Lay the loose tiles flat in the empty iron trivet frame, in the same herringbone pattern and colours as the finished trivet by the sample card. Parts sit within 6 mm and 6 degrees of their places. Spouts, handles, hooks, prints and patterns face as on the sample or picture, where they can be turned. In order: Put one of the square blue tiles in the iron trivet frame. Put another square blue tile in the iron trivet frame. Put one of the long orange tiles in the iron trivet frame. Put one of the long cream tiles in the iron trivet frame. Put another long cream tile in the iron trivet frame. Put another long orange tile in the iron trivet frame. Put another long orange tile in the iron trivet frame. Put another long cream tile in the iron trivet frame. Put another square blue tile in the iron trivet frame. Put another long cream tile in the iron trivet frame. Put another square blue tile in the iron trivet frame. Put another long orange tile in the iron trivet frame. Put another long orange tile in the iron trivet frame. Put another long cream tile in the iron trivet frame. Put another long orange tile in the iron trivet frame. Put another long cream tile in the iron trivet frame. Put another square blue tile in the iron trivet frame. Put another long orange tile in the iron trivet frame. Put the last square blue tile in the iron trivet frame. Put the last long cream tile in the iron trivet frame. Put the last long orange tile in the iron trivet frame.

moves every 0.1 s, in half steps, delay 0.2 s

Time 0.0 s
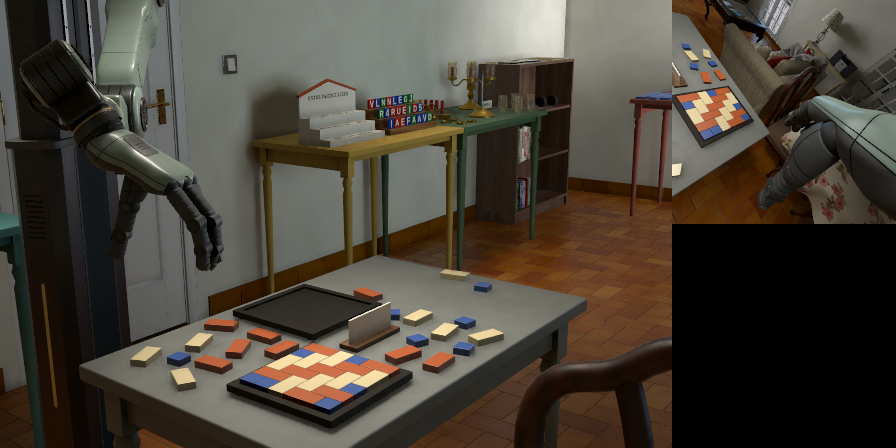C514 R443573515500600500597500474115t519487648i527625649m505626650r484626645e407538601

hold
Rm500498500
Ri497500500m500477498r500488501
Ri495500500m501448482r500451492
Ri493500499m502436455r502430465
Rm502455450r503442438
Rm502481466r503474446
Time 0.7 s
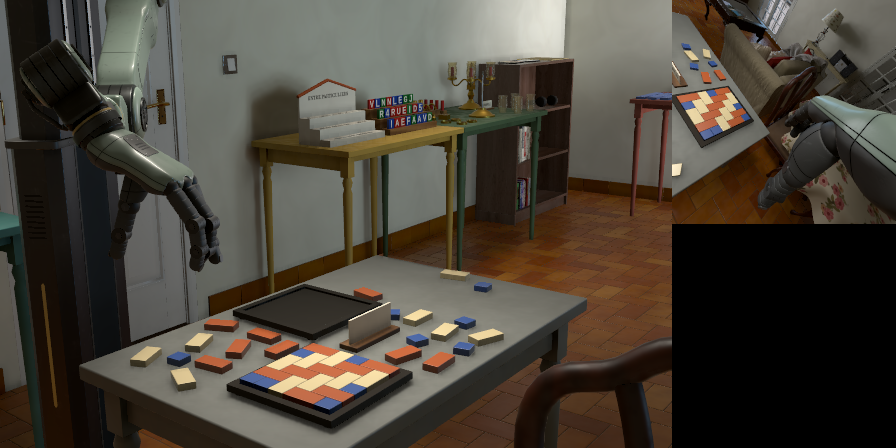C514 R443573515500600500597500474098t519487648i523624649m506584639r483590642e407538601

Rm501496487
Rm500499493r500500492
Ri500501500m500500494
R497500510500506500500t500503501i500497500
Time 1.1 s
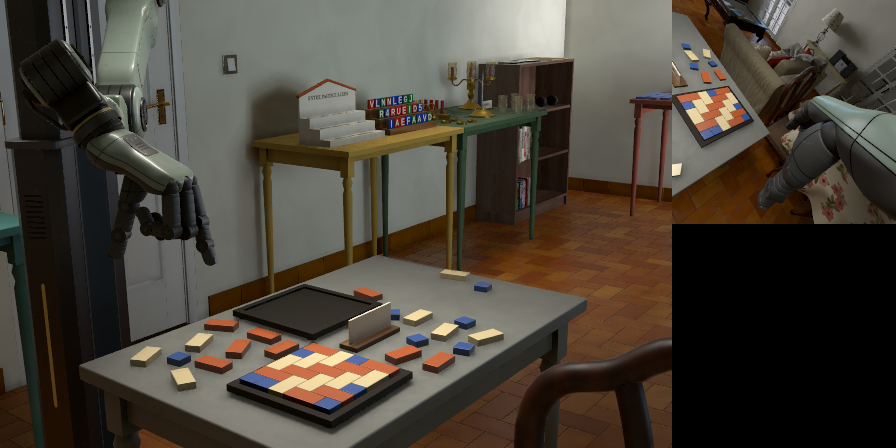C514 R443573515500600500597500474081t520487647i520621650m508553595r486548581e407538601

R491500522502514499500t500507501i500493500
R485500535506524498500t500510501i500491500
R481498547506534498500t500511500i500491500
R476500557506540498500t500510500i500490500
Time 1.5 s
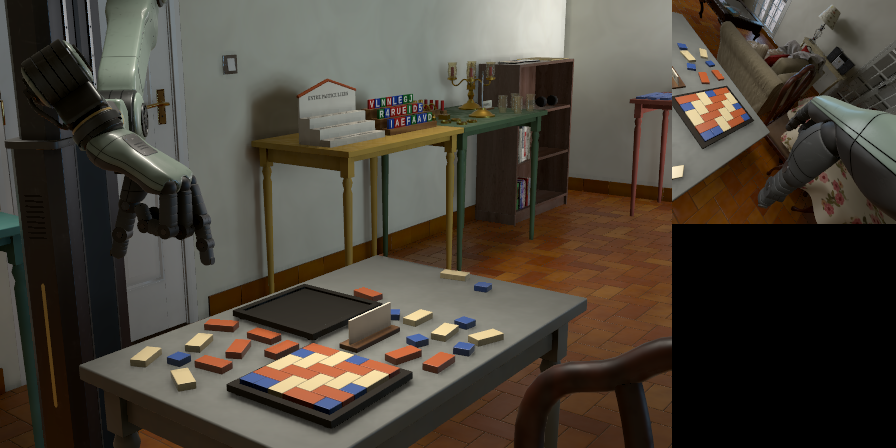C514 R441573518500600501594500467072t520492649i520615650m508553590r486548580e406544606

R472500565507544495500t500510500i500490498
R471500568509546495500t500510500i500489492
R472502565509546495500t500510495i501490486
R474502558507540495500t501511488i502491484
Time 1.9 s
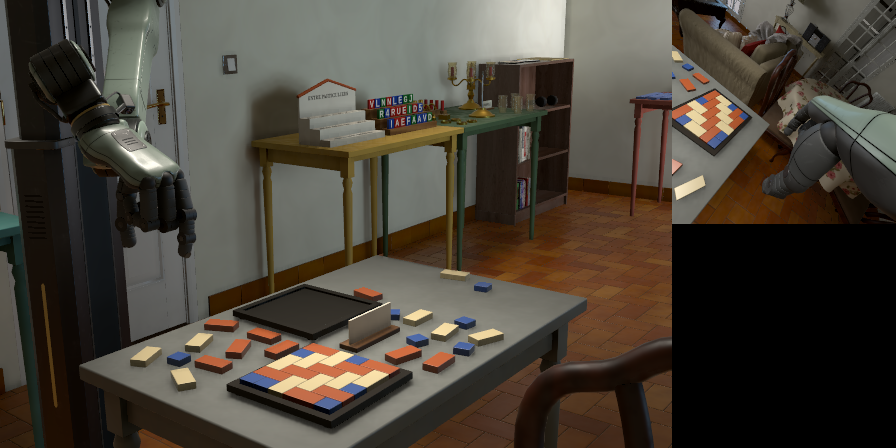C514 R436573531504600505579499439052t520506649i520601649m508552590r486548580e404559621

R480500545505530496500t501509484i502492489
R487500530504522499500t501507486i501496495
R495502515t501505491i500497498
R499502504502502499500t501505496i500497500
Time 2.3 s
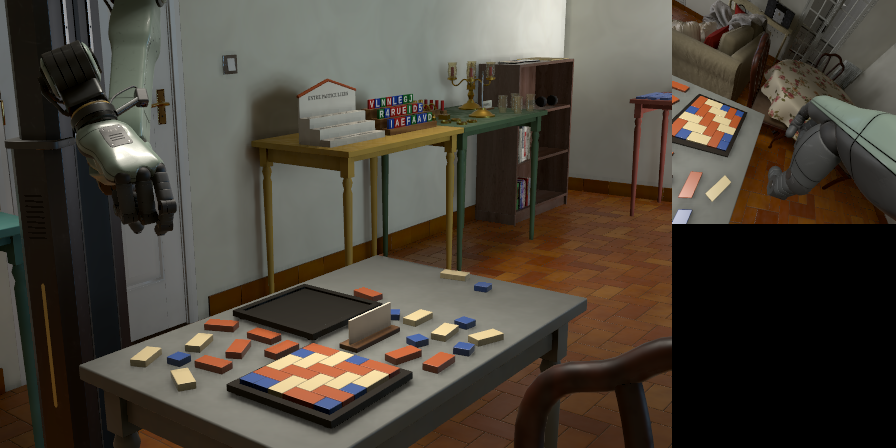C514 R431573543510599506559499419032t521520635i522588631m508552590r486548580e403566632

Ri500498500
hold
Rt500502500
Rt500501500i500499500r500500499 B500500501
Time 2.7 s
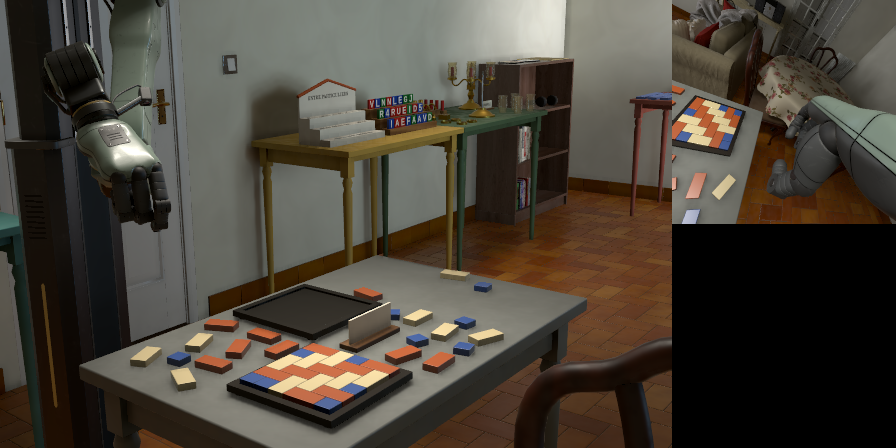C514 R431573544510599507557500418025t522525629i522585631m508552590r486548580e403567632

Rt500503499i500497499m500500498r500500498 B501500506
Rt500501500i500500499m501500500r500500499 B503500514
Ri500501500m500500501 B504500524
R504500501m500500501r500500501 B505500533
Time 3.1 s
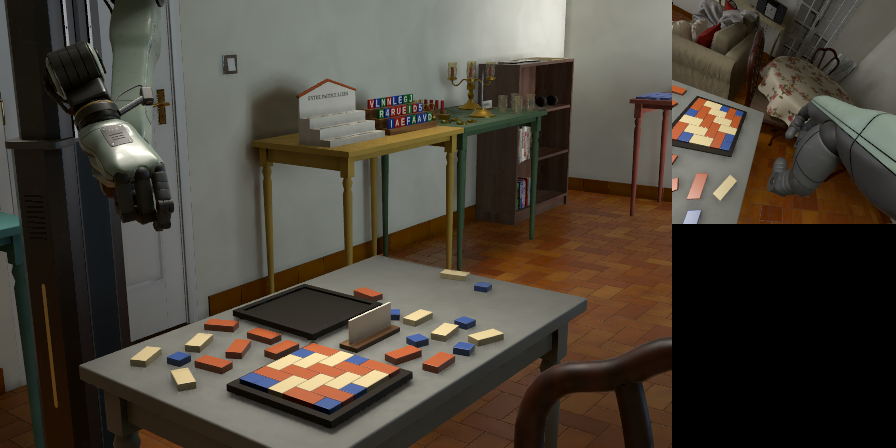C514 R434573545510599507559500419022t522527628i523584630m508553589r486548579e404566632

B507500541
B509500547
B509500553
R503500501 B510501558
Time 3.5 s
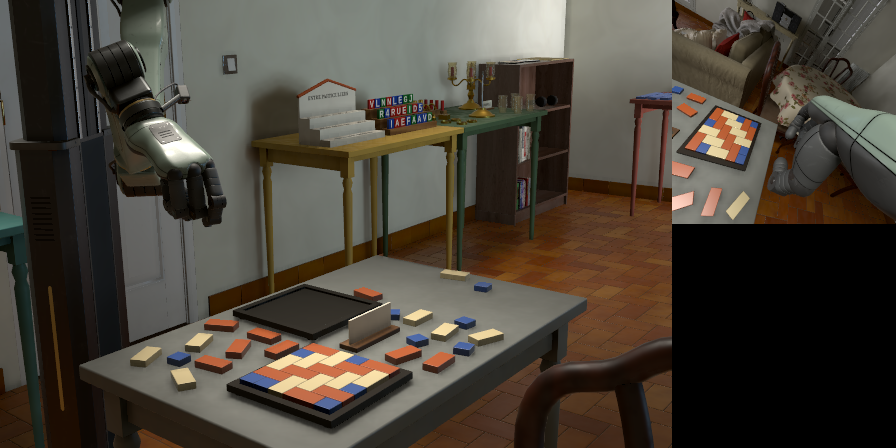C514 R454573551509599508568500427022t522527629i522585630m508552590r486548580e414566635

B511501561
B511501563
B511501564
B512501564
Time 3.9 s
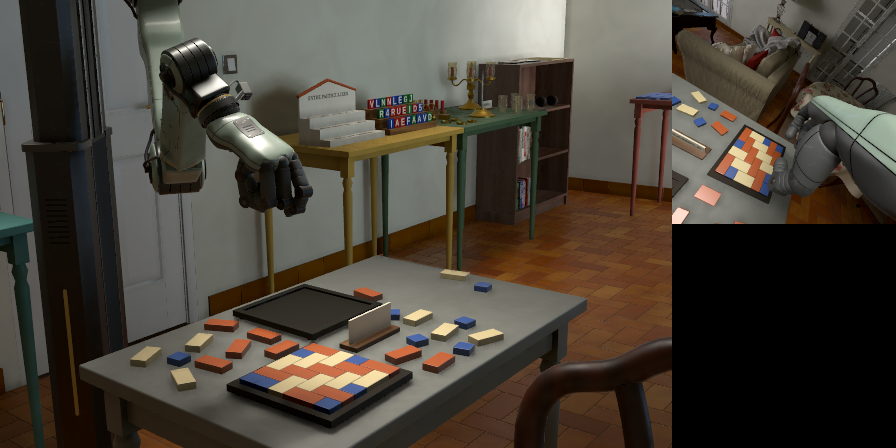C514 R483573566507599510580500440022t522527629i522585630m508552590r486548580e428566641

B511501563
B510501560
B510501556
B509501550
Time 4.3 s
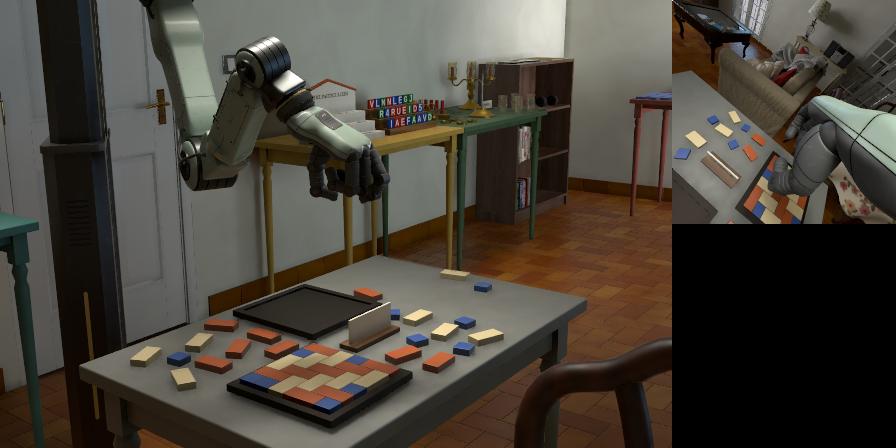C514 R510573587505599511590500457022t522527629i522585630m508552590r486548580e441566649

B508500544
B507500537
B505500530
B503500521
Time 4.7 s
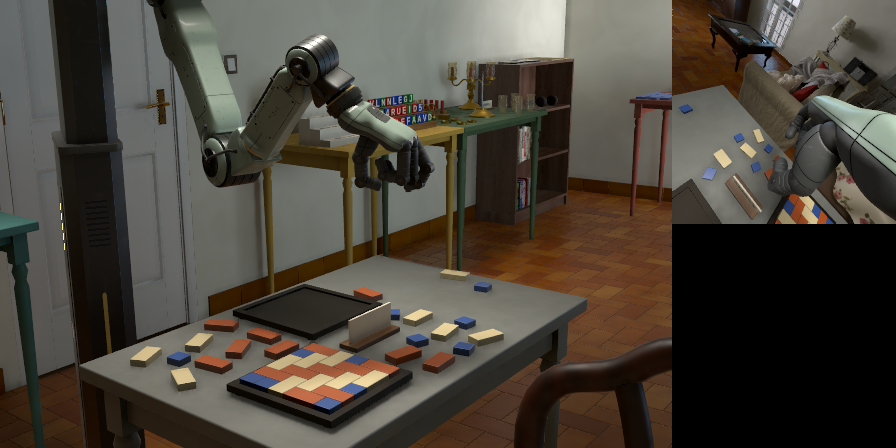C514 R526573605504599512595500470022t522527629i522585630m508552590r486548580e450566657

R497498497 B502500512
hold
hold
hold
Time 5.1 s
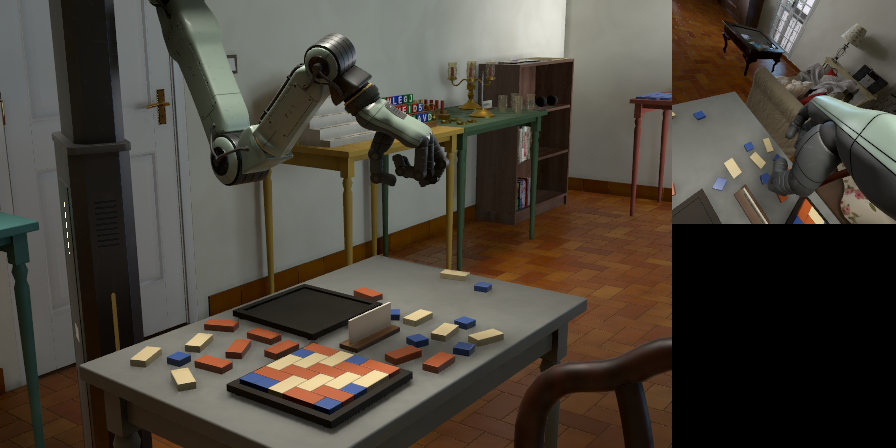C514 R530573611503599512597500474022t522527629i522585630m508552590r486548580e452566660

R500500500
hold
hold
R508506512500498500500t500497500i500503500
R517512524500496500500t500495500i499505500
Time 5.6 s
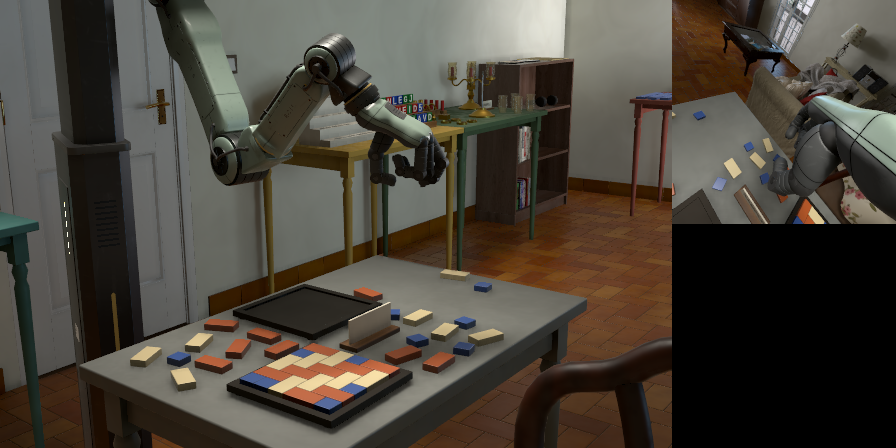C514 R530573611503599512597500474022t522527629i522585630m508552590r486548580e452566660

R529522539500492500500
R537530549500490500500
R544540558500488500500
R548546563500488500500
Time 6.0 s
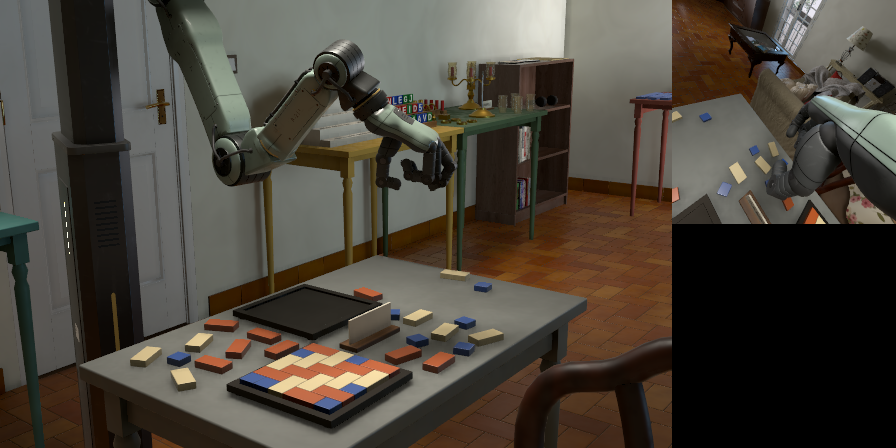C514 R536577618502599512598500479029t522523629i522590630m508552590r486548580e453568664

R549554565500488500500
R549558565499486498500
R549562565499486498500
R549564565499488498500
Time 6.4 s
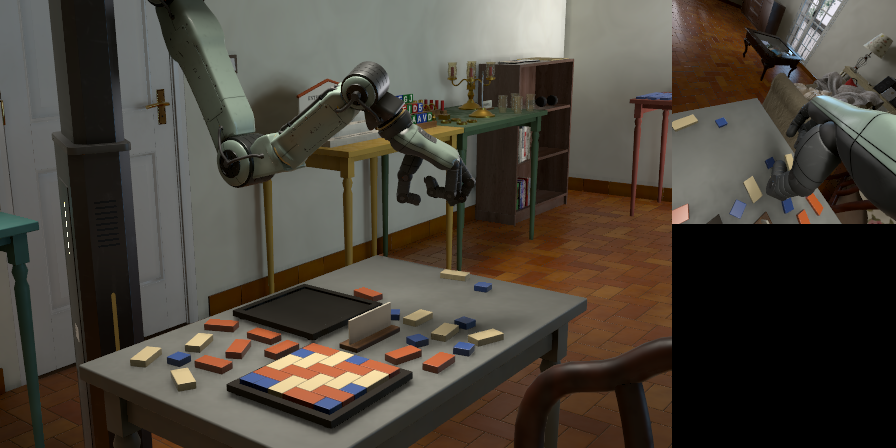C514 R547589632501599512599501489030t522523629i522590630m508552590r486548580e455570671

R549566565499488498500
R549566565499488498500
R548562563501488497500
R548560563501486497500
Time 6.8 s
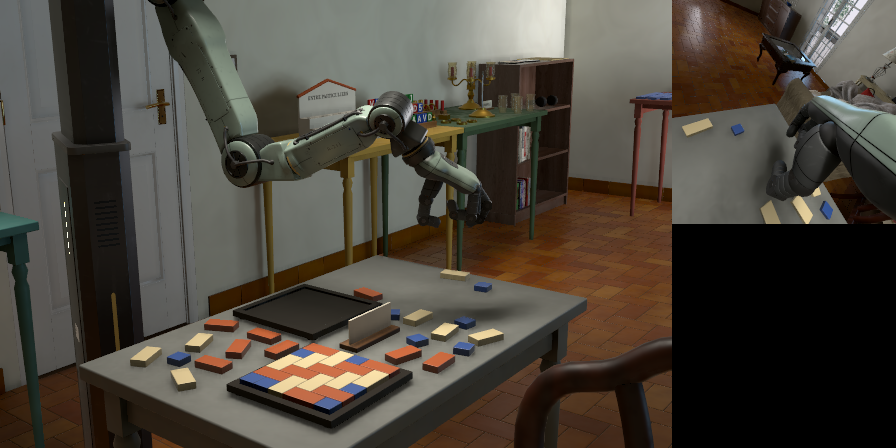C514 R558604647499599512600501499030t522523629i522590630m508552590r486548580e457570677

R551554565499486498500
R550548563499488498500
R544542558499488498500
R540534552499490498500
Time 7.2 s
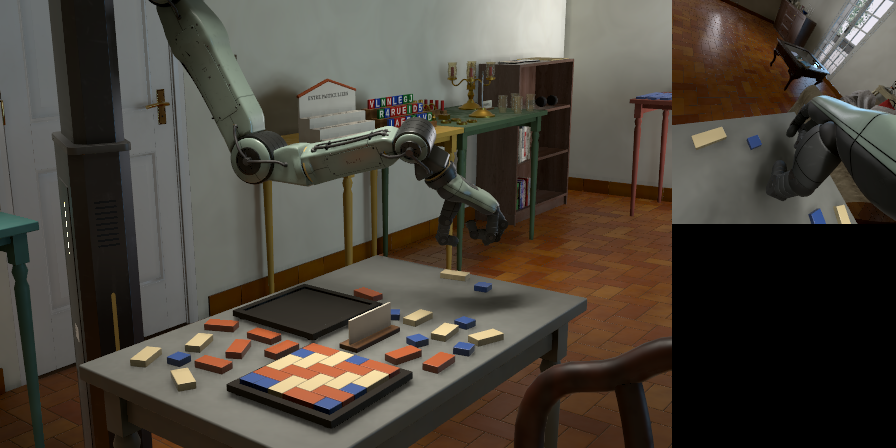C514 R569616661498599512600501509030t522523629i522590630m508552590r486548580e462569680

R532522542501492497500
R523514528
R514506514499498498500
hold
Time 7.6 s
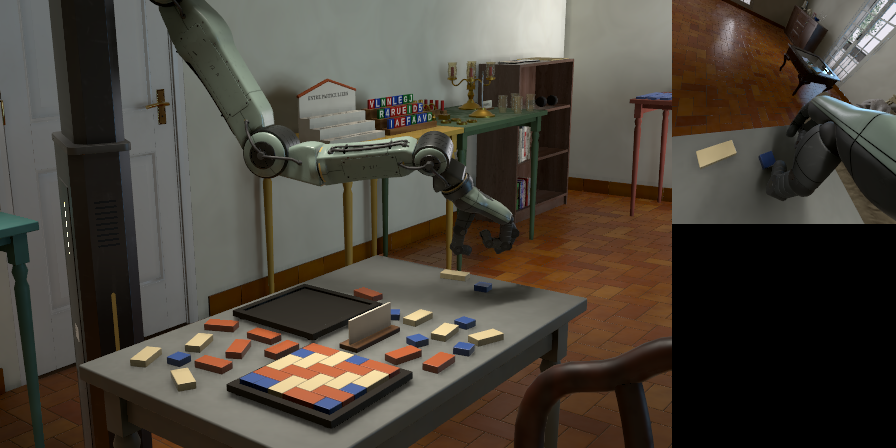C514 R576622670498599512599500515030t522523629i522590630m508552590r486548580e467567682

hold
hold
hold
R499500496509500501500
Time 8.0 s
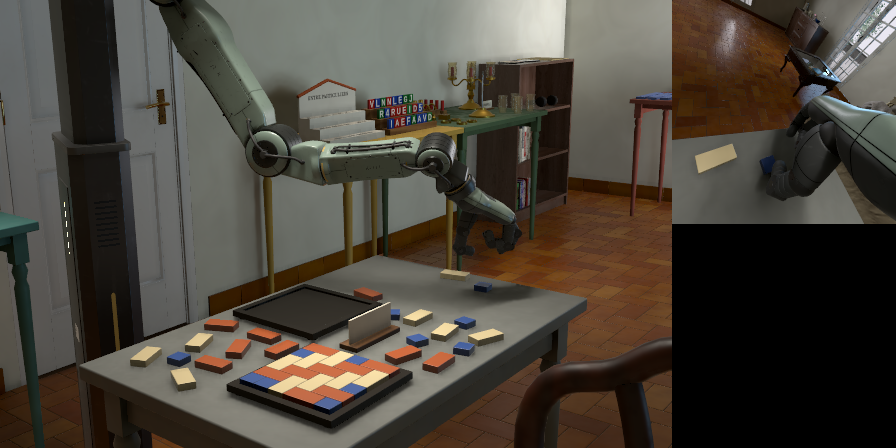C514 R577622670498599511599500516030t522523629i522590630m508552590r486548580e467566682

R499500492516500503500
R500500489516498503500
R501500491516498503500
R500500494
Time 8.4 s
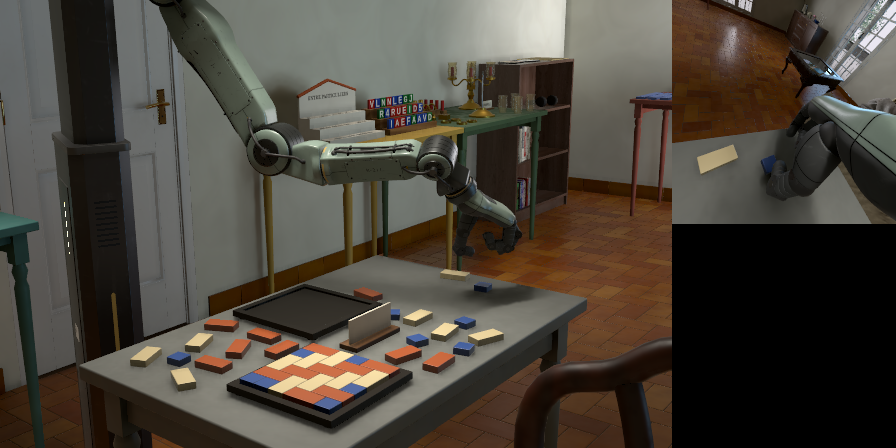C514 R577622669497598520599500517030t522523629i522590630m508552590r486548580e469565679

hold
R498500501500500500500
hold
R500500500
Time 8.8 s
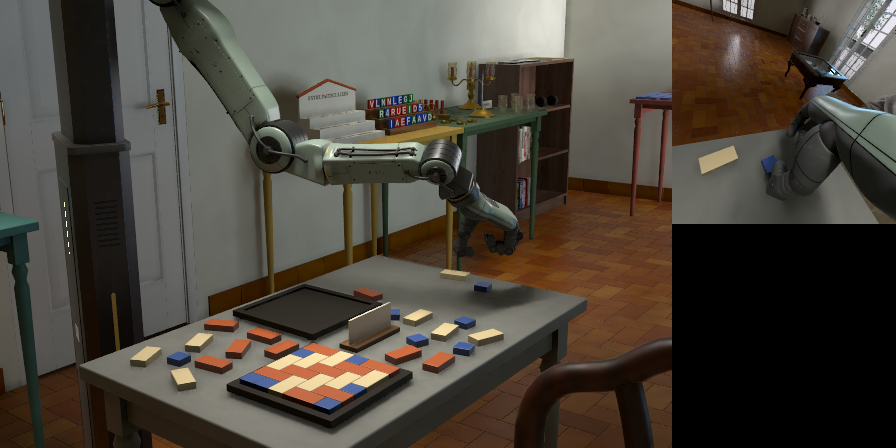C514 R576622669496597524599500517030t522523629i522590630m508552590r486548580e470564678

hold
hold
hold
R498498501500508500500
R498498501500516500500
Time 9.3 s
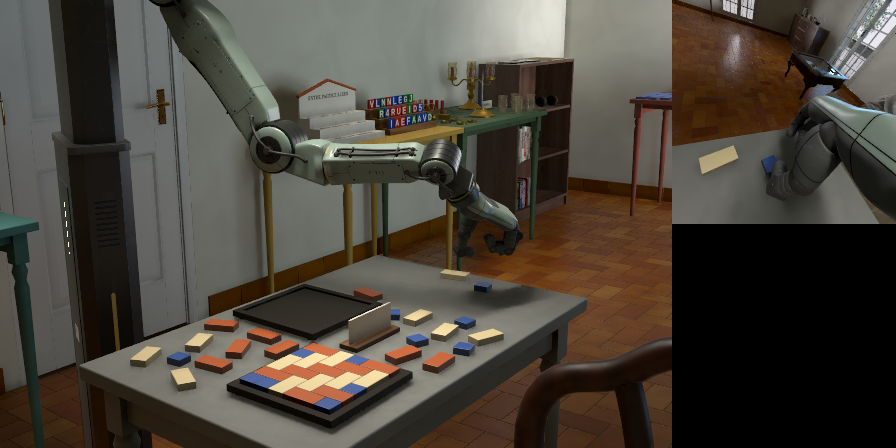C514 R576622669496597524599500517030t522523629i522590630m508552590r486548580e470564678

R498500501500526500500
R498502501500532500500
R498506501500538500500
R498512501500544500500
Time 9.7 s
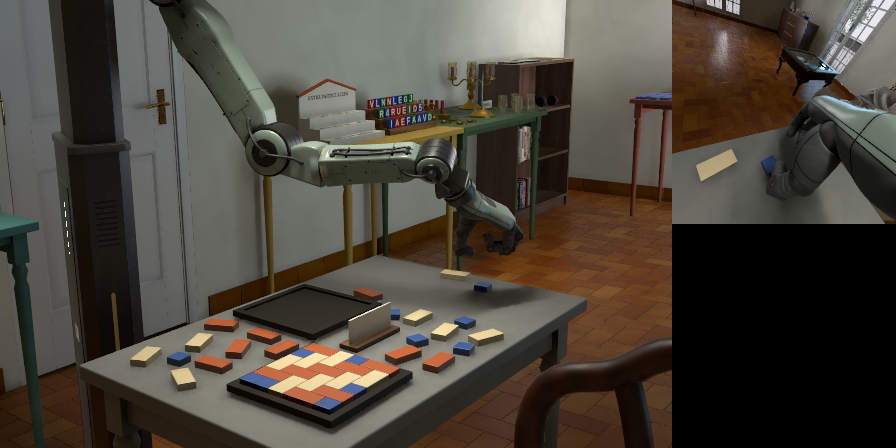C514 R576622669499597525600500502030t522523629i522590630m508552590r486548580e466567681

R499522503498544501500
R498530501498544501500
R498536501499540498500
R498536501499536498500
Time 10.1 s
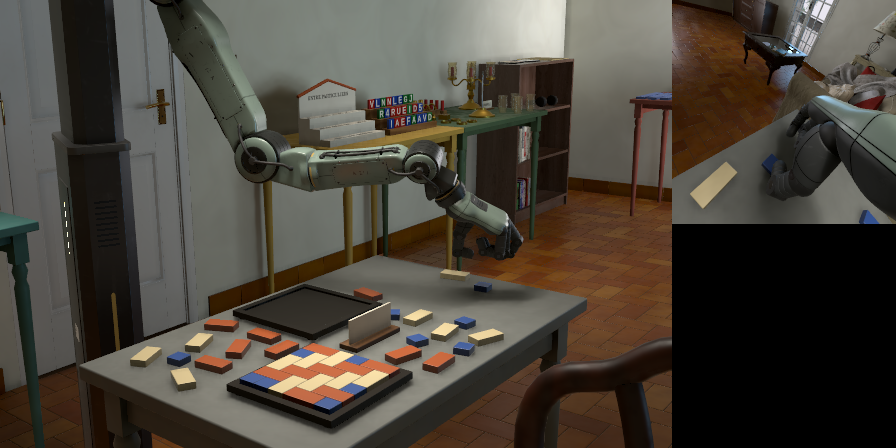C514 R576626669507597524595501470030t522523629i522590630m508552590r486548580e460571686

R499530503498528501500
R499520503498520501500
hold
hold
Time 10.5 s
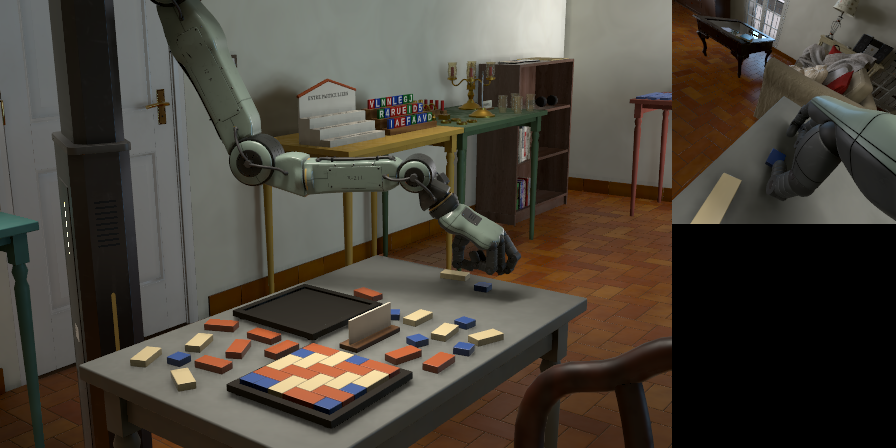C514 R576632669513597521585500447030t522523629i522590630m508552590r486548580e457572690

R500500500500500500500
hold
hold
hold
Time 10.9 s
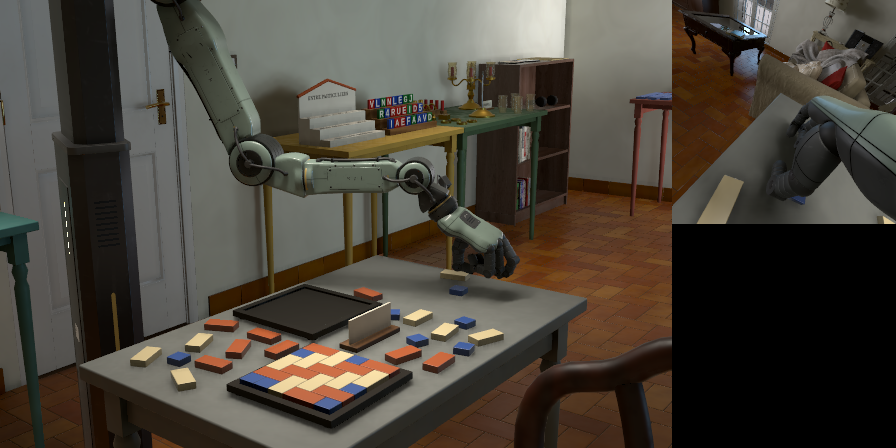C514 R576633669513597520584500445030t522523629i522590630m508552590r486548580e457572690

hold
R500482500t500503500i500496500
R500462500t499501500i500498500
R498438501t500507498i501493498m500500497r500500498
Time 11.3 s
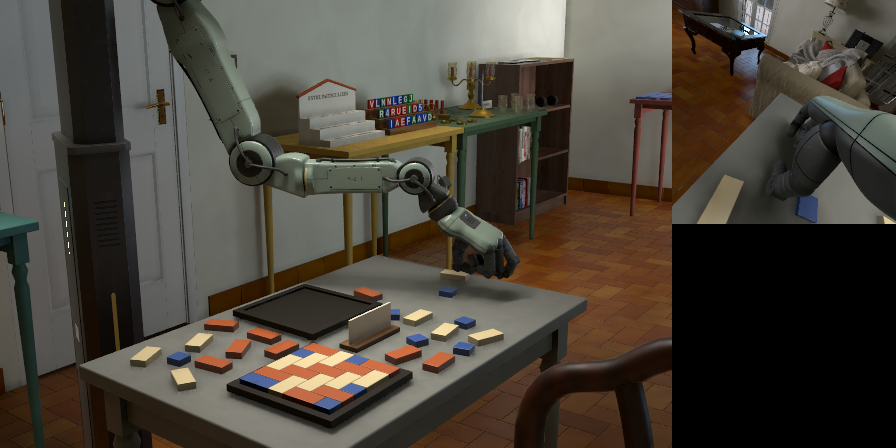C514 R576633669513597520584500445030t522523629i522590630m508552590r486548580e457572690

R498420501t500501500i500498500m499500500r500501500
R500408500t500501500i500499500m500500501r500500501
R502412499t501507499i501494499m500500499r500500498
R502430499t500501500i500500501m500500501r500499500
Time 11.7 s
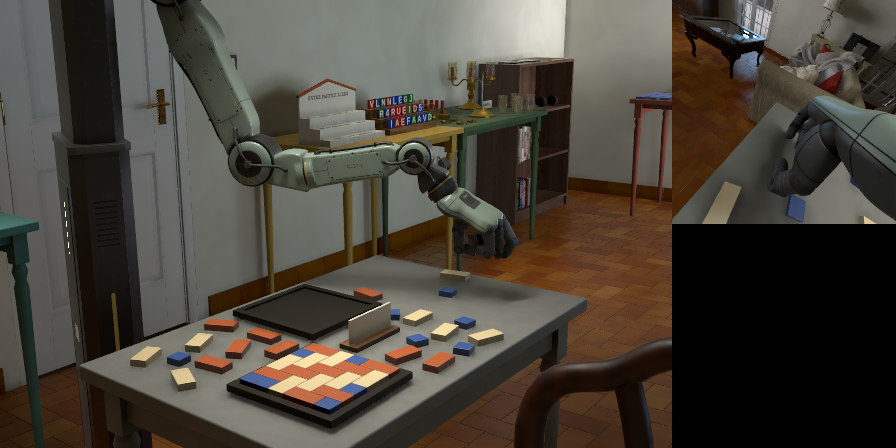C514 R576618669514597520584500445023t522527628i523585630m508552589r486549579e457572690

R500452500m500500501r500500501
R500474500t500497501m500500501
Ri500501500
hold
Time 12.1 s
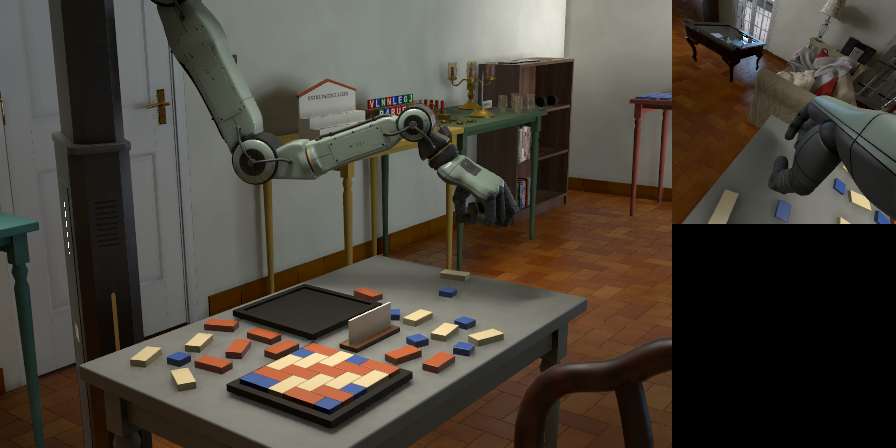C514 R576605669514597520584500445021t522528628i523584631m508552590r487548580e460571689

hold
hold
R488518496t500497500i500503500
R472540493t499495500i499505500
R455566488
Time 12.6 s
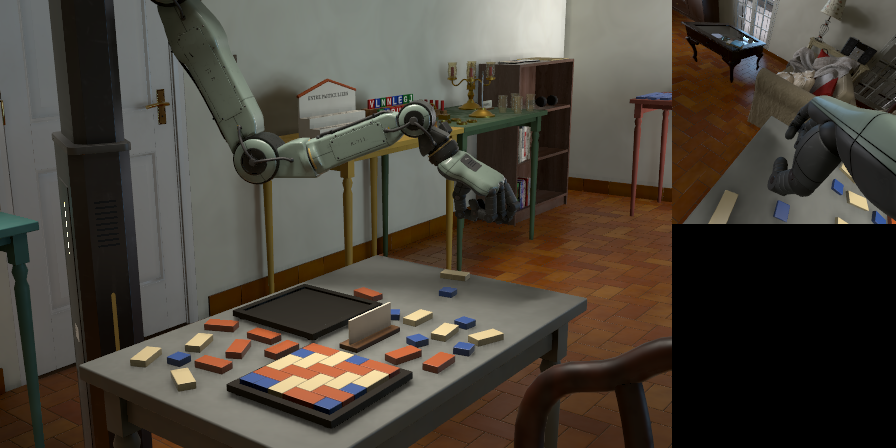C514 R576605669513597520584500445022t522528629i523585631m508552590r486548580e459572689

R445584484
R440592481t500499500
R443590482
R452572485
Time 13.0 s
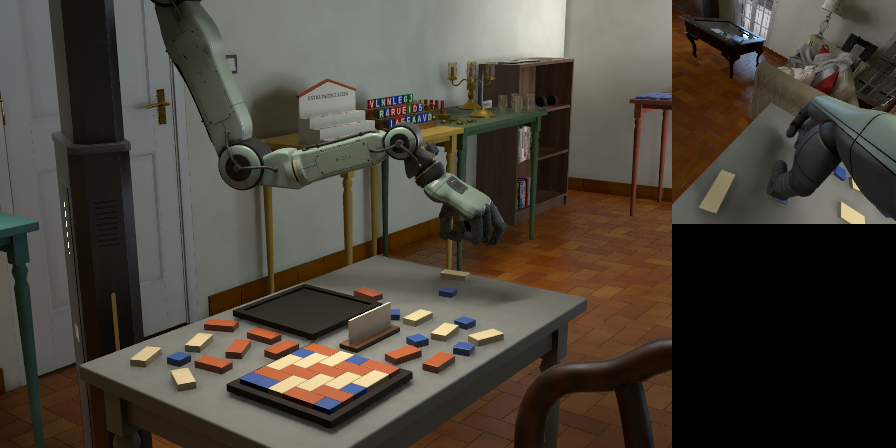C514 R566620666513597520584500445029t521523629i522590631m508552590r486548580e447576691

R465548491
R482524496
hold
hold
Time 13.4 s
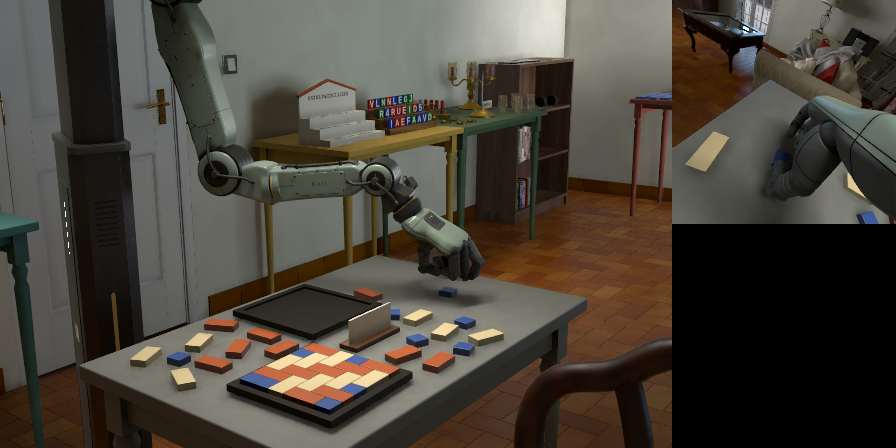C514 R556634663513597521584500445029t522523629i522590631m508552590r486548580e439578692

hold
hold
R500502500
R500506500
R502510499
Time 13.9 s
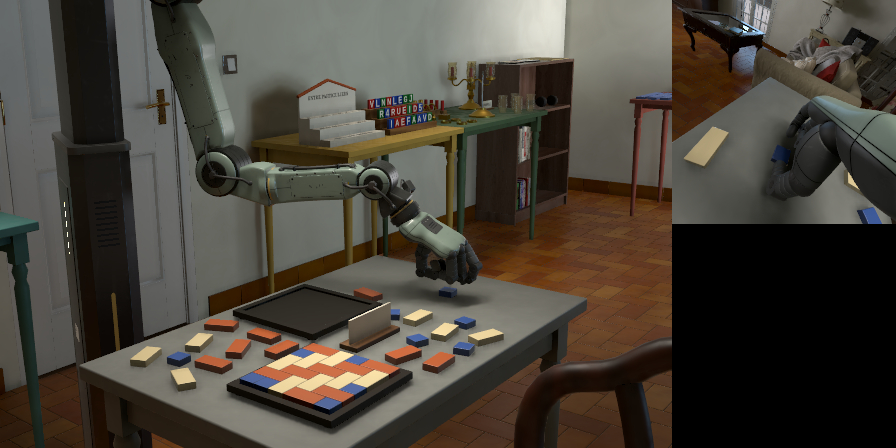C514 R556634663513597520584500445029t522523629i522590631m508552590r486548580e439578692

R502512499
R500512500
R498510501
R498510501
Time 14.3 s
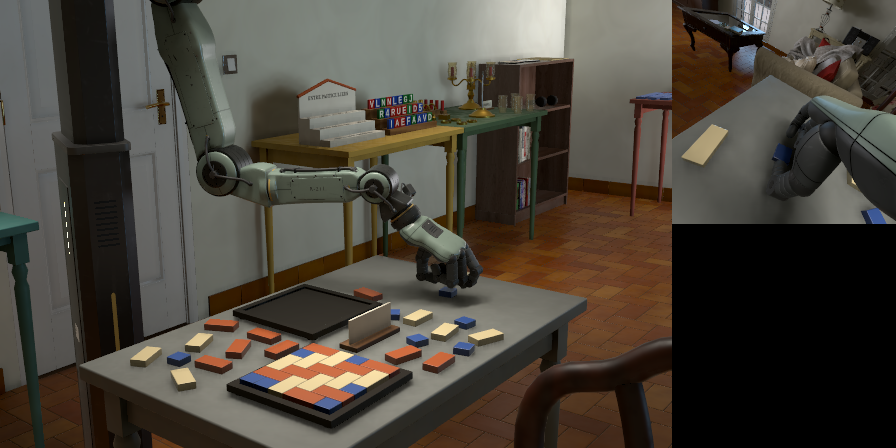C514 R557637663513597520584500445029t522523629i522590631m508552590r486548580e440578692

R500510500
R500510500
R500510500
R500512500
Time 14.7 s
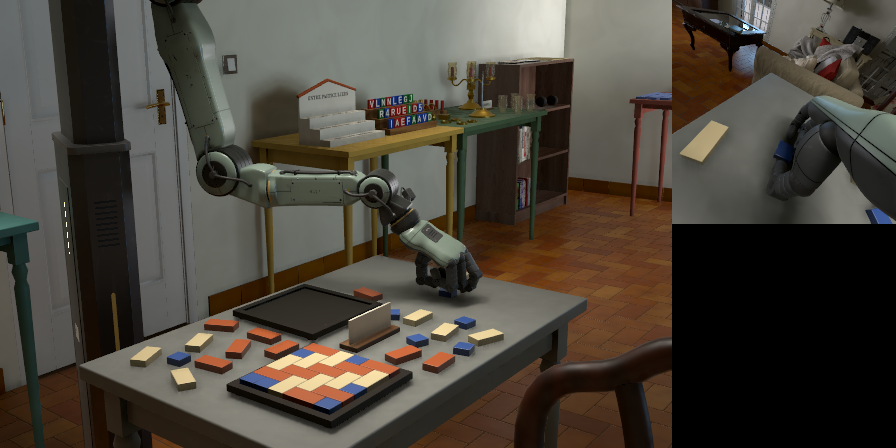C514 R556639663513597520584500445029t522523629i522590631m508552590r486548580e440578692

R500512500
R500510500
R500506500
R500508500
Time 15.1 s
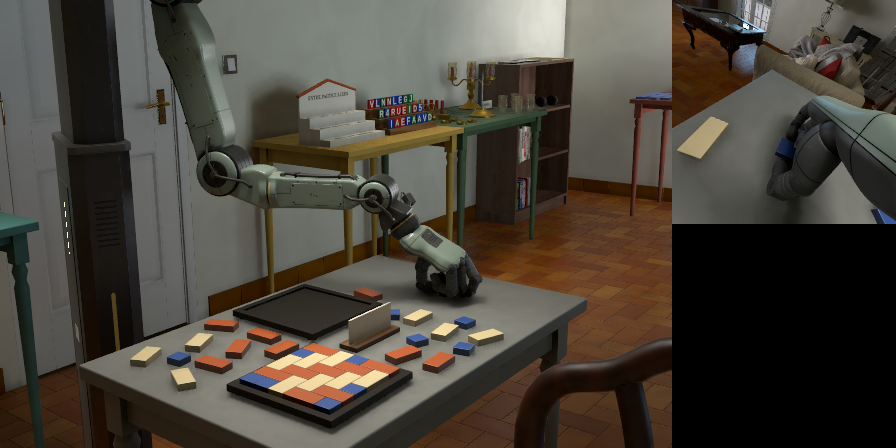C514 R557641663513597520584500445029t522523629i522589630m508552590r486548580e440578692

R500510500
R500500500i500501500
hold
hold
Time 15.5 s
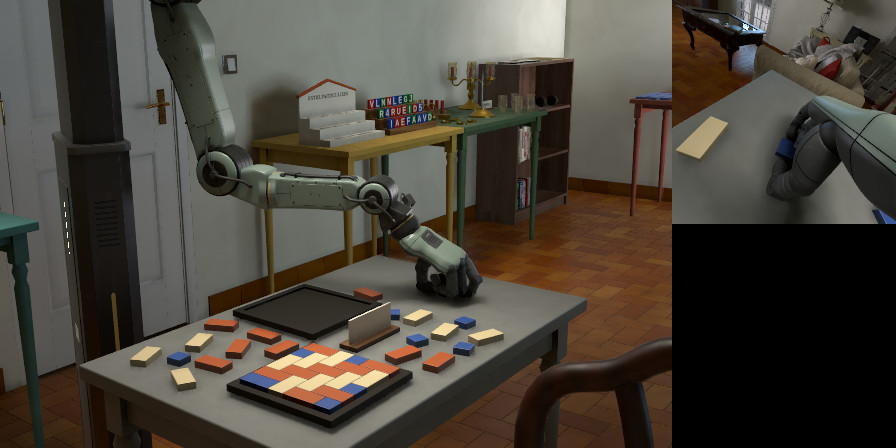C514 R556641663513597520584500445029t522523629i522589630m508552590r486548580e440578692

hold
hold
hold
R498492501500502500500t500503500i500497500
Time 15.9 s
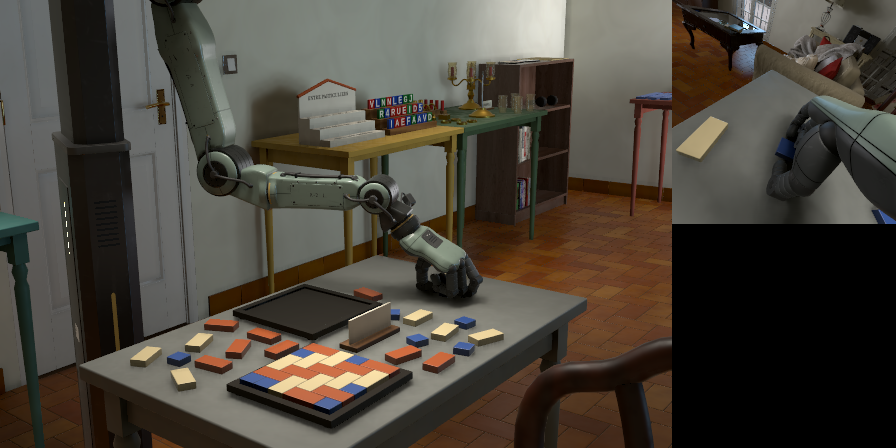C514 R557641663513597520584500445030t522523629i522590630m508552590r486548580e440578692

R496484501t500505500i500495500
R496488501500502500500
R498496501t500504500i500495500
Rt500503500i500495500
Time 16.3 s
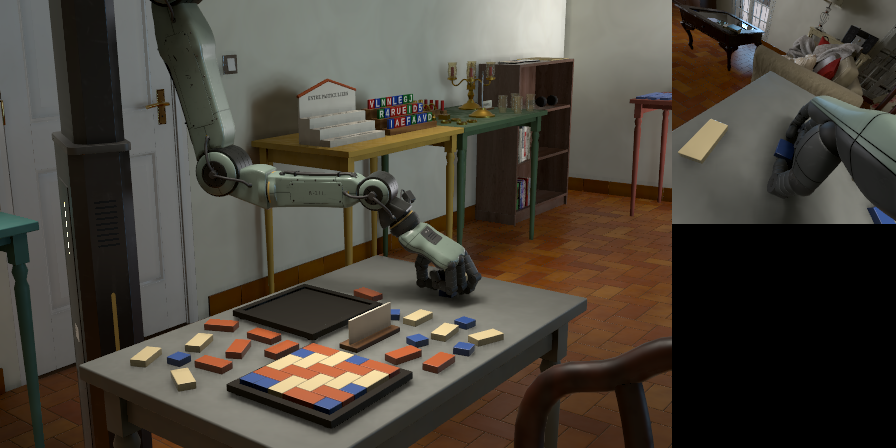C514 R556639663513597520583500444023t522527629i522586630m508552590r486548580e439578692

hold
Rt501502500i501496500
Rt501502500i501496500
Rt500503500i500496500
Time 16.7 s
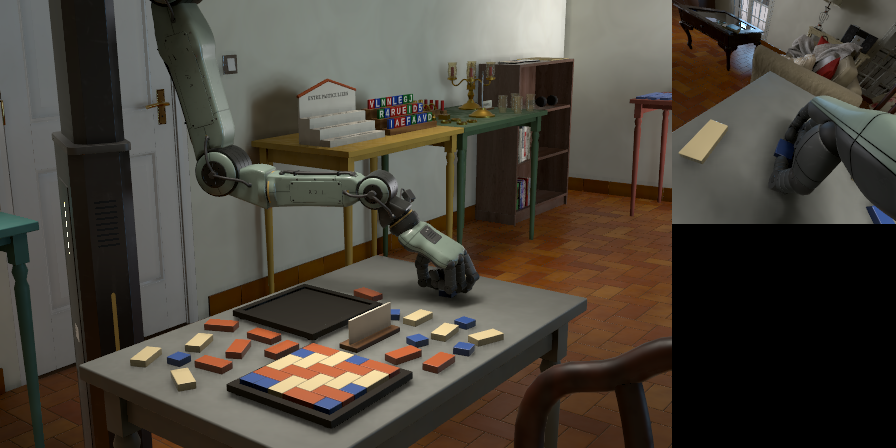C514 R556639663513597520583500444018t522530629i523581630m508552589r486548580e439578692

Rt500503500i500496500
Rt500504500i500496500
Rt500504500i501495500
Rt500500499i500499499r500500499
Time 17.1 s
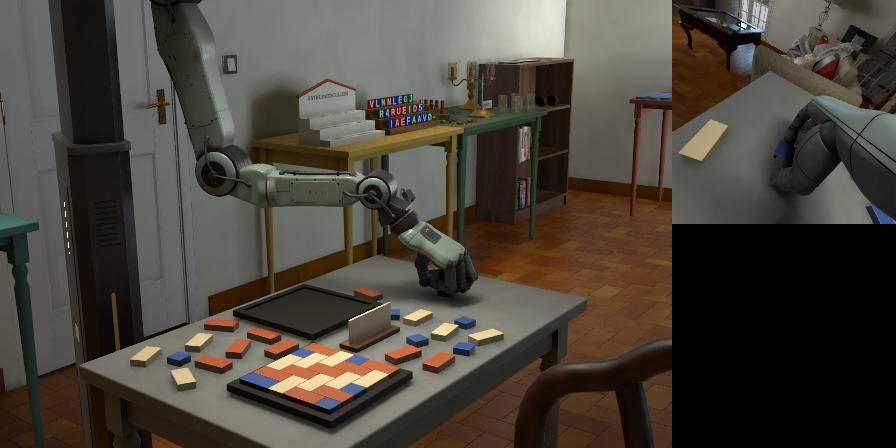C514 R556639663514597520583500444012t522533629i523576630m508552589r486548580e439578692

Rt500504498i501496498m500500497r500500497
R501498502t500507496i501493496m500500496r500500496
R501494502t501508497i501492497m500500496r500500496
R500488500t501509496i502490496m500500496r500500497
R497482499i502490496m500500496r500500497
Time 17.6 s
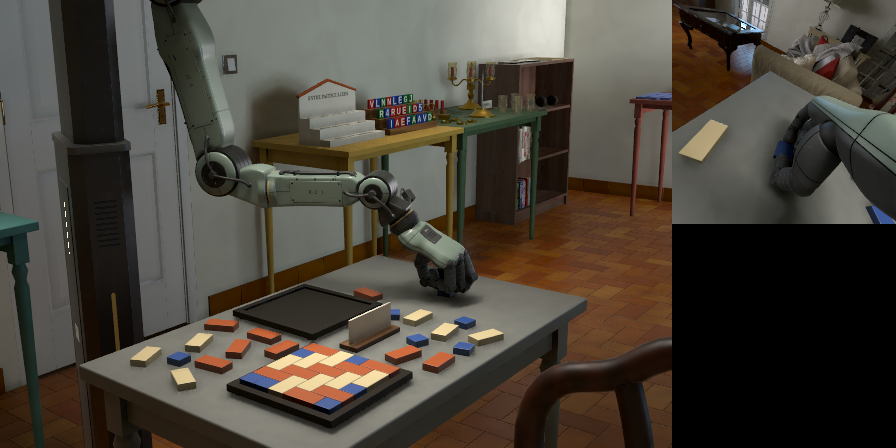C514 R556639663514597520583500444012t522534629i524576631m508552586r486549577e439578692

R483472493m500500496r500500497
R464464489m500500496r500501497
R441460483500502500500m500500496r500501497
R422462477500504500500
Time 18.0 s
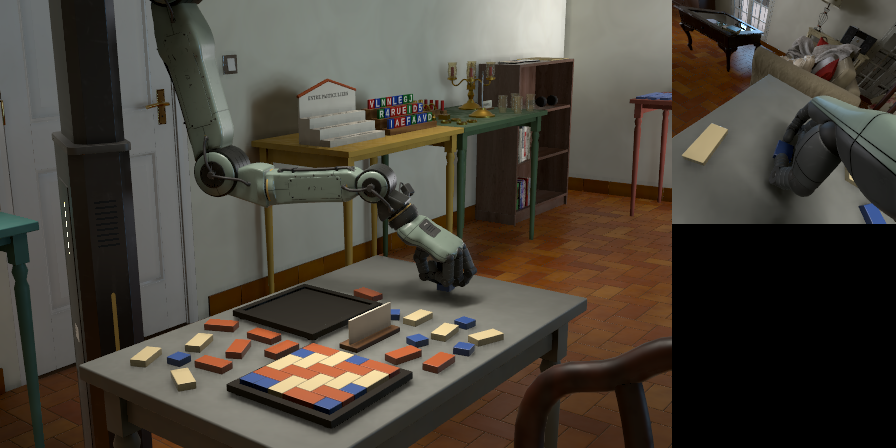C514 R553634662514597520583500444012t523534629i524576631m508553581r487549573e436579693

R410470473m500501497r500501497
R400480470501502502500
R397490469501504502500
R396498469r500502499
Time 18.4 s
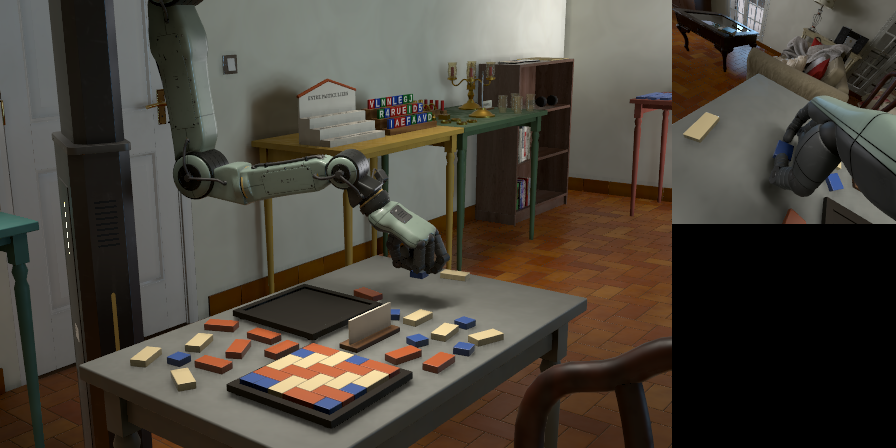C514 R536626657515597520582499442012t523534629i524576631m508553577r486550569e421581698

R396502469498504501500
R396502469
R396502469501504502500
R397502469
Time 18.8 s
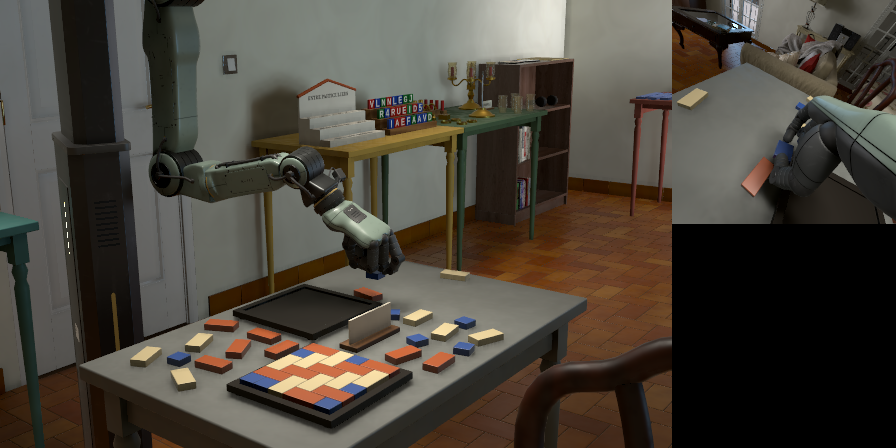C514 R513625651515597519580499440012t523534629i524576631m508554576r486552568e408580708

R402504469501504502500
R407506472
R411508472499502503500
R416512473499502503500
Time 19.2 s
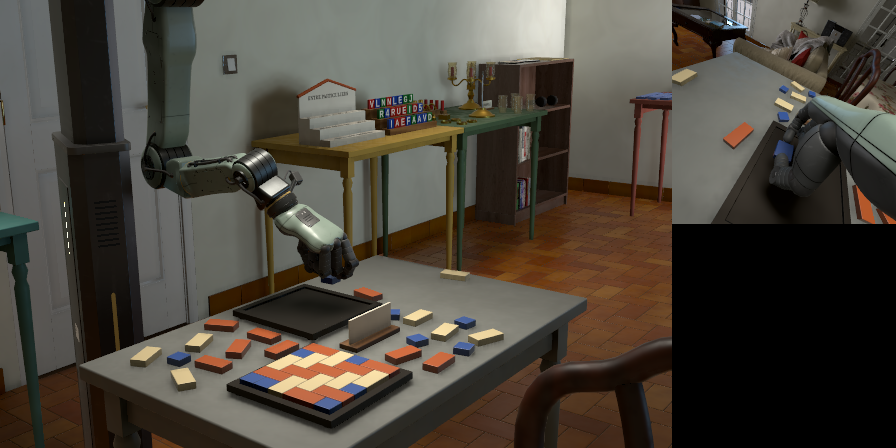C514 R491626645516597519578499438012t523534629i524576631m508554576r486552568e405578719

R417516475499504503500
R417518475
R421518475501502502500
R438516480501502502500
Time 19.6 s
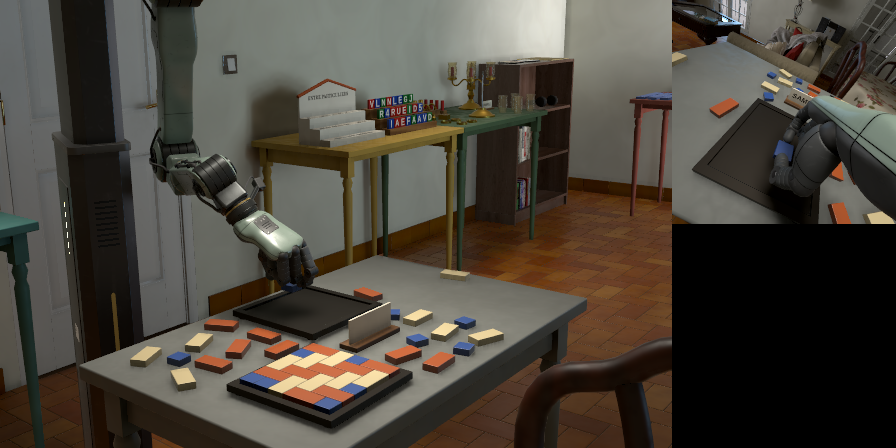C514 R472628639516597518577499436012t523534629i524576631m508554576r486552568e410577726

R457510486
R478506493
hold
hold
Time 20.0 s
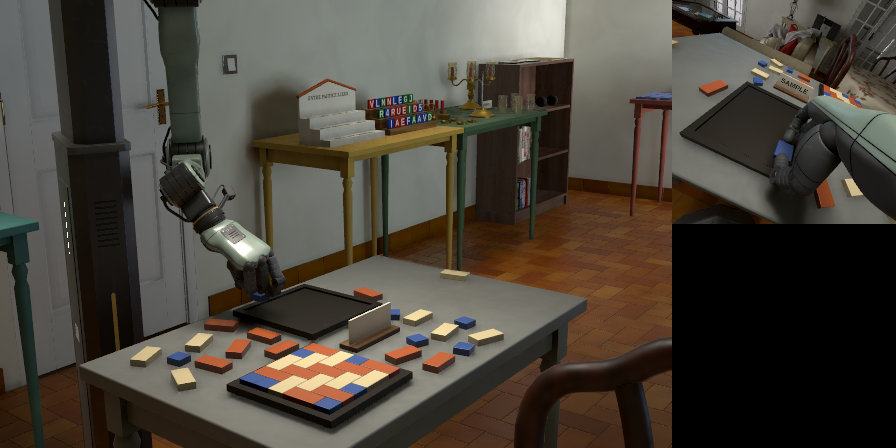C514 R460630636516597518576499435012t523534629i524576631m508554576r486552568e415577727

hold
hold
R499506496503504501500
R498512494503506501500
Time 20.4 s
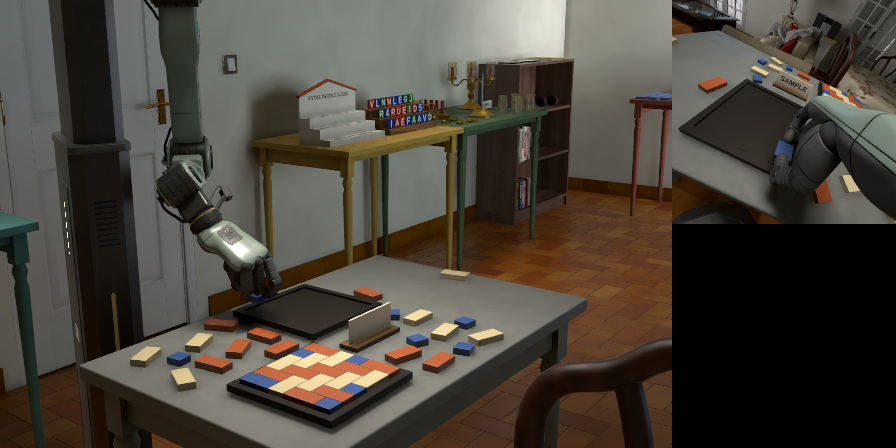C514 R460631636516597518576500435012t523534629i524576631m508554576r486552568e415577727

R499514496
R499514498
R500514500
R498512501
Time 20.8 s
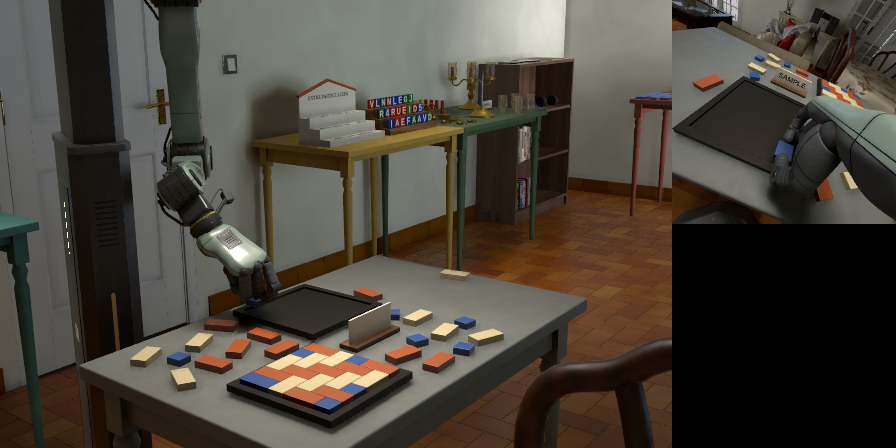C514 R460633635516597519575501433012t523534629i524576631m508554576r486552568e415577726

R494508500
R491504499
R494502500
hold
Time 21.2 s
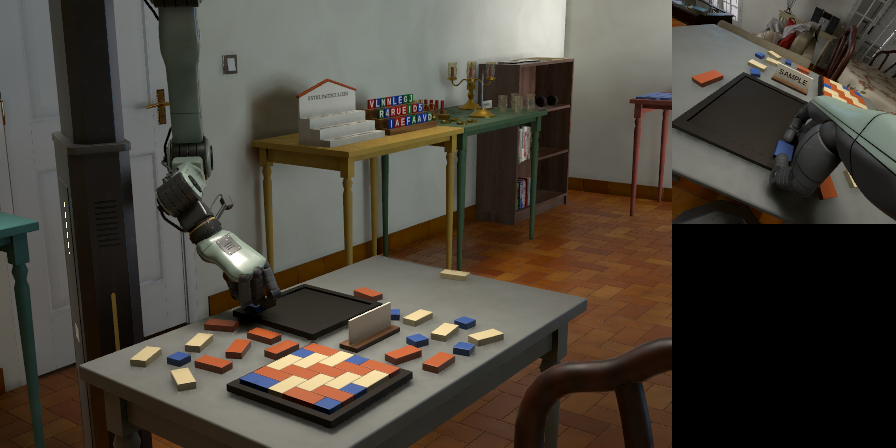C514 R459636635516597519575501433012t523534629i524576631m508554576r486552568e416577726

hold
hold
Rt500504499i501495498
R500502500t501500500i500499500
Rt500499500i500501500
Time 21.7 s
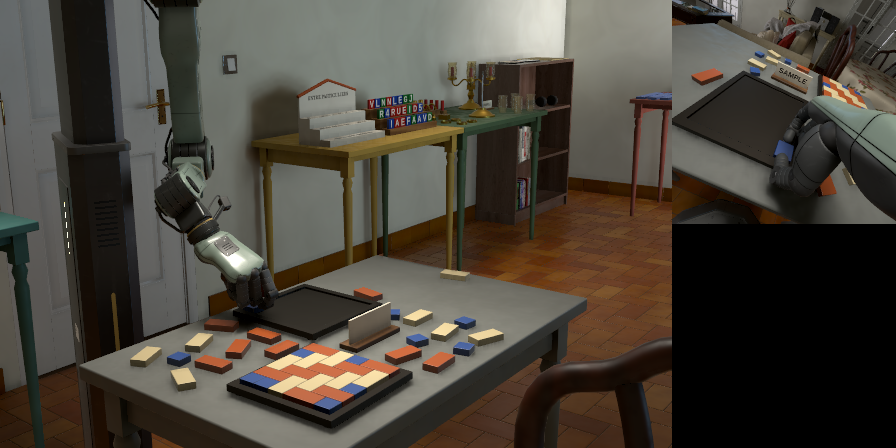C514 R458636635516597519575501433012t523534629i524576631m508554576r486552568e416577726

hold
R500492500t500498500i500502500
R497484499500502500500t499497500i499504500m500499503r500499503
R494482489500510500500t500494501i499507500m500500507r500498506
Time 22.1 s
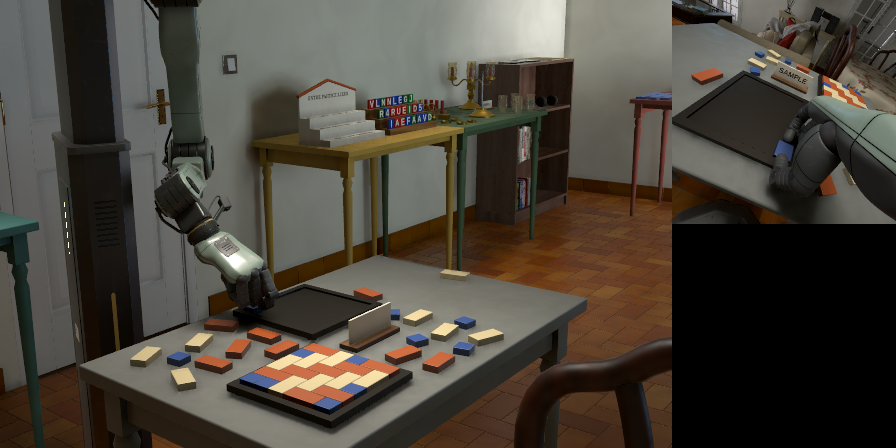C514 R458635635516597519575501433014t523533629i524577631m508554576r486552568e416577726

R487482477500518500500t500495500i499507500m500500507r500499506
R480478462500528500500t500498499i499504499m500500507r500499506
R474474452500538500500m500499506r500498505
R471474442500544500500m500499505r500498505
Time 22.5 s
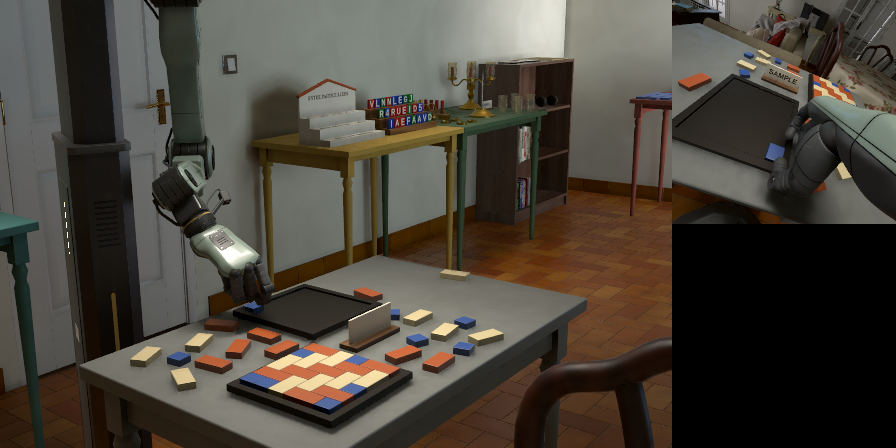C514 R456631630518597517565501424023t523527629i523585631m508553584r486550575e417577726

R469476437500548500500m500500503
R467482437498550501500
R467492437498550501500
R466498436499550503500
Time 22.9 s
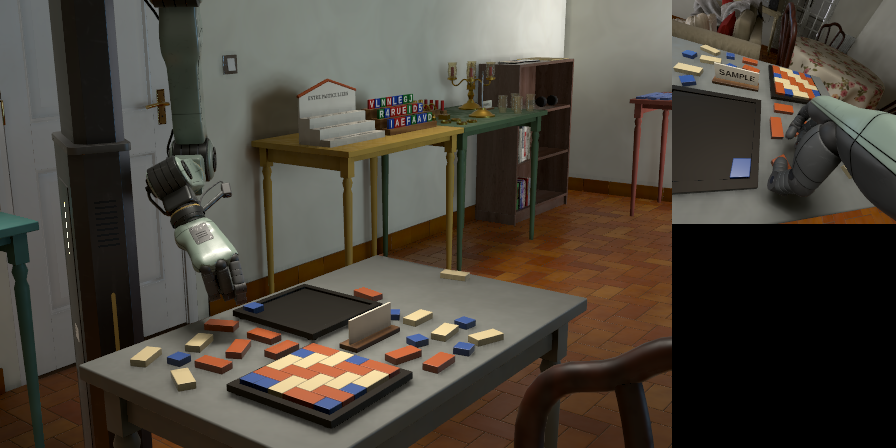C514 R449626616523597509534501406022t523528629i522585630m508552589r487548580e417578724

R468500435499550503500
R469504437498550501500
R469510437498550501500
R469522437499552503500
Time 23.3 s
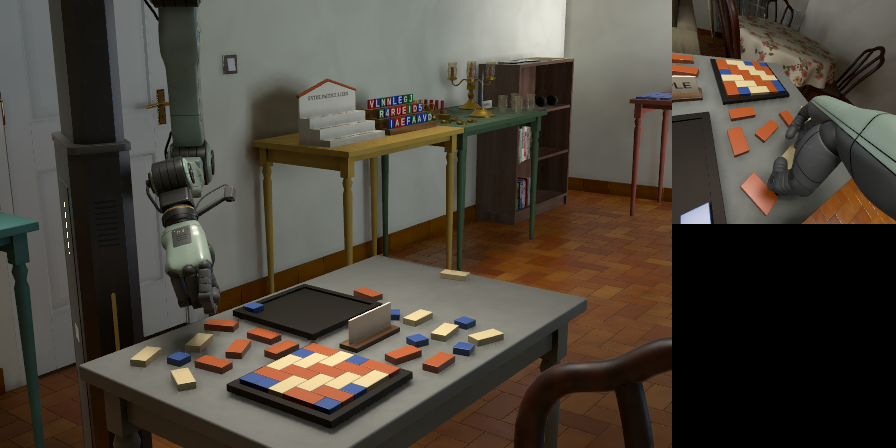C514 R442626602525597500497501400022t523528629i522585630m508552589r487548580e417579718

R469530437499550503500
R471534442499546503500
R475534449501542502500
R481528460501532502500
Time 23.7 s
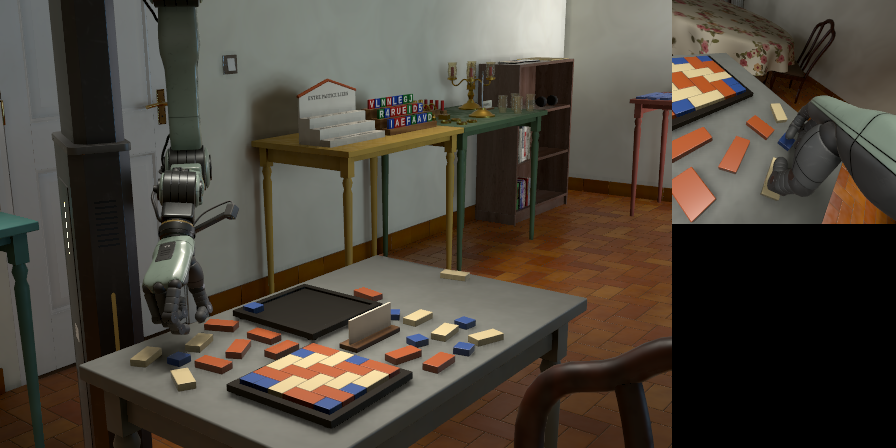C514 R435632588523597491461501408022t523528629i522585630m508552589r487548580e417580708

R487520471499522503500
R493510486499512503500
hold
hold
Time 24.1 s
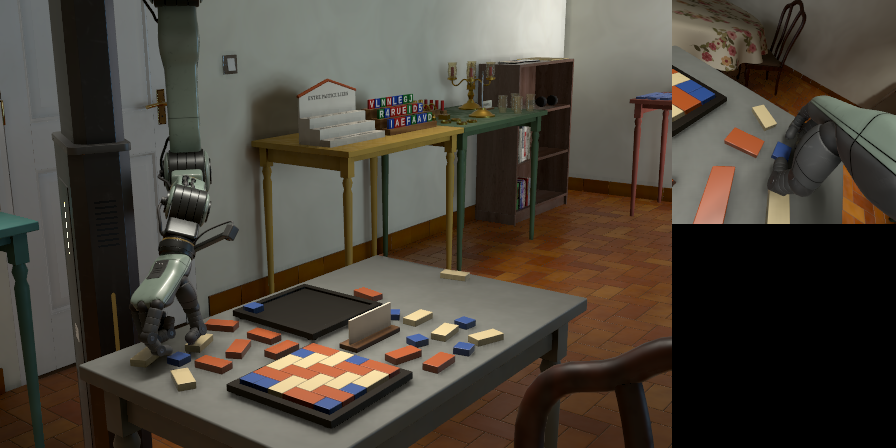C514 R431636581520597487445500417022t523528629i522585630m508552589r487548580e418581701

hold
hold
R502510499t500503500i501497500
R502518499t500505500i501495500
R500516500
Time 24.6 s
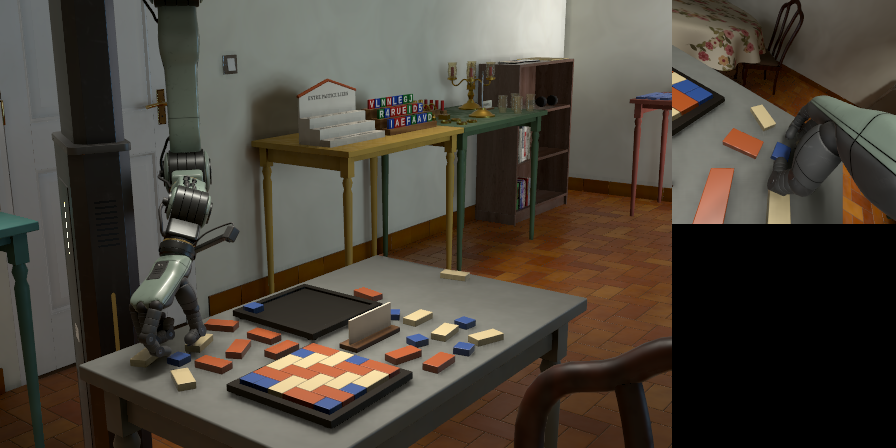C514 R431636581520597487445500417022t523528629i522585630m508552589r487548580e418581701

Ri500495500
R500502500i500496500
Rt499501500i500496500
Rt500502500i501495500
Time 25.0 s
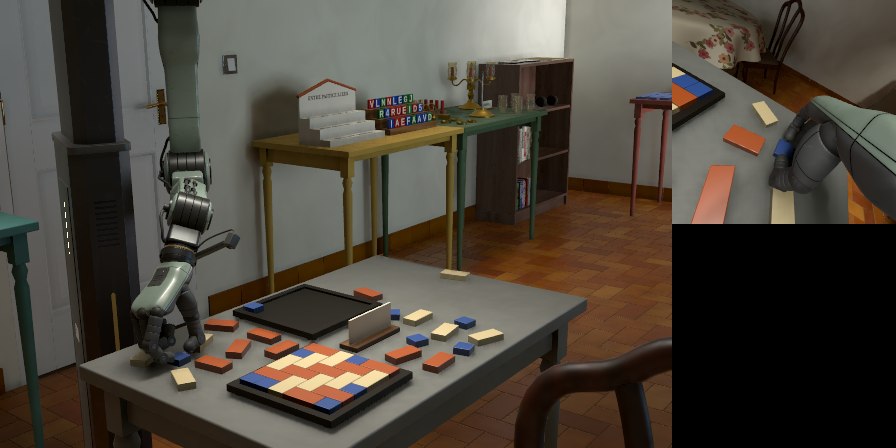C514 R431639581520597487445500417014t523533629i523579630m508552589r487548580e418581701

Rt500504500
Rt500501499i500499499
R500500500t500504498i500496498m500500498r500500498
R500498500t501508496i501493496m500500496r500500496
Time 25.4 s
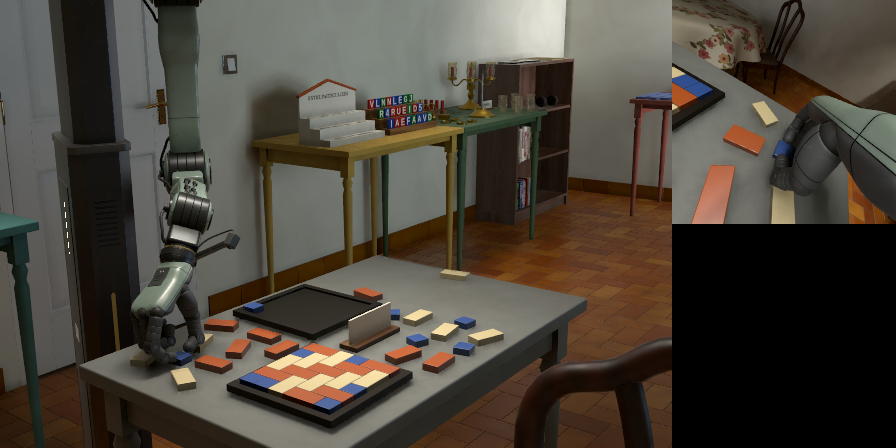C514 R431639581520597487445500417012t522533629i524576631m508552589r487548580e418581701

R500494500i502492496
R500488500t501509496i502490496m500500496r500500496
R501482502m500500496r500500497
R509472514m500500496r500500497
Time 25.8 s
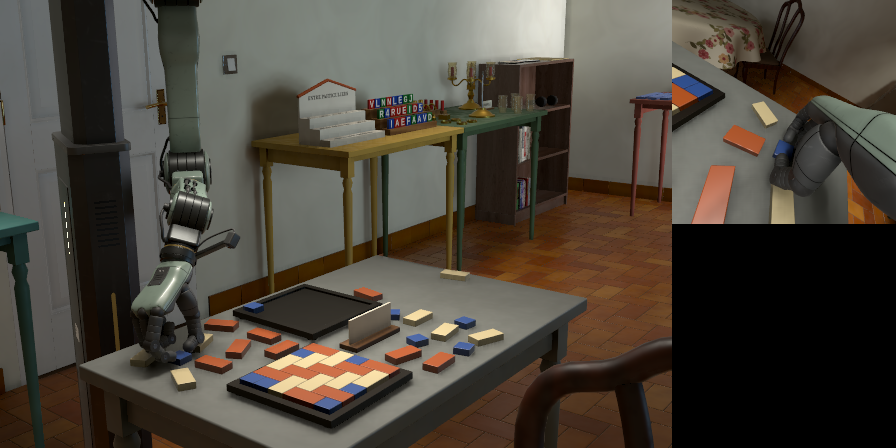C514 R431638581520597487445500417012t523534629i524577631m508553586r487548576e418581701

R519464529500502500500m500500496r500501497
R532460548500504500500
R543462561m500500496r500501497
R550470574500504500500
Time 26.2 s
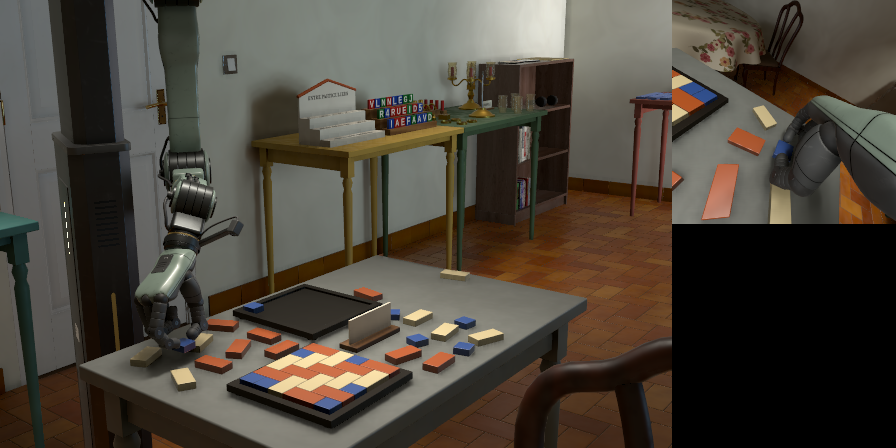C514 R434632586520597486444500417012t523534629i524576631m508553580r487549572e416580706

R554480580502506499500m500501497r500501497
R555494582502506499500
R554502579501504497500
R552510579501504497500
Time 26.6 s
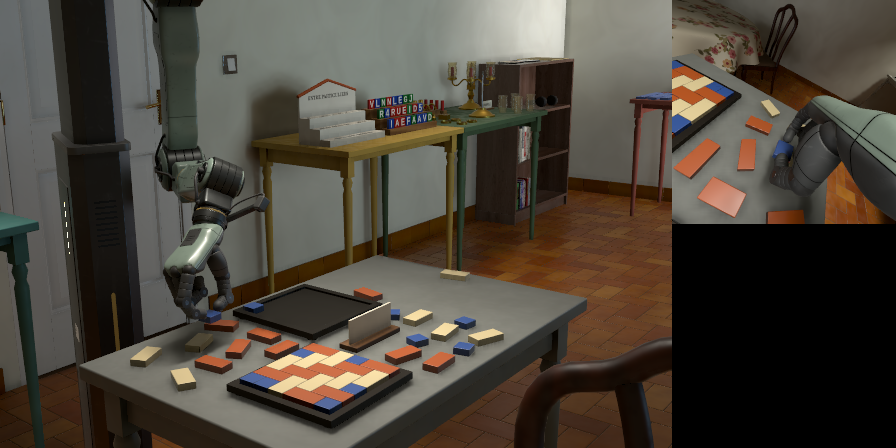C514 R446626602519597485440499420012t523534629i524576631m508553576r486550568e410579714

R551514577502504499500r500501499
R550518574502504499500
R548520568502504499500
R539518556
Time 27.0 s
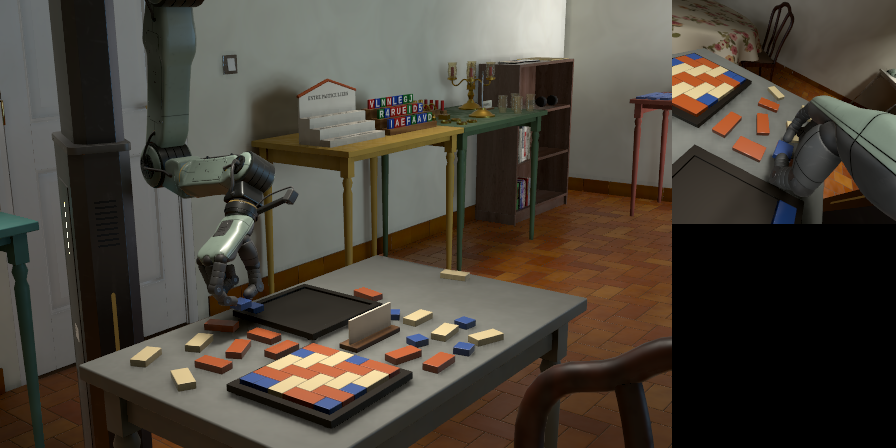C514 R457627619518597484437499422012t523534629i524576631m508554576r486551567e401578715

R530512542504502499500
R518508526
hold
hold
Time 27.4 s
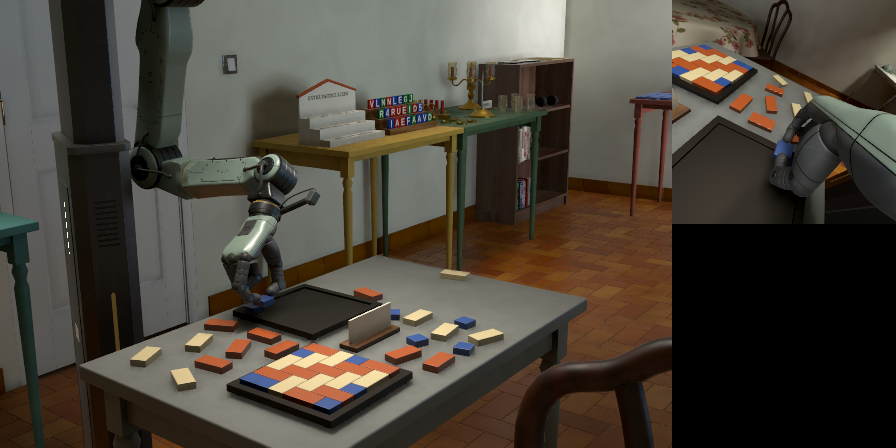C514 R465630630518597484435499424012t523534629i524576631m508554576r486552567e398578712

R500500500
hold
hold
R500506500499498496500
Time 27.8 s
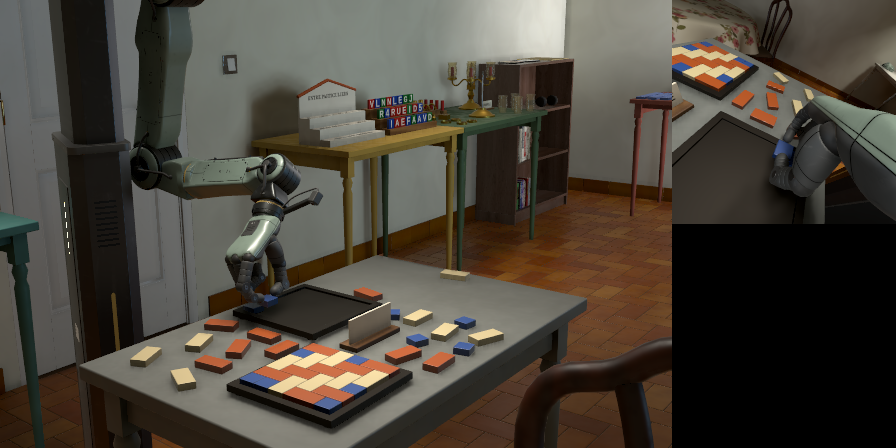C514 R465631630519597485436500424012t523534629i524576631m508554576r486552567e399578712

R499512498496498495500
R497514499
R498514501
R497512503499500498500
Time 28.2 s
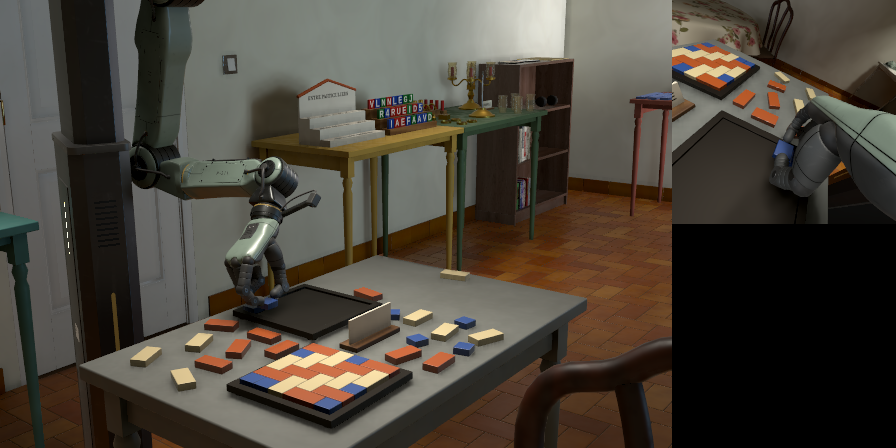C514 R465633630521596483436500423012t523534629i524576631m508554576r486552567e397577713

R495512504
R494508500
R494504496
R497502497
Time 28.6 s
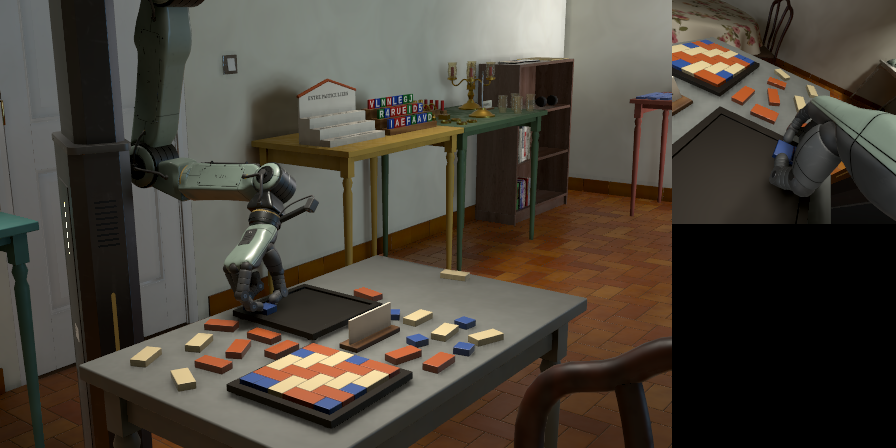C514 R464635630522596483436501423012t523534629i524576631m508554576r486552567e396577713

hold
hold
R500500500t500507498i501492497
Rt500502499i500497499
R500502500t500499500i500501500
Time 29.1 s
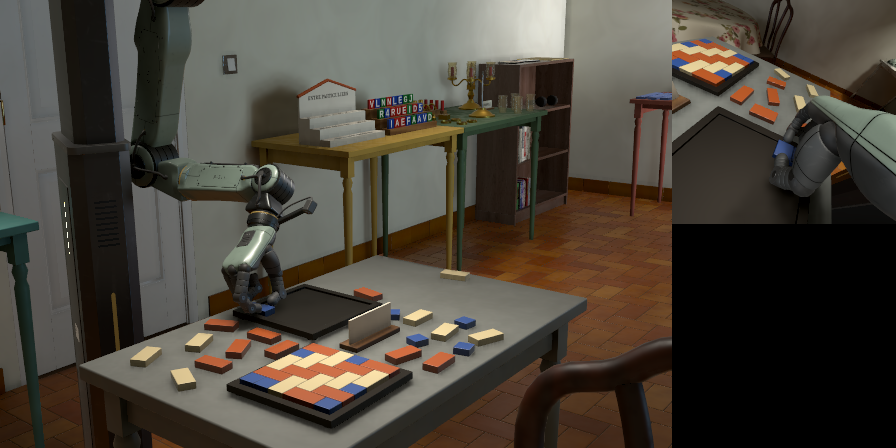C514 R464636630522596483436501423012t523534629i524576631m508554576r486552567e396577714

R500500500
R500492500t500499500i500502500
R500484500t500497500i499504500m500499503r500499503
R500484500t500494501i499507500m500500507r500497507
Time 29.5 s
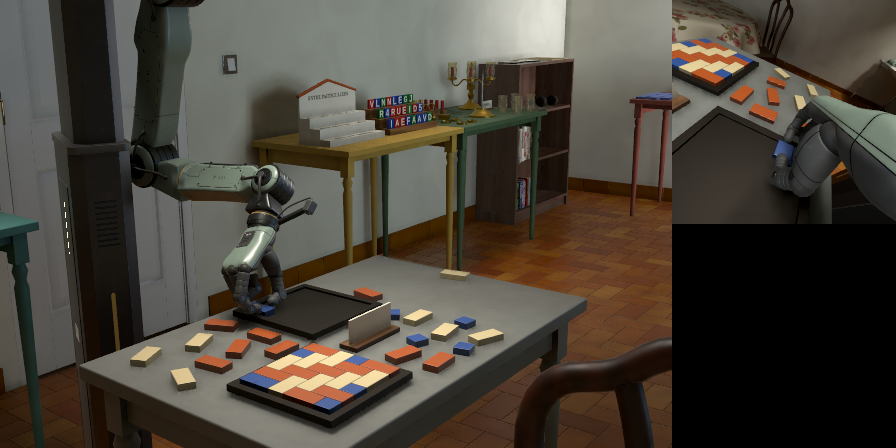C514 R464636630522596483436501423013t523533629i524577631m508554576r486552567e396577714

R497488499501498502500t500494500i499507499m500500507r500497509
R488488491501492502500t500497499m500500507r500498507
R476488485503484503500m500499506r500500505
R464494481506476506500m500499505r500500503
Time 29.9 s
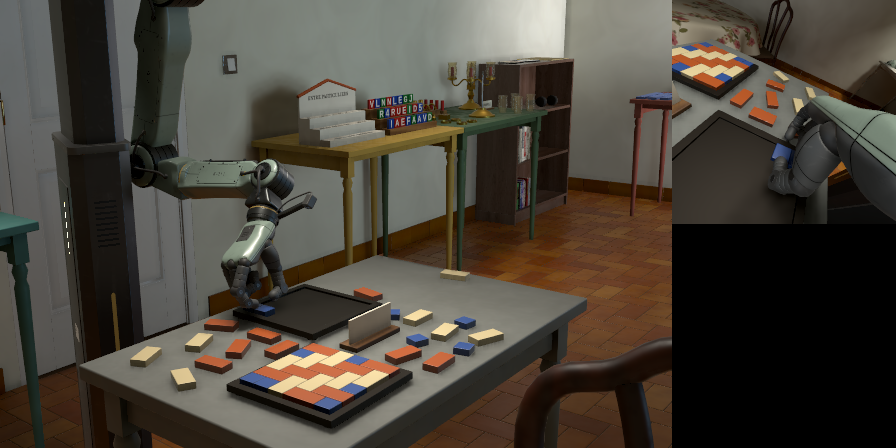C514 R463632630521596484437500422023t523527629i523585630m508553583r487548575e396577715

R455500476507472508500m500500503r500500502
R452508473507470508500
R453516474505468509500r500500501
R455518476505470509500
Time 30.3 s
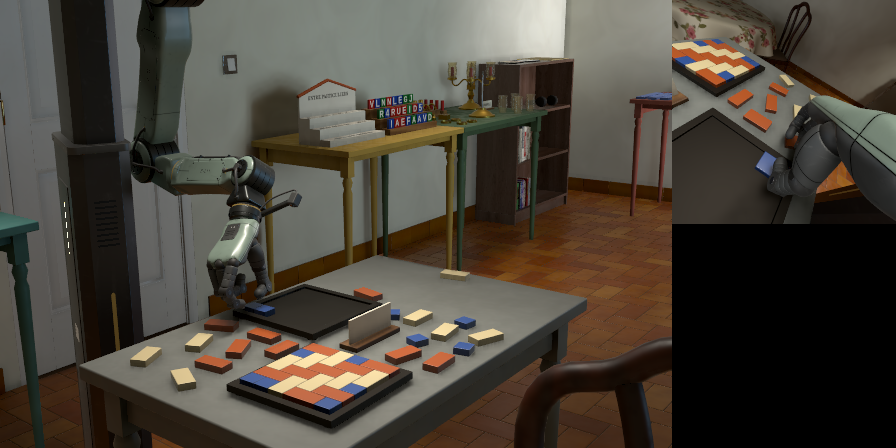C514 R455632625519598493453503412023t523527628i523586630m508552589r487548579e398575724

R461516480503476509500
R471512485503482508500
hold
R497502497
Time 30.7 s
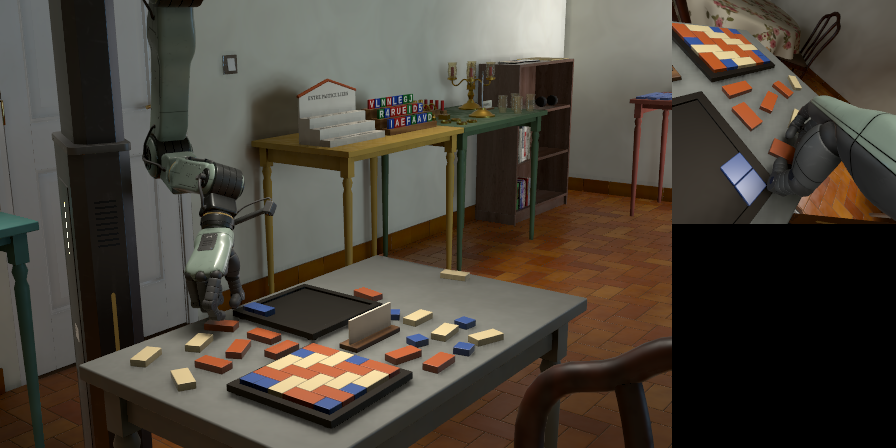C514 R445635621514599500472504404023t523527628i523586630m508553589r487548580e405575728

R500500500498500501500
hold
hold
R501512502
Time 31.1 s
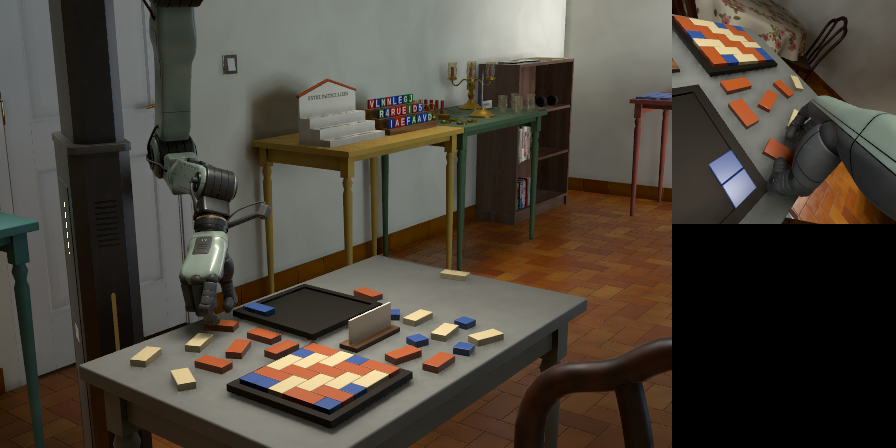C514 R444636620513599501475504403023t523527628i523586630m508553589r487548580e405575729

R501522502502500499500t500504500i500496500
R501518502t499505500
Rt500504500i501496500
R500502500t500502500i501496500
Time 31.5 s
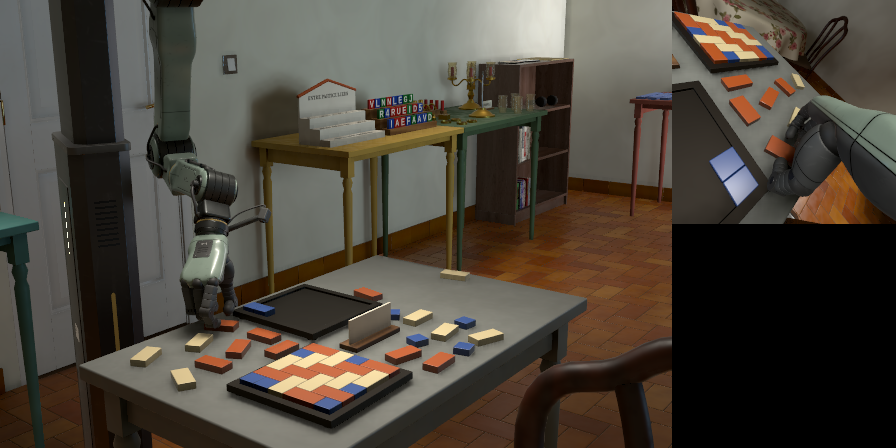C514 R444639620513599501475505403020t523529629i523584630m508553589r487548580e405575728

Rt500502500i500496500
Rt500502500i500496500
Rt500503500i500496500
Rt500503500i501496500
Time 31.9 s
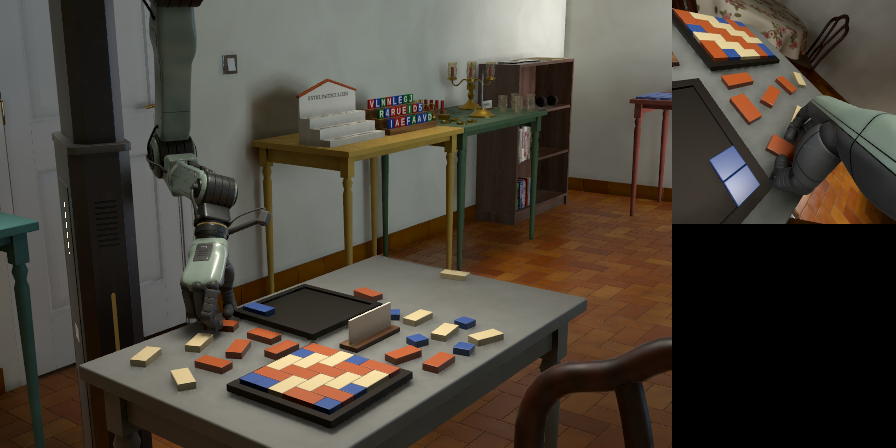C514 R444639620513599501474505403014t522533629i523579630m508553589r487548580e405575728

Rt500499500i500499500
R500498500t500502498i500497498m500500499r500500499
R500494500t501506497i501494497m500500496r500500496
R500488500t501508497i501493497
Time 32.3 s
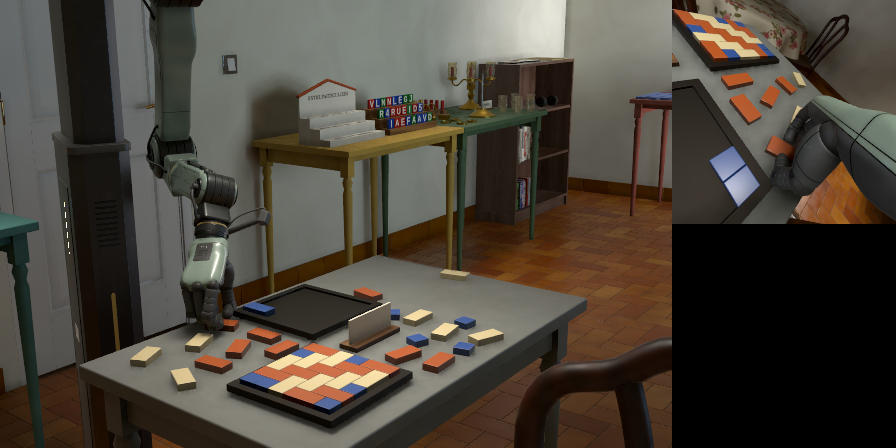C514 R444639620513599501474505403012t522533629i524577631m508553589r487548580e405575728

R500482500m500500496r500500496
R500472500t500509497i501491497m500500496r500500497
R503464501m500500496r500500497
R515464512500508500500m500500496r500501497
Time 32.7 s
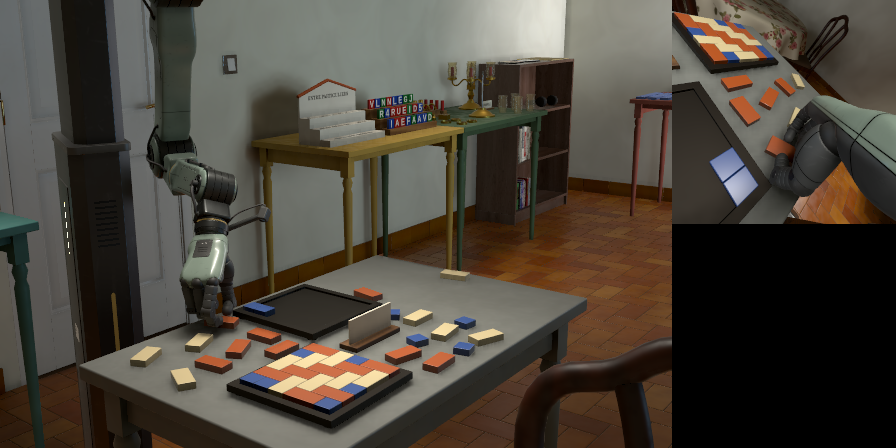C514 R444636620513599501474504403012t523534629i523577630m508553584r487548575e405575729

R529468521500516500500
R538478529500522500500t501509496i502491496m500500496r500501497
R541490532500524500500
R544500535500524500500m500501497r500501497
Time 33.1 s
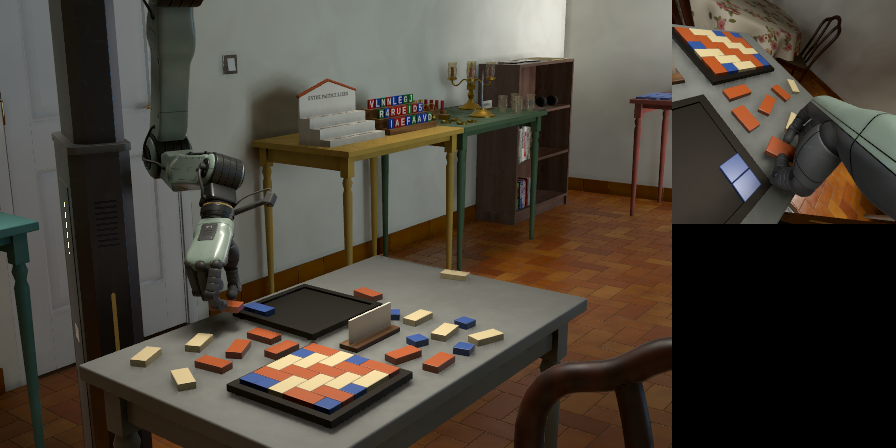C514 R449629624513599500467504406012t522534629i523576631m508553580r487549571e400575725

R550506537502526499500
R552510539502528499500
R550514537503526501500r500502499
R544512533502524499500
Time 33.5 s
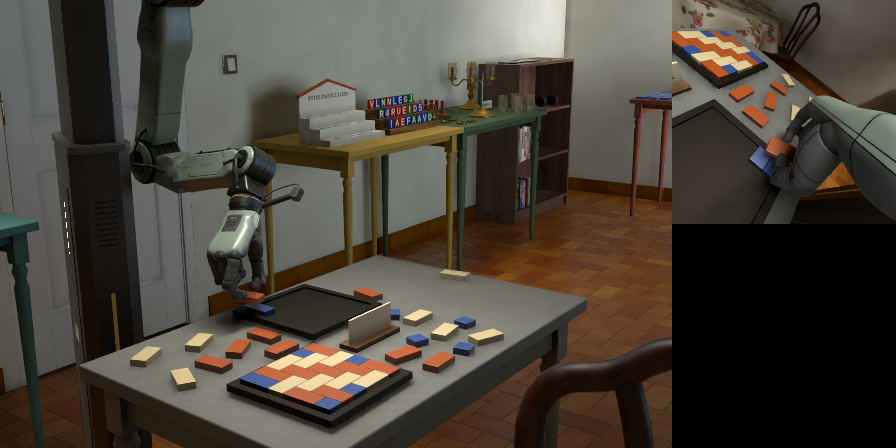C514 R459629631513599496449504414012t522534629i524576631m508554576r486550568e397577715

R532508525502518499500
R515504512
hold
hold
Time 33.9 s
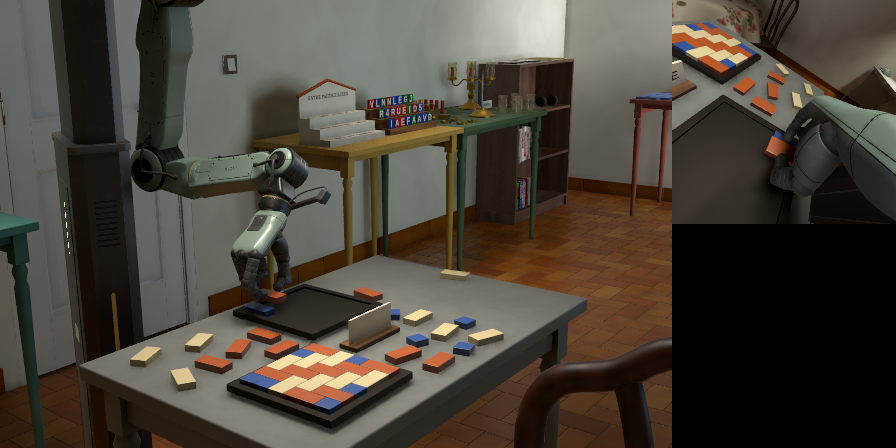C514 R467631638512599494436503423012t522534629i524576631m508554576r486552567e401579708

R500500500502500499500
hold
hold
R501506502496504501500
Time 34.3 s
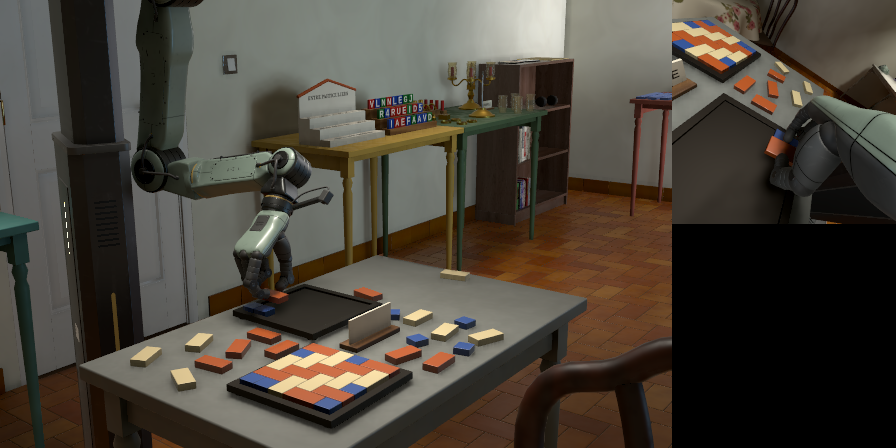C514 R467631638512599495436504424012t522534629i524576631m508554576r486552567e402579708

R501512502491508503500
R502514499492506503500
R500514500
R496510499
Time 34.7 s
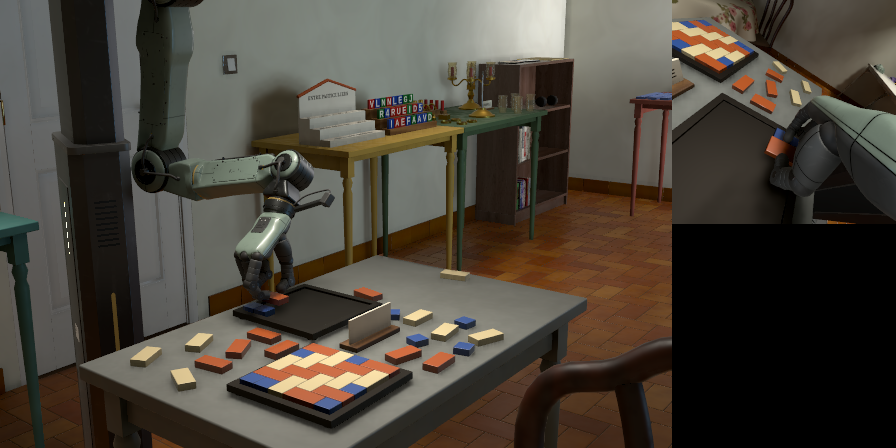C514 R467633638510599491433500426012t522534629i524576631m508554576r486552567e402579707

R491506499
R491506499
hold
hold
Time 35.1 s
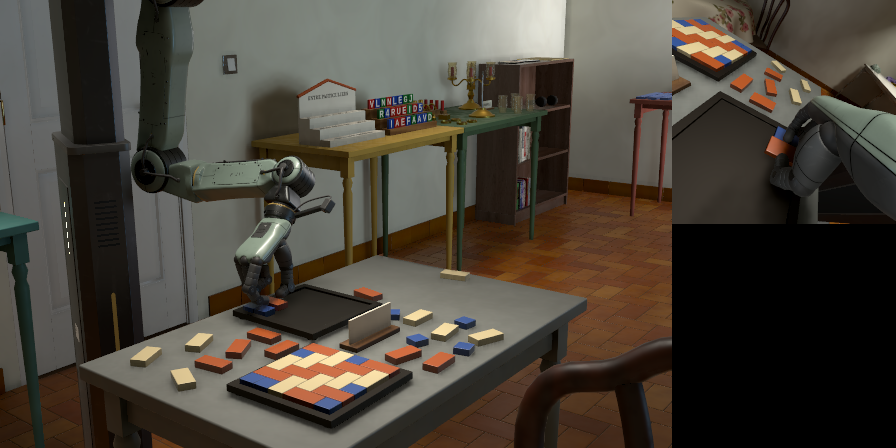C514 R466635637510599491433500426012t522534629i524576631m508554576r486552567e401579708

hold
R500502500t501505498i501495498
Rt501500500i500499500
R500502500t500499500i500501500
hold
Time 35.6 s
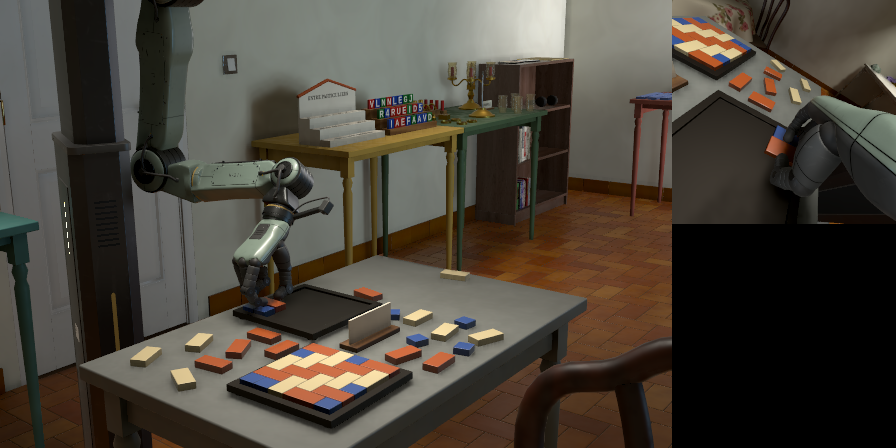C514 R466635637510599491433500426012t523534629i524576631m508554576r486552567e401579708

R500496500t500498500i500502500
R499490498t500498500i500503500
R495486485500504500500t500495500i499506500m500499504r500498503
R488484466499506498500t500494500i499507500m500499508r500497507
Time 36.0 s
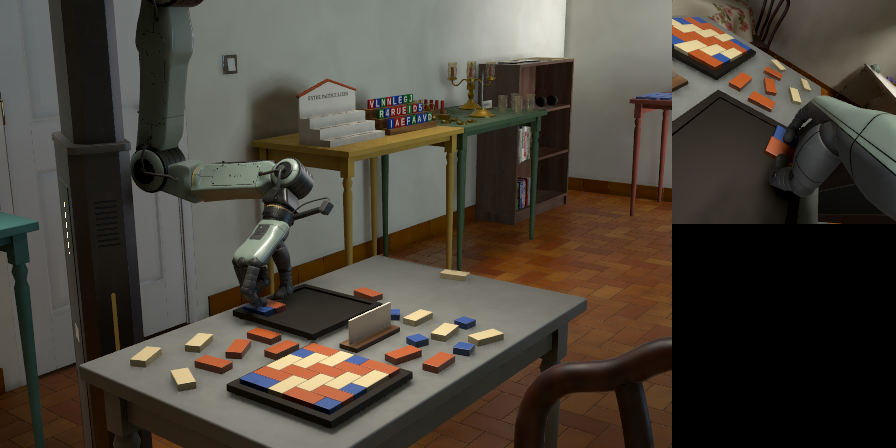C514 R466635637510599491433500426014t523532629i524578631m508554576r486552567e401579708

R480478445497510499500t500497500i499505500m500498509r500497508
R475472430497512499500m500500507r500499507
R470472417497514499500i499501500m500500505r500500505
R466476410495516498500m500501504
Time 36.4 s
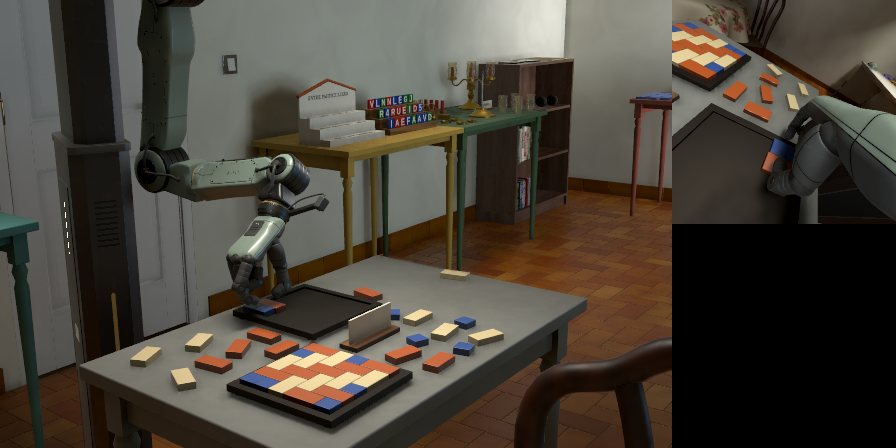C514 R462630628511599490429500430022t523527629i523585631m508552585r487549575e406579708

R464482407495516498500r500500502
R466490404496516499500
R466496406496516499500
R466498404496518499500
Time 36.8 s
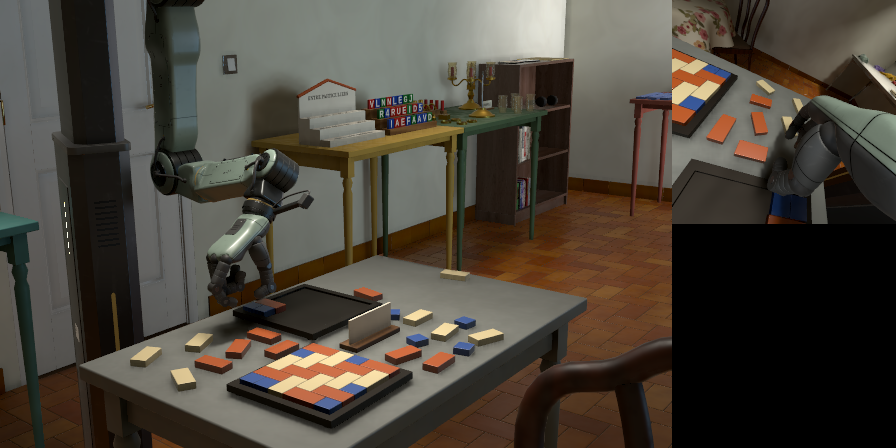C514 R455626609512598487421501438022t522527629i522585631m508553589r487549579e416581702

R466502404496518499500
R466510406494516500500
R464520407494516500500
R467528408496516499500
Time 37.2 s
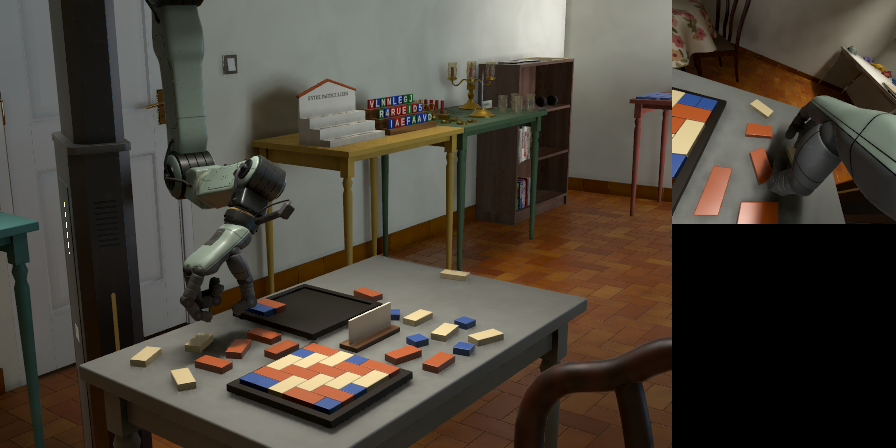C514 R447626588511598483414501449022t522528629i522585631m508553590r487549579e423580689

R469532413496514499500
R472532423496514499500
R479526442496512499500
R485518459496508499500
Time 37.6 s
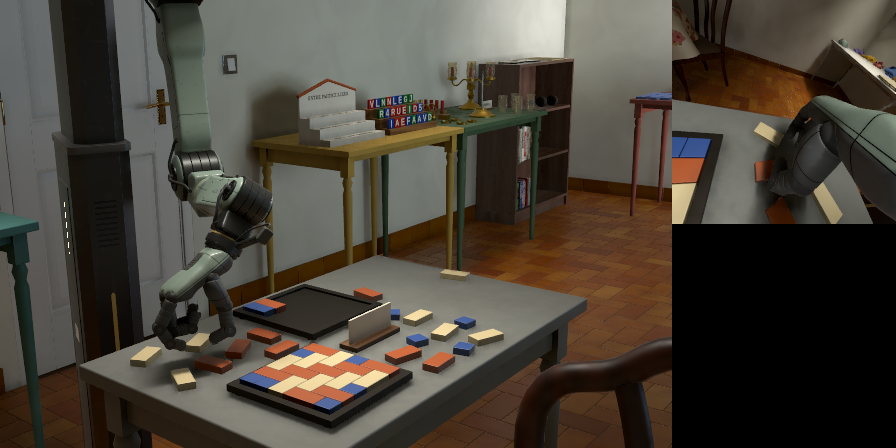C514 R439633568510598480409501458022t523528629i522585631m508553590r487549579e428577674

R493508479
hold
R500500500
hold
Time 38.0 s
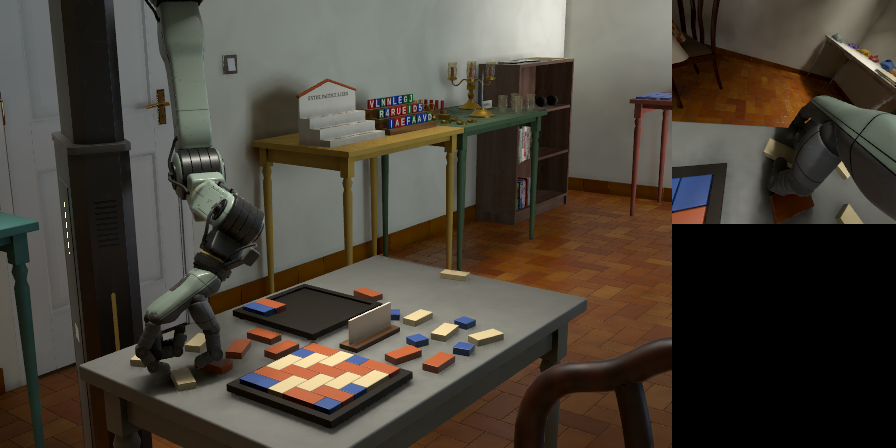C514 R437636560509597478407500463022t523528629i522585631m508553590r487549579e429576669

hold
R502510499t500502500i501498500
R502520499t500505500i501495500
R502516499i501495500
R500508500i500495500
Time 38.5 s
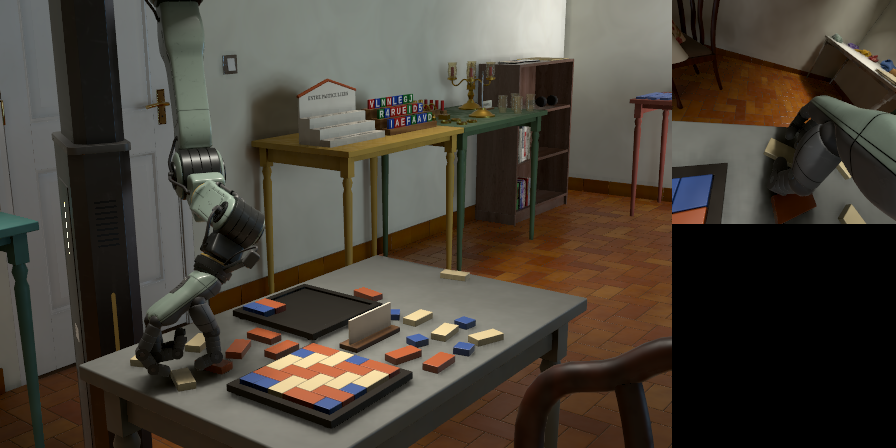C514 R437638560509597478407500463019t523530629i523583631m508553590r487549579e429575669

Ri500495500
Rt499502499i500495500
Rt500502499i501495500
Rt500503500i500498500
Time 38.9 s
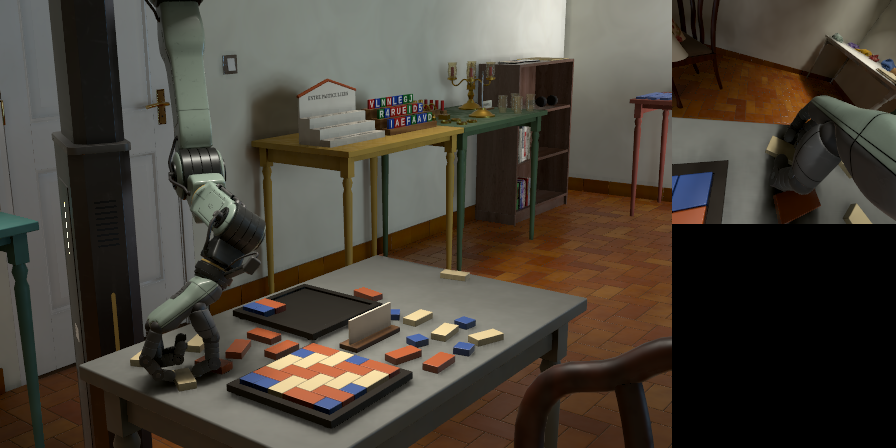C514 R437639560509597478407500463013t522533629i523577631m508553590r487549579e429575669

Rt500502499i500497498m500500499
Rt501505498i501494497m500500496r500500497
R500498500t501508496i502491495
R500494500m500500496r500500496
R500488500t501509496i502490496m500500496r500500497
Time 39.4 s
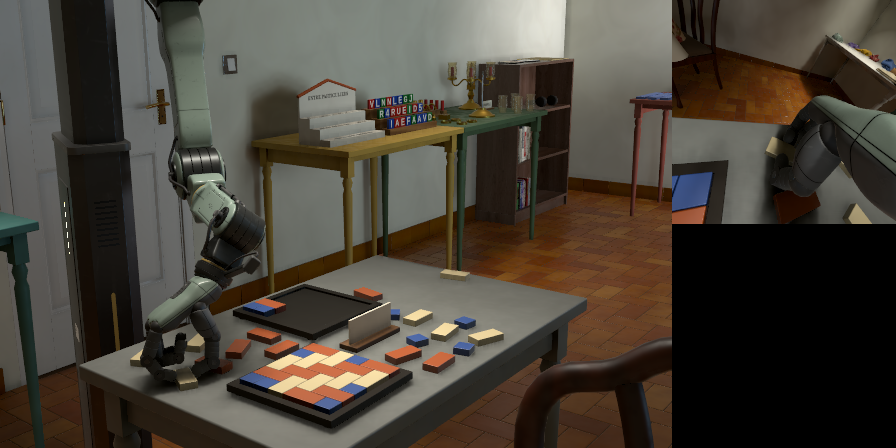C514 R437639560509597478407500463012t523534629i524576631m508553586r487549577e429575669

R501482502500498500500t500509496m500500496r500500497
R505472515500490500500m500500496r500500497
R511464530500480500500
R518460549500468500500m500500496r500501497
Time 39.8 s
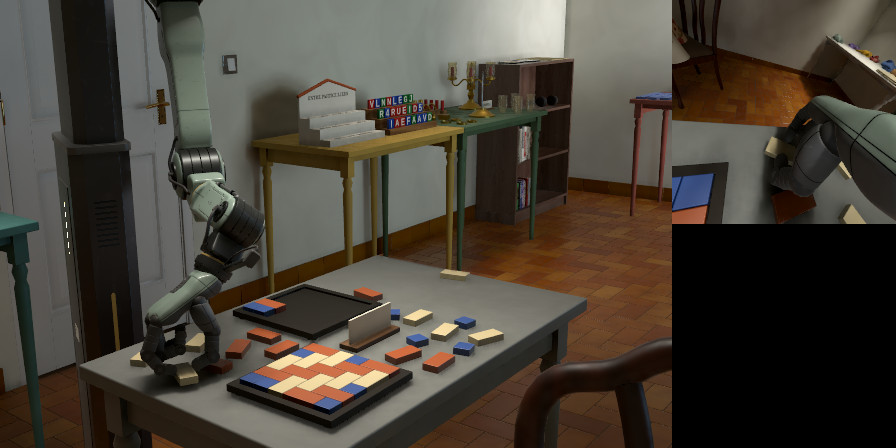C514 R437635561510597478408500460012t523534629i524576631m508553581r487549573e429576671

R523462564500458500500
R527470575500450500500t501509496m500500497r500501497
R529480581500444500500m500501498r500501497
R530490585500442500500
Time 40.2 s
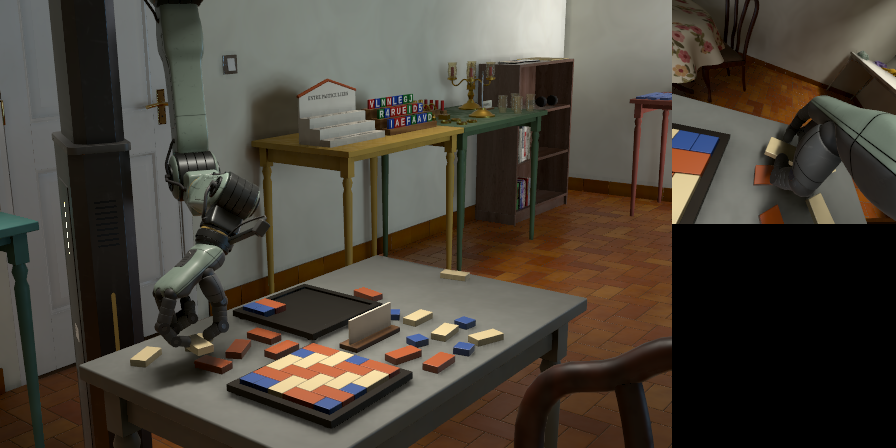C514 R443627575516597482424500435012t522534629i524576631m508553577r487550570e423580688

R532496584499442498500
R532500584499442498500
R532502584501442497500
R532502584502442499500
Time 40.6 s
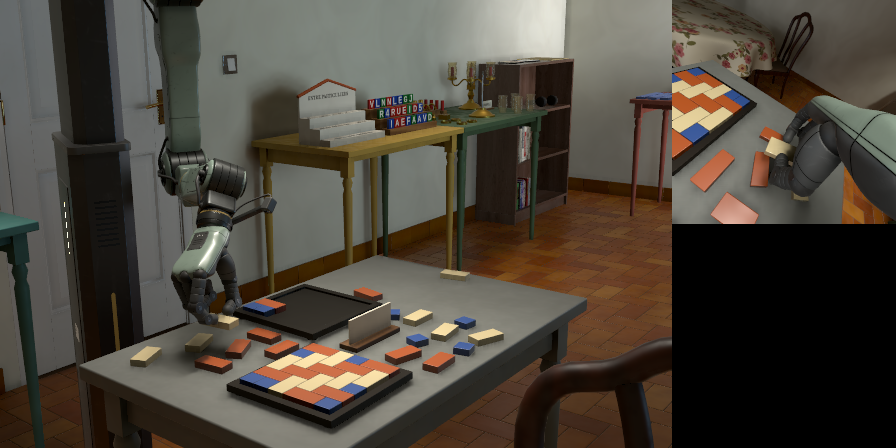C514 R450625593521597490460499409012t523534629i524576631m508554576r487551568e414580708

R532502582500444500500
R534502583501442497500
R534502583501442497500
R534504583501442497500
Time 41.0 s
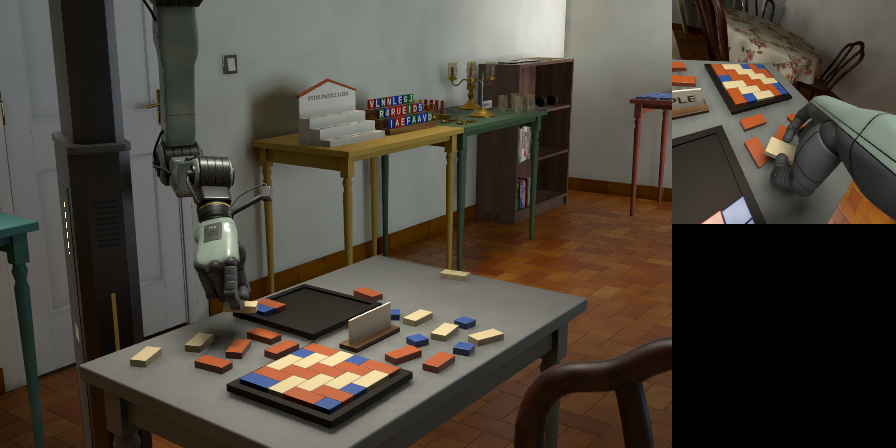C514 R457626612523597500502500400012t523534629i524576631m508554576r487551568e409577723

R534508583501442497500
R536512583501442497500
R536516583504442499500
R532518578504448499500
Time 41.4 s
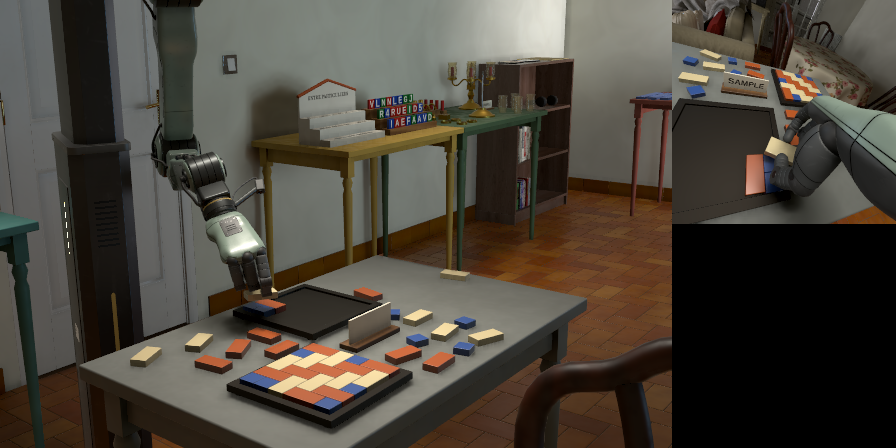C514 R465627631521597509544499410012t523534629i524576631m508554576r487551568e407575732

R529518568502454499500
R523516553502462499500
R516512539503474497500
R507508521504486499500
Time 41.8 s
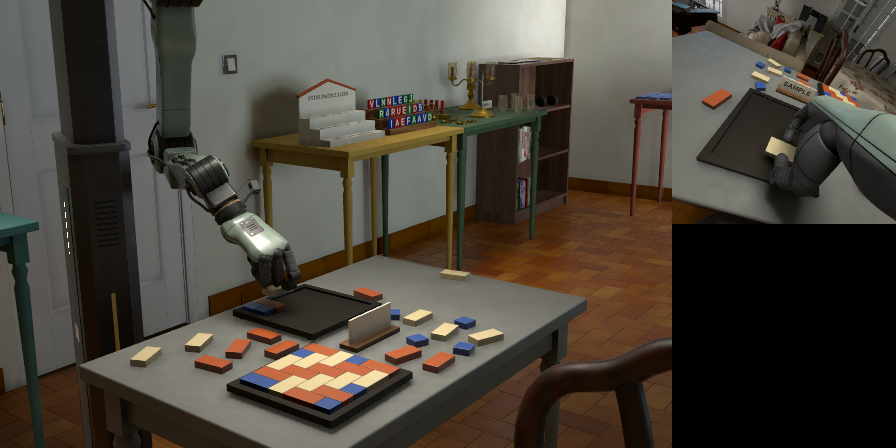C514 R471630646516597516572500431012t523534629i524576631m508554576r487551568e404574734

hold
hold
hold
hold
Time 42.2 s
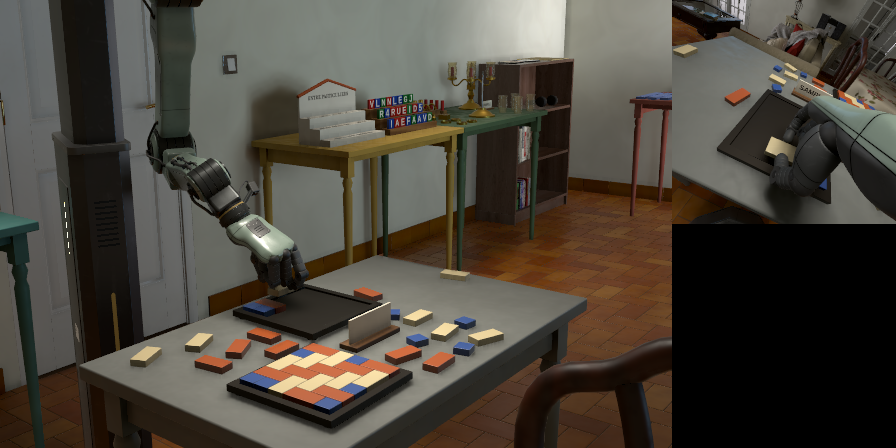C514 R472631649515597518577500436012t523534629i524576631m508554576r487551568e404574733

R501504502505504496500
R499510503507506495500
R498514501506504498500
R498514501
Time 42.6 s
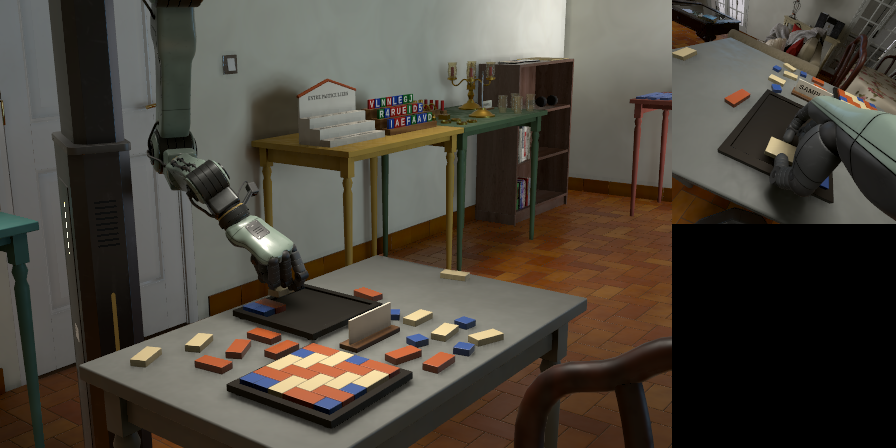C514 R472632649518596521575501434012t523534629i524576631m508554576r487551568e405574734

R497514497
R496510495
R495506498
R492504503
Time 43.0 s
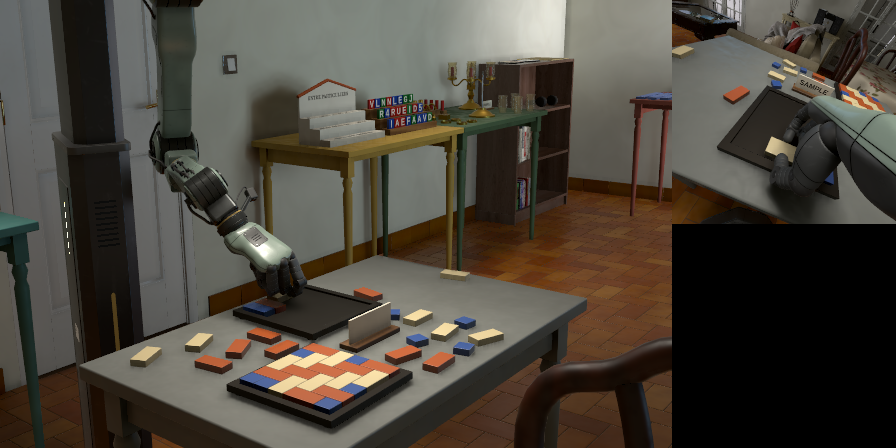C514 R471635649518596522575501434012t523534629i524576631m508554576r487551568e406574733

hold
hold
R500500500
hold
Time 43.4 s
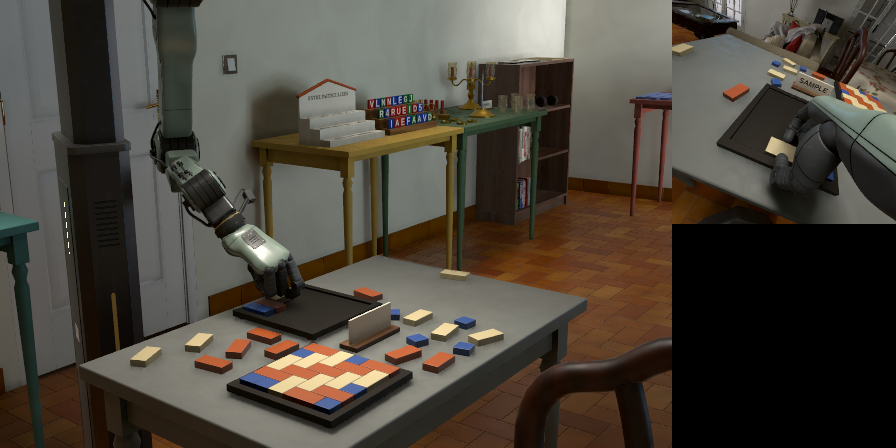C514 R470636649518596522575501433012t523534629i524576631m508554576r487551568e406574734

Rt501507497i501492496r500501500
R500502500t500502499i500497499
Rt500499500i500501500r500499500
R500502500r500499500
R500500500t500499500i500502500
R500492500t500498500
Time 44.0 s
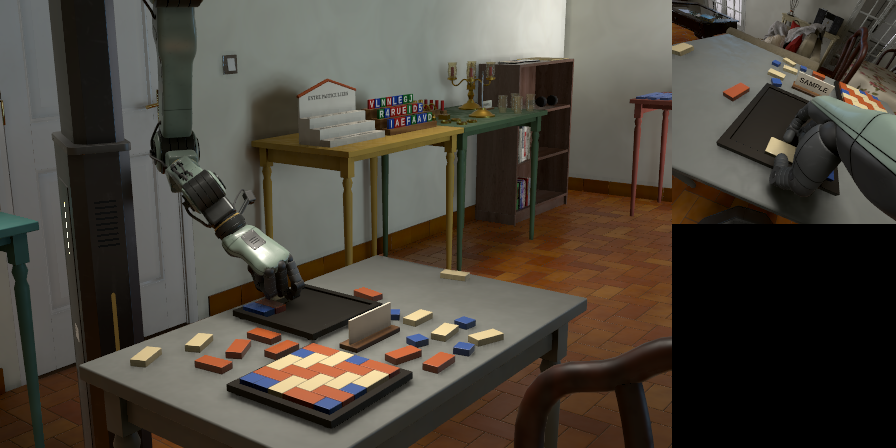C514 R470636649518596522575501434013t523533629i524577631m508554576r487550568e406574734

R502484499t500497500i500505500m500499503r500499502
R516482492t500494499i499507499m500499507r500499506
R534484483498498501500t500495500i499506499m500500507r500498507
R553480470498496501500t500498500m500500507r500499507
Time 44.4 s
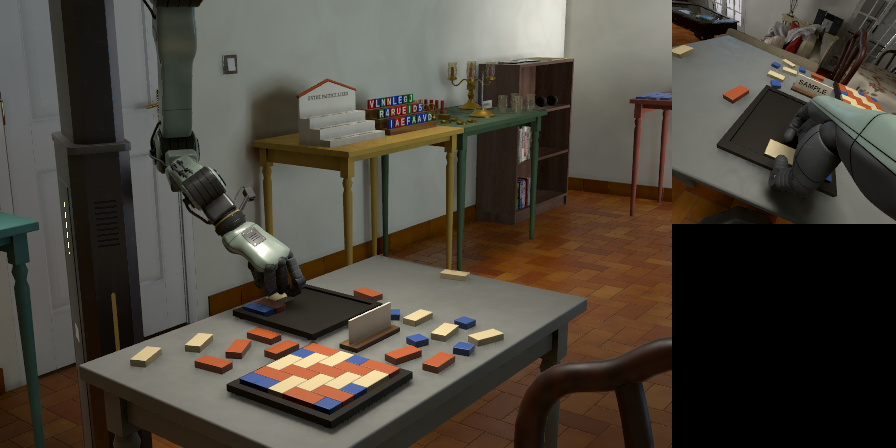C514 R472633648518596522575501433019t523529629i524582631m508553579r487549570e405574733

R569474461500496500500i499501500m500500506r500500506
R584472455500494500500m500499505r500500504
R593474452498494501500
R594480449497494499500r500500501
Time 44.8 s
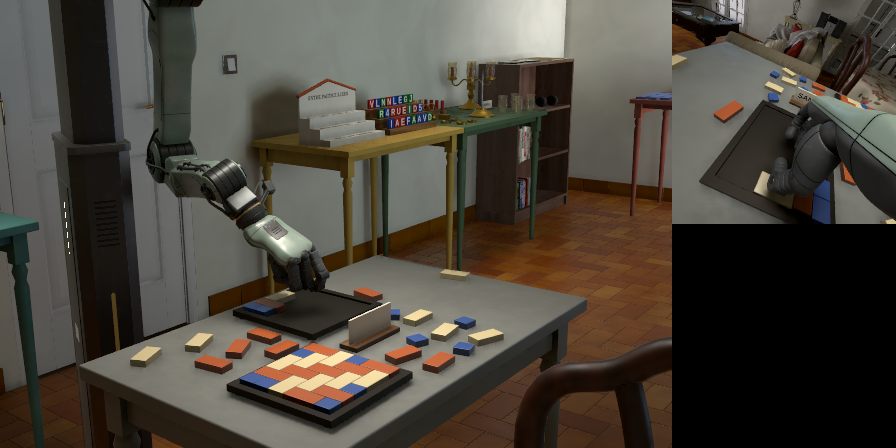C514 R486628640516596522577501436022t523527629i522585630m508553588r487549578e407578718

R594490449499494498500m500500501
R594496449499494498500
R594498449497494499500
R594504447497494499500
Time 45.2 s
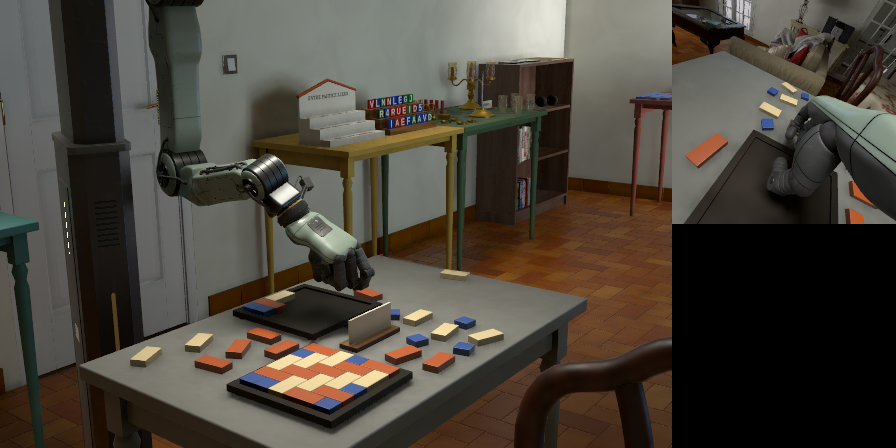C514 R507626629515596522580501440022t523527629i522585630m508552589r487548579e419581698

R592510448497494499500
R593520450497496499500
R593528450497496499500
R585532453497496499500
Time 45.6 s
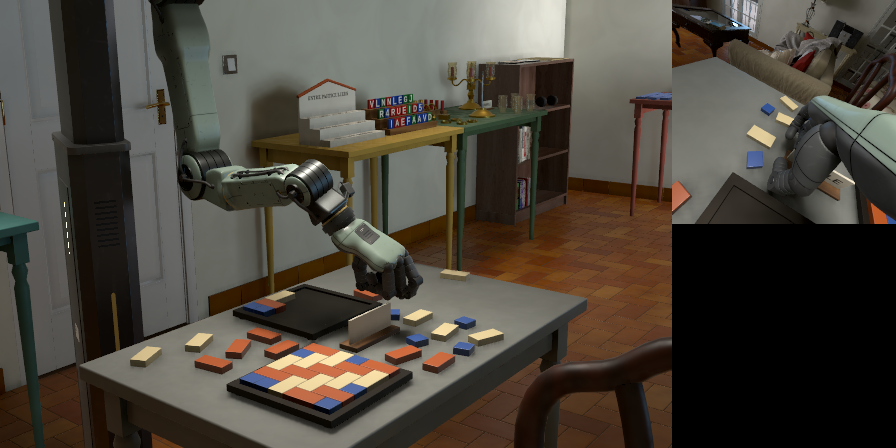C514 R528628618514597521583501444022t523527629i522585630m508552590r487549579e434578682

R574532458497496499500
R556528467497496499500
R539520478
R519510487497500499500
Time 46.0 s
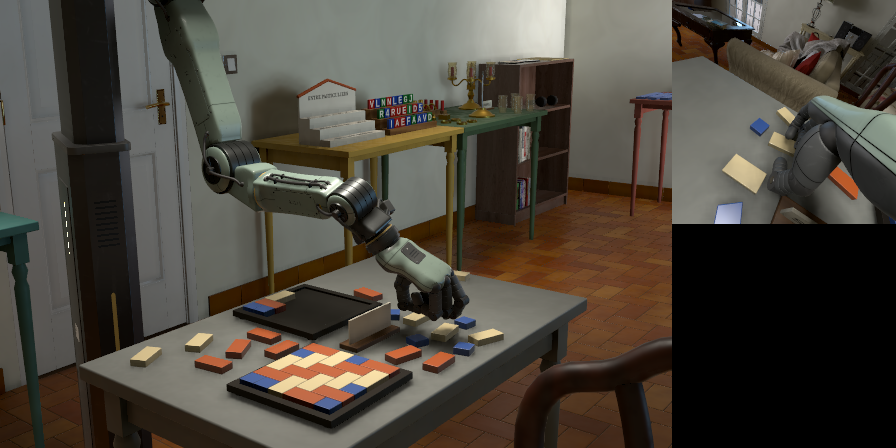C514 R545635609512597522585501447022t523527629i522585630m508552590r487549579e449571669

hold
hold
hold
hold
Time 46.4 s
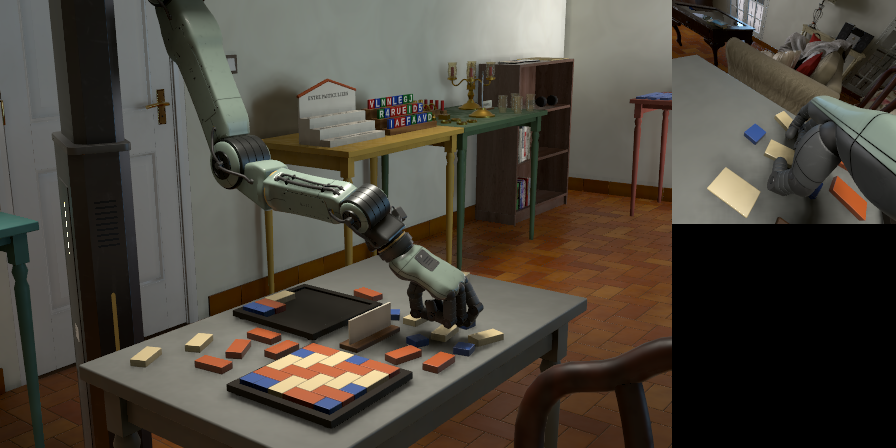C514 R547636607513597521585500447022t523527629i522585630m508552590r487549579e451570667

hold
hold
R500510500t499504500i500496500
R499520498t500505500i501495500
R499518498i501495500
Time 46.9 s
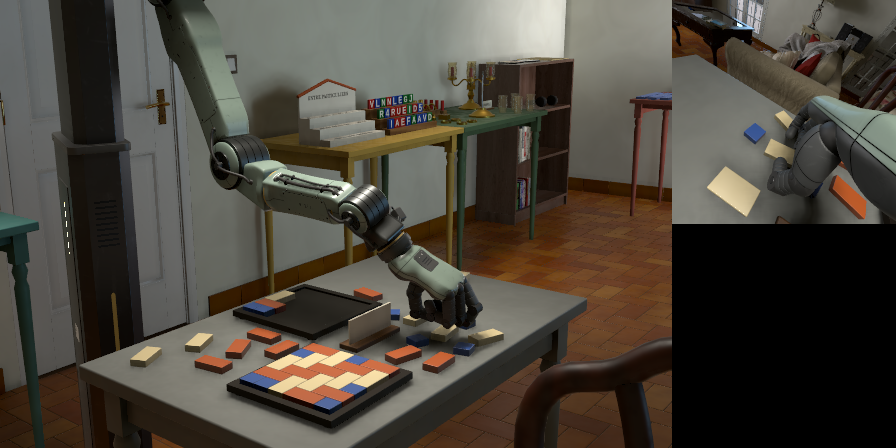C514 R547637607513597521585500447021t523528629i522584630m508552590r487549579e451570667

Rt500503500i501495500
R500502500i501495500
Rt499502499i500495500
Rt500503500i499500500
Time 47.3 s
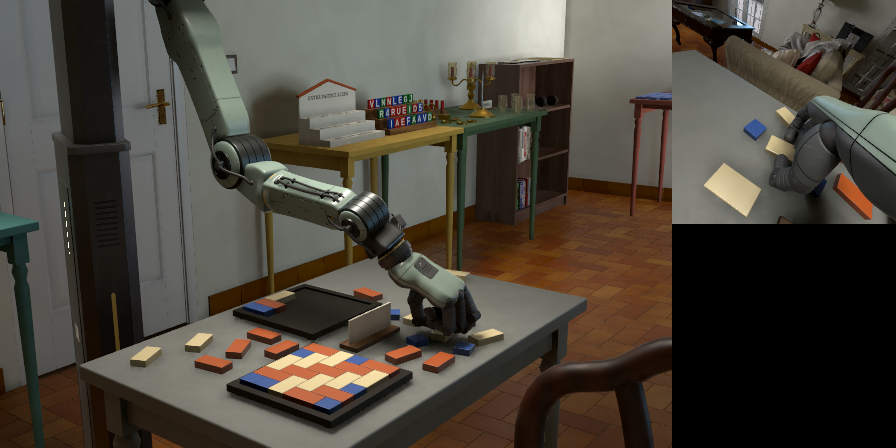C514 R547639606513597521585500447013t522533629i524577630m508552590r487549579e451569666

Rt500500499i500499499
Rt501503498i501495498m500500497r500500498
R500500500t501506497i502492497m500499496r500500496
R500496500t501508497i502492497
R500494500t500509496i501490496m500500496r500500497
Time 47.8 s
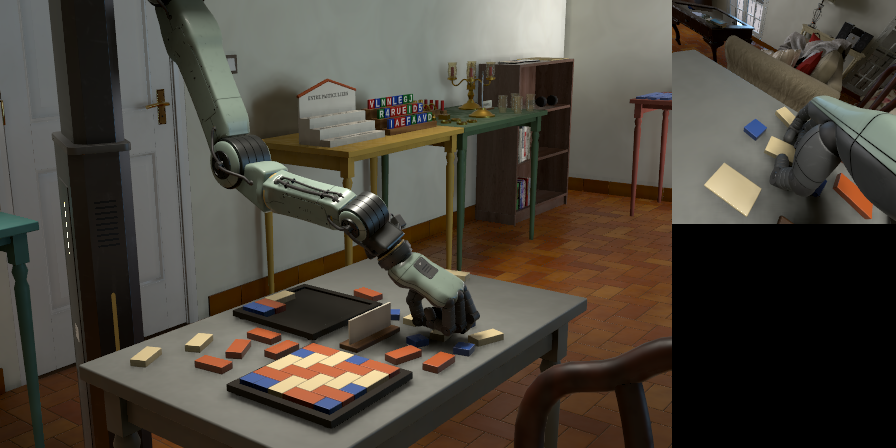C514 R547639607513597521585500447012t523533629i524576630m508552588r487549578e451569666

R500490500m500500496r500500497
R500484500m500500496r500500497
R500474500m500500496r500501497
R496466501m500500496r500501497
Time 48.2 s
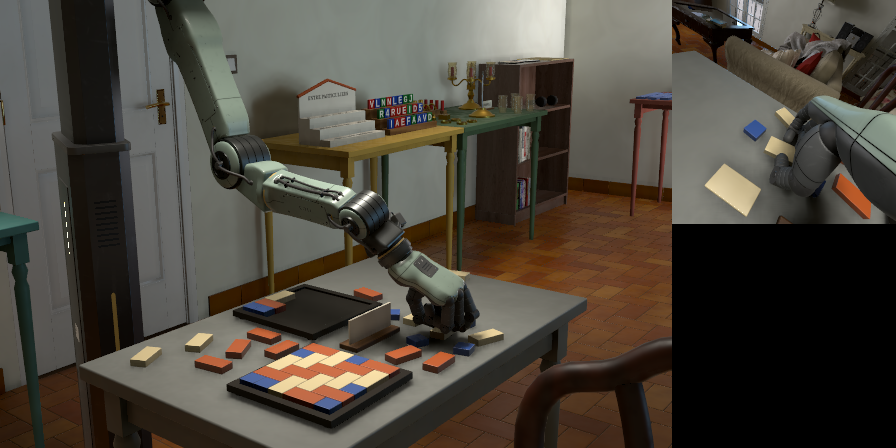C514 R547638607513597521585500447011t523534629i523576631m508552583r487549574e451570667

R485460505500502500500
R467456510m500501497r500501497
R448458516500502500500
R433460520500504500500
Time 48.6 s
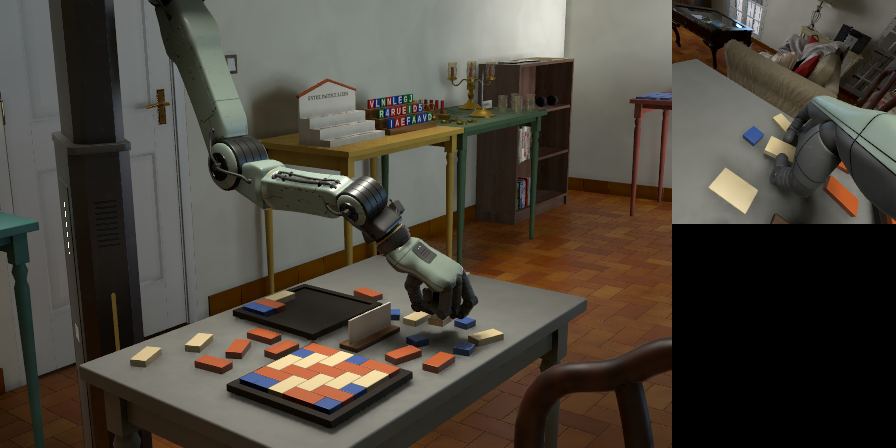C514 R545630607513597520584500446011t523534629i523576631m508552578r487550570e447572670

R421468524500504500500m500502499r500501499
R413476525501504502500
R409488526503504501500
R409496526503504501500
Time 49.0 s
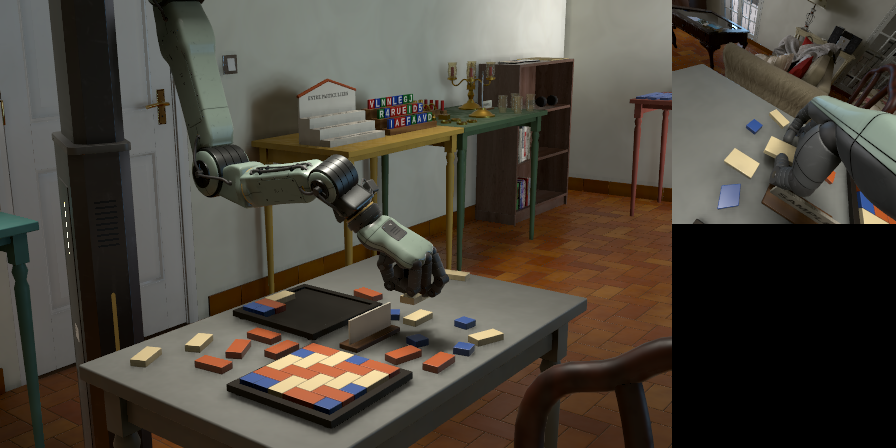C514 R530622612514597519583499444012t523534629i523576631m508554576r487551568e435577679

R408500527501504502500
R408502527501504502500
R409506526500504500500
R410512528500504500500
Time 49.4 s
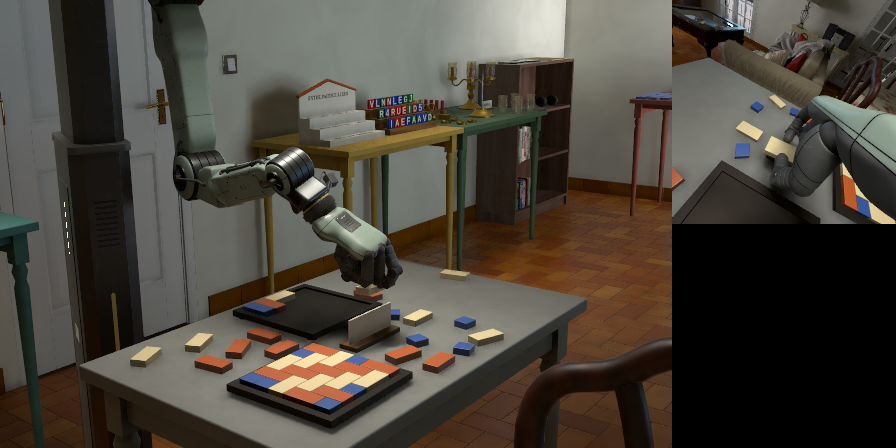C514 R509620618515597519581499441013t523534629i523576631m508555576r487551568e423580692

R409522526503504501500
R411530525503504501500
R417536523501504502500
R427536522501504502500
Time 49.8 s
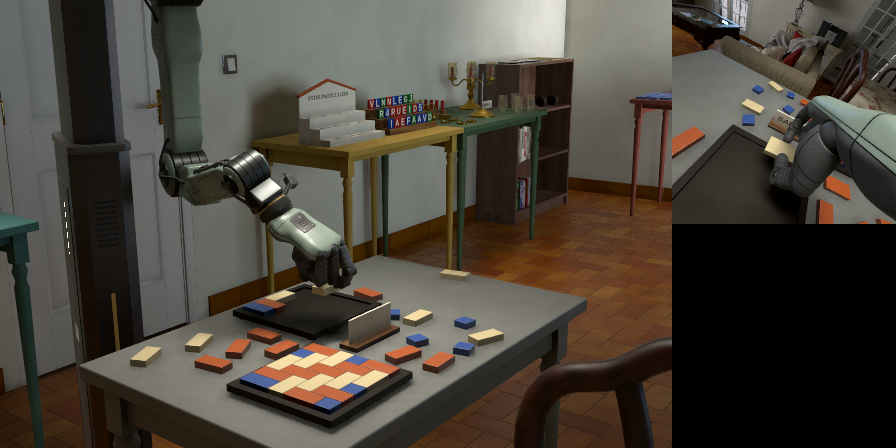C514 R490624624516597519578499438013t523534629i523576631m508555576r487551568e415580706

R442528516501504502500
R460520512
R479510506
hold
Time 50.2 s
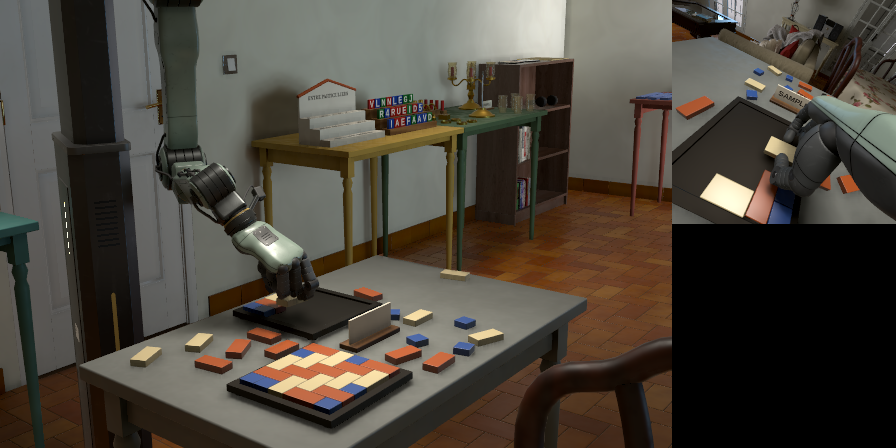C514 R475630628516597518576499436013t523534629i523576631m508555576r487551568e413579716

R500500500
hold
hold
R499504498502500499500
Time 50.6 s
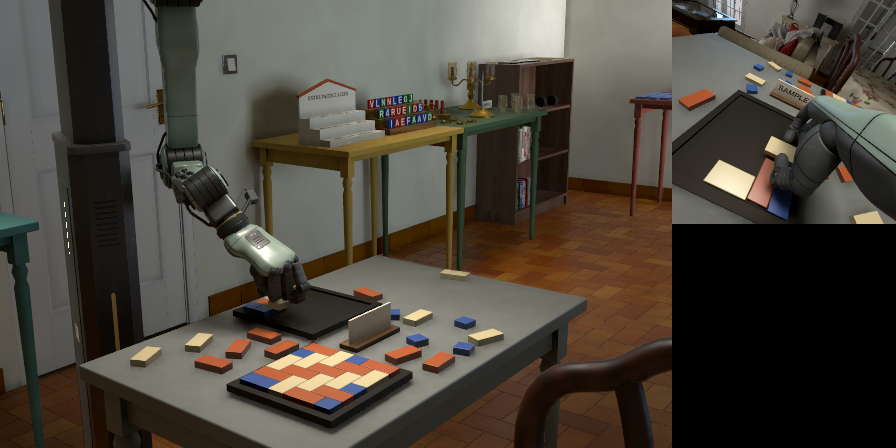C514 R474631629516597518577500436013t523534629i523576631m508555576r487551568e413579716

R500508494506500498500
R500512494
R497514499
R492512503
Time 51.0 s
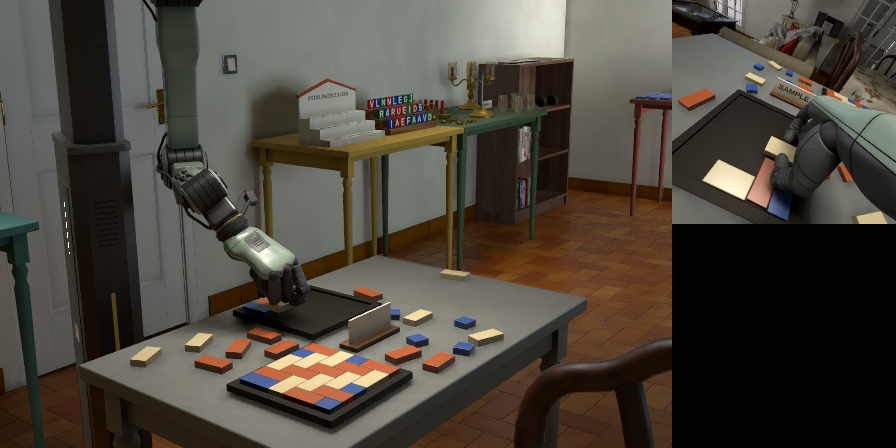C514 R474633628517596521577501436013t523534629i523576631m508555576r487551568e414579714

R488508502
R492504501
Rt500508497i502489495
hold
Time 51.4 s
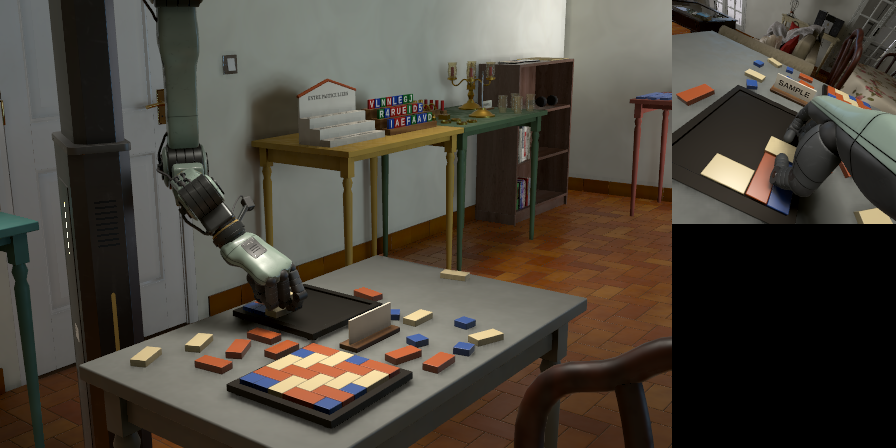C514 R472635628517596521577501436012t523534629i523576631m508555576r487551568e414579715

hold
R500502500t500507497i502492496
Rt500502499i501497499
Rt500499500i500501500
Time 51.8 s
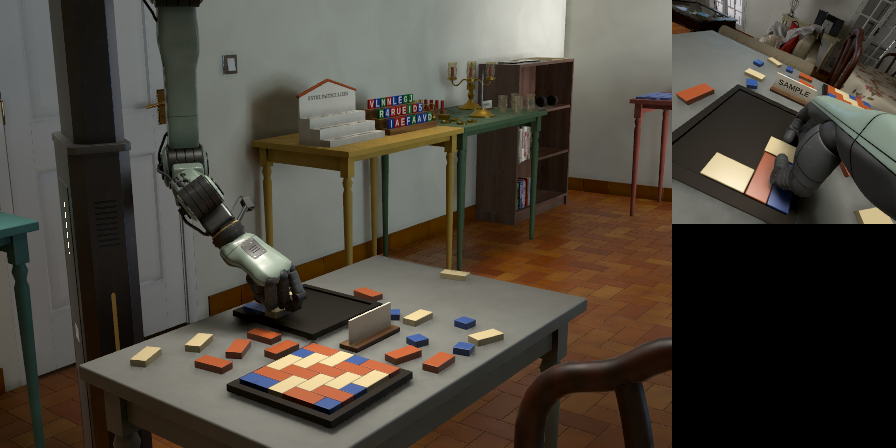C514 R472635628517596521577501436013t522534630i524576631m508555576r487551568e414579715

hold
R500496500t500498500i499502500
R500490500
R498486501t500497500i499504500m500499504r500499503
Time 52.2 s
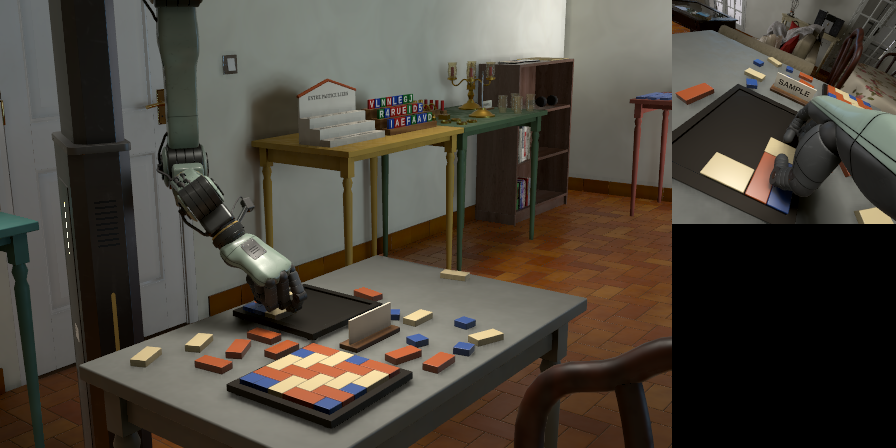C514 R472635628516596521577501436014t522533629i524577631m508555576r487551568e414579715

R502482499t500494499i499507499m500498508r500499506
R513474489500502500500t500495500m500498509r500499506
R527464475500504500500t500498500m500499508r500499507
R544464463501504502500m500500505r500499506
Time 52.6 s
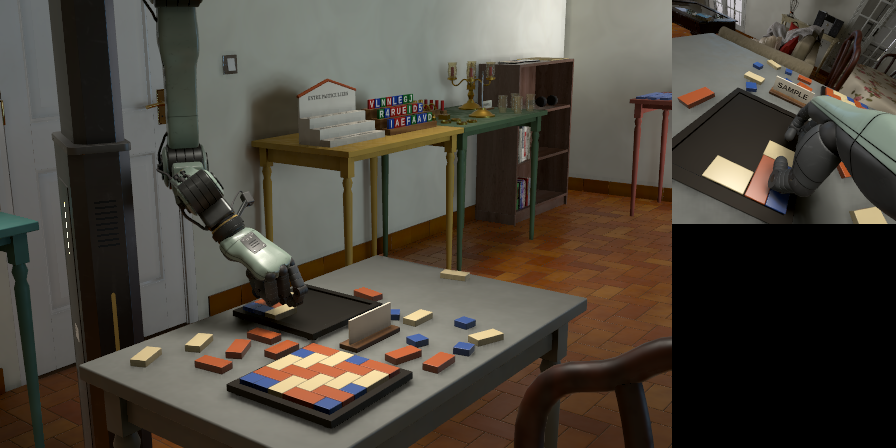C514 R473630627517596520576501435022t522527629i523584630m508552583r487550573e414579714

R559468451500506500500m500500503r500499504
R568478442500508500500m500500502r500499502
R575488437498510501500
R579494436497510499500
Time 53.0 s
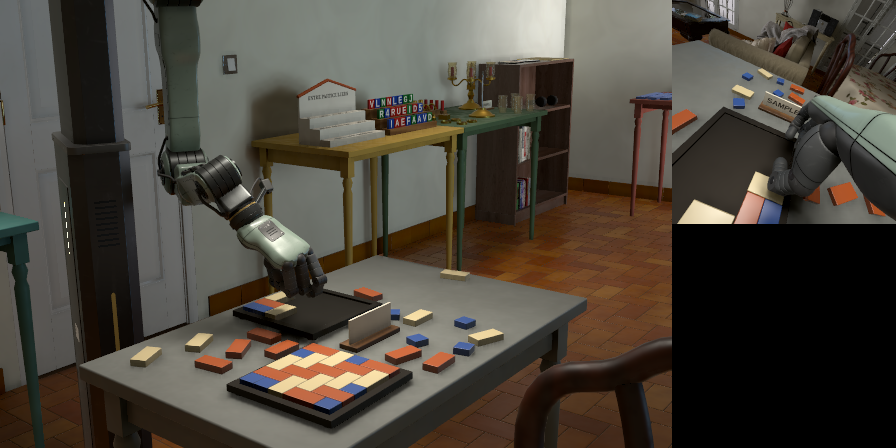C514 R485624617517597520573502432022t522527629i522585630m508552589r487549579e417581701

R577498436497508499500
R576500434497508499500
R576500434498510501500
R576500434498510501500
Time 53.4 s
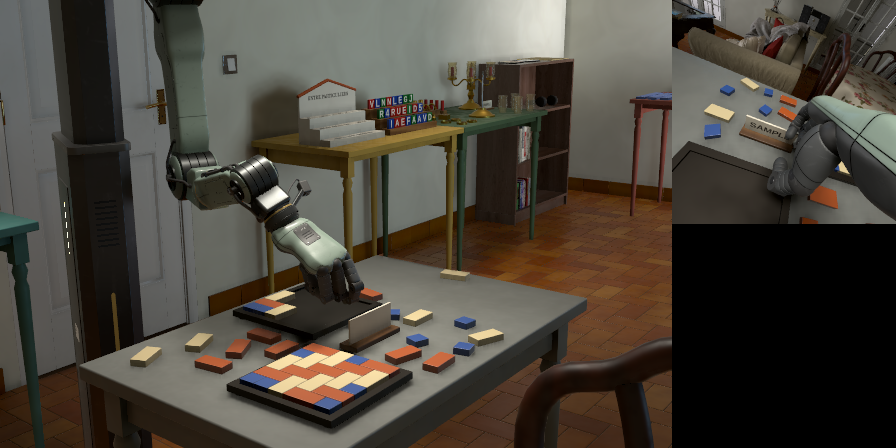C514 R502623602518597518568501427022t522527629i522585630m508552589r487548579e426579685

R574502435497510499500
R570508441497510499500
R560516449497508499500
R547528460497506499500
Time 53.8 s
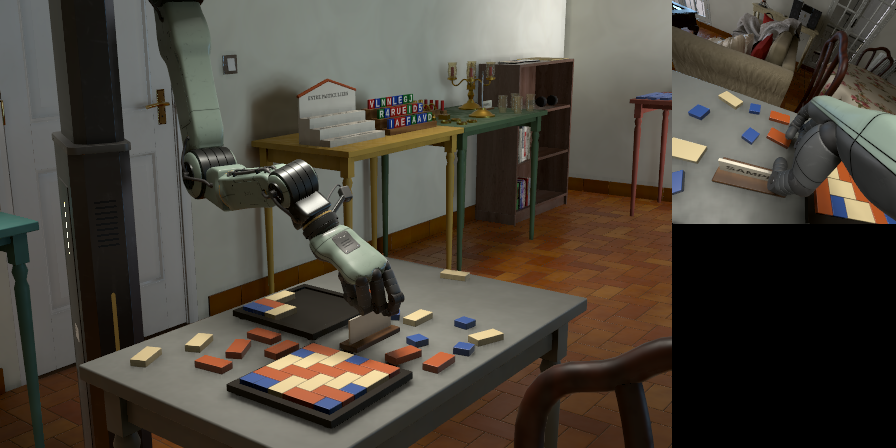C514 R518624588518597517563502422022t522527629i522585630m508552589r487548579e437575670

R532538471
R515542484497504499500
R502538495
R497532503498500501500
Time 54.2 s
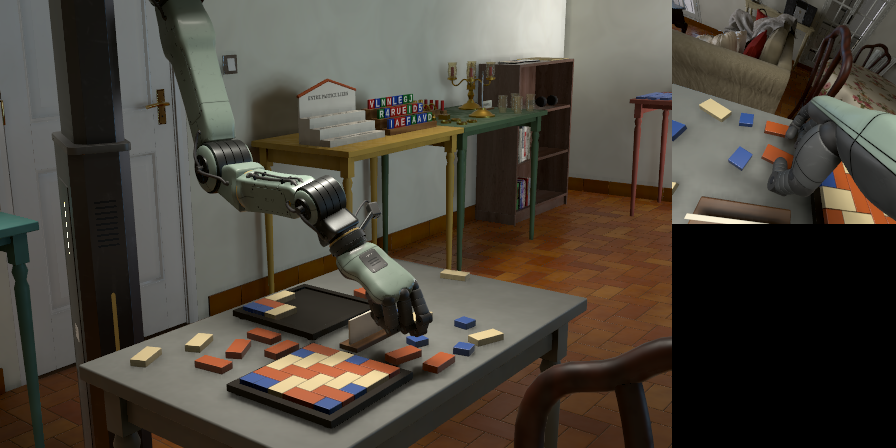C514 R527631581519597516560501420022t522527629i522585630m508552589r487548579e444571663

R497522503
R498512501
hold
hold
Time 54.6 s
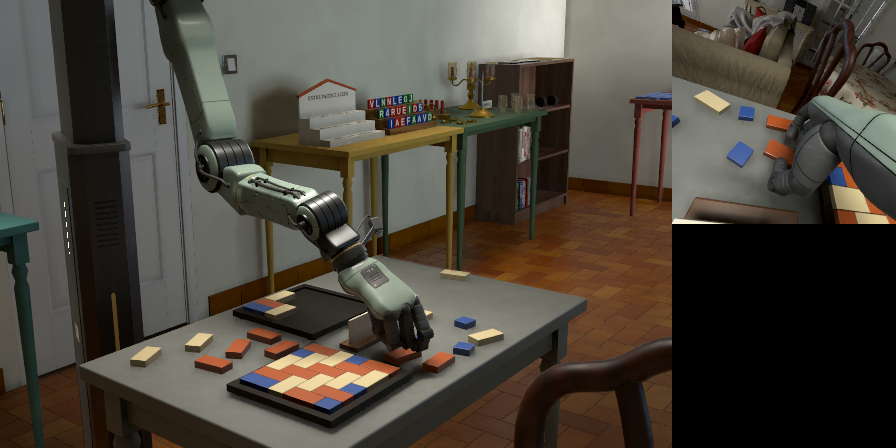C514 R526636581519597515561501420022t522527629i522585630m508552589r487548579e444571663

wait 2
R500508500t500504499i501497500
R500516500499502498500t500505499i501495500
R502514499t500505500
R500508500i500495500
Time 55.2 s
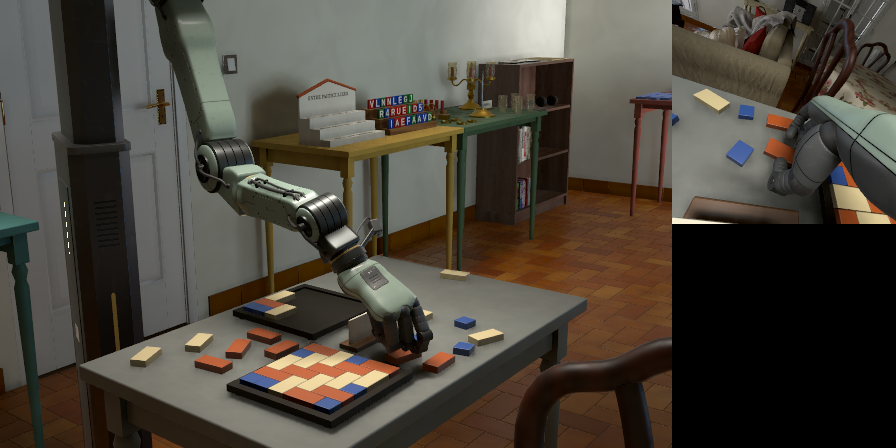C514 R526638581519597515560500420019t522529629i523583630m508552589r487548579e444571663

Ri500496500
Rt499502500i500496501
Rt500503500i501495501
Rt500503500i500498500
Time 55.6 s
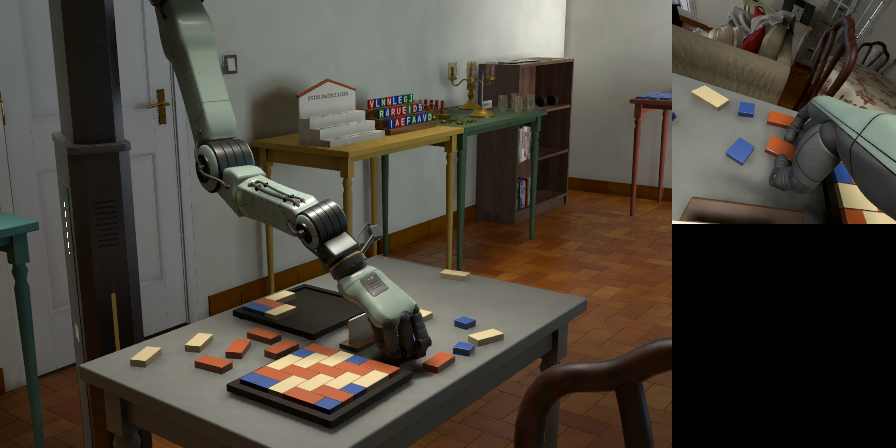C514 R526639581520597515560500420013t523533629i523577630m508552589r487548579e444571663

Rt500502498i500497498m500500499
Rt500505497i501494496m500500497r500500497
R500498500t501508496i502491495m500500496r500500496
R500494500m500500496
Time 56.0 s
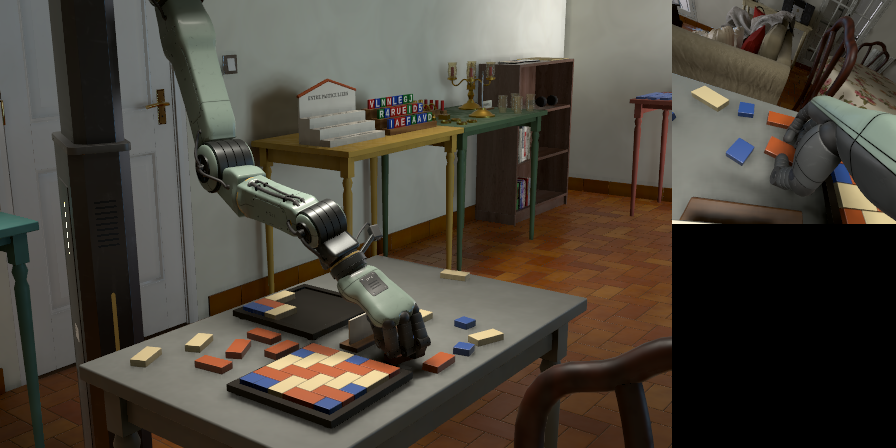C514 R526639581520597515560500420011t522534629i523576631m508552588r487548579e444571663

R500490500t501509496i502490496m500500496r500500497
R500486500m500500496r500500497
R500478500m500500496r500500497
R499468503m500500496r500501497
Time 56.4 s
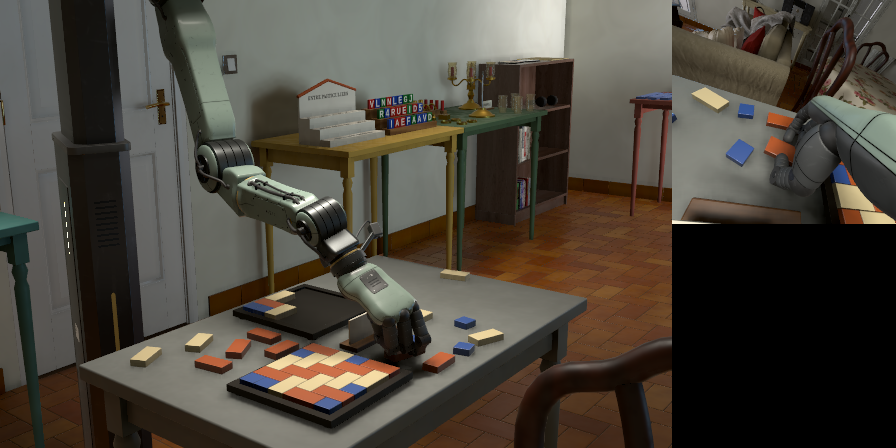C514 R526637581520597514560500420011t523534629i524576631m508552583r487548574e444571664

R489462510500508500500m500500496r500501497
R475458520500520500500
R460456531500530500500m500501497r500501497
R448454540501540502500
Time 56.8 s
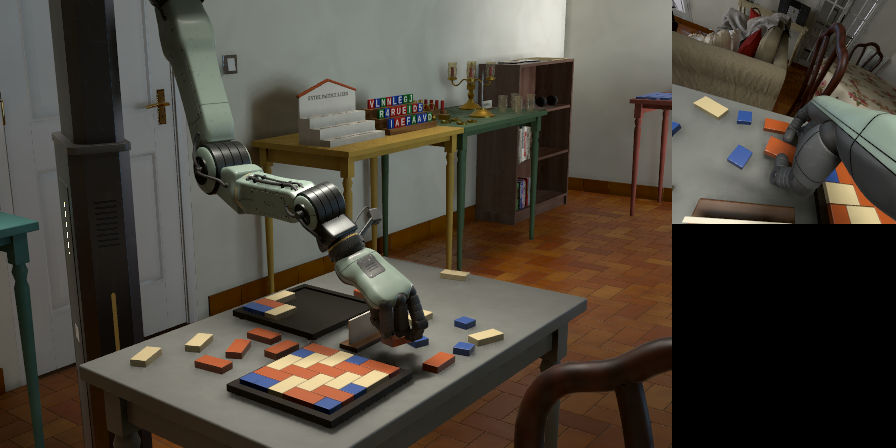C514 R524629583521597513554500416011t523534629i524576631m508552578r487549570e441573668

R440458547501548502500
R436464553500552500500m500501499r500502499
R432474554500554500500
R432484554501556502500
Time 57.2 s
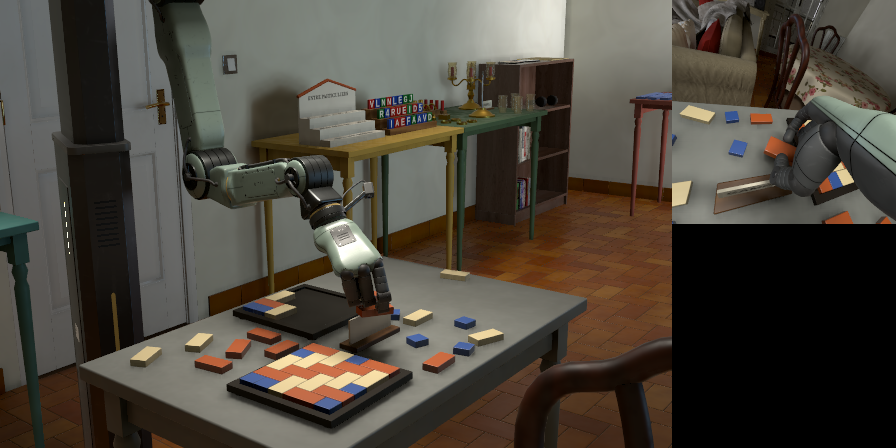C514 R511620593524597505522499402012t523534629i524576631m508554576r487551568e431579684

R434500553503556501500
R434518553503554501500
R432532554501554502500
R434540553501554502500
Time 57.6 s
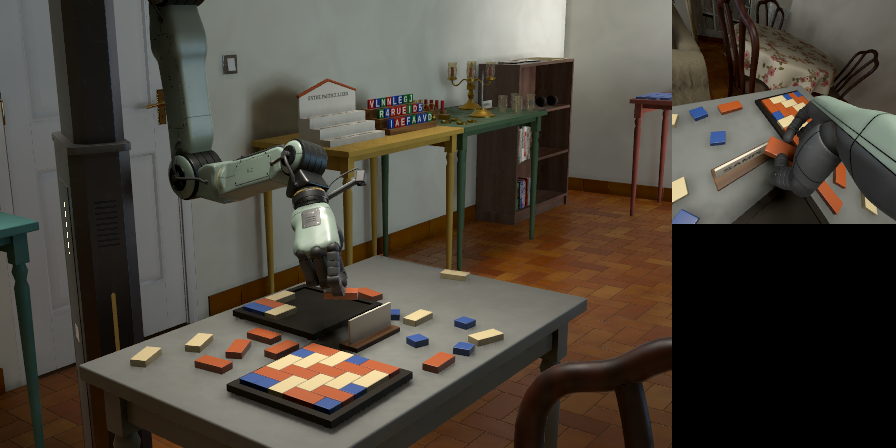C514 R497619605525597495480500402012t523534629i524576631m508554575r487552568e422580695

R439542549501552502500
R446540545501546502500
R459532534503536501500
R470524523503524501500
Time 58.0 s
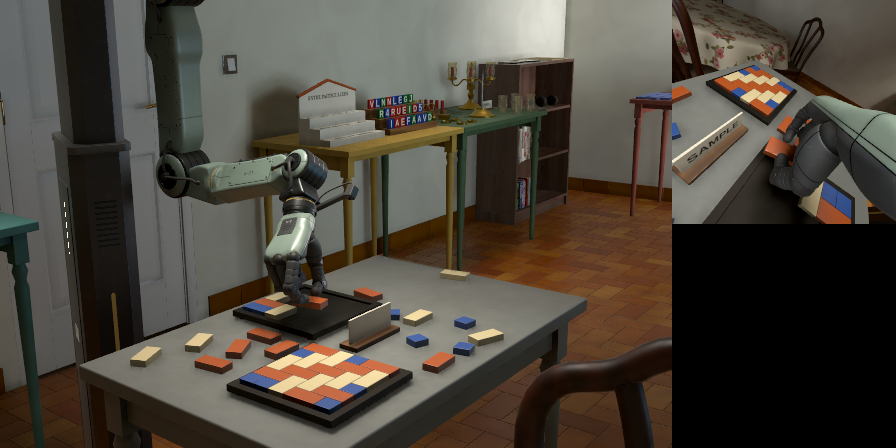C514 R483628615521597486445500417012t523534629i524576631m508554575r487552568e415581701

R485512512501512502500
hold
hold
hold
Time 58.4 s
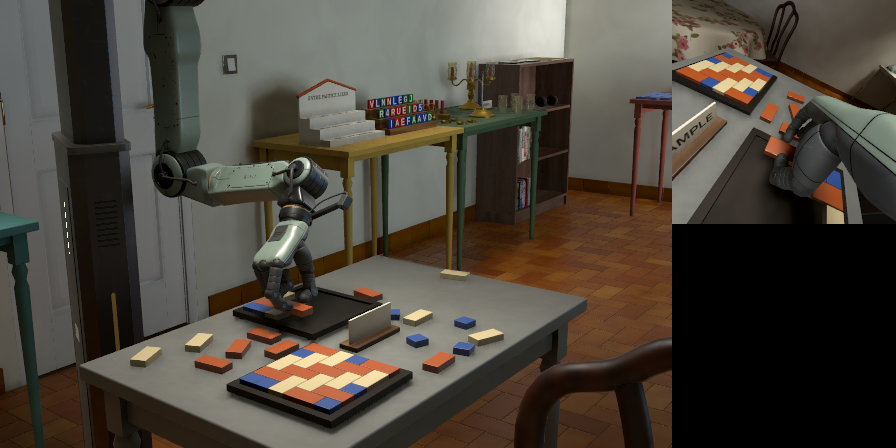C514 R479631618519597484436500423012t523534629i524576631m508554575r487552568e414580702

hold
R498508501499502498500
R496514501499504496500
R496516501
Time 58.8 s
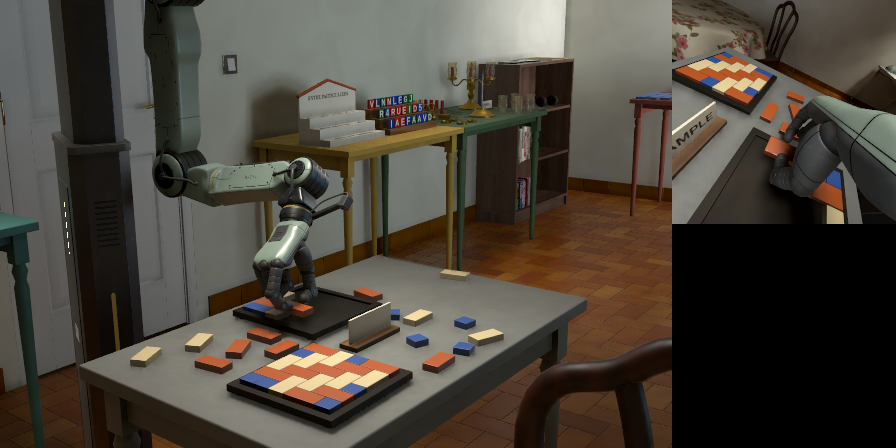C514 R479631618519597484435500424012t523534629i524576631m508554575r487552568e414580702

R498514501
R497512503
R495510504
R494508500
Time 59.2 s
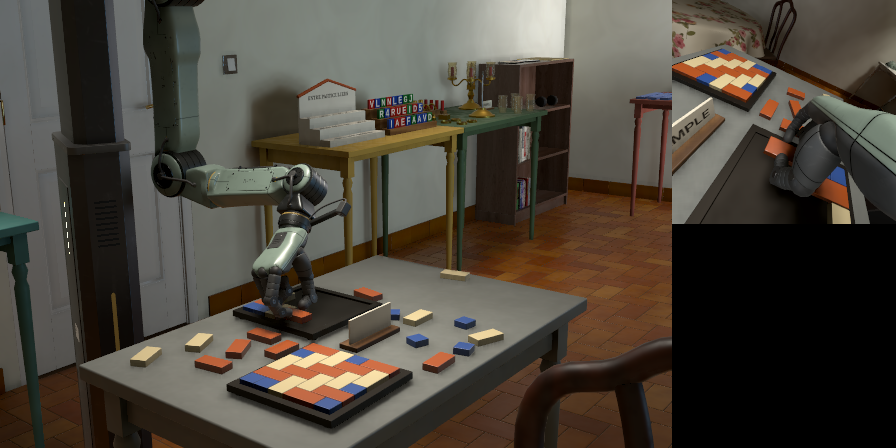C514 R479635618520597483434500425012t523534629i524576631m508554575r487552568e413580703

R494506496
R497502497
hold
hold
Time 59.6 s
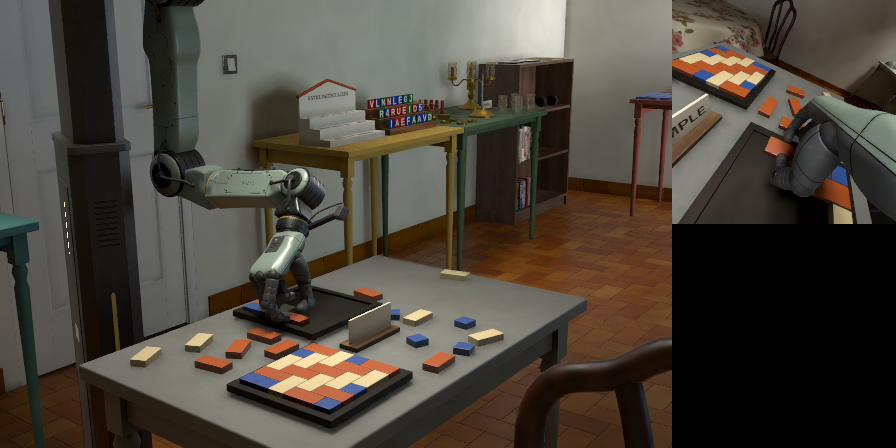C514 R477636618520597483434500425012t523534629i524576631m508554575r487552568e413580703

R500500500t501507497i501493497
R500502500t500502499i500497499
Rt500499500i500501500
hold
R500492500t500498500i500501500
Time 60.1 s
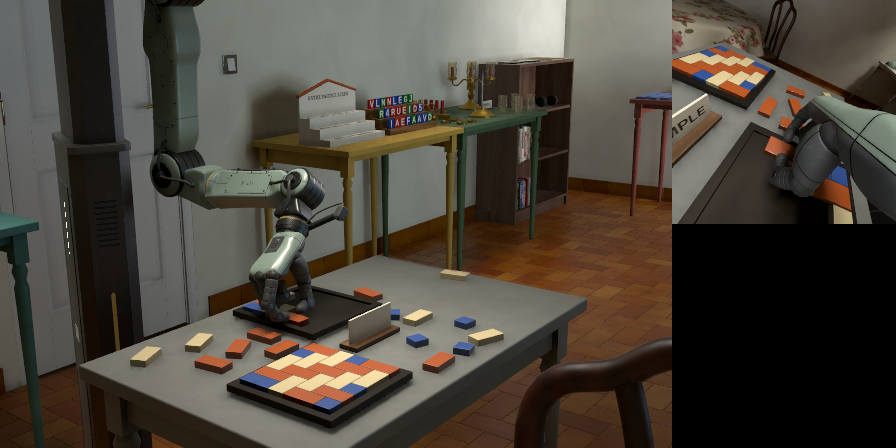C514 R477636618520597483434500425012t523534629i524576631m508554575r487552568e413580703

R497482497i500502500
R488482485t500497500i499505500m500499505r500498504
R478484468500498500500t500494501i499508500m500499507r500499506
R467478448500494500500t500495500m500500507r500499506
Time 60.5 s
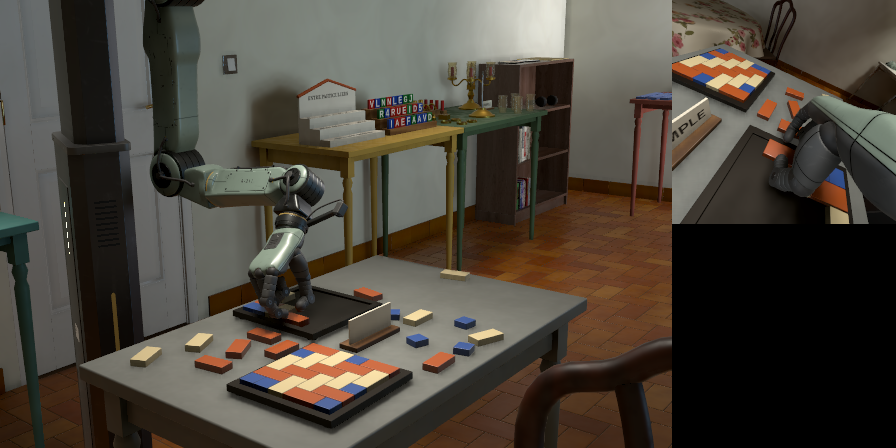C514 R476633617520597483434500425016t523531629i524579631m508554576r487551568e413580703

R455474433501494502500t500498499i499503499m500500507r500499506
R444478422501492502500m500500506r500498505
R439486413498492501500m500499505r500498505
R438502410498492501500
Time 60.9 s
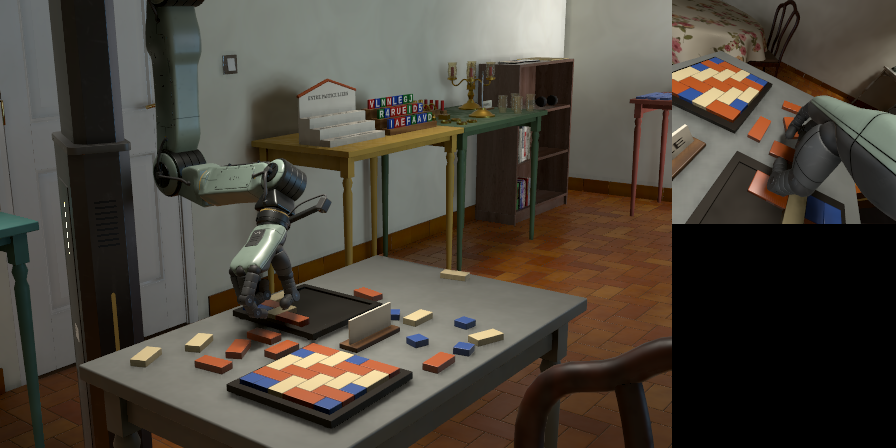C514 R467629603520597486439501421023t523527629i523585630m508553586r487549577e415580703

R438518410499492503500m500500502
R442528417499492503500
R448532427498494501500
R458526443498496501500
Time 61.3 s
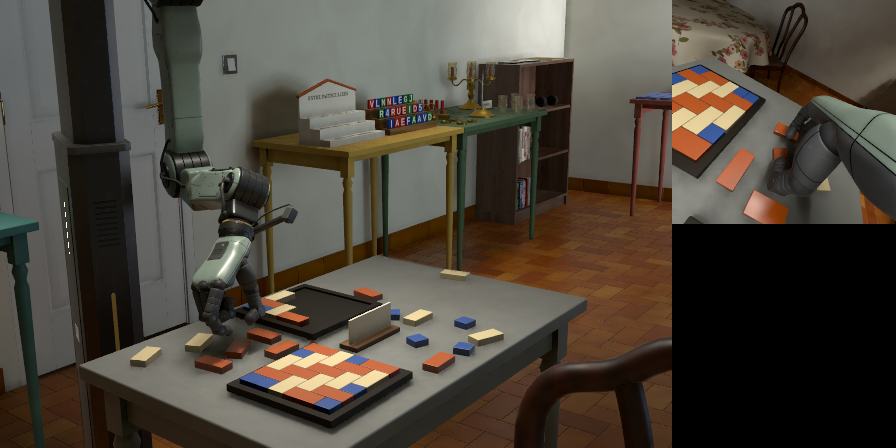C514 R453632584521597487444501417022t523527629i522585630m508553589r487548580e419581697

R471518461
R486510479498498501500
hold
hold
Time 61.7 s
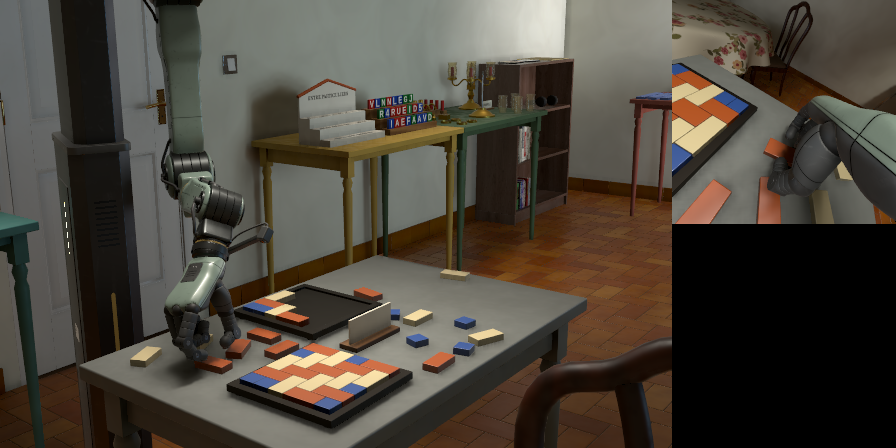C514 R447636575521597488446501416023t523527629i522585630m508553590r487548580e421580692

hold
hold
R502510499499500503500t500502500i500499500
R504518499t500505500i501495500
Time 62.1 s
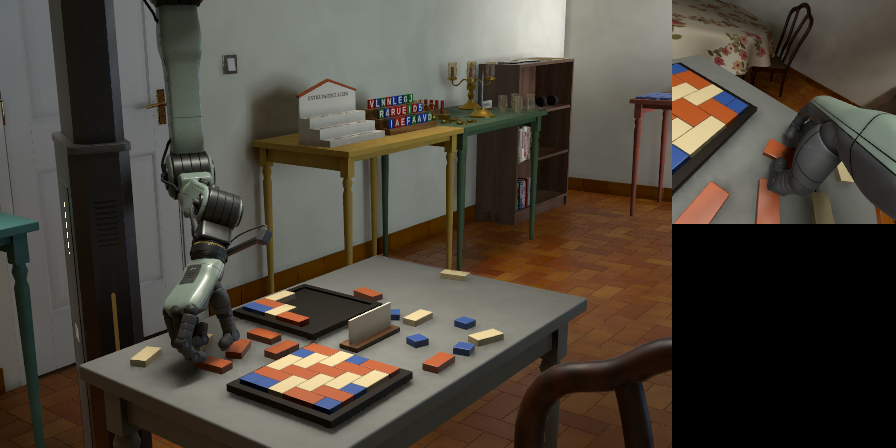C514 R447636575521597487446501416023t523527629i522585630m508553590r487548580e421580692

R504514499
R502506499i501495500
Ri500496500
Rt499501500i500496500
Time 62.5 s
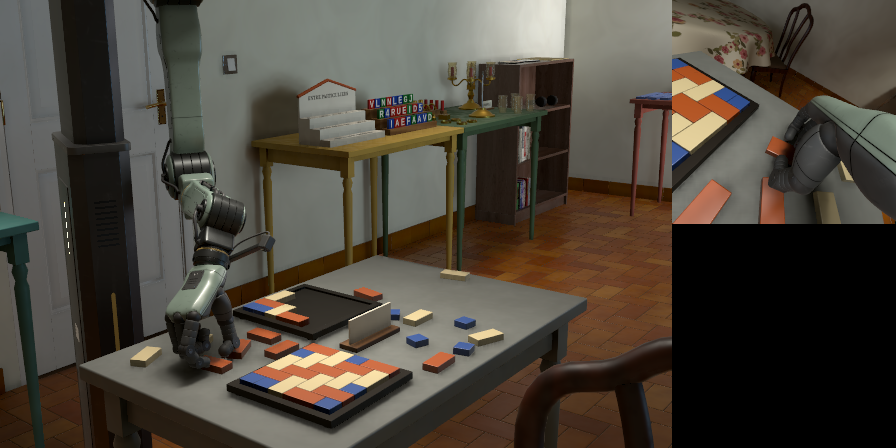C514 R447639575520597487446500416015t523532629i523580630m508553590r487548580e421580691

Rt499502500i500496500
Rt500504500i501496500
Rt500501500i500500501
Rt500503499i500497499m500500499r500500499
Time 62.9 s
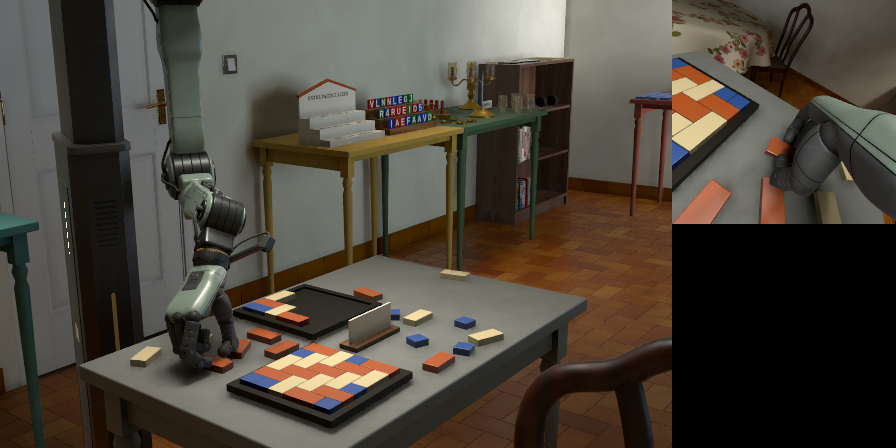C514 R447639575520597487446500416012t522533629i524576631m508553590r487548580e421580691

R500500500t501506497i501494497m500499496r500500497
R500496500t501508496i502491495r500500496
R500488500m500500496r500500496
R501482504t500509496i501490495m500500496r500500496
R506472517500502500500m500500496r500500497
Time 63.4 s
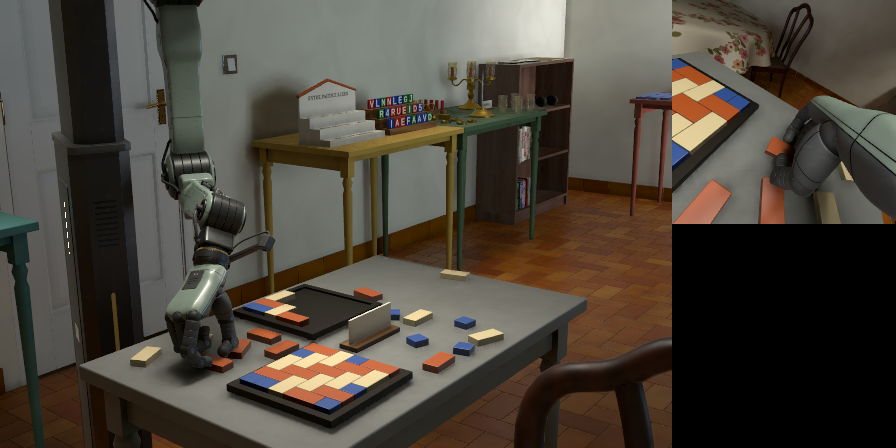C514 R447638575520597487446500416011t523534629i524576631m508552585r487548576e421580692

R514464533m500500496r500501497
R525460551500504500500i502490496m500500496r500501497
R531462568
R537470580500504500500m500500497r500501497
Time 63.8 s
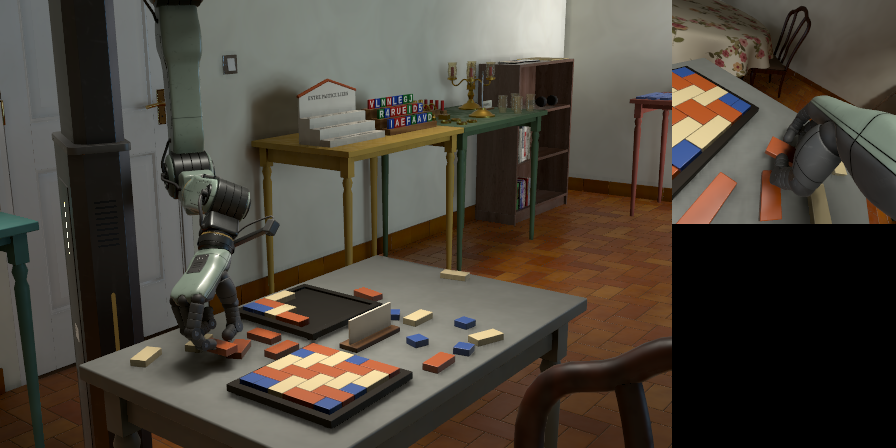C514 R450630581520597486445499417011t522534629i523576631m508552580r487549571e419581696

R540480588500506500500
R541490591502506499500m500501498r500501498
R543500591502504499500
R543504591502504499500m500502499r500502499
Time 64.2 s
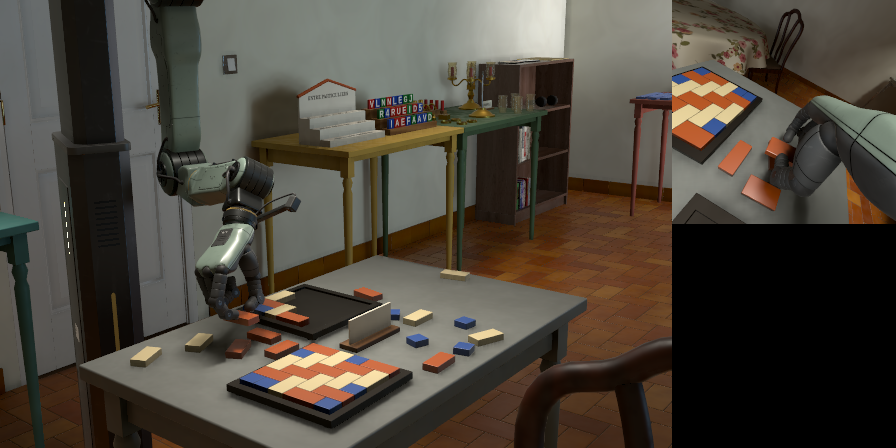C514 R459625600519597485441499419011t522534629i524576631m508553577r487550568e413580706

R542508593502504499500
R541512591502504499500
R542518589502504499500
R540520583502504499500
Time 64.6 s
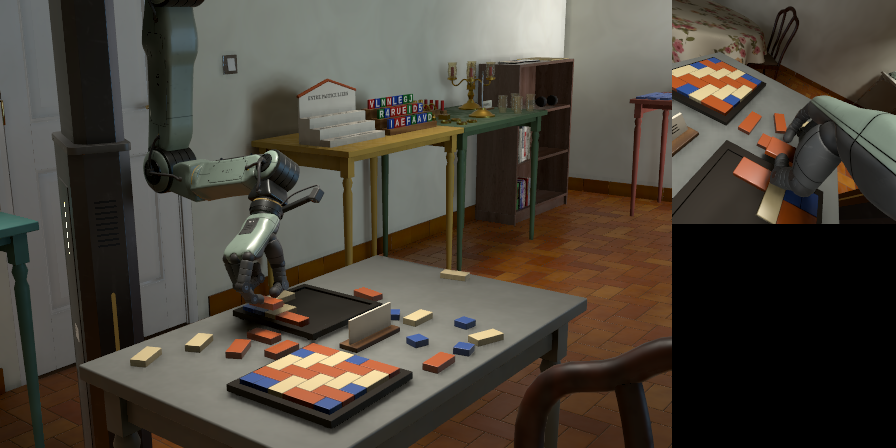C514 R468627620518597483438498421012t522534629i524576631m508554576r487552567e406579709

R533520575504504499500
R527516558504504499500
R519510542
R510506522
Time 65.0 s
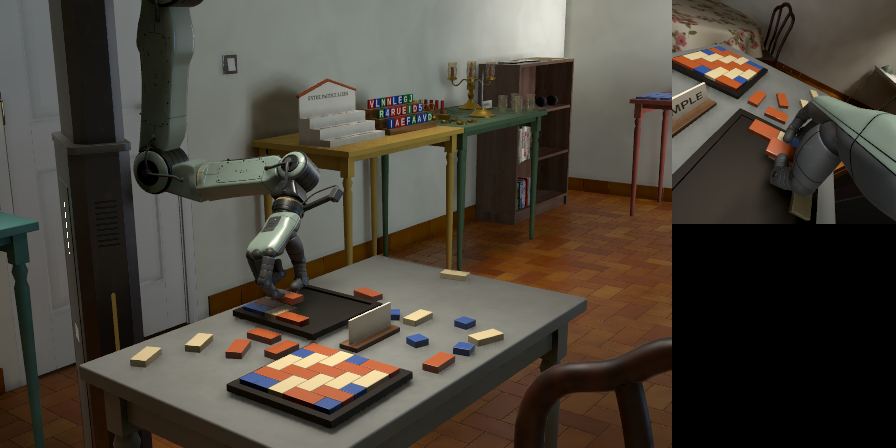C514 R476630636518597483435499424012t522534629i524576631m508555576r487552567e403579705

hold
hold
hold
hold
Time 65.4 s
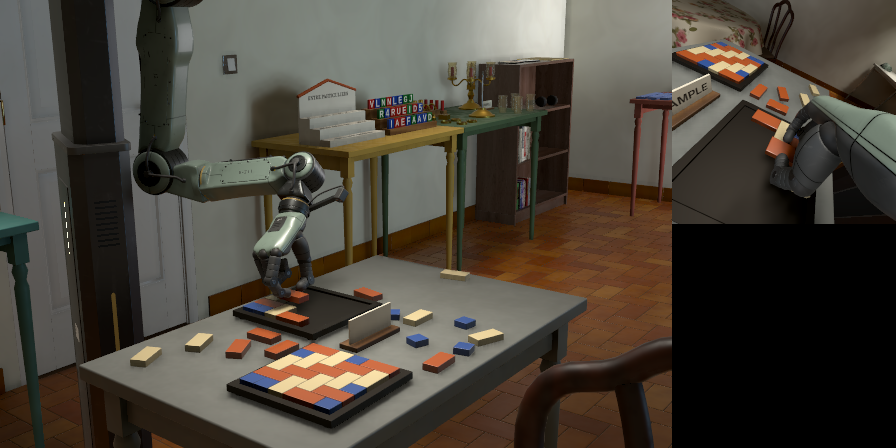C514 R477631638518597484435499424012t522534629i524576631m508555576r487552567e403579705

R503504501
R503508501499498498500
R501512502
R498514501499498498500
R496512499
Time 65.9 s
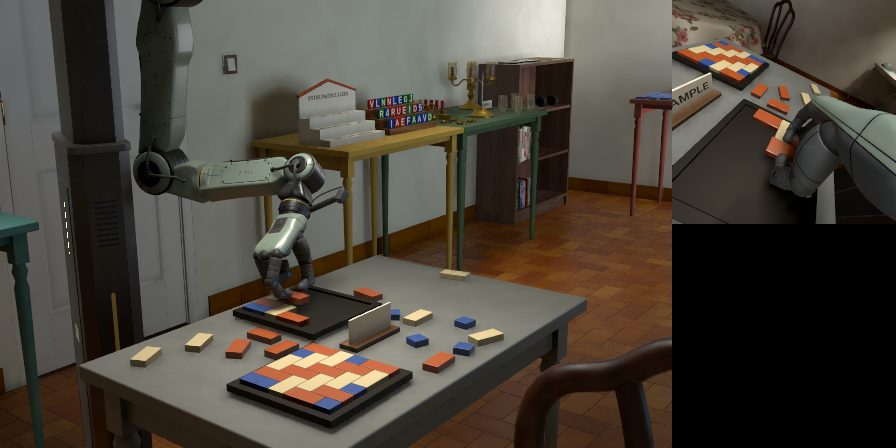C514 R478633639519597484436500423012t522534629i524576631m508555576r487552567e403579705

R491508499
R493504498
hold
hold
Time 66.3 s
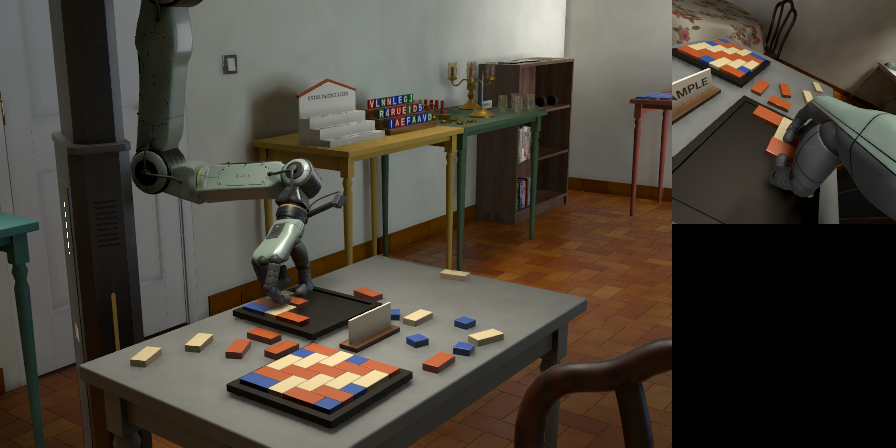C514 R476635639520597484437500423012t522534629i524576631m508555576r487552567e401579706

hold
R500502500t501505498i501495497
Rt499500500i500499500
R500502500t500499500i500501500
hold
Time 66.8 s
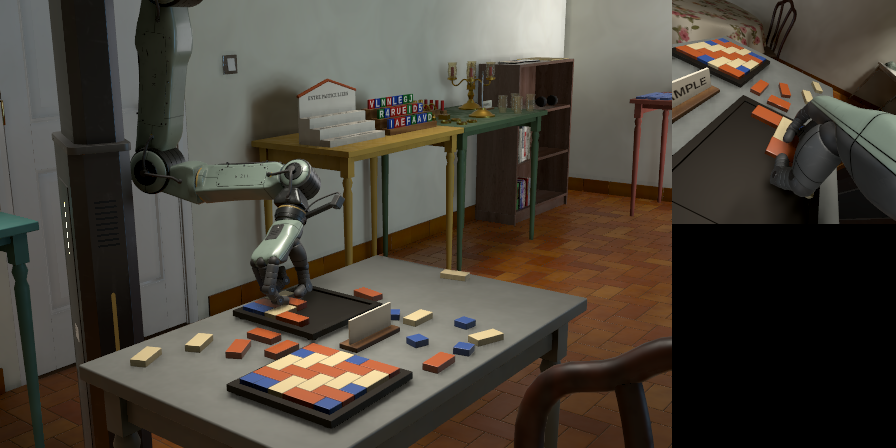C514 R476635638520597484437500423012t523534629i524576631m508555576r487552567e401579706

R501496502t500498500i500502501
R502490499i499503501
R514484493500494500500t500495500i499507500m500499504r500498503
R533480484500486500500t500494499i499507499m500498508r500497507
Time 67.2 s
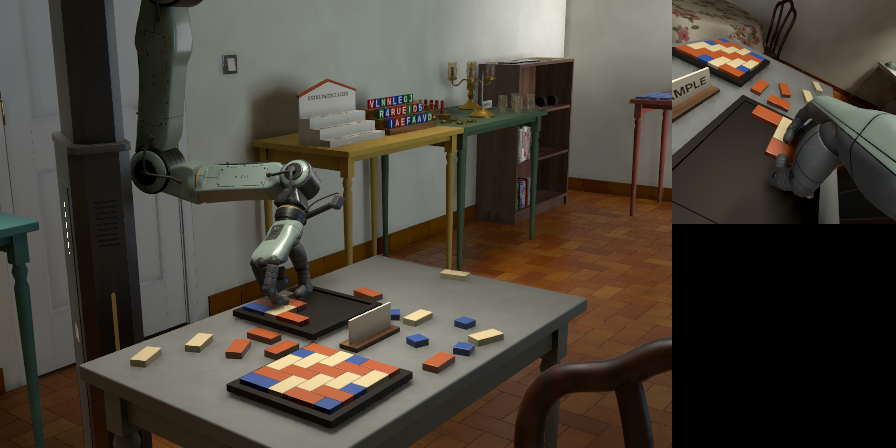C514 R476635639520597484437500423015t522532629i524578631m508555576r487552567e401579706

R555472476500478500500t500496499m500498509r500497508
R571466468500472500500t500499500m500500507r500499507
R584464461500468500500m500500505r500500505
R591468459500464500500
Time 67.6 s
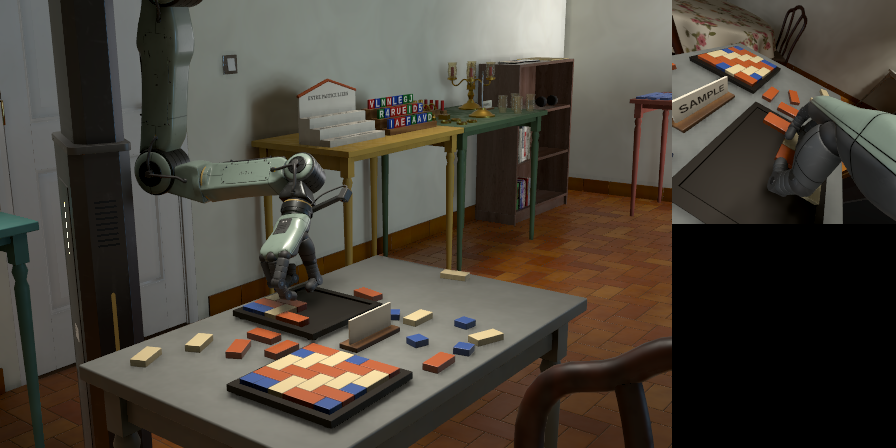C514 R485629635521597487447500415023t522527628i523585631m508552585r487549575e408580703

R595478457500462500500m500500502r500500502
R595488457500462500500
R595494457500462500500
R595498457499462498500
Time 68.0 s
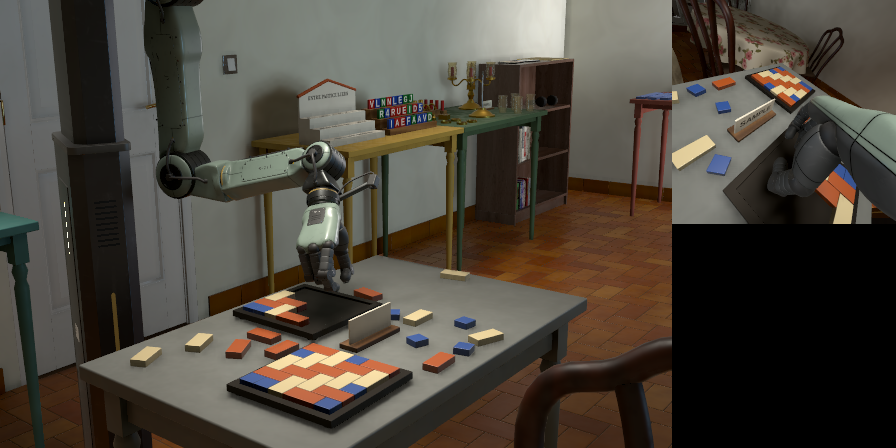C514 R505624625523597493472500404023t522527629i523585631m508552589r487549579e422580697

R595500457499462498500
R593502458499462498500
R595508457499462498500
R595518457499462498500
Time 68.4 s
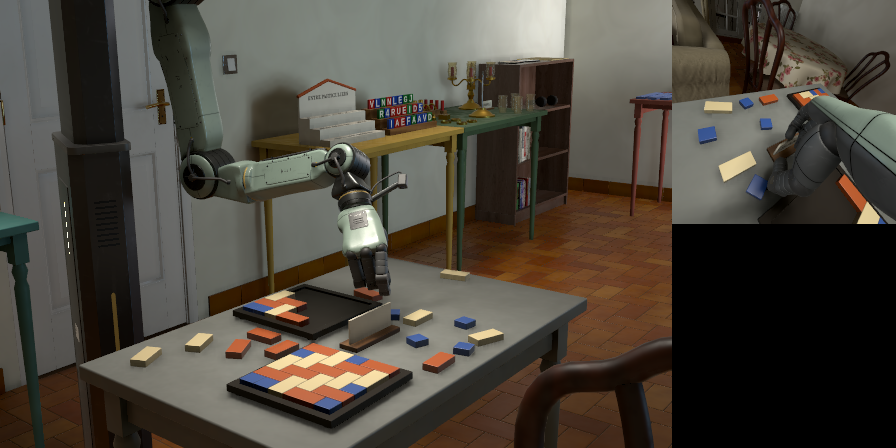C514 R527623616524597501501501400023t522527629i523585631m508553589r487549579e436578688

R591526459499464498500
R586534463499466498500
R579536465499470498500
R568534469499474498500
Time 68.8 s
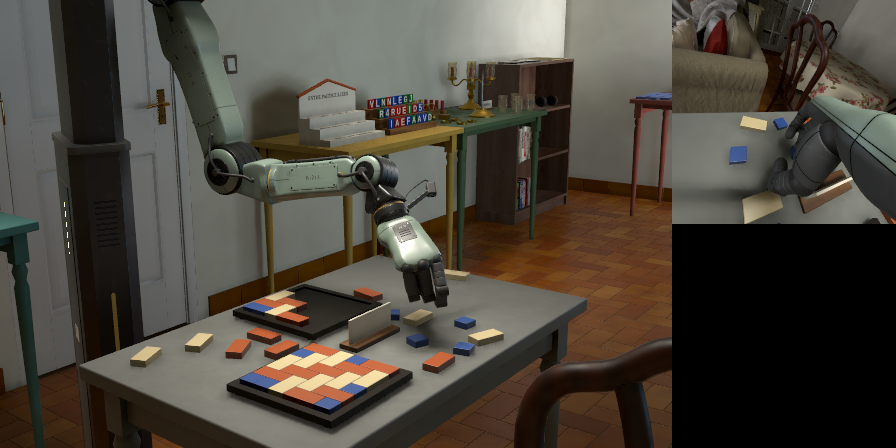C514 R547628607523597507529501404023t522527629i523585631m508553589r487549579e451572677

R557530475499476498500
R548526481500480500500
R534518488500488500500
hold
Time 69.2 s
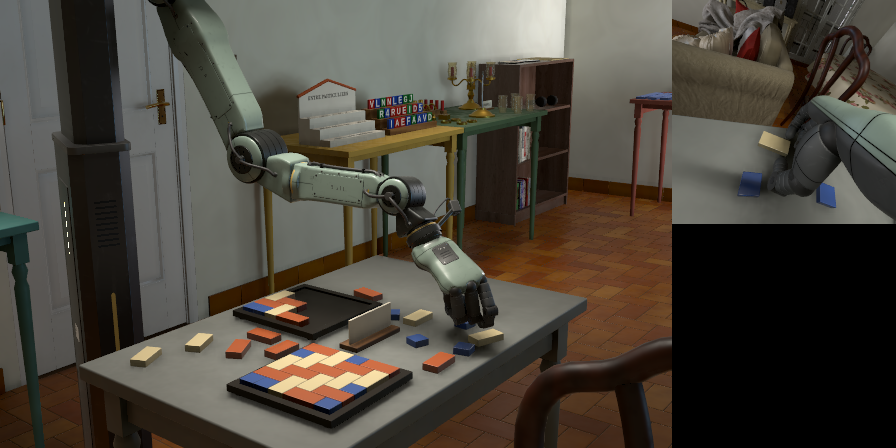C514 R561635600521597512548501412023t522527629i523585631m508553589r487549579e464564666

R501504502
R498500501499500498500
hold
hold
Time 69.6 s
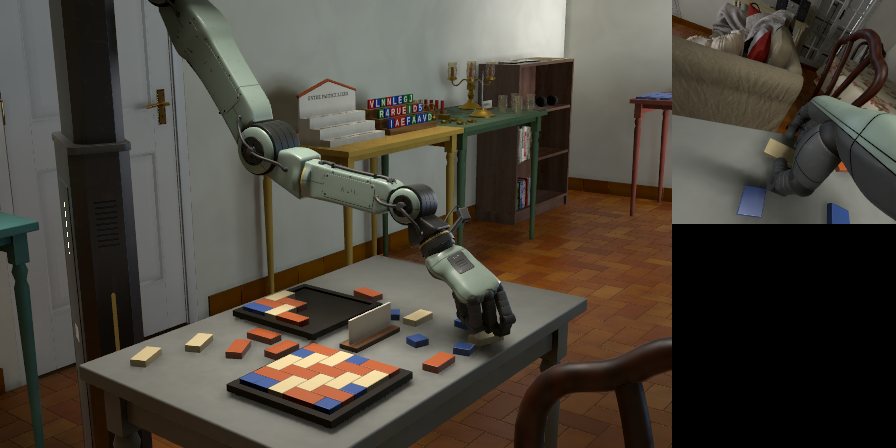C514 R565636599520597513551501414023t522527629i523585631m508553589r487549579e466562665

hold
R501510502t500504500i500497500
R501516504t500505500i500495500
R501514502i500495500
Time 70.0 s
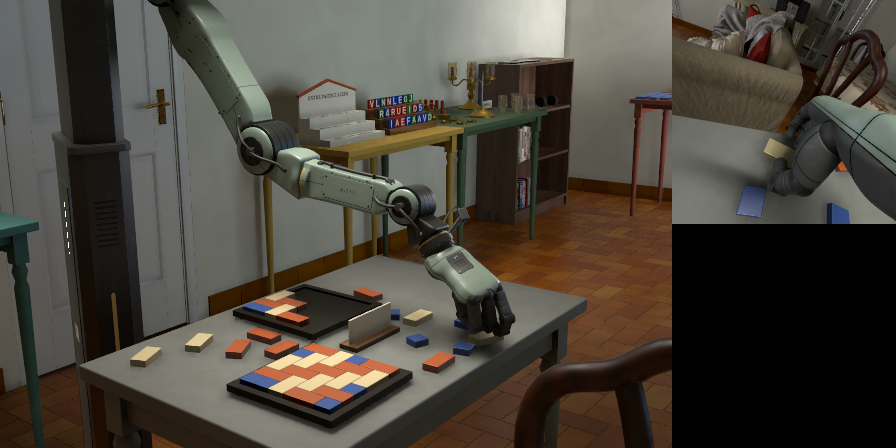C514 R565637599521597512551500414023t522527629i523585631m508553589r487549579e466562665

R502506499499500498500t500503500i501495500
Ri501495500
Rt500502500i501495500
Rt500502500i500495500
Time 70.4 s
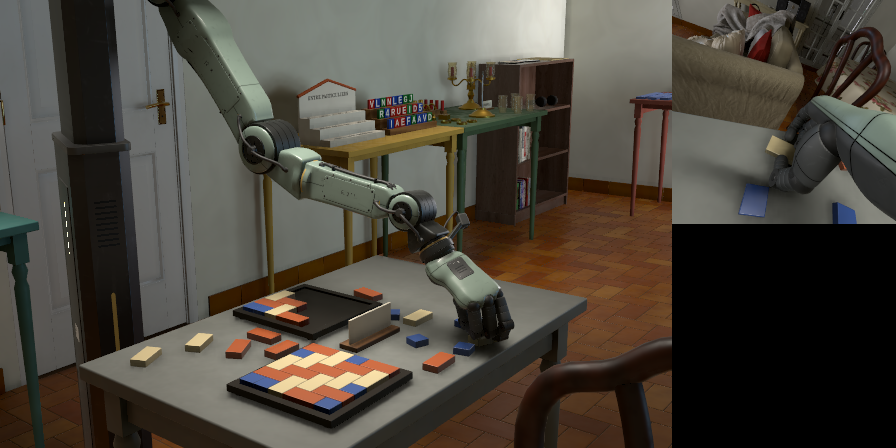C514 R565639599521597512551500414014t522533629i523579631m508553589r487549579e466562665

Rt500499499i500499499
Rt500503498i500497498m500500499r500500499
Rt501504498i501496498m500500496r500500496
R500496500t501506498i501495498
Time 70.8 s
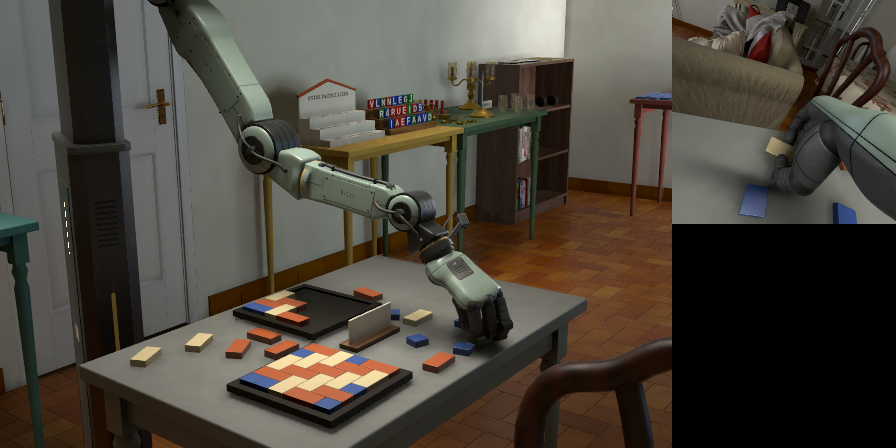C514 R565639599521597512551500414013t522532629i524576631m508553589r487549579e466562665

R500494500i501493498m500500496r500500496
R500490500t500506497i501492497m500500496r500500497
R496484501t500507497m500500496r500500497
R485474505500498500500i502491496m500500496r500501497
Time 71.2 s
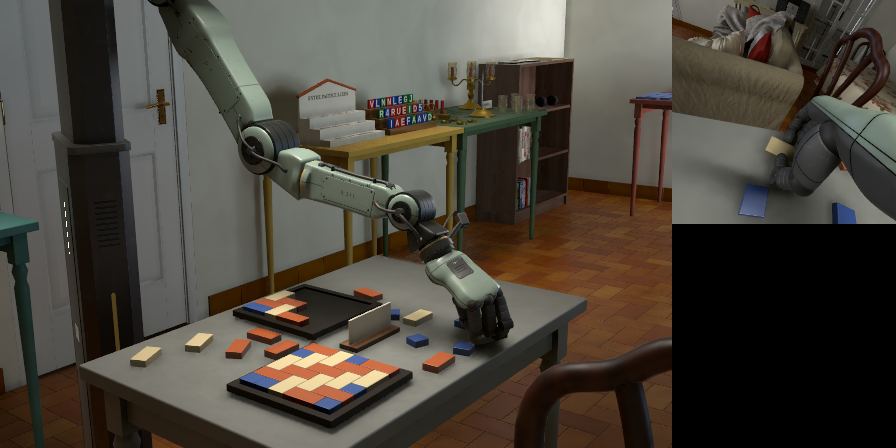C514 R565638599521597512551500414012t523534629i523576631m508553584r487549575e466562665

R470468511500496500500
R451462518500494500500t500509496i502490495m500500497r500501497
R440460522500492500500
R428460526500492500500m500501497r500501497
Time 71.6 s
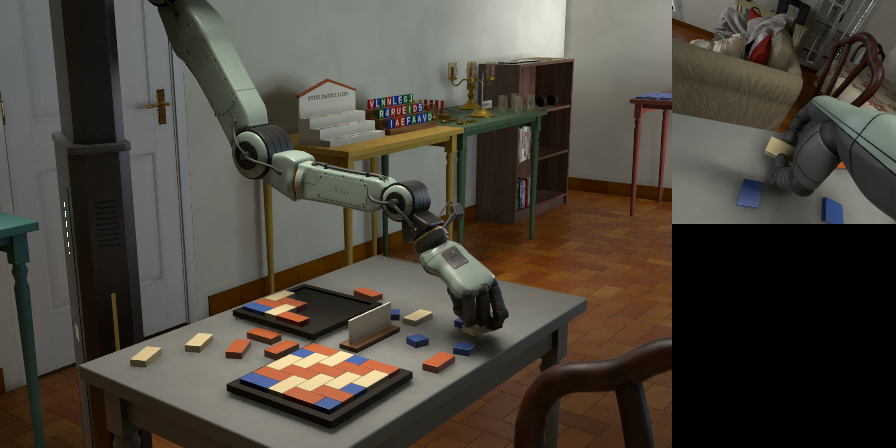C514 R560632601521597512553500415012t523534629i524576631m508553580r487550571e458568669

R419462529503490501500
R413468531503488501500
R412474532501488502500
R412484532501490502500
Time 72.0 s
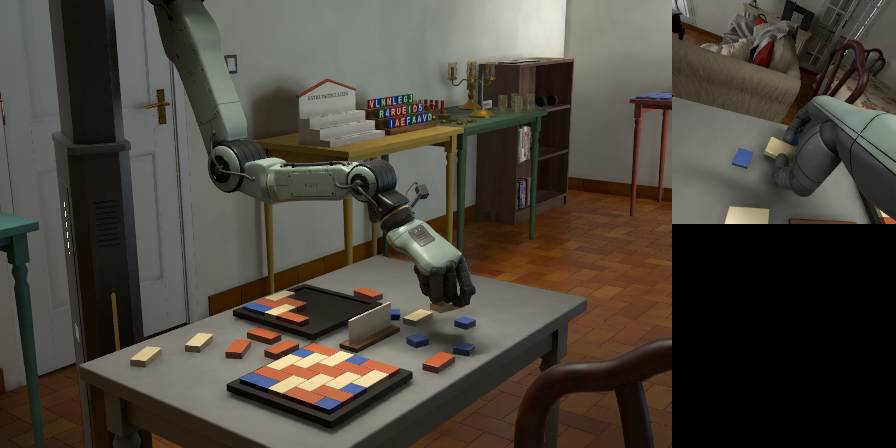C514 R544624607520597514558499419012t522534629i524576631m508554576r487551568e443575678

R412494532502490499500
R412500532502488499500
R413502531501488502500
R413506529501490502500
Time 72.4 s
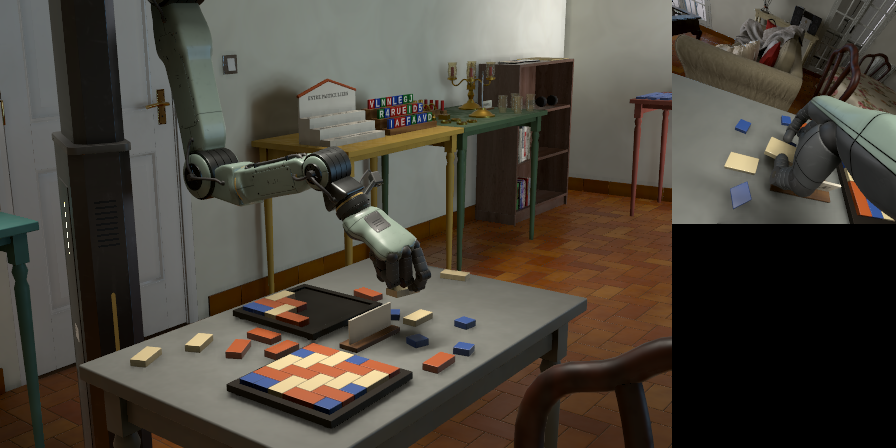C514 R524620614520597515564499423012t522534629i524576631m508554576r487551568e429579688

R412512532503490501500
R412520532503488501500
R413528531501488502500
R419534529501490502500
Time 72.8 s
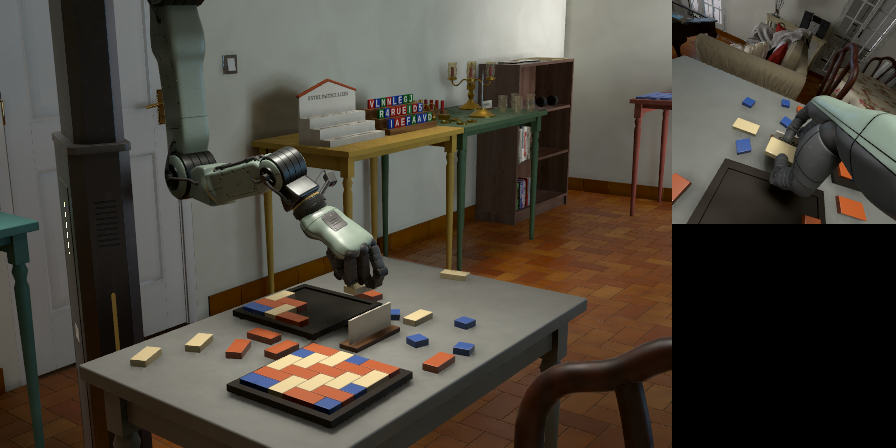C514 R505622621518597517570499429012t522534629i524576631m508554576r487551568e418581699

R427534526501492502500
R444528520500494500500
R459522515500496500500
R475512507
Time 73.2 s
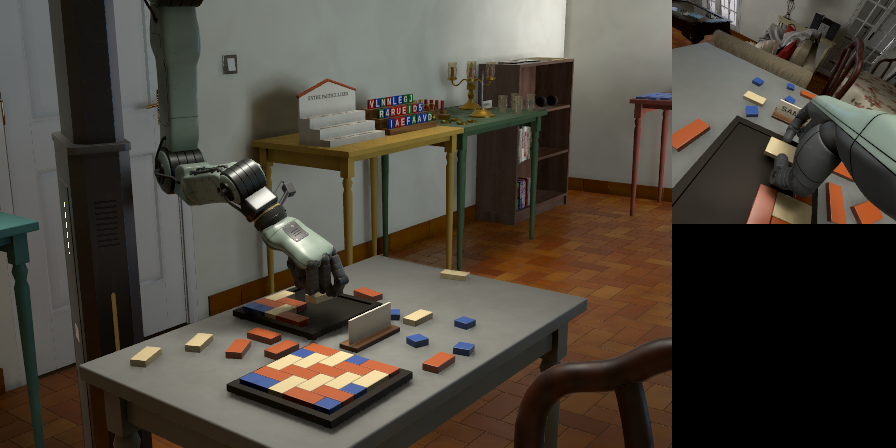C514 R488629628516597518575499434012t522534629i524576631m508554576r487551568e412580711

R492504501501498502500
R500500500
hold
hold
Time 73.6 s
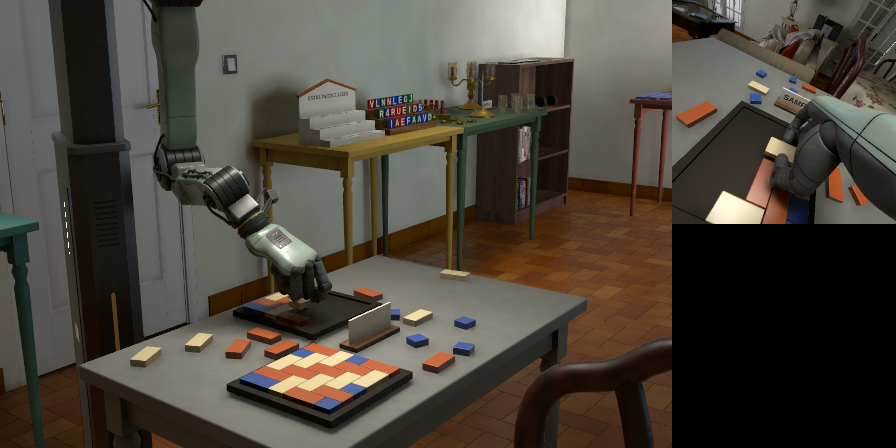C514 R484631629516597518577499436012t522534629i524576631m508554576r487551568e412580712

R499504498504502501500
R501508497508504499500
R501512497
R499514498
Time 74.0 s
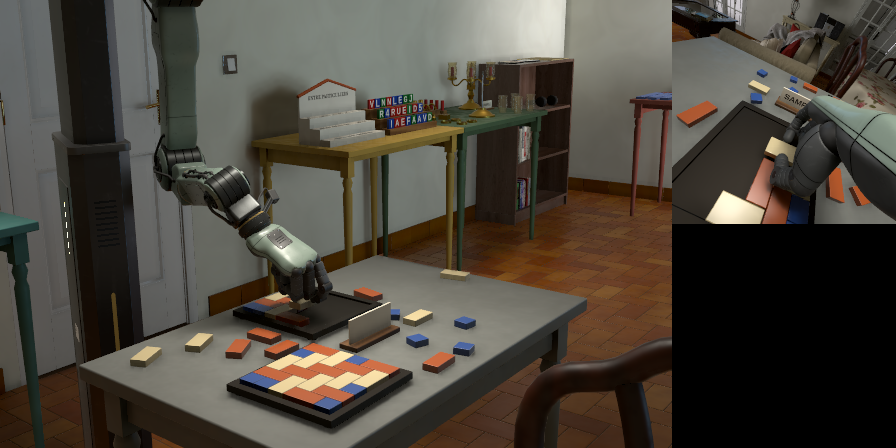C514 R484632629516597520576501435012t522534629i524576631m508554576r487551568e413580711

R494512500
R490506501
R492504501
hold
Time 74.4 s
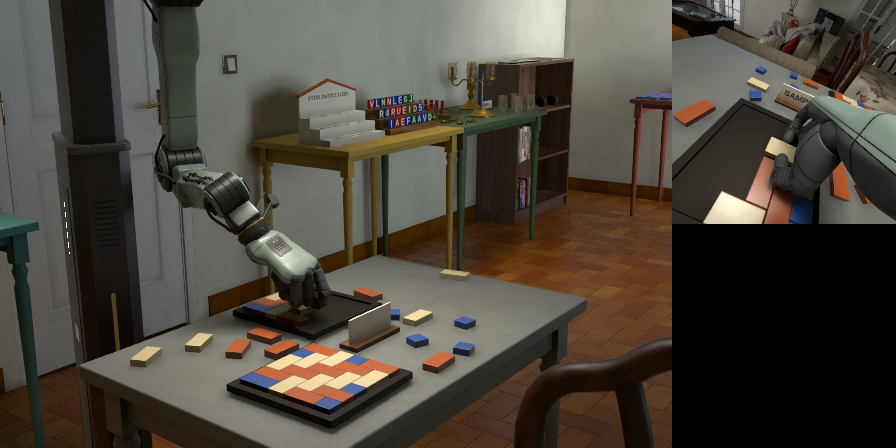C514 R483634629517596522575502434012t522534629i524576631m508554576r487551568e413580712

R500502500
hold
hold
hold
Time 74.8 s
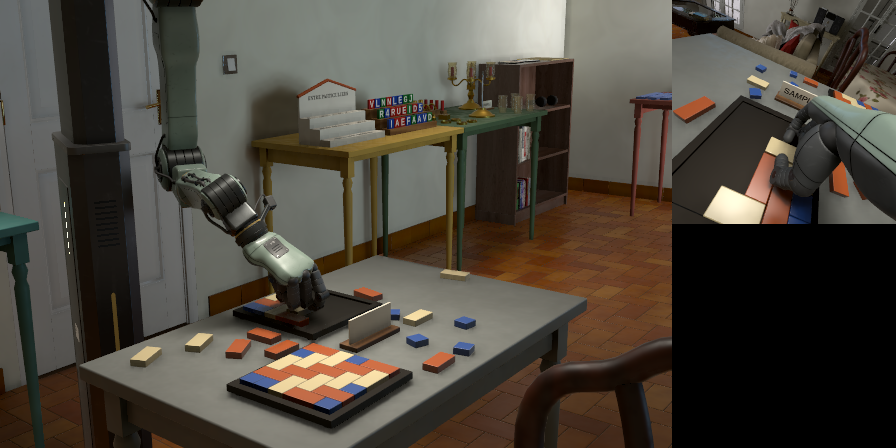C514 R482635629517596522575502434012t522534629i524576631m508554576r487551568e413580712

R500500500t500505498i500495498
R500502500t500501500i500499500
Rt500499500i500501500
hold
R500496500t500498500i500502500
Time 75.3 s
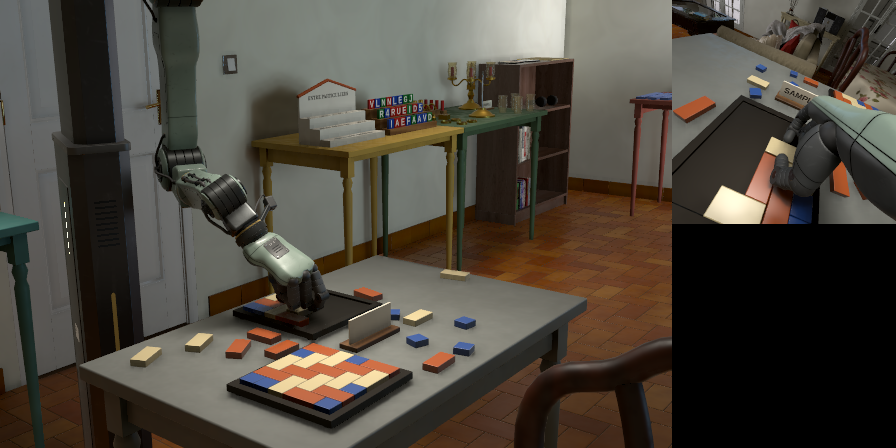C514 R482635629517596522575502434012t522534629i524576631m508554576r487551568e413580712

R502488499t500497500i500502500
R516486498t500495500i499506500m500499504r500499503
R533484497t500494499i499508499m500499508r500499506
R552480492500502500500t500497499i499506499m500498509r500497508
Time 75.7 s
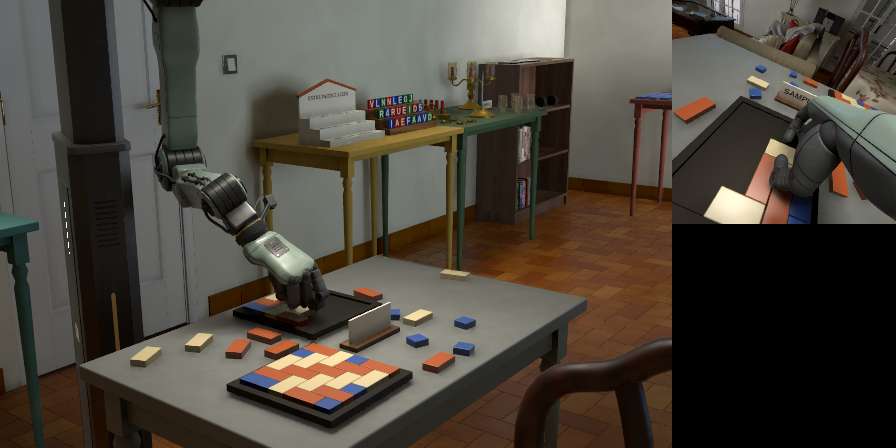C514 R483634629517596522575502434016t522531629i524578631m508554576r487551568e413580711

R569474490t500499500m500500507r500499507
R581472488497502499500m500500505r500499505
R589474487497504499500r500500503
R591482488m500500502r500500502
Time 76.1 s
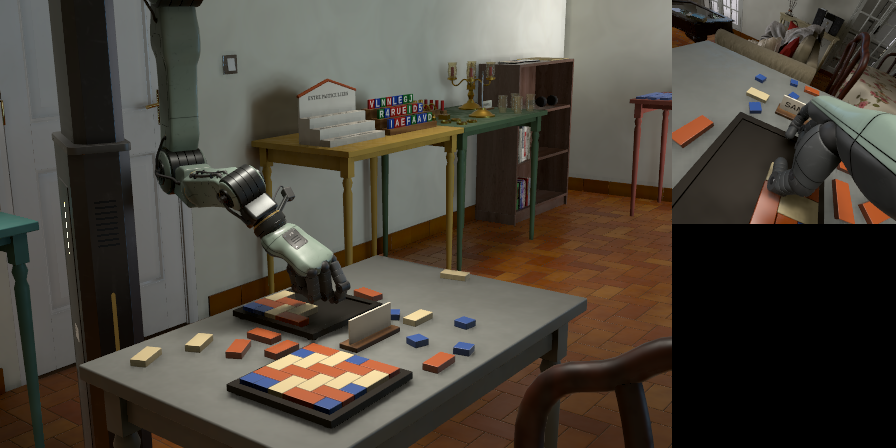C514 R496629627517596521575502434023t522527629i523585630m508552587r487548577e416580703

R593490488498504501500
R593496488
R593500488497504499500
R591504488
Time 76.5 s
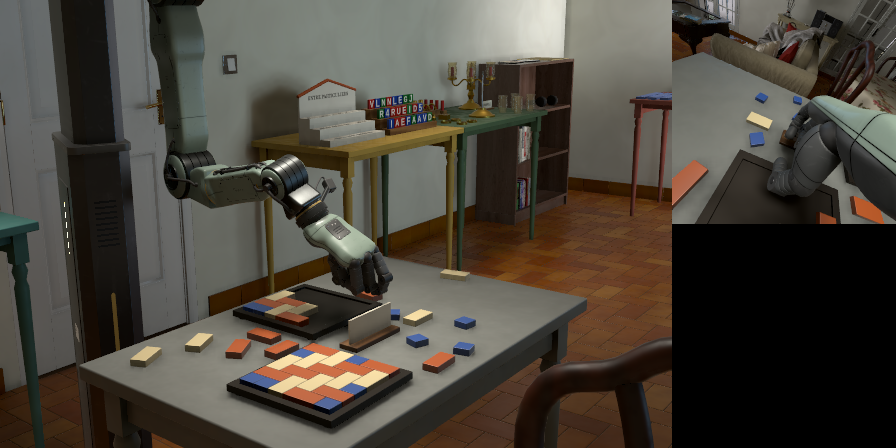C514 R516626624516597520573502431023t522527629i523585630m508552589r487548579e425580692

R591508488499504498500
R591518487499504498500
R589528487497504499500
R583534489497504499500
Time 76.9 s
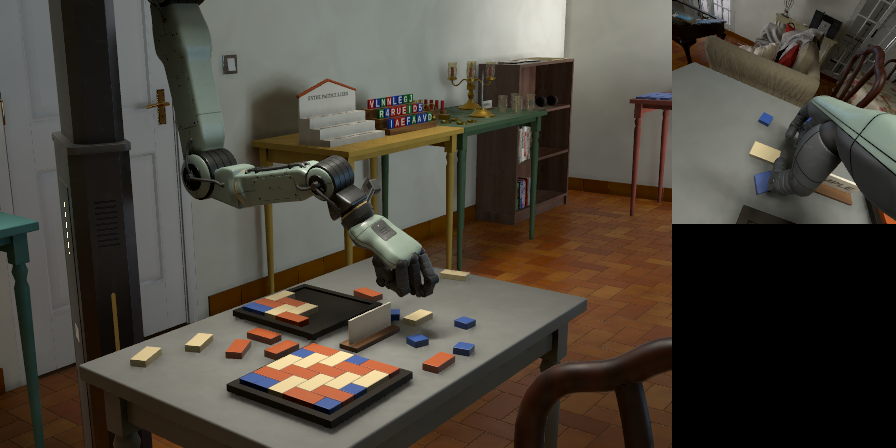C514 R537627621517597519571501430023t522527629i523585630m508552589r487548580e438577683

R573534491497504499500
R556526491
R538518493
R518510498
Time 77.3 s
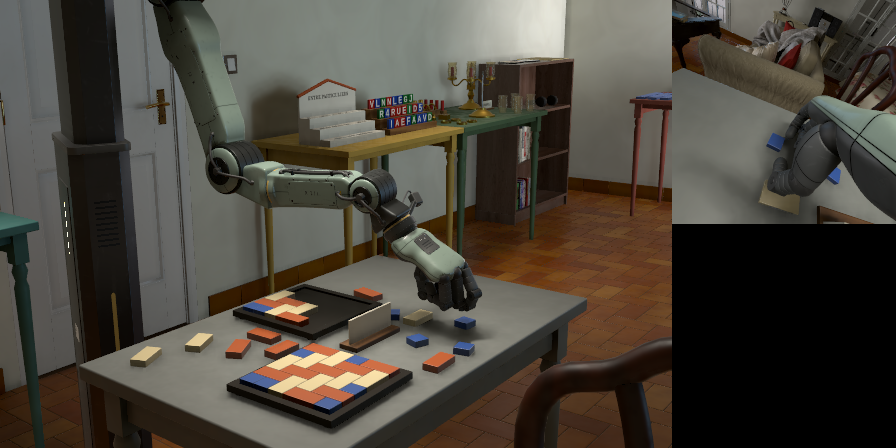C514 R554634619517597517569501428023t522527629i523585630m508552589r487548580e451572676

R504504499
hold
hold
hold
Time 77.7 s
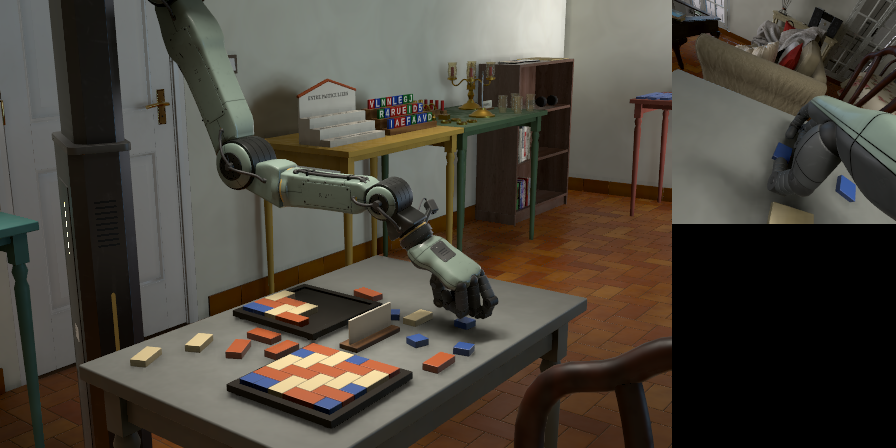C514 R558636618518597517569500428023t522527629i523585630m508552589r487548580e453571675

R499512498500502500500t500502500i500498500
R499520498498502501500t500505500i501495500
R501516497
R500508500i501495500
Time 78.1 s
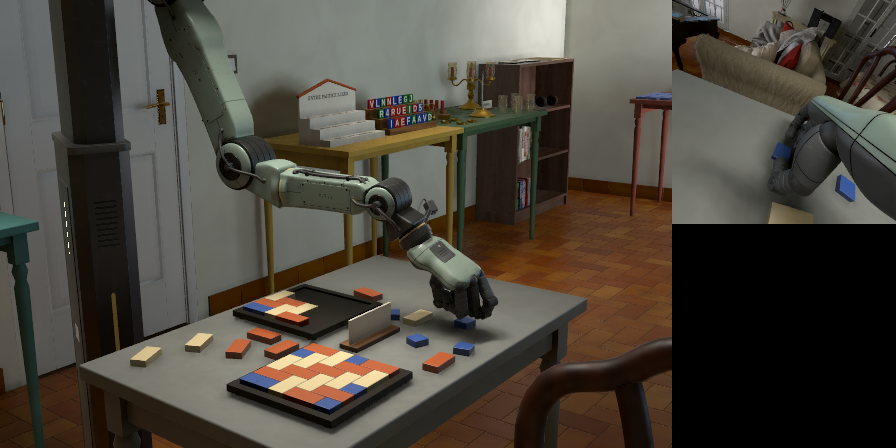C514 R558637618518597517569500427021t522528629i523584630m508552589r487548580e453571675

R500502500i500495500
Rt500501499i500495500
Rt500502499i500495500
Rt500504500i501495500
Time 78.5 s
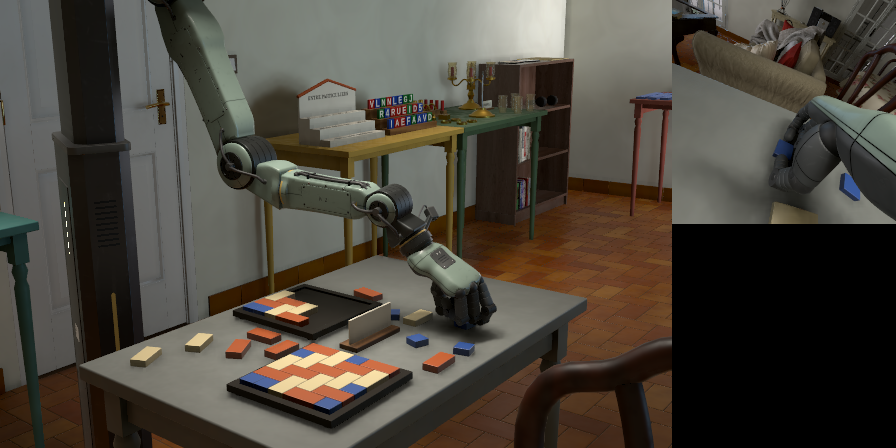C514 R558639618518597516569499427014t522532629i523578630m508552589r487548580e454571675

Rt500501500i500499500
Rt501504498i501496497m500500498r500500498
R500498500t500508497i501493496m500500496r500500496
R500494500t500508497i501491496
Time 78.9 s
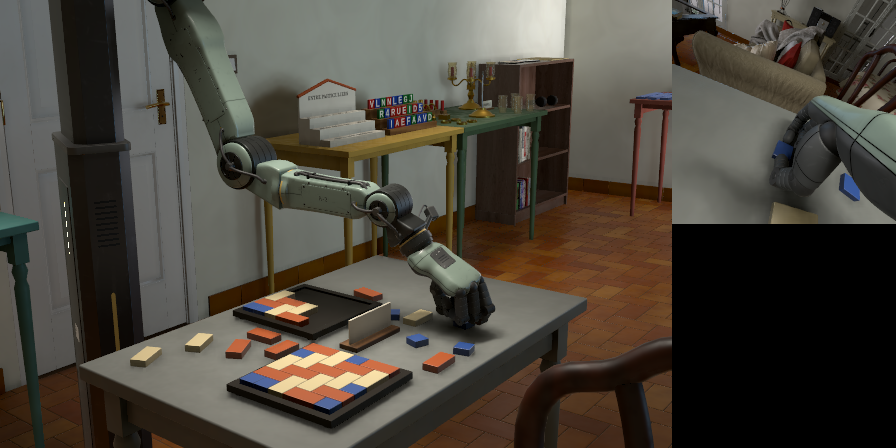C514 R558639618518597516569499427012t523533629i524576631m508552589r487548579e454571675

R500488500t500509496i502490496m500500496r500500496
R496482501m500500496r500500497
R484472508m500500496r500500497
R466464517m500500496r500501497
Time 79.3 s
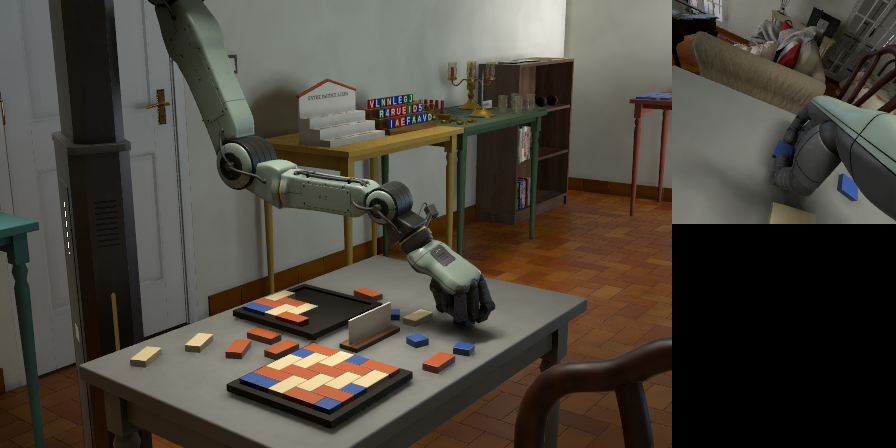C514 R558637618518597516569499427011t522534629i524576631m508552583r487548574e453572675

R444460528500498500500
R428462536501496502500m500500496r500501497
R414470544503496501500
R406480546502494499500m500501497r500501497
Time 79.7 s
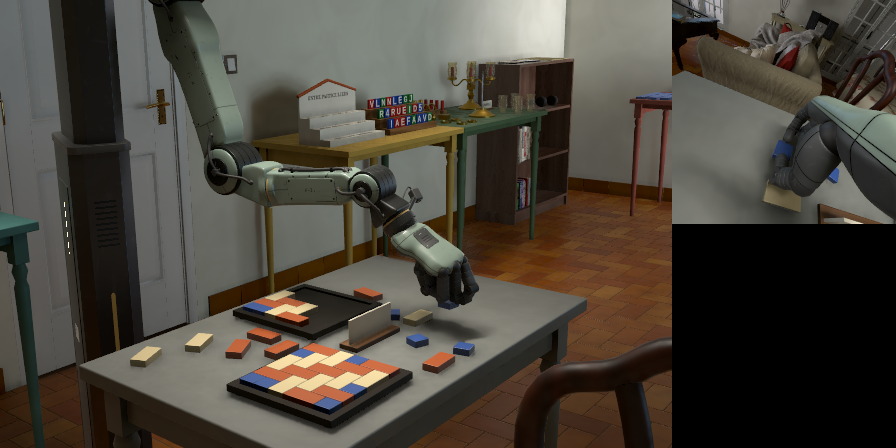C514 R547628623517597516569499428011t522534629i524576631m508552579r487550571e442576682

R402492548
R402498548501496502500
R403502550501494502500m500501500r500501499
R403502550
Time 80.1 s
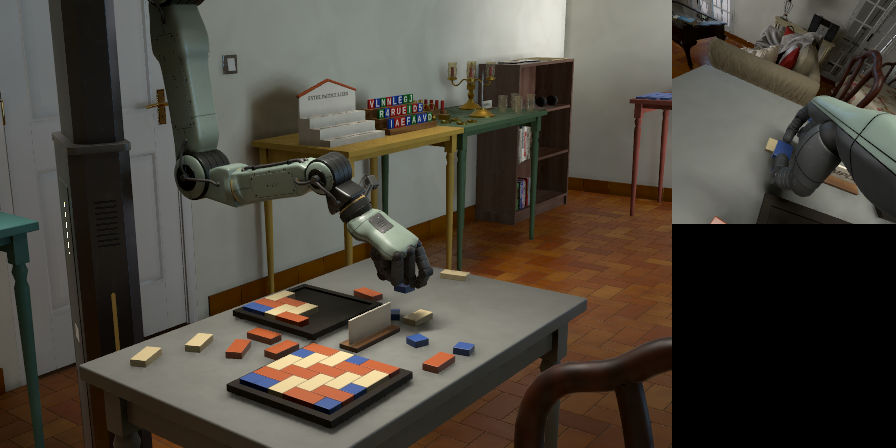C514 R526625634517597516571499430012t522534629i524576631m508553576r487550568e424580695

R400504548503496501500
R400508548503494501500
R402512548
R404516547501496502500
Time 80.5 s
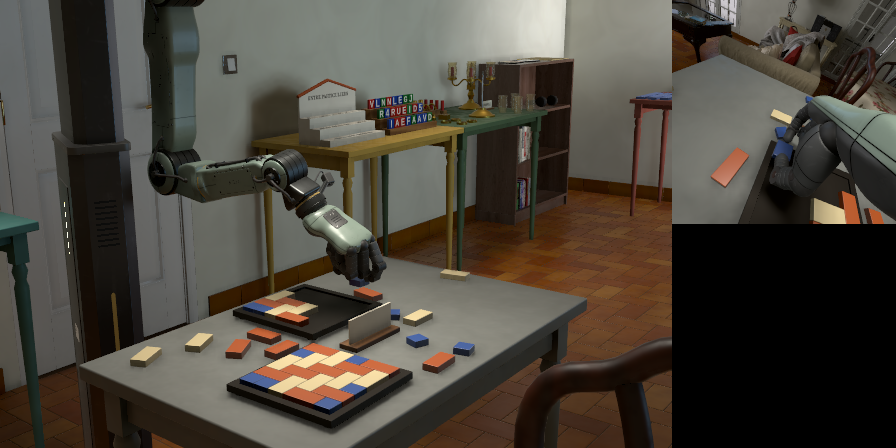C514 R504626645517597517574499433012t522534629i524576631m508554576r487551567e407579710

R412518544501496502500
R421518539501496502500
R439516530
R457512522500498500500
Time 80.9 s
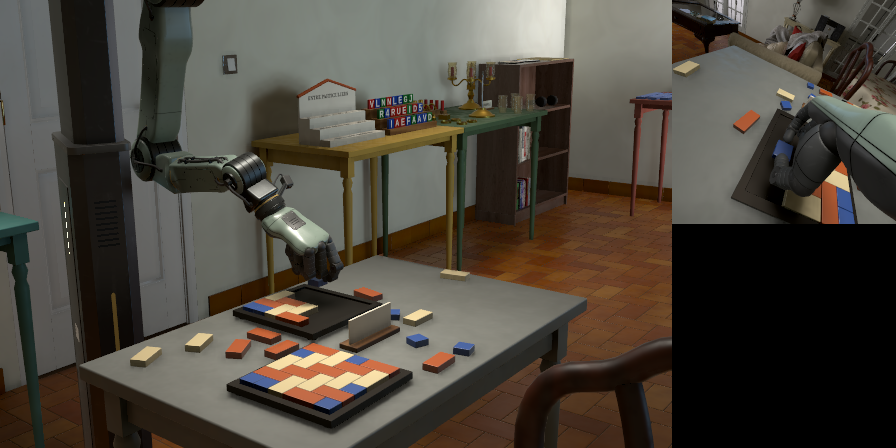C514 R485629654516597518576500435012t522534629i524576631m508554576r487551567e395574727

R478506510
hold
hold
hold
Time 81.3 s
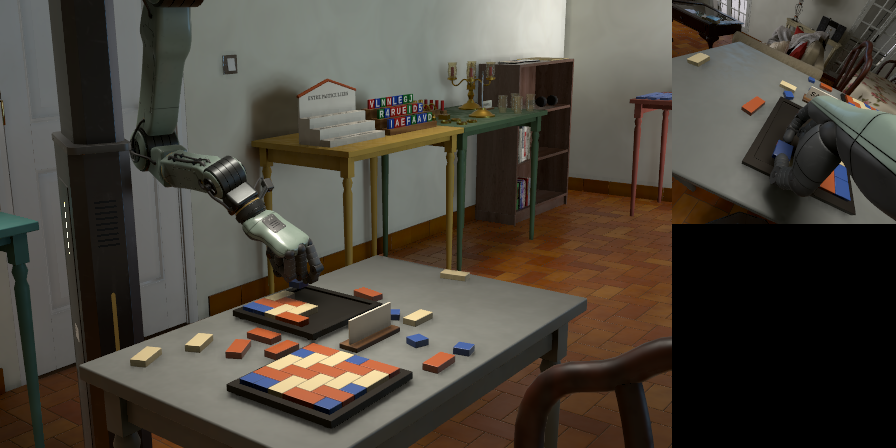C514 R479631657516597518576499435012t522534629i524576631m508554576r487551567e394572733

hold
hold
R498506501502500499500
R496510499504500499500
R495514498
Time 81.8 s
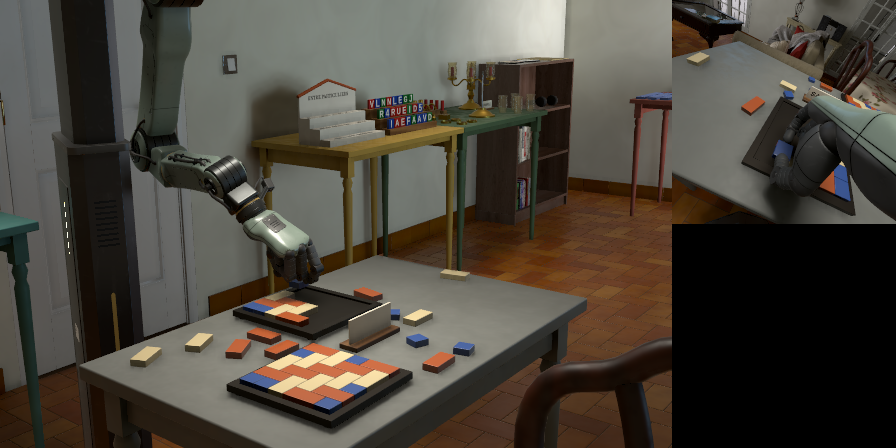C514 R479631657516597518576500435012t522534629i524576631m508554576r487551567e394572733

R497516499
R497514497
R496510495
R493508498
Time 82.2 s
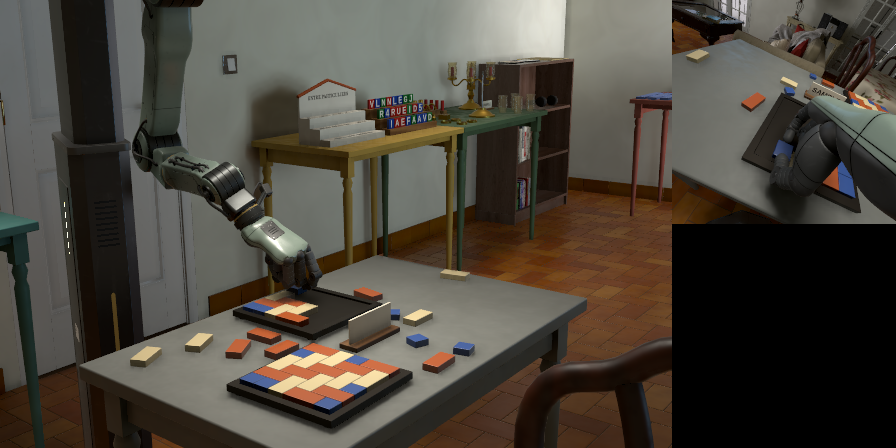C514 R478634657516597520576500435012t522534629i524576631m508554576r487551567e396572733

R492504503
R497502503
hold
R500500500
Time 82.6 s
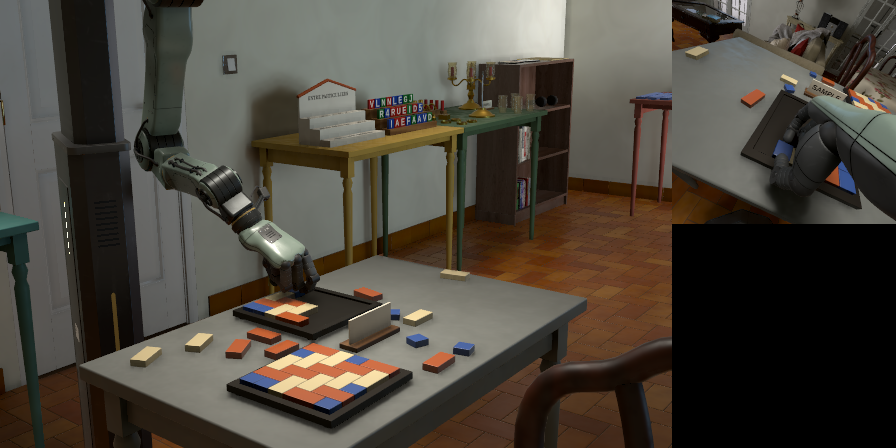C514 R477636657516597520576500435012t522534629i524576631m508554576r487551567e396572734

hold
Rt501507497i501492497
Rt500502499i500497499
R500502500t500499500i500501500
hold
R500500500t500498500i500502500
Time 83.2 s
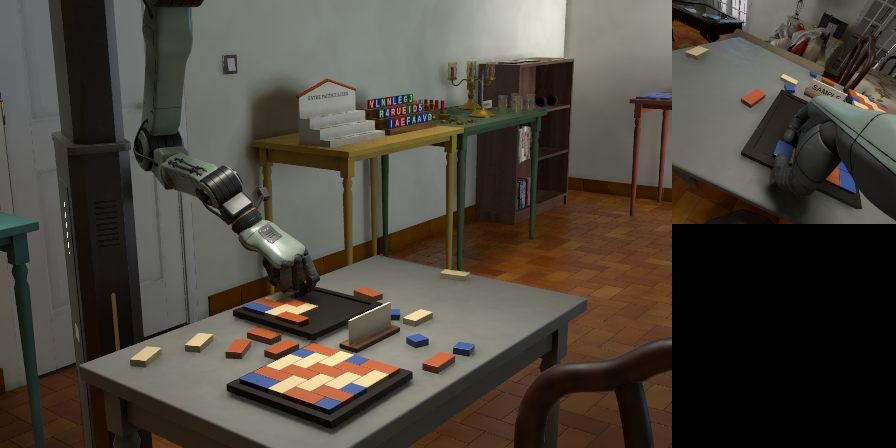C514 R477636657516597520576500435012t523534629i524576631m508554576r487551567e396572734

R500492500t500498500i500503500m500499502r500499502
R502484499t500495500i499506500m500499506r500498506
R514482493t500494500i499507499m500498509r500498509
R531484485t500497499i499505499m500499509r500498508
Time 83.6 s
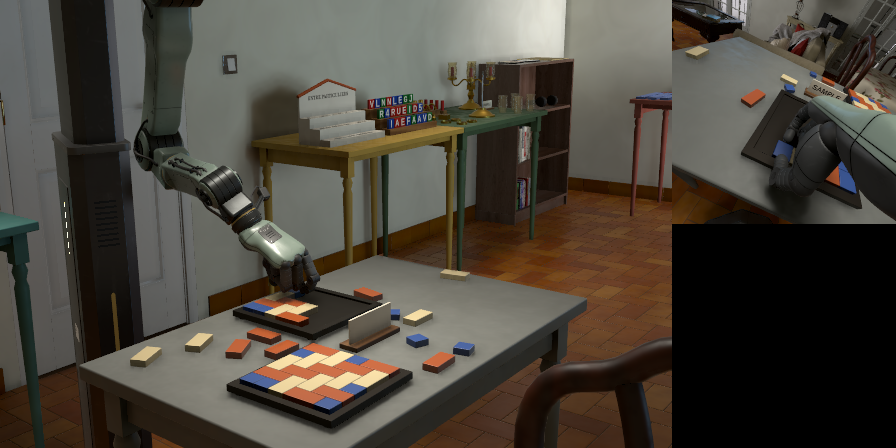C514 R477635657516597520576500435016t523531629i524579631m508553577r487551568e396572734

R549478476m500500507r500499506
R563474467
R575472460r500500502
R583476458
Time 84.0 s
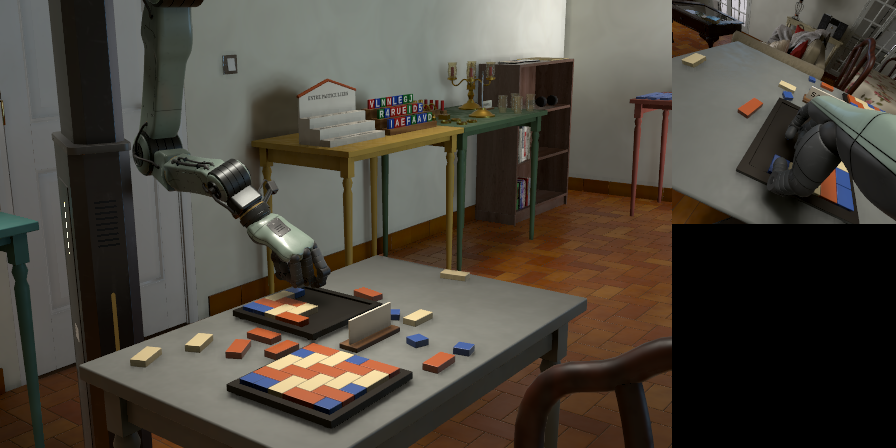C514 R485630653516597519576500435022t523527628i523585630m508552588r487548578e398576724

R584482457498500501500
R584490457
R584500457
R584510457
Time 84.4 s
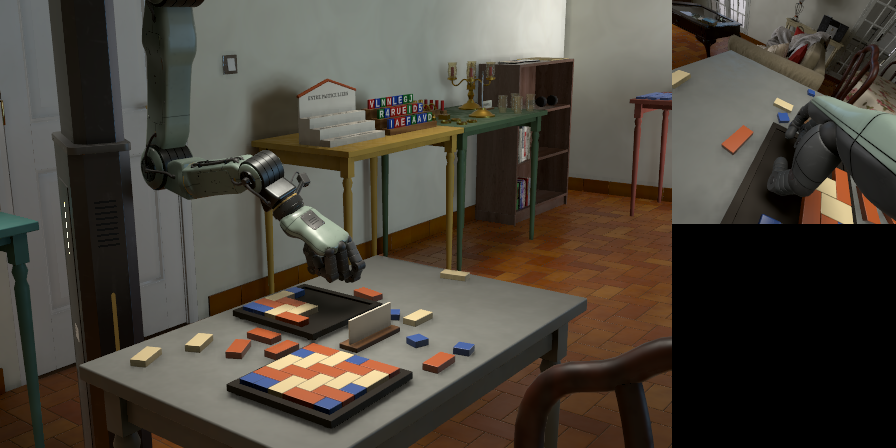C514 R503626643515597519576500435022t522527628i523585630m508552589r487548579e410580707

R584520457
R582528456m499500501
R575532460
R566532466
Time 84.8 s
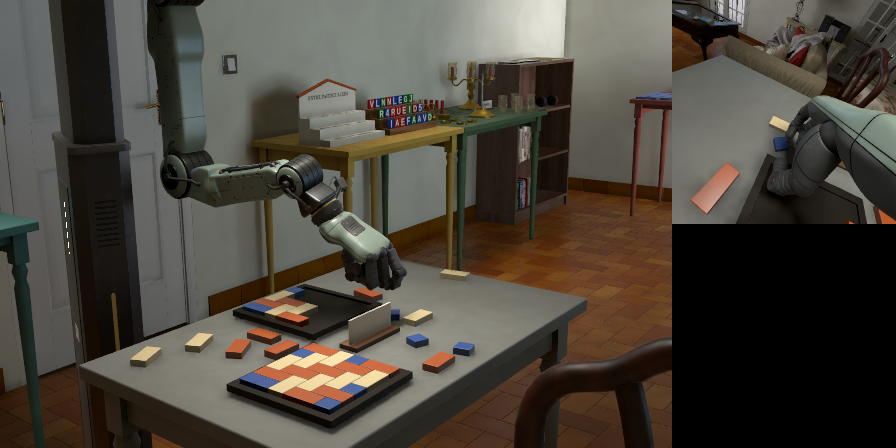C514 R522629634515597519576501435022t523527628i523585630m508552589r487548579e425580694

R552526473497500499500
R536518481
R517510489
hold
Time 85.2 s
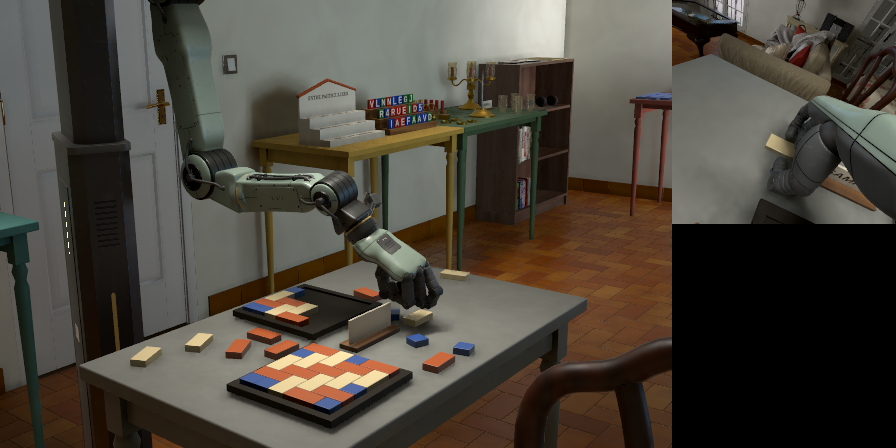C514 R536635627515597519577501436022t523527628i523585630m507552590r487548579e435578686

hold
R496502501500500500500
R498502501
hold
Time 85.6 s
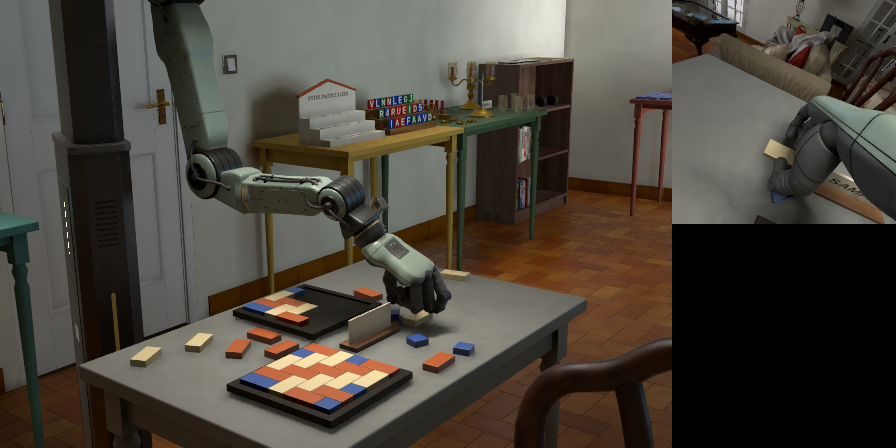C514 R537636626516597518576500436022t523527628i523585630m507552590r487548579e435578685

hold
R501508502t500502500i500499500
R499518503t500505500i500495500
R498516501
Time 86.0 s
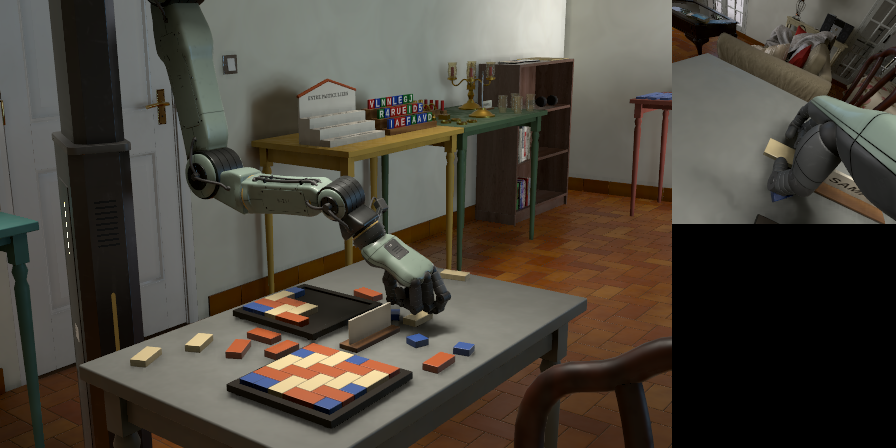C514 R537637626515597519576500436022t523528628i523585630m507552590r487548579e435578685

R500508500i500495500
Rt500502500i501495500
Ri501495500
Rt500502500i501495500
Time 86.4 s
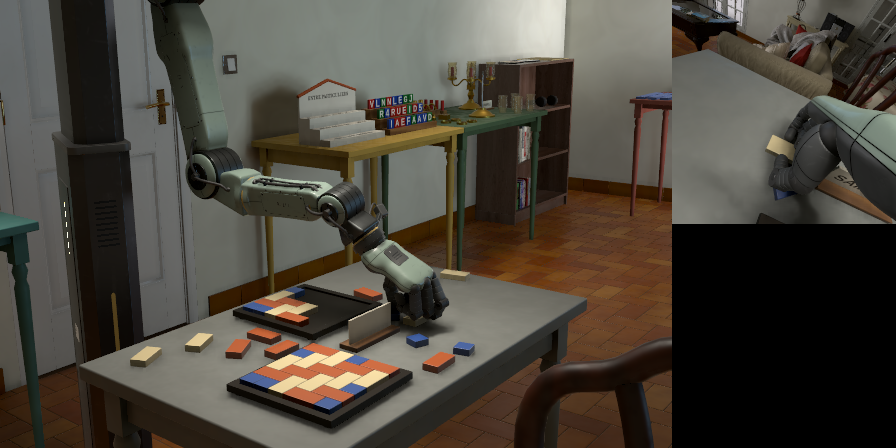C514 R537639626515597519576500436014t523533628i523579630m507552590r487548579e435578685

Rt499503500i500495500
Rt500501499i500499499
Rt500504498i500496497m501500497r500501498
R500498500t501508497i501493496m501500496r500500496
R500494500i502491496
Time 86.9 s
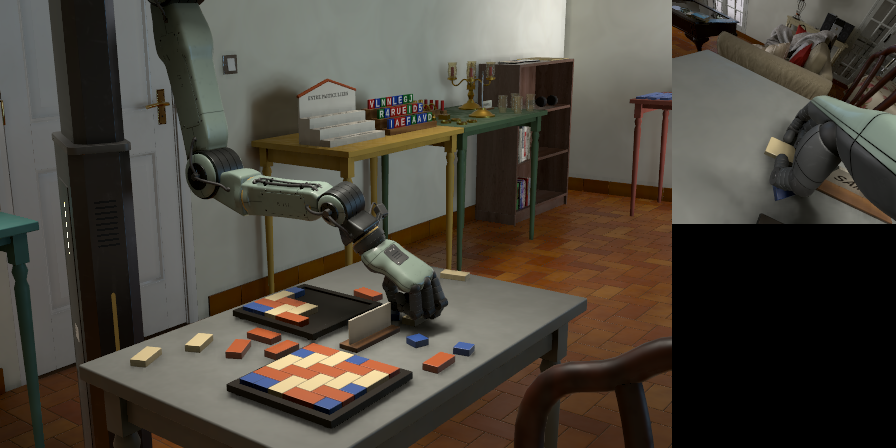C514 R537639626515597519576500436012t522533629i524576631m507552590r487548579e435578685

R500488500t501509496i502490496m500500496r500500497
R496482501m500500496r500500497
R483472506m500500496r500500497
R469462513m500500496r500501497
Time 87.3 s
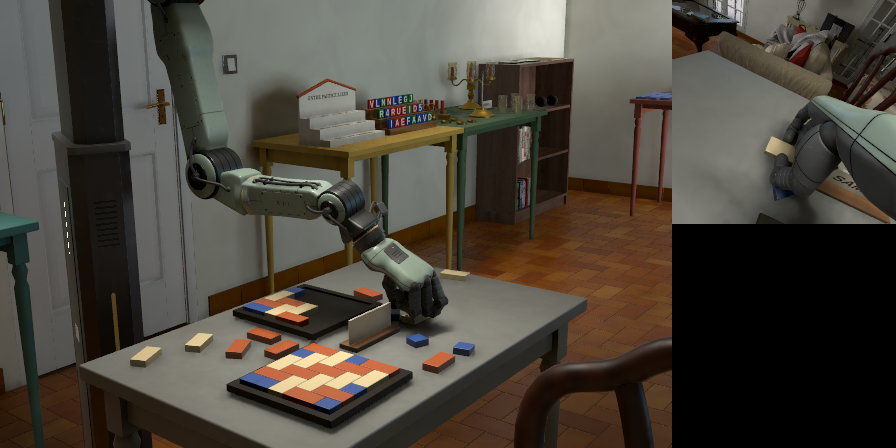C514 R537637626515597519576500436012t523534629i524576631m508553584r487549575e435578686

R449458523m500500496r500501497
R430462529
R419470535500498500500m500500497r500501497
R412480538
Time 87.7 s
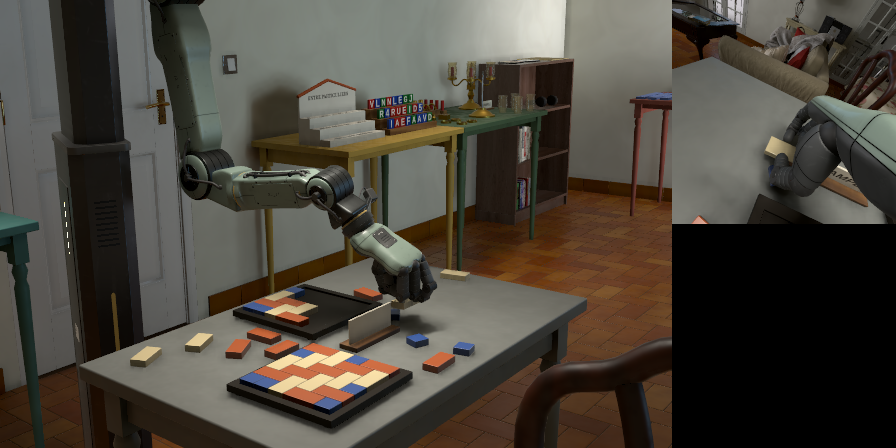C514 R528629630516597518576500435012t523534629i524576631m508553579r487549571e426580692

R408492539m500501498r500501498
R406502540
R406512540m500501499r500501499
R410518539
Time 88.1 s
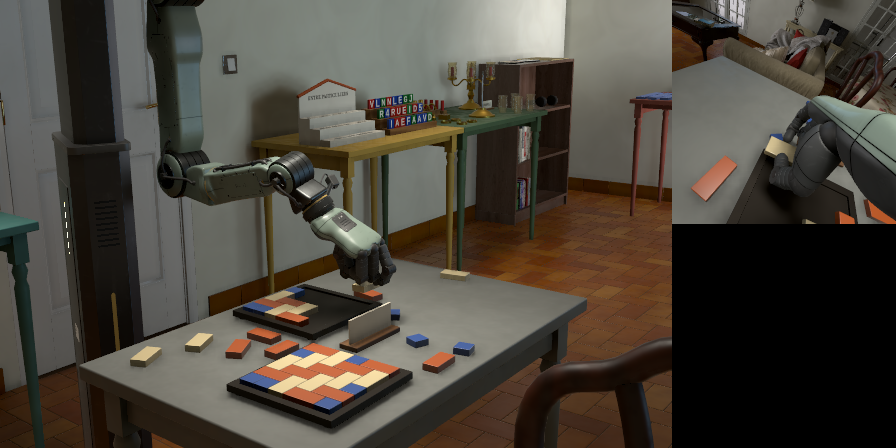C514 R509625638516597518577499436012t523534629i524576631m508553576r487551568e411580706

R415520537
R425518533
R443514525
R459510517
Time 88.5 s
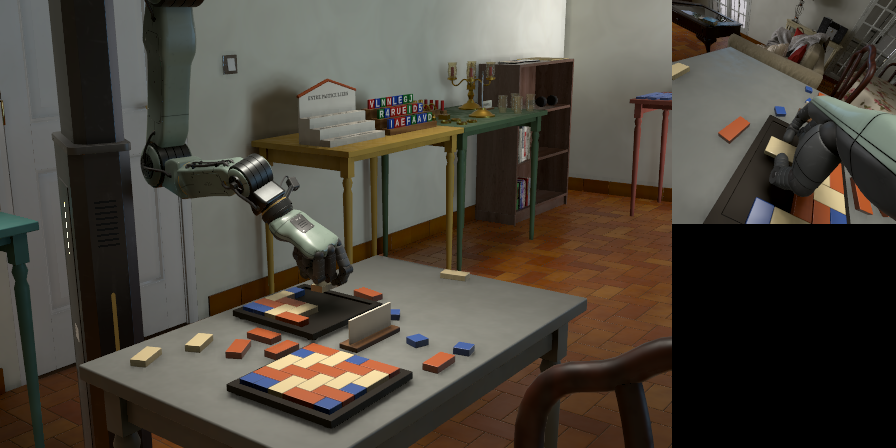C514 R489629647516597518577499436012t523534629i524576631m508554576r487551567e401576722

R479506507
hold
R500500500
hold
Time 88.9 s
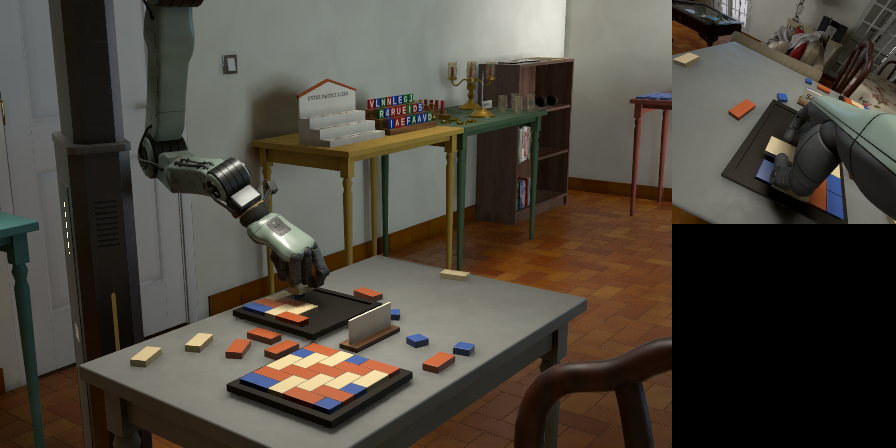C514 R482631650516597518577499436012t523534629i524576631m508554576r487551567e400575727

hold
R500506500504504499500
R497512499506504498500
R497516499504502499500
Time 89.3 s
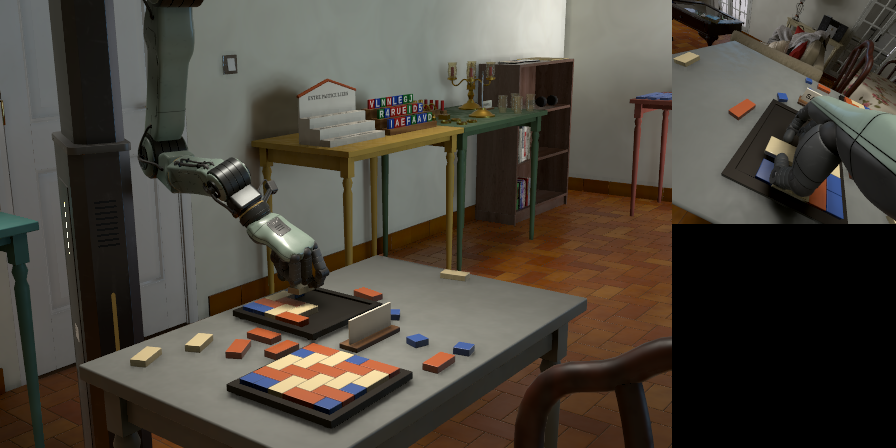C514 R482631650516597519576500435012t523534629i524576631m508554576r487551567e400575727

R499514498
R496510499
R491506499
R492504501
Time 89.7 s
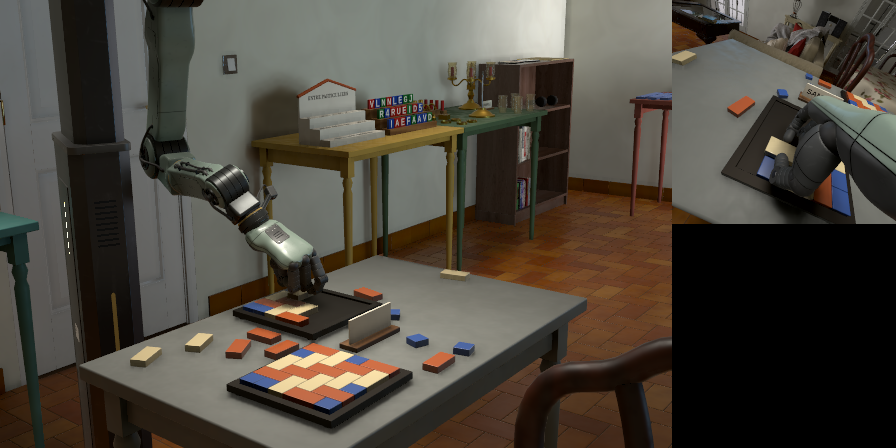C514 R481634650517596521576501435012t523534629i524576631m508554576r487551567e401575727

hold
hold
R500502500t500507497i501492497
Rt500502499i500497499
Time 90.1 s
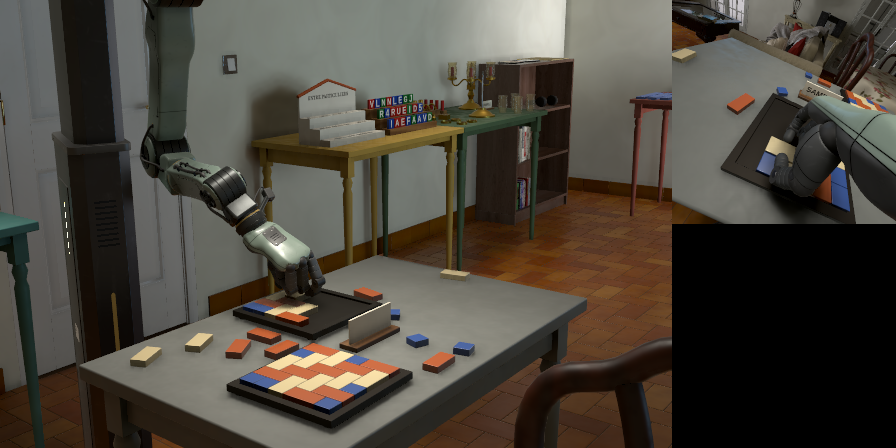C514 R480635650517596521576501435012t523534629i524577631m508554576r487551567e401575728

R500502500t500499500i500501500
hold
R500496500t500498500i500501500
R501490497500502500500i500502500
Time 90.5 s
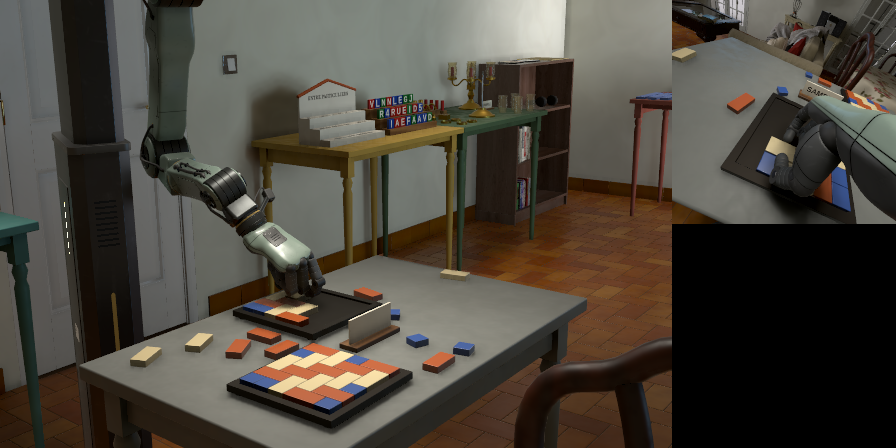C514 R480635650517596521576501435013t523534629i524577631m508554576r487551567e401575728

R513484489500508500500t500497500i500504500m500499504r500499503
R528480477501514497500t500494501i499507500m500499507r500497507
R543474461501524497500t500495500i499506499m500500507r500497508
R558468449501532497500m500500507r500499507
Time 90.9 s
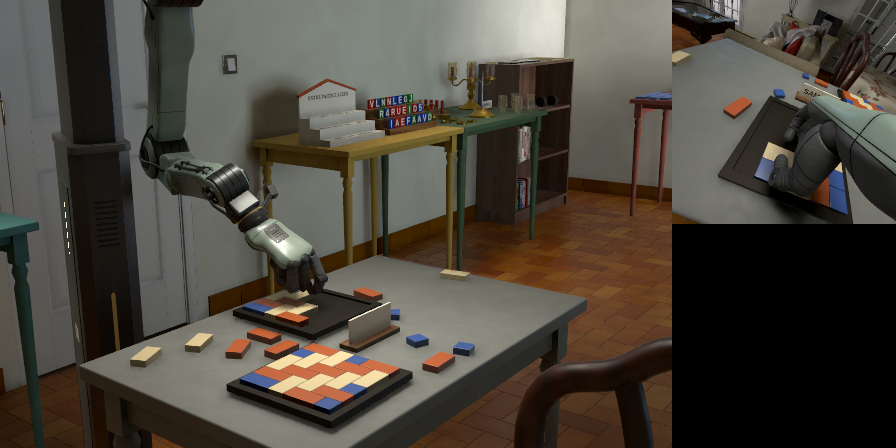C514 R483632647519596520572501430018t523530629i524582631m508553580r487550571e401576726

R570464441501536497500t499500499m500500506r500500505
R575466437503540497500m500499505
R576476434502542495500r500500502
R576488434501542496500
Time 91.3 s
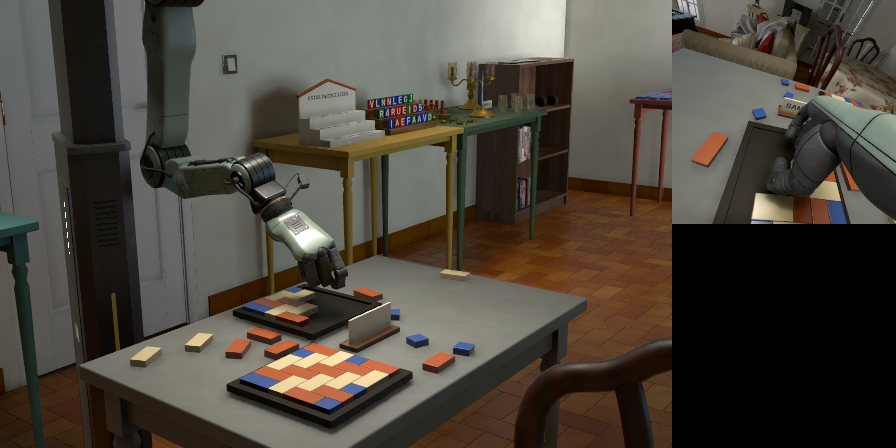C514 R498625634525595516551501414022t522527628i523585630m508553588r487548579e406579712

R576496434501542496500m500500501
R578498434501542496500
R579500436499542496500
R579502436499544496500
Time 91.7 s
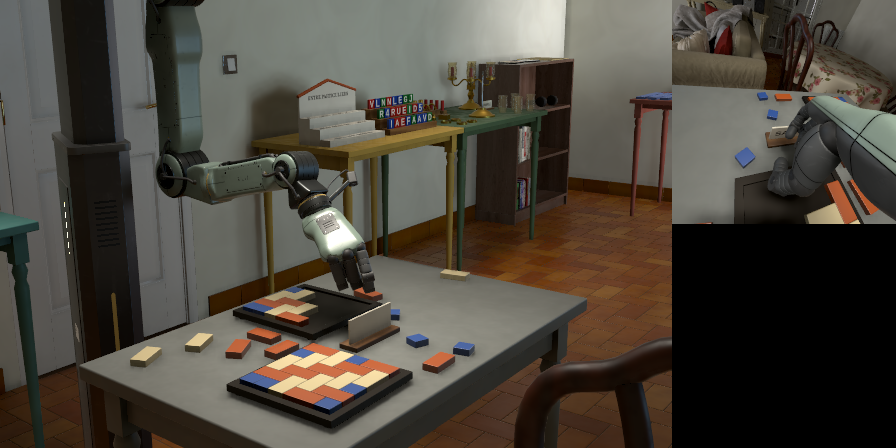C514 R515623619532594508521501402022t522528628i523585630m508552589r487549579e420581697

R579508436499544496500
R575514437499542496500
R567522444499536496500
R559528451499532496500
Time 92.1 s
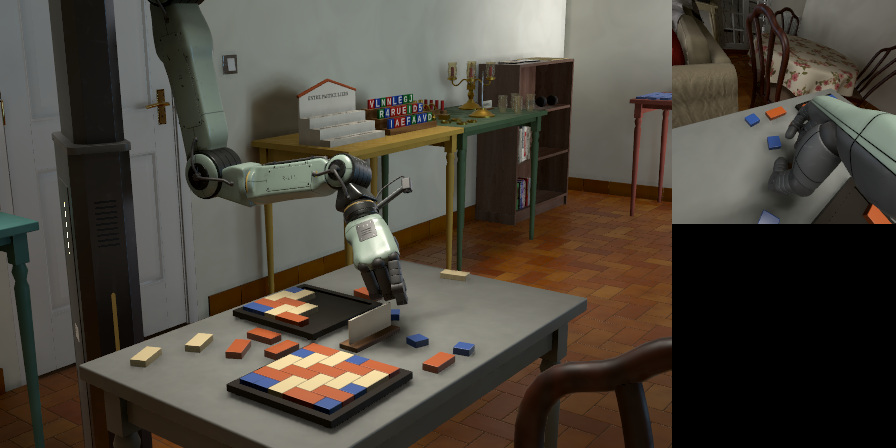C514 R533625604535593496488501401022t522528628i523585630m508552590r487549579e440577685

R554528455499530498500
R546526462499526498500
R539526467497522499500
R536526470497520499500
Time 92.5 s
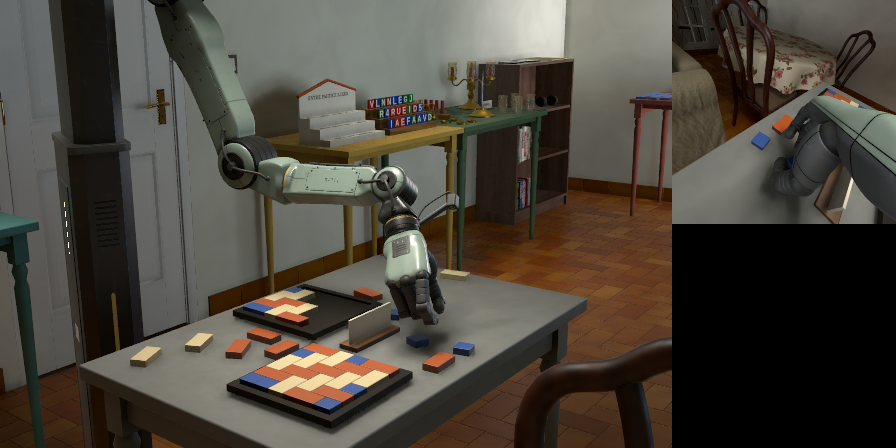C514 R545631594536593488467501406022t522528628i523585630m508552590r487549579e458570675

R533522473499518498500
R529518475499516498500
R517510483499510498500
R504502494500504500500
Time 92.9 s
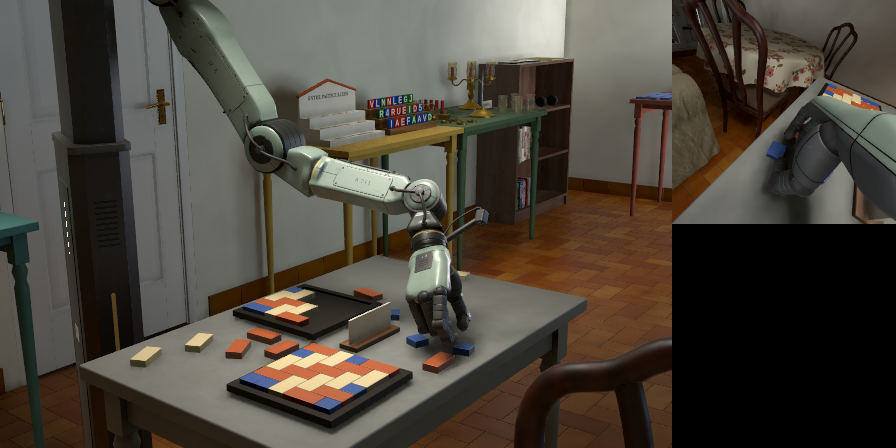C514 R552636587535592482454500411022t522528628i523585630m508552590r487549579e472559668

R498500501
hold
hold
hold
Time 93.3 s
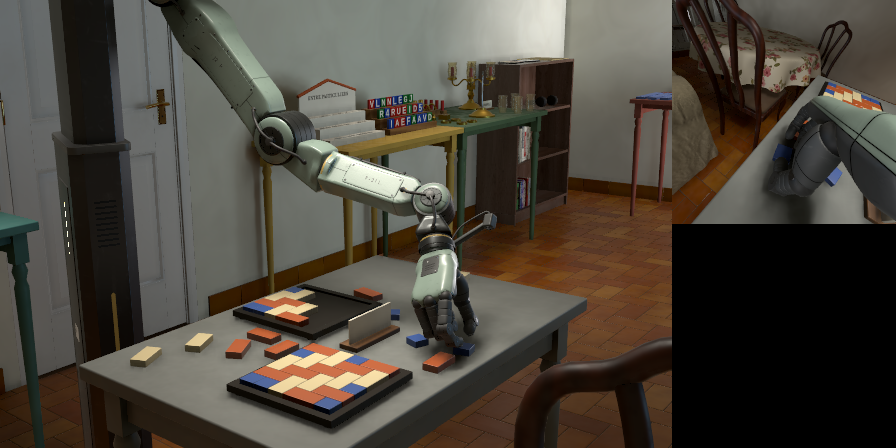C514 R553636586534592481452500412022t522528628i523585630m508552590r487549579e474558667

R500510500t500502500i500498500
R500518500t500505500i500495500
R500514500
R500506500i500495500
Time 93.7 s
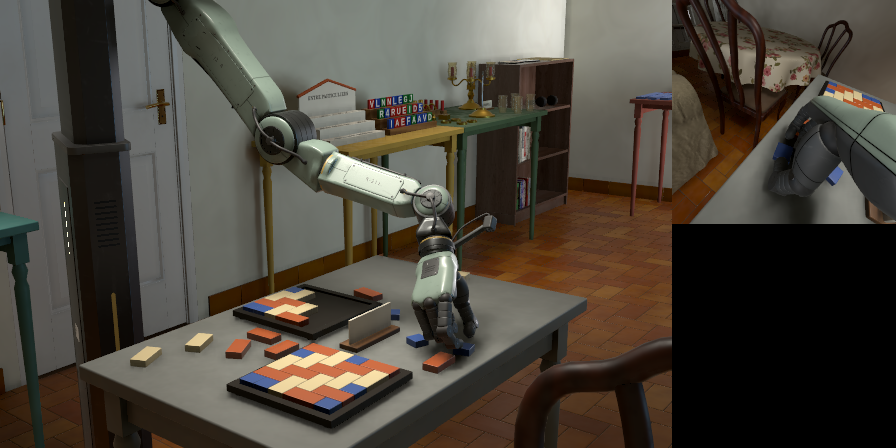C514 R553638586534592481452500412019t522529628i523583630m508552590r487549579e475557666

R500502500i500496500
Rt500501500i500495500
Rt500502500i500495500
Rt500503500i500495500
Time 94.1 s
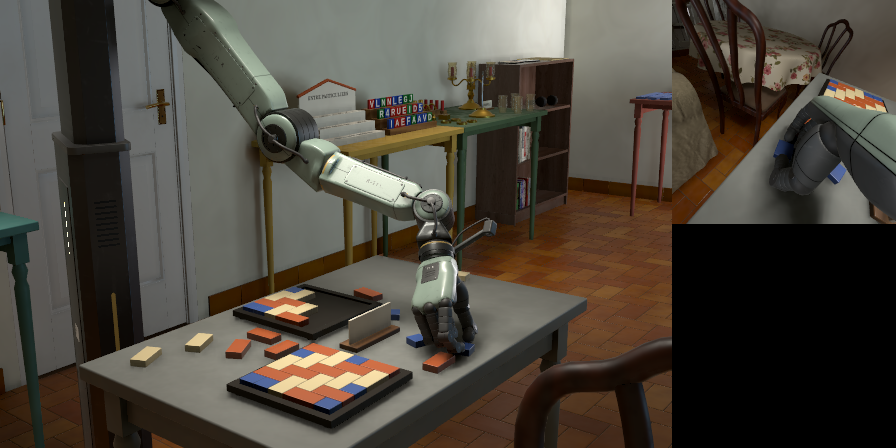C514 R553639586534592481452500412013t522533628i523577630m508552590r487549579e475556666

Rt500501499i500499499
Rt501504498i501496498m500500497r500500498
R501498502t501508497i501493496m500499496r500500496
R500494500t501508497i502492496
R500490500t501509496i502490496m500500496r500500496
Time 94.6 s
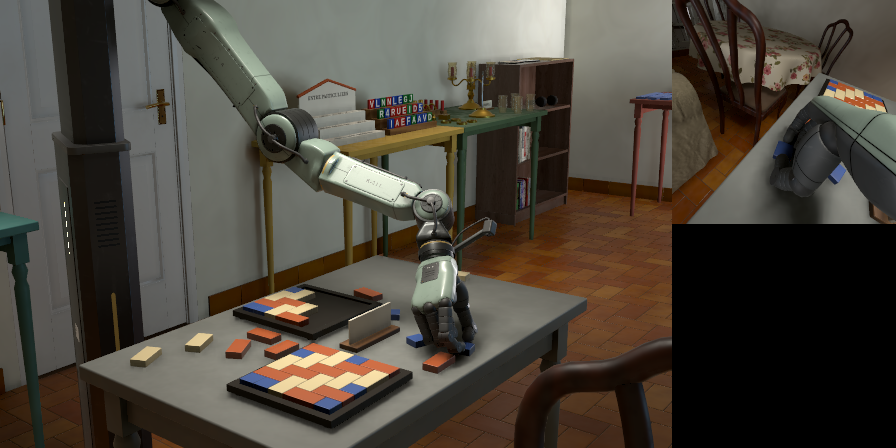C514 R553639586534592481452500412012t522534629i524576631m508552588r487549578e475556666

R496486501m500500496r500500497
R485478505500502500500t500509496m500500496r500500497
R468470511500504500500m500500496r500501497
R455466518500504500500
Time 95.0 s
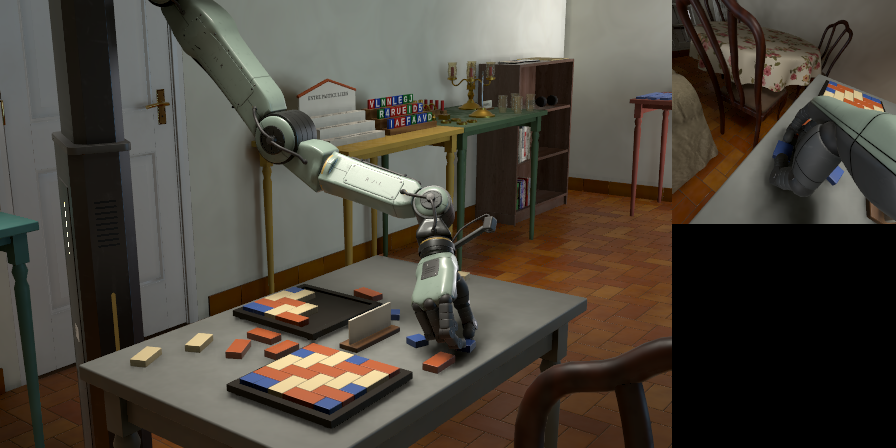C514 R553636587534592481452500412011t523534629i524576631m508552583r487549573e472559668

R448468521500504500500m500500496r500501497
R442466521500506500500
R432466524500506500500m500501498r500501497
R425466527500506500500
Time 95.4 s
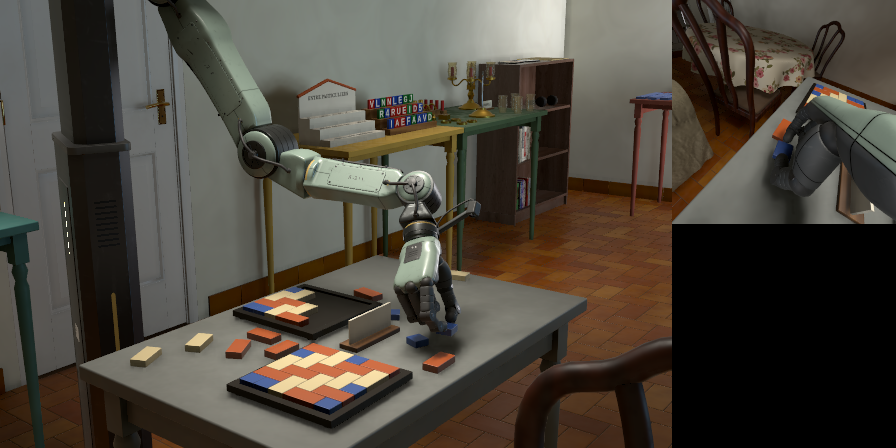C514 R543629591534592480449500414011t522534629i524576631m508552578r487550570e460568674

R417464530501508502500m500502499r500502499
R412466534501508502500
R408482535500508500500
R408500533500510500500
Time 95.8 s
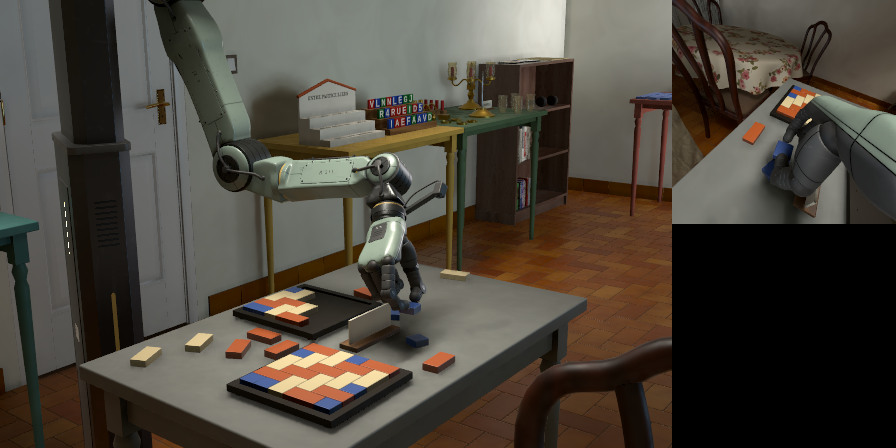C514 R526621597533592479445500417012t522534629i524576631m508553576r487551568e445576683

R408520533501510502500
R408534533501508502500
R413540531498508501500
R423540530498508501500
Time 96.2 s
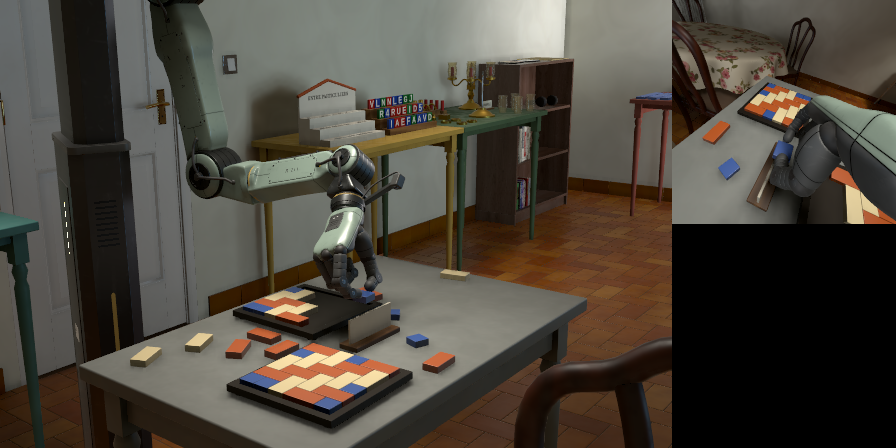C514 R505622605531592477440501420012t522534629i524576631m508554576r487552568e429580692

R440532523
R457522516501504502500
R477512508
hold
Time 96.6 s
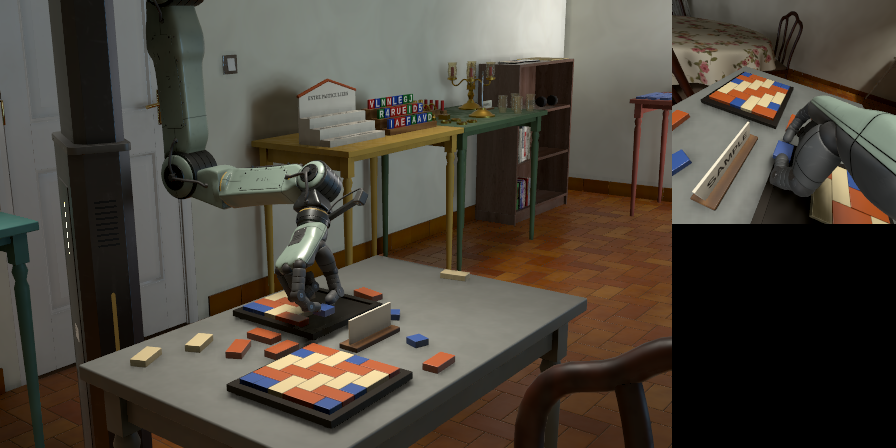C514 R490630610530592475436500423012t522534629i524576631m508554576r487552568e417581700

hold
hold
hold
R497506499499500498500
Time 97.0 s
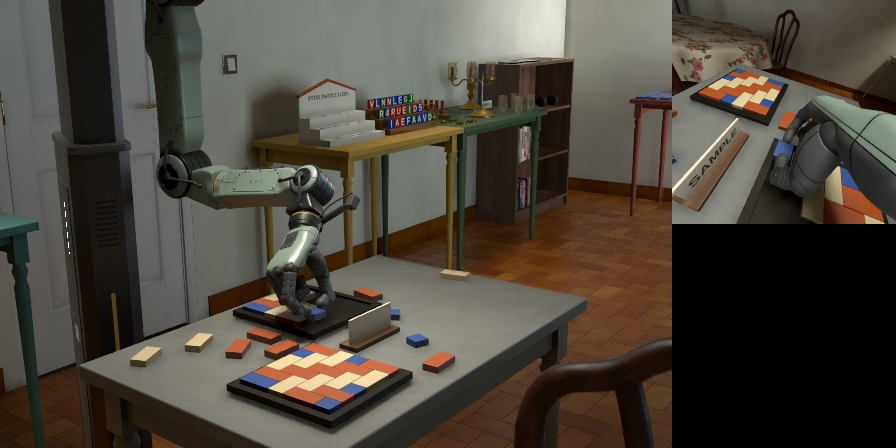C514 R488631611529592475435500424012t522534629i524576631m508554576r487552568e417581700

R497512497
R497514499499500498500
R498514501
R495510504
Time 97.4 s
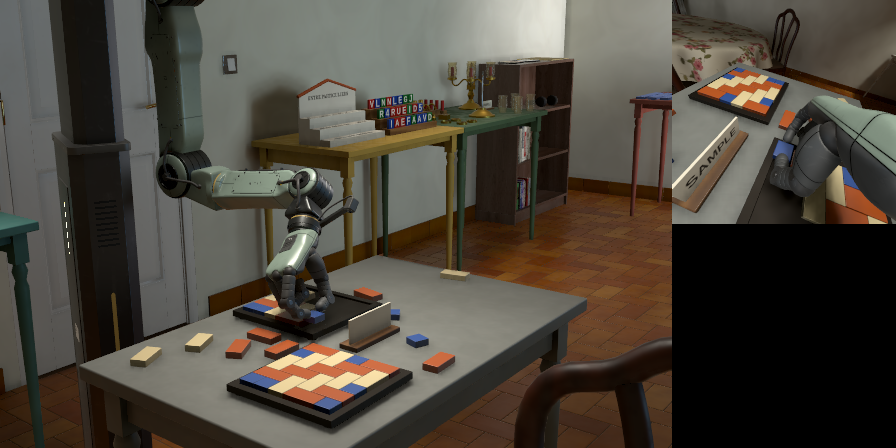C514 R488633611531592474435500424012t522534629i524576631m508554576r487552568e416581700

R493506505
R497504503
R498506501
R497506499
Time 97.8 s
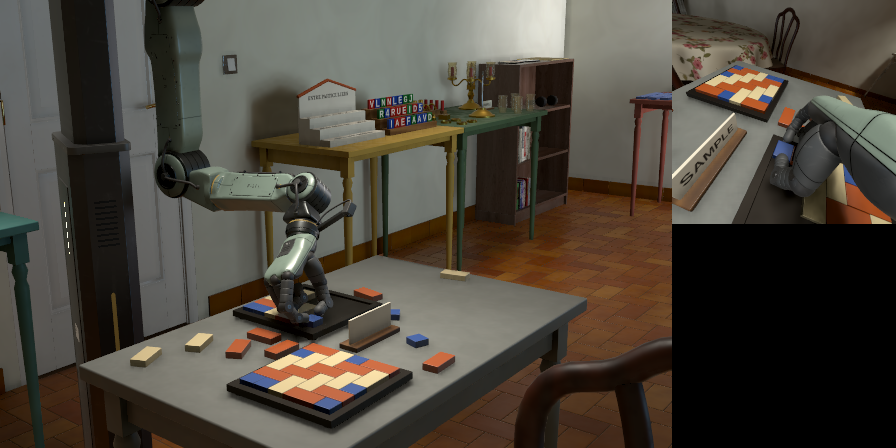C514 R487635611531592474435500424012t522534629i524576631m508554576r487552568e415581701

R496504495
hold
R499500498
hold
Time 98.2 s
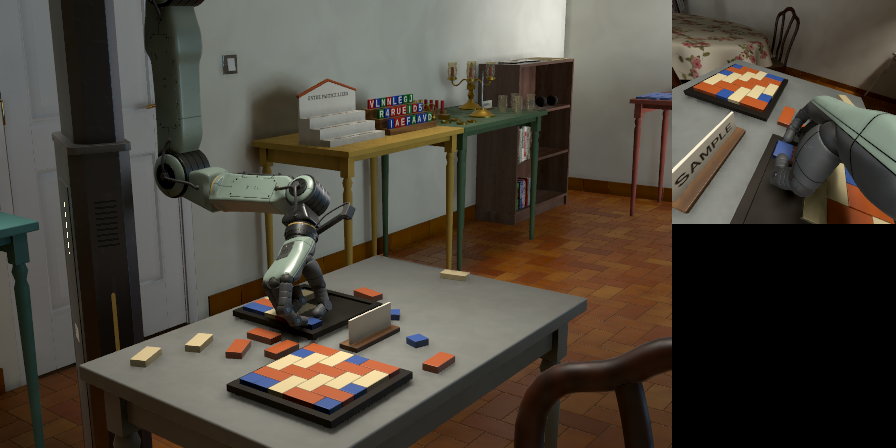C514 R486636611531592474436500424012t522534629i524576631m508554576r487552568e415581701

hold
R500502500t500505498i500495498
Rt501500500i500499500
Rt500499500i500501500
hold
R500492500t500498500i500502500
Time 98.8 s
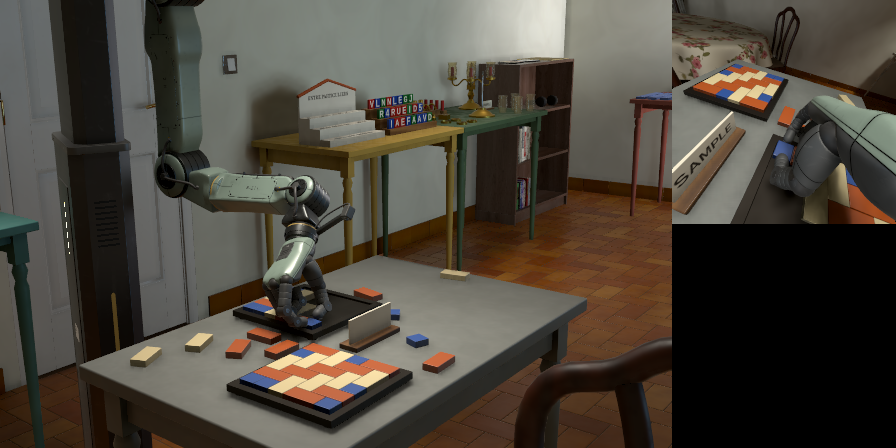C514 R486636611531592474435500424012t523534629i524576631m508554576r487552568e415581701

R498484501500502500500t500496500i500505500m500499505r500498505
R492482494502508499500t500493501i499508499m500500507r500497508
R483484489503518501500t500495499m500500507r500497508
R472480482503530503500t500498499m500500507r500499506
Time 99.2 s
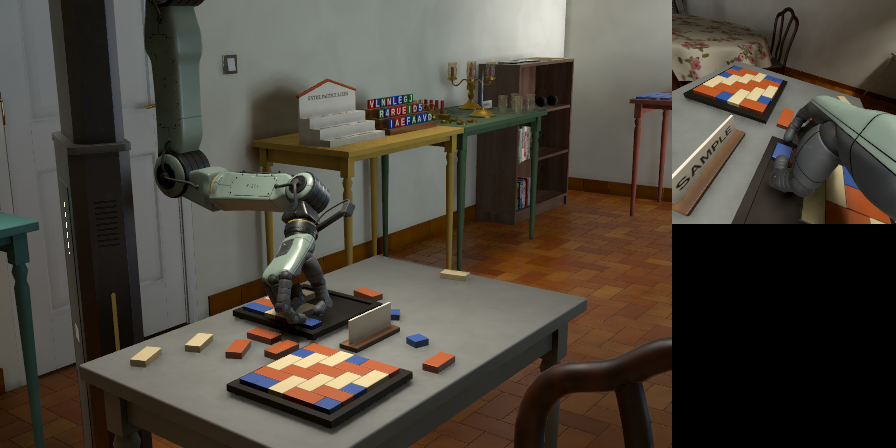C514 R485633610530592474433501425019t522529630i524582631m508553580r487550572e416581701

R466474476504538505500m500499506r500500504
R458472471506544506500t500501500m499499505
R454476467508550506500
R452488466508552506500m500500501
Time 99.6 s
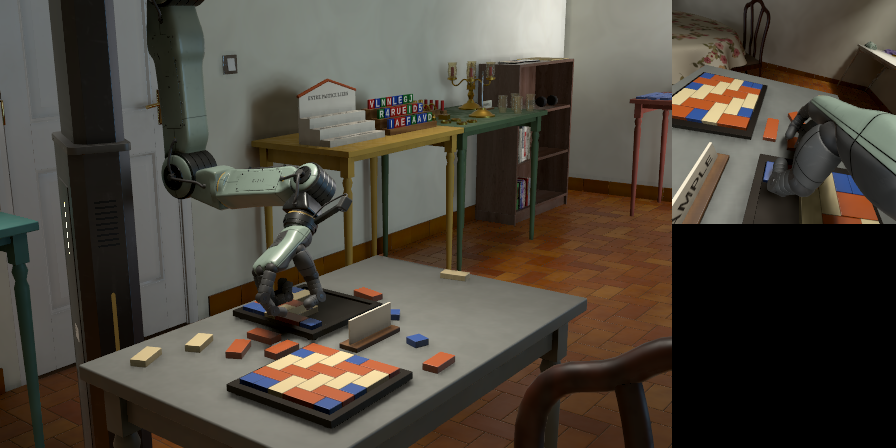C514 R477628605520593470416501446023t522527629i523585630m508552588r487549579e422580696

R451500464508552506500
R451516464508552504500
R451526464508552504500
R454532467508548504500
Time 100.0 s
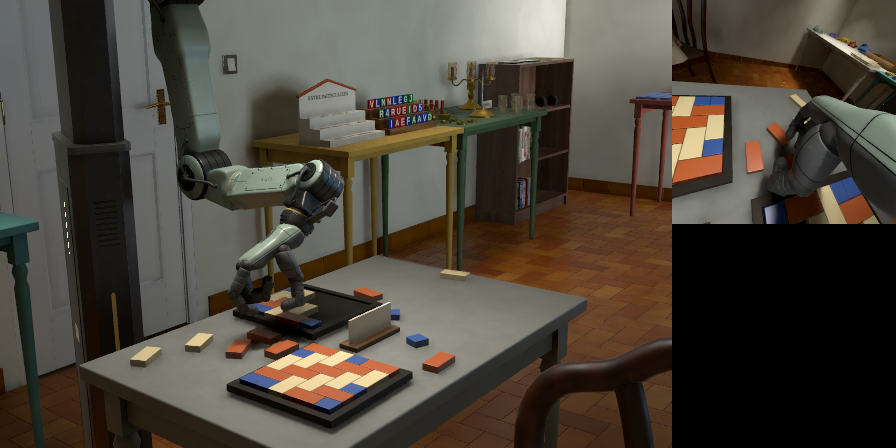C514 R466628598506595471402501483022t522527629i523585630m508552589r487549579e432579685

R460532472507542502500
R469524479504532501500
R478516485504522499500
R488508491502512499500
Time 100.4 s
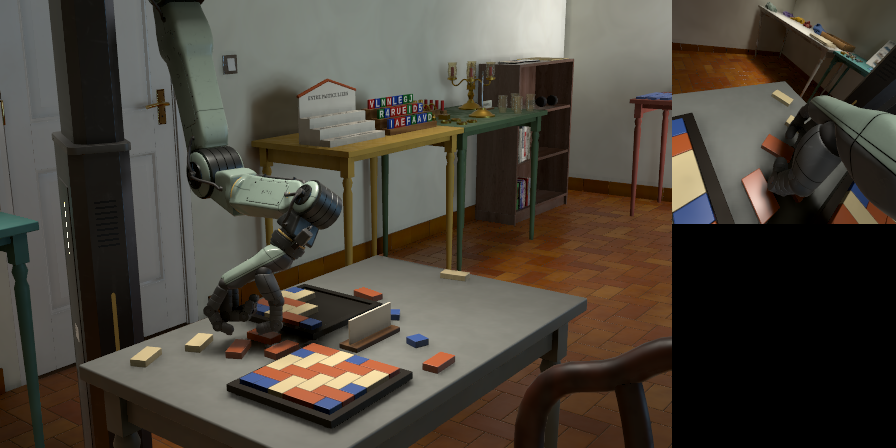C514 R457635592497597475401500514022t522527629i523585630m508552589r487549579e438576674

R497502499
hold
hold
hold
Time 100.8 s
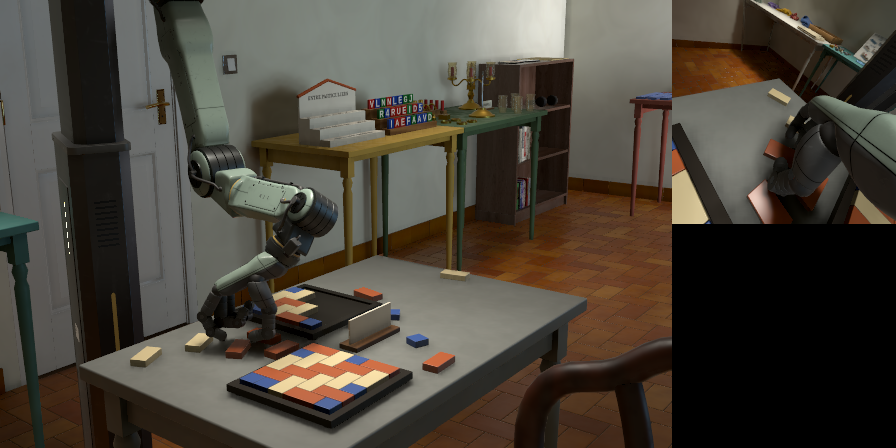C514 R455636591496597476402500520022t522527629i523585630m508552589r487549579e438575672

R500510500t500503500i500497500
R502518499501498502500t500505500i500495500
R502514499
R500506500i501495500
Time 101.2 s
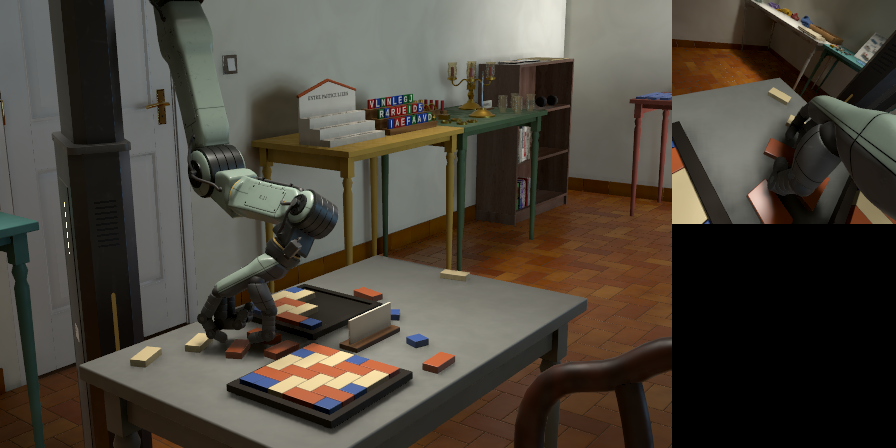C514 R455638591495597476402500519019t522530629i523583630m508552589r487549579e439575672

Ri501495500
Rt500501500
Rt500503500i500495500
Rt500504500i500495500
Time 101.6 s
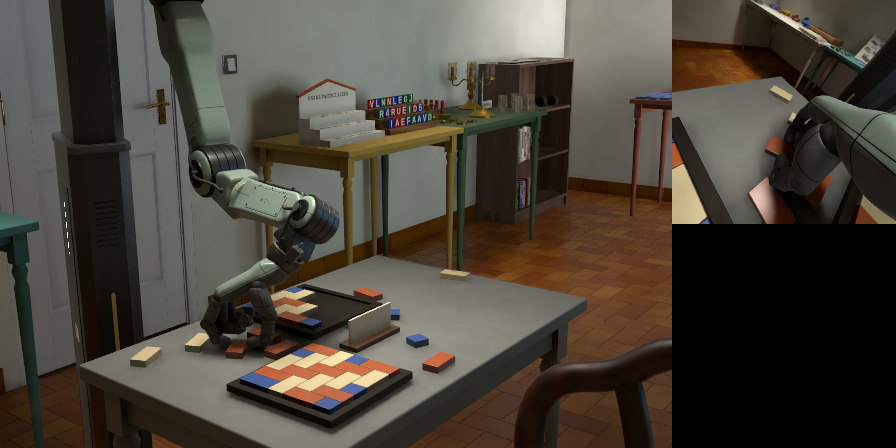C514 R455639591495597476402499519012t522533629i524577630m508552589r487549579e439575671

Rt500500499i500499499
Rt500504498i501496498m500500498r500500499
R500498500t501507496i502493496m500499496r500500496
R500494500t501509497i502492496
R500488500t500509497i501490496m500500496r500500497
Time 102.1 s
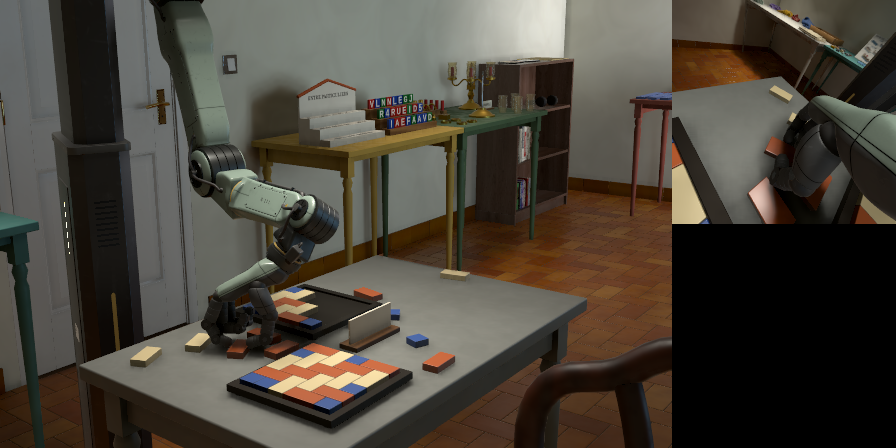C514 R455639591495597477402499519011t522534629i524576631m508552587r487549578e439575672

R501482504m500500496r500500497
R506472517500494500500t500509496m500500496r500500497
R515464535500484500500m500500496r500500497
R525460557500476500500m500500496r500501497
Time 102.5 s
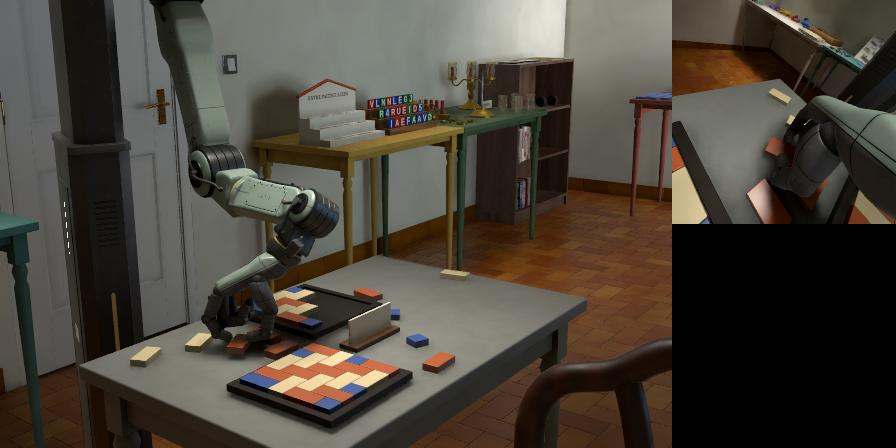C514 R456635592496597476401500517011t522534630i523576631m508552582r487549573e438575673

R529462575500468500500
R535470587500462500500m500501497r500501497
R540480594500458500500
R540490598500456500500
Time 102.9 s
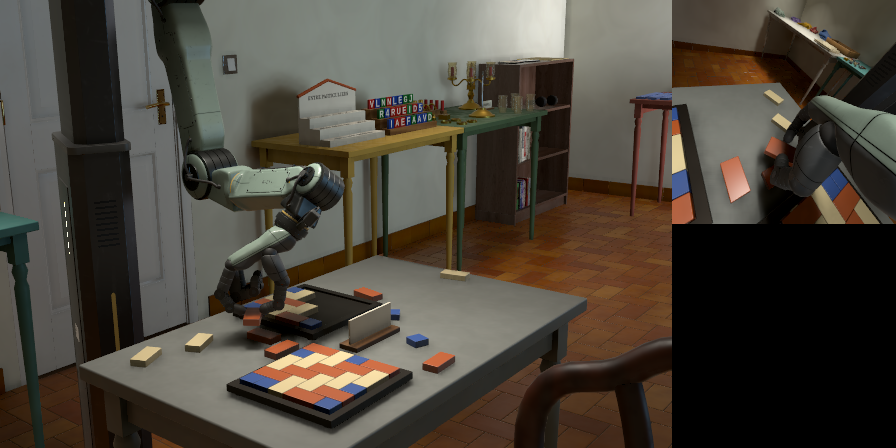C514 R463627608501597476400500494011t522534630i523576631m508552578r487550570e431579687

R540498600502456499500m500501499r499502499
R541504598502456499500
R541508598502456499500
R541512598502456499500
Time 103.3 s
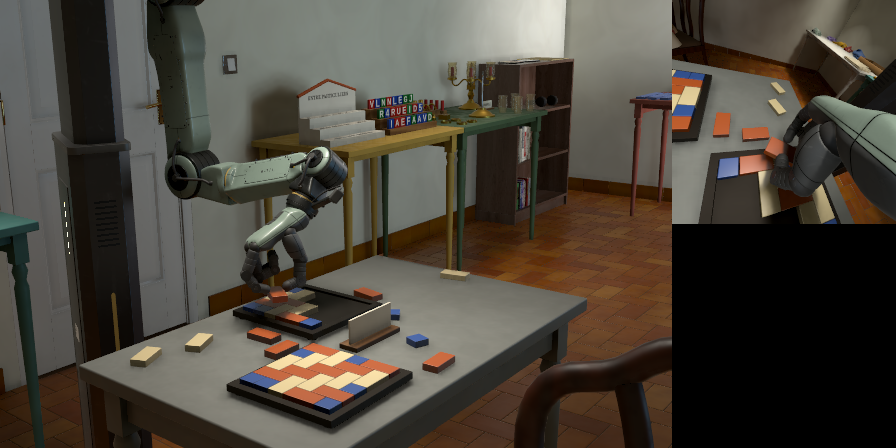C514 R472625629509597477408499462012t522534630i523576631m508553576r486552568e419581699

R541516598502456499500
R539518590502460499500
R535518579504464499500
R527514563504472499500
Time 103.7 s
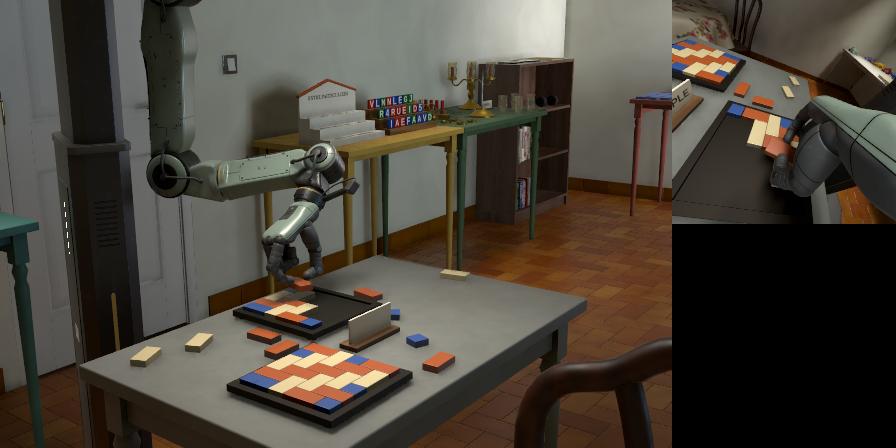C514 R482628650515597481424498435012t522534630i523576631m508554576r486552568e409580701

R518510545502480499500
R511506524501488497500
hold
hold
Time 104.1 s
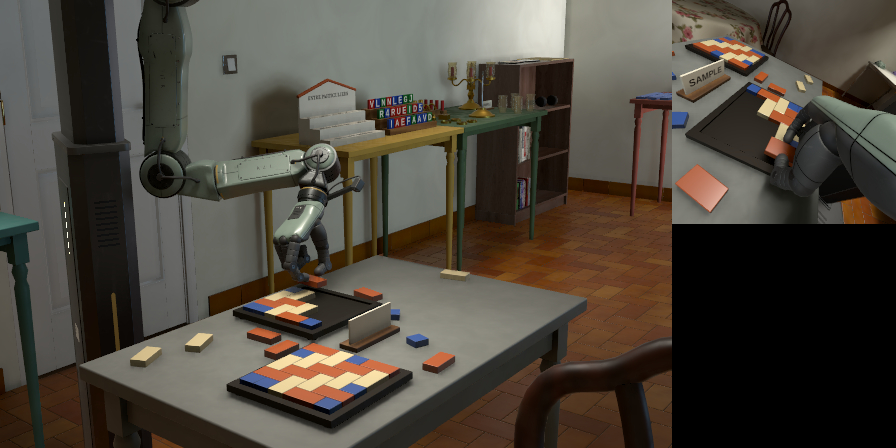C514 R486630660518597484436499423012t522534630i523576631m508554576r486552568e406580700

hold
hold
R501508502499498498500
R501514502
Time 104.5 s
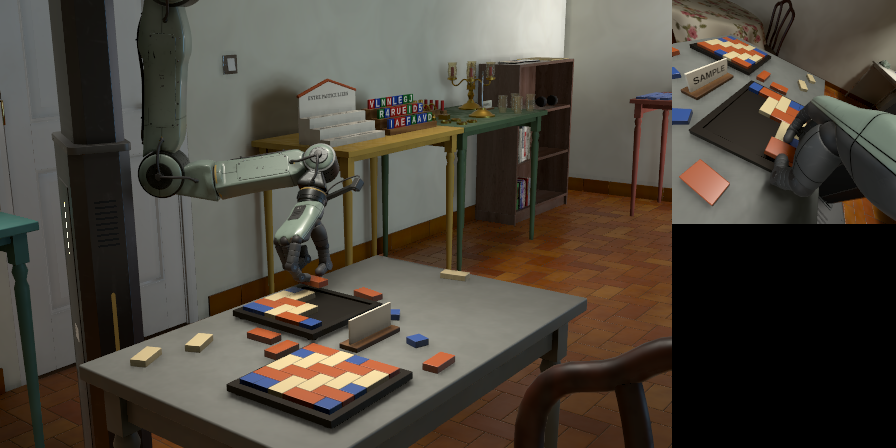C514 R486631660519597484436500423012t522534630i523576631m508554576r486552568e406580700

R501516502499498498500
R500514500
R496510499
R491504499
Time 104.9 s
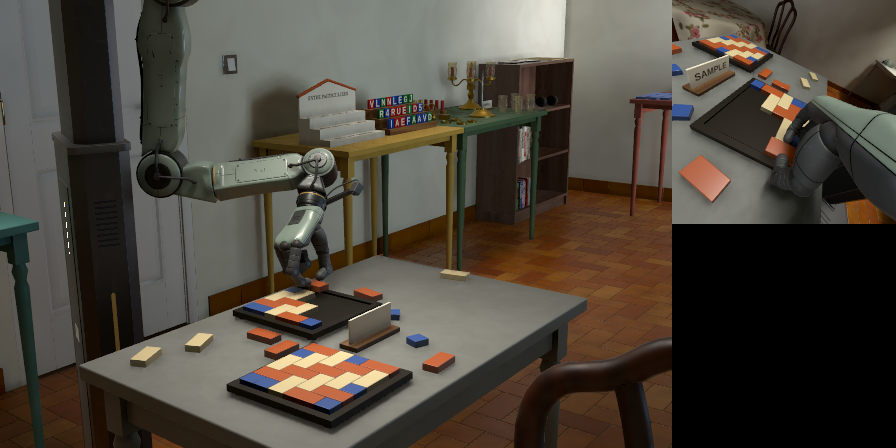C514 R486634660520597484437500422012t522534630i523576631m508554576r486552568e405580700

R492502501
R498504501
hold
hold
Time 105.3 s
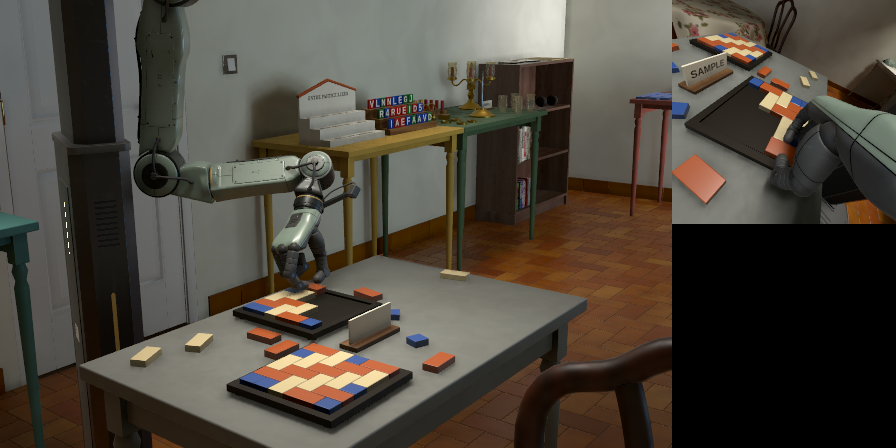C514 R485635661520597484437501422012t522534630i523576631m508554576r486552568e404580700

hold
R500500500t500507497i501493497
R498502501t500502499i500497499
Rt500499500i500501500
hold
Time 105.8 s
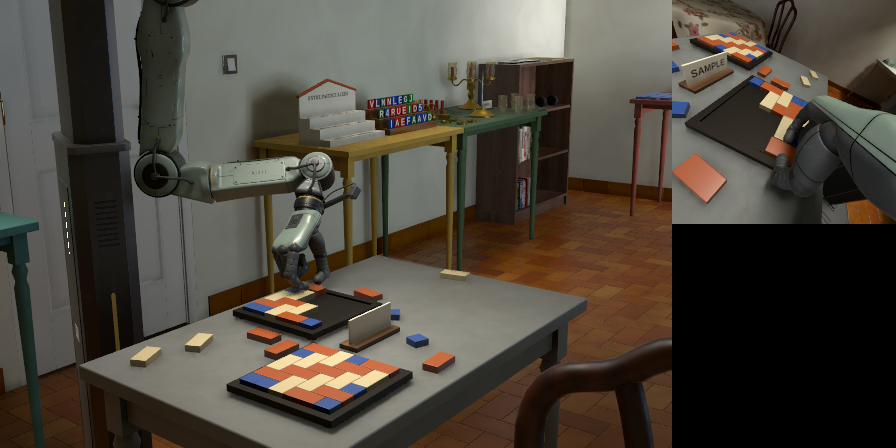C514 R485635660520597484437501422012t522534630i523576631m508554576r486552568e404580700

R500496500t500499500i500502500
R502488499t500498500
R513484500497502499500t500497500i499505500m500499504r500498503
R528486501497506497500t500494500i499507500m500499508r501497507
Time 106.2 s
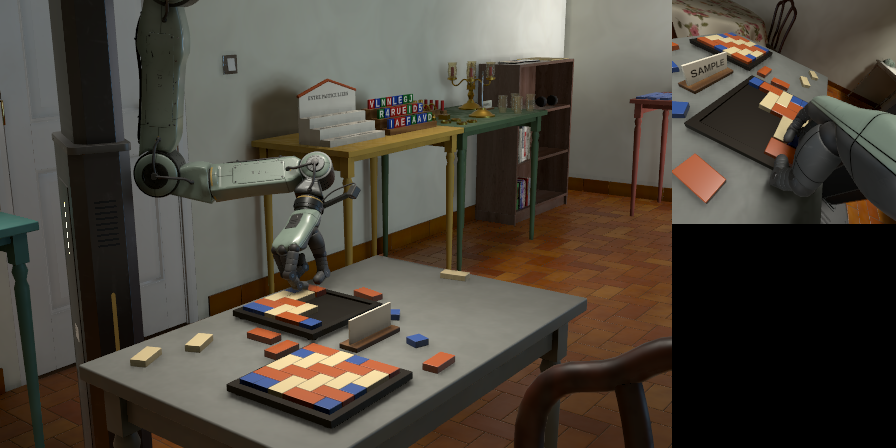C514 R485634661520597484437500422014t522532630i523578631m508554576r486552568e404580700

R547486502494508496500i499507500m500498509r501497508
R561486504492512496500t500498499m500500507r500499507
R570492505492514496500m500500505r500499505
R573504503490514495500r500500503
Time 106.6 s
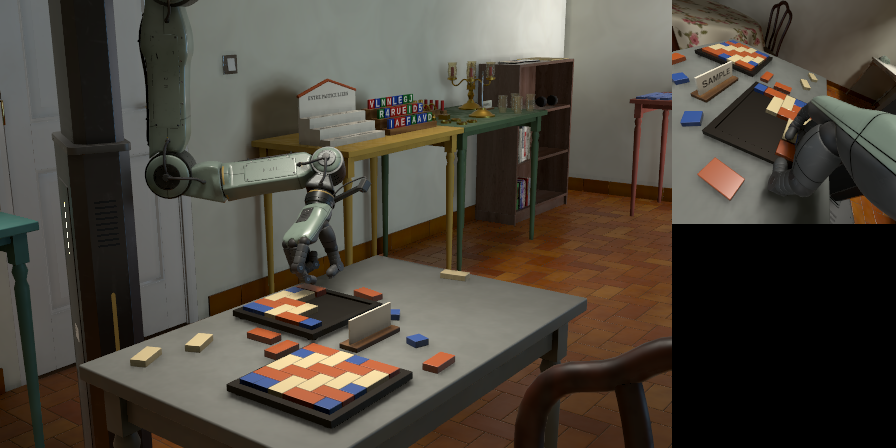C514 R495631661522595479432499426023t522527629i522585631m508552586r487549576e414581699

R573516503490514495500m500500502
R565524504492512496500r500500501
R550522503495508498500
R535516502497506497500
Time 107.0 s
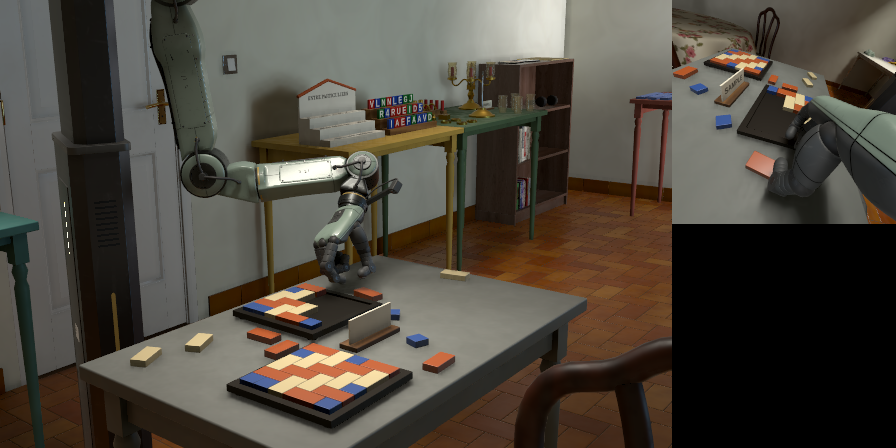C514 R510634661521593469425496434023t522527629i522586631m508552589r487549579e432580699

R517508500
hold
hold
hold
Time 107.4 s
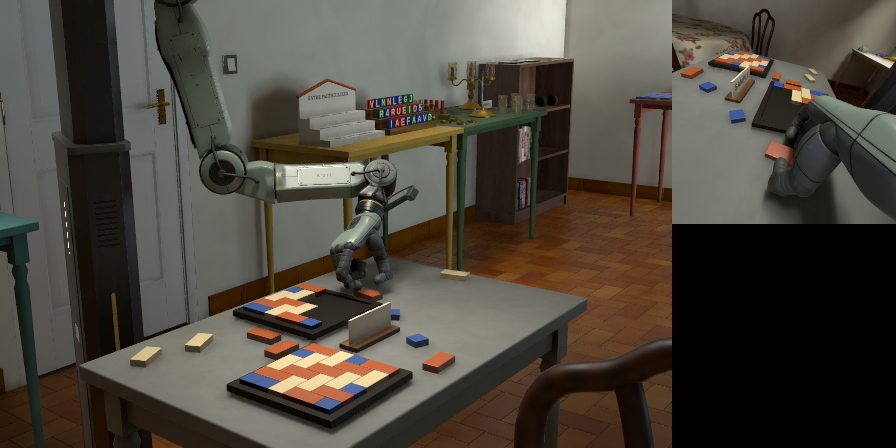C514 R515636661522592467423495436023t522527629i522586631m508552589r487548580e438579700

hold
R500510500t500502500i500498499
R498518501t500505500i501494500
R500516500
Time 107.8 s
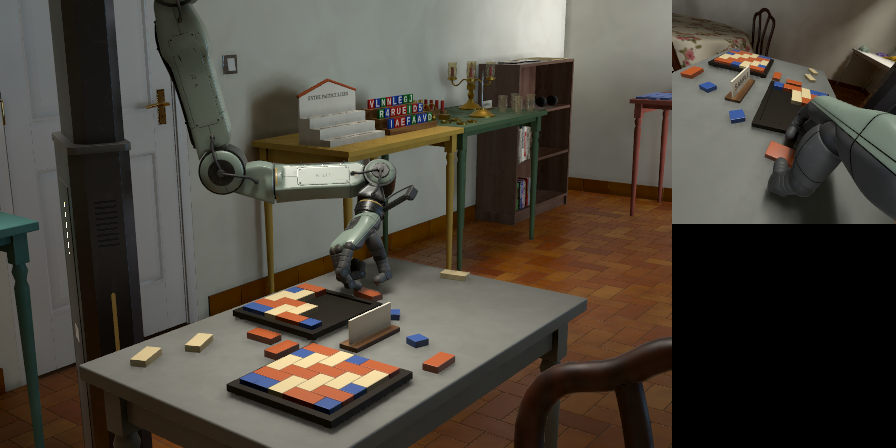C514 R515637661522592467423496436022t522528629i522585631m508552589r487548580e438579700

R500508500i500495500
Ri500495500
Rt500501500i501495500
Rt500502500i501495500
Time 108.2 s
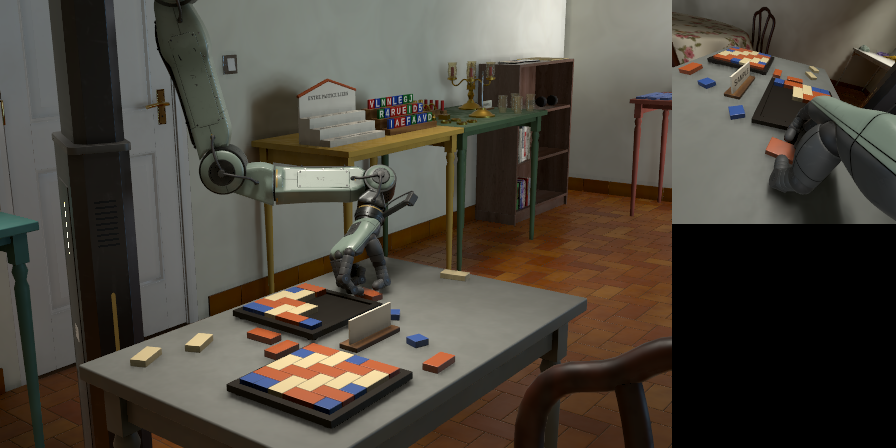C514 R515639661522592467423496436014t522532629i523578631m508552589r487548580e438579700

Rt500504500i500495500
Rt500501499i500498499
Rt501504498i501495497m500500498r500500498
R500498500t501508496i502492495m500500496r500500496
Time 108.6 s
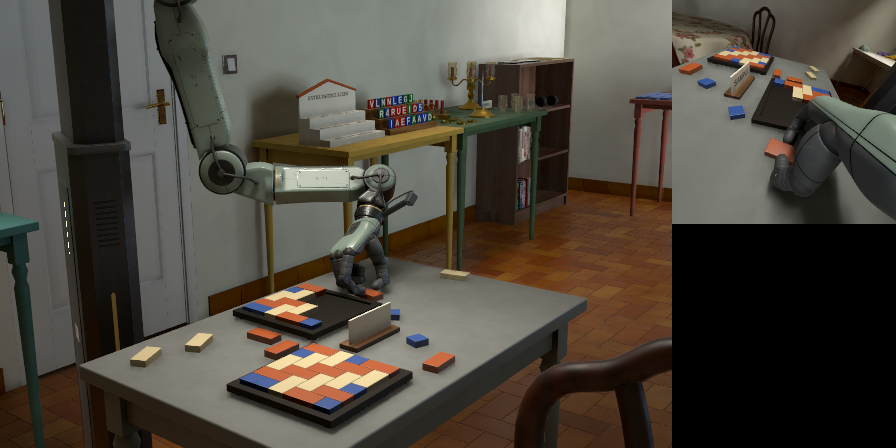C514 R515639661522592467423496436012t522533629i523576632m508552589r487548580e438579700

R500494500i502491495
R500488500t500509496i501489495m500500496r500500496
R497482499i501489495m500500496r500500497
R488472491m500500496r500500497
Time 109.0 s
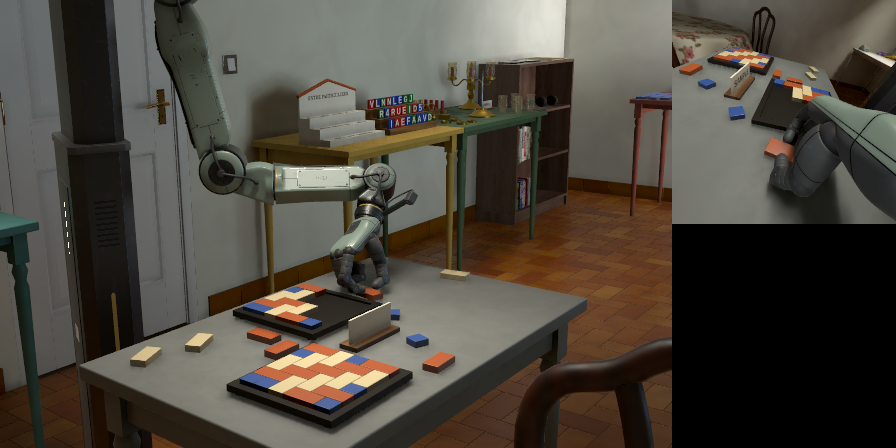C514 R515638661522592467423496436011t523534629i524576631m508552585r487548575e438579700

R475464479500496500500m500500496r500501497
R458462466498492501500
R447468458498490501500m500500496r500501497
R435480449499488498500
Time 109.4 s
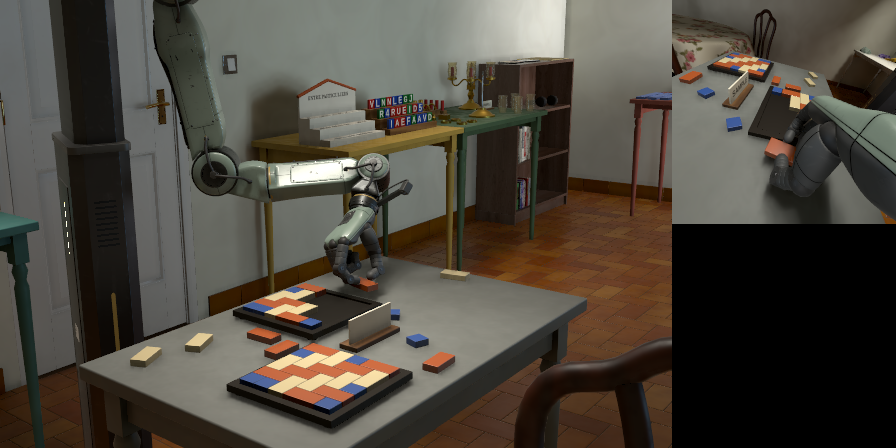C514 R509630657523592468425496434011t523534629i523576631m508552580r487549571e431580699

R431494444499486498500m500501498r500501497
R432506448498488501500
R441514453498490501500m500502499r500502498
R455514463498492501500
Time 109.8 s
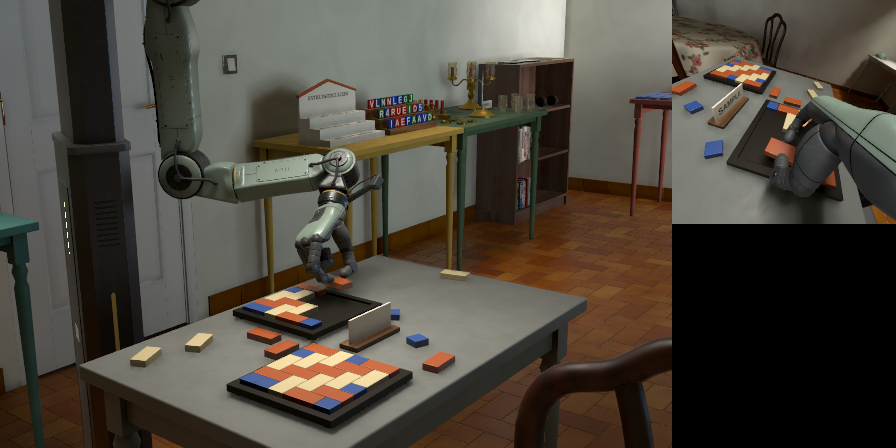C514 R495628645526592471432496427012t523534629i523576631m508553577r486550568e413580700

R470510475498494501500
R483506489
R495502498
hold
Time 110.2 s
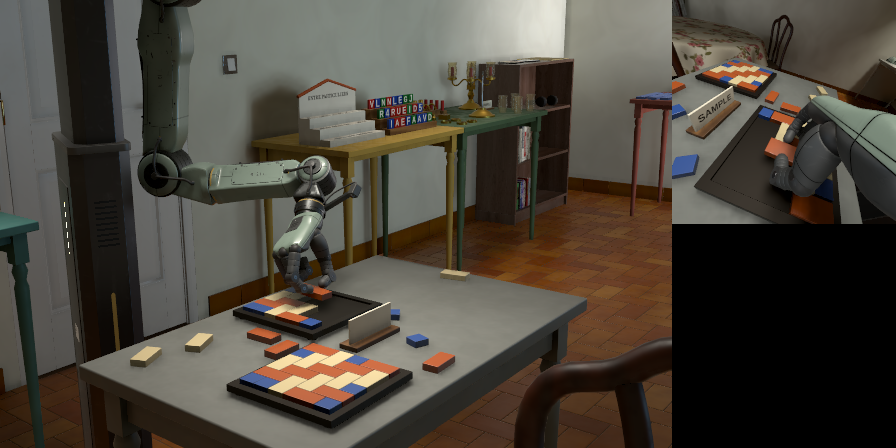C514 R488631640527592472435496424013t523534629i523576631m508554576r486552567e405580702

hold
hold
R499506498499496498500
R499510498499494498500
R497514499500496500500
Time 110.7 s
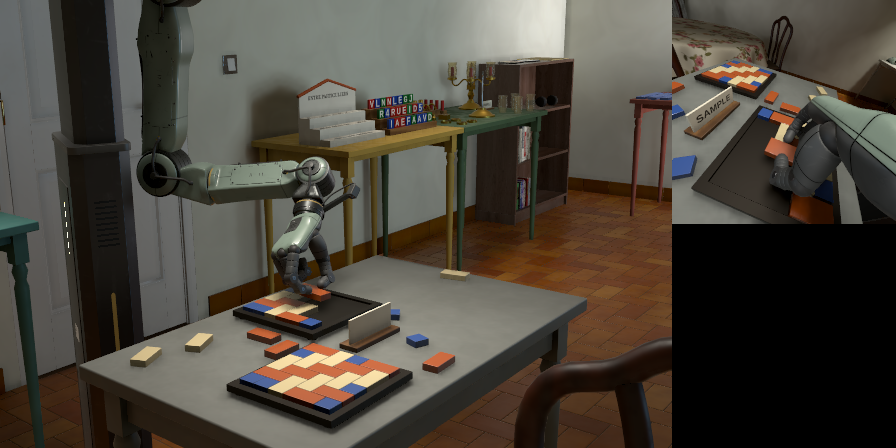C514 R488631640527592472436496424013t523534629i523576631m508554576r486552567e405580702

R497514499
R496510499
R491506499
R493504498
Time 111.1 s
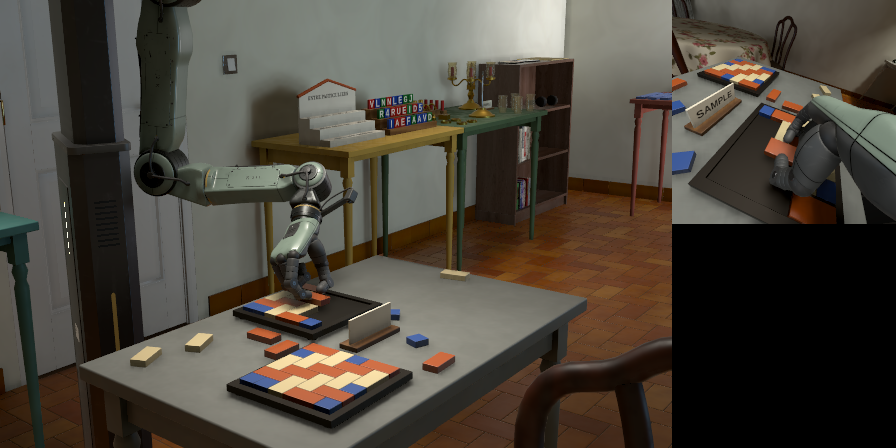C514 R487634639528592472438496422013t523534629i523576631m508554576r486552567e404579703

R496504499
hold
R500502500
hold
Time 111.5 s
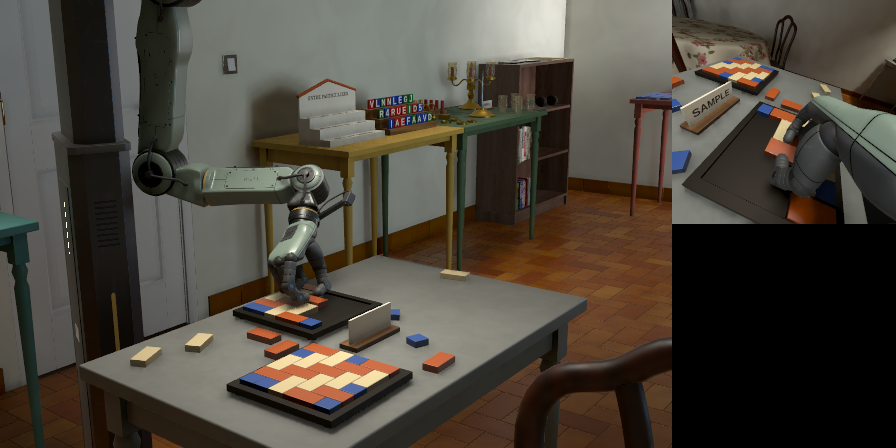C514 R486635639528592472438496422013t522533630i523576631m508554576r486552567e403579703

hold
R500500500t500507497i502492497
Rt500502499i501497499
R500502500t500499500i500501500
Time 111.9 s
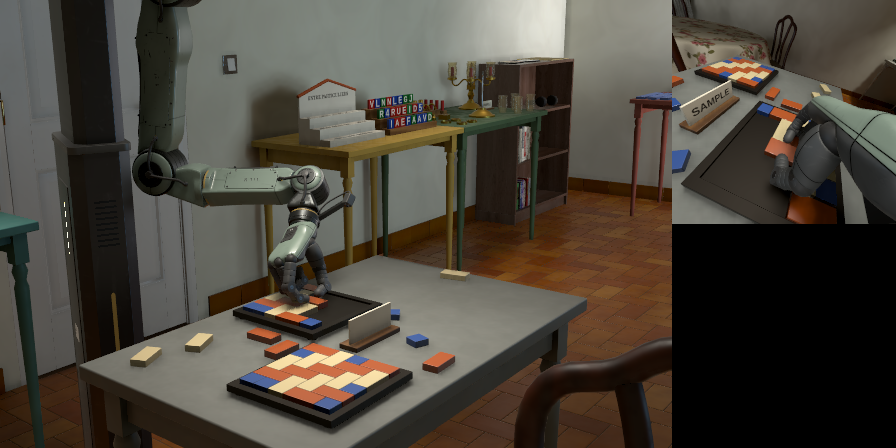C514 R486635639528592472438496422013t522534629i523576631m508554576r486552567e403579703

R500500500
R500494500t500499500i499502500
R501486502t500498500i499502500m500500501r500500501
R514484510t500495500i499506500m500499506r500498505
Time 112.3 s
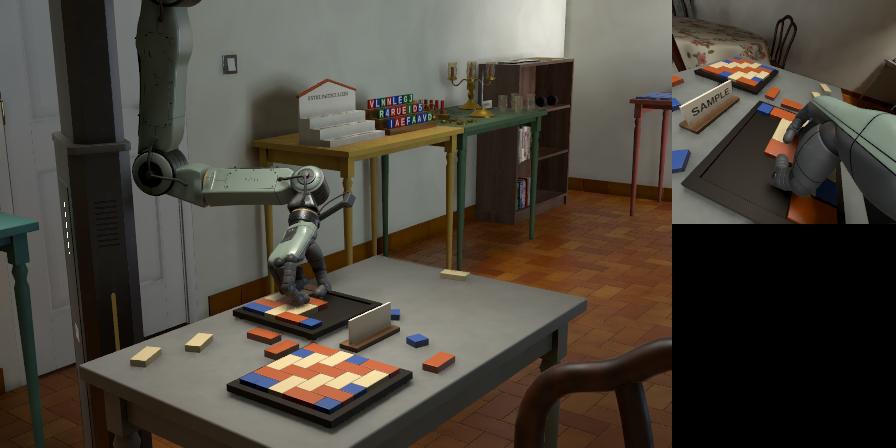C514 R486635639528592472438496422014t522533630i524577631m508554576r486552567e403579703

R530484519503498501500t500493501i499508499m500500507r500499506
R548480532503496501500t500496499m500500507r500499506
R564474541503496503500t500499499m500500506r500499506
R575474550503496503500t500501499m500499506r500499505
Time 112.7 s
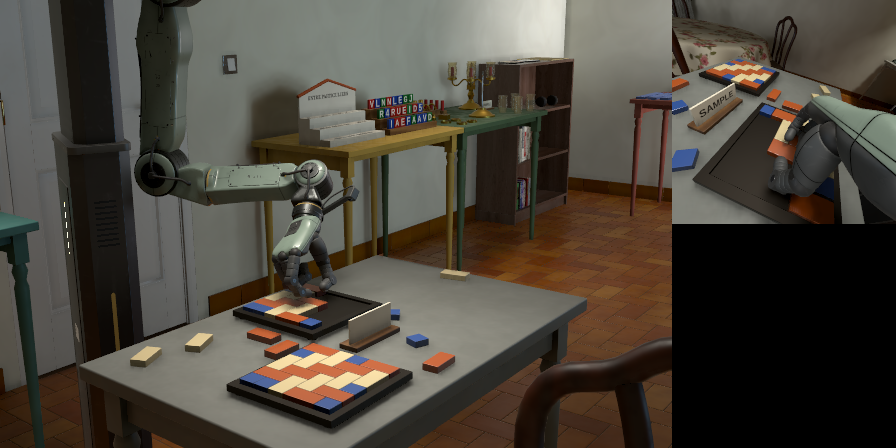C514 R491631642528592473438496421023t522527630i523584631m508554582r487550572e407580701

R581476554505494502500r500499504
R584484557506494504500m500499503
R584492557506494504500r500499502
R584496557505494502500
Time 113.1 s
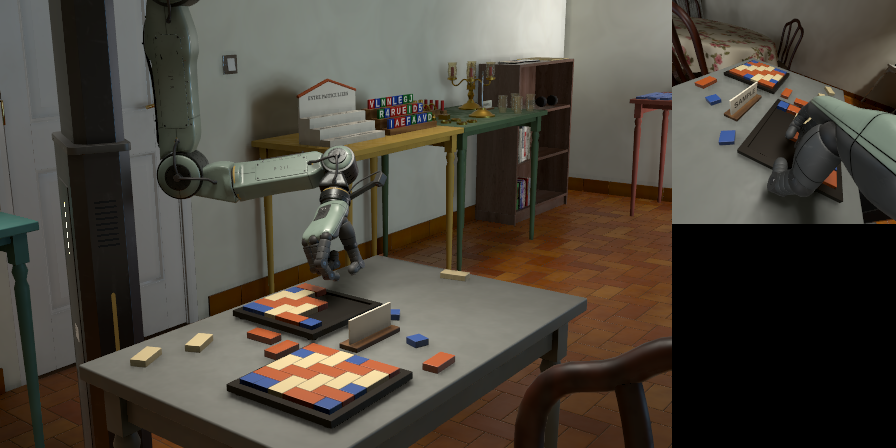C514 R507626653527593476441497419023t522527629i522586630m508553589r487549579e423580699

R585498554505494502500
R583498555505494502500
R584500557505494502500
R584504557506494504500
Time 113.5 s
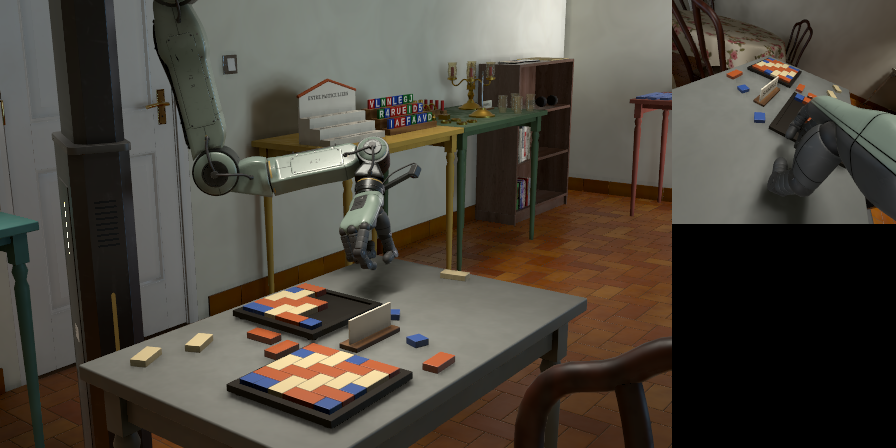C514 R526625666525595480445497417023t522527629i522586630m508552590r487548580e442578701

R583508555506494504500
R581518554505494502500
R578526553505494502500
R571528549505494502500
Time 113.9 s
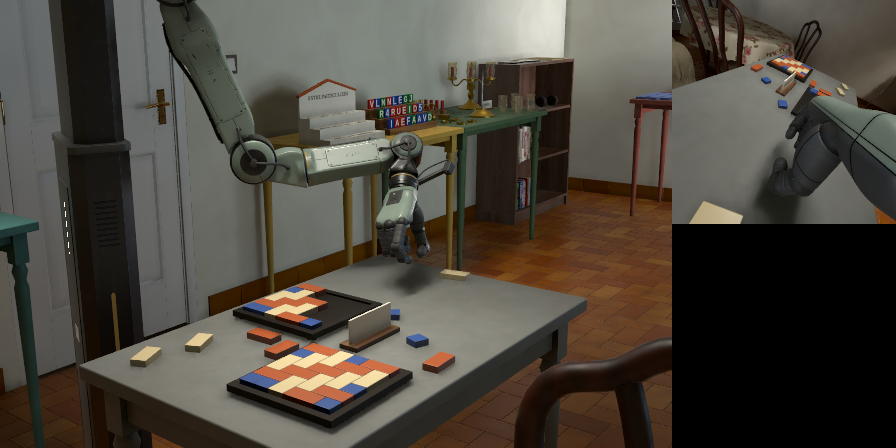C514 R545627678523596484448498415023t522527629i522586630m508552590r487548580e461571705

R562528544504494501500
R551524535504496501500
R542518528
R527510516502498499500
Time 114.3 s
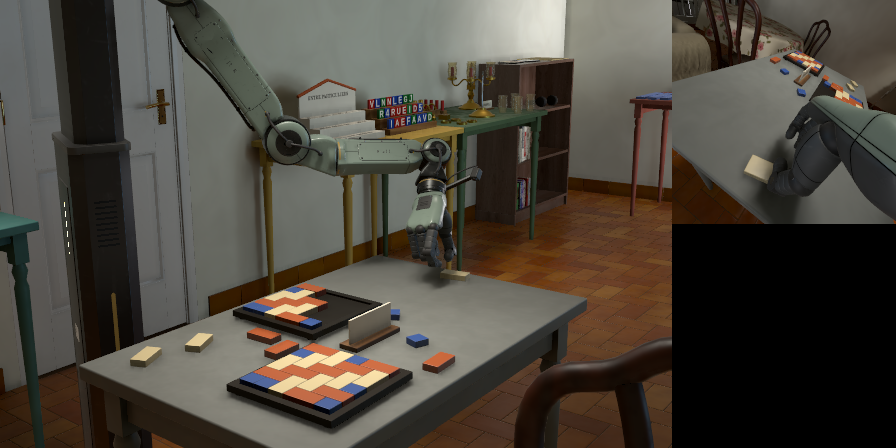C514 R560634688522597487451499413023t522527629i522586630m508552590r487548580e477561710

R508504506
hold
hold
R500500500
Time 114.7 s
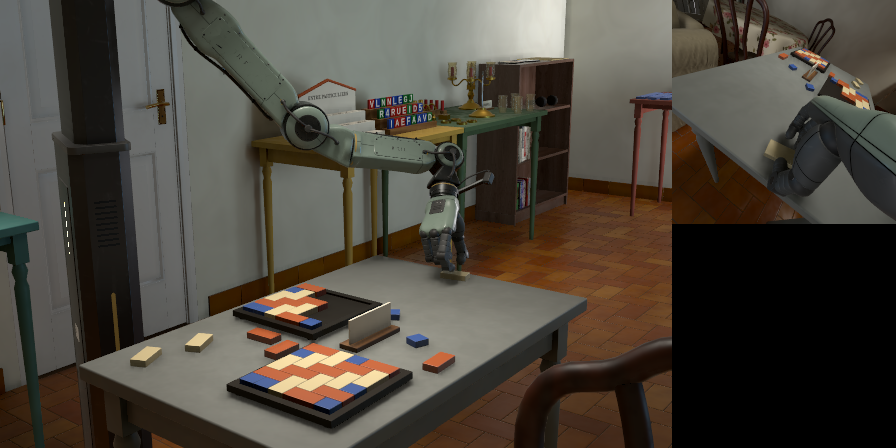C514 R564636692522597488452500412023t522527629i522586630m508552590r487548580e482558712

hold
hold
hold
R500502500
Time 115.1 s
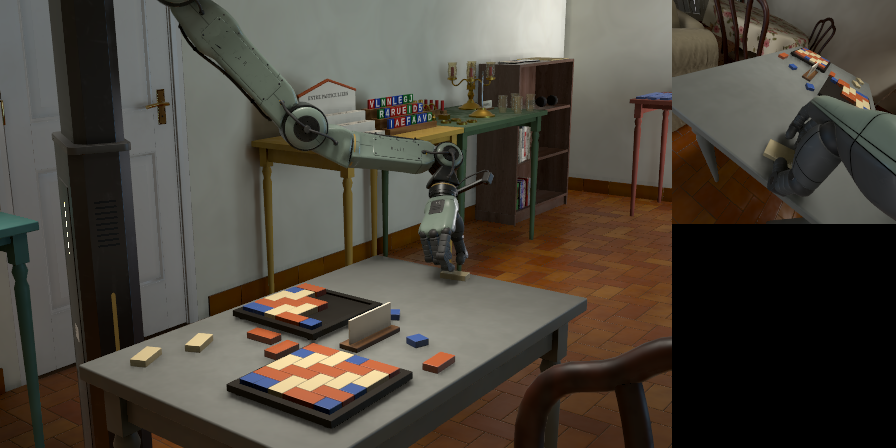C514 R564636692522597488452500412023t522527629i522586630m508552590r487548580e482558712

R502512499501500502500t500504500i501496500
R502520499t500505500i501495500
R500516500
R500508500500498500500i500495500
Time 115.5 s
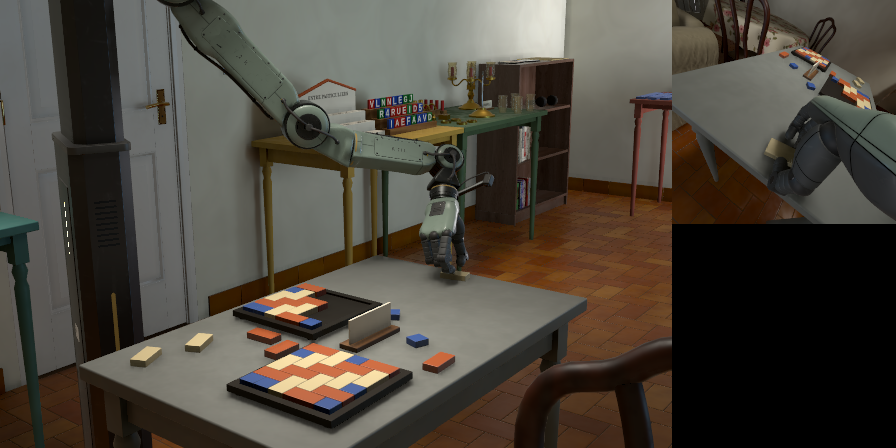C514 R564638691521597489452500412018t522530629i523582630m508552590r487548580e483556712

Rt500501500i500495500
Rt500501500
Rt500503500i501495500
Rt500504500i501495500
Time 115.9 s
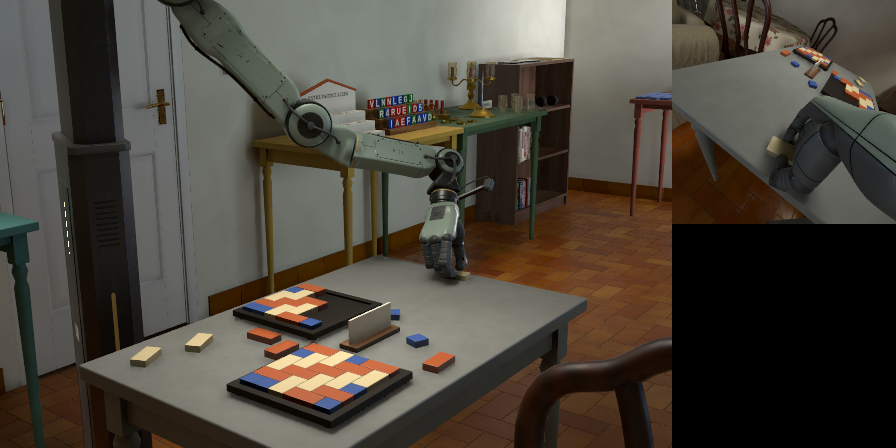C514 R564639691521597489453500412013t522532629i523577630m508552590r487548580e484556712

Rt500500499i500499500
Rt500503498i500497498m500500498r500500498
R500498500t501507497i501494497m500499496r500500496
R501494502t501509497i502492496
R500488500m500500496r500500496
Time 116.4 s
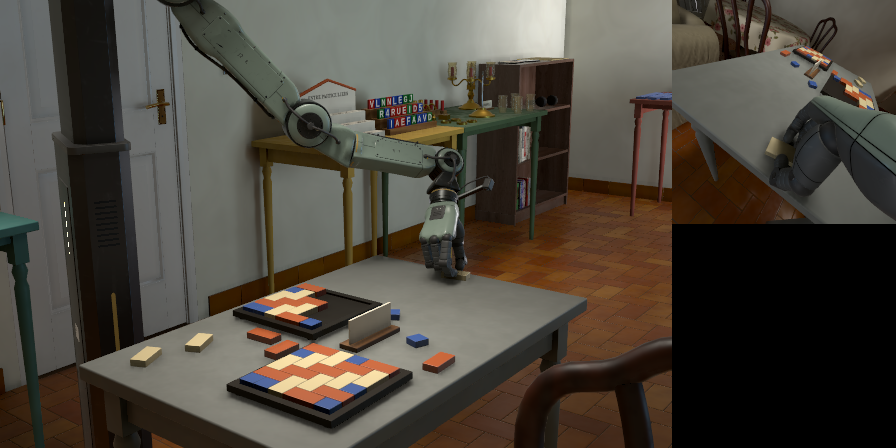C514 R564639691521597489453500412012t522533629i523576631m508552589r487548579e483556712

R497482499t500510496i501490496m500500496r500500497
R489476493500494500500m500500496r500500497
R478474487500488500500m500500496r500501497
R471472483500486500500
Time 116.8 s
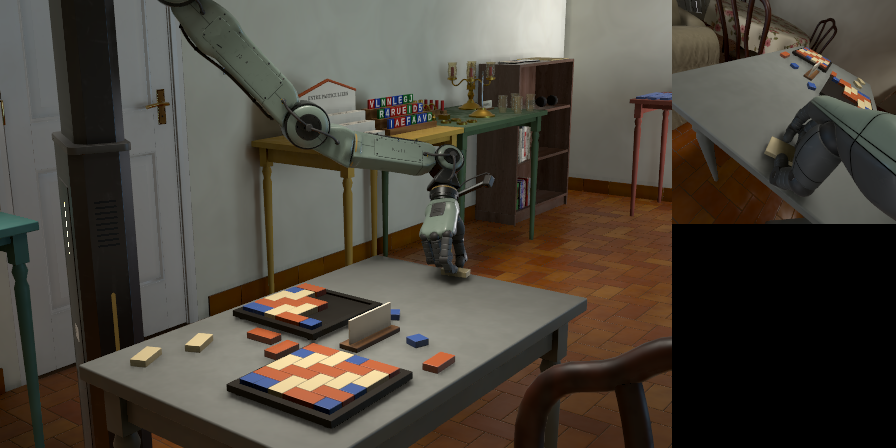C514 R564636691521597489453500411011t522534629i524576631m508552583r487548574e480559711

R465474479500482500500m500500496r500501497
R460476476500478500500
R457478475499476498500m500501497r500501497
R451482469497472499500
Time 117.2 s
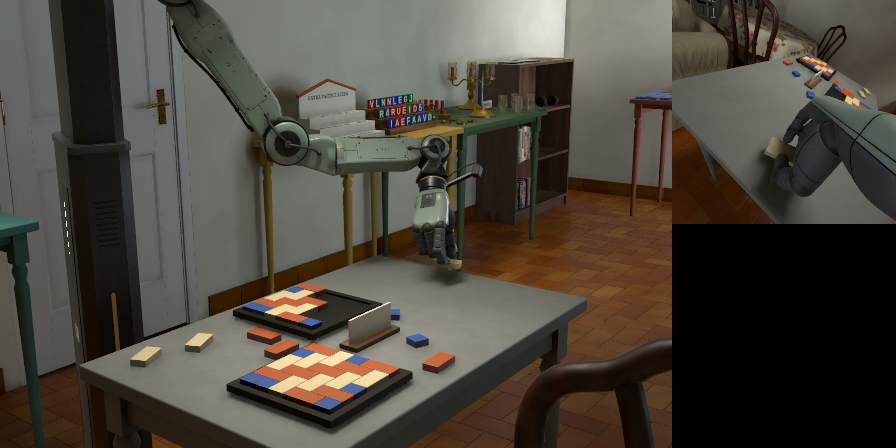C514 R557630687522597492465500406011t522534630i523576631m508552579r487550570e465569707

R442486463498468501500
R435488462500466500500m500501499r500502499
R427494456500462500500
R421498452500458500500
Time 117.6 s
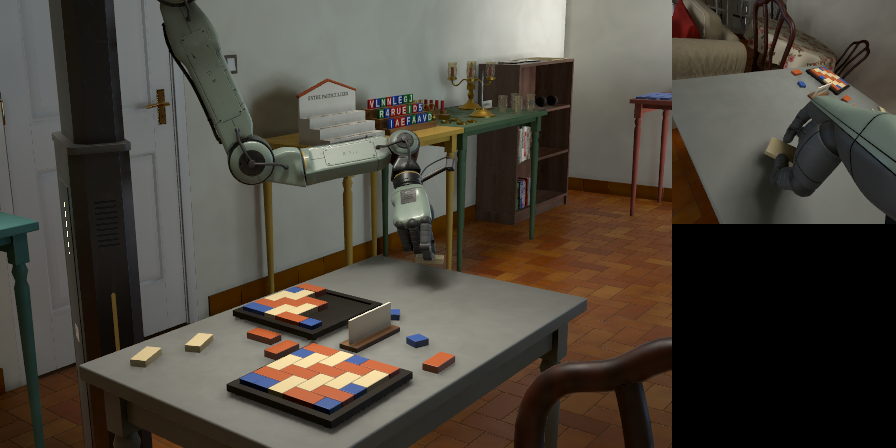C514 R546626681523597497487500401012t522534630i523576631m508553576r487550568e444577702

R419500451499456498500
R416500449499454498500
R419502452500456500500
R427504456498460501500
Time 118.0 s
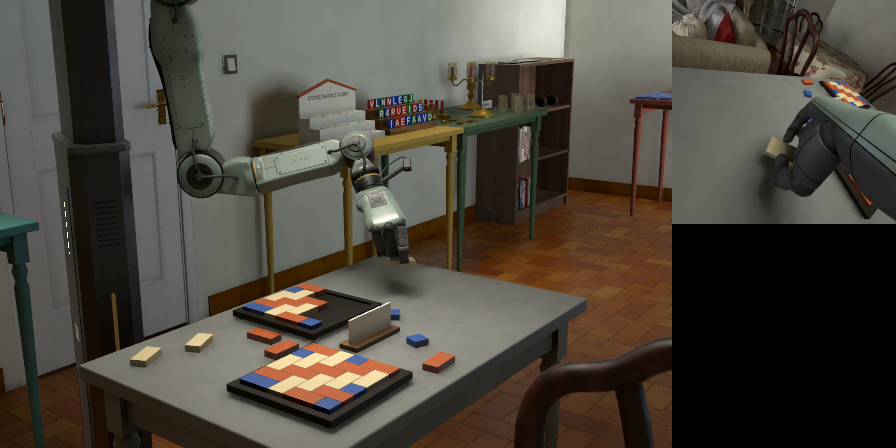C514 R528625671523597506520501402012t522534630i523576631m508554576r487552567e416581699

R435506460497464499500
R440508464499468498500
R446510468500470500500
R449512470498472501500
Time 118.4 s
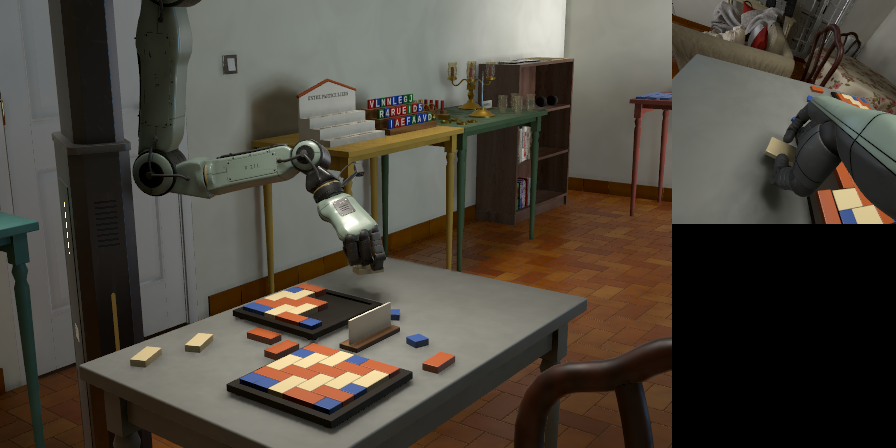C514 R512626662521597512548501412012t522534630i523576631m508554576r487552567e399579706

R449512470498474501500
R451512471498474501500
R454512472500474500500
R461510474500478500500
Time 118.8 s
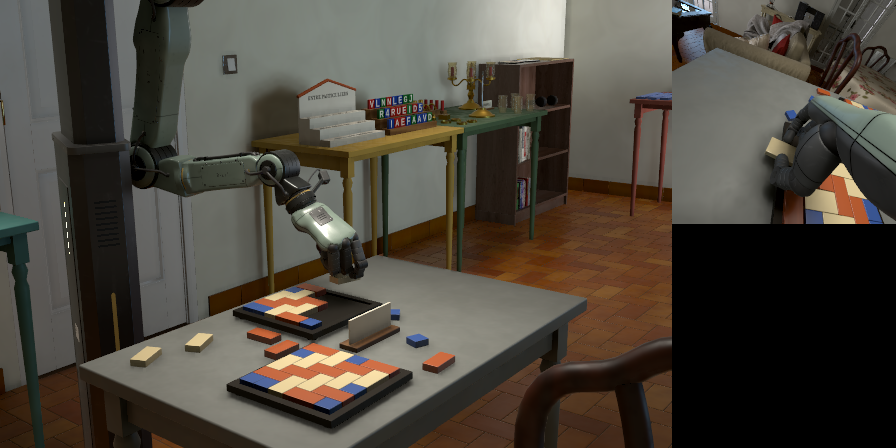C514 R501629655518597516566501425012t522534630i523576631m508554576r487552567e396577715

R469506479498482501500
R484504491
hold
hold
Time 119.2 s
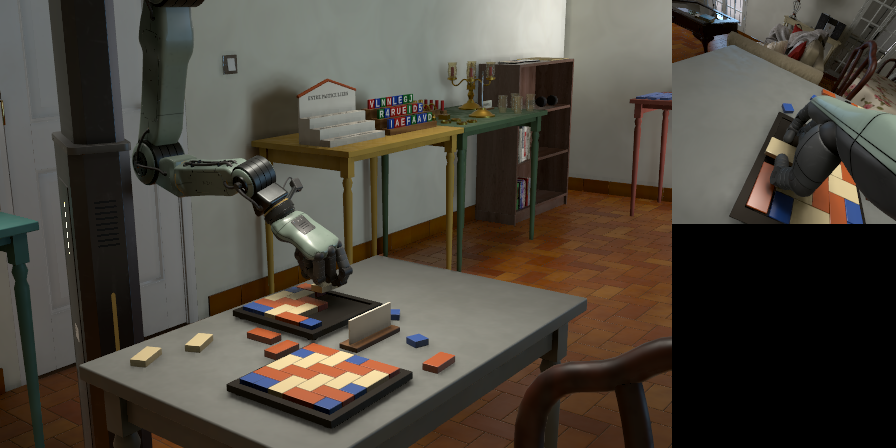C514 R493630650516597518576500435012t522534630i523576631m508554576r487552567e400577719

hold
hold
R499506503504500499500
R499512503508500497500
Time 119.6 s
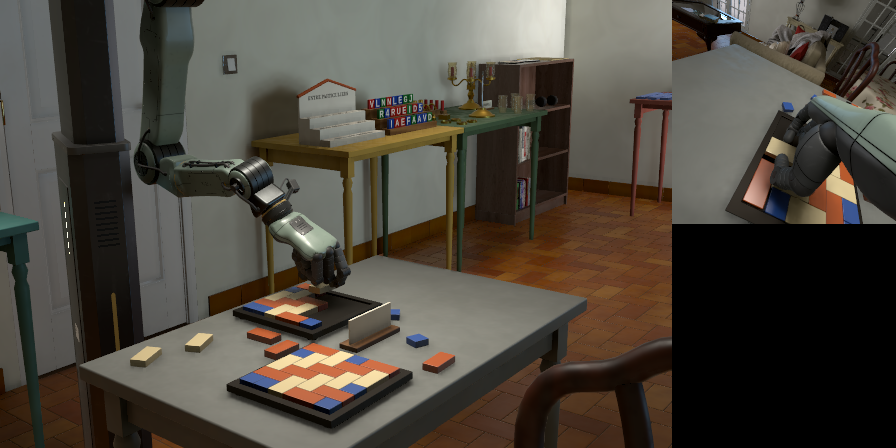C514 R493631651515597518576500435012t522534630i523576631m508554576r487552567e400577719

R499516503
R498514501502500499500
R494510500
R491504499
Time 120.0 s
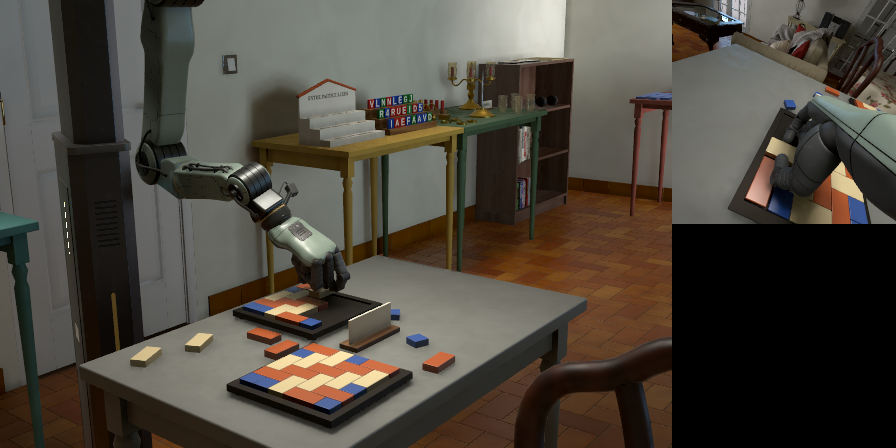C514 R492634651516596522576502436012t522534630i523576631m508554576r487552567e400577720

R494504500
hold
R498502501
R498502501
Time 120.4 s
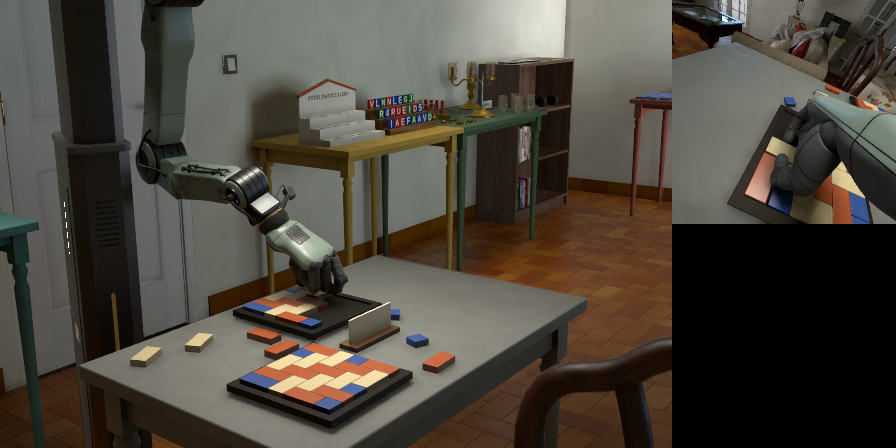C514 R491635651517596522576501435012t522534630i523576631m508554576r487552567e400577720

hold
hold
Rt501507497i502492497
R500502500t500502499i500497499
Rt500499500i500501500
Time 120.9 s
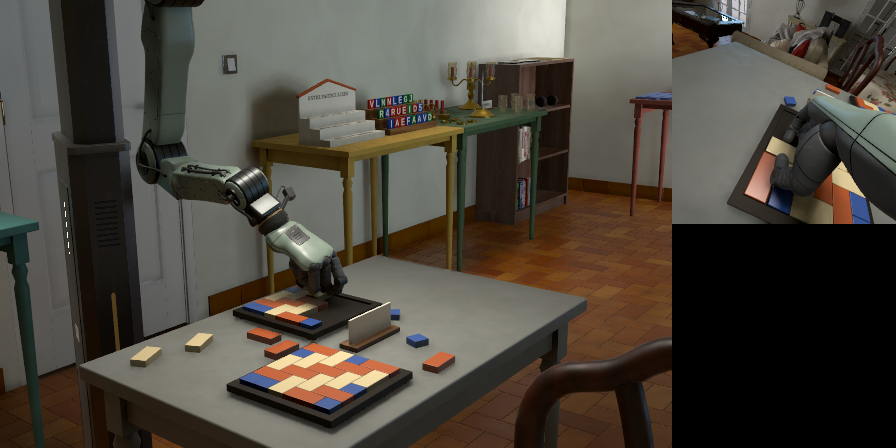C514 R491635651517596522576502435012t522534629i523576631m508554576r487552567e400577720

hold
R498496501t500498500i500501500
R499490498i500502500
R496486482499500498500t500497500i499505500m500499505r500498504
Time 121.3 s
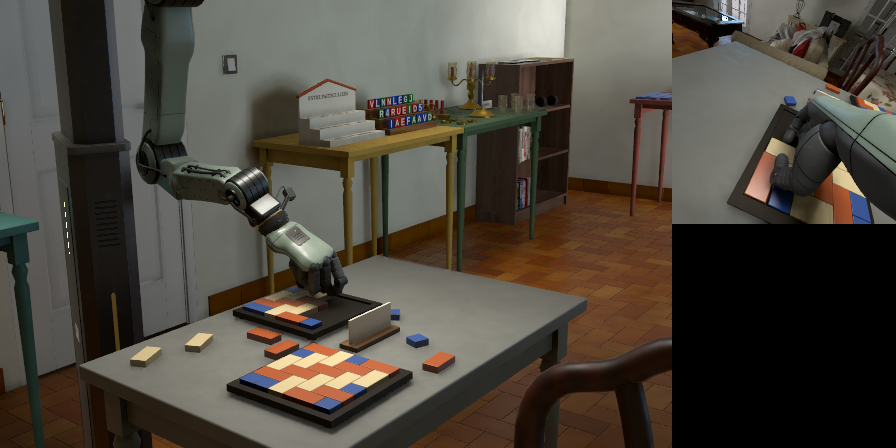C514 R491635651516596522576502435013t522533629i523577631m508554576r487552567e400577720

R491484463t500494500i499507499m500498508r500499506
R485480441497500497500i499506499m500498509r500499506
R479474425495500498500t500498499m500500507r500499506
R474472409495500498500m500501505r500498505
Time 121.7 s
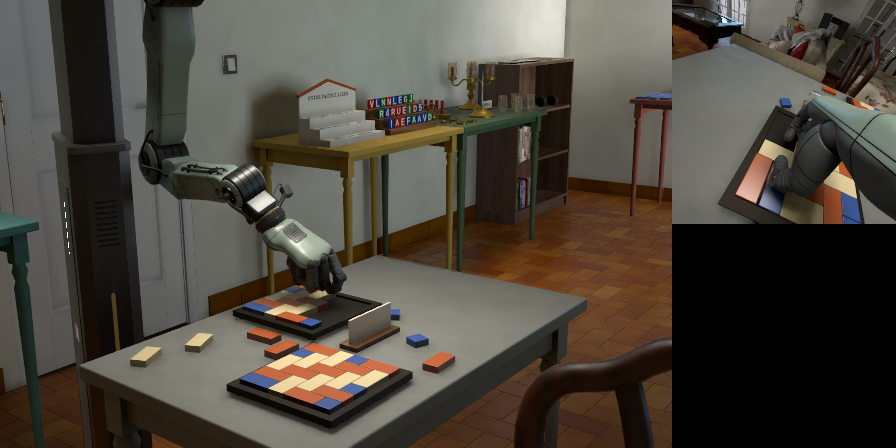C514 R490632646518596521576500435020t522528629i523583631m508552582r487551572e405578719

R473476401494500496500m500501504r500498505
R472488398494500496500
R472502398495500498500
R472518398493500498500
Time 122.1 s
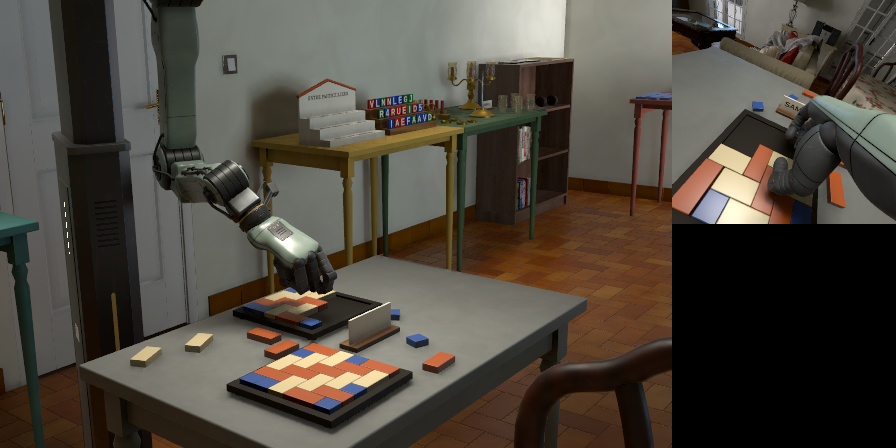C514 R484627625521596517576495436022t522527628i522585630m508552589r487548579e415580709

R472530399492500496500
R475534407494500496500
R477534419495502498500
R482526437495502498500
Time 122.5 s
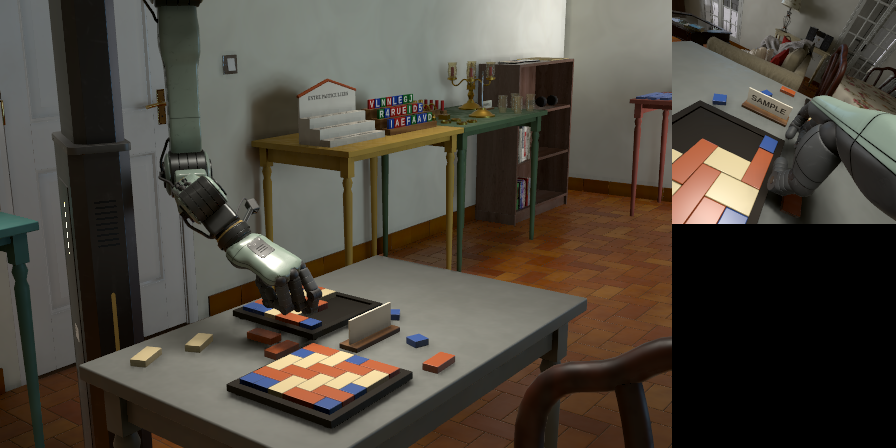C514 R478631603524596514576490436022t522528628i522585630m508552590r487548580e420580692

R488518455496500499500
R494510477
hold
hold
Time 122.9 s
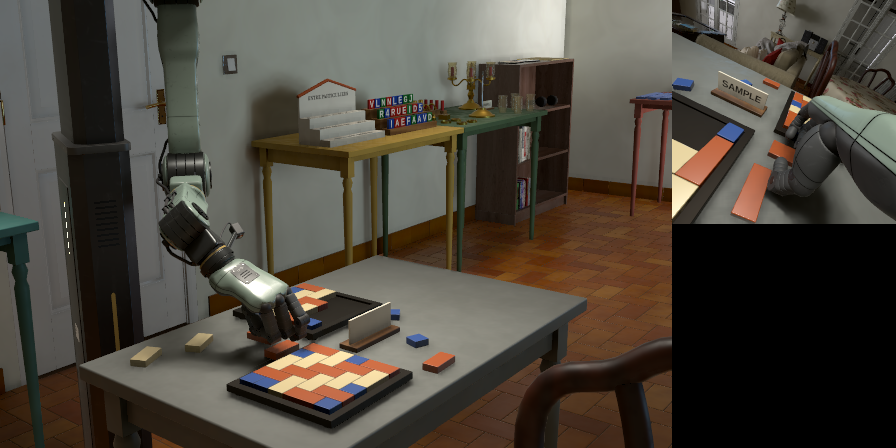C514 R474636590526596512576487437022t522528628i522585630m508552590r487548580e421579683

hold
hold
hold
R503508501497500499500t500503500i501496500
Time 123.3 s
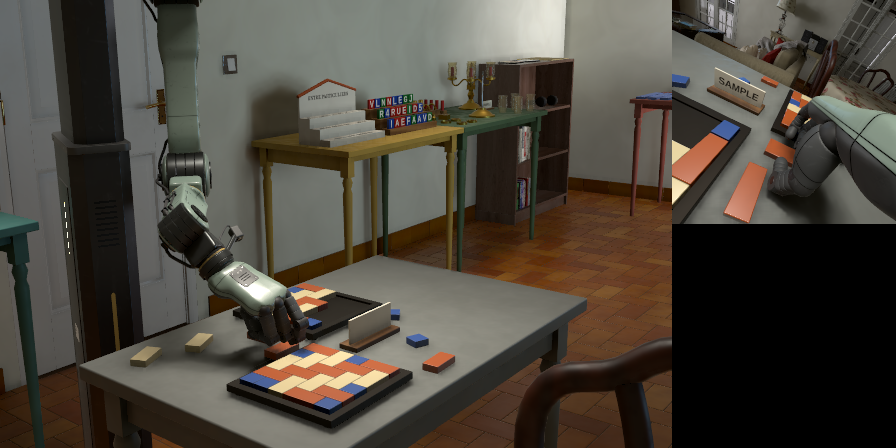C514 R474637590525596511576487436022t522528628i522585630m508552590r487548580e421579683

R503516501t500505500i501495500
R503514501i501495500
R502506499i500495500
R500502500i500495500
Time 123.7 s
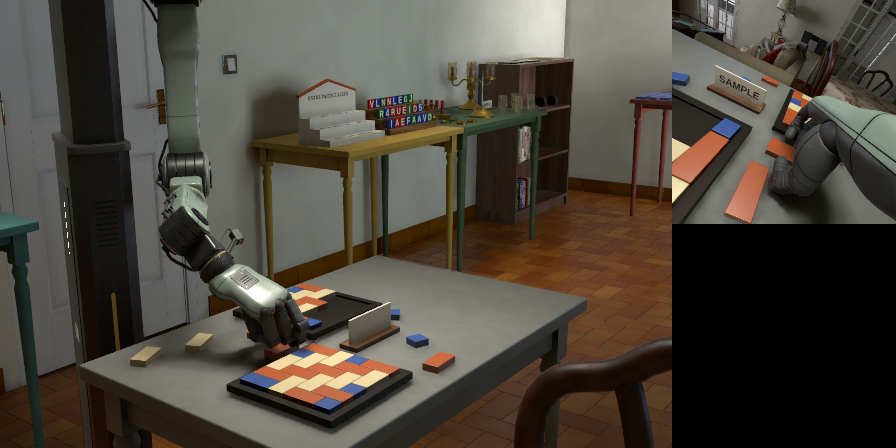C514 R474639590526596510576486437017t522531628i523581630m508552590r487548580e421579684

Rt500502500i501495500
R500500500500502500500t500503500i501495500
R500500500t500500499i500499499
Rt500503498i500496497m500500498r500500498
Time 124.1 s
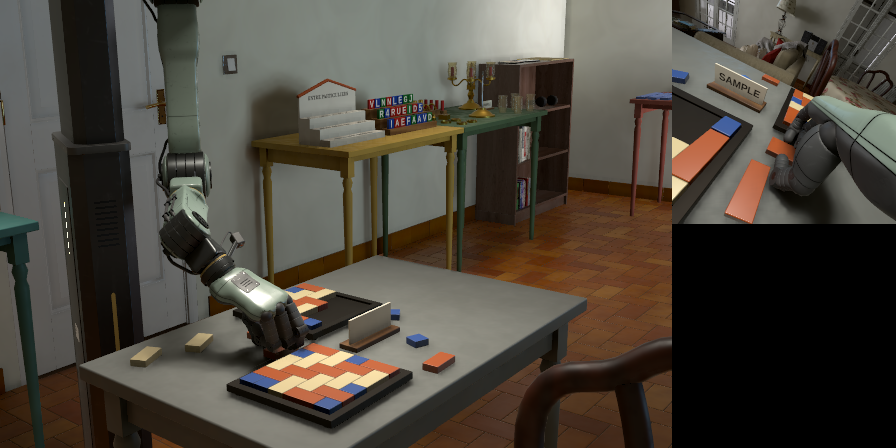C514 R475639590526596510576486436012t522533629i524576631m508552590r487548580e421579684

Rt500507497i501493496m500499496r500500496
R500496500t501508497i502491496
R500494500t500508497i502490496m500500496r500500496
R500488500m500500496r500500497
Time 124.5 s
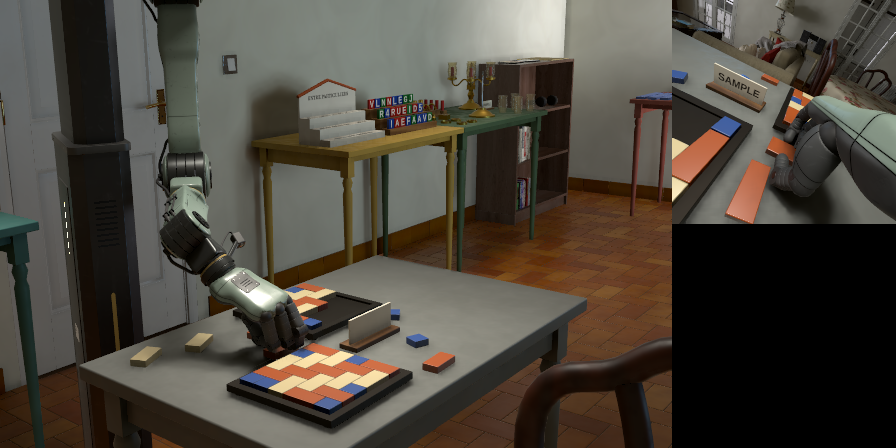C514 R475639590526596510576486436012t523534629i523577631m508552587r487548577e421579684

R501482502m500500496r500500497
R503472508500508500500m500500496r500501497
R507464513500520500500
R510460522500532500500m500500496r500501497
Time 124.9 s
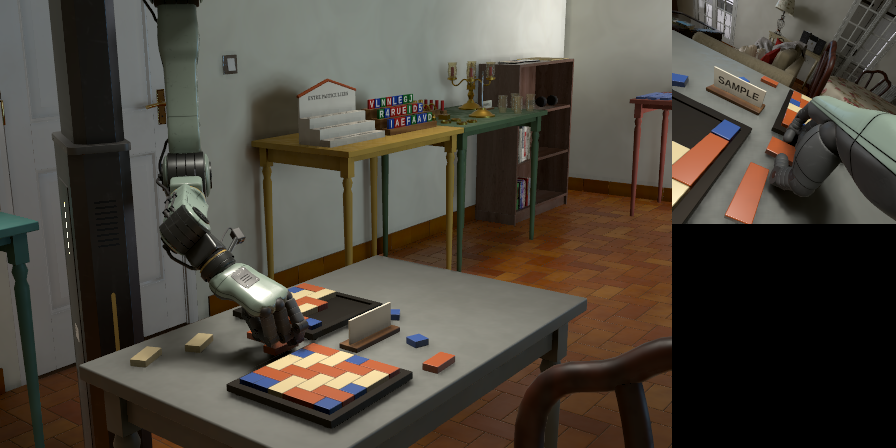C514 R475636590526596510575486435011t523534629i524576631m508552582r487548573e420580686

R513462529500540500500
R513472529500542500500m500501497r500501497
R513480529500542500500
R514488527500540500500
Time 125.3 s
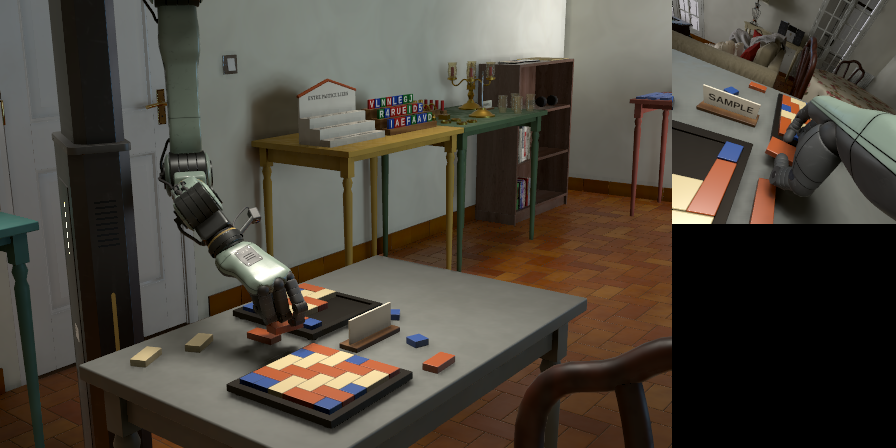C514 R477628595527596503556486418011t523534629i524576631m508552577r487550569e418581700

R513494525500536500500m500501499r500502499
R513498525500536500500
R511500524499534498500
R511500524499534498500
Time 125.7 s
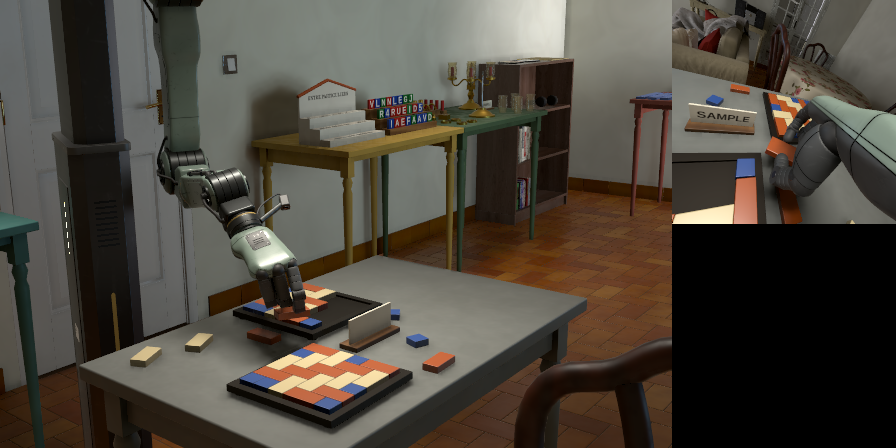C514 R480626600526596495530487406012t523534629i524576631m508554576r487552567e413580708

R513500523500534500500
R513500523500536500500
R513502525502538499500
R514504527502540499500
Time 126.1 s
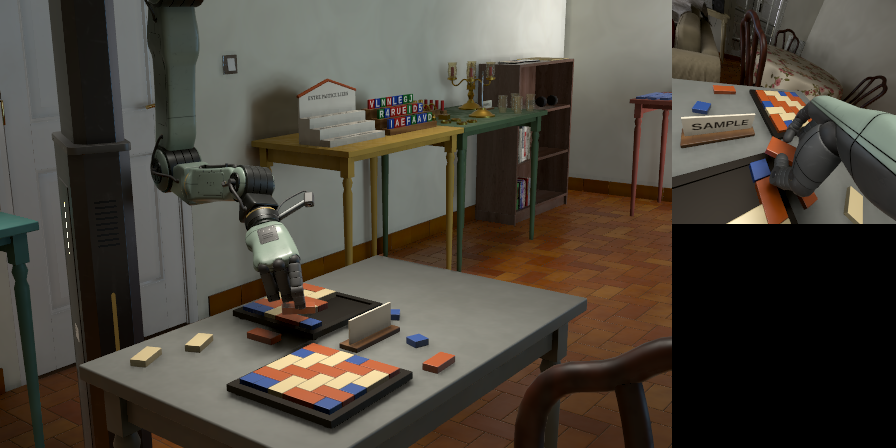C514 R482626605525596488504486401012t523534629i524576631m508554575r487552567e409580710

R516506526500542500500
R517510530500546500500
R518514532502550499500
R518518532503550501500
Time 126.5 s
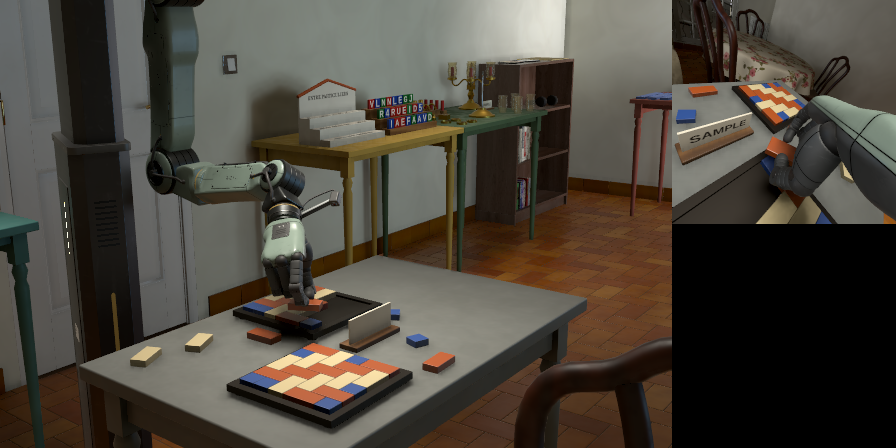C514 R485627611520596480473486405012t523534629i524576631m508554575r487552567e411580704

R516518528503544501500
R514514522503534501500
R510510516503524501500
R503504508502512499500
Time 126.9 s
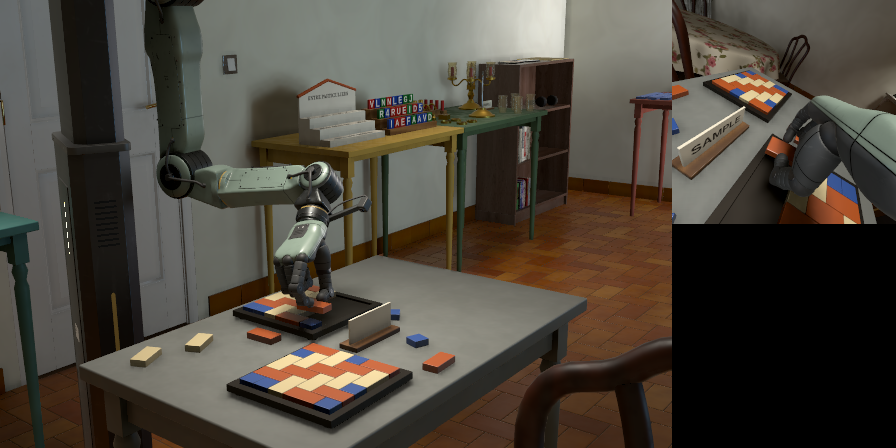C514 R489630617513596474442486420012t523534629i524576631m508554575r487552567e420581698

R501502502
R500500500503500501500
R500500500
hold
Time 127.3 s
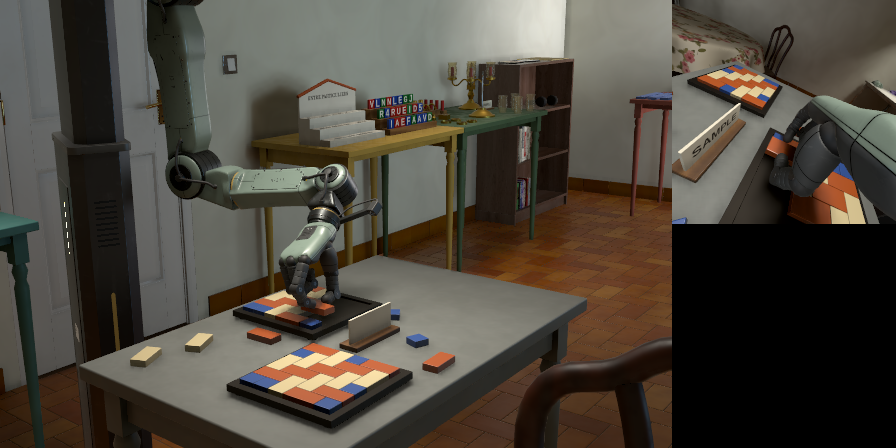C514 R490631619511596474436486425012t523534629i524576631m508554575r487552567e423580697

hold
hold
R500506500502498499500
R499512498503498497500
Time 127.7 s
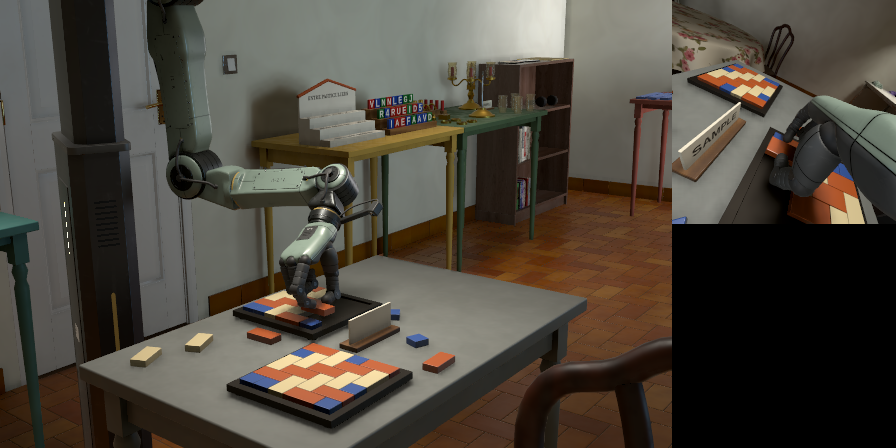C514 R490631619510596474436487424012t523534629i524576631m508554575r487552567e423580697

R499514498501498497500
R500514500
R496510499
R491504499
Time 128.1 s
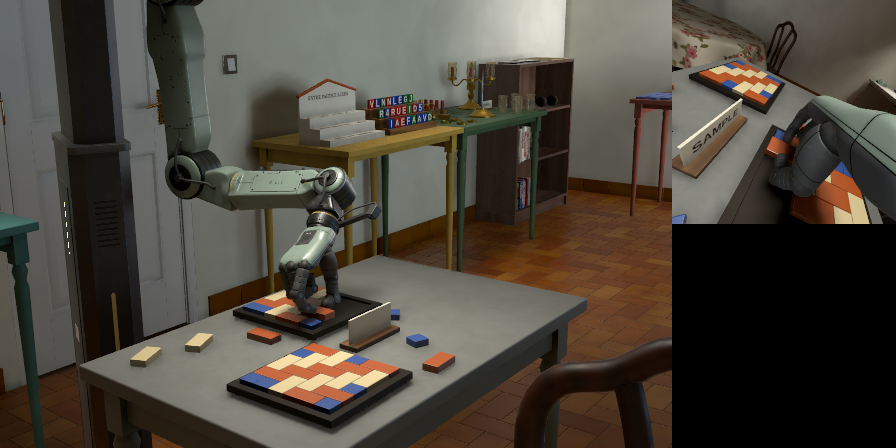C514 R490634618512596476437488423012t523534629i524576631m508554575r487552567e422580697

R491504499
R496506499
hold
R501502502
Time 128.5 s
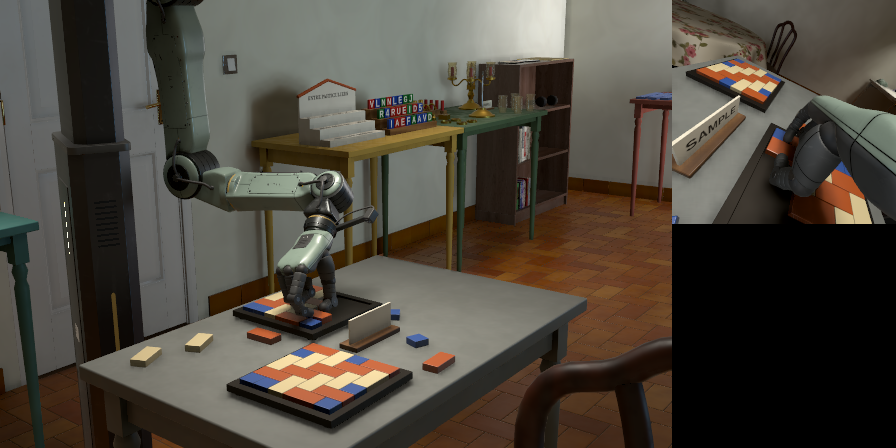C514 R488635618512596476437488423012t523534629i524576631m508554575r487552567e421581698

hold
R500500500
hold
hold
R500500500t501506497i501493497
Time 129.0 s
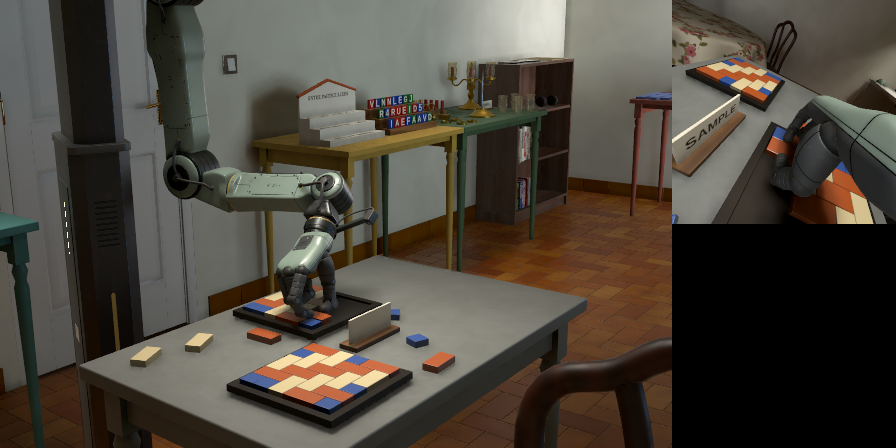C514 R488636618512596476437488423012t523534629i524576631m508554575r487552567e421581698

R500502500t500502499i500497499
Rt500499500i500501500
hold
R500490500t500498500i500502500
R497480499
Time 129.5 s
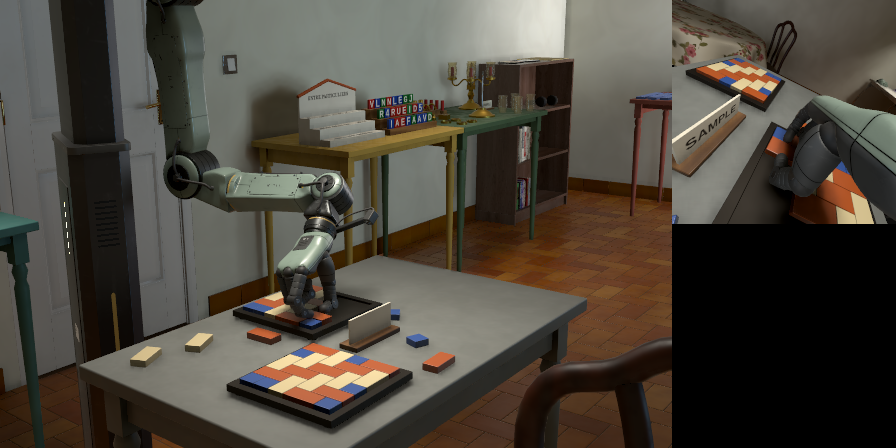C514 R488636618512596476437488423013t523533629i524577631m508554575r487552567e421581698

R485480493500508500500t499496500i499505500m500499505r500498504
R469484486502516499500t500494500i499507500m500499507r500497508
R451480477502522499500t500496500m500500507r500497509
R435476468502530499500t500499500m500500507r500499507
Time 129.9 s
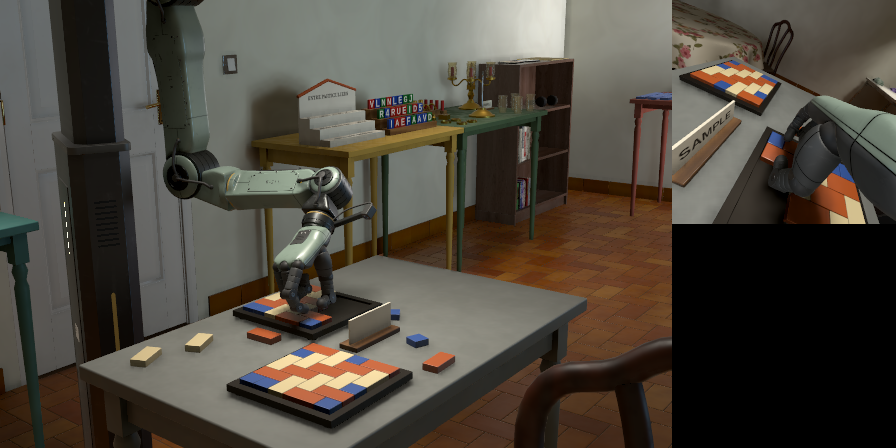C514 R485632617511596475433489427020t523529629i523582631m508553580r487550571e421581698

R424476461501536497500m500500507r500499505
R419478459501540497500
R415484458503542497500
R412490457501542497500
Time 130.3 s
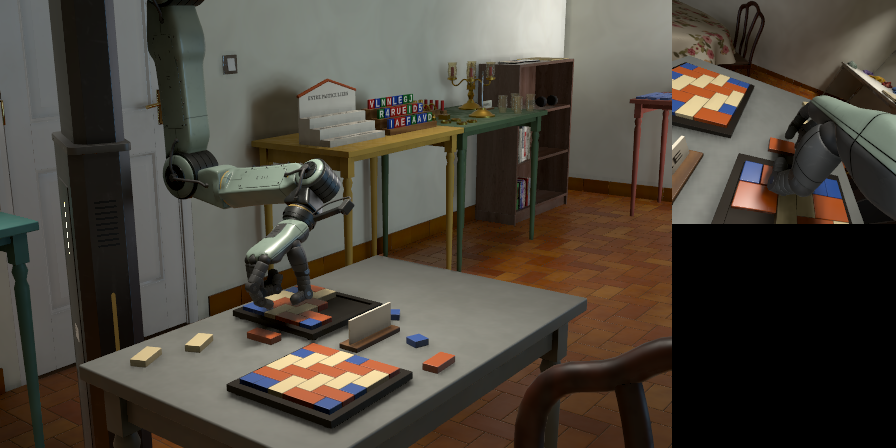C514 R469627609507597475416492446022t522527629i523585631m508553588r487548579e421581697

R412496457502542499500
R414500456502542499500
R414504456499542498500
R414510456499542498500
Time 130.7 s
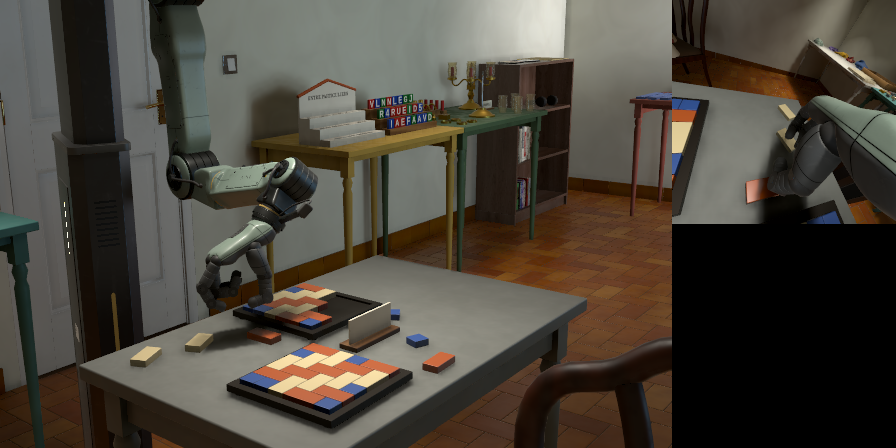C514 R449626600502597476403495475022t522528629i523585631m508553589r487548579e424580692

R412520457499542498500
R414528456499542498500
R421532458499540498500
R430532464499534498500
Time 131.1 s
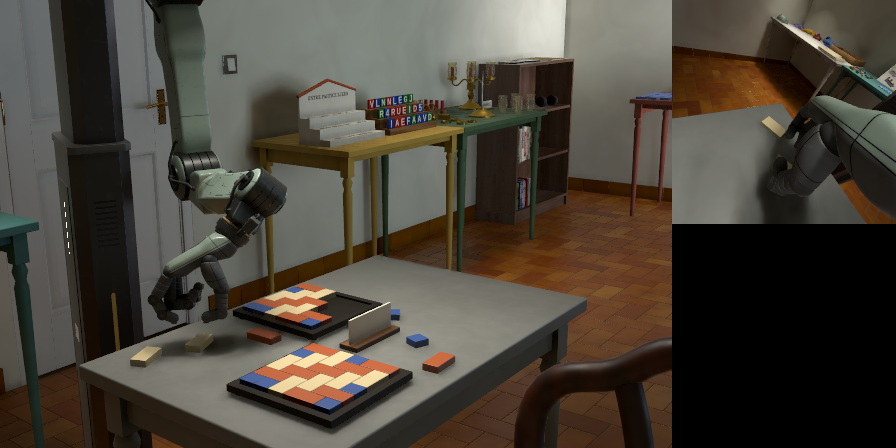C514 R430630591497597476400498506022t522528629i523585631m508553589r487548579e426579684

R446526473499526498500
R462518482498518501500
R480508490498510501500
hold
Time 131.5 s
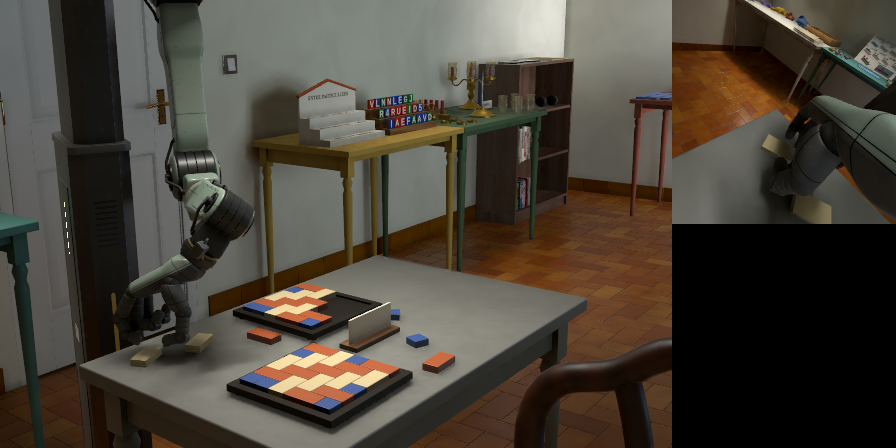C514 R417636585493597477404500527022t522528629i523585631m508553589r487548579e426578676

hold
hold
R500500500
hold
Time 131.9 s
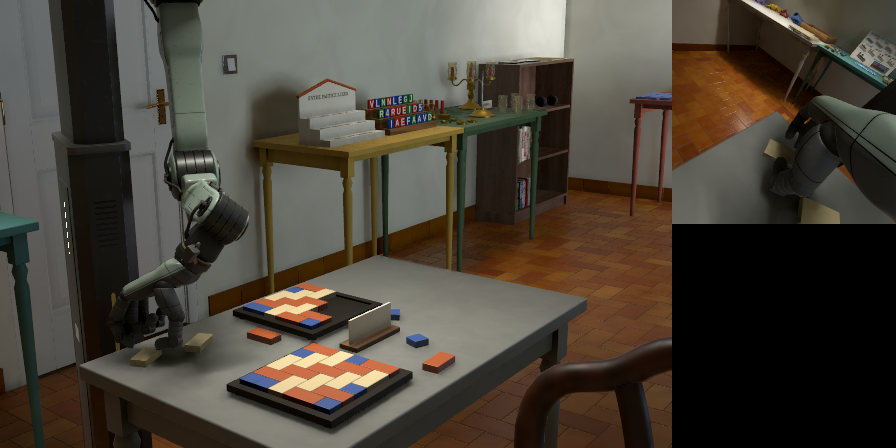C514 R417636584493597477404500528022t522528629i523585631m508553589r487548579e426577675

hold
R500512500t500504500i500496500
R502520499t500505500i501494500
R502516499
R500508500i501494500
Rt500501500i500495500
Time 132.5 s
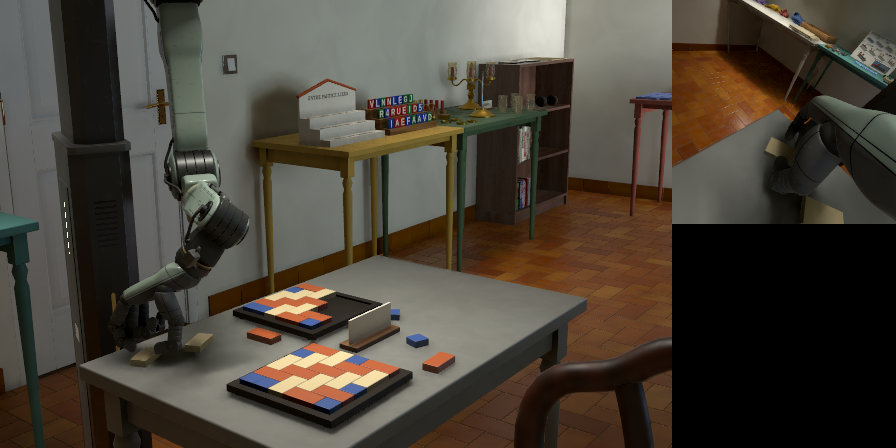C514 R417639584493597477404500528016t522531629i523581631m508553589r487548579e426577675

Rt500502500i499500500
Rt500503500
Rt500500499i501497499
Rt500502498i501494498m500500498r500501498
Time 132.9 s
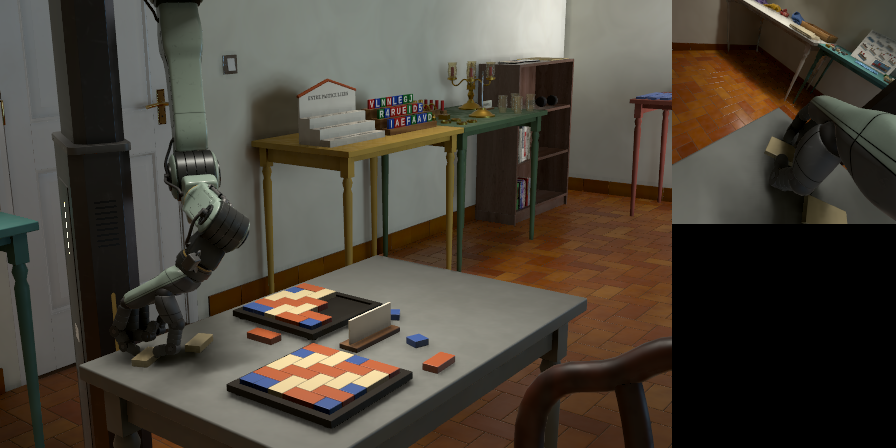C514 R417639584493597477404500528013t522533629i523577631m508553589r487548579e426577675

Rm500500496r500500497
R500498500t500504498i500495498r500500496
R500494500t500505498i501494498m500500496r500500496
R500488500m500500496
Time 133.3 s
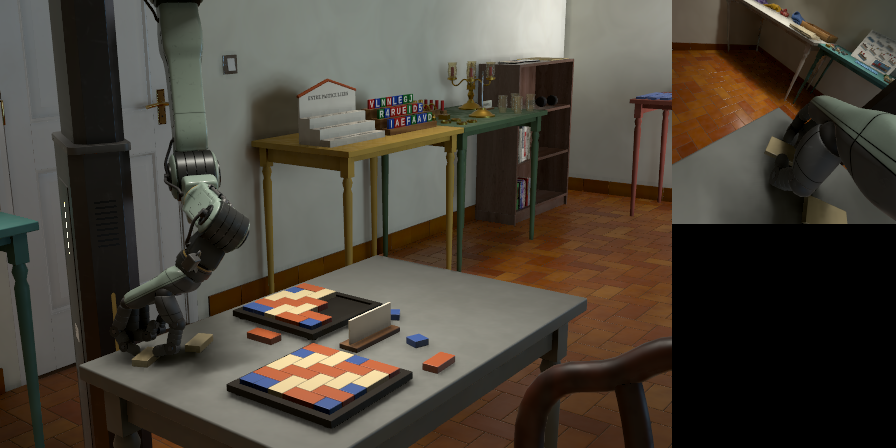C514 R417639584493597477404500528012t523533629i524576631m508553586r487548577e426577675

R503482501t500505497i501493497m500500496r500501497
R508472506502490499500
R517464513502480499500t500507497i501492497m500500497r500501497
R531460521500468500500i502491496
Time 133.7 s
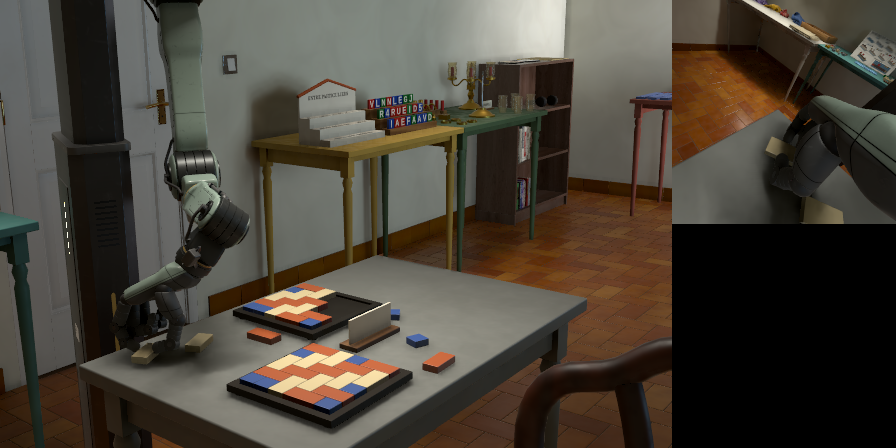C514 R417636584493597477404500527012t523534629i523576631m508553581r487549573e426578676

R541460526498458501500t501508497i502490496m500501497r500501498
R547470530500450500500
R550480533500444500500t501509496m500501498r500501498
R555490534500442500500
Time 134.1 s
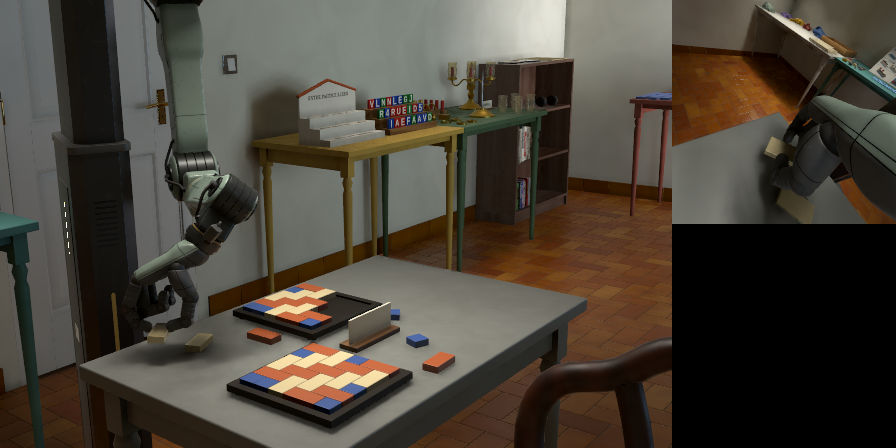C514 R425627589500597476400500500012t523534629i524576631m508554578r487550570e423580688

R555496534500444500500
R555500534499444498500
R555502534499442498500
R555502534499442498500
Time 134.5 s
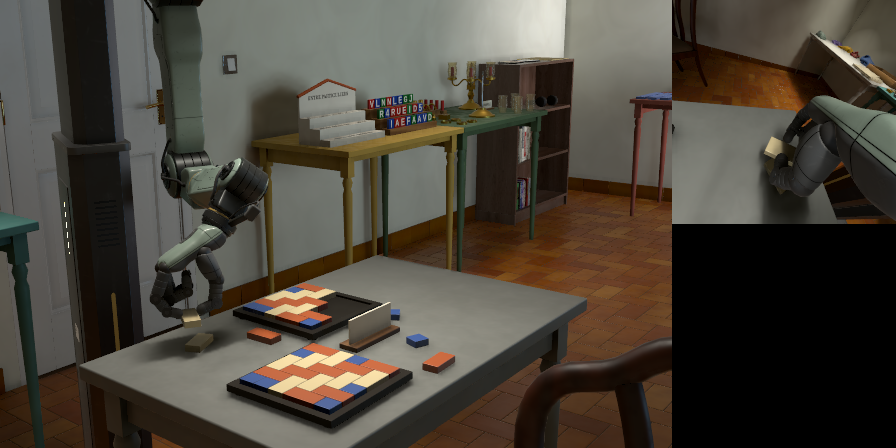C514 R437625596509597479409499458012t523534629i524576631m508554577r487551568e417581702

R552500532501442497500m500500499r500501499
R554500532501442497500
R556500531499442498500
R556500531499442498500
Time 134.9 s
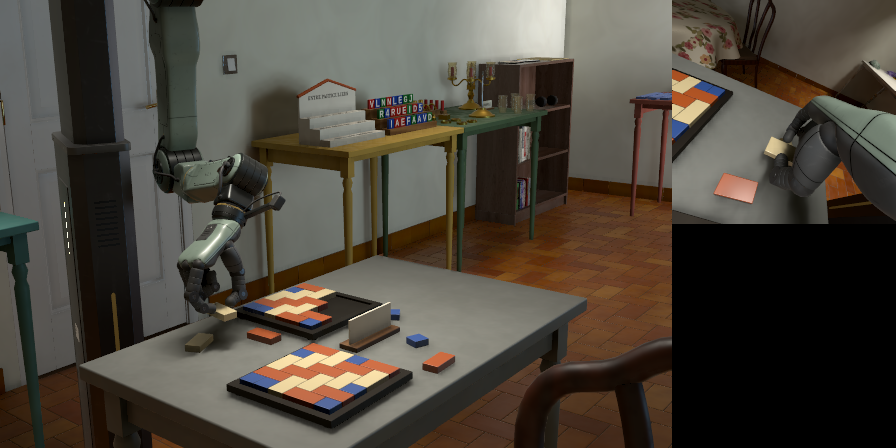C514 R449625604517597485436500423012t523534629i524576631m508554576r487552568e410579712

R554500532501442497500
R554502532501444497500
R556502531501444497500
R558500530501442497500
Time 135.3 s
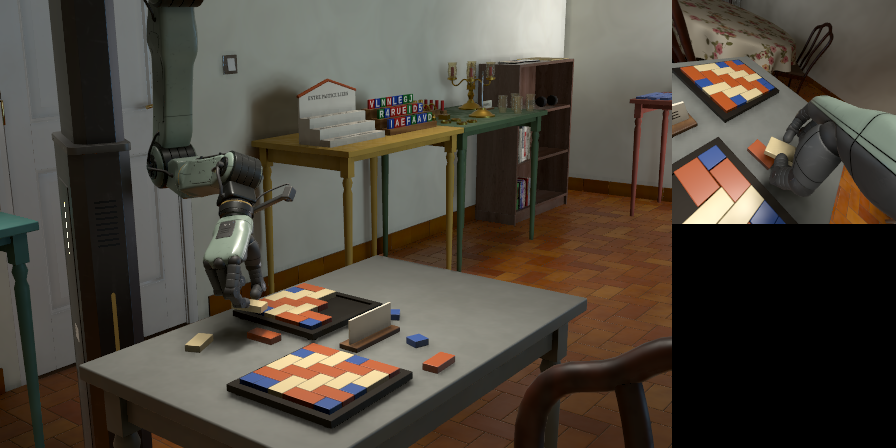C514 R462625611522597494475500403012t523534629i524576631m508554576r487552567e406578718

R558500530501442497500
R558502532501442497500
R558506532501442497500
R558512530501442497500
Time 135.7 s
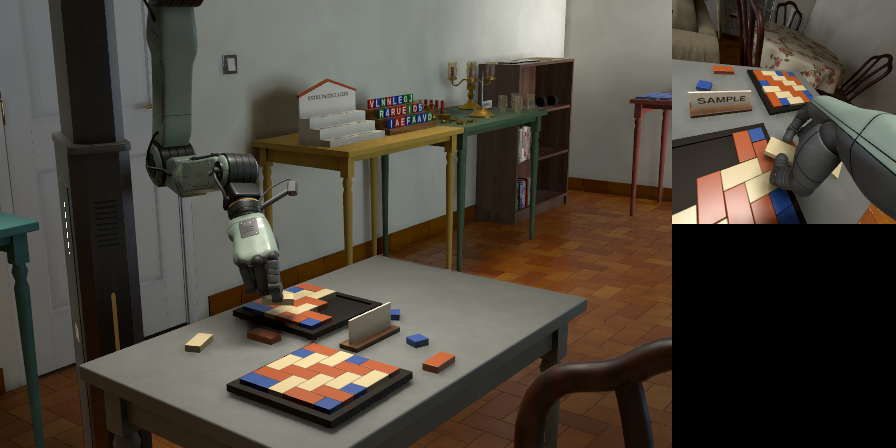C514 R475626618522597504518500402012t523534629i524576631m508554576r487552567e407578717

R558516530503444497500
R553516530503448497500
R547516526501452497500
R536514519501464497500
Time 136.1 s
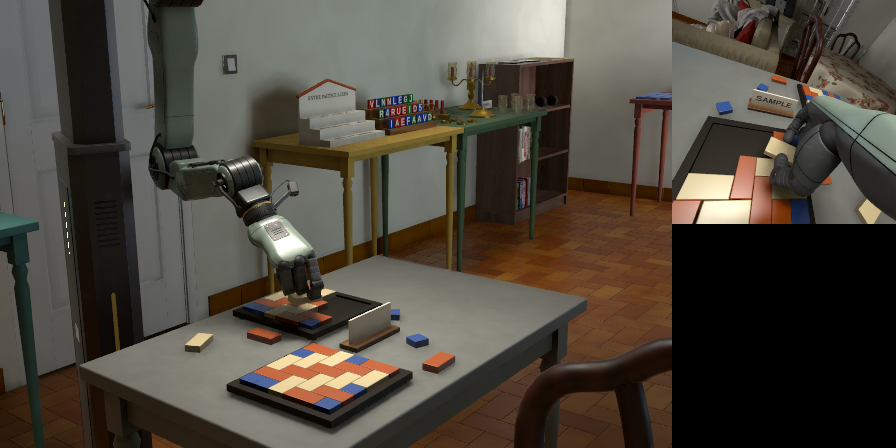C514 R487628626519597514558501418012t523534629i524576631m508554576r487552567e410579712

R527510511501474497500
R513506508502486499500
hold
hold
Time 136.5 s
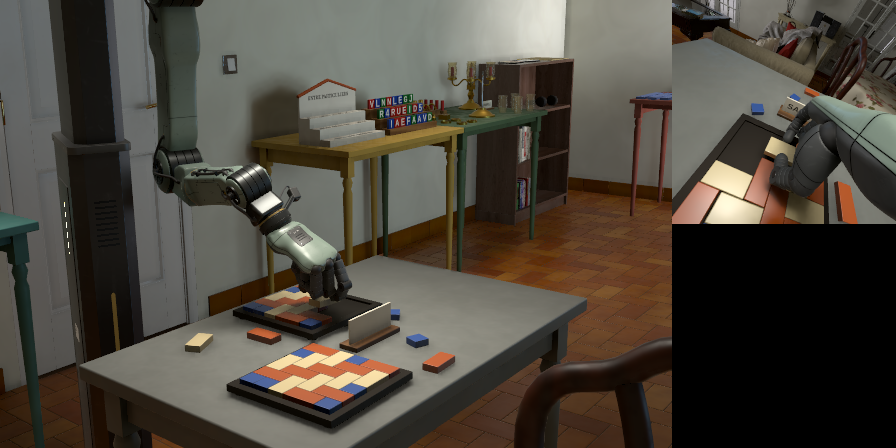C514 R494631630515597518576500435012t523534629i524576631m508554576r487552567e413580708

hold
hold
R502504499504502499500
R502510499506506498500
R500514500
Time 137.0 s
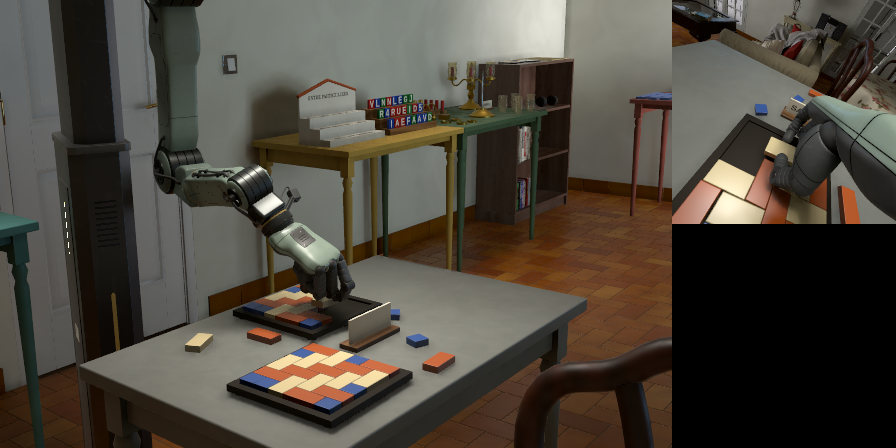C514 R494631630515597519576500435012t523534629i524576631m508554576r487552567e413580707

R498516501
R494510500
R491506499
R494504500
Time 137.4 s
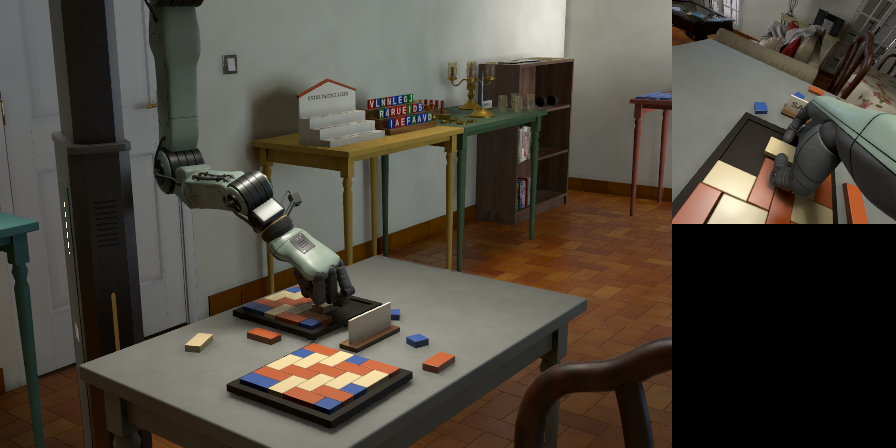C514 R494634630517596521575501434012t523534629i524576631m508554576r487552567e413580708

hold
hold
hold
R500502500t500504498i500495498
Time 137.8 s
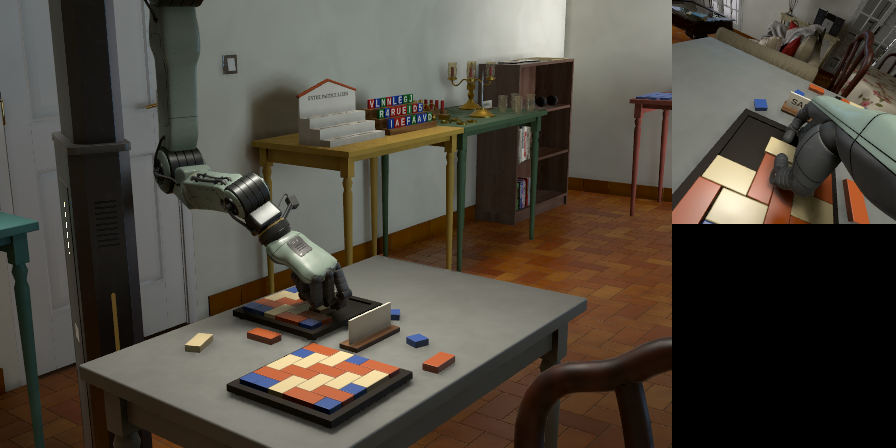C514 R493635630517596521575501434012t523534629i524576631m508554576r487552567e413580708

Rt500501500i500499500
R500502500t500499500i500501500
hold
R500496500t500498500i500502500
R500490500t500497500i500502500
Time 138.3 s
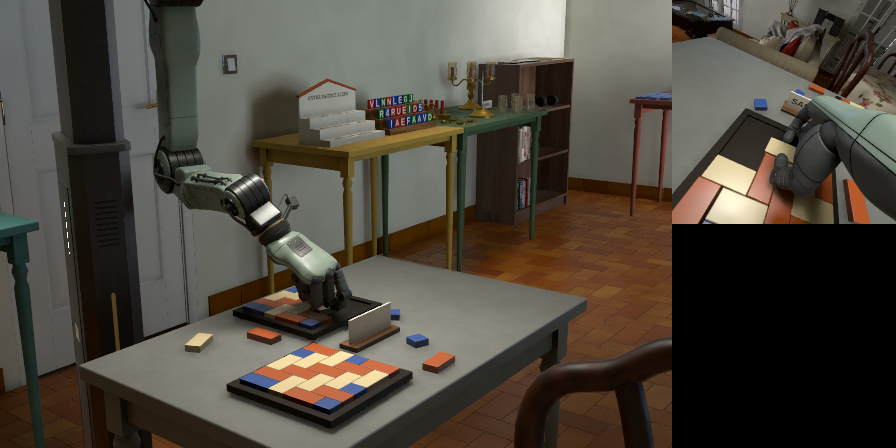C514 R493635630517596521575501434013t523533629i524576632m508554576r487552567e413580708

R500486500t500495500i499506499m500499504r500498503
R501482497t500494500i499508499m500498508r500497507
R515472488500502500500t499496499i499506499m500498509r500497508
R530464477500506500500t499499500m500500508r500499507
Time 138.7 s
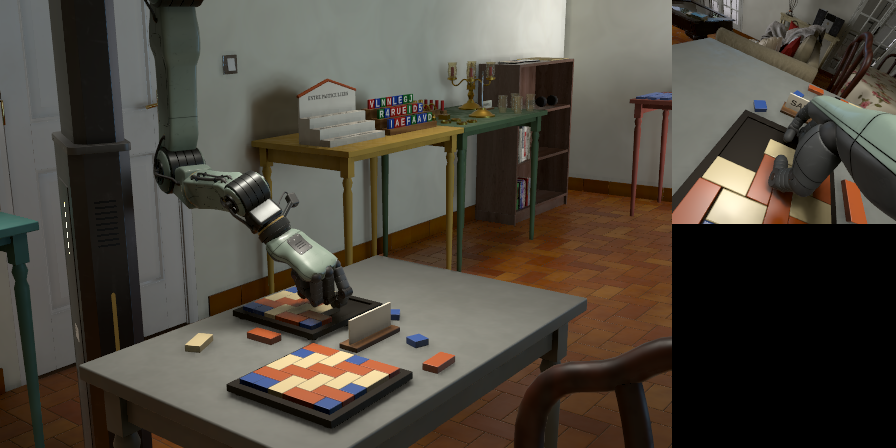C514 R493633630517596520575501434019t523529629i523581631m508553578r487551569e413580708

R549464463500510500500m500500506r500500505
R563468450498514501500t500501500
R575478441498516501500r500500502
R581488437498518501500
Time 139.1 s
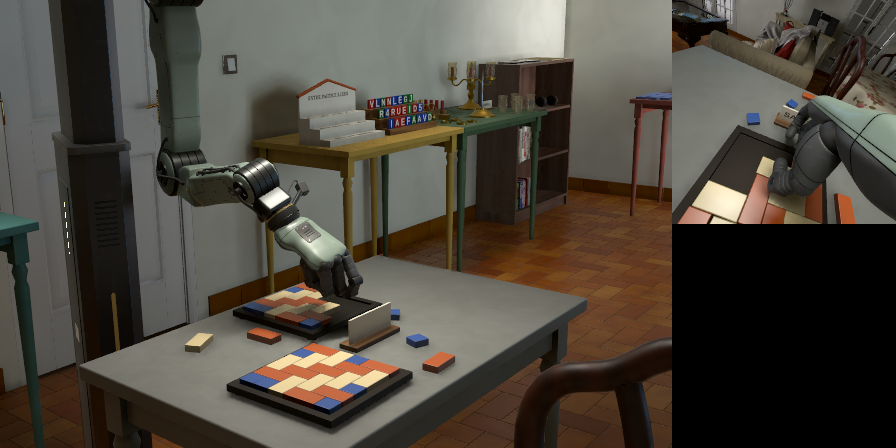C514 R501626624518597519571501429023t522527629i522585630m508552588r487549578e418581699

R585494434497520499500
R585498434497518499500
R576506439496516501500
R568516446496516501500
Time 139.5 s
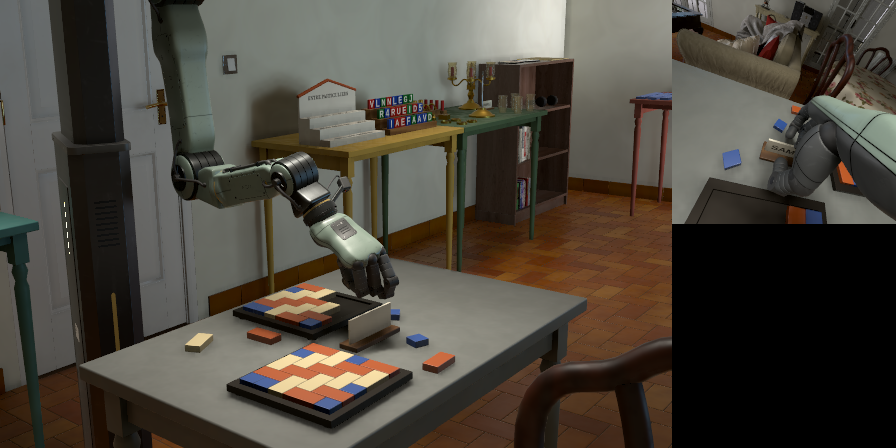C514 R519623609520597516560501420022t522527629i522585630m508552589r487549579e432579684

R554528460497514499500
R537536472497510499500
R516540486
R503540497
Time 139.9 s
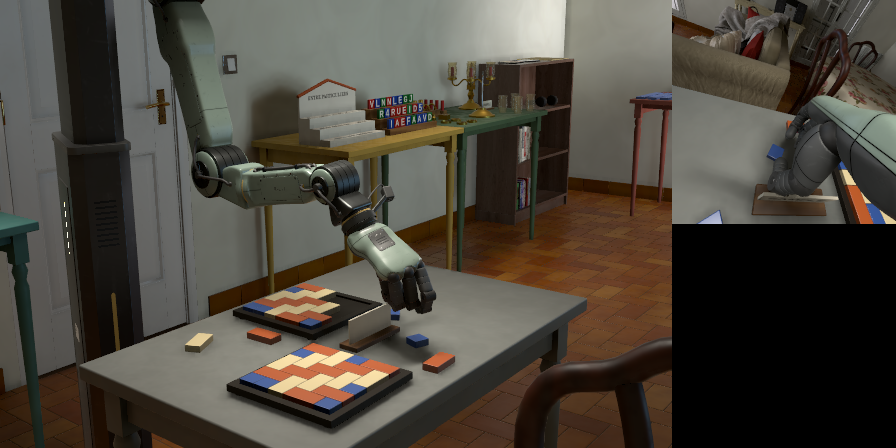C514 R533628598520597513552501414022t522527629i522585630m508552589r487549579e442575675

R496534501
R498522501
R498510501
hold
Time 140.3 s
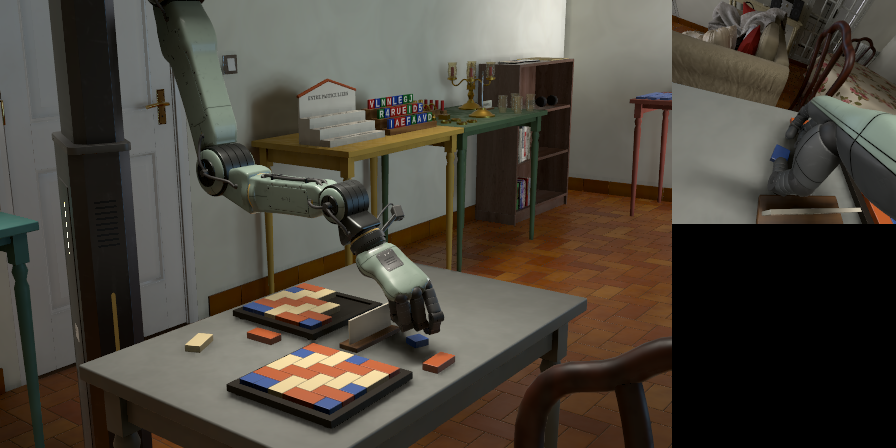C514 R534635597521597512551500414022t522527629i522585630m508552589r487549579e443575675

R500500500
hold
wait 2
R501510502t500503500i500497500
R499518503502500499500t500505500i500495500
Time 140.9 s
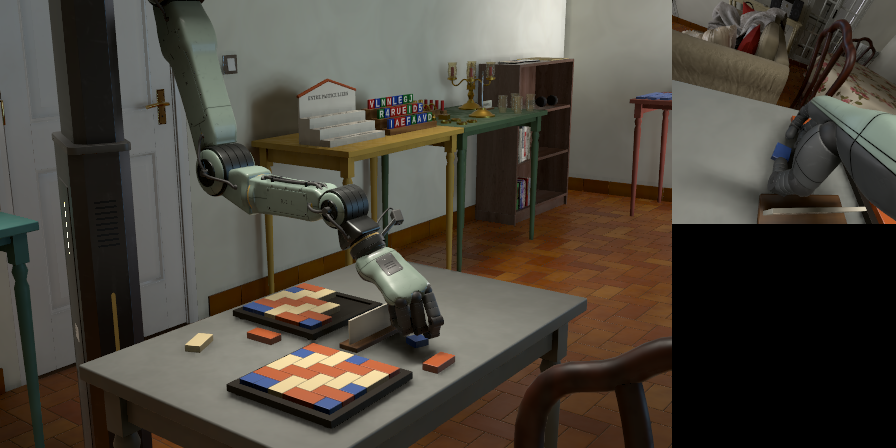C514 R534636597521597512551500414022t522527629i522585630m508552589r487549579e442575675

R499516503i501495500
R500508500i501495500
Rt500502500i501495500
R500500500i500495500
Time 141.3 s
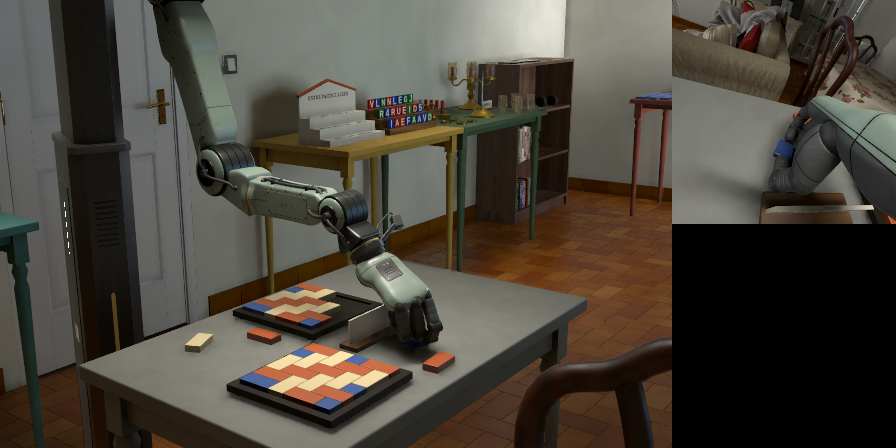C514 R534639597521597513551500414015t522532629i523580630m508552589r487549579e443575674

Rt500502500i500495500
Rt500500499i499500500
Rt500502498i500497498m500500499r500500499
Rt501506497i501494497m500500496r500500496
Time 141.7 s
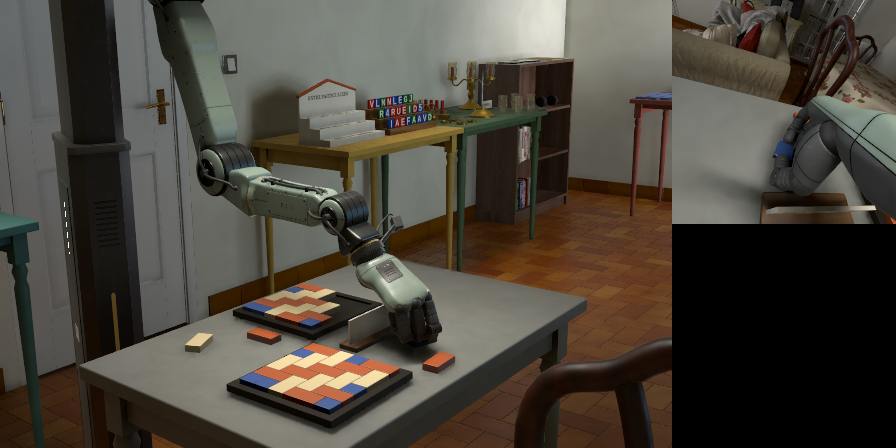C514 R534639597521597513551500414012t522533629i523576631m508552589r487549579e443574674

R500498500t501508497i502492496
R500494500m500500496r500500496
R500488500t500509497i502490496m500500496r500500497
R500484500m500500496r500500497
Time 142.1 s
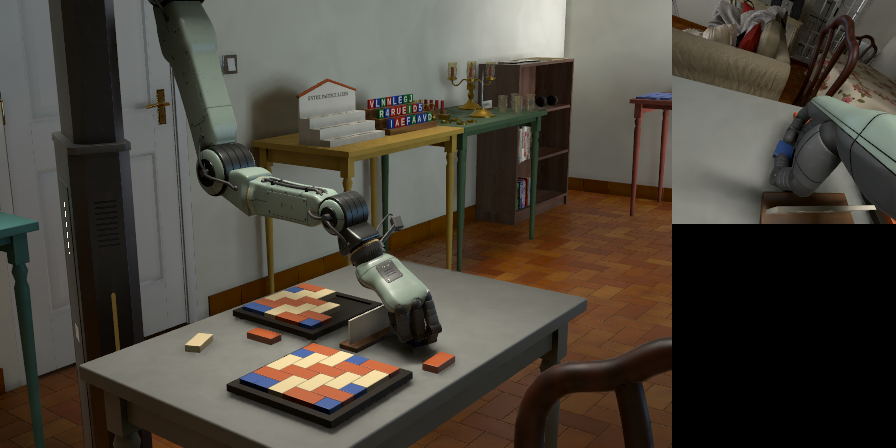C514 R534639597521597513551500414012t523534629i524576631m508552585r487549576e443575674

R500476500t500509496m500500496r500501497
R500468500
R500460500m500500496r500501497
R499456503
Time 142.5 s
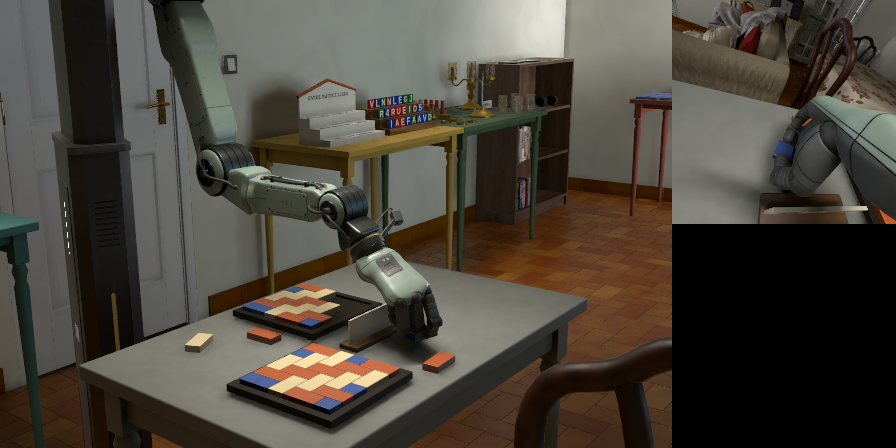C514 R534634597521597512551500414011t522534630i524576631m508552580r487549572e442575675

R486456509500498500500m500501497r500501497
R473460518500492500500
R457468528500488500500
R445476537500484500500
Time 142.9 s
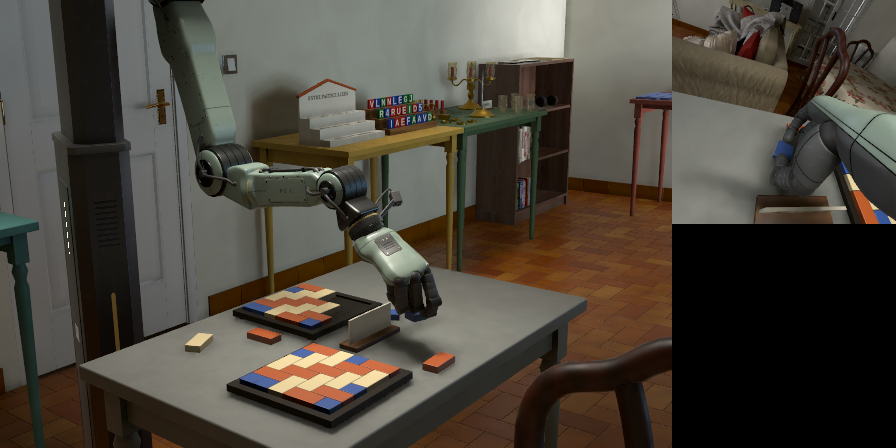C514 R532625598521597512552500414012t522534629i524576631m508553576r487551568e440576677

R433486545502482499500
R426496550503480501500
R425504550501480502500
R426512550500480500500
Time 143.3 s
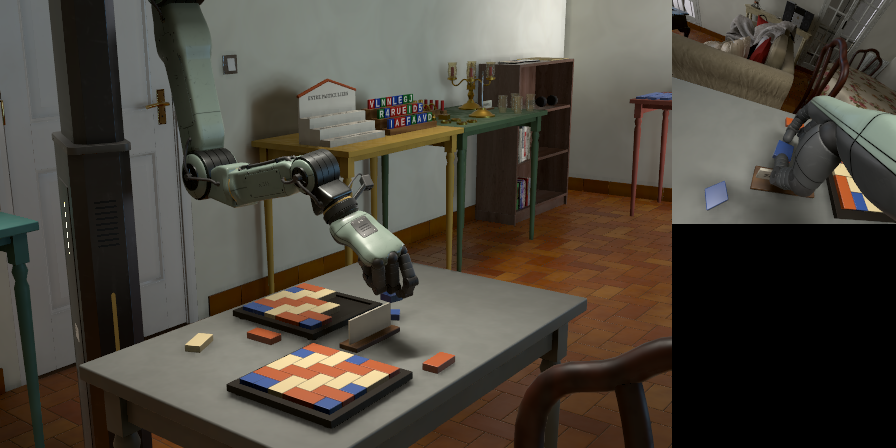C514 R519620607519597515562500421012t522534629i524576631m508553576r487551568e429579686

R431522546502480499500
R438530541503482501500
R452534532503488501500
R468534522501492502500
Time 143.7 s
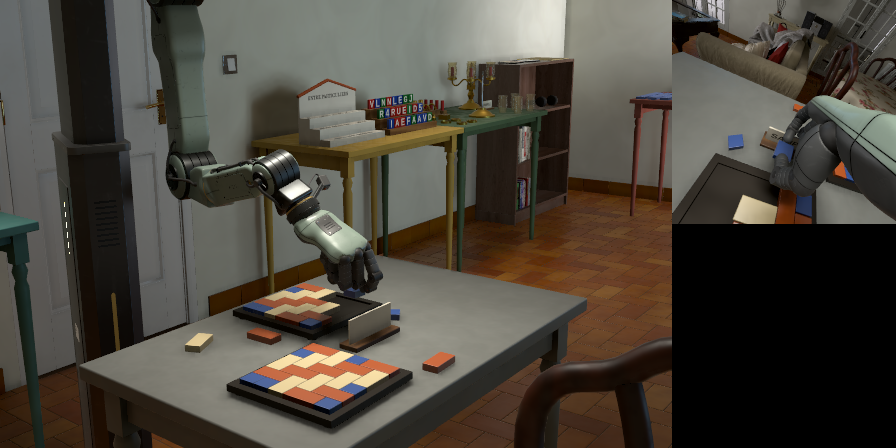C514 R504624618517597517573499431012t522534629i524576631m508553576r487551568e420581697

R483526511500494500500
R495518504
R500510500
hold
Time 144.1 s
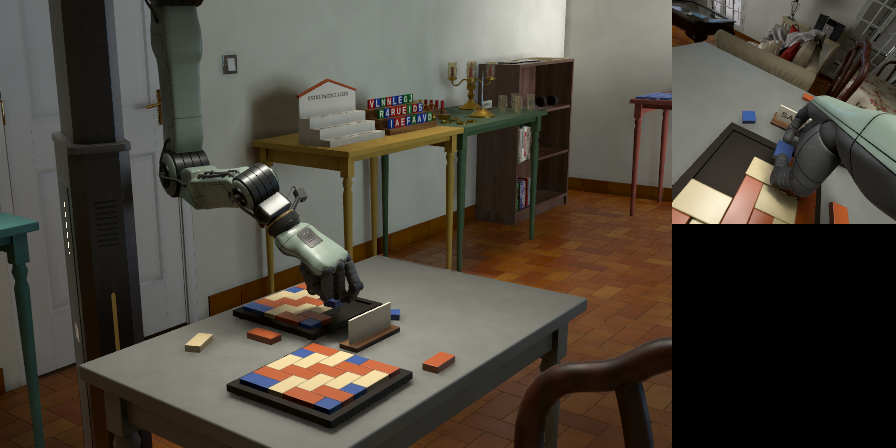C514 R497630622516597518577499436012t522534629i524576631m508553576r487551568e417581701

hold
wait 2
R500504500503502501500
R499510498504504501500
R499514498
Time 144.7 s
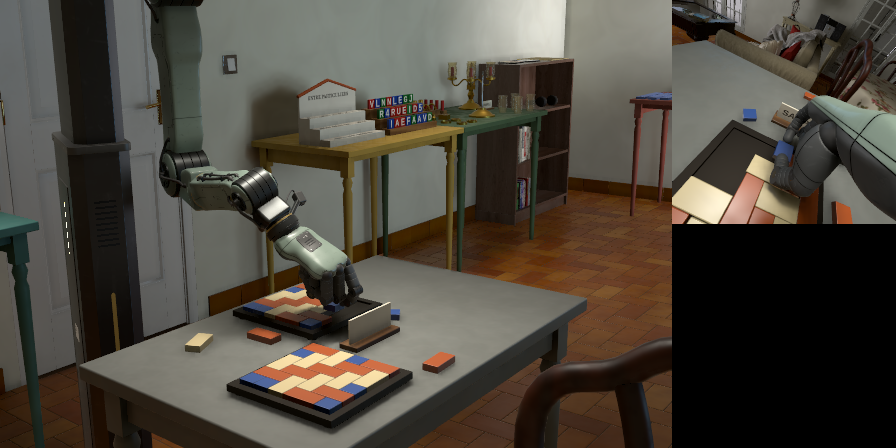C514 R497631622516597519577500436012t522534629i524576631m508553576r487551568e417581701

R500514500
R496510499
R491504499
R491502499
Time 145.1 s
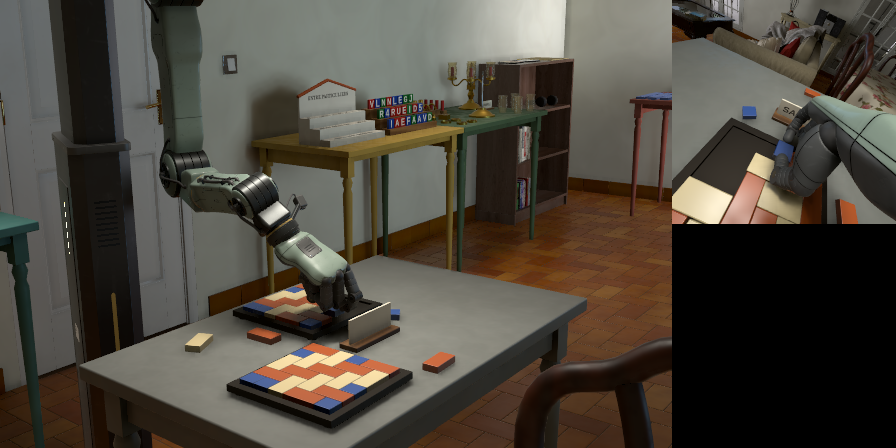C514 R497634622516597520576501435012t522534629i524576631m508553576r487551568e417581700

R496504501
hold
hold
hold
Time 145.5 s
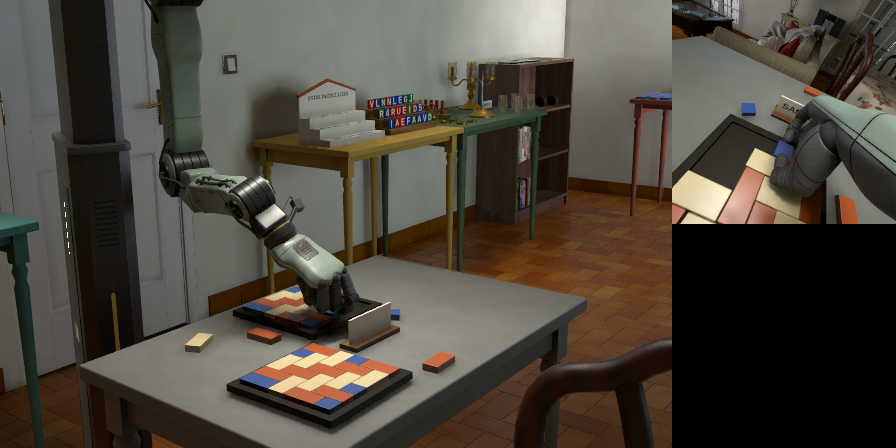C514 R496635622516597520576501434012t522534629i524576631m508553576r487551568e417581701

R500500500t500505498i500495498
R500502500t500499500i500499500
Ri500501500
Rt500499500
R500496500t500498500i500502500
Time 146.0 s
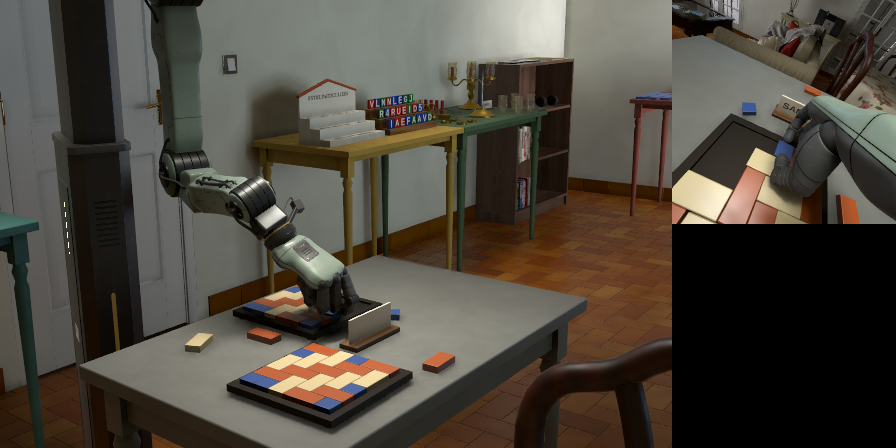C514 R496635622516597520576501435012t522533629i524576631m508553576r487551568e417581701

R500490500i500502500
R500484500t500495500i499506500m500499504r500499504
R501482497t500494500i499508499m500499508r500499506
R510474488t500497499i499506499m500498509r500499506
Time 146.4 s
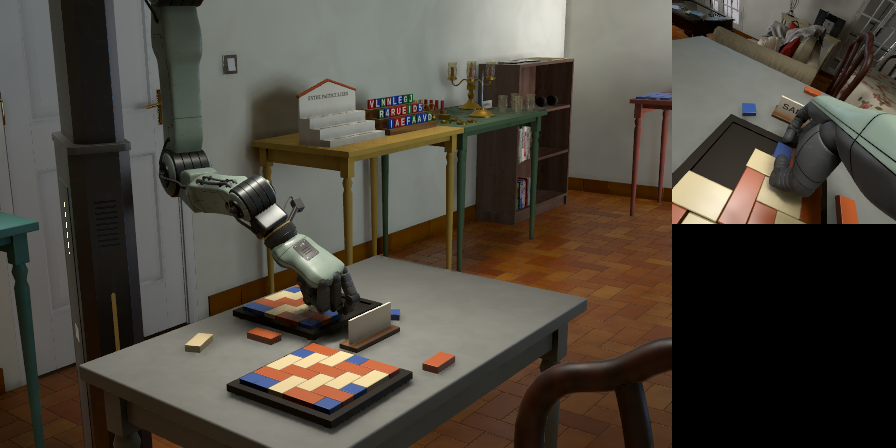C514 R496634622516597520576501435015t522531629i524578631m508553576r487551568e417581701

R523464475m499500508r500499507
R536464459500498500500m499501505r500499506
R548468449m500501503
R557478439498498501500
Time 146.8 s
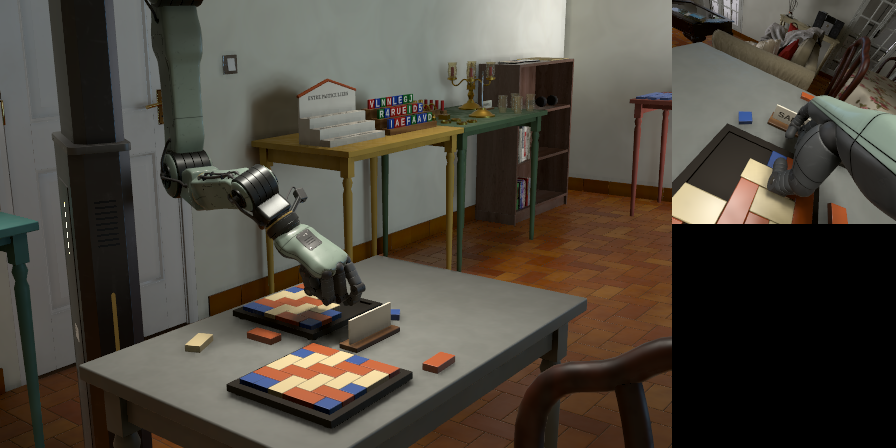C514 R499627618516597520576501435022t522527628i523585630m508552587r487549577e421580694

R561488433497496499500m500500501
R562494431
R562498431500498500500
R562506431498498501500
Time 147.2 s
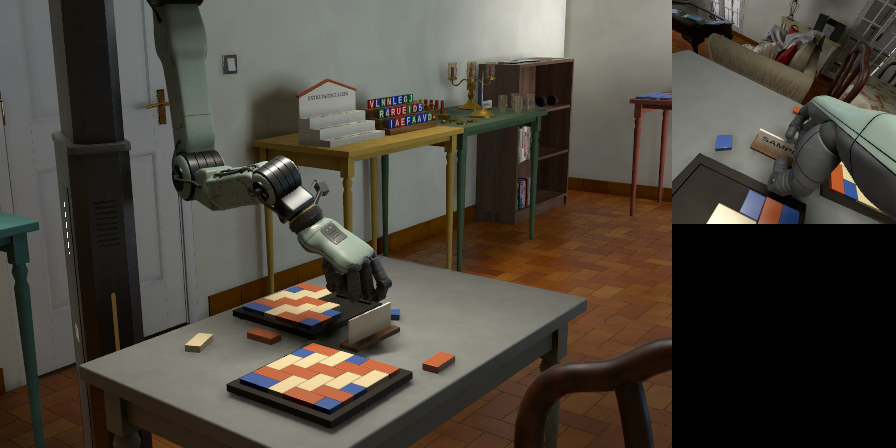C514 R512623604516597520577501437022t522527628i523585630m508552589r487549579e432578678

R563516433497498499500
R559524439497498499500
R552528443497498499500
R545530448
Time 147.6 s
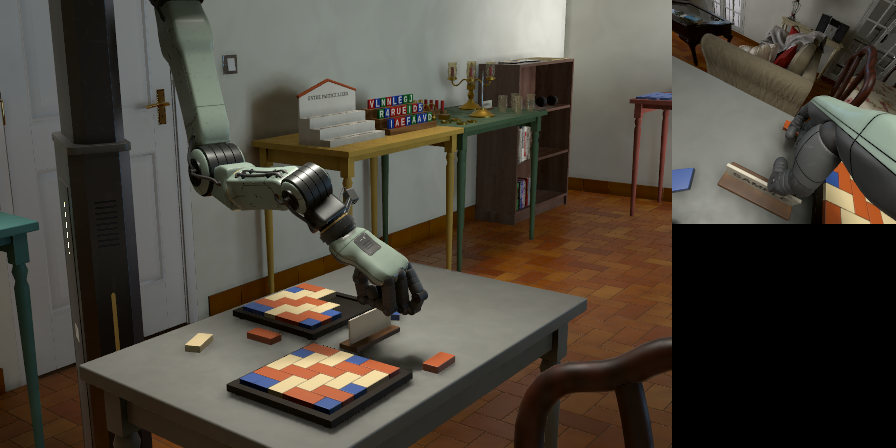C514 R526626589515597521579501438022t522527628i523585630m508552589r487549579e443570662

R539530454497500499500
R536530459
R532526465497500499500
R527520469497498499500
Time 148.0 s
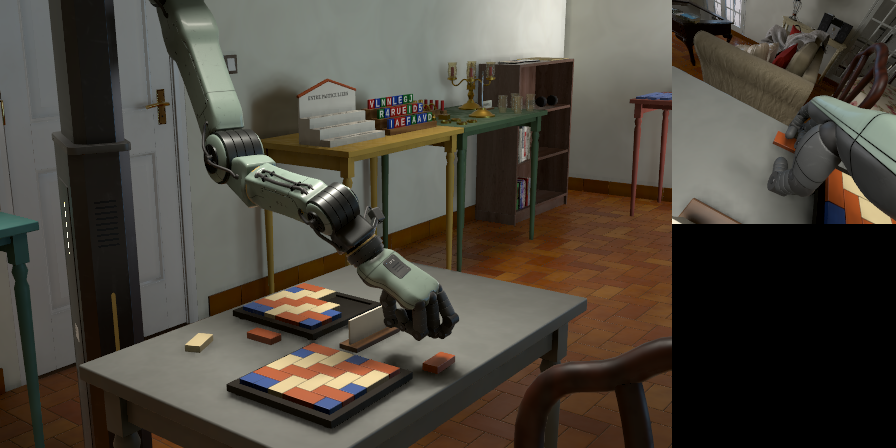C514 R535632578515597520579501439022t522527628i523585630m508552589r487549579e453561649

R517514481
hold
R500502500
hold
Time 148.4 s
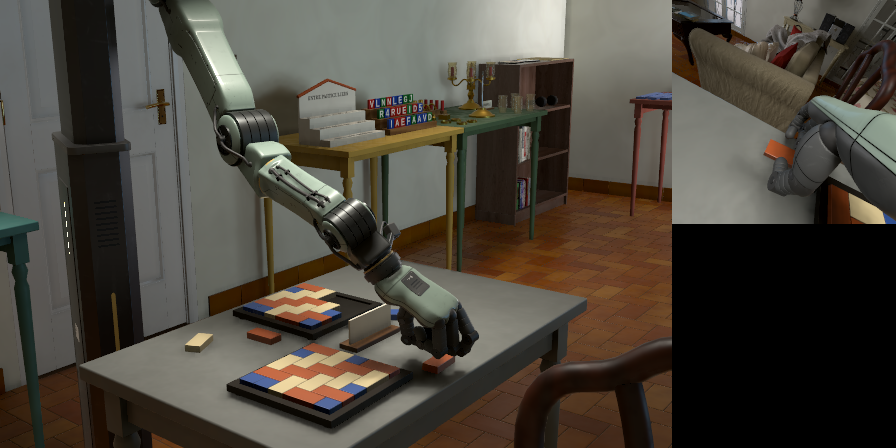C514 R541636573515597520580500440022t522527628i523585630m508552589r487549579e458553642

hold
R498510501498502501500t500502500i500498500
R498520501t500505500i500495500
R498518501
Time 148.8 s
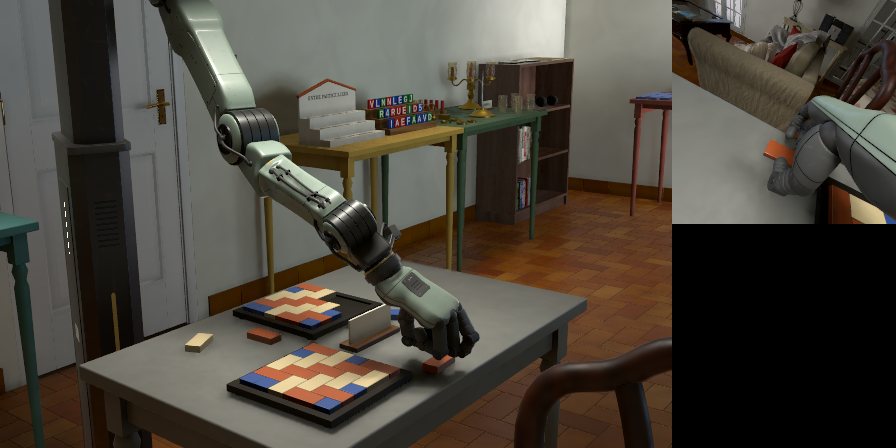C514 R540636573515597519580500440022t522527628i523585630m508552589r487549579e458554643

Ri500495500
R500502500i501495500
Rt500501500
Rt500502500i501495500
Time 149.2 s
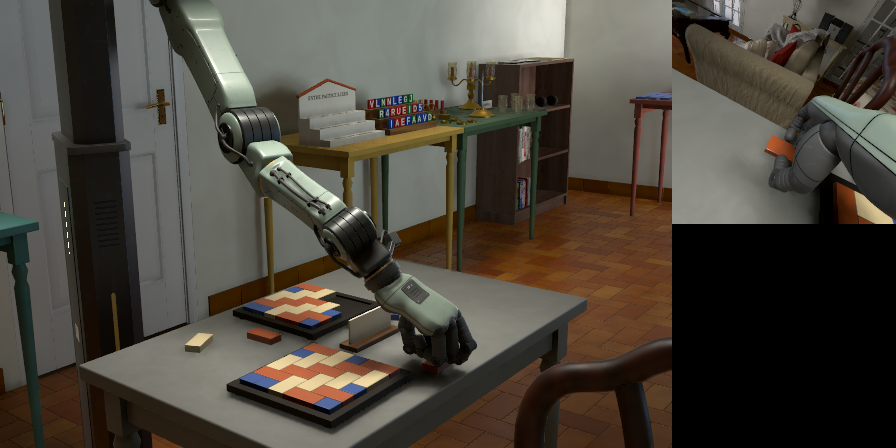C514 R540639573515597519580500439015t522532628i523580630m508552589r487549579e459553642

Rt500503500i500495500
Rt500499500i499500500
Rt500503498i500497498m500500499r500500499
R500498500t501507497i501494497m500500496r500500496
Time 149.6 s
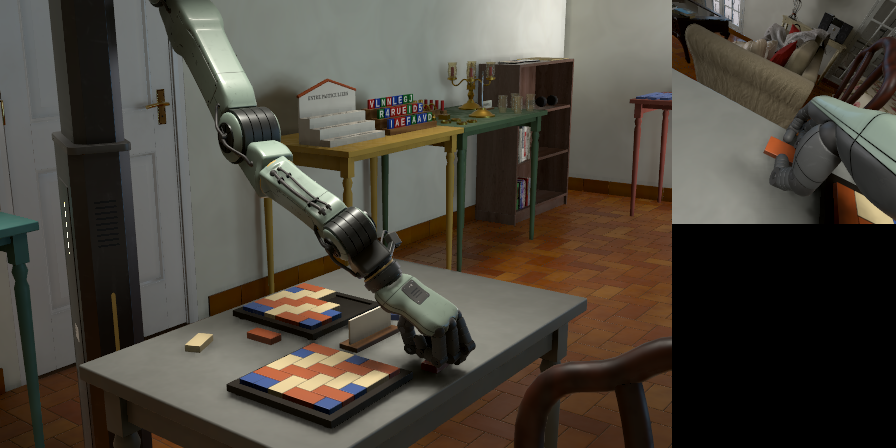C514 R540639573515597519579499439012t522533629i524576631m508552589r487549579e459553642

R500494500t501509497i502492496
R500490500m500500496r500500496
R499486503t500509497i501490496m500500496r500500497
R493478511500506500500t500509496i501490496m500500496r500500497
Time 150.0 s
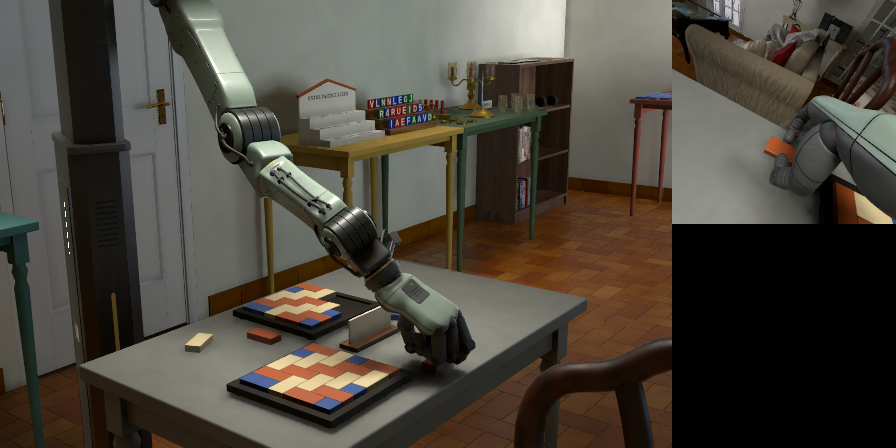C514 R540638573515597519579500439012t523534629i524576631m508552586r487549576e458553642

R488474519500514500500m500500496r500501497
R484474527500518500500
R480474533500522500500m500500496r500501497
R476476539500524500500
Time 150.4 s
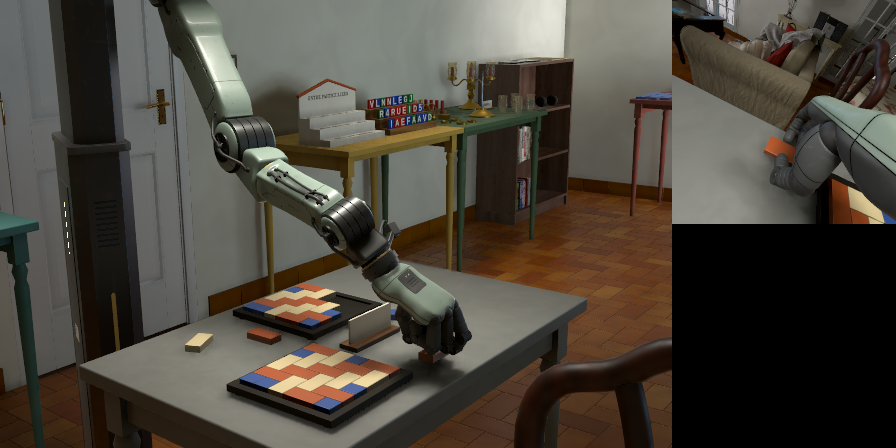C514 R539633575516597517575499434012t522534629i523576631m508553580r487549572e453562651

R476476539500526500500m500501497r500501497
R472474546502530499500
R466474555503536501500
R463474562501540502500
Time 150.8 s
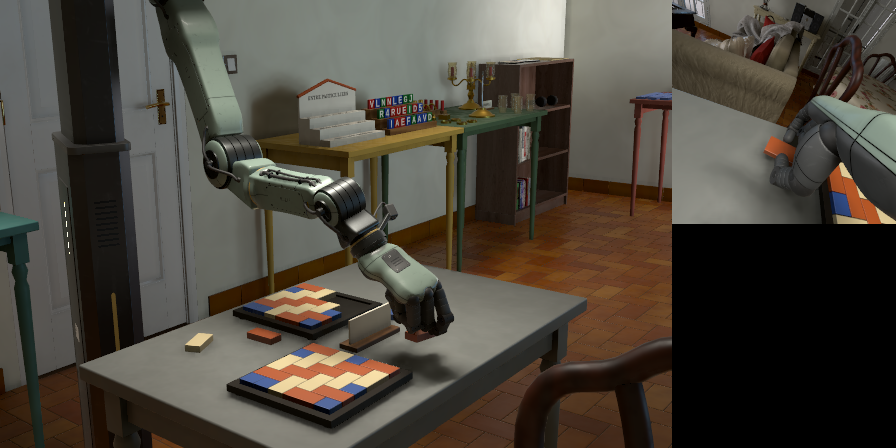C514 R534628584520597514561499421012t522534629i523576631m508553577r487550568e445571666

R458474568500544500500
R454478574500548500500
R454488578503552501500
R454496578503552501500
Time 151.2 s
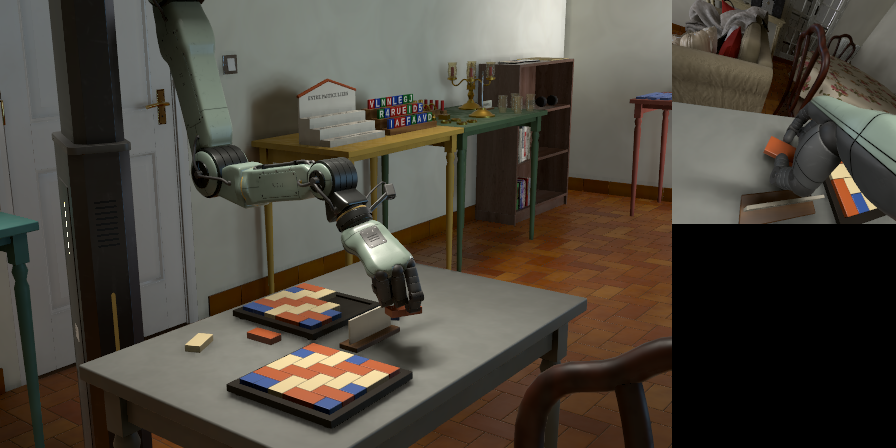C514 R525622597523597507532499405012t522534629i523576631m508554576r487551568e435578683

R454502578501552502500
R452508579501552502500
R451518581503554501500
R449526584503556501500
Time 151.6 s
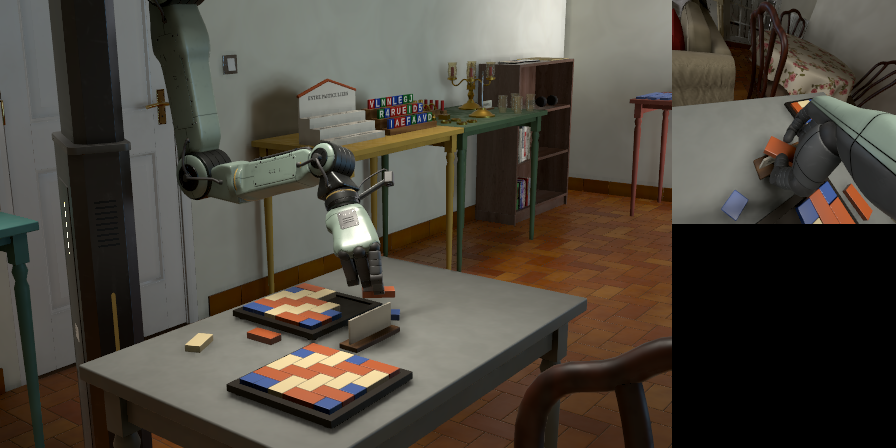C514 R515621614525597497493499400012t522534629i523576631m508554576r487551568e426580694

R452532581501554502500
R457538575501550502500
R463536564503542503500
R473528548503532503500
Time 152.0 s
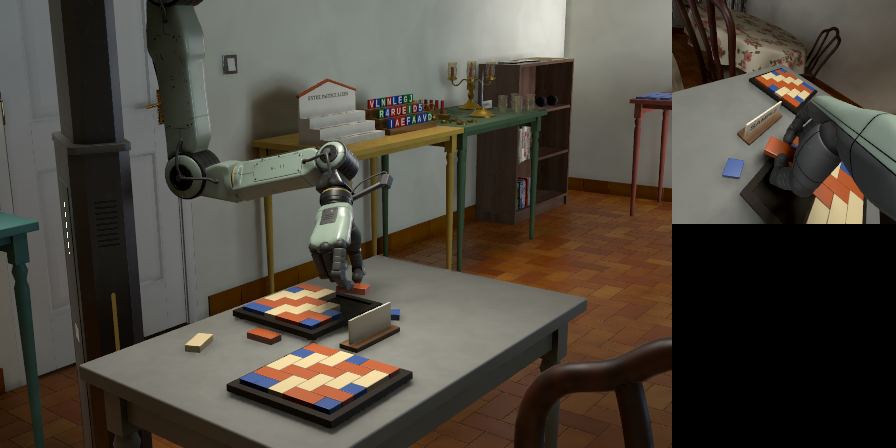C514 R504626632523597487453499412012t522534629i523576631m508554576r487551568e421581698

R484516531503522501500
R493508515
hold
R500502500
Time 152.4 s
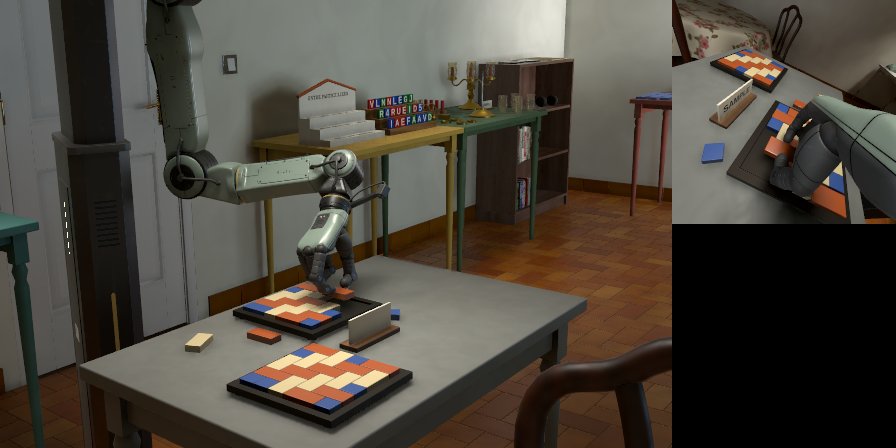C514 R498631641519597483435499424012t522534629i523576631m508554576r487551568e421581698

hold
R500500500501500502500
R500500500
hold
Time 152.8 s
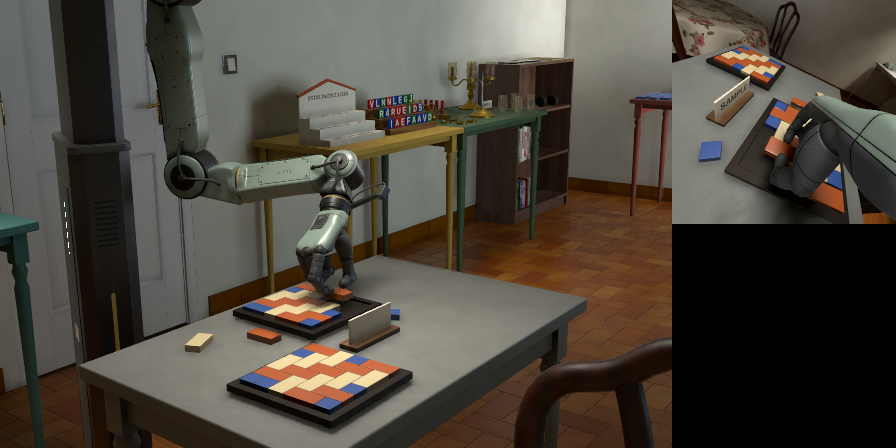C514 R498631641519597484435500424012t522534629i523576631m508554576r487551568e421581698

hold
R498504501499496498500
R496510501499494498500
R496512501499496498500
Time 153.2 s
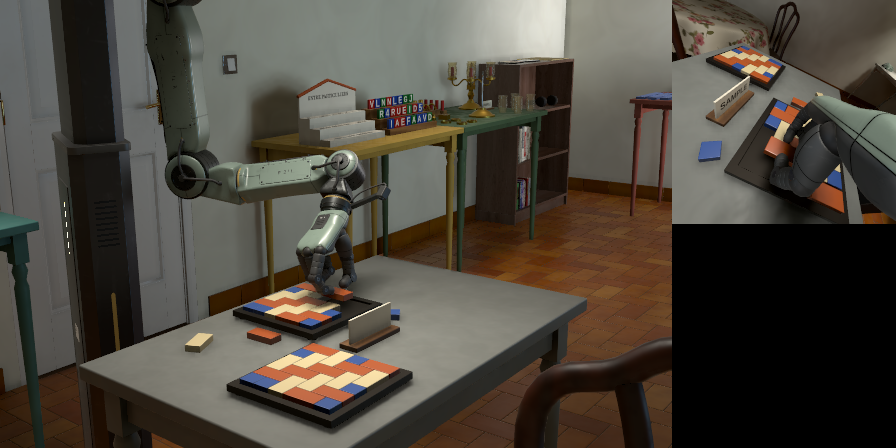C514 R498631641519597484436500423012t522534629i523576631m508554576r487551568e421581698

R497512499
R496512499
R491508499
hold
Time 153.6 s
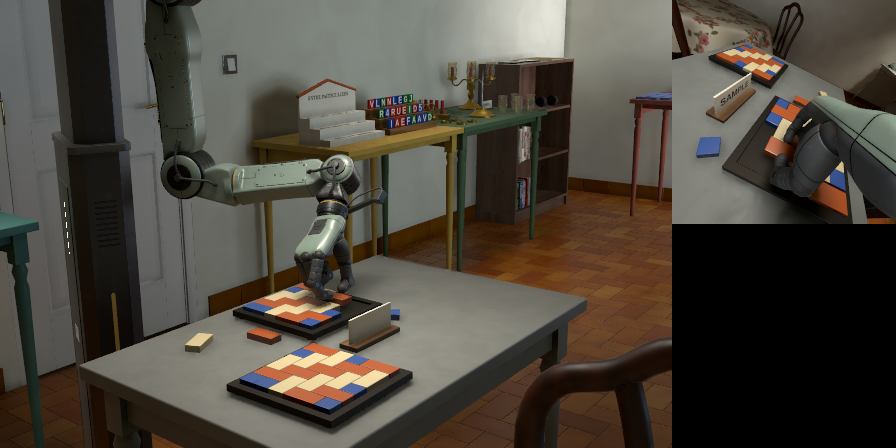C514 R497634641520597484437500422012t522534629i523576631m508554576r487551568e419581699

R496502499
hold
hold
hold
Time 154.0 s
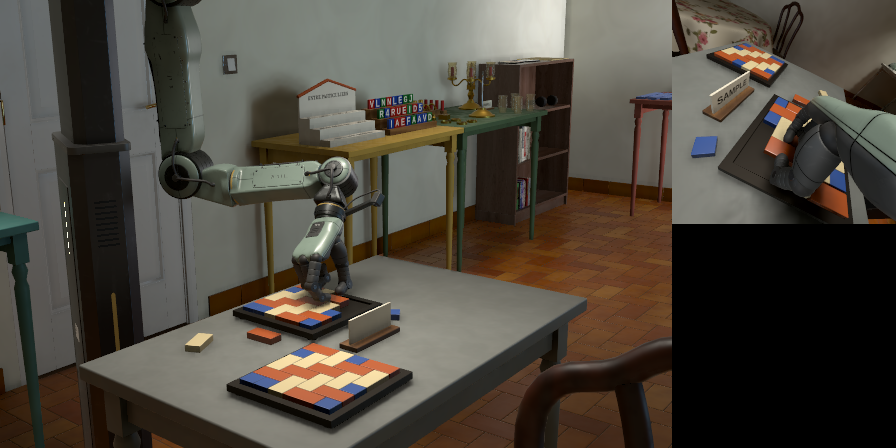C514 R496635641520597484437500422012t522534629i523576631m508554576r487551568e418581699

R500502500t500505498i501495498
Rt501500500i500499500
Rt500499500i500501500
hold
R500496500t500498500i500502500
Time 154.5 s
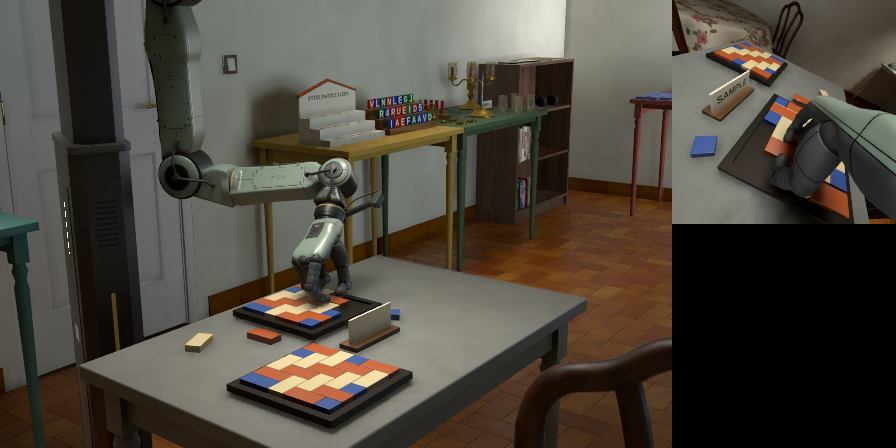C514 R496635640520597484437500422012t523534629i523576631m508554576r487551568e418581699

R503490501t499496500i499505500m500499505r500499505
R514488497497494499500t500493501i499508499m500498508r500499506
R526486491497484497500t500496499m500498509r500499507
R541484485496476495500m500500507r500499506
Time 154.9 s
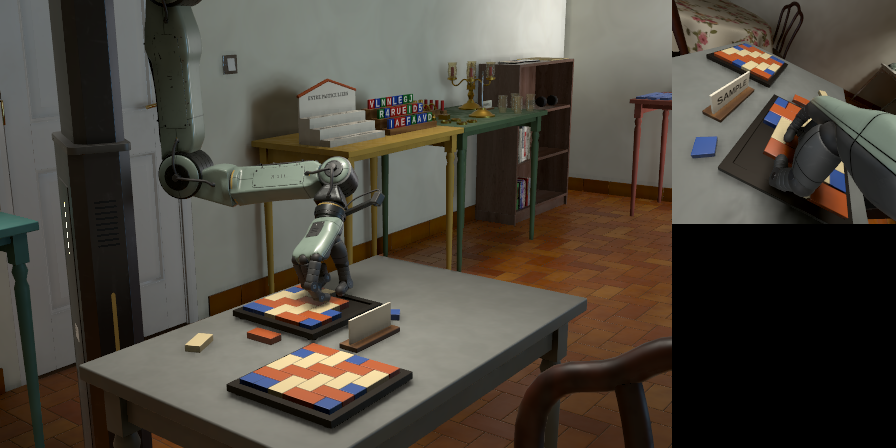C514 R497634640520597484438500422017t522530629i523580631m508553579r487550571e418581699

R555484480497470492500i500501500m500501505r500499505
R564492477497462491500m500501503r500499504
R570502475496460489500
R568516476496462489500m500500501r500500501
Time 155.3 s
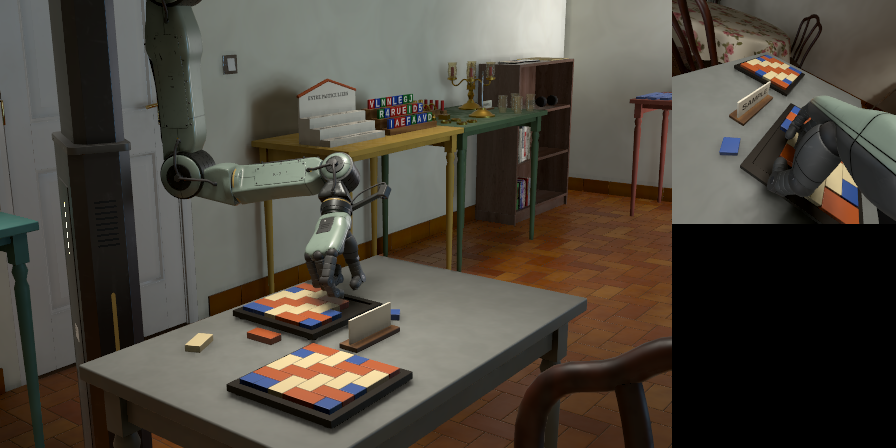C514 R507631637527595486455500411022t522527628i522585630m508552588r487548578e420581699

R560524477497466491500
R545522482497472492500
R532516489498480494500
R517510494498490494500
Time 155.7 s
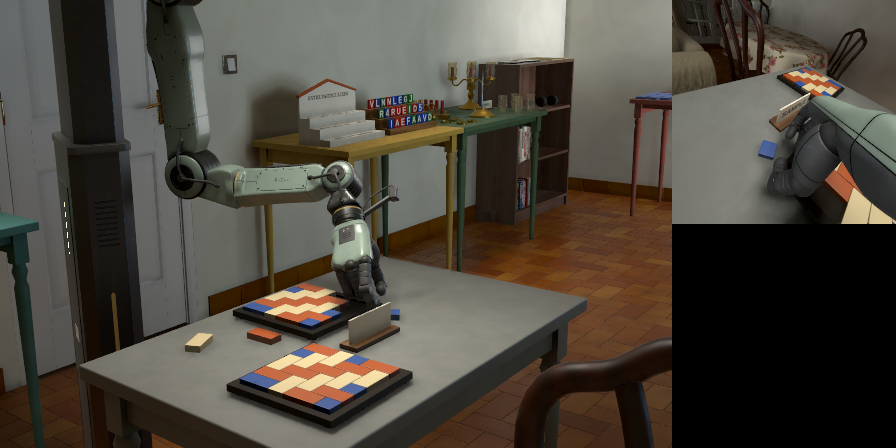C514 R522634632536593493481500402022t523527628i523585630m508552589r487548580e423580697

hold
hold
R500498500
hold
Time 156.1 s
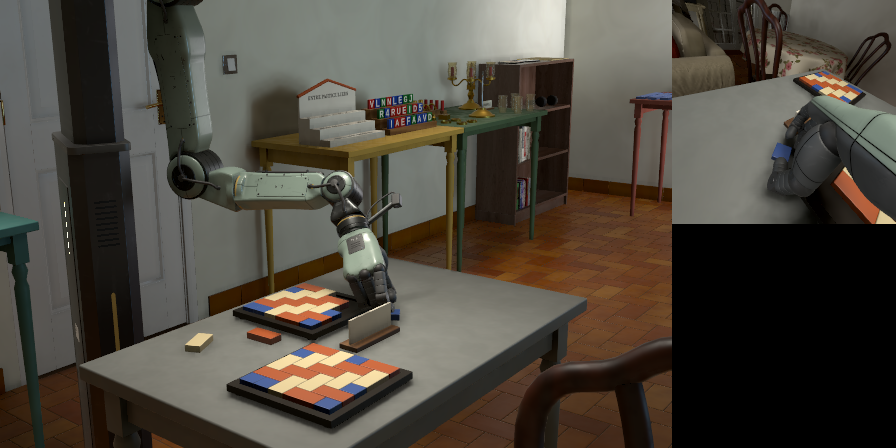C514 R525636631539592495488499401022t523527628i523585630m508552589r487548580e423580697

hold
R500510500502500499500t500502500i500499500
R500518500t500505500i501495500
R499514498
R499508498i501495500
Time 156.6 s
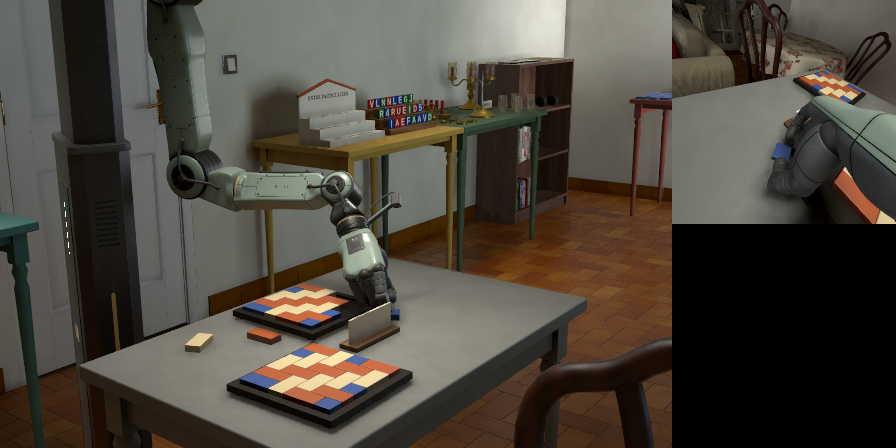C514 R525637631539592495487500401021t523528628i523585630m508552589r487548580e423580697

Rt500502500i500496500
Ri500496500
Rt499502500i500496500
Rt500503500i501495500
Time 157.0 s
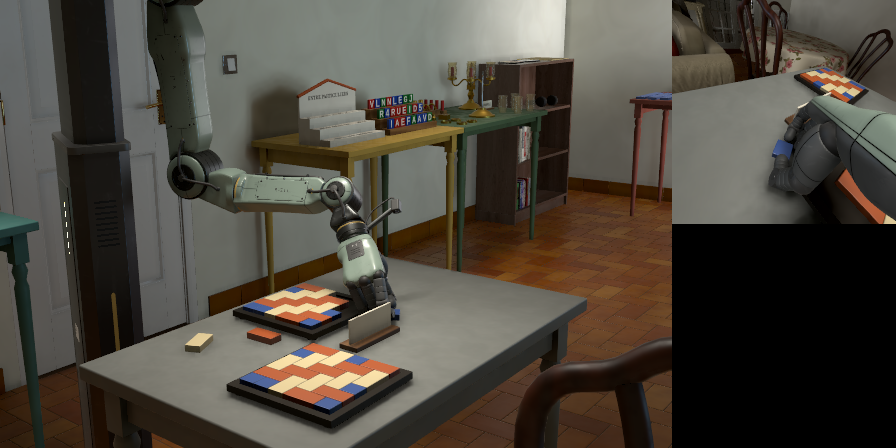C514 R525639631539592495487500401013t523533629i523578630m508552589r487548580e423580697

Rt500501500i500500501
Rt500502499i500497499m500500499r500500499
R501498502t501506497i501494497m500500496r500500496
R500494500t501508496i502492495
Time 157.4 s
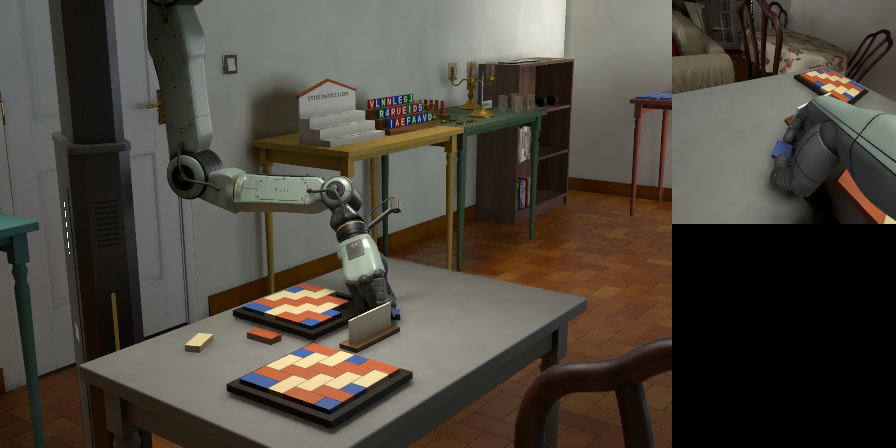C514 R525639631539592495487500401012t522534629i524576631m508552589r487548580e423580697

R500488500m500500496r500500496
R496482501t500509496i501490495m500500496r500500497
R488472508501508502500i501490496m500500496r500500497
R477464519500516500500m500500496r500500497
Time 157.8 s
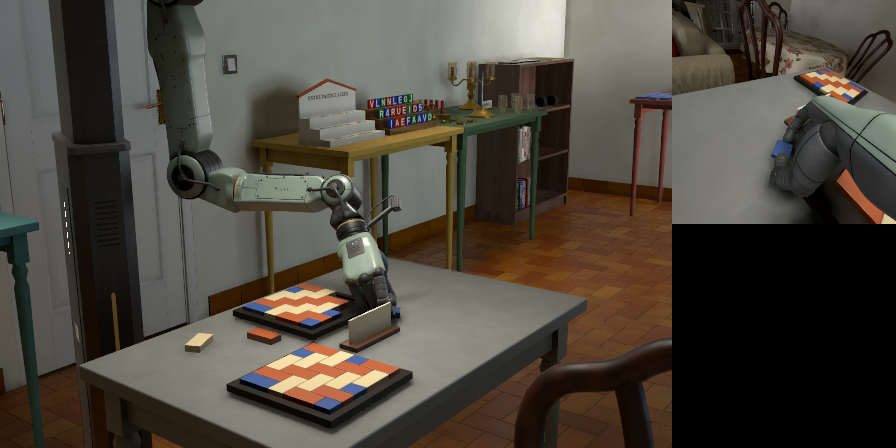C514 R525637631539592495487500401011t523534629i524577630m508552585r487548575e423580697

R462462531500524500500m500500496r500501497
R450468537501532502500
R442480544500538500500m500500497r500501497
R438494548500542500500
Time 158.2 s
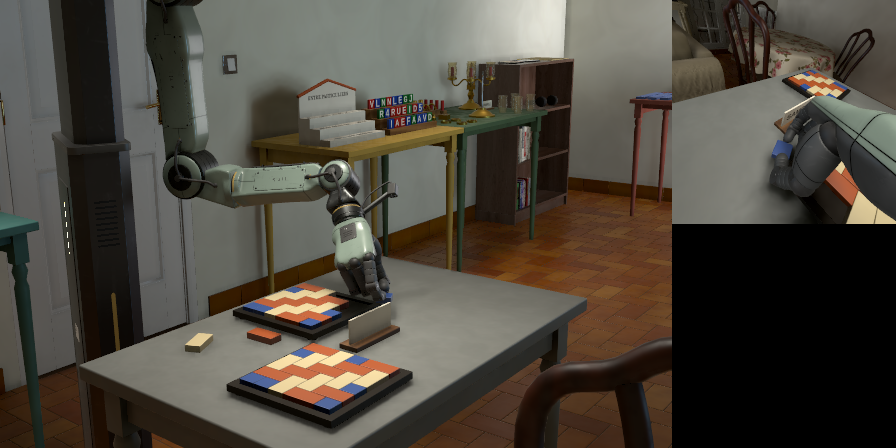C514 R518629635538592490473500404011t523534629i524577631m508552579r487549571e419581699

R440508547501542502500m500501498r500501498
R447516542501536502500
R456516533503528501500m500501499r500502499
R470510523503520501500
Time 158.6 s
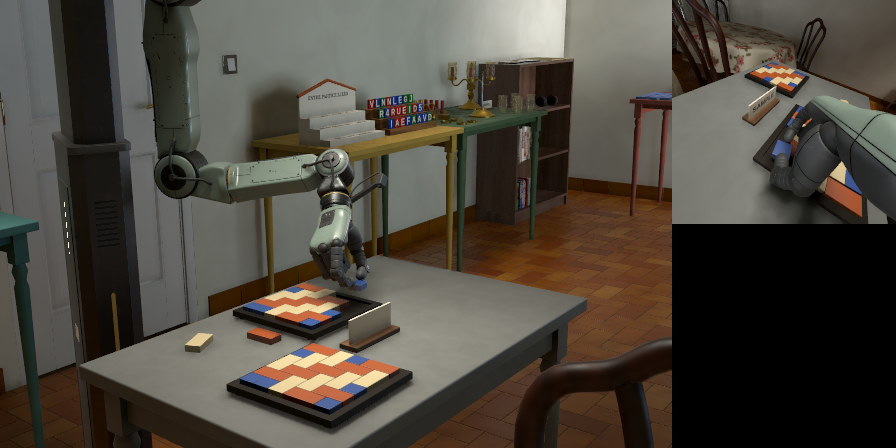C514 R505629645533592479446500416012t523534629i524577631m508553577r487550568e414581700

R485506512501512502500
R495502504501504502500
R500500500
hold
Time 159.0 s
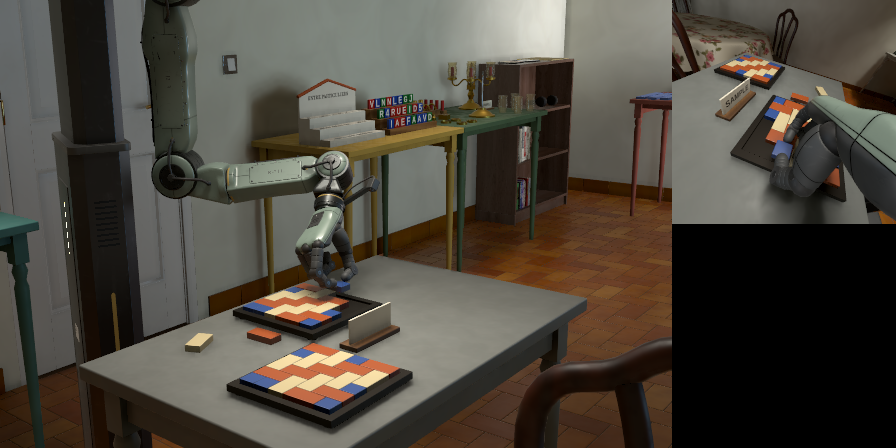C514 R500631649530592475435500424012t523534629i524577631m508554576r487552568e414580700

hold
R500506500500498500500
R501514502499498498500
R500516500499498498500
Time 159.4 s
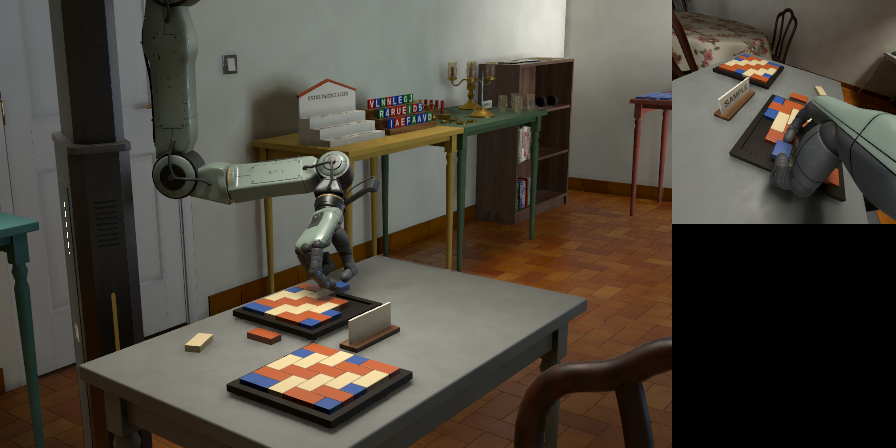C514 R500631649530592475436500423012t523534629i524577631m508554576r487552568e414580700

R498514501
R494510500
R491506499
R493504498
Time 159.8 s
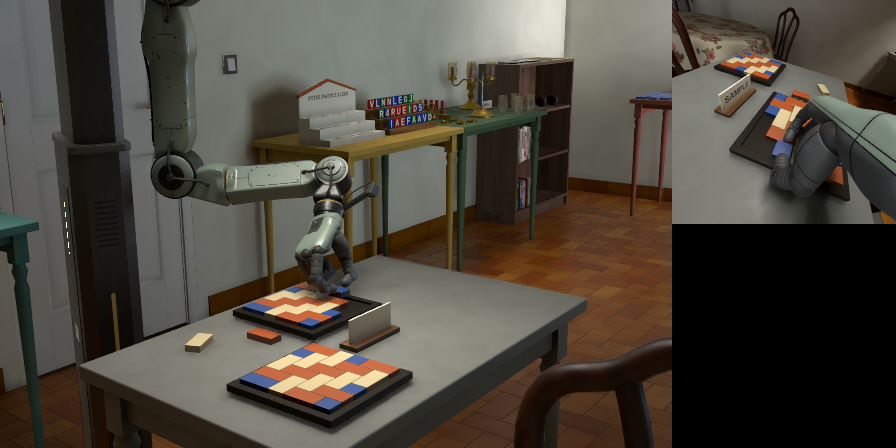C514 R499634649531592475437500423012t523534629i524577631m508554576r487552568e413580700

hold
R498502501
hold
hold
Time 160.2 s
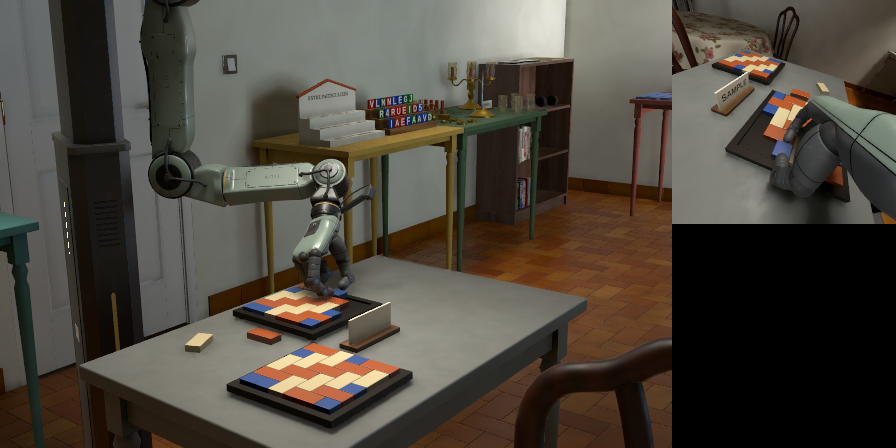C514 R498635649531592475437501423012t523534629i524577631m508554576r487552568e412580700

hold
R500500500t500505498i501495498
R500502500t499500500i500499500
Rt500499500i500501500
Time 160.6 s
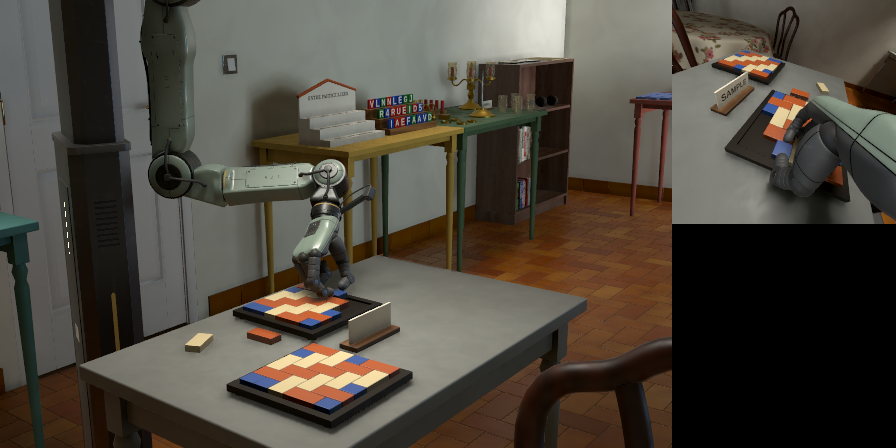C514 R498635649531592475437500423012t523534629i524577631m508554576r487552568e412580700

hold
R500494500t501498500i500502500
R497488499500502500500t500498500
R488486490500508500500t500495500i499506500m500499504r500498504
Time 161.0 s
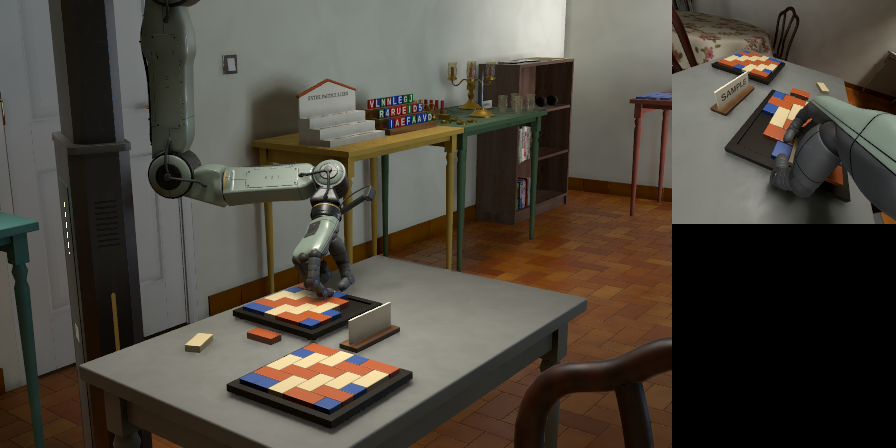C514 R498635649531592475437500423013t523533629i524577631m508554576r487552568e412580700

R475486479500514500500t500495500i499507500m500500507r500497507
R458480466500522500500t500497500m500500507r500497508
R446474456498530501500m500500507r500499507
R437472448498536501500m500499506r500500505
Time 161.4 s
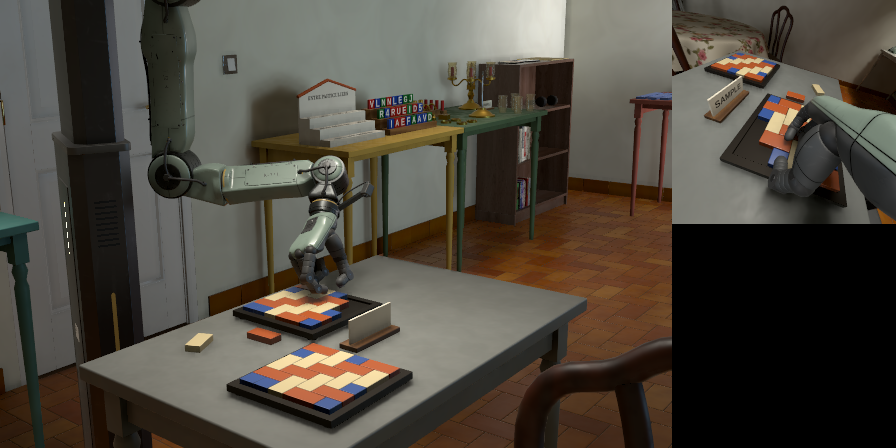C514 R494632646529592473431501428022t523528629i523584631m508553581r487549573e411580700

R432476441500540500500m500499505
R429482438500542500500m500500503
R427490439499542503500r500500501
R427496439499542503500
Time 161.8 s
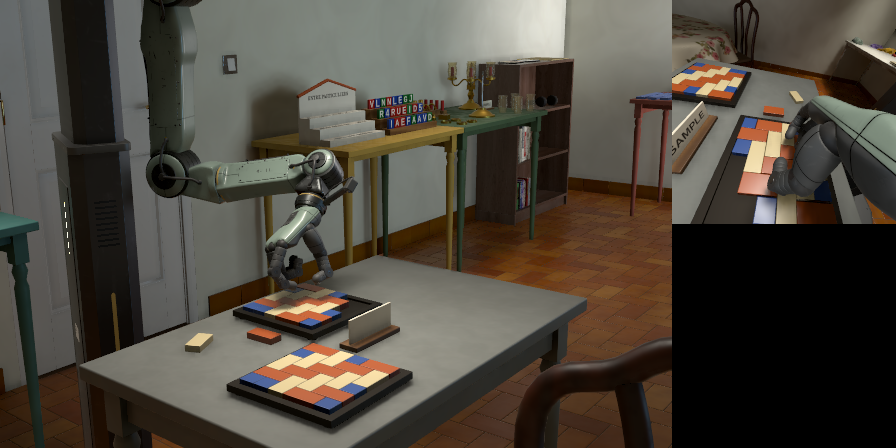C514 R479626634521592467414501449022t523528629i523585631m508552589r487549579e412580702

R429500438498542501500
R429504438498542501500
R429510438499542503500
R428520436499542503500
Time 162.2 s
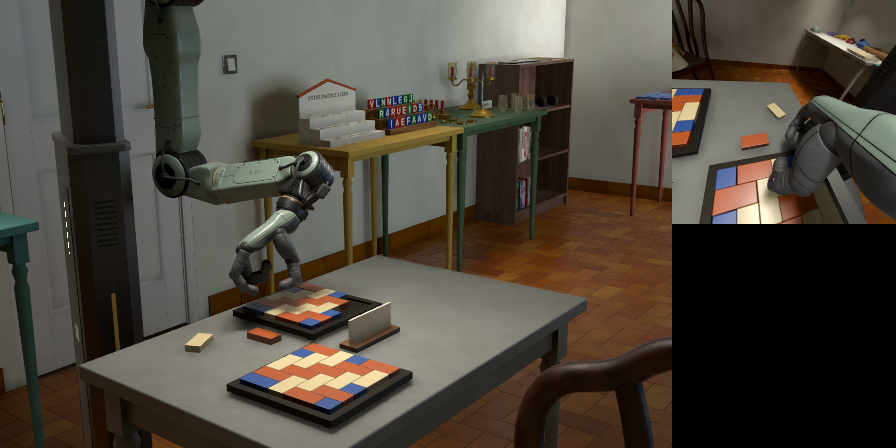C514 R463626620510592462402501478022t523528629i523585631m508553589r487549580e416581700

R431526438499540503500
R435530443499538503500
R441532449499534503500
R454526459498526501500
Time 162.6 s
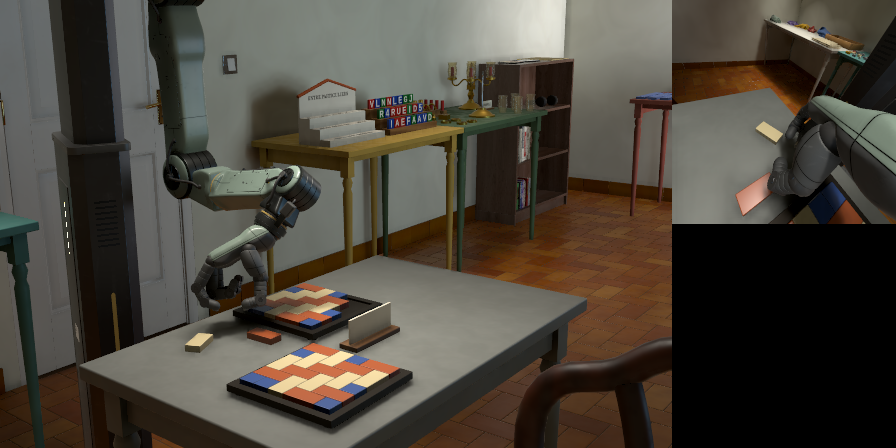C514 R447630607497592461400501509022t523528629i523585631m508553589r487549580e423580694

R468518471498518501500
R484508485498510501500
hold
R500500500
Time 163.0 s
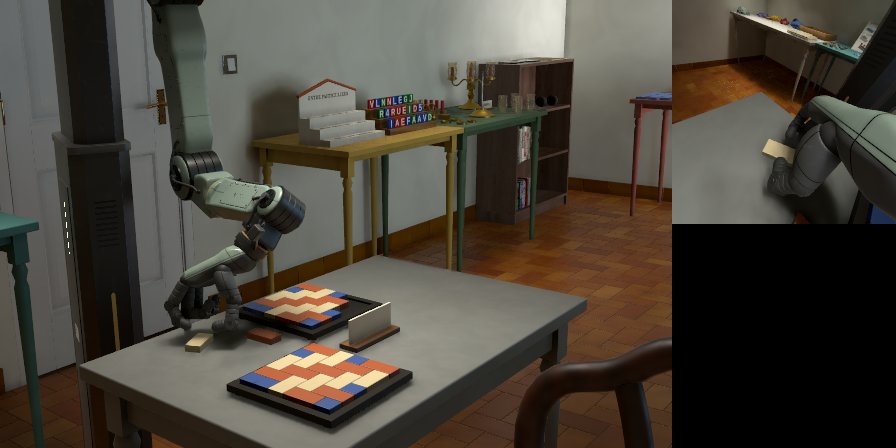C514 R437635599490592462403500526022t523528629i523585631m508553589r487549580e426580688

hold
hold
R500512500502500499500t499504500i500496500
R500522500t499505500i500495500
R502518499t500504500i501495500
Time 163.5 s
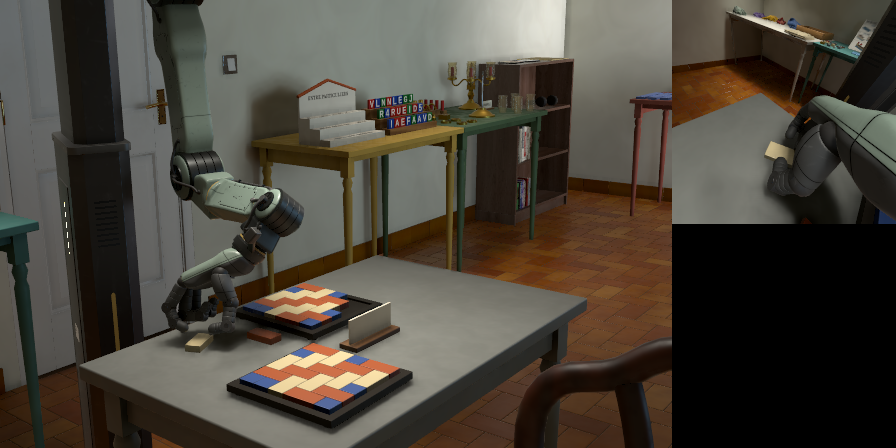C514 R437636599490592462404500526022t523528629i523585631m508553589r487549580e426580688

R502508499501500502500i501495500
R500502500t500501500i500495500
Rt500502500i500495500
Rt500503500i501495500
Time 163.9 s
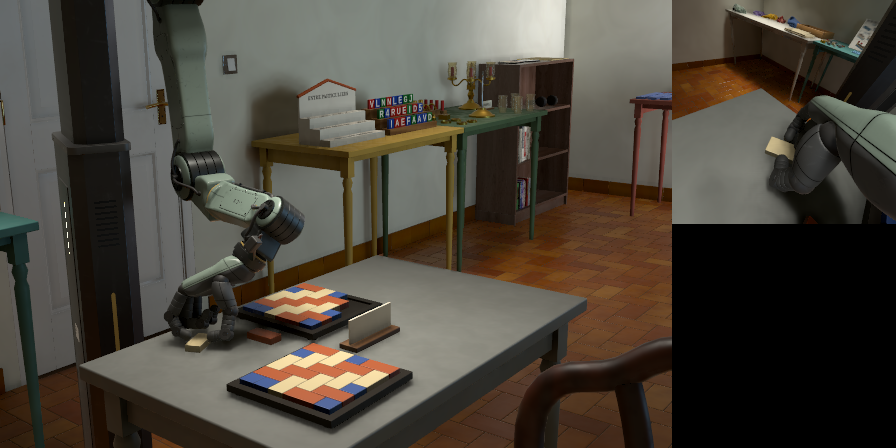C514 R437639599489592463404500527014t522533629i524578631m508553589r487549580e426580687

Rt500499499i500499499
Rt500503498i500496498m500500499r500500499
Rt501506497i501493496m500500496r500500496
R500498500t501509497i502492496
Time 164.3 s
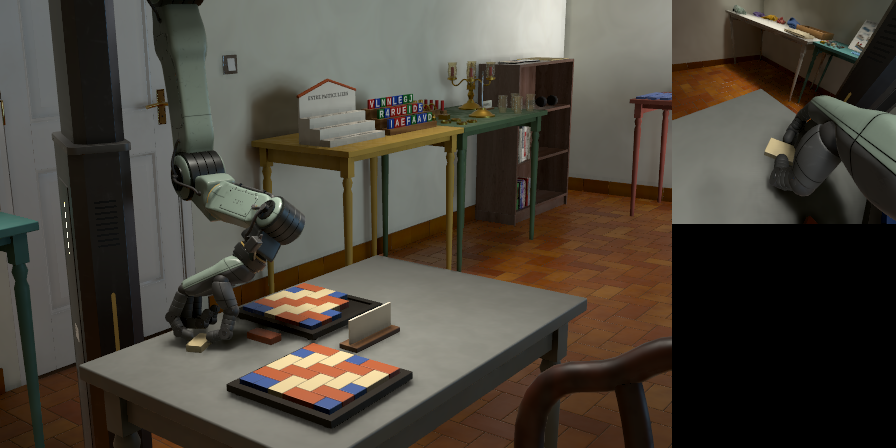C514 R437639599489592463404500527013t522532629i524576631m508553589r487549580e426580687

R500494500i502491496m500500496r500500496
R500488500t500505497i501494497m500500496r500500497
R502482499t500503498i500496498m500500496r500500497
R508472504500490500500m500500496r500500497
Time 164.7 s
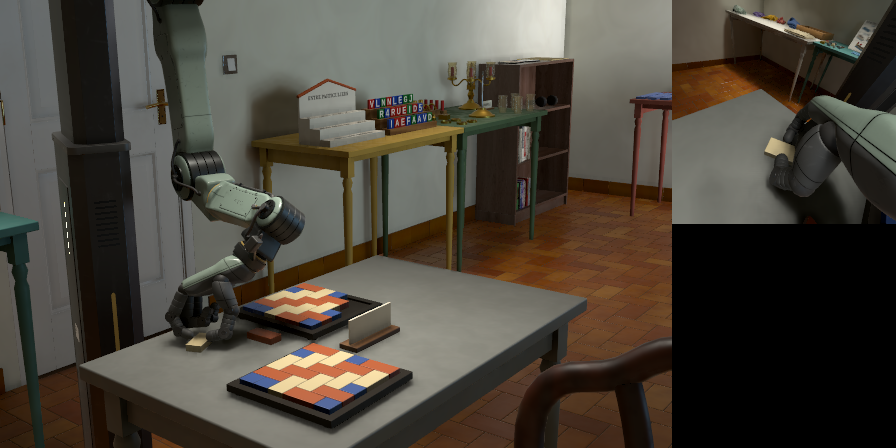C514 R437638599489592463404499527012t523534629i524576631m508553585r487549575e426580687

R516462509500480500500m500500496r500501497
R524460515500468500500m500500496r500501497
R532462518500458500500t500503498i501494498m500501497r500501497
R540472522500450500500t500504497i501493497m500501498r500501498
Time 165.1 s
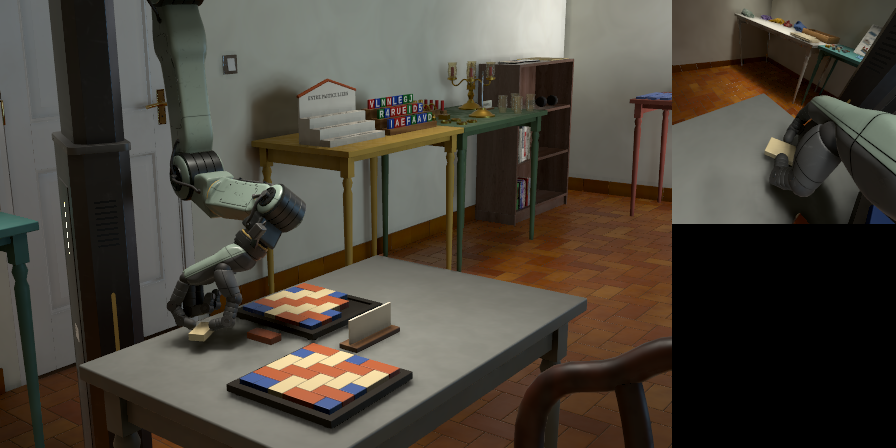C514 R440631600493592462401500516012t523534629i523576631m508553579r487549571e424580692

R545482524499446498500t500505497r500501498
R545490524499444498500t500506497i502492496m500500499r499502499
R544496522499442498500t500507497i502491496
R546500522499442498500
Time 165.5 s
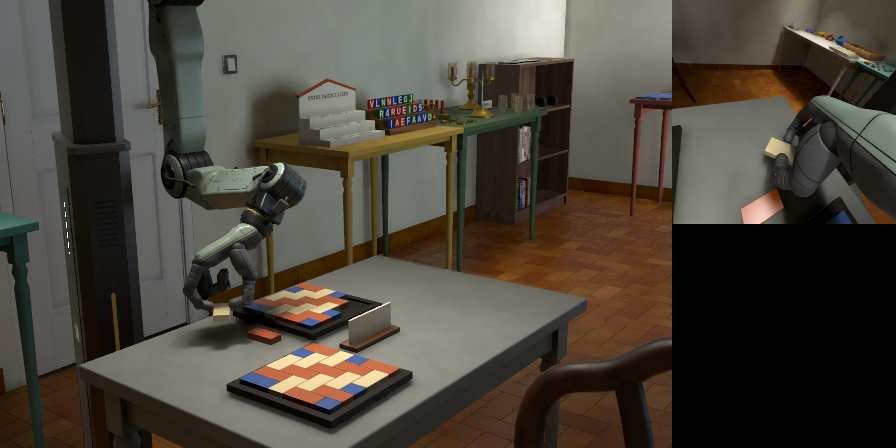C514 R449626605508592462402500478012t523534629i523576631m508554577r487551568e415581702

R546502522499442498500
R546502522500442500500r500500499
R546500522500444500500
R546500522499444498500
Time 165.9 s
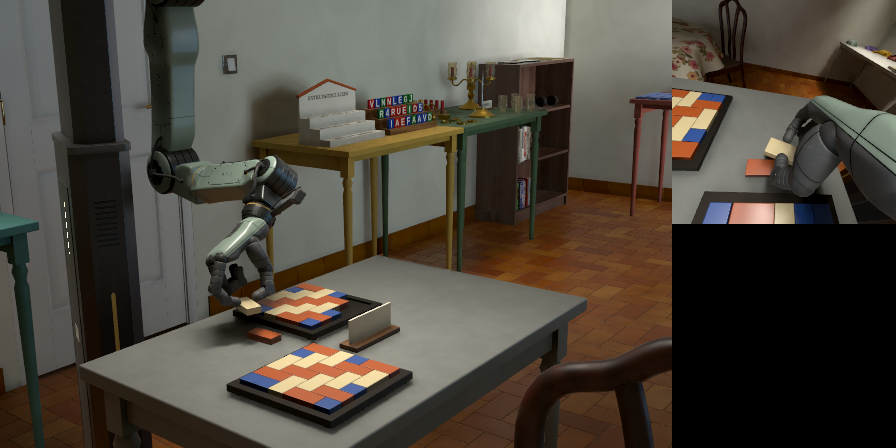C514 R460626610524592470421500438012t523534629i524576631m508554576r486552568e407579710

R546500522499442496500
R545500520501442497500
R547500519501444497500
R549500519499444498500
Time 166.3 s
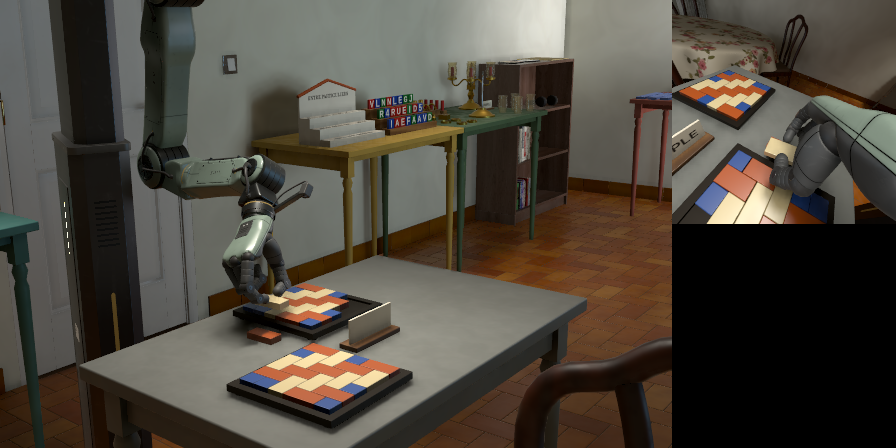C514 R471626615534592483455500411012t523534629i524576631m508554576r486552567e402578716

R547502519499446498500
R547502517501446497500
R547500517501446497500
R547500517501446497500
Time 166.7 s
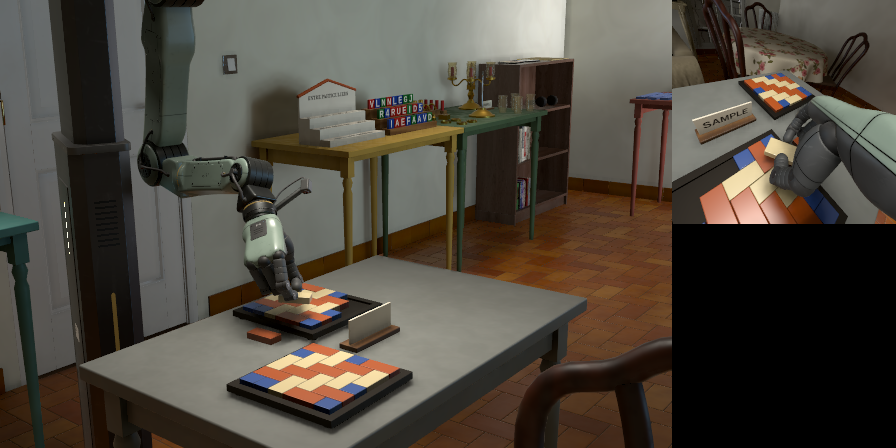C514 R482626620538592498495500400012t523534629i524576631m508554576r486552567e403578718

R548504517501444497500
R549510519502444499500
R552512520502444499500
R549516519501446497500
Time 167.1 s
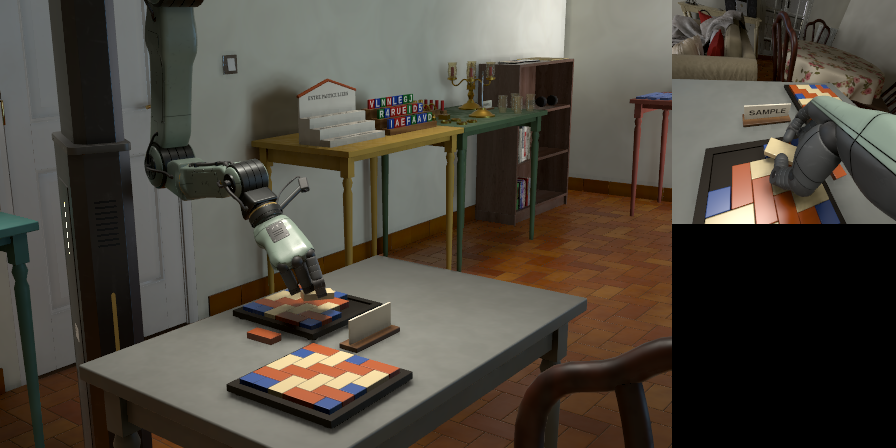C514 R492626625536592514537500407012t523534629i524576631m508554576r486552567e409579713

R544516516501452497500
R536514512502460499500
R527510510502470499500
R515506505504484499500
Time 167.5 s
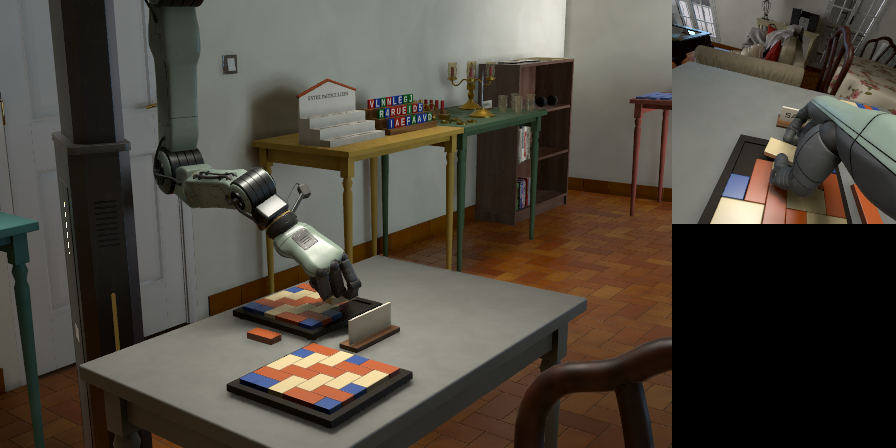C514 R502630630528592526569500428012t523534629i524576631m508554576r486552567e415580704

R505502502502494499500t500507496
Rt500504497i501494497m500501499
Rt499502498i500495498
Rm500500501r500500501
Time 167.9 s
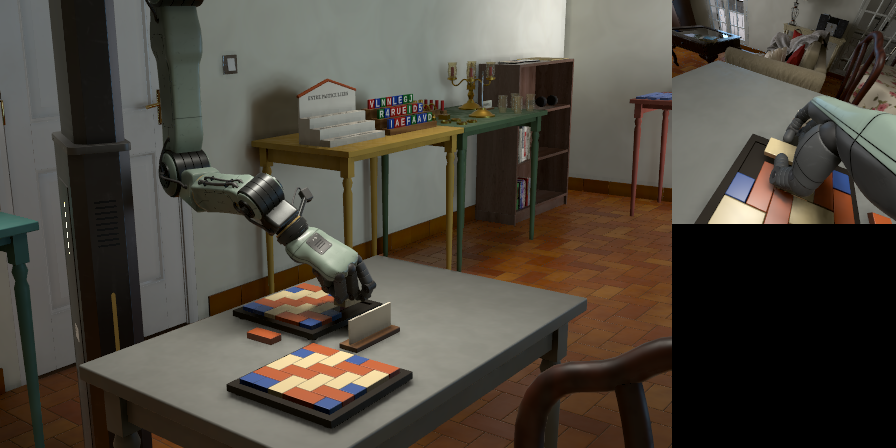C514 R505631631525592530577500436012t523534629i524576631m508554576r486552567e417581701

hold
Rt500502498
hold
hold
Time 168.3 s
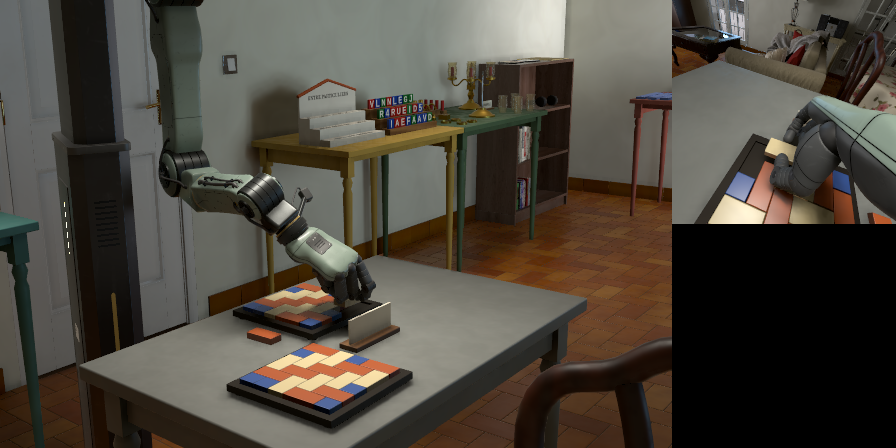C514 R505631631525592530576500436012t522534629i523576631m508554577r486552568e417581701

R500504500502500499500
R500508500
R500512500502500499500
R500514500
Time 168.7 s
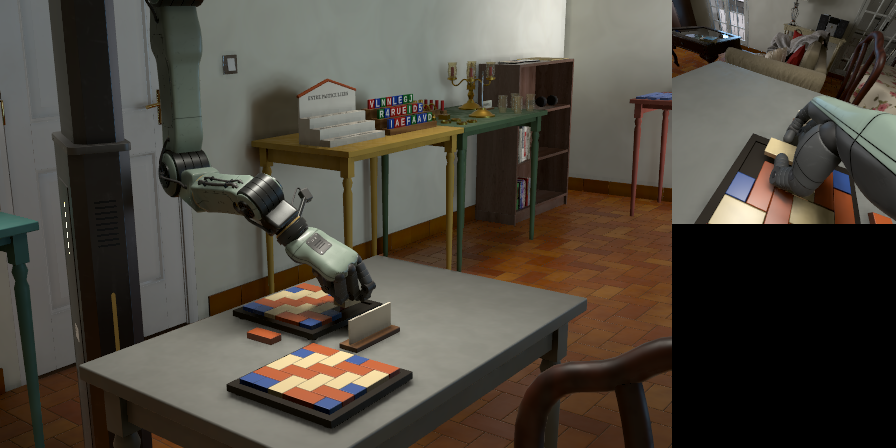C514 R505632631525592531576501436012t523534629i523576631m508554577r486552568e417581701

R496510499
R489506500
R491504499
R496504499
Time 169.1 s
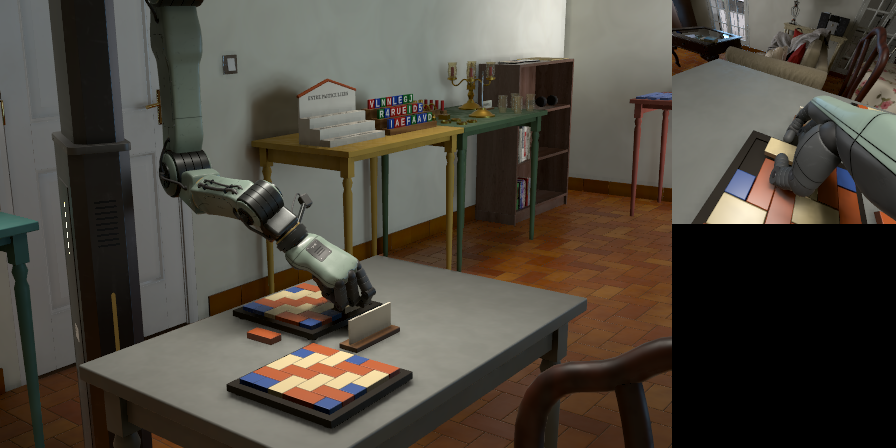C514 R504634631525592531577501436012t523534629i523576631m508554577r486552568e417581701

hold
hold
Rt499502499i501495498
R501502502t500501499i501498499
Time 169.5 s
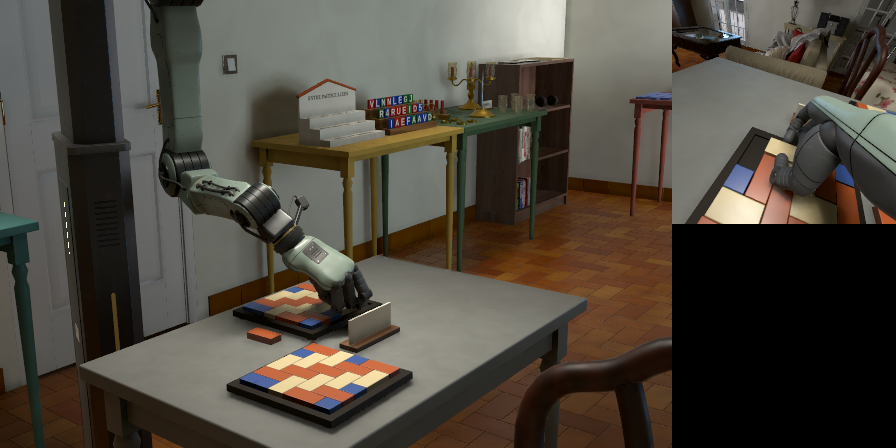C514 R503635631525592531576501436012t523534629i523576631m508554577r486552568e417581701

Rt500499500i500501500
R500500500
R499494498
R500490500t500497500i499504500m500499504r500498504
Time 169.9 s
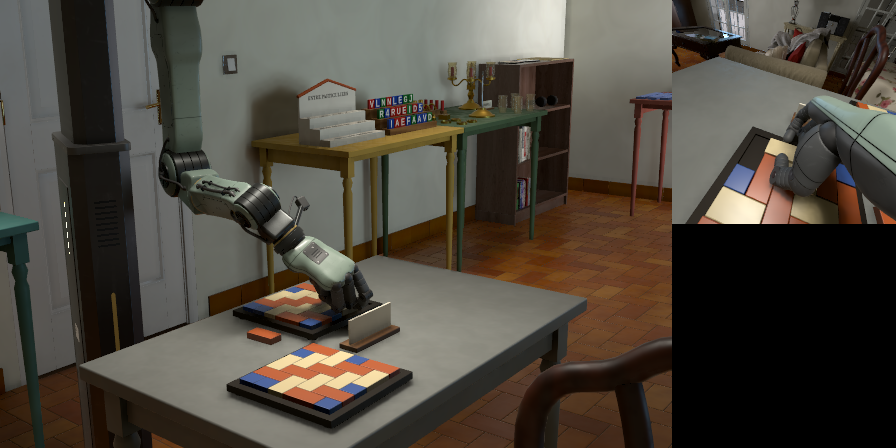C514 R503635631525592531577501436013t523533629i524577631m508554577r486552568e417581701

Rt500493501i499507500m500500507r501497507
Ri499507499m500500507r501497508
R500500500t500498499m500500507r500499506
Rt500500499m500499506r500500504
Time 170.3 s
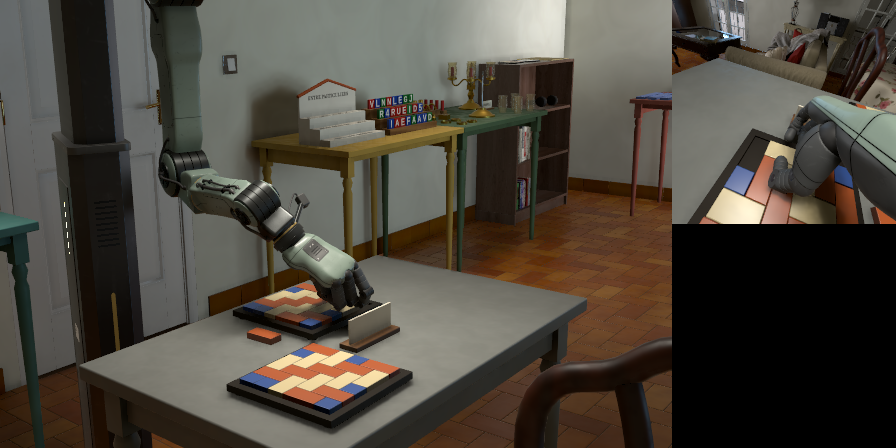C514 R503634631525592531576501436022t523527630i523583631m508553583r487549575e417581701

Rr500500503
R500490500e500490500
R500474500m500500501e500472500
R500458500e500460500
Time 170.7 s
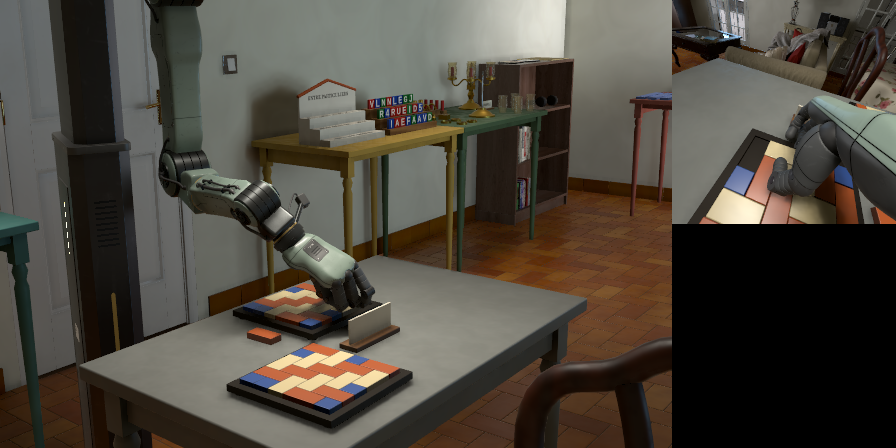C514 R503633631525592531576501436023t522527629i522585630m508552589r487548579e417580701

R500452500e500458500
R500454500e500460500
R500462500e500460500
R500476500e500466500
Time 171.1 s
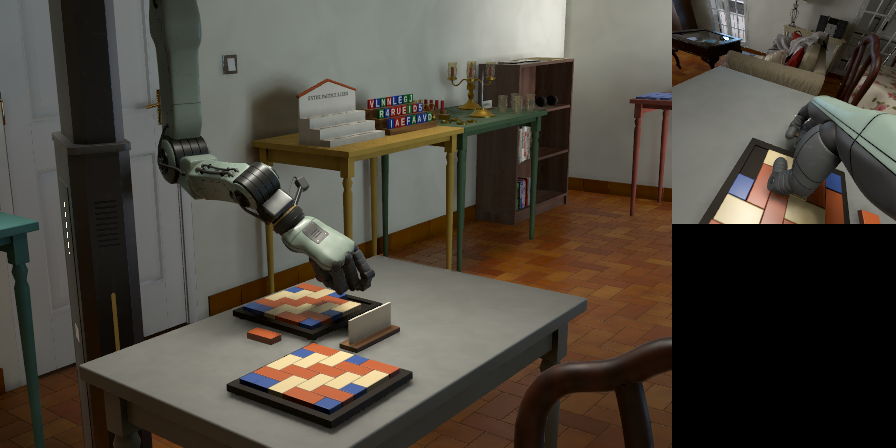C514 R503623631525592531576501436023t522527629i522585630m508552589r487548579e417571701

hold
hold
hold
hold
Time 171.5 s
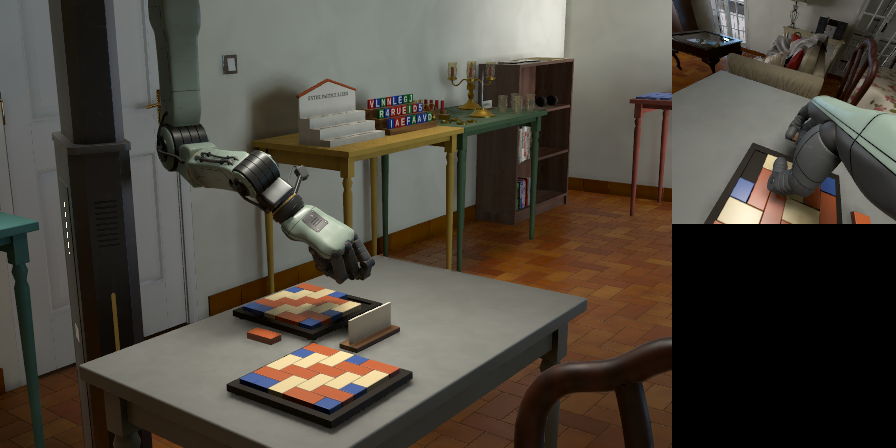C514 R503620631525592531576501436023t522527629i522585630m508552589r487548579e417567701

hold
R492500496498492501500
R486500490496482501500
R479498482494472502500
R473498478494464502500
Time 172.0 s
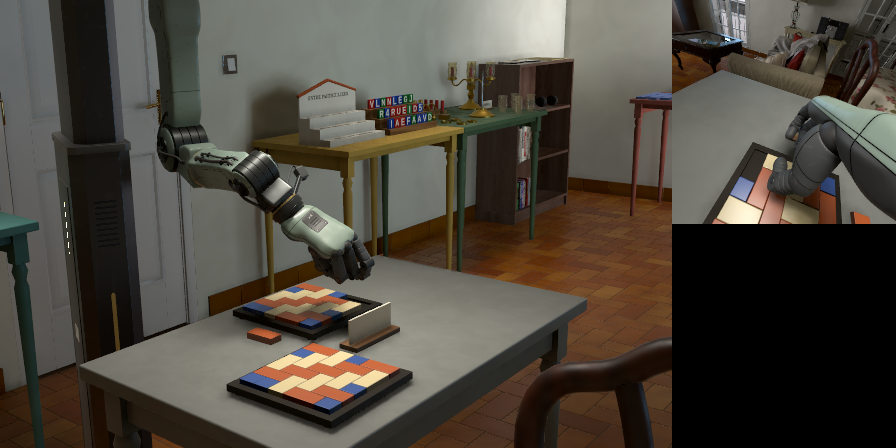C514 R502620630524592531579500439023t522527629i522585630m508552589r487548579e418567700

R466500476492456501500
R463498473492452501500
R462498471492450501500
R462498471492450501500
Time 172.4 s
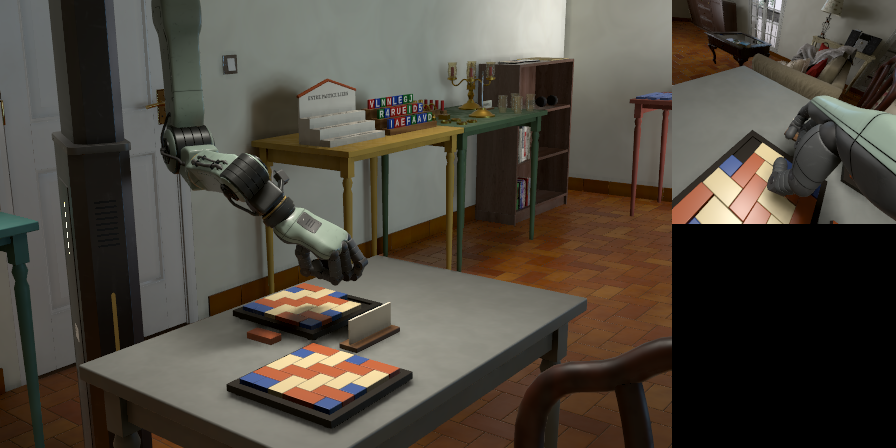C514 R495620626514594531594498465023t522527629i522585630m508552590r487548579e422566690

R461498474491450499500
R461500474490450497500
R461506474490450497500
R461512474493450498500
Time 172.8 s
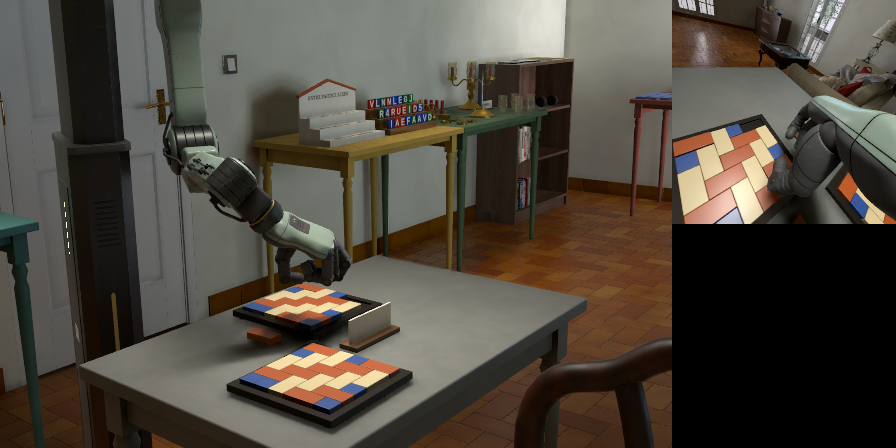C514 R486620619504596528600496502023t522527629i522585630m508552590r487548579e426564677

R459522474492450496500
R461530474492450496500
R459538474494450496500
R459542474494452494500
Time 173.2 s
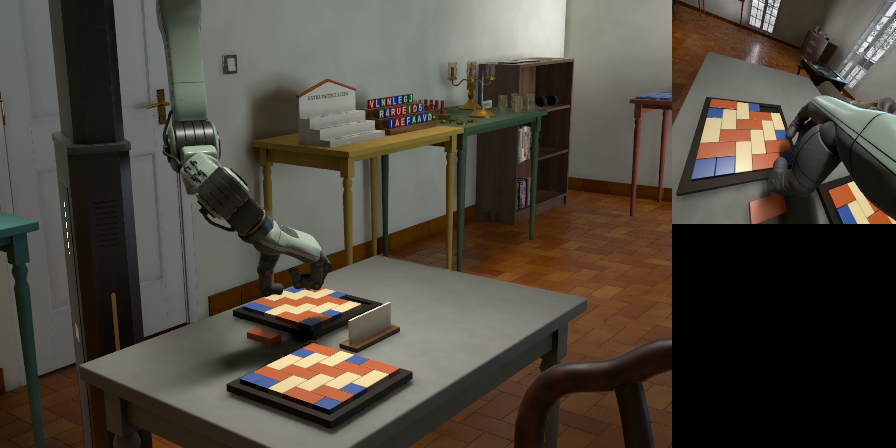C514 R477624614498598522592494540023t522527629i522585630m508552590r487548579e428560665

R464540477494456494500
R469534479495460493500
R475526483496468495500
R481518488497478497500
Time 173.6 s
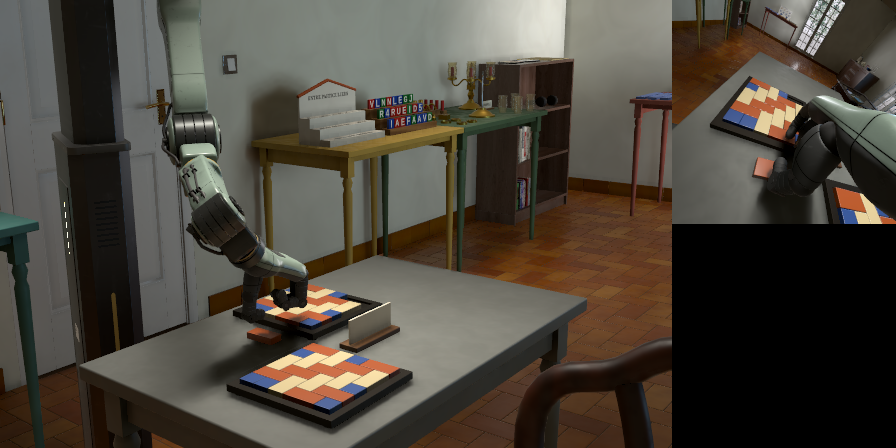C514 R468633608496599516572492569023t522527629i522585630m508552590r487548579e431554652

R489508493498488501500
hold
hold
hold
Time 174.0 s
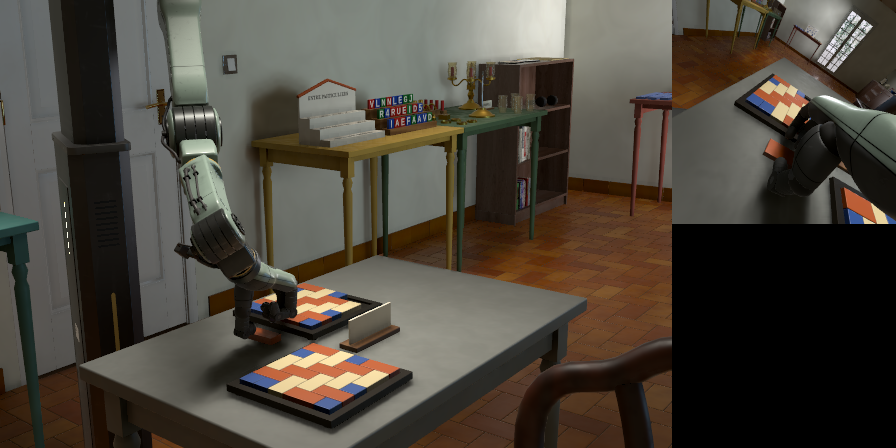C514 R465636606496599515561491579023t522527629i522585630m508552590r487548579e432552647

hold
R500512500t500504500i501497500
R502520499499500498500t500505500i501495500
R502514499
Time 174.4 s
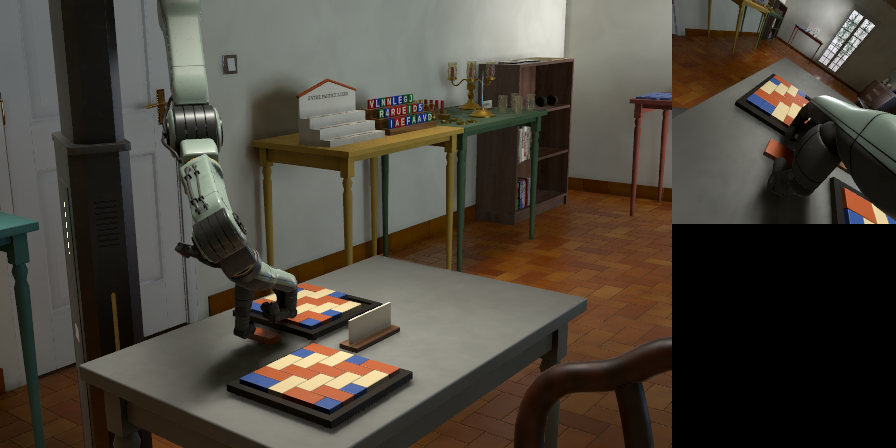C514 R465637606495599514561492579022t523528629i523585630m508552590r487548579e432551647

R500508500t500503500i500495500
Ri500495500
Ri500495500
Rt500502500i501495500
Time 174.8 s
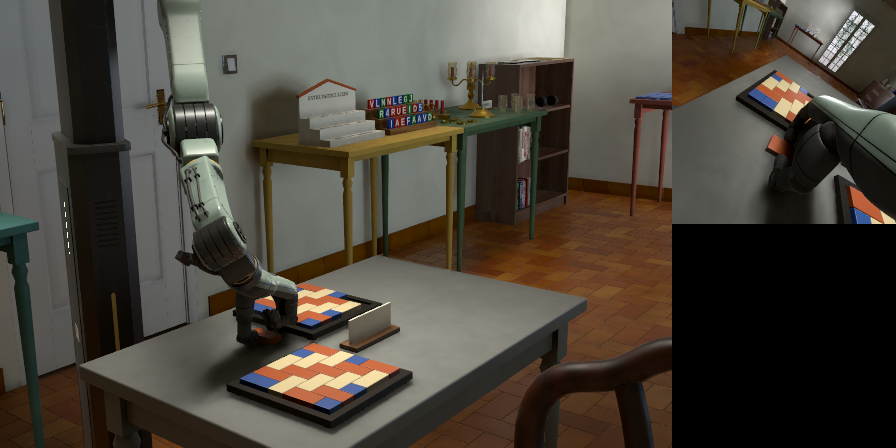C514 R465639606496599514561491579014t523533629i523578630m508552589r487548579e432551646

Ri500501500
Rt500502499i500497499m500500499
Rt500505497i501494497m500500496r500500497
R500498500t500504498r500500496
R500494500t500506498i501492497m500500496
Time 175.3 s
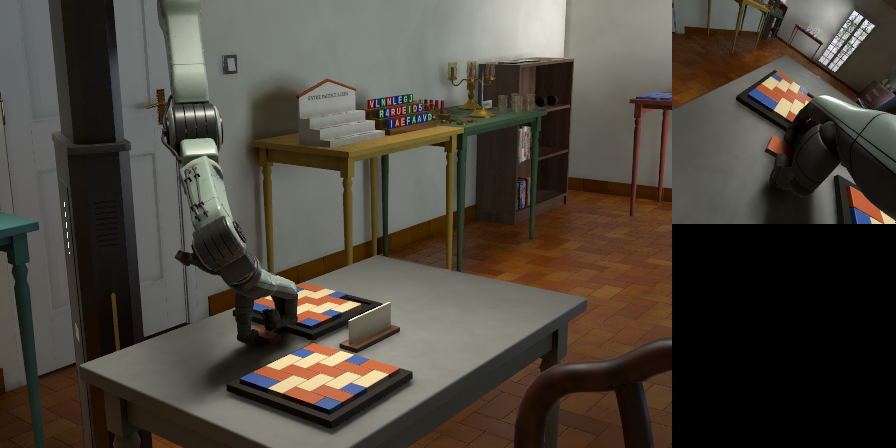C514 R465639606496599514561491579012t523534629i523577631m508553588r487548579e432551646

R500488500m500500496r500500497
R501482504t500507497i501491497m500500496r500500497
R512472510t501508496i502491496m500500496r500500497
R525464521t501509496i502490496m500500496r500501497
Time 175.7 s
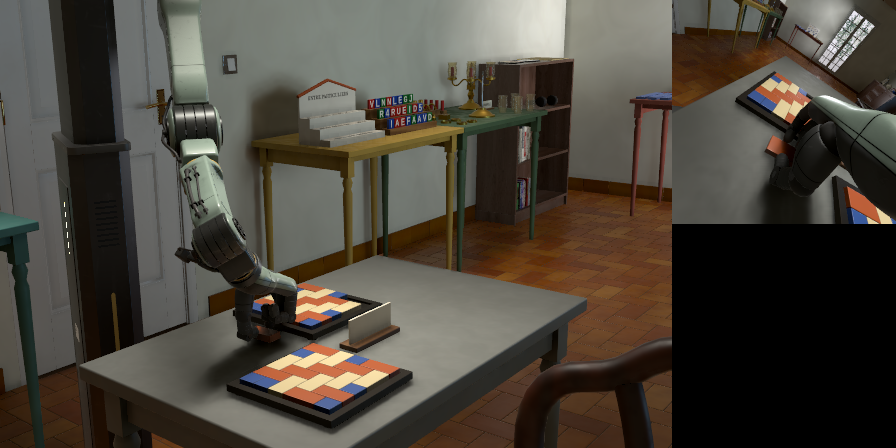C514 R465637606496599514561491579012t523534629i523576631m508553582r487549574e432552648

R541460536m500500496r500501497
R555462546
R564470555502502499500t500509496m500501498r500501497
R571478562502504499500
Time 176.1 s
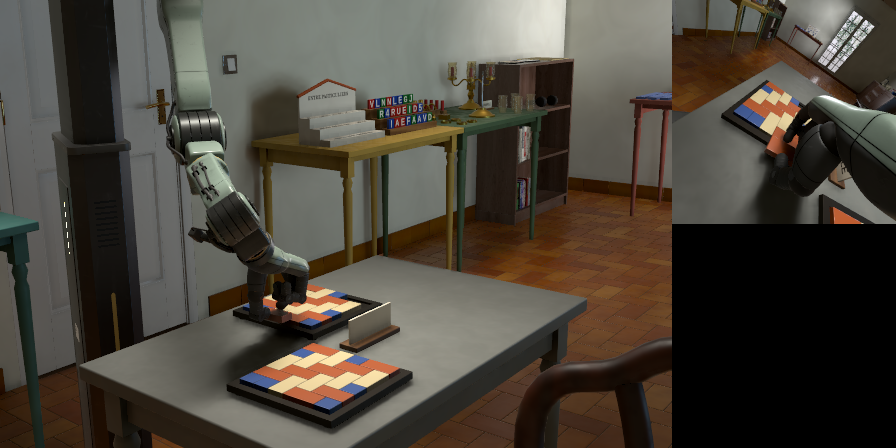C514 R474629613496599513561492579012t523534629i524576631m508553578r487549570e433556657

R574490563
R573502561502502499500m500501499r500502499
R573510561
R573516561501502497500
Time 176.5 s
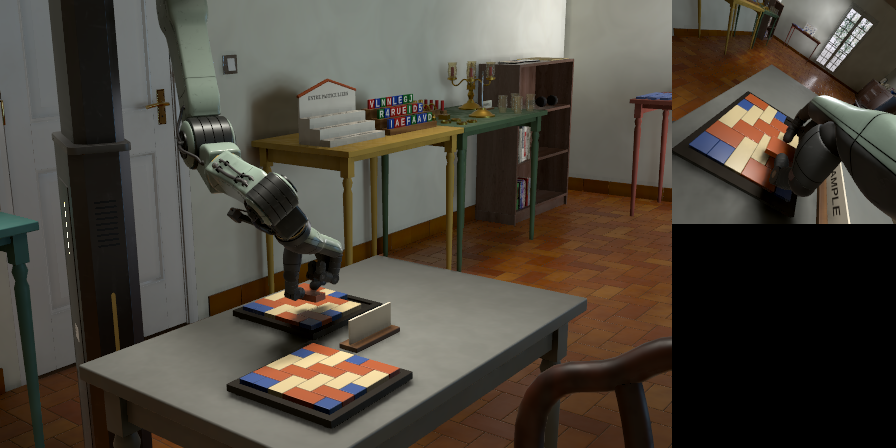C514 R490626626496599514563492578012t523534629i524576631m508554576r487551568e436559666

R567518557501504497500
R559518551
R546514539
R533510526499502498500
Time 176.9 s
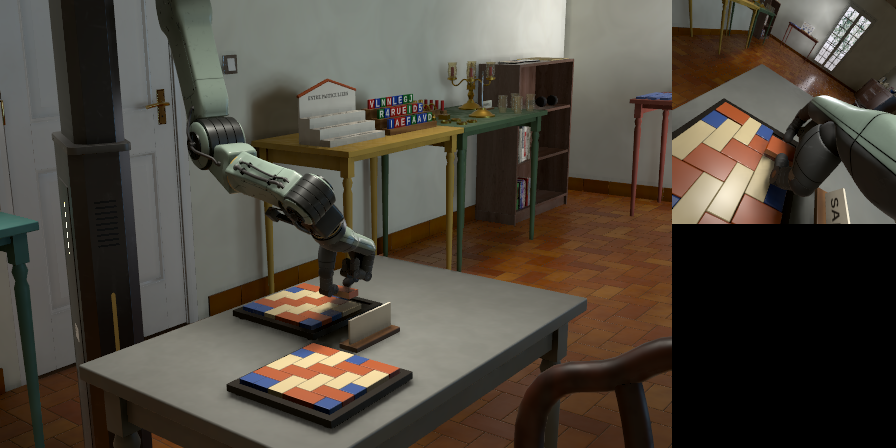C514 R504630639496599515564491577013t523534629i524576631m508554576r487552567e440560670

R517504513
R506502504
hold
hold
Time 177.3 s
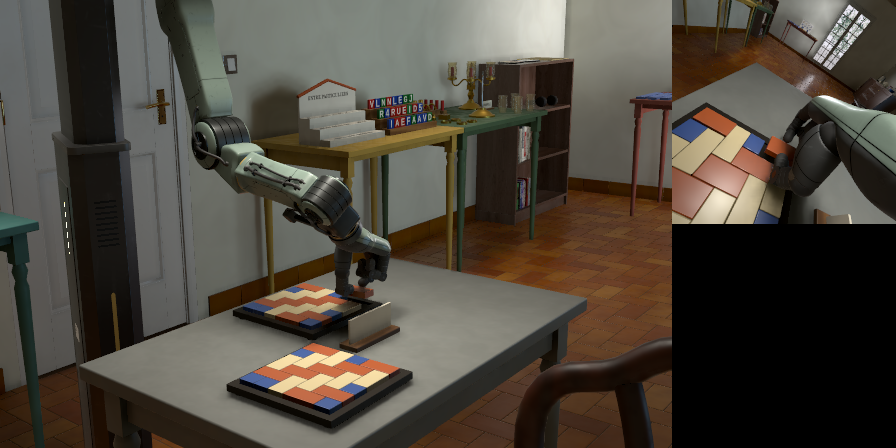C514 R509631642496599514564491576013t523534629i524576631m508554576r487552567e441560672

hold
R502504499494500508500
R503508501491502516500
R503510501493502511500
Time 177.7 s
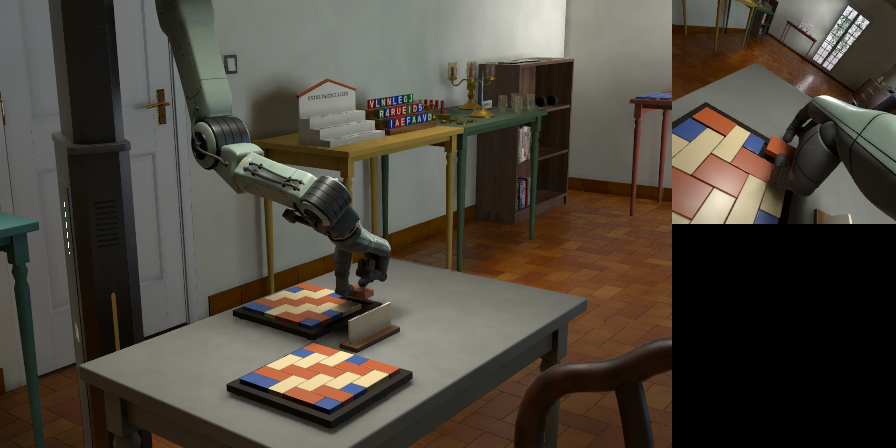C514 R509631642494599513565494576013t523534629i524576631m508554576r487552567e442560672

R500512500
R496510499
R489506500
R491504499
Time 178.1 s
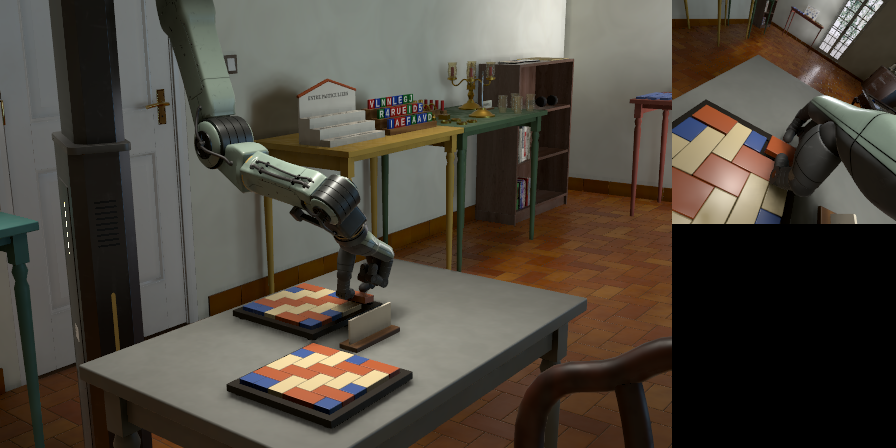C514 R509634642489599510565499576013t523534629i524576631m508554576r487552567e442560672

R498504501
R501504502
hold
hold
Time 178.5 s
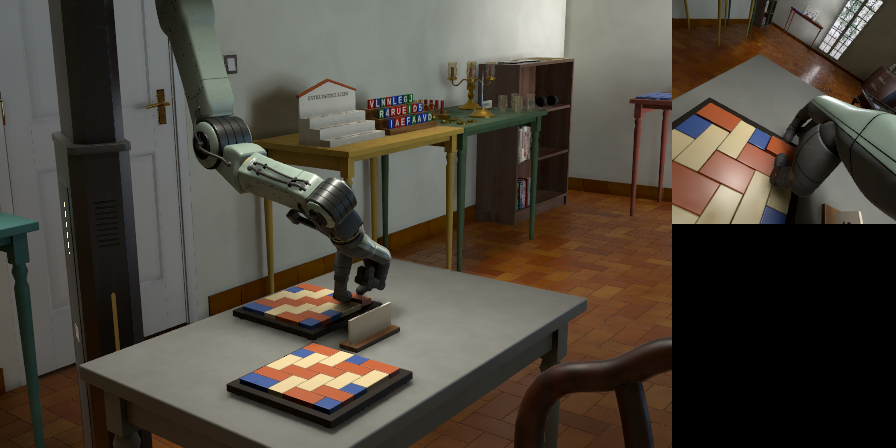C514 R508635642489599510565499576013t523534629i524576631m508554576r487552567e442560672

hold
R500500500t501504498i501495497
Rt499500500i500499500
R500502500t500499500i500501500
R500500500
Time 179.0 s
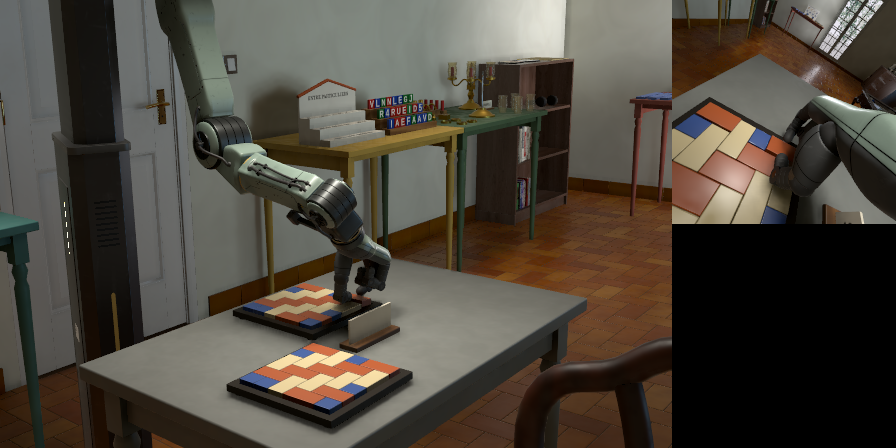C514 R508635642489599510565499576013t523534629i524577631m508554576r487552567e442560672

R500494500t500498500i500502500
R501488497t500498500i500503500m500500501r500499501
R504474492501500502500t500495500i499506499m500499506r500498505
R509458484t500492501i499508499m500498509r500497508
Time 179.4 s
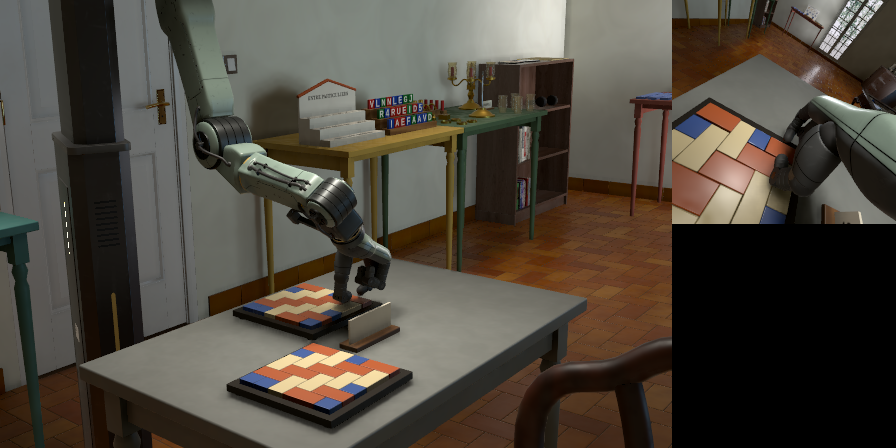C514 R508634642489599510565499576015t523532629i524579631m508554576r487552568e442560672

R516432473t498490502i498510499m500498509r500497508
R520412467t497490508i498510506m500500507r500499506
R523404464t497490513i497510512m500500504r500500504
R521408465t498493513i498505512m500500503
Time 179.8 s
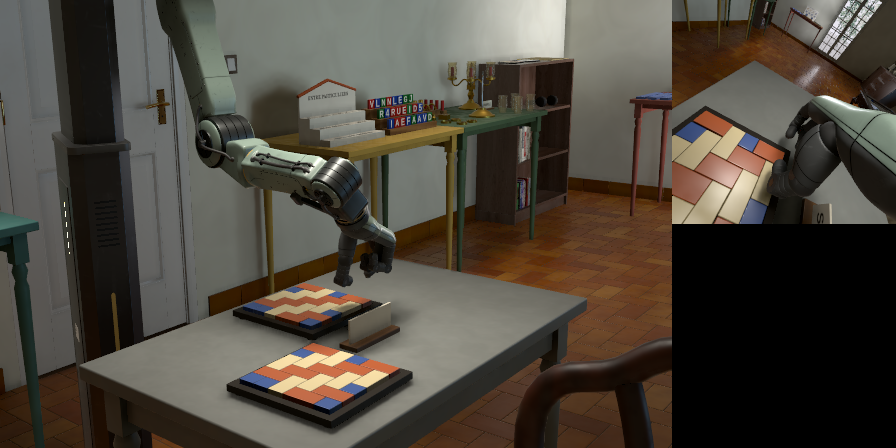C514 R511620637489599510565500576031t521521632i522590632m508552587r487548577e444559669

R517426471t498498506i499502507
R514448480t498501501i500502503r500500501
R507474491
Rt501500499
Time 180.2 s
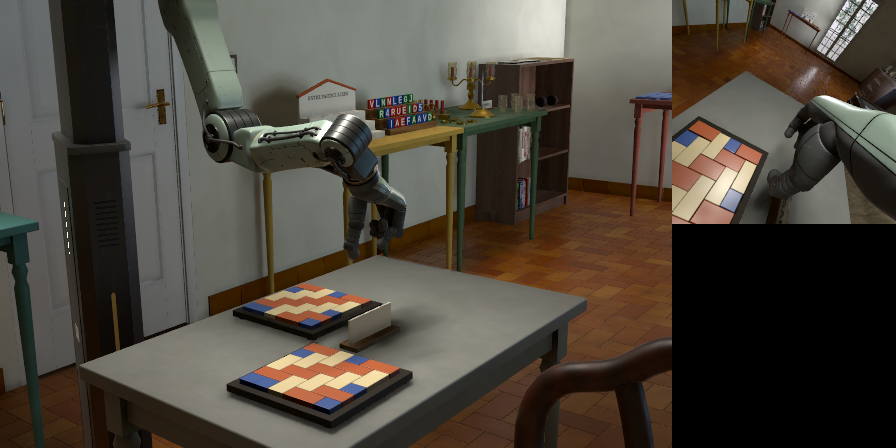C514 R515603630489599510565500576040t518515644i520597644m508552590r487549579e449555663

R500500500t502498500
hold
hold
hold
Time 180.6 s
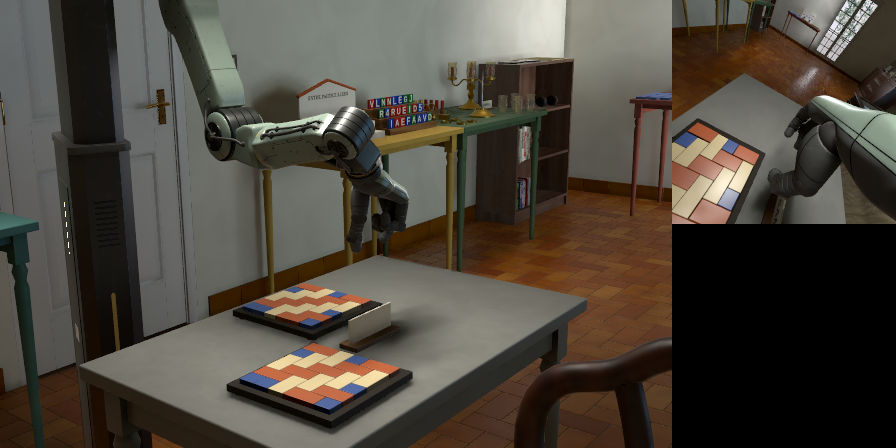C514 R515602630489599510565500576042t519514644i520598645m508552590r487549580e450555662

hold
hold
hold
hold
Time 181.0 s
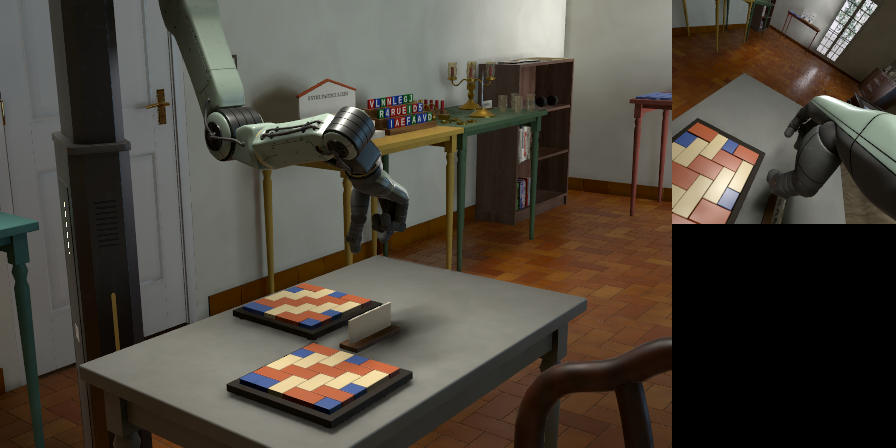C514 R515602630489599510565500576042t520514644i520598645m508552590r487549580e450555662

hold
hold
hold
hold
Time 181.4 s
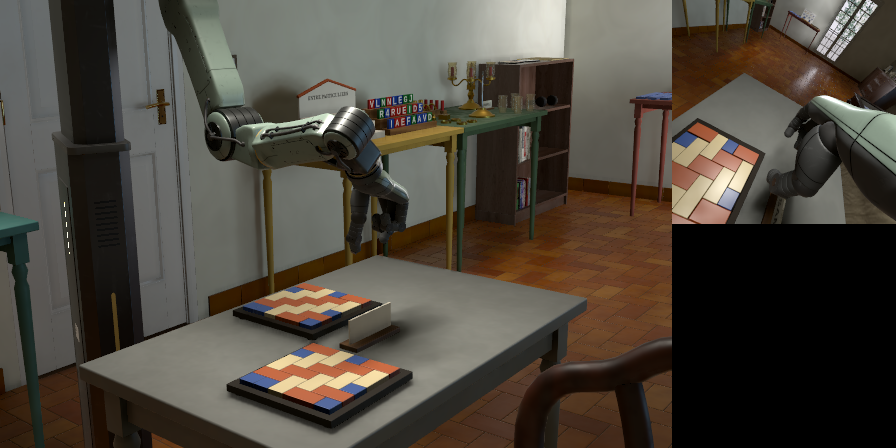C514 R515602630489599510565500576042t520514644i520598645m508552590r487549580e450555662

done
